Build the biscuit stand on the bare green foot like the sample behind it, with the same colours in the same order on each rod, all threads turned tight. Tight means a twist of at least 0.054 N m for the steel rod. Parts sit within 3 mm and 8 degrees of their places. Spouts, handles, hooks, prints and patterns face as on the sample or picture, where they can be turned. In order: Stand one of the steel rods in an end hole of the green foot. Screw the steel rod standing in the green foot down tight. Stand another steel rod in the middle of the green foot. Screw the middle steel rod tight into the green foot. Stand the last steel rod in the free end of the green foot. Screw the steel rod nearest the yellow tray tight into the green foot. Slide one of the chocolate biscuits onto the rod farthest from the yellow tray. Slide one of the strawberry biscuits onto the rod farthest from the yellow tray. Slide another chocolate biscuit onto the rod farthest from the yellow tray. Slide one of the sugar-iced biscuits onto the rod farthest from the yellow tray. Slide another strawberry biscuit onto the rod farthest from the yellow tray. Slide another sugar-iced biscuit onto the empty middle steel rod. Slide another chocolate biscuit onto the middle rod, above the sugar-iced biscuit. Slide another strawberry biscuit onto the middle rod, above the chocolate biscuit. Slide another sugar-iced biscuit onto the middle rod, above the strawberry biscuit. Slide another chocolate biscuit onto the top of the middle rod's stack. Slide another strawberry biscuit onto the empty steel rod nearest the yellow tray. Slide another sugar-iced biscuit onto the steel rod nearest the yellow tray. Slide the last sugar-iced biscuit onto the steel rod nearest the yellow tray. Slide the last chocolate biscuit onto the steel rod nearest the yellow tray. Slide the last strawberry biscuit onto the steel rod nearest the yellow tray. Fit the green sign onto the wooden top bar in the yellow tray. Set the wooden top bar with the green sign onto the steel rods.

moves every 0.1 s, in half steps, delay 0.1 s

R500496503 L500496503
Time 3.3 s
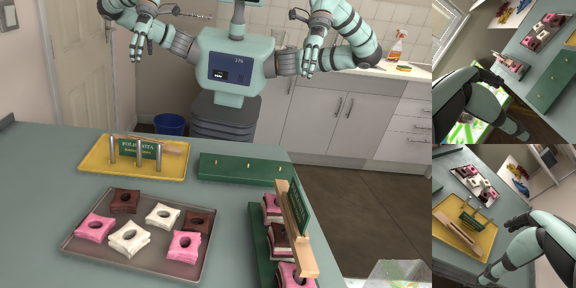C529 R452556471500600500479500402080t513490603i518589604m503590605e406534545 L567547450500600500521500598081t513510603i518411604m503410605e632540498

B503499505
B510495517
B520491532
B529488546
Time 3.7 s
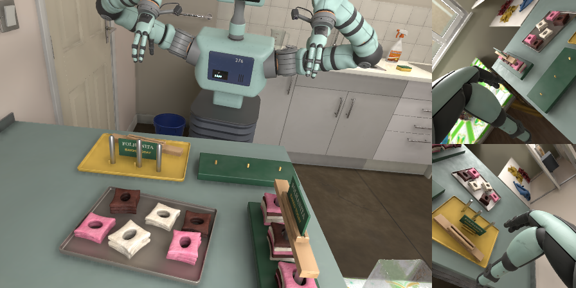C529 R455555467500600500483500401080t513490603i518589604m503590605e406534541 L571547450500600500517500599081t513510603i518411604m503410605e633540498

B536485556
B540483564
B542482568
B541483566
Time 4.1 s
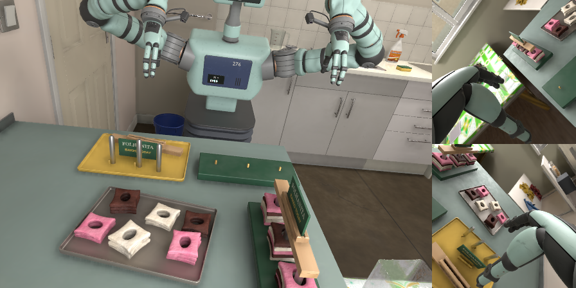C529 R470557434500600501504501400080t513490603i518589604m503590605e408534496 L586547441500600501496499600081t513510603i518411604m503410605e638540504

R503494508 B538485560
B532487552
B525489540
B516493525
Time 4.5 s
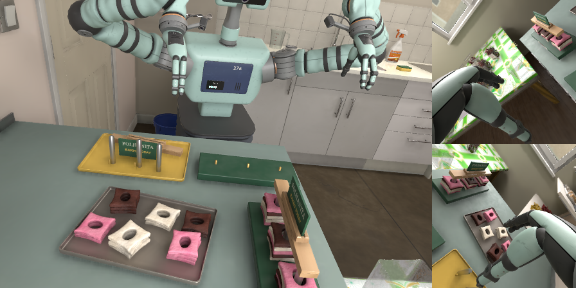C529 R485557415500600501518501402080t513490603i518589604m503590605e414534469 L600548439500600500482500598081t513510603i518411604m503410605e641540509

hold
hold
hold
hold
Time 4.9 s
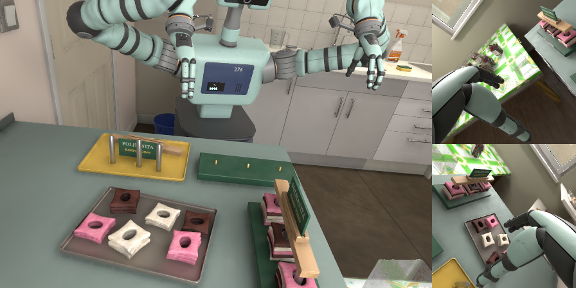C529 R488556413500600500521500402080t513490603i518589604m503590605e416534461 L602547440500600500479500598081t513510603i518411604m503410605e642539510

hold
hold
hold
hold
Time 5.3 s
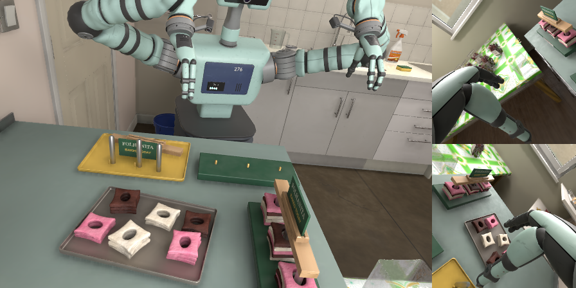C529 R488557411500600501521501402080t513490603i518589604m503590605e416534461 L602547439500600501479499598081t513510603i518411604m503410605e641540510

hold
Rm500499500
Ri498500500m500484499
Ri496500500m500463488
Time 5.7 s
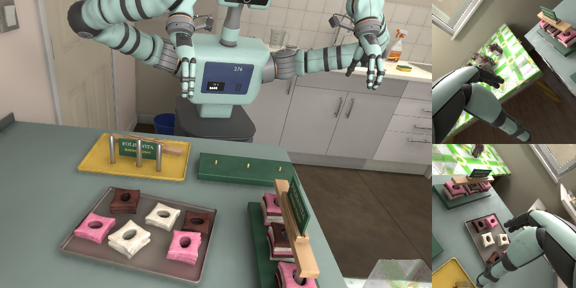C529 R488556412500600500521500402080t513490603i518589604m503586605e416534461 L602547440500600500479500598081t513510603i518411604m503410605e642540510

Ri496500500m501452468
Ri497500500m502463463
Rm502482471
Rm501495487
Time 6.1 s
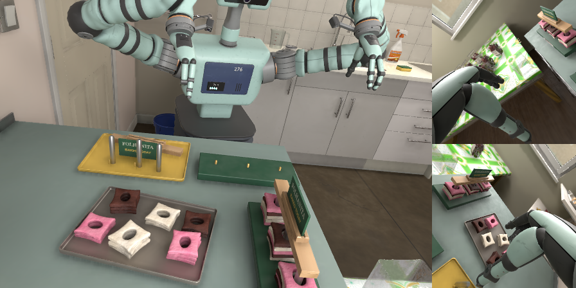C529 R488556412500600500521500402061t513490603i513589604m505538570e416534461 L602547439500600500479500598081t513510603i518411604m503410605e642540510

Rm500498494
Rm500500496
R494508503t500506501i499495501
R489522506t500511501i499489501
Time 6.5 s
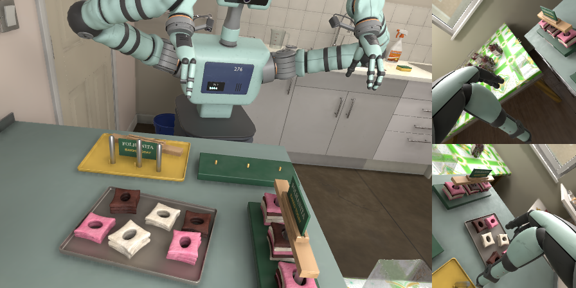C529 R488557412500600500521500402059t513490604i513588604m505537563e416535461 L602547439500600500479500598081t513510603i518411604m503410605e642540510

R480540509t500512501i500488501
R471560511t500513500i500487500
R465576514t500512500i500488500
R464582515t500512500i500488500 L499498501
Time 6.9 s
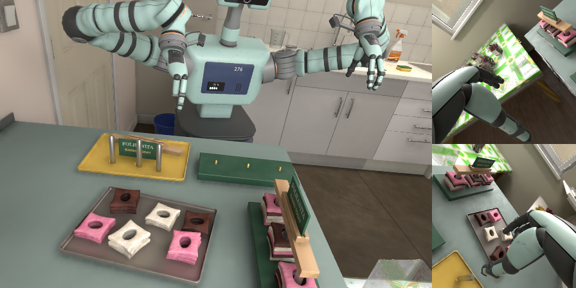C529 R482571414500600500521500402036t513506605i513572605m505537563e409540465 L602547439500600500479500598081t513510603i518411604m503410605e642540510

R462582514t500513500i500488500
R465578514t500505500i500496500m500500499
R472562512t501516497i502484497m500500498
R482544508t500499500i500497500m500499500
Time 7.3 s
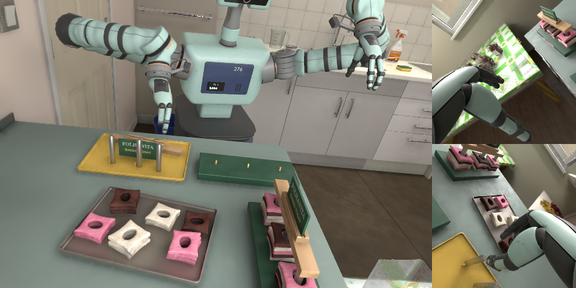C529 R475588416500600500521500402019t513517604i513561605m505537562e402545471 L602547439500600500479500598081t513510603i518411604m503410605e642540510

R490524505t500502500m500500501
R496508504t500508499i500492499m500500499
R500498503t502522494i503479493m500500497
Rt500502500i500498500m499500500
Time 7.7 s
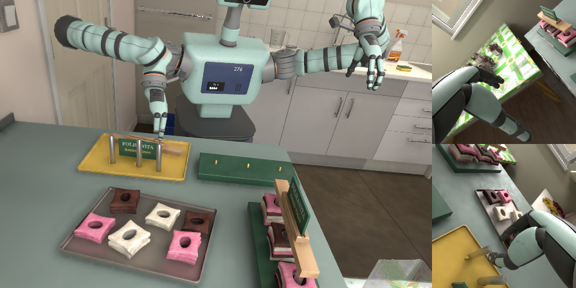C529 R474592417500600500521500402009t513523604i513554604m505537562e401546473 L602547439500600500479500598081t513510603i518411604m503410605e642540510

Rt499492502i498510502m500500502
Ri498515504m500500502
hold
R500494503
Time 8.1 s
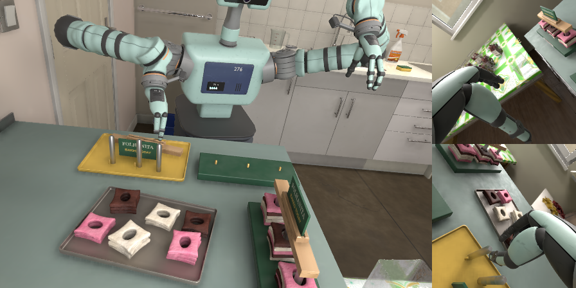C529 R474591417500600500521500402014t512520605i513558605m505537562e401546472 L602547439500600500479500598081t513510603i518411604m503410605e642540510

Rt500499500
hold
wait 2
R499508501
R499520499
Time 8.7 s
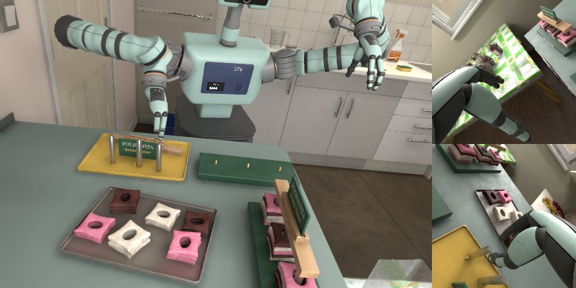C529 R474591417500600500521500402015t512519605i513559606m505536562e401546472 L602547439500600500479500598081t513510603i518411604m503410605e642540510

R499528499
R500532500499500501500
R500530503
R500524503t500504500i499497500
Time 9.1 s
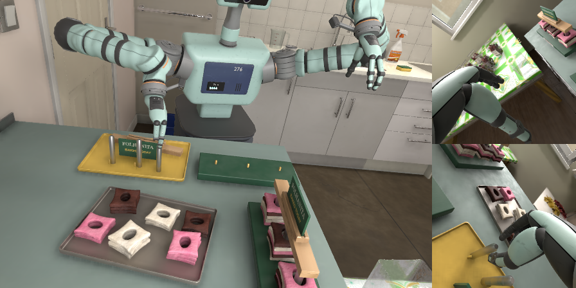C529 R474598416500600500521500402015t512519605i513559606m505536562e401548471 L602547439500600500479500598081t513510603i518411604m503410605e642540510

R500514503t500506500i499495500
R499506501t500506500i500494500
R499502501t500505500i500494500
Rt500505500i501494500
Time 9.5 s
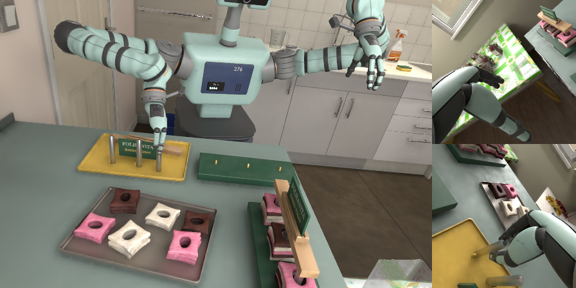C529 R473602416499600500521500402008t513525605i513554606m505536562e401549471 L602547439500600500479500598081t513510603i518411604m503410605e642540510

Rt500505500i501494500
Rt500505500i500496500
Rt501504498i501495498
Rt501507497i501491497m500500498
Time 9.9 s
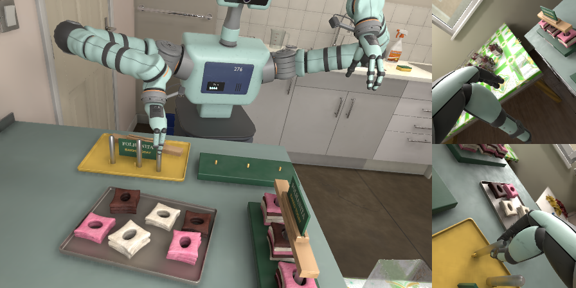C529 R474602416499600500521500402003t512528605i513551606m505536562e401549471 L602547439500600500479500598081t513510603i518411604m503410605e642540510

Rm500500497
Rt500509498i501491498
R500494503m500500497
R500480503t501509498m500500497
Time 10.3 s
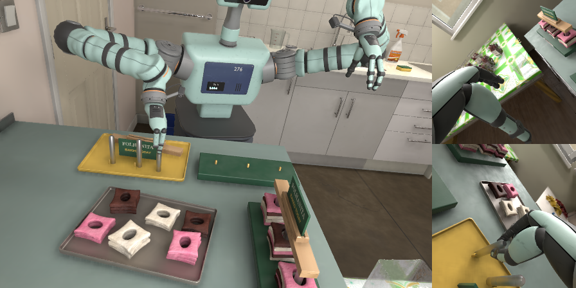C529 R473602416499600500521500402003t513527605i513549606m505537560e401549471 L602547439500600500479500598081t513510603i518411604m503410605e642540510

R503464503
R518460504499494499500
R537462505500490500500m500500497
R561474505500484500500
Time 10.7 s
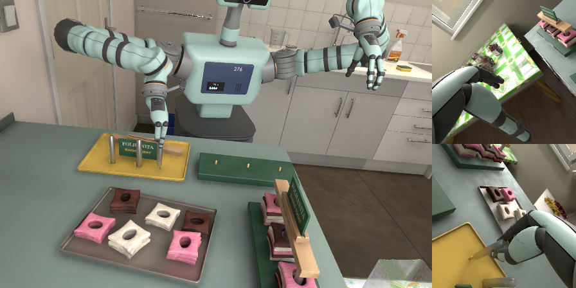C529 R476595416500600499524500403003t513528605i513550606m505537557e403548469 L602547439500600500479500598081t513510603i518411604m503410605e642540510

R584486508500480500500
R595490510500478500500e561500436
R601492510500478500500
R601492510499476499500
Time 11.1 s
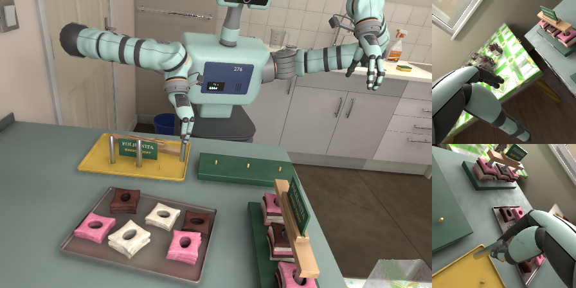C529 R492593418499600500536500407003t513528605i513550606m505537555e411548459 L602547439500600500479500598081t513510603i518411604m503410605e641540510

R599492512499476499500
R599494512500478497500
R601494510500476497500
R601492510500476500500
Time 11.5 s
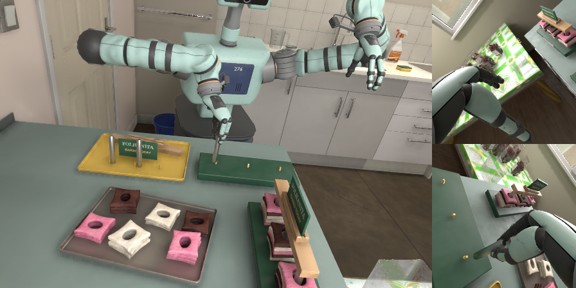C529 R515592420499600500552500415003t513528605i513550606m505537555e428548447 L602547439500600500479500598081t513510603i518411604m503410605e642540510

R601492510500476500500
R601494510499476499500
R598494510499478499500
R594494509500478497500
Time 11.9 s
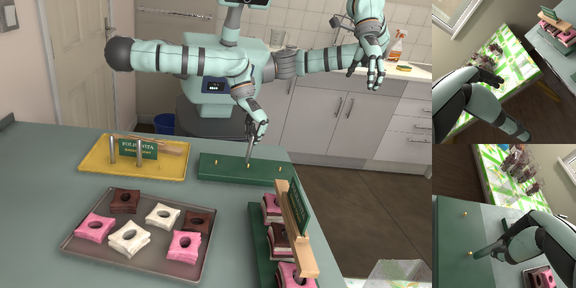C529 R541591422498600500569501427003t513528605i513550606m505537555e453549439 L602547439500600500479500598081t513510603i518411604m503410605e642540510

R586494508500478497500
R565498507499484499500
R543500505497490497500
R520500502500494497500
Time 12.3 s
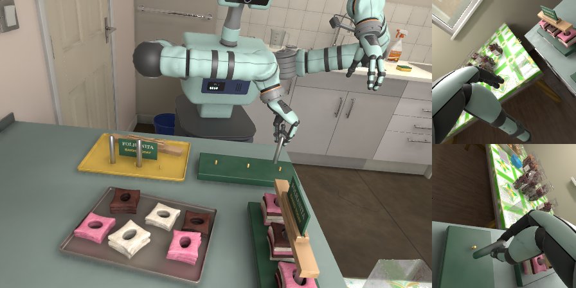C529 R558591424498600500578501438003t513528605i513550606m505537555e466550439 L603547439500600500479500598081t513510603i518411604m503410605e642540510

hold
hold
R496496502499500499500
hold
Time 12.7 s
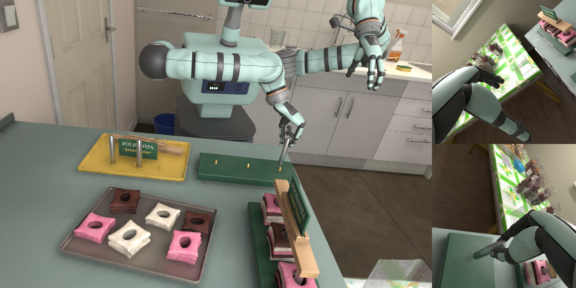C529 R560592424499600500579500439003t513528605i513550606m505537555e467550438 L602547439500600500479500598081t513510603i518411604m503410605e642540510

hold
R499498499
R500502497
R501504496
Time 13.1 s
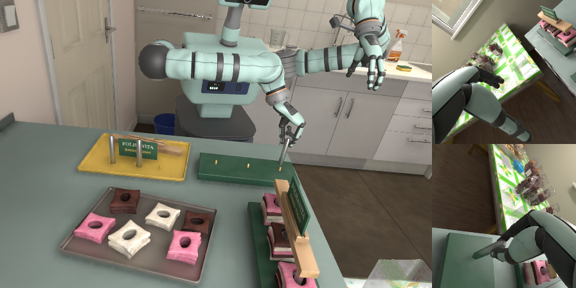C529 R560592423500600500579500439003t513528605i513550606m505537555e467551438 L602547439500600500479500598081t513510603i518411604m503410605e642540510

R500502497
R499500499
hold
hold
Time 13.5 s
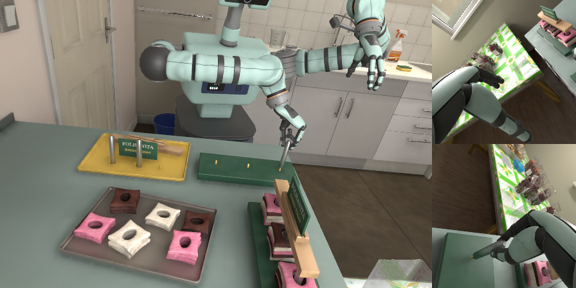C529 R561593422500600500579500439003t513528605i513550606m505537555e467551438 L602547439500600500479500598081t513510603i518411604m503410605e642540510

hold
hold
hold
R497496503
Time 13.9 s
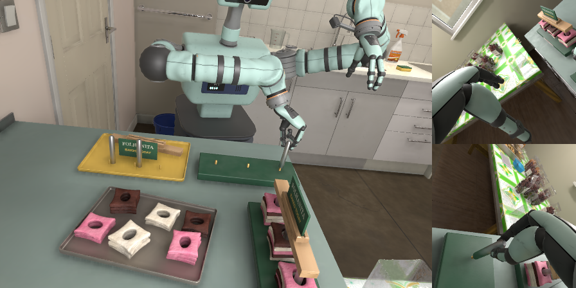C529 R561593422500600500579500439003t513528605i513550606m505537555e467551438 L602547439500600500479500598081t513510603i518411604m503410605e642540510

R494496503
hold
hold
hold
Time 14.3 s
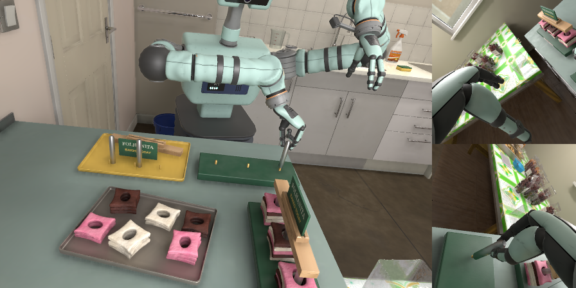C529 R560593422500600500579500439003t513528605i513550606m505537555e467551438 L602547439500600500479500598081t513510603i518411604m503410605e642540510

R500496503
hold
R500500503
R500504503
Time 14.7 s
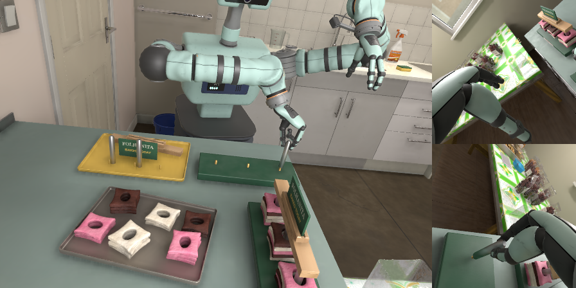C529 R561593423500600500579500439003t513528605i513550606m505537555e467552438 L602547439500600500479500598081t513510603i518411604m503410605e642540510

R497506503
R494508503
R493510502
R497496500
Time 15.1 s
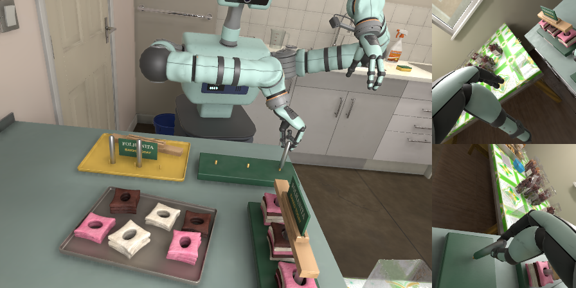C529 R561594423500600499579500439002t513528605i513550606m505537555e467552438 L602547440500600500479500598081t513510603i518411604m503410605e642540510

R500496500
hold
hold
hold
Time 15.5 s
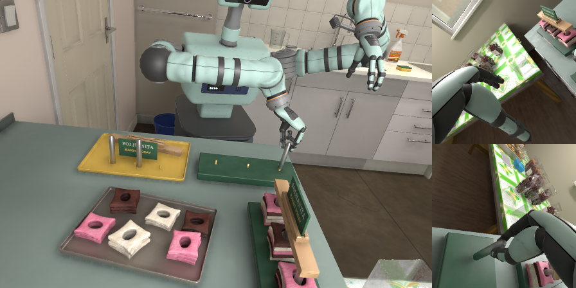C529 R561595423500600500579500439003t513528605i513550606m505537555e468552438 L602548439500600500479500598081t513510603i518411604m503410605e642540510

hold
R499486501
R499480501
R497484503
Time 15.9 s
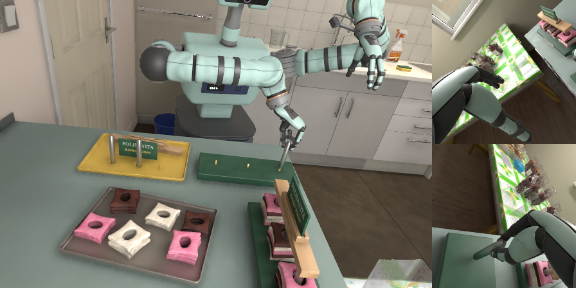C529 R561593423500600500579500439003t513528605i513550606m505537555e468551438 L602547439500600500479500598081t513510603i518411604m503410605e642540510

hold
hold
hold
R497498500
R496502499
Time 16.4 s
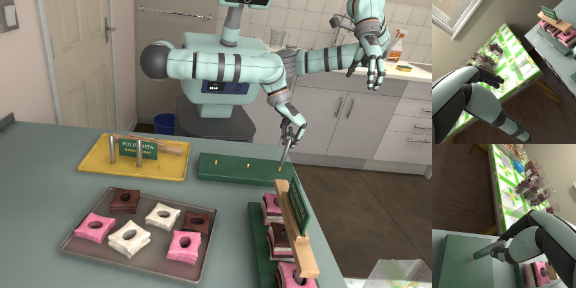C529 R561592423500600500579500439003t513528605i513550606m505537555e468550439 L602547439500600500479500598081t513510603i518411604m503410605e642540510

R496504499
R496502502
R496504502
R496506502
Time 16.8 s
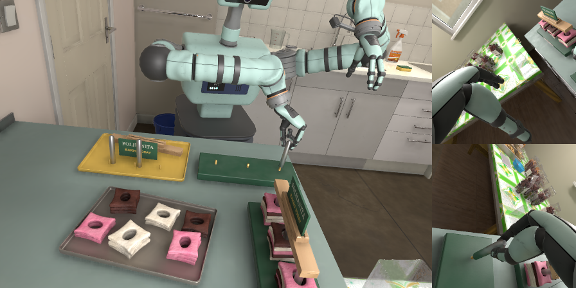C529 R561593422500600499579500439003t513528605i513550606m505537555e467551438 L602547439500600500479500598081t513510603i518411604m503410605e642540510

R496506502
R494508503
R499496501t502508498i502490496m500501499
hold
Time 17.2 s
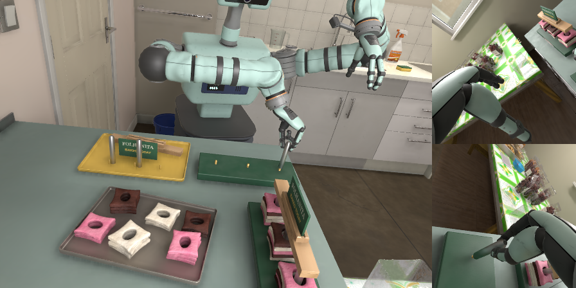C529 R560594422500600499579500439002t513528605i513550606m505537555e467552438 L602547440500600500479500598081t513510603i518411604m503410605e642540510

hold
hold
hold
hold
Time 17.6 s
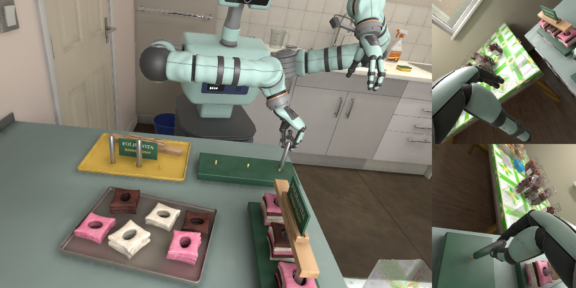C529 R561594422500600500579500439003t514527605i514549606m505538554e467552438 L602548439500600500479500598081t513510603i518411604m503410605e642540510

R499492501
R499484501
hold
hold
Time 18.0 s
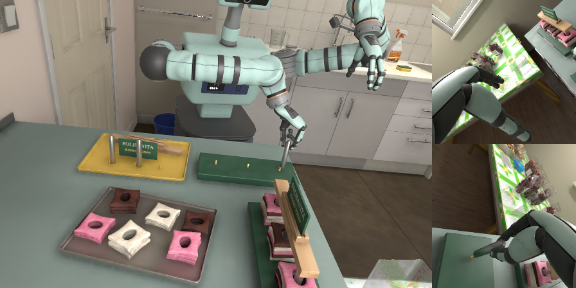C529 R561593422500600500579500439003t514527605i514549606m505538554e467551438 L602547439500600500479500598081t513510603i518411604m503410605e642540510

hold
hold
R494498503
R492500506
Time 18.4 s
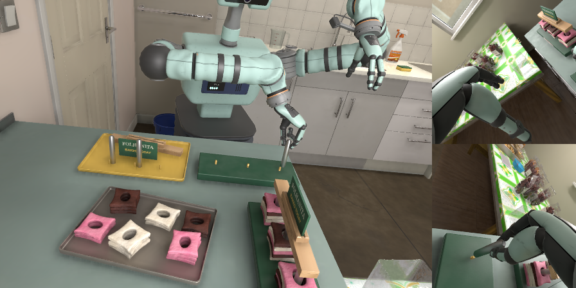C529 R561592422500600500579500439003t514527605i514549606m505538554e467551438 L602547439500600500479500598081t513510603i518411604m503410605e642540510

R492500506
R493502504
R494504503t500509498i501492498
R497506503
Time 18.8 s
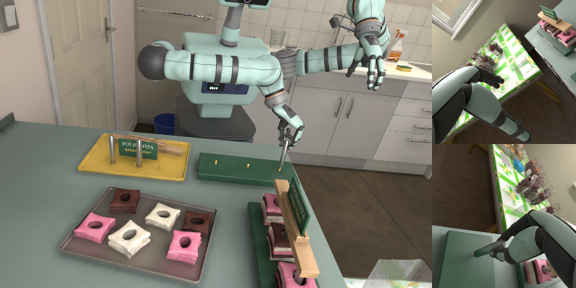C529 R559594423500600499579500439004t514527605i514549606m505538554e466551438 L602547439500600500479500598081t513510603i518411604m503410605e642540510

R499506501
R499506501
R499504501
R497504500
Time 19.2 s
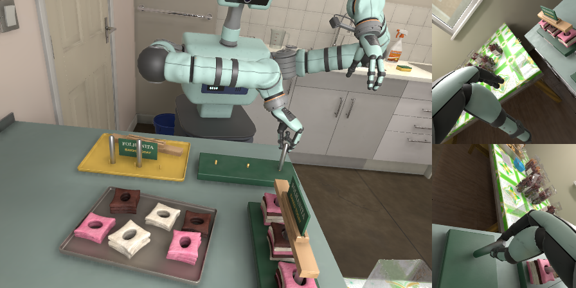C529 R560596423500600500579500439003t513528605i513550606m505538554e466552438 L602547439500600500479500598081t513510603i518411604m503410605e642540510

R497500500
hold
hold
Rt501506499i501495499m500500501
Rt500498500i500502500
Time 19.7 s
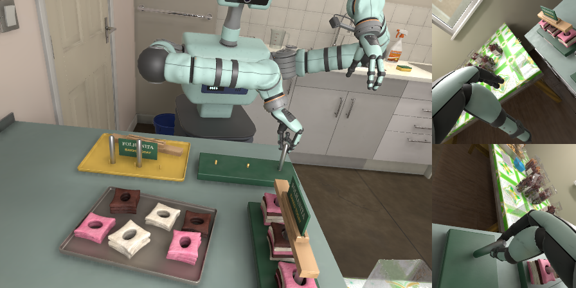C529 R560596423500600500579500439004t513527605i514550606m505538554e466553438 L602547439500600500479500598081t513510603i518411604m503410605e642540510

Rt499495500i500505500m500500502
Rt497496500i503504500m500500502
Rt492499500i507501500m500500503
Rt490503500i510497500
Rt490505500i509495500
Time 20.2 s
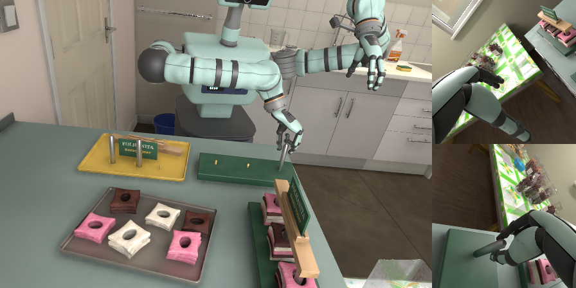C529 R560596422500600500579500439009t509524605i518553606m505538557e466553438 L602548439500600500479500598081t513510603i518411604m503410605e642540510

Rt496507500i504494500m500500501
Rt502508500i498493499m500500501
Rt507509499i495491498
Rt508506499i495493498m500500501
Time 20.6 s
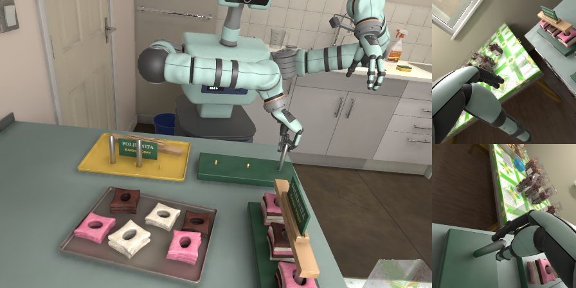C529 R560596423500600500579500439000t504532605i523547606m505538558e466553438 L602547439500600500479500598081t513510603i518411604m503410605e642540510

hold
Rt506503499i496495498
Rt506504499
Rt506504499i496495498
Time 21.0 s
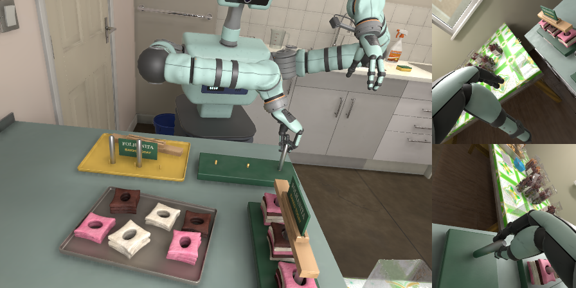C529 R560596422500600500579500439000t506531605i520548607m505538559e466553438 L602547439500600500479500598081t513510603i518411604m503410605e642540510

Rt507505499
Rt507505498i496494497
Rt507506498m500500501
Rt507507498i498493498
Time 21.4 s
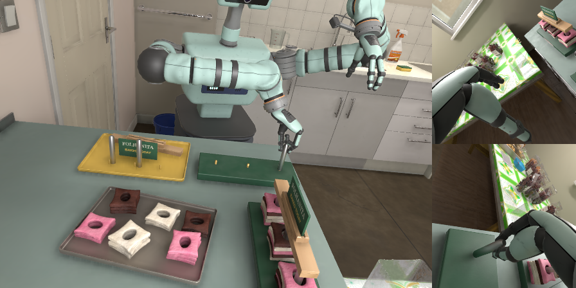C529 R560596422500600500579500439002t510529605i516549606m505538559e466553438 L602547439500600500479500598081t513510603i518411604m503410605e642540510

Rt503500500i498500500
Rt503497500i499503500
Rt502495500i499505500
Rt500496500i501504500
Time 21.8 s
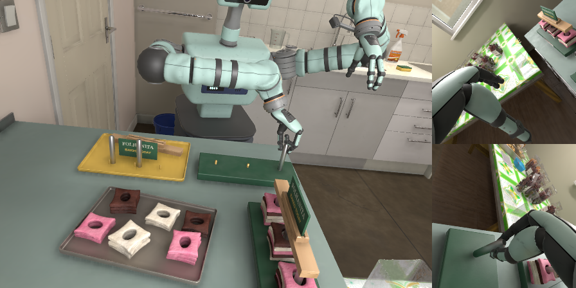C529 R560596423500600500579500439007t513525605i513552606m505538560e466553438 L602547439500600500479500598081t513510603i518411604m503410605e642540510

Rt494498500i505502500
Rt490502500i509498500
Rt489505500i511495500
Rt493507500i507494500
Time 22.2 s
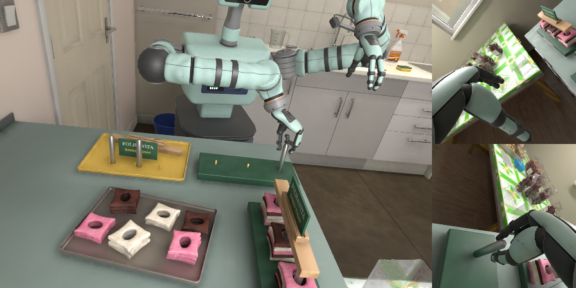C529 R560596423500600500579500439009t507524606i520553606m505538560e466553438 L602547439500600500479500598081t513510603i518411604m503410605e642540510

Rt499508499i501493499
Rt505509499i496491498
Rt507508499i495491498
Rt507504500i496494499
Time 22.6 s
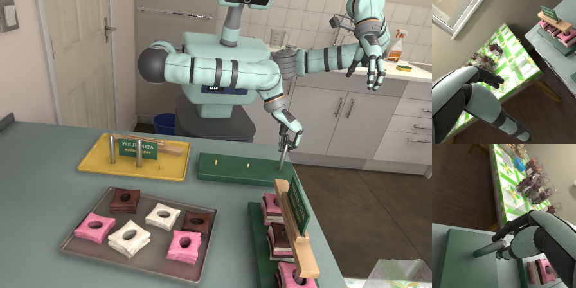C529 R560596423500600500579500439000t505533605i523546606m505538560e466553438 L602547439500600500479500598081t513510603i518411604m503410605e642540510

Ri496495498
hold
Rt506503499i496495498
Rt507504498i496494497
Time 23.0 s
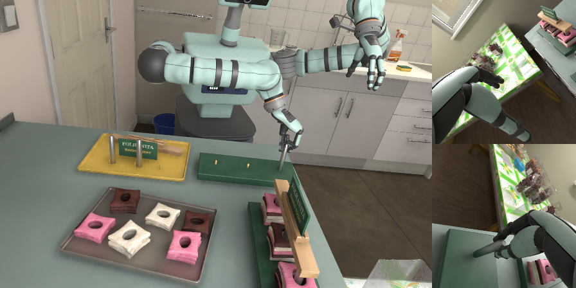C529 R560596423500600500579500439000t506531606i520548607m505538560e466553438 L602547439500600500479500598081t513510603i518411604m503410605e642540510

Rt508505498i496494497
Ri496493497
Rt507507498
Ri499493498
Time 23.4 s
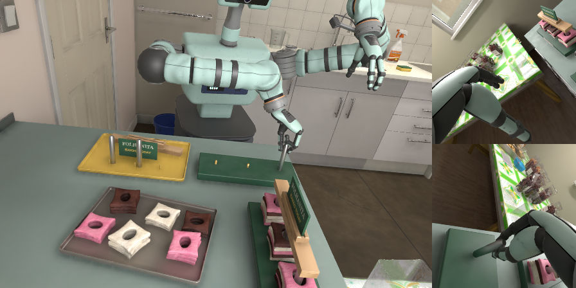C529 R560596422500600500579500439002t511528606i514549606m505538560e466553438 L602547439500600500479500598081t513510603i518411604m503410605e642540510

Rt503498500i499502500
Rt502495500i499505500
Rt501495500i500505500
Rt497497500i504503500
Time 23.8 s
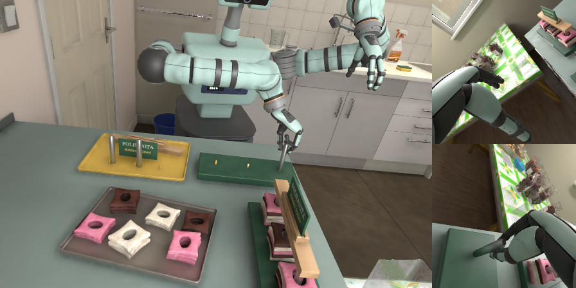C529 R560596423500600500579500439008t514525606i513553606m505538560e466553438 L602547439500600500479500598081t513510603i518411604m503410605e642540510

Rt491501500i508500500
Rt489504500i511496500
Rt491506500i508494500
Rt497507499i503493499
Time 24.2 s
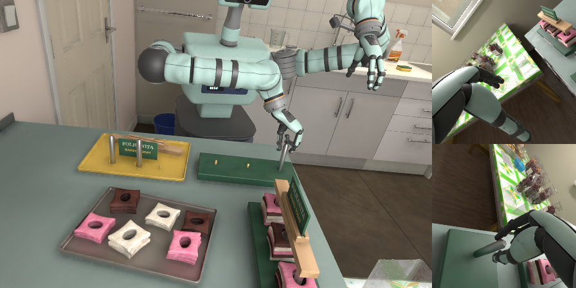C529 R560596423500600500579500439007t505525606i522552606m505538560e466553438 L602547439500600500479500598081t513510603i518411604m503410605e642540510

Rt503508499i497492499
Rt507509499i495491498
Rt507505500i496494499
hold
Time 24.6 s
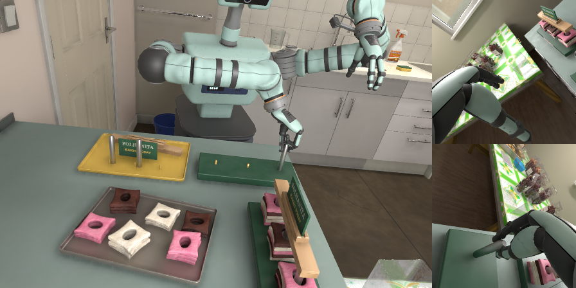C529 R560596423500600500579500439000t505532605i522547606m505538560e466553438 L602547439500600500479500598081t513510603i518411604m503410605e642540510

Rt506503499i497495498
Rt506504499i496495498
Rt507504498
Rt508504498i496494497
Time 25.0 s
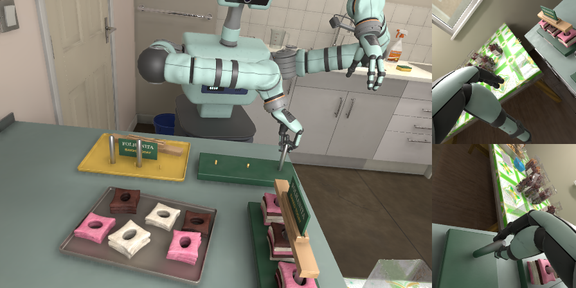C529 R560596422500600500579500439000t507530605i519548607m505538560e466553438 L602547439500600500479500598081t513510603i518411604m503410605e642540510

R497498503i496494497
Rt507506498
Rt506507498i498493498
Rt503499500i498501500
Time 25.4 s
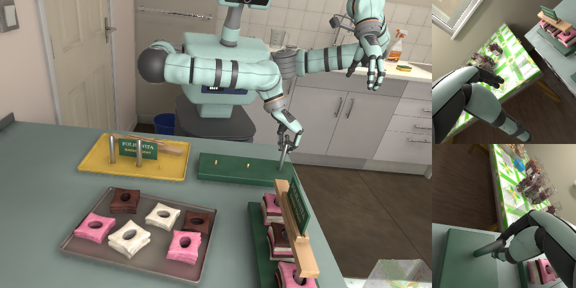C529 R560597422500600500579500439003t511528605i515549606m505538560e466553438 L602547439500600500479500598081t513510603i518411604m503410605e642540510

Rt503496500i499504500
Rt502495500i499505500
Rt499497500i502504500
Rt493499500i506501500
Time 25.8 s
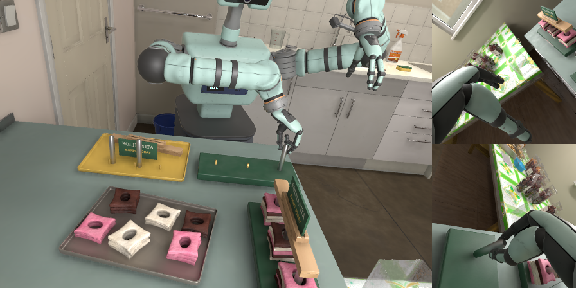C529 R560596423500600500579500439009t514524605i513554606m505538560e466553438 L602547439500600500479500598081t513510603i518411604m503410605e642540510

Rt489503500i510497500
Rt489505500i510495500
Rt494506500i505494500
Rt501508500i500493499
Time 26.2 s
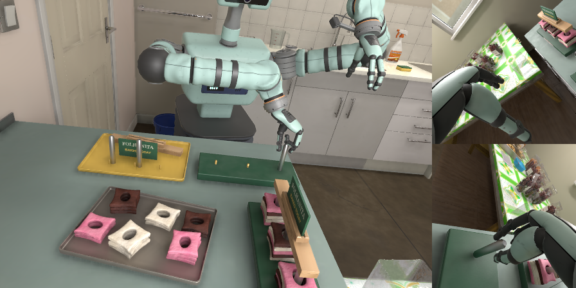C529 R560596423500600500579500439004t502527605i524550606m505538560e466553438 L602547439500600500479500598081t513510603i518411604m503410605e642540510

Rt506509499i496491498
Rt507509499i495492498
Rt507504500i496494499
Rt506503499
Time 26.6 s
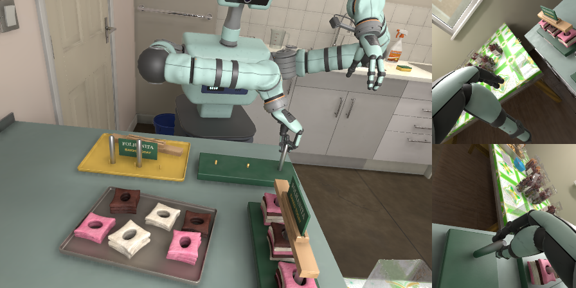C529 R560596423500600500579500439000t505532605i521547607m505538560e466553438 L602547439500600500479500598081t513510603i518411604m503410605e642540510

Rt507503499i497495498
Ri496494497
Rt507504498i495494497
Rt507505498
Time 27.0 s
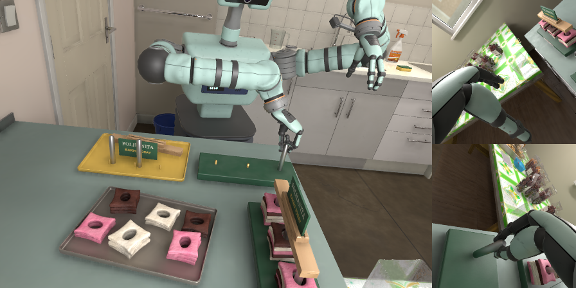C529 R560596422500600500579500439000t507530605i519548606m505538560e466553438 L602547439500600500479500598081t513510603i518411604m503410605e642540510

Rt507506498i496494498
Rt507507498
hold
Rt503498500i499502500
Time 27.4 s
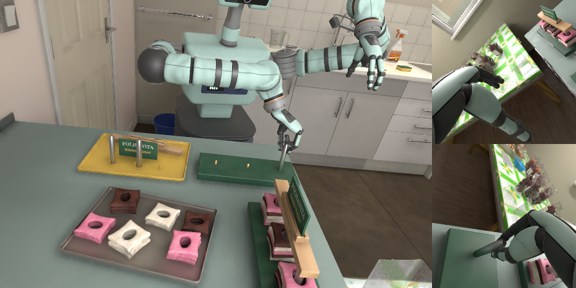C529 R559597423500600500579500439003t513528605i513549606m505538560e466553438 L602547439500600500479500598081t513510603i518411604m503410605e642540510

Rt502495500i500505500
Rt500496500
Rt495498500i504503500
Rt491501500i509499500
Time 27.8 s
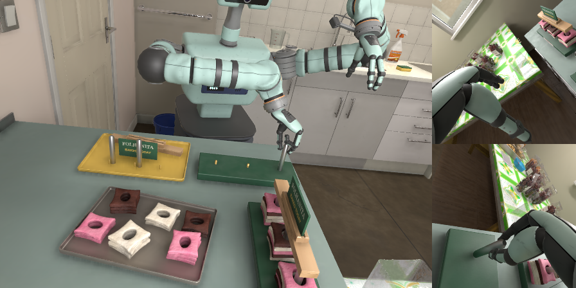C529 R560596423500600500579500439009t514524605i513553606m505538560e466553438 L602547439500600500479500598081t513510603i518411604m503410605e642540510

Rt489504500i511496500
Rt492506500i508494500
Rt498507499i502493499
Rt504509499i497492498
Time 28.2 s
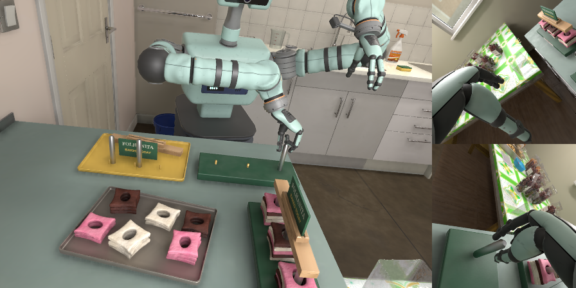C529 R560596423500600500579500439002t502528605i524548606m505538560e466553438 L602547439500600500479500598081t513510603i518411604m503410605e642540510

Rt507509499i495491498
Rt507504500i496494499
hold
Ri496495498
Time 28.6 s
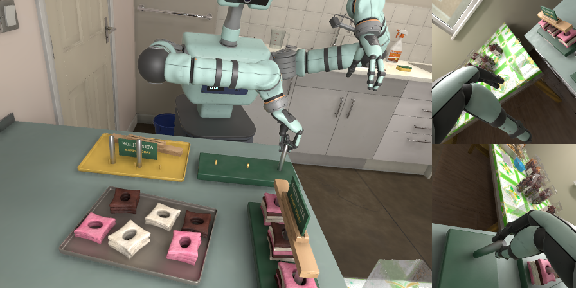C529 R560596423500600500579500439000t506531605i522547607m505538560e466553438 L602547439500600500479500598081t513510603i518411604m503410605e642540510

Rt506504499
Rt507504498i496494497
Rt508505498i496494497
Ri496494497
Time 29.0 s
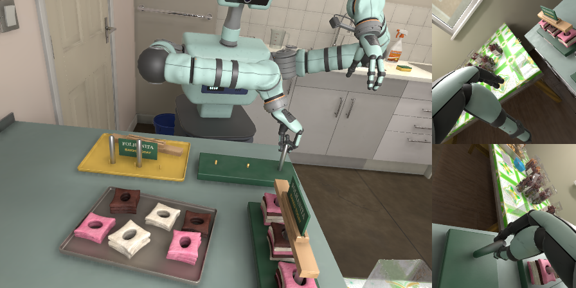C529 R560596423500600500579500439001t508530605i518548607m505538560e466553438 L602547439500600500479500598081t513510603i518411604m503410605e642540510

Rt507506498
Ri498493498
Rt503499500i498501500
Rt502496500i498504500
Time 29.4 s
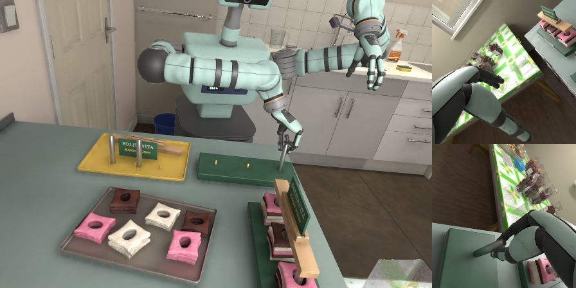C529 R560597423500600500579500439003t513528605i514550606m505538560e466553438 L602547439500600500479500598081t513510603i518411604m503410605e642540510

Rt501496500i499505500
Rt498497500i503503500
Rt492500500i507501500
Rt489503500i511497500
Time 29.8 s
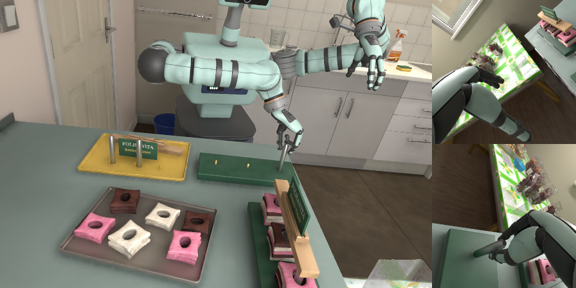C529 R560596423500600500579500439009t513524605i514554606m505538560e466553438 L602547439500600500479500598081t513510603i518411604m503410605e642540510

Rt490505500i510495500
Rt496507500i505494500
Rt502508499i499492499
Rt507509499i495491498
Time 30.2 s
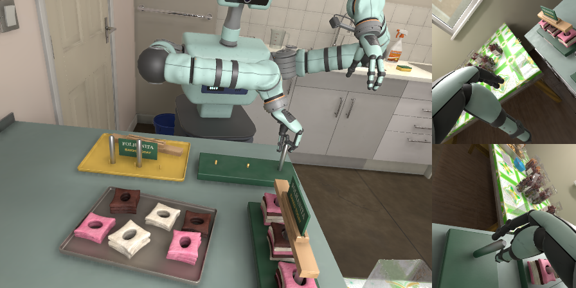C529 R560596423500600500579500439002t502528606i525549606m505538560e466553438 L602547439500600500479500598081t513510603i518411604m503410605e642540510

Rt507506499i495493498
hold
Rt506503499i496495498
Rt506504499
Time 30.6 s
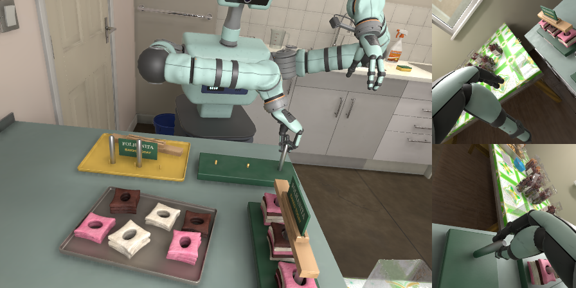C529 R560596423500600500579500439000t506531605i521547606m505538560e466553438 L602547439500600500479500598081t513510603i518411604m503410605e642540510

Rt507504499i496495498
Rt507505499i496494498
Rt508505498i496494497
Rt507506498i496493498
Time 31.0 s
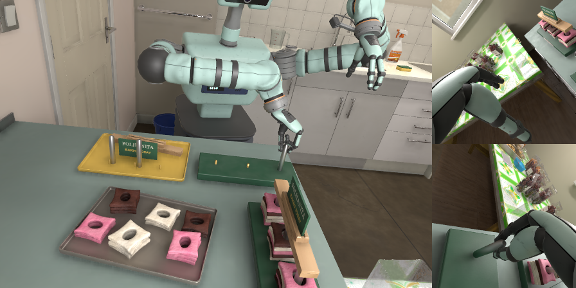C529 R560596423500600500579500439002t509529605i516549607m505538560e466553438 L602547439500600500479500598081t513510603i518411604m503410605e642540510

hold
Rt503500500i498500500
Rt502497500i499503500
Rt502496500i500505500
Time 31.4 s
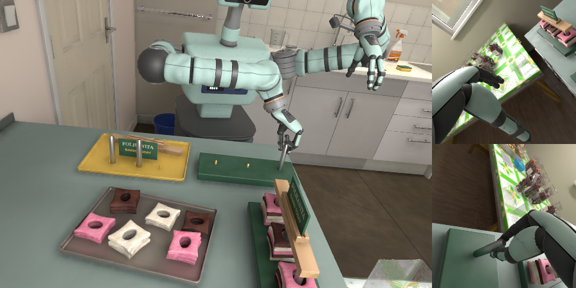C529 R560596423500600500579500439005t513526606i513550607m505538560e466553438 L602547439500600500479500598081t513510603i518411604m503410605e642540510

Rt499497500i501504500
Rt495499500i506502500
Rt490502500i510498500
Rt489505500i511495500
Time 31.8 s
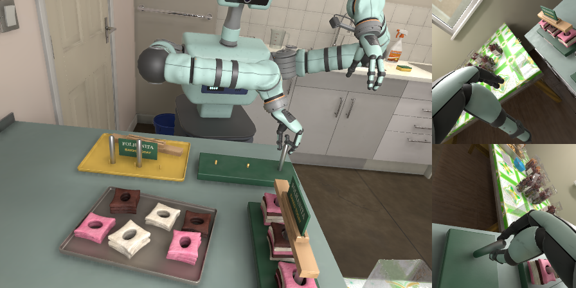C529 R560596423500600500579500439009t509524606i518553607m505538560e466553438 L602547439500600500479500598081t513510603i518411604m503410605e642540510

Rt493506499i507494499
Rt499507500i500493499
Rt505509499i496492498
Rt507508499i495492498
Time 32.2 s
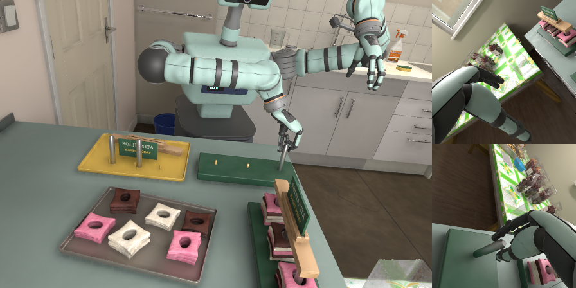C529 R560596423500600500579500439000t504531605i523547606m505538560e466553438 L602547439500600500479500598081t513510603i518411604m503410605e642540510

Rt507505499i496494498
hold
Rt506503499i496495498
Rt507504499i496495498
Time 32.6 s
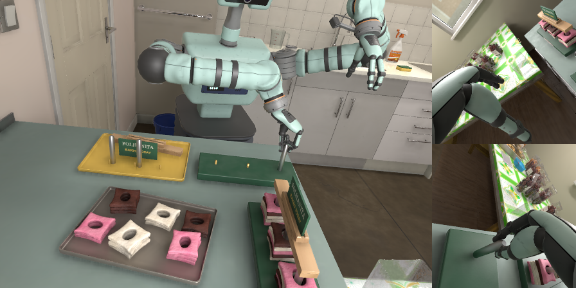C529 R560596423500600500579500439000t506531605i521547606m505538560e466553438 L602547439500600500479500598081t513510603i518411604m503410605e642540510

Rt507504499i495495498
Rt507505499
Rt507506498i496493498
Rt507507498
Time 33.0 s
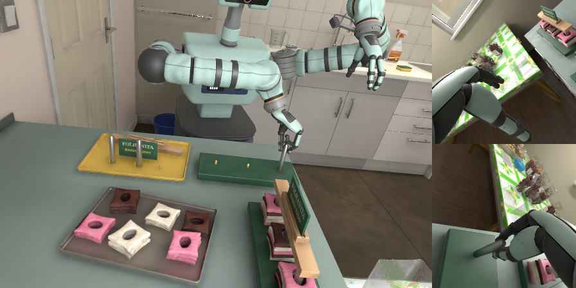C529 R560596423500600500579500439002t510528606i515549607m505538560e466553438 L602547439500600500479500598081t513510603i518411604m503410605e642540510

hold
Rt502498500i499502500
Rt502496500i500505500
Rt500496500
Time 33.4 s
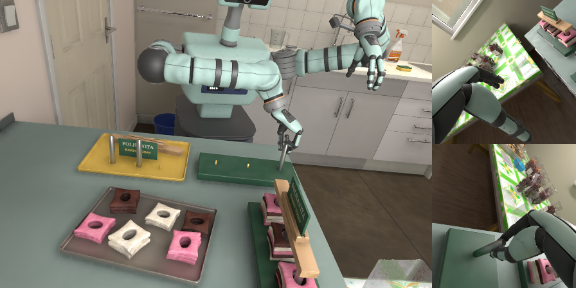C529 R560596423500600500579500439006t513526606i513551607m505538560e466553438 L602547439500600500479500598081t513510603i518411604m503410605e642540510

Rt497497500i504503500
Rt492500500i508500500
Rt489504500i511496500
Rt491506499i508494499
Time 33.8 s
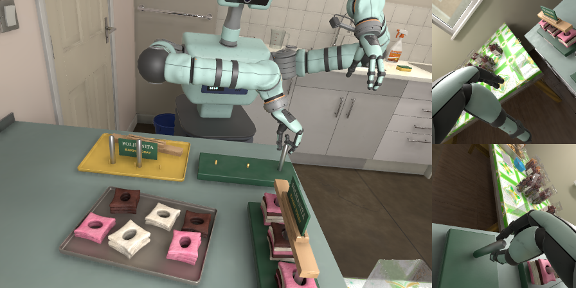C529 R560596423500600500579500439009t509524606i518553607m505538560e466553438 L602547439500600500479500598081t513510603i518411604m503410605e642540510

Rt496507499i503494499
Rt503508499i498492498
Rt506509499i495492498
Rt507505500
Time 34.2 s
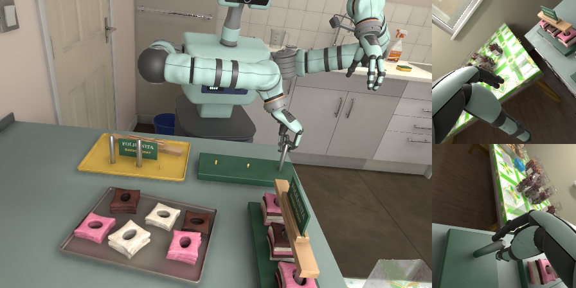C529 R560596423500600500579500439000t505532605i523546606m505538560e466553438 L602547439500600500479500598081t513510603i518411604m503410605e642540510

Rt506503500i496495499
R496498502
Rt506504499i496495498
Rt507504498
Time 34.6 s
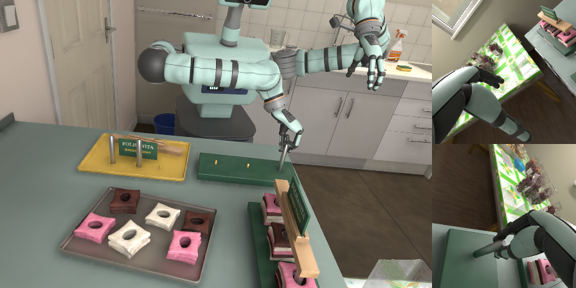C529 R560596423500600499579500439000t507531606i520548607m505538560e466553438 L602547439500600500479500598081t513510603i518411604m503410605e642540510

Rt507505498i496494497
Rt507506498i496493498
Rt507506498
Rt506507498i498493498
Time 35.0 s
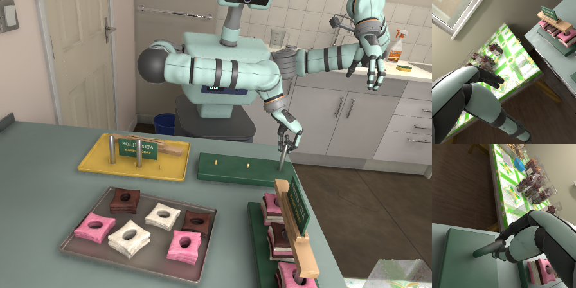C529 R560597423500600500579500439003t511528605i515549607m505538560e466553438 L602547439500600500479500598081t513510603i518411604m503410605e642540510

Rt503499500i498500500
Rt502496500i499503500
Rt501495500i499505500
Rt499497500i502504500
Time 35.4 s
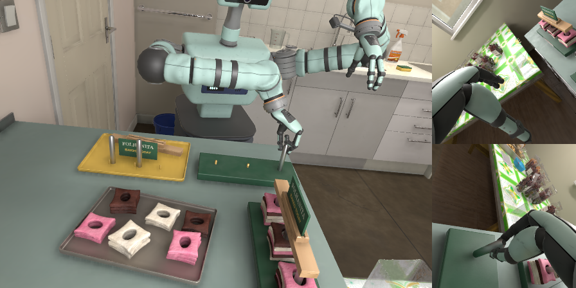C529 R560597423500600500579500439007t514525605i513552607m505538560e466553438 L602547439500600500479500598081t513510603i518411604m503410605e642540510

Rt493499500i506502500
Rt489503500i510498500
Rt489505500i510495500
Rt495507499i506494499
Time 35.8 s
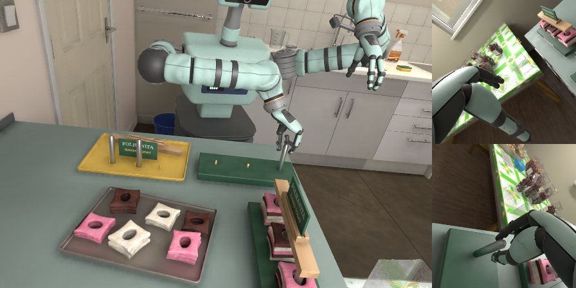C529 R560597423500600500579500439007t504525606i522552607m505538560e466553438 L602547439500600500479500598081t513510603i518411604m503410605e642540510

Rt501508499i500493498
Rt506509499i496491498
Rt507508499i495492498
Rt506503500i496494499
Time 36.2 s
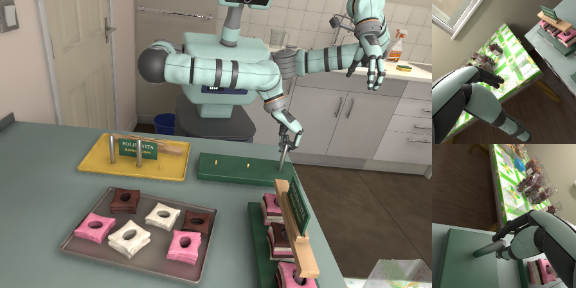C529 R560597423500600500579500439000t505533605i522547606m505538560e466553438 L602547439500600500479500598081t513510603i518411604m503410605e642540510

Rt505502500
Rt506502500i497495498
Rt506503499i496495497
Rt507503498i496494497
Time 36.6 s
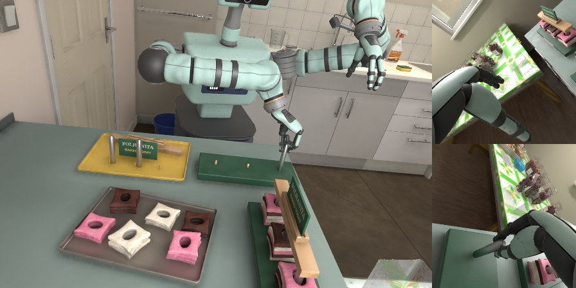C529 R560597422500600500579500439000t507531605i520548607m505538560e466553438 L602547439500600500479500598081t513510603i518411604m503410605e642540510

Ri496494497
Rt507506498i496493498
hold
Rt506507498
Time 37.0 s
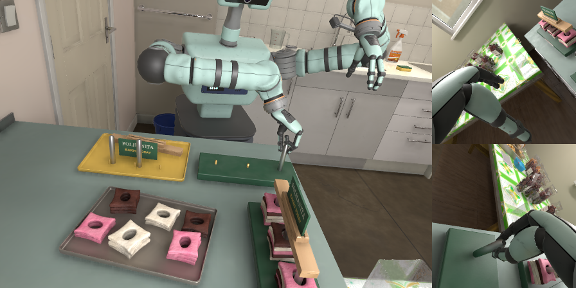C529 R559597422500600500579500439003t512528605i514549606m505538560e466553438 L602547439500600500479500598081t513510603i518411604m503410605e642540510

Rt502498500i499502500
Rt502495500i500505500
Rt500495500
Rt496497500i505503500
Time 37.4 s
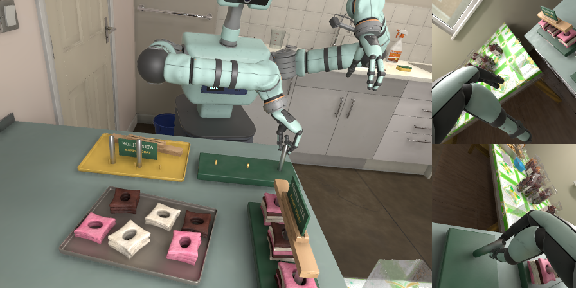C529 R560597423500600500579500439008t514524605i513553606m505538560e466553438 L602547439500600500479500598081t513510603i518411604m503410605e642540510

Rt491501500i509499500
Rt489505500i511496500
Rt492506500i508494500
Rt498507499i502493499
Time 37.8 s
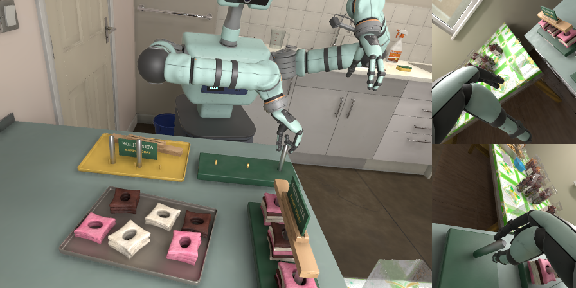C529 R560597423500600500579500439005t503526606i524551607m505538560e466553438 L602547439500600500479500598081t513510603i518411604m503410605e642540510

Rt504509499i497492498
Rt507509499i495491498
Rt506505500i495494499
Rt505502500
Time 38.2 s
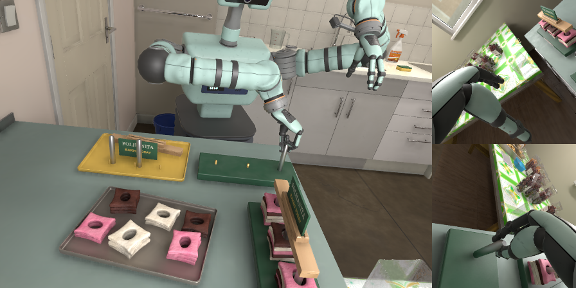C529 R560597423500600500579500439000t506533605i522546607m505538560e466553438 L602547439500600500479500598081t513510603i518411604m503410605e642540510

Rt505502500i496495498
Rt506503499
Rt507504498i496494497
Rt508505498i496494497
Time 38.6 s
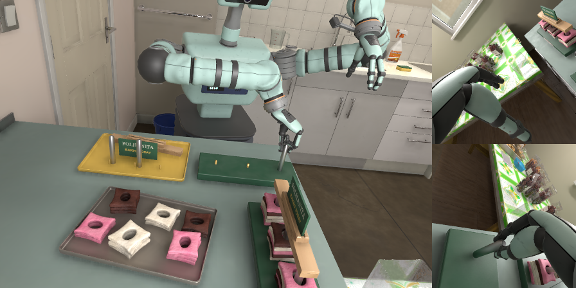C529 R560597423500600500579500439000t507530606i519548607m505538560e466553438 L602547439500600500479500598081t513510603i518411604m503410605e642540510

Ri496493497
Rt507507498i497493498
hold
Rt503499500i499501500
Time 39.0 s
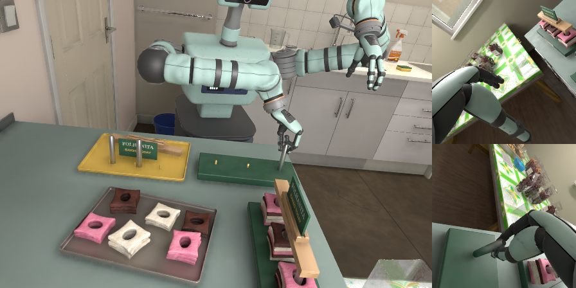C529 R559597422500600500579500439003t513528605i514550607m505538560e466553438 L602547439500600500479500598081t513510603i518411604m503410605e642540510

Rt502496500i499504500
Rt501495500i499505500
Rt497497500i502503500
Rt492500500i507500500
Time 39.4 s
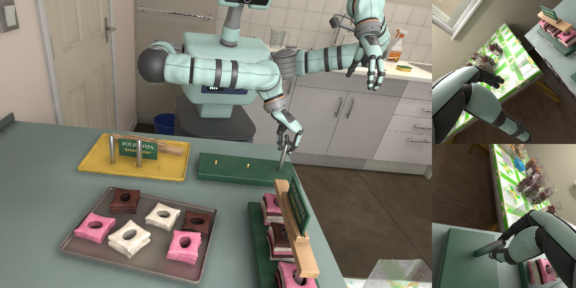C529 R560597423500600500579500439008t514524605i513553606m505538560e466553438 L602547439500600500479500598081t513510603i518411604m503410605e642540510

Rt489503500i511497500
Rt490505500i510495500
Rt496506499i505494499
Rt502508499i499492498
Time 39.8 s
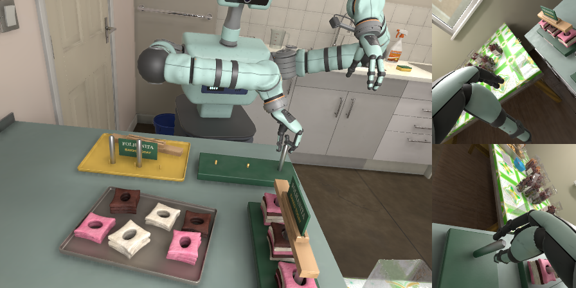C529 R560597423500600500579500439003t502527606i525549607m505538560e466553438 L602547439500600500479500598081t513510603i518411604m503410605e642540510

Rt506509499i495491498
Rt507506500
Rt506504500
Ri496495498
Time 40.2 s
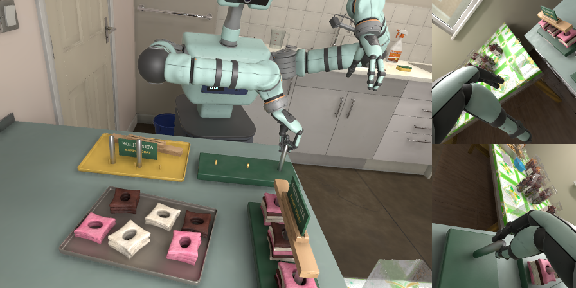C529 R560597423500600500579500439000t505532605i522547606m505538560e466553438 L602547439500600500479500598081t513510603i518411604m503410605e642540510

Rt506504499
Rt507504499i496495498
Rt508504498i496494497
Rt508505498i496494497
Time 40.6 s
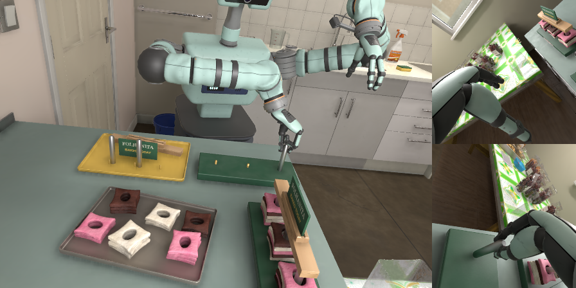C529 R560597423500600500579500439001t507530606i519549607m505538560e466553438 L602547439500600500479500598081t513510603i518411604m503410605e642540510

Ri496493498
Rt506507498
Rt503500500i498500500
Rt502497500i499503500
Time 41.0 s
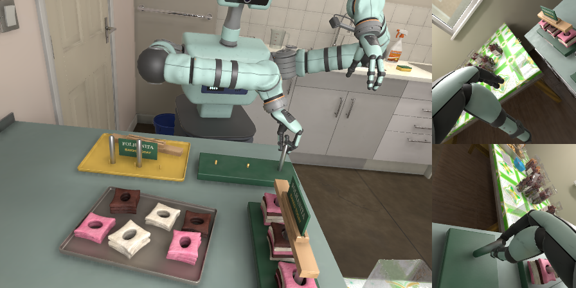C529 R559597423500600500579500439003t513528606i513550607m505538560e466553438 L602547439500600500479500598081t513510603i518411604m503410605e642540510

Rt501495500i499505500
Rt499496500i501504500
R499498501t494499500i505502500
Rt490502500i510498500
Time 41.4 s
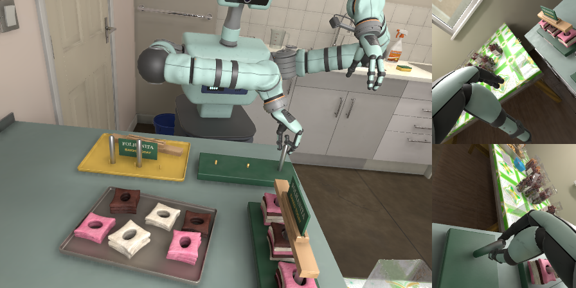C529 R560597423500600500579500439010t513523606i513554607m505538560e466553438 L602547439500600500479500598081t513510603i518411604m503410605e642540510

Rt489505500i511495500
Rt493506499i507494499
Rt500508499i501493499
Rt505509499i496492498
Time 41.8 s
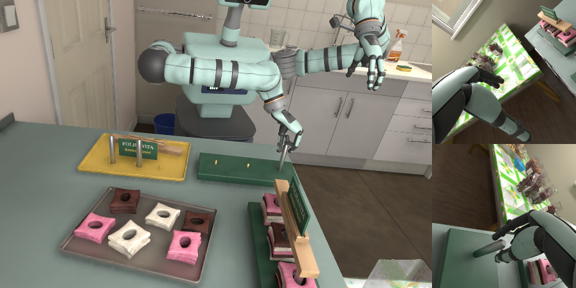C529 R560597422500600500579500439003t502528605i525549606m505538560e466553438 L602547439500600500479500598081t513510603i518411604m503410605e642540510

Rt507508499i495491498
Rt507504500i496494499
hold
Ri496495498
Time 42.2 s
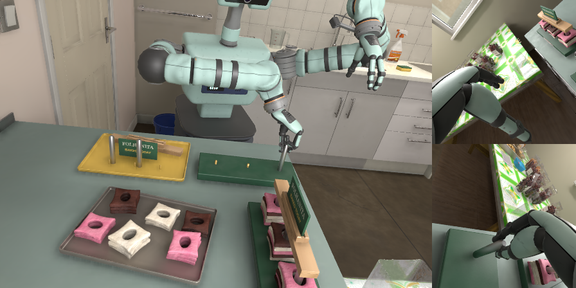C529 R560597422500600500579500439000t506531605i522547607m505538560e466553438 L602547439500600500479500598081t513510603i518411604m503410605e642540510

Rt507504499i496495497
R497498503i495495497
Rt508505498
Rt508506498i496494498
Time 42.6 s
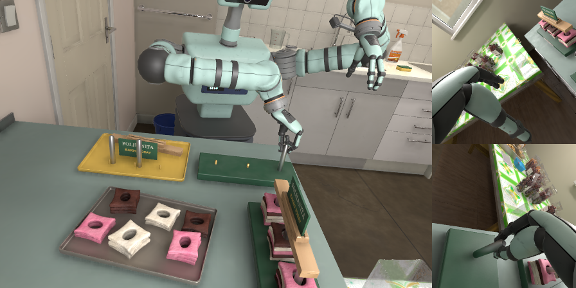C529 R560597423500600500579500439001t508530606i517549606m505538560e466553438 L602547439500600500479500598081t513510603i518411604m503410605e642540510

hold
Rt506507498
Rt503498500i499501500
Rt502495500i499504500
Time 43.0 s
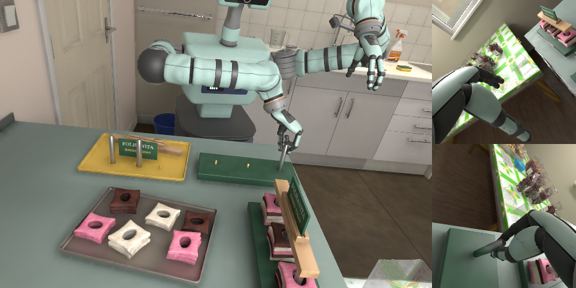C529 R559597422500600500579500439004t513527606i513550606m505538560e466553438 L602547439500600500479500598081t513510603i518411604m503410605e642540510

Ri500505500
Rt497497500i503503500
Rt492501500i508500500
Rt488504500i510496500
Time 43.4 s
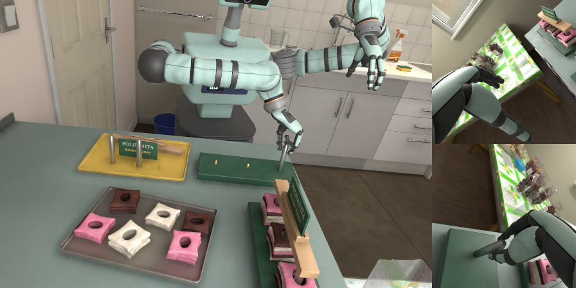C529 R560597423500600500579500439010t512523606i515554606m505538560e466553438 L602547439500600500479500598081t513510603i518411604m503410605e642540510

Rt491506500i509494500
Rt496507499i503494499
Rt503509499i498492499
Rt507509499i495491498
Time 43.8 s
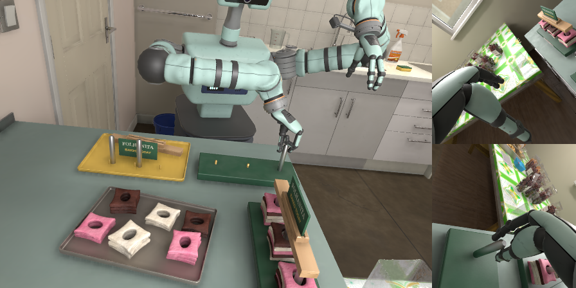C529 R560597423500600500579500439001t502529605i524548606m505538560e466553438 L602547439500600500479500598081t513510603i518411604m503410605e642540510

Rt508505500i496494499
hold
Ri496495498
Rt506503499
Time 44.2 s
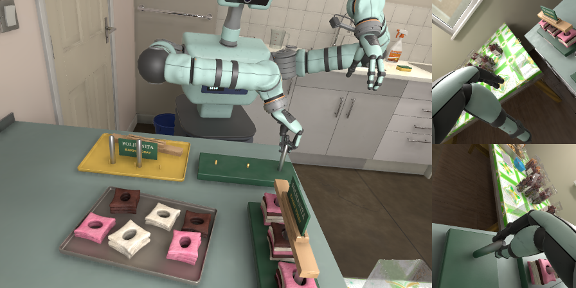C529 R560597423500600500579500439000t506531606i521547607m505538560e466553438 L602547439500600500479500598081t513510603i518411604m503410605e642540510

Rt507504498i496494497
Rt507505498i496494497
Rt508505498i496494497
Rt507506498
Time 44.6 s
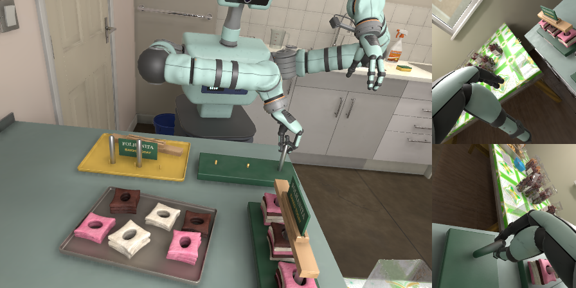C529 R560597422500600500579500439001t509529605i517549606m505538560e466553438 L602547439500600500479500598081t513510603i518411604m503410605e642540510

Rt507507498i498493498
Rt503499500i498501500
Rt503496500i499503500
Rt502495500i499505500
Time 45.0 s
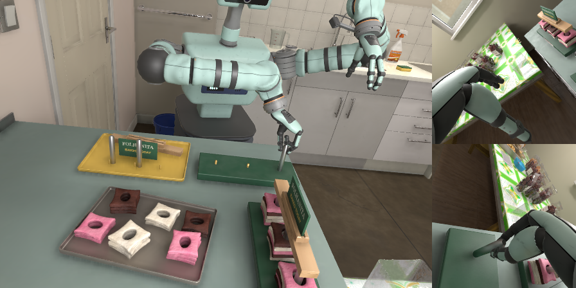C529 R560597423500600500579500439004t513527605i513550606m505538560e466553438 L602547439500600500479500598081t513510603i518411604m503410605e642540510

Rt499497500i502504500
Rt493499500i506501500
Rt489503500i510497500
Rt489505500i510495500
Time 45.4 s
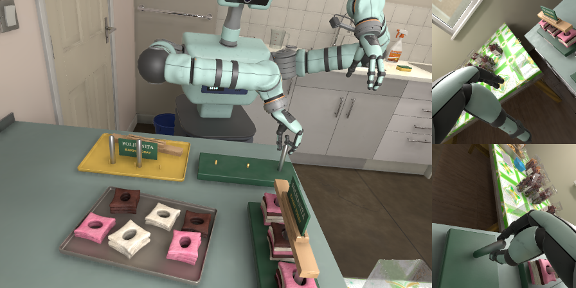C529 R560597423500600500579500439009t508524606i518553606m505538560e466553438 L602547439500600500479500598081t513510603i518411604m503410605e642540510

Rt495507500i506494500
Rt501508499i500493499
Rt506509499i496491498
Rt507508499i495492498
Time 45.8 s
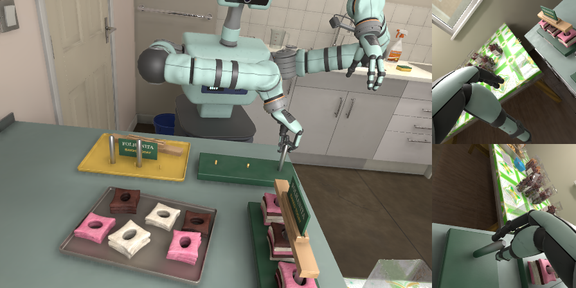C529 R560597423500600500579500439000t504532605i523546606m505538560e466553438 L602547439500600500479500598081t513510603i518411604m503410605e642540510

Rt506504500i496494499
Ri496495498
Rt506503499
Rt507504498i496495497
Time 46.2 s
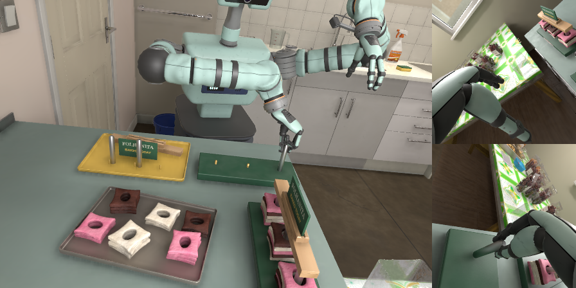C529 R560597423500600500579500439000t506531606i520548607m505538560e466553438 L602547439500600500479500598081t513510603i518411604m503410605e642540510

Rt507504498i496494497
Rt508505498i496494498
Ri496493498
Rt507507498
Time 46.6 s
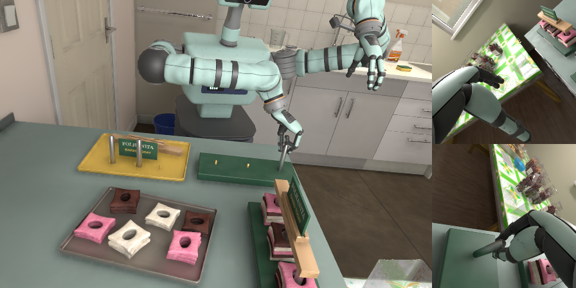C529 R560597422500600500579500439003t511528605i515549606m505538560e466553438 L602547439500600500479500598081t513510603i518411604m503410605e642540510

hold
Rt502498500i499502500
Rt502495500i500505500
Rt500496500
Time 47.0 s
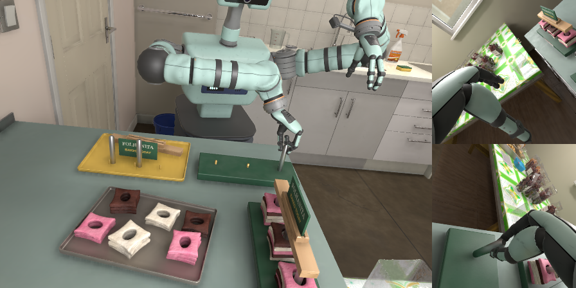C529 R560597422500600500579500439005t513526605i513550607m505538560e466553438 L602547439500600500479500598081t513510603i518411604m503410605e642540510

Rt496498500i505503500
Rt491501500i509499500
Rt489504500i511496500
Rt492506500i508494500
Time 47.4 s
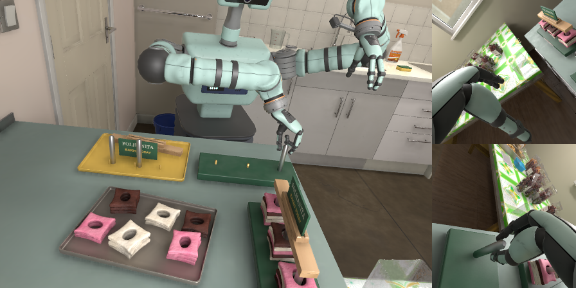C529 R560597423500600500579500439009t508524606i519553607m505538560e466553438 L602547439500600500479500598081t513510603i518411604m503410605e642540510

Rt498507499i502494499
Rt504509499i497492498
Rt507509499i495491498
Rt507505500i496494499
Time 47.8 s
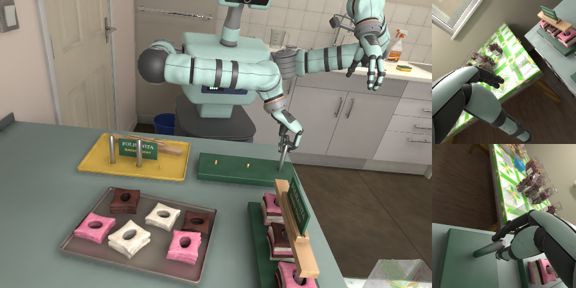C529 R560597423500600500579500439000t506533605i523546606m505538560e466553438 L602547439500600500479500598081t513510603i518411604m503410605e642540510

Rt505502500i496495499
Ri496495498
Rt506503499
Rt507504498i496494497
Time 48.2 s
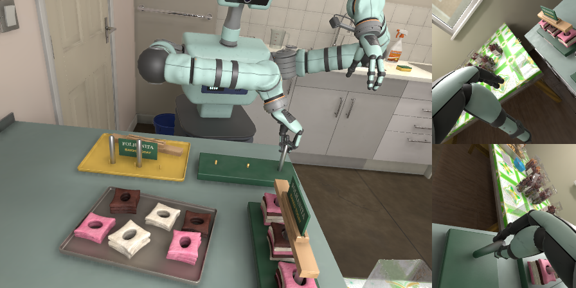C529 R560597423500600500579500439000t507531606i520548607m505538560e466553438 L602547439500600500479500598081t513510603i518411604m503410605e642540510

Rt507505498i496494497
Rt508506498i496494497
Ri497493498
hold
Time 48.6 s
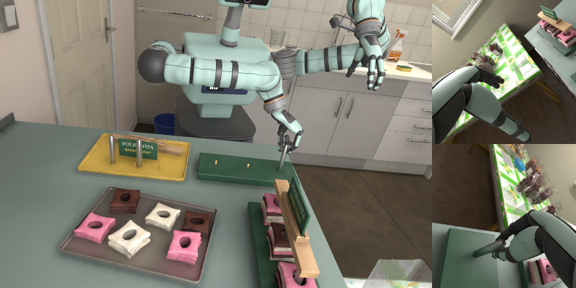C529 R560597422500600500579500439002t511528605i515549606m505538560e466553438 L602547439500600500479500598081t513510603i518411604m503410605e642540510

Rt503499500i498501500
Rt502496500i499504500
Rt501495500i499505500
Rt498497500i503503500
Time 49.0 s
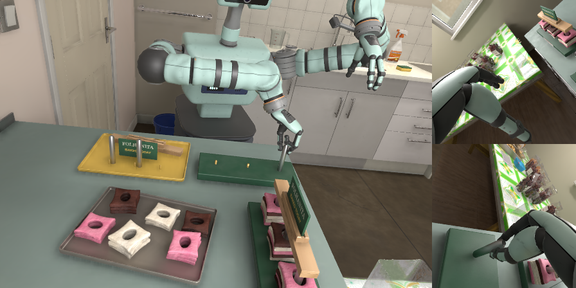C529 R560597423500600500579500439006t513526606i513551606m505538560e466553438 L602547439500600500479500598081t513510603i518411604m503410605e642540510

Rt493500500i508501500
Rt489504500i511497500
Rt489505500i509495500
Rt495507499i504494499
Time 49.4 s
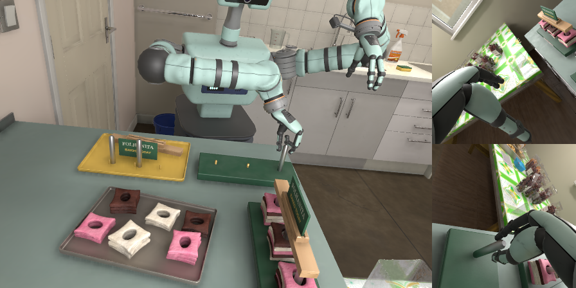C529 R560597423500600500579500439006t504526606i523551607m505538560e466553438 L602547439500600500479500598081t513510603i518411604m503410605e642540510

Rt502508499i498492498
Rt507509499i495491498
Rt508505500
hold
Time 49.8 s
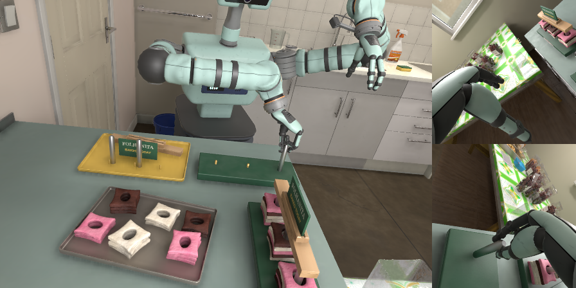C529 R560597423500600500579500439000t505533605i522547606m505538560e466553438 L602547439500600500479500598081t513510603i518411604m503410605e642540510

Ri497495498
Rt506503499i496495498
Rt507504499
Rt508504498i496494497
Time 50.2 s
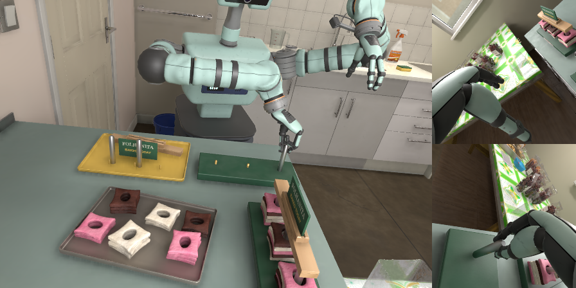C529 R560597422500600500579500439000t506531605i519548607m505538560e466553438 L602547439500600500479500598081t513510603i518411604m503410605e642540510

Rt508505498i497494497
Ri497493498
Rt507507498i498493498
Rt504499500i498500500
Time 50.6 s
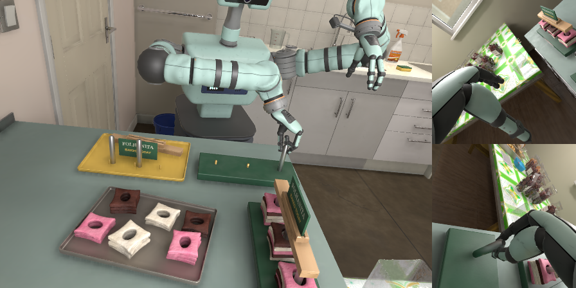C529 R560597422500600500579500439002t511528605i515549606m505538560e466553438 L602547439500600500479500598081t513510603i518411604m503410605e642540510

Rt502497500i498503500
Rt502495500i499505500
Rt500497500i501504500
Rt495499500i505502500
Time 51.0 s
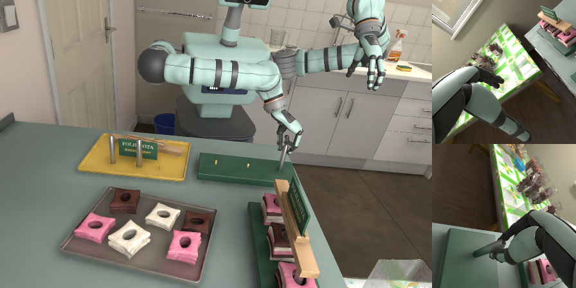C529 R560597423500600500579500439008t513525605i513552606m505538560e466553438 L602547439500600500479500598081t513510603i518411604m503410605e642540510

Rt490502500i509498500
Rt489505500i511495500
Rt493506500i507494500
Rt499507499i501493499
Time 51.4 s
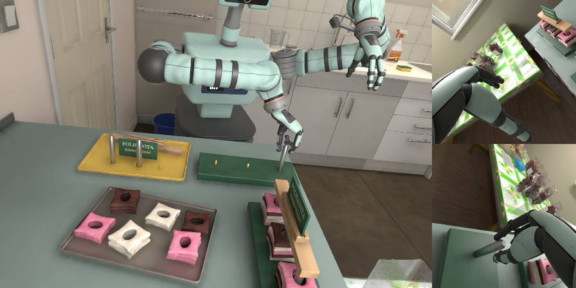C529 R560597423500600500579500439006t503526606i523551607m505538560e466553438 L602547439500600500479500598081t513510603i518411604m503410605e642540510

Rt505509499i496492498
Rt507509499i495491498
Rt507504500i496494499
hold
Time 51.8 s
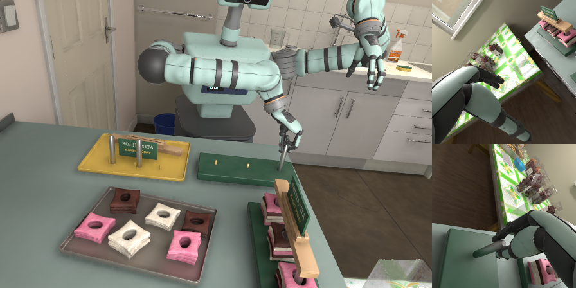C529 R560597423500600500579500439000t505532605i522547607m505538560e466553438 L602547439500600500479500598081t513510603i518411604m503410605e642540510

Ri496495497
Rt507504498i496495497
Ri496495497
Rt508505498i496495497
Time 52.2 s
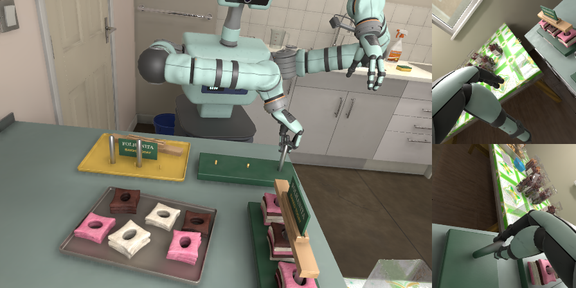C529 R560597422500600500579500439001t507529605i518547607m505538560e466553438 L603548439500600500479500598081t513510603i518411604m503410605e642540510

Rt508506498i496495497
Rt508507498i497495497
R496498504
Rt503500500i499503500
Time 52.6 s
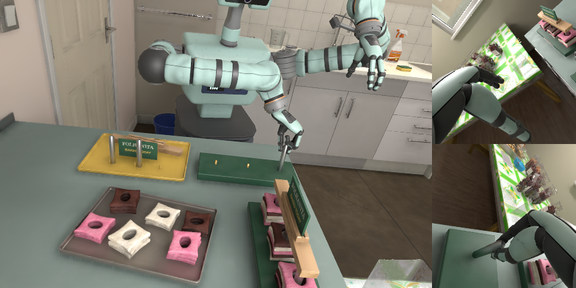C529 R560597422500600500579500439003t511527605i514547606m505538560e466553438 L602548439500600500479500598081t513510603i518411604m503410605e642540510

Rt502497500i499506500
Ri500506500
Rt498498499i504505499
Rt492501500i508502499
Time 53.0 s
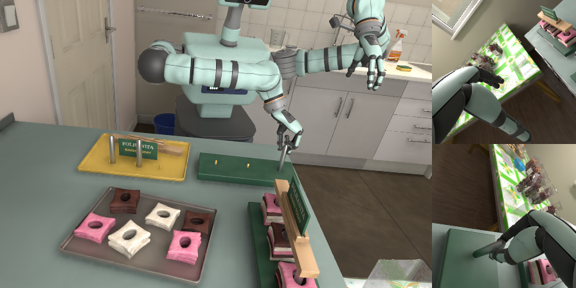C529 R560597423500600500579500439008t513524605i514551607m505538560e466553438 L602547439500600500479500598081t513510603i518411604m503410605e642540510

Rt489504500i511498499
Rt491506500i508496499
Rt496507500i503495500
Rt503508499i498493498
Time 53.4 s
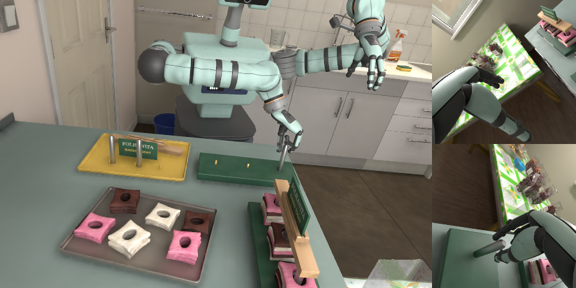C529 R560597423500600500579500439002t502528605i524549606m505538560e466553438 L602547439500600500479500598081t513510603i518411604m503410605e642540510

Rt506509499i495492498
Rt508505500
hold
Rt507503499i497495498
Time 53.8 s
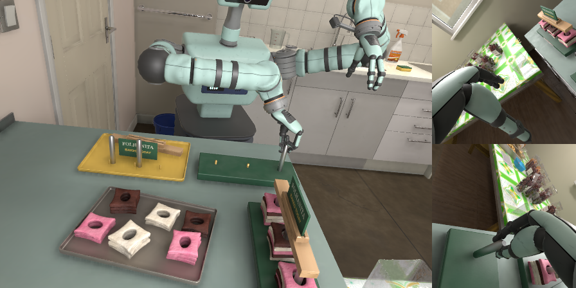C529 R560597423500600500579500439000t505531606i521547606m505538560e466553438 L602547439500600500479500598081t513510603i518411604m503410605e642540510

Rt507504499i497495498
Rt507504498i496495498
Rt507505498i496494498
Rt507506498i495494498
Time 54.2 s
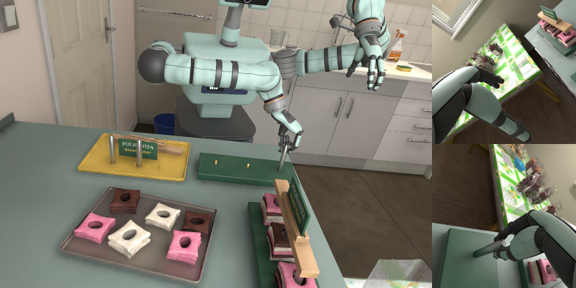C529 R560597423500600500579500439001t508529605i519548606m505538560e466553438 L602547439500600500479500598081t513510603i518411604m503410605e642540510

Rt507507498
hold
Rt503499500i499501500
Rt502497500i499504500
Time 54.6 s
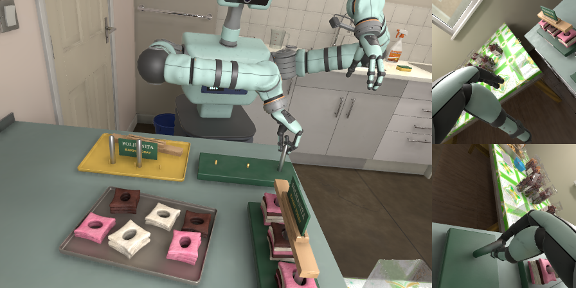C529 R560597423500600500579500439003t512527606i513550606m505538560e466553438 L602547439500600500479500598081t513510603i518411604m503410605e642540510

Rt502495500i499505500
Rt499497500i502504500
Rt494499500i506501500
Rt489503500i510497500
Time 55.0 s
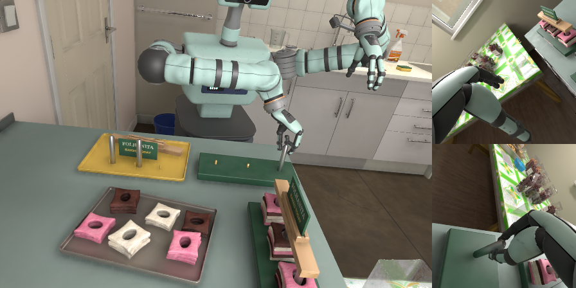C529 R560597423500600500579500439009t513524606i514554606m505538560e466553438 L602547439500600500479500598081t513510603i518411604m503410605e642540510

Rt489505500i510495500
Rt494507499i506494499
Rt501508499i500493499
Rt506509499i496491498
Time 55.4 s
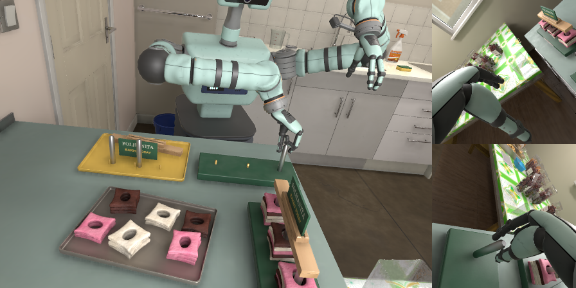C529 R560597423500600500579500439000t502530605i524548606m505538560e466553438 L602547439500600500479500598081t513510603i518411604m503410605e642540510

Rt507508499i495492498
Rt506503500i496494499
Rt506503500
Rt507503499i497495498
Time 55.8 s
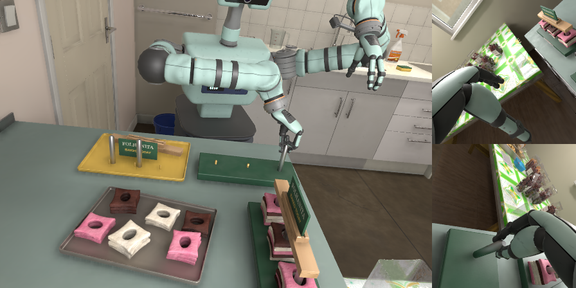C529 R560597423500600500579500439000t505532605i521547607m505538560e466553438 L602547439500600500479500598081t513510603i518411604m503410605e642540510

Rt507504499i496495497
Rt508504498i496495497
Rt508505498i495494497
Rt508505498i496494498
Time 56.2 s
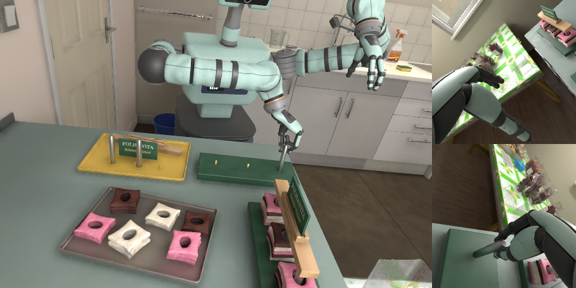C529 R560597423500600500579500439001t508530605i518548606m505538560e466553438 L602547439500600500479500598081t513510603i518411604m503410605e642540510

hold
hold
Rt505497500i499503500
Rt505495500i499505500
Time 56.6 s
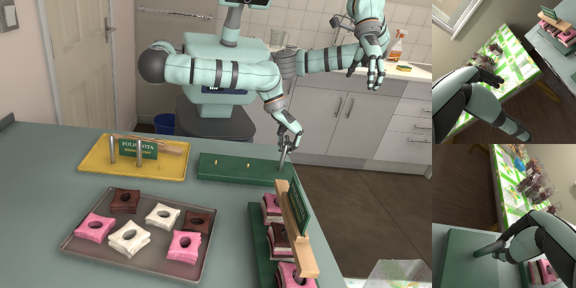C529 R560597423500600500579500439003t509528605i514549606m505538560e466553438 L602547439500600500479500598081t513510603i518411604m503410605e642540510

Rt504495500i500505500
Rt498497500i504503500
Rt491501500i508499500
Rt489505500i511496500
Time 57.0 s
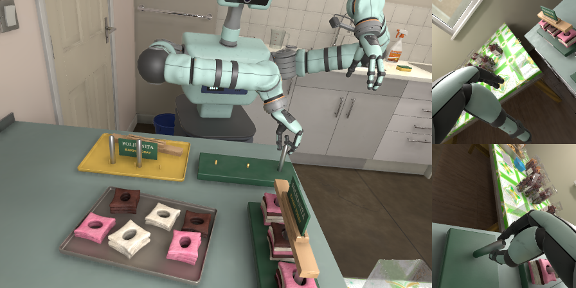C529 R560597423500600500579500439009t510523605i517554606m505538560e466553438 L602547439500600500479500598081t513510603i518411604m503410605e642540510

Rt492506500i508494500
Rt498507500i502493499
Rt504508500i497492499
Rt507509499i495491498
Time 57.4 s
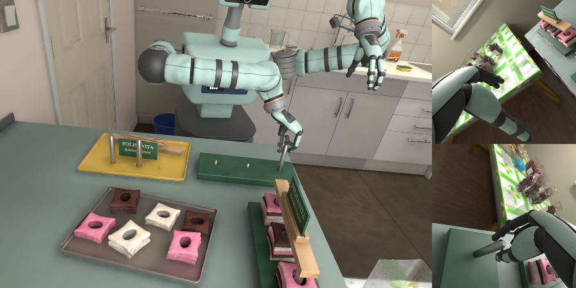C529 R560597423500600500579500439000t504531605i523547606m505538560e466553438 L602547439500600500479500598081t513510603i518411604m503410605e642540510

Rt507505500i496494499
Ri496495498
Rt506503500
Rt507504499i496495498
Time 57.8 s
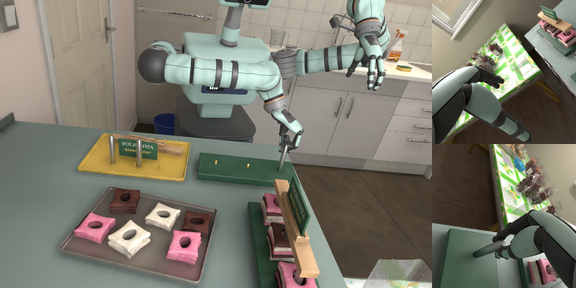C529 R560597423500600500579500439000t505531605i521547607m505538560e466553438 L602547439500600500479500598081t513510603i518411604m503410605e642540510

Rt508504499i496495498
R496498502t509504498i496495497
Ri496494497
Rt510505499i497494498
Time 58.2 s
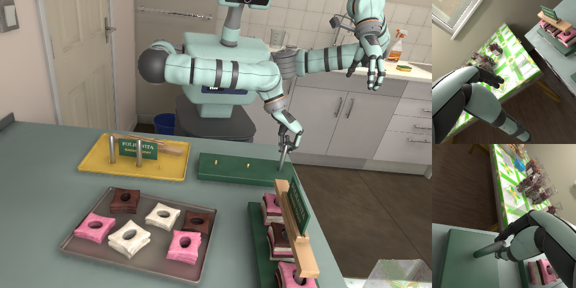C529 R560597423500600500579500439000t506531605i517548606m505538560e466553438 L602547439500600500479500598081t513510603i518411604m503410605e642540510

Rt510505499
Rt508497501i497502500
Rt509494501i498505500
Rt508493501i498506500
Rt502494500i502504500
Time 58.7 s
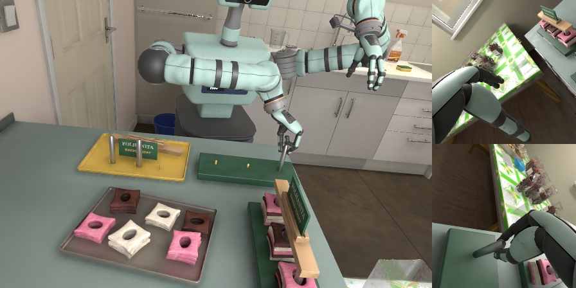C529 R559597422500600500579500439004t510527605i513551606m505538560e466553438 L602547439500600500479500598081t513510603i518411604m503410605e641540510

Rt494499500i507501500
Rt489503500i510497500
Rt490505500i510495500
Rt496507500i505494500
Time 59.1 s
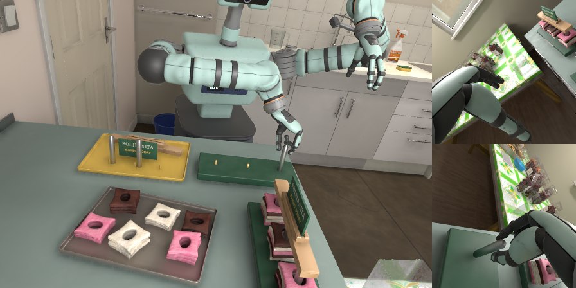C529 R560597423500600499579500439008t507524605i519553606m505538560e466553438 L602547440500600500479500598081t513510603i518411604m503410605e642540510

Rt502508500i499492499
Rt506509499i495491498
Rt508506499
hold
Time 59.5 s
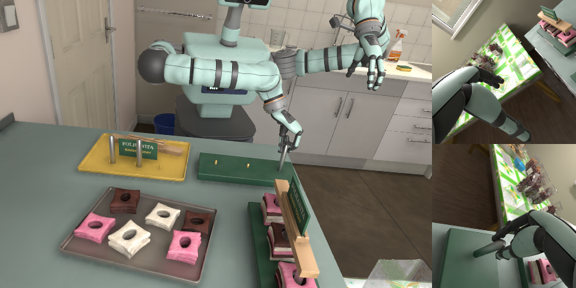C529 R560597423500600500579500439000t505532605i522547606m505538560e466553438 L602547439500600500479500598081t513510603i518411604m503410605e642540510

Ri497495498
Rt505502499i496495498
Rt506502499i496495498
Rt507502499i496495498
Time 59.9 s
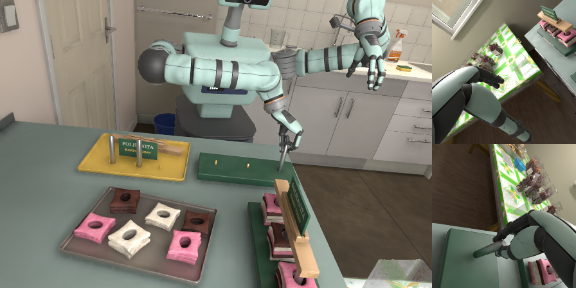C529 R560597423500600500579500439000t507533604i520547606m505538560e466553438 L602547439500600500479500598081t513510603i518411604m503410605e642540510

Ri496494498
Rt508503499i496494498
hold
Rt507504499
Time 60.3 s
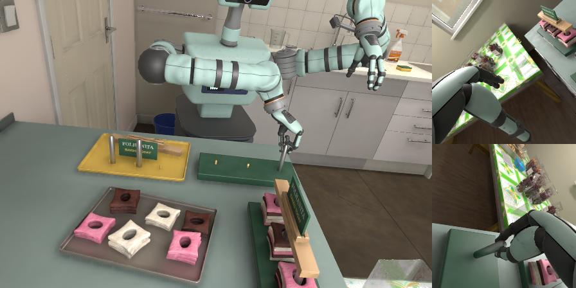C529 R560597423500600500579500439000t507531604i515548606m505538560e466553438 L603547439500600500479500598081t513510603i518411604m503410605e642540510

Rt507500500i499498499
Rt508495501i499504500
Rt508493501i498506500
hold
hold
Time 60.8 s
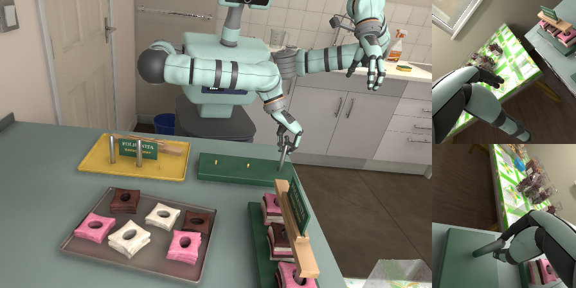C529 R559597422500600500579500439006t512526605i513552606m505538560e466553438 L602547439500600500479500598081t513510603i518411604m503410605e641540510

Rt500498500i500502500
Ri501501500
Rt500501500i500500499
Rt500500499i500501499m500500501
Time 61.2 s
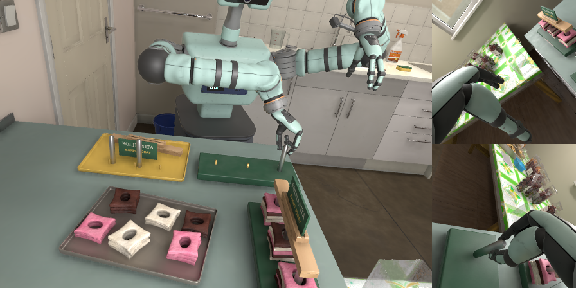C529 R560597423500600499579500439010t514523605i513554606m505538560e466553438 L602547439500600500479500598081t513510603i518411604m503410605e642540510

Rt499500499m500499503
Rt499500500i500501500
R499484501t499496500i500505500m500499501
R499468501
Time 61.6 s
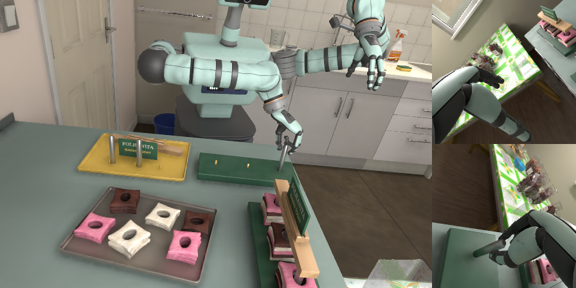C529 R560597423500600500579500439010t513523604i513555605m505537563e466552438 L602547439500600500479500598081t513510603i518411604m503410605e642540510

R482458502500504500500
R458456501500510500500t500498500
R431468500500514500500
R408486501500518500500
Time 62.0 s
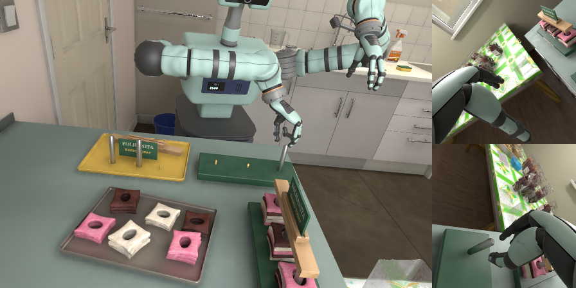C529 R556589422500600499577500436015t512520604i513559605m505536562e462548439 L603547439500600500479500598081t513510603i518411604m503410605e642540510

R398496500500520500500
R395500500501520501500
R395502500501520501500e413508522
R397502498501520501500e416508528
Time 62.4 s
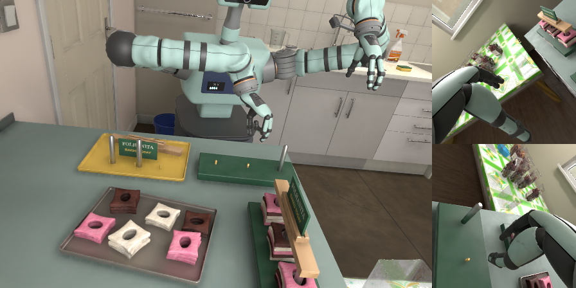C529 R532588422500600499566499424016t512520604i513559605m505536562e438546443 L602547439500600500479500598081t513510603i518411604m503410605e642540510

R398504500501520501500
R397502501501520501500
R395502500501520501500
R395502500501522501500
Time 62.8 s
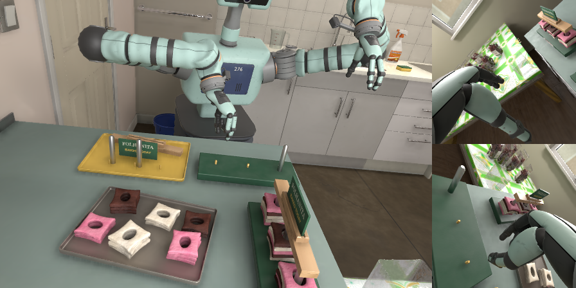C529 R509589421500600500553499415016t512520604i513559605m505536562e419546453 L602547439500600500479500598081t513510603i518411604m503410605e642540510

R397502498500522500500
R397502498500520500500
R398502500501520501500
R398500500501520501500
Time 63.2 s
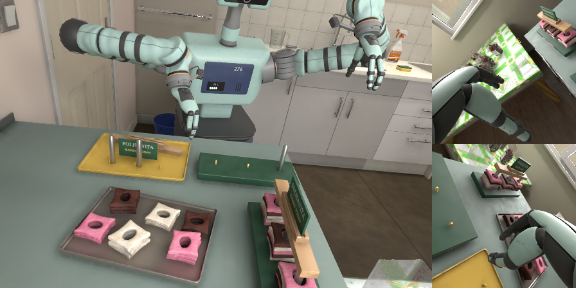C529 R489590420501600500541499409016t512520604i513559605m505536562e407546464 L602547439500600500479500598081t513510603i518411604m503410605e642540510

R401502500501520501500
R407502500500520503500
R425502501500516503500
R449504501500510500500
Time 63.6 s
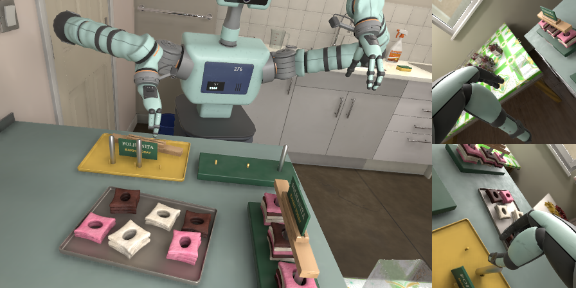C529 R467591420500600500526500404016t512520604i513559605m505536562e396544481 L602547439500600500479500598081t513510603i518411604m503410605e642540510

R472504501500506500500
hold
hold
hold
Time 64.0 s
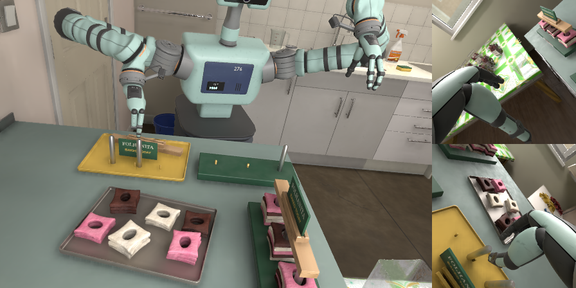C529 R459592419500600500521500402016t512520604i513559605m505536562e394543487 L602547439500600500479500598081t513510603i518411604m503410605e642540510

hold
hold
R503496503
hold
R501498501
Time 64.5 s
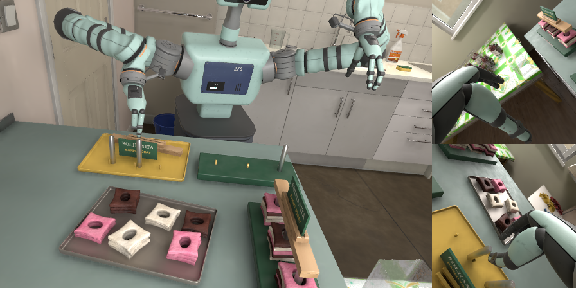C529 R460592419500600500521500402016t512520604i513559605m505536562e394543487 L602547439500600500479500598081t513510603i518411604m503410605e642540510

hold
hold
R500514503
R499532501
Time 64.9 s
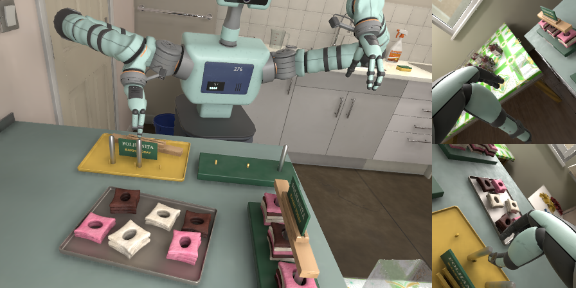C529 R460593419500600500521500402016t512520604i513559605m505536562e394543487 L602547439500600500479500598081t513510603i518411604m503410605e642540510

R499538501
R500534503t500503500i499498500
R500522503t500505500i499496500
R500510503t500505500i500495500
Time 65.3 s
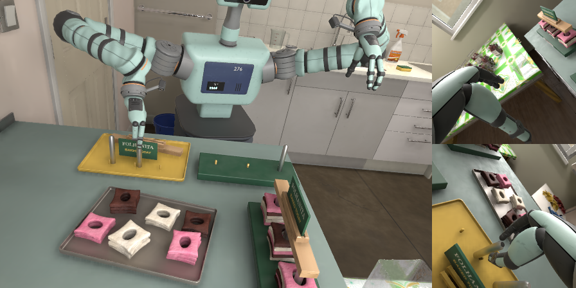C529 R460601419500600500521500402013t513522604i512558605m505536562e394545485 L602547439500600500479500598081t513510603i518411604m503410605e642540510

Rt500505500i500495500
Rt500504500i501495500
Rt500504500i500495500
Rt500504500i501495500
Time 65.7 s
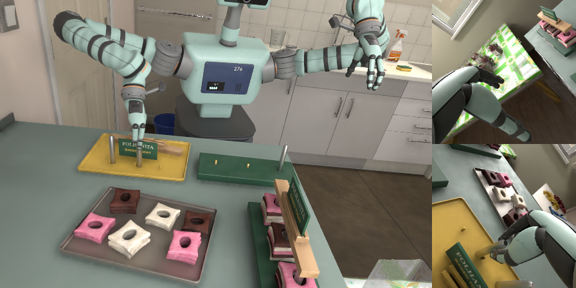C529 R460602419500600500521500402005t513527605i513552605m505536562e394545485 L602547439500600500479500598081t513510603i518411604m503410605e642540510

Rt500504500i501495500
Rt500503499i500496499
Rt501507497i501493497m500500498
Rm500500497
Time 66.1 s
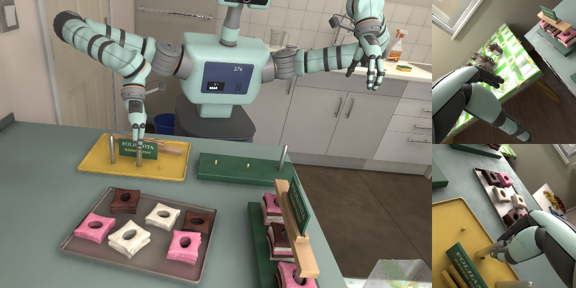C529 R460602419500600500521500402003t513527605i513550606m505536562e394545485 L602547439500600500479500598081t513510603i518411604m503410605e642540510

R499494501t501509498i501492498
R500480503m500500497
R503464503499498501500m500500497
R518460504499494501500
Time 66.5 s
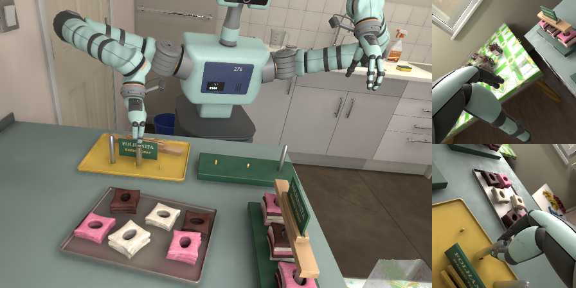C529 R460598419500600500522500402002t513528605i513551606m506537558e394544486 L602547439500600500479500598081t513510603i518411604m503410605e642540510

R537464505500488500500
R565472504500482500500m500500498
R586484505500478500500e532508431
R599490506500476500500e543504422
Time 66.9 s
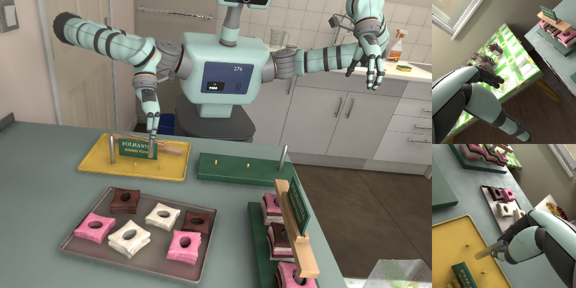C529 R471593420499600500532500405002t513528605i513551606m506537556e397545480 L602547439500600500479500598081t513510603i518411604m503410605e642540510

R602492509500474500500m500501498
R602492509500472500500
R602494509500472497500
R602494509500474497500
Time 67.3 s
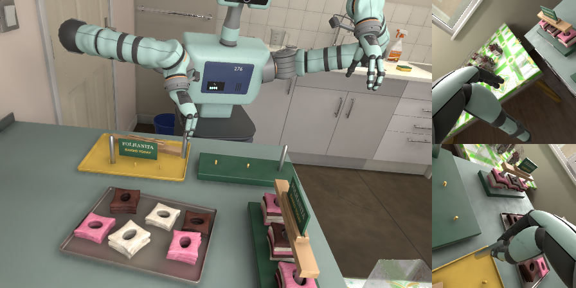C529 R494592421499600500551501414003t513528605i513551606m506538554e408546463 L602547439500600500479500598081t513510603i518411604m503410605e642540510

R602492509499474499500
R603492507499472499500
R601494507499474499500
R598494507501474499500
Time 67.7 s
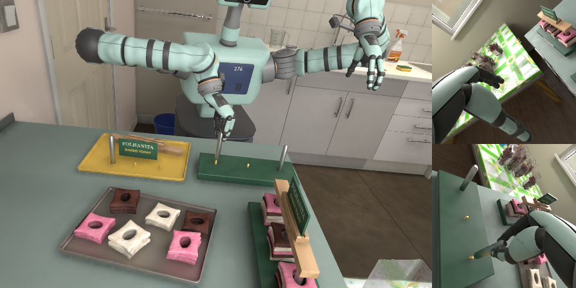C529 R517591423499600500567501426003t513528605i513551606m506538554e424548449 L602547439500600500479500598081t513510603i518411604m503410605e642540510

R591494506500476497500
R569498505499482499500
R544500503499488499500
R520500502500494497500
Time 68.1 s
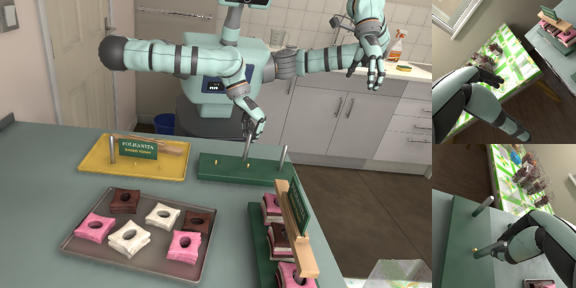C529 R535591424499600500578501438003t513528605i513551606m506538554e441549442 L602547439500600500479500598081t513510603i518411604m503410605e642540510

R503498503
hold
hold
hold
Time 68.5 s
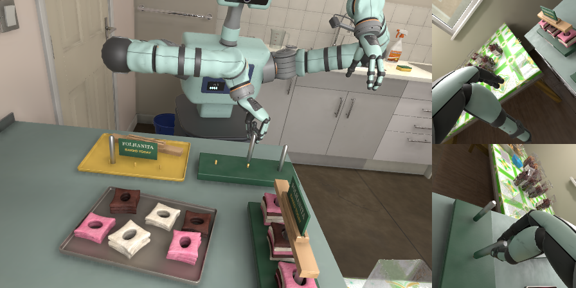C529 R536592424500600500579500439003t513528605i513551606m506538554e443550441 L602547439500600500479500598081t513510603i518411604m503410605e642540510

hold
R497496500
R494496500
hold
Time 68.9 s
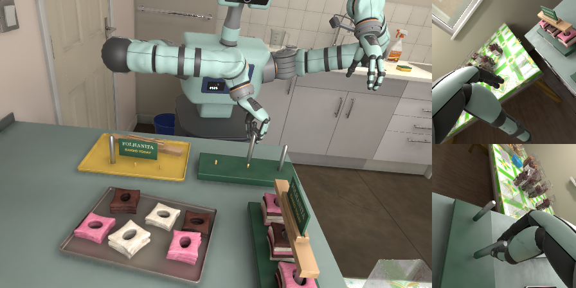C529 R536592424500600500579500439003t513528605i513551606m506538554e443550441 L602547439500600500479500598081t513510603i518411604m503410605e642540510

hold
hold
R501498501
R503502500
R501504499
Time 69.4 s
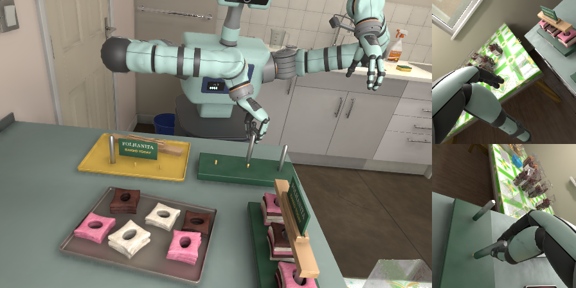C529 R536592424500600500579500439003t513528605i513551606m506538554e443550441 L602547439500600500479500598081t513510603i518411604m503410605e642540510

R501504499
R501506499
R499508501
R497508503
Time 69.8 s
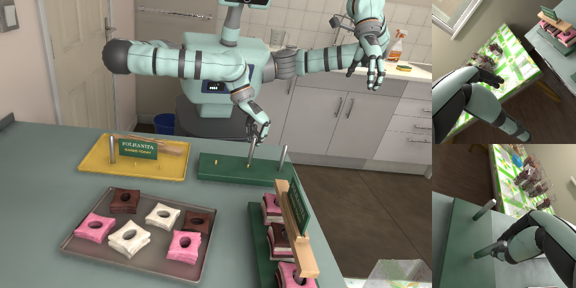C529 R537594423500600500579500439003t513528605i513551606m506538554e444551441 L602547439500600500479500598081t513510603i518411604m503410605e642540510

R497506503
R497506503
R497504503
R499496501
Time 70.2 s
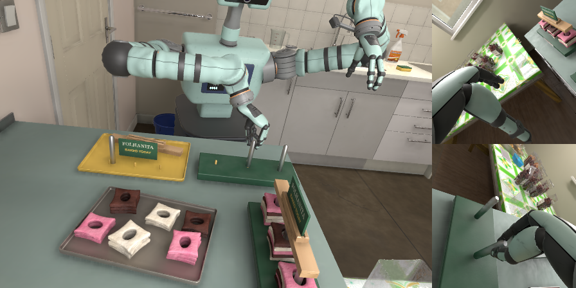C529 R537596423500600500579500439004t513527605i513549606m506538554e443552440 L602547439500600500479500598081t513510603i518411604m503410605e642540510

hold
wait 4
Rt500507498
Rt500500499i500500499m500500501
Rt500495500i500505500m500500502
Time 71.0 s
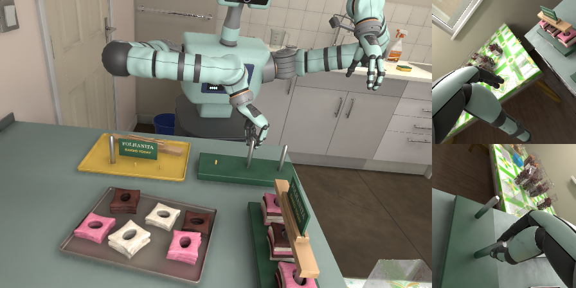C529 R537596423500600500579500439004t513527605i513549606m506538554e443552440 L602547439500600500479500598081t513510603i518411604m503410605e642540510

Rt498496500i502505500m500500503
Rt494498500i506503500
Rt490502500i509498500m500500502
Rt490505500i510495500
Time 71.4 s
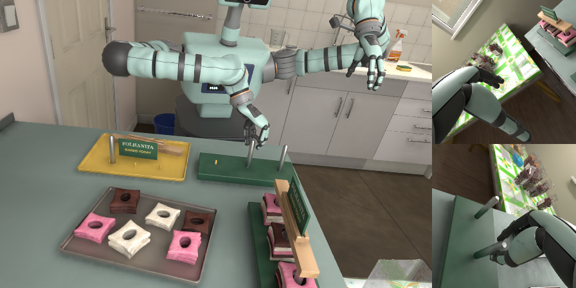C529 R537596423500600500579500439009t508523605i518553605m506538557e444552440 L602547439500600500479500598081t513510603i518411604m503410605e642540510

Rt494506500i506494500m500500502
Rt500508500i500493500
Rt505509499i495492498
Rt507509499i495491498
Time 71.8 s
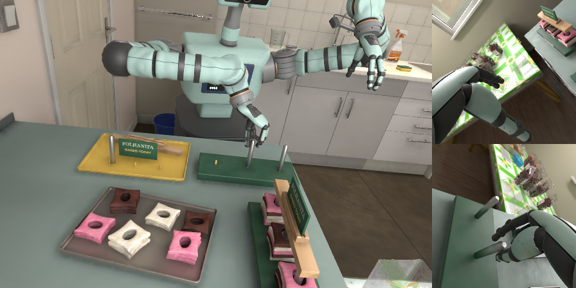C529 R537596423500600500579500439000t503530605i522546606m506538559e444552440 L602547439500600500479500598081t513510603i518411604m503410605e642540510

Rt507505500i497495499
Ri497496499
Rt508504499i497496498m500500501
Ri497496498
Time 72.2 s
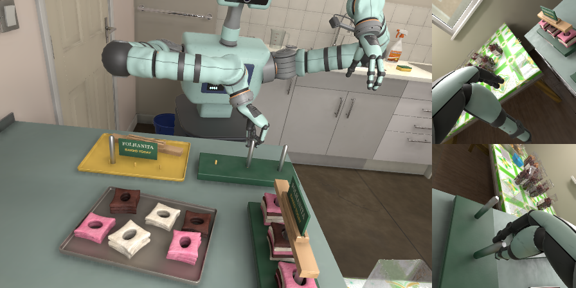C529 R537596423500600500579500439000t505530606i520546606m506538559e443552440 L602547439500600500479500598081t513510603i518411604m503410605e642540510

Rt508505498i496495497
Rt508506498
Rt508507498i496495498
Rt507508498
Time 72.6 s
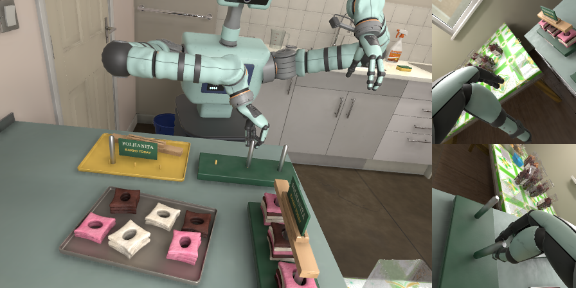C529 R537596423500600500579500439003t509527605i515548606m506538560e443552440 L602547439500600500479500598081t513510603i518411604m503410605e642540510

hold
Rt503499500i499502500
Rt502496500i499505500
hold
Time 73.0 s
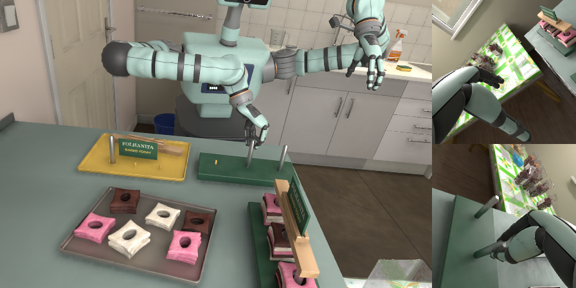C529 R537596423500600500579500439006t512525606i513551606m506538560e443552440 L602547439500600500479500598081t513510603i518411604m503410605e642540510

Rt497498500i504503500
Rt491501500i508499500
Rt489504500i511496500
Rt491506500i508495500
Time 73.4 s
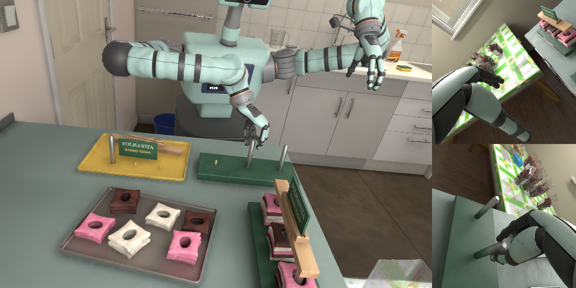C529 R537596423500600500579500439008t506524606i520552606m506538560e444552440 L602547439500600500479500598081t513510603i518411604m503410605e642540510

Rt498507499i503494499
Rt504508499i498492498
Rt507509499i495491498
Rt507505500i496494499
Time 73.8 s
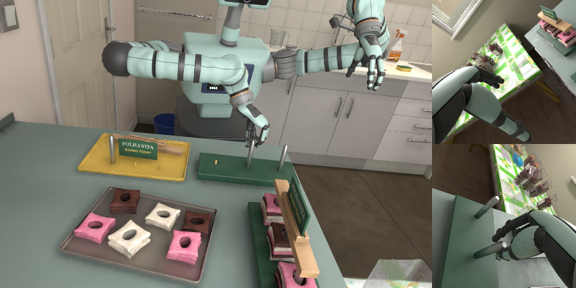C529 R537596423500600500579500439000t504531605i522545605m506538560e443552440 L602547439500600500479500598081t513510603i518411604m503410605e642540510

hold
Rt507504499i497496498
Rt507505499i496496498
Rt508505498
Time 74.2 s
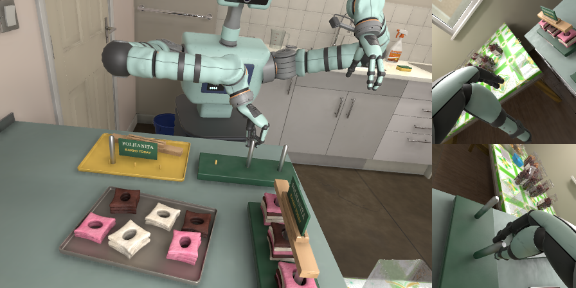C529 R537596423500600500579500439000t506529606i519546606m506538560e443552440 L602547439500600500479500598081t513510603i518411604m503410605e642540510

Rt508506498i496495498
Rt508507498i496495498
Rt508507498
hold
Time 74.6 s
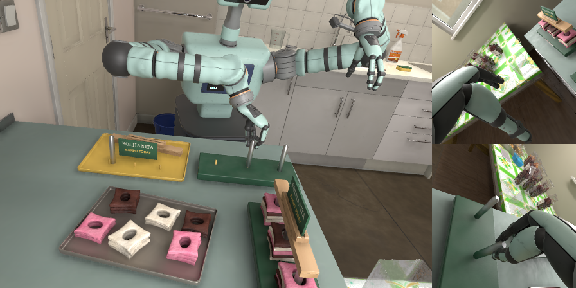C529 R537596423500600500579500439003t510527606i515548606m506538560e444552440 L602547439500600500479500598081t513510603i518411604m503410605e642540510

Rt503500499i499501500
Rt502497500i499504500
Rt502496500i500505500
Rt499498500i502504500
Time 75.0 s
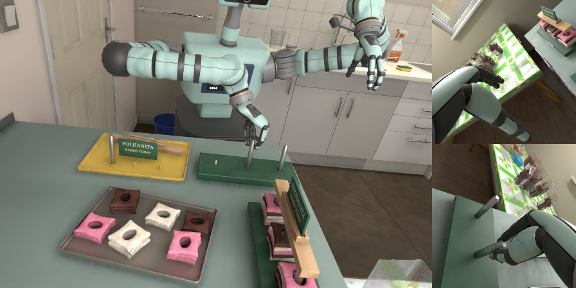C529 R537596423500600500579500439007t513525605i513551606m506538560e443552440 L602547439500600500479500598081t513510603i518411604m503410605e642540510

Rt493500500i506501500
Rt489503500i510498500
Rt489505500i510495500
Rt494506499i505494499
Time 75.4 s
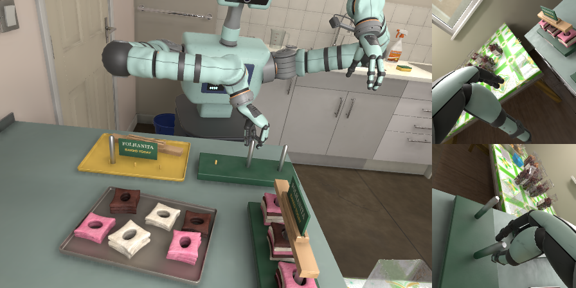C529 R537596423500600500579500439007t504525606i522551606m506538560e444552440 L602547439500600500479500598081t513510603i518411604m503410605e642540510

Rt501508499i499493499
Rt506509499i495491498
Rt508506500
hold
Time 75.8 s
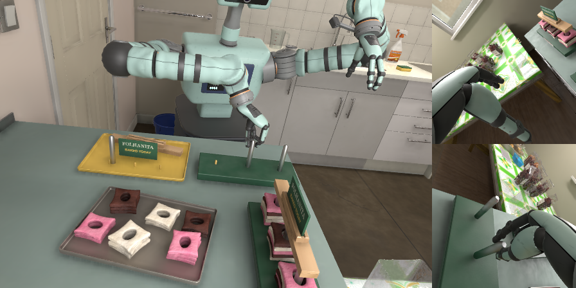C529 R537596423500600500579500439000t504531605i521545605m506538560e444552440 L602547439500600500479500598081t513510603i518411604m503410605e642540510

Rt507504499i498496498
Rt507505499i497496498
Rt507505499i496496498
Rt508505498i496496498
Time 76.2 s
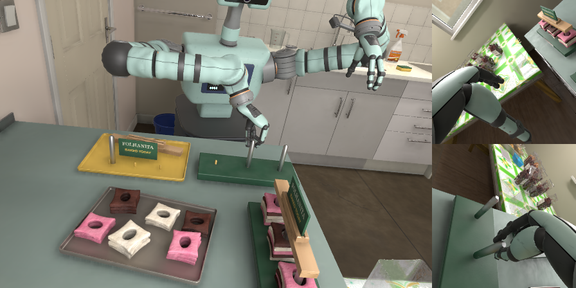C529 R537596423500600500579500439001t506529605i519547606m506538560e443552440 L602547439500600500479500598081t513510603i518411604m503410605e642540510

Rt508506498i496495498
Rt508507498i497494498
Rt507508498
Rt504500500i498501500
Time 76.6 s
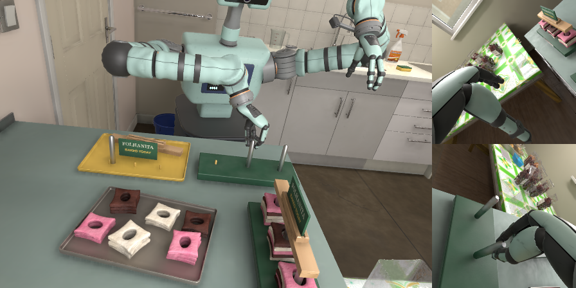C529 R537596423500600500579500439003t511527605i514549606m506538560e443552440 L602547439500600500479500598081t513510603i518411604m503410605e642540510

Rt504498500i499503500
Rt503496500i499505500
Rt501497500i501504500
Rt495498500i504502500
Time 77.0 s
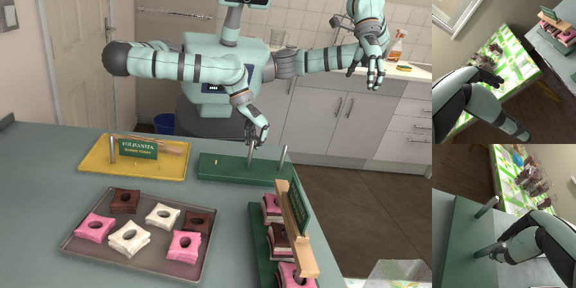C529 R537596423500600500579500439008t514524605i513552606m506538560e443552440 L602547439500600500479500598081t513510603i518411604m503410605e642540510

R499498501t490502500i509499500
Rt488505500i510496500
Rt492506500i507494500
Rt499507499i502493499
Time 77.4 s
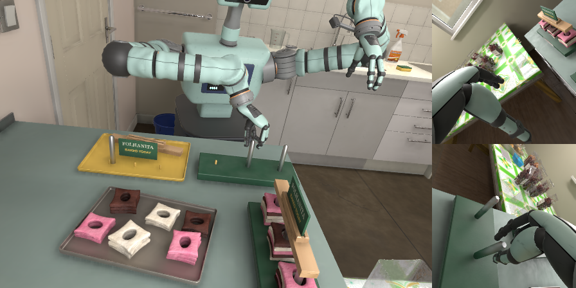C529 R537596423500600500579500439007t503525606i522551606m506538560e444552440 L602547439500600500479500598081t513510603i518411604m503410605e642540510

Rt505509499i497492498
Rt507509499i495491498
Rt507505500i496495499
hold
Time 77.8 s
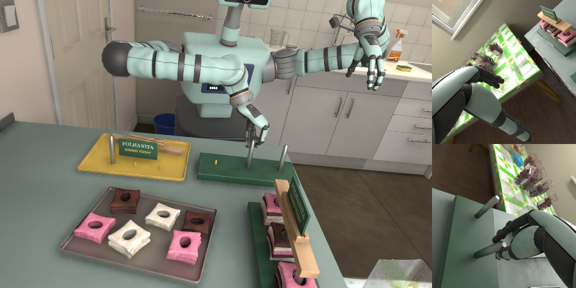C529 R537596423500600500579500439000t504531605i521545606m506538560e444552440 L602547439500600500479500598081t513510603i518411604m503410605e642540510

Rt507504499i497496498
Rt508505499i497496498
Rt508505498i496496498
Rt508506498i496495498
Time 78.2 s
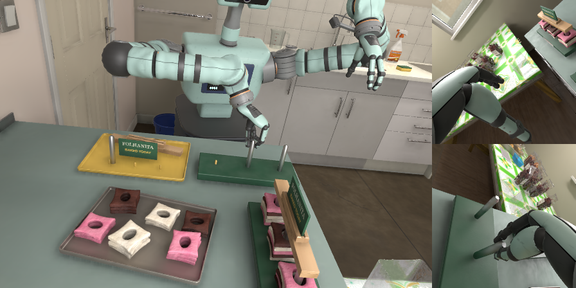C529 R537596423500600500579500439001t506529606i519547606m506538560e444552440 L602547439500600500479500598081t513510603i518411604m503410605e642540510

Rt508507498
Ri498494498
Rt506508498
Rt504500500i499502500
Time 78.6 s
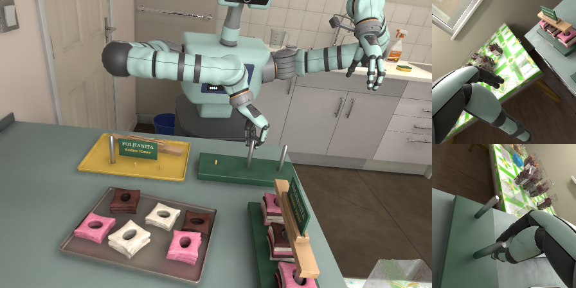C529 R537596423500600500579500439004t511527606i514548606m506538560e444552440 L602547439500600500479500598081t513510603i518411604m503410605e642540510

Rt503497500i499505500
Rt502496500i499505500
Rt498498499i502504499
Rt492500499i507501500
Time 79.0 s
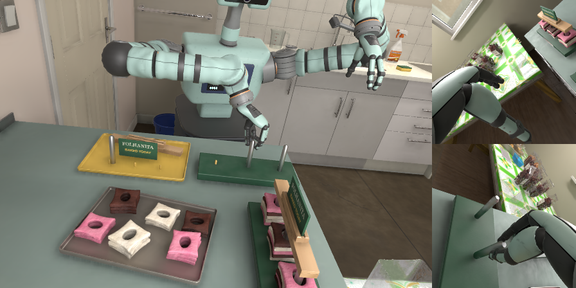C529 R537596423500600500579500439009t513523606i513553606m506538560e444552440 L602547439500600500479500598081t513510603i518411604m503410605e642540510

Rt489504500i511497500
Rt490505500i510495500
Rt496507500i504493500
Rt503508499i498492499
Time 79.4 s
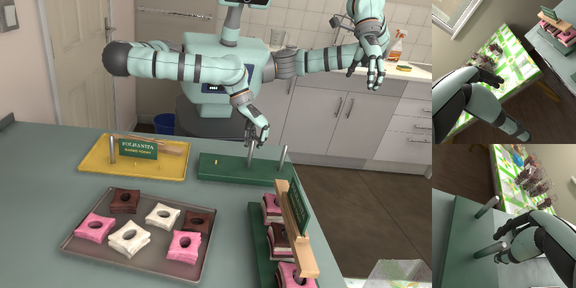C529 R537596423500600500579500439003t502527605i525549606m506538560e444552440 L602547439500600500479500598081t513510603i518411604m503410605e642540510

Rt507509499i495491498
Rt507506499
Rt507504500i497496499
Rt507504499i497496498
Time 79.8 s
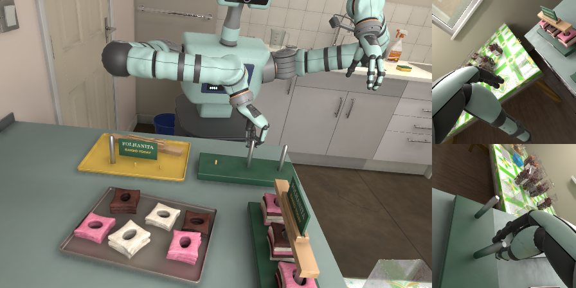C529 R537596423500600500579500439000t504531605i521545606m506538560e444552440 L602547439500600500479500598081t513510603i518411604m503410605e642540510

Ri496496498
Rt507505499i496496498
Rt508506498i496496498
Rt508507498i496495498
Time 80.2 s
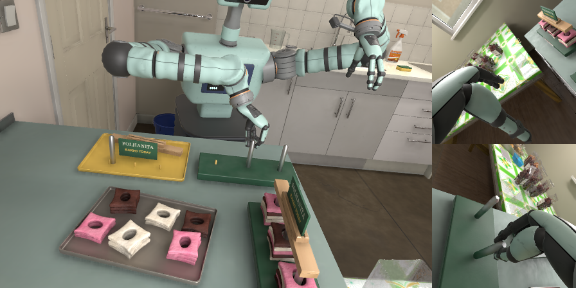C529 R537596423500600500579500439002t507528605i517548606m506538560e444552440 L602547439500600500479500598081t513510603i518411604m503410605e642540510

Rt508507498
Rt507508498
Rt504500500i499501500
Rt503498500i499504500
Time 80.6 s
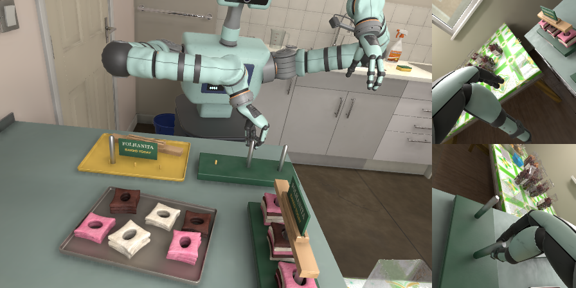C529 R537596423500600500579500439004t512526606i514549606m506538560e443552440 L602547439500600500479500598081t513510603i518411604m503410605e642540510

Rt502496500i499505500
Rt500497500i501504500
Rt494499499i505502500
Rt490503500i510498500
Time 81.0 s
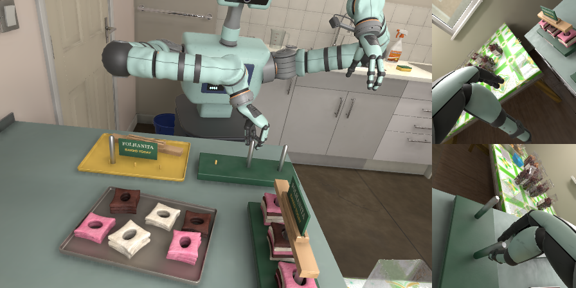C529 R537596423500600500579500439010t513523606i514553606m506538560e444552440 L602547439500600500479500598081t513510603i518411604m503410605e642540510

Rt488505500i510495500
Rt493506500i506494500
Rt500508499i500493499
Rt506509499i496492498
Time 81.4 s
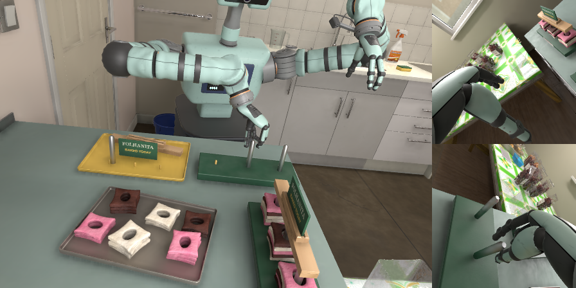C529 R537596423500600500579500439003t501527606i524549606m506538560e444552440 L602547439500600500479500598081t513510603i518411604m503410605e642540510

Rt507509499i495492498
Rt507505500i497495499
Ri497496499
Rt507504499i497496498
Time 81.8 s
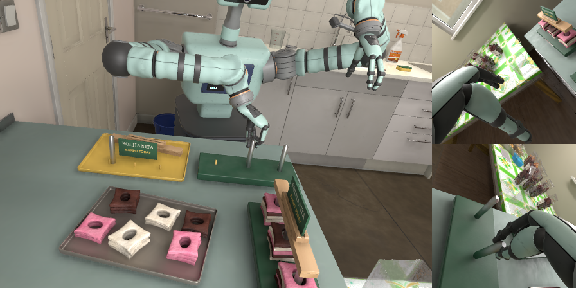C529 R537596423500600500579500439000t504531605i521546606m506538560e444552440 L602547439500600500479500598081t513510603i518411604m503410605e642540510

Rt508505499i497496498
Rt508505498i496495498
Rt508506498
Rt508507498i496495498
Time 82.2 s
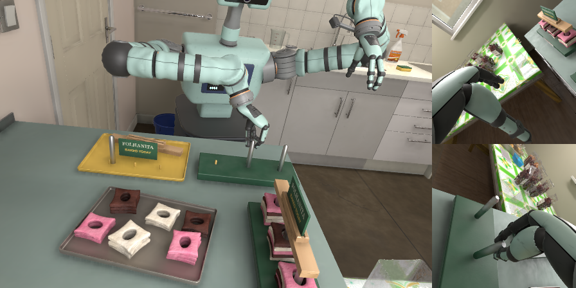C529 R537596423500600500579500439003t508528605i516548606m506538560e444552440 L602547439500600500479500598081t513510603i518411604m503410605e642540510

Rt508508498
hold
Rt503499500i499503500
Rt502496499i499505500
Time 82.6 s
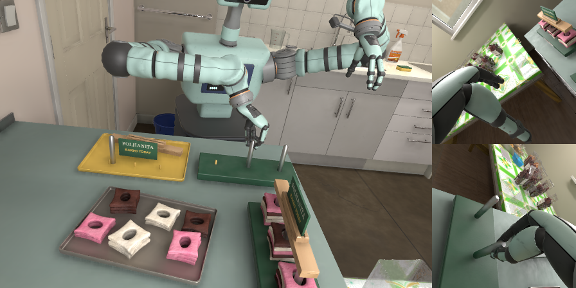C529 R537596423500600500579500439004t512527606i513549606m506538560e443552440 L602547439500600500479500598081t513510603i518411604m503410605e642540510

Ri500505500
Rt497498500i504503500
Rt491501500i508500500
Rt488504500i510496500
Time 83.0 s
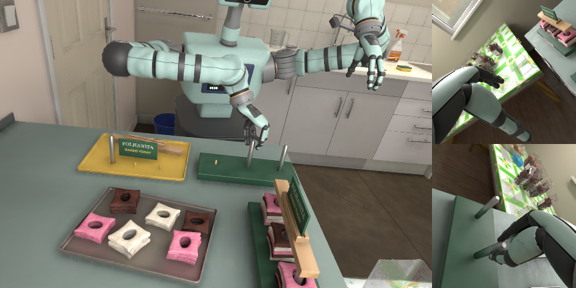C529 R537596423500600500579500439010t512523605i515554606m506538560e444552440 L602547439500600500479500598081t513510603i518411604m503410605e642540510

Rt491506500i508494500
Rt498507499i503493499
Rt504508499i498492498
Rt507509499i495491498
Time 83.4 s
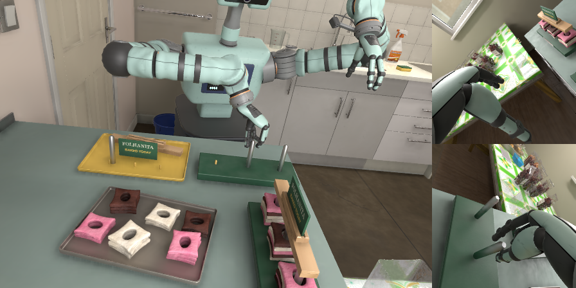C529 R537596423500600500579500439000t503530605i523546605m506538560e444552440 L602547439500600500479500598081t513510603i518411604m503410605e642540510

Rt507505500i496495499
hold
Rt506502499i497497498
Rt507503499
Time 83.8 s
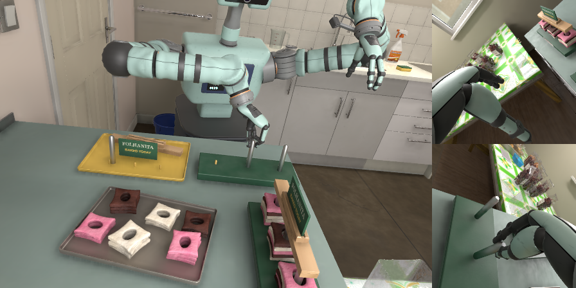C529 R537596423500600500579500439000t505532605i520545606m506538560e444552440 L602547439500600500479500598081t513510603i518411604m503410605e642540510

Ri496496498
Rt507505498
Rt508505498i496495498
hold
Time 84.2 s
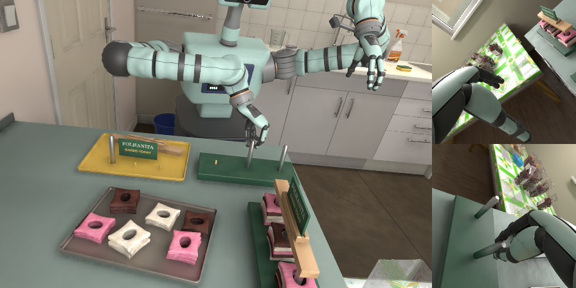C529 R537596423500600500579500439002t508528605i516548606m506538560e444552440 L602547439500600500479500598081t513510603i518411604m503410605e642540510

Rt507507498
Rt504500500i499502500
Rt503497500i499504500
Rt502496500i499505500
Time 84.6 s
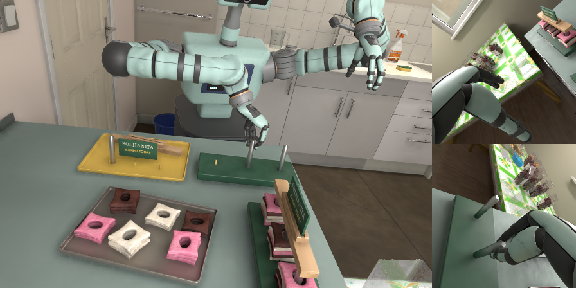C529 R537596423500600500579500439005t512526605i513550606m506538560e443552440 L602547439500600500479500598081t513510603i518411604m503410605e642540510

R500498503t499497500i502504500
Rt493500500i506501500
Rt489503500i510497500
Rt489505500i510495500
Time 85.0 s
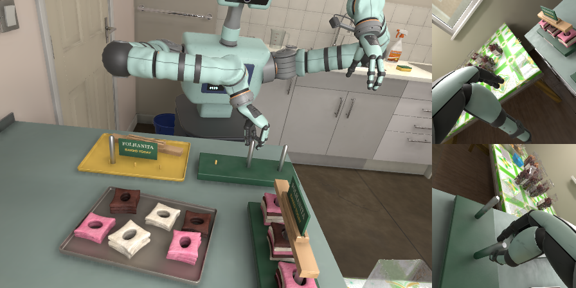C529 R537596423500600500579500439010t510523605i517553606m506538560e444552440 L602547439500600500479500598081t513510603i518411604m503410605e642540510

Rt494507500i505494500
Rt501508499i499493499
Rt506509499i495491498
Rt508506499
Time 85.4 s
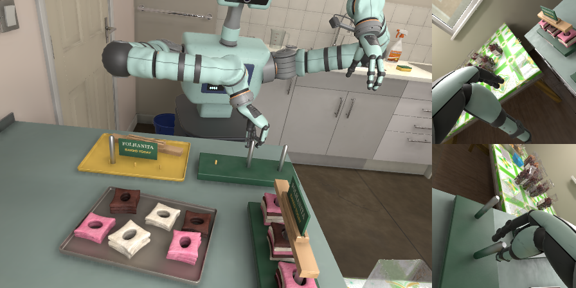C529 R537596423500600500579500439000t503530605i523546606m506538560e444552440 L602547439500600500479500598081t513510603i518411604m503410605e642540510

Ri497496499
Rt507504499
Rt507505499i497496498
Rt508505499i497496498
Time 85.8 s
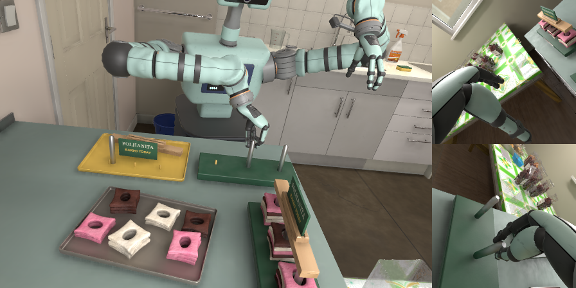C529 R537596423500600500579500439000t505529605i520546606m506538560e444552440 L602547439500600500479500598081t513510603i518411604m503410605e642540510

Ri496496498
Rt508506498i496495498
Rt508507498
Ri498494498
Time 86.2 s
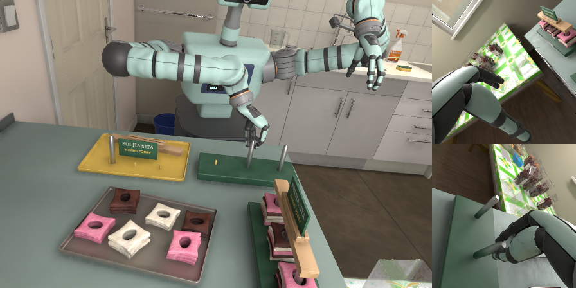C529 R537596423500600500579500439003t509527605i515548606m506538560e444552440 L602547439500600500479500598081t513510603i518411604m503410605e642540510

Rt504501500i498501500
Rt504498500i499503500
Rt503496500i499505500
Rt501497500i501504500
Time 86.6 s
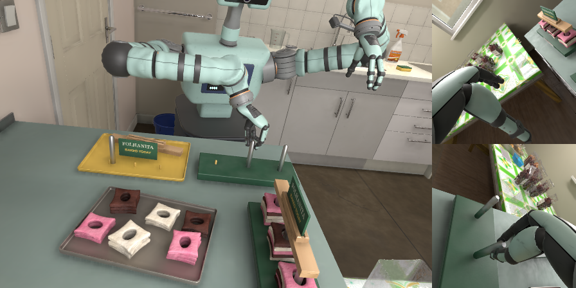C529 R537596423500600500579500439007t513525606i513551606m506538560e444552440 L602547439500600500479500598081t513510603i518411604m503410605e642540510

Rt496499500i505503500
Rt490502500i509499500
Rt488505500i510496500
Rt492506499i507494499
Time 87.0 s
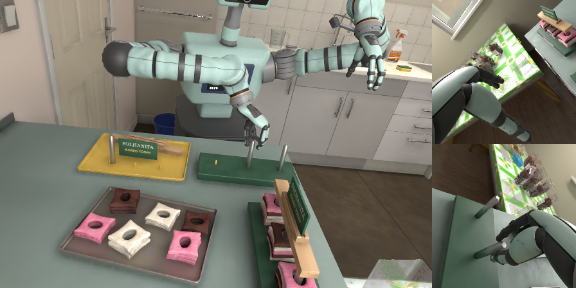C529 R537596423500600500579500439008t505524606i521552606m506538560e444552440 L602547439500600500479500598081t513510603i518411604m503410605e642540510

Rt499507499i502493499
Rt505509499i497492499
Rt507508499i495491498
Rt507505500i496495499
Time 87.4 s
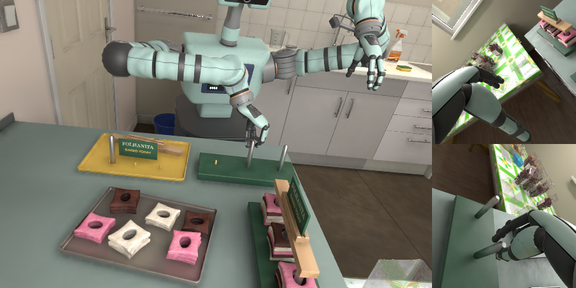C529 R537596423500600500579500439000t504531605i522545605m506538560e444552440 L602547439500600500479500598081t513510603i518411604m503410605e642540510

hold
Rt507504499i497496498
Rt508505499i497496498
Rt508505498i496496498
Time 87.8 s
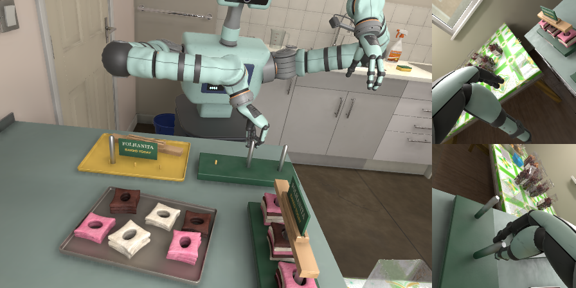C529 R537596423500600500579500439000t506529605i519547606m506538560e444552440 L602547439500600500479500598081t513510603i518411604m503410605e642540510

Rt508506498i496495498
Rt508507498i496495498
hold
Rt507508498
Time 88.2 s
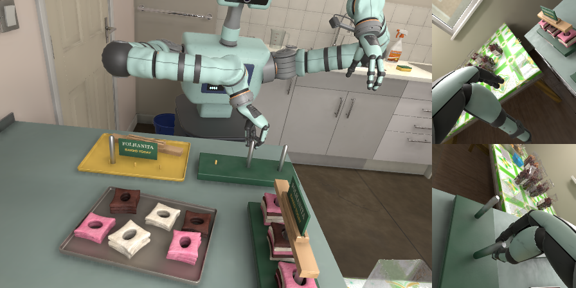C529 R537596423500600500579500439004t510527605i514548606m506538560e444552440 L602547439500600500479500598081t513510603i518411604m503410605e642540510

Rt504500500i499502500
Rt503496500i499505500
Ri499505500
Rt498498500i503504500
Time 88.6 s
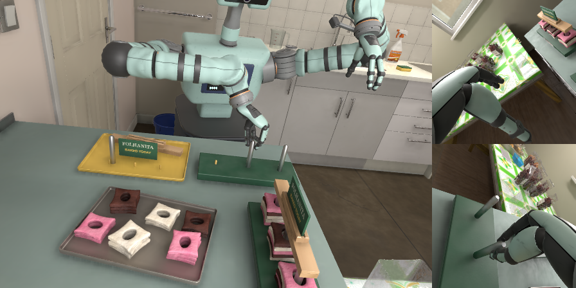C529 R537596423500600500579500439008t513524606i513552606m506538560e444552440 L602547439500600500479500598081t513510603i518411604m503410605e642540510

Rt492500500i507500500
Rt488504500i510497500
Rt490505500i509495500
Rt496507499i504494499
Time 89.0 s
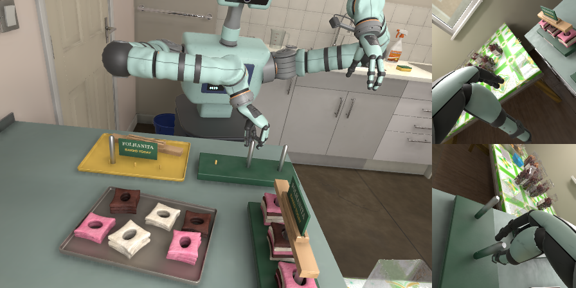C529 R537596423500600500579500439008t504524606i521552606m506538560e444552440 L602547439500600500479500598081t513510603i518411604m503410605e642540510

Rt503508499i499492499
Rt507509499i495491498
Rt508506500
Ri497496499
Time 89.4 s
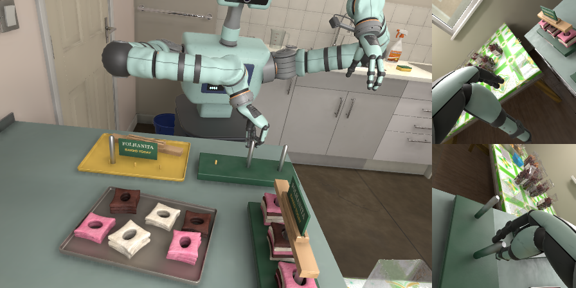C529 R537596423500600500579500439000t504531605i521545606m506538560e444552440 L602547439500600500479500598081t513510603i518411604m503410605e642540510

Rt507504499i497496498
Ri497496498
Rt508505498i497496498
Rt508506498i496495498
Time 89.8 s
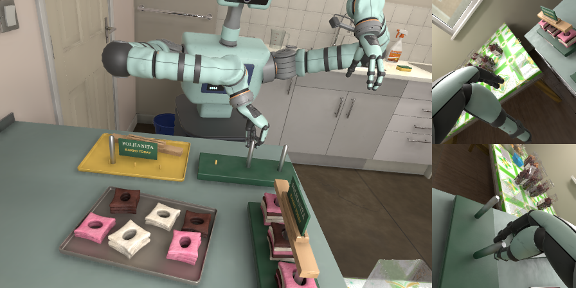C529 R537596423500600500579500439001t506529605i519547606m506538560e444552440 L602547439500600500479500598081t513510603i518411604m503410605e642540510

Rt508507498i496495498
Rt508507498
Rt507508498
Rt504501500i498501500
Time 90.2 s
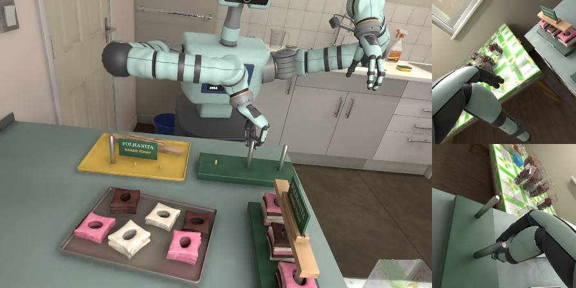C529 R537596423500600500579500439004t511527605i514548606m506538560e444552440 L602547439500600500479500598081t513510603i518411604m503410605e642540510

Rt503498500i499504500
Rt503496500i499505500
Rt500497500i501504500
Rt494499499i505502500
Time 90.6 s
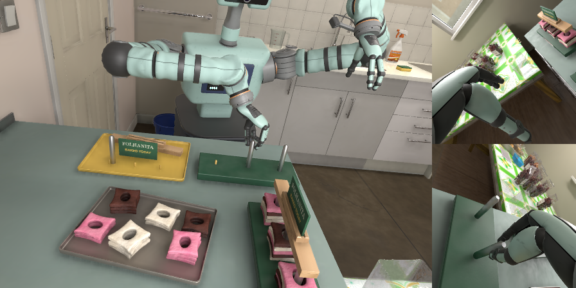C529 R537596423500600500579500439009t514523606i513553606m506538560e444552440 L602547439500600500479500598081t513510603i518411604m503410605e642540510

Rt489503499i509498500
Rt488505500i510495500
Rt494506500i507494500
Rt500507500i501493499
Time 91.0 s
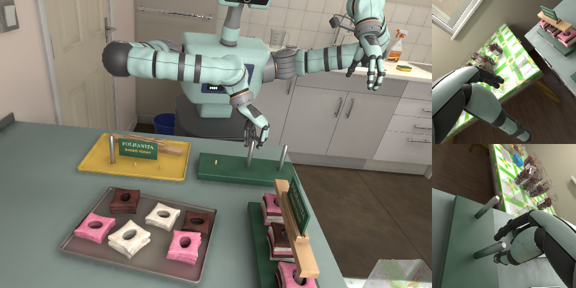C529 R537596423500600500579500439006t502525606i523551606m506538560e444552440 L602547439500600500479500598081t513510603i518411604m503410605e642540510

Rt506509499i496492498
Rt507509499i495492498
Rt507505500i496495499
Ri497496499
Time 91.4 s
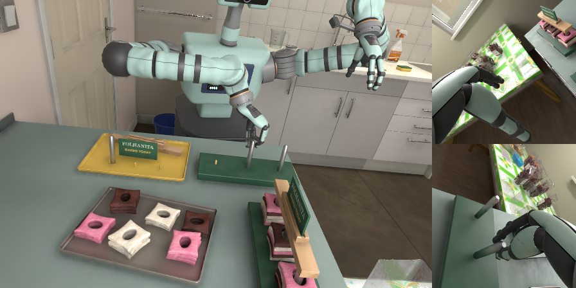C529 R537596423500600500579500439000t504531605i521545606m506538560e444552440 L602547439500600500479500598081t513510603i518411604m503410605e642540510

Rt507504499i497496498
Rt508505499i497496498
Rt508506498i497496498
Rt508506498i496495498
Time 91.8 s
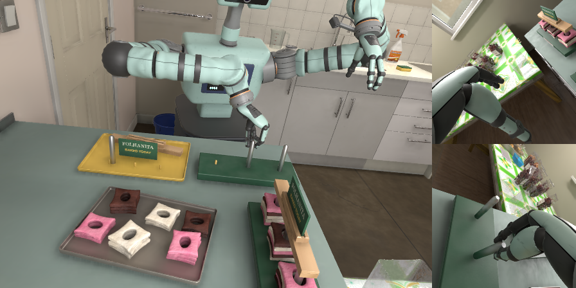C529 R537596423500600500579500439002t507528606i518547606m506538560e444552440 L602547439500600500479500598081t513510603i518411604m503410605e642540510

Rt508507498
hold
Rt506509498
Rt504499499i499503500
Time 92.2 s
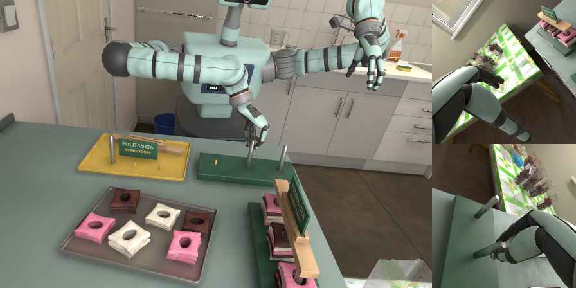C529 R537596423500600500579500439004t511526606i514548606m506538560e444552440 L602547439500600500479500598081t513510603i518411604m503410605e642540510

Rt503496499i499506500
Rt501496500
Rt496498500i503503500
Rt491501500i508499500
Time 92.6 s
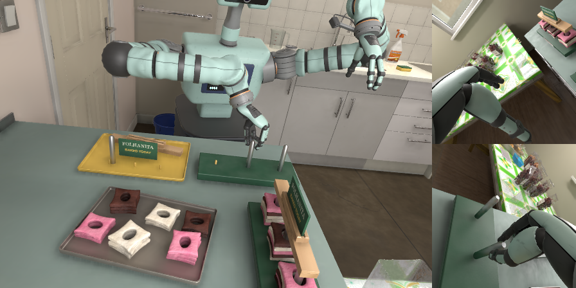C529 R537596423500600500579500439010t513523605i513553606m506538560e444552440 L602547439500600500479500598081t513510603i518411604m503410605e642540510

Rt489505500i511496500
Rt492506500i508494500
Rt498507499i503494499
Rt503508499i497492498
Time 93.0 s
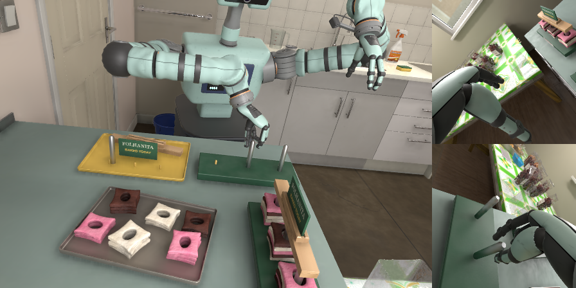C529 R537596423500600500579500439003t502528605i524548606m506538560e444552440 L602547439500600500479500598081t513510603i518411604m503410605e642540510

Rt506509499i495491498
Rt507505500i496494499
Ri497496499
Rt506503499i497497498
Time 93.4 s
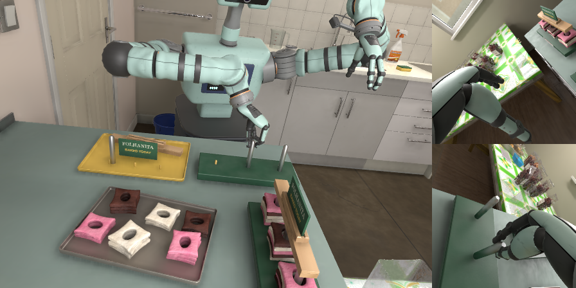C529 R537596423500600500579500439000t505531605i521545606m506538560e444552440 L602547439500600500479500598081t513510603i518411604m503410605e642540510

Rt507504499
Rt508505499i497496498
Rt508506498i496495498
Rt508506498i496495498
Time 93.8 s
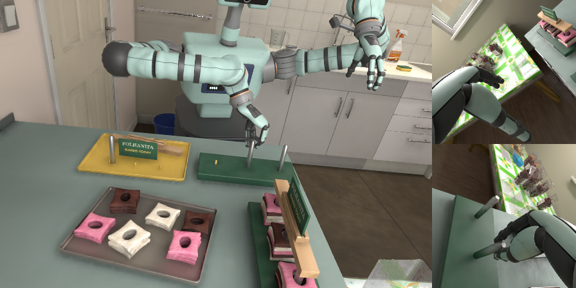C529 R537596423500600500579500439002t507528605i517548606m506538560e444552440 L602547439500600500479500598081t513510603i518411604m503410605e642540510

Rt508507498
hold
Rt504500500i499502500
Rt503497500i499505500
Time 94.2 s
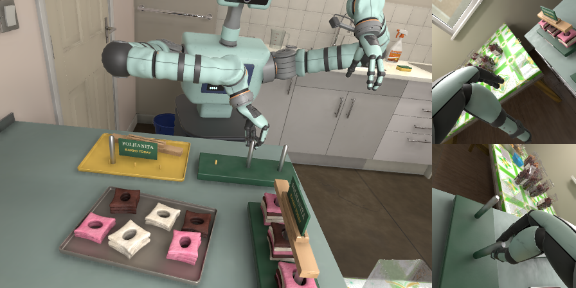C529 R537596423500600500579500439004t512526605i514549606m506538560e444552440 L602547439500600500479500598081t513510603i518411604m503410605e642540510

Rt503496500i499505500
R500498503t499497500i501504500
Rt493500500i506501500
Rt489503500i510497500
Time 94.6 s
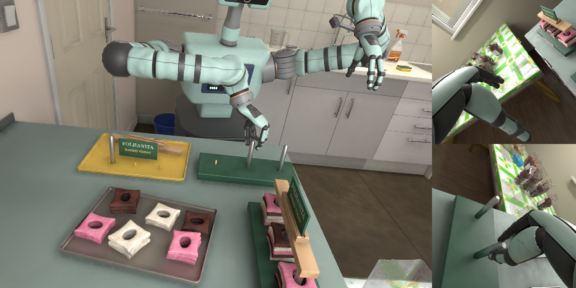C529 R537596423500600500579500439010t513523606i514554606m506538560e444552440 L602547439500600500479500598081t513510603i518411604m503410605e642540510

Rt489506499i510495500
Rt494507499i505494499
Rt501508499i499493499
Rt506509499i496491498
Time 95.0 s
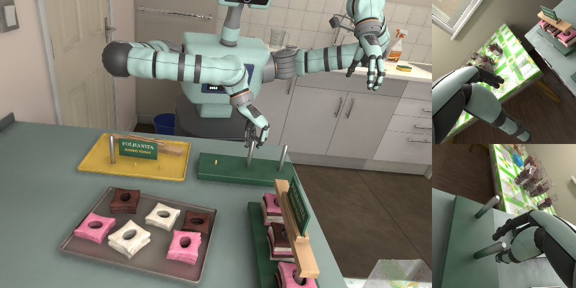C529 R537596423500600500579500439001t502529605i523548605m506538560e444552440 L602547439500600500479500598081t513510603i518411604m503410605e642540510

Rt508506500i496493499
hold
Rt507504500i497496499
Rt507504499i496496498
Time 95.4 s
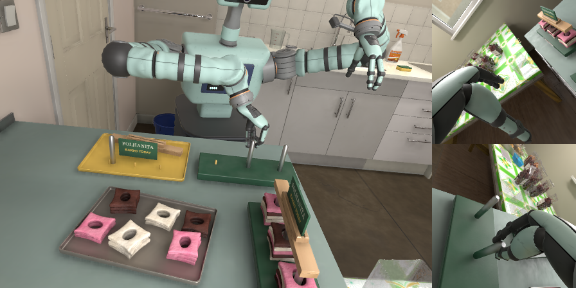C529 R537596423500600500579500439000t505530605i521545606m506538560e444552440 L602547439500600500479500598081t513510603i518411604m503410605e642540510

Rt508505499
Rt508505498i496496497
Rt508506498i496495498
Rt508507498
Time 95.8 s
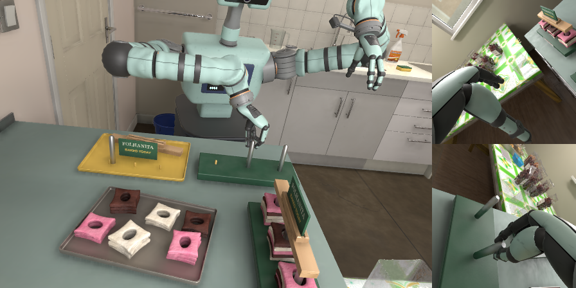C529 R537596423500600500579500439003t508527605i516548606m506538560e444552440 L602547439500600500479500598081t513510603i518411604m503410605e642540510

Rt507508498
Rt505501500i499501500
Rt504498500i499503500
Rt503496500i499505500
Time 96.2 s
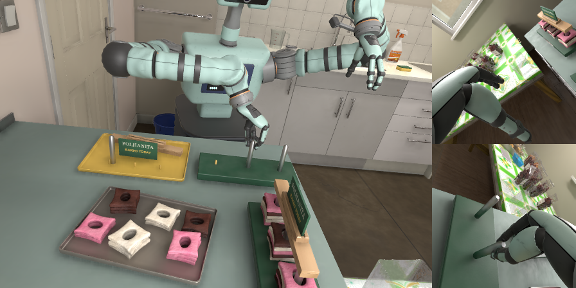C529 R537596423500600500579500439005t512526606i514549606m506538560e444552440 L602547439500600500479500598081t513510603i518411604m503410605e642540510

Rt501497500i500504500
Rt495499500i504502500
Rt490502500i509499500
Rt488505500i510496500
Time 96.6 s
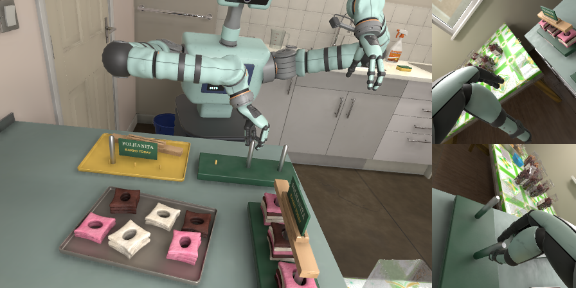C529 R537596423500600500579500439010t511523606i515553606m506538560e444552440 L602547439500600500479500598081t513510603i518411604m503410605e642540510

Rt492506499i507495499
Rt499507499i502493499
Rt505509499i497492498
Rt507508499i495491498
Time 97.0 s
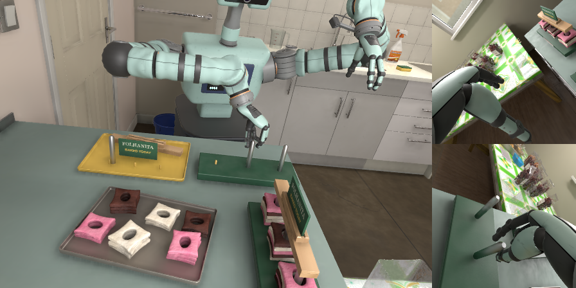C529 R537596423500600500579500439000t502530605i523547605m506538560e444552440 L602547439500600500479500598081t513510603i518411604m503410605e642540510

Rt507505500i496495499
Rt507504500
Rt507504499
Rt508505499i497496498
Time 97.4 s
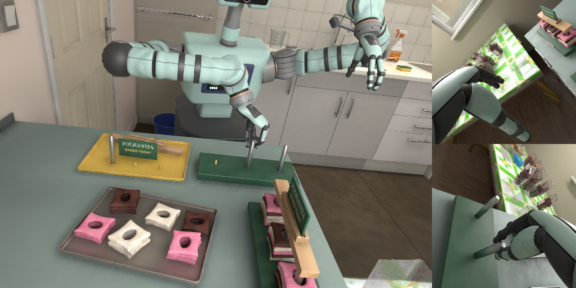C529 R537596423500600500579500439000t505530605i520546606m506538560e444552440 L602547439500600500479500598081t513510603i518411604m503410605e642540510

Rt508505498i496496498
Rt509506498i496496498
Ri496495498
hold
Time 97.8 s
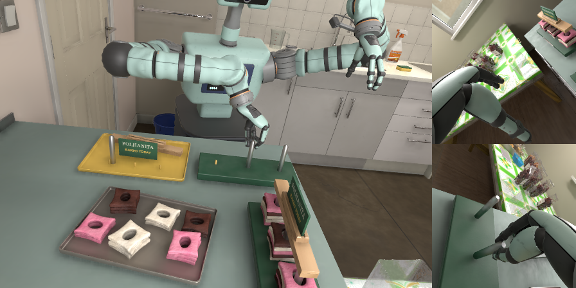C529 R537596423500600500579500439003t509527605i515548606m506538560e444552440 L602547439500600500479500598081t513510603i518411604m503410605e642540510

Rt506508498
Rt503500500i499502500
Rt503497500i499505500
Rt502496500i499505500
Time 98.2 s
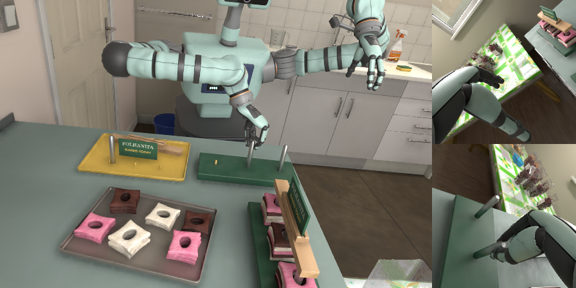C529 R537596423500600500579500439005t512526605i513550606m506538560e444552440 L602547439500600500479500598081t513510603i518411604m503410605e642540510

Rt498498500i503504500
Rt492500500i507501500
Rt489504500i511497500
Rt490505499i509495500
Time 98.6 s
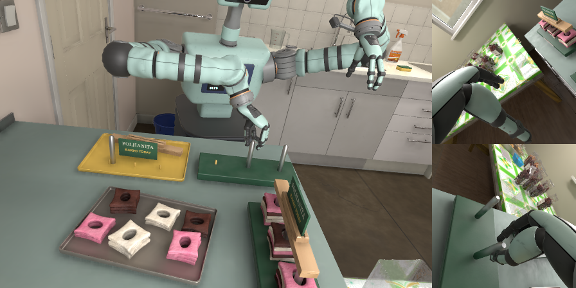C529 R537596423500600500579500439010t509523606i517553606m506538560e444552440 L602547439500600500479500598081t513510603i518411604m503410605e642540510

Rt496507499i504494499
Rt502508499i498492499
Rt506509499i495491498
Rt508506500
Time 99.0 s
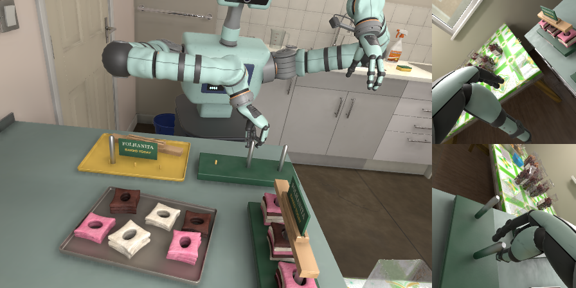C529 R537596423500600500579500439000t503530605i522545605m506538560e444552440 L602547439500600500479500598081t513510603i518411604m503410605e642540510

Ri497496499
hold
Rt507505499i497496498
Rt508505499i497496498
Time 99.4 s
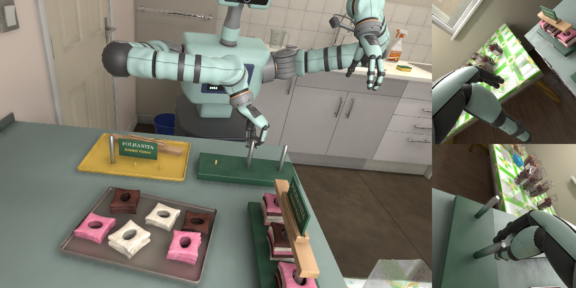C529 R537596423500600500579500439000t505530605i520546606m506538560e444552440 L602547439500600500479500598081t513510603i518411604m503410605e642540510

Rt508505498i496496498
Rt509506498i496495498
hold
Rt507508498
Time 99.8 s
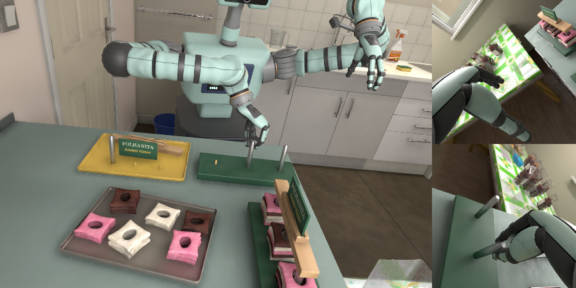C529 R537596423500600500579500439003t510527605i515548606m506538560e444552440 L602547439500600500479500598081t513510603i518411604m503410605e642540510

Rt504501500i498501500
Rt503498500i498504500
Rt503496500i499505500
Rt500497500i501504500
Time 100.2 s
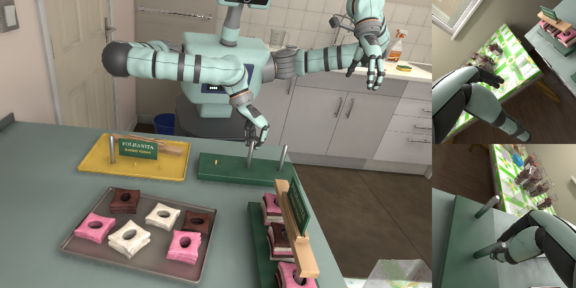C529 R537596423500600500579500439007t513524606i513551606m506538560e444552440 L602547439500600500479500598081t513510603i518411604m503410605e642540510

Rt495499500i506502500
Rt490503500i510498500
Rt489505500i511495500
Rt493506499i506494499
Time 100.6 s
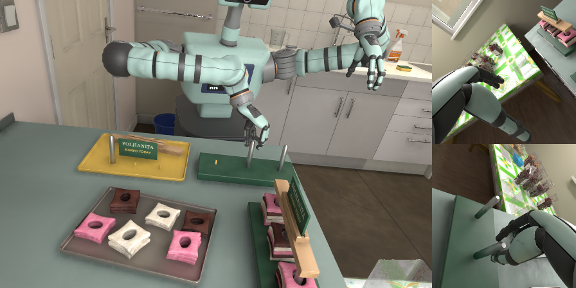C529 R537596423500600500579500439007t505525606i522552606m506538560e444552440 L602547439500600500479500598081t513510603i518411604m503410605e642540510

Rt500508499i500493499
Rt505509499i495492498
Rt507508499i495492498
Rt507505500i497495499
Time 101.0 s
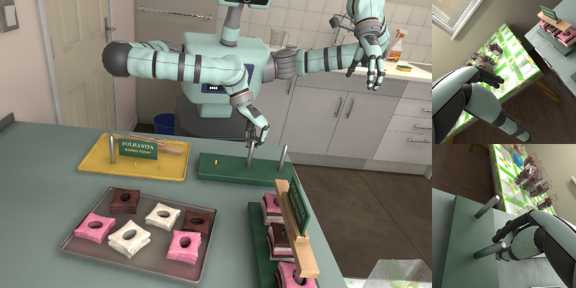C529 R537596423500600500579500439000t504531605i521545605m506538560e444552440 L602547439500600500479500598081t513510603i518411604m503410605e642540510

Ri497496499
Rt507504499
Rt508505499i497496498
Rt508505498i496496498
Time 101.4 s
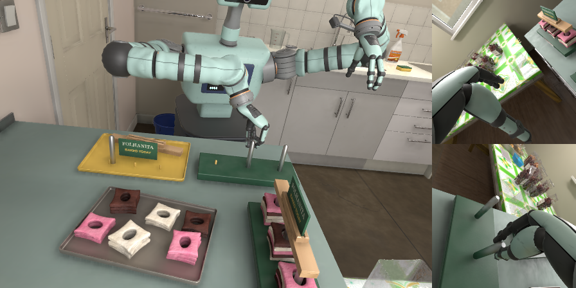C529 R537596423500600500579500439001t506529605i519546606m506538560e444552440 L602547439500600500479500598081t513510603i518411604m503410605e642540510

Rt508506498
Rt508507498i496495498
hold
Rt507509498
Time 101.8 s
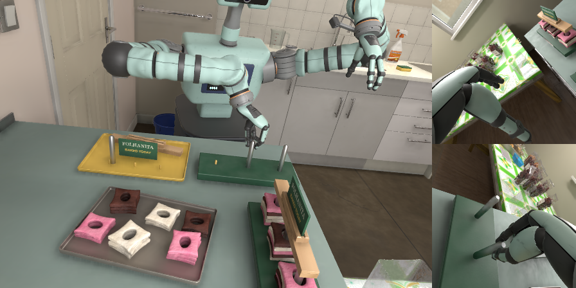C529 R537596423500600500579500439004t510527605i515548606m506538560e444552440 L602547439500600500479500598081t513510603i518411604m503410605e642540510

Rt504499500i499503500
Rt503496499i499506500
Rt501496499
R500498503t497498500i504503500
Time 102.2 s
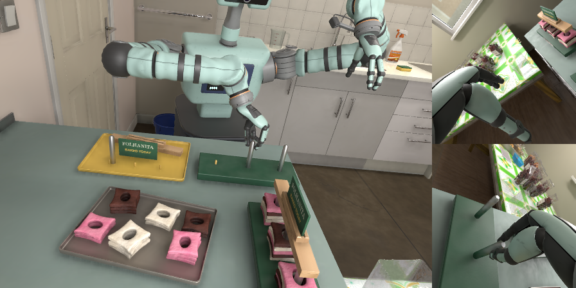C529 R537596423500600500579500439009t514524605i513553606m506538560e444552440 L602547439500600500479500598081t513510603i518411604m503410605e642540510

Rt491501500i508499500
Rt489505500i511496500
Rt491506500i508494500
Rt497507500i503494500
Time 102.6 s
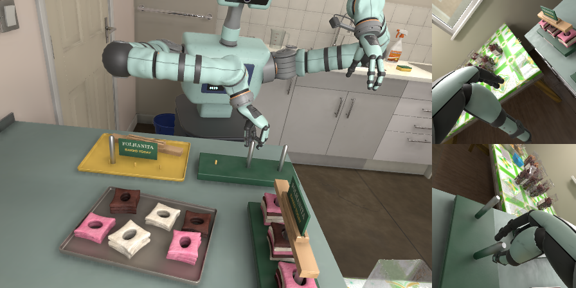C529 R537596423500600500579500439005t503526605i523550606m506538560e444552440 L602547439500600500479500598081t513510603i518411604m503410605e642540510

Rt503508499i497492498
Rt507509499i495491498
Rt507506499i496494498
Rt507504500i497496499
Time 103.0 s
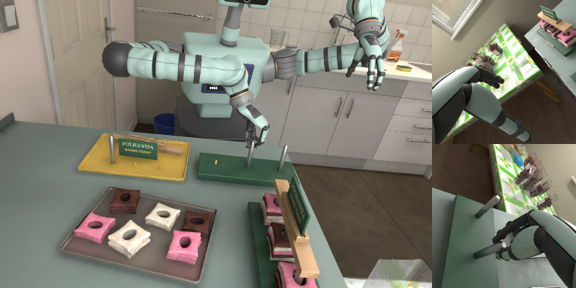C529 R537596423500600500579500439000t504531605i521545605m506538560e444552440 L602547439500600500479500598081t513510603i518411604m503410605e642540510

Rt507504499
Ri497496498
Rt508505499i496496498
Rt508506498
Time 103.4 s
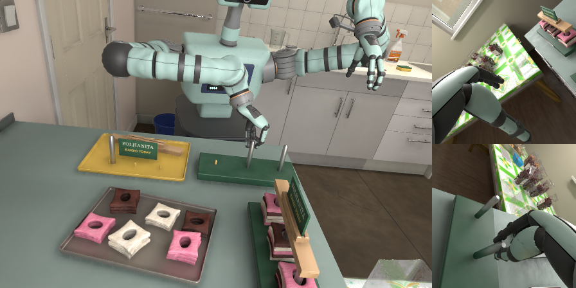C529 R537596423500600500579500439001t506529605i518547606m506538560e444552440 L602547439500600500479500598081t513510603i518411604m503410605e642540510

Rt509507498i497495498
Ri497494498
Rt507508498i498494498
Rt504500500i498502500
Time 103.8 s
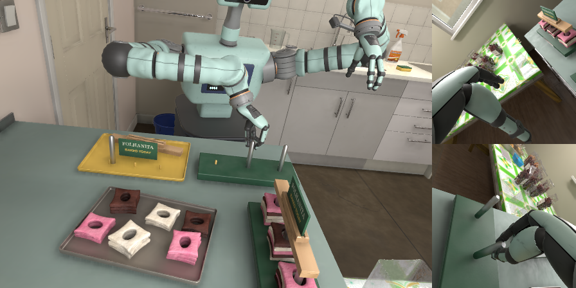C529 R537596423500600500579500439004t510527605i514548606m506538560e444552440 L602547439500600500479500598081t513510603i518411604m503410605e642540510

Rt503497500i499505500
Rt502496500i499505500
Rt499497500i502504500
Rt493500500i506501500
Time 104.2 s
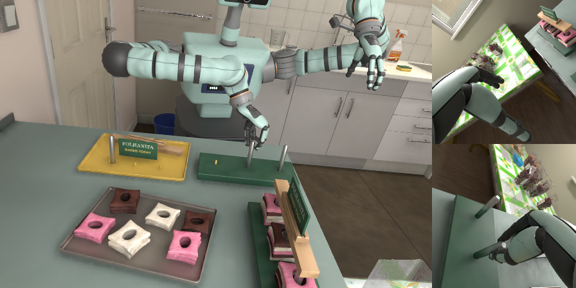C529 R537596423500600500579500439009t513523606i513553606m506538560e444552440 L602547439500600500479500598081t513510603i518411604m503410605e642540510

Rt489503500i510497500
Rt489506500i510495500
Rt495507499i506494499
Rt502508499i500493499
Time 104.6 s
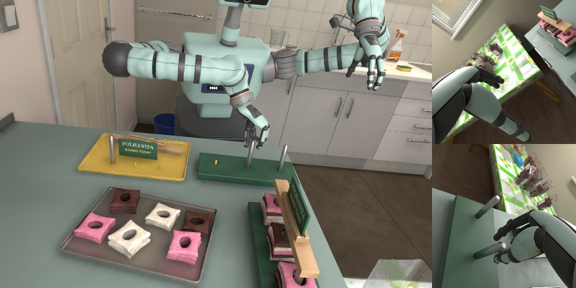C529 R537596423500600500579500439006t502526606i523550606m506538560e444552440 L602547439500600500479500598081t513510603i518411604m503410605e642540510

Rt507509499i496491498
Rt508506500i495493499
hold
Rt507504499i497496498
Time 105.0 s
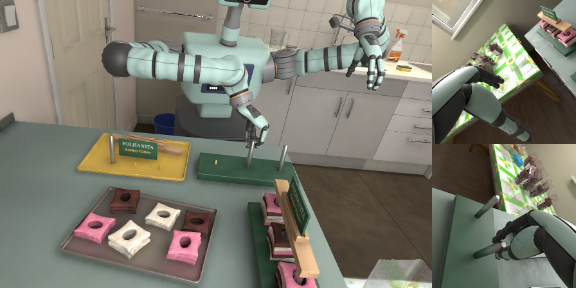C529 R537596423500600500579500439000t504530605i521545606m506538560e444552440 L602547439500600500479500598081t513510603i518411604m503410605e642540510

Ri497496498
Rt507505498i496496497
Rt508506498i496496498
Rt508507498i496496498
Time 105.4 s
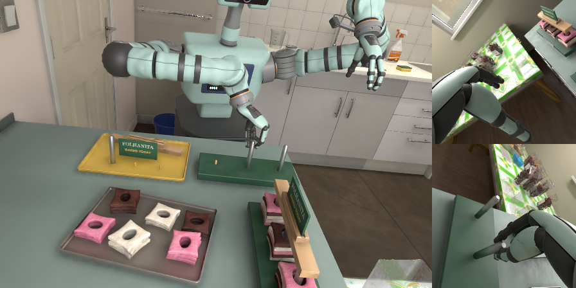C529 R537596423500600500579500439001t506528605i518547606m506538560e444552440 L602547439500600500479500598081t513510603i518411604m503410605e642540510

Rt508507498i497495498
Rt507508498
Rt505501500i499501500
Rt503498499i499503500
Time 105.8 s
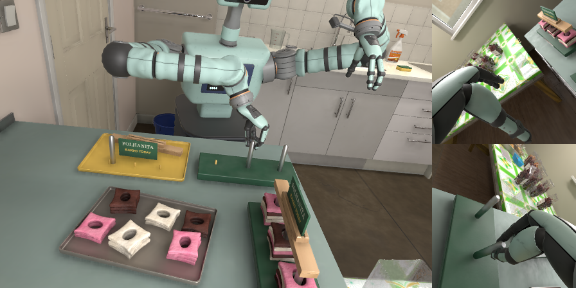C529 R537596423500600500579500439004t512526605i513549606m506538560e444552440 L602547439500600500479500598081t513510603i518411604m503410605e642540510

Rt503496499i499505500
Rt501497500i500504500
Rt495499500i504503500
Rt490502500i509499500
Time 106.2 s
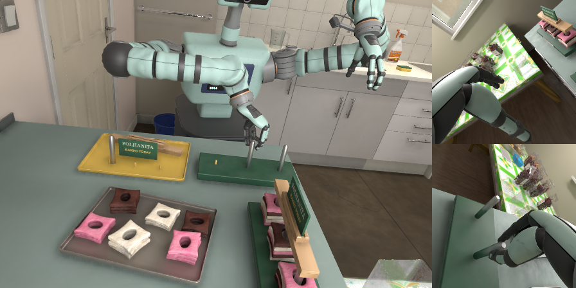C529 R537596423500600500579500439010t513523605i514553606m506538560e444552440 L602547439500600500479500598081t513510603i518411604m503410605e642540510

Rt489505500i511496500
Rt492506500i507494500
Rt499507500i502493499
Rt504509499i496492498
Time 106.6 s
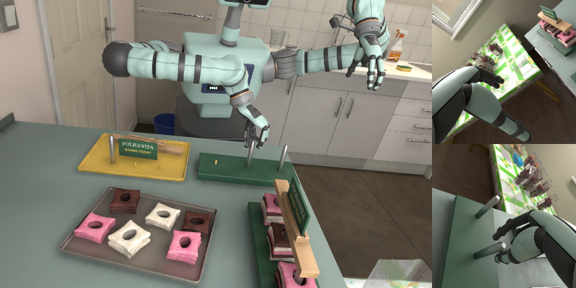C529 R537596423500600500579500439002t502528605i524548606m506538560e444552440 L602547439500600500479500598081t513510603i518411604m503410605e642540510

Rt507509499i495491498
Rt507505500i496495499
hold
Rt507505499i497496498
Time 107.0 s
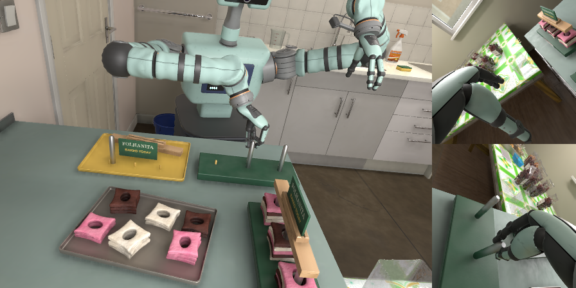C529 R537596423500600500579500439000t504530605i520546606m506538560e444552440 L602547439500600500479500598081t513510603i518411604m503410605e642540510

Rt508505498i497496498
Rt508506498i496496498
Rt508506498
Rt508507498i497495498
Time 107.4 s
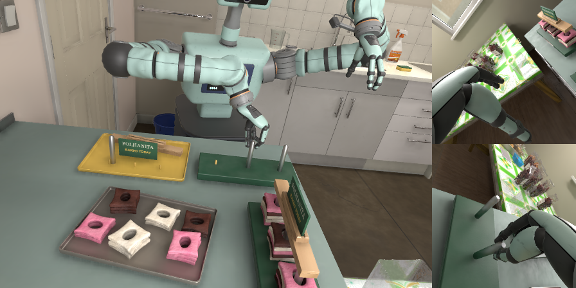C529 R537596423500600500579500439003t508527605i516548606m506538560e444552440 L602547439500600500479500598081t513510603i518411604m503410605e642540510

hold
Rt507509498i499494498
Rt504500500i499502500
Rt503497500i499505500
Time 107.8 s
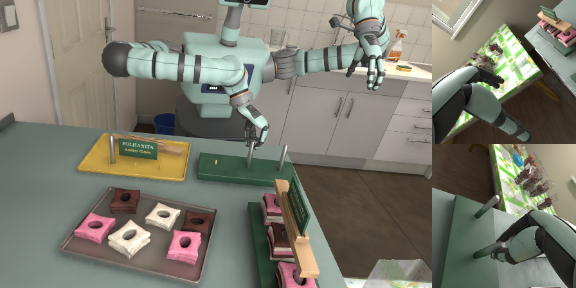C529 R537596423500600500579500439004t512526605i514548606m506538560e444552440 L602547439500600500479500598081t513510603i518411604m503410605e642540510

Rt502496500i499505500
Rt498498499i502504500
Rt492500499i507501500
Rt488504500i510497500
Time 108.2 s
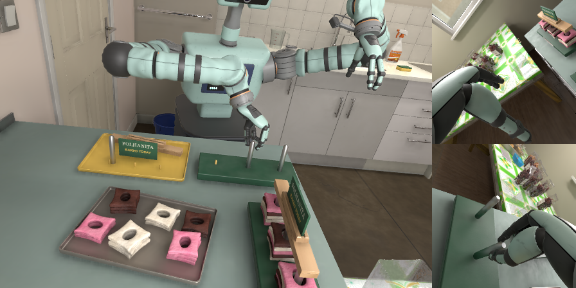C529 R537596423500600500579500439010t511523605i515554606m506538560e444552440 L602547439500600500479500598081t513510603i518411604m503410605e642540510

Rt490505500i510495500
Rt496507500i504494500
R497498503t503508500i499492499
Rt507509499i495491498
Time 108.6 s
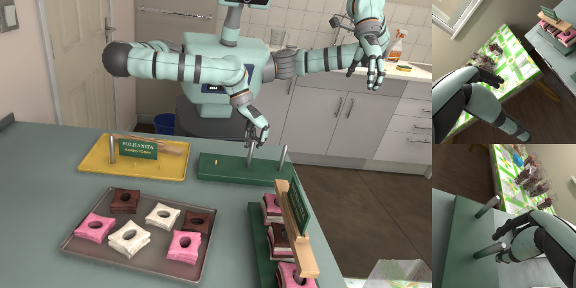C529 R537596423500600500579500439002t502528605i524549606m506538560e444552440 L602547439500600500479500598081t513510603i518411604m503410605e642540510

Rt508506499
hold
Ri497496498
Rt507504499i496496498
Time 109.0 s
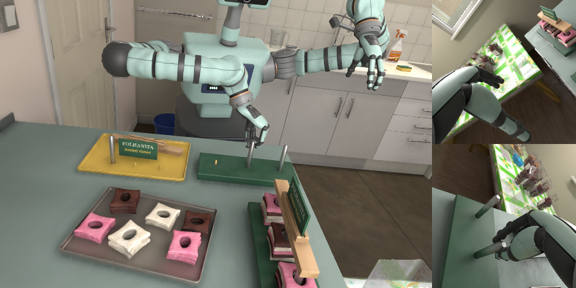C529 R537596423500600500579500439000t505530605i521546606m506538560e443552440 L602547439500600500479500598081t513510603i518411604m503410605e642540510

Rt508505499i496496498
Ri496496498
Rt508506498i496495498
Rt509507498
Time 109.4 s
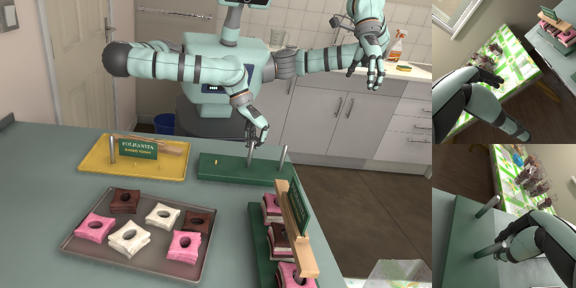C529 R537596423500600500579500439002t507528605i516548606m506538560e444552440 L602547439500600500479500598081t513510603i518411604m503410605e642540510

hold
Rt506500500i498501500
Rt506497500i499504500
Rt506496500i499506500
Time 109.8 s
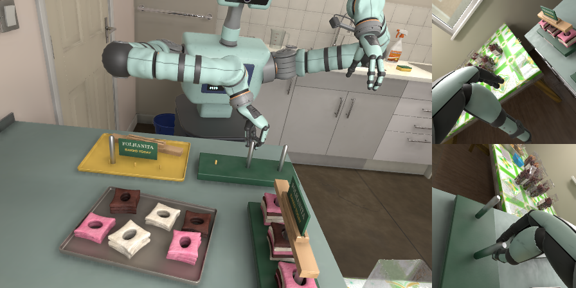C529 R537596423500600500579500439005t510526605i513550606m506538560e444552440 L602547439500600500479500598081t513510603i518411604m503410605e642540510

Rt502497500i501505500
Rt495499500i505502500
Rt490503500i510498500
Rt489505500i510495500
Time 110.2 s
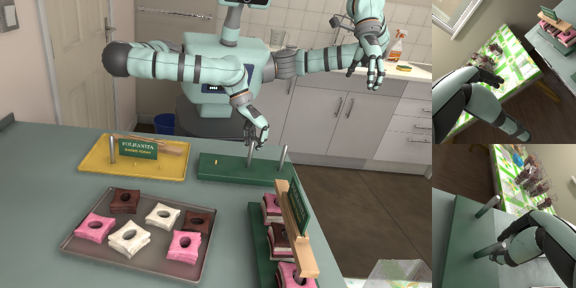C529 R537596423500600500579500439010t510523605i516554606m506538560e443552440 L602547439500600500479500598081t513510603i518411604m503410605e642540510

Rt493506500i506494500
Rt500507499i500493499
Rt505509499i496491498
Rt507509499i495492498
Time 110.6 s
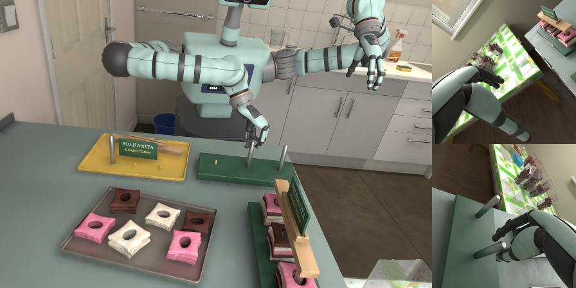C529 R537596423500600500579500439000t503530605i522546605m506538560e444552440 L602547439500600500479500598081t513510603i518411604m503410605e642540510

Rt507505500i497495499
Ri497496499
Rt507504499i497496498
Rt508504499i496496498
Rt509505499i496496498
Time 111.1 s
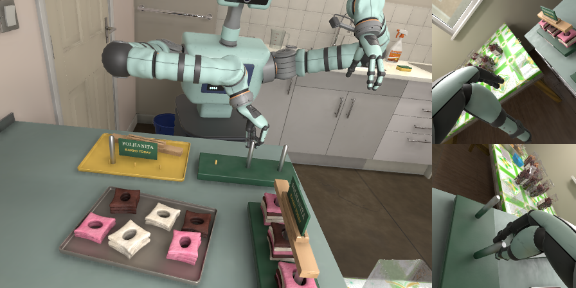C529 R537596423500600500579500439000t504530605i519546606m506538560e443552440 L602547439500600500479500598081t513510603i518411604m503410605e642540510

Rt510505498i496496498
Ri497495498
Rt511506498
hold
Rt509497501i498504501
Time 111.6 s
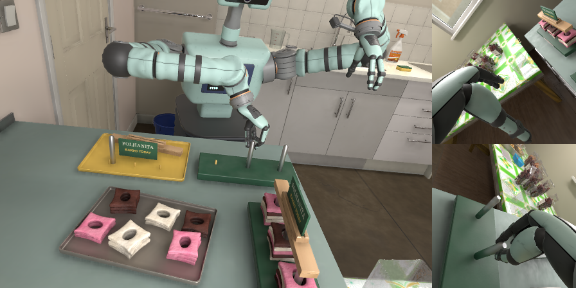C529 R537597423500600500579500439001t505528604i515547605m506538560e444552440 L602547439500600500479500598081t513510603i518411604m503410605e642540510

Rt510495501i498507500
Rt508495501
Rt501498500i503504500
Rt492501500i508500500
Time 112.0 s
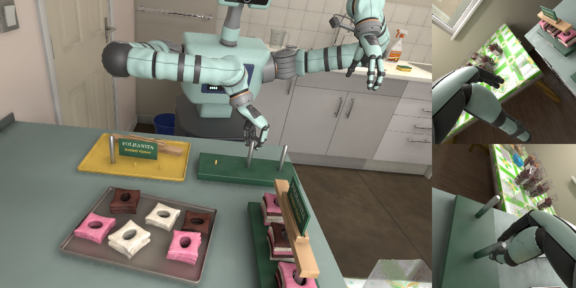C529 R537596423500600500579500439009t513523605i514553605m506538560e443552440 L602547439500600500479500598081t513510603i518411604m503410605e642540510

Rt489504500i511496500
Rt491506500i508495500
Rt497507500i502494500
Rt503508500i497492499
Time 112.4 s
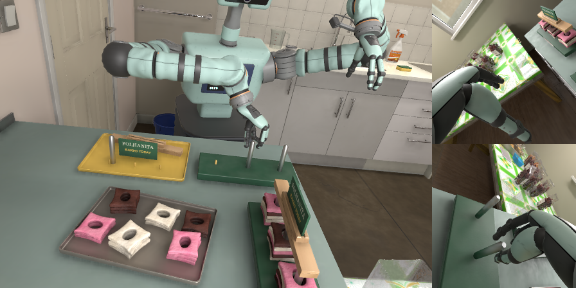C529 R537596423500600500579500439004t502527605i524550606m506538560e444552440 L602547439500600500479500598081t513510603i518411604m503410605e642540510

Rt507509499i495491498
Rt507505499i496494498
Rt507505499
Rt507504499i497496498
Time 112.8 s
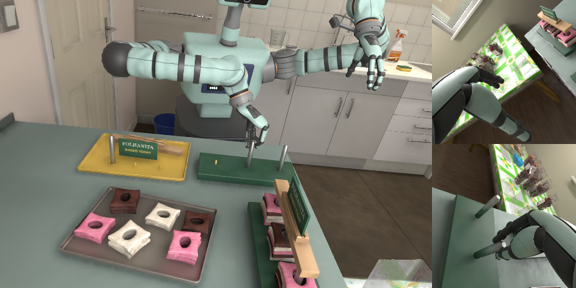C529 R537596423500600500579500439000t504530605i520546606m506538560e443552440 L602547439500600500479500598081t513510603i518411604m503410605e642540510

Rt508505499i497496498
Ri496496498
Rt509505498
Rt510505498i496495498
Rt511506498i497495498
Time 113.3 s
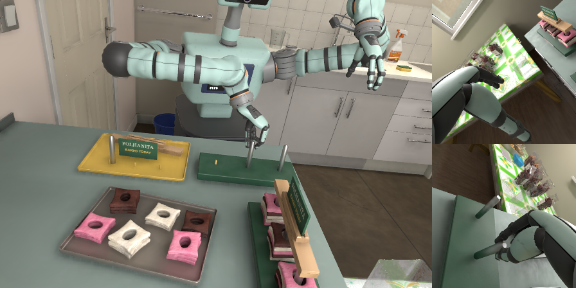C529 R537597423500600500579500439000t504529604i517547605m506538560e444552440 L602547439500600500479500598081t513510603i518411604m503410605e642540510

Rt511506499
Rt509505500i499496499
Rt510500501i499501500
Rt510495501i498506501
Rt510495501i498507501
hold
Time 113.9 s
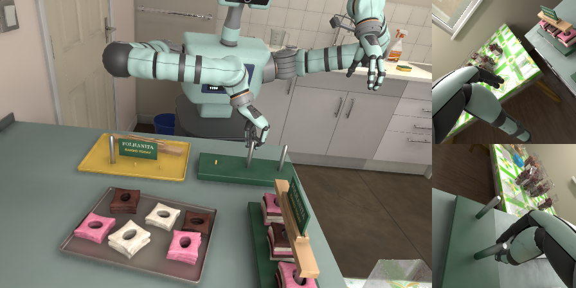C529 R537597423500600500579500439003t506527604i514549606m506538560e444552440 L602547439500600500479500598081t513510603i518411604m503410605e642540510

Rt503498500i500503500
hold
hold
hold
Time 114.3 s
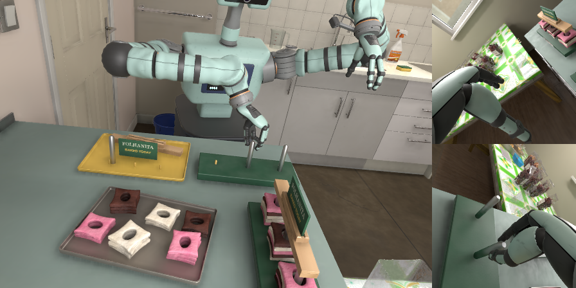C529 R537596423500600500579500439010t513523605i513554606m506538560e444552440 L602547439500600500479500598081t513510603i518411604m503410605e642540510

Rt499501499i500501499m500499502
Rm500499503
R499498501m500500501
Rt500496501i500506501m499500503
Rt500486502i501515502m499504518
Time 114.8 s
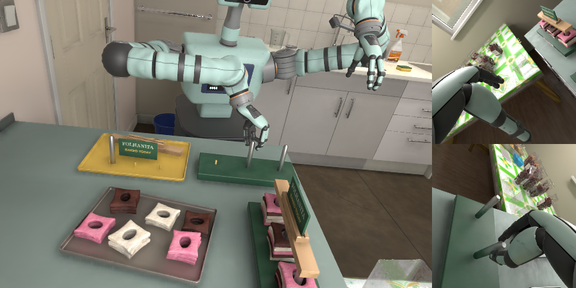C529 R537597423500600500579500439009t513524604i513555605m506537562e444552440 L602547439500600500479500598081t513510603i518411604m503410605e642540510

Rt500478501i504525501m498520536
Rt500471498i506527499m497544539
Rt500477497i505519498m499544526
Ri504509498m502531509
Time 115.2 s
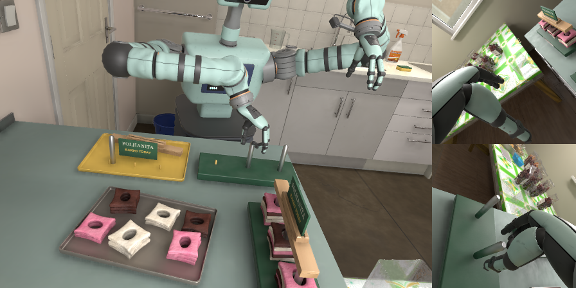C529 R537597423500600500579500439059t513500605i517582606m503563602e444552440 L602547439500600500479500598081t513510603i518411604m503410605e642540510

Rt500494499i502505498m503514500
Rt500497500i501503499m502510500
hold
hold
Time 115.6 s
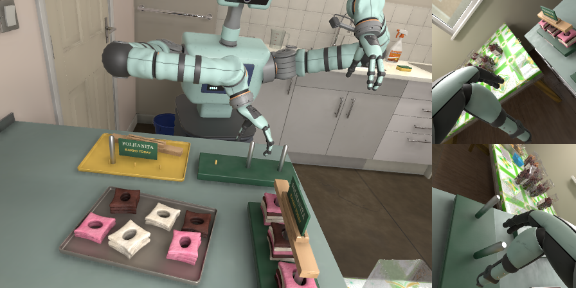C529 R537597423500600500579500439080t513490603i520588604m505585605e444552440 L602547439500600500479500598081t513510603i518411604m503410605e642540510

R496498504t500508501i500493501m500494500
R493498507t500514501i500487501m500488500
Rt500516501i500486501m500488500
Rt500513500i500489500m500488500
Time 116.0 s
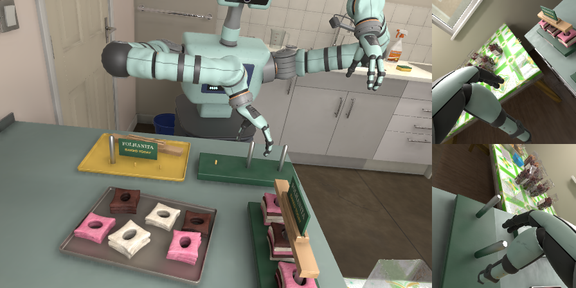C529 R536597424500600500579500439074t513496604i520582605m505584605e443552440 L602547439500600500479500598081t513510603i518411604m503410605e642540510

R499498501t500513500i500489500m500488500
Rt500507500i500489500m500488500
Rt500507500i500494500m500490500
Rt500505500i500495500m500495500
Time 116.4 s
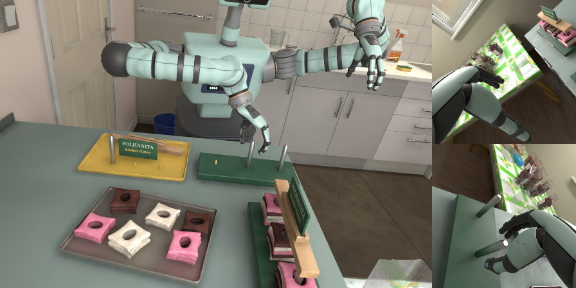C529 R536597424500600500579500439044t513511604i520568606m505569605e443552440 L602547439500600500479500598081t513510603i518411604m503410605e642540510

Rm500496500
Ri500496500
Rt500501500i500499500m500499500
Rt500504499i500497499m500498499
Rt501510499i500494499m500494499
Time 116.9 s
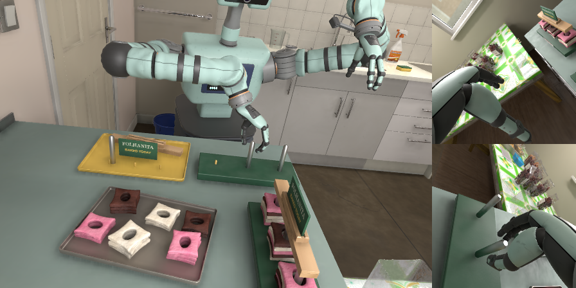C529 R536597424500600500579500439034t513516604i520562606m505562605e443552440 L602547439500600500479500598081t513510603i518411604m503410605e642540510

Rt500504500i500495500m500495500
Rt500503500
Rt499502501i500497501m500496501
Ri500495500m500495500
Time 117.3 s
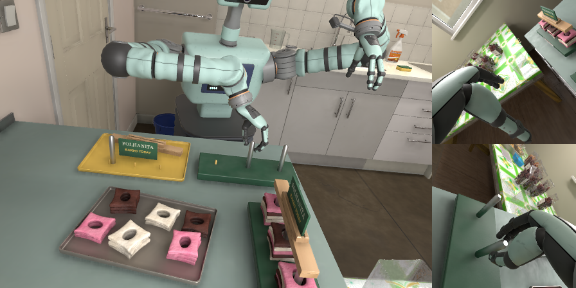C529 R536597424500600500579500439023t513522604i520557605m505557605e443552440 L602547439500600500479500598081t513510603i518411604m503410605e642540510

Rt500503500i500494500m500495500
Rt500504500i500494500m500494500
Rt500505500i500494500m500495500
Ri500494500m500495500
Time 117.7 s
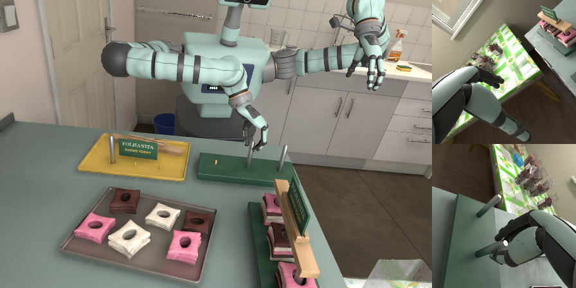C529 R536597424500600500579500439012t513526605i520550606m505551606e443552440 L602547439500600500479500598081t513510603i518411604m503410605e642540510

Rt500505500i500498500m500499500
Rt500502500i500497499m500498499
Rt501508498i499494498m500495498
Rt502515494i498491496m500492496
Rt502519492i498489496m499490495
R497496503499510501500
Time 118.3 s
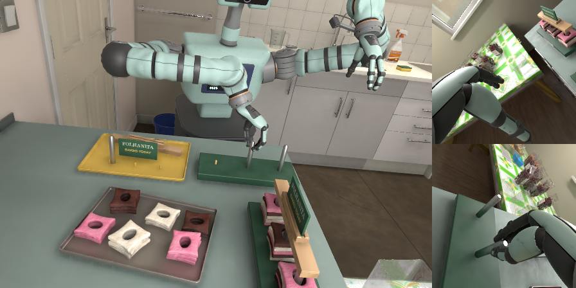C529 R536597424500600500579500439006t513529604i520548606m505549605e443552440 L602547439500600500479500598081t513510603i518411604m503410605e642540510

R497496503497522500500
R499496501499534499500t502516494
R499496501500544500500t502514495i497492497m500492497
R499496501500548500500t502511496i498493497m501493497
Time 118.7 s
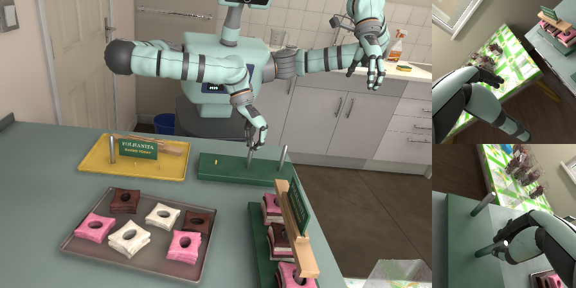C529 R536597424500600500565500424005t512530604i521547605m504549605e445551440 L602547439500600500479500598081t513510603i518411604m503410605e642540510

R497496500500548500500t503511496
R496496502500548500500t505512495m500492496
R496496502500546500500t506515495m499491496
R496496502500538500500t507517494i498493497m499490495
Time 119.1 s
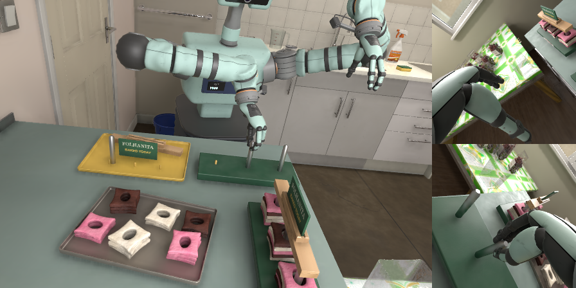C529 R537597424500600500529500404005t509530604i521545605m506550606e455545440 L603548439500600500479500598081t513510603i518411604m503410605e642540510

R494496503500528500500t508518494m499489495
R496496502500514500500t509518493i497493497
Rm499487494
hold
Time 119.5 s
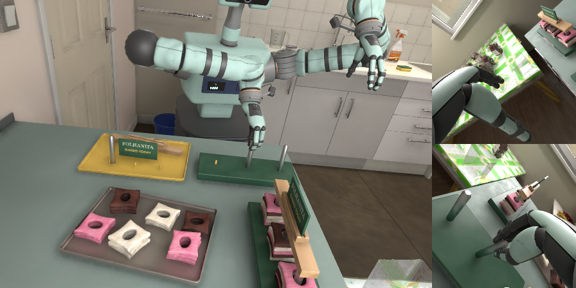C529 R537597424500600500517500401004t508530604i520545605m505550606e458544440 L603547439500600500479500598081t513510603i518411604m503410605e642539510

hold
R496496502t511518493
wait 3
R496496502500498500500t508511497i499496499m498492497
R493496502500494500500t501502500i500499500m500499500
R493494502500494500500t500499500i500501500m500501500
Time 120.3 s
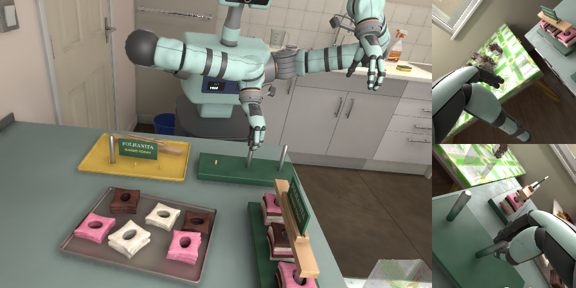C529 R537597424500600500517500401005t508530604i520545605m506550606e458543440 L602547439500600500479500598081t513510603i518411604m503410605e642539510

R494492500500494500500t500498500i500501500m501501500
R494482500i500502499m500501499
R493468502500498500500t501498499i500503499m500502499
R494462503t502493500i500508499m500507499
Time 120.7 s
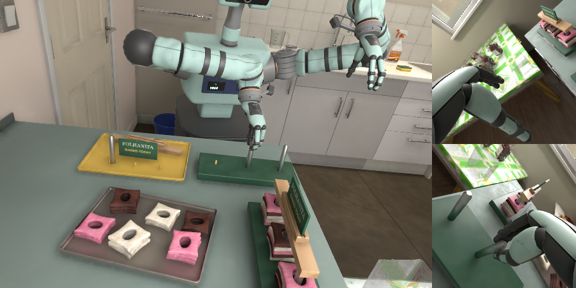C529 R537596424500600500521500402010t508528604i521548605m507552606e457543440 L602547439500600500479500598081t513510603i518411604m503410605e642540510

R499466504t503492501i499511500
R500478503t503493501i499509501m499505500
hold
Rt502499500
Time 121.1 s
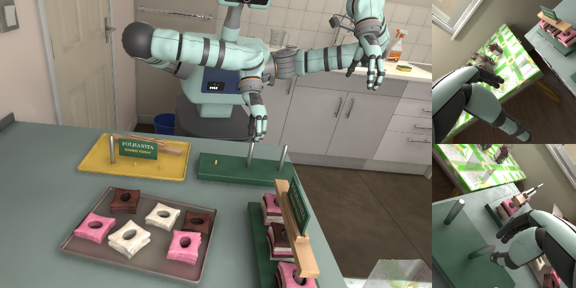C529 R536589424500600500521500402025t511521604i520558605m506558605e456539442 L602547439500600500479500598081t513510603i518411604m503410605e642540510

hold
hold
Rt500496501i500504501m500497498
Rt500487502i498514502m499486489
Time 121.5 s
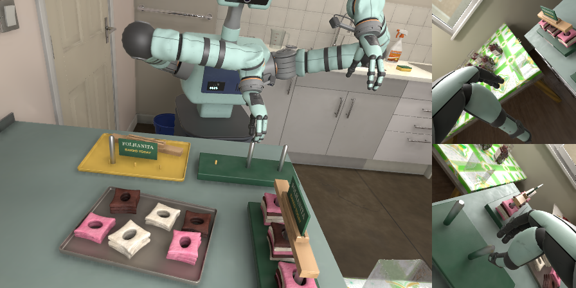C529 R536589424500600500521500402027t512519605i520560606m506558605e456539442 L602547439500600500479500598081t513510603i518411604m503410605e642540510

Rt500477500i496523500m499480475
Rt501474498i495524498m500481463
Rt501480497i495517496
hold
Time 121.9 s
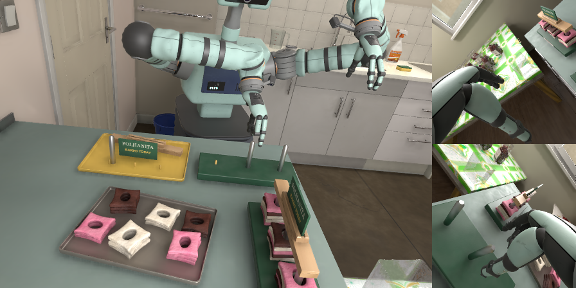C529 R536589424500600500521500402055t513494604i515586605m505536570e456539442 L602547439500600500479500598081t513510603i518411604m503410605e642540510

Rm500499495
Rm500501496
hold
hold
hold
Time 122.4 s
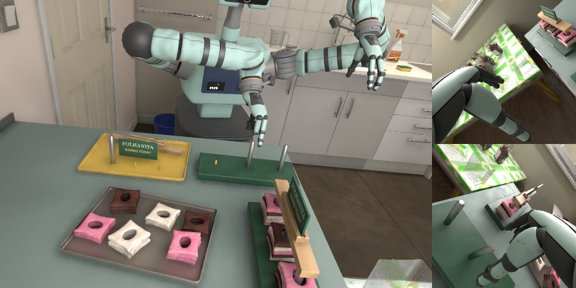C529 R536589424500600500521500402059t513489603i513586605m505537563e456539442 L602547439500600500479500598081t513510603i518411604m503410605e642540510

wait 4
R482498502t500507501i500497500
R460498501t500513501i500491500
R435498499t500516501i500489500
R415498499t500513500
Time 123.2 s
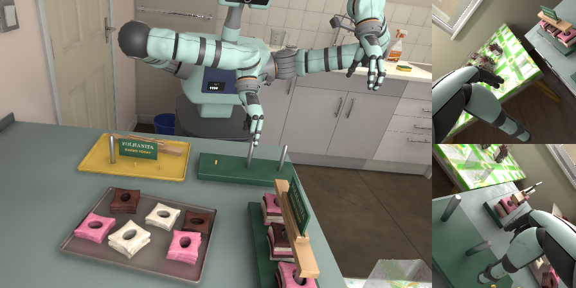C529 R532589424500600500521500402051t513495604i513582606m505537563e452539442 L603547439500600500479500598081t513510603i518411604m503410605e642540510

R404498500t500512500i500492499
R400498498t500514500i500489500
R400498498t500512500i500488500
R401498500t500501500i500499500
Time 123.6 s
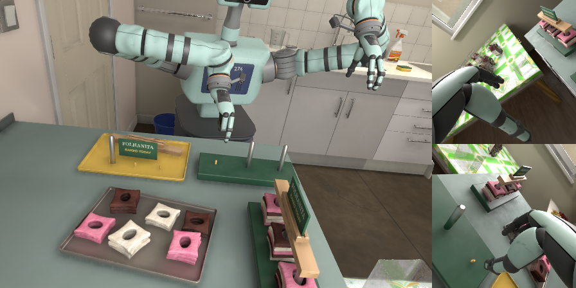C529 R509590423500600499521499402026t513513605i513567605m505537563e426541450 L602547439500600500479500598081t513510603i518411604m503410605e642540510

R401500500t500506499i500493499m500500499
R400500498t500501500i500496500m500499500
R400498498t500503500
R401498500t500502500i500497500
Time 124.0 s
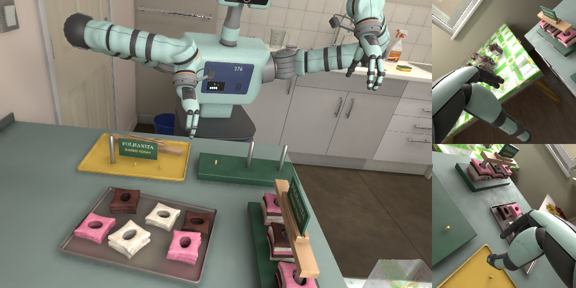C529 R487590422500600500521499402018t513518604i513561605m505536562e407542466 L602547439500600500479500598081t513510603i518411604m503410605e642540510

R401498500t501511498i501490498m500500498
R402498498t500502500i500497500m500501500
R402498498t500507498i500492498m500501498
R402498498t499495501i499505501m500500501
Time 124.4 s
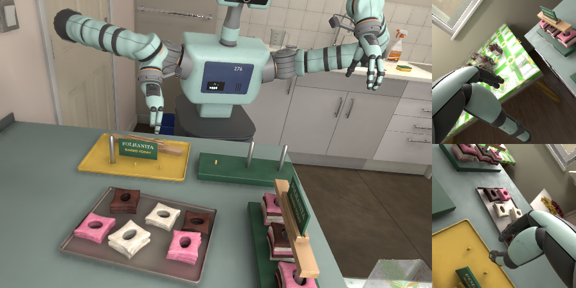C529 R465590421500600500522500402009t514524604i514555605m505536562e395543486 L602547439500600500479500598081t513510603i518411604m503410605e642540510

R405500498m500500501
R412500499
R434502500
R458504501
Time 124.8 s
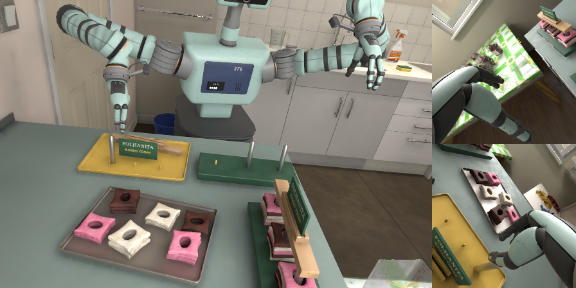C529 R447591420500600500522500402014t513520604i513558605m505536562e391542499 L602547439500600500479500598081t513510603i518411604m503410605e642540510

R480502501
hold
hold
hold
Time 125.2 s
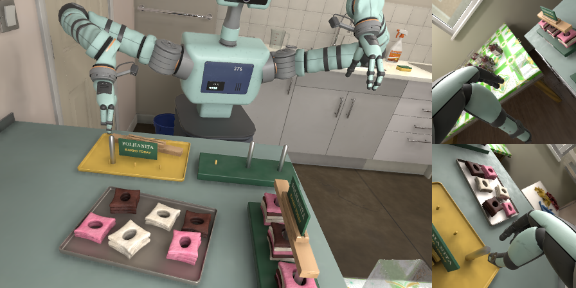C529 R441592420500600500521500402016t513519605i513559605m505537562e391541502 L602547439500600500479500598081t513510603i518411604m503410605e642540510

R500496503
R500498503
R502506504
R503516506
R502526504
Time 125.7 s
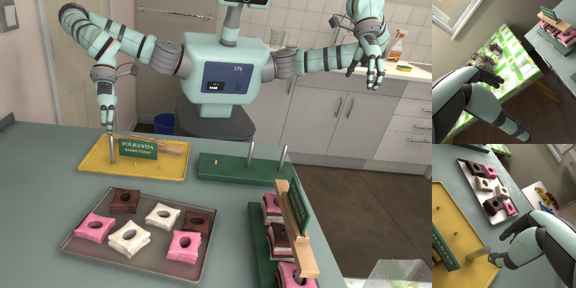C529 R441593420500600500521500402016t513519605i513559605m505537562e391541502 L602547439500600500479500598081t513510603i518411604m503410605e642540510

R502530504
R502528504
R500522503t500504500i500497500
R500514503t500506500i500495500
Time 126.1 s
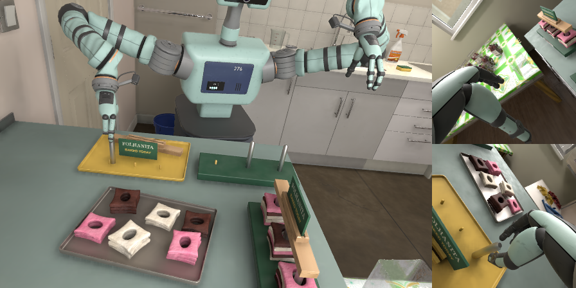C529 R441599421500600500521500402016t513519605i513559605m505537562e391542502 L602547439500600500479500598081t513510603i518411604m503410605e642540510

R501506501i500495500
Rt500505500i500495500
Rt500505500i500495500
Ri500495500
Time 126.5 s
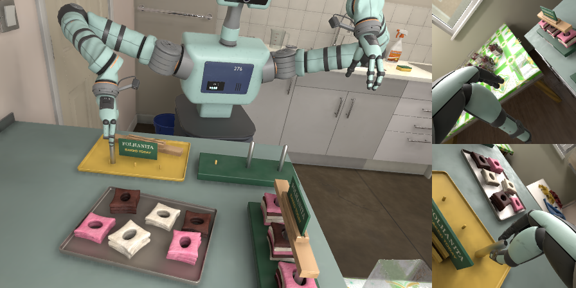C529 R441602421500600500521500402008t513525605i513554605m505537562e391542501 L602547439500600500479500598081t513510603i518411604m503410605e642540510

Rt500505500i501494500
Rt500502499i500497499
Rt500506498i501494498m500500498
Rt501507497i501493497m500500497
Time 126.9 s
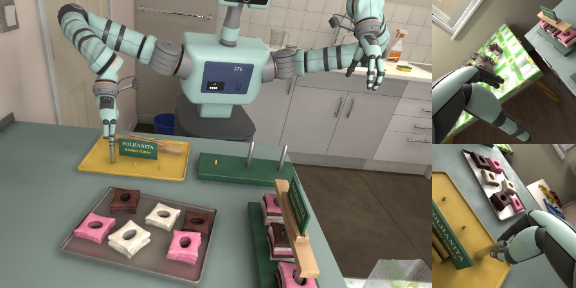C529 R441602421500600500521500402004t513527605i513551606m505537562e391542501 L602547439500600500479500598081t513510603i518411604m503410605e642540510

Rt500509498i501492498
Rm500500497
Rm500500497
Rt501507498
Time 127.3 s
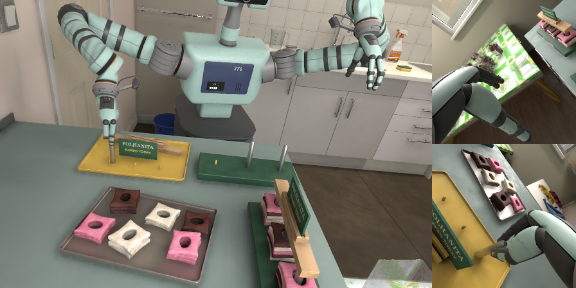C529 R441602421500600500521500402003t513528605i513550606m505537559e391542501 L602547439500600500479500598081t513510603i518411604m503410605e642540510

R502496504
Rm500500497
R501496501
hold
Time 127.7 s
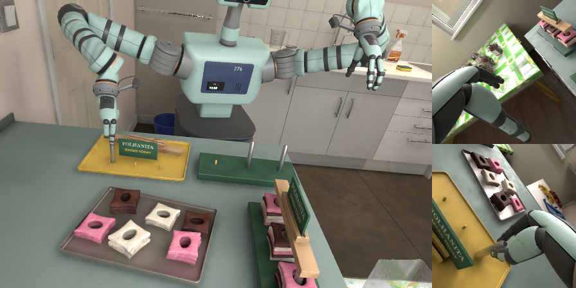C529 R441602421500600500521500402003t513528605i513550606m505537556e391542501 L602547439500600500479500598081t513510603i518411604m503410605e642540510

hold
R500480503
R503464503
R516460504500496500500
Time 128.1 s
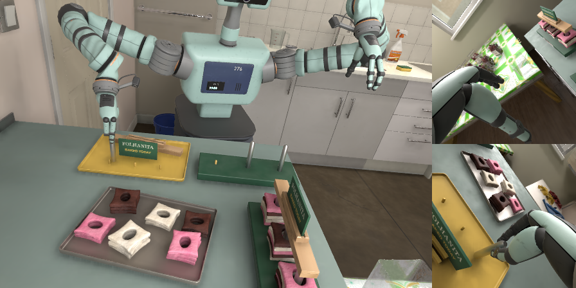C529 R442598421500600500521500402003t513528605i513550606m505537555e391541502 L602547439500600500479500598081t513510603i518411604m503410605e642540510

R533464503500488500500
R557474504500482500500
R581482505500478500500
R594488506500476500500
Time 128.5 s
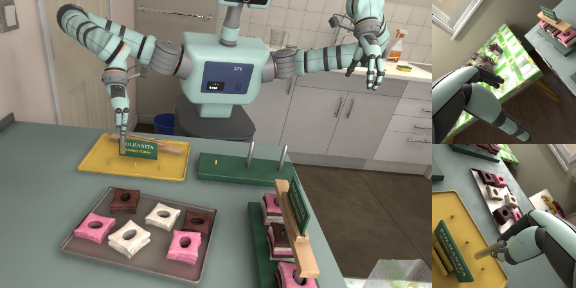C529 R454593421500600500533500406003t513528605i513550606m505537555e392542495 L602547439500600500479500598081t513510603i518411604m503410605e642540510

R596492506500474500500
R599492506501472499500
R599492506501472499500e538500420
R598492507499472499500e542498424
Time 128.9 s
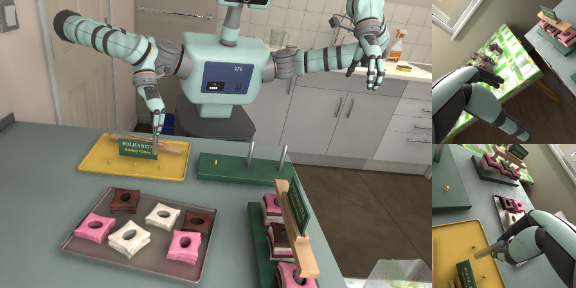C529 R473592422499600501550501413003t513528605i513550606m505537555e396544482 L602547439500600500479500598081t513510603i518411604m503410605e642540510

R598492507499472499500
R598494507500474500500
R596494506500474500500
R594494506500474497500
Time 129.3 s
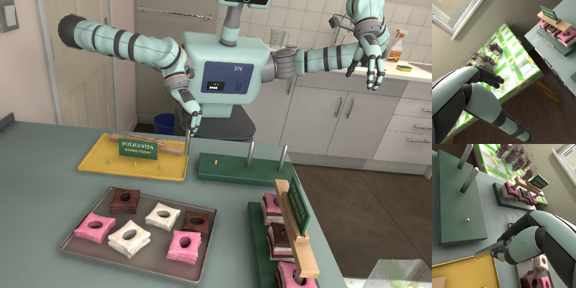C529 R495591424499600500567501426003t513528605i513550606m505537555e407544465 L602547439500600500479500598081t513510603i518411604m503410605e642540510

R585494506500476497500
R564496505499482499500
R543500505499488499500
R521500504
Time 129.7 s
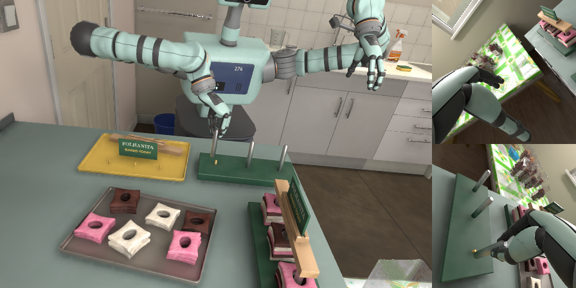C529 R512591424499600500578501437003t513528605i513550606m505537555e420545453 L602547439500600500479500598081t513510603i518411604m503410605e642539510

hold
hold
hold
hold
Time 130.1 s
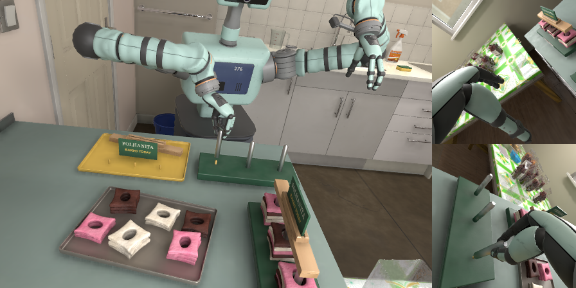C529 R514591425500600500579500438003t513528605i513550606m505537555e422545452 L602547439500600500479500598081t513510603i518411604m503410605e642539510

R499496501500498500500
R499500501
R500504500
R499506499
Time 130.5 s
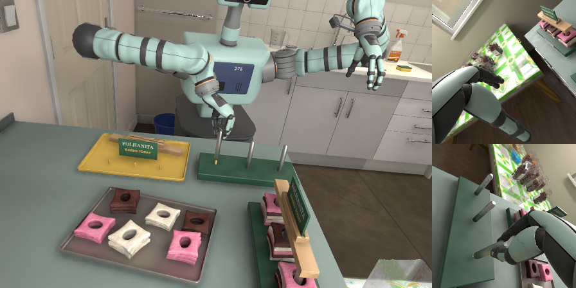C529 R514592424500600500579500439003t513528605i513550606m505537555e422546451 L602547439500600500479500598081t513510603i518411604m503410605e642540510

R500506497
R499506499
R499506501
R499506501
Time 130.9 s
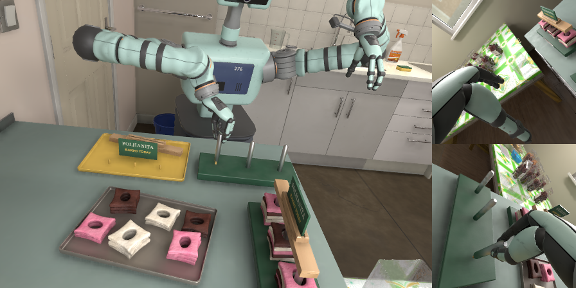C529 R514594424500600500579500439003t513528605i513550606m505537555e422547451 L602547439500600500479500598081t513510603i518411604m503410605e642540510

R499506501
R497506503
R497506503
R499502501
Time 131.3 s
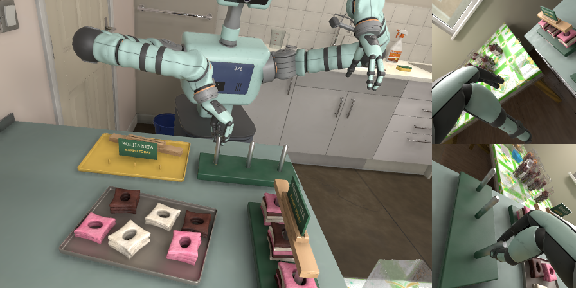C529 R513596424500600500579500439003t513527605i513549606m505537555e422548451 L602547439500600500479500598081t513510603i518411604m503410605e642540510

R499502501
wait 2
R499498501
hold
R500498500
hold
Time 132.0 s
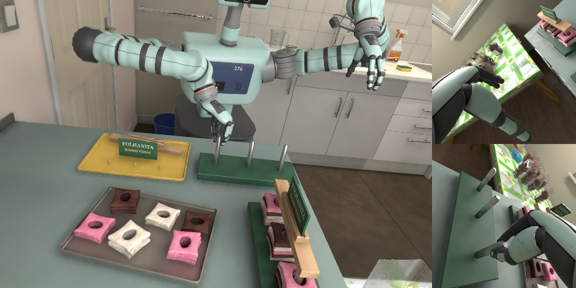C529 R513596424500600500579500439003t513527605i513549606m505537555e422548451 L602547439500600500479500598081t513510603i518411604m503410605e642540510

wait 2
Rt500502499i500498499m500500501
Rt500496500i500504500m500500502
Rt499496500i501505500m500500503
Rt495497500i505503500
Rt491501500i509500500m500500502
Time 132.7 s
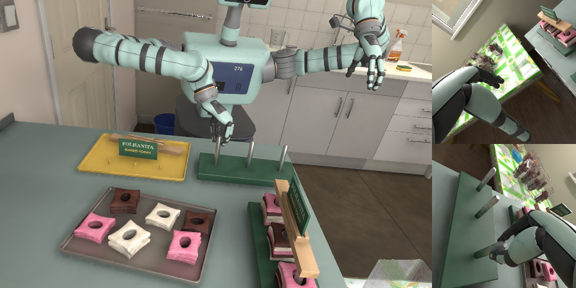C529 R513596423500600500579500439008t513524605i514552605m505537557e422548451 L602547439500600500479500598081t513510603i518411604m503410605e642540510

Rt489504500i510496500m500500502
Rt493506500i507495500
Rt498507500i501493500
Rt504508500i497492499m500500501
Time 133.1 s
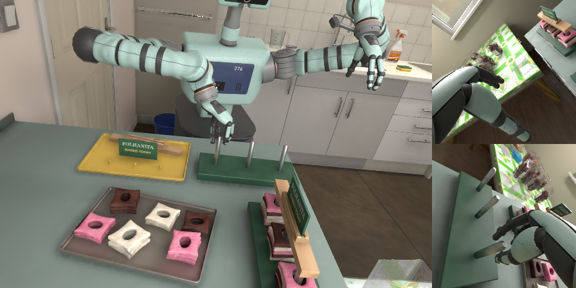C529 R513596424500600500579500439002t502528605i524548606m505537559e422548451 L602547439500600500479500598081t513510603i518411604m503410605e642540510

Rt507509499i495491498
Rt507505499i496494498
Ri497496498m500500501
Rt507504499i497496498
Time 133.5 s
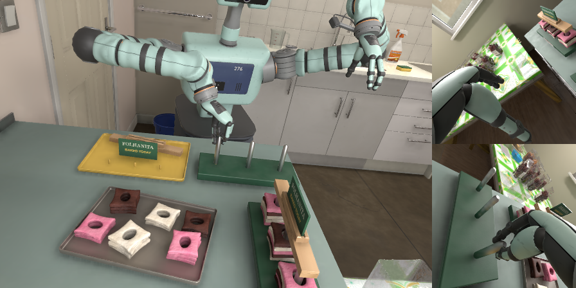C529 R513596423500600500579500439000t505530605i521545606m505537560e422548451 L602547439500600500479500598081t513510603i518411604m503410605e642540510

Rt507504499i496496498
Rt508505499
Ri496495498
Rt508506498i497494498
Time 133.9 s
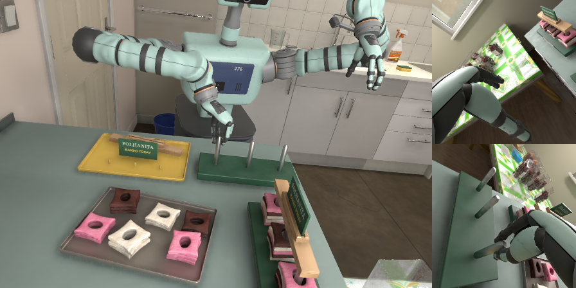C529 R513596424500600500579500439002t508528605i517548606m505537561e422548451 L602547439500600500479500598081t513510603i518411604m503410605e642539510

Ri497494498
Rt507508498
Rt504500500i499501500
Rt502497500i499505500
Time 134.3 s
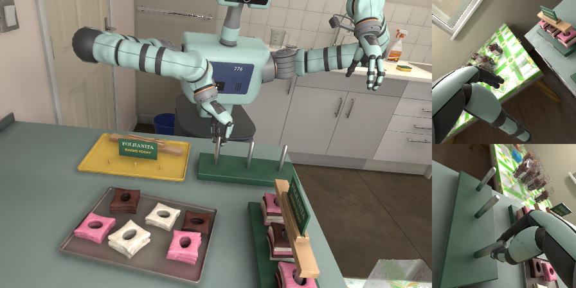C529 R513596423500600500579500439004t512526605i513549606m505537561e422548451 L602547439500600500479500598081t513510603i518411604m503410605e642540510

Rt501496500
Rt498497499i502504499
Rt493500500i507501500
Rt489503500i510497500
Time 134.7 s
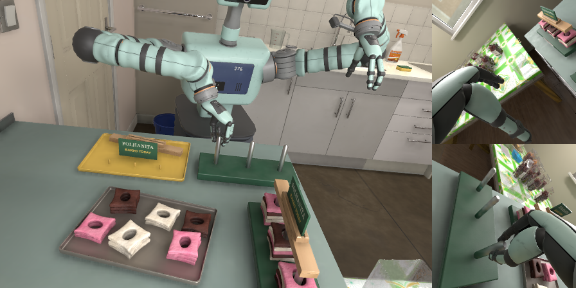C529 R513596424500600500579500439009t512523605i514553605m505537561e422548451 L602547439500600500479500598081t513510603i518411604m503410605e642539510

Rt490505500i510495500
Rt495507499i505494499
Rt502508499i499493499
Rt506509499i495491498
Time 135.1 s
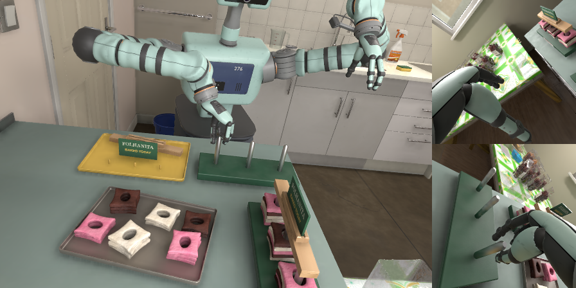C529 R513596424500600500579500439002t502528605i524548605m505537561e422548451 L602547439500600500479500598081t513510603i518411604m503410605e642540510

Rt507506500
Rt506503500i497496499
Ri497496499
Rt506502499
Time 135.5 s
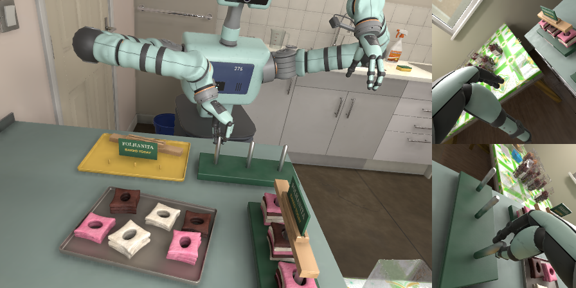C529 R514596423500600500579500439000t506532605i521545605m505537561e422548451 L602547439500600500479500598081t513510603i518411604m503410605e642540510

Rt507503499i497496498
Ri496495497
Rt508505498
Rt508506498i497495498
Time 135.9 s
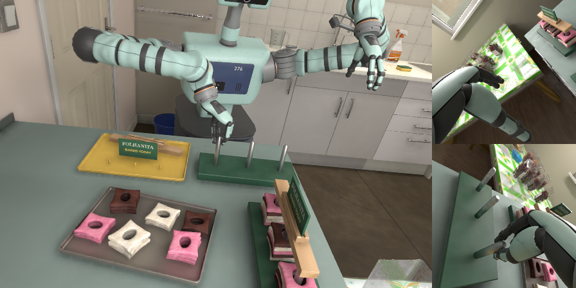C529 R513596423500600500579500439002t508528605i516548606m505537561e422548451 L602547439500600500479500598081t513510603i518411604m503410605e642540510

Ri498494498
Rt504500500i498501500
Rt503498500i498503500
Rt502496500i499505500
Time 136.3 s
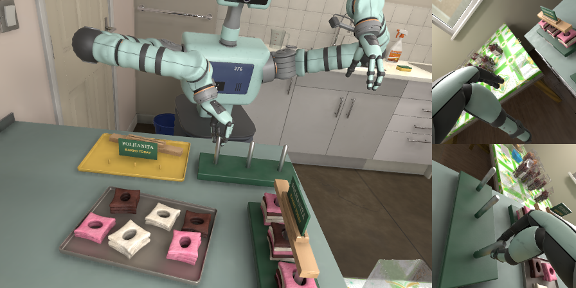C529 R513596423500600500579500439004t512526605i513549606m505537561e422548451 L602547439500600500479500598081t513510603i518411604m503410605e642540510

Rt500497500i501504500
Rt495498500i505502500
Rt490502500i509498500
Rt489505500i511495500
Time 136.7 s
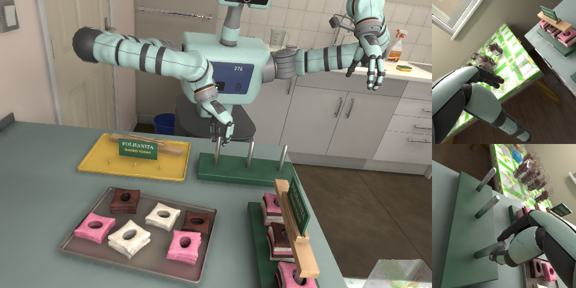C529 R514596424500600500579500439009t509523605i517553606m505537561e422548451 L602547439500600500479500598081t513510603i518411604m503410605e642540510

Rt493506500i507494500
Rt499507499i501493499
Rt505509499i496492498
Rt507509499i495492498
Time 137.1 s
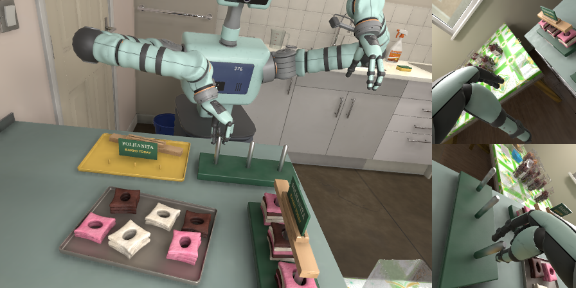C529 R513596424500600500579500439000t503530605i523545605m505537561e422548451 L602547439500600500479500598081t513510603i518411604m503410605e642540510

Rt507505500i496495499
Ri497496499
Rt507504499i497496498
Rt507504499i496496498
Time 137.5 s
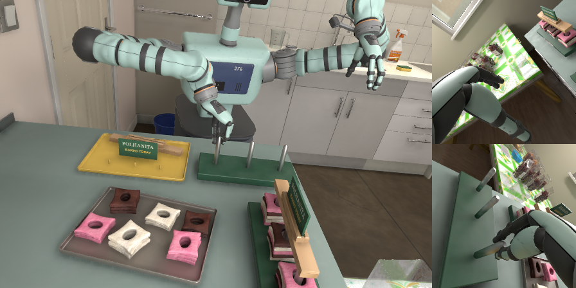C529 R513596424500600500579500439000t505530605i520546606m505537561e422548451 L602547439500600500479500598081t513510603i518411604m503410605e642540510

Rt508505498
Rt508506498i496495498
Rt508507498i497494498
hold
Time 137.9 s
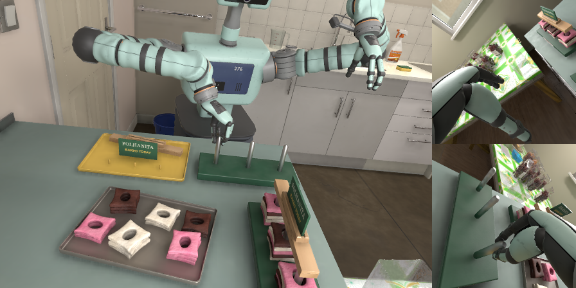C529 R513596423500600500579500439003t509527605i516548606m505537561e422548451 L602547439500600500479500598081t513510603i518411604m503410605e642540510

Rt506508498
Rt503499500i499502500
R500498503t503496499i499505499
Rt501496499
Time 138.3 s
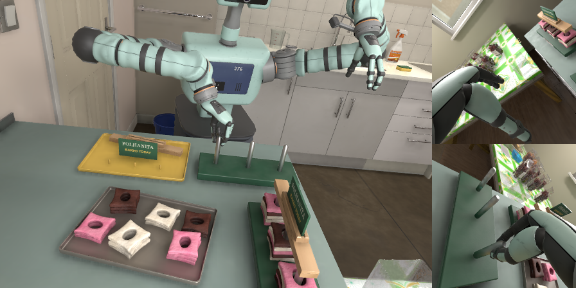C529 R513596423500600500579500439005t512525605i513550606m505537561e422548451 L602547439500600500479500598081t513510603i518411604m503410605e642540510

Rt497498500i503503500
Rt491500500i507500500
Rt489504500i511497500
Rt491506500i509495500
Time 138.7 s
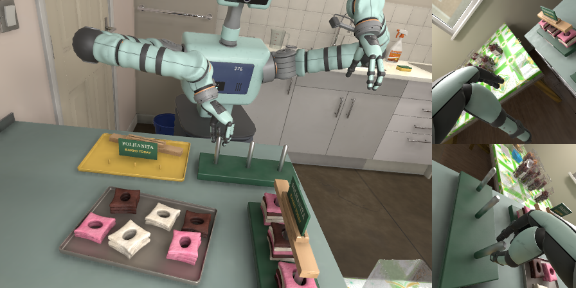C529 R514596424500600500579500439009t508523605i518553606m505537561e422548451 L602547439500600500479500598081t513510603i518411604m503410605e642540510

Rt497507500i504494500
Rt503508499i498492499
Rt507509499i495491498
Rt507505499
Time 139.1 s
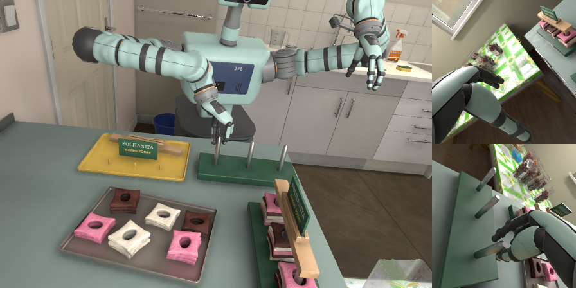C529 R513596424500600500579500439000t504530605i523545605m505537561e422548451 L602547439500600500479500598081t513510603i518411604m503410605e642540510

hold
Rt507504499i497496498
Ri496496498
Rt507505499i495496498
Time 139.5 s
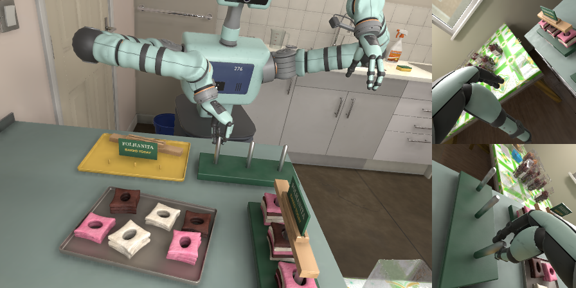C529 R513596423500600500579500439000t506529605i521546606m505537561e422548451 L602547439500600500479500598081t513510603i518411604m503410605e642540510

Rt508506498
Ri496495498
Rt507507498
Rt507508498
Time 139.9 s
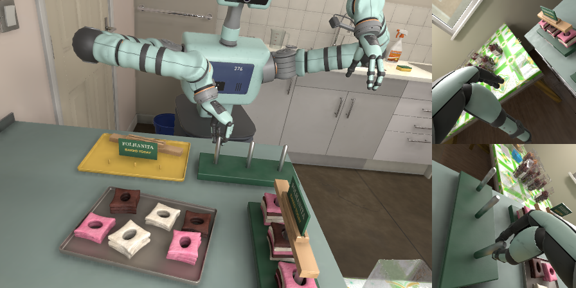C529 R513596423500600500579500439003t510527605i514548606m505537561e422548451 L602547439500600500479500598081t513510603i518411604m503410605e642540510

Rt504500500i499501500
Rt503497500i499504500
Rt502496500i499505500
Rt499497500i501504500
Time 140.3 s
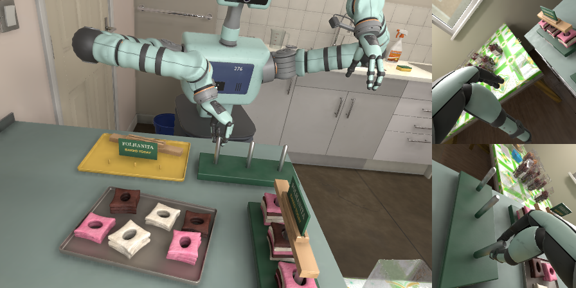C529 R513596424500600500579500439007t514524605i513551606m505537561e422548451 L602547439500600500479500598081t513510603i518411604m503410605e642539510

Rt493499500i506501500
Rt489503500i510498500
Rt489505500i511495500
Rt494507499i506494499
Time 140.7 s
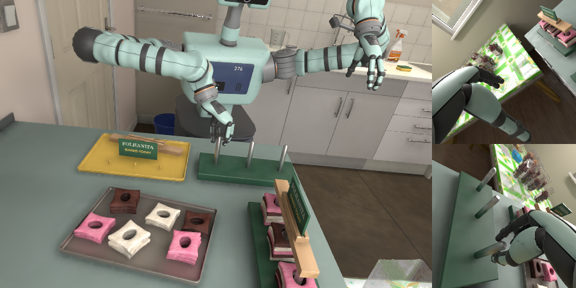C529 R513596424500600500579500439007t504524605i522551606m505537561e422548451 L602547439500600500479500598081t513510603i518411604m503410605e642540510

Rt501508499i500493499
Rt505509499i495491498
Rt507508499i495492498
Rt507505500i497495499
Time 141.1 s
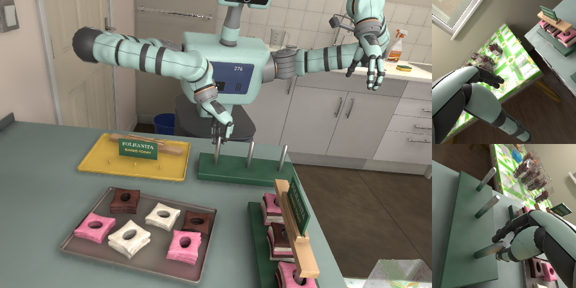C529 R513596424500600500579500439000t504530605i522545605m505537561e422548451 L602547439500600500479500598081t513510603i518411604m503410605e642540510

Ri497496498
Rt507504499i496496498
Rt508504499
Rt508505498i496496498
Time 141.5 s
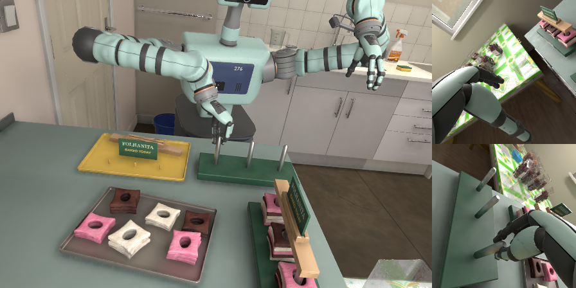C529 R513596424500600500579500439000t505529605i519546606m505537561e422548451 L602547439500600500479500598081t513510603i518411604m503410605e642540510

Rt508506498i496495498
Rt508507498
Ri498494498
Rt506508498
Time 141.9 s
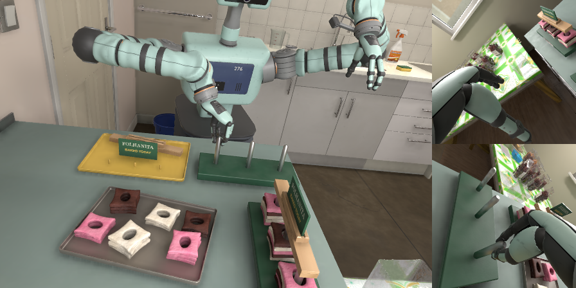C529 R513596424500600500579500439003t511526605i514548606m505537561e422548451 L602547439500600500479500598081t513510603i518411604m503410605e642540510

Rt503498499i499503500
Rt502496499i499505500
Rt500496500i500505500
Rt496498500i504503500
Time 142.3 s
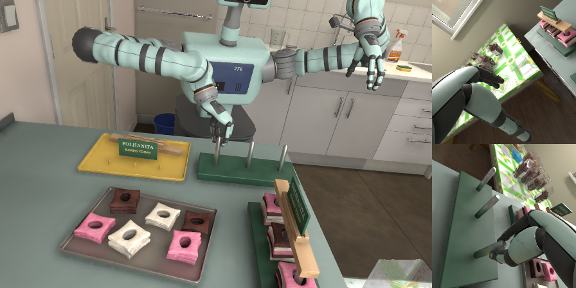C529 R513596424500600500579500439008t513523605i513552606m505537561e422548451 L602547439500600500479500598081t513510603i518411604m503410605e642540510

Rt491501500i509499500
R499498501t489505500i511496500
Rt492506500i508494500
Rt498507500i502493499
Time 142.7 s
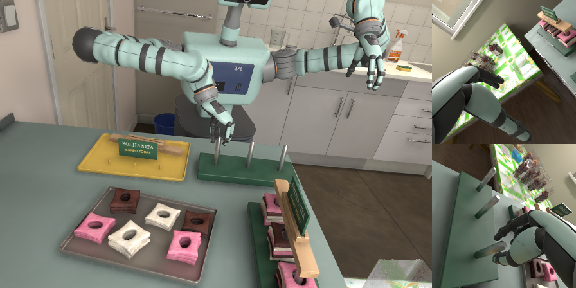C529 R513596424500600500579500439005t503526605i524550606m505537561e422548451 L602547439500600500479500598081t513510603i518411604m503410605e642540510

Rt504508499i497492498
Rt507509499i495491498
Rt507505500i496495499
hold
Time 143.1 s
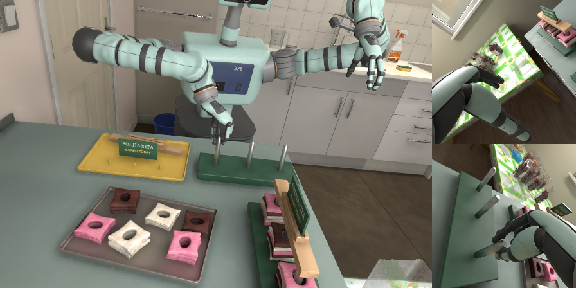C529 R513596424500600500579500439000t504530605i522545605m505537561e422548451 L602547439500600500479500598081t513510603i518411604m503410605e642540510

Rt506504499i496496498
Rt507505499
Rt508505498i496496498
Rt508506498i496495498
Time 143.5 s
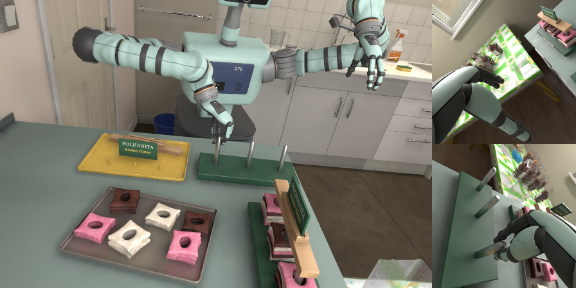C529 R513596424500600500579500439001t506528605i519547606m505537561e422548451 L602547439500600500479500598081t513510603i518411604m503410605e642540510

Rt508507498i496495498
hold
Rt506508498
Rt503500500i499502500
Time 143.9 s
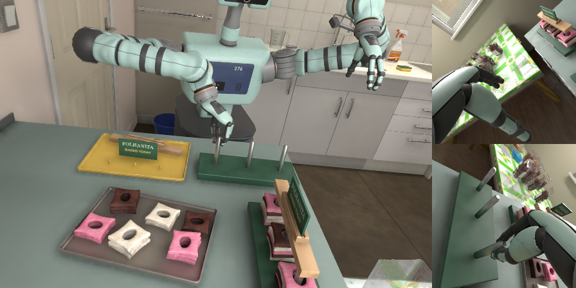C529 R513596423500600500579500439003t512526605i514548606m505537561e422548451 L602547439500600500479500598081t513510603i518411604m503410605e642540510

Rt502497499i499505500
Rt501496500i499505500
Rt498497500i502503500
Rt493500500i507500500
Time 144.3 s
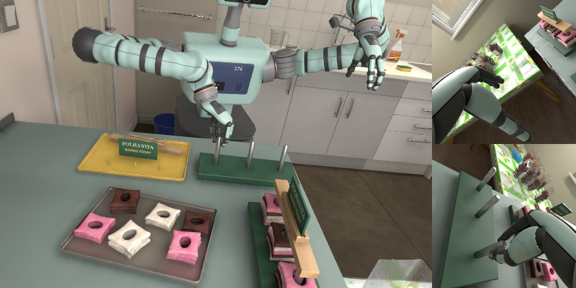C529 R513596424500600500579500439008t513524605i513553606m505537561e422548451 L602547439500600500479500598081t513510603i518411604m503410605e642540510

Rt489503500i510497500
Rt490505500i510495500
Rt495507499i505494499
Rt502508499i499493499
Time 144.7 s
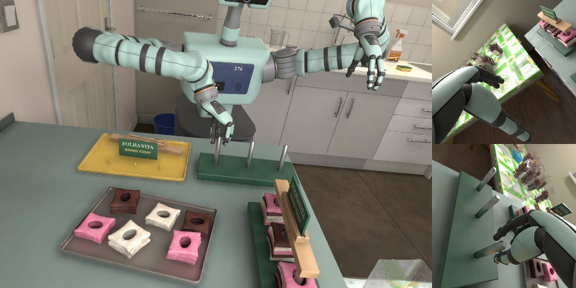C529 R513596424500600500579500439003t502527605i524549606m505537561e422548451 L602547439500600500479500598081t513510603i518411604m503410605e642540510

Rt506509499i495491498
Rt507506500
Ri497495499
Rt507504499i497496498
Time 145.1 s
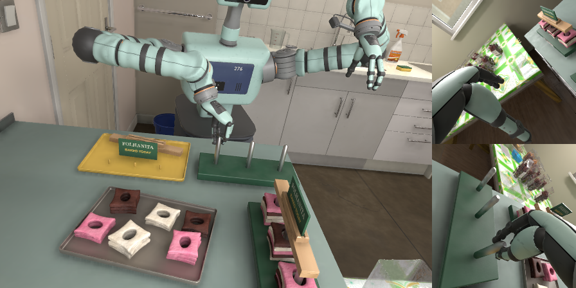C529 R513596424500600500579500439000t504530605i521545606m505537561e422548451 L602547439500600500479500598081t513510603i518411604m503410605e642540510

Ri496496498
Rt508504498
Rt508505498i496495498
Rt508506498i496495498
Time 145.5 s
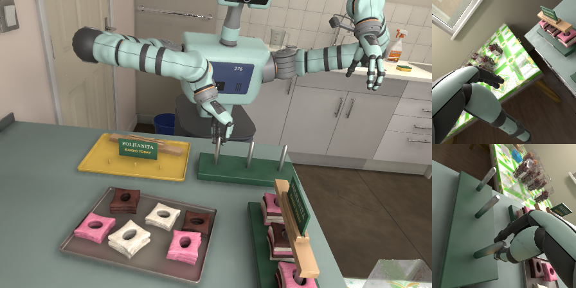C529 R513596423500600500579500439002t508528605i518547606m505537561e422548451 L602547439500600500479500598081t513510603i518411604m503410605e642540510

hold
Rt506508498
Rt504500500i499501500
Rt503498500i499503500
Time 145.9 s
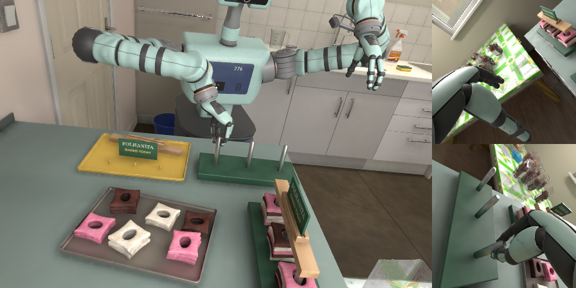C529 R513596423500600500579500439003t512526605i514548606m505537561e422548451 L602547439500600500479500598081t513510603i518411604m503410605e642540510

Rt503496500i499505500
Rt500497500i500504500
Rt495499500i505502500
Rt489502500i509498500
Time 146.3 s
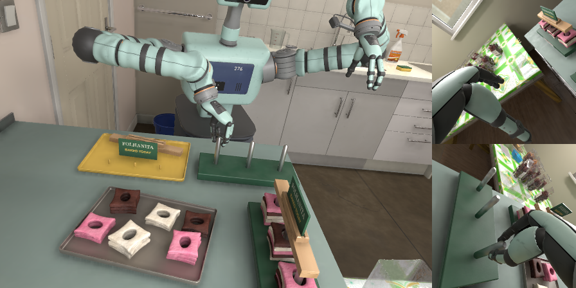C529 R513596424500600500579500439009t512523605i514553606m505537561e422548451 L602547439500600500479500598081t513510603i518411604m503410605e642540510

Rt488505500i510495500
Rt493506499i507494499
Rt499507499i501493499
Rt505509499i496492498
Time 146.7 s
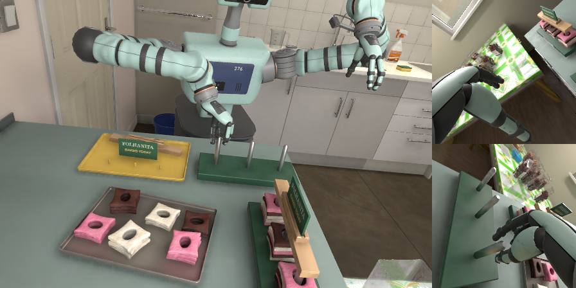C529 R513596424500600500579500439002t502527605i524548606m505537561e422548451 L602547439500600500479500598081t513510603i518411604m503410605e642540510

Rt507508499i495492498
Rt507504500i497495499
Ri498496499
Rt506502499i497496498
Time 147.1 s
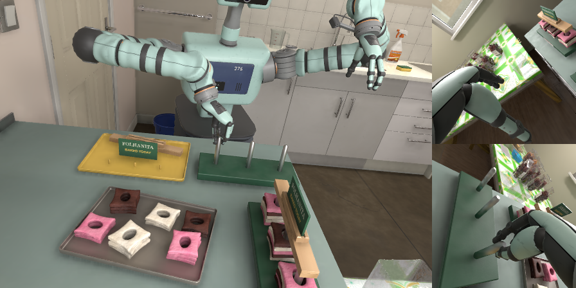C529 R514596423500600500579500439000t506532605i521545606m505537561e422548451 L602547439500600500479500598081t513510603i518411604m503410605e642540510

Rt506503499i496496498
Rt507503499i496496498
Rt507504499i496495498
Rt508506498i497495498
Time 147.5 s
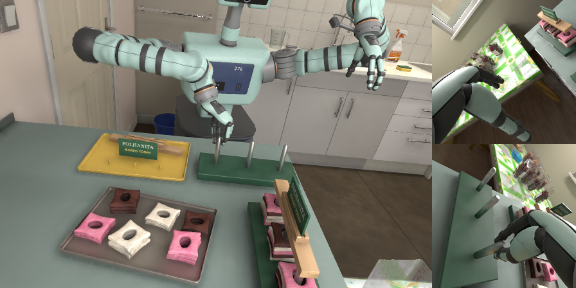C529 R513596423500600500579500439001t508529605i517547606m505537561e422548451 L602547439500600500479500598081t513510603i518411604m503410605e642540510

hold
Ri499494498
Rt503499500i498502500
R500498503t503496500i499505500
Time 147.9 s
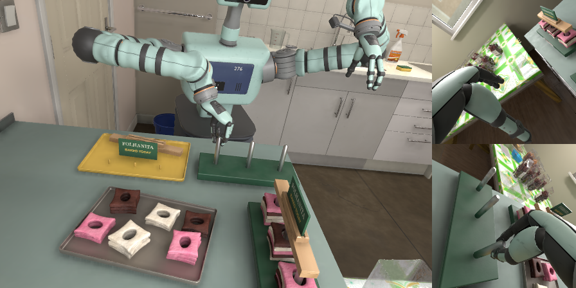C529 R513596423500600500579500439003t512527605i514549606m505537561e422548451 L602547439500600500479500598081t513510603i518411604m503410605e642540510

Rt501496500
Rt497497500i503503500
Rt492500500i508500500
Rt489504500i511496500
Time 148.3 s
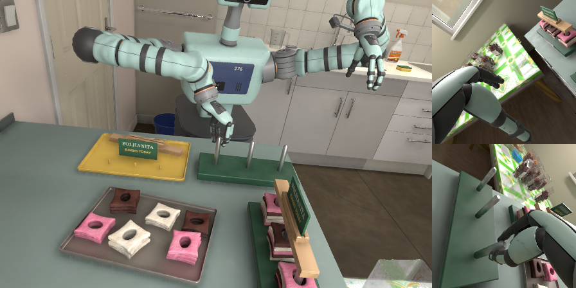C529 R513596424500600500579500439010t510523605i516553606m505537561e422548451 L602547439500600500479500598081t513510603i518411604m503410605e642540510

Rt491506500i508495500
Rt496507499i503494499
Rt503508499i498492498
Rt506509499i495491498
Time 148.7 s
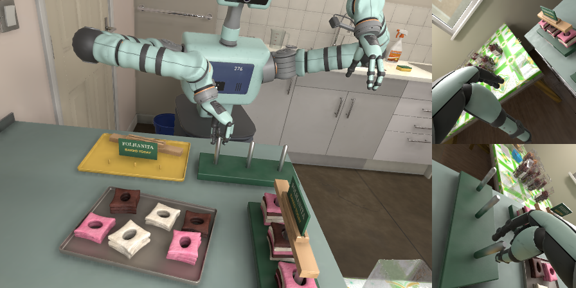C529 R513596424500600500579500439000t503530605i523546605m505537561e422548451 L602547439500600500479500598081t513510603i518411604m503410605e642540510

Rt507505500i496494499
hold
Rt507504499i497496498
Rt507504499i497496498
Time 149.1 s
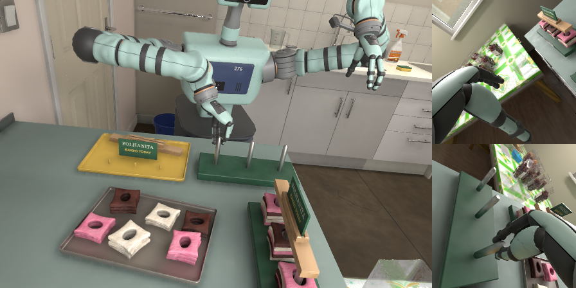C529 R513596424500600500579500439000t505530605i521545606m505537561e422548451 L602547439500600500479500598081t513510603i518411604m503410605e642540510

Rt508505498i496496497
Ri496495498
Rt508506498i496495498
Ri497494498
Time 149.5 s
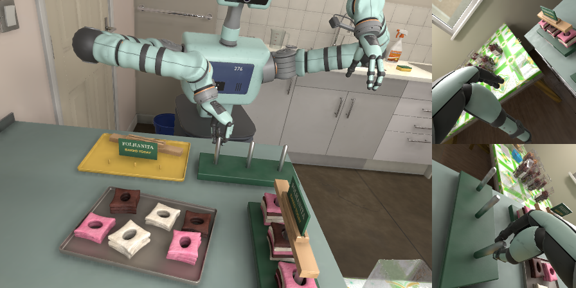C529 R513596424500600500579500439003t509527605i516548606m505537561e422548451 L602547439500600500479500598081t513510603i518411604m503410605e642540510

Rt507508498
Rt504500500i499501500
Rt503497500i499504500
Rt502496500i499505500
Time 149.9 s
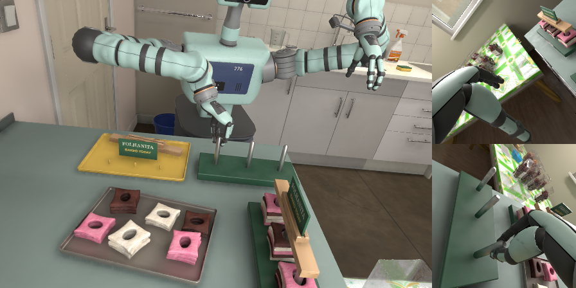C529 R513596424500600500579500439005t513525605i513550606m505537561e422548451 L602547439500600500479500598081t513510603i518411604m503410605e642540510

Rt498497500i501504500
Rt493499500i506501500
Rt489503500i510498500
Rt489505500i510495500
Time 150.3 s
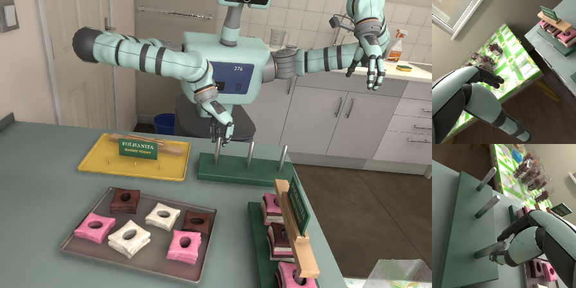C529 R513596424500600500579500439009t510523605i516553606m505537561e422548451 L602547439500600500479500598081t513510603i518411604m503410605e642540510

Rt494507499i506494499
Rt501508499i500493499
Rt506509499i496491498
Rt507508499i495492498
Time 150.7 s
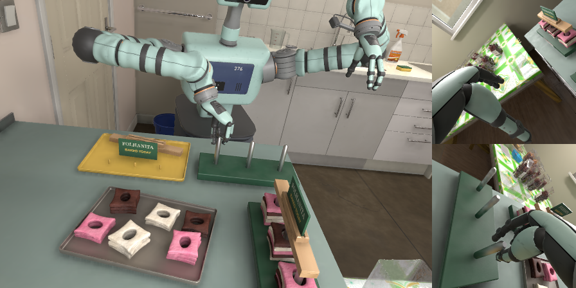C529 R513596424500600500579500439000t503530605i523545605m505537561e422548451 L602547439500600500479500598081t513510603i518411604m503410605e642540510

Rt507504500i497495499
Ri497496498
Rt507504499i496496498
Rt507504499
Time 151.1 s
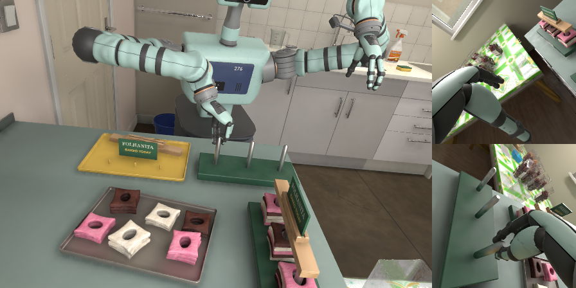C529 R513596424500600500579500439000t506530605i520546606m505537561e422548451 L602547439500600500479500598081t513510603i518411604m503410605e642540510

Rt508505498i496495498
Rt508506498i496495498
Rt508507498
hold
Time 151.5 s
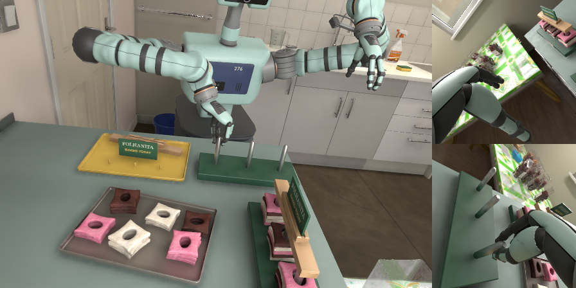C529 R513596423500600500579500439003t509527605i516548606m505537561e422548451 L602547439500600500479500598081t513510603i518411604m503410605e642540510

Rt506508498
Rt503498499i499503500
Rt503496499i499505500
Rt501496500
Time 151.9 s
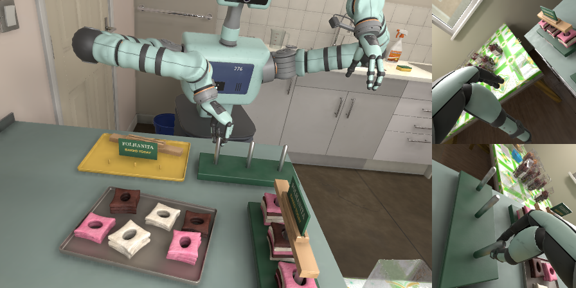C529 R513596423500600500579500439006t513525605i513551606m505537561e422548451 L602547439500600500479500598081t513510603i518411604m503410605e642540510

Rt496498500i504503500
Rt490501500i508499500
R499498501t488505500i511496500
Rt492506500i508494500
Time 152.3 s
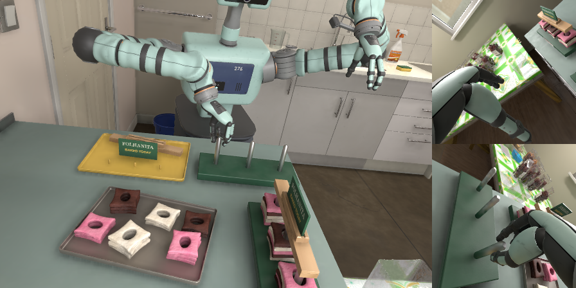C529 R513596424500600500579500439009t508523605i519553606m505537561e422548451 L602547439500600500479500598081t513510603i518411604m503410605e642539510

Rt498507500i502493499
Rt504508499i497492498
Rt507509499i495491498
Rt507505500i496495499
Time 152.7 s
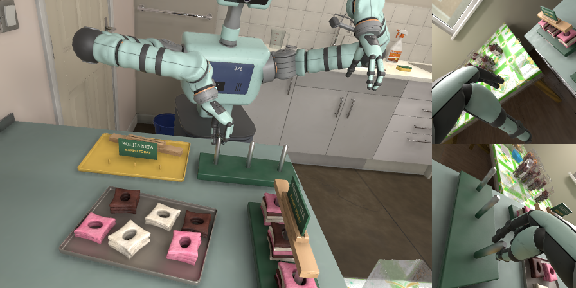C529 R513597424500600500579500439000t504531605i522545605m505537561e422548451 L602547439500600500479500598081t513510603i518411604m503410605e642540510

hold
Rt507504499i497496498
Ri497496498
Rt508505498i496496498
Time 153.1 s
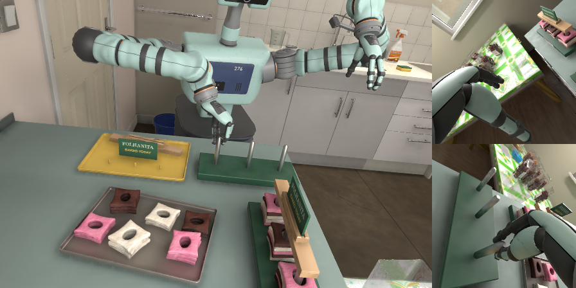C529 R513596424500600500579500439000t506529605i520546606m505537561e422548451 L602547439500600500479500598081t513510603i518411604m503410605e642540510

Ri496495498
Rt508506498i496495498
Rt507507498
Rt506508498
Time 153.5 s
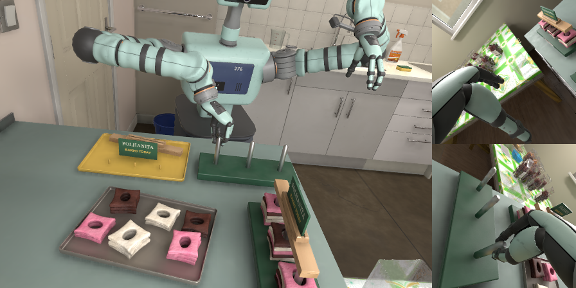C529 R513596424500600500579500439003t510527605i515548606m505537561e422548451 L602547439500600500479500598081t513510603i518411604m503410605e642540510

Rt503500500i498502500
Rt502497500i498505500
Rt502496500
Rt498497500i502503500
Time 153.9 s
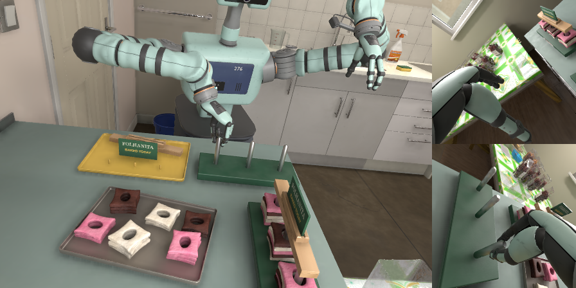C529 R513596424500600500579500439007t513524605i513552606m505537561e422548451 L602547439500600500479500598081t513510603i518411604m503410605e642540510

Rt492500500i507500500
Rt489503500i511497500
Rt489505500i510495500
Rt496506499i505494499
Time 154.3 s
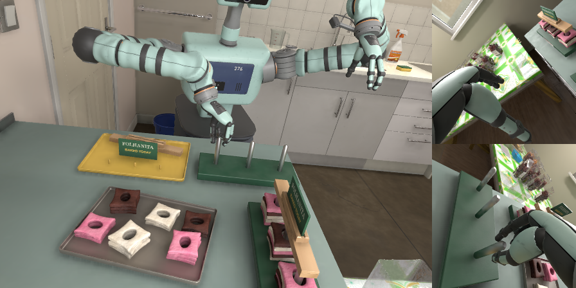C529 R513596424500600500579500439007t505524605i521552606m505537561e422548451 L602547439500600500479500598081t513510603i518411604m503410605e642540510

Rt502508499i499493499
Rt507509499i495491498
Rt507506500
Ri496495499
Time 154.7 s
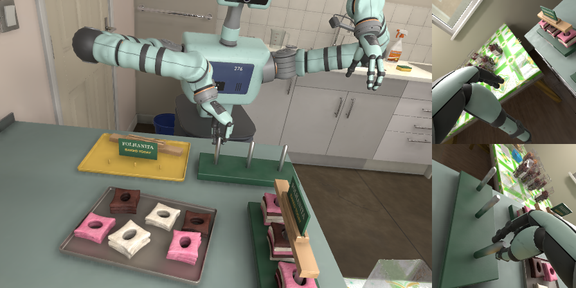C529 R513596424500600500579500439000t504531605i522545606m505537561e422548451 L602547439500600500479500598081t513510603i518411604m503410605e642540510

Rt507504499i497496498
Ri497496498
Rt507505498i496496497
Rt508505498
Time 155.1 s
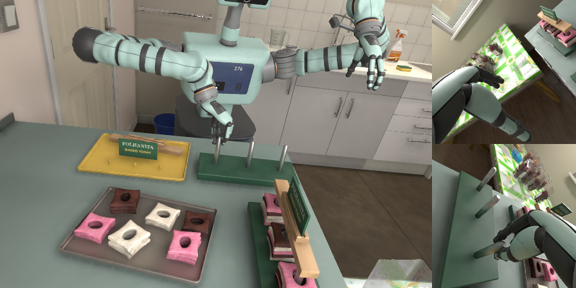C529 R513596424500600500579500439001t507529605i519547606m505537561e422548451 L602547439500600500479500598081t513510603i518411604m503410605e642540510

Rt508506498i496495498
Ri497494498
Rt506508498
Rt503500500i498500500
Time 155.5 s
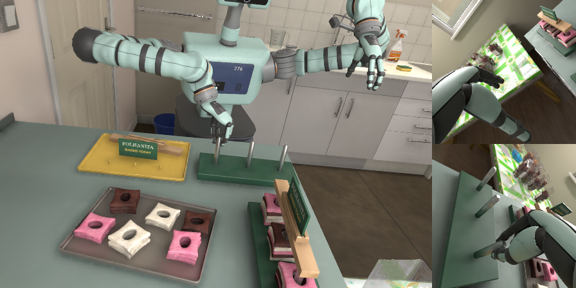C529 R513597423500600500579500439003t511527605i514549606m505537561e422548451 L602547439500600500479500598081t513510603i518411604m503410605e642540510

Rt503497500i499503500
Rt502496500i499505500
Rt500497500i501504500
Rt494499500i505502500
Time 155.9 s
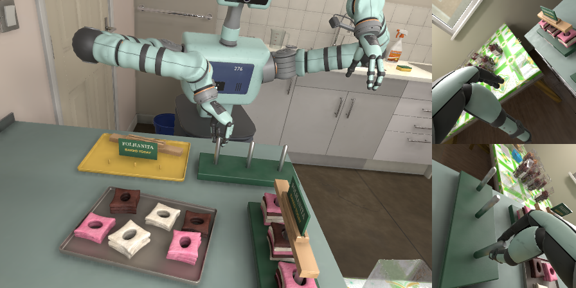C529 R513596424500600500579500439009t514523605i513553606m505537561e422548451 L602547439500600500479500598081t513510603i518411604m503410605e642540510

Rt490502500i510498500
Rt489505500i511495500
Rt493506499i507494499
Rt499507499i500493499
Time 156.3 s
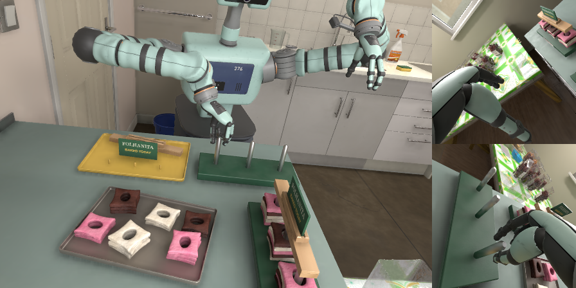C529 R513596424500600500579500439004t502526605i524549606m505537561e422548451 L602547439500600500479500598081t513510603i518411604m503410605e642540510

Rt505509499i496492498
Rt507508499i495492498
Rt507505500i497495499
Ri497496499
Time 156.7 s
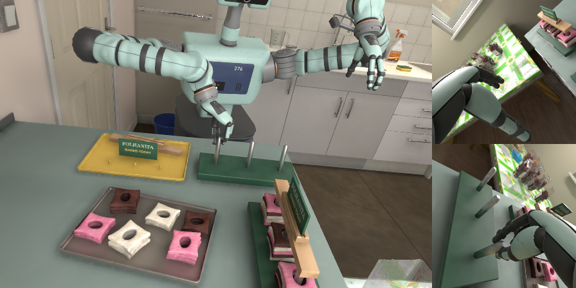C529 R513596424500600500579500439000t505531605i521545605m505537561e422548451 L602547439500600500479500598081t513510603i518411604m503410605e642540510

Rt507503499i497496498
Ri496496498
Rt508504498
Rt508505498i496495498
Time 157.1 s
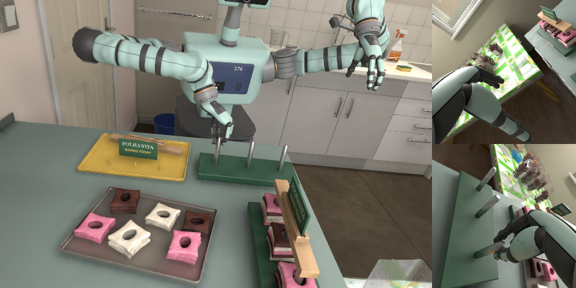C529 R513596424500600500579500439001t507528605i518547606m505537561e422548451 L602547439500600500479500598081t513510603i518411604m503410605e642540510

Rt508506498i496494498
Rt507507498
Rt506508498
Rt503499500i499502500
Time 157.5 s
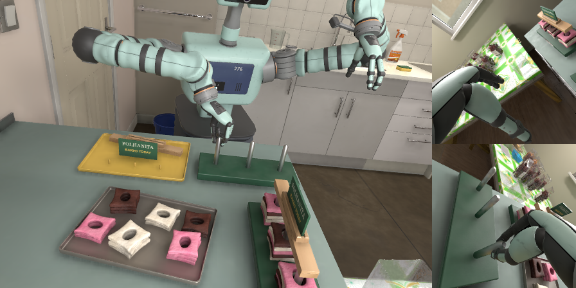C529 R513596423500600500579500439003t512527605i513549606m505537561e422548451 L602547439500600500479500598081t513510603i518411604m503410605e642540510

Rt502496500i499505500
Rt501496500
R500498503t497497500i503503500
Rt491501500i508500500
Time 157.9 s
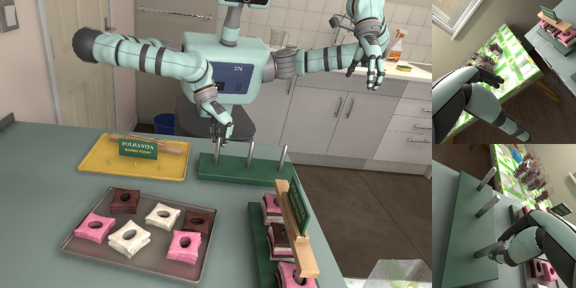C529 R513596424500600500579500439009t513523605i513553606m505537561e422548451 L602547439500600500479500598081t513510603i518411604m503410605e642540510

Rt488504500i511497500
Rt491506500i509495500
Rt497507499i504494499
Rt503508499i498492498
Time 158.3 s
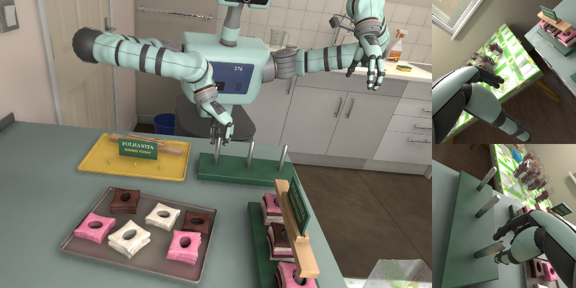C529 R513597424500600500579500439004t502526605i524550606m505537561e422548451 L602547439500600500479500598081t513510603i518411604m503410605e642540510

Rt507509499i495491498
Rt507505500
Ri497496499
Rt505502499i497496498
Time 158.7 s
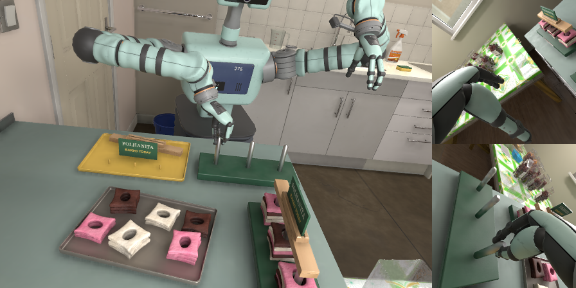C529 R514597424500600500579500439000t506532605i521545606m505537561e422548451 L602547439500600500479500598081t513510603i518411604m503410605e642540510

Rt506502499
Rt507503499i496496498
Rt508504499i496496498
Ri496495498
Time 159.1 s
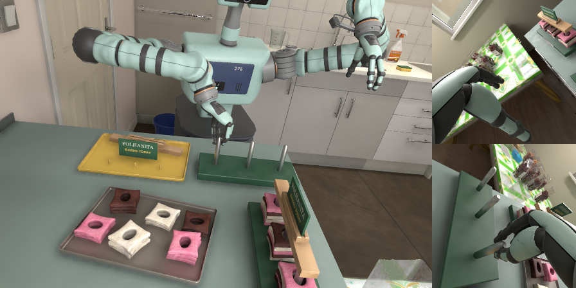C529 R513597423500600500579500439001t508529605i517547606m505537561e422548451 L602547439500600500479500598081t513510603i518411604m503410605e642540510

Rt508506498i497494498
hold
Rt503499500i498501500
Rt502497500i499504500
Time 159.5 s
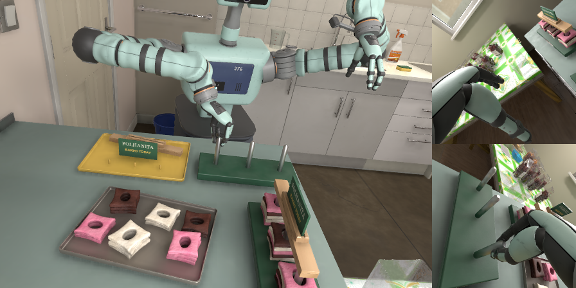C529 R513597423500600500579500439003t512527605i513549606m505537561e422548451 L602547439500600500479500598081t513510603i518411604m503410605e642540510

Rt502496500i499505500
Rt499497500i502504500
Rt494499500i506501500
Rt489503500i510497500
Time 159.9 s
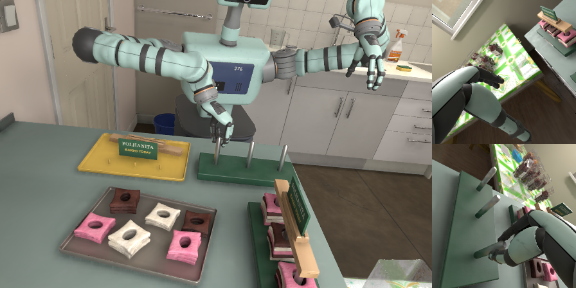C529 R513597424500600500579500439009t513523605i514553606m505537561e422548451 L602547439500600500479500598081t513510603i518411604m503410605e642540510

Rt489505500i510495500
Rt494506499i506494499
Rt501508499i500493499
Rt506509499i496491498
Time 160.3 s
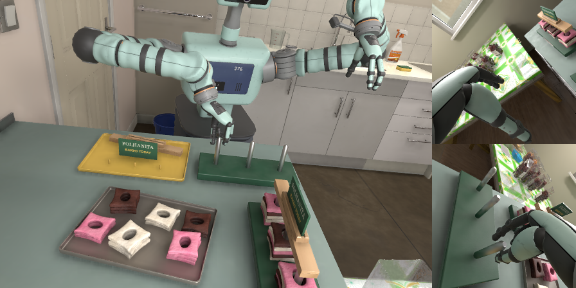C529 R513597424500600500579500439001t502529605i524547605m505537561e422548451 L602547439500600500479500598081t513510603i518411604m503410605e642540510

Rt507508499i495492498
Rt506504500i496495499
Rt506504499
Rt507504499i497496498
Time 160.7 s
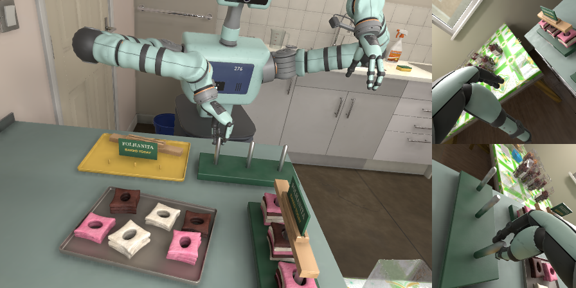C529 R513597424500600500579500439000t505530605i521546606m505537561e422548451 L602547439500600500479500598081t513510603i518411604m503410605e642540510

Rt507505498i496496497
Rt508505498
Rt508506498i496495498
Rt508507498i497494498
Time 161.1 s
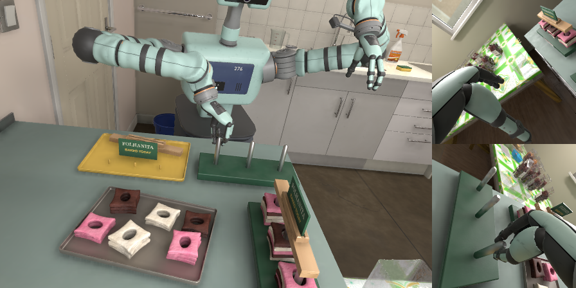C529 R513597423500600500579500439002t509527605i517548606m505537561e422548451 L602547439500600500479500598081t513510603i518411604m503410605e642540510

hold
Ri499493498
Rt503498500i499502500
Rt502496500i499505500
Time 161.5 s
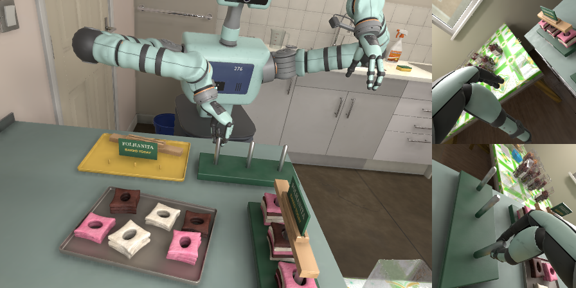C529 R513597423500600500579500439004t513526605i513549606m505537561e422548451 L602547439500600500479500598081t513510603i518411604m503410605e642540510

Rt500496500
Rt496498500i504503500
Rt491501500i509499500
Rt489504500i511496500
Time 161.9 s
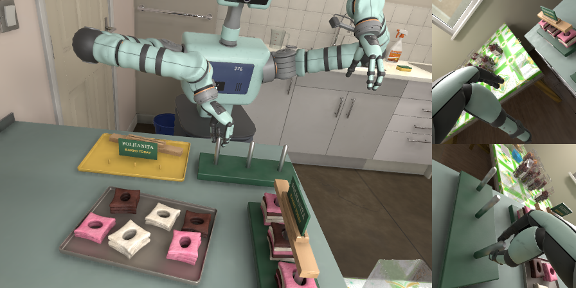C529 R513597424500600500579500439009t510523605i517553606m505537561e422548451 L602547439500600500479500598081t513510603i518411604m503410605e642540510

Rt492506500i508494500
Rt498507499i502493499
Rt504509499i497492498
Rt506509499i494491498
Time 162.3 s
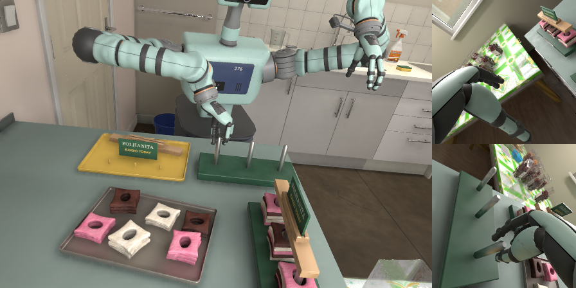C529 R513597424500600500579500439000t504530605i523546605m505537561e422548451 L602547439500600500479500598081t513510603i518411604m503410605e642540510

Rt507505500i496495499
hold
Ri497496498
Rt507505499
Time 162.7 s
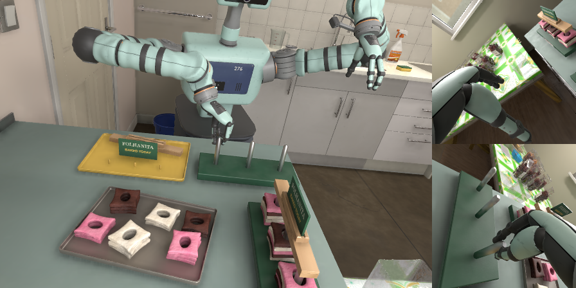C529 R513596424500600500579500439000t505530605i521546606m505537561e422548451 L602547439500600500479500598081t513510603i518411604m503410605e642540510

Rt508505498i496496497
Ri496495498
Rt508506498i496494498
Rt507507498i497494498
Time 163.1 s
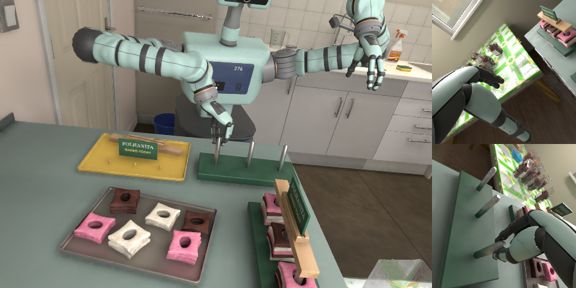C529 R513597424500600500579500439003t510527605i516548606m505537561e422548451 L602547439500600500479500598081t513510603i518411604m503410605e642540510

hold
Rt503499500i499501500
Rt502497500i499504500
Rt501496500i499505500
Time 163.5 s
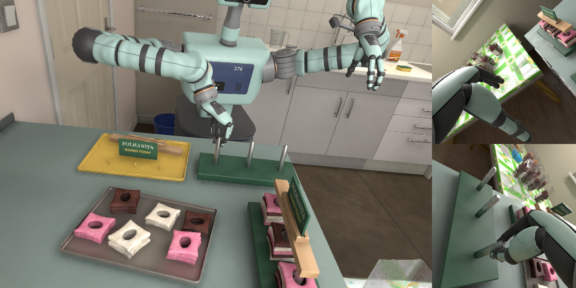C529 R513597424500600500579500439006t513525605i513550606m505537561e422548451 L602547439500600500479500598081t513510603i518411604m503410605e642540510

Rt498497499i502504499
Rt492500500i507501500
Rt489503500i511497500
Rt489505500i510495500
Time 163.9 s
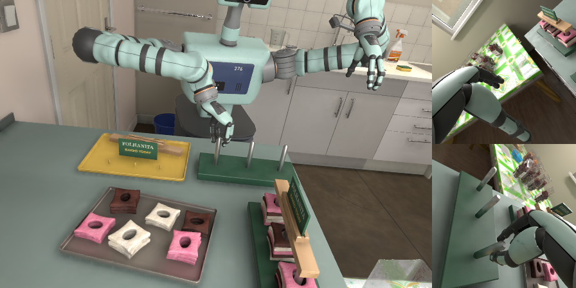C529 R513597424500600500579500439009t507523605i519553606m505537561e422548451 L602547439500600500479500598081t513510603i518411604m503410605e642540510

Rt496507499i505494499
Rt502508499i499492499
Rt506509499i495491498
Rt507506500
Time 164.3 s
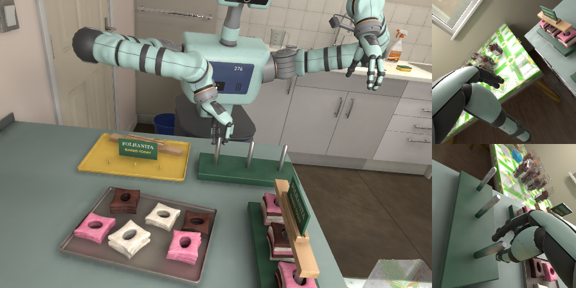C529 R513597424500600500579500439000t503530605i523546605m505537561e422548451 L602547439500600500479500598081t513510603i518411604m503410605e642540510

hold
Rt506503500i497496499
Rt507503499i497496498
Ri496496498
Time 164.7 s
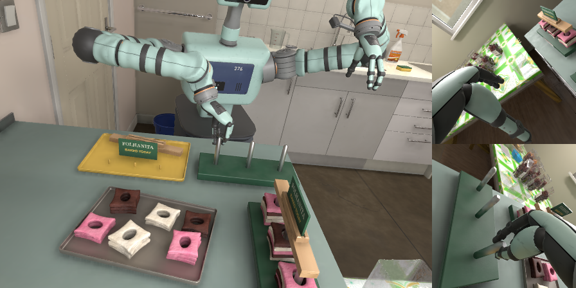C529 R513597424500600500579500439000t505530605i521546606m505537561e422548451 L602547439500600500479500598081t513510603i518411604m503410605e642540510

Rt508505498i496495498
Rt508506498i496495498
Rt508507498i497494498
Ri498494498
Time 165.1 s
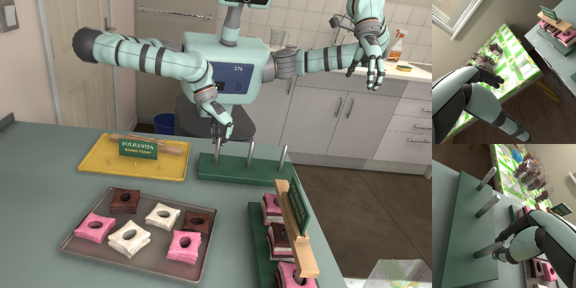C529 R513597423500600500579500439003t510527605i515548606m505537561e422548451 L602547439500600500479500598081t513510603i518411604m503410605e642540510

Rt504500500i498501500
Rt503498500i498503500
Rt502496500i498505500
R500498503t500497499i500504499
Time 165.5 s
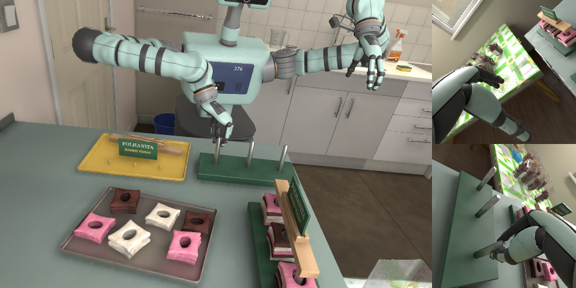C529 R513597424500600500579500439007t513525605i513551606m505537561e422548451 L602547439500600500479500598081t513510603i518411604m503410605e642540510

Rt495498499i505502499
Rt490502500i510498500
Rt489505500i511496500
Rt493506500i507494500
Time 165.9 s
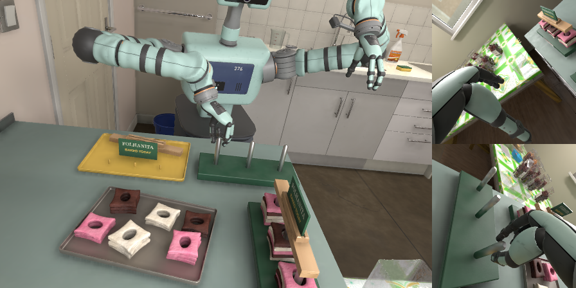C529 R513597424500600500579500439007t505524605i522552606m505537561e422548451 L602547439500600500479500598081t513510603i518411604m503410605e642540510

Rt499507499i501493499
Rt505508499i496492498
Rt507508499i495492498
Rt506505500i496495499
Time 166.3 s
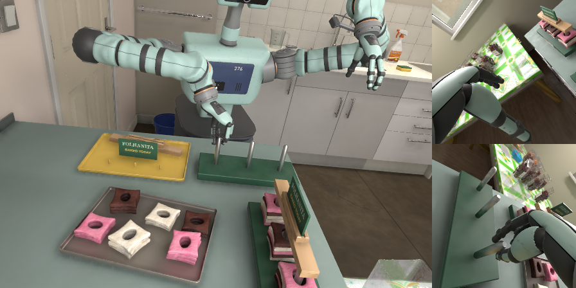C529 R513597424500600500579500439000t504530605i522545605m505537561e422548451 L602547439500600500479500598081t513510603i518411604m503410605e642540510

Rt506504500i497496499
Rt507504499i497496498
Rt507505499i496496498
Rt508505498
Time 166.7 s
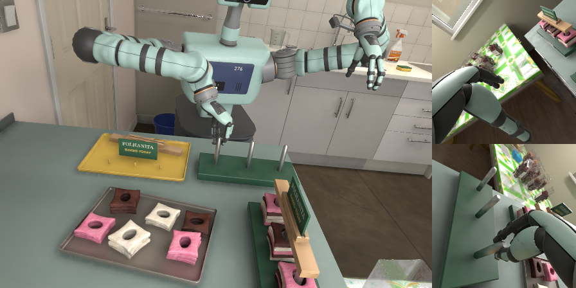C529 R513597424500600500579500439000t506529605i519547606m505537561e422548451 L602547439500600500479500598081t513510603i518411604m503410605e642540510

Rt508506498i496495498
Rt508507498i497494498
hold
Rt506508498
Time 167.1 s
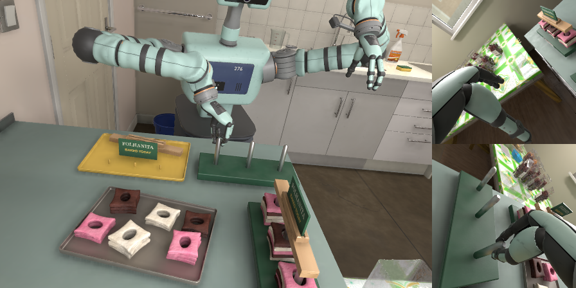C529 R513597424500600500579500439003t511527605i514549606m505537561e422548451 L602547439500600500479500598081t513510603i518411604m503410605e642540510

Rt503499500i499502500
Rt502496500i499505500
hold
Rt497497500i503503500
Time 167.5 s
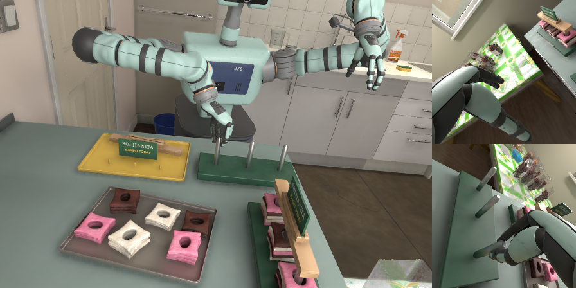C529 R513597424500600500579500439008t514524605i513552606m505537561e422548451 L602547439500600500479500598081t513510603i518411604m503410605e642540510

Rt491500500i507500500
Rt488504500i510496500
Rt491506500i509495500
Rt497507499i504494499
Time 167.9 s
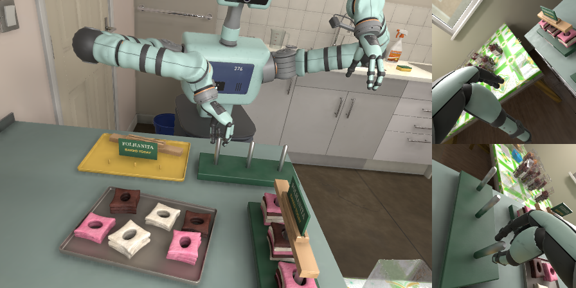C529 R513597424500600500579500439007t504524606i521551606m505537561e422548451 L602547439500600500479500598081t513510603i518411604m503410605e642540510

Rt503508499i498492498
Rt506509499i495491498
Rt507505500i496494499
Ri497496499
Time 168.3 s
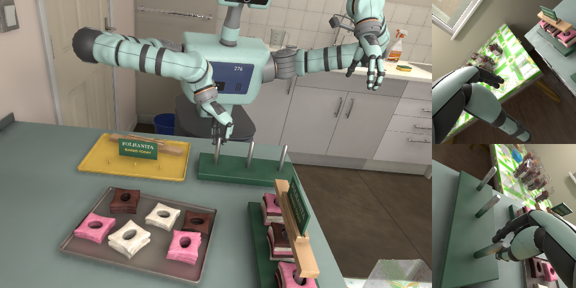C529 R513597424500600500579500439000t504531605i521545606m505537561e422548451 L602547439500600500479500598081t513510603i518411604m503410605e642540510

Rt507504499i497496498
Ri497496498
Rt507505498i496496498
Rt508505498i496495498
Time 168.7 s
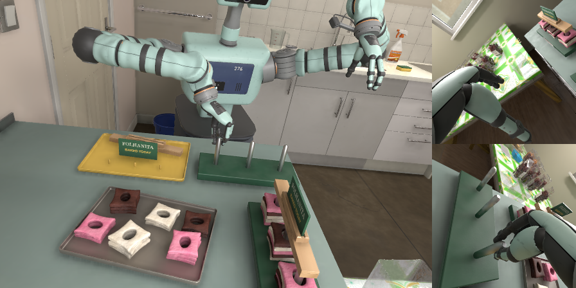C529 R513597424500600500579500439000t506529605i519547606m505537561e422548451 L602547439500600500479500598081t513510603i518411604m503410605e642540510

Rt508506498i496495498
Ri497494498
Rt506508498
Rt503500500i498501500
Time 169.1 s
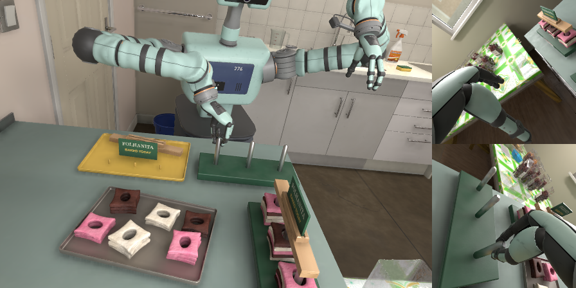C529 R513597423500600500579500439003t511527605i514548606m505537561e422548451 L602547439500600500479500598081t513510603i518411604m503410605e642540510

Rt503497500i499504500
Rt503496500i499505500
Rt500497500i502504500
Rt494499500i506501500
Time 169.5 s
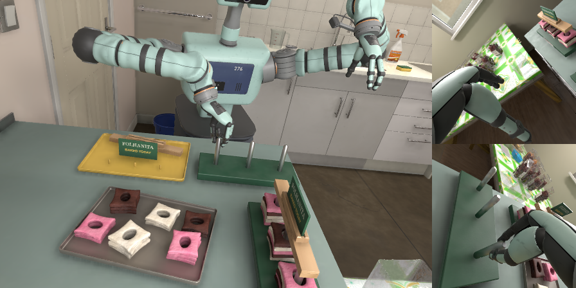C529 R513597424500600500579500439009t514523605i513553606m505537561e422548451 L602547439500600500479500598081t513510603i518411604m503410605e642540510

Rt489503500i510498500
Rt489505500i510495500
Rt494506499i506494499
Rt501508499i500493499
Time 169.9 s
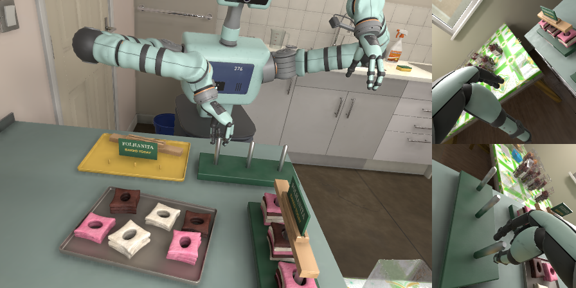C529 R513597424500600500579500439005t503525605i523550606m505537561e422548451 L602547439500600500479500598081t513510603i518411604m503410605e642540510

Rt506509499i496491498
Rt507508499i495492498
Rt506504500i496495499
Rt506504499
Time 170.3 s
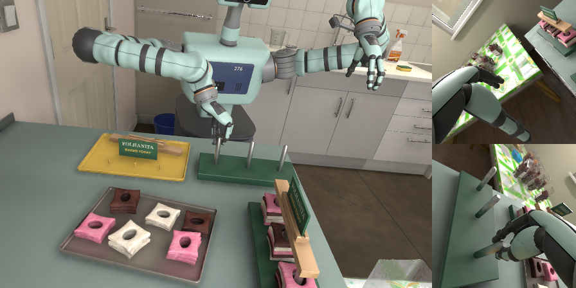C529 R513597424500600500579500439000t504531605i521545606m505537561e422548451 L602547439500600500479500598081t513510603i518411604m503410605e642540510

Rt507504499i497496498
Rt508504499i497496498
Ri496496498
Rt509505499i496496498
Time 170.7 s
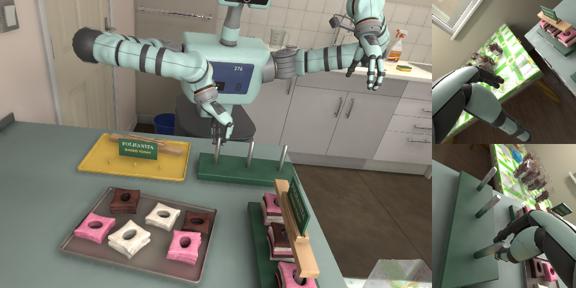C529 R513597424500600500579500439000t505529605i519546606m505537561e422548451 L602547439500600500479500598081t513510603i518411604m503410605e642540510

Rt509506498i496495498
R499498501t509506498
Rt509507498
Rt507498500i498503500
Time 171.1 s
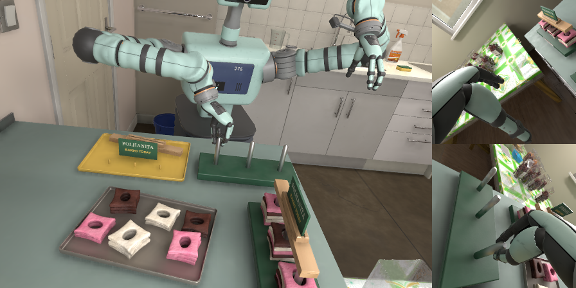C529 R514597424500600500579500439002t507527604i514548606m505537561e422548451 L602547439500600500479500598081t513510603i518411604m503410605e642540510

Rt507495500i498506500
Rt506495500i499506500
Rt500497500i504504500
Rt492501500i509500500
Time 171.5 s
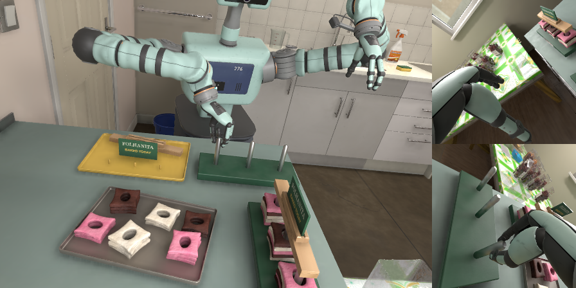C529 R513597423500600500579500439009t513523605i513553606m505537561e422548451 L602547439500600500479500598081t513510603i518411604m503410605e642540510

Rt489505500i511496500
Rt492506500i508494500
Rt498507500i502493499
Rt504508500i497492499
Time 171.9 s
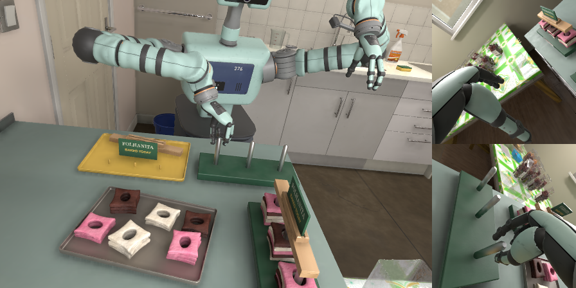C529 R513597424500600500579500439004t503527605i524549606m505537561e422548451 L602547439500600500479500598081t513510603i518411604m503410605e642540510

Rt506509499i495491498
Rt507505500i496494499
Ri497496498
Ri497496498
Rt507504499i496496498
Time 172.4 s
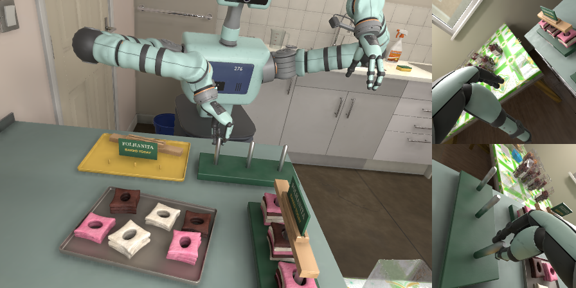C529 R513597424500600500579500439000t505530605i521545606m505537561e422548451 L602547439500600500479500598081t513510603i518411604m503410605e642540510

Rt508505498i496496498
Rt509505498i496496498
Rt510505499i496495498
Rt511506499
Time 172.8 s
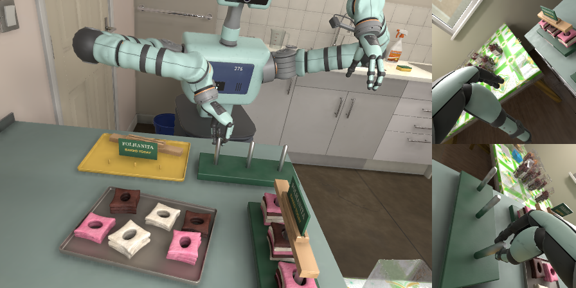C529 R514597424500600500579500439000t505529604i516547605m505537561e422548451 L602547439500600500479500598081t513510603i518411604m503410605e642540510

hold
Rt509505499i499496498
Rt510499500i499501499
Rt510495500i499506500
Rt509494501i498507501
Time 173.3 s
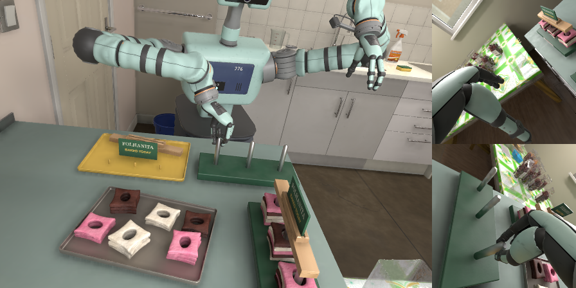C529 R514597423500600500579500439003t507527604i514549605m505537561e422548451 L602547439500600500479500598081t513510603i518411604m503410605e642540510

hold
Ri499502500
Rt500499500i501501500
Ri500501500
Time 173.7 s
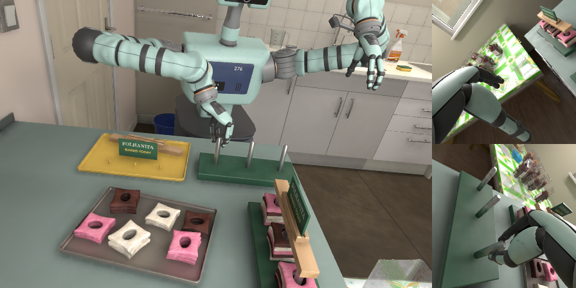C529 R513597424500600500579500439010t514522605i513553606m505537561e422548451 L602547439500600500479500598081t513510603i518411604m503410605e642539510

Ri500501500
Rt499501500i499501500m500500502
hold
Ri500502500
Rt500496501i500506501m499500503
Rt500486501i501513501m499505520
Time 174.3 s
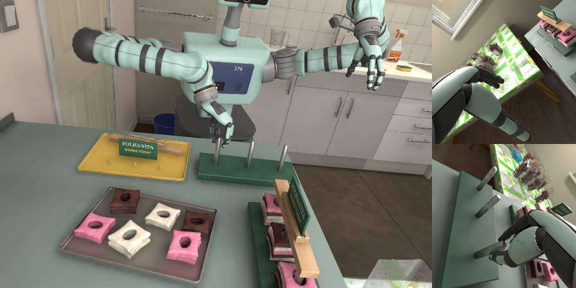C529 R513597424500600500579500439010t513523605i513555606m505537563e422548451 L602547439500600500479500598081t513510603i518411604m503410605e642540510

Rt500474500i504522501m498525537
Rt500472498i506527498m499545538
Rt500479498i505518499m501543524
Rt500488498i504510498m502529508
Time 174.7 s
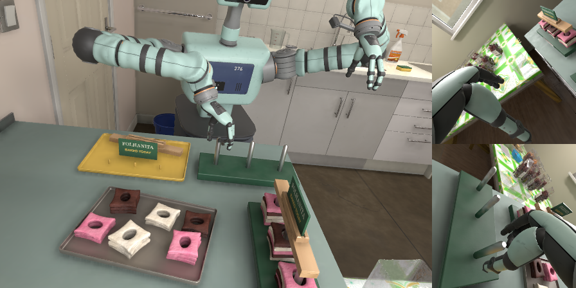C529 R513597424500600500579500439051t513502606i516576607m503555598e422548451 L602547439500600500479500598081t513510603i518411604m503410605e642540510

Ri502504499m502514500
Ri502504499m501509500
hold
R497498503t500508501i500494500m500494500
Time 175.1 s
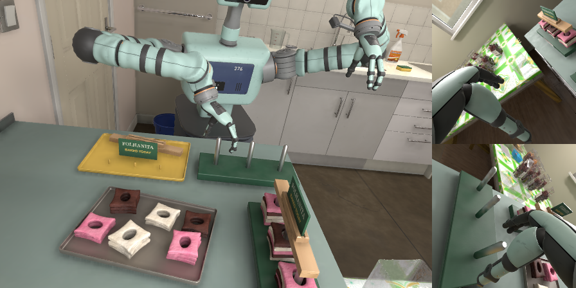C529 R513597424500600500579500439080t513490603i520588605m506588606e422548451 L602547439500600500479500598081t513510603i518411604m503410605e642540510

R496498504t500513501i500487501m500489500
R496498507t500515501i500487501
R497496506t500512500i500489500m500489500
Rt500511500i500489500m500489500
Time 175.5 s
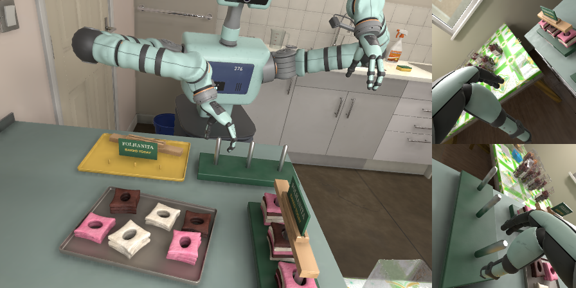C529 R513597424500600500579500439064t513501605i520577606m506579606e421548451 L602547439500600500479500598081t513510603i518411604m503410605e642540510

Rt500506500i500490500m500488500
Rt500505500i500495500m500489500
Rt500504500i500495500m500494500
Rm500496500
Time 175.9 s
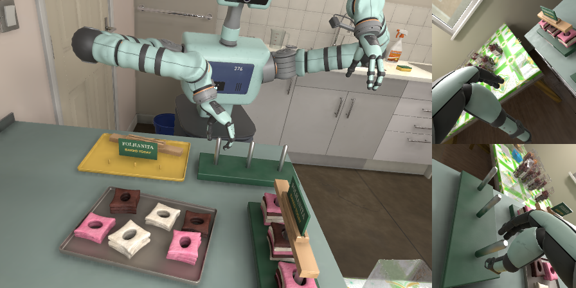C529 R513597424500600500579500439043t513511605i520566606m506566606e421548451 L602547439500600500479500598081t513510603i518411604m503410605e642540510

Rt500503500
Rt500501500i500498500
Rt500507499i500496499m500496499
Rt500503500i500495500m500495500
Rt500505500i500494500m500494500
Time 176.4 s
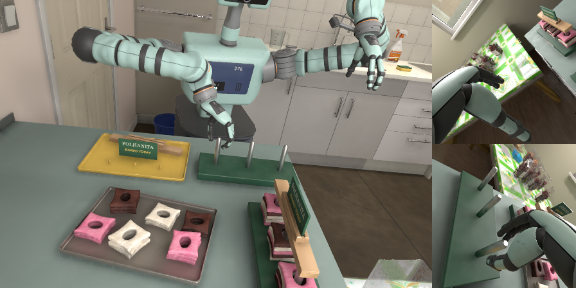C529 R513597424500600500579500439030t513517604i520560605m505560605e421548451 L602547439500600500479500598081t513510603i518411604m503410605e642540510

Rt500504500m500495500
Rt500504500i500494500m500494500
Rt500504500i500494500m500494500
Rt500504500i500494500m500495500
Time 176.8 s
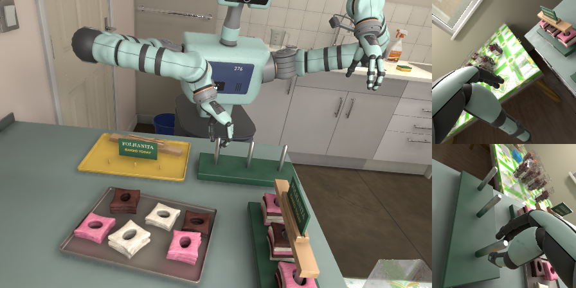C529 R513597424500600500579500439021t513521604i520555606m505554605e421548451 L602547439500600500479500598081t513510603i518411604m503410605e642540510

Rt500505500i500494500m500494500
Rt500505500i500494500m500494500
Rt500505500i500493500m500500499
Rt500505500i500499499
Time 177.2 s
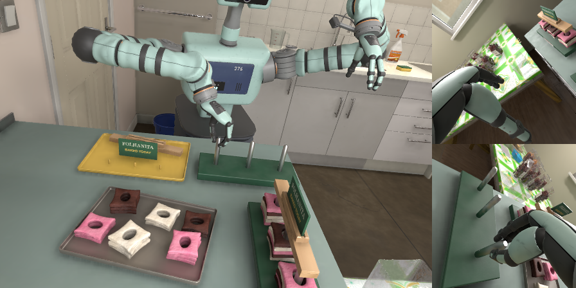C529 R513597424500600500579500439010t513526605i521548606m506549606e421548451 L602547439500600500479500598081t513510603i518411604m503410605e642540510

Rt500505500m500501499
Rt500505499i499494498m500494499
Rt501511496i498489497m499490497
Rt502517493i497485495m499487495
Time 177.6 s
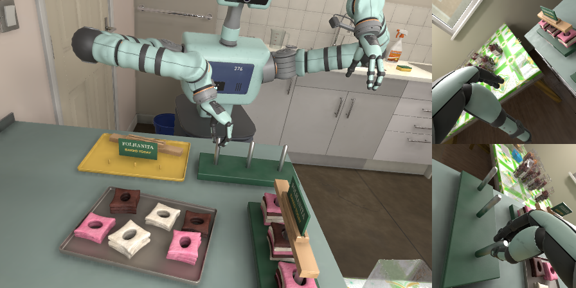C529 R513597424500600500579500439008t513529605i521548606m506550606e421548451 L602547439500600500479500598081t513510603i518411604m503410605e642539510

R499498501500504500500
R497498503500514500500t502518493
R497498503500526500500t501514495i497491497m499491496
R497498503500538500500
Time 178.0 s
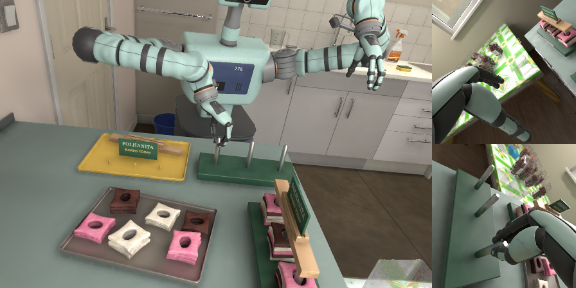C529 R513597424500600500574500433005t513529604i522545606m505548606e422548451 L602547439500600500479500598081t513510603i518411604m503410605e642540510

R497498503500546500500t502516494i496490497m499490496
R497498503500548500500t503518493i496489496m500489495
R497498503500550500500t505518493m500488494
R496498502500550500500
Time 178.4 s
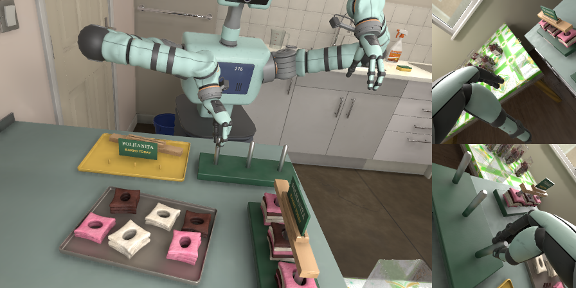C529 R513597424500600500543500410004t509530604i521543606m506549606e428545448 L602547439500600500479500598081t513510603i518411604m503410605e642540510

R496498502500544500500t507518493i496491496
R496498502499536501500
R494498503499524501500
R493498502500512500500t510518493m499486493
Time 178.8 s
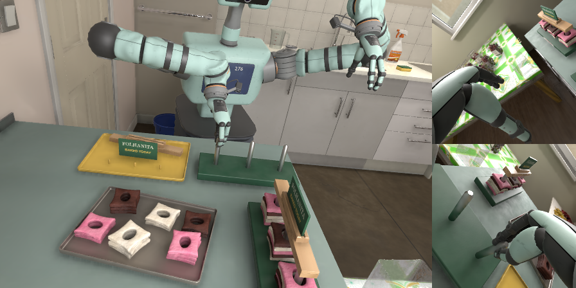C529 R514597424500600500519500402003t507530604i520542605m506550606e433543446 L603548439500600500479500598081t513510603i518411604m503410605e642540510

hold
Rt512518493i498493497
hold
R496498502500500500500
Rt513518493
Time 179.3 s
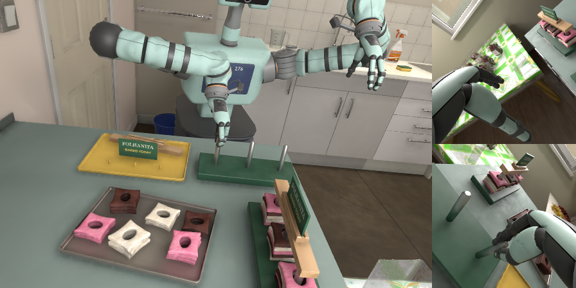C529 R514597424500600500516500401003t508530604i520542605m508550606e434542446 L603547439500600500479500598081t513510603i518411604m503410605e642539510

hold
hold
Rt514519492m496485492
hold
hold
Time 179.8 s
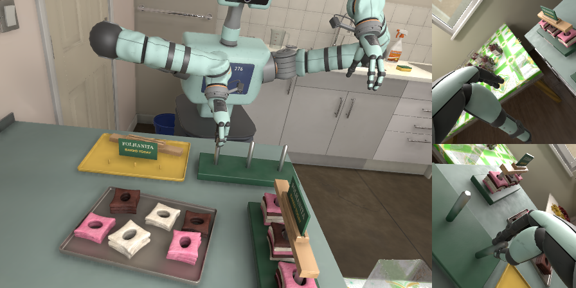C529 R514597424500600499517499401003t508530604i520542605m507550606e435542446 L602547439500600500479500598081t513510603i518411604m503410605e642540510

hold
R496496502500498500500t511515495i498494497m501489495
R494496500500496500500t504506499i499498499m501496499
R494496500501494501500t500499500i499500500m501501500
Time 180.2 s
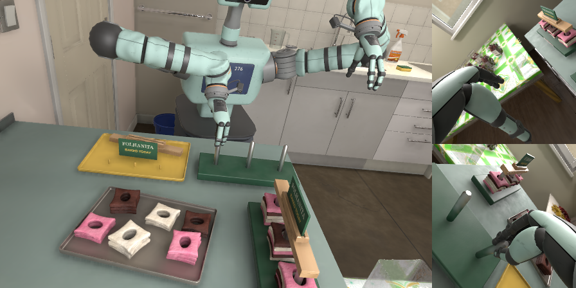C529 R514597424500600499518499402002t509531604i520543605m502548605e434543446 L602547439500600500479500598081t513510603i518411604m503410605e642540510

R493494502501494501500t500499500i500501500m500502500
Rt501498500i500501500
R494496500t501498499i500501499m499502499
Rt501495500i500505499m500504499
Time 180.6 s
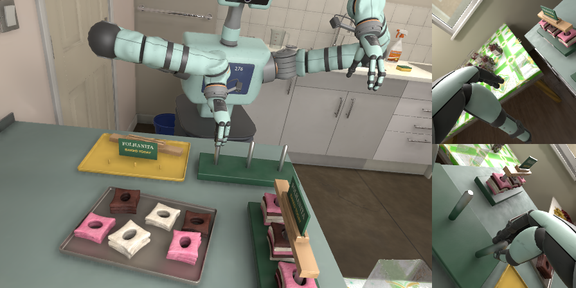C529 R513597425500600500521500402007t508528604i521545606m503551606e433543446 L603547439500600500479500598081t513510603i518411604m503410605e642539510

Rt502490500i500515499m501509499
Rt503493501i498517499m502507500
Rt503495501i498517499
Ri499505500m502501500
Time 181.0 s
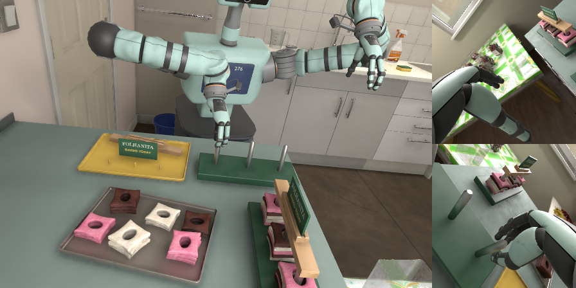C529 R513597424500600500521500402023t510521604i521556605m504558605e433543446 L602547439500600500479500598081t513510603i518411604m503410605e642540510

R500486503t502499500i500499501m501500500
R500466503t501500500i500496501
R499454504
R499454504i500498500
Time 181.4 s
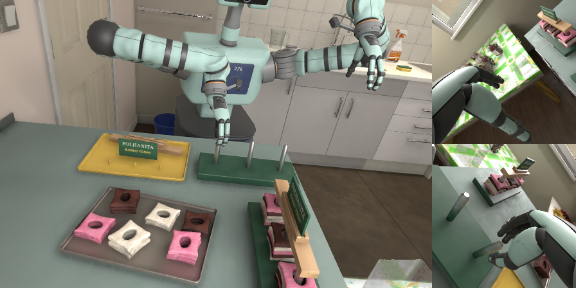C529 R513592424500600500521500402028t512519604i520560605m505559605e433540447 L602547439500600500479500598081t513510603i518411604m503410605e642539510

R499466501
R499482501
R499494501
hold
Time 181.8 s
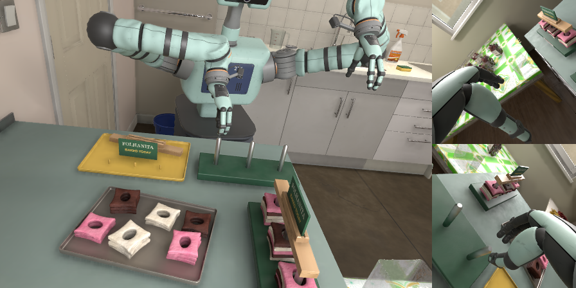C529 R513586424500600500521500402027t512519604i520559605m505559605e433538448 L602547439500600500479500598081t513510603i518411604m503410605e642540510

hold
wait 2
R496498502
hold
hold
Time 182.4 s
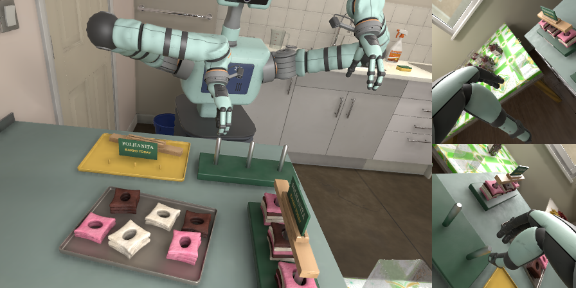C529 R513587424500600500521500402027t512519604i520559605m505559605e433538448 L602547439500600500479500598081t513510603i518411604m503410605e642540510

R499498501
B502505494
B506517480
B512531464
B517540453
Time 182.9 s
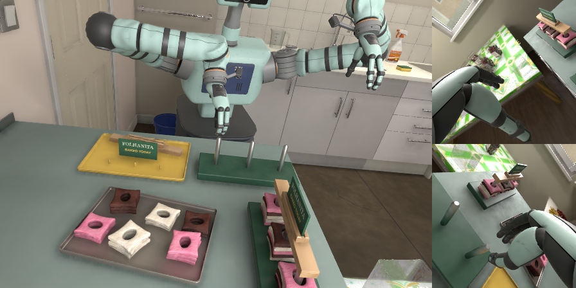C529 R511587424500600500517500401027t512519604i520559605m505559605e434538452 L601547435501600500483500599081t513510603i518411604m503410605e647540501

B518543450
R504498498500500500500 B515538456
B511526469
R486496509 B505511486
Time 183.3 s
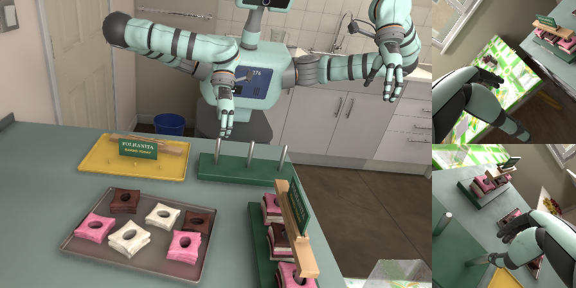C529 R516587420499600501503501400027t512519604i520559605m505559605e439538460 L607548419499600501497499600081t513510603i518411604m503410605e656539481

hold
hold
hold
hold
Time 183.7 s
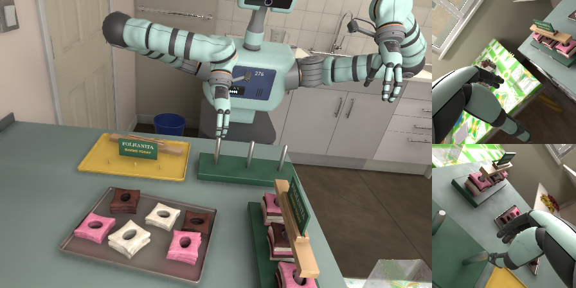C529 R512587421500600500502500400027t512519604i520559605m505559605e439538461 L603547419500600500498500600081t513510603i518411604m503410605e656539480

hold
hold
hold
hold
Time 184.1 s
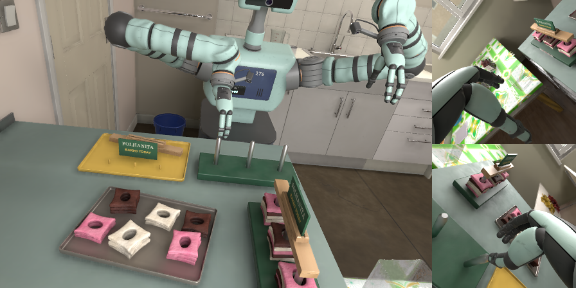C529 R514587421500600500502500400027t512519604i520559605m505559605e440538460 L605548418500600500498500600081t513510603i518411604m503410605e657540480

R490492499500506500500t500494500i500506500m500506500
R484488491500514500500t500488500i500512500m500512500
R474494481500524500500t500484500i500516500m500516500
R463502473500530500500
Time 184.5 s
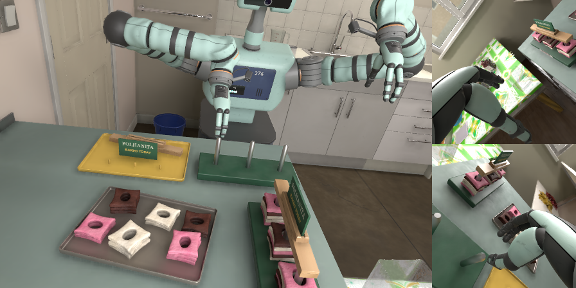C529 R512586420500600500497500400036t512515605i520564605m505564605e439537461 L604547418500600500498500600081t513510603i518411604m503410605e657540480

R455508469499534501500
R452512469499536501500
R454514467499536501500
R454514467499536501500
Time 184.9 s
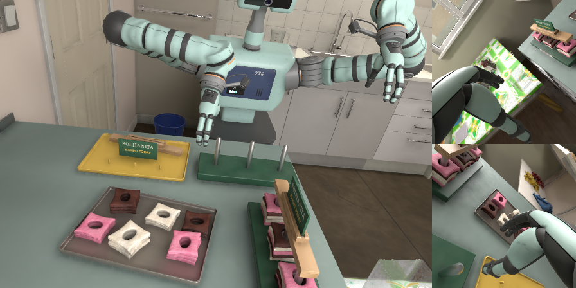C529 R501588411500600500468500405060t512503604i520576605m505576605e439538461 L604547418500600500498500600081t513510603i518411604m503410605e657540480

R454514467499536501500
R454514467497536500500
R454514467497536500500
R455514469500536500500
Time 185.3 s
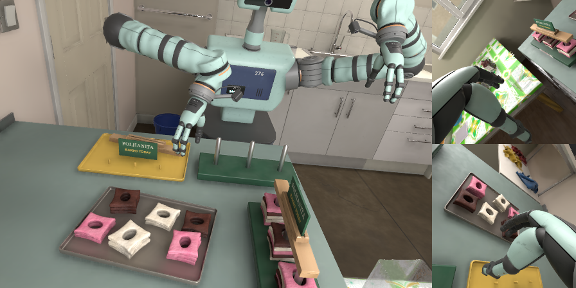C529 R491592403500600500443500418060t512503604i520576605m505576605e439539459 L604547418500600500498500600081t513510603i518411604m503410605e657540480

R455514469500536500500
R454514467499536501500
R454514467499536501500
R455512469499536501500
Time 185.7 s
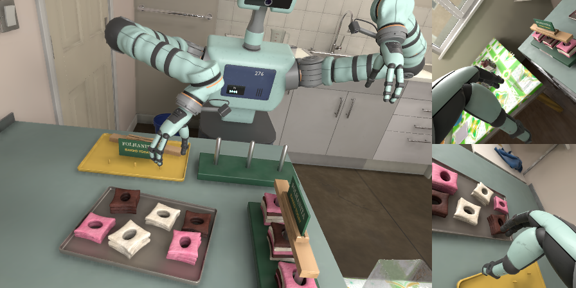C529 R482596397500600500424500434060t512503604i520576605m505576605e441541458 L604547418500600500498500600081t513510603i518411604m503410605e657539480

R455514469499536501500
R454514467499536501500
R452514469499536501500
R455514469499534501500
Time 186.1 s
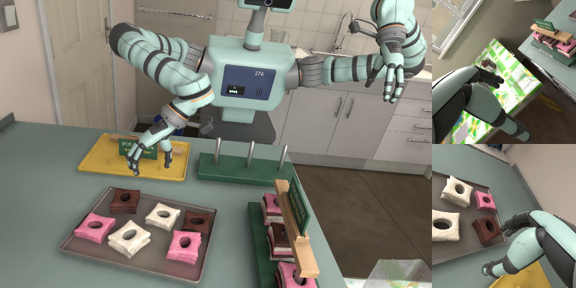C529 R472600389499600501409499458060t512503604i520576605m505576605e445544454 L604547418500600500498500600081t513510603i518411604m503410605e657539480

R457514470499534501500
R460514473497532500500
R470512480497526500500
R480510489499516501500
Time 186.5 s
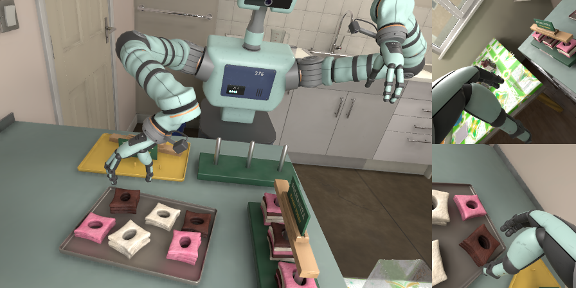C529 R462604381499600500401499486060t512503604i520576605m505576605e451549450 L604547418500600500498500600081t513510603i518411604m503410605e657539480

R490504496499508501500
hold
hold
hold
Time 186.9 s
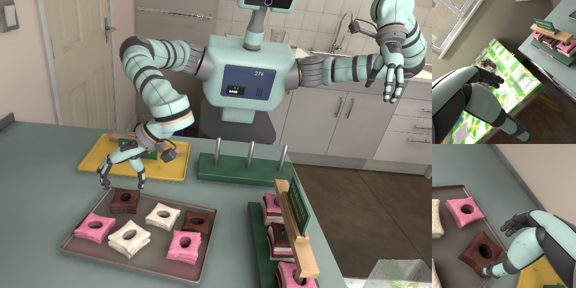C529 R460605379499600500400499492060t512503604i520576605m505576605e453550449 L604547418500600500498500600081t513510603i518411604m503410605e657539480

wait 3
R500496503
hold
hold
R501510501500504500500
R503524500500506500500
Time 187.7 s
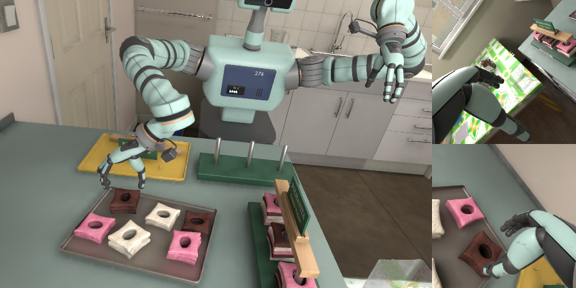C529 R460605379498600500400498492060t512503604i520576605m505576605e453550449 L604547418500600500498500600081t513510603i518411604m503410605e657539480

R503530500500504500500
R501528501t500503500i500497500m500497500
R500518503t500505500i500494500m500495500
R499508504m500495500
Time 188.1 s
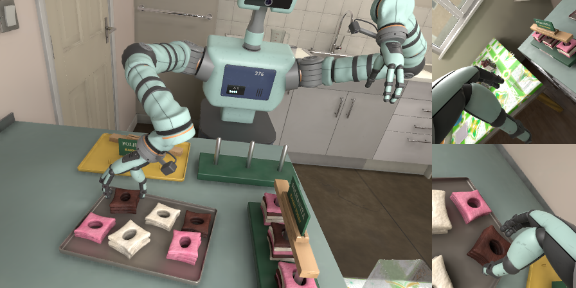C529 R461612379498600500400498495058t512504604i520574605m505575605e454553448 L604547418500600500498500600081t513510603i518411604m503410605e657539480

R500502503t500505500i500494500m500495500
Rt500505500i500495500m500495500
Rt501500500i500499500m500495500
Rt501502500i500499500m500499500
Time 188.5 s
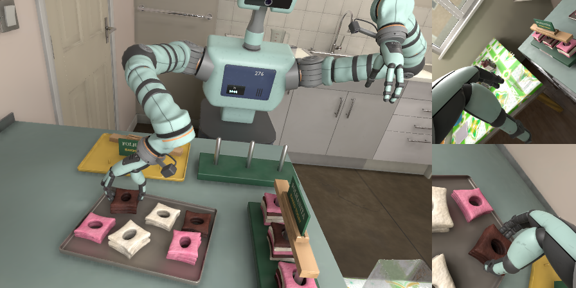C529 R461613379498600500400498495049t512507604i520569605m505569605e454554447 L604547418500600500498500600081t513510603i518411604m503410605e657539480

Rt501507500i500497500m500499500
Rt500508500
Rm500498500
Ri500496500
Rm500497499
hold
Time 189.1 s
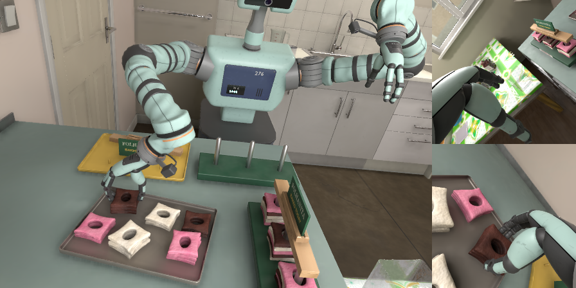C529 R461613379498600500400498495049t513508605i520569605m505569605e454554447 L604547418500600500498500600081t513510603i518411604m503410605e657539480

R497494503
R499480504
R504466504500498500500
R522462512500490500500
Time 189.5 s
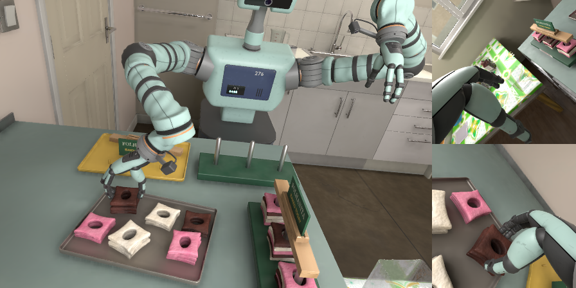C529 R461610379498600500400498495048t513508605i520569605m505569605e454553448 L604547418500600500498500600081t513510603i518411604m503410605e657539480

R540462522500480500500
R560466530500472500500
R576470536500468500500
R583472537501466499500
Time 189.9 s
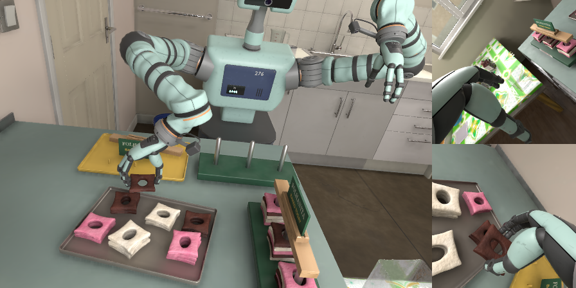C529 R474602385498600499403498474048t513508605i520569605m505569605e453545450 L604547418500600500498500600081t513510603i518411604m503410605e657539480

R583474537501464499500
R582474539501464499500
R583472540501466499500
R584472539501466499500
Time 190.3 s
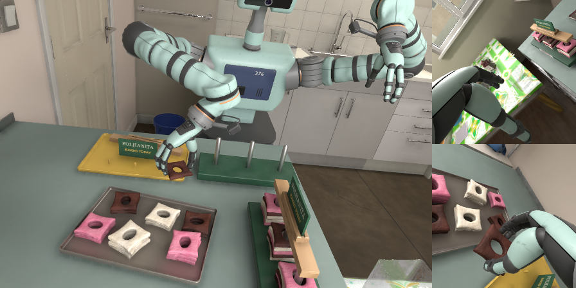C529 R490598392498600499412498452048t513508605i520569605m505569605e454541451 L604547418500600500498500600081t513510603i518411604m503410605e657539480

R584474539501466499500
R582474539501466499500
R582474539501464499500
R582474539501464499500e532496492
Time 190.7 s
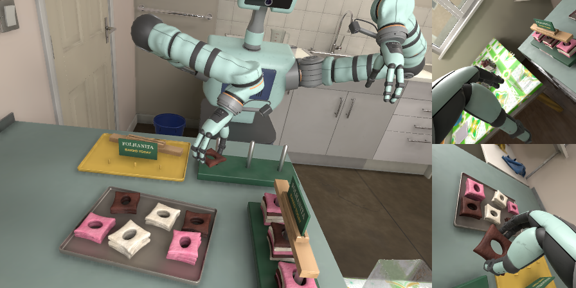C529 R509592400499600499428499430048t513508605i520569605m505569605e460536451 L604547418500600500498500600081t513510603i518411604m503410605e657539480

R582474539501466499500
R582474536501466499500
R582472536500466497500
R582474539499466499500
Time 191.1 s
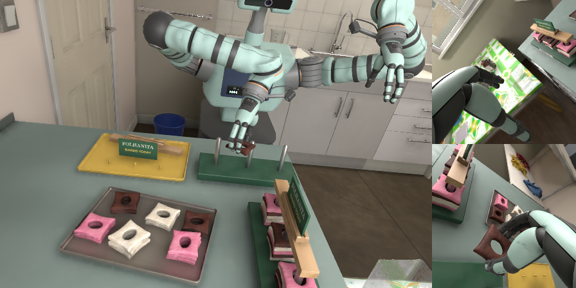C529 R528587409499600500450499414048t513508605i520569605m505569605e468533450 L604547418500600500498500600081t513510603i518411604m503410605e657540480

R580474540500464500500
R582476539501464499500
R580484538501466499500
R576498536501466499500e545518490
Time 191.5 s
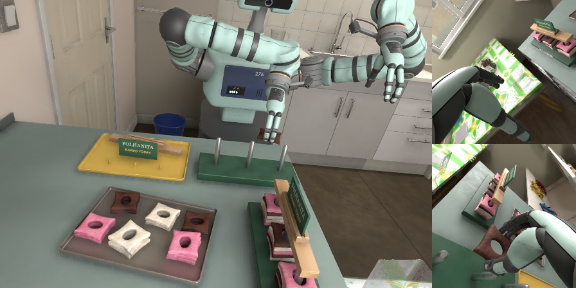C529 R549582418499600500478500402048t513508605i520569605m505569605e480530450 L604547418500600500498500600081t513510603i518411604m503410605e657540480

R567514531500468497500
R543524522500476497500
R517528511501484499500
R503518506
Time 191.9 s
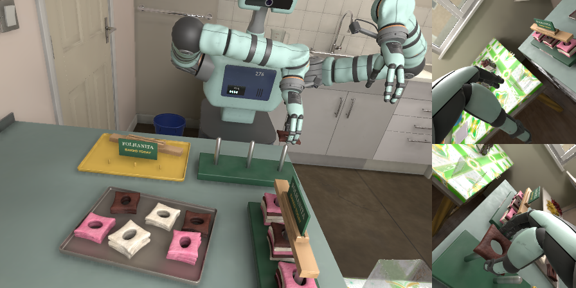C529 R560586423500600500496500400048t513508605i520569605m505569605e486534448 L605547418500600500498500600081t513510603i518411604m503410605e656540480

R497504503499498499500
hold
hold
hold
hold
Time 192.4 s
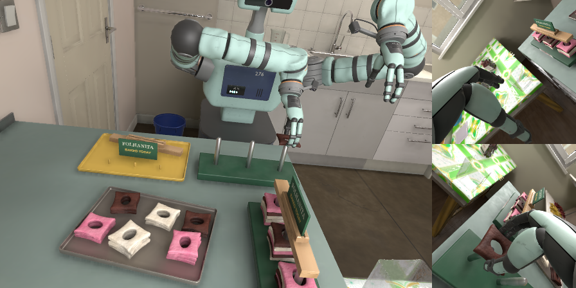C529 R560588423500600500498500400048t513508605i520569605m505569605e486536448 L604547418500600500498500600081t513510603i518411604m503410605e657540480

R496496502
hold
hold
hold
R496508502503502497500
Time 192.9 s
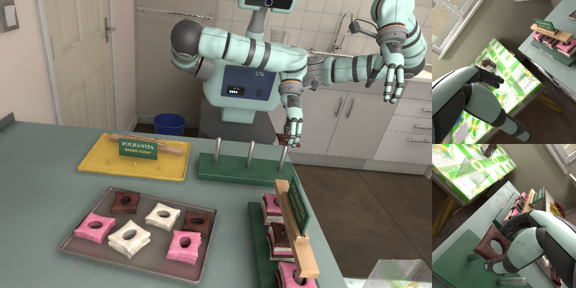C529 R560588423500600500498500400048t513508605i520569605m505569605e485535448 L604547418500600500498500600081t513510603i518411604m503410605e656540480

R496518502503504494500
R496522502
R496526502
R497536503
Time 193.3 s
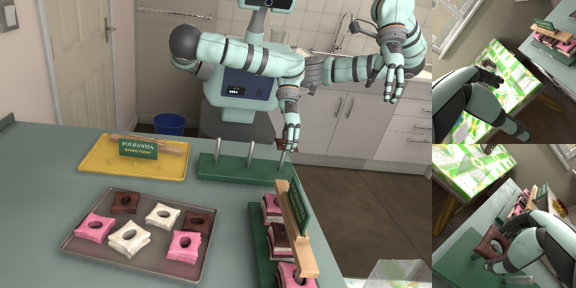C529 R560594423503600501496501400048t513508605i520569605m505569605e484539446 L604547418500600500498500600081t513510603i518411604m503410605e656540480

R499548504
R499554501
R499554501
R497546503
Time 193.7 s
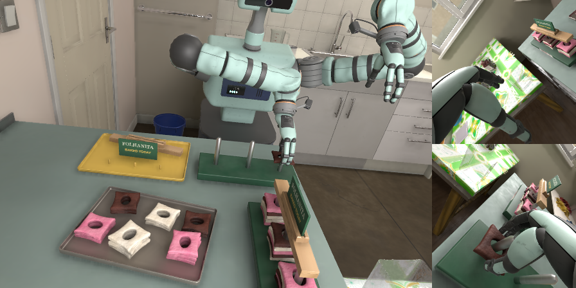C529 R560604423502600501496501400048t513508605i520569605m505569605e485544445 L604547418500600500498500600081t513510603i518411604m503410605e657540480

R497532503t499505500i499497500m500498500
R497518503t500502500i500499500m500499500
R497506503t500499500i500501500m500501500
R499500501t501499500i500502500m500501500
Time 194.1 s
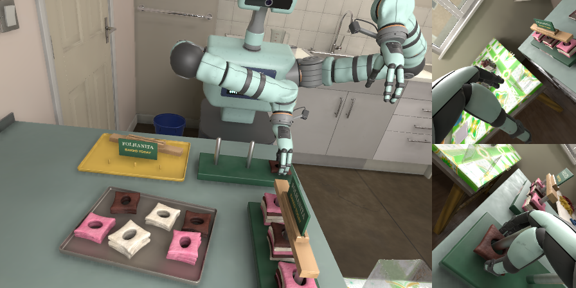C529 R560611423503600501496501400050t512507605i520569605m505570605e486549444 L604547418500600500498500600081t513510603i518411604m503410605e656540480

Rt500498500i500502500m500502500
Rt500497500i500503500m500503500
Rt500495500i500506500m500506500
Rt500496500
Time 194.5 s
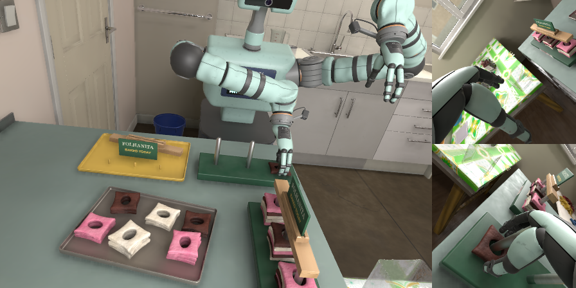C529 R560611423503600501496501400056t512504605i520573605m505573605e486549444 L604547418500600500498500600081t513510603i518411604m503410605e656540480

Rt500498500
hold
R497486503
R497468503
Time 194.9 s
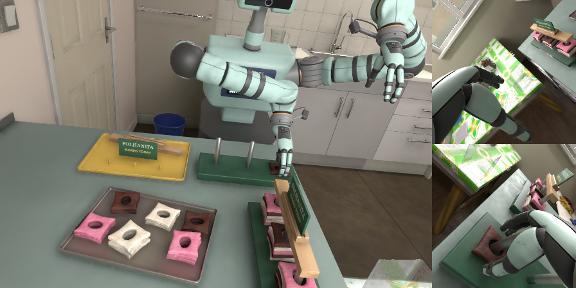C529 R560610423503600501496501400062t512502605i520576605m505576605e486548444 L604547418500600500498500600081t513510603i518411604m503410605e656540480

R499446501
R497428503
R496420502
R491420497
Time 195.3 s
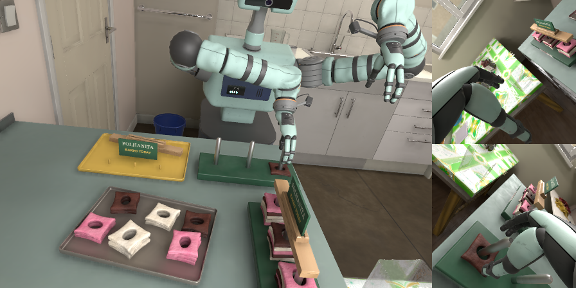C529 R559596423503600501497501400062t512502605i520576605m505576605e485539446 L604547418500600500498500600081t513510603i518411604m503410605e657540480

R470436485500502500500
R443460470500504500500
R423482460500504500500
R412500453499504501500e426516502
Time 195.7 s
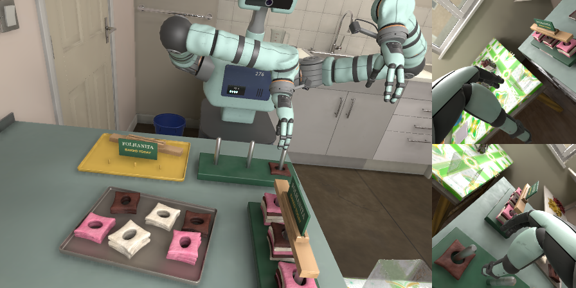C529 R551587418503600501495501400062t512502605i520576605m505576605e478534448 L605547418500600500498500600081t513510603i518411604m503410605e656540480

R410508450499506501500
R408512451
R411512451499504501500
R411512451499506501500
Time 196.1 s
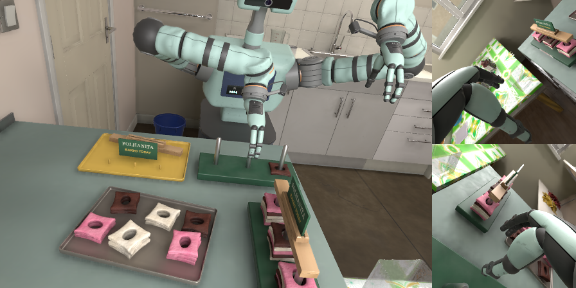C529 R529590405502600501491501400062t512502605i520576605m505576605e458539450 L604547418500600500498500600081t513510603i518411604m503410605e657540480

R410512450
R410514450499504501500
R410514453499506501500
R411512451499506501500
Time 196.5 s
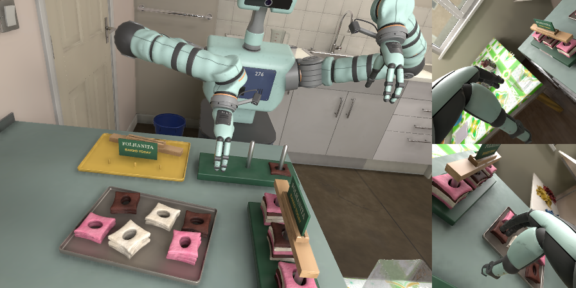C529 R511593394502600500488500401062t512502605i520576605m505576605e448542453 L604547418500600500498500600081t513510603i518411604m503410605e657540480

R411510451499504501500
R411512451499504501500
R411512451499506501500
R411512451
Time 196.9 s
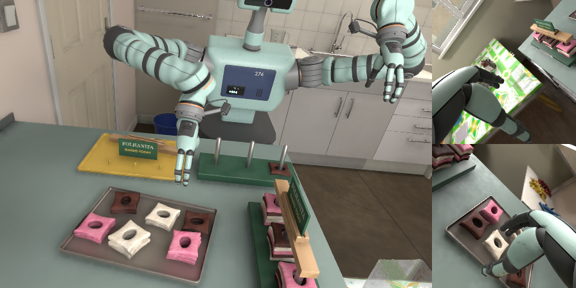C529 R489597381501600500484500401062t512502605i520576605m505576605e439547457 L604547418500600500498500600081t513510603i518411604m503410605e657540480

R411512451497504500500
R411510451497506500500
R411510451499506501500
R412514450499504501500
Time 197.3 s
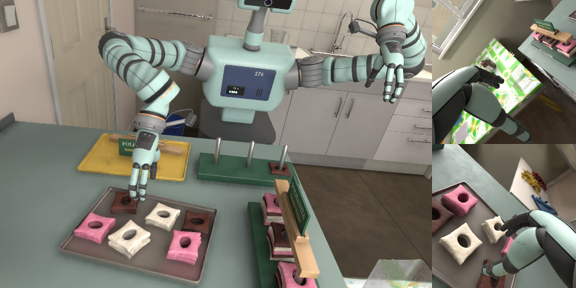C529 R471600371501600500480500402062t512502605i520576605m505576605e436550458 L604547418500600500498500600081t513510603i518411604m503410605e657540480

R415516453499504501500
R422520457499504501500
R443526468497504500500
R467528482
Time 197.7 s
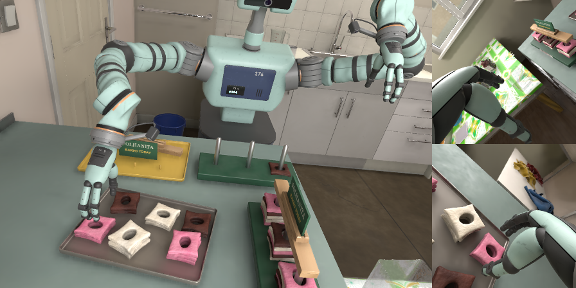C529 R453604360500600500478500403062t512502605i520576605m505576605e438555456 L604547418500600500498500600081t513510603i518411604m503410605e657540480

R486520495499502501500
R497506500
hold
hold
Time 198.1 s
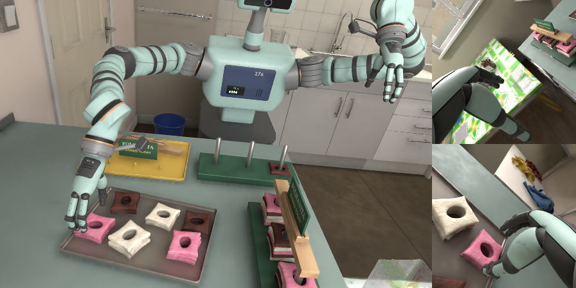C529 R450608358500600499477499403062t512502605i520576605m505576605e439559455 L604547418500600500498500600081t513510603i518411604m503410605e657540480

hold
hold
R503496503
R504496504
hold
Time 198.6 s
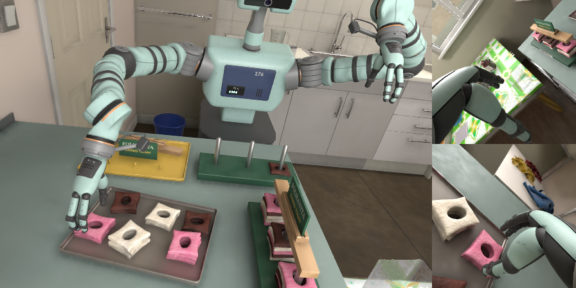C529 R451608358500600499477499403062t512502605i520576605m505576605e439559455 L604547418500600500498500600081t513510603i518411604m503410605e657540480

hold
R502498504
R502510504499502501500
R502520504
R502524504
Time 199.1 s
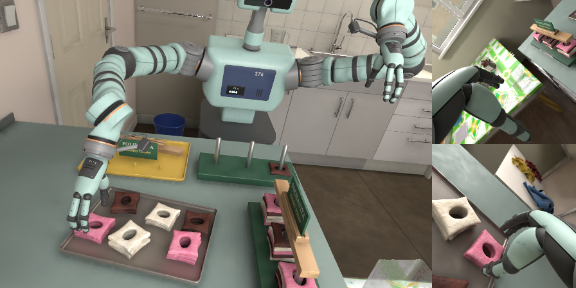C529 R451609358500600498476498403062t512502605i520576605m505576605e439559455 L604547418500600500498500600081t513510603i518411604m503410605e657540480

R500524503t500502500i500498500m500497500
R500518503t500504500i500495500m500495500
R500508503t500504500m500495500
Rt500504500i500495500m500495500
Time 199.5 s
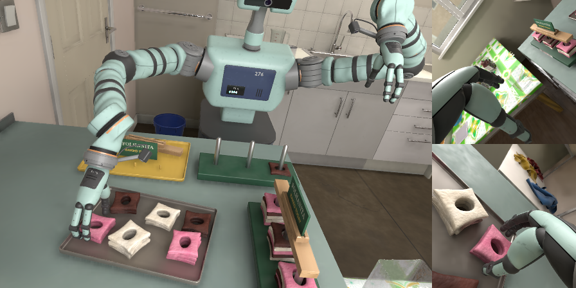C529 R451615358499600498476498403058t512503605i520575605m505574605e439562454 L604547418500600500498500600081t513510603i518411604m503410605e657540480

Rt500504500i500495500m500495500
Rt500504500i500495500m500495500
Rt500499500i500495500m500498500
Rt500502500i500499500
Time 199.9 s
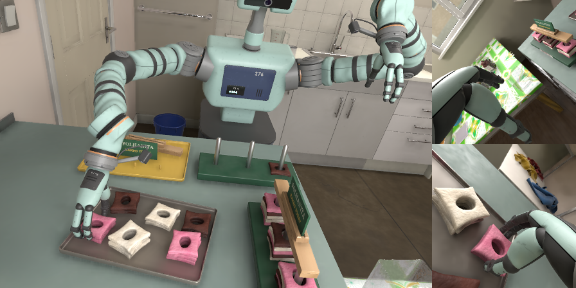C529 R451616358499600498476498403049t513506605i520568605m505569605e439562454 L604547418500600500498500600081t513510603i518411604m503410605e657540480

Rt500507500i500499500m500498500
hold
Ri500498500m500497500
Rt501506500i499497500
Ri499496500m500496499
R502494504
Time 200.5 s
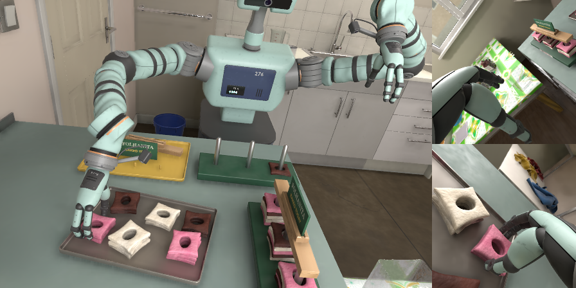C529 R451616358499600498476498403048t513508605i520569606m505569606e439562454 L604547418500600500498500600081t513510603i518411604m503410605e657540480

R502480504
R503464506
R512454511
R525454518500498500500
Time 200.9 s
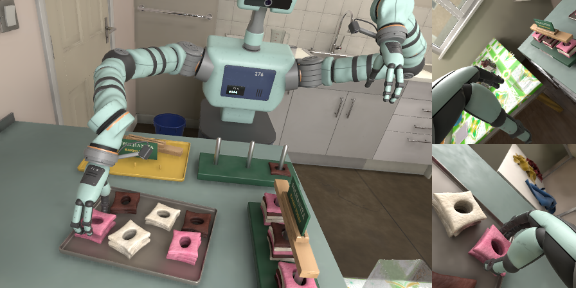C529 R451611359499600498476498403047t513508605i520568606m505568605e438559455 L604547418500600500498500600081t513510603i518411604m503410605e657540480

R543456527500496500500
R559464537500496500500t499507500i500498500
R573472545501496499500e496484507
R582476550501496499500
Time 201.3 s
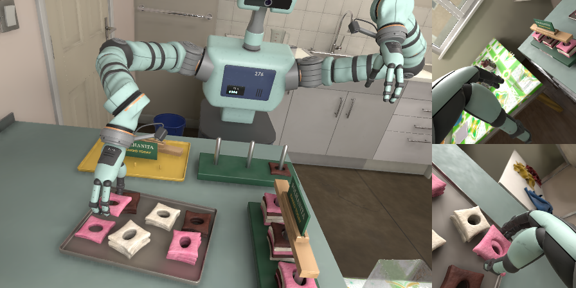C529 R462603365499600498478498402047t513508605i520568606m505568605e436553458 L604547418500600500498500600081t513510603i518411604m503410605e657539480

R588480553501494499500
R588482553503494500500
R588480553503494500500
R588480553500494500500
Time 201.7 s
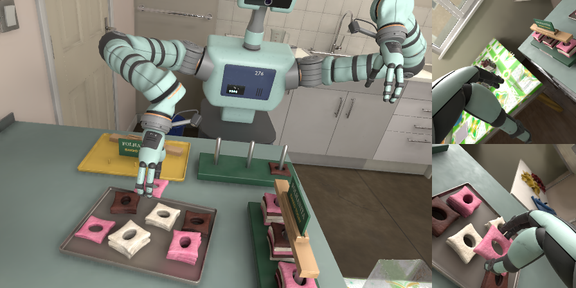C529 R481598377499600498482498402047t512508605i520568606m505568605e437548458 L604547418500600500498500600081t513510603i518411604m503410605e657539480

R588482553500496500500
R588482553501496499500
R588480553501494499500
R588480553501494499500
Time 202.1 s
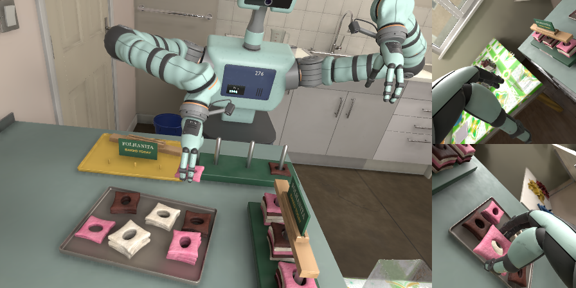C529 R501595388499600498486498401047t512508605i520568606m505568605e443544455 L604547418500600500498500600081t513510603i518411604m503410605e657539480

R588480553503494500500
R586482551503494500500
R585482553501494499500t501506500
R585480553500494500500
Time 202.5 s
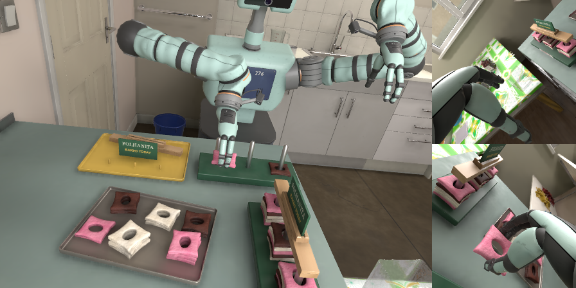C529 R520591400500600499490499400047t512508605i520568606m505568605e454539451 L604547418500600500498500600081t513510603i518411604m503410605e657539480

R586480551500496500500
R586480551501496499500e566488486
R585480553501494499500e568494487
R585482553500494500500
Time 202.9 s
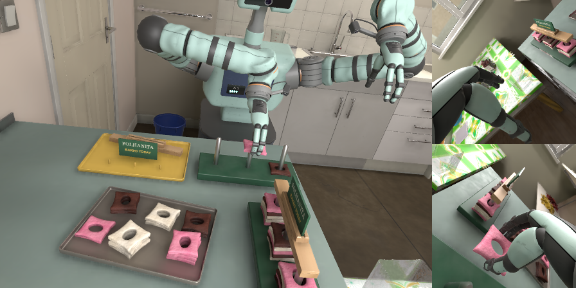C529 R538588410500600499493499400047t513508605i520568606m505568605e466536449 L604547418500600500498500600081t513510603i518411604m503410605e657539480

R582488550500494500500
R575496546501496499500
R553508534500496497500
R527516521
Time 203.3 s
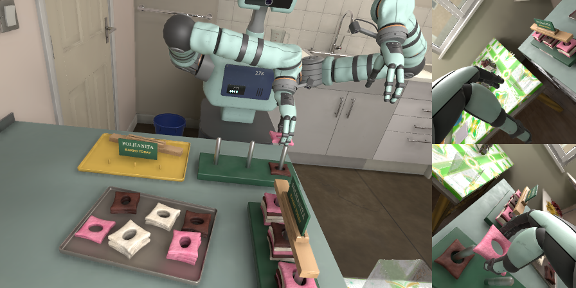C529 R556586421499600500497500400047t513508605i520568606m505568605e482533449 L604547418500600500498500600081t513510603i518411604m503410605e657539480

R509510508
R500502503
R497498503
hold
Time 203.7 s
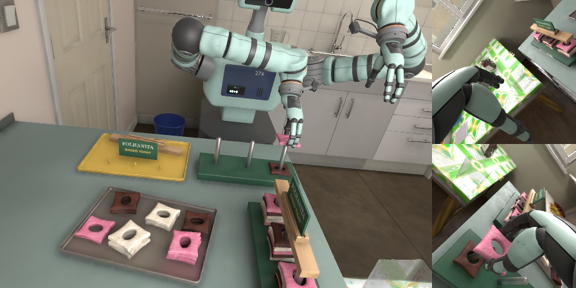C529 R560589423500600500498500400047t513508605i520568606m505568605e486534448 L604547418500600500498500600081t513510603i518411604m503410605e657539480

hold
hold
R496498502
R493498502
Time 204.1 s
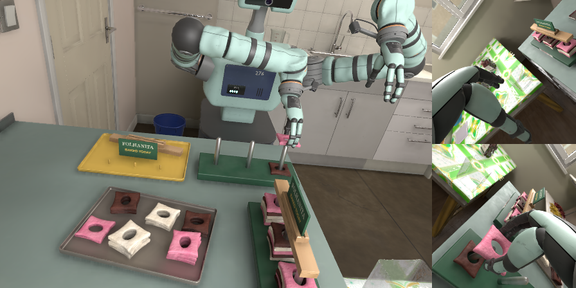C529 R560589424500600500498500400047t513508605i520568606m505568605e486534448 L604547418500600500498500600081t513510603i518411604m503410605e657539480

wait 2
R499496501
hold
R499500501499498499500
R497504500496496496500
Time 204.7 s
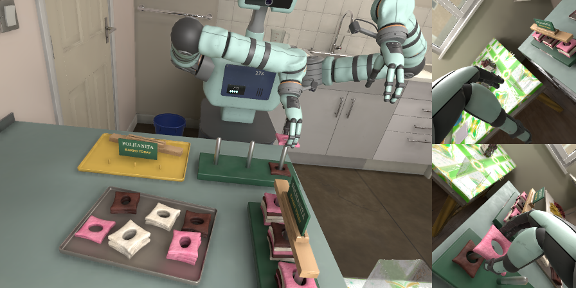C529 R560589423500600499498499400047t513508605i520568606m505568605e485534448 L604547418500600500498500600081t513510603i518411604m503410605e657539480

R497510500496496493500
R499518501497496494500
R499526501497498497500
R497536503
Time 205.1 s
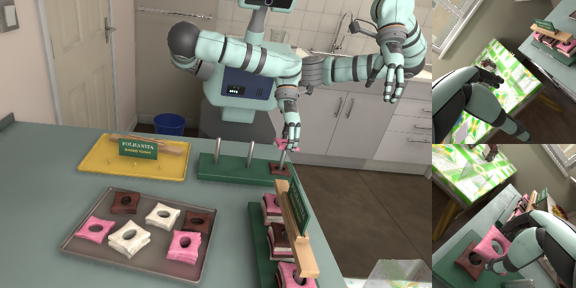C529 R560594423504600497501496400047t513508605i520568606m505568605e484538447 L604547418500600500498500600081t513510603i518411604m503410605e657539480

R497546503
R499556501
R497554503e504546487
R497544503e503532491
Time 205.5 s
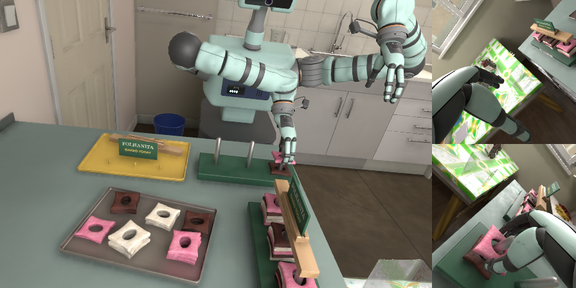C529 R560606423504600496501496400047t513508605i520568606m505568605e484545444 L604547418500600500498500600081t513510603i518411604m503410605e657539480

R497528503t500503500i500499500m500499500e506512497
R499512501t500501500i500499500m500499500
Rt500499500i500501500m500501500
Rt500498500i500502500m500502500
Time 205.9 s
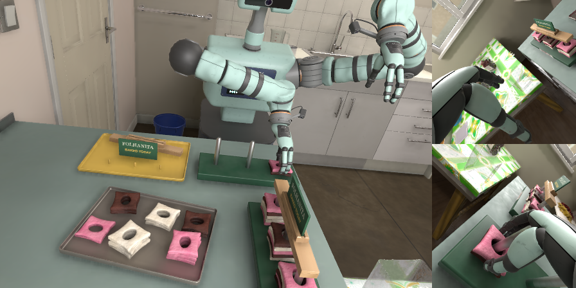C529 R560610423504600496501496400048t513508605i520568606m505568605e485547444 L604547418500600500498500600081t513510603i518411604m503410605e657540480

Rt500498500i500503500m500503500
Rt500497500i500503500m500503500
Rt500495500i500506500m500507500
R497498503t500497500i500506500
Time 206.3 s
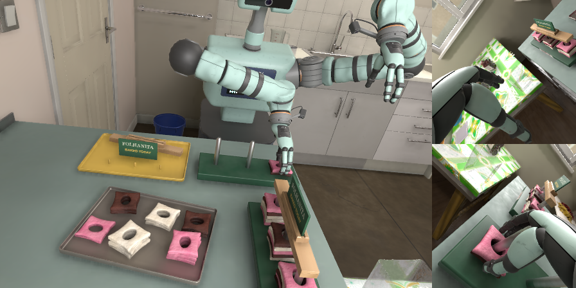C529 R560610423504600496501496400054t512505605i520571606m505571605e485547444 L604547418500600500498500600081t513510603i518411604m503410605e657540480

R497492503
R497476503
R499456501
R499436501
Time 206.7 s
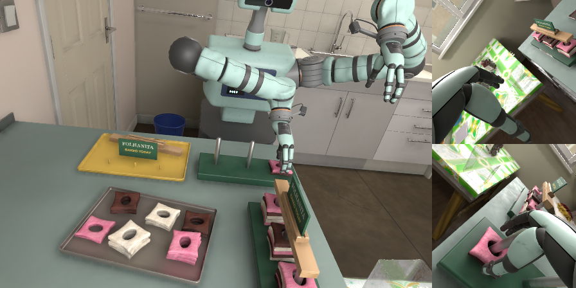C529 R560607423504600496501496400061t512503605i520577606m506577605e485545444 L604547418500600500498500600081t513510603i518411604m503410605e657540480

R497422503500502500500i500499499m500499500
R493418502500508500500t500502500i500500499m500498500
R484422496500514500500t500500499m500499500
R461440485500524500500t500502500i500499500m500498500
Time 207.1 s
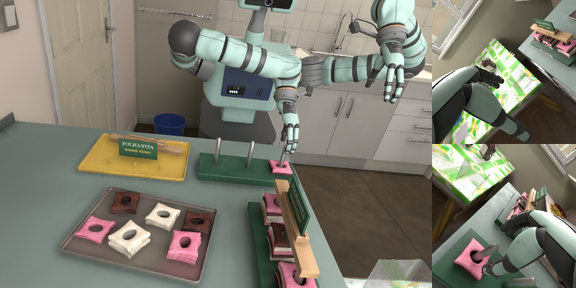C529 R559591423504600496497496400060t512503605i520576605m505576605e484536447 L604547418500600500498500600081t513510603i518411604m503410605e657540480

R436460475501532501500t500499499i500500501m500501500
R418484467501534501500t500499500e459492505
R413502464501536501500m500501500e450508500
R410514464501538501500
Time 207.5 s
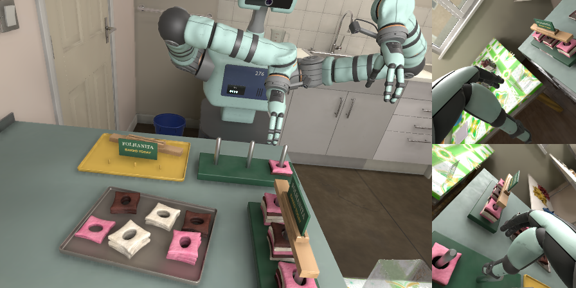C529 R545584416503600496473497404060t512503604i520576606m505576605e477530450 L604547418500600500498500600081t513510603i518411604m503410605e656539480

R411520466501538501500
R413520464500536500500
R411520466499536501500
R411520466500538503500
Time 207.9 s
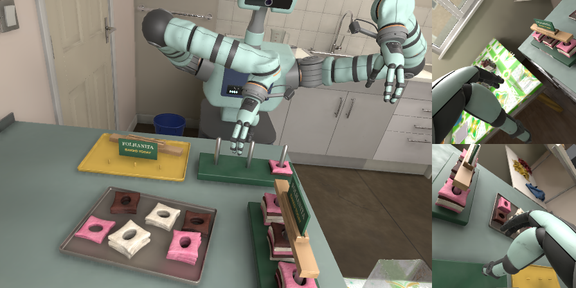C529 R523590406502600497444498417061t512503604i520576606m505576605e465532451 L604547418500600500498500600081t513510603i518411604m503410605e657540480

R411520466501538501500
R411522466501536501500
R413522464501536501500
R413520464500538500500
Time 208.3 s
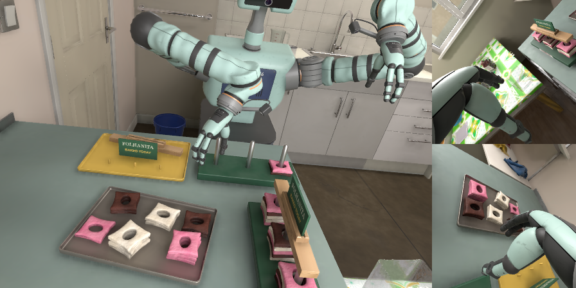C529 R505594399500600498425499434061t512503604i520576606m505576605e459535451 L604547418500600500498500600081t513510603i518411604m503410605e657540480

R413520467499538501500e480526495
R411522466500536503500e483532495
R413520464501536501500
R413520464500536500500
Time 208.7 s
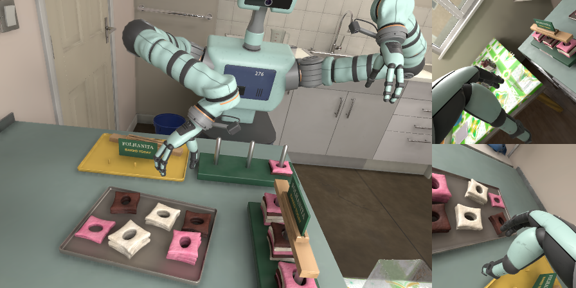C529 R484600389499600499408499462061t512503604i520576606m505576605e454541451 L604547418500600500498500600081t513510603i518411604m503410605e657540480

R414520465500536500500
R417520468500536503500
R423520471500532503500
R443518476499524501500
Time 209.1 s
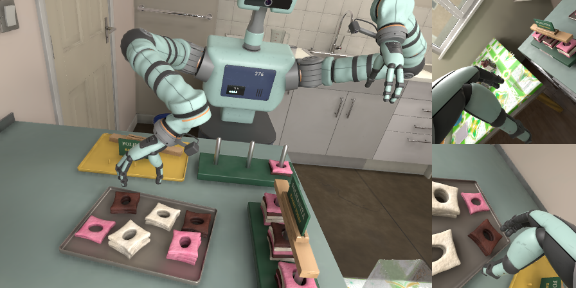C529 R465606381499600501401499488061t512503604i520576606m505576605e454547449 L604547418500600500498500600081t513510603i518411604m503410605e657540480

R464512485499516501500
R483504495
R496498502
hold
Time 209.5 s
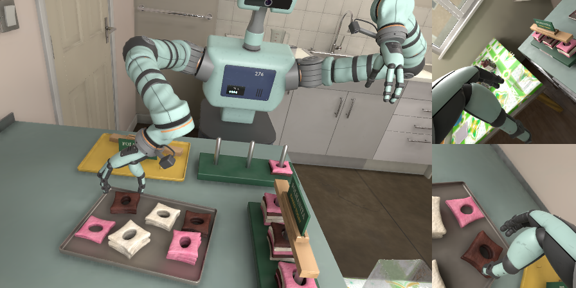C529 R460608379498600500400498495061t512503604i520576606m505576605e455549448 L604547418500600500498500600081t513510603i518411604m503410605e657540480

hold
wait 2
R503498503
hold
hold
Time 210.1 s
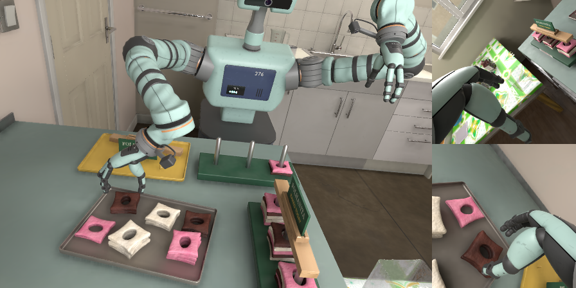C529 R461608379498600500400498495061t512503604i520576606m505576605e455549448 L604547418500600500498500600081t513510603i518411604m503410605e657540480

R500498503
R501510501
R501522501499500499500
R501528501
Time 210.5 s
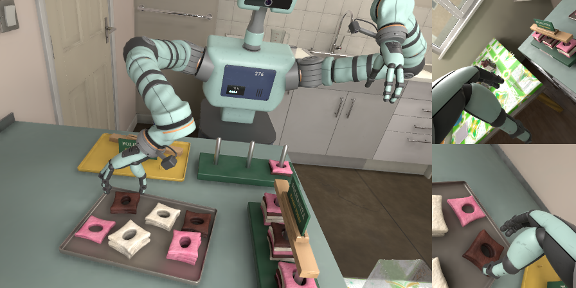C529 R461609379498600500400498495061t512503604i520576606m505576605e455550448 L604547418500600500498500600081t513510603i518411604m503410605e657540480

R499526501t500503500m500497500
R499518501t500505500i500498499m500495500
R500508503m500495500
Rt500505500i500497500m500495500
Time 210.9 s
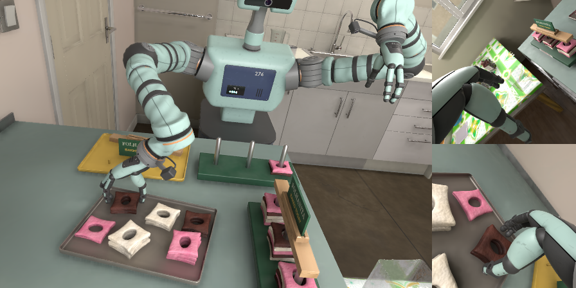C529 R461615378499600500400499495056t513506604i520575605m505573605e455554447 L604547418500600500498500600081t513510603i518411604m503410605e657540480

R499498504t500504500i500495500m500495500
Rt500504500i500494500m500495500
Rt500499500m500501500
Ri500495500m500501500
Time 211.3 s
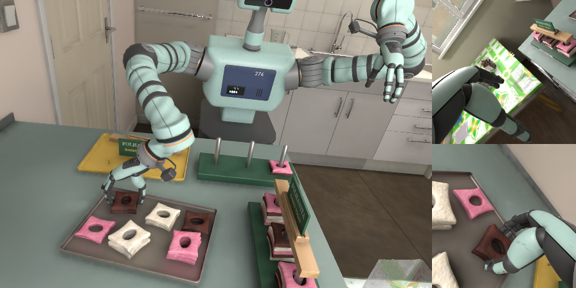C529 R461616379499600500400499495050t513508604i520571605m505570605e455554447 L604547418500600500498500600081t513510603i518411604m503410605e657540480

Rt500504500i500499500m500498500
Rt501509500i500499500m500496499
hold
Ri500498500
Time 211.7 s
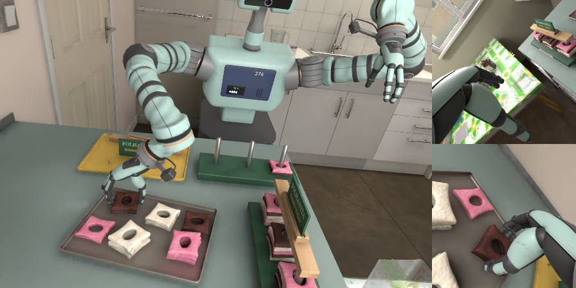C529 R461616379499600500400499495049t513508605i520570605m505570605e455554447 L604547418500600500498500600081t513510603i518411604m503410605e657540480

Rt500506500i500497500m500496500
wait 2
R500480503
R504464504500496500500
R522460512500488500500
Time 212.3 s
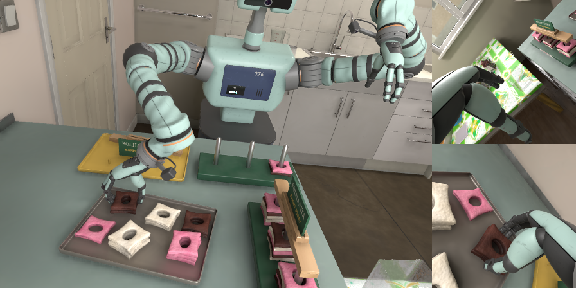C529 R461613379499600500400499494049t513508605i520570605m506569606e455551448 L604547418500600500498500600081t513510603i518411604m503410605e657540480

R540462522500480500500
R560466530500474500500
R576468536501468499500
R582470539501466499500e504480504
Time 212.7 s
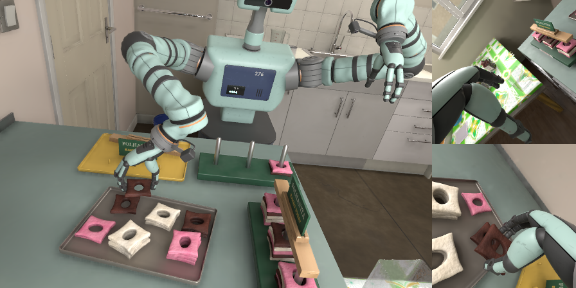C529 R470606382498600499402498480049t513508605i520570605m506569606e454546449 L604547418500600500498500600081t513510603i518411604m503410605e657540480

R583470537501466499500e509482503
R583472537501466499500e514484500
R584472539501464499500
R584472539501464499500
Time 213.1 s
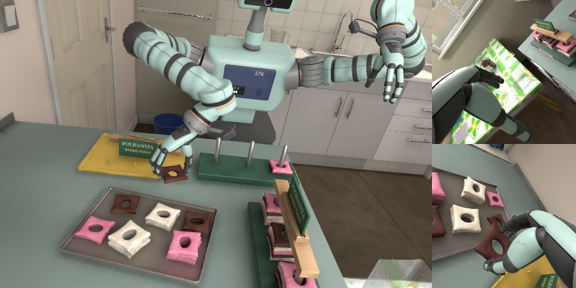C529 R488600391499600499411499455049t513508605i520570605m506569606e455540451 L604547418500600500498500600081t513510603i518411604m503410605e657540480

R583472540501466499500
R582470539500466500500
R583470537500466500500
R583472537501466499500
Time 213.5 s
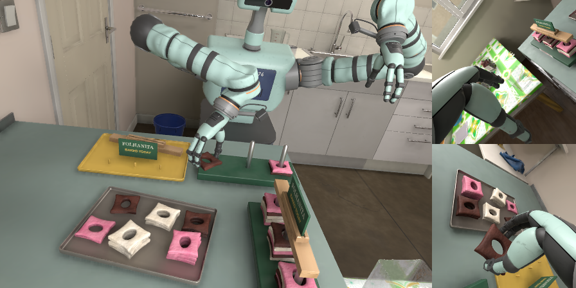C529 R507595399499600499426499433049t513508605i520570605m506569606e460535451 L604547418500600500498500600081t513510603i518411604m503410605e657540480

R582472539501464499500
R582470539501464499500
R580472538501466499500e537498493
R582472539500466497500
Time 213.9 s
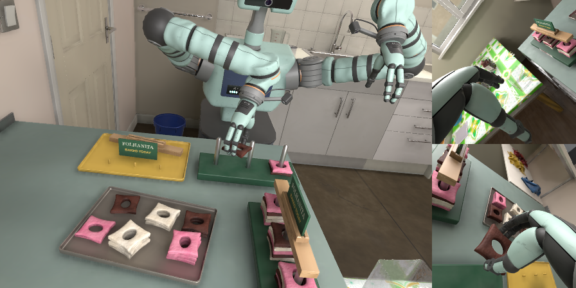C529 R526589408499600499447499415049t513508605i520570605m506569606e468531451 L604547418500600500498500600081t513510603i518411604m503410605e657540480

R582472539500464497500
R582474539500464500500
R580480538500466500500
R577496538501466499500
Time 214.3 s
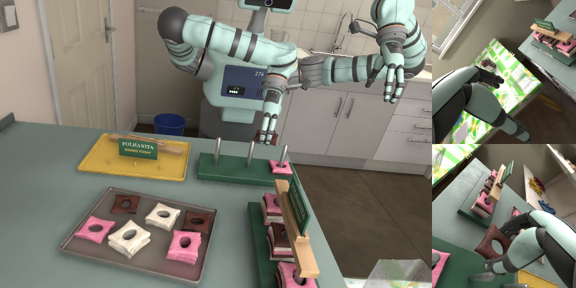C529 R547583417499600499475499403049t513508605i520570605m506569606e481529451 L604547418500600500498500600081t513510603i518411604m503410605e657540480

R569512532500470497500
R542524520500476497500
R517526511501484499500
R504516504501492499500
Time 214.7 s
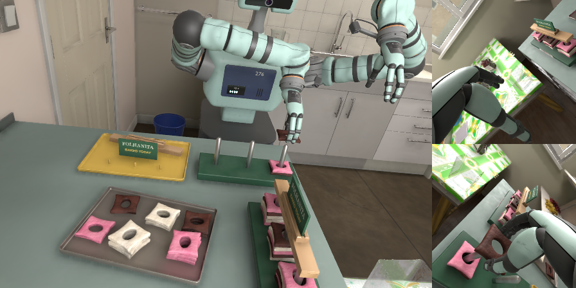C529 R560587423500600500496500400049t513508605i520570605m506569606e486532449 L605547418500600500498500600081t513510603i518411604m503410605e656540480

R499504501
R497498503499500499500
hold
hold
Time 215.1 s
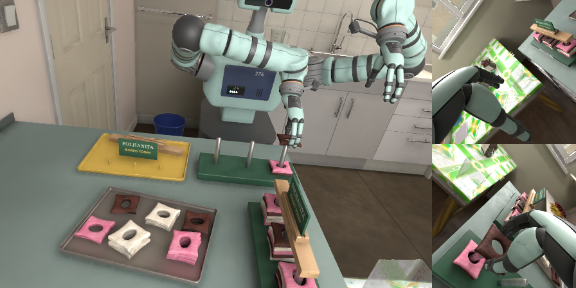C529 R561588423500600500498500400049t513508605i520570605m506569606e486533449 L604547418500600500498500600081t513510603i518411604m503410605e656540480

hold
hold
R496496502
R493496502
hold
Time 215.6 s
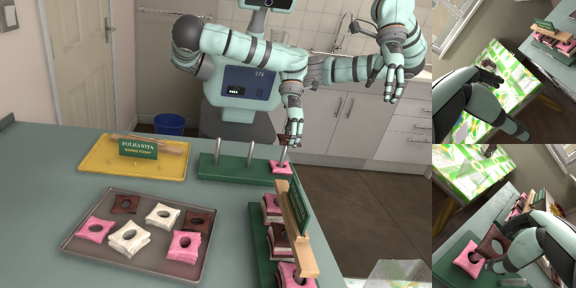C529 R560588423501600500498500400049t513508605i520570605m506569606e486533449 L604547418500600500498500600081t513510603i518411604m503410605e656540480

hold
hold
R500510503503502500500
R499524504504504501500
R497532503e505526489
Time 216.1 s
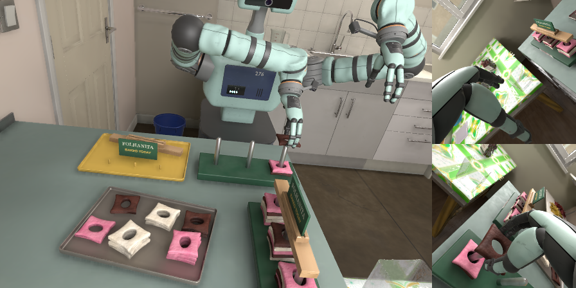C529 R560590423500600501497501400049t513508605i520570605m506569606e486534448 L604547418500600500498500600081t513510603i518411604m503410605e657540480

R496534502e500530489
R497546503e503532489
R497556503e508536488
R497552503e505538489
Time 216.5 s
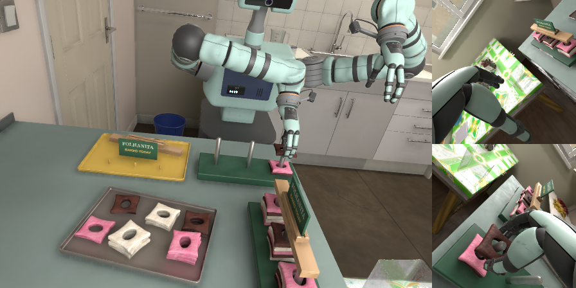C529 R560598423500600502496502400049t513508605i520570605m506569606e487539446 L604547418500600500498500600081t513510603i518411604m503410605e657539480

R499538501t500505500m500497500
R499520501t500502500i500499500m500499500
R497508503t500499500i500501500m500501500
R497500503t500499500i500502500
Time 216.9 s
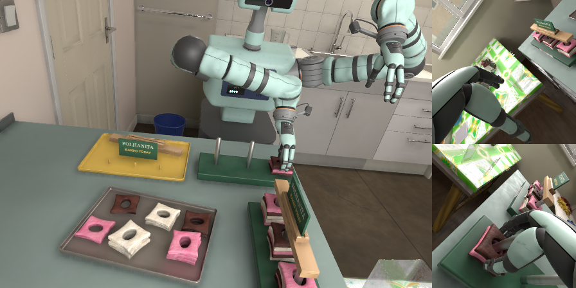C529 R560608423500600502496502400049t513508605i520570605m506570606e488545445 L604547418500600500498500600081t513510603i518411604m503410605e657539480

Rt500498500i500502500m500502500
R499498501t500497500i500503500m500503500
Rt500495500i500506500m500506500
Rt500496500i500505500
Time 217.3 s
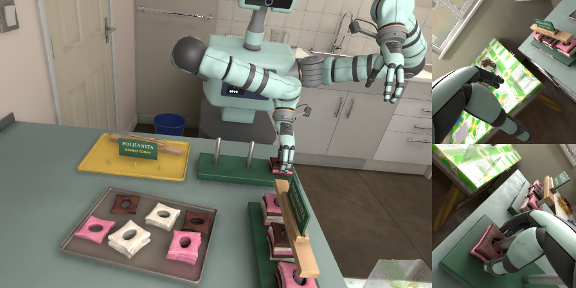C529 R560608423500600502496502400054t513505605i520572605m506572606e488545445 L604547418500600500498500600081t513510603i518411604m503410605e657539480

hold
R497486503
R497470503
R499450501
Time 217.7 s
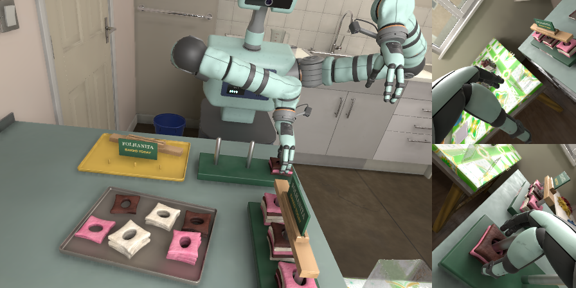C529 R560607423500600502496502400062t513502605i520577605m506577606e488544445 L604547418500600500498500600081t513510603i518411604m503410605e657539480

R499434501
R493426499500502500500t500501500i500499500m500499500
R483428492t500505500i500497500m500497499
R464446480500504500500t500501500i500499500m500499500
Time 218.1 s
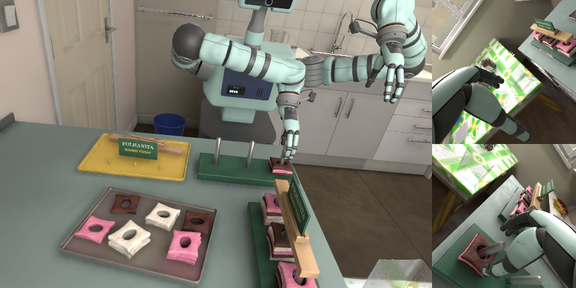C529 R559593422500600502496502400061t513502605i520576605m506576606e485534448 L604547418500600500498500600081t513510603i518411604m503410605e657539480

R438472463500508500500e450500500
R421494450499508501500t500498500i500501500m500501500
R415510447499508501500i500501500
R415514447497510500500
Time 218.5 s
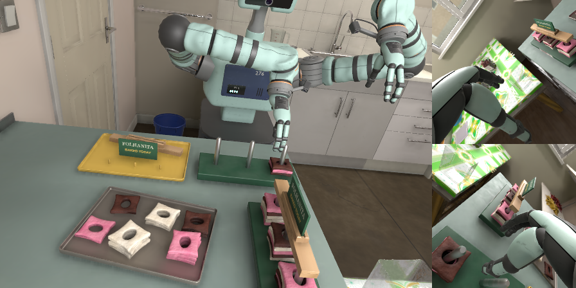C529 R548588415500600502491502400059t513503605i520575605m506576605e475534448 L604547418500600500498500600081t513510603i518411604m503410605e657539480

R417516446497510500500
R417516446499508501500
R415516447500508500500
R417516448500510500500
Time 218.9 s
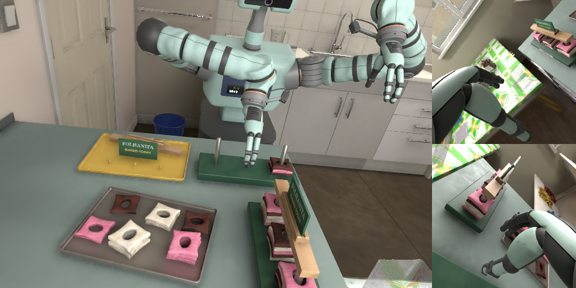C529 R527592400500600501484501401060t513503605i520576605m506576605e459539450 L604547418500600500498500600081t513510603i518411604m503410605e657539480

R417516448497510500500
R415516447497508500500
R415518447499508501500
R418516447499510501500
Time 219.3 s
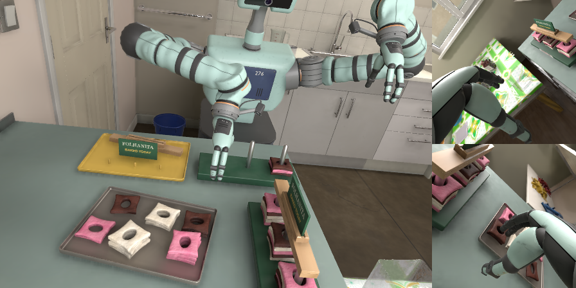C529 R508597387500600500477500403060t513503605i520576605m506576605e450543452 L604547418500600500498500600081t513510603i518411604m503410605e657539480

R418516447497510500500
R419520448497508500500
R424524452497508500500e486538498
R441528463497506500500
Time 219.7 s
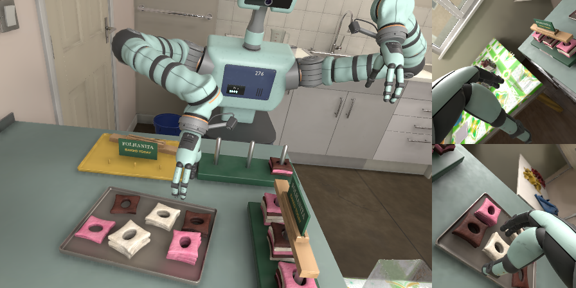C529 R490602375500600500470500405060t513503605i520576605m506576605e445549453 L604547418500600500498500600081t513510603i518411604m503410605e657539480

R463530478499506501500
R481520491
R496508499
hold
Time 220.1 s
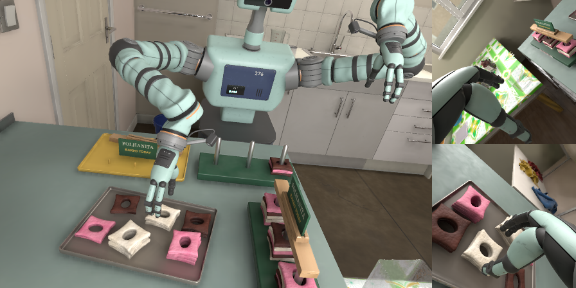C529 R483607370499600499467499406060t513503605i520576605m506576605e445553452 L604547418500600500498500600081t513510603i518411604m503410605e657540480

hold
hold
hold
hold
R502496504
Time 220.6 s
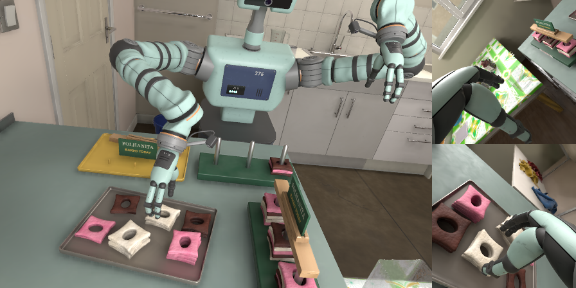C529 R483608370499600499467499406060t513503605i520576605m506576605e445553452 L604547418500600500498500600081t513510603i518411604m503410605e657540480

hold
R500496503
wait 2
R501510501499502499500
R501524501499504499500
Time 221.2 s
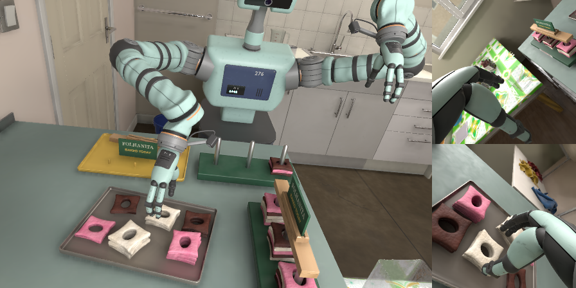C529 R484608370499600499467499406060t513503605i520576605m506576605e445553452 L604547418500600500498500600081t513510603i518411604m503410605e657539480

R500530503
R500528503t500501500i500497500m500497500
R500518503t500503500i500495500m500495500
R500508503i500495500
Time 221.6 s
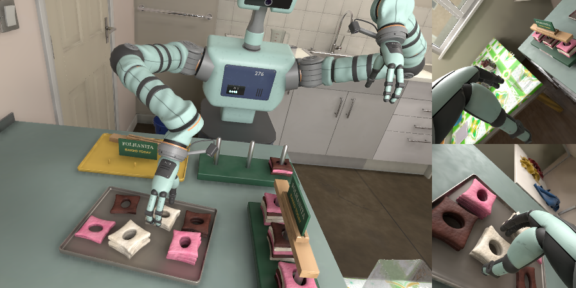C529 R484615370500600499466499406059t513503605i520575605m506575605e445557451 L604547418500600500498500600081t513510603i518411604m503410605e657540480

Rt500503500i500495500m500495500
Rt500503500i500495500m500495500
Rt500503500i500495500m500495500
Rt500499500i500495500m500495500
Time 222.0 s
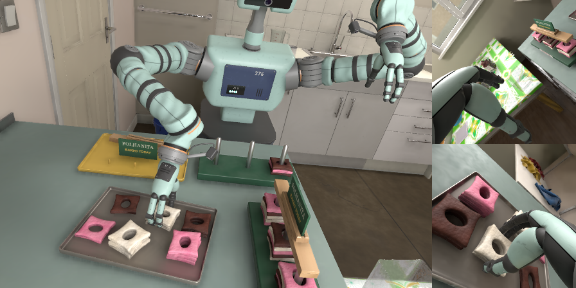C529 R484615370500600499466499406050t513506605i520569605m506569605e446557451 L604547418500600500498500600081t513510603i518411604m503410605e657539480

Rt500502500i500499500m500499500
Rt500507500i500499500m500499500
hold
Rt500508500i499498500m500498500
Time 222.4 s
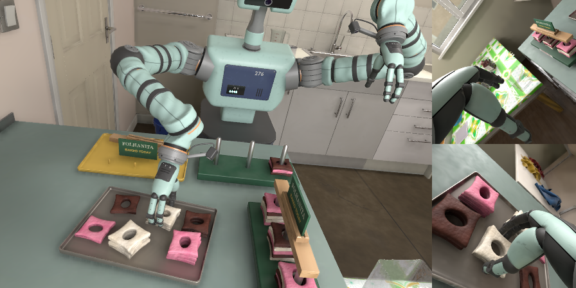C529 R484615370500600499466499406050t513505605i520568605m506568605e446557451 L604547418500600500498500600081t513510603i518411604m503410605e657539480

Ri499496500m500497499
hold
R499494501
R500480503
R502464504
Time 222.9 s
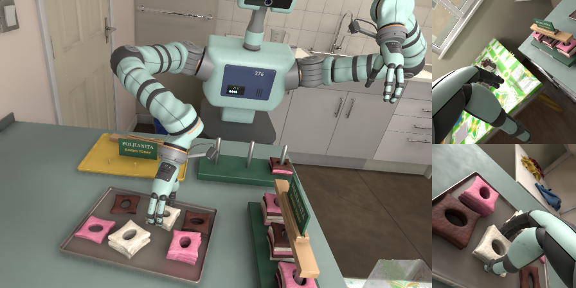C529 R484615370500600499466499406048t513507605i520568606m506568605e445556451 L604547418500600500498500600081t513510603i518411604m503410605e657540480

R509456511500498500500
R520452519500496500500
R539454529500494500500
R556460540500492500500
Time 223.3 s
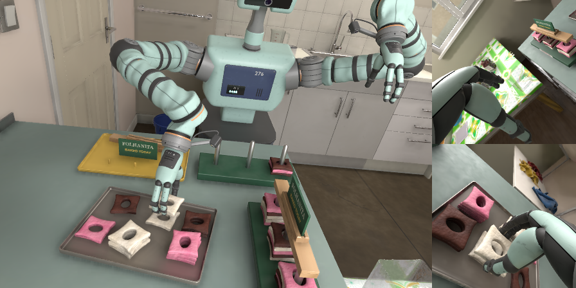C529 R488606373500600498468498405048t513507605i520568606m506568605e446550452 L604547418500600500498500600081t513510603i518411604m503410605e657539480

R569466549500492500500
R576470556500490500500
R582474559501490499500
R582474559501490499500
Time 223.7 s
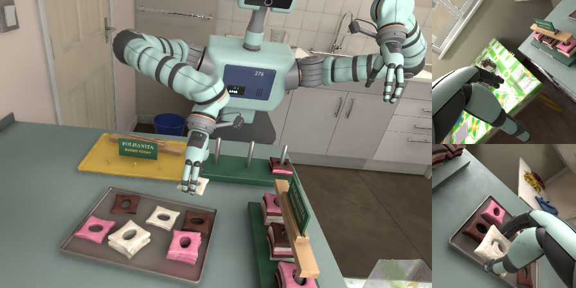C529 R501600382500600498474498404048t513507605i520568606m506568605e448546452 L604547418500600500498500600081t513510603i518411604m503410605e657540480

R582474559503490500500
R582474559503490500500
R582474559500490500500
R582474559500490500500
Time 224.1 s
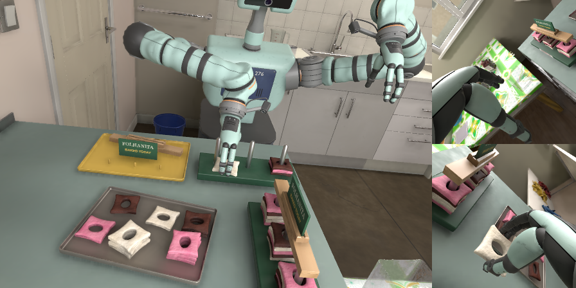C529 R522594397500600499482499402048t513507605i520568606m506568605e459539450 L604547418500600500498500600081t513510603i518411604m503410605e657540480

R581476557501490499500
R581476557501490499500e556490490
R579474559501490499500
R579476559501490499500
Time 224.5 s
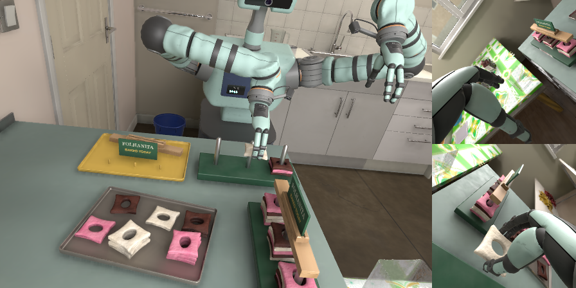C529 R538589408500600499489499401048t513507605i520568606m506568605e468536449 L604547418500600500498500600081t513510603i518411604m503410605e657539480

R579480556500490500500
R572488552500490500500
R551504540501492499500
R527514523
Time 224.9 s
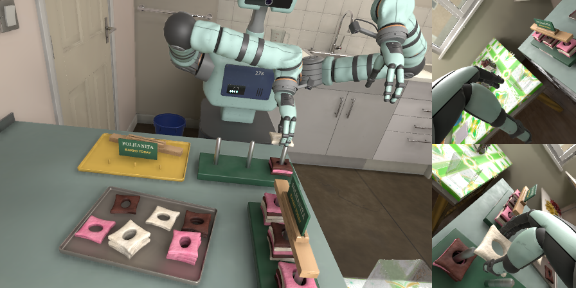C529 R556586420500600499496499400048t513507605i520568606m506568605e482532449 L604547418500600500498500600081t513510603i518411604m503410605e657539480

R510510510
hold
hold
hold
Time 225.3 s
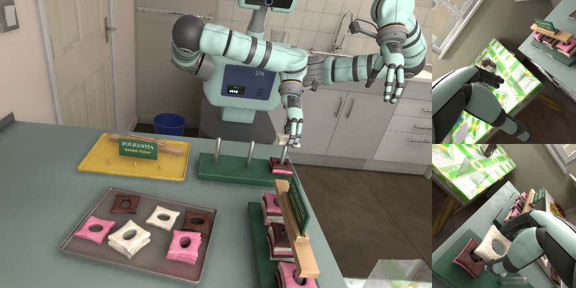C529 R560588423500600500498500400048t513507605i520568606m506568605e486533449 L604547418500600500498500600081t513510603i518411604m503410605e656539480

hold
hold
R496498502
hold
hold
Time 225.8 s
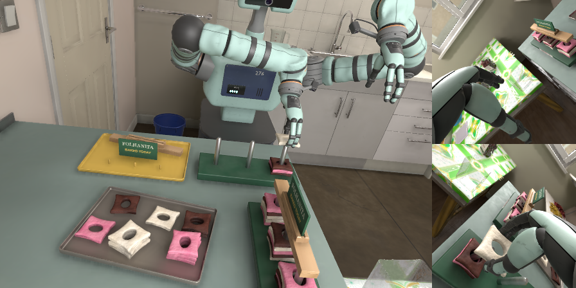C529 R560589423500600500498500400048t513507605i520568606m506568605e486533449 L604547418500600500498500600081t513510603i518411604m503410605e657539480

hold
R496506502498498496500
R496514499500496492500
R496522499500498494500
R497530500
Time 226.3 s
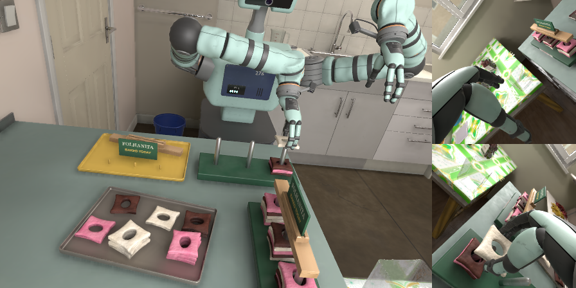C529 R560591423504600500499500400048t513507605i520568606m506568605e484536447 L604547418500600500498500600081t513510603i518411604m503410605e657539480

R499540501
R499550504e502542486
R499546504e501540487
R497534500t500505500i500498500m499498500
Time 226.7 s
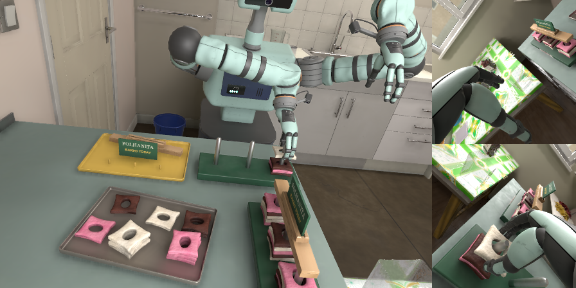C529 R560602423504600500499500400048t513507605i520568606m506568605e484543445 L604548418500600500498500600081t513510603i518411604m503410605e657540480

R496520502t500502500i500499500m500499500
R497508503t500499500i500501500m500501500
R500500503t500498500i500501500m500501500
Rt500498500i500502500m500502500
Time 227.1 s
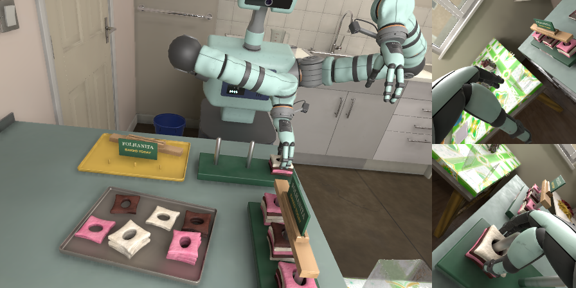C529 R560606423504600499499499400050t513506605i520568606m506568605e485545445 L604547418500600500498500600081t513510603i518411604m503410605e657539480

R497498503t500498500i500503500m500503500
Rt500496500i500507500m500507500
hold
Rt500499500m500505500
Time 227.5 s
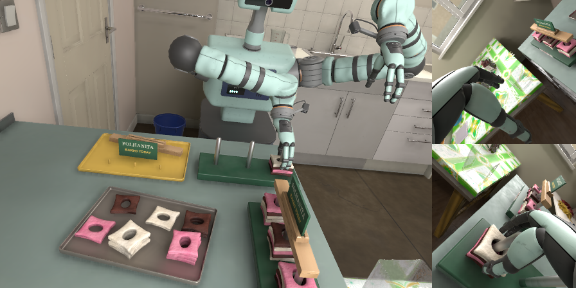C529 R560606423504600499499499400056t512503605i520572606m506572605e485545445 L604547418500600500498500600081t513510603i518411604m503410605e657539480

R499486501
R499470501
R497452503
R497434503
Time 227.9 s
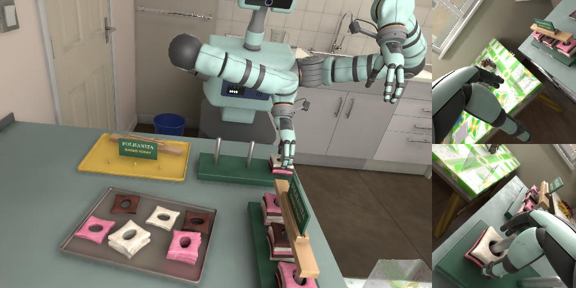C529 R560602423504600499499499400062t512502605i520576606m506577605e484541446 L604547418500600500498500600081t513510603i518411604m503410605e657539480

R493424499t500501500i500501500m500499500
R481426493500502500500t500505500i500499500m500497500
R463442481500504500500t500501500i500501500m500499500
R440464468500506500500t500505500i500498500m500497500
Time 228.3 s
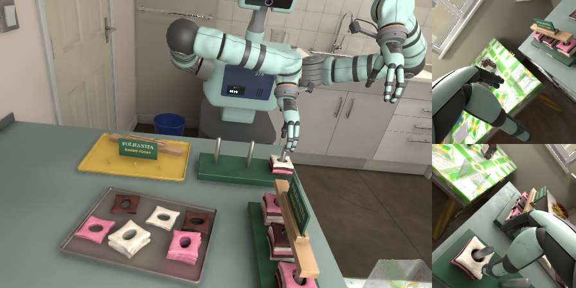C529 R558588422504600499499499400060t512503605i520576606m506576605e482534448 L604547418500600500498500600081t513510603i518411604m503410605e657539480

R423484460t500498500i500500499m500501500
R414502454499504501500e435518502
R412514453500506503500i500501500m500502500e432528502
R412518453500506503500e436526506
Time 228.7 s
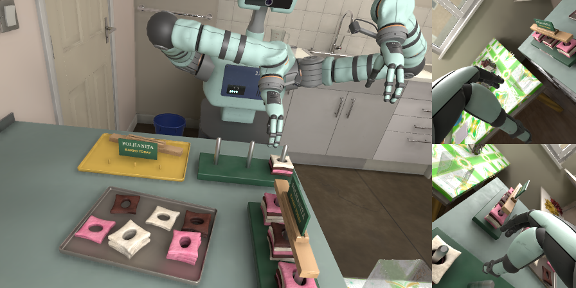C529 R543584413504600499495499400058t512504605i520575605m506575605e468534449 L604547418500600500498500600081t513510603i518411604m503410605e657539480

R414520454499506501500
R414520454499506501500
R414518454499506501500
R412520453500506500500
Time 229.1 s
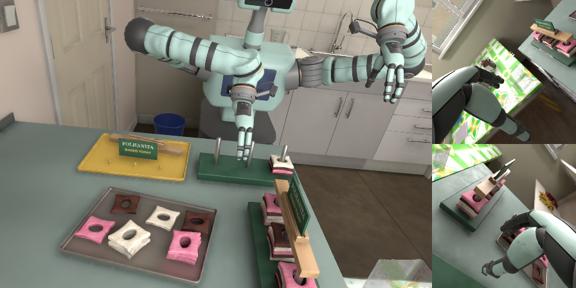C529 R524589401503600499491499400060t512503605i520576606m506576605e454539452 L604547418500600500498500600081t513510603i518411604m503410605e657540480

R412520453500506500500
R414520454499506501500
R415520453499504501500
R415518453499504501500
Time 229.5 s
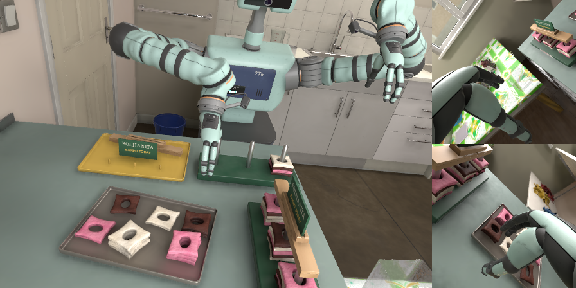C529 R502595389502600499486499401060t512503605i520576606m506576605e441545456 L604547418500600500498500600081t513510603i518411604m503410605e657540480

R414518454499506501500
R415520456499506501500
R415520453499506501500
R415520453499506501500
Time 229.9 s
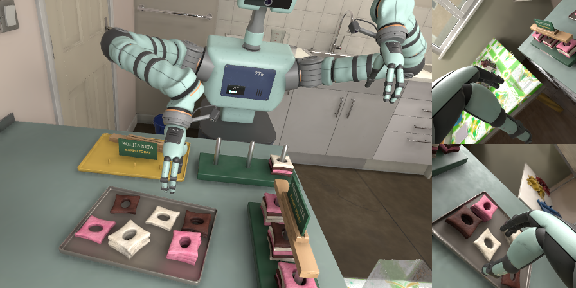C529 R483600378501600499482499402060t512503605i520576606m506576605e437550458 L604547418500600500498500600081t513510603i518411604m503410605e657540480

R415518456499506501500
R415518453499504501500
R417518454499504501500
R422518457499506501500
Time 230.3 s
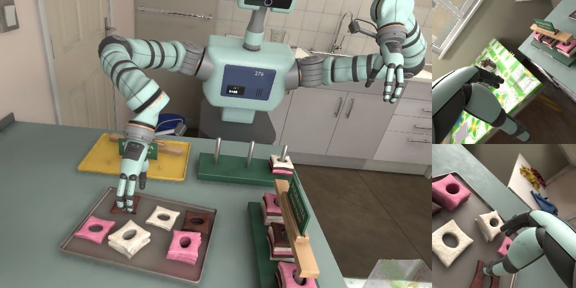C529 R464605366501600499479499402060t512503605i520576606m506576605e436555457 L604547418500600500498500600081t513510603i518411604m503410605e657540480

R437518465
R454516476499504501500
R474508487
hold
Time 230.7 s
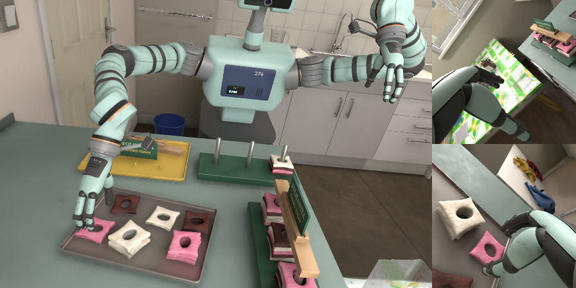C529 R452609359500600499476499403060t512503605i520576606m506576605e438559455 L604547418500600500498500600081t513510603i518411604m503410605e657540480

R500496503
R500496503
hold
hold
hold
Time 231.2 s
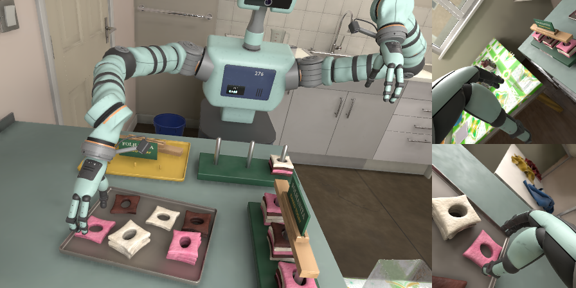C529 R450610358500600499475499403060t512503605i520576606m506576605e439559455 L604547418500600500498500600081t513510603i518411604m503410605e657540480

hold
R504496504
hold
hold
hold
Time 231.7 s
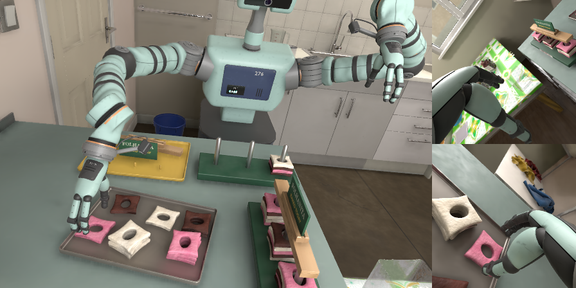C529 R451610358500600499475499403060t512503605i520576606m506576605e439559455 L604547418500600500498500600081t513510603i518411604m503410605e657540480

R500510503
R500522503499498501500
R500526503
R500526506t500501500i500498500m500497500
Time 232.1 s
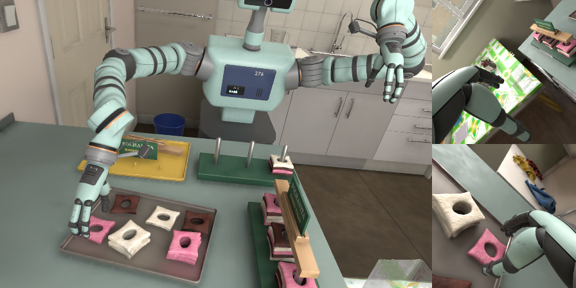C529 R451613358499600498476498403060t512503605i520576606m506576605e439560454 L604547418500600500498500600081t513510603i518411604m503410605e657540480

R502518504t500504500i500496500m500495500
R500508503
Ri500496500m500495500
Rt500503500i500496500m500495500
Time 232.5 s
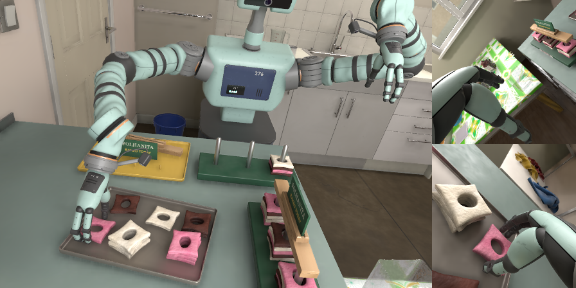C529 R451617358499600498476498403054t513506605i520573606m506572605e439563454 L604547418500600500498500600081t513510603i518411604m503410605e657540480

Rt500503500i500496500m500495500
Rt500498500i500496500m500499500
Ri500495500m500501500
Ri500495500
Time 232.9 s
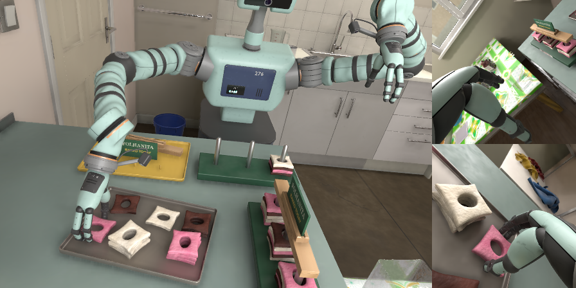C529 R451617358499600498476498403051t512505605i520568606m505569605e439563454 L604547418500600500498500600081t513510603i518411604m503410605e657540480

Rt500501500i500500499m500499500
Rt501507500i500500499m500496500
Rt501508500m500496499
Ri500498500
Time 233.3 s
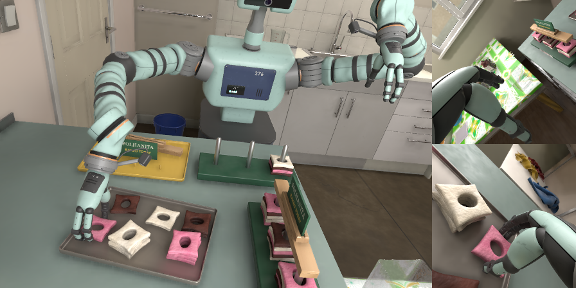C529 R451617358499600498476498403049t513506605i520568605m505568605e439563454 L604547418500600500498500600081t513510603i518411604m503410605e657540480

R500494503i500496500m500496499
R502480504
R503462506t500506500
R509450508500498500500
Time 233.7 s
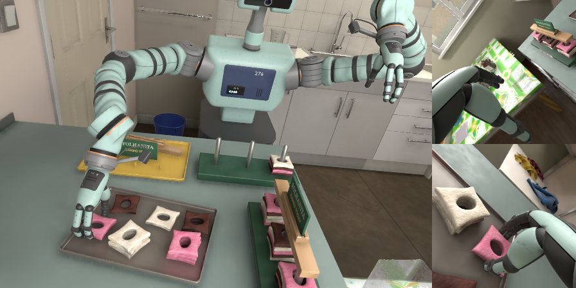C529 R451615359499600498476498403047t513507605i520567605m506567605e439562454 L604547418500600500498500600081t513510603i518411604m503410605e657540480

R516446512
R529448519500498500500
R540452527500496500500
R560460538
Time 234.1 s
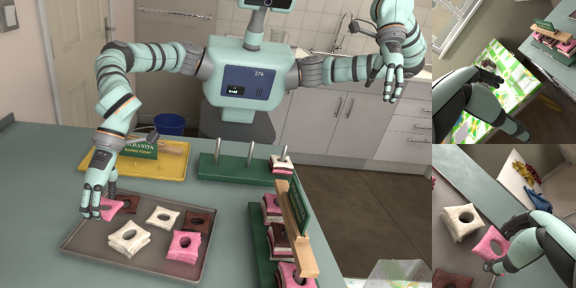C529 R456604361499600498478498403047t513507605i520567605m506567605e437556456 L604547418500600500498500600081t513510603i518411604m503410605e657540480

R575466546501496499500
R585472553501494499500
R589478554501494499500
R592482554503494500500
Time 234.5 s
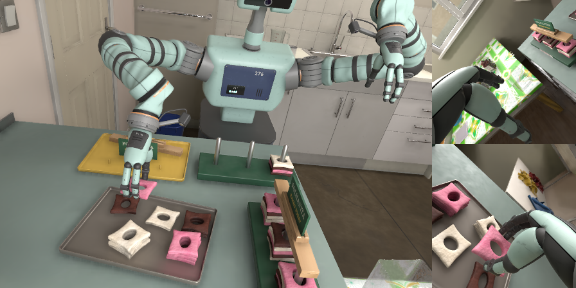C529 R475597373500600498482498402047t513507605i520567605m506567605e436548459 L604547418500600500498500600081t513510603i518411604m503410605e657540480

R592484554
R591484556501496499500
R591482556501494499500
R592482554500494500500
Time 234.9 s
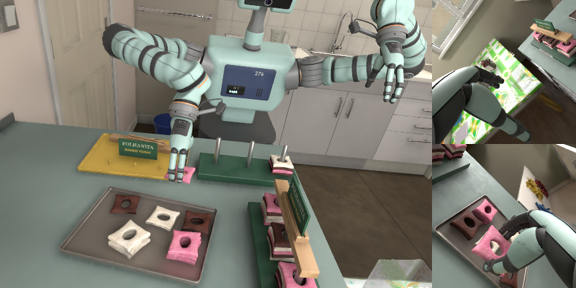C529 R496594385500600499485499401047t513507605i520567605m506567605e441543457 L604547418500600500498500600081t513510603i518411604m503410605e657540480

R592482554500494500500
R591482556503494500500e545488479
R591482556503494500500e549490477
R589482554501494499500
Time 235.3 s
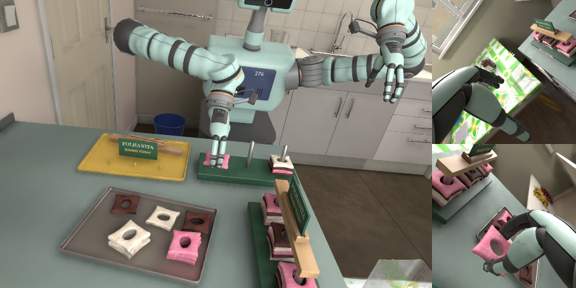C529 R516590397499600499490499401047t513507605i520567605m506567605e450539453 L604547418500600500498500600081t513510603i518411604m503410605e657540480

R589482554501496499500
R589482554501496499500
R589482554500494500500
R588482556500494500500
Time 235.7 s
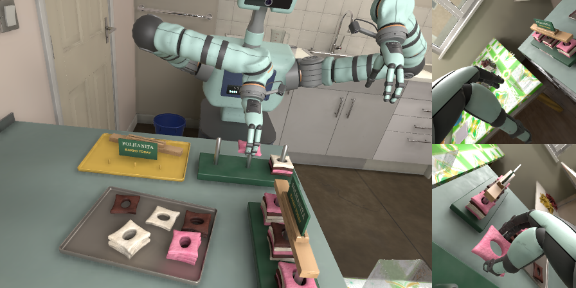C529 R534588408500600499493499400047t513507605i520567605m506567605e461536450 L604547418500600500498500600081t513510603i518411604m503410605e657540480

R588484556501494499500
R585490553501494499500
R578496549
R558508535500496500500
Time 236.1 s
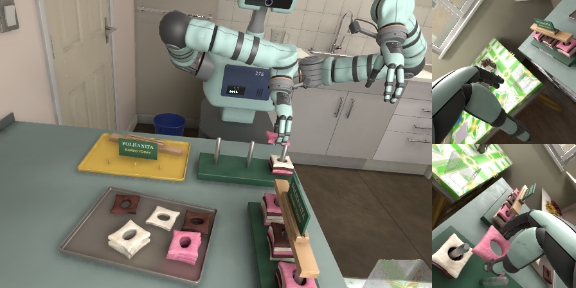C529 R554585420499600500497500400047t513507605i520567605m506567605e478532449 L604547418500600500498500600081t513510603i518411604m503410605e657540480

R532518522e528522491
R512512511500498497500e513518493
Re501510496
hold
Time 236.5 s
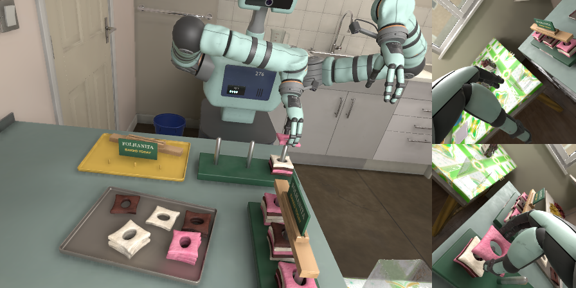C529 R560588424500600500499500400047t513507605i520567605m506567605e486534448 L604547418500600500498500600081t513510603i518411604m503410605e656540480

hold
hold
hold
R496498502
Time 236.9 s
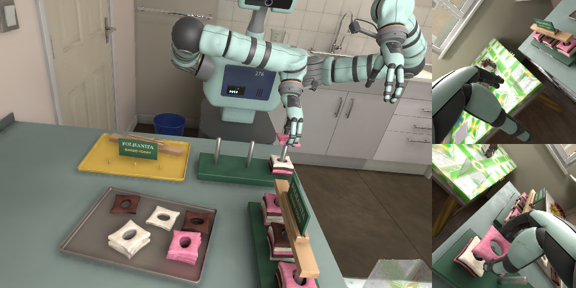C529 R560588424500600500499500400047t513507605i520567605m506567605e486534448 L604547418500600500498500600081t513510603i518411604m503410605e657540480

R494498500
hold
hold
hold
R497502500497498497500
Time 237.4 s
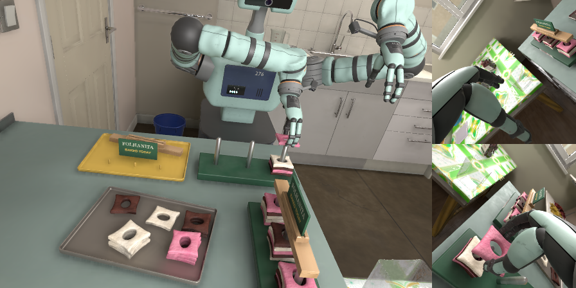C529 R560589423500600500499500400047t513507605i520567605m506567605e485534448 L604547418500600500498500600081t513510603i518411604m503410605e657540480

R496510499497496494500
R494518497497498494500
R496524499
R499534501
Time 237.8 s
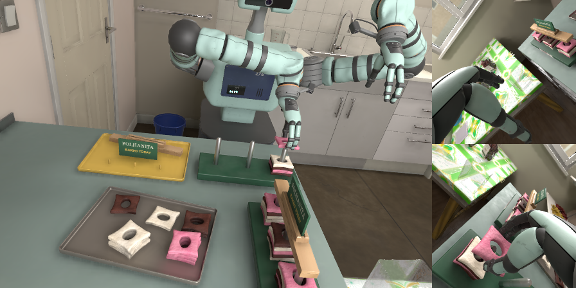C529 R559592423503600498500498400047t513507605i520567605m506567605e484537447 L604547418500600500498500600081t513510603i518411604m503410605e657540480

R500542503
R499538501
R497530503t499504500i499498500m500498500
R497518503t500501500i500499500m500499500
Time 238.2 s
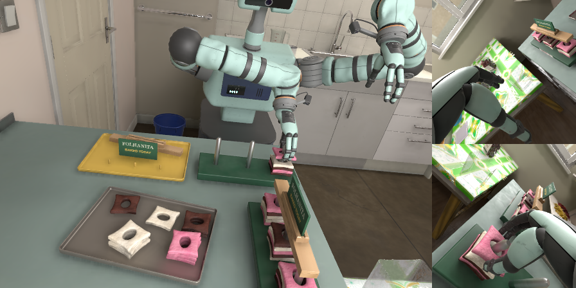C529 R560600423503600498500498400047t513507605i520567605m506567605e485541446 L604547418500600500498500600081t513510603i518411604m503410605e657540480

R497506503t500499500i500501500m500501500
R497500503t500499500i500501500m500501500
Rt500498500i500502500m500502500
Rt500498500i500503500m500503500
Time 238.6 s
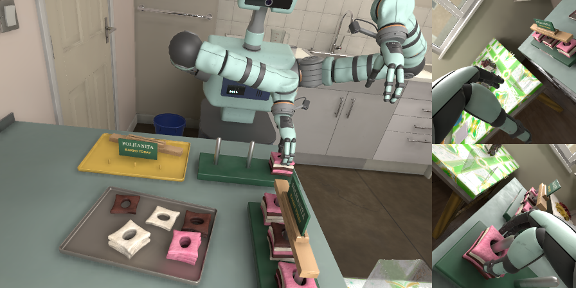C529 R560603423503600498500498400050t512505605i520568605m506568605e485542445 L604547418500600500498500600081t513510603i518411604m503410605e657540480

Rt500494500i500507500m500507500
Rt500496500i500508500m500508500
Rt500498500m500506500
Rt500501500
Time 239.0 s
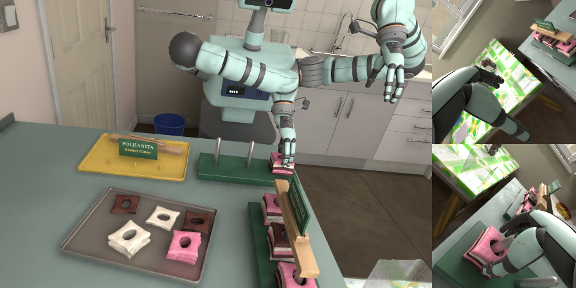C529 R560603423503600498500498400061t512501605i520575605m506575605e485542445 L604547418500600500498500600081t513510603i518411604m503410605e657540480

R499486501
R499468501
R496448502
R494432500500502500500t500499500i500501500m500501500
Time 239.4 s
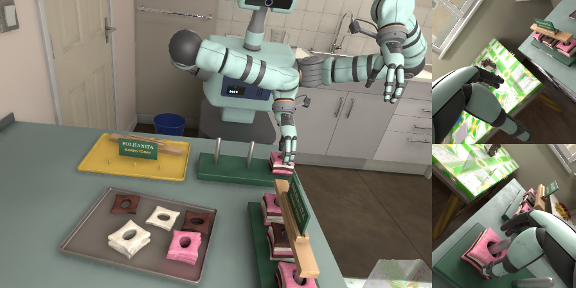C529 R560600423503600498500498400062t512502605i520577605m506577605e485541446 L604547418500600500498500600081t513510603i518411604m503410605e657540480

R478436488500504500500
R454454467500508500500
R435478452500512500500
R424498444500514500500e446514499
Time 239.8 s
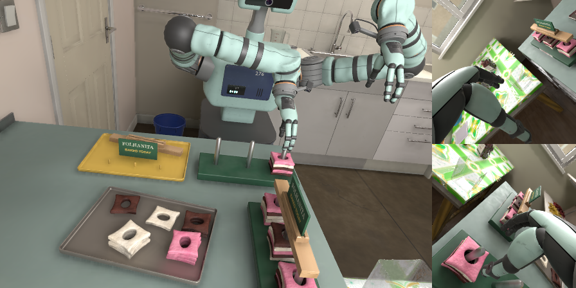C529 R553587417503600498495498400064t512501605i520577605m506577605e476534448 L604547419500600500498500600081t513510603i518411604m503410605e656540480

R418510441501516501500e446524496
R416514440500514503500
R419514440499514501500
R419514443500516500500
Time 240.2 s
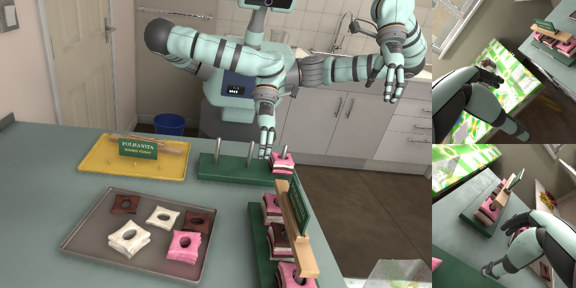C529 R535590403502600498484499401064t512501605i520577605m506577605e464538449 L604547418500600500498500600081t513510603i518411604m503410605e657539480

R418514441500514500500
R419514440499514501500
R419514440499514501500
R419514440499514501500
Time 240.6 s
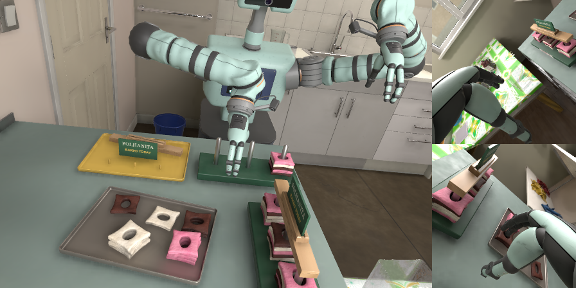C529 R520593391502600498475499403064t512501605i520577605m506577605e458541449 L604547418500600500498500600081t513510603i518411604m503410605e657539480

R419516443499514501500
R419514443499516501500
R419514440499516501500
R421514441500514500500
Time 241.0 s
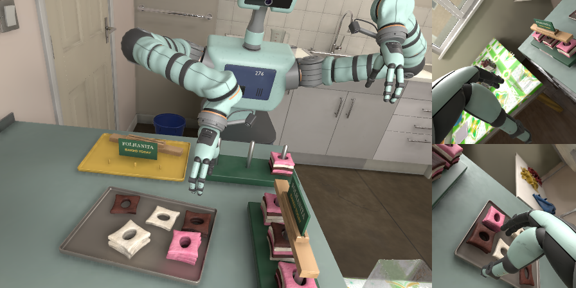C529 R499598375501600499462499407064t512501605i520577605m506577605e453546450 L604547418500600500498500600081t513510603i518411604m503410605e657539480

R421514441500514500500
R421514441499514501500
R423514441499514501500
R426514444499514501500
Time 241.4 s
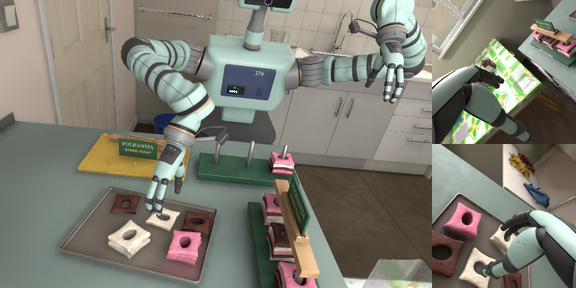C529 R484601363500600499454500411064t512501605i520577605m506577605e454551448 L604547418500600500498500600081t513510603i518411604m503410605e657539480

R439512456497510503500
R460512470497506503500
R478506485499504501500
R493500496
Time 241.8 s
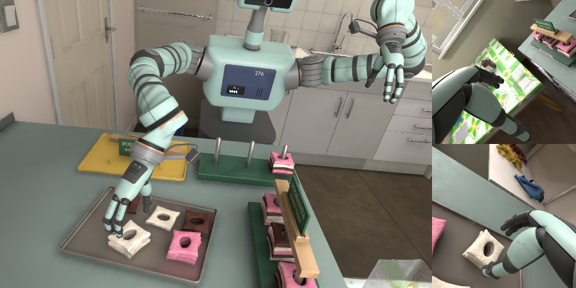C529 R470605352499600499447499415064t512501605i520577605m506577605e461557445 L604547418500600500498500600081t513510603i518411604m503410605e657539480

hold
hold
hold
hold
R500498506
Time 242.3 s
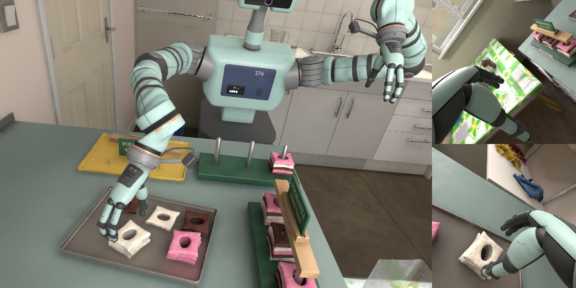C529 R470605351499600499446499416064t512501605i520577605m506577605e463558444 L604547418500600500498500600081t513510603i518411604m503410605e657539480

R502496507
hold
hold
R500500506
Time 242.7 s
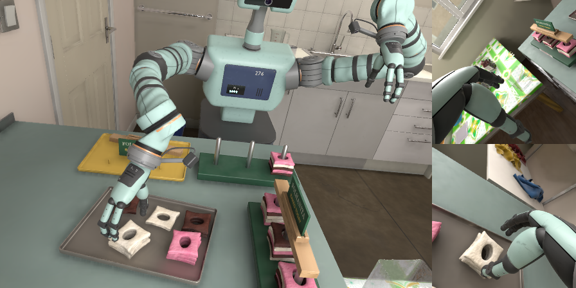C529 R470605351499600499446499416064t512501605i520577605m506577605e462557445 L604547418500600500498500600081t513510603i518411604m503410605e657539480

R502510507
R500522508499498499500
R499526507
R500526506t500501500i500496500m500497500
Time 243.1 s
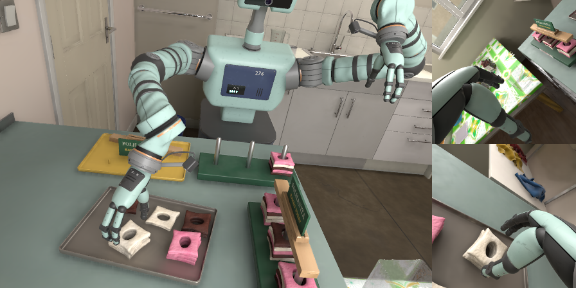C529 R470609352499600498447498415064t512501605i520577605m506577605e461559445 L604547418500600500498500600081t513510603i518411604m503410605e657539480

R500518506t500504500i500494500m500495500
R499508504i500494500
Ri500494500m500495500
Rt500504500i500494500m500495500
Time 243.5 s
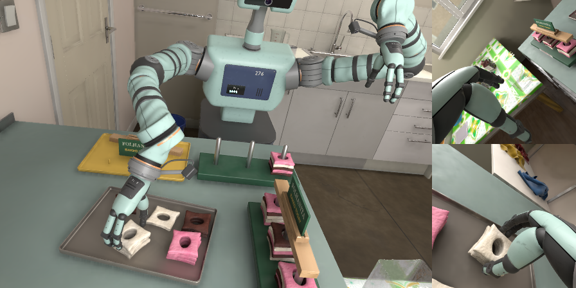C529 R470613352499600499447498415056t512504605i520572605m506573605e460561445 L604547418500600500498500600081t513510603i518411604m503410605e657539480

Ri500494500m500495500
Rt500499500i500499500m500495500
Rt501500500m499500500
Rt501505500i500498500m500499500
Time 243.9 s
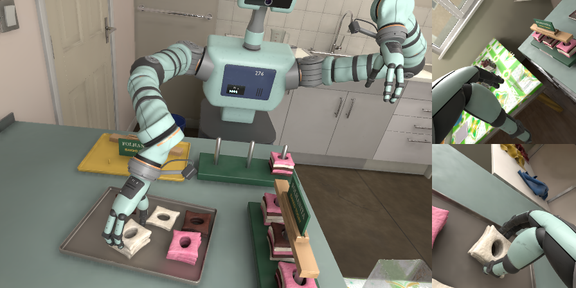C529 R470613352500600499447498415052t512504605i520568605m506568605e460561445 L604547418500600500498500600081t513510603i518411604m503410605e657539480

Rt500508500i500497500
Rm500498500
Ri499496500m500497499
Rm500496499
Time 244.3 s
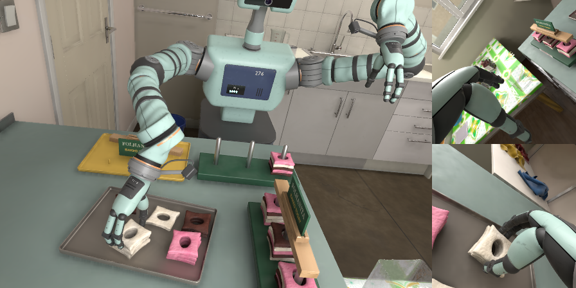C529 R470613352500600499447498415051t512505605i520569605m506569605e460561445 L604547418500600500498500600081t513510603i518411604m503410605e657539480

R502494504
R500480506i500496500m500497500
R503466508500502500500
R518460522500508500500
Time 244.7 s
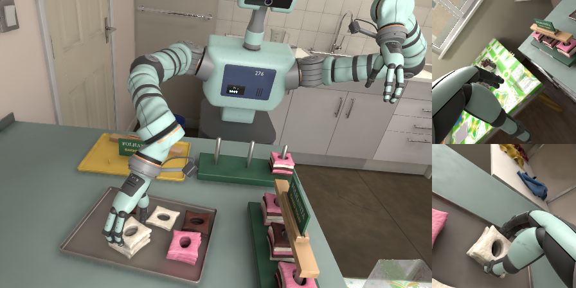C529 R470609352499600499446499416050t512505605i520568605m506568605e460559445 L604547418500600500498500600081t513510603i518411604m503410605e657539480

R532462539500516500500e493476504
R548466557500524500500
R561472569501528499500
R567472575501528499500
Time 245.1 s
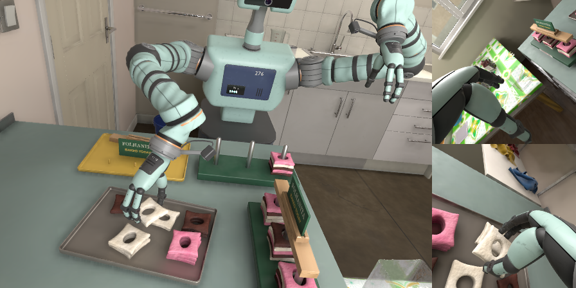C529 R479603362499600498435498424050t512505605i520568605m506568605e457553446 L604547418500600500498500600081t513510603i518411604m503410605e657539480

R567472575503530500500
R568474576503530500500
R570474575501530499500
R570474575501530499500
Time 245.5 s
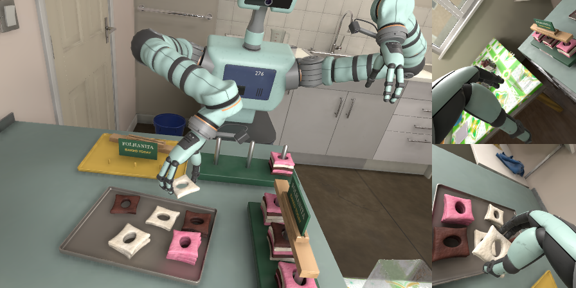C529 R496597380500600498418499442050t512505605i520568605m506568605e462542448 L604547418500600500498500600081t513510603i518411604m503410605e657539480

R568474576503530500500
R570472577503530500500
R570472577503530500500
R568474576503530500500
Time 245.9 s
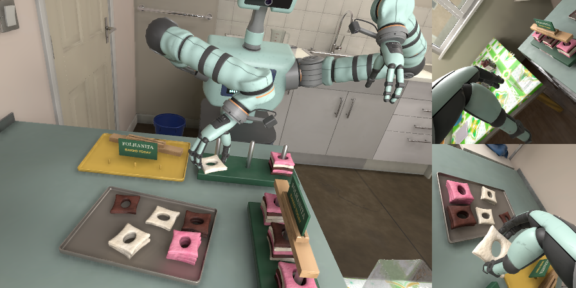C529 R509593394500600499408499460050t512505605i520568605m506568605e470536448 L604547418500600500498500600081t513510603i518411604m503410605e657539480

R568474573501530499500e555484503
R570474575501530499500e562480507
R568476576501530499500e563480510
R566480573501530499500e561484511
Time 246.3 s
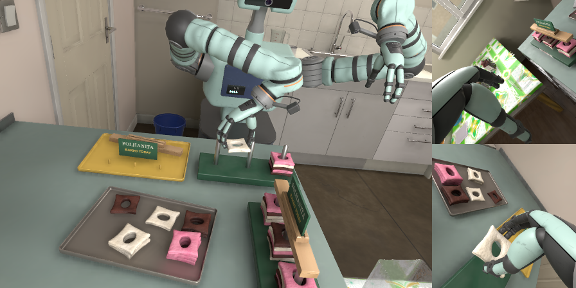C529 R524587411500600499402499482050t512505605i520568605m506568605e482531450 L604547418500600500498500600081t513510603i518411604m503410605e657540480

R561488569504528498500e560488513
R545502551501520499500e544500506
R526514530501514499500
R509510514501508499500
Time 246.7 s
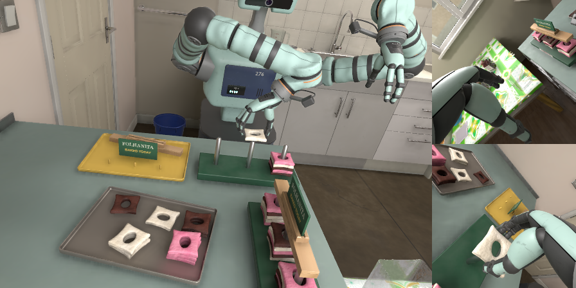C529 R537587424500600500400500501050t512505605i520568605m506568605e494529452 L605547418500600500498500600081t513510603i518411604m503410605e656540480

hold
R497498503
hold
hold
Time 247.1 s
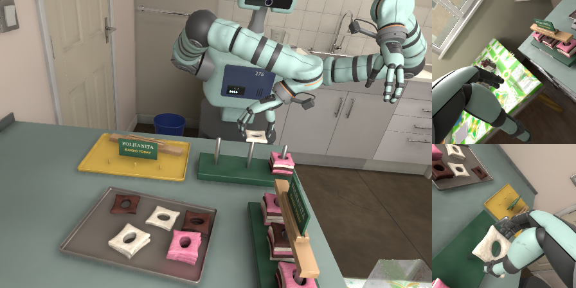C529 R537588424500600500400500502050t512505605i520568605m506568605e494529452 L604547418500600500498500600081t513510603i518411604m503410605e657540480

hold
R497498500
hold
R496498502
hold
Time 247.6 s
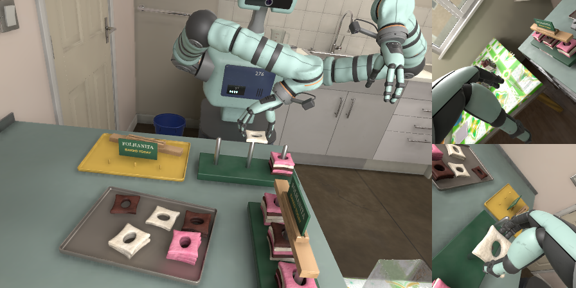C529 R537588424500600500400500502050t512505605i520568605m506568605e494529452 L604547418500600500498500600081t513510603i518411604m503410605e657540480

hold
hold
R496504502496498502500
R493512502493498504500
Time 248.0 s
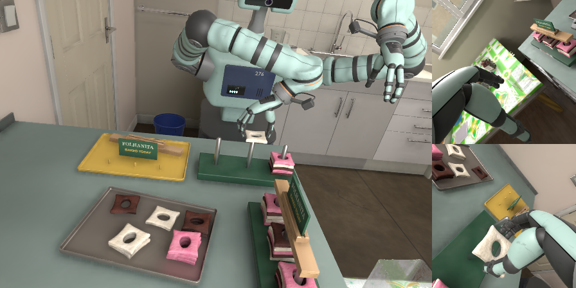C529 R536589424500600499400500501050t512505605i520568605m506568605e494529451 L604547418500600500498500600081t513510603i518411604m503410605e657540480

R494518503494498503500
R494526503496500502500
R496536502
R497546503500500500500
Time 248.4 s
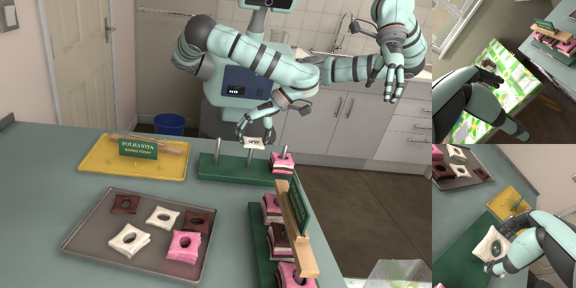C529 R536594424498600495400498501050t512505605i520568605m506568605e494532450 L604547418500600500498500600081t513510603i518411604m503410605e657540480

R497554503
R499558501
R499550504
R497536503t500505500i500497500m500498500
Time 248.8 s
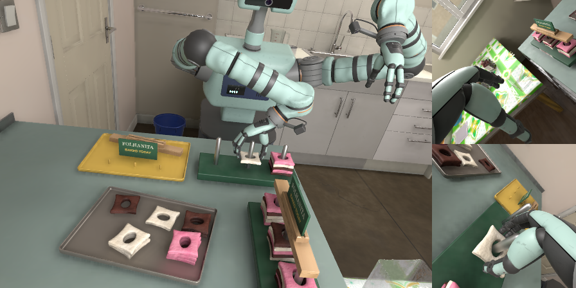C529 R536608424498600496400498501050t512505605i520568605m506568605e494542446 L604547418500600500498500600081t513510603i518411604m503410605e657540480

R497520503t500502500i500499500m500499500
R497506503t500499500i500501500m500501500
Rt500499500i500501500m500501500
R499500501t500498500i500502500m500502500
Rt500497500i500503500m500503500
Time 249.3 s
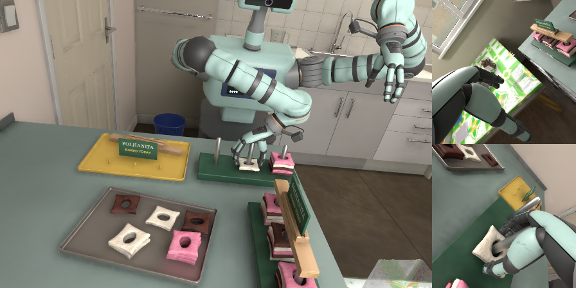C529 R536611424498600496400498501053t512504605i520569605m506569606e494544446 L604547418500600500498500600081t513510603i518411604m503410605e657539480

Rt500494500i500507500m500507500
Rt500496500i500508500m500508500
Rt500499500
R497488503
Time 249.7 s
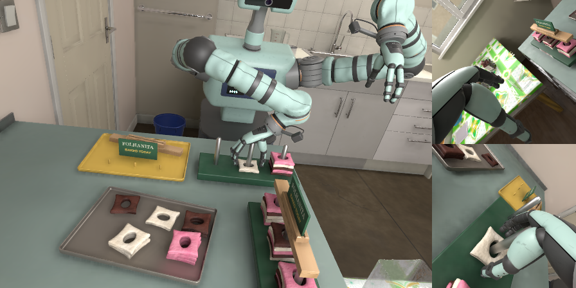C529 R536611424498600496400498501064t512499605i520575606m506575606e494544446 L604547418500600500498500600081t513510603i518411604m503410605e657540480

R497470503
R497450503e497472509
R497432503e497464511
R497426503e500456517
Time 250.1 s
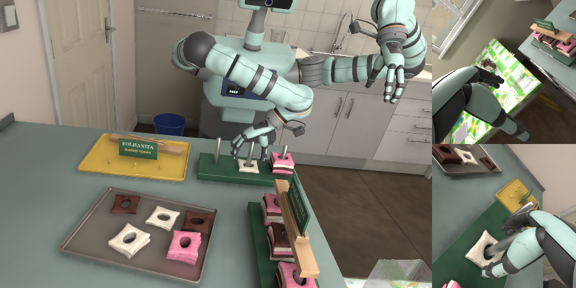C529 R536605424498600496400498501066t512500605i520578606m506578606e494540447 L604547418500600500498500600081t513510603i518411604m503410605e657539480

R496424502
R477438489t501502500m500499500
R453460474500498500500t501506500i499498500m500497499
R431484462t500501500i499500500m500499500
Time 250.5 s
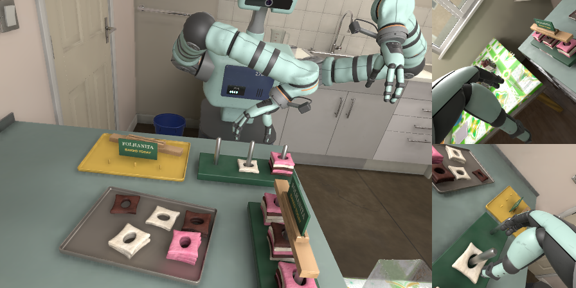C529 R534590423498600496400498501065t512500605i520578606m506578606e492530451 L605547418500600500498500600081t513510603i518411604m503410605e656540480

R418506455503498500500t500505500i500497500m500497500
R414518451t500499500i500499500m499500500
R415522453500498500500
R417524454m500501500
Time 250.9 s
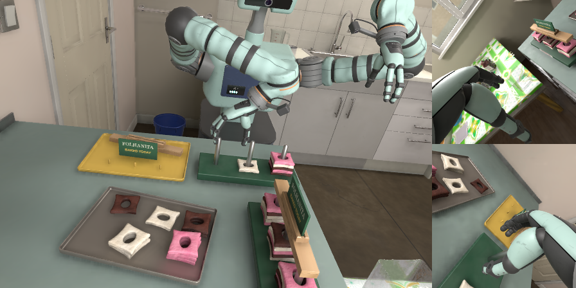C529 R517590412498600497400498499059t513504605i520576606m506576605e480529450 L604547418500600500498500600081t513510603i518411604m503410605e656540480

R417524454500498500500
R415524456e452532493
R414524454500498500500e456532494
R415524453500498500500
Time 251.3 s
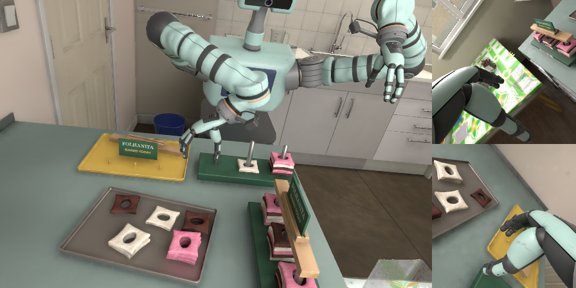C529 R497597400499600498400499498061t513503605i520576606m505577605e466535449 L604547418500600500498500600081t513510603i518411604m503410605e657539480

R417524454500498500500
R417524454501498501500
R417524454
R420522454499498501500
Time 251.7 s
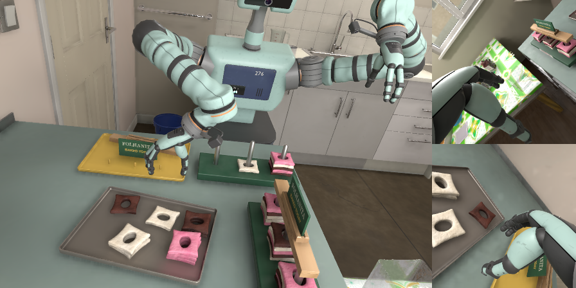C529 R478603389499600500400499496061t513503605i520576606m505577605e459541449 L604547418500600500498500600081t513510603i518411604m503410605e657539480

R424522458499496501500
R437520465
R457516476
R478510488
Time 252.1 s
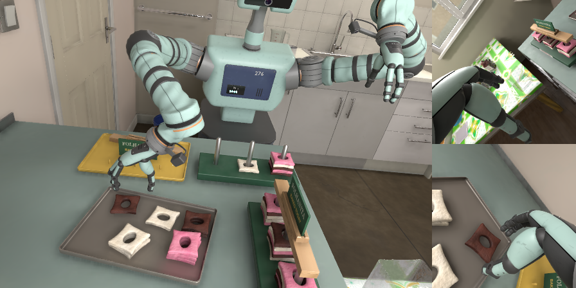C529 R464608380498600500400498495061t513503605i520576606m505577605e457546448 L604547418500600500498500600081t513510603i518411604m503410605e657539480

hold
hold
R500496503
hold
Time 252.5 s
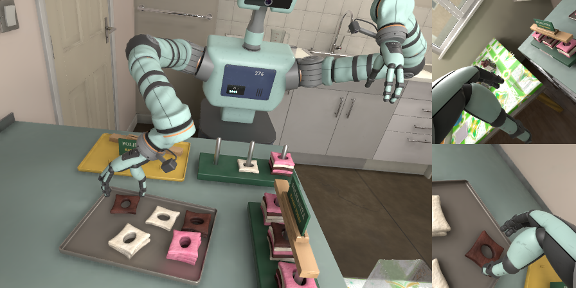C529 R461610378498600500400498495061t513503605i520576606m505577605e457548448 L604547418500600500498500600081t513510603i518411604m503410605e657539480

R500506503501498499500
R502518504501496499500
R500526506499496499500
R499528504499496499500m500499500
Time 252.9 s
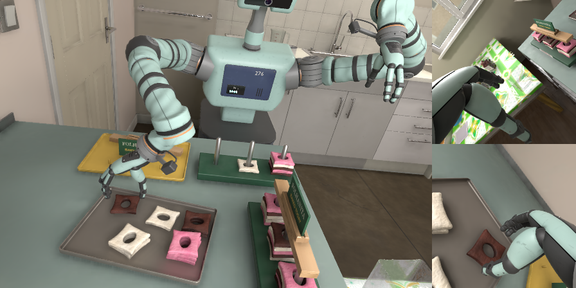C529 R461613379498600500400498493061t513503605i520576606m505577605e456550448 L604547418500600500498500600081t513510603i518411604m503410605e657539480

R499520504t500505500i500496500m500495500
R500512503500500500500
R500504503i500496500m500495500
Rt500504500i500496500m500495500
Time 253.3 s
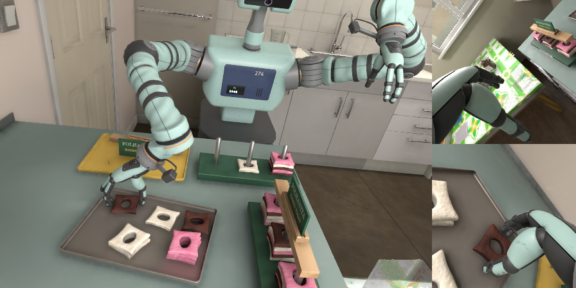C529 R461617379499600500400499491055t513506605i520573606m505573605e456552447 L604547418500600500498500600081t513510603i518411604m503410605e657539480

Rt500504500i500496500m500495500
Rt500504500i500496500m500495500
Rt500501500i501500500m500499500
Rt500505500i500499500m500498500
Rt500507500i500498500
hold
Ri500497500m500497499
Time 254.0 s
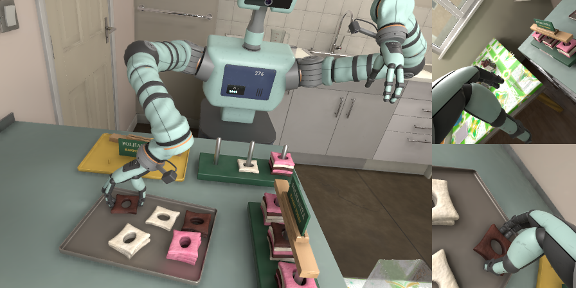C529 R461617379499600500400499492049t513508605i520570606m505569606e456552447 L604547418500600500498500600081t513510603i518411604m503410605e657539480

Rm500496499
hold
R499488501
R500472503
R510462510500492500500
R526460519500482500500
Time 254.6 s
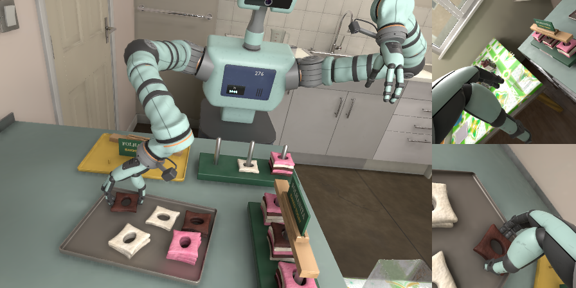C529 R461615379499600500400499492049t513508605i520570606m506569605e456550448 L604547418500600500498500600081t513510603i518411604m503410605e657539480

R540460527500474500500e486474512
R553464534500468500500e486476512
R560466538501466499500
R562468539501466499500
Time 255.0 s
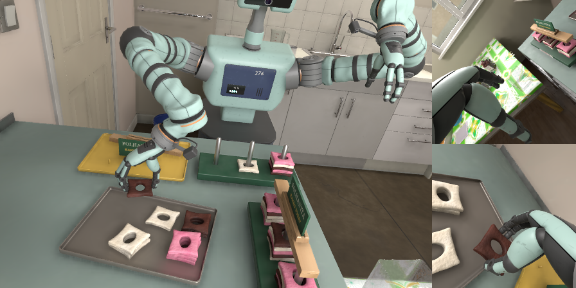C529 R470607384499600499404498473049t513508605i520570606m506569605e452543451 L604547418500600500498500600081t513510603i518411604m503410605e657539480

R565470539501466499500
R565470539501466499500
R562468539501466499500
R562468539500466500500
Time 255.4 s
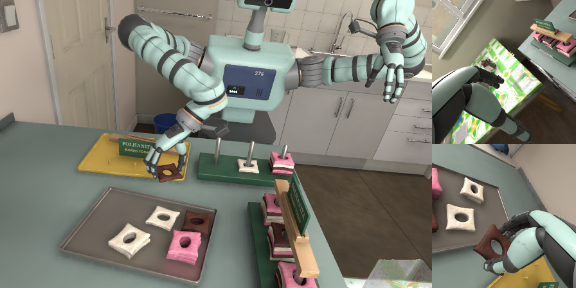C529 R486600393499600499416499445049t513508605i520570606m506569605e451535455 L604547418500600500498500600081t513510603i518411604m503410605e657539480

R562470539500466500500
R563470538501466499500
R563470538501468499500
R562470539501468499500
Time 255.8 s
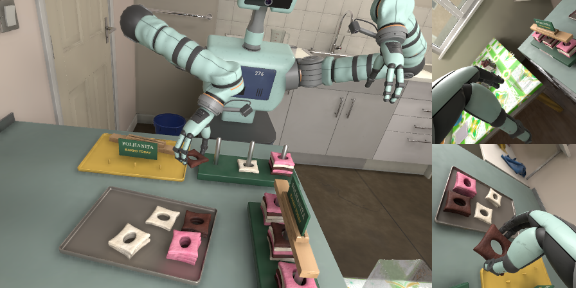C529 R498594401499600499431499427049t513508605i520570606m506569605e452531456 L604547418500600500498500600081t513510603i518411604m503410605e657539480

R562470539501466499500
R563468538501466499500
R562470539501466499500
R562470539501466499500
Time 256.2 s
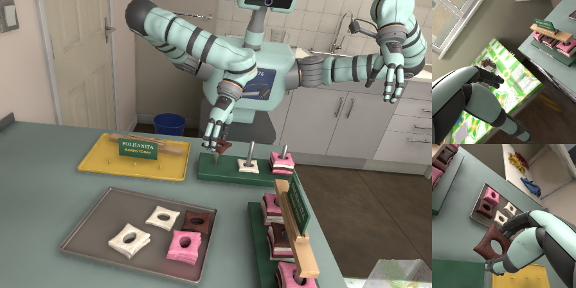C529 R515587411500600500455500411049t513508605i520570606m506569605e456526457 L604547418500600500498500600081t513510603i518411604m503410605e657539480

R563472538500466500500
R563476541500466500500e521500492
R562490539500466497500e521506490
R556506534500468497500t501507500i499497500e524510487
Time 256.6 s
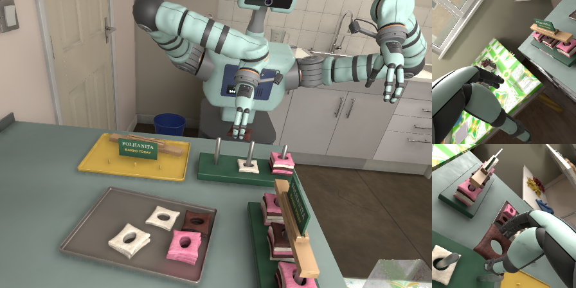C529 R527583418499600500477499403049t513508605i520570606m506569605e460524456 L604547418500600500498500600081t513510603i518411604m503410605e657540480

R540518524501474499500
R519526515501482499500
R504518507501490499500
R499506504500496500500
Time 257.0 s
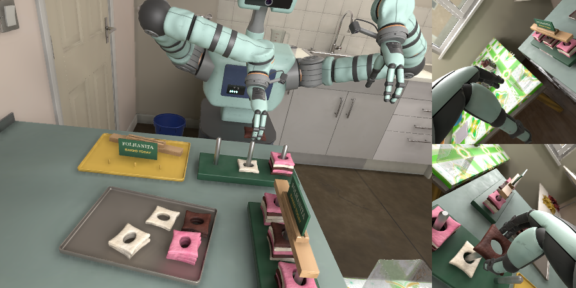C529 R537587424500600500497500400048t513508605i519570606m506569605e464527454 L604547418500600500498500600081t513510603i518411604m503410605e657540480

R497500503
hold
hold
R497506500500500497500
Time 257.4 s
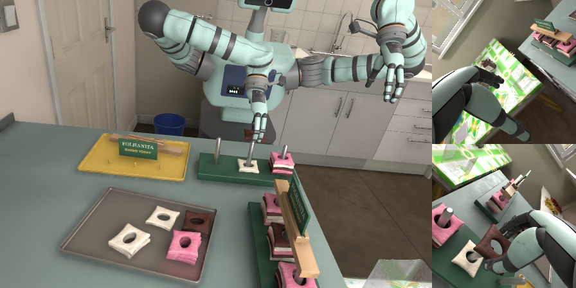C529 R537588424500600500499500400048t513508605i519570606m506569605e464527454 L604547418500600500498500600081t513510603i518411604m503410605e657539480

R493520499503498494500
R493530499
R497536500
R500546503
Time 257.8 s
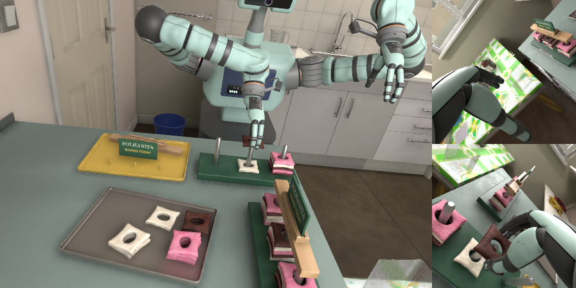C529 R536594423502600501500501400048t513508605i519570606m506569605e462532452 L604547418500600500498500600081t513510603i518411604m503410605e657540480

R500560503
R499560501
R497550503t500506500m500497500
R497532503t500503500i500499500m500499500
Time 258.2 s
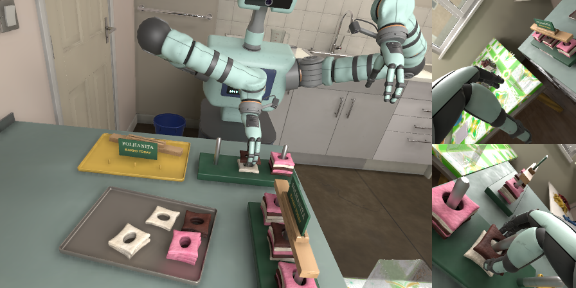C529 R536606423502600501500501400048t513508605i519570606m506569605e464537449 L604547418500600500498500600081t513510603i518411604m503410605e657540480

R497516503t500499500i500501500m500501500
hold
R499498501t500498500i500502500m500502500
Rt500498500i500502500m500502500
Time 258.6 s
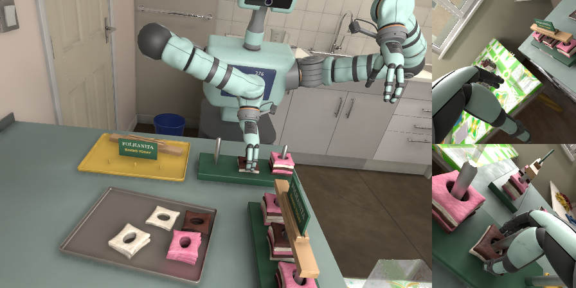C529 R536610423502600501500501400051t513507605i520571606m506570605e464540448 L604547418500600500498500600081t513510603i518411604m503410605e657539480

Rt500496500i500504500m500504500
Rt500496500i500505500m500506500
hold
R497492503
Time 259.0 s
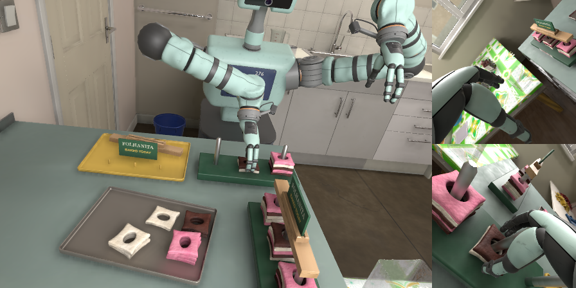C529 R536610423502600501500501400059t513503605i520575606m506575605e464540448 L604547418500600500498500600081t513510603i518411604m503410605e657540480

R497474503
R500456503
R500438503
R497424500
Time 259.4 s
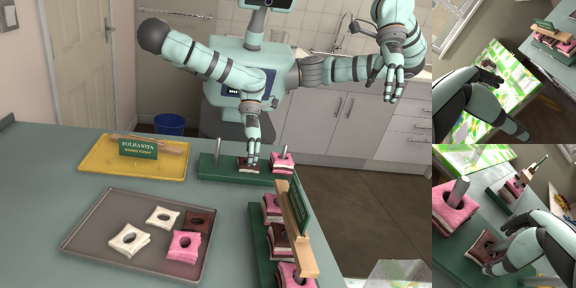C529 R536603423502600501500501400062t513502605i520577606m506577605e464537449 L604547418500600500498500600081t513510603i518411604m503410605e657539480

R494422494
R485434481t499499500i500501500m500501500
R472460454
R458486428499502501500
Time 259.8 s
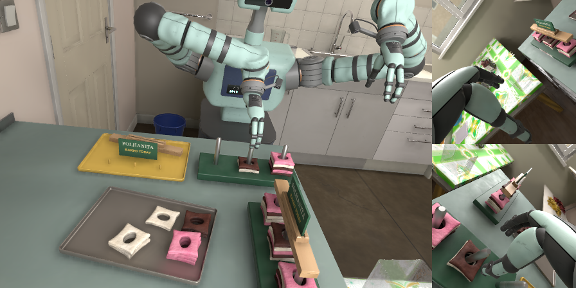C529 R533588418502600501500501400063t513501605i520577606m506577605e459529454 L604547419500600500498500600081t513510603i518411604m503410605e657540480

R451506415
R450516414499502501500
R451520415497504500500
R451522415
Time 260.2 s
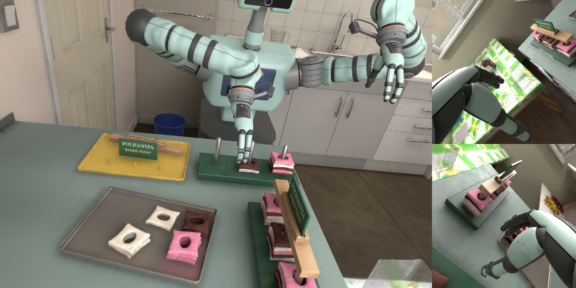C529 R523591398502600501497501400064t512501605i520577606m506578605e455535453 L604547418500600500498500600081t513510603i518411604m503410605e657540480

R450522414497502500500
R450522414496502502500
R451522412496502502500
R451524412
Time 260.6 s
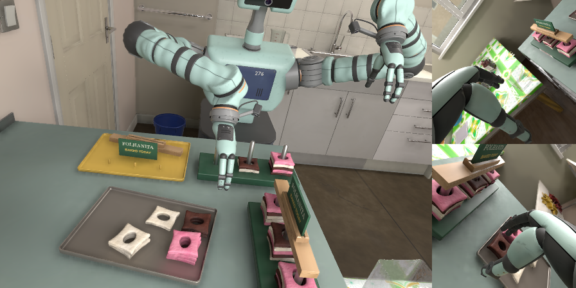C529 R512596378501600500496500400064t512501605i520577606m506578605e455542450 L604547418500600500498500600081t513510603i518411604m503410605e657539480

R452524414499504501500
R454522415
R454522418496502502500
R458520428
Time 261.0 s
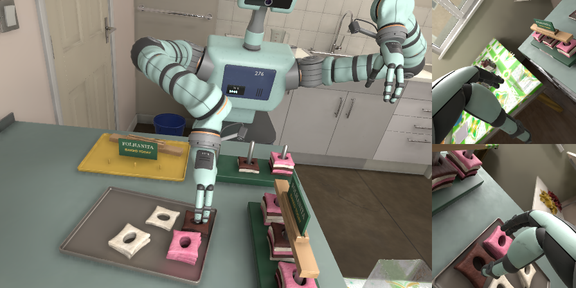C529 R503601361500600500494500400064t512501605i520577606m506578605e461549446 L604547418500600500498500600081t513510603i518411604m503410605e657539480

R469518446496502502500
R481516468
R491508489
R497500500
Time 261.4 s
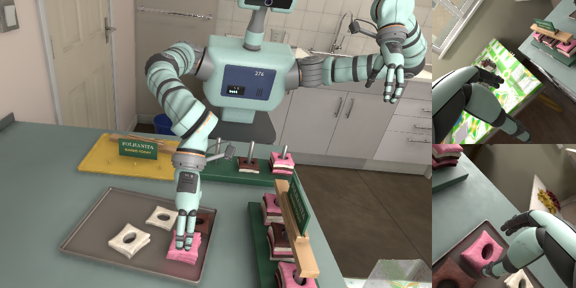C529 R497605349500600499493499400064t512501605i520577606m506578605e471557443 L604547418500600500498500600081t513510603i518411604m503410605e657539480

hold
hold
L499498501
hold
R500498506
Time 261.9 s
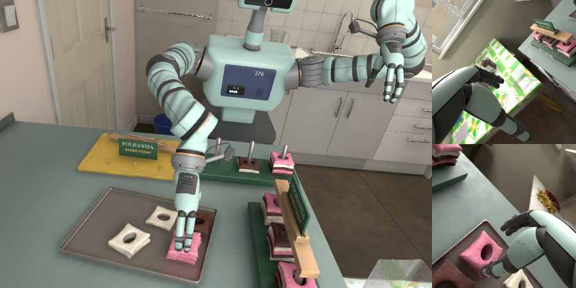C529 R497605349500600498493498400064t512501605i520577606m506578605e471558443 L604547418500600500498500600081t513510603i518411604m503410605e657539480

R502498507
hold
hold
R497510506500502500500
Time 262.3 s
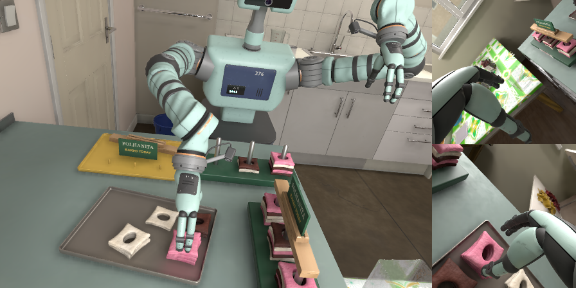C529 R498606350500600498493498400064t512501605i520577606m506578605e471557443 L604548418500600500498500600081t513510603i518411604m503410605e657540480

R494522506500504500500
R494528506
R497526506t500501500i500499500m500497500
R499518507t500503500i500497500m500495500
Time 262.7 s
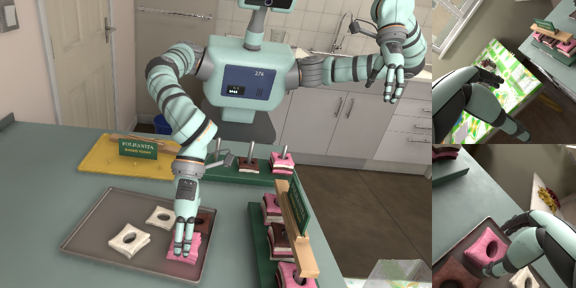C529 R497611350499600499492498400064t512501605i520577606m506578605e470560443 L604548418500600500498500600081t513510603i518411604m503410605e657540480

R499508507
Rt500503500i500497500m500495500
Rt500503500i500496500m500495500
Rt500503500m500495500
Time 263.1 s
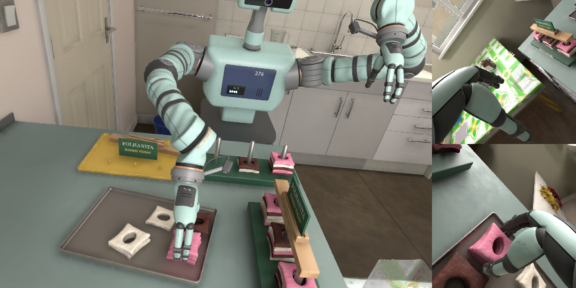C529 R497613350499600499492498400057t513504605i520575606m506573605e470561443 L604548418500600500498500600081t513510603i518411604m503410605e657540480

Rt500503500i500496500m500495500
Rt500498500i500496500m499500500
Rm500501500
Ri500496500
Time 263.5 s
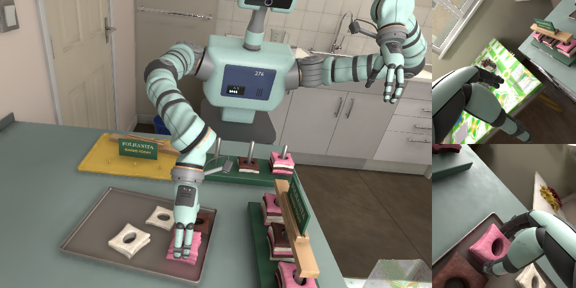C529 R497613350499600499492498400053t513504605i520570606m505570606e470561443 L604548418500600500498500600081t513510603i518411604m503410605e657540480

Rt500499500i500496500
Rt500499500i500495500
Rt500502500i500500499m500498500
Rt501507500i500499499m500496499
hold
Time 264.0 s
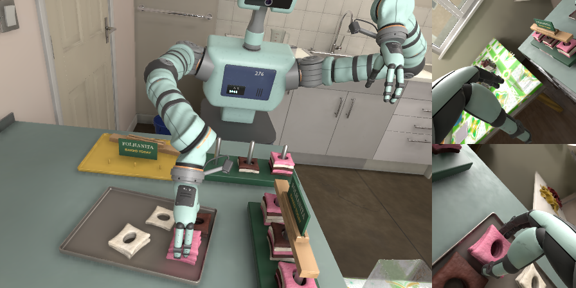C529 R497613350500600499492498400053t512502605i520567605m506570606e470561443 L604548418500600500498500600081t513510603i518411604m503410605e657540480

R500488506i500497500
R500474506499502499500t500506500i500495500m500497500
R503464514499508499500
R512462531501518499500m500497500
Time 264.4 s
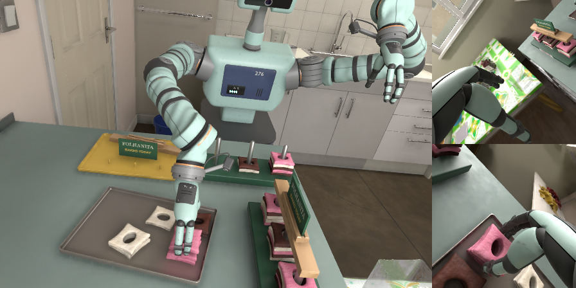C529 R497611350500600498491498400050t513505605i520567605m506568605e469559443 L604548418500600500498500600081t513510603i518411604m503410605e657540480

R522464546501526499500
R527470556500532500500e494466506
R530476561501534501500e503470506
R531478563503536500500
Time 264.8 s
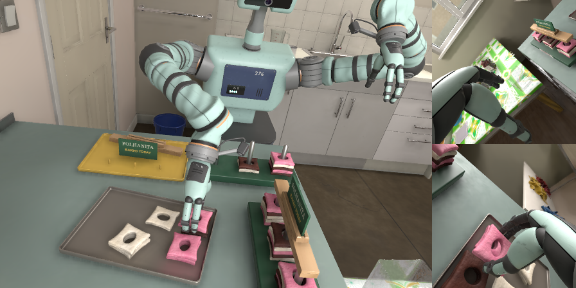C529 R503603360500600498470498405049t513505605i520566605m506567605e466549445 L604547418500600500498500600081t513510603i518411604m503410605e657539480

R531478563501536499500
R533478564500534500500
R533478564503534500500
R533478564503536500500
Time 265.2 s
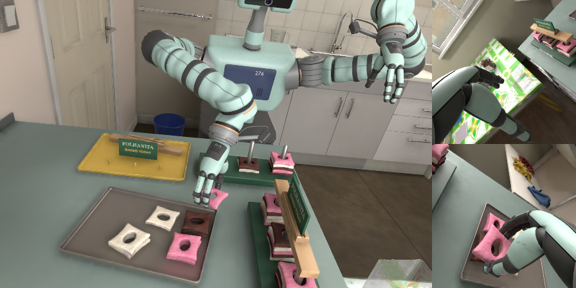C529 R509599372500600498448498415049t513505605i520566605m506567605e468542446 L604548418500600500498500600081t513510603i518411604m503410605e657539480

R533478564503536500500
R531478563503534500500
R533478564503534500500
R533478564503536500500
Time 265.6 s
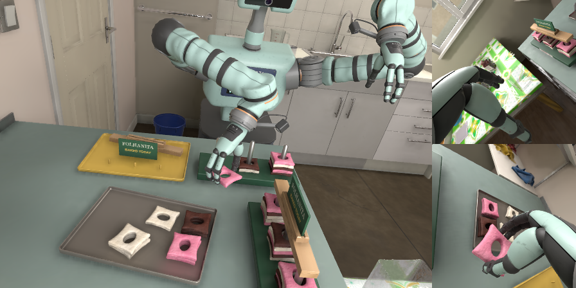C529 R517595388500600499425499434049t513505605i520566605m506567605e476534448 L604548418500600500498500600081t513510603i518411604m503410605e657539480

R533478564503536500500
R531478563501534499500
R531478563501534499500
R533478564503536500500
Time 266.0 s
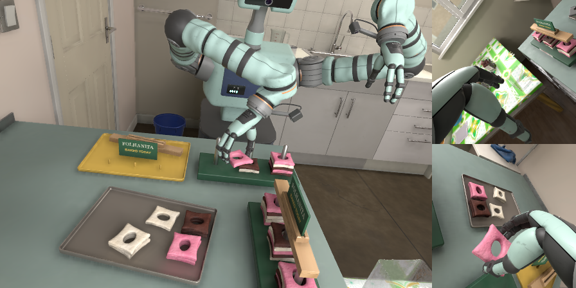C529 R524590401500600499410500456049t513505605i520566605m506567605e484529451 L604548418500600500498500600081t513510603i518411604m503410605e657539480

R533480564503536500500
R533480564503534500500
R533484561503534500500e534500505
R531492560503532500500
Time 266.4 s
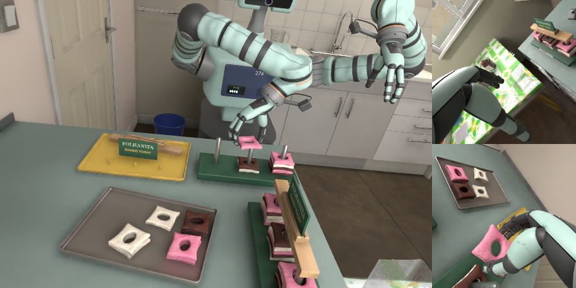C529 R531586415500600499402500482049t513505605i520566605m506567605e491526453 L604548418500600500498500600081t513510603i518411604m503410605e657540480

R524502547501528499500
R514510532501520499500
R505512518501512499500
R502504507
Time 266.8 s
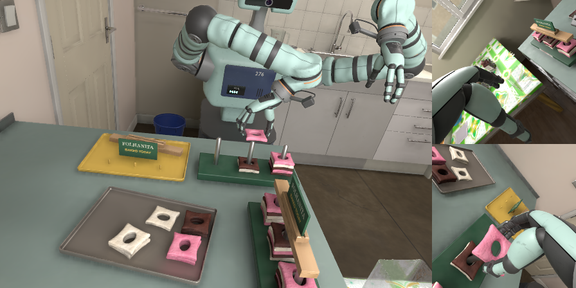C529 R536588424500600500400500500049t513505605i520566605m506567605e494528452 L604548418500600500498500600081t513510603i518411604m503410605e656540480

hold
hold
R497498503
hold
R496504502499500501500
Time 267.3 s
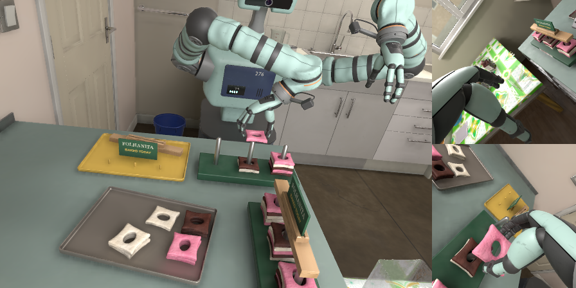C529 R536588424500600500400500502049t513505605i520566605m506567605e494528452 L604548418500600500498500600081t513510603i518411604m503410605e657540480

R493516502497498503500
R493526502497498503500
R494532503
R497540503
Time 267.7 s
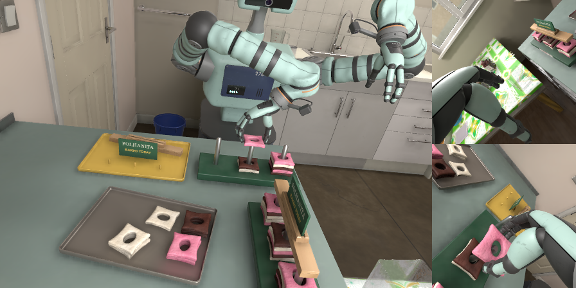C529 R535594424498600499400498501049t513505605i520566605m506567605e494531451 L604548418500600500498500600081t513510603i518411604m503410605e657540480

R499552501
R497556503
R497546503
R497530503497500500500t501503500i500498500m500499500
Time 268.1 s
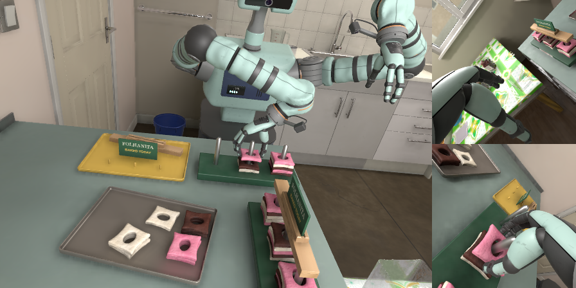C529 R535606424498600499400498501049t513505605i520566605m506567605e494539447 L604548418500600500498500600081t513510603i518411604m503410605e657540480

R497514503t501500500i500499500m500499500
R497504503t500499500i500501500m500501500
Rt500498500i500502500m500502500
Rt499498500i500503500m500503500
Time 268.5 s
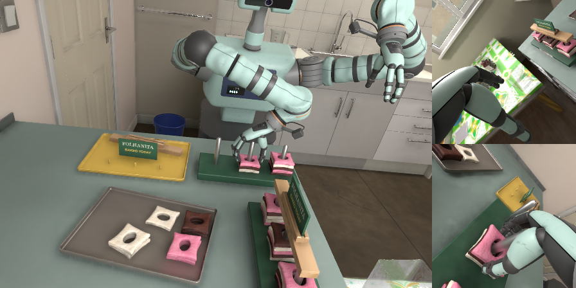C529 R535608424498600498400498501051t513503605i520567605m506568605e494541447 L604547418500600500498500600081t513510603i518411604m503410605e657540480

Rt500497500i500503500m500504500
Rt500494500i500510500m500509500
Rt500497500
Rt500499500m500506500
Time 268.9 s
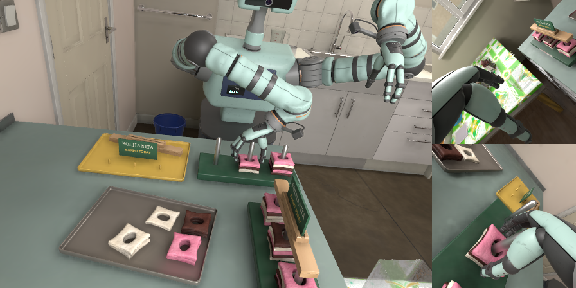C529 R535608424498600498400498501062t513499605i520574605m506574605e494541447 L604548418500600500498500600081t513510603i518411604m503410605e657540480

R497496500t500502500
Rt500502500
hold
hold
R497478503e500498500
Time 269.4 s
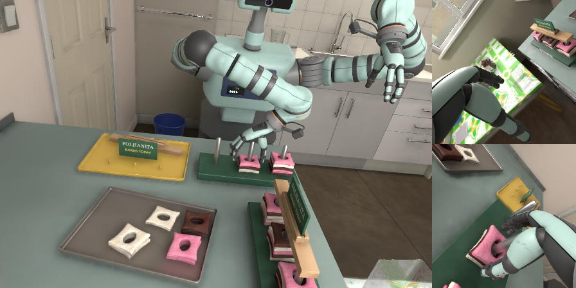C529 R535608424498600498400498501065t513500605i520578605m506578605e494541447 L604548418500600500498500600081t513510603i518411604m503410605e657540480

R497458503e499478507
R497440503e500462514
R496428502500498500500i500499500
R488428492500492500500t500501500
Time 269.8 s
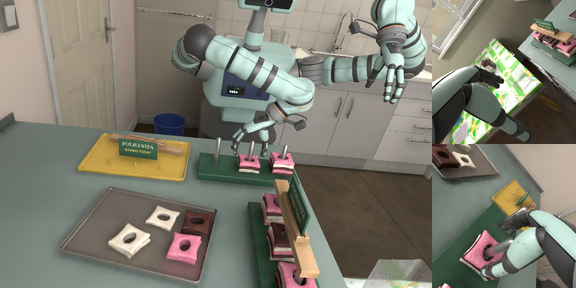C529 R535600424498600497400498501065t513500605i520578605m506578605e493536448 L604548418500600500498500600081t513510603i518411604m503410605e657540480

R477438481501486501500
R458464457501480501500
R439490437500474500500
R429508430500470500500
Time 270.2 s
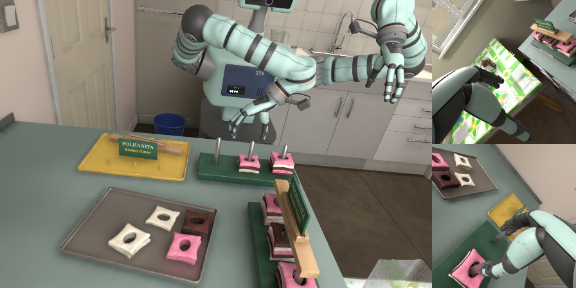C529 R530588418498600498400498491064t513501605i520577605m506578605e490526452 L605547419500600500498500600081t513510603i518411604m503410605e657539480

R427518428500470500500
R430520428500470500500
R430522428500470500500e449532487
R430522428497470500500e447536489
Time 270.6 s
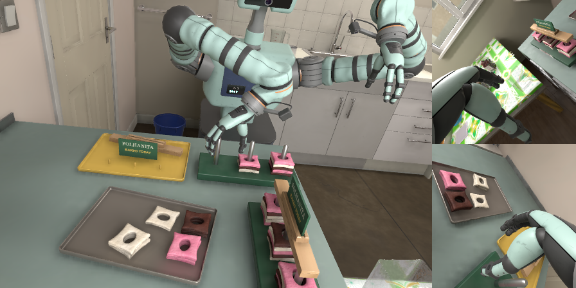C529 R515591401499600499405499468064t513501605i520577605m506578605e478529451 L604548418500600500498500600081t513510603i518411604m503410605e657540480

R430522428497470500500e450536491
R430522428500470500500
R427522428500470500500
R427522428497470500500
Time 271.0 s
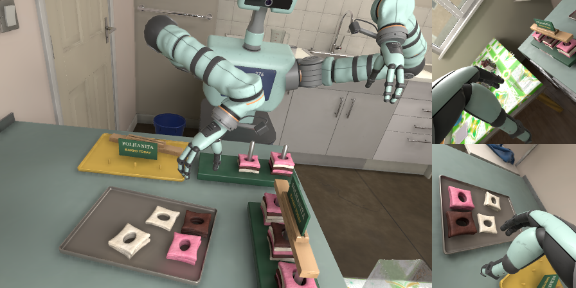C529 R500597385499600499415499447064t513501605i520577605m506578605e467536449 L604547418500600500498500600081t513510603i518411604m503410605e657540480

R430520428497468500500
R430522428499468499500
R430522428499470499500
R433522431497472500500
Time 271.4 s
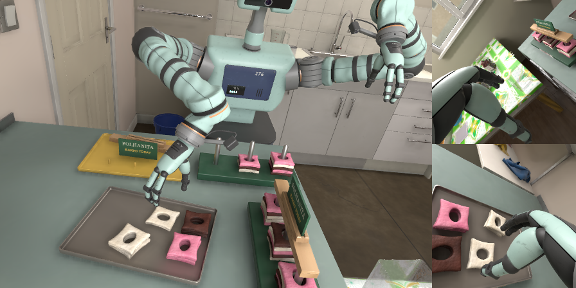C529 R485602368499600500430499429064t513501605i520577605m506578605e460544448 L604547418500600500498500600081t513510603i518411604m503410605e657540480

R439520437497474500500
R452520452497478500500
R469516468497486500500
R485508486500492500500
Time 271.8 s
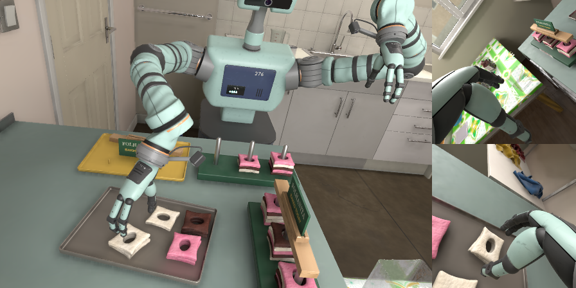C529 R471607353499600499446499416064t513501605i520577605m506578605e462556445 L604548418500600500498500600081t513510603i518411604m503410605e657540480

hold
R500498503497500500500
hold
hold
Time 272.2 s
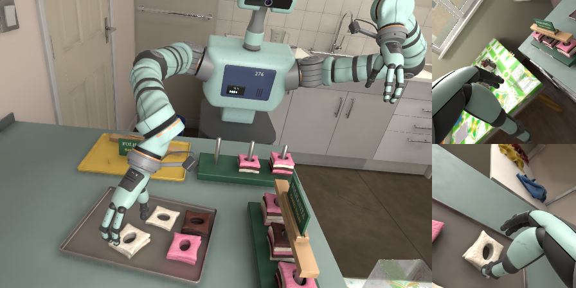C529 R470608351499600499448499415064t513501605i520577605m506578605e462556445 L604547418500600500498500600081t513510603i518411604m503410605e657540480

hold
hold
R500496506
R502496507
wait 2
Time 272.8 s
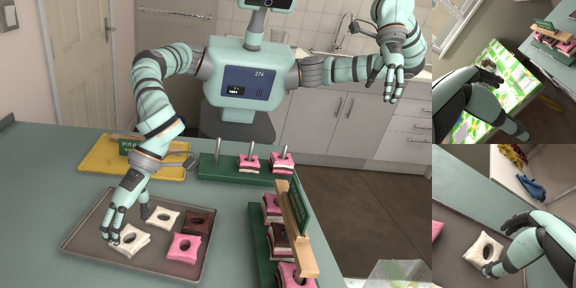C529 R470608352499600499448498415064t513501605i520577605m506578605e462556445 L604548418500600500498500600081t513510603i518411604m503410605e657540480

hold
R499502504500494500500
R499508504500490500500
R497512506500484500500
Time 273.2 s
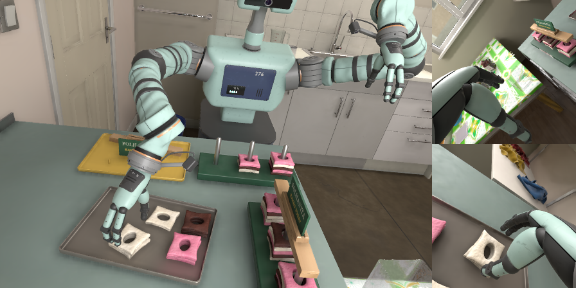C529 R470609352499600499451499413064t513501605i520577605m506578605e461557445 L604548418500600500498500600081t513510603i518411604m503410605e657540480

R497516506500482500500
R497522506500488500500
R499524504500494500500t500502500i500497500m500497500
R500516503t500504500i500495500m500495500
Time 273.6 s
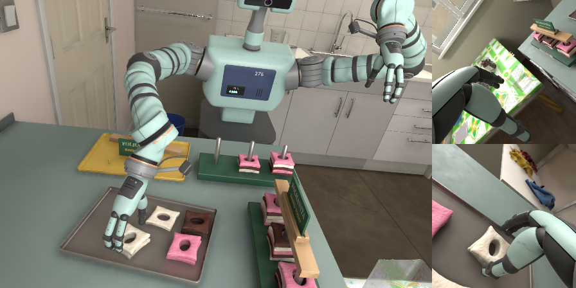C529 R470614352499600499459499409064t513501605i520577605m506578605e458559446 L604547418500600500498500600081t513510603i518411604m503410605e657540480

R500508503t500504500i500495500
R500502506t500504500i500495500m500495500
Rt500504500i500495500m500495500
Rt500504500i500495500m500495500
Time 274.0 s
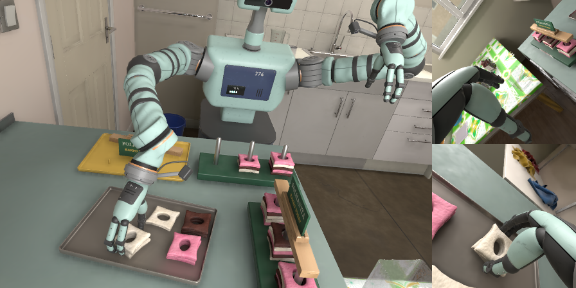C529 R470616352499600499460499408053t513505605i520571605m506571605e458560445 L604547418500600500498500600081t513510603i518411604m503410605e657540480

Rt500499500i499500500m500495500
Rt500501500i500499500m500499500
Rt500506500i500497500m500498499
Rt500509500
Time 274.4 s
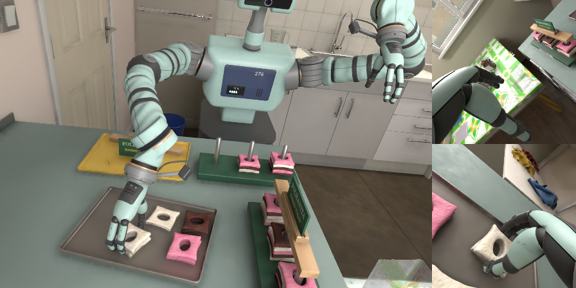C529 R470616352499600499460499408052t513505605i520570605m506569605e458560445 L604548418500600500498500600081t513510603i518411604m503410605e657540480

Rt500508500
Ri500497500m500497500
hold
R499494504i499496500
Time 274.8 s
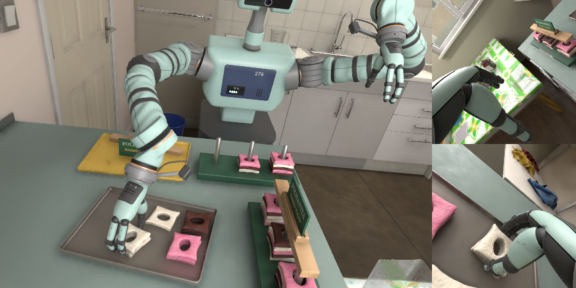C529 R470616352499600499460499408050t513506605i520570605m506570605e458560445 L604547418500600500498500600081t513510603i518411604m503410605e657540480

R500478503
R504464507500504500500
R516460524500510500500
R532462539500518500500
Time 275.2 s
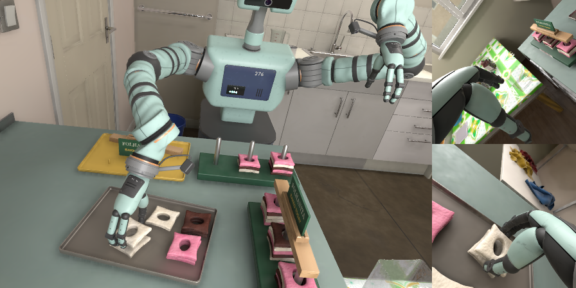C529 R471611353499600499458499409050t513506605i520569605m506569605e458558446 L604548418500600500498500600081t513510603i518411604m503410605e657540480

R548466557500526500500
R560468568500532500500
R567470575501534499500
R568470576501534499500
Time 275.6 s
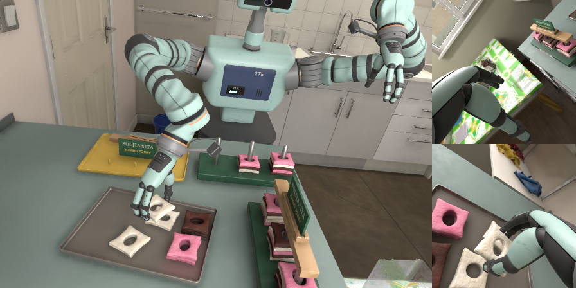C529 R482604365499600498440498420050t513506605i520569605m506569605e456548448 L604547418500600500498500600081t513510603i518411604m503410605e657540480

R568472576503534500500
R568472576503534500500
R570470575501534499500
R570470575503534500500e549478497
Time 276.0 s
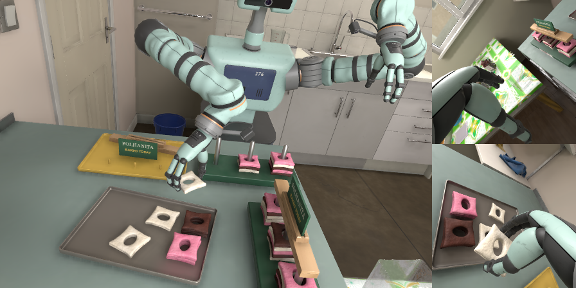C529 R497598382499600499421499438050t513506605i520569605m506569605e462538449 L604548418500600500498500600081t513510603i518411604m503410605e657540480

R568472576503534500500e552482497
R568472576501534499500e557476501
R568472576501534499500
R568470576503534500500
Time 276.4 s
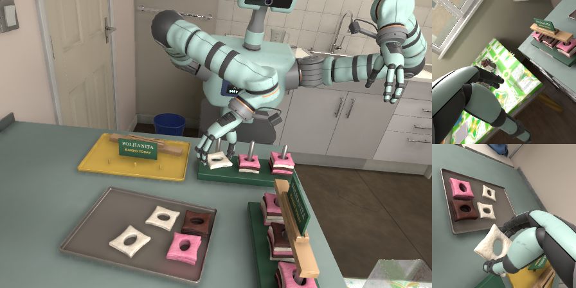C529 R512592398500600499408499460050t513506605i520569605m506569605e473532450 L604547418500600500498500600081t513510603i518411604m503410605e657539480

R568472576503534500500
R568472573501534499500
R567478572501534499500
R561486569503530500500
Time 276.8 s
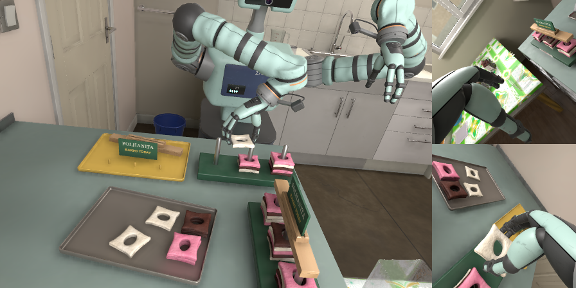C529 R529587416499600499401499488050t513506605i520569605m506569605e489526453 L604548418500600500498500600081t513510603i518411604m503410605e657539480

R545502551503524500500
R525514532501516499500
R509510514501508499500
R500502506
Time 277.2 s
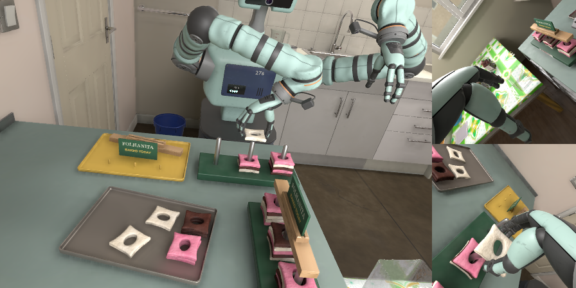C529 R536588424499600500400499501050t513506605i520569605m506569605e495527453 L604548418500600500498500600081t513510603i518411604m503410605e657539480

hold
hold
hold
R499498501
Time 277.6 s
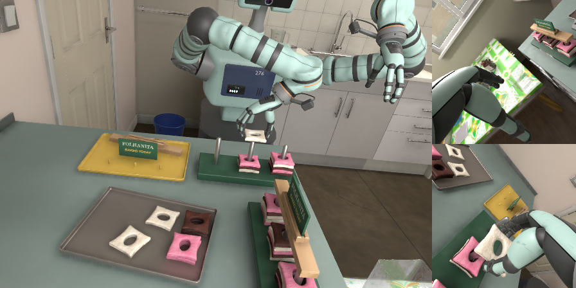C529 R536588424500600501400500501050t513506605i520569605m506569605e495527453 L604548418500600500498500600081t513510603i518411604m503410605e657539480

R497504500499500499500
R496514499493498499500
R496520499493496499500
R496526502
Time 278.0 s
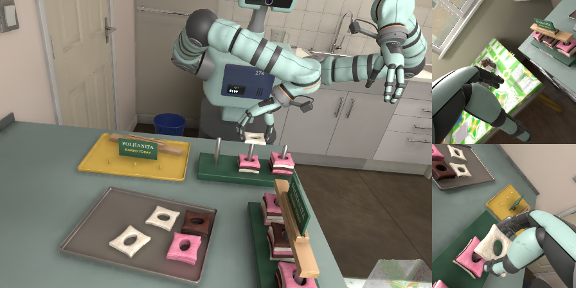C529 R536592423500600497400500500050t513506605i520569605m506569605e494530451 L604548418500600500498500600081t513510603i518411604m503410605e657539480

R497536503e500536483
R500546503
R499548501
R499540501
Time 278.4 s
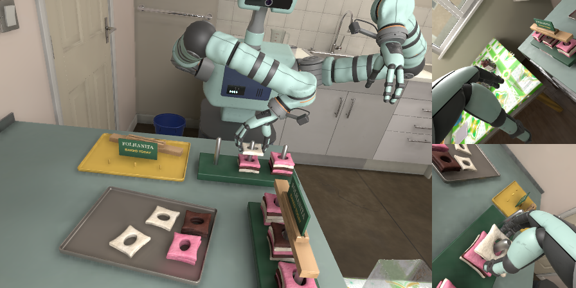C529 R536600423500600497400500500050t513506605i520569605m506569605e493535449 L604548418500600500498500600081t513510603i518411604m503410605e657540480

R497528503t501503500i500498500m500499500
R497514503t500499500i500499500m500499500
R497504503i500501500m500501500
Rt500499500i500502500m500502500
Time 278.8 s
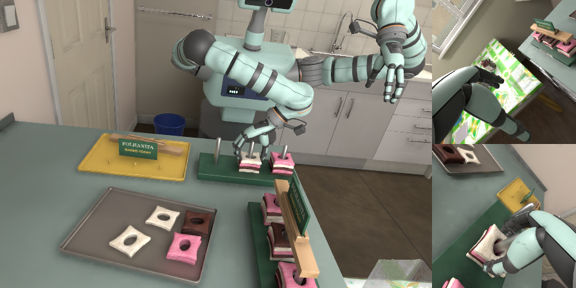C529 R536606423500600497400500500052t513505605i520569605m506570605e494540447 L604547418500600500498500600081t513510603i518411604m503410605e657540480

Rt500498500i500503500m500503500
Rt500497500i500503500m500504500
Rt500495500i500507500m500508500
Rt500497500m500506500
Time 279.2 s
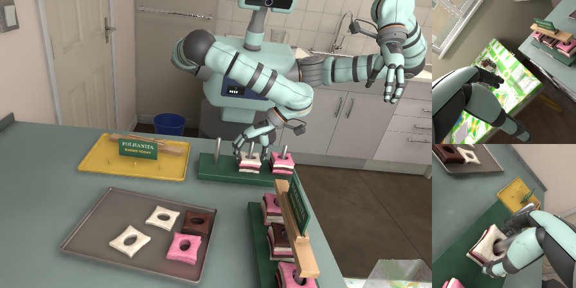C529 R536606423500600497400500500057t513503605i520573606m506573605e494540447 L604548418500600500498500600081t513510603i518411604m503410605e657540480

R497498503499500501500
R496498502
hold
hold
hold
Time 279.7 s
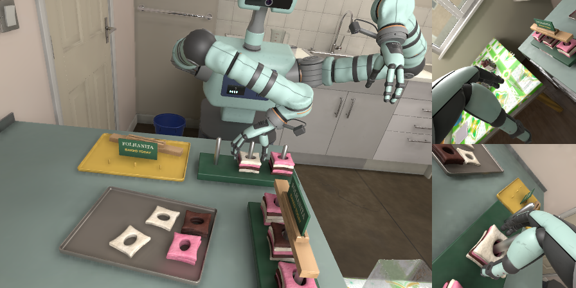C529 R536606423500600497400500500065t513500605i520578606m506578605e494540447 L604548418500600500498500600081t513510603i518411604m503410605e657540480

R499478501
R497456503
R497438503
R497428500500498500500t500502500i500498500m499498500
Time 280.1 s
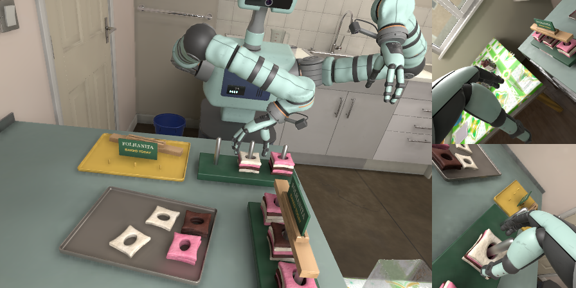C529 R536598423500600497400500500065t513500605i520578606m506578605e494534449 L604548418500600500498500600081t513510603i518411604m503410605e657540480

R490436490500486500500t500504500i500499500
R481454476500472500500t500502500i500499500
R472478463500466500500t500503500i500499500m500498500
R468496453500464500500t500499500m501500500e469506492
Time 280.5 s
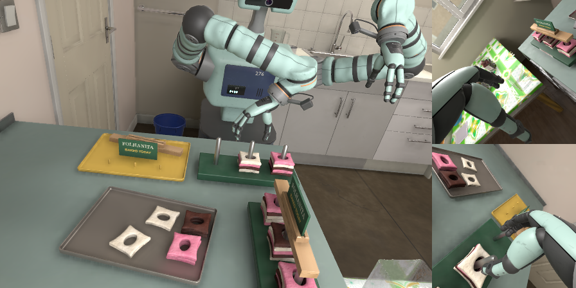C529 R533588418500600497402500482061t513503605i520577605m505576605e490527452 L604547418500600500498500600081t513510603i518411604m503410605e657540480

R466508449500464500500
R468514450499464501500m500501500
R468516453499464501500
R468516453499464501500
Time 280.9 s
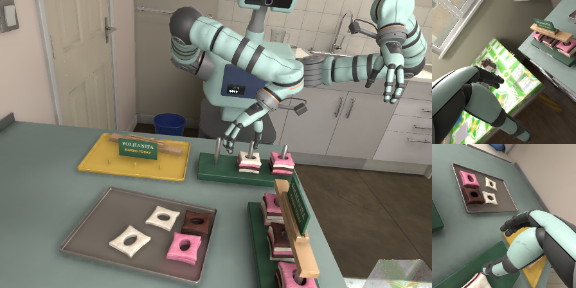C529 R526591406500600497411499455061t513502605i520576605m506576605e482529450 L604548418500600500498500600081t513510603i518411604m503410605e657539480

R468518453500464500500
R468516453500464500500
R468516453499462501500
R468516453497464500500
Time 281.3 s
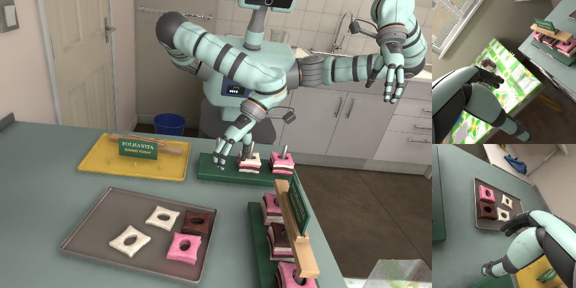C529 R520595396500600498424499434061t513502605i520576605m505576605e476532449 L604548418500600500498500600081t513510603i518411604m503410605e657539480

R468516453499464499500
R466518451500464500500
R468518453500464500500
R468516453500464500500
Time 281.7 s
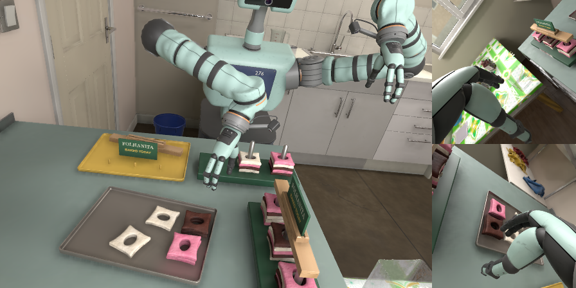C529 R513600385500600498446499416061t513502605i520576605m505576605e467537448 L604548418500600500498500600081t513510603i518411604m503410605e657539480

R468516453499464499500
R469516451497464500500
R469516454499464501500
R473518458500468500500
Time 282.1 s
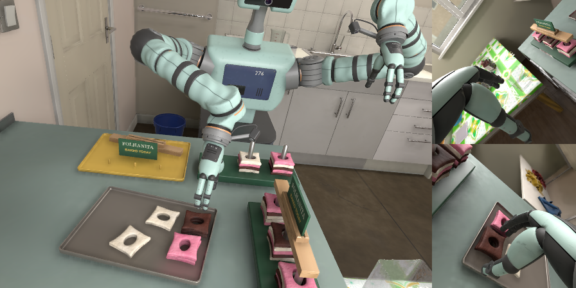C529 R506605372500600499475499403061t513502605i520576605m505576605e459546448 L604548418500600500498500600081t513510603i518411604m503410605e657539480

R478516468499476499500
R485510481499482499500
R493504493
hold
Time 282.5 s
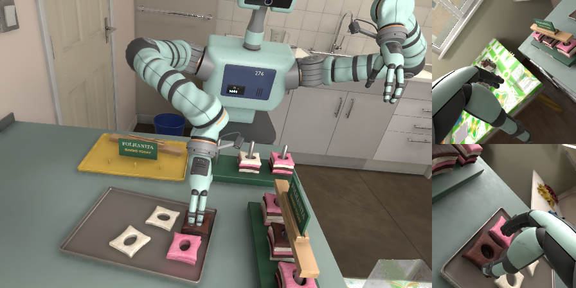C529 R502608367500600499489499401061t513502605i520576605m505576605e457550447 L604548418500600500498500600081t513510603i518411604m503410605e657539480

hold
hold
R499496501
R499504504
R500516508
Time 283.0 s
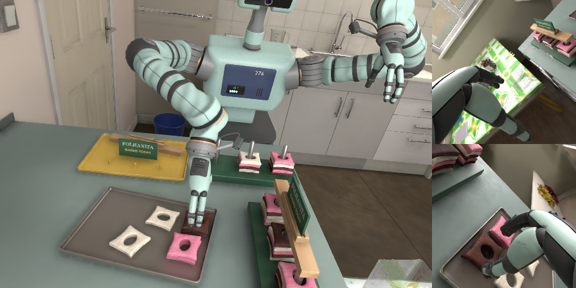C529 R503608367500600498489498401061t513502605i520576605m505576605e457550447 L604548418500600500498500600081t513510603i518411604m503410605e657539480

R499526510
R500528508
R500522503t500505500i500496500m500495500
R499512499
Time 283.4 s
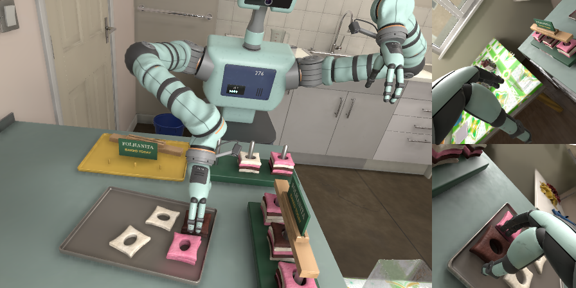C529 R503615368500600498489498401060t513503605i520575605m505576605e457553447 L604548418500600500498500600081t513510603i518411604m503410605e657539480

R499506499i500496500m500495500
R499500501t500504500i500496500m500495500
Rt500504500i500496500m500495500
Ri500496500m500495500
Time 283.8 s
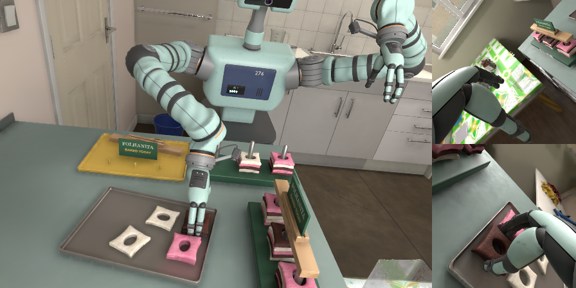C529 R503616367500600498488498401050t513507605i520570605m505570606e457554447 L604548418500600500498500600081t513510603i518411604m503410605e657539480

Rt499499500i500495500m500501500
Rt500503500i500499500m500498500
Rt500507500i500499500m500497499
hold
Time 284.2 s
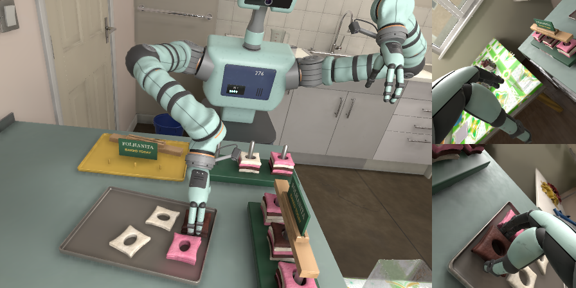C529 R503616367500600498488498401049t513507605i520569606m505569606e457554447 L604548418500600500498500600081t513510603i518411604m503410605e657539480

Rt500508500i500498500
hold
Rt500506500
R500488503m500496500
R500472503e501498499
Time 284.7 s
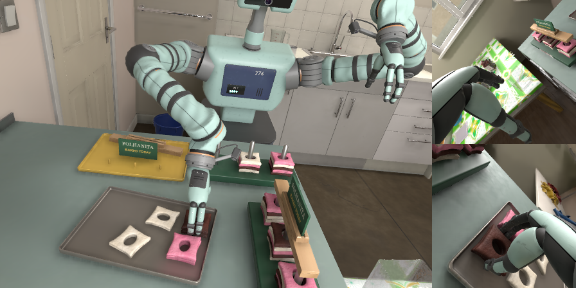C529 R503616367500600498488498401048t513508605i520569606m505569605e457554447 L604548418500600500498500600081t513510603i518411604m503410605e657539480

R500460508
R506452517500498500500
R516450529
R525454546501498501500
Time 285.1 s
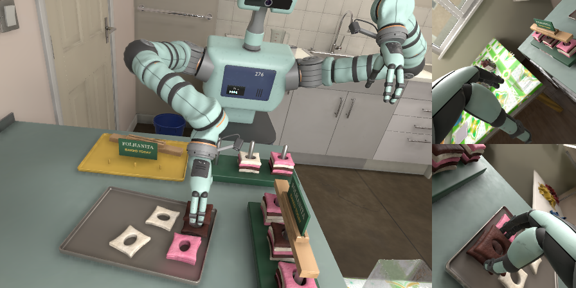C529 R504607369500600498489498401048t513508605i520569606m505569606e455548448 L604548418500600500498500600081t513510603i518411604m503410605e657540480

R536458561501496501500
R543462574500496500500
R547464581501496499500
R550466584503496500500
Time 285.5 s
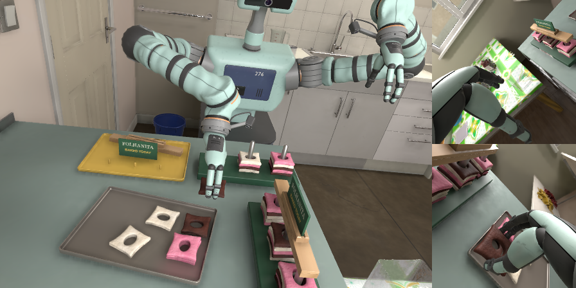C529 R511599381500600498491498400048t513508605i520569606m505569606e454542451 L604548418500600500498500600081t513510603i518411604m503410605e657540480

R549466585503496500500
R549466585503496500500
R550466584503496500500
R550468584501496499500
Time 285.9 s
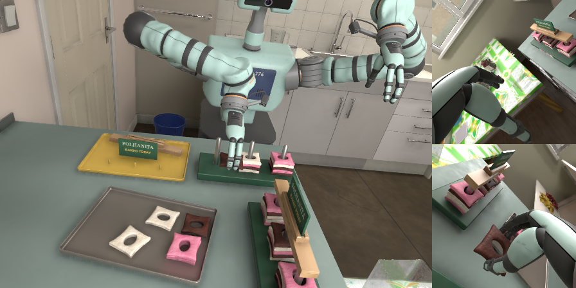C529 R523591402500600499495499400048t513508605i520569606m505569606e456532454 L604548418500600500498500600081t513510603i518411604m503410605e657540480

R550472584501496499500
R547476581503496500500t501506500
R539490567501496501500
R524508545
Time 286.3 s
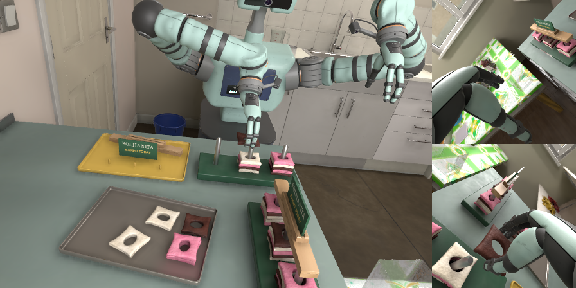C529 R534586419500600499498499400048t513508605i520569606m505569606e462526455 L604547418500600500498500600081t513510603i518411604m503410605e657540480

R513512524501498499500
hold
hold
R497496503
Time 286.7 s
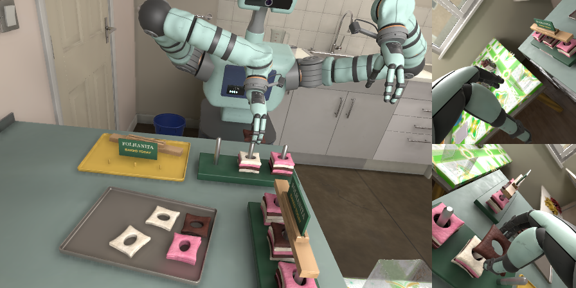C529 R537589424500600500499500400048t514508605i520569606m505569606e464526454 L604548418500600500498500600081t513510603i518411604m503410605e657540480

hold
hold
R499508501500498500500
R499518499499494499500
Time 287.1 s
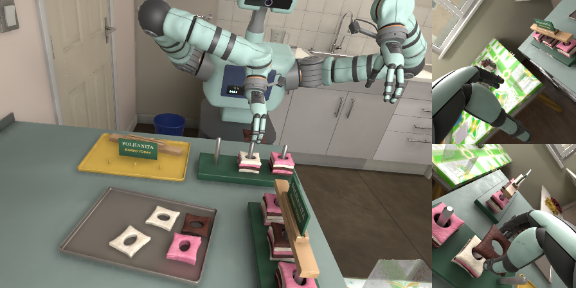C529 R536588424500600500499500400048t514508605i520569606m505569606e464526454 L604547418500600500498500600081t513510603i518411604m503410605e657540480

R499522499
R497526500
R497534503
R499540504
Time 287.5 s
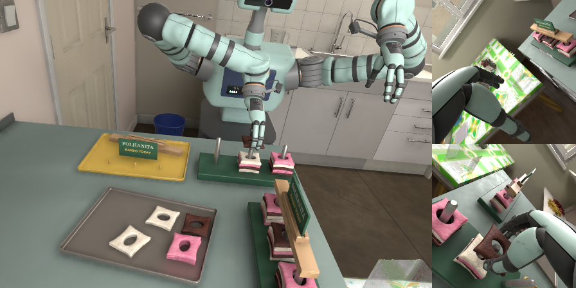C529 R537594423501600499501499400048t514508605i520569606m505569606e463529453 L604548418500600500498500600081t513510603i518411604m503410605e657540480

R499536504
R499528501t500505500m500497500
R499516501t500502500i500499500m500499500
R499506501t500499500i500501500m500501500
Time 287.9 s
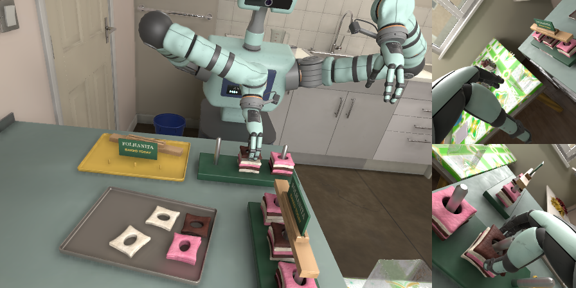C529 R537602423501600499501499400049t514508605i520569606m505569606e465534450 L604548418500600500498500600081t513510603i518411604m503410605e657540480

Rt500499500i500502500m500501500
R497498503t500498500i500502500m500502500
Rt500497500i500503500m500503500
Rt500495500i500505500m500507500
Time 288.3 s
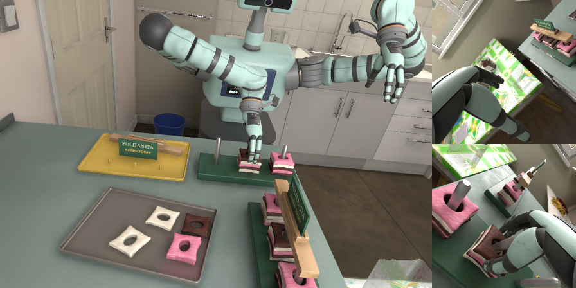C529 R537604423501600499501499400052t514506605i520571606m505570606e465534450 L604548418500600500498500600081t513510603i518411604m503410605e657540480

Rt500496500
hold
R499488501t499499500
R499472501i500501500
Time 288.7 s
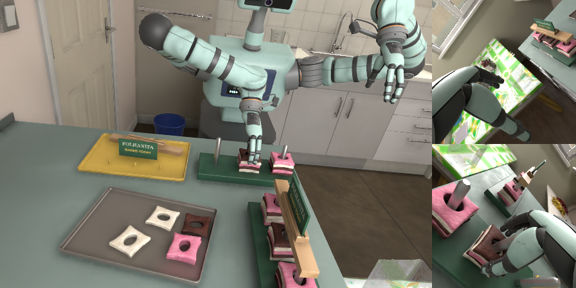C529 R537603423501600499501499400062t513502605i520576606m505577606e465534450 L604548418500600500498500600081t513510603i518411604m503410605e657540480

R497452503
R497436503e492476514
R491436489t500499500i500501500e485482513
R478450465499502501500
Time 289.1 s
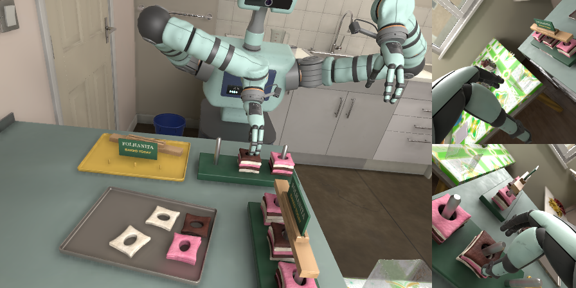C529 R536592423501600499501499400063t513502605i520576606m505577606e462529453 L604547418500600500498500600081t513510603i518411604m503410605e657539480

R466472443
R457492426499504499500
R451508418
R451516418
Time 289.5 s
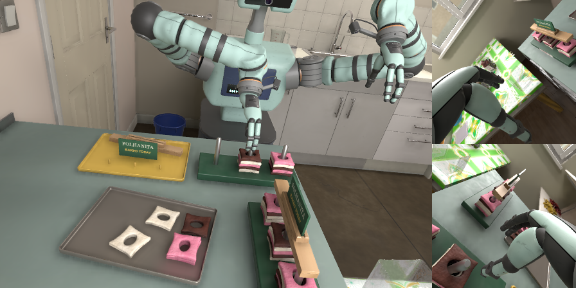C529 R530588411501600499499499400064t513501605i520577606m505577606e458530454 L604548418500600500498500600081t513510603i518411604m503410605e657540480

R453516419499504501500
R453516419
R453518419497504500500
R451518418
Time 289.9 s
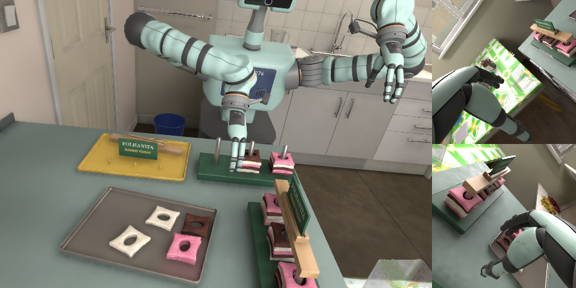C529 R520592392500600499497499400064t513501605i520577606m505577606e455536452 L604547418500600500498500600081t513510603i518411604m503410605e657539480

R451518418497502500500
R454518418497504500500
R454518418
R455518419497502500500
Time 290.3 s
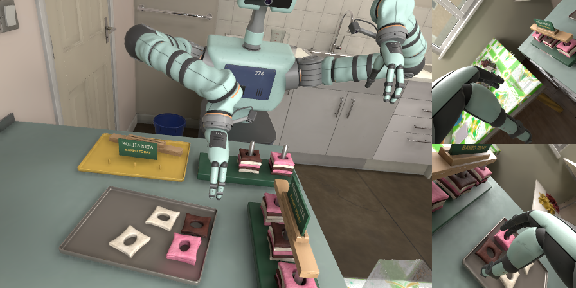C529 R509596373500600499495499400064t513501605i520577606m505577606e456543449 L604548418500600500498500600081t513510603i518411604m503410605e657539480

R456522422497504500500
R458526428
R469530443497502500500
R481530468
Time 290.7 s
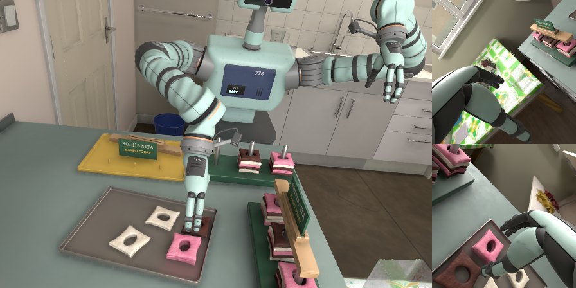C529 R500602355500600499493499400064t513501605i520577606m505577606e465552445 L604548418500600500498500600081t513510603i518411604m503410605e657539480

R491522486499502501500
hold
hold
hold
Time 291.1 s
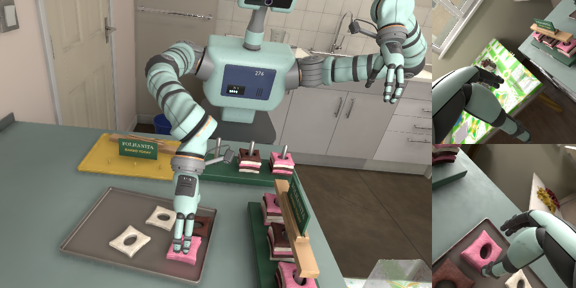C529 R497607350500600499491499400064t513501605i520577606m505577606e470558443 L604547418500600500498500600081t513510603i518411604m503410605e657539480

hold
hold
R500498506
hold
R500496506
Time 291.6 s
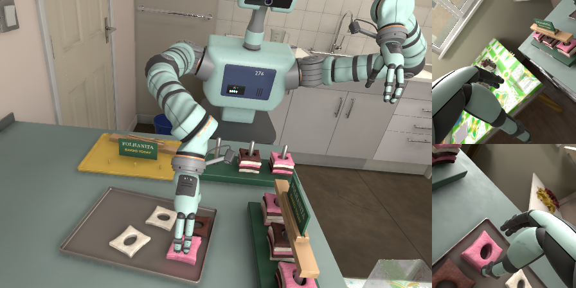C529 R497607350500600498491498400064t513501605i520577606m505577606e470558443 L604548418500600500498500600081t513510603i518411604m503410605e657539480

hold
hold
R499510504499506499500
R497522503499512499500
R497530503500512500500
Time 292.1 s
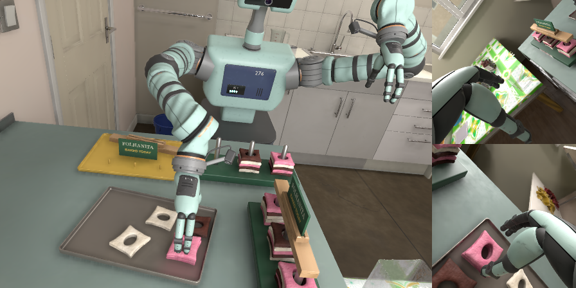C529 R498608350500600498490498401064t513501605i520577606m505577606e470558443 L604547418500600500498500600081t513510603i518411604m503410605e657539480

R499532504t500501500i500499500m500498500
R499522504500502500500t500503500i500496500m500496500
R497508506
Rt500503500i500496500m500495500
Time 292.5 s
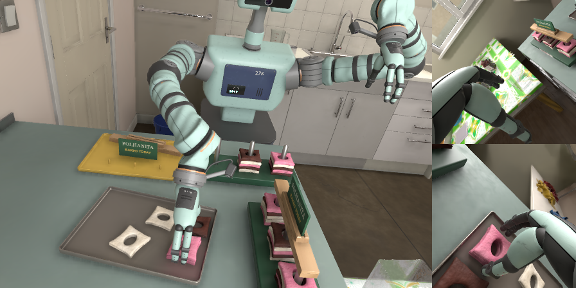C529 R497615350500600498484498401060t513502605i520575606m505575606e472562443 L604548418500600500498500600081t513510603i518411604m503410605e657539480

R499498504t500503500i500497500m500495500
Rt500503500i500496500m500495500
Rt500503500i500496500m500494500
Rt500498500i500496500m500499500
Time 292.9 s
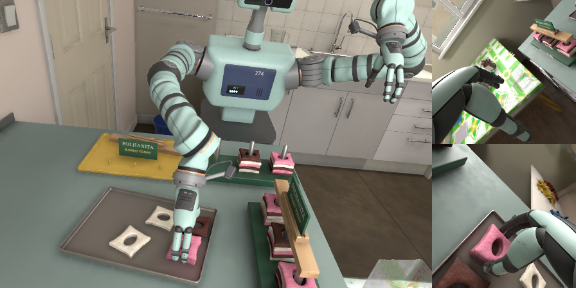C529 R497615350500600498484498401054t513505605i520571606m505570606e472562442 L604547418500600500498500600081t513510603i518411604m503410605e657539480

Ri500496500
Ri500496500m500501499
Rt500499500i500495500
Rt500503500i500499500m500497499
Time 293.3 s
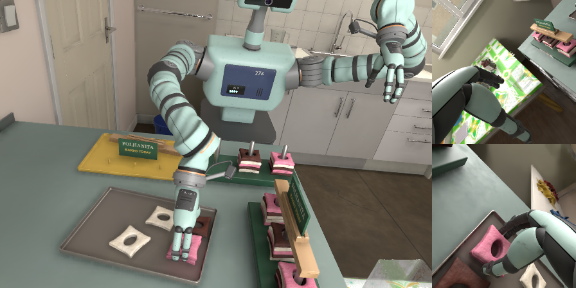C529 R497615350500600498484498401053t513502605i520567606m505569606e472562442 L604548418500600500498500600081t513510603i518411604m503410605e657539480

Rt500507500i500499499m500495499
hold
R499494507i500498500
R499480507500502500500t500506500i499497500m500496500
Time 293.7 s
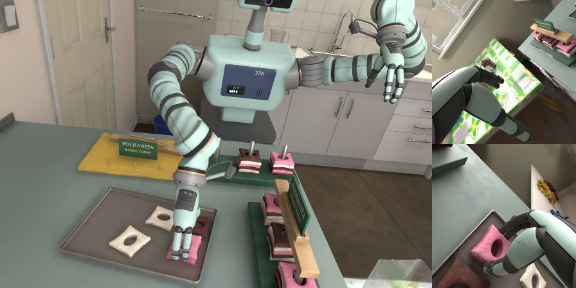C529 R497615350500600498484498401050t513504605i520567605m505567605e472562442 L604548418500600500498500600081t513510603i518411604m503410605e657539480

R500466508500504500500
R503460525500514500500i499496500
R505460544500526500500
R511464558500532500500
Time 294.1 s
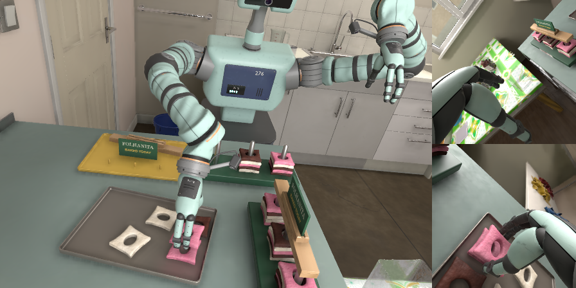C529 R498609353500600498476498403049t513504605i520566605m505567605e470557443 L604548418500600500498500600081t513510603i518411604m503410605e657539480

R513470568501534499500
R512472569501536499500
R513474570501536499500
R513474570503536500500e503468508
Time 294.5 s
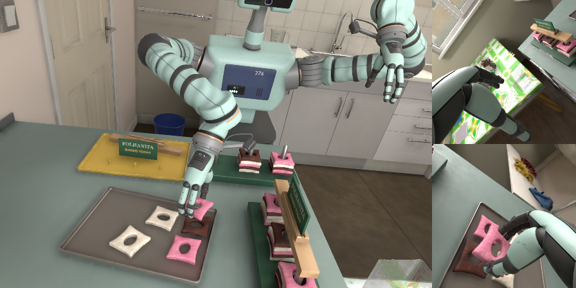C529 R501603367500600498451498413049t513504605i520566606m505566605e465546446 L604547418500600500498500600081t513510603i518411604m503410605e657539480

R513474570503536500500e507472507
R513476570503536500500
R513474570501536501500
R515474572501538501500
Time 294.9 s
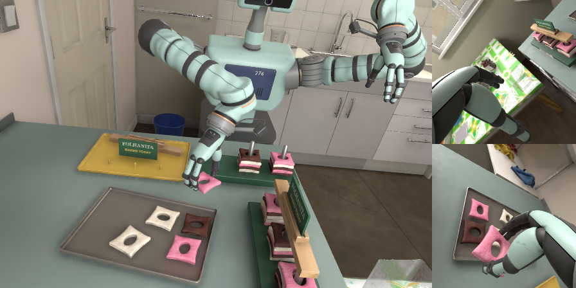C529 R504598382500600498430499429049t513504605i520566606m505566605e465538449 L604547418500600500498500600081t513510603i518411604m503410605e657539480

R516474570501538499500
R515476569501536499500
R513474568503536500500
R515474569503536500500
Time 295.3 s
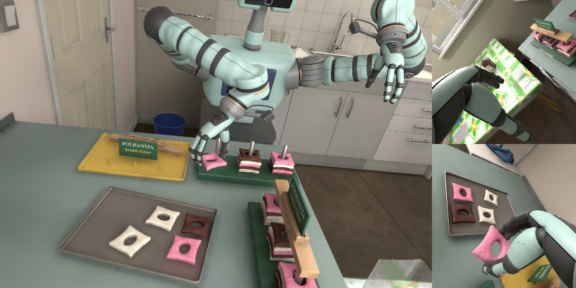C529 R507592399500600498411499455049t513504605i520566606m505566605e469529452 L604548418500600500498500600081t513510603i518411604m503410605e657539480

R515474572503536500500
R515476572503536500500
R515478569501536499500
R513484568501536499500
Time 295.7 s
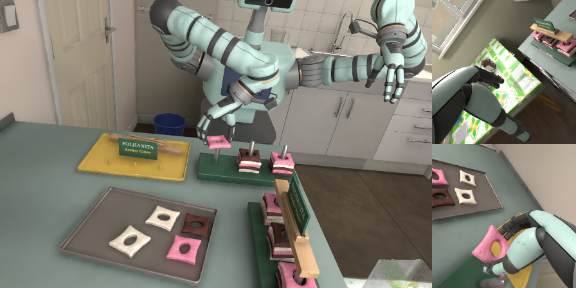C529 R510588412500600499403499477049t513504605i520566606m505566605e471524454 L604548418500600500498500600081t513510603i518411604m503410605e657539480

R512492563503532500500
R508502546503526500500e504512493
R505510527501518499500
R502510513
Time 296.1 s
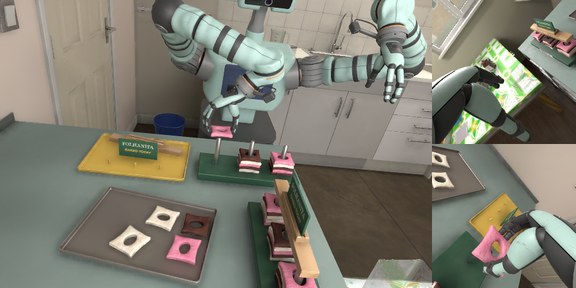C529 R513588424500600499400500500049t513504605i520566606m505566605e472525454 L604548418500600500498500600081t513510603i518411604m503410605e657540480

hold
hold
hold
R496506502502500504500t500506500i501498499
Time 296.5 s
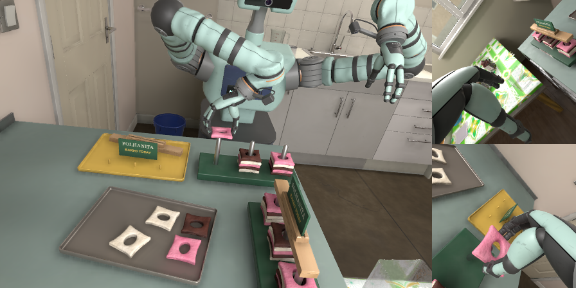C529 R513588425500600499400500501049t513504605i520566606m505566605e472525453 L604547418500600500498500600081t513510603i518411604m503410605e657540480

R493516499502500507500
R496522499
R497528500
R497538503
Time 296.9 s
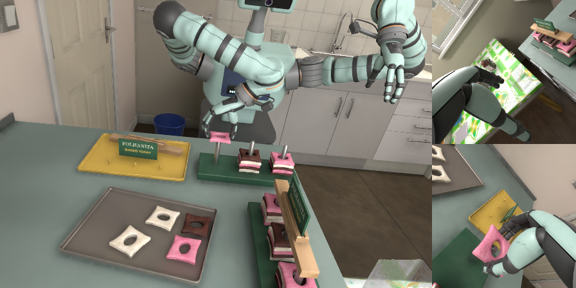C529 R512594424497600500400497501049t513504605i521566605m505566605e473528452 L604548418500600500498500600081t513510603i518411604m503410605e657540480

R497546503
R497552503
R497556503
R499546501
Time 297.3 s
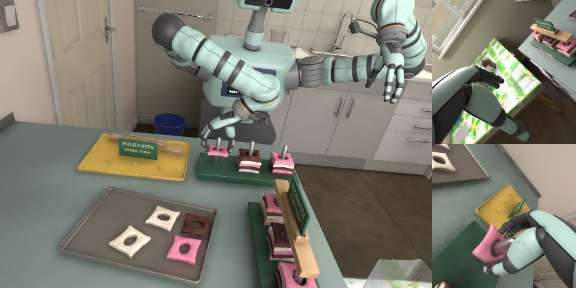C529 R512604424497600500400497501049t513504605i521566605m505566605e473533449 L604548418500600500498500600081t513510603i518411604m503410605e657540480

R499532501t501505500
R499518504t500502500i500499500m500499500
R499508504t500499500i500501500m500501500
Rt500499500i500502500m500502500
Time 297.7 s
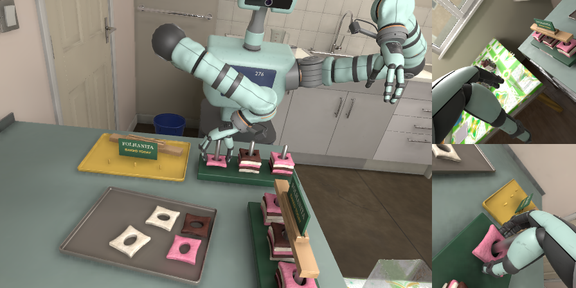C529 R512611424497600500400497501050t513504605i521566605m505566605e474539447 L604548418500600500498500600081t513510603i518411604m503410605e657540480

Rt500498500i500502500m500502500
Rt500498500i500503500m500503500
Rt500494500i500507500m500507500
Ri500510500m500510500
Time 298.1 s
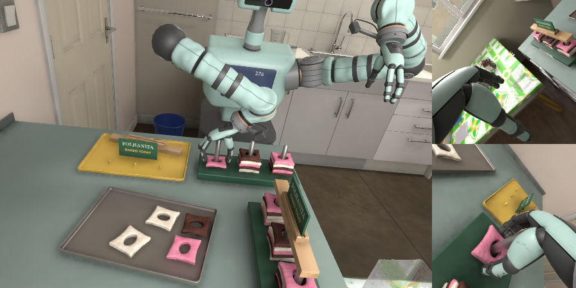C529 R512611424497600500400497501057t513501605i521570605m506570605e474539446 L604548418500600500498500600081t513510603i518411604m503410605e657540480

Rt500498500m500508500
Rt500502500
R497486503t500503500
R499468501i499500500
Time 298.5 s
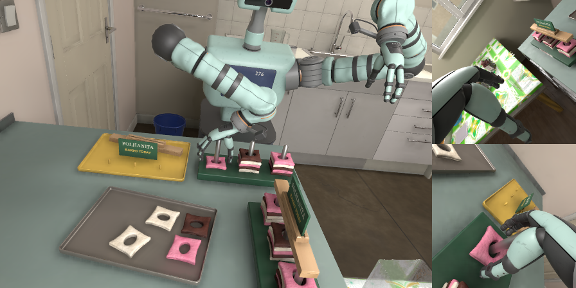C529 R512611424497600500400497501066t513499605i521578605m506578605e474539446 L604548418500600500498500600081t513510603i518411604m503410605e657540480

R499448501
R497430503
R496422502500498500500e499454521
R496424499500492500500i500498500e499458521
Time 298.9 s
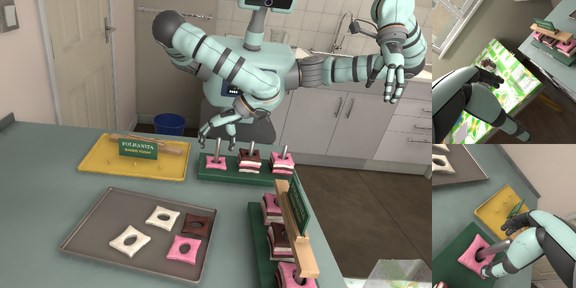C529 R512596424497600500400497500065t513500605i520578605m506578605e473529451 L604547418500600500498500600081t513510603i518411604m503410605e657540480

R488444483500482500500t500502501i500497501m500499500
R476470461500472500500t500507501i500495501m500497500
R467492447500466500500t500502500i500499500m500499500
R466508443500464500500t500505500i500498500m500498500
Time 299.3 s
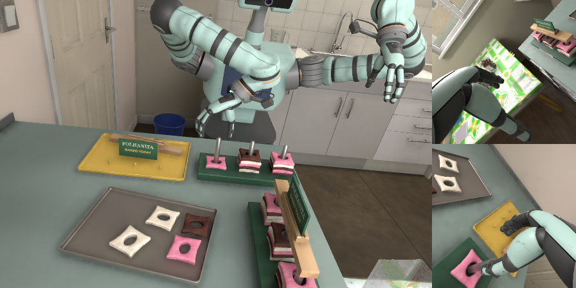C529 R508589416497600500402497481058t513504605i520574606m506576605e470524454 L604548418500600500498500600081t513510603i518411604m503410605e657540480

R466518443500462500500i500499500
R467522444497462500500t500498500i500502500m500499500
R466524446497464500500
R466524446500464500500
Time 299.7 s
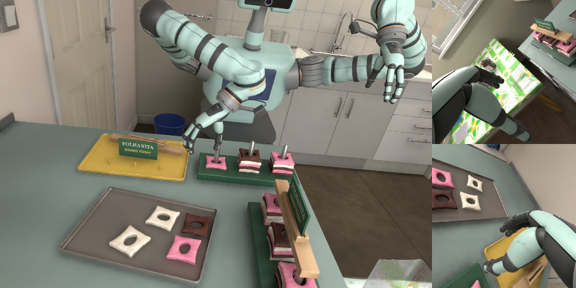C529 R502593405497600499410497457057t513505605i520575606m506576605e465527454 L604548418500600500498500600081t513510603i518411604m503410605e657540480

R467524444500464500500t500498499m500501500
R467524444499464499500
R467524444499462499500
R469524446499462499500
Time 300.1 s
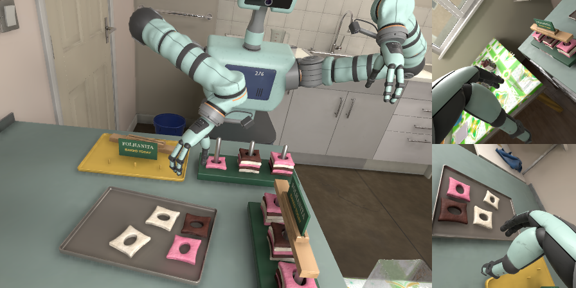C529 R494599390497600499428498431061t513502604i520576605m506576605e456534453 L604548418500600500498500600081t513510603i518411604m503410605e657540480

R469524446499464499500
R466526446499464499500
R467526447499464499500
R470524450499466499500
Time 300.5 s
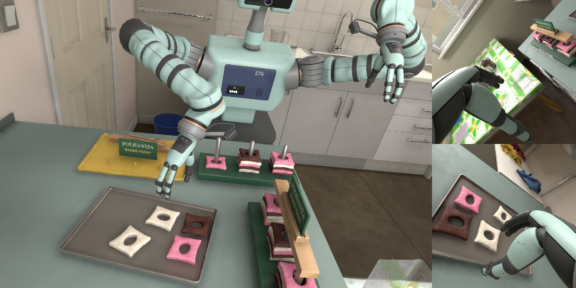C529 R488605377498600499450498414061t513502604i520576605m506577605e451541452 L604547418500600500498500600081t513510603i518411604m503410605e657540480

R476522458499470499500
R484518471499478499500
R490510485499488499500
hold
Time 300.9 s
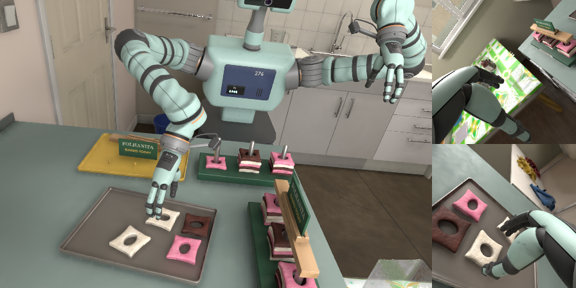C529 R484609370498600499464498407061t513502604i520576605m506577605e449546452 L604548418500600500498500600081t513510603i518411604m503410605e657540480

R500498503
hold
hold
R500506503499496499500
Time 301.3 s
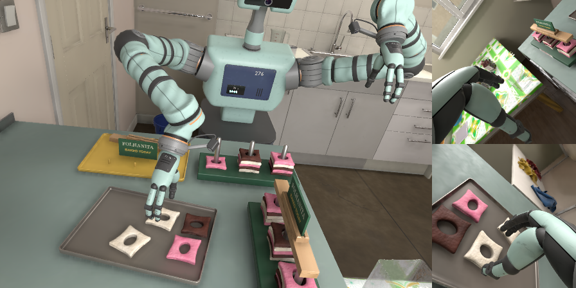C529 R484610370499600498465498406061t513502604i520576605m506577605e448547452 L604547418500600500498500600081t513510603i518411604m503410605e657540480

R502518504499490499500
R499526504500490500500
R499530504501492499500t500502500
R500524503t500506500i500496500m500495500
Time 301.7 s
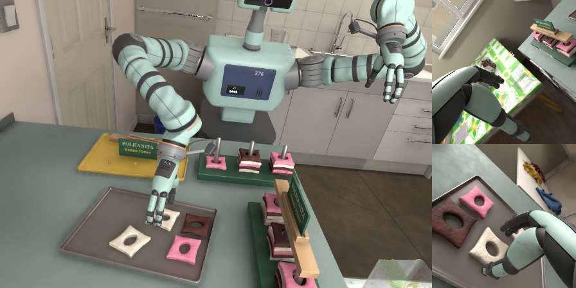C529 R484614370499600498471498404061t513502604i520576605m506577605e447549452 L604547418500600500498500600081t513510603i518411604m503410605e657540480

R500514503t500506500
R500504503t500506500i500496500m500495500
Rt500506500i500496500m500495500
Ri500495500m500495500
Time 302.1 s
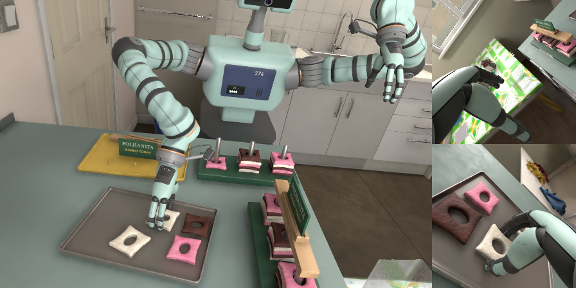C529 R484618370500600499472499404052t513507604i520572605m506572605e447551451 L604547418500600500498500600081t513510603i518411604m503410605e657540480

Rt499500500m500498500
Rt500504500i500499500
Rt500508500i500499500m500498499
hold
Ri500498500
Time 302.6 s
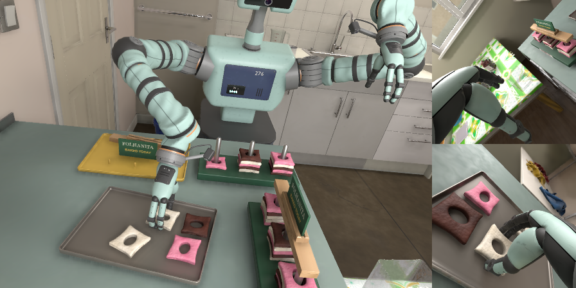C529 R484618370500600499472499404049t513508604i520571605m506570605e447551451 L604547418500600500498500600081t513510603i518411604m503410605e657540480

Rm500497500
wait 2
R499488501
R499472501
R502456507497498500500
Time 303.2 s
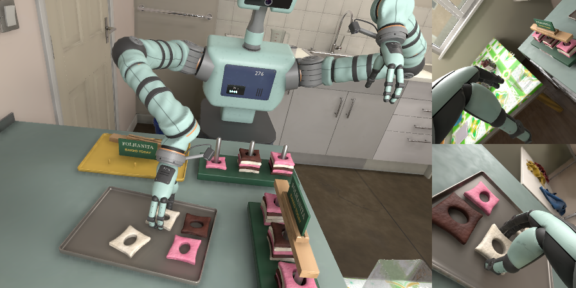C529 R484617370500600499472499404049t513509605i520571605m506570605e447551451 L604548418500600500498500600081t513510603i518411604m503410605e657540480

R505446515499494501500
R509446522500494500500
R515450531501494499500
R524452545501492499500
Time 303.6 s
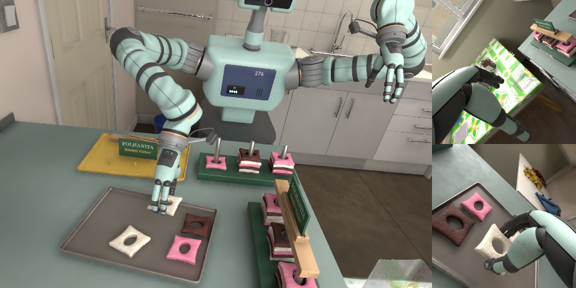C529 R486605374500600498475498403049t513509605i520571605m506571605e444543455 L604547418500600500498500600081t513510603i518411604m503410605e657540480

R531452557500492500500
R537456571501492501500
R543460582503490500500
R548464586503488500500
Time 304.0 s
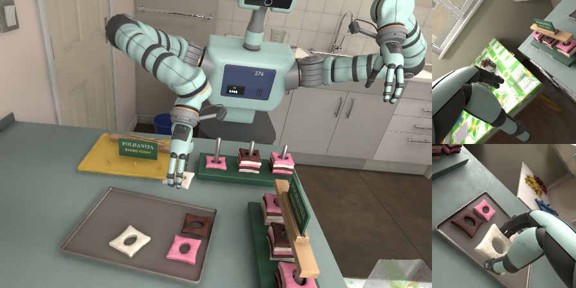C529 R493596387500600498482498402049t513509605i520571605m506571605e440536460 L604547418500600500498500600081t513510603i518411604m503410605e657540480

R549468588503490500500
R549470588501490499500
R548470586501488499500
R545472587503490500500
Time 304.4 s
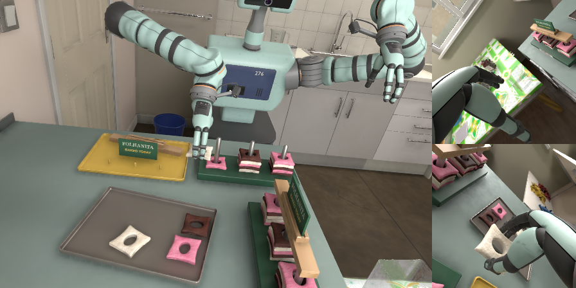C529 R504589406500600498490498400049t513509605i520571605m506571605e439530465 L604548418500600500498500600081t513510603i518411604m503410605e657540480

R545478584503490500500
R537494568503492500500
R524510545503494500500
R513512524
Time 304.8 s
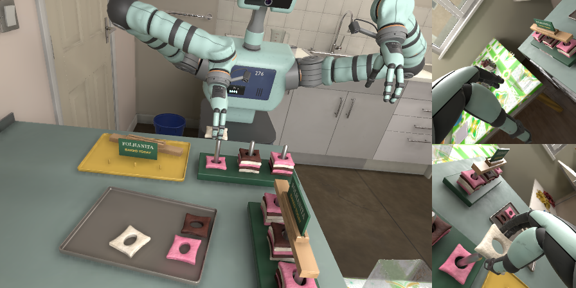C529 R511586421500600499497499400049t513509605i520571605m506571605e441526465 L604547418500600500498500600081t513510603i518411604m503410605e657540480

hold
hold
hold
R500498503500498500500
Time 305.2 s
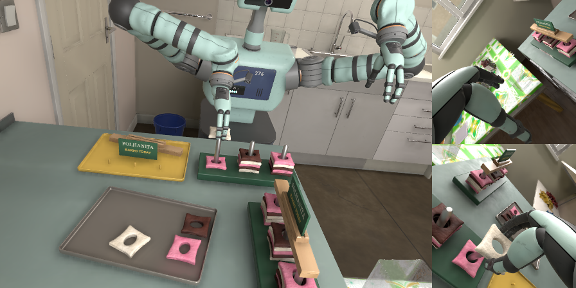C529 R513588424500600500498500400049t513509605i520571605m506571605e442526465 L604548418500600500498500600081t513510603i518411604m503410605e657540480

R499504501500496497500
R497512503500494494500
R497520503t501506500
R496526502501498499500
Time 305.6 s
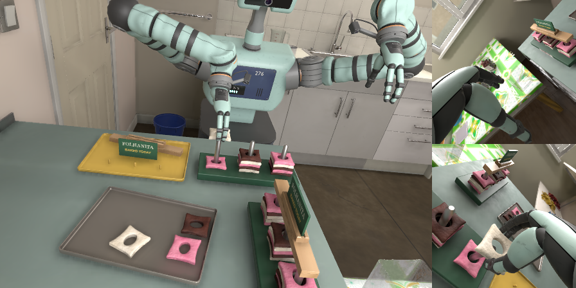C529 R513591424502600500501500400049t513509605i520571605m506571605e440529464 L604547418500600500498500600081t513510603i518411604m503410605e657540480

R499536501
R500544503
R500550503
R499554501
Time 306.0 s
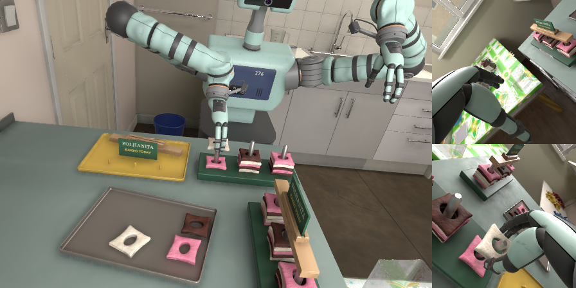C529 R513598424503600501502501400049t513509605i520571605m506570605e441532462 L604547418500600500498500600081t513510603i518411604m503410605e657540480

R499546501
R500532503t501505500
R499518504t500502500i500499500m500499500
R499506501t500499500i500501500m500501500
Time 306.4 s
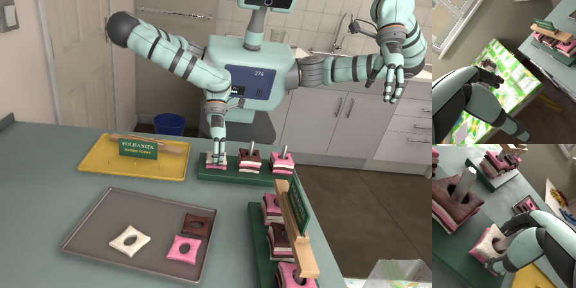C529 R513609424503600501502501400049t514509605i520571605m506570605e442538458 L604548418500600500498500600081t513510603i518411604m503410605e657540480

R499500501t500499500i500502500m500502500
Rt500498500i500502500m500502500
Rt500497500i500503500m500503500
Rt500494500i500505500m500505500
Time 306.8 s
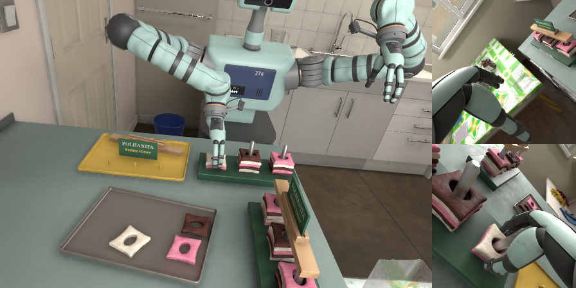C529 R513610424503600501502501400053t514507605i520573605m506573605e442538458 L604547418500600500498500600081t513510603i518411604m503410605e657540480

Ri500503500
Rt499496500
hold
R499498501
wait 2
R499478501
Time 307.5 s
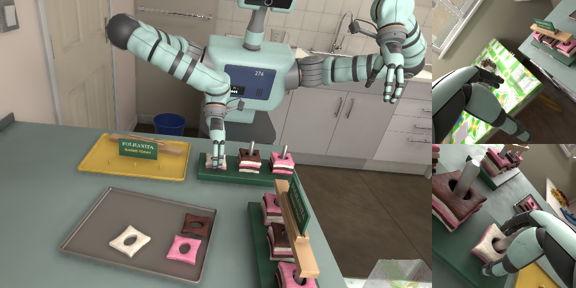C529 R513610424503600501502501400062t513501605i520576606m506577605e442538458 L604547418500600500498500600081t513510603i518411604m503410605e657540480

R499456501
R500436503
R499424501i500501500m500501500
R494422494499502501500
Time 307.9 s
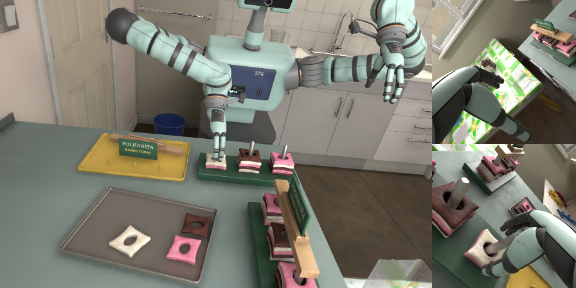C529 R513600424503600501502501400062t513501605i520576606m506577605e440532462 L604547418500600500498500600081t513510603i518411604m503410605e657540480

R488430483499506501500
R472456457500510500500
R456484430500512500500
R447506417499514501500
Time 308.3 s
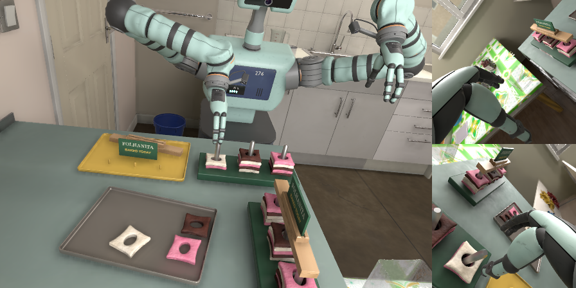C529 R509588416502600500496501400063t513501605i520577606m506578605e438530465 L604547418500600500498500600081t513510603i518411604m503410605e657540480

R444516414499514501500
R444520414499514501500
R444522414496514502500
R445524415496514502500
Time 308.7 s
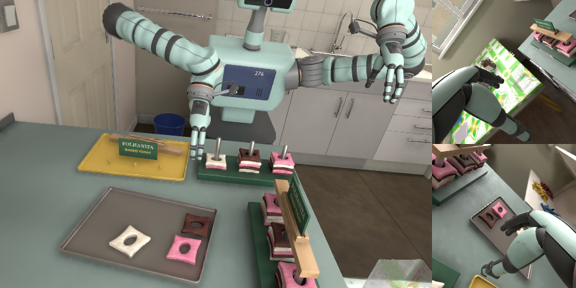C529 R498591399502600501487501401063t513501605i520577606m506578605e438533463 L604548418500600500498500600081t513510603i518411604m503410605e657540480

R445524415497516503500
R444524414497516503500
R445522412497514500500
R445522412497514500500
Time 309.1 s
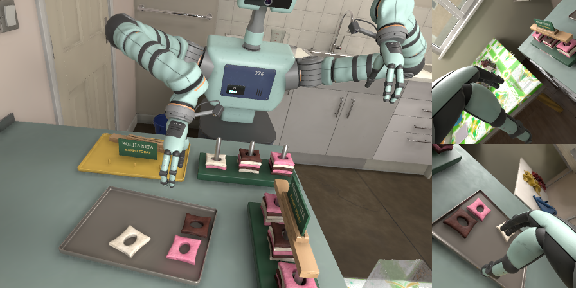C529 R486597379501600500476500403063t513501605i520577606m506578605e442540458 L604547418500600500498500600081t513510603i518411604m503410605e657540480

R445524415497514503500
R450528419497514503500
R454532426496514502500
R468534450496512502500
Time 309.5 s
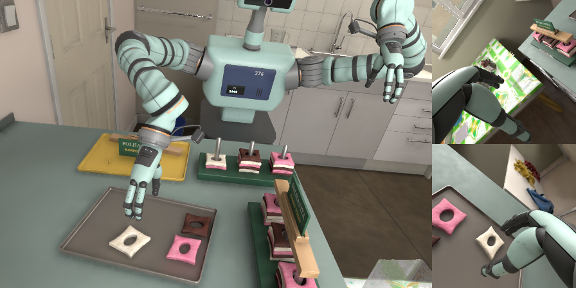C529 R475602360500600500465500406063t513501605i520577606m506578605e451548450 L604547418500600500498500600081t513510603i518411604m503410605e657540480

R481534474497508503500
R493520490
hold
hold
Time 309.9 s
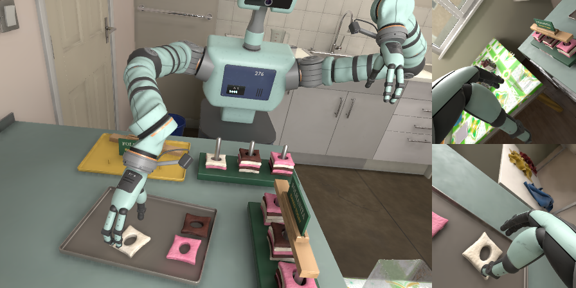C529 R470609352499600499460499408063t513501605i520577606m506578605e458556446 L604548418500600500498500600081t513510603i518411604m503410605e657540480

hold
R499504504500504500500
R500510506499508499500
R500516508497514500500
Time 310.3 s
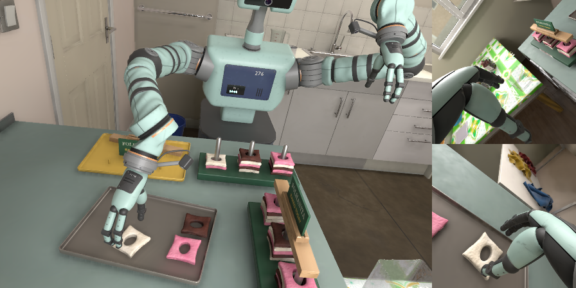C529 R470610352499600499459498409063t513501605i520577606m506578605e459556446 L604547418500600500498500600081t513510603i518411604m503410605e657539480

R500520508499516501500
R500522506
R500524506501502499500t500501500i500498500m500497500
R499518504t500503500i500496500m500495500
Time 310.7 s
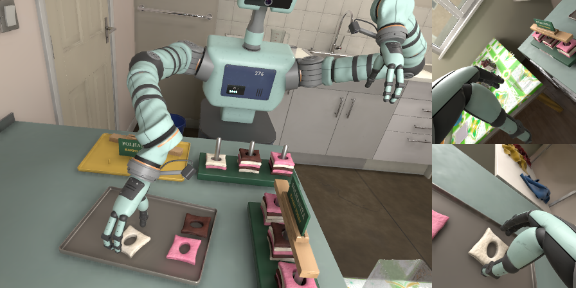C529 R470615352499600498451497413063t513501605i520577606m506578605e460558445 L604547418500600500498500600081t513510603i518411604m503410605e657540480

R499508504
Rt500503500i500496500m500495500
Rt500504500i500496500m500495500
Ri500496500m500495500
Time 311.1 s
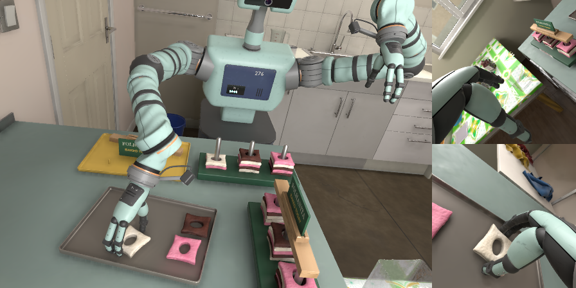C529 R470617353499600498451498413057t513503605i520573606m506573605e460560445 L604547418500600500498500600081t513510603i518411604m503410605e657539480

Rt500504500i500496500m500495500
Rt500499500i500495500m500499500
hold
Rt500502500i500500499m500499500
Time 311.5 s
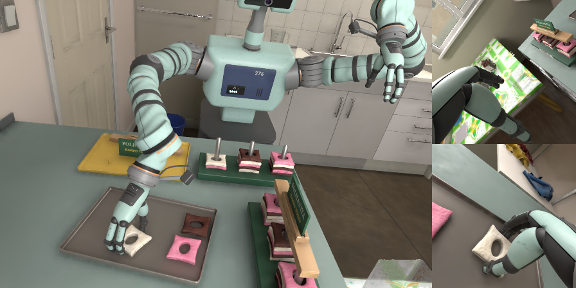C529 R470617353499600498451498413052t513504605i520568606m506569606e460560445 L604548418500600500498500600081t513510603i518411604m503410605e657540480

Rt500508500i500499500m500496499
hold
hold
R499480504499502501500i500497500
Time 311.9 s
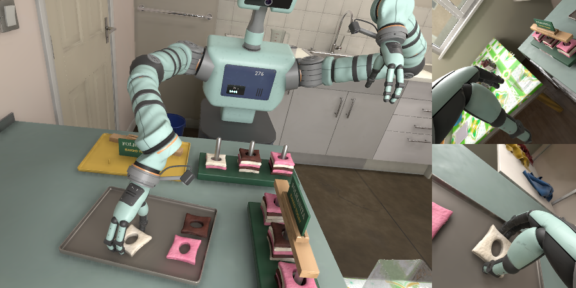C529 R470617353499600498451498413051t513505605i520569606m506568605e460560445 L604547418500600500498500600081t513510603i518411604m503410605e657540480

R500462506499504501500
R507452515500510500500
R516450529500516500500
R527450547500522500500
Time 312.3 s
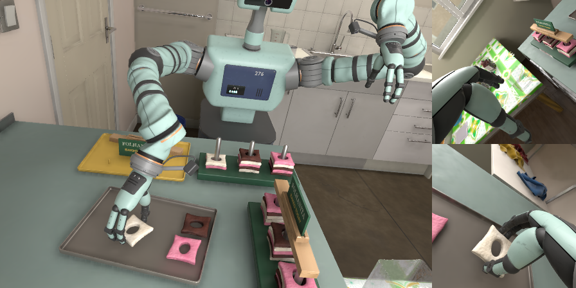C529 R471610354499600498446498416050t513505605i520568606m506568605e459555446 L604548418500600500498500600081t513510603i518411604m503410605e657540480

R534456563501528499500
R544462578501532499500
R552466588501536499500
R553468589501536499500
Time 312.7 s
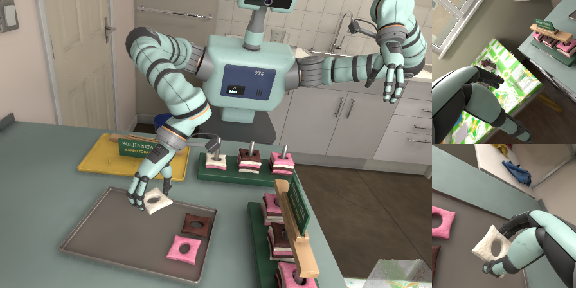C529 R480601369499600498429498430050t513505605i520568606m506568605e457543449 L604547418500600500498500600081t513510603i518411604m503410605e657539480

R553468589503536500500
R555468591503536500500
R555470591503536500500
R553470589504536498500
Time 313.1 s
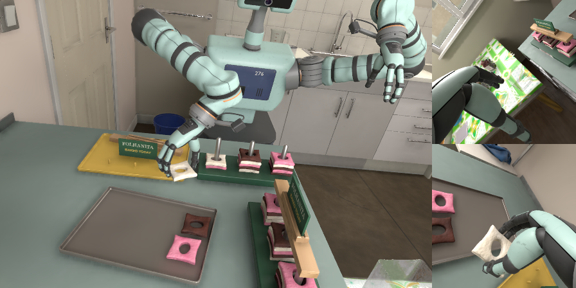C529 R491595388499600498412498452050t513505605i520568606m506568605e460532452 L604548418500600500498500600081t513510603i518411604m503410605e657540480

R555470591503536497500
R555470591501536499500
R553470589503536500500
R553476589503534500500
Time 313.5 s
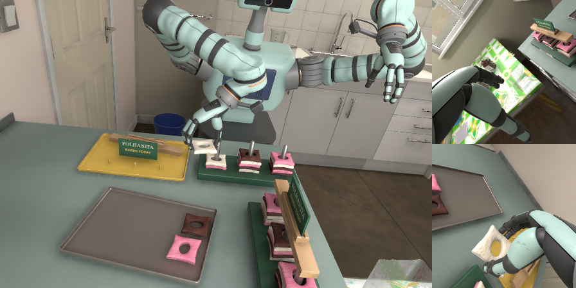C529 R503589408500600498403499477050t513505605i520568606m506568605e466525455 L604548418500600500498500600081t513510603i518411604m503410605e657540480

R549484582503532500500e530496498
R536500561504526498500
R519514538503518497500
R508510518501510499500
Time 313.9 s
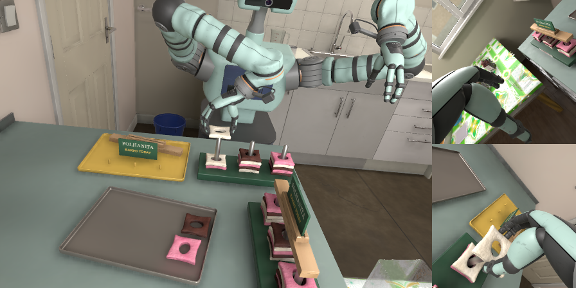C529 R513588424500600499400500500050t513505605i520568606m506568605e472523454 L605548418500600500498500600081t513510603i518411604m503410605e657540480

R502502507t501507500i499497500
hold
hold
R496504502496498499500
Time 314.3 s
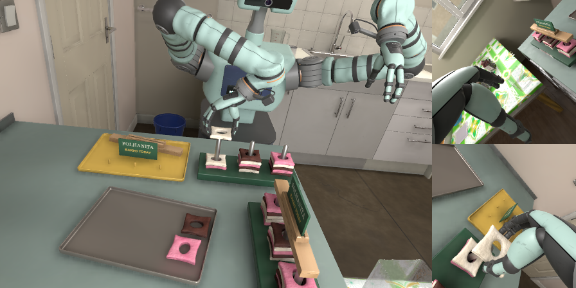C529 R513589424500600499400500502050t513505605i520568606m506568605e473524454 L604547418500600500498500600081t513510603i518411604m503410605e657540480

R493514502490496499500
R494524503493496499500
R497532503
R499546501
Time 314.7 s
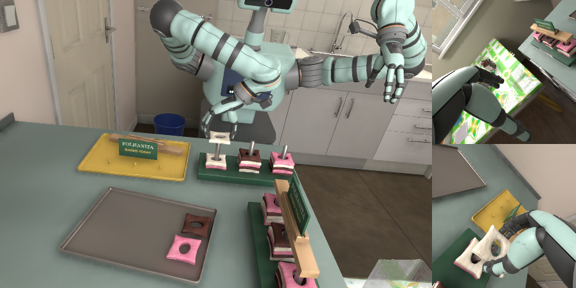C529 R512593424500600495400500499050t513505605i520568606m506568605e471526453 L604548418500600500498500600081t513510603i518411604m503410605e657540480

R499558501
R497556503
R497542503t500505500i500498500
R497524503t500502500i500499500m500499500
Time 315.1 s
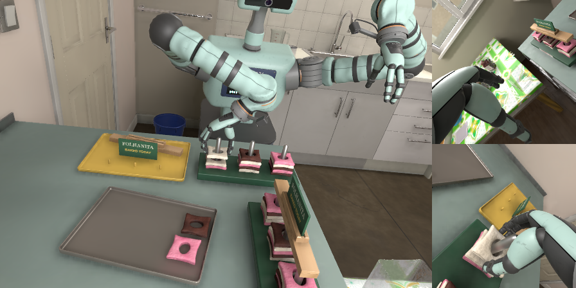C529 R512605424500600495400500499050t513505605i520568606m506568605e472534449 L604548418500600500498500600081t513510603i518411604m503410605e657540480

R497510503t500499500i500501500m500501500
R499502501497500500500t500499500i500502500m500502500
Rt500498500i500502500m500502500
R499498501500500500500t500498500i500503500m500503500
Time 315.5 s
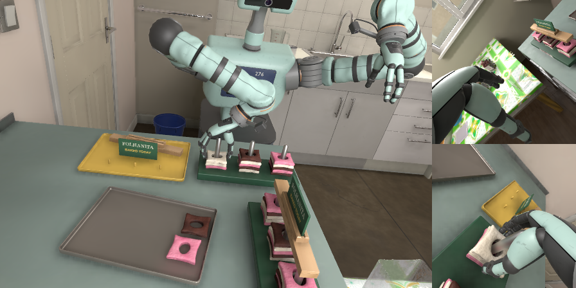C529 R512608424500600494400500499053t513504605i520570606m506570605e472536448 L604547418500600500498500600081t513510603i518411604m503410605e657540480

Rt500494500i500507500m500507500
Rt500496500i500507500m500508500
Rt500499500
R499486504
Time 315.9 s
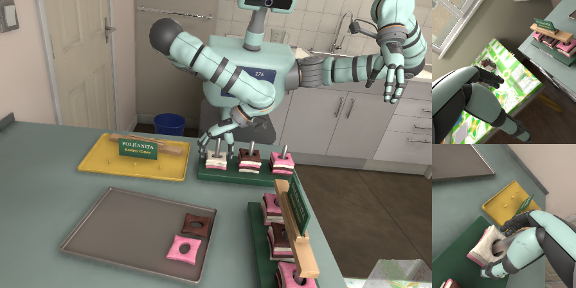C529 R512608424500600494400500499065t513499605i520577606m506577605e472536448 L604548418500600500498500600081t513510603i518411604m503410605e657540480

R499468504
R497446503
R497430503
R497434494500494500500t500502500i500501500m499499500
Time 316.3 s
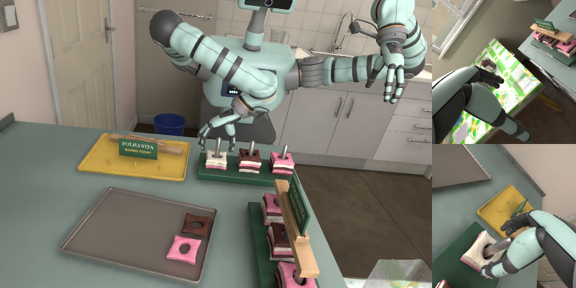C529 R512598424500600494400500499065t513500605i520578606m506578605e471529451 L604548418500600500498500600081t513510603i518411604m503410605e657540480

R495452479501482501500t500506500i500499500m499497500
R491476463501472501500t500501500i500501500m500499500
R489498454500466500500t500505500i500498500m500497500
R489510451499464501500t500499500m501500500
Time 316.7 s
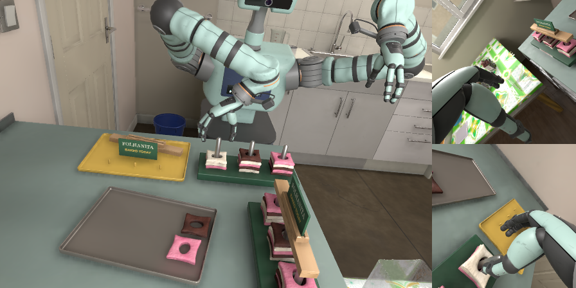C529 R511592418501600495401500484061t513503605i520578606m505576605e471524454 L604548418500600500498500600081t513510603i518411604m503410605e657540480

R489514451499464501500m500499500e487520490
R490514452500462500500m500501500
R487514452500462500500
R487516452499464501500
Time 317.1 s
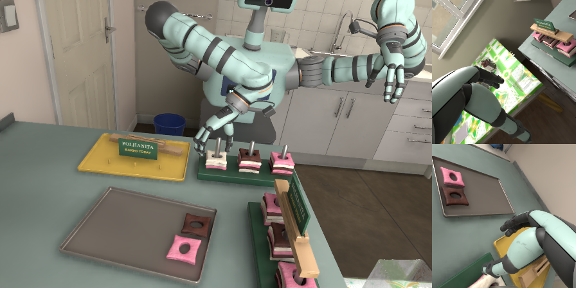C529 R509595405501600496412499453060t513503605i520576606m506576605e467528452 L604548418500600500498500600081t513510603i518411604m503410605e657540480

R489516451499464501500
R490516449499462501500
R489516451500462500500
R489514451500464500500
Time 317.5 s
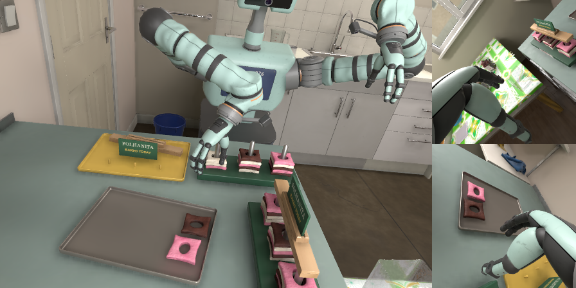C529 R508599395500600497426498433060t513503605i520576606m505576605e465531451 L604548418500600500498500600081t513510603i518411604m503410605e657540480

R490514452500462500500
R490516452500462500500
R489516451497464500500
R489516451497464500500
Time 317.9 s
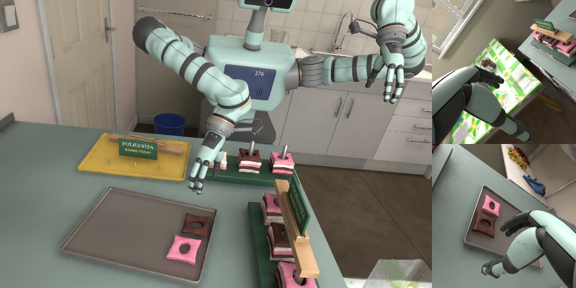C529 R506603384500600498448498415060t513503605i520576606m505576605e461537450 L604547418500600500498500600081t513510603i518411604m503410605e657540480

R490516452500462500500
R490516452500462500500
R490516455500464500500
R493516463500470500500
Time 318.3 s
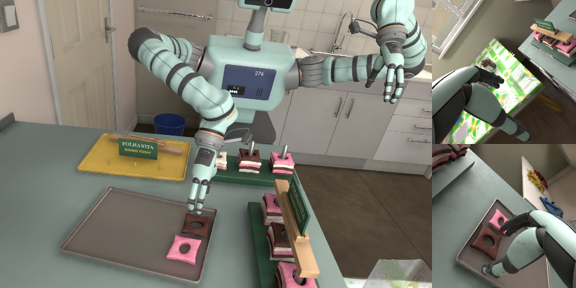C529 R503607371500600499477499403060t513503605i520576606m505576605e458545448 L604548418500600500498500600081t513510603i518411604m503410605e657540480

R495514473499478499500
R497508486499488499500
R497502497499496499500
hold
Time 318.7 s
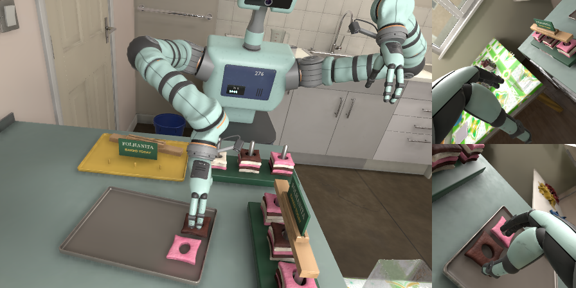C529 R503610367500600499488499401060t513503605i520576606m505576605e458549447 L604548418500600500498500600081t513510603i518411604m503410605e657540480

hold
hold
R499510504500502500500
R499524507500504500500
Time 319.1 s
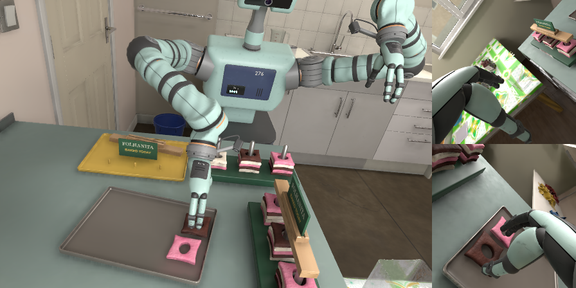C529 R503611367500600498488498401060t513503605i520576606m505576605e458549447 L604547418500600500498500600081t513510603i518411604m503410605e657539480

R499530507
R499528504t500502500i500499500m500497500
R499518501t500505500i500497500m500495500
R499508499m500495500
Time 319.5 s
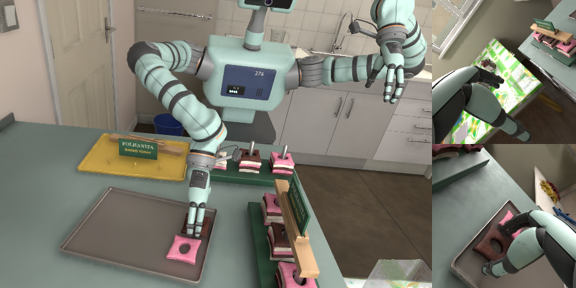C529 R503617367500600498486498401059t513504605i520576606m505575605e458552447 L604548418500600500498500600081t513510603i518411604m503410605e657540480

R499502499t500504500i500497500m500495500
Rt500504500i500496500m500495500
R499498501499500501500m500495500
Rt499500500i500496500m500499500
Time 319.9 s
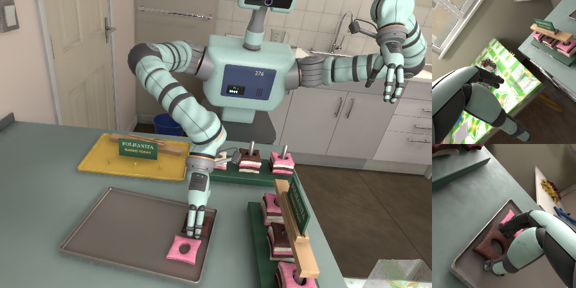C529 R503617367500600498486498401050t513507605i520571606m505569605e459553446 L604547418500600500498500600081t513510603i518411604m503410605e657540480

Ri500496500m500501500
Ri500496500
Rt500502500i500500499m500498500
Rt500507500i500499500m500496500
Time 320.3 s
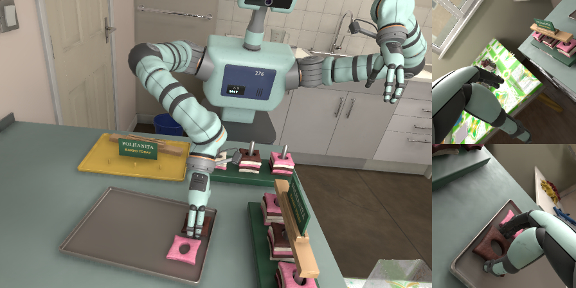C529 R503617367500600498486498401050t513506605i520569606m505570605e459553446 L604548418500600500498500600081t513510603i518411604m503410605e657540480

hold
Rt500508500i500497500m500497499
Rm500497499
R499490501m500496499
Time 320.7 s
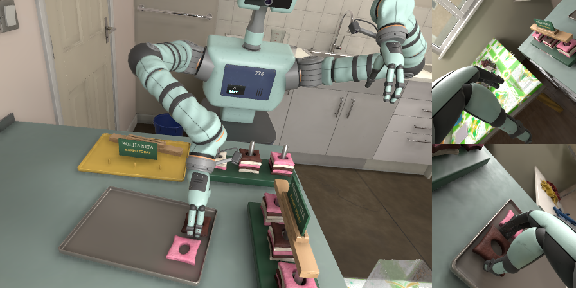C529 R503617367500600498486498401049t513507605i520569606m505569605e459553446 L604547418500600500498500600081t513510603i518411604m503410605e657540480

R497476503500500500500
R499460507
R502450513500498500500
R505446521
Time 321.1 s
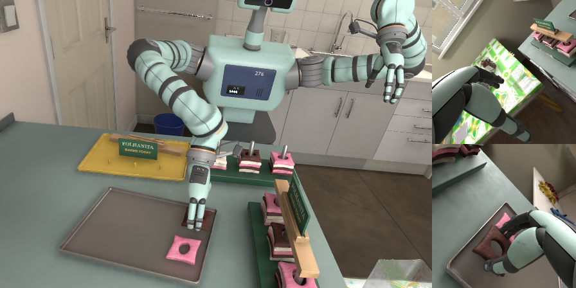C529 R503610368499600498487498401048t513508605i520569605m506568605e457548447 L604548418500600500498500600081t513510603i518411604m503410605e657539480

R505448530500498500500
R507452542500496500500
R509454558501496499500
R512454572503496500500
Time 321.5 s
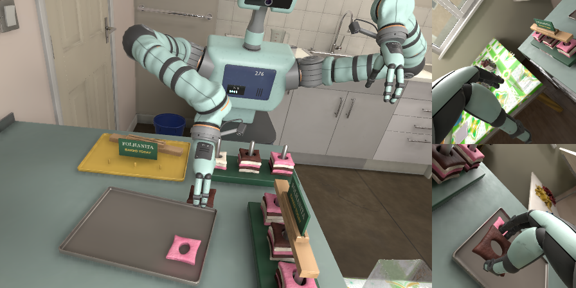C529 R504601375500600498489498401048t513508605i520569605m506568605e454543450 L604548418500600500498500600081t513510603i518411604m503410605e657540480

R515458583503494500500
R517464590
R518466594503496500500
R517466596503494500500
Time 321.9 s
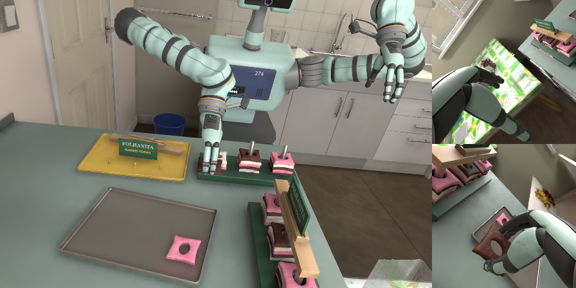C529 R508592396500600499493499400048t513508605i520569605m506568605e446532458 L604547418500600500498500600081t513510603i518411604m503410605e657540480

R517468596503494500500
R518472594503494500500
R518478591
R515490577503496500500
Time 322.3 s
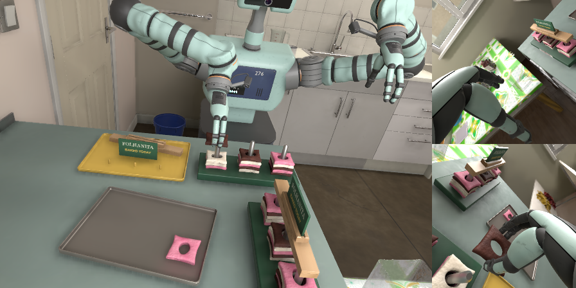C529 R511587414500600499497499400048t513508605i520569605m506568605e443527463 L604547418500600500498500600081t513510603i518411604m503410605e657540480

R508506552
R504512528
R502506513t501507500
hold
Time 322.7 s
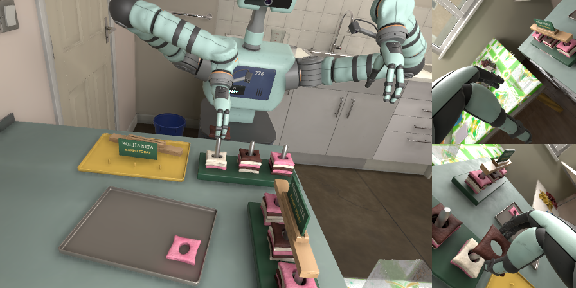C529 R513588424500600500498500400048t513508605i520569605m506568605e442525465 L604548418500600500498500600081t513510603i518411604m503410605e657540480

R500498503500498500500
hold
hold
R497506500500498497500
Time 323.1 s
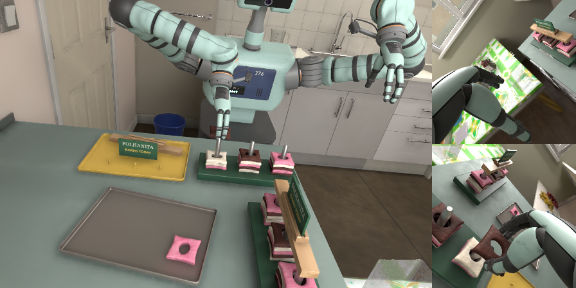C529 R513588424500600500499500400048t513508605i520569605m506568605e442525465 L604547418500600500498500600081t513510603i518411604m503410605e657540480

R497514500500494494500
R497522500
R497530500
R499542501
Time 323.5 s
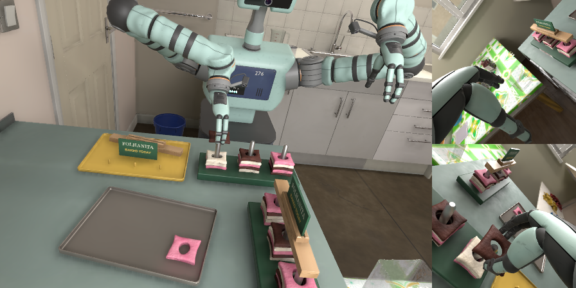C529 R513594423502600500502500400048t513508605i520569605m506568605e441529464 L604547418500600500498500600081t513510603i518411604m503410605e657540480

R500548503
R500544503
R499536501t500505500m500497500
R500522503t500502500i500499500m500499500
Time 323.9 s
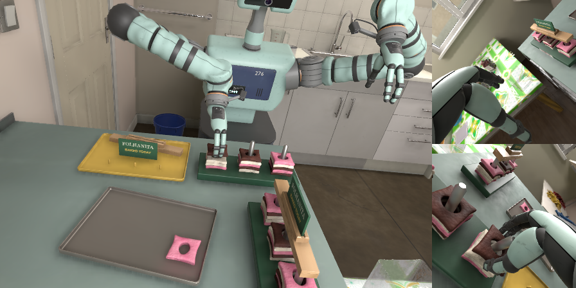C529 R513604423502600500502500400048t513508605i520569605m506568605e442534460 L604548418500600500498500600081t513510603i518411604m503410605e657540480

R500508503t500499500i500501500m500501500
R499500501t500499500i500502500m500501500
Rt500498500i500502500m500502500
Rt500497500i500503500m500503500
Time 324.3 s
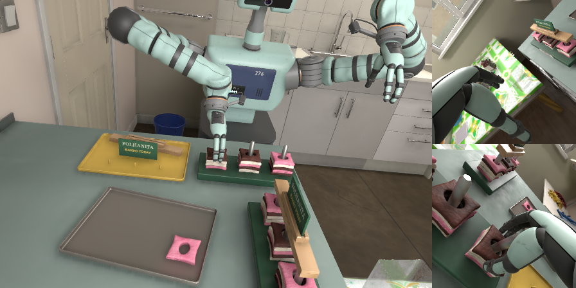C529 R513605424502600500502500400052t513506605i520570605m506570605e442534460 L604547418500600500498500600081t513510603i518411604m503410605e657540480

Rt500495500i500506500m500507500
Rt500496500
Rt500498500
R500486503
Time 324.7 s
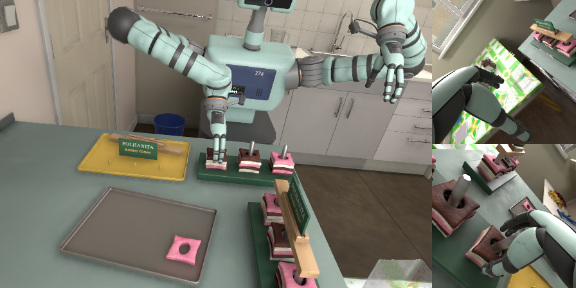C529 R513605423502600500502500400061t513502605i520576605m506576605e442534460 L604548418500600500498500600081t513510603i518411604m503410605e657540480

R500468503
R497448503
R499432501
R497426492t500499500i500501500m500501500
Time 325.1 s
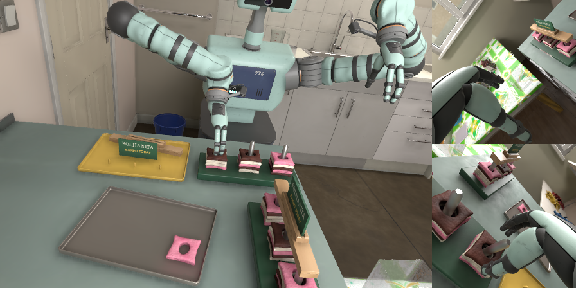C529 R513597423502600500502500400062t513502605i520576605m506577605e441531462 L604548418500600500498500600081t513510603i518411604m503410605e657540480

R494430475500504500500
R487454449500506500500i500501500
R481484421499506501500
R476510406499506501500
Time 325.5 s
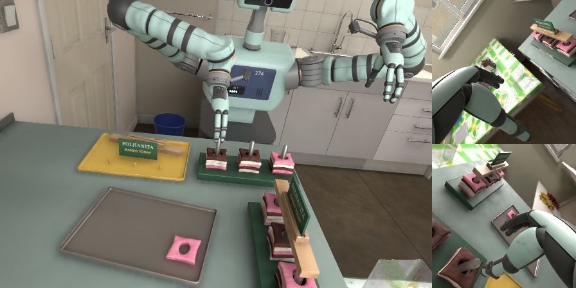C529 R510585412502600500498500400064t513501605i520577605m506578605e442528464 L604547418500600500498500600081t513510603i518411604m503410605e657540480

R478526404499506501500
R478534404497506500500
R478536404497508500500
R476536406496508502500
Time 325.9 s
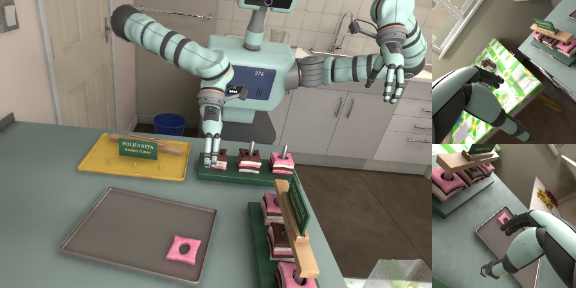C529 R506593390502600501493501400064t513501605i520577605m506578605e447535457 L604548418500600500498500600081t513510603i518411604m503410605e657540480

R478536407496506502500
R479538406496506502500
R478538404496506502500
R478538407497506500500
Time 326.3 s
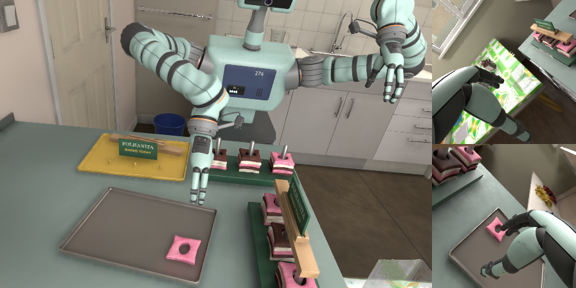C529 R502600371500600500489500401064t513501605i520577605m506578605e453542451 L604547418500600500498500600081t513510603i518411604m503410605e657540480

R478536410497506500500
R482532425496506502500
R489526448496504502500
R494516472
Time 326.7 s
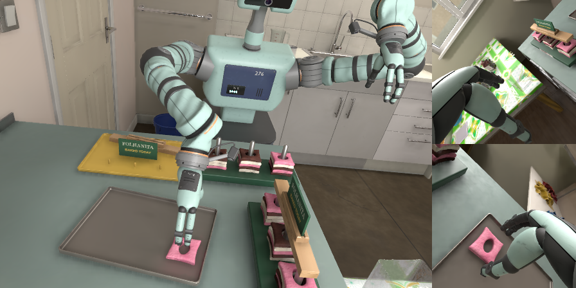C529 R498608351500600499484499401064t513501605i520577605m506578605e470556443 L604548418500600500498500600081t513510603i518411604m503410605e657539480

R497508492497502500500
hold
hold
hold
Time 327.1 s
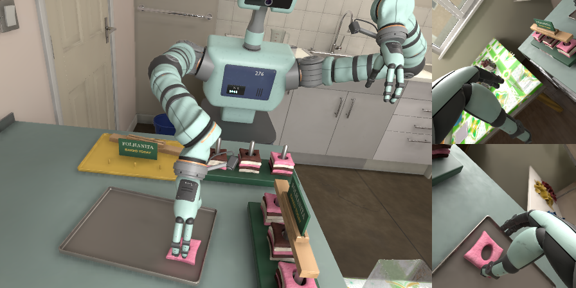C529 R497610350500600498483498401064t513501605i520577605m506578605e472558443 L604547418500600500498500600081t513510603i518411604m503410605e657539480

hold
hold
R499498507
hold
R497496506
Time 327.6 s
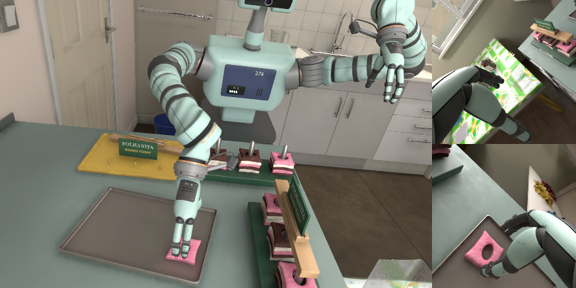C529 R497610350500600498483498401064t513501605i520577605m506578605e472558443 L604548418500600500498500600081t513510603i518411604m503410605e657540480

hold
hold
R499510504501502501500
R497524506501504501500
R497530506
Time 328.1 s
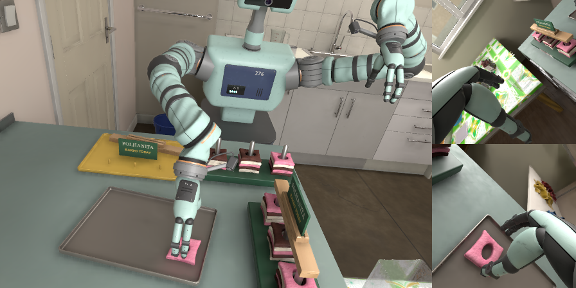C529 R497611350500600499483499401064t513501605i520577605m506578605e472558443 L604547418500600500498500600081t513510603i518411604m503410605e657539480

R500526506t500502500i500498500m500497500
R499518504t500504500i500495500m500495500
R497508506
Rt500504500i500495500m500495500
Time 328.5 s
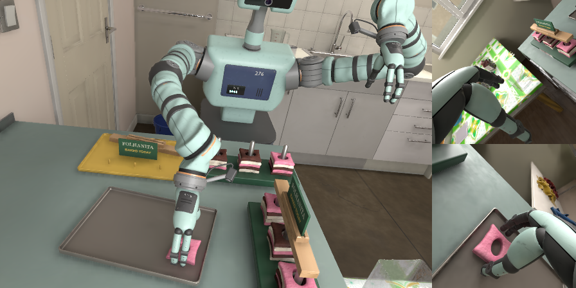C529 R497618350499600499482499402059t513503605i520574605m506574605e473562442 L604548418500600500498500600081t513510603i518411604m503410605e657539480

R499498504t499504500i500495500m500495500
Ri500495500m500495500
Rt500504500i500495500m500495500
Rt500501500i500499500m500499500
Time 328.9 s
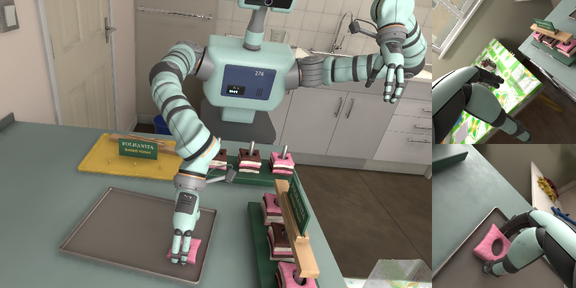C529 R497618350499600499482499402052t513505605i520570605m506570605e473562442 L604547418500600500498500600081t513510603i518411604m503410605e657539480

Rt500506500i500499500m500498499
hold
Rt501507500i499498500m500497500
Ri499497500
hold
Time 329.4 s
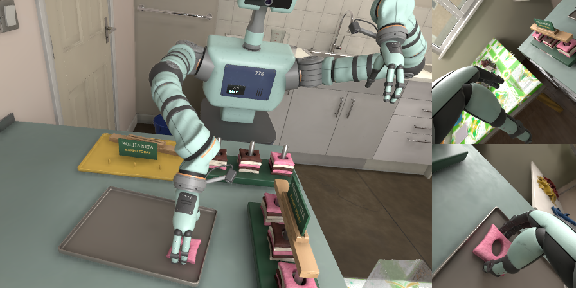C529 R497618350500600499482499402050t513506605i520569605m506569605e473562442 L604548418500600500498500600081t513510603i518411604m503410605e657540480

R499494504t500507500i500496500
R499482504499502501500m500496499
R499464507500504500500
R500454517500512500500
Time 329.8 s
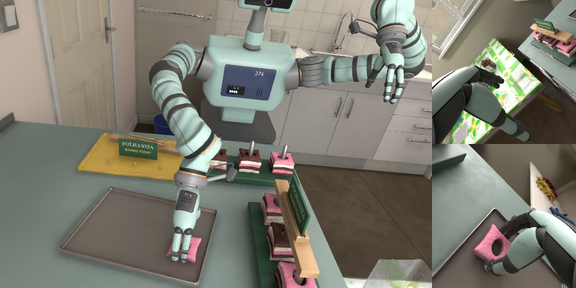C529 R497614350499600499480499402049t513506605i520568606m506568605e473560442 L604548418500600500498500600081t513510603i518411604m503410605e657540480

R506450528500522500500
R508454544500530500500
R511458558500534500500
R512464566501534499500
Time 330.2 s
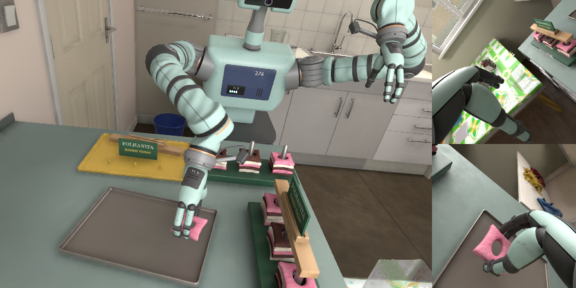C529 R499605359499600498460498408049t513506605i520568606m506568605e469548445 L604548418500600500498500600081t513510603i518411604m503410605e657539480

R512470572501536499500
R513472573500536500500
R513474573503536500500
R513476573503536500500
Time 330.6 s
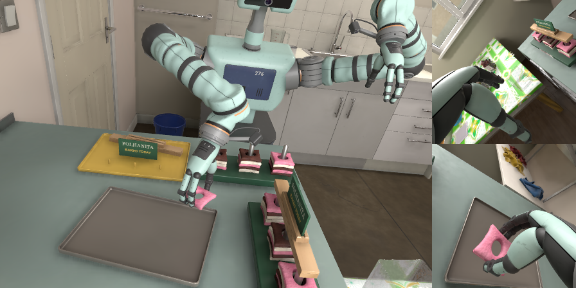C529 R502599372499600498440498420049t513506605i520568606m506568605e467540447 L604548418500600500498500600081t513510603i518411604m503410605e657540480

R516476573503536500500
R516476573503536500500
R516474573503536500500
R516474573503536500500
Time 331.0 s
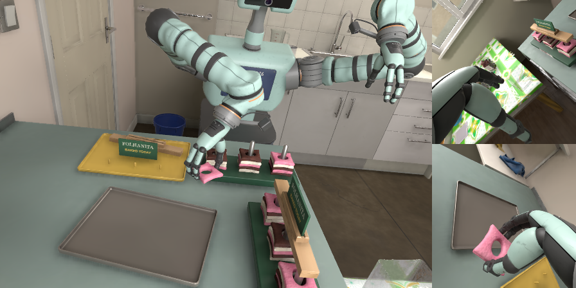C529 R505594388499600499420499440049t513506605i520568606m506568605e469531450 L604548418500600500498500600081t513510603i518411604m503410605e657540480

R515476575503536500500
R513476573503536500500e514482508
R515476572503538500500
R515476572501536499500
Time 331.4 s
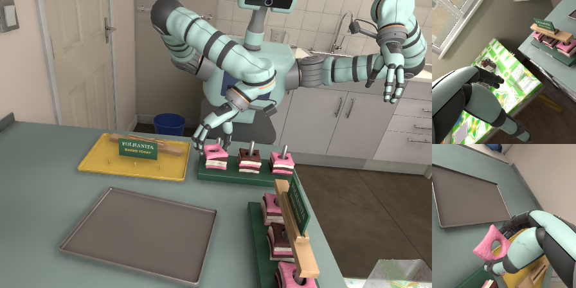C529 R509589406499600499405499468049t513506605i520568606m506568605e472524454 L604548418500600500498500600081t513510603i518411604m503410605e657540480

R516478573501536499500
R516484573503536500500
R514492566503532500500
R510506548503524500500
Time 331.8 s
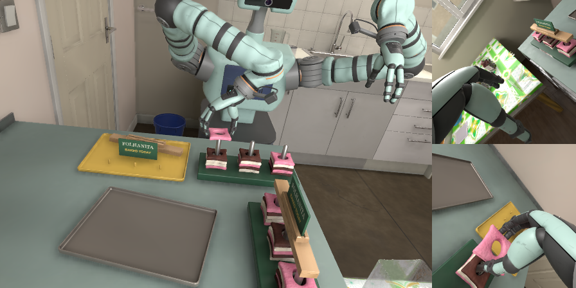C529 R512586421499600499400499493049t513506605i520568606m506568605e474520456 L604547418500600500498500600081t513510603i518411604m503410605e657540480

R505514530503516500500
R500510514501510499500
hold
hold
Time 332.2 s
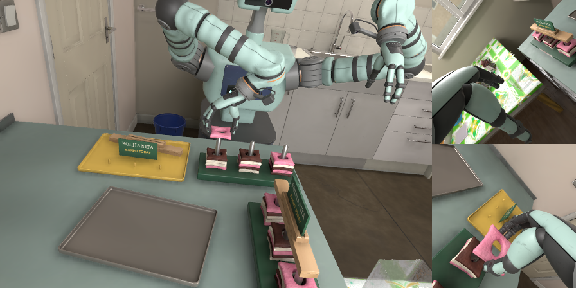C529 R513588424500600500400500502049t513506605i520568606m506568605e474521455 L604548418500600500498500600081t513510603i518411604m503410605e657540480

hold
hold
R499498501
hold
R497498500
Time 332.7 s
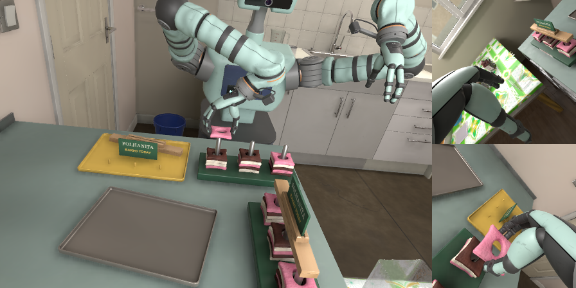C529 R513588424500600500400500502049t513506605i520568606m506568605e474521455 L604548418500600500498500600081t513510603i518411604m503410605e657540480

hold
hold
hold
R497504503497498503500
R497512503493496504500
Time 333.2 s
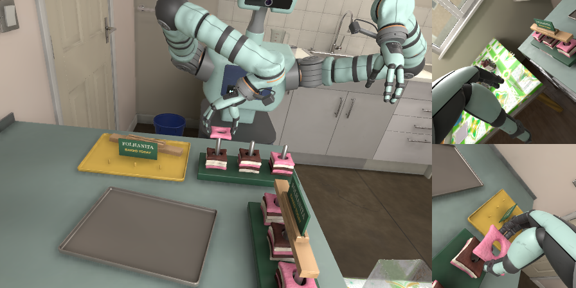C529 R513588424499600500400499501049t513506605i520568606m506568605e474522455 L604548418500600500498500600081t513510603i518411604m503410605e657540480

R497520503
R497526503
R496534502
R497540503
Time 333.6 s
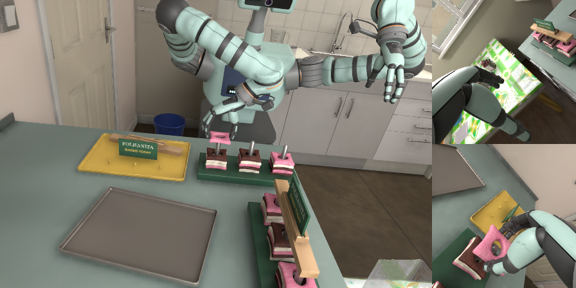C529 R513593424498600497400498500049t513506605i520568606m506568605e475524454 L604548418500600500498500600081t513510603i518411604m503410605e657540480

R499538501
R499532501t500505500i500498500m499498500
R497520503t500502500i500499500m500499500e500522489
R497508503t500499500i500501500m500501500e498514493
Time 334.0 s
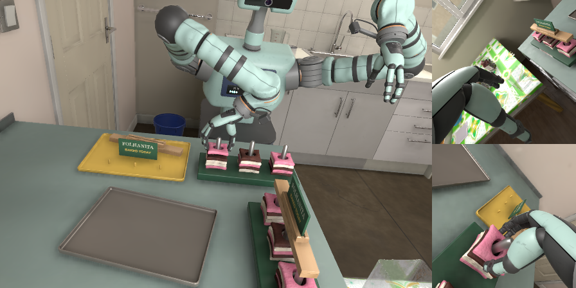C529 R513602424497600497400497500049t513506605i520568606m505568605e475530450 L604548418500600500498500600081t513510603i518411604m503410605e657540480

Rt500498500i500501500m500501500e500506497
Rt500498500i500502500m500502500
Rt500498500i500503500m500503500
Rt500495500i500508500m500507500
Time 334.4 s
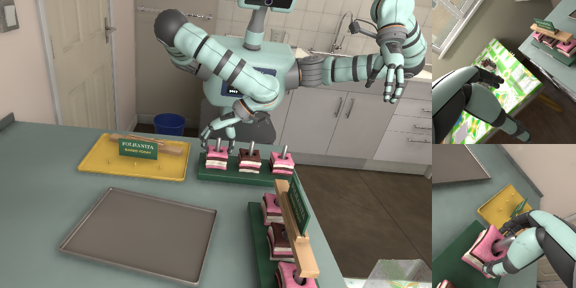C529 R513603424498600497400498500052t513504605i520569606m505570605e474531450 L604548418500600500498500600081t513510603i518411604m503410605e657540480

Rt500495500i500508500m500508500
Rt500497500
R497494503
R497480503
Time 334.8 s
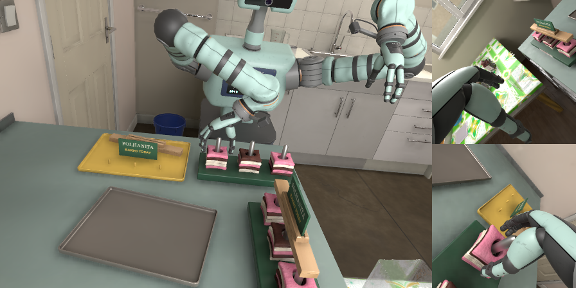C529 R513603424498600497400498500065t513500605i520577606m506577605e474531450 L604548418500600500498500600081t513510603i518411604m503410605e657540480

R500464503
R500446503
R497438503
R497448503
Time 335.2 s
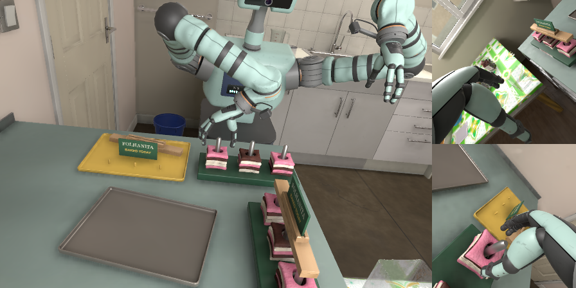C529 R513596424498600497400498500065t513500605i520578606m506578605e474526452 L604548418500600500498500600081t513510603i518411604m503410605e657540480

R499466501
R499482501
hold
R497498503499500501500
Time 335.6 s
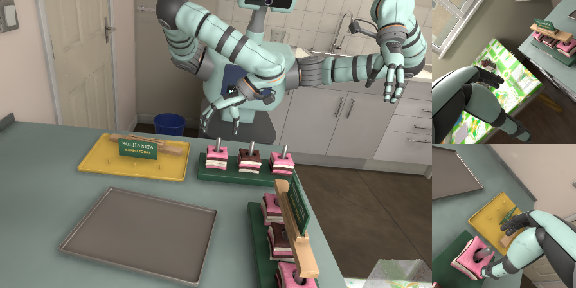C529 R513588424498600497400498500065t513500605i520578606m506578605e475521455 L604548418500600500498500600081t513510603i518411604m503410605e657540480

R497498503
B498501500
B489505500
B476510499
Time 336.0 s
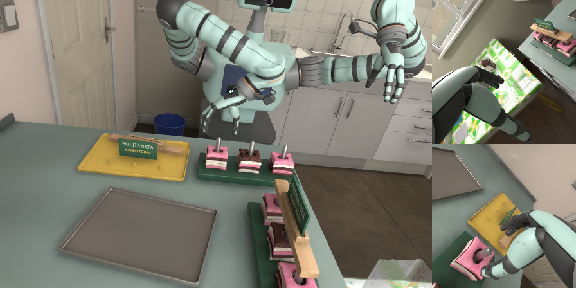C529 R513588424497600497400497500065t513500605i520578606m506578605e475521456 L604548418500600500498500600081t513510603i518411604m503410605e657540481

B463515498
B455519498
B453520499
B457518499
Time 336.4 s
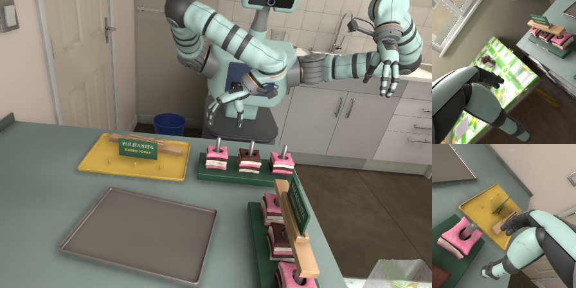C529 R519588443497600496400497500065t513500605i520578606m506578605e482520477 L611547437500600500499500600081t513510603i518411604m503410605e665539501

B466514499
B479509499
hold
hold
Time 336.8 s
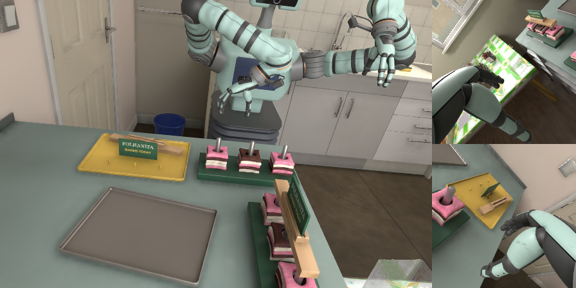C529 R525588456497600496400497501065t513500605i520578606m506578605e486521486 L616547450500600500499500600081t513510603i518411604m503410605e668540509

hold
hold
hold
hold
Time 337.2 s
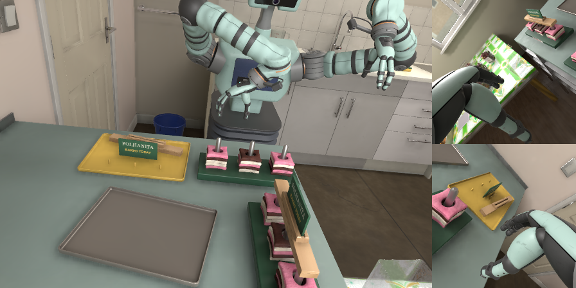C529 R524588454497600497400497501065t513500605i520578606m506578605e486521486 L615548447500600501499499600081t513510603i518411604m503410605e668539510

hold
hold
R486500495500494500500t500501500m500498500 L496498499
R476500494500486500500t500507500i500494500m500493500
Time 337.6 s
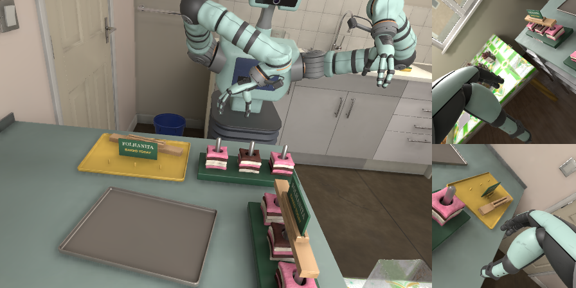C529 R524588455497600497400497500065t513500605i520578606m506578605e485521487 L616548448500600500499500600081t513510603i518411604m503410605e668540510

R463502492500476500500t500511500i500490500m500488500
R450504489500470500500t500511500i500490500m500488500
R443506485501466499500t500511500i500490500m500488500
R440508482503464500500t500510500i500489500m500488500
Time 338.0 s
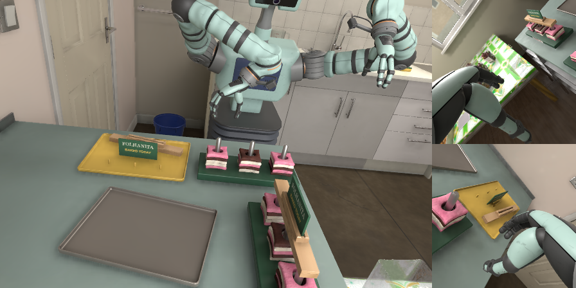C529 R516589452498600496401497484047t513509605i520570606m505568605e479520488 L616547449500600500499500600081t513510603i518411604m503410605e668539510

R441508480501462501500t500510500i500488500m500495500
R441506480500464500500t500509500i500493500m500495500
R443506482500464500500t500504500i500495500m500497500
R442506483500464500500t500504500
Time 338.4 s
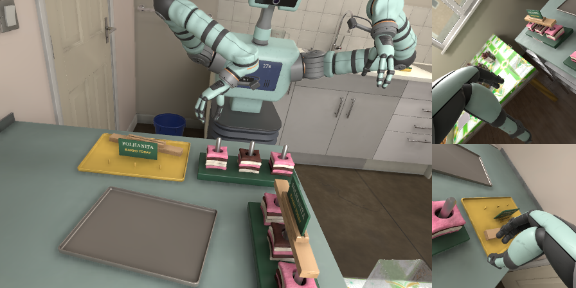C529 R504591447499600497410498457026t513520605i520557606m505559605e465521493 L616547448500600500499500600081t513510603i518411604m503410605e668539510

R442506483500464500500t500503499i500496499m500497499
R441508480500464500500t500502500i500499500m500499500
R441508480500464500500
R443506482500464500500i500501500
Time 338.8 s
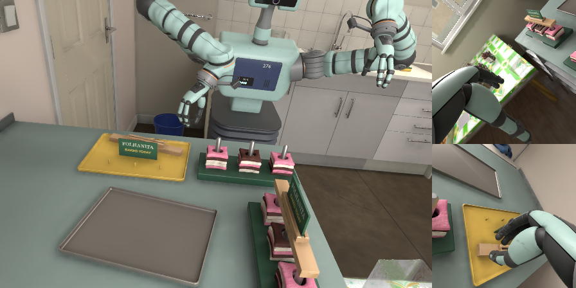C529 R491594443499600498426498433018t513524604i520554605m505555605e450524500 L615547448500600500499500600081t513510603i518411604m503410605e668539510

R443506482500464500500
R443506482500464500500
R443506482500464500500
R443506482500464500500
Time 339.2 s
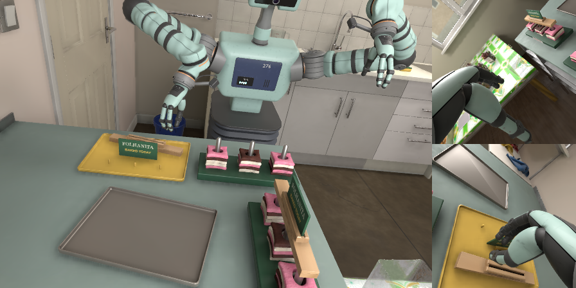C529 R478596438500600498448499415019t513523605i520555605m505555605e438530509 L615547448500600500499500600081t513510603i518411604m503410605e668539510

R443506482500464500500
R443506482500464500500
R444506483500466500500
R450506483500468500500
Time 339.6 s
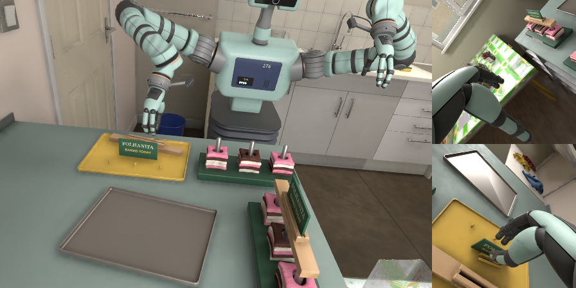C529 R464598433500600499477499403019t513523605i520555605m505555605e429537518 L615547448500600500499500600081t513510603i518411604m503410605e668539510

R461508488501474501500
R476508494501482501500
R489502497
R499498501500498500500
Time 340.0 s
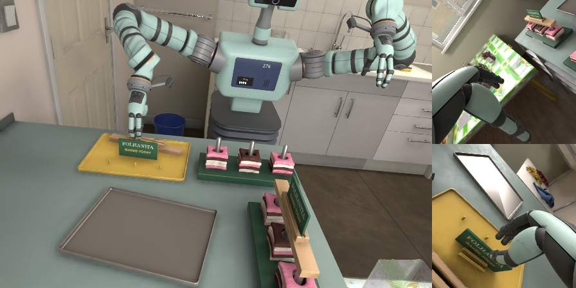C529 R456600430500600500493500400019t513523605i520555605m505555605e428538519 L615547448500600500499500600081t513510603i518411604m503410605e668539510

hold
hold
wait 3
R503496503
hold
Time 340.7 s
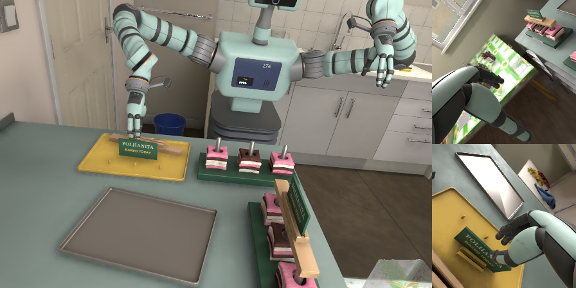C529 R456600430500600501494501400019t513523605i520555605m505555605e428538520 L615547448500600500499500600081t513510603i518411604m503410605e668539510

hold
hold
R502508504
R500520506499498499500
R500528506
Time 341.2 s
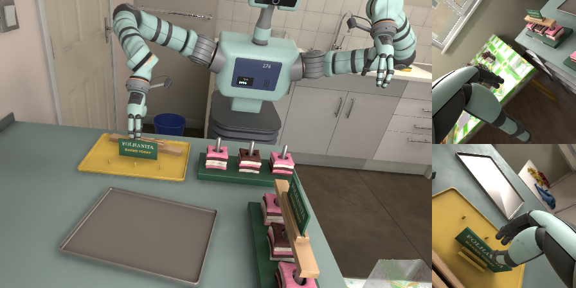C529 R456602430500600500494500400019t513523605i520555605m505555605e428539519 L615547448500600500499500600081t513510603i518411604m503410605e668539510

R500532506499500501500
R500528503
R501524501500500500500t500504500i500497500m500497500
R501514501t500506500i500495500m500495500
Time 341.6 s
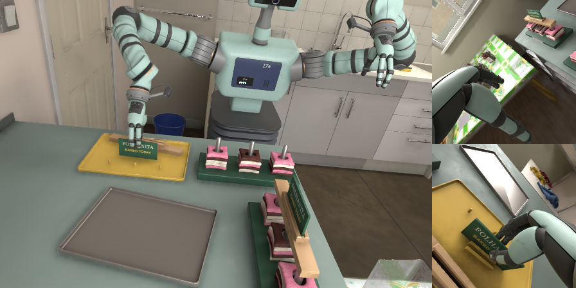C529 R456609430500600500495500400019t513523605i520555605m505555605e428541518 L615547448500600500499500600081t513510603i518411604m503410605e668539510

R500508503t500506500i500495500m500494500
Rt500506500i500495500m500494500
Rt500506500i500495500m500494500
Rt500506500i500495500m500494500
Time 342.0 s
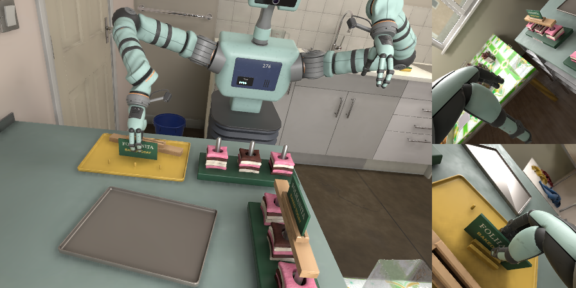C529 R456611430500600500495500400008t513529605i520550605m505549606e428541518 L615547448500600500499500600081t513510603i518411604m503410605e668539510

Rt500506500i500494500m500494500
Rt500503499i500497500m500498499
Rt500507497i499498499m499497498
Rt501510496i498498498m499497497
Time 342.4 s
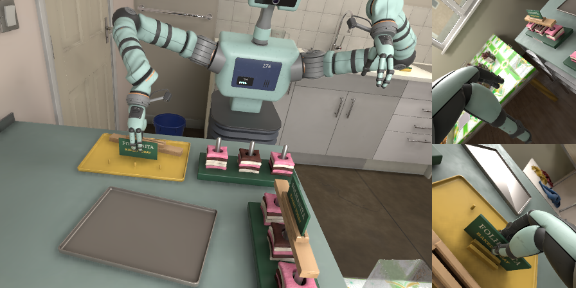C529 R456611430500600500495500400001t513532606i521546606m506545607e428541518 L615547448500600500499500600081t513510603i518411604m503410605e668539510

Rt501511496i499496498m499495497
Rt501510497
Ri499494498m500494498
R500494503
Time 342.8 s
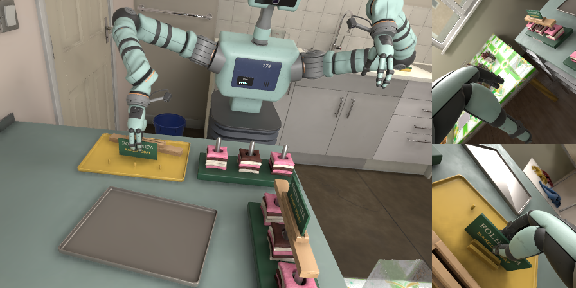C529 R456611430500600500495500400000t513533605i520546606m505546605e428541518 L615547448500600500499500600081t513510603i518411604m503410605e668539510

R500480503
R502466504
R503458514500506500500
R505456530500510500500
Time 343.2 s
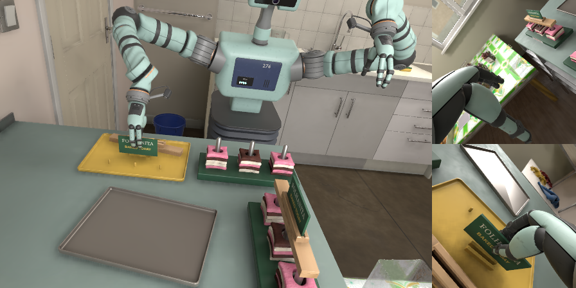C529 R456607431500600500494500400000t513533605i520545605m506545606e427540520 L615547448500600500499500600081t513510603i518411604m503410605e668539510

R511464552500514500500
R513474568500518500500
R511484561500516500500
R508494544500512500500
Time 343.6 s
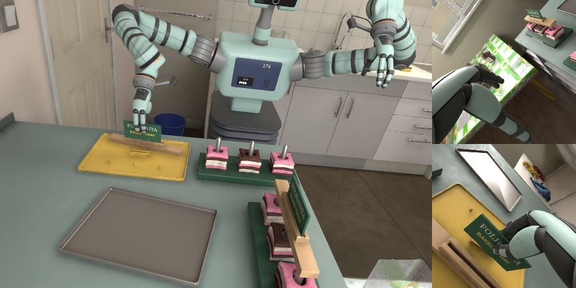C529 R458601441500600499484499401000t513533605i520545605m506545606e425540528 L615547448500600500499500600081t513510603i518411604m503410605e668539510

R503498523
R502498507503502500500
hold
hold
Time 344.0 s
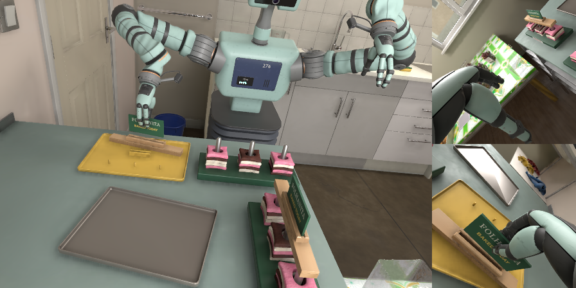C529 R459600446500600500478500402000t513533605i520545605m506545606e423540531 L615547448500600500499500600081t513510603i518411604m503410605e668540510

R501502501500498506500
R501508501499496510500
R501510501497496511500
R501512501499498510500
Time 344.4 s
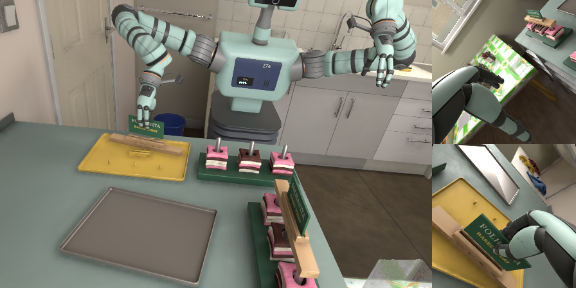C529 R459601446496600500480499402000t513533605i520545605m506545606e424540530 L615547448500600500499500600081t513510603i518411604m503410605e668539510

R502512504
R502512504i499496499e505496489
R500506503e505494491
hold
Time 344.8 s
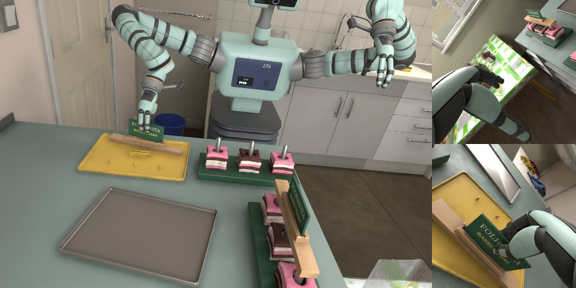C529 R459605446492600499481498402000t513533605i520546606m506545606e424540528 L615547448500600500499500600081t513510603i518411604m503410605e668539510

hold
hold
R504496501499500499500
R508496500498500496500
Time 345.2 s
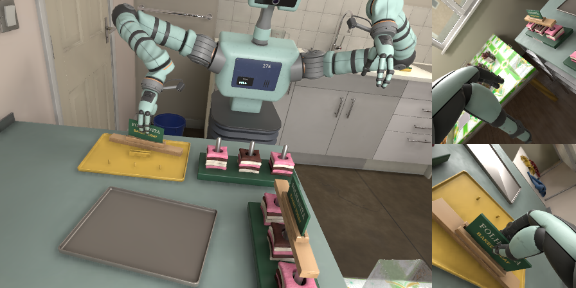C529 R459605446492600499481497402000t513533605i520546606m506545606e424540528 L615547448500600500499500600081t513510603i518411604m503410605e668540510

R504500501498500493500
R497504503498500493500
R494506503498498493500
R496506504498500493500
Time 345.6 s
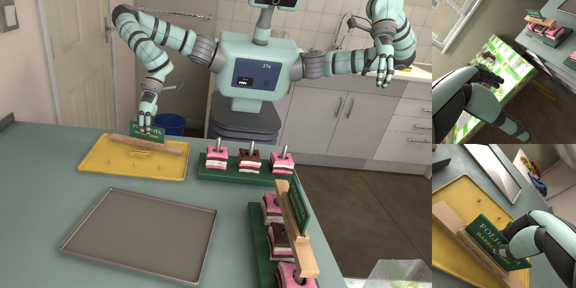C529 R459606446497600498481497402000t513533605i520546606m506545606e424541529 L615547448500600500499500600081t513510603i518411604m503410605e668540510

R497502503498500496500
hold
hold
hold
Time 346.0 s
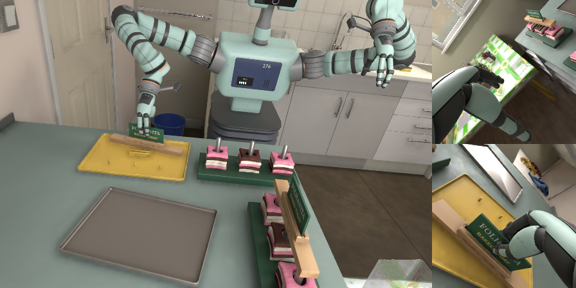C529 R459607446500600497481497402000t513533605i520546606m506545606e423541530 L615547448500600500499500600081t513510603i518411604m503410605e668540510

Rt501505499i500498499m500497499
Rt501500500i500499500m500499500
Rt500499500i500501500m500501500
Rt500499500i500502500m500502500
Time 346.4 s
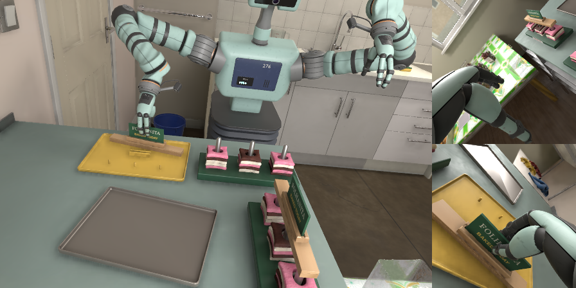C529 R459607446500600497481497402001t513532605i521546606m506546606e423541530 L615547448500600500499500600081t513510603i518411604m503410605e668540510

Rt500498500i500503500m500503500
Rt500498500i500503500m500503500
Rt500493499i499508499m500508499
Rt500488499i499512499m500512499
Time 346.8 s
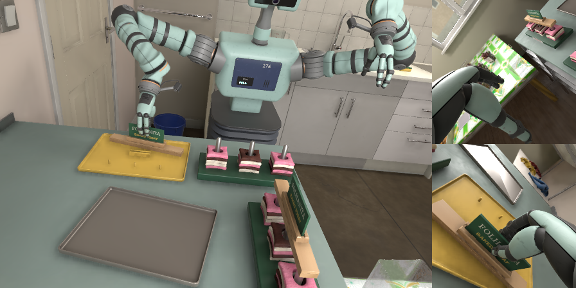C529 R459607446500600497481497402006t513530605i520549606m506549606e424541530 L615547448500600500499500600081t513510603i518411604m503410605e668540510

Rt500485499i500515499m500515499
Ri500511500
hold
hold
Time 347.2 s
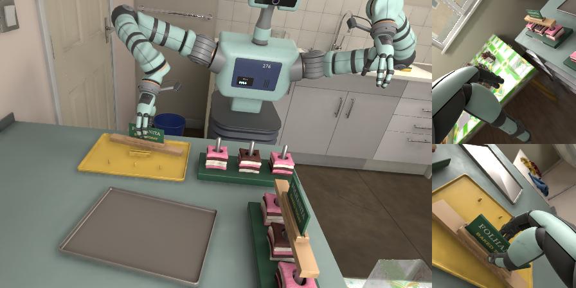C529 R459607446500600497481497402033t513517604i520563605m506562605e424541530 L615547448500600500499500600081t513510603i518411604m503410605e668540510

hold
hold
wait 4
R502506504501504499500
R502518504504506498500
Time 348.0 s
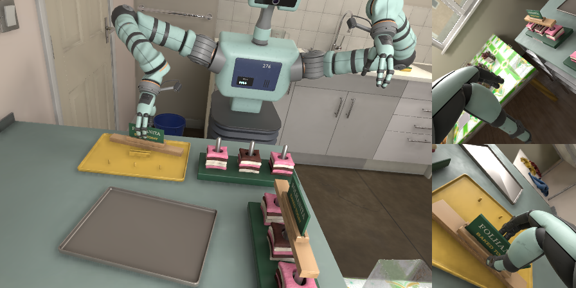C529 R459607446500600497481497402038t513514604i520565605m506565605e424541530 L615547448500600500499500600081t513510603i518411604m503410605e668540510

R500526503
R501530501503502500500
R503528503
R502522504t500503500i500498500m500497500
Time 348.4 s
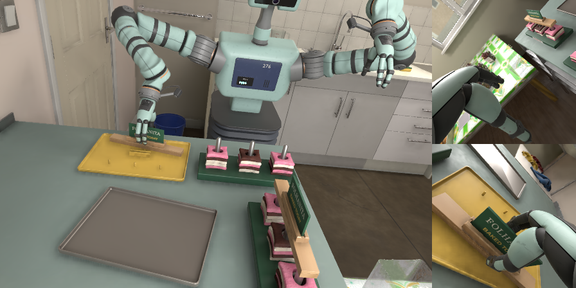C529 R459614446500600500478500402038t513514604i520565605m506565605e424542526 L615547448500600500499500600081t513510603i518411604m503410605e668540510

R500514503t500505500i500495500m500495500
R501506501t500505500
R501500501t500504500i500496500m500495500
Rt500504500i500496500m500495500
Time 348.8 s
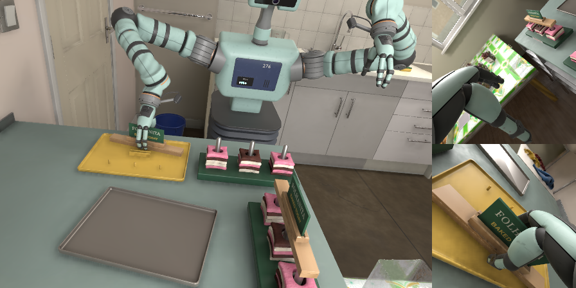C529 R459617446500600500478500402029t513518604i520560605m506560605e425542525 L615547448500600500499500600081t513510603i518411604m503410605e668540510

Ri500496500m500495500
Rt500499500i500496500m499500500
Rt500503499i500499499m500498499
R500498503t501512497i500496499m499495498
Rt501520495i499493498m500491497
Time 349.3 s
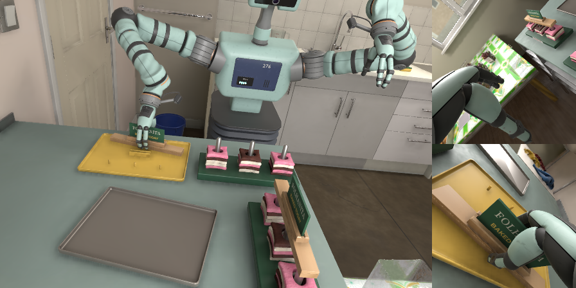C529 R459617446500600500478500402026t513519604i520557605m505557605e425542525 L615547448500600500499500600081t513510603i518411604m503410605e668540510

Rt502521494i499492498m499490497
Ri499491498
hold
Rt501519494m500490496
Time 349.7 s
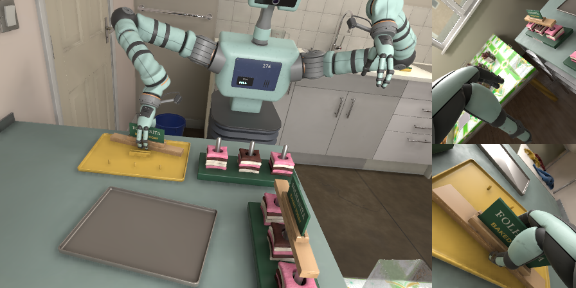C529 R459617446500600500478500402023t513521604i520557605m505557605e425542525 L615547448500600500499500600081t513510603i518411604m503410605e668540510

R500492503
R500488503
R501480501
R503472500500498500500
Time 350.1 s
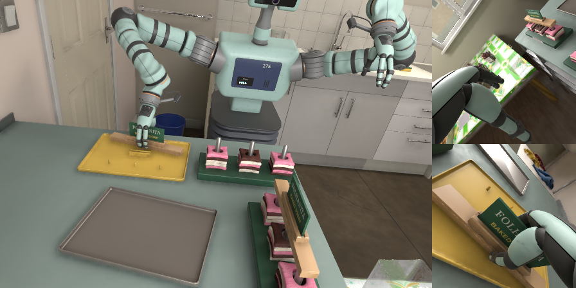C529 R459617446500600500478500402023t513521604i520557605m505557605e424542526 L615547448500600500499500600081t513510603i518411604m503410605e668540510

R506462500
R508454500500498500500
R514450500
R518450498500498500500
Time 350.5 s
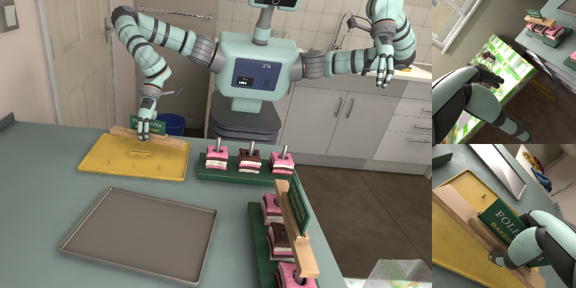C529 R460609446500600500479500402023t513521604i520557605m505557605e424541528 L615547448500600500499500600081t513510603i518411604m503410605e668540510

R528450494500496500500
R537452491500496500500
R545456488500496500500
R552460486500496500500e524472463
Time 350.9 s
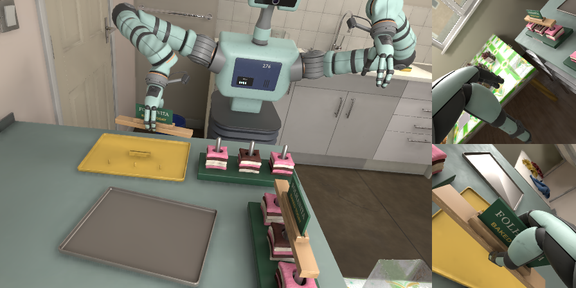C529 R467598444500600500482500402023t513521604i520557605m505557605e427537524 L615547448500600500499500600081t513510603i518411604m503410605e668540510

R559464484500496500500
R566468483500494500500
R570476481500494500500
R570478481499496499500
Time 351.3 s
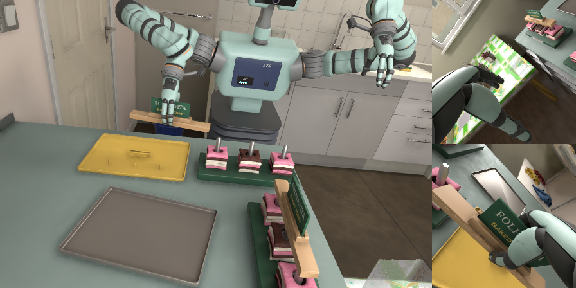C529 R481591440500600501486501401023t513521604i520557605m505557605e434532515 L615547448500600500499500600081t513510603i518411604m503410605e668539510

R570482481499496499500
R572484480500494500500
R573484481500494500500
R573484481497496500500e554482455
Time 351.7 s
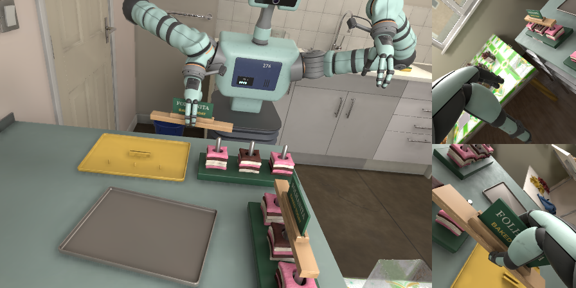C529 R495588436500600501489501401023t513521604i520557605m505557605e441529506 L615547448500600500499500600081t513510603i518411604m503410605e668539510

R570486481499496499500e557484457
R570486481499494499500
R572486480499494499500
R570486481499496499500
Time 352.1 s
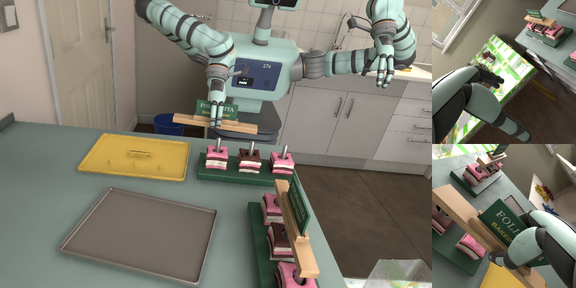C529 R512586431500600500493500400023t513521604i520557605m505557605e453525497 L615547448500600500499500600081t513510603i518411604m503410605e668540510

R569490483500496500500
R565492484500496500500
R555498486499496499500
R545504488499496499500
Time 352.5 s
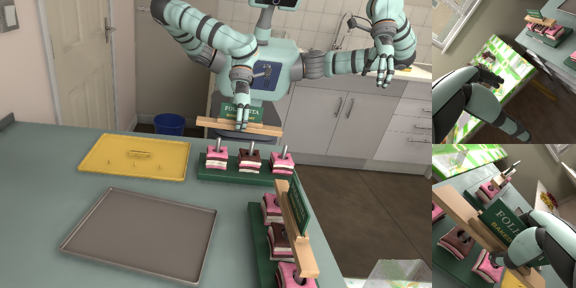C529 R529584426500600501496501400023t513521604i520557605m505557605e468525489 L616547448500600500499500600081t513510603i518411604m503410605e668539510

R534506491499496499500
R523506497
R511504500
R504502501
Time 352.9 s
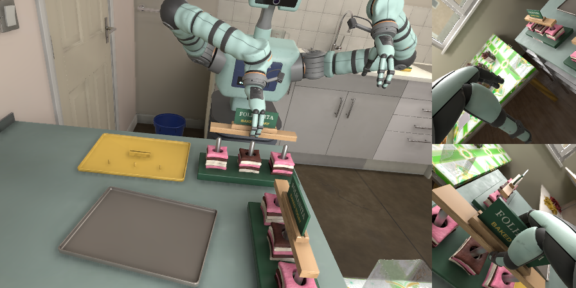C529 R536586424501600500498500400023t513521604i520557605m505557605e473526486 L616547448500600500499500600081t513510603i518411604m503410605e668539510

R500500500
R499498501
hold
hold
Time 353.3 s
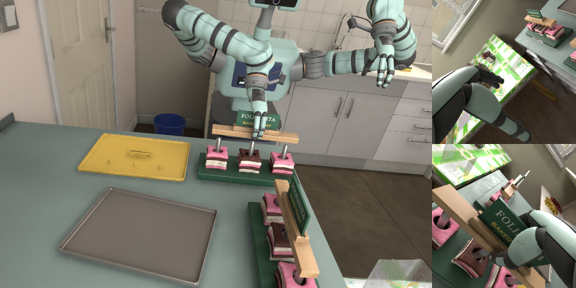C529 R537587424501600500498500400023t513521604i520557605m505557605e474526486 L616547448500600500499500600081t513510603i518411604m503410605e668539510

hold
hold
R497496503
R494496503
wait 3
R500510503499498501500
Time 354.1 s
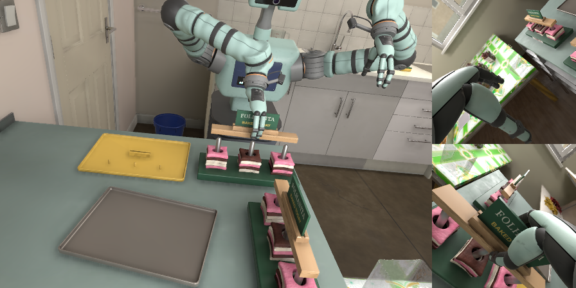C529 R536587424501600500498500400023t513521604i520557605m505557605e473526486 L616547448500600500499500600081t513510603i518411604m503410605e668539510

R501522501496496502500
R499520501
R499514501
R499512501
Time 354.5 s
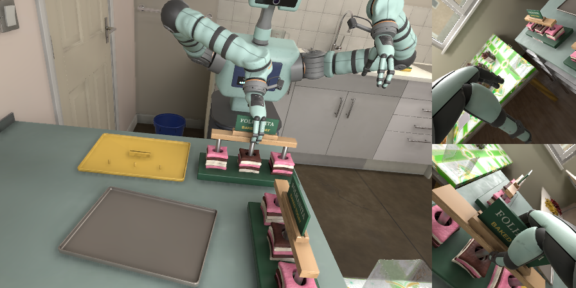C529 R536591424500600498500498400023t513521604i520557605m505557605e473528485 L616547448500600500499500600081t513510603i518411604m503410605e668539510

R497510503i498490497
hold
hold
hold
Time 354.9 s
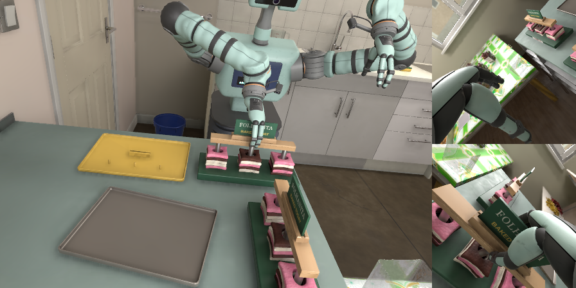C529 R536593424500600498500498400023t513521604i519557605m505557605e473529484 L616547448500600500499500600081t513510603i518411604m503410605e668539510

R499498501t501510498i500495499m500495498
Rt500501500i501500500m500500501
Rt500499500i500501500m500501500
Rt500499500i500502500m500502500
Rt500498500i499502500m500502500
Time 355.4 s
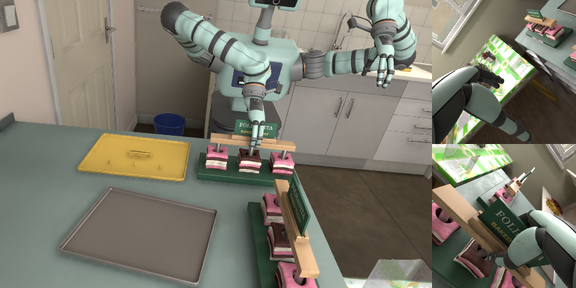C529 R536593423500600498500498400026t513520604i520558605m505558606e473529484 L616547448500600500499500600081t513510603i518411604m503410605e668539510

Rt500498500i500503500m500503500
Rt500491500i500508500m500508500
Ri501508500m500509500
hold
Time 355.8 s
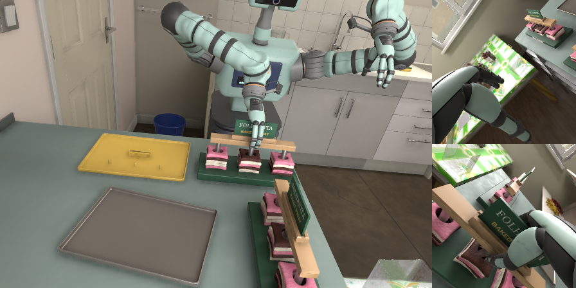C529 R536593423500600498500498400032t513517604i519562605m506562606e473529484 L616547448500600500499500600081t513510603i518411604m503410605e668539510

hold
hold
Ri500501500
hold
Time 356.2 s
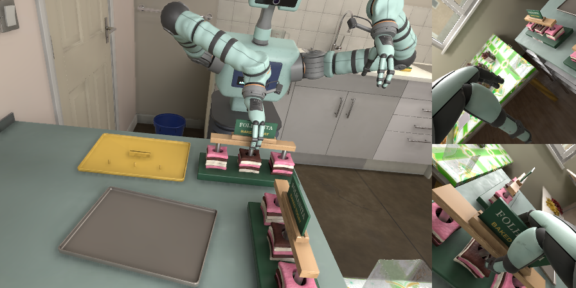C529 R536593423500600498500498400045t513510604i520568605m506569606e473529484 L616547448500600500499500600081t513510603i518411604m503410605e668539510

hold
R499488504
R499474504
R499460501503500500500
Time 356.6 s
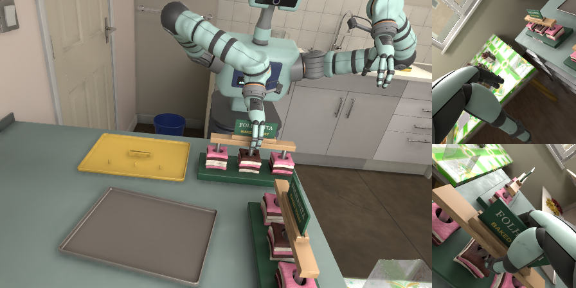C529 R536593424500600498500498400046t513510604i520568605m506569606e473529485 L616547448500600500499500600081t513510603i518411604m503410605e668539510

R499452501
R499444501
R499432501
R497422509
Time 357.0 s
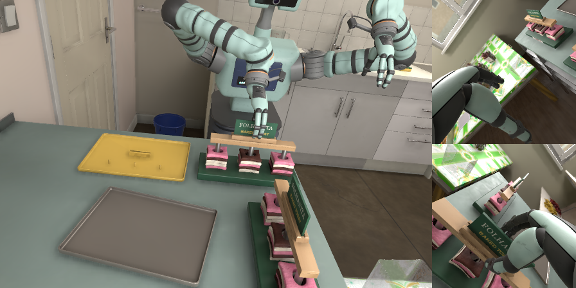C529 R537583423500600500500500400046t513510604i520568605m506569606e473525487 L616547448500600500499500600081t513510603i518411604m503410605e668539510

R499422518
R498436540
R498456569
R496472576
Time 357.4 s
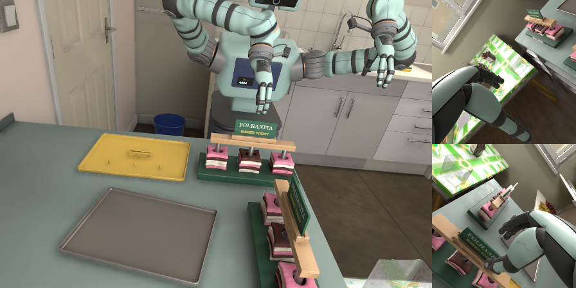C529 R536567428500600500500500400046t513510604i520568605m506569606e472518492 L616547448500600500499500600081t513510603i518411604m503410605e668539510

R496482562
R497490538
R499496516
hold
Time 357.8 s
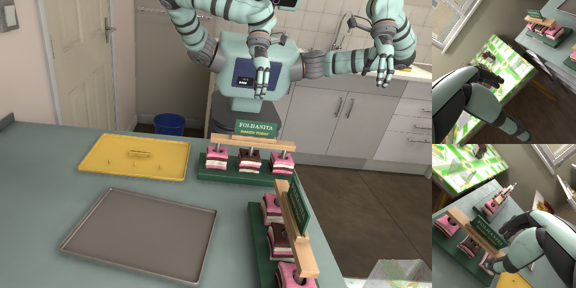C529 R536563441500600499500499400046t513510604i520568605m506569606e468513498 L616547449500600500499500600081t513510603i518411604m503410605e668540510

hold
hold
hold
hold
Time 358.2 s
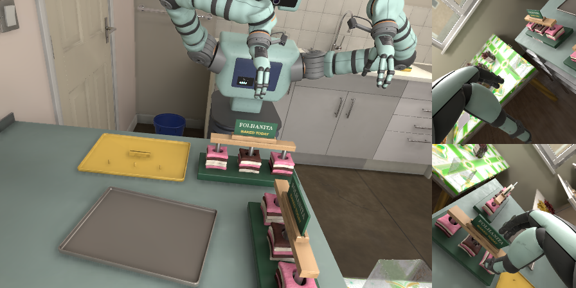C529 R536563441500600500500500400046t513510604i520568605m506569606e468513498 L616548448500600500499500600081t513510603i518411604m503410605e668540510

hold
hold
hold
hold
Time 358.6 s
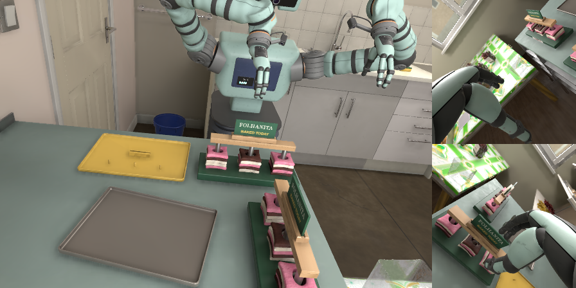C529 R536563441500600500500500400046t513510604i520568605m506569606e468513498 L616547448500600500499500600081t513510603i518411604m503410605e668540510

hold
hold
hold
hold
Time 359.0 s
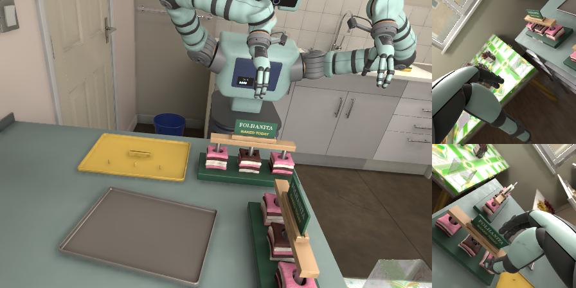C529 R536563441500600500500500400046t513510604i520568605m506569606e468513498 L616547448500600500499500600081t513510603i518411604m503410605e668539510

done
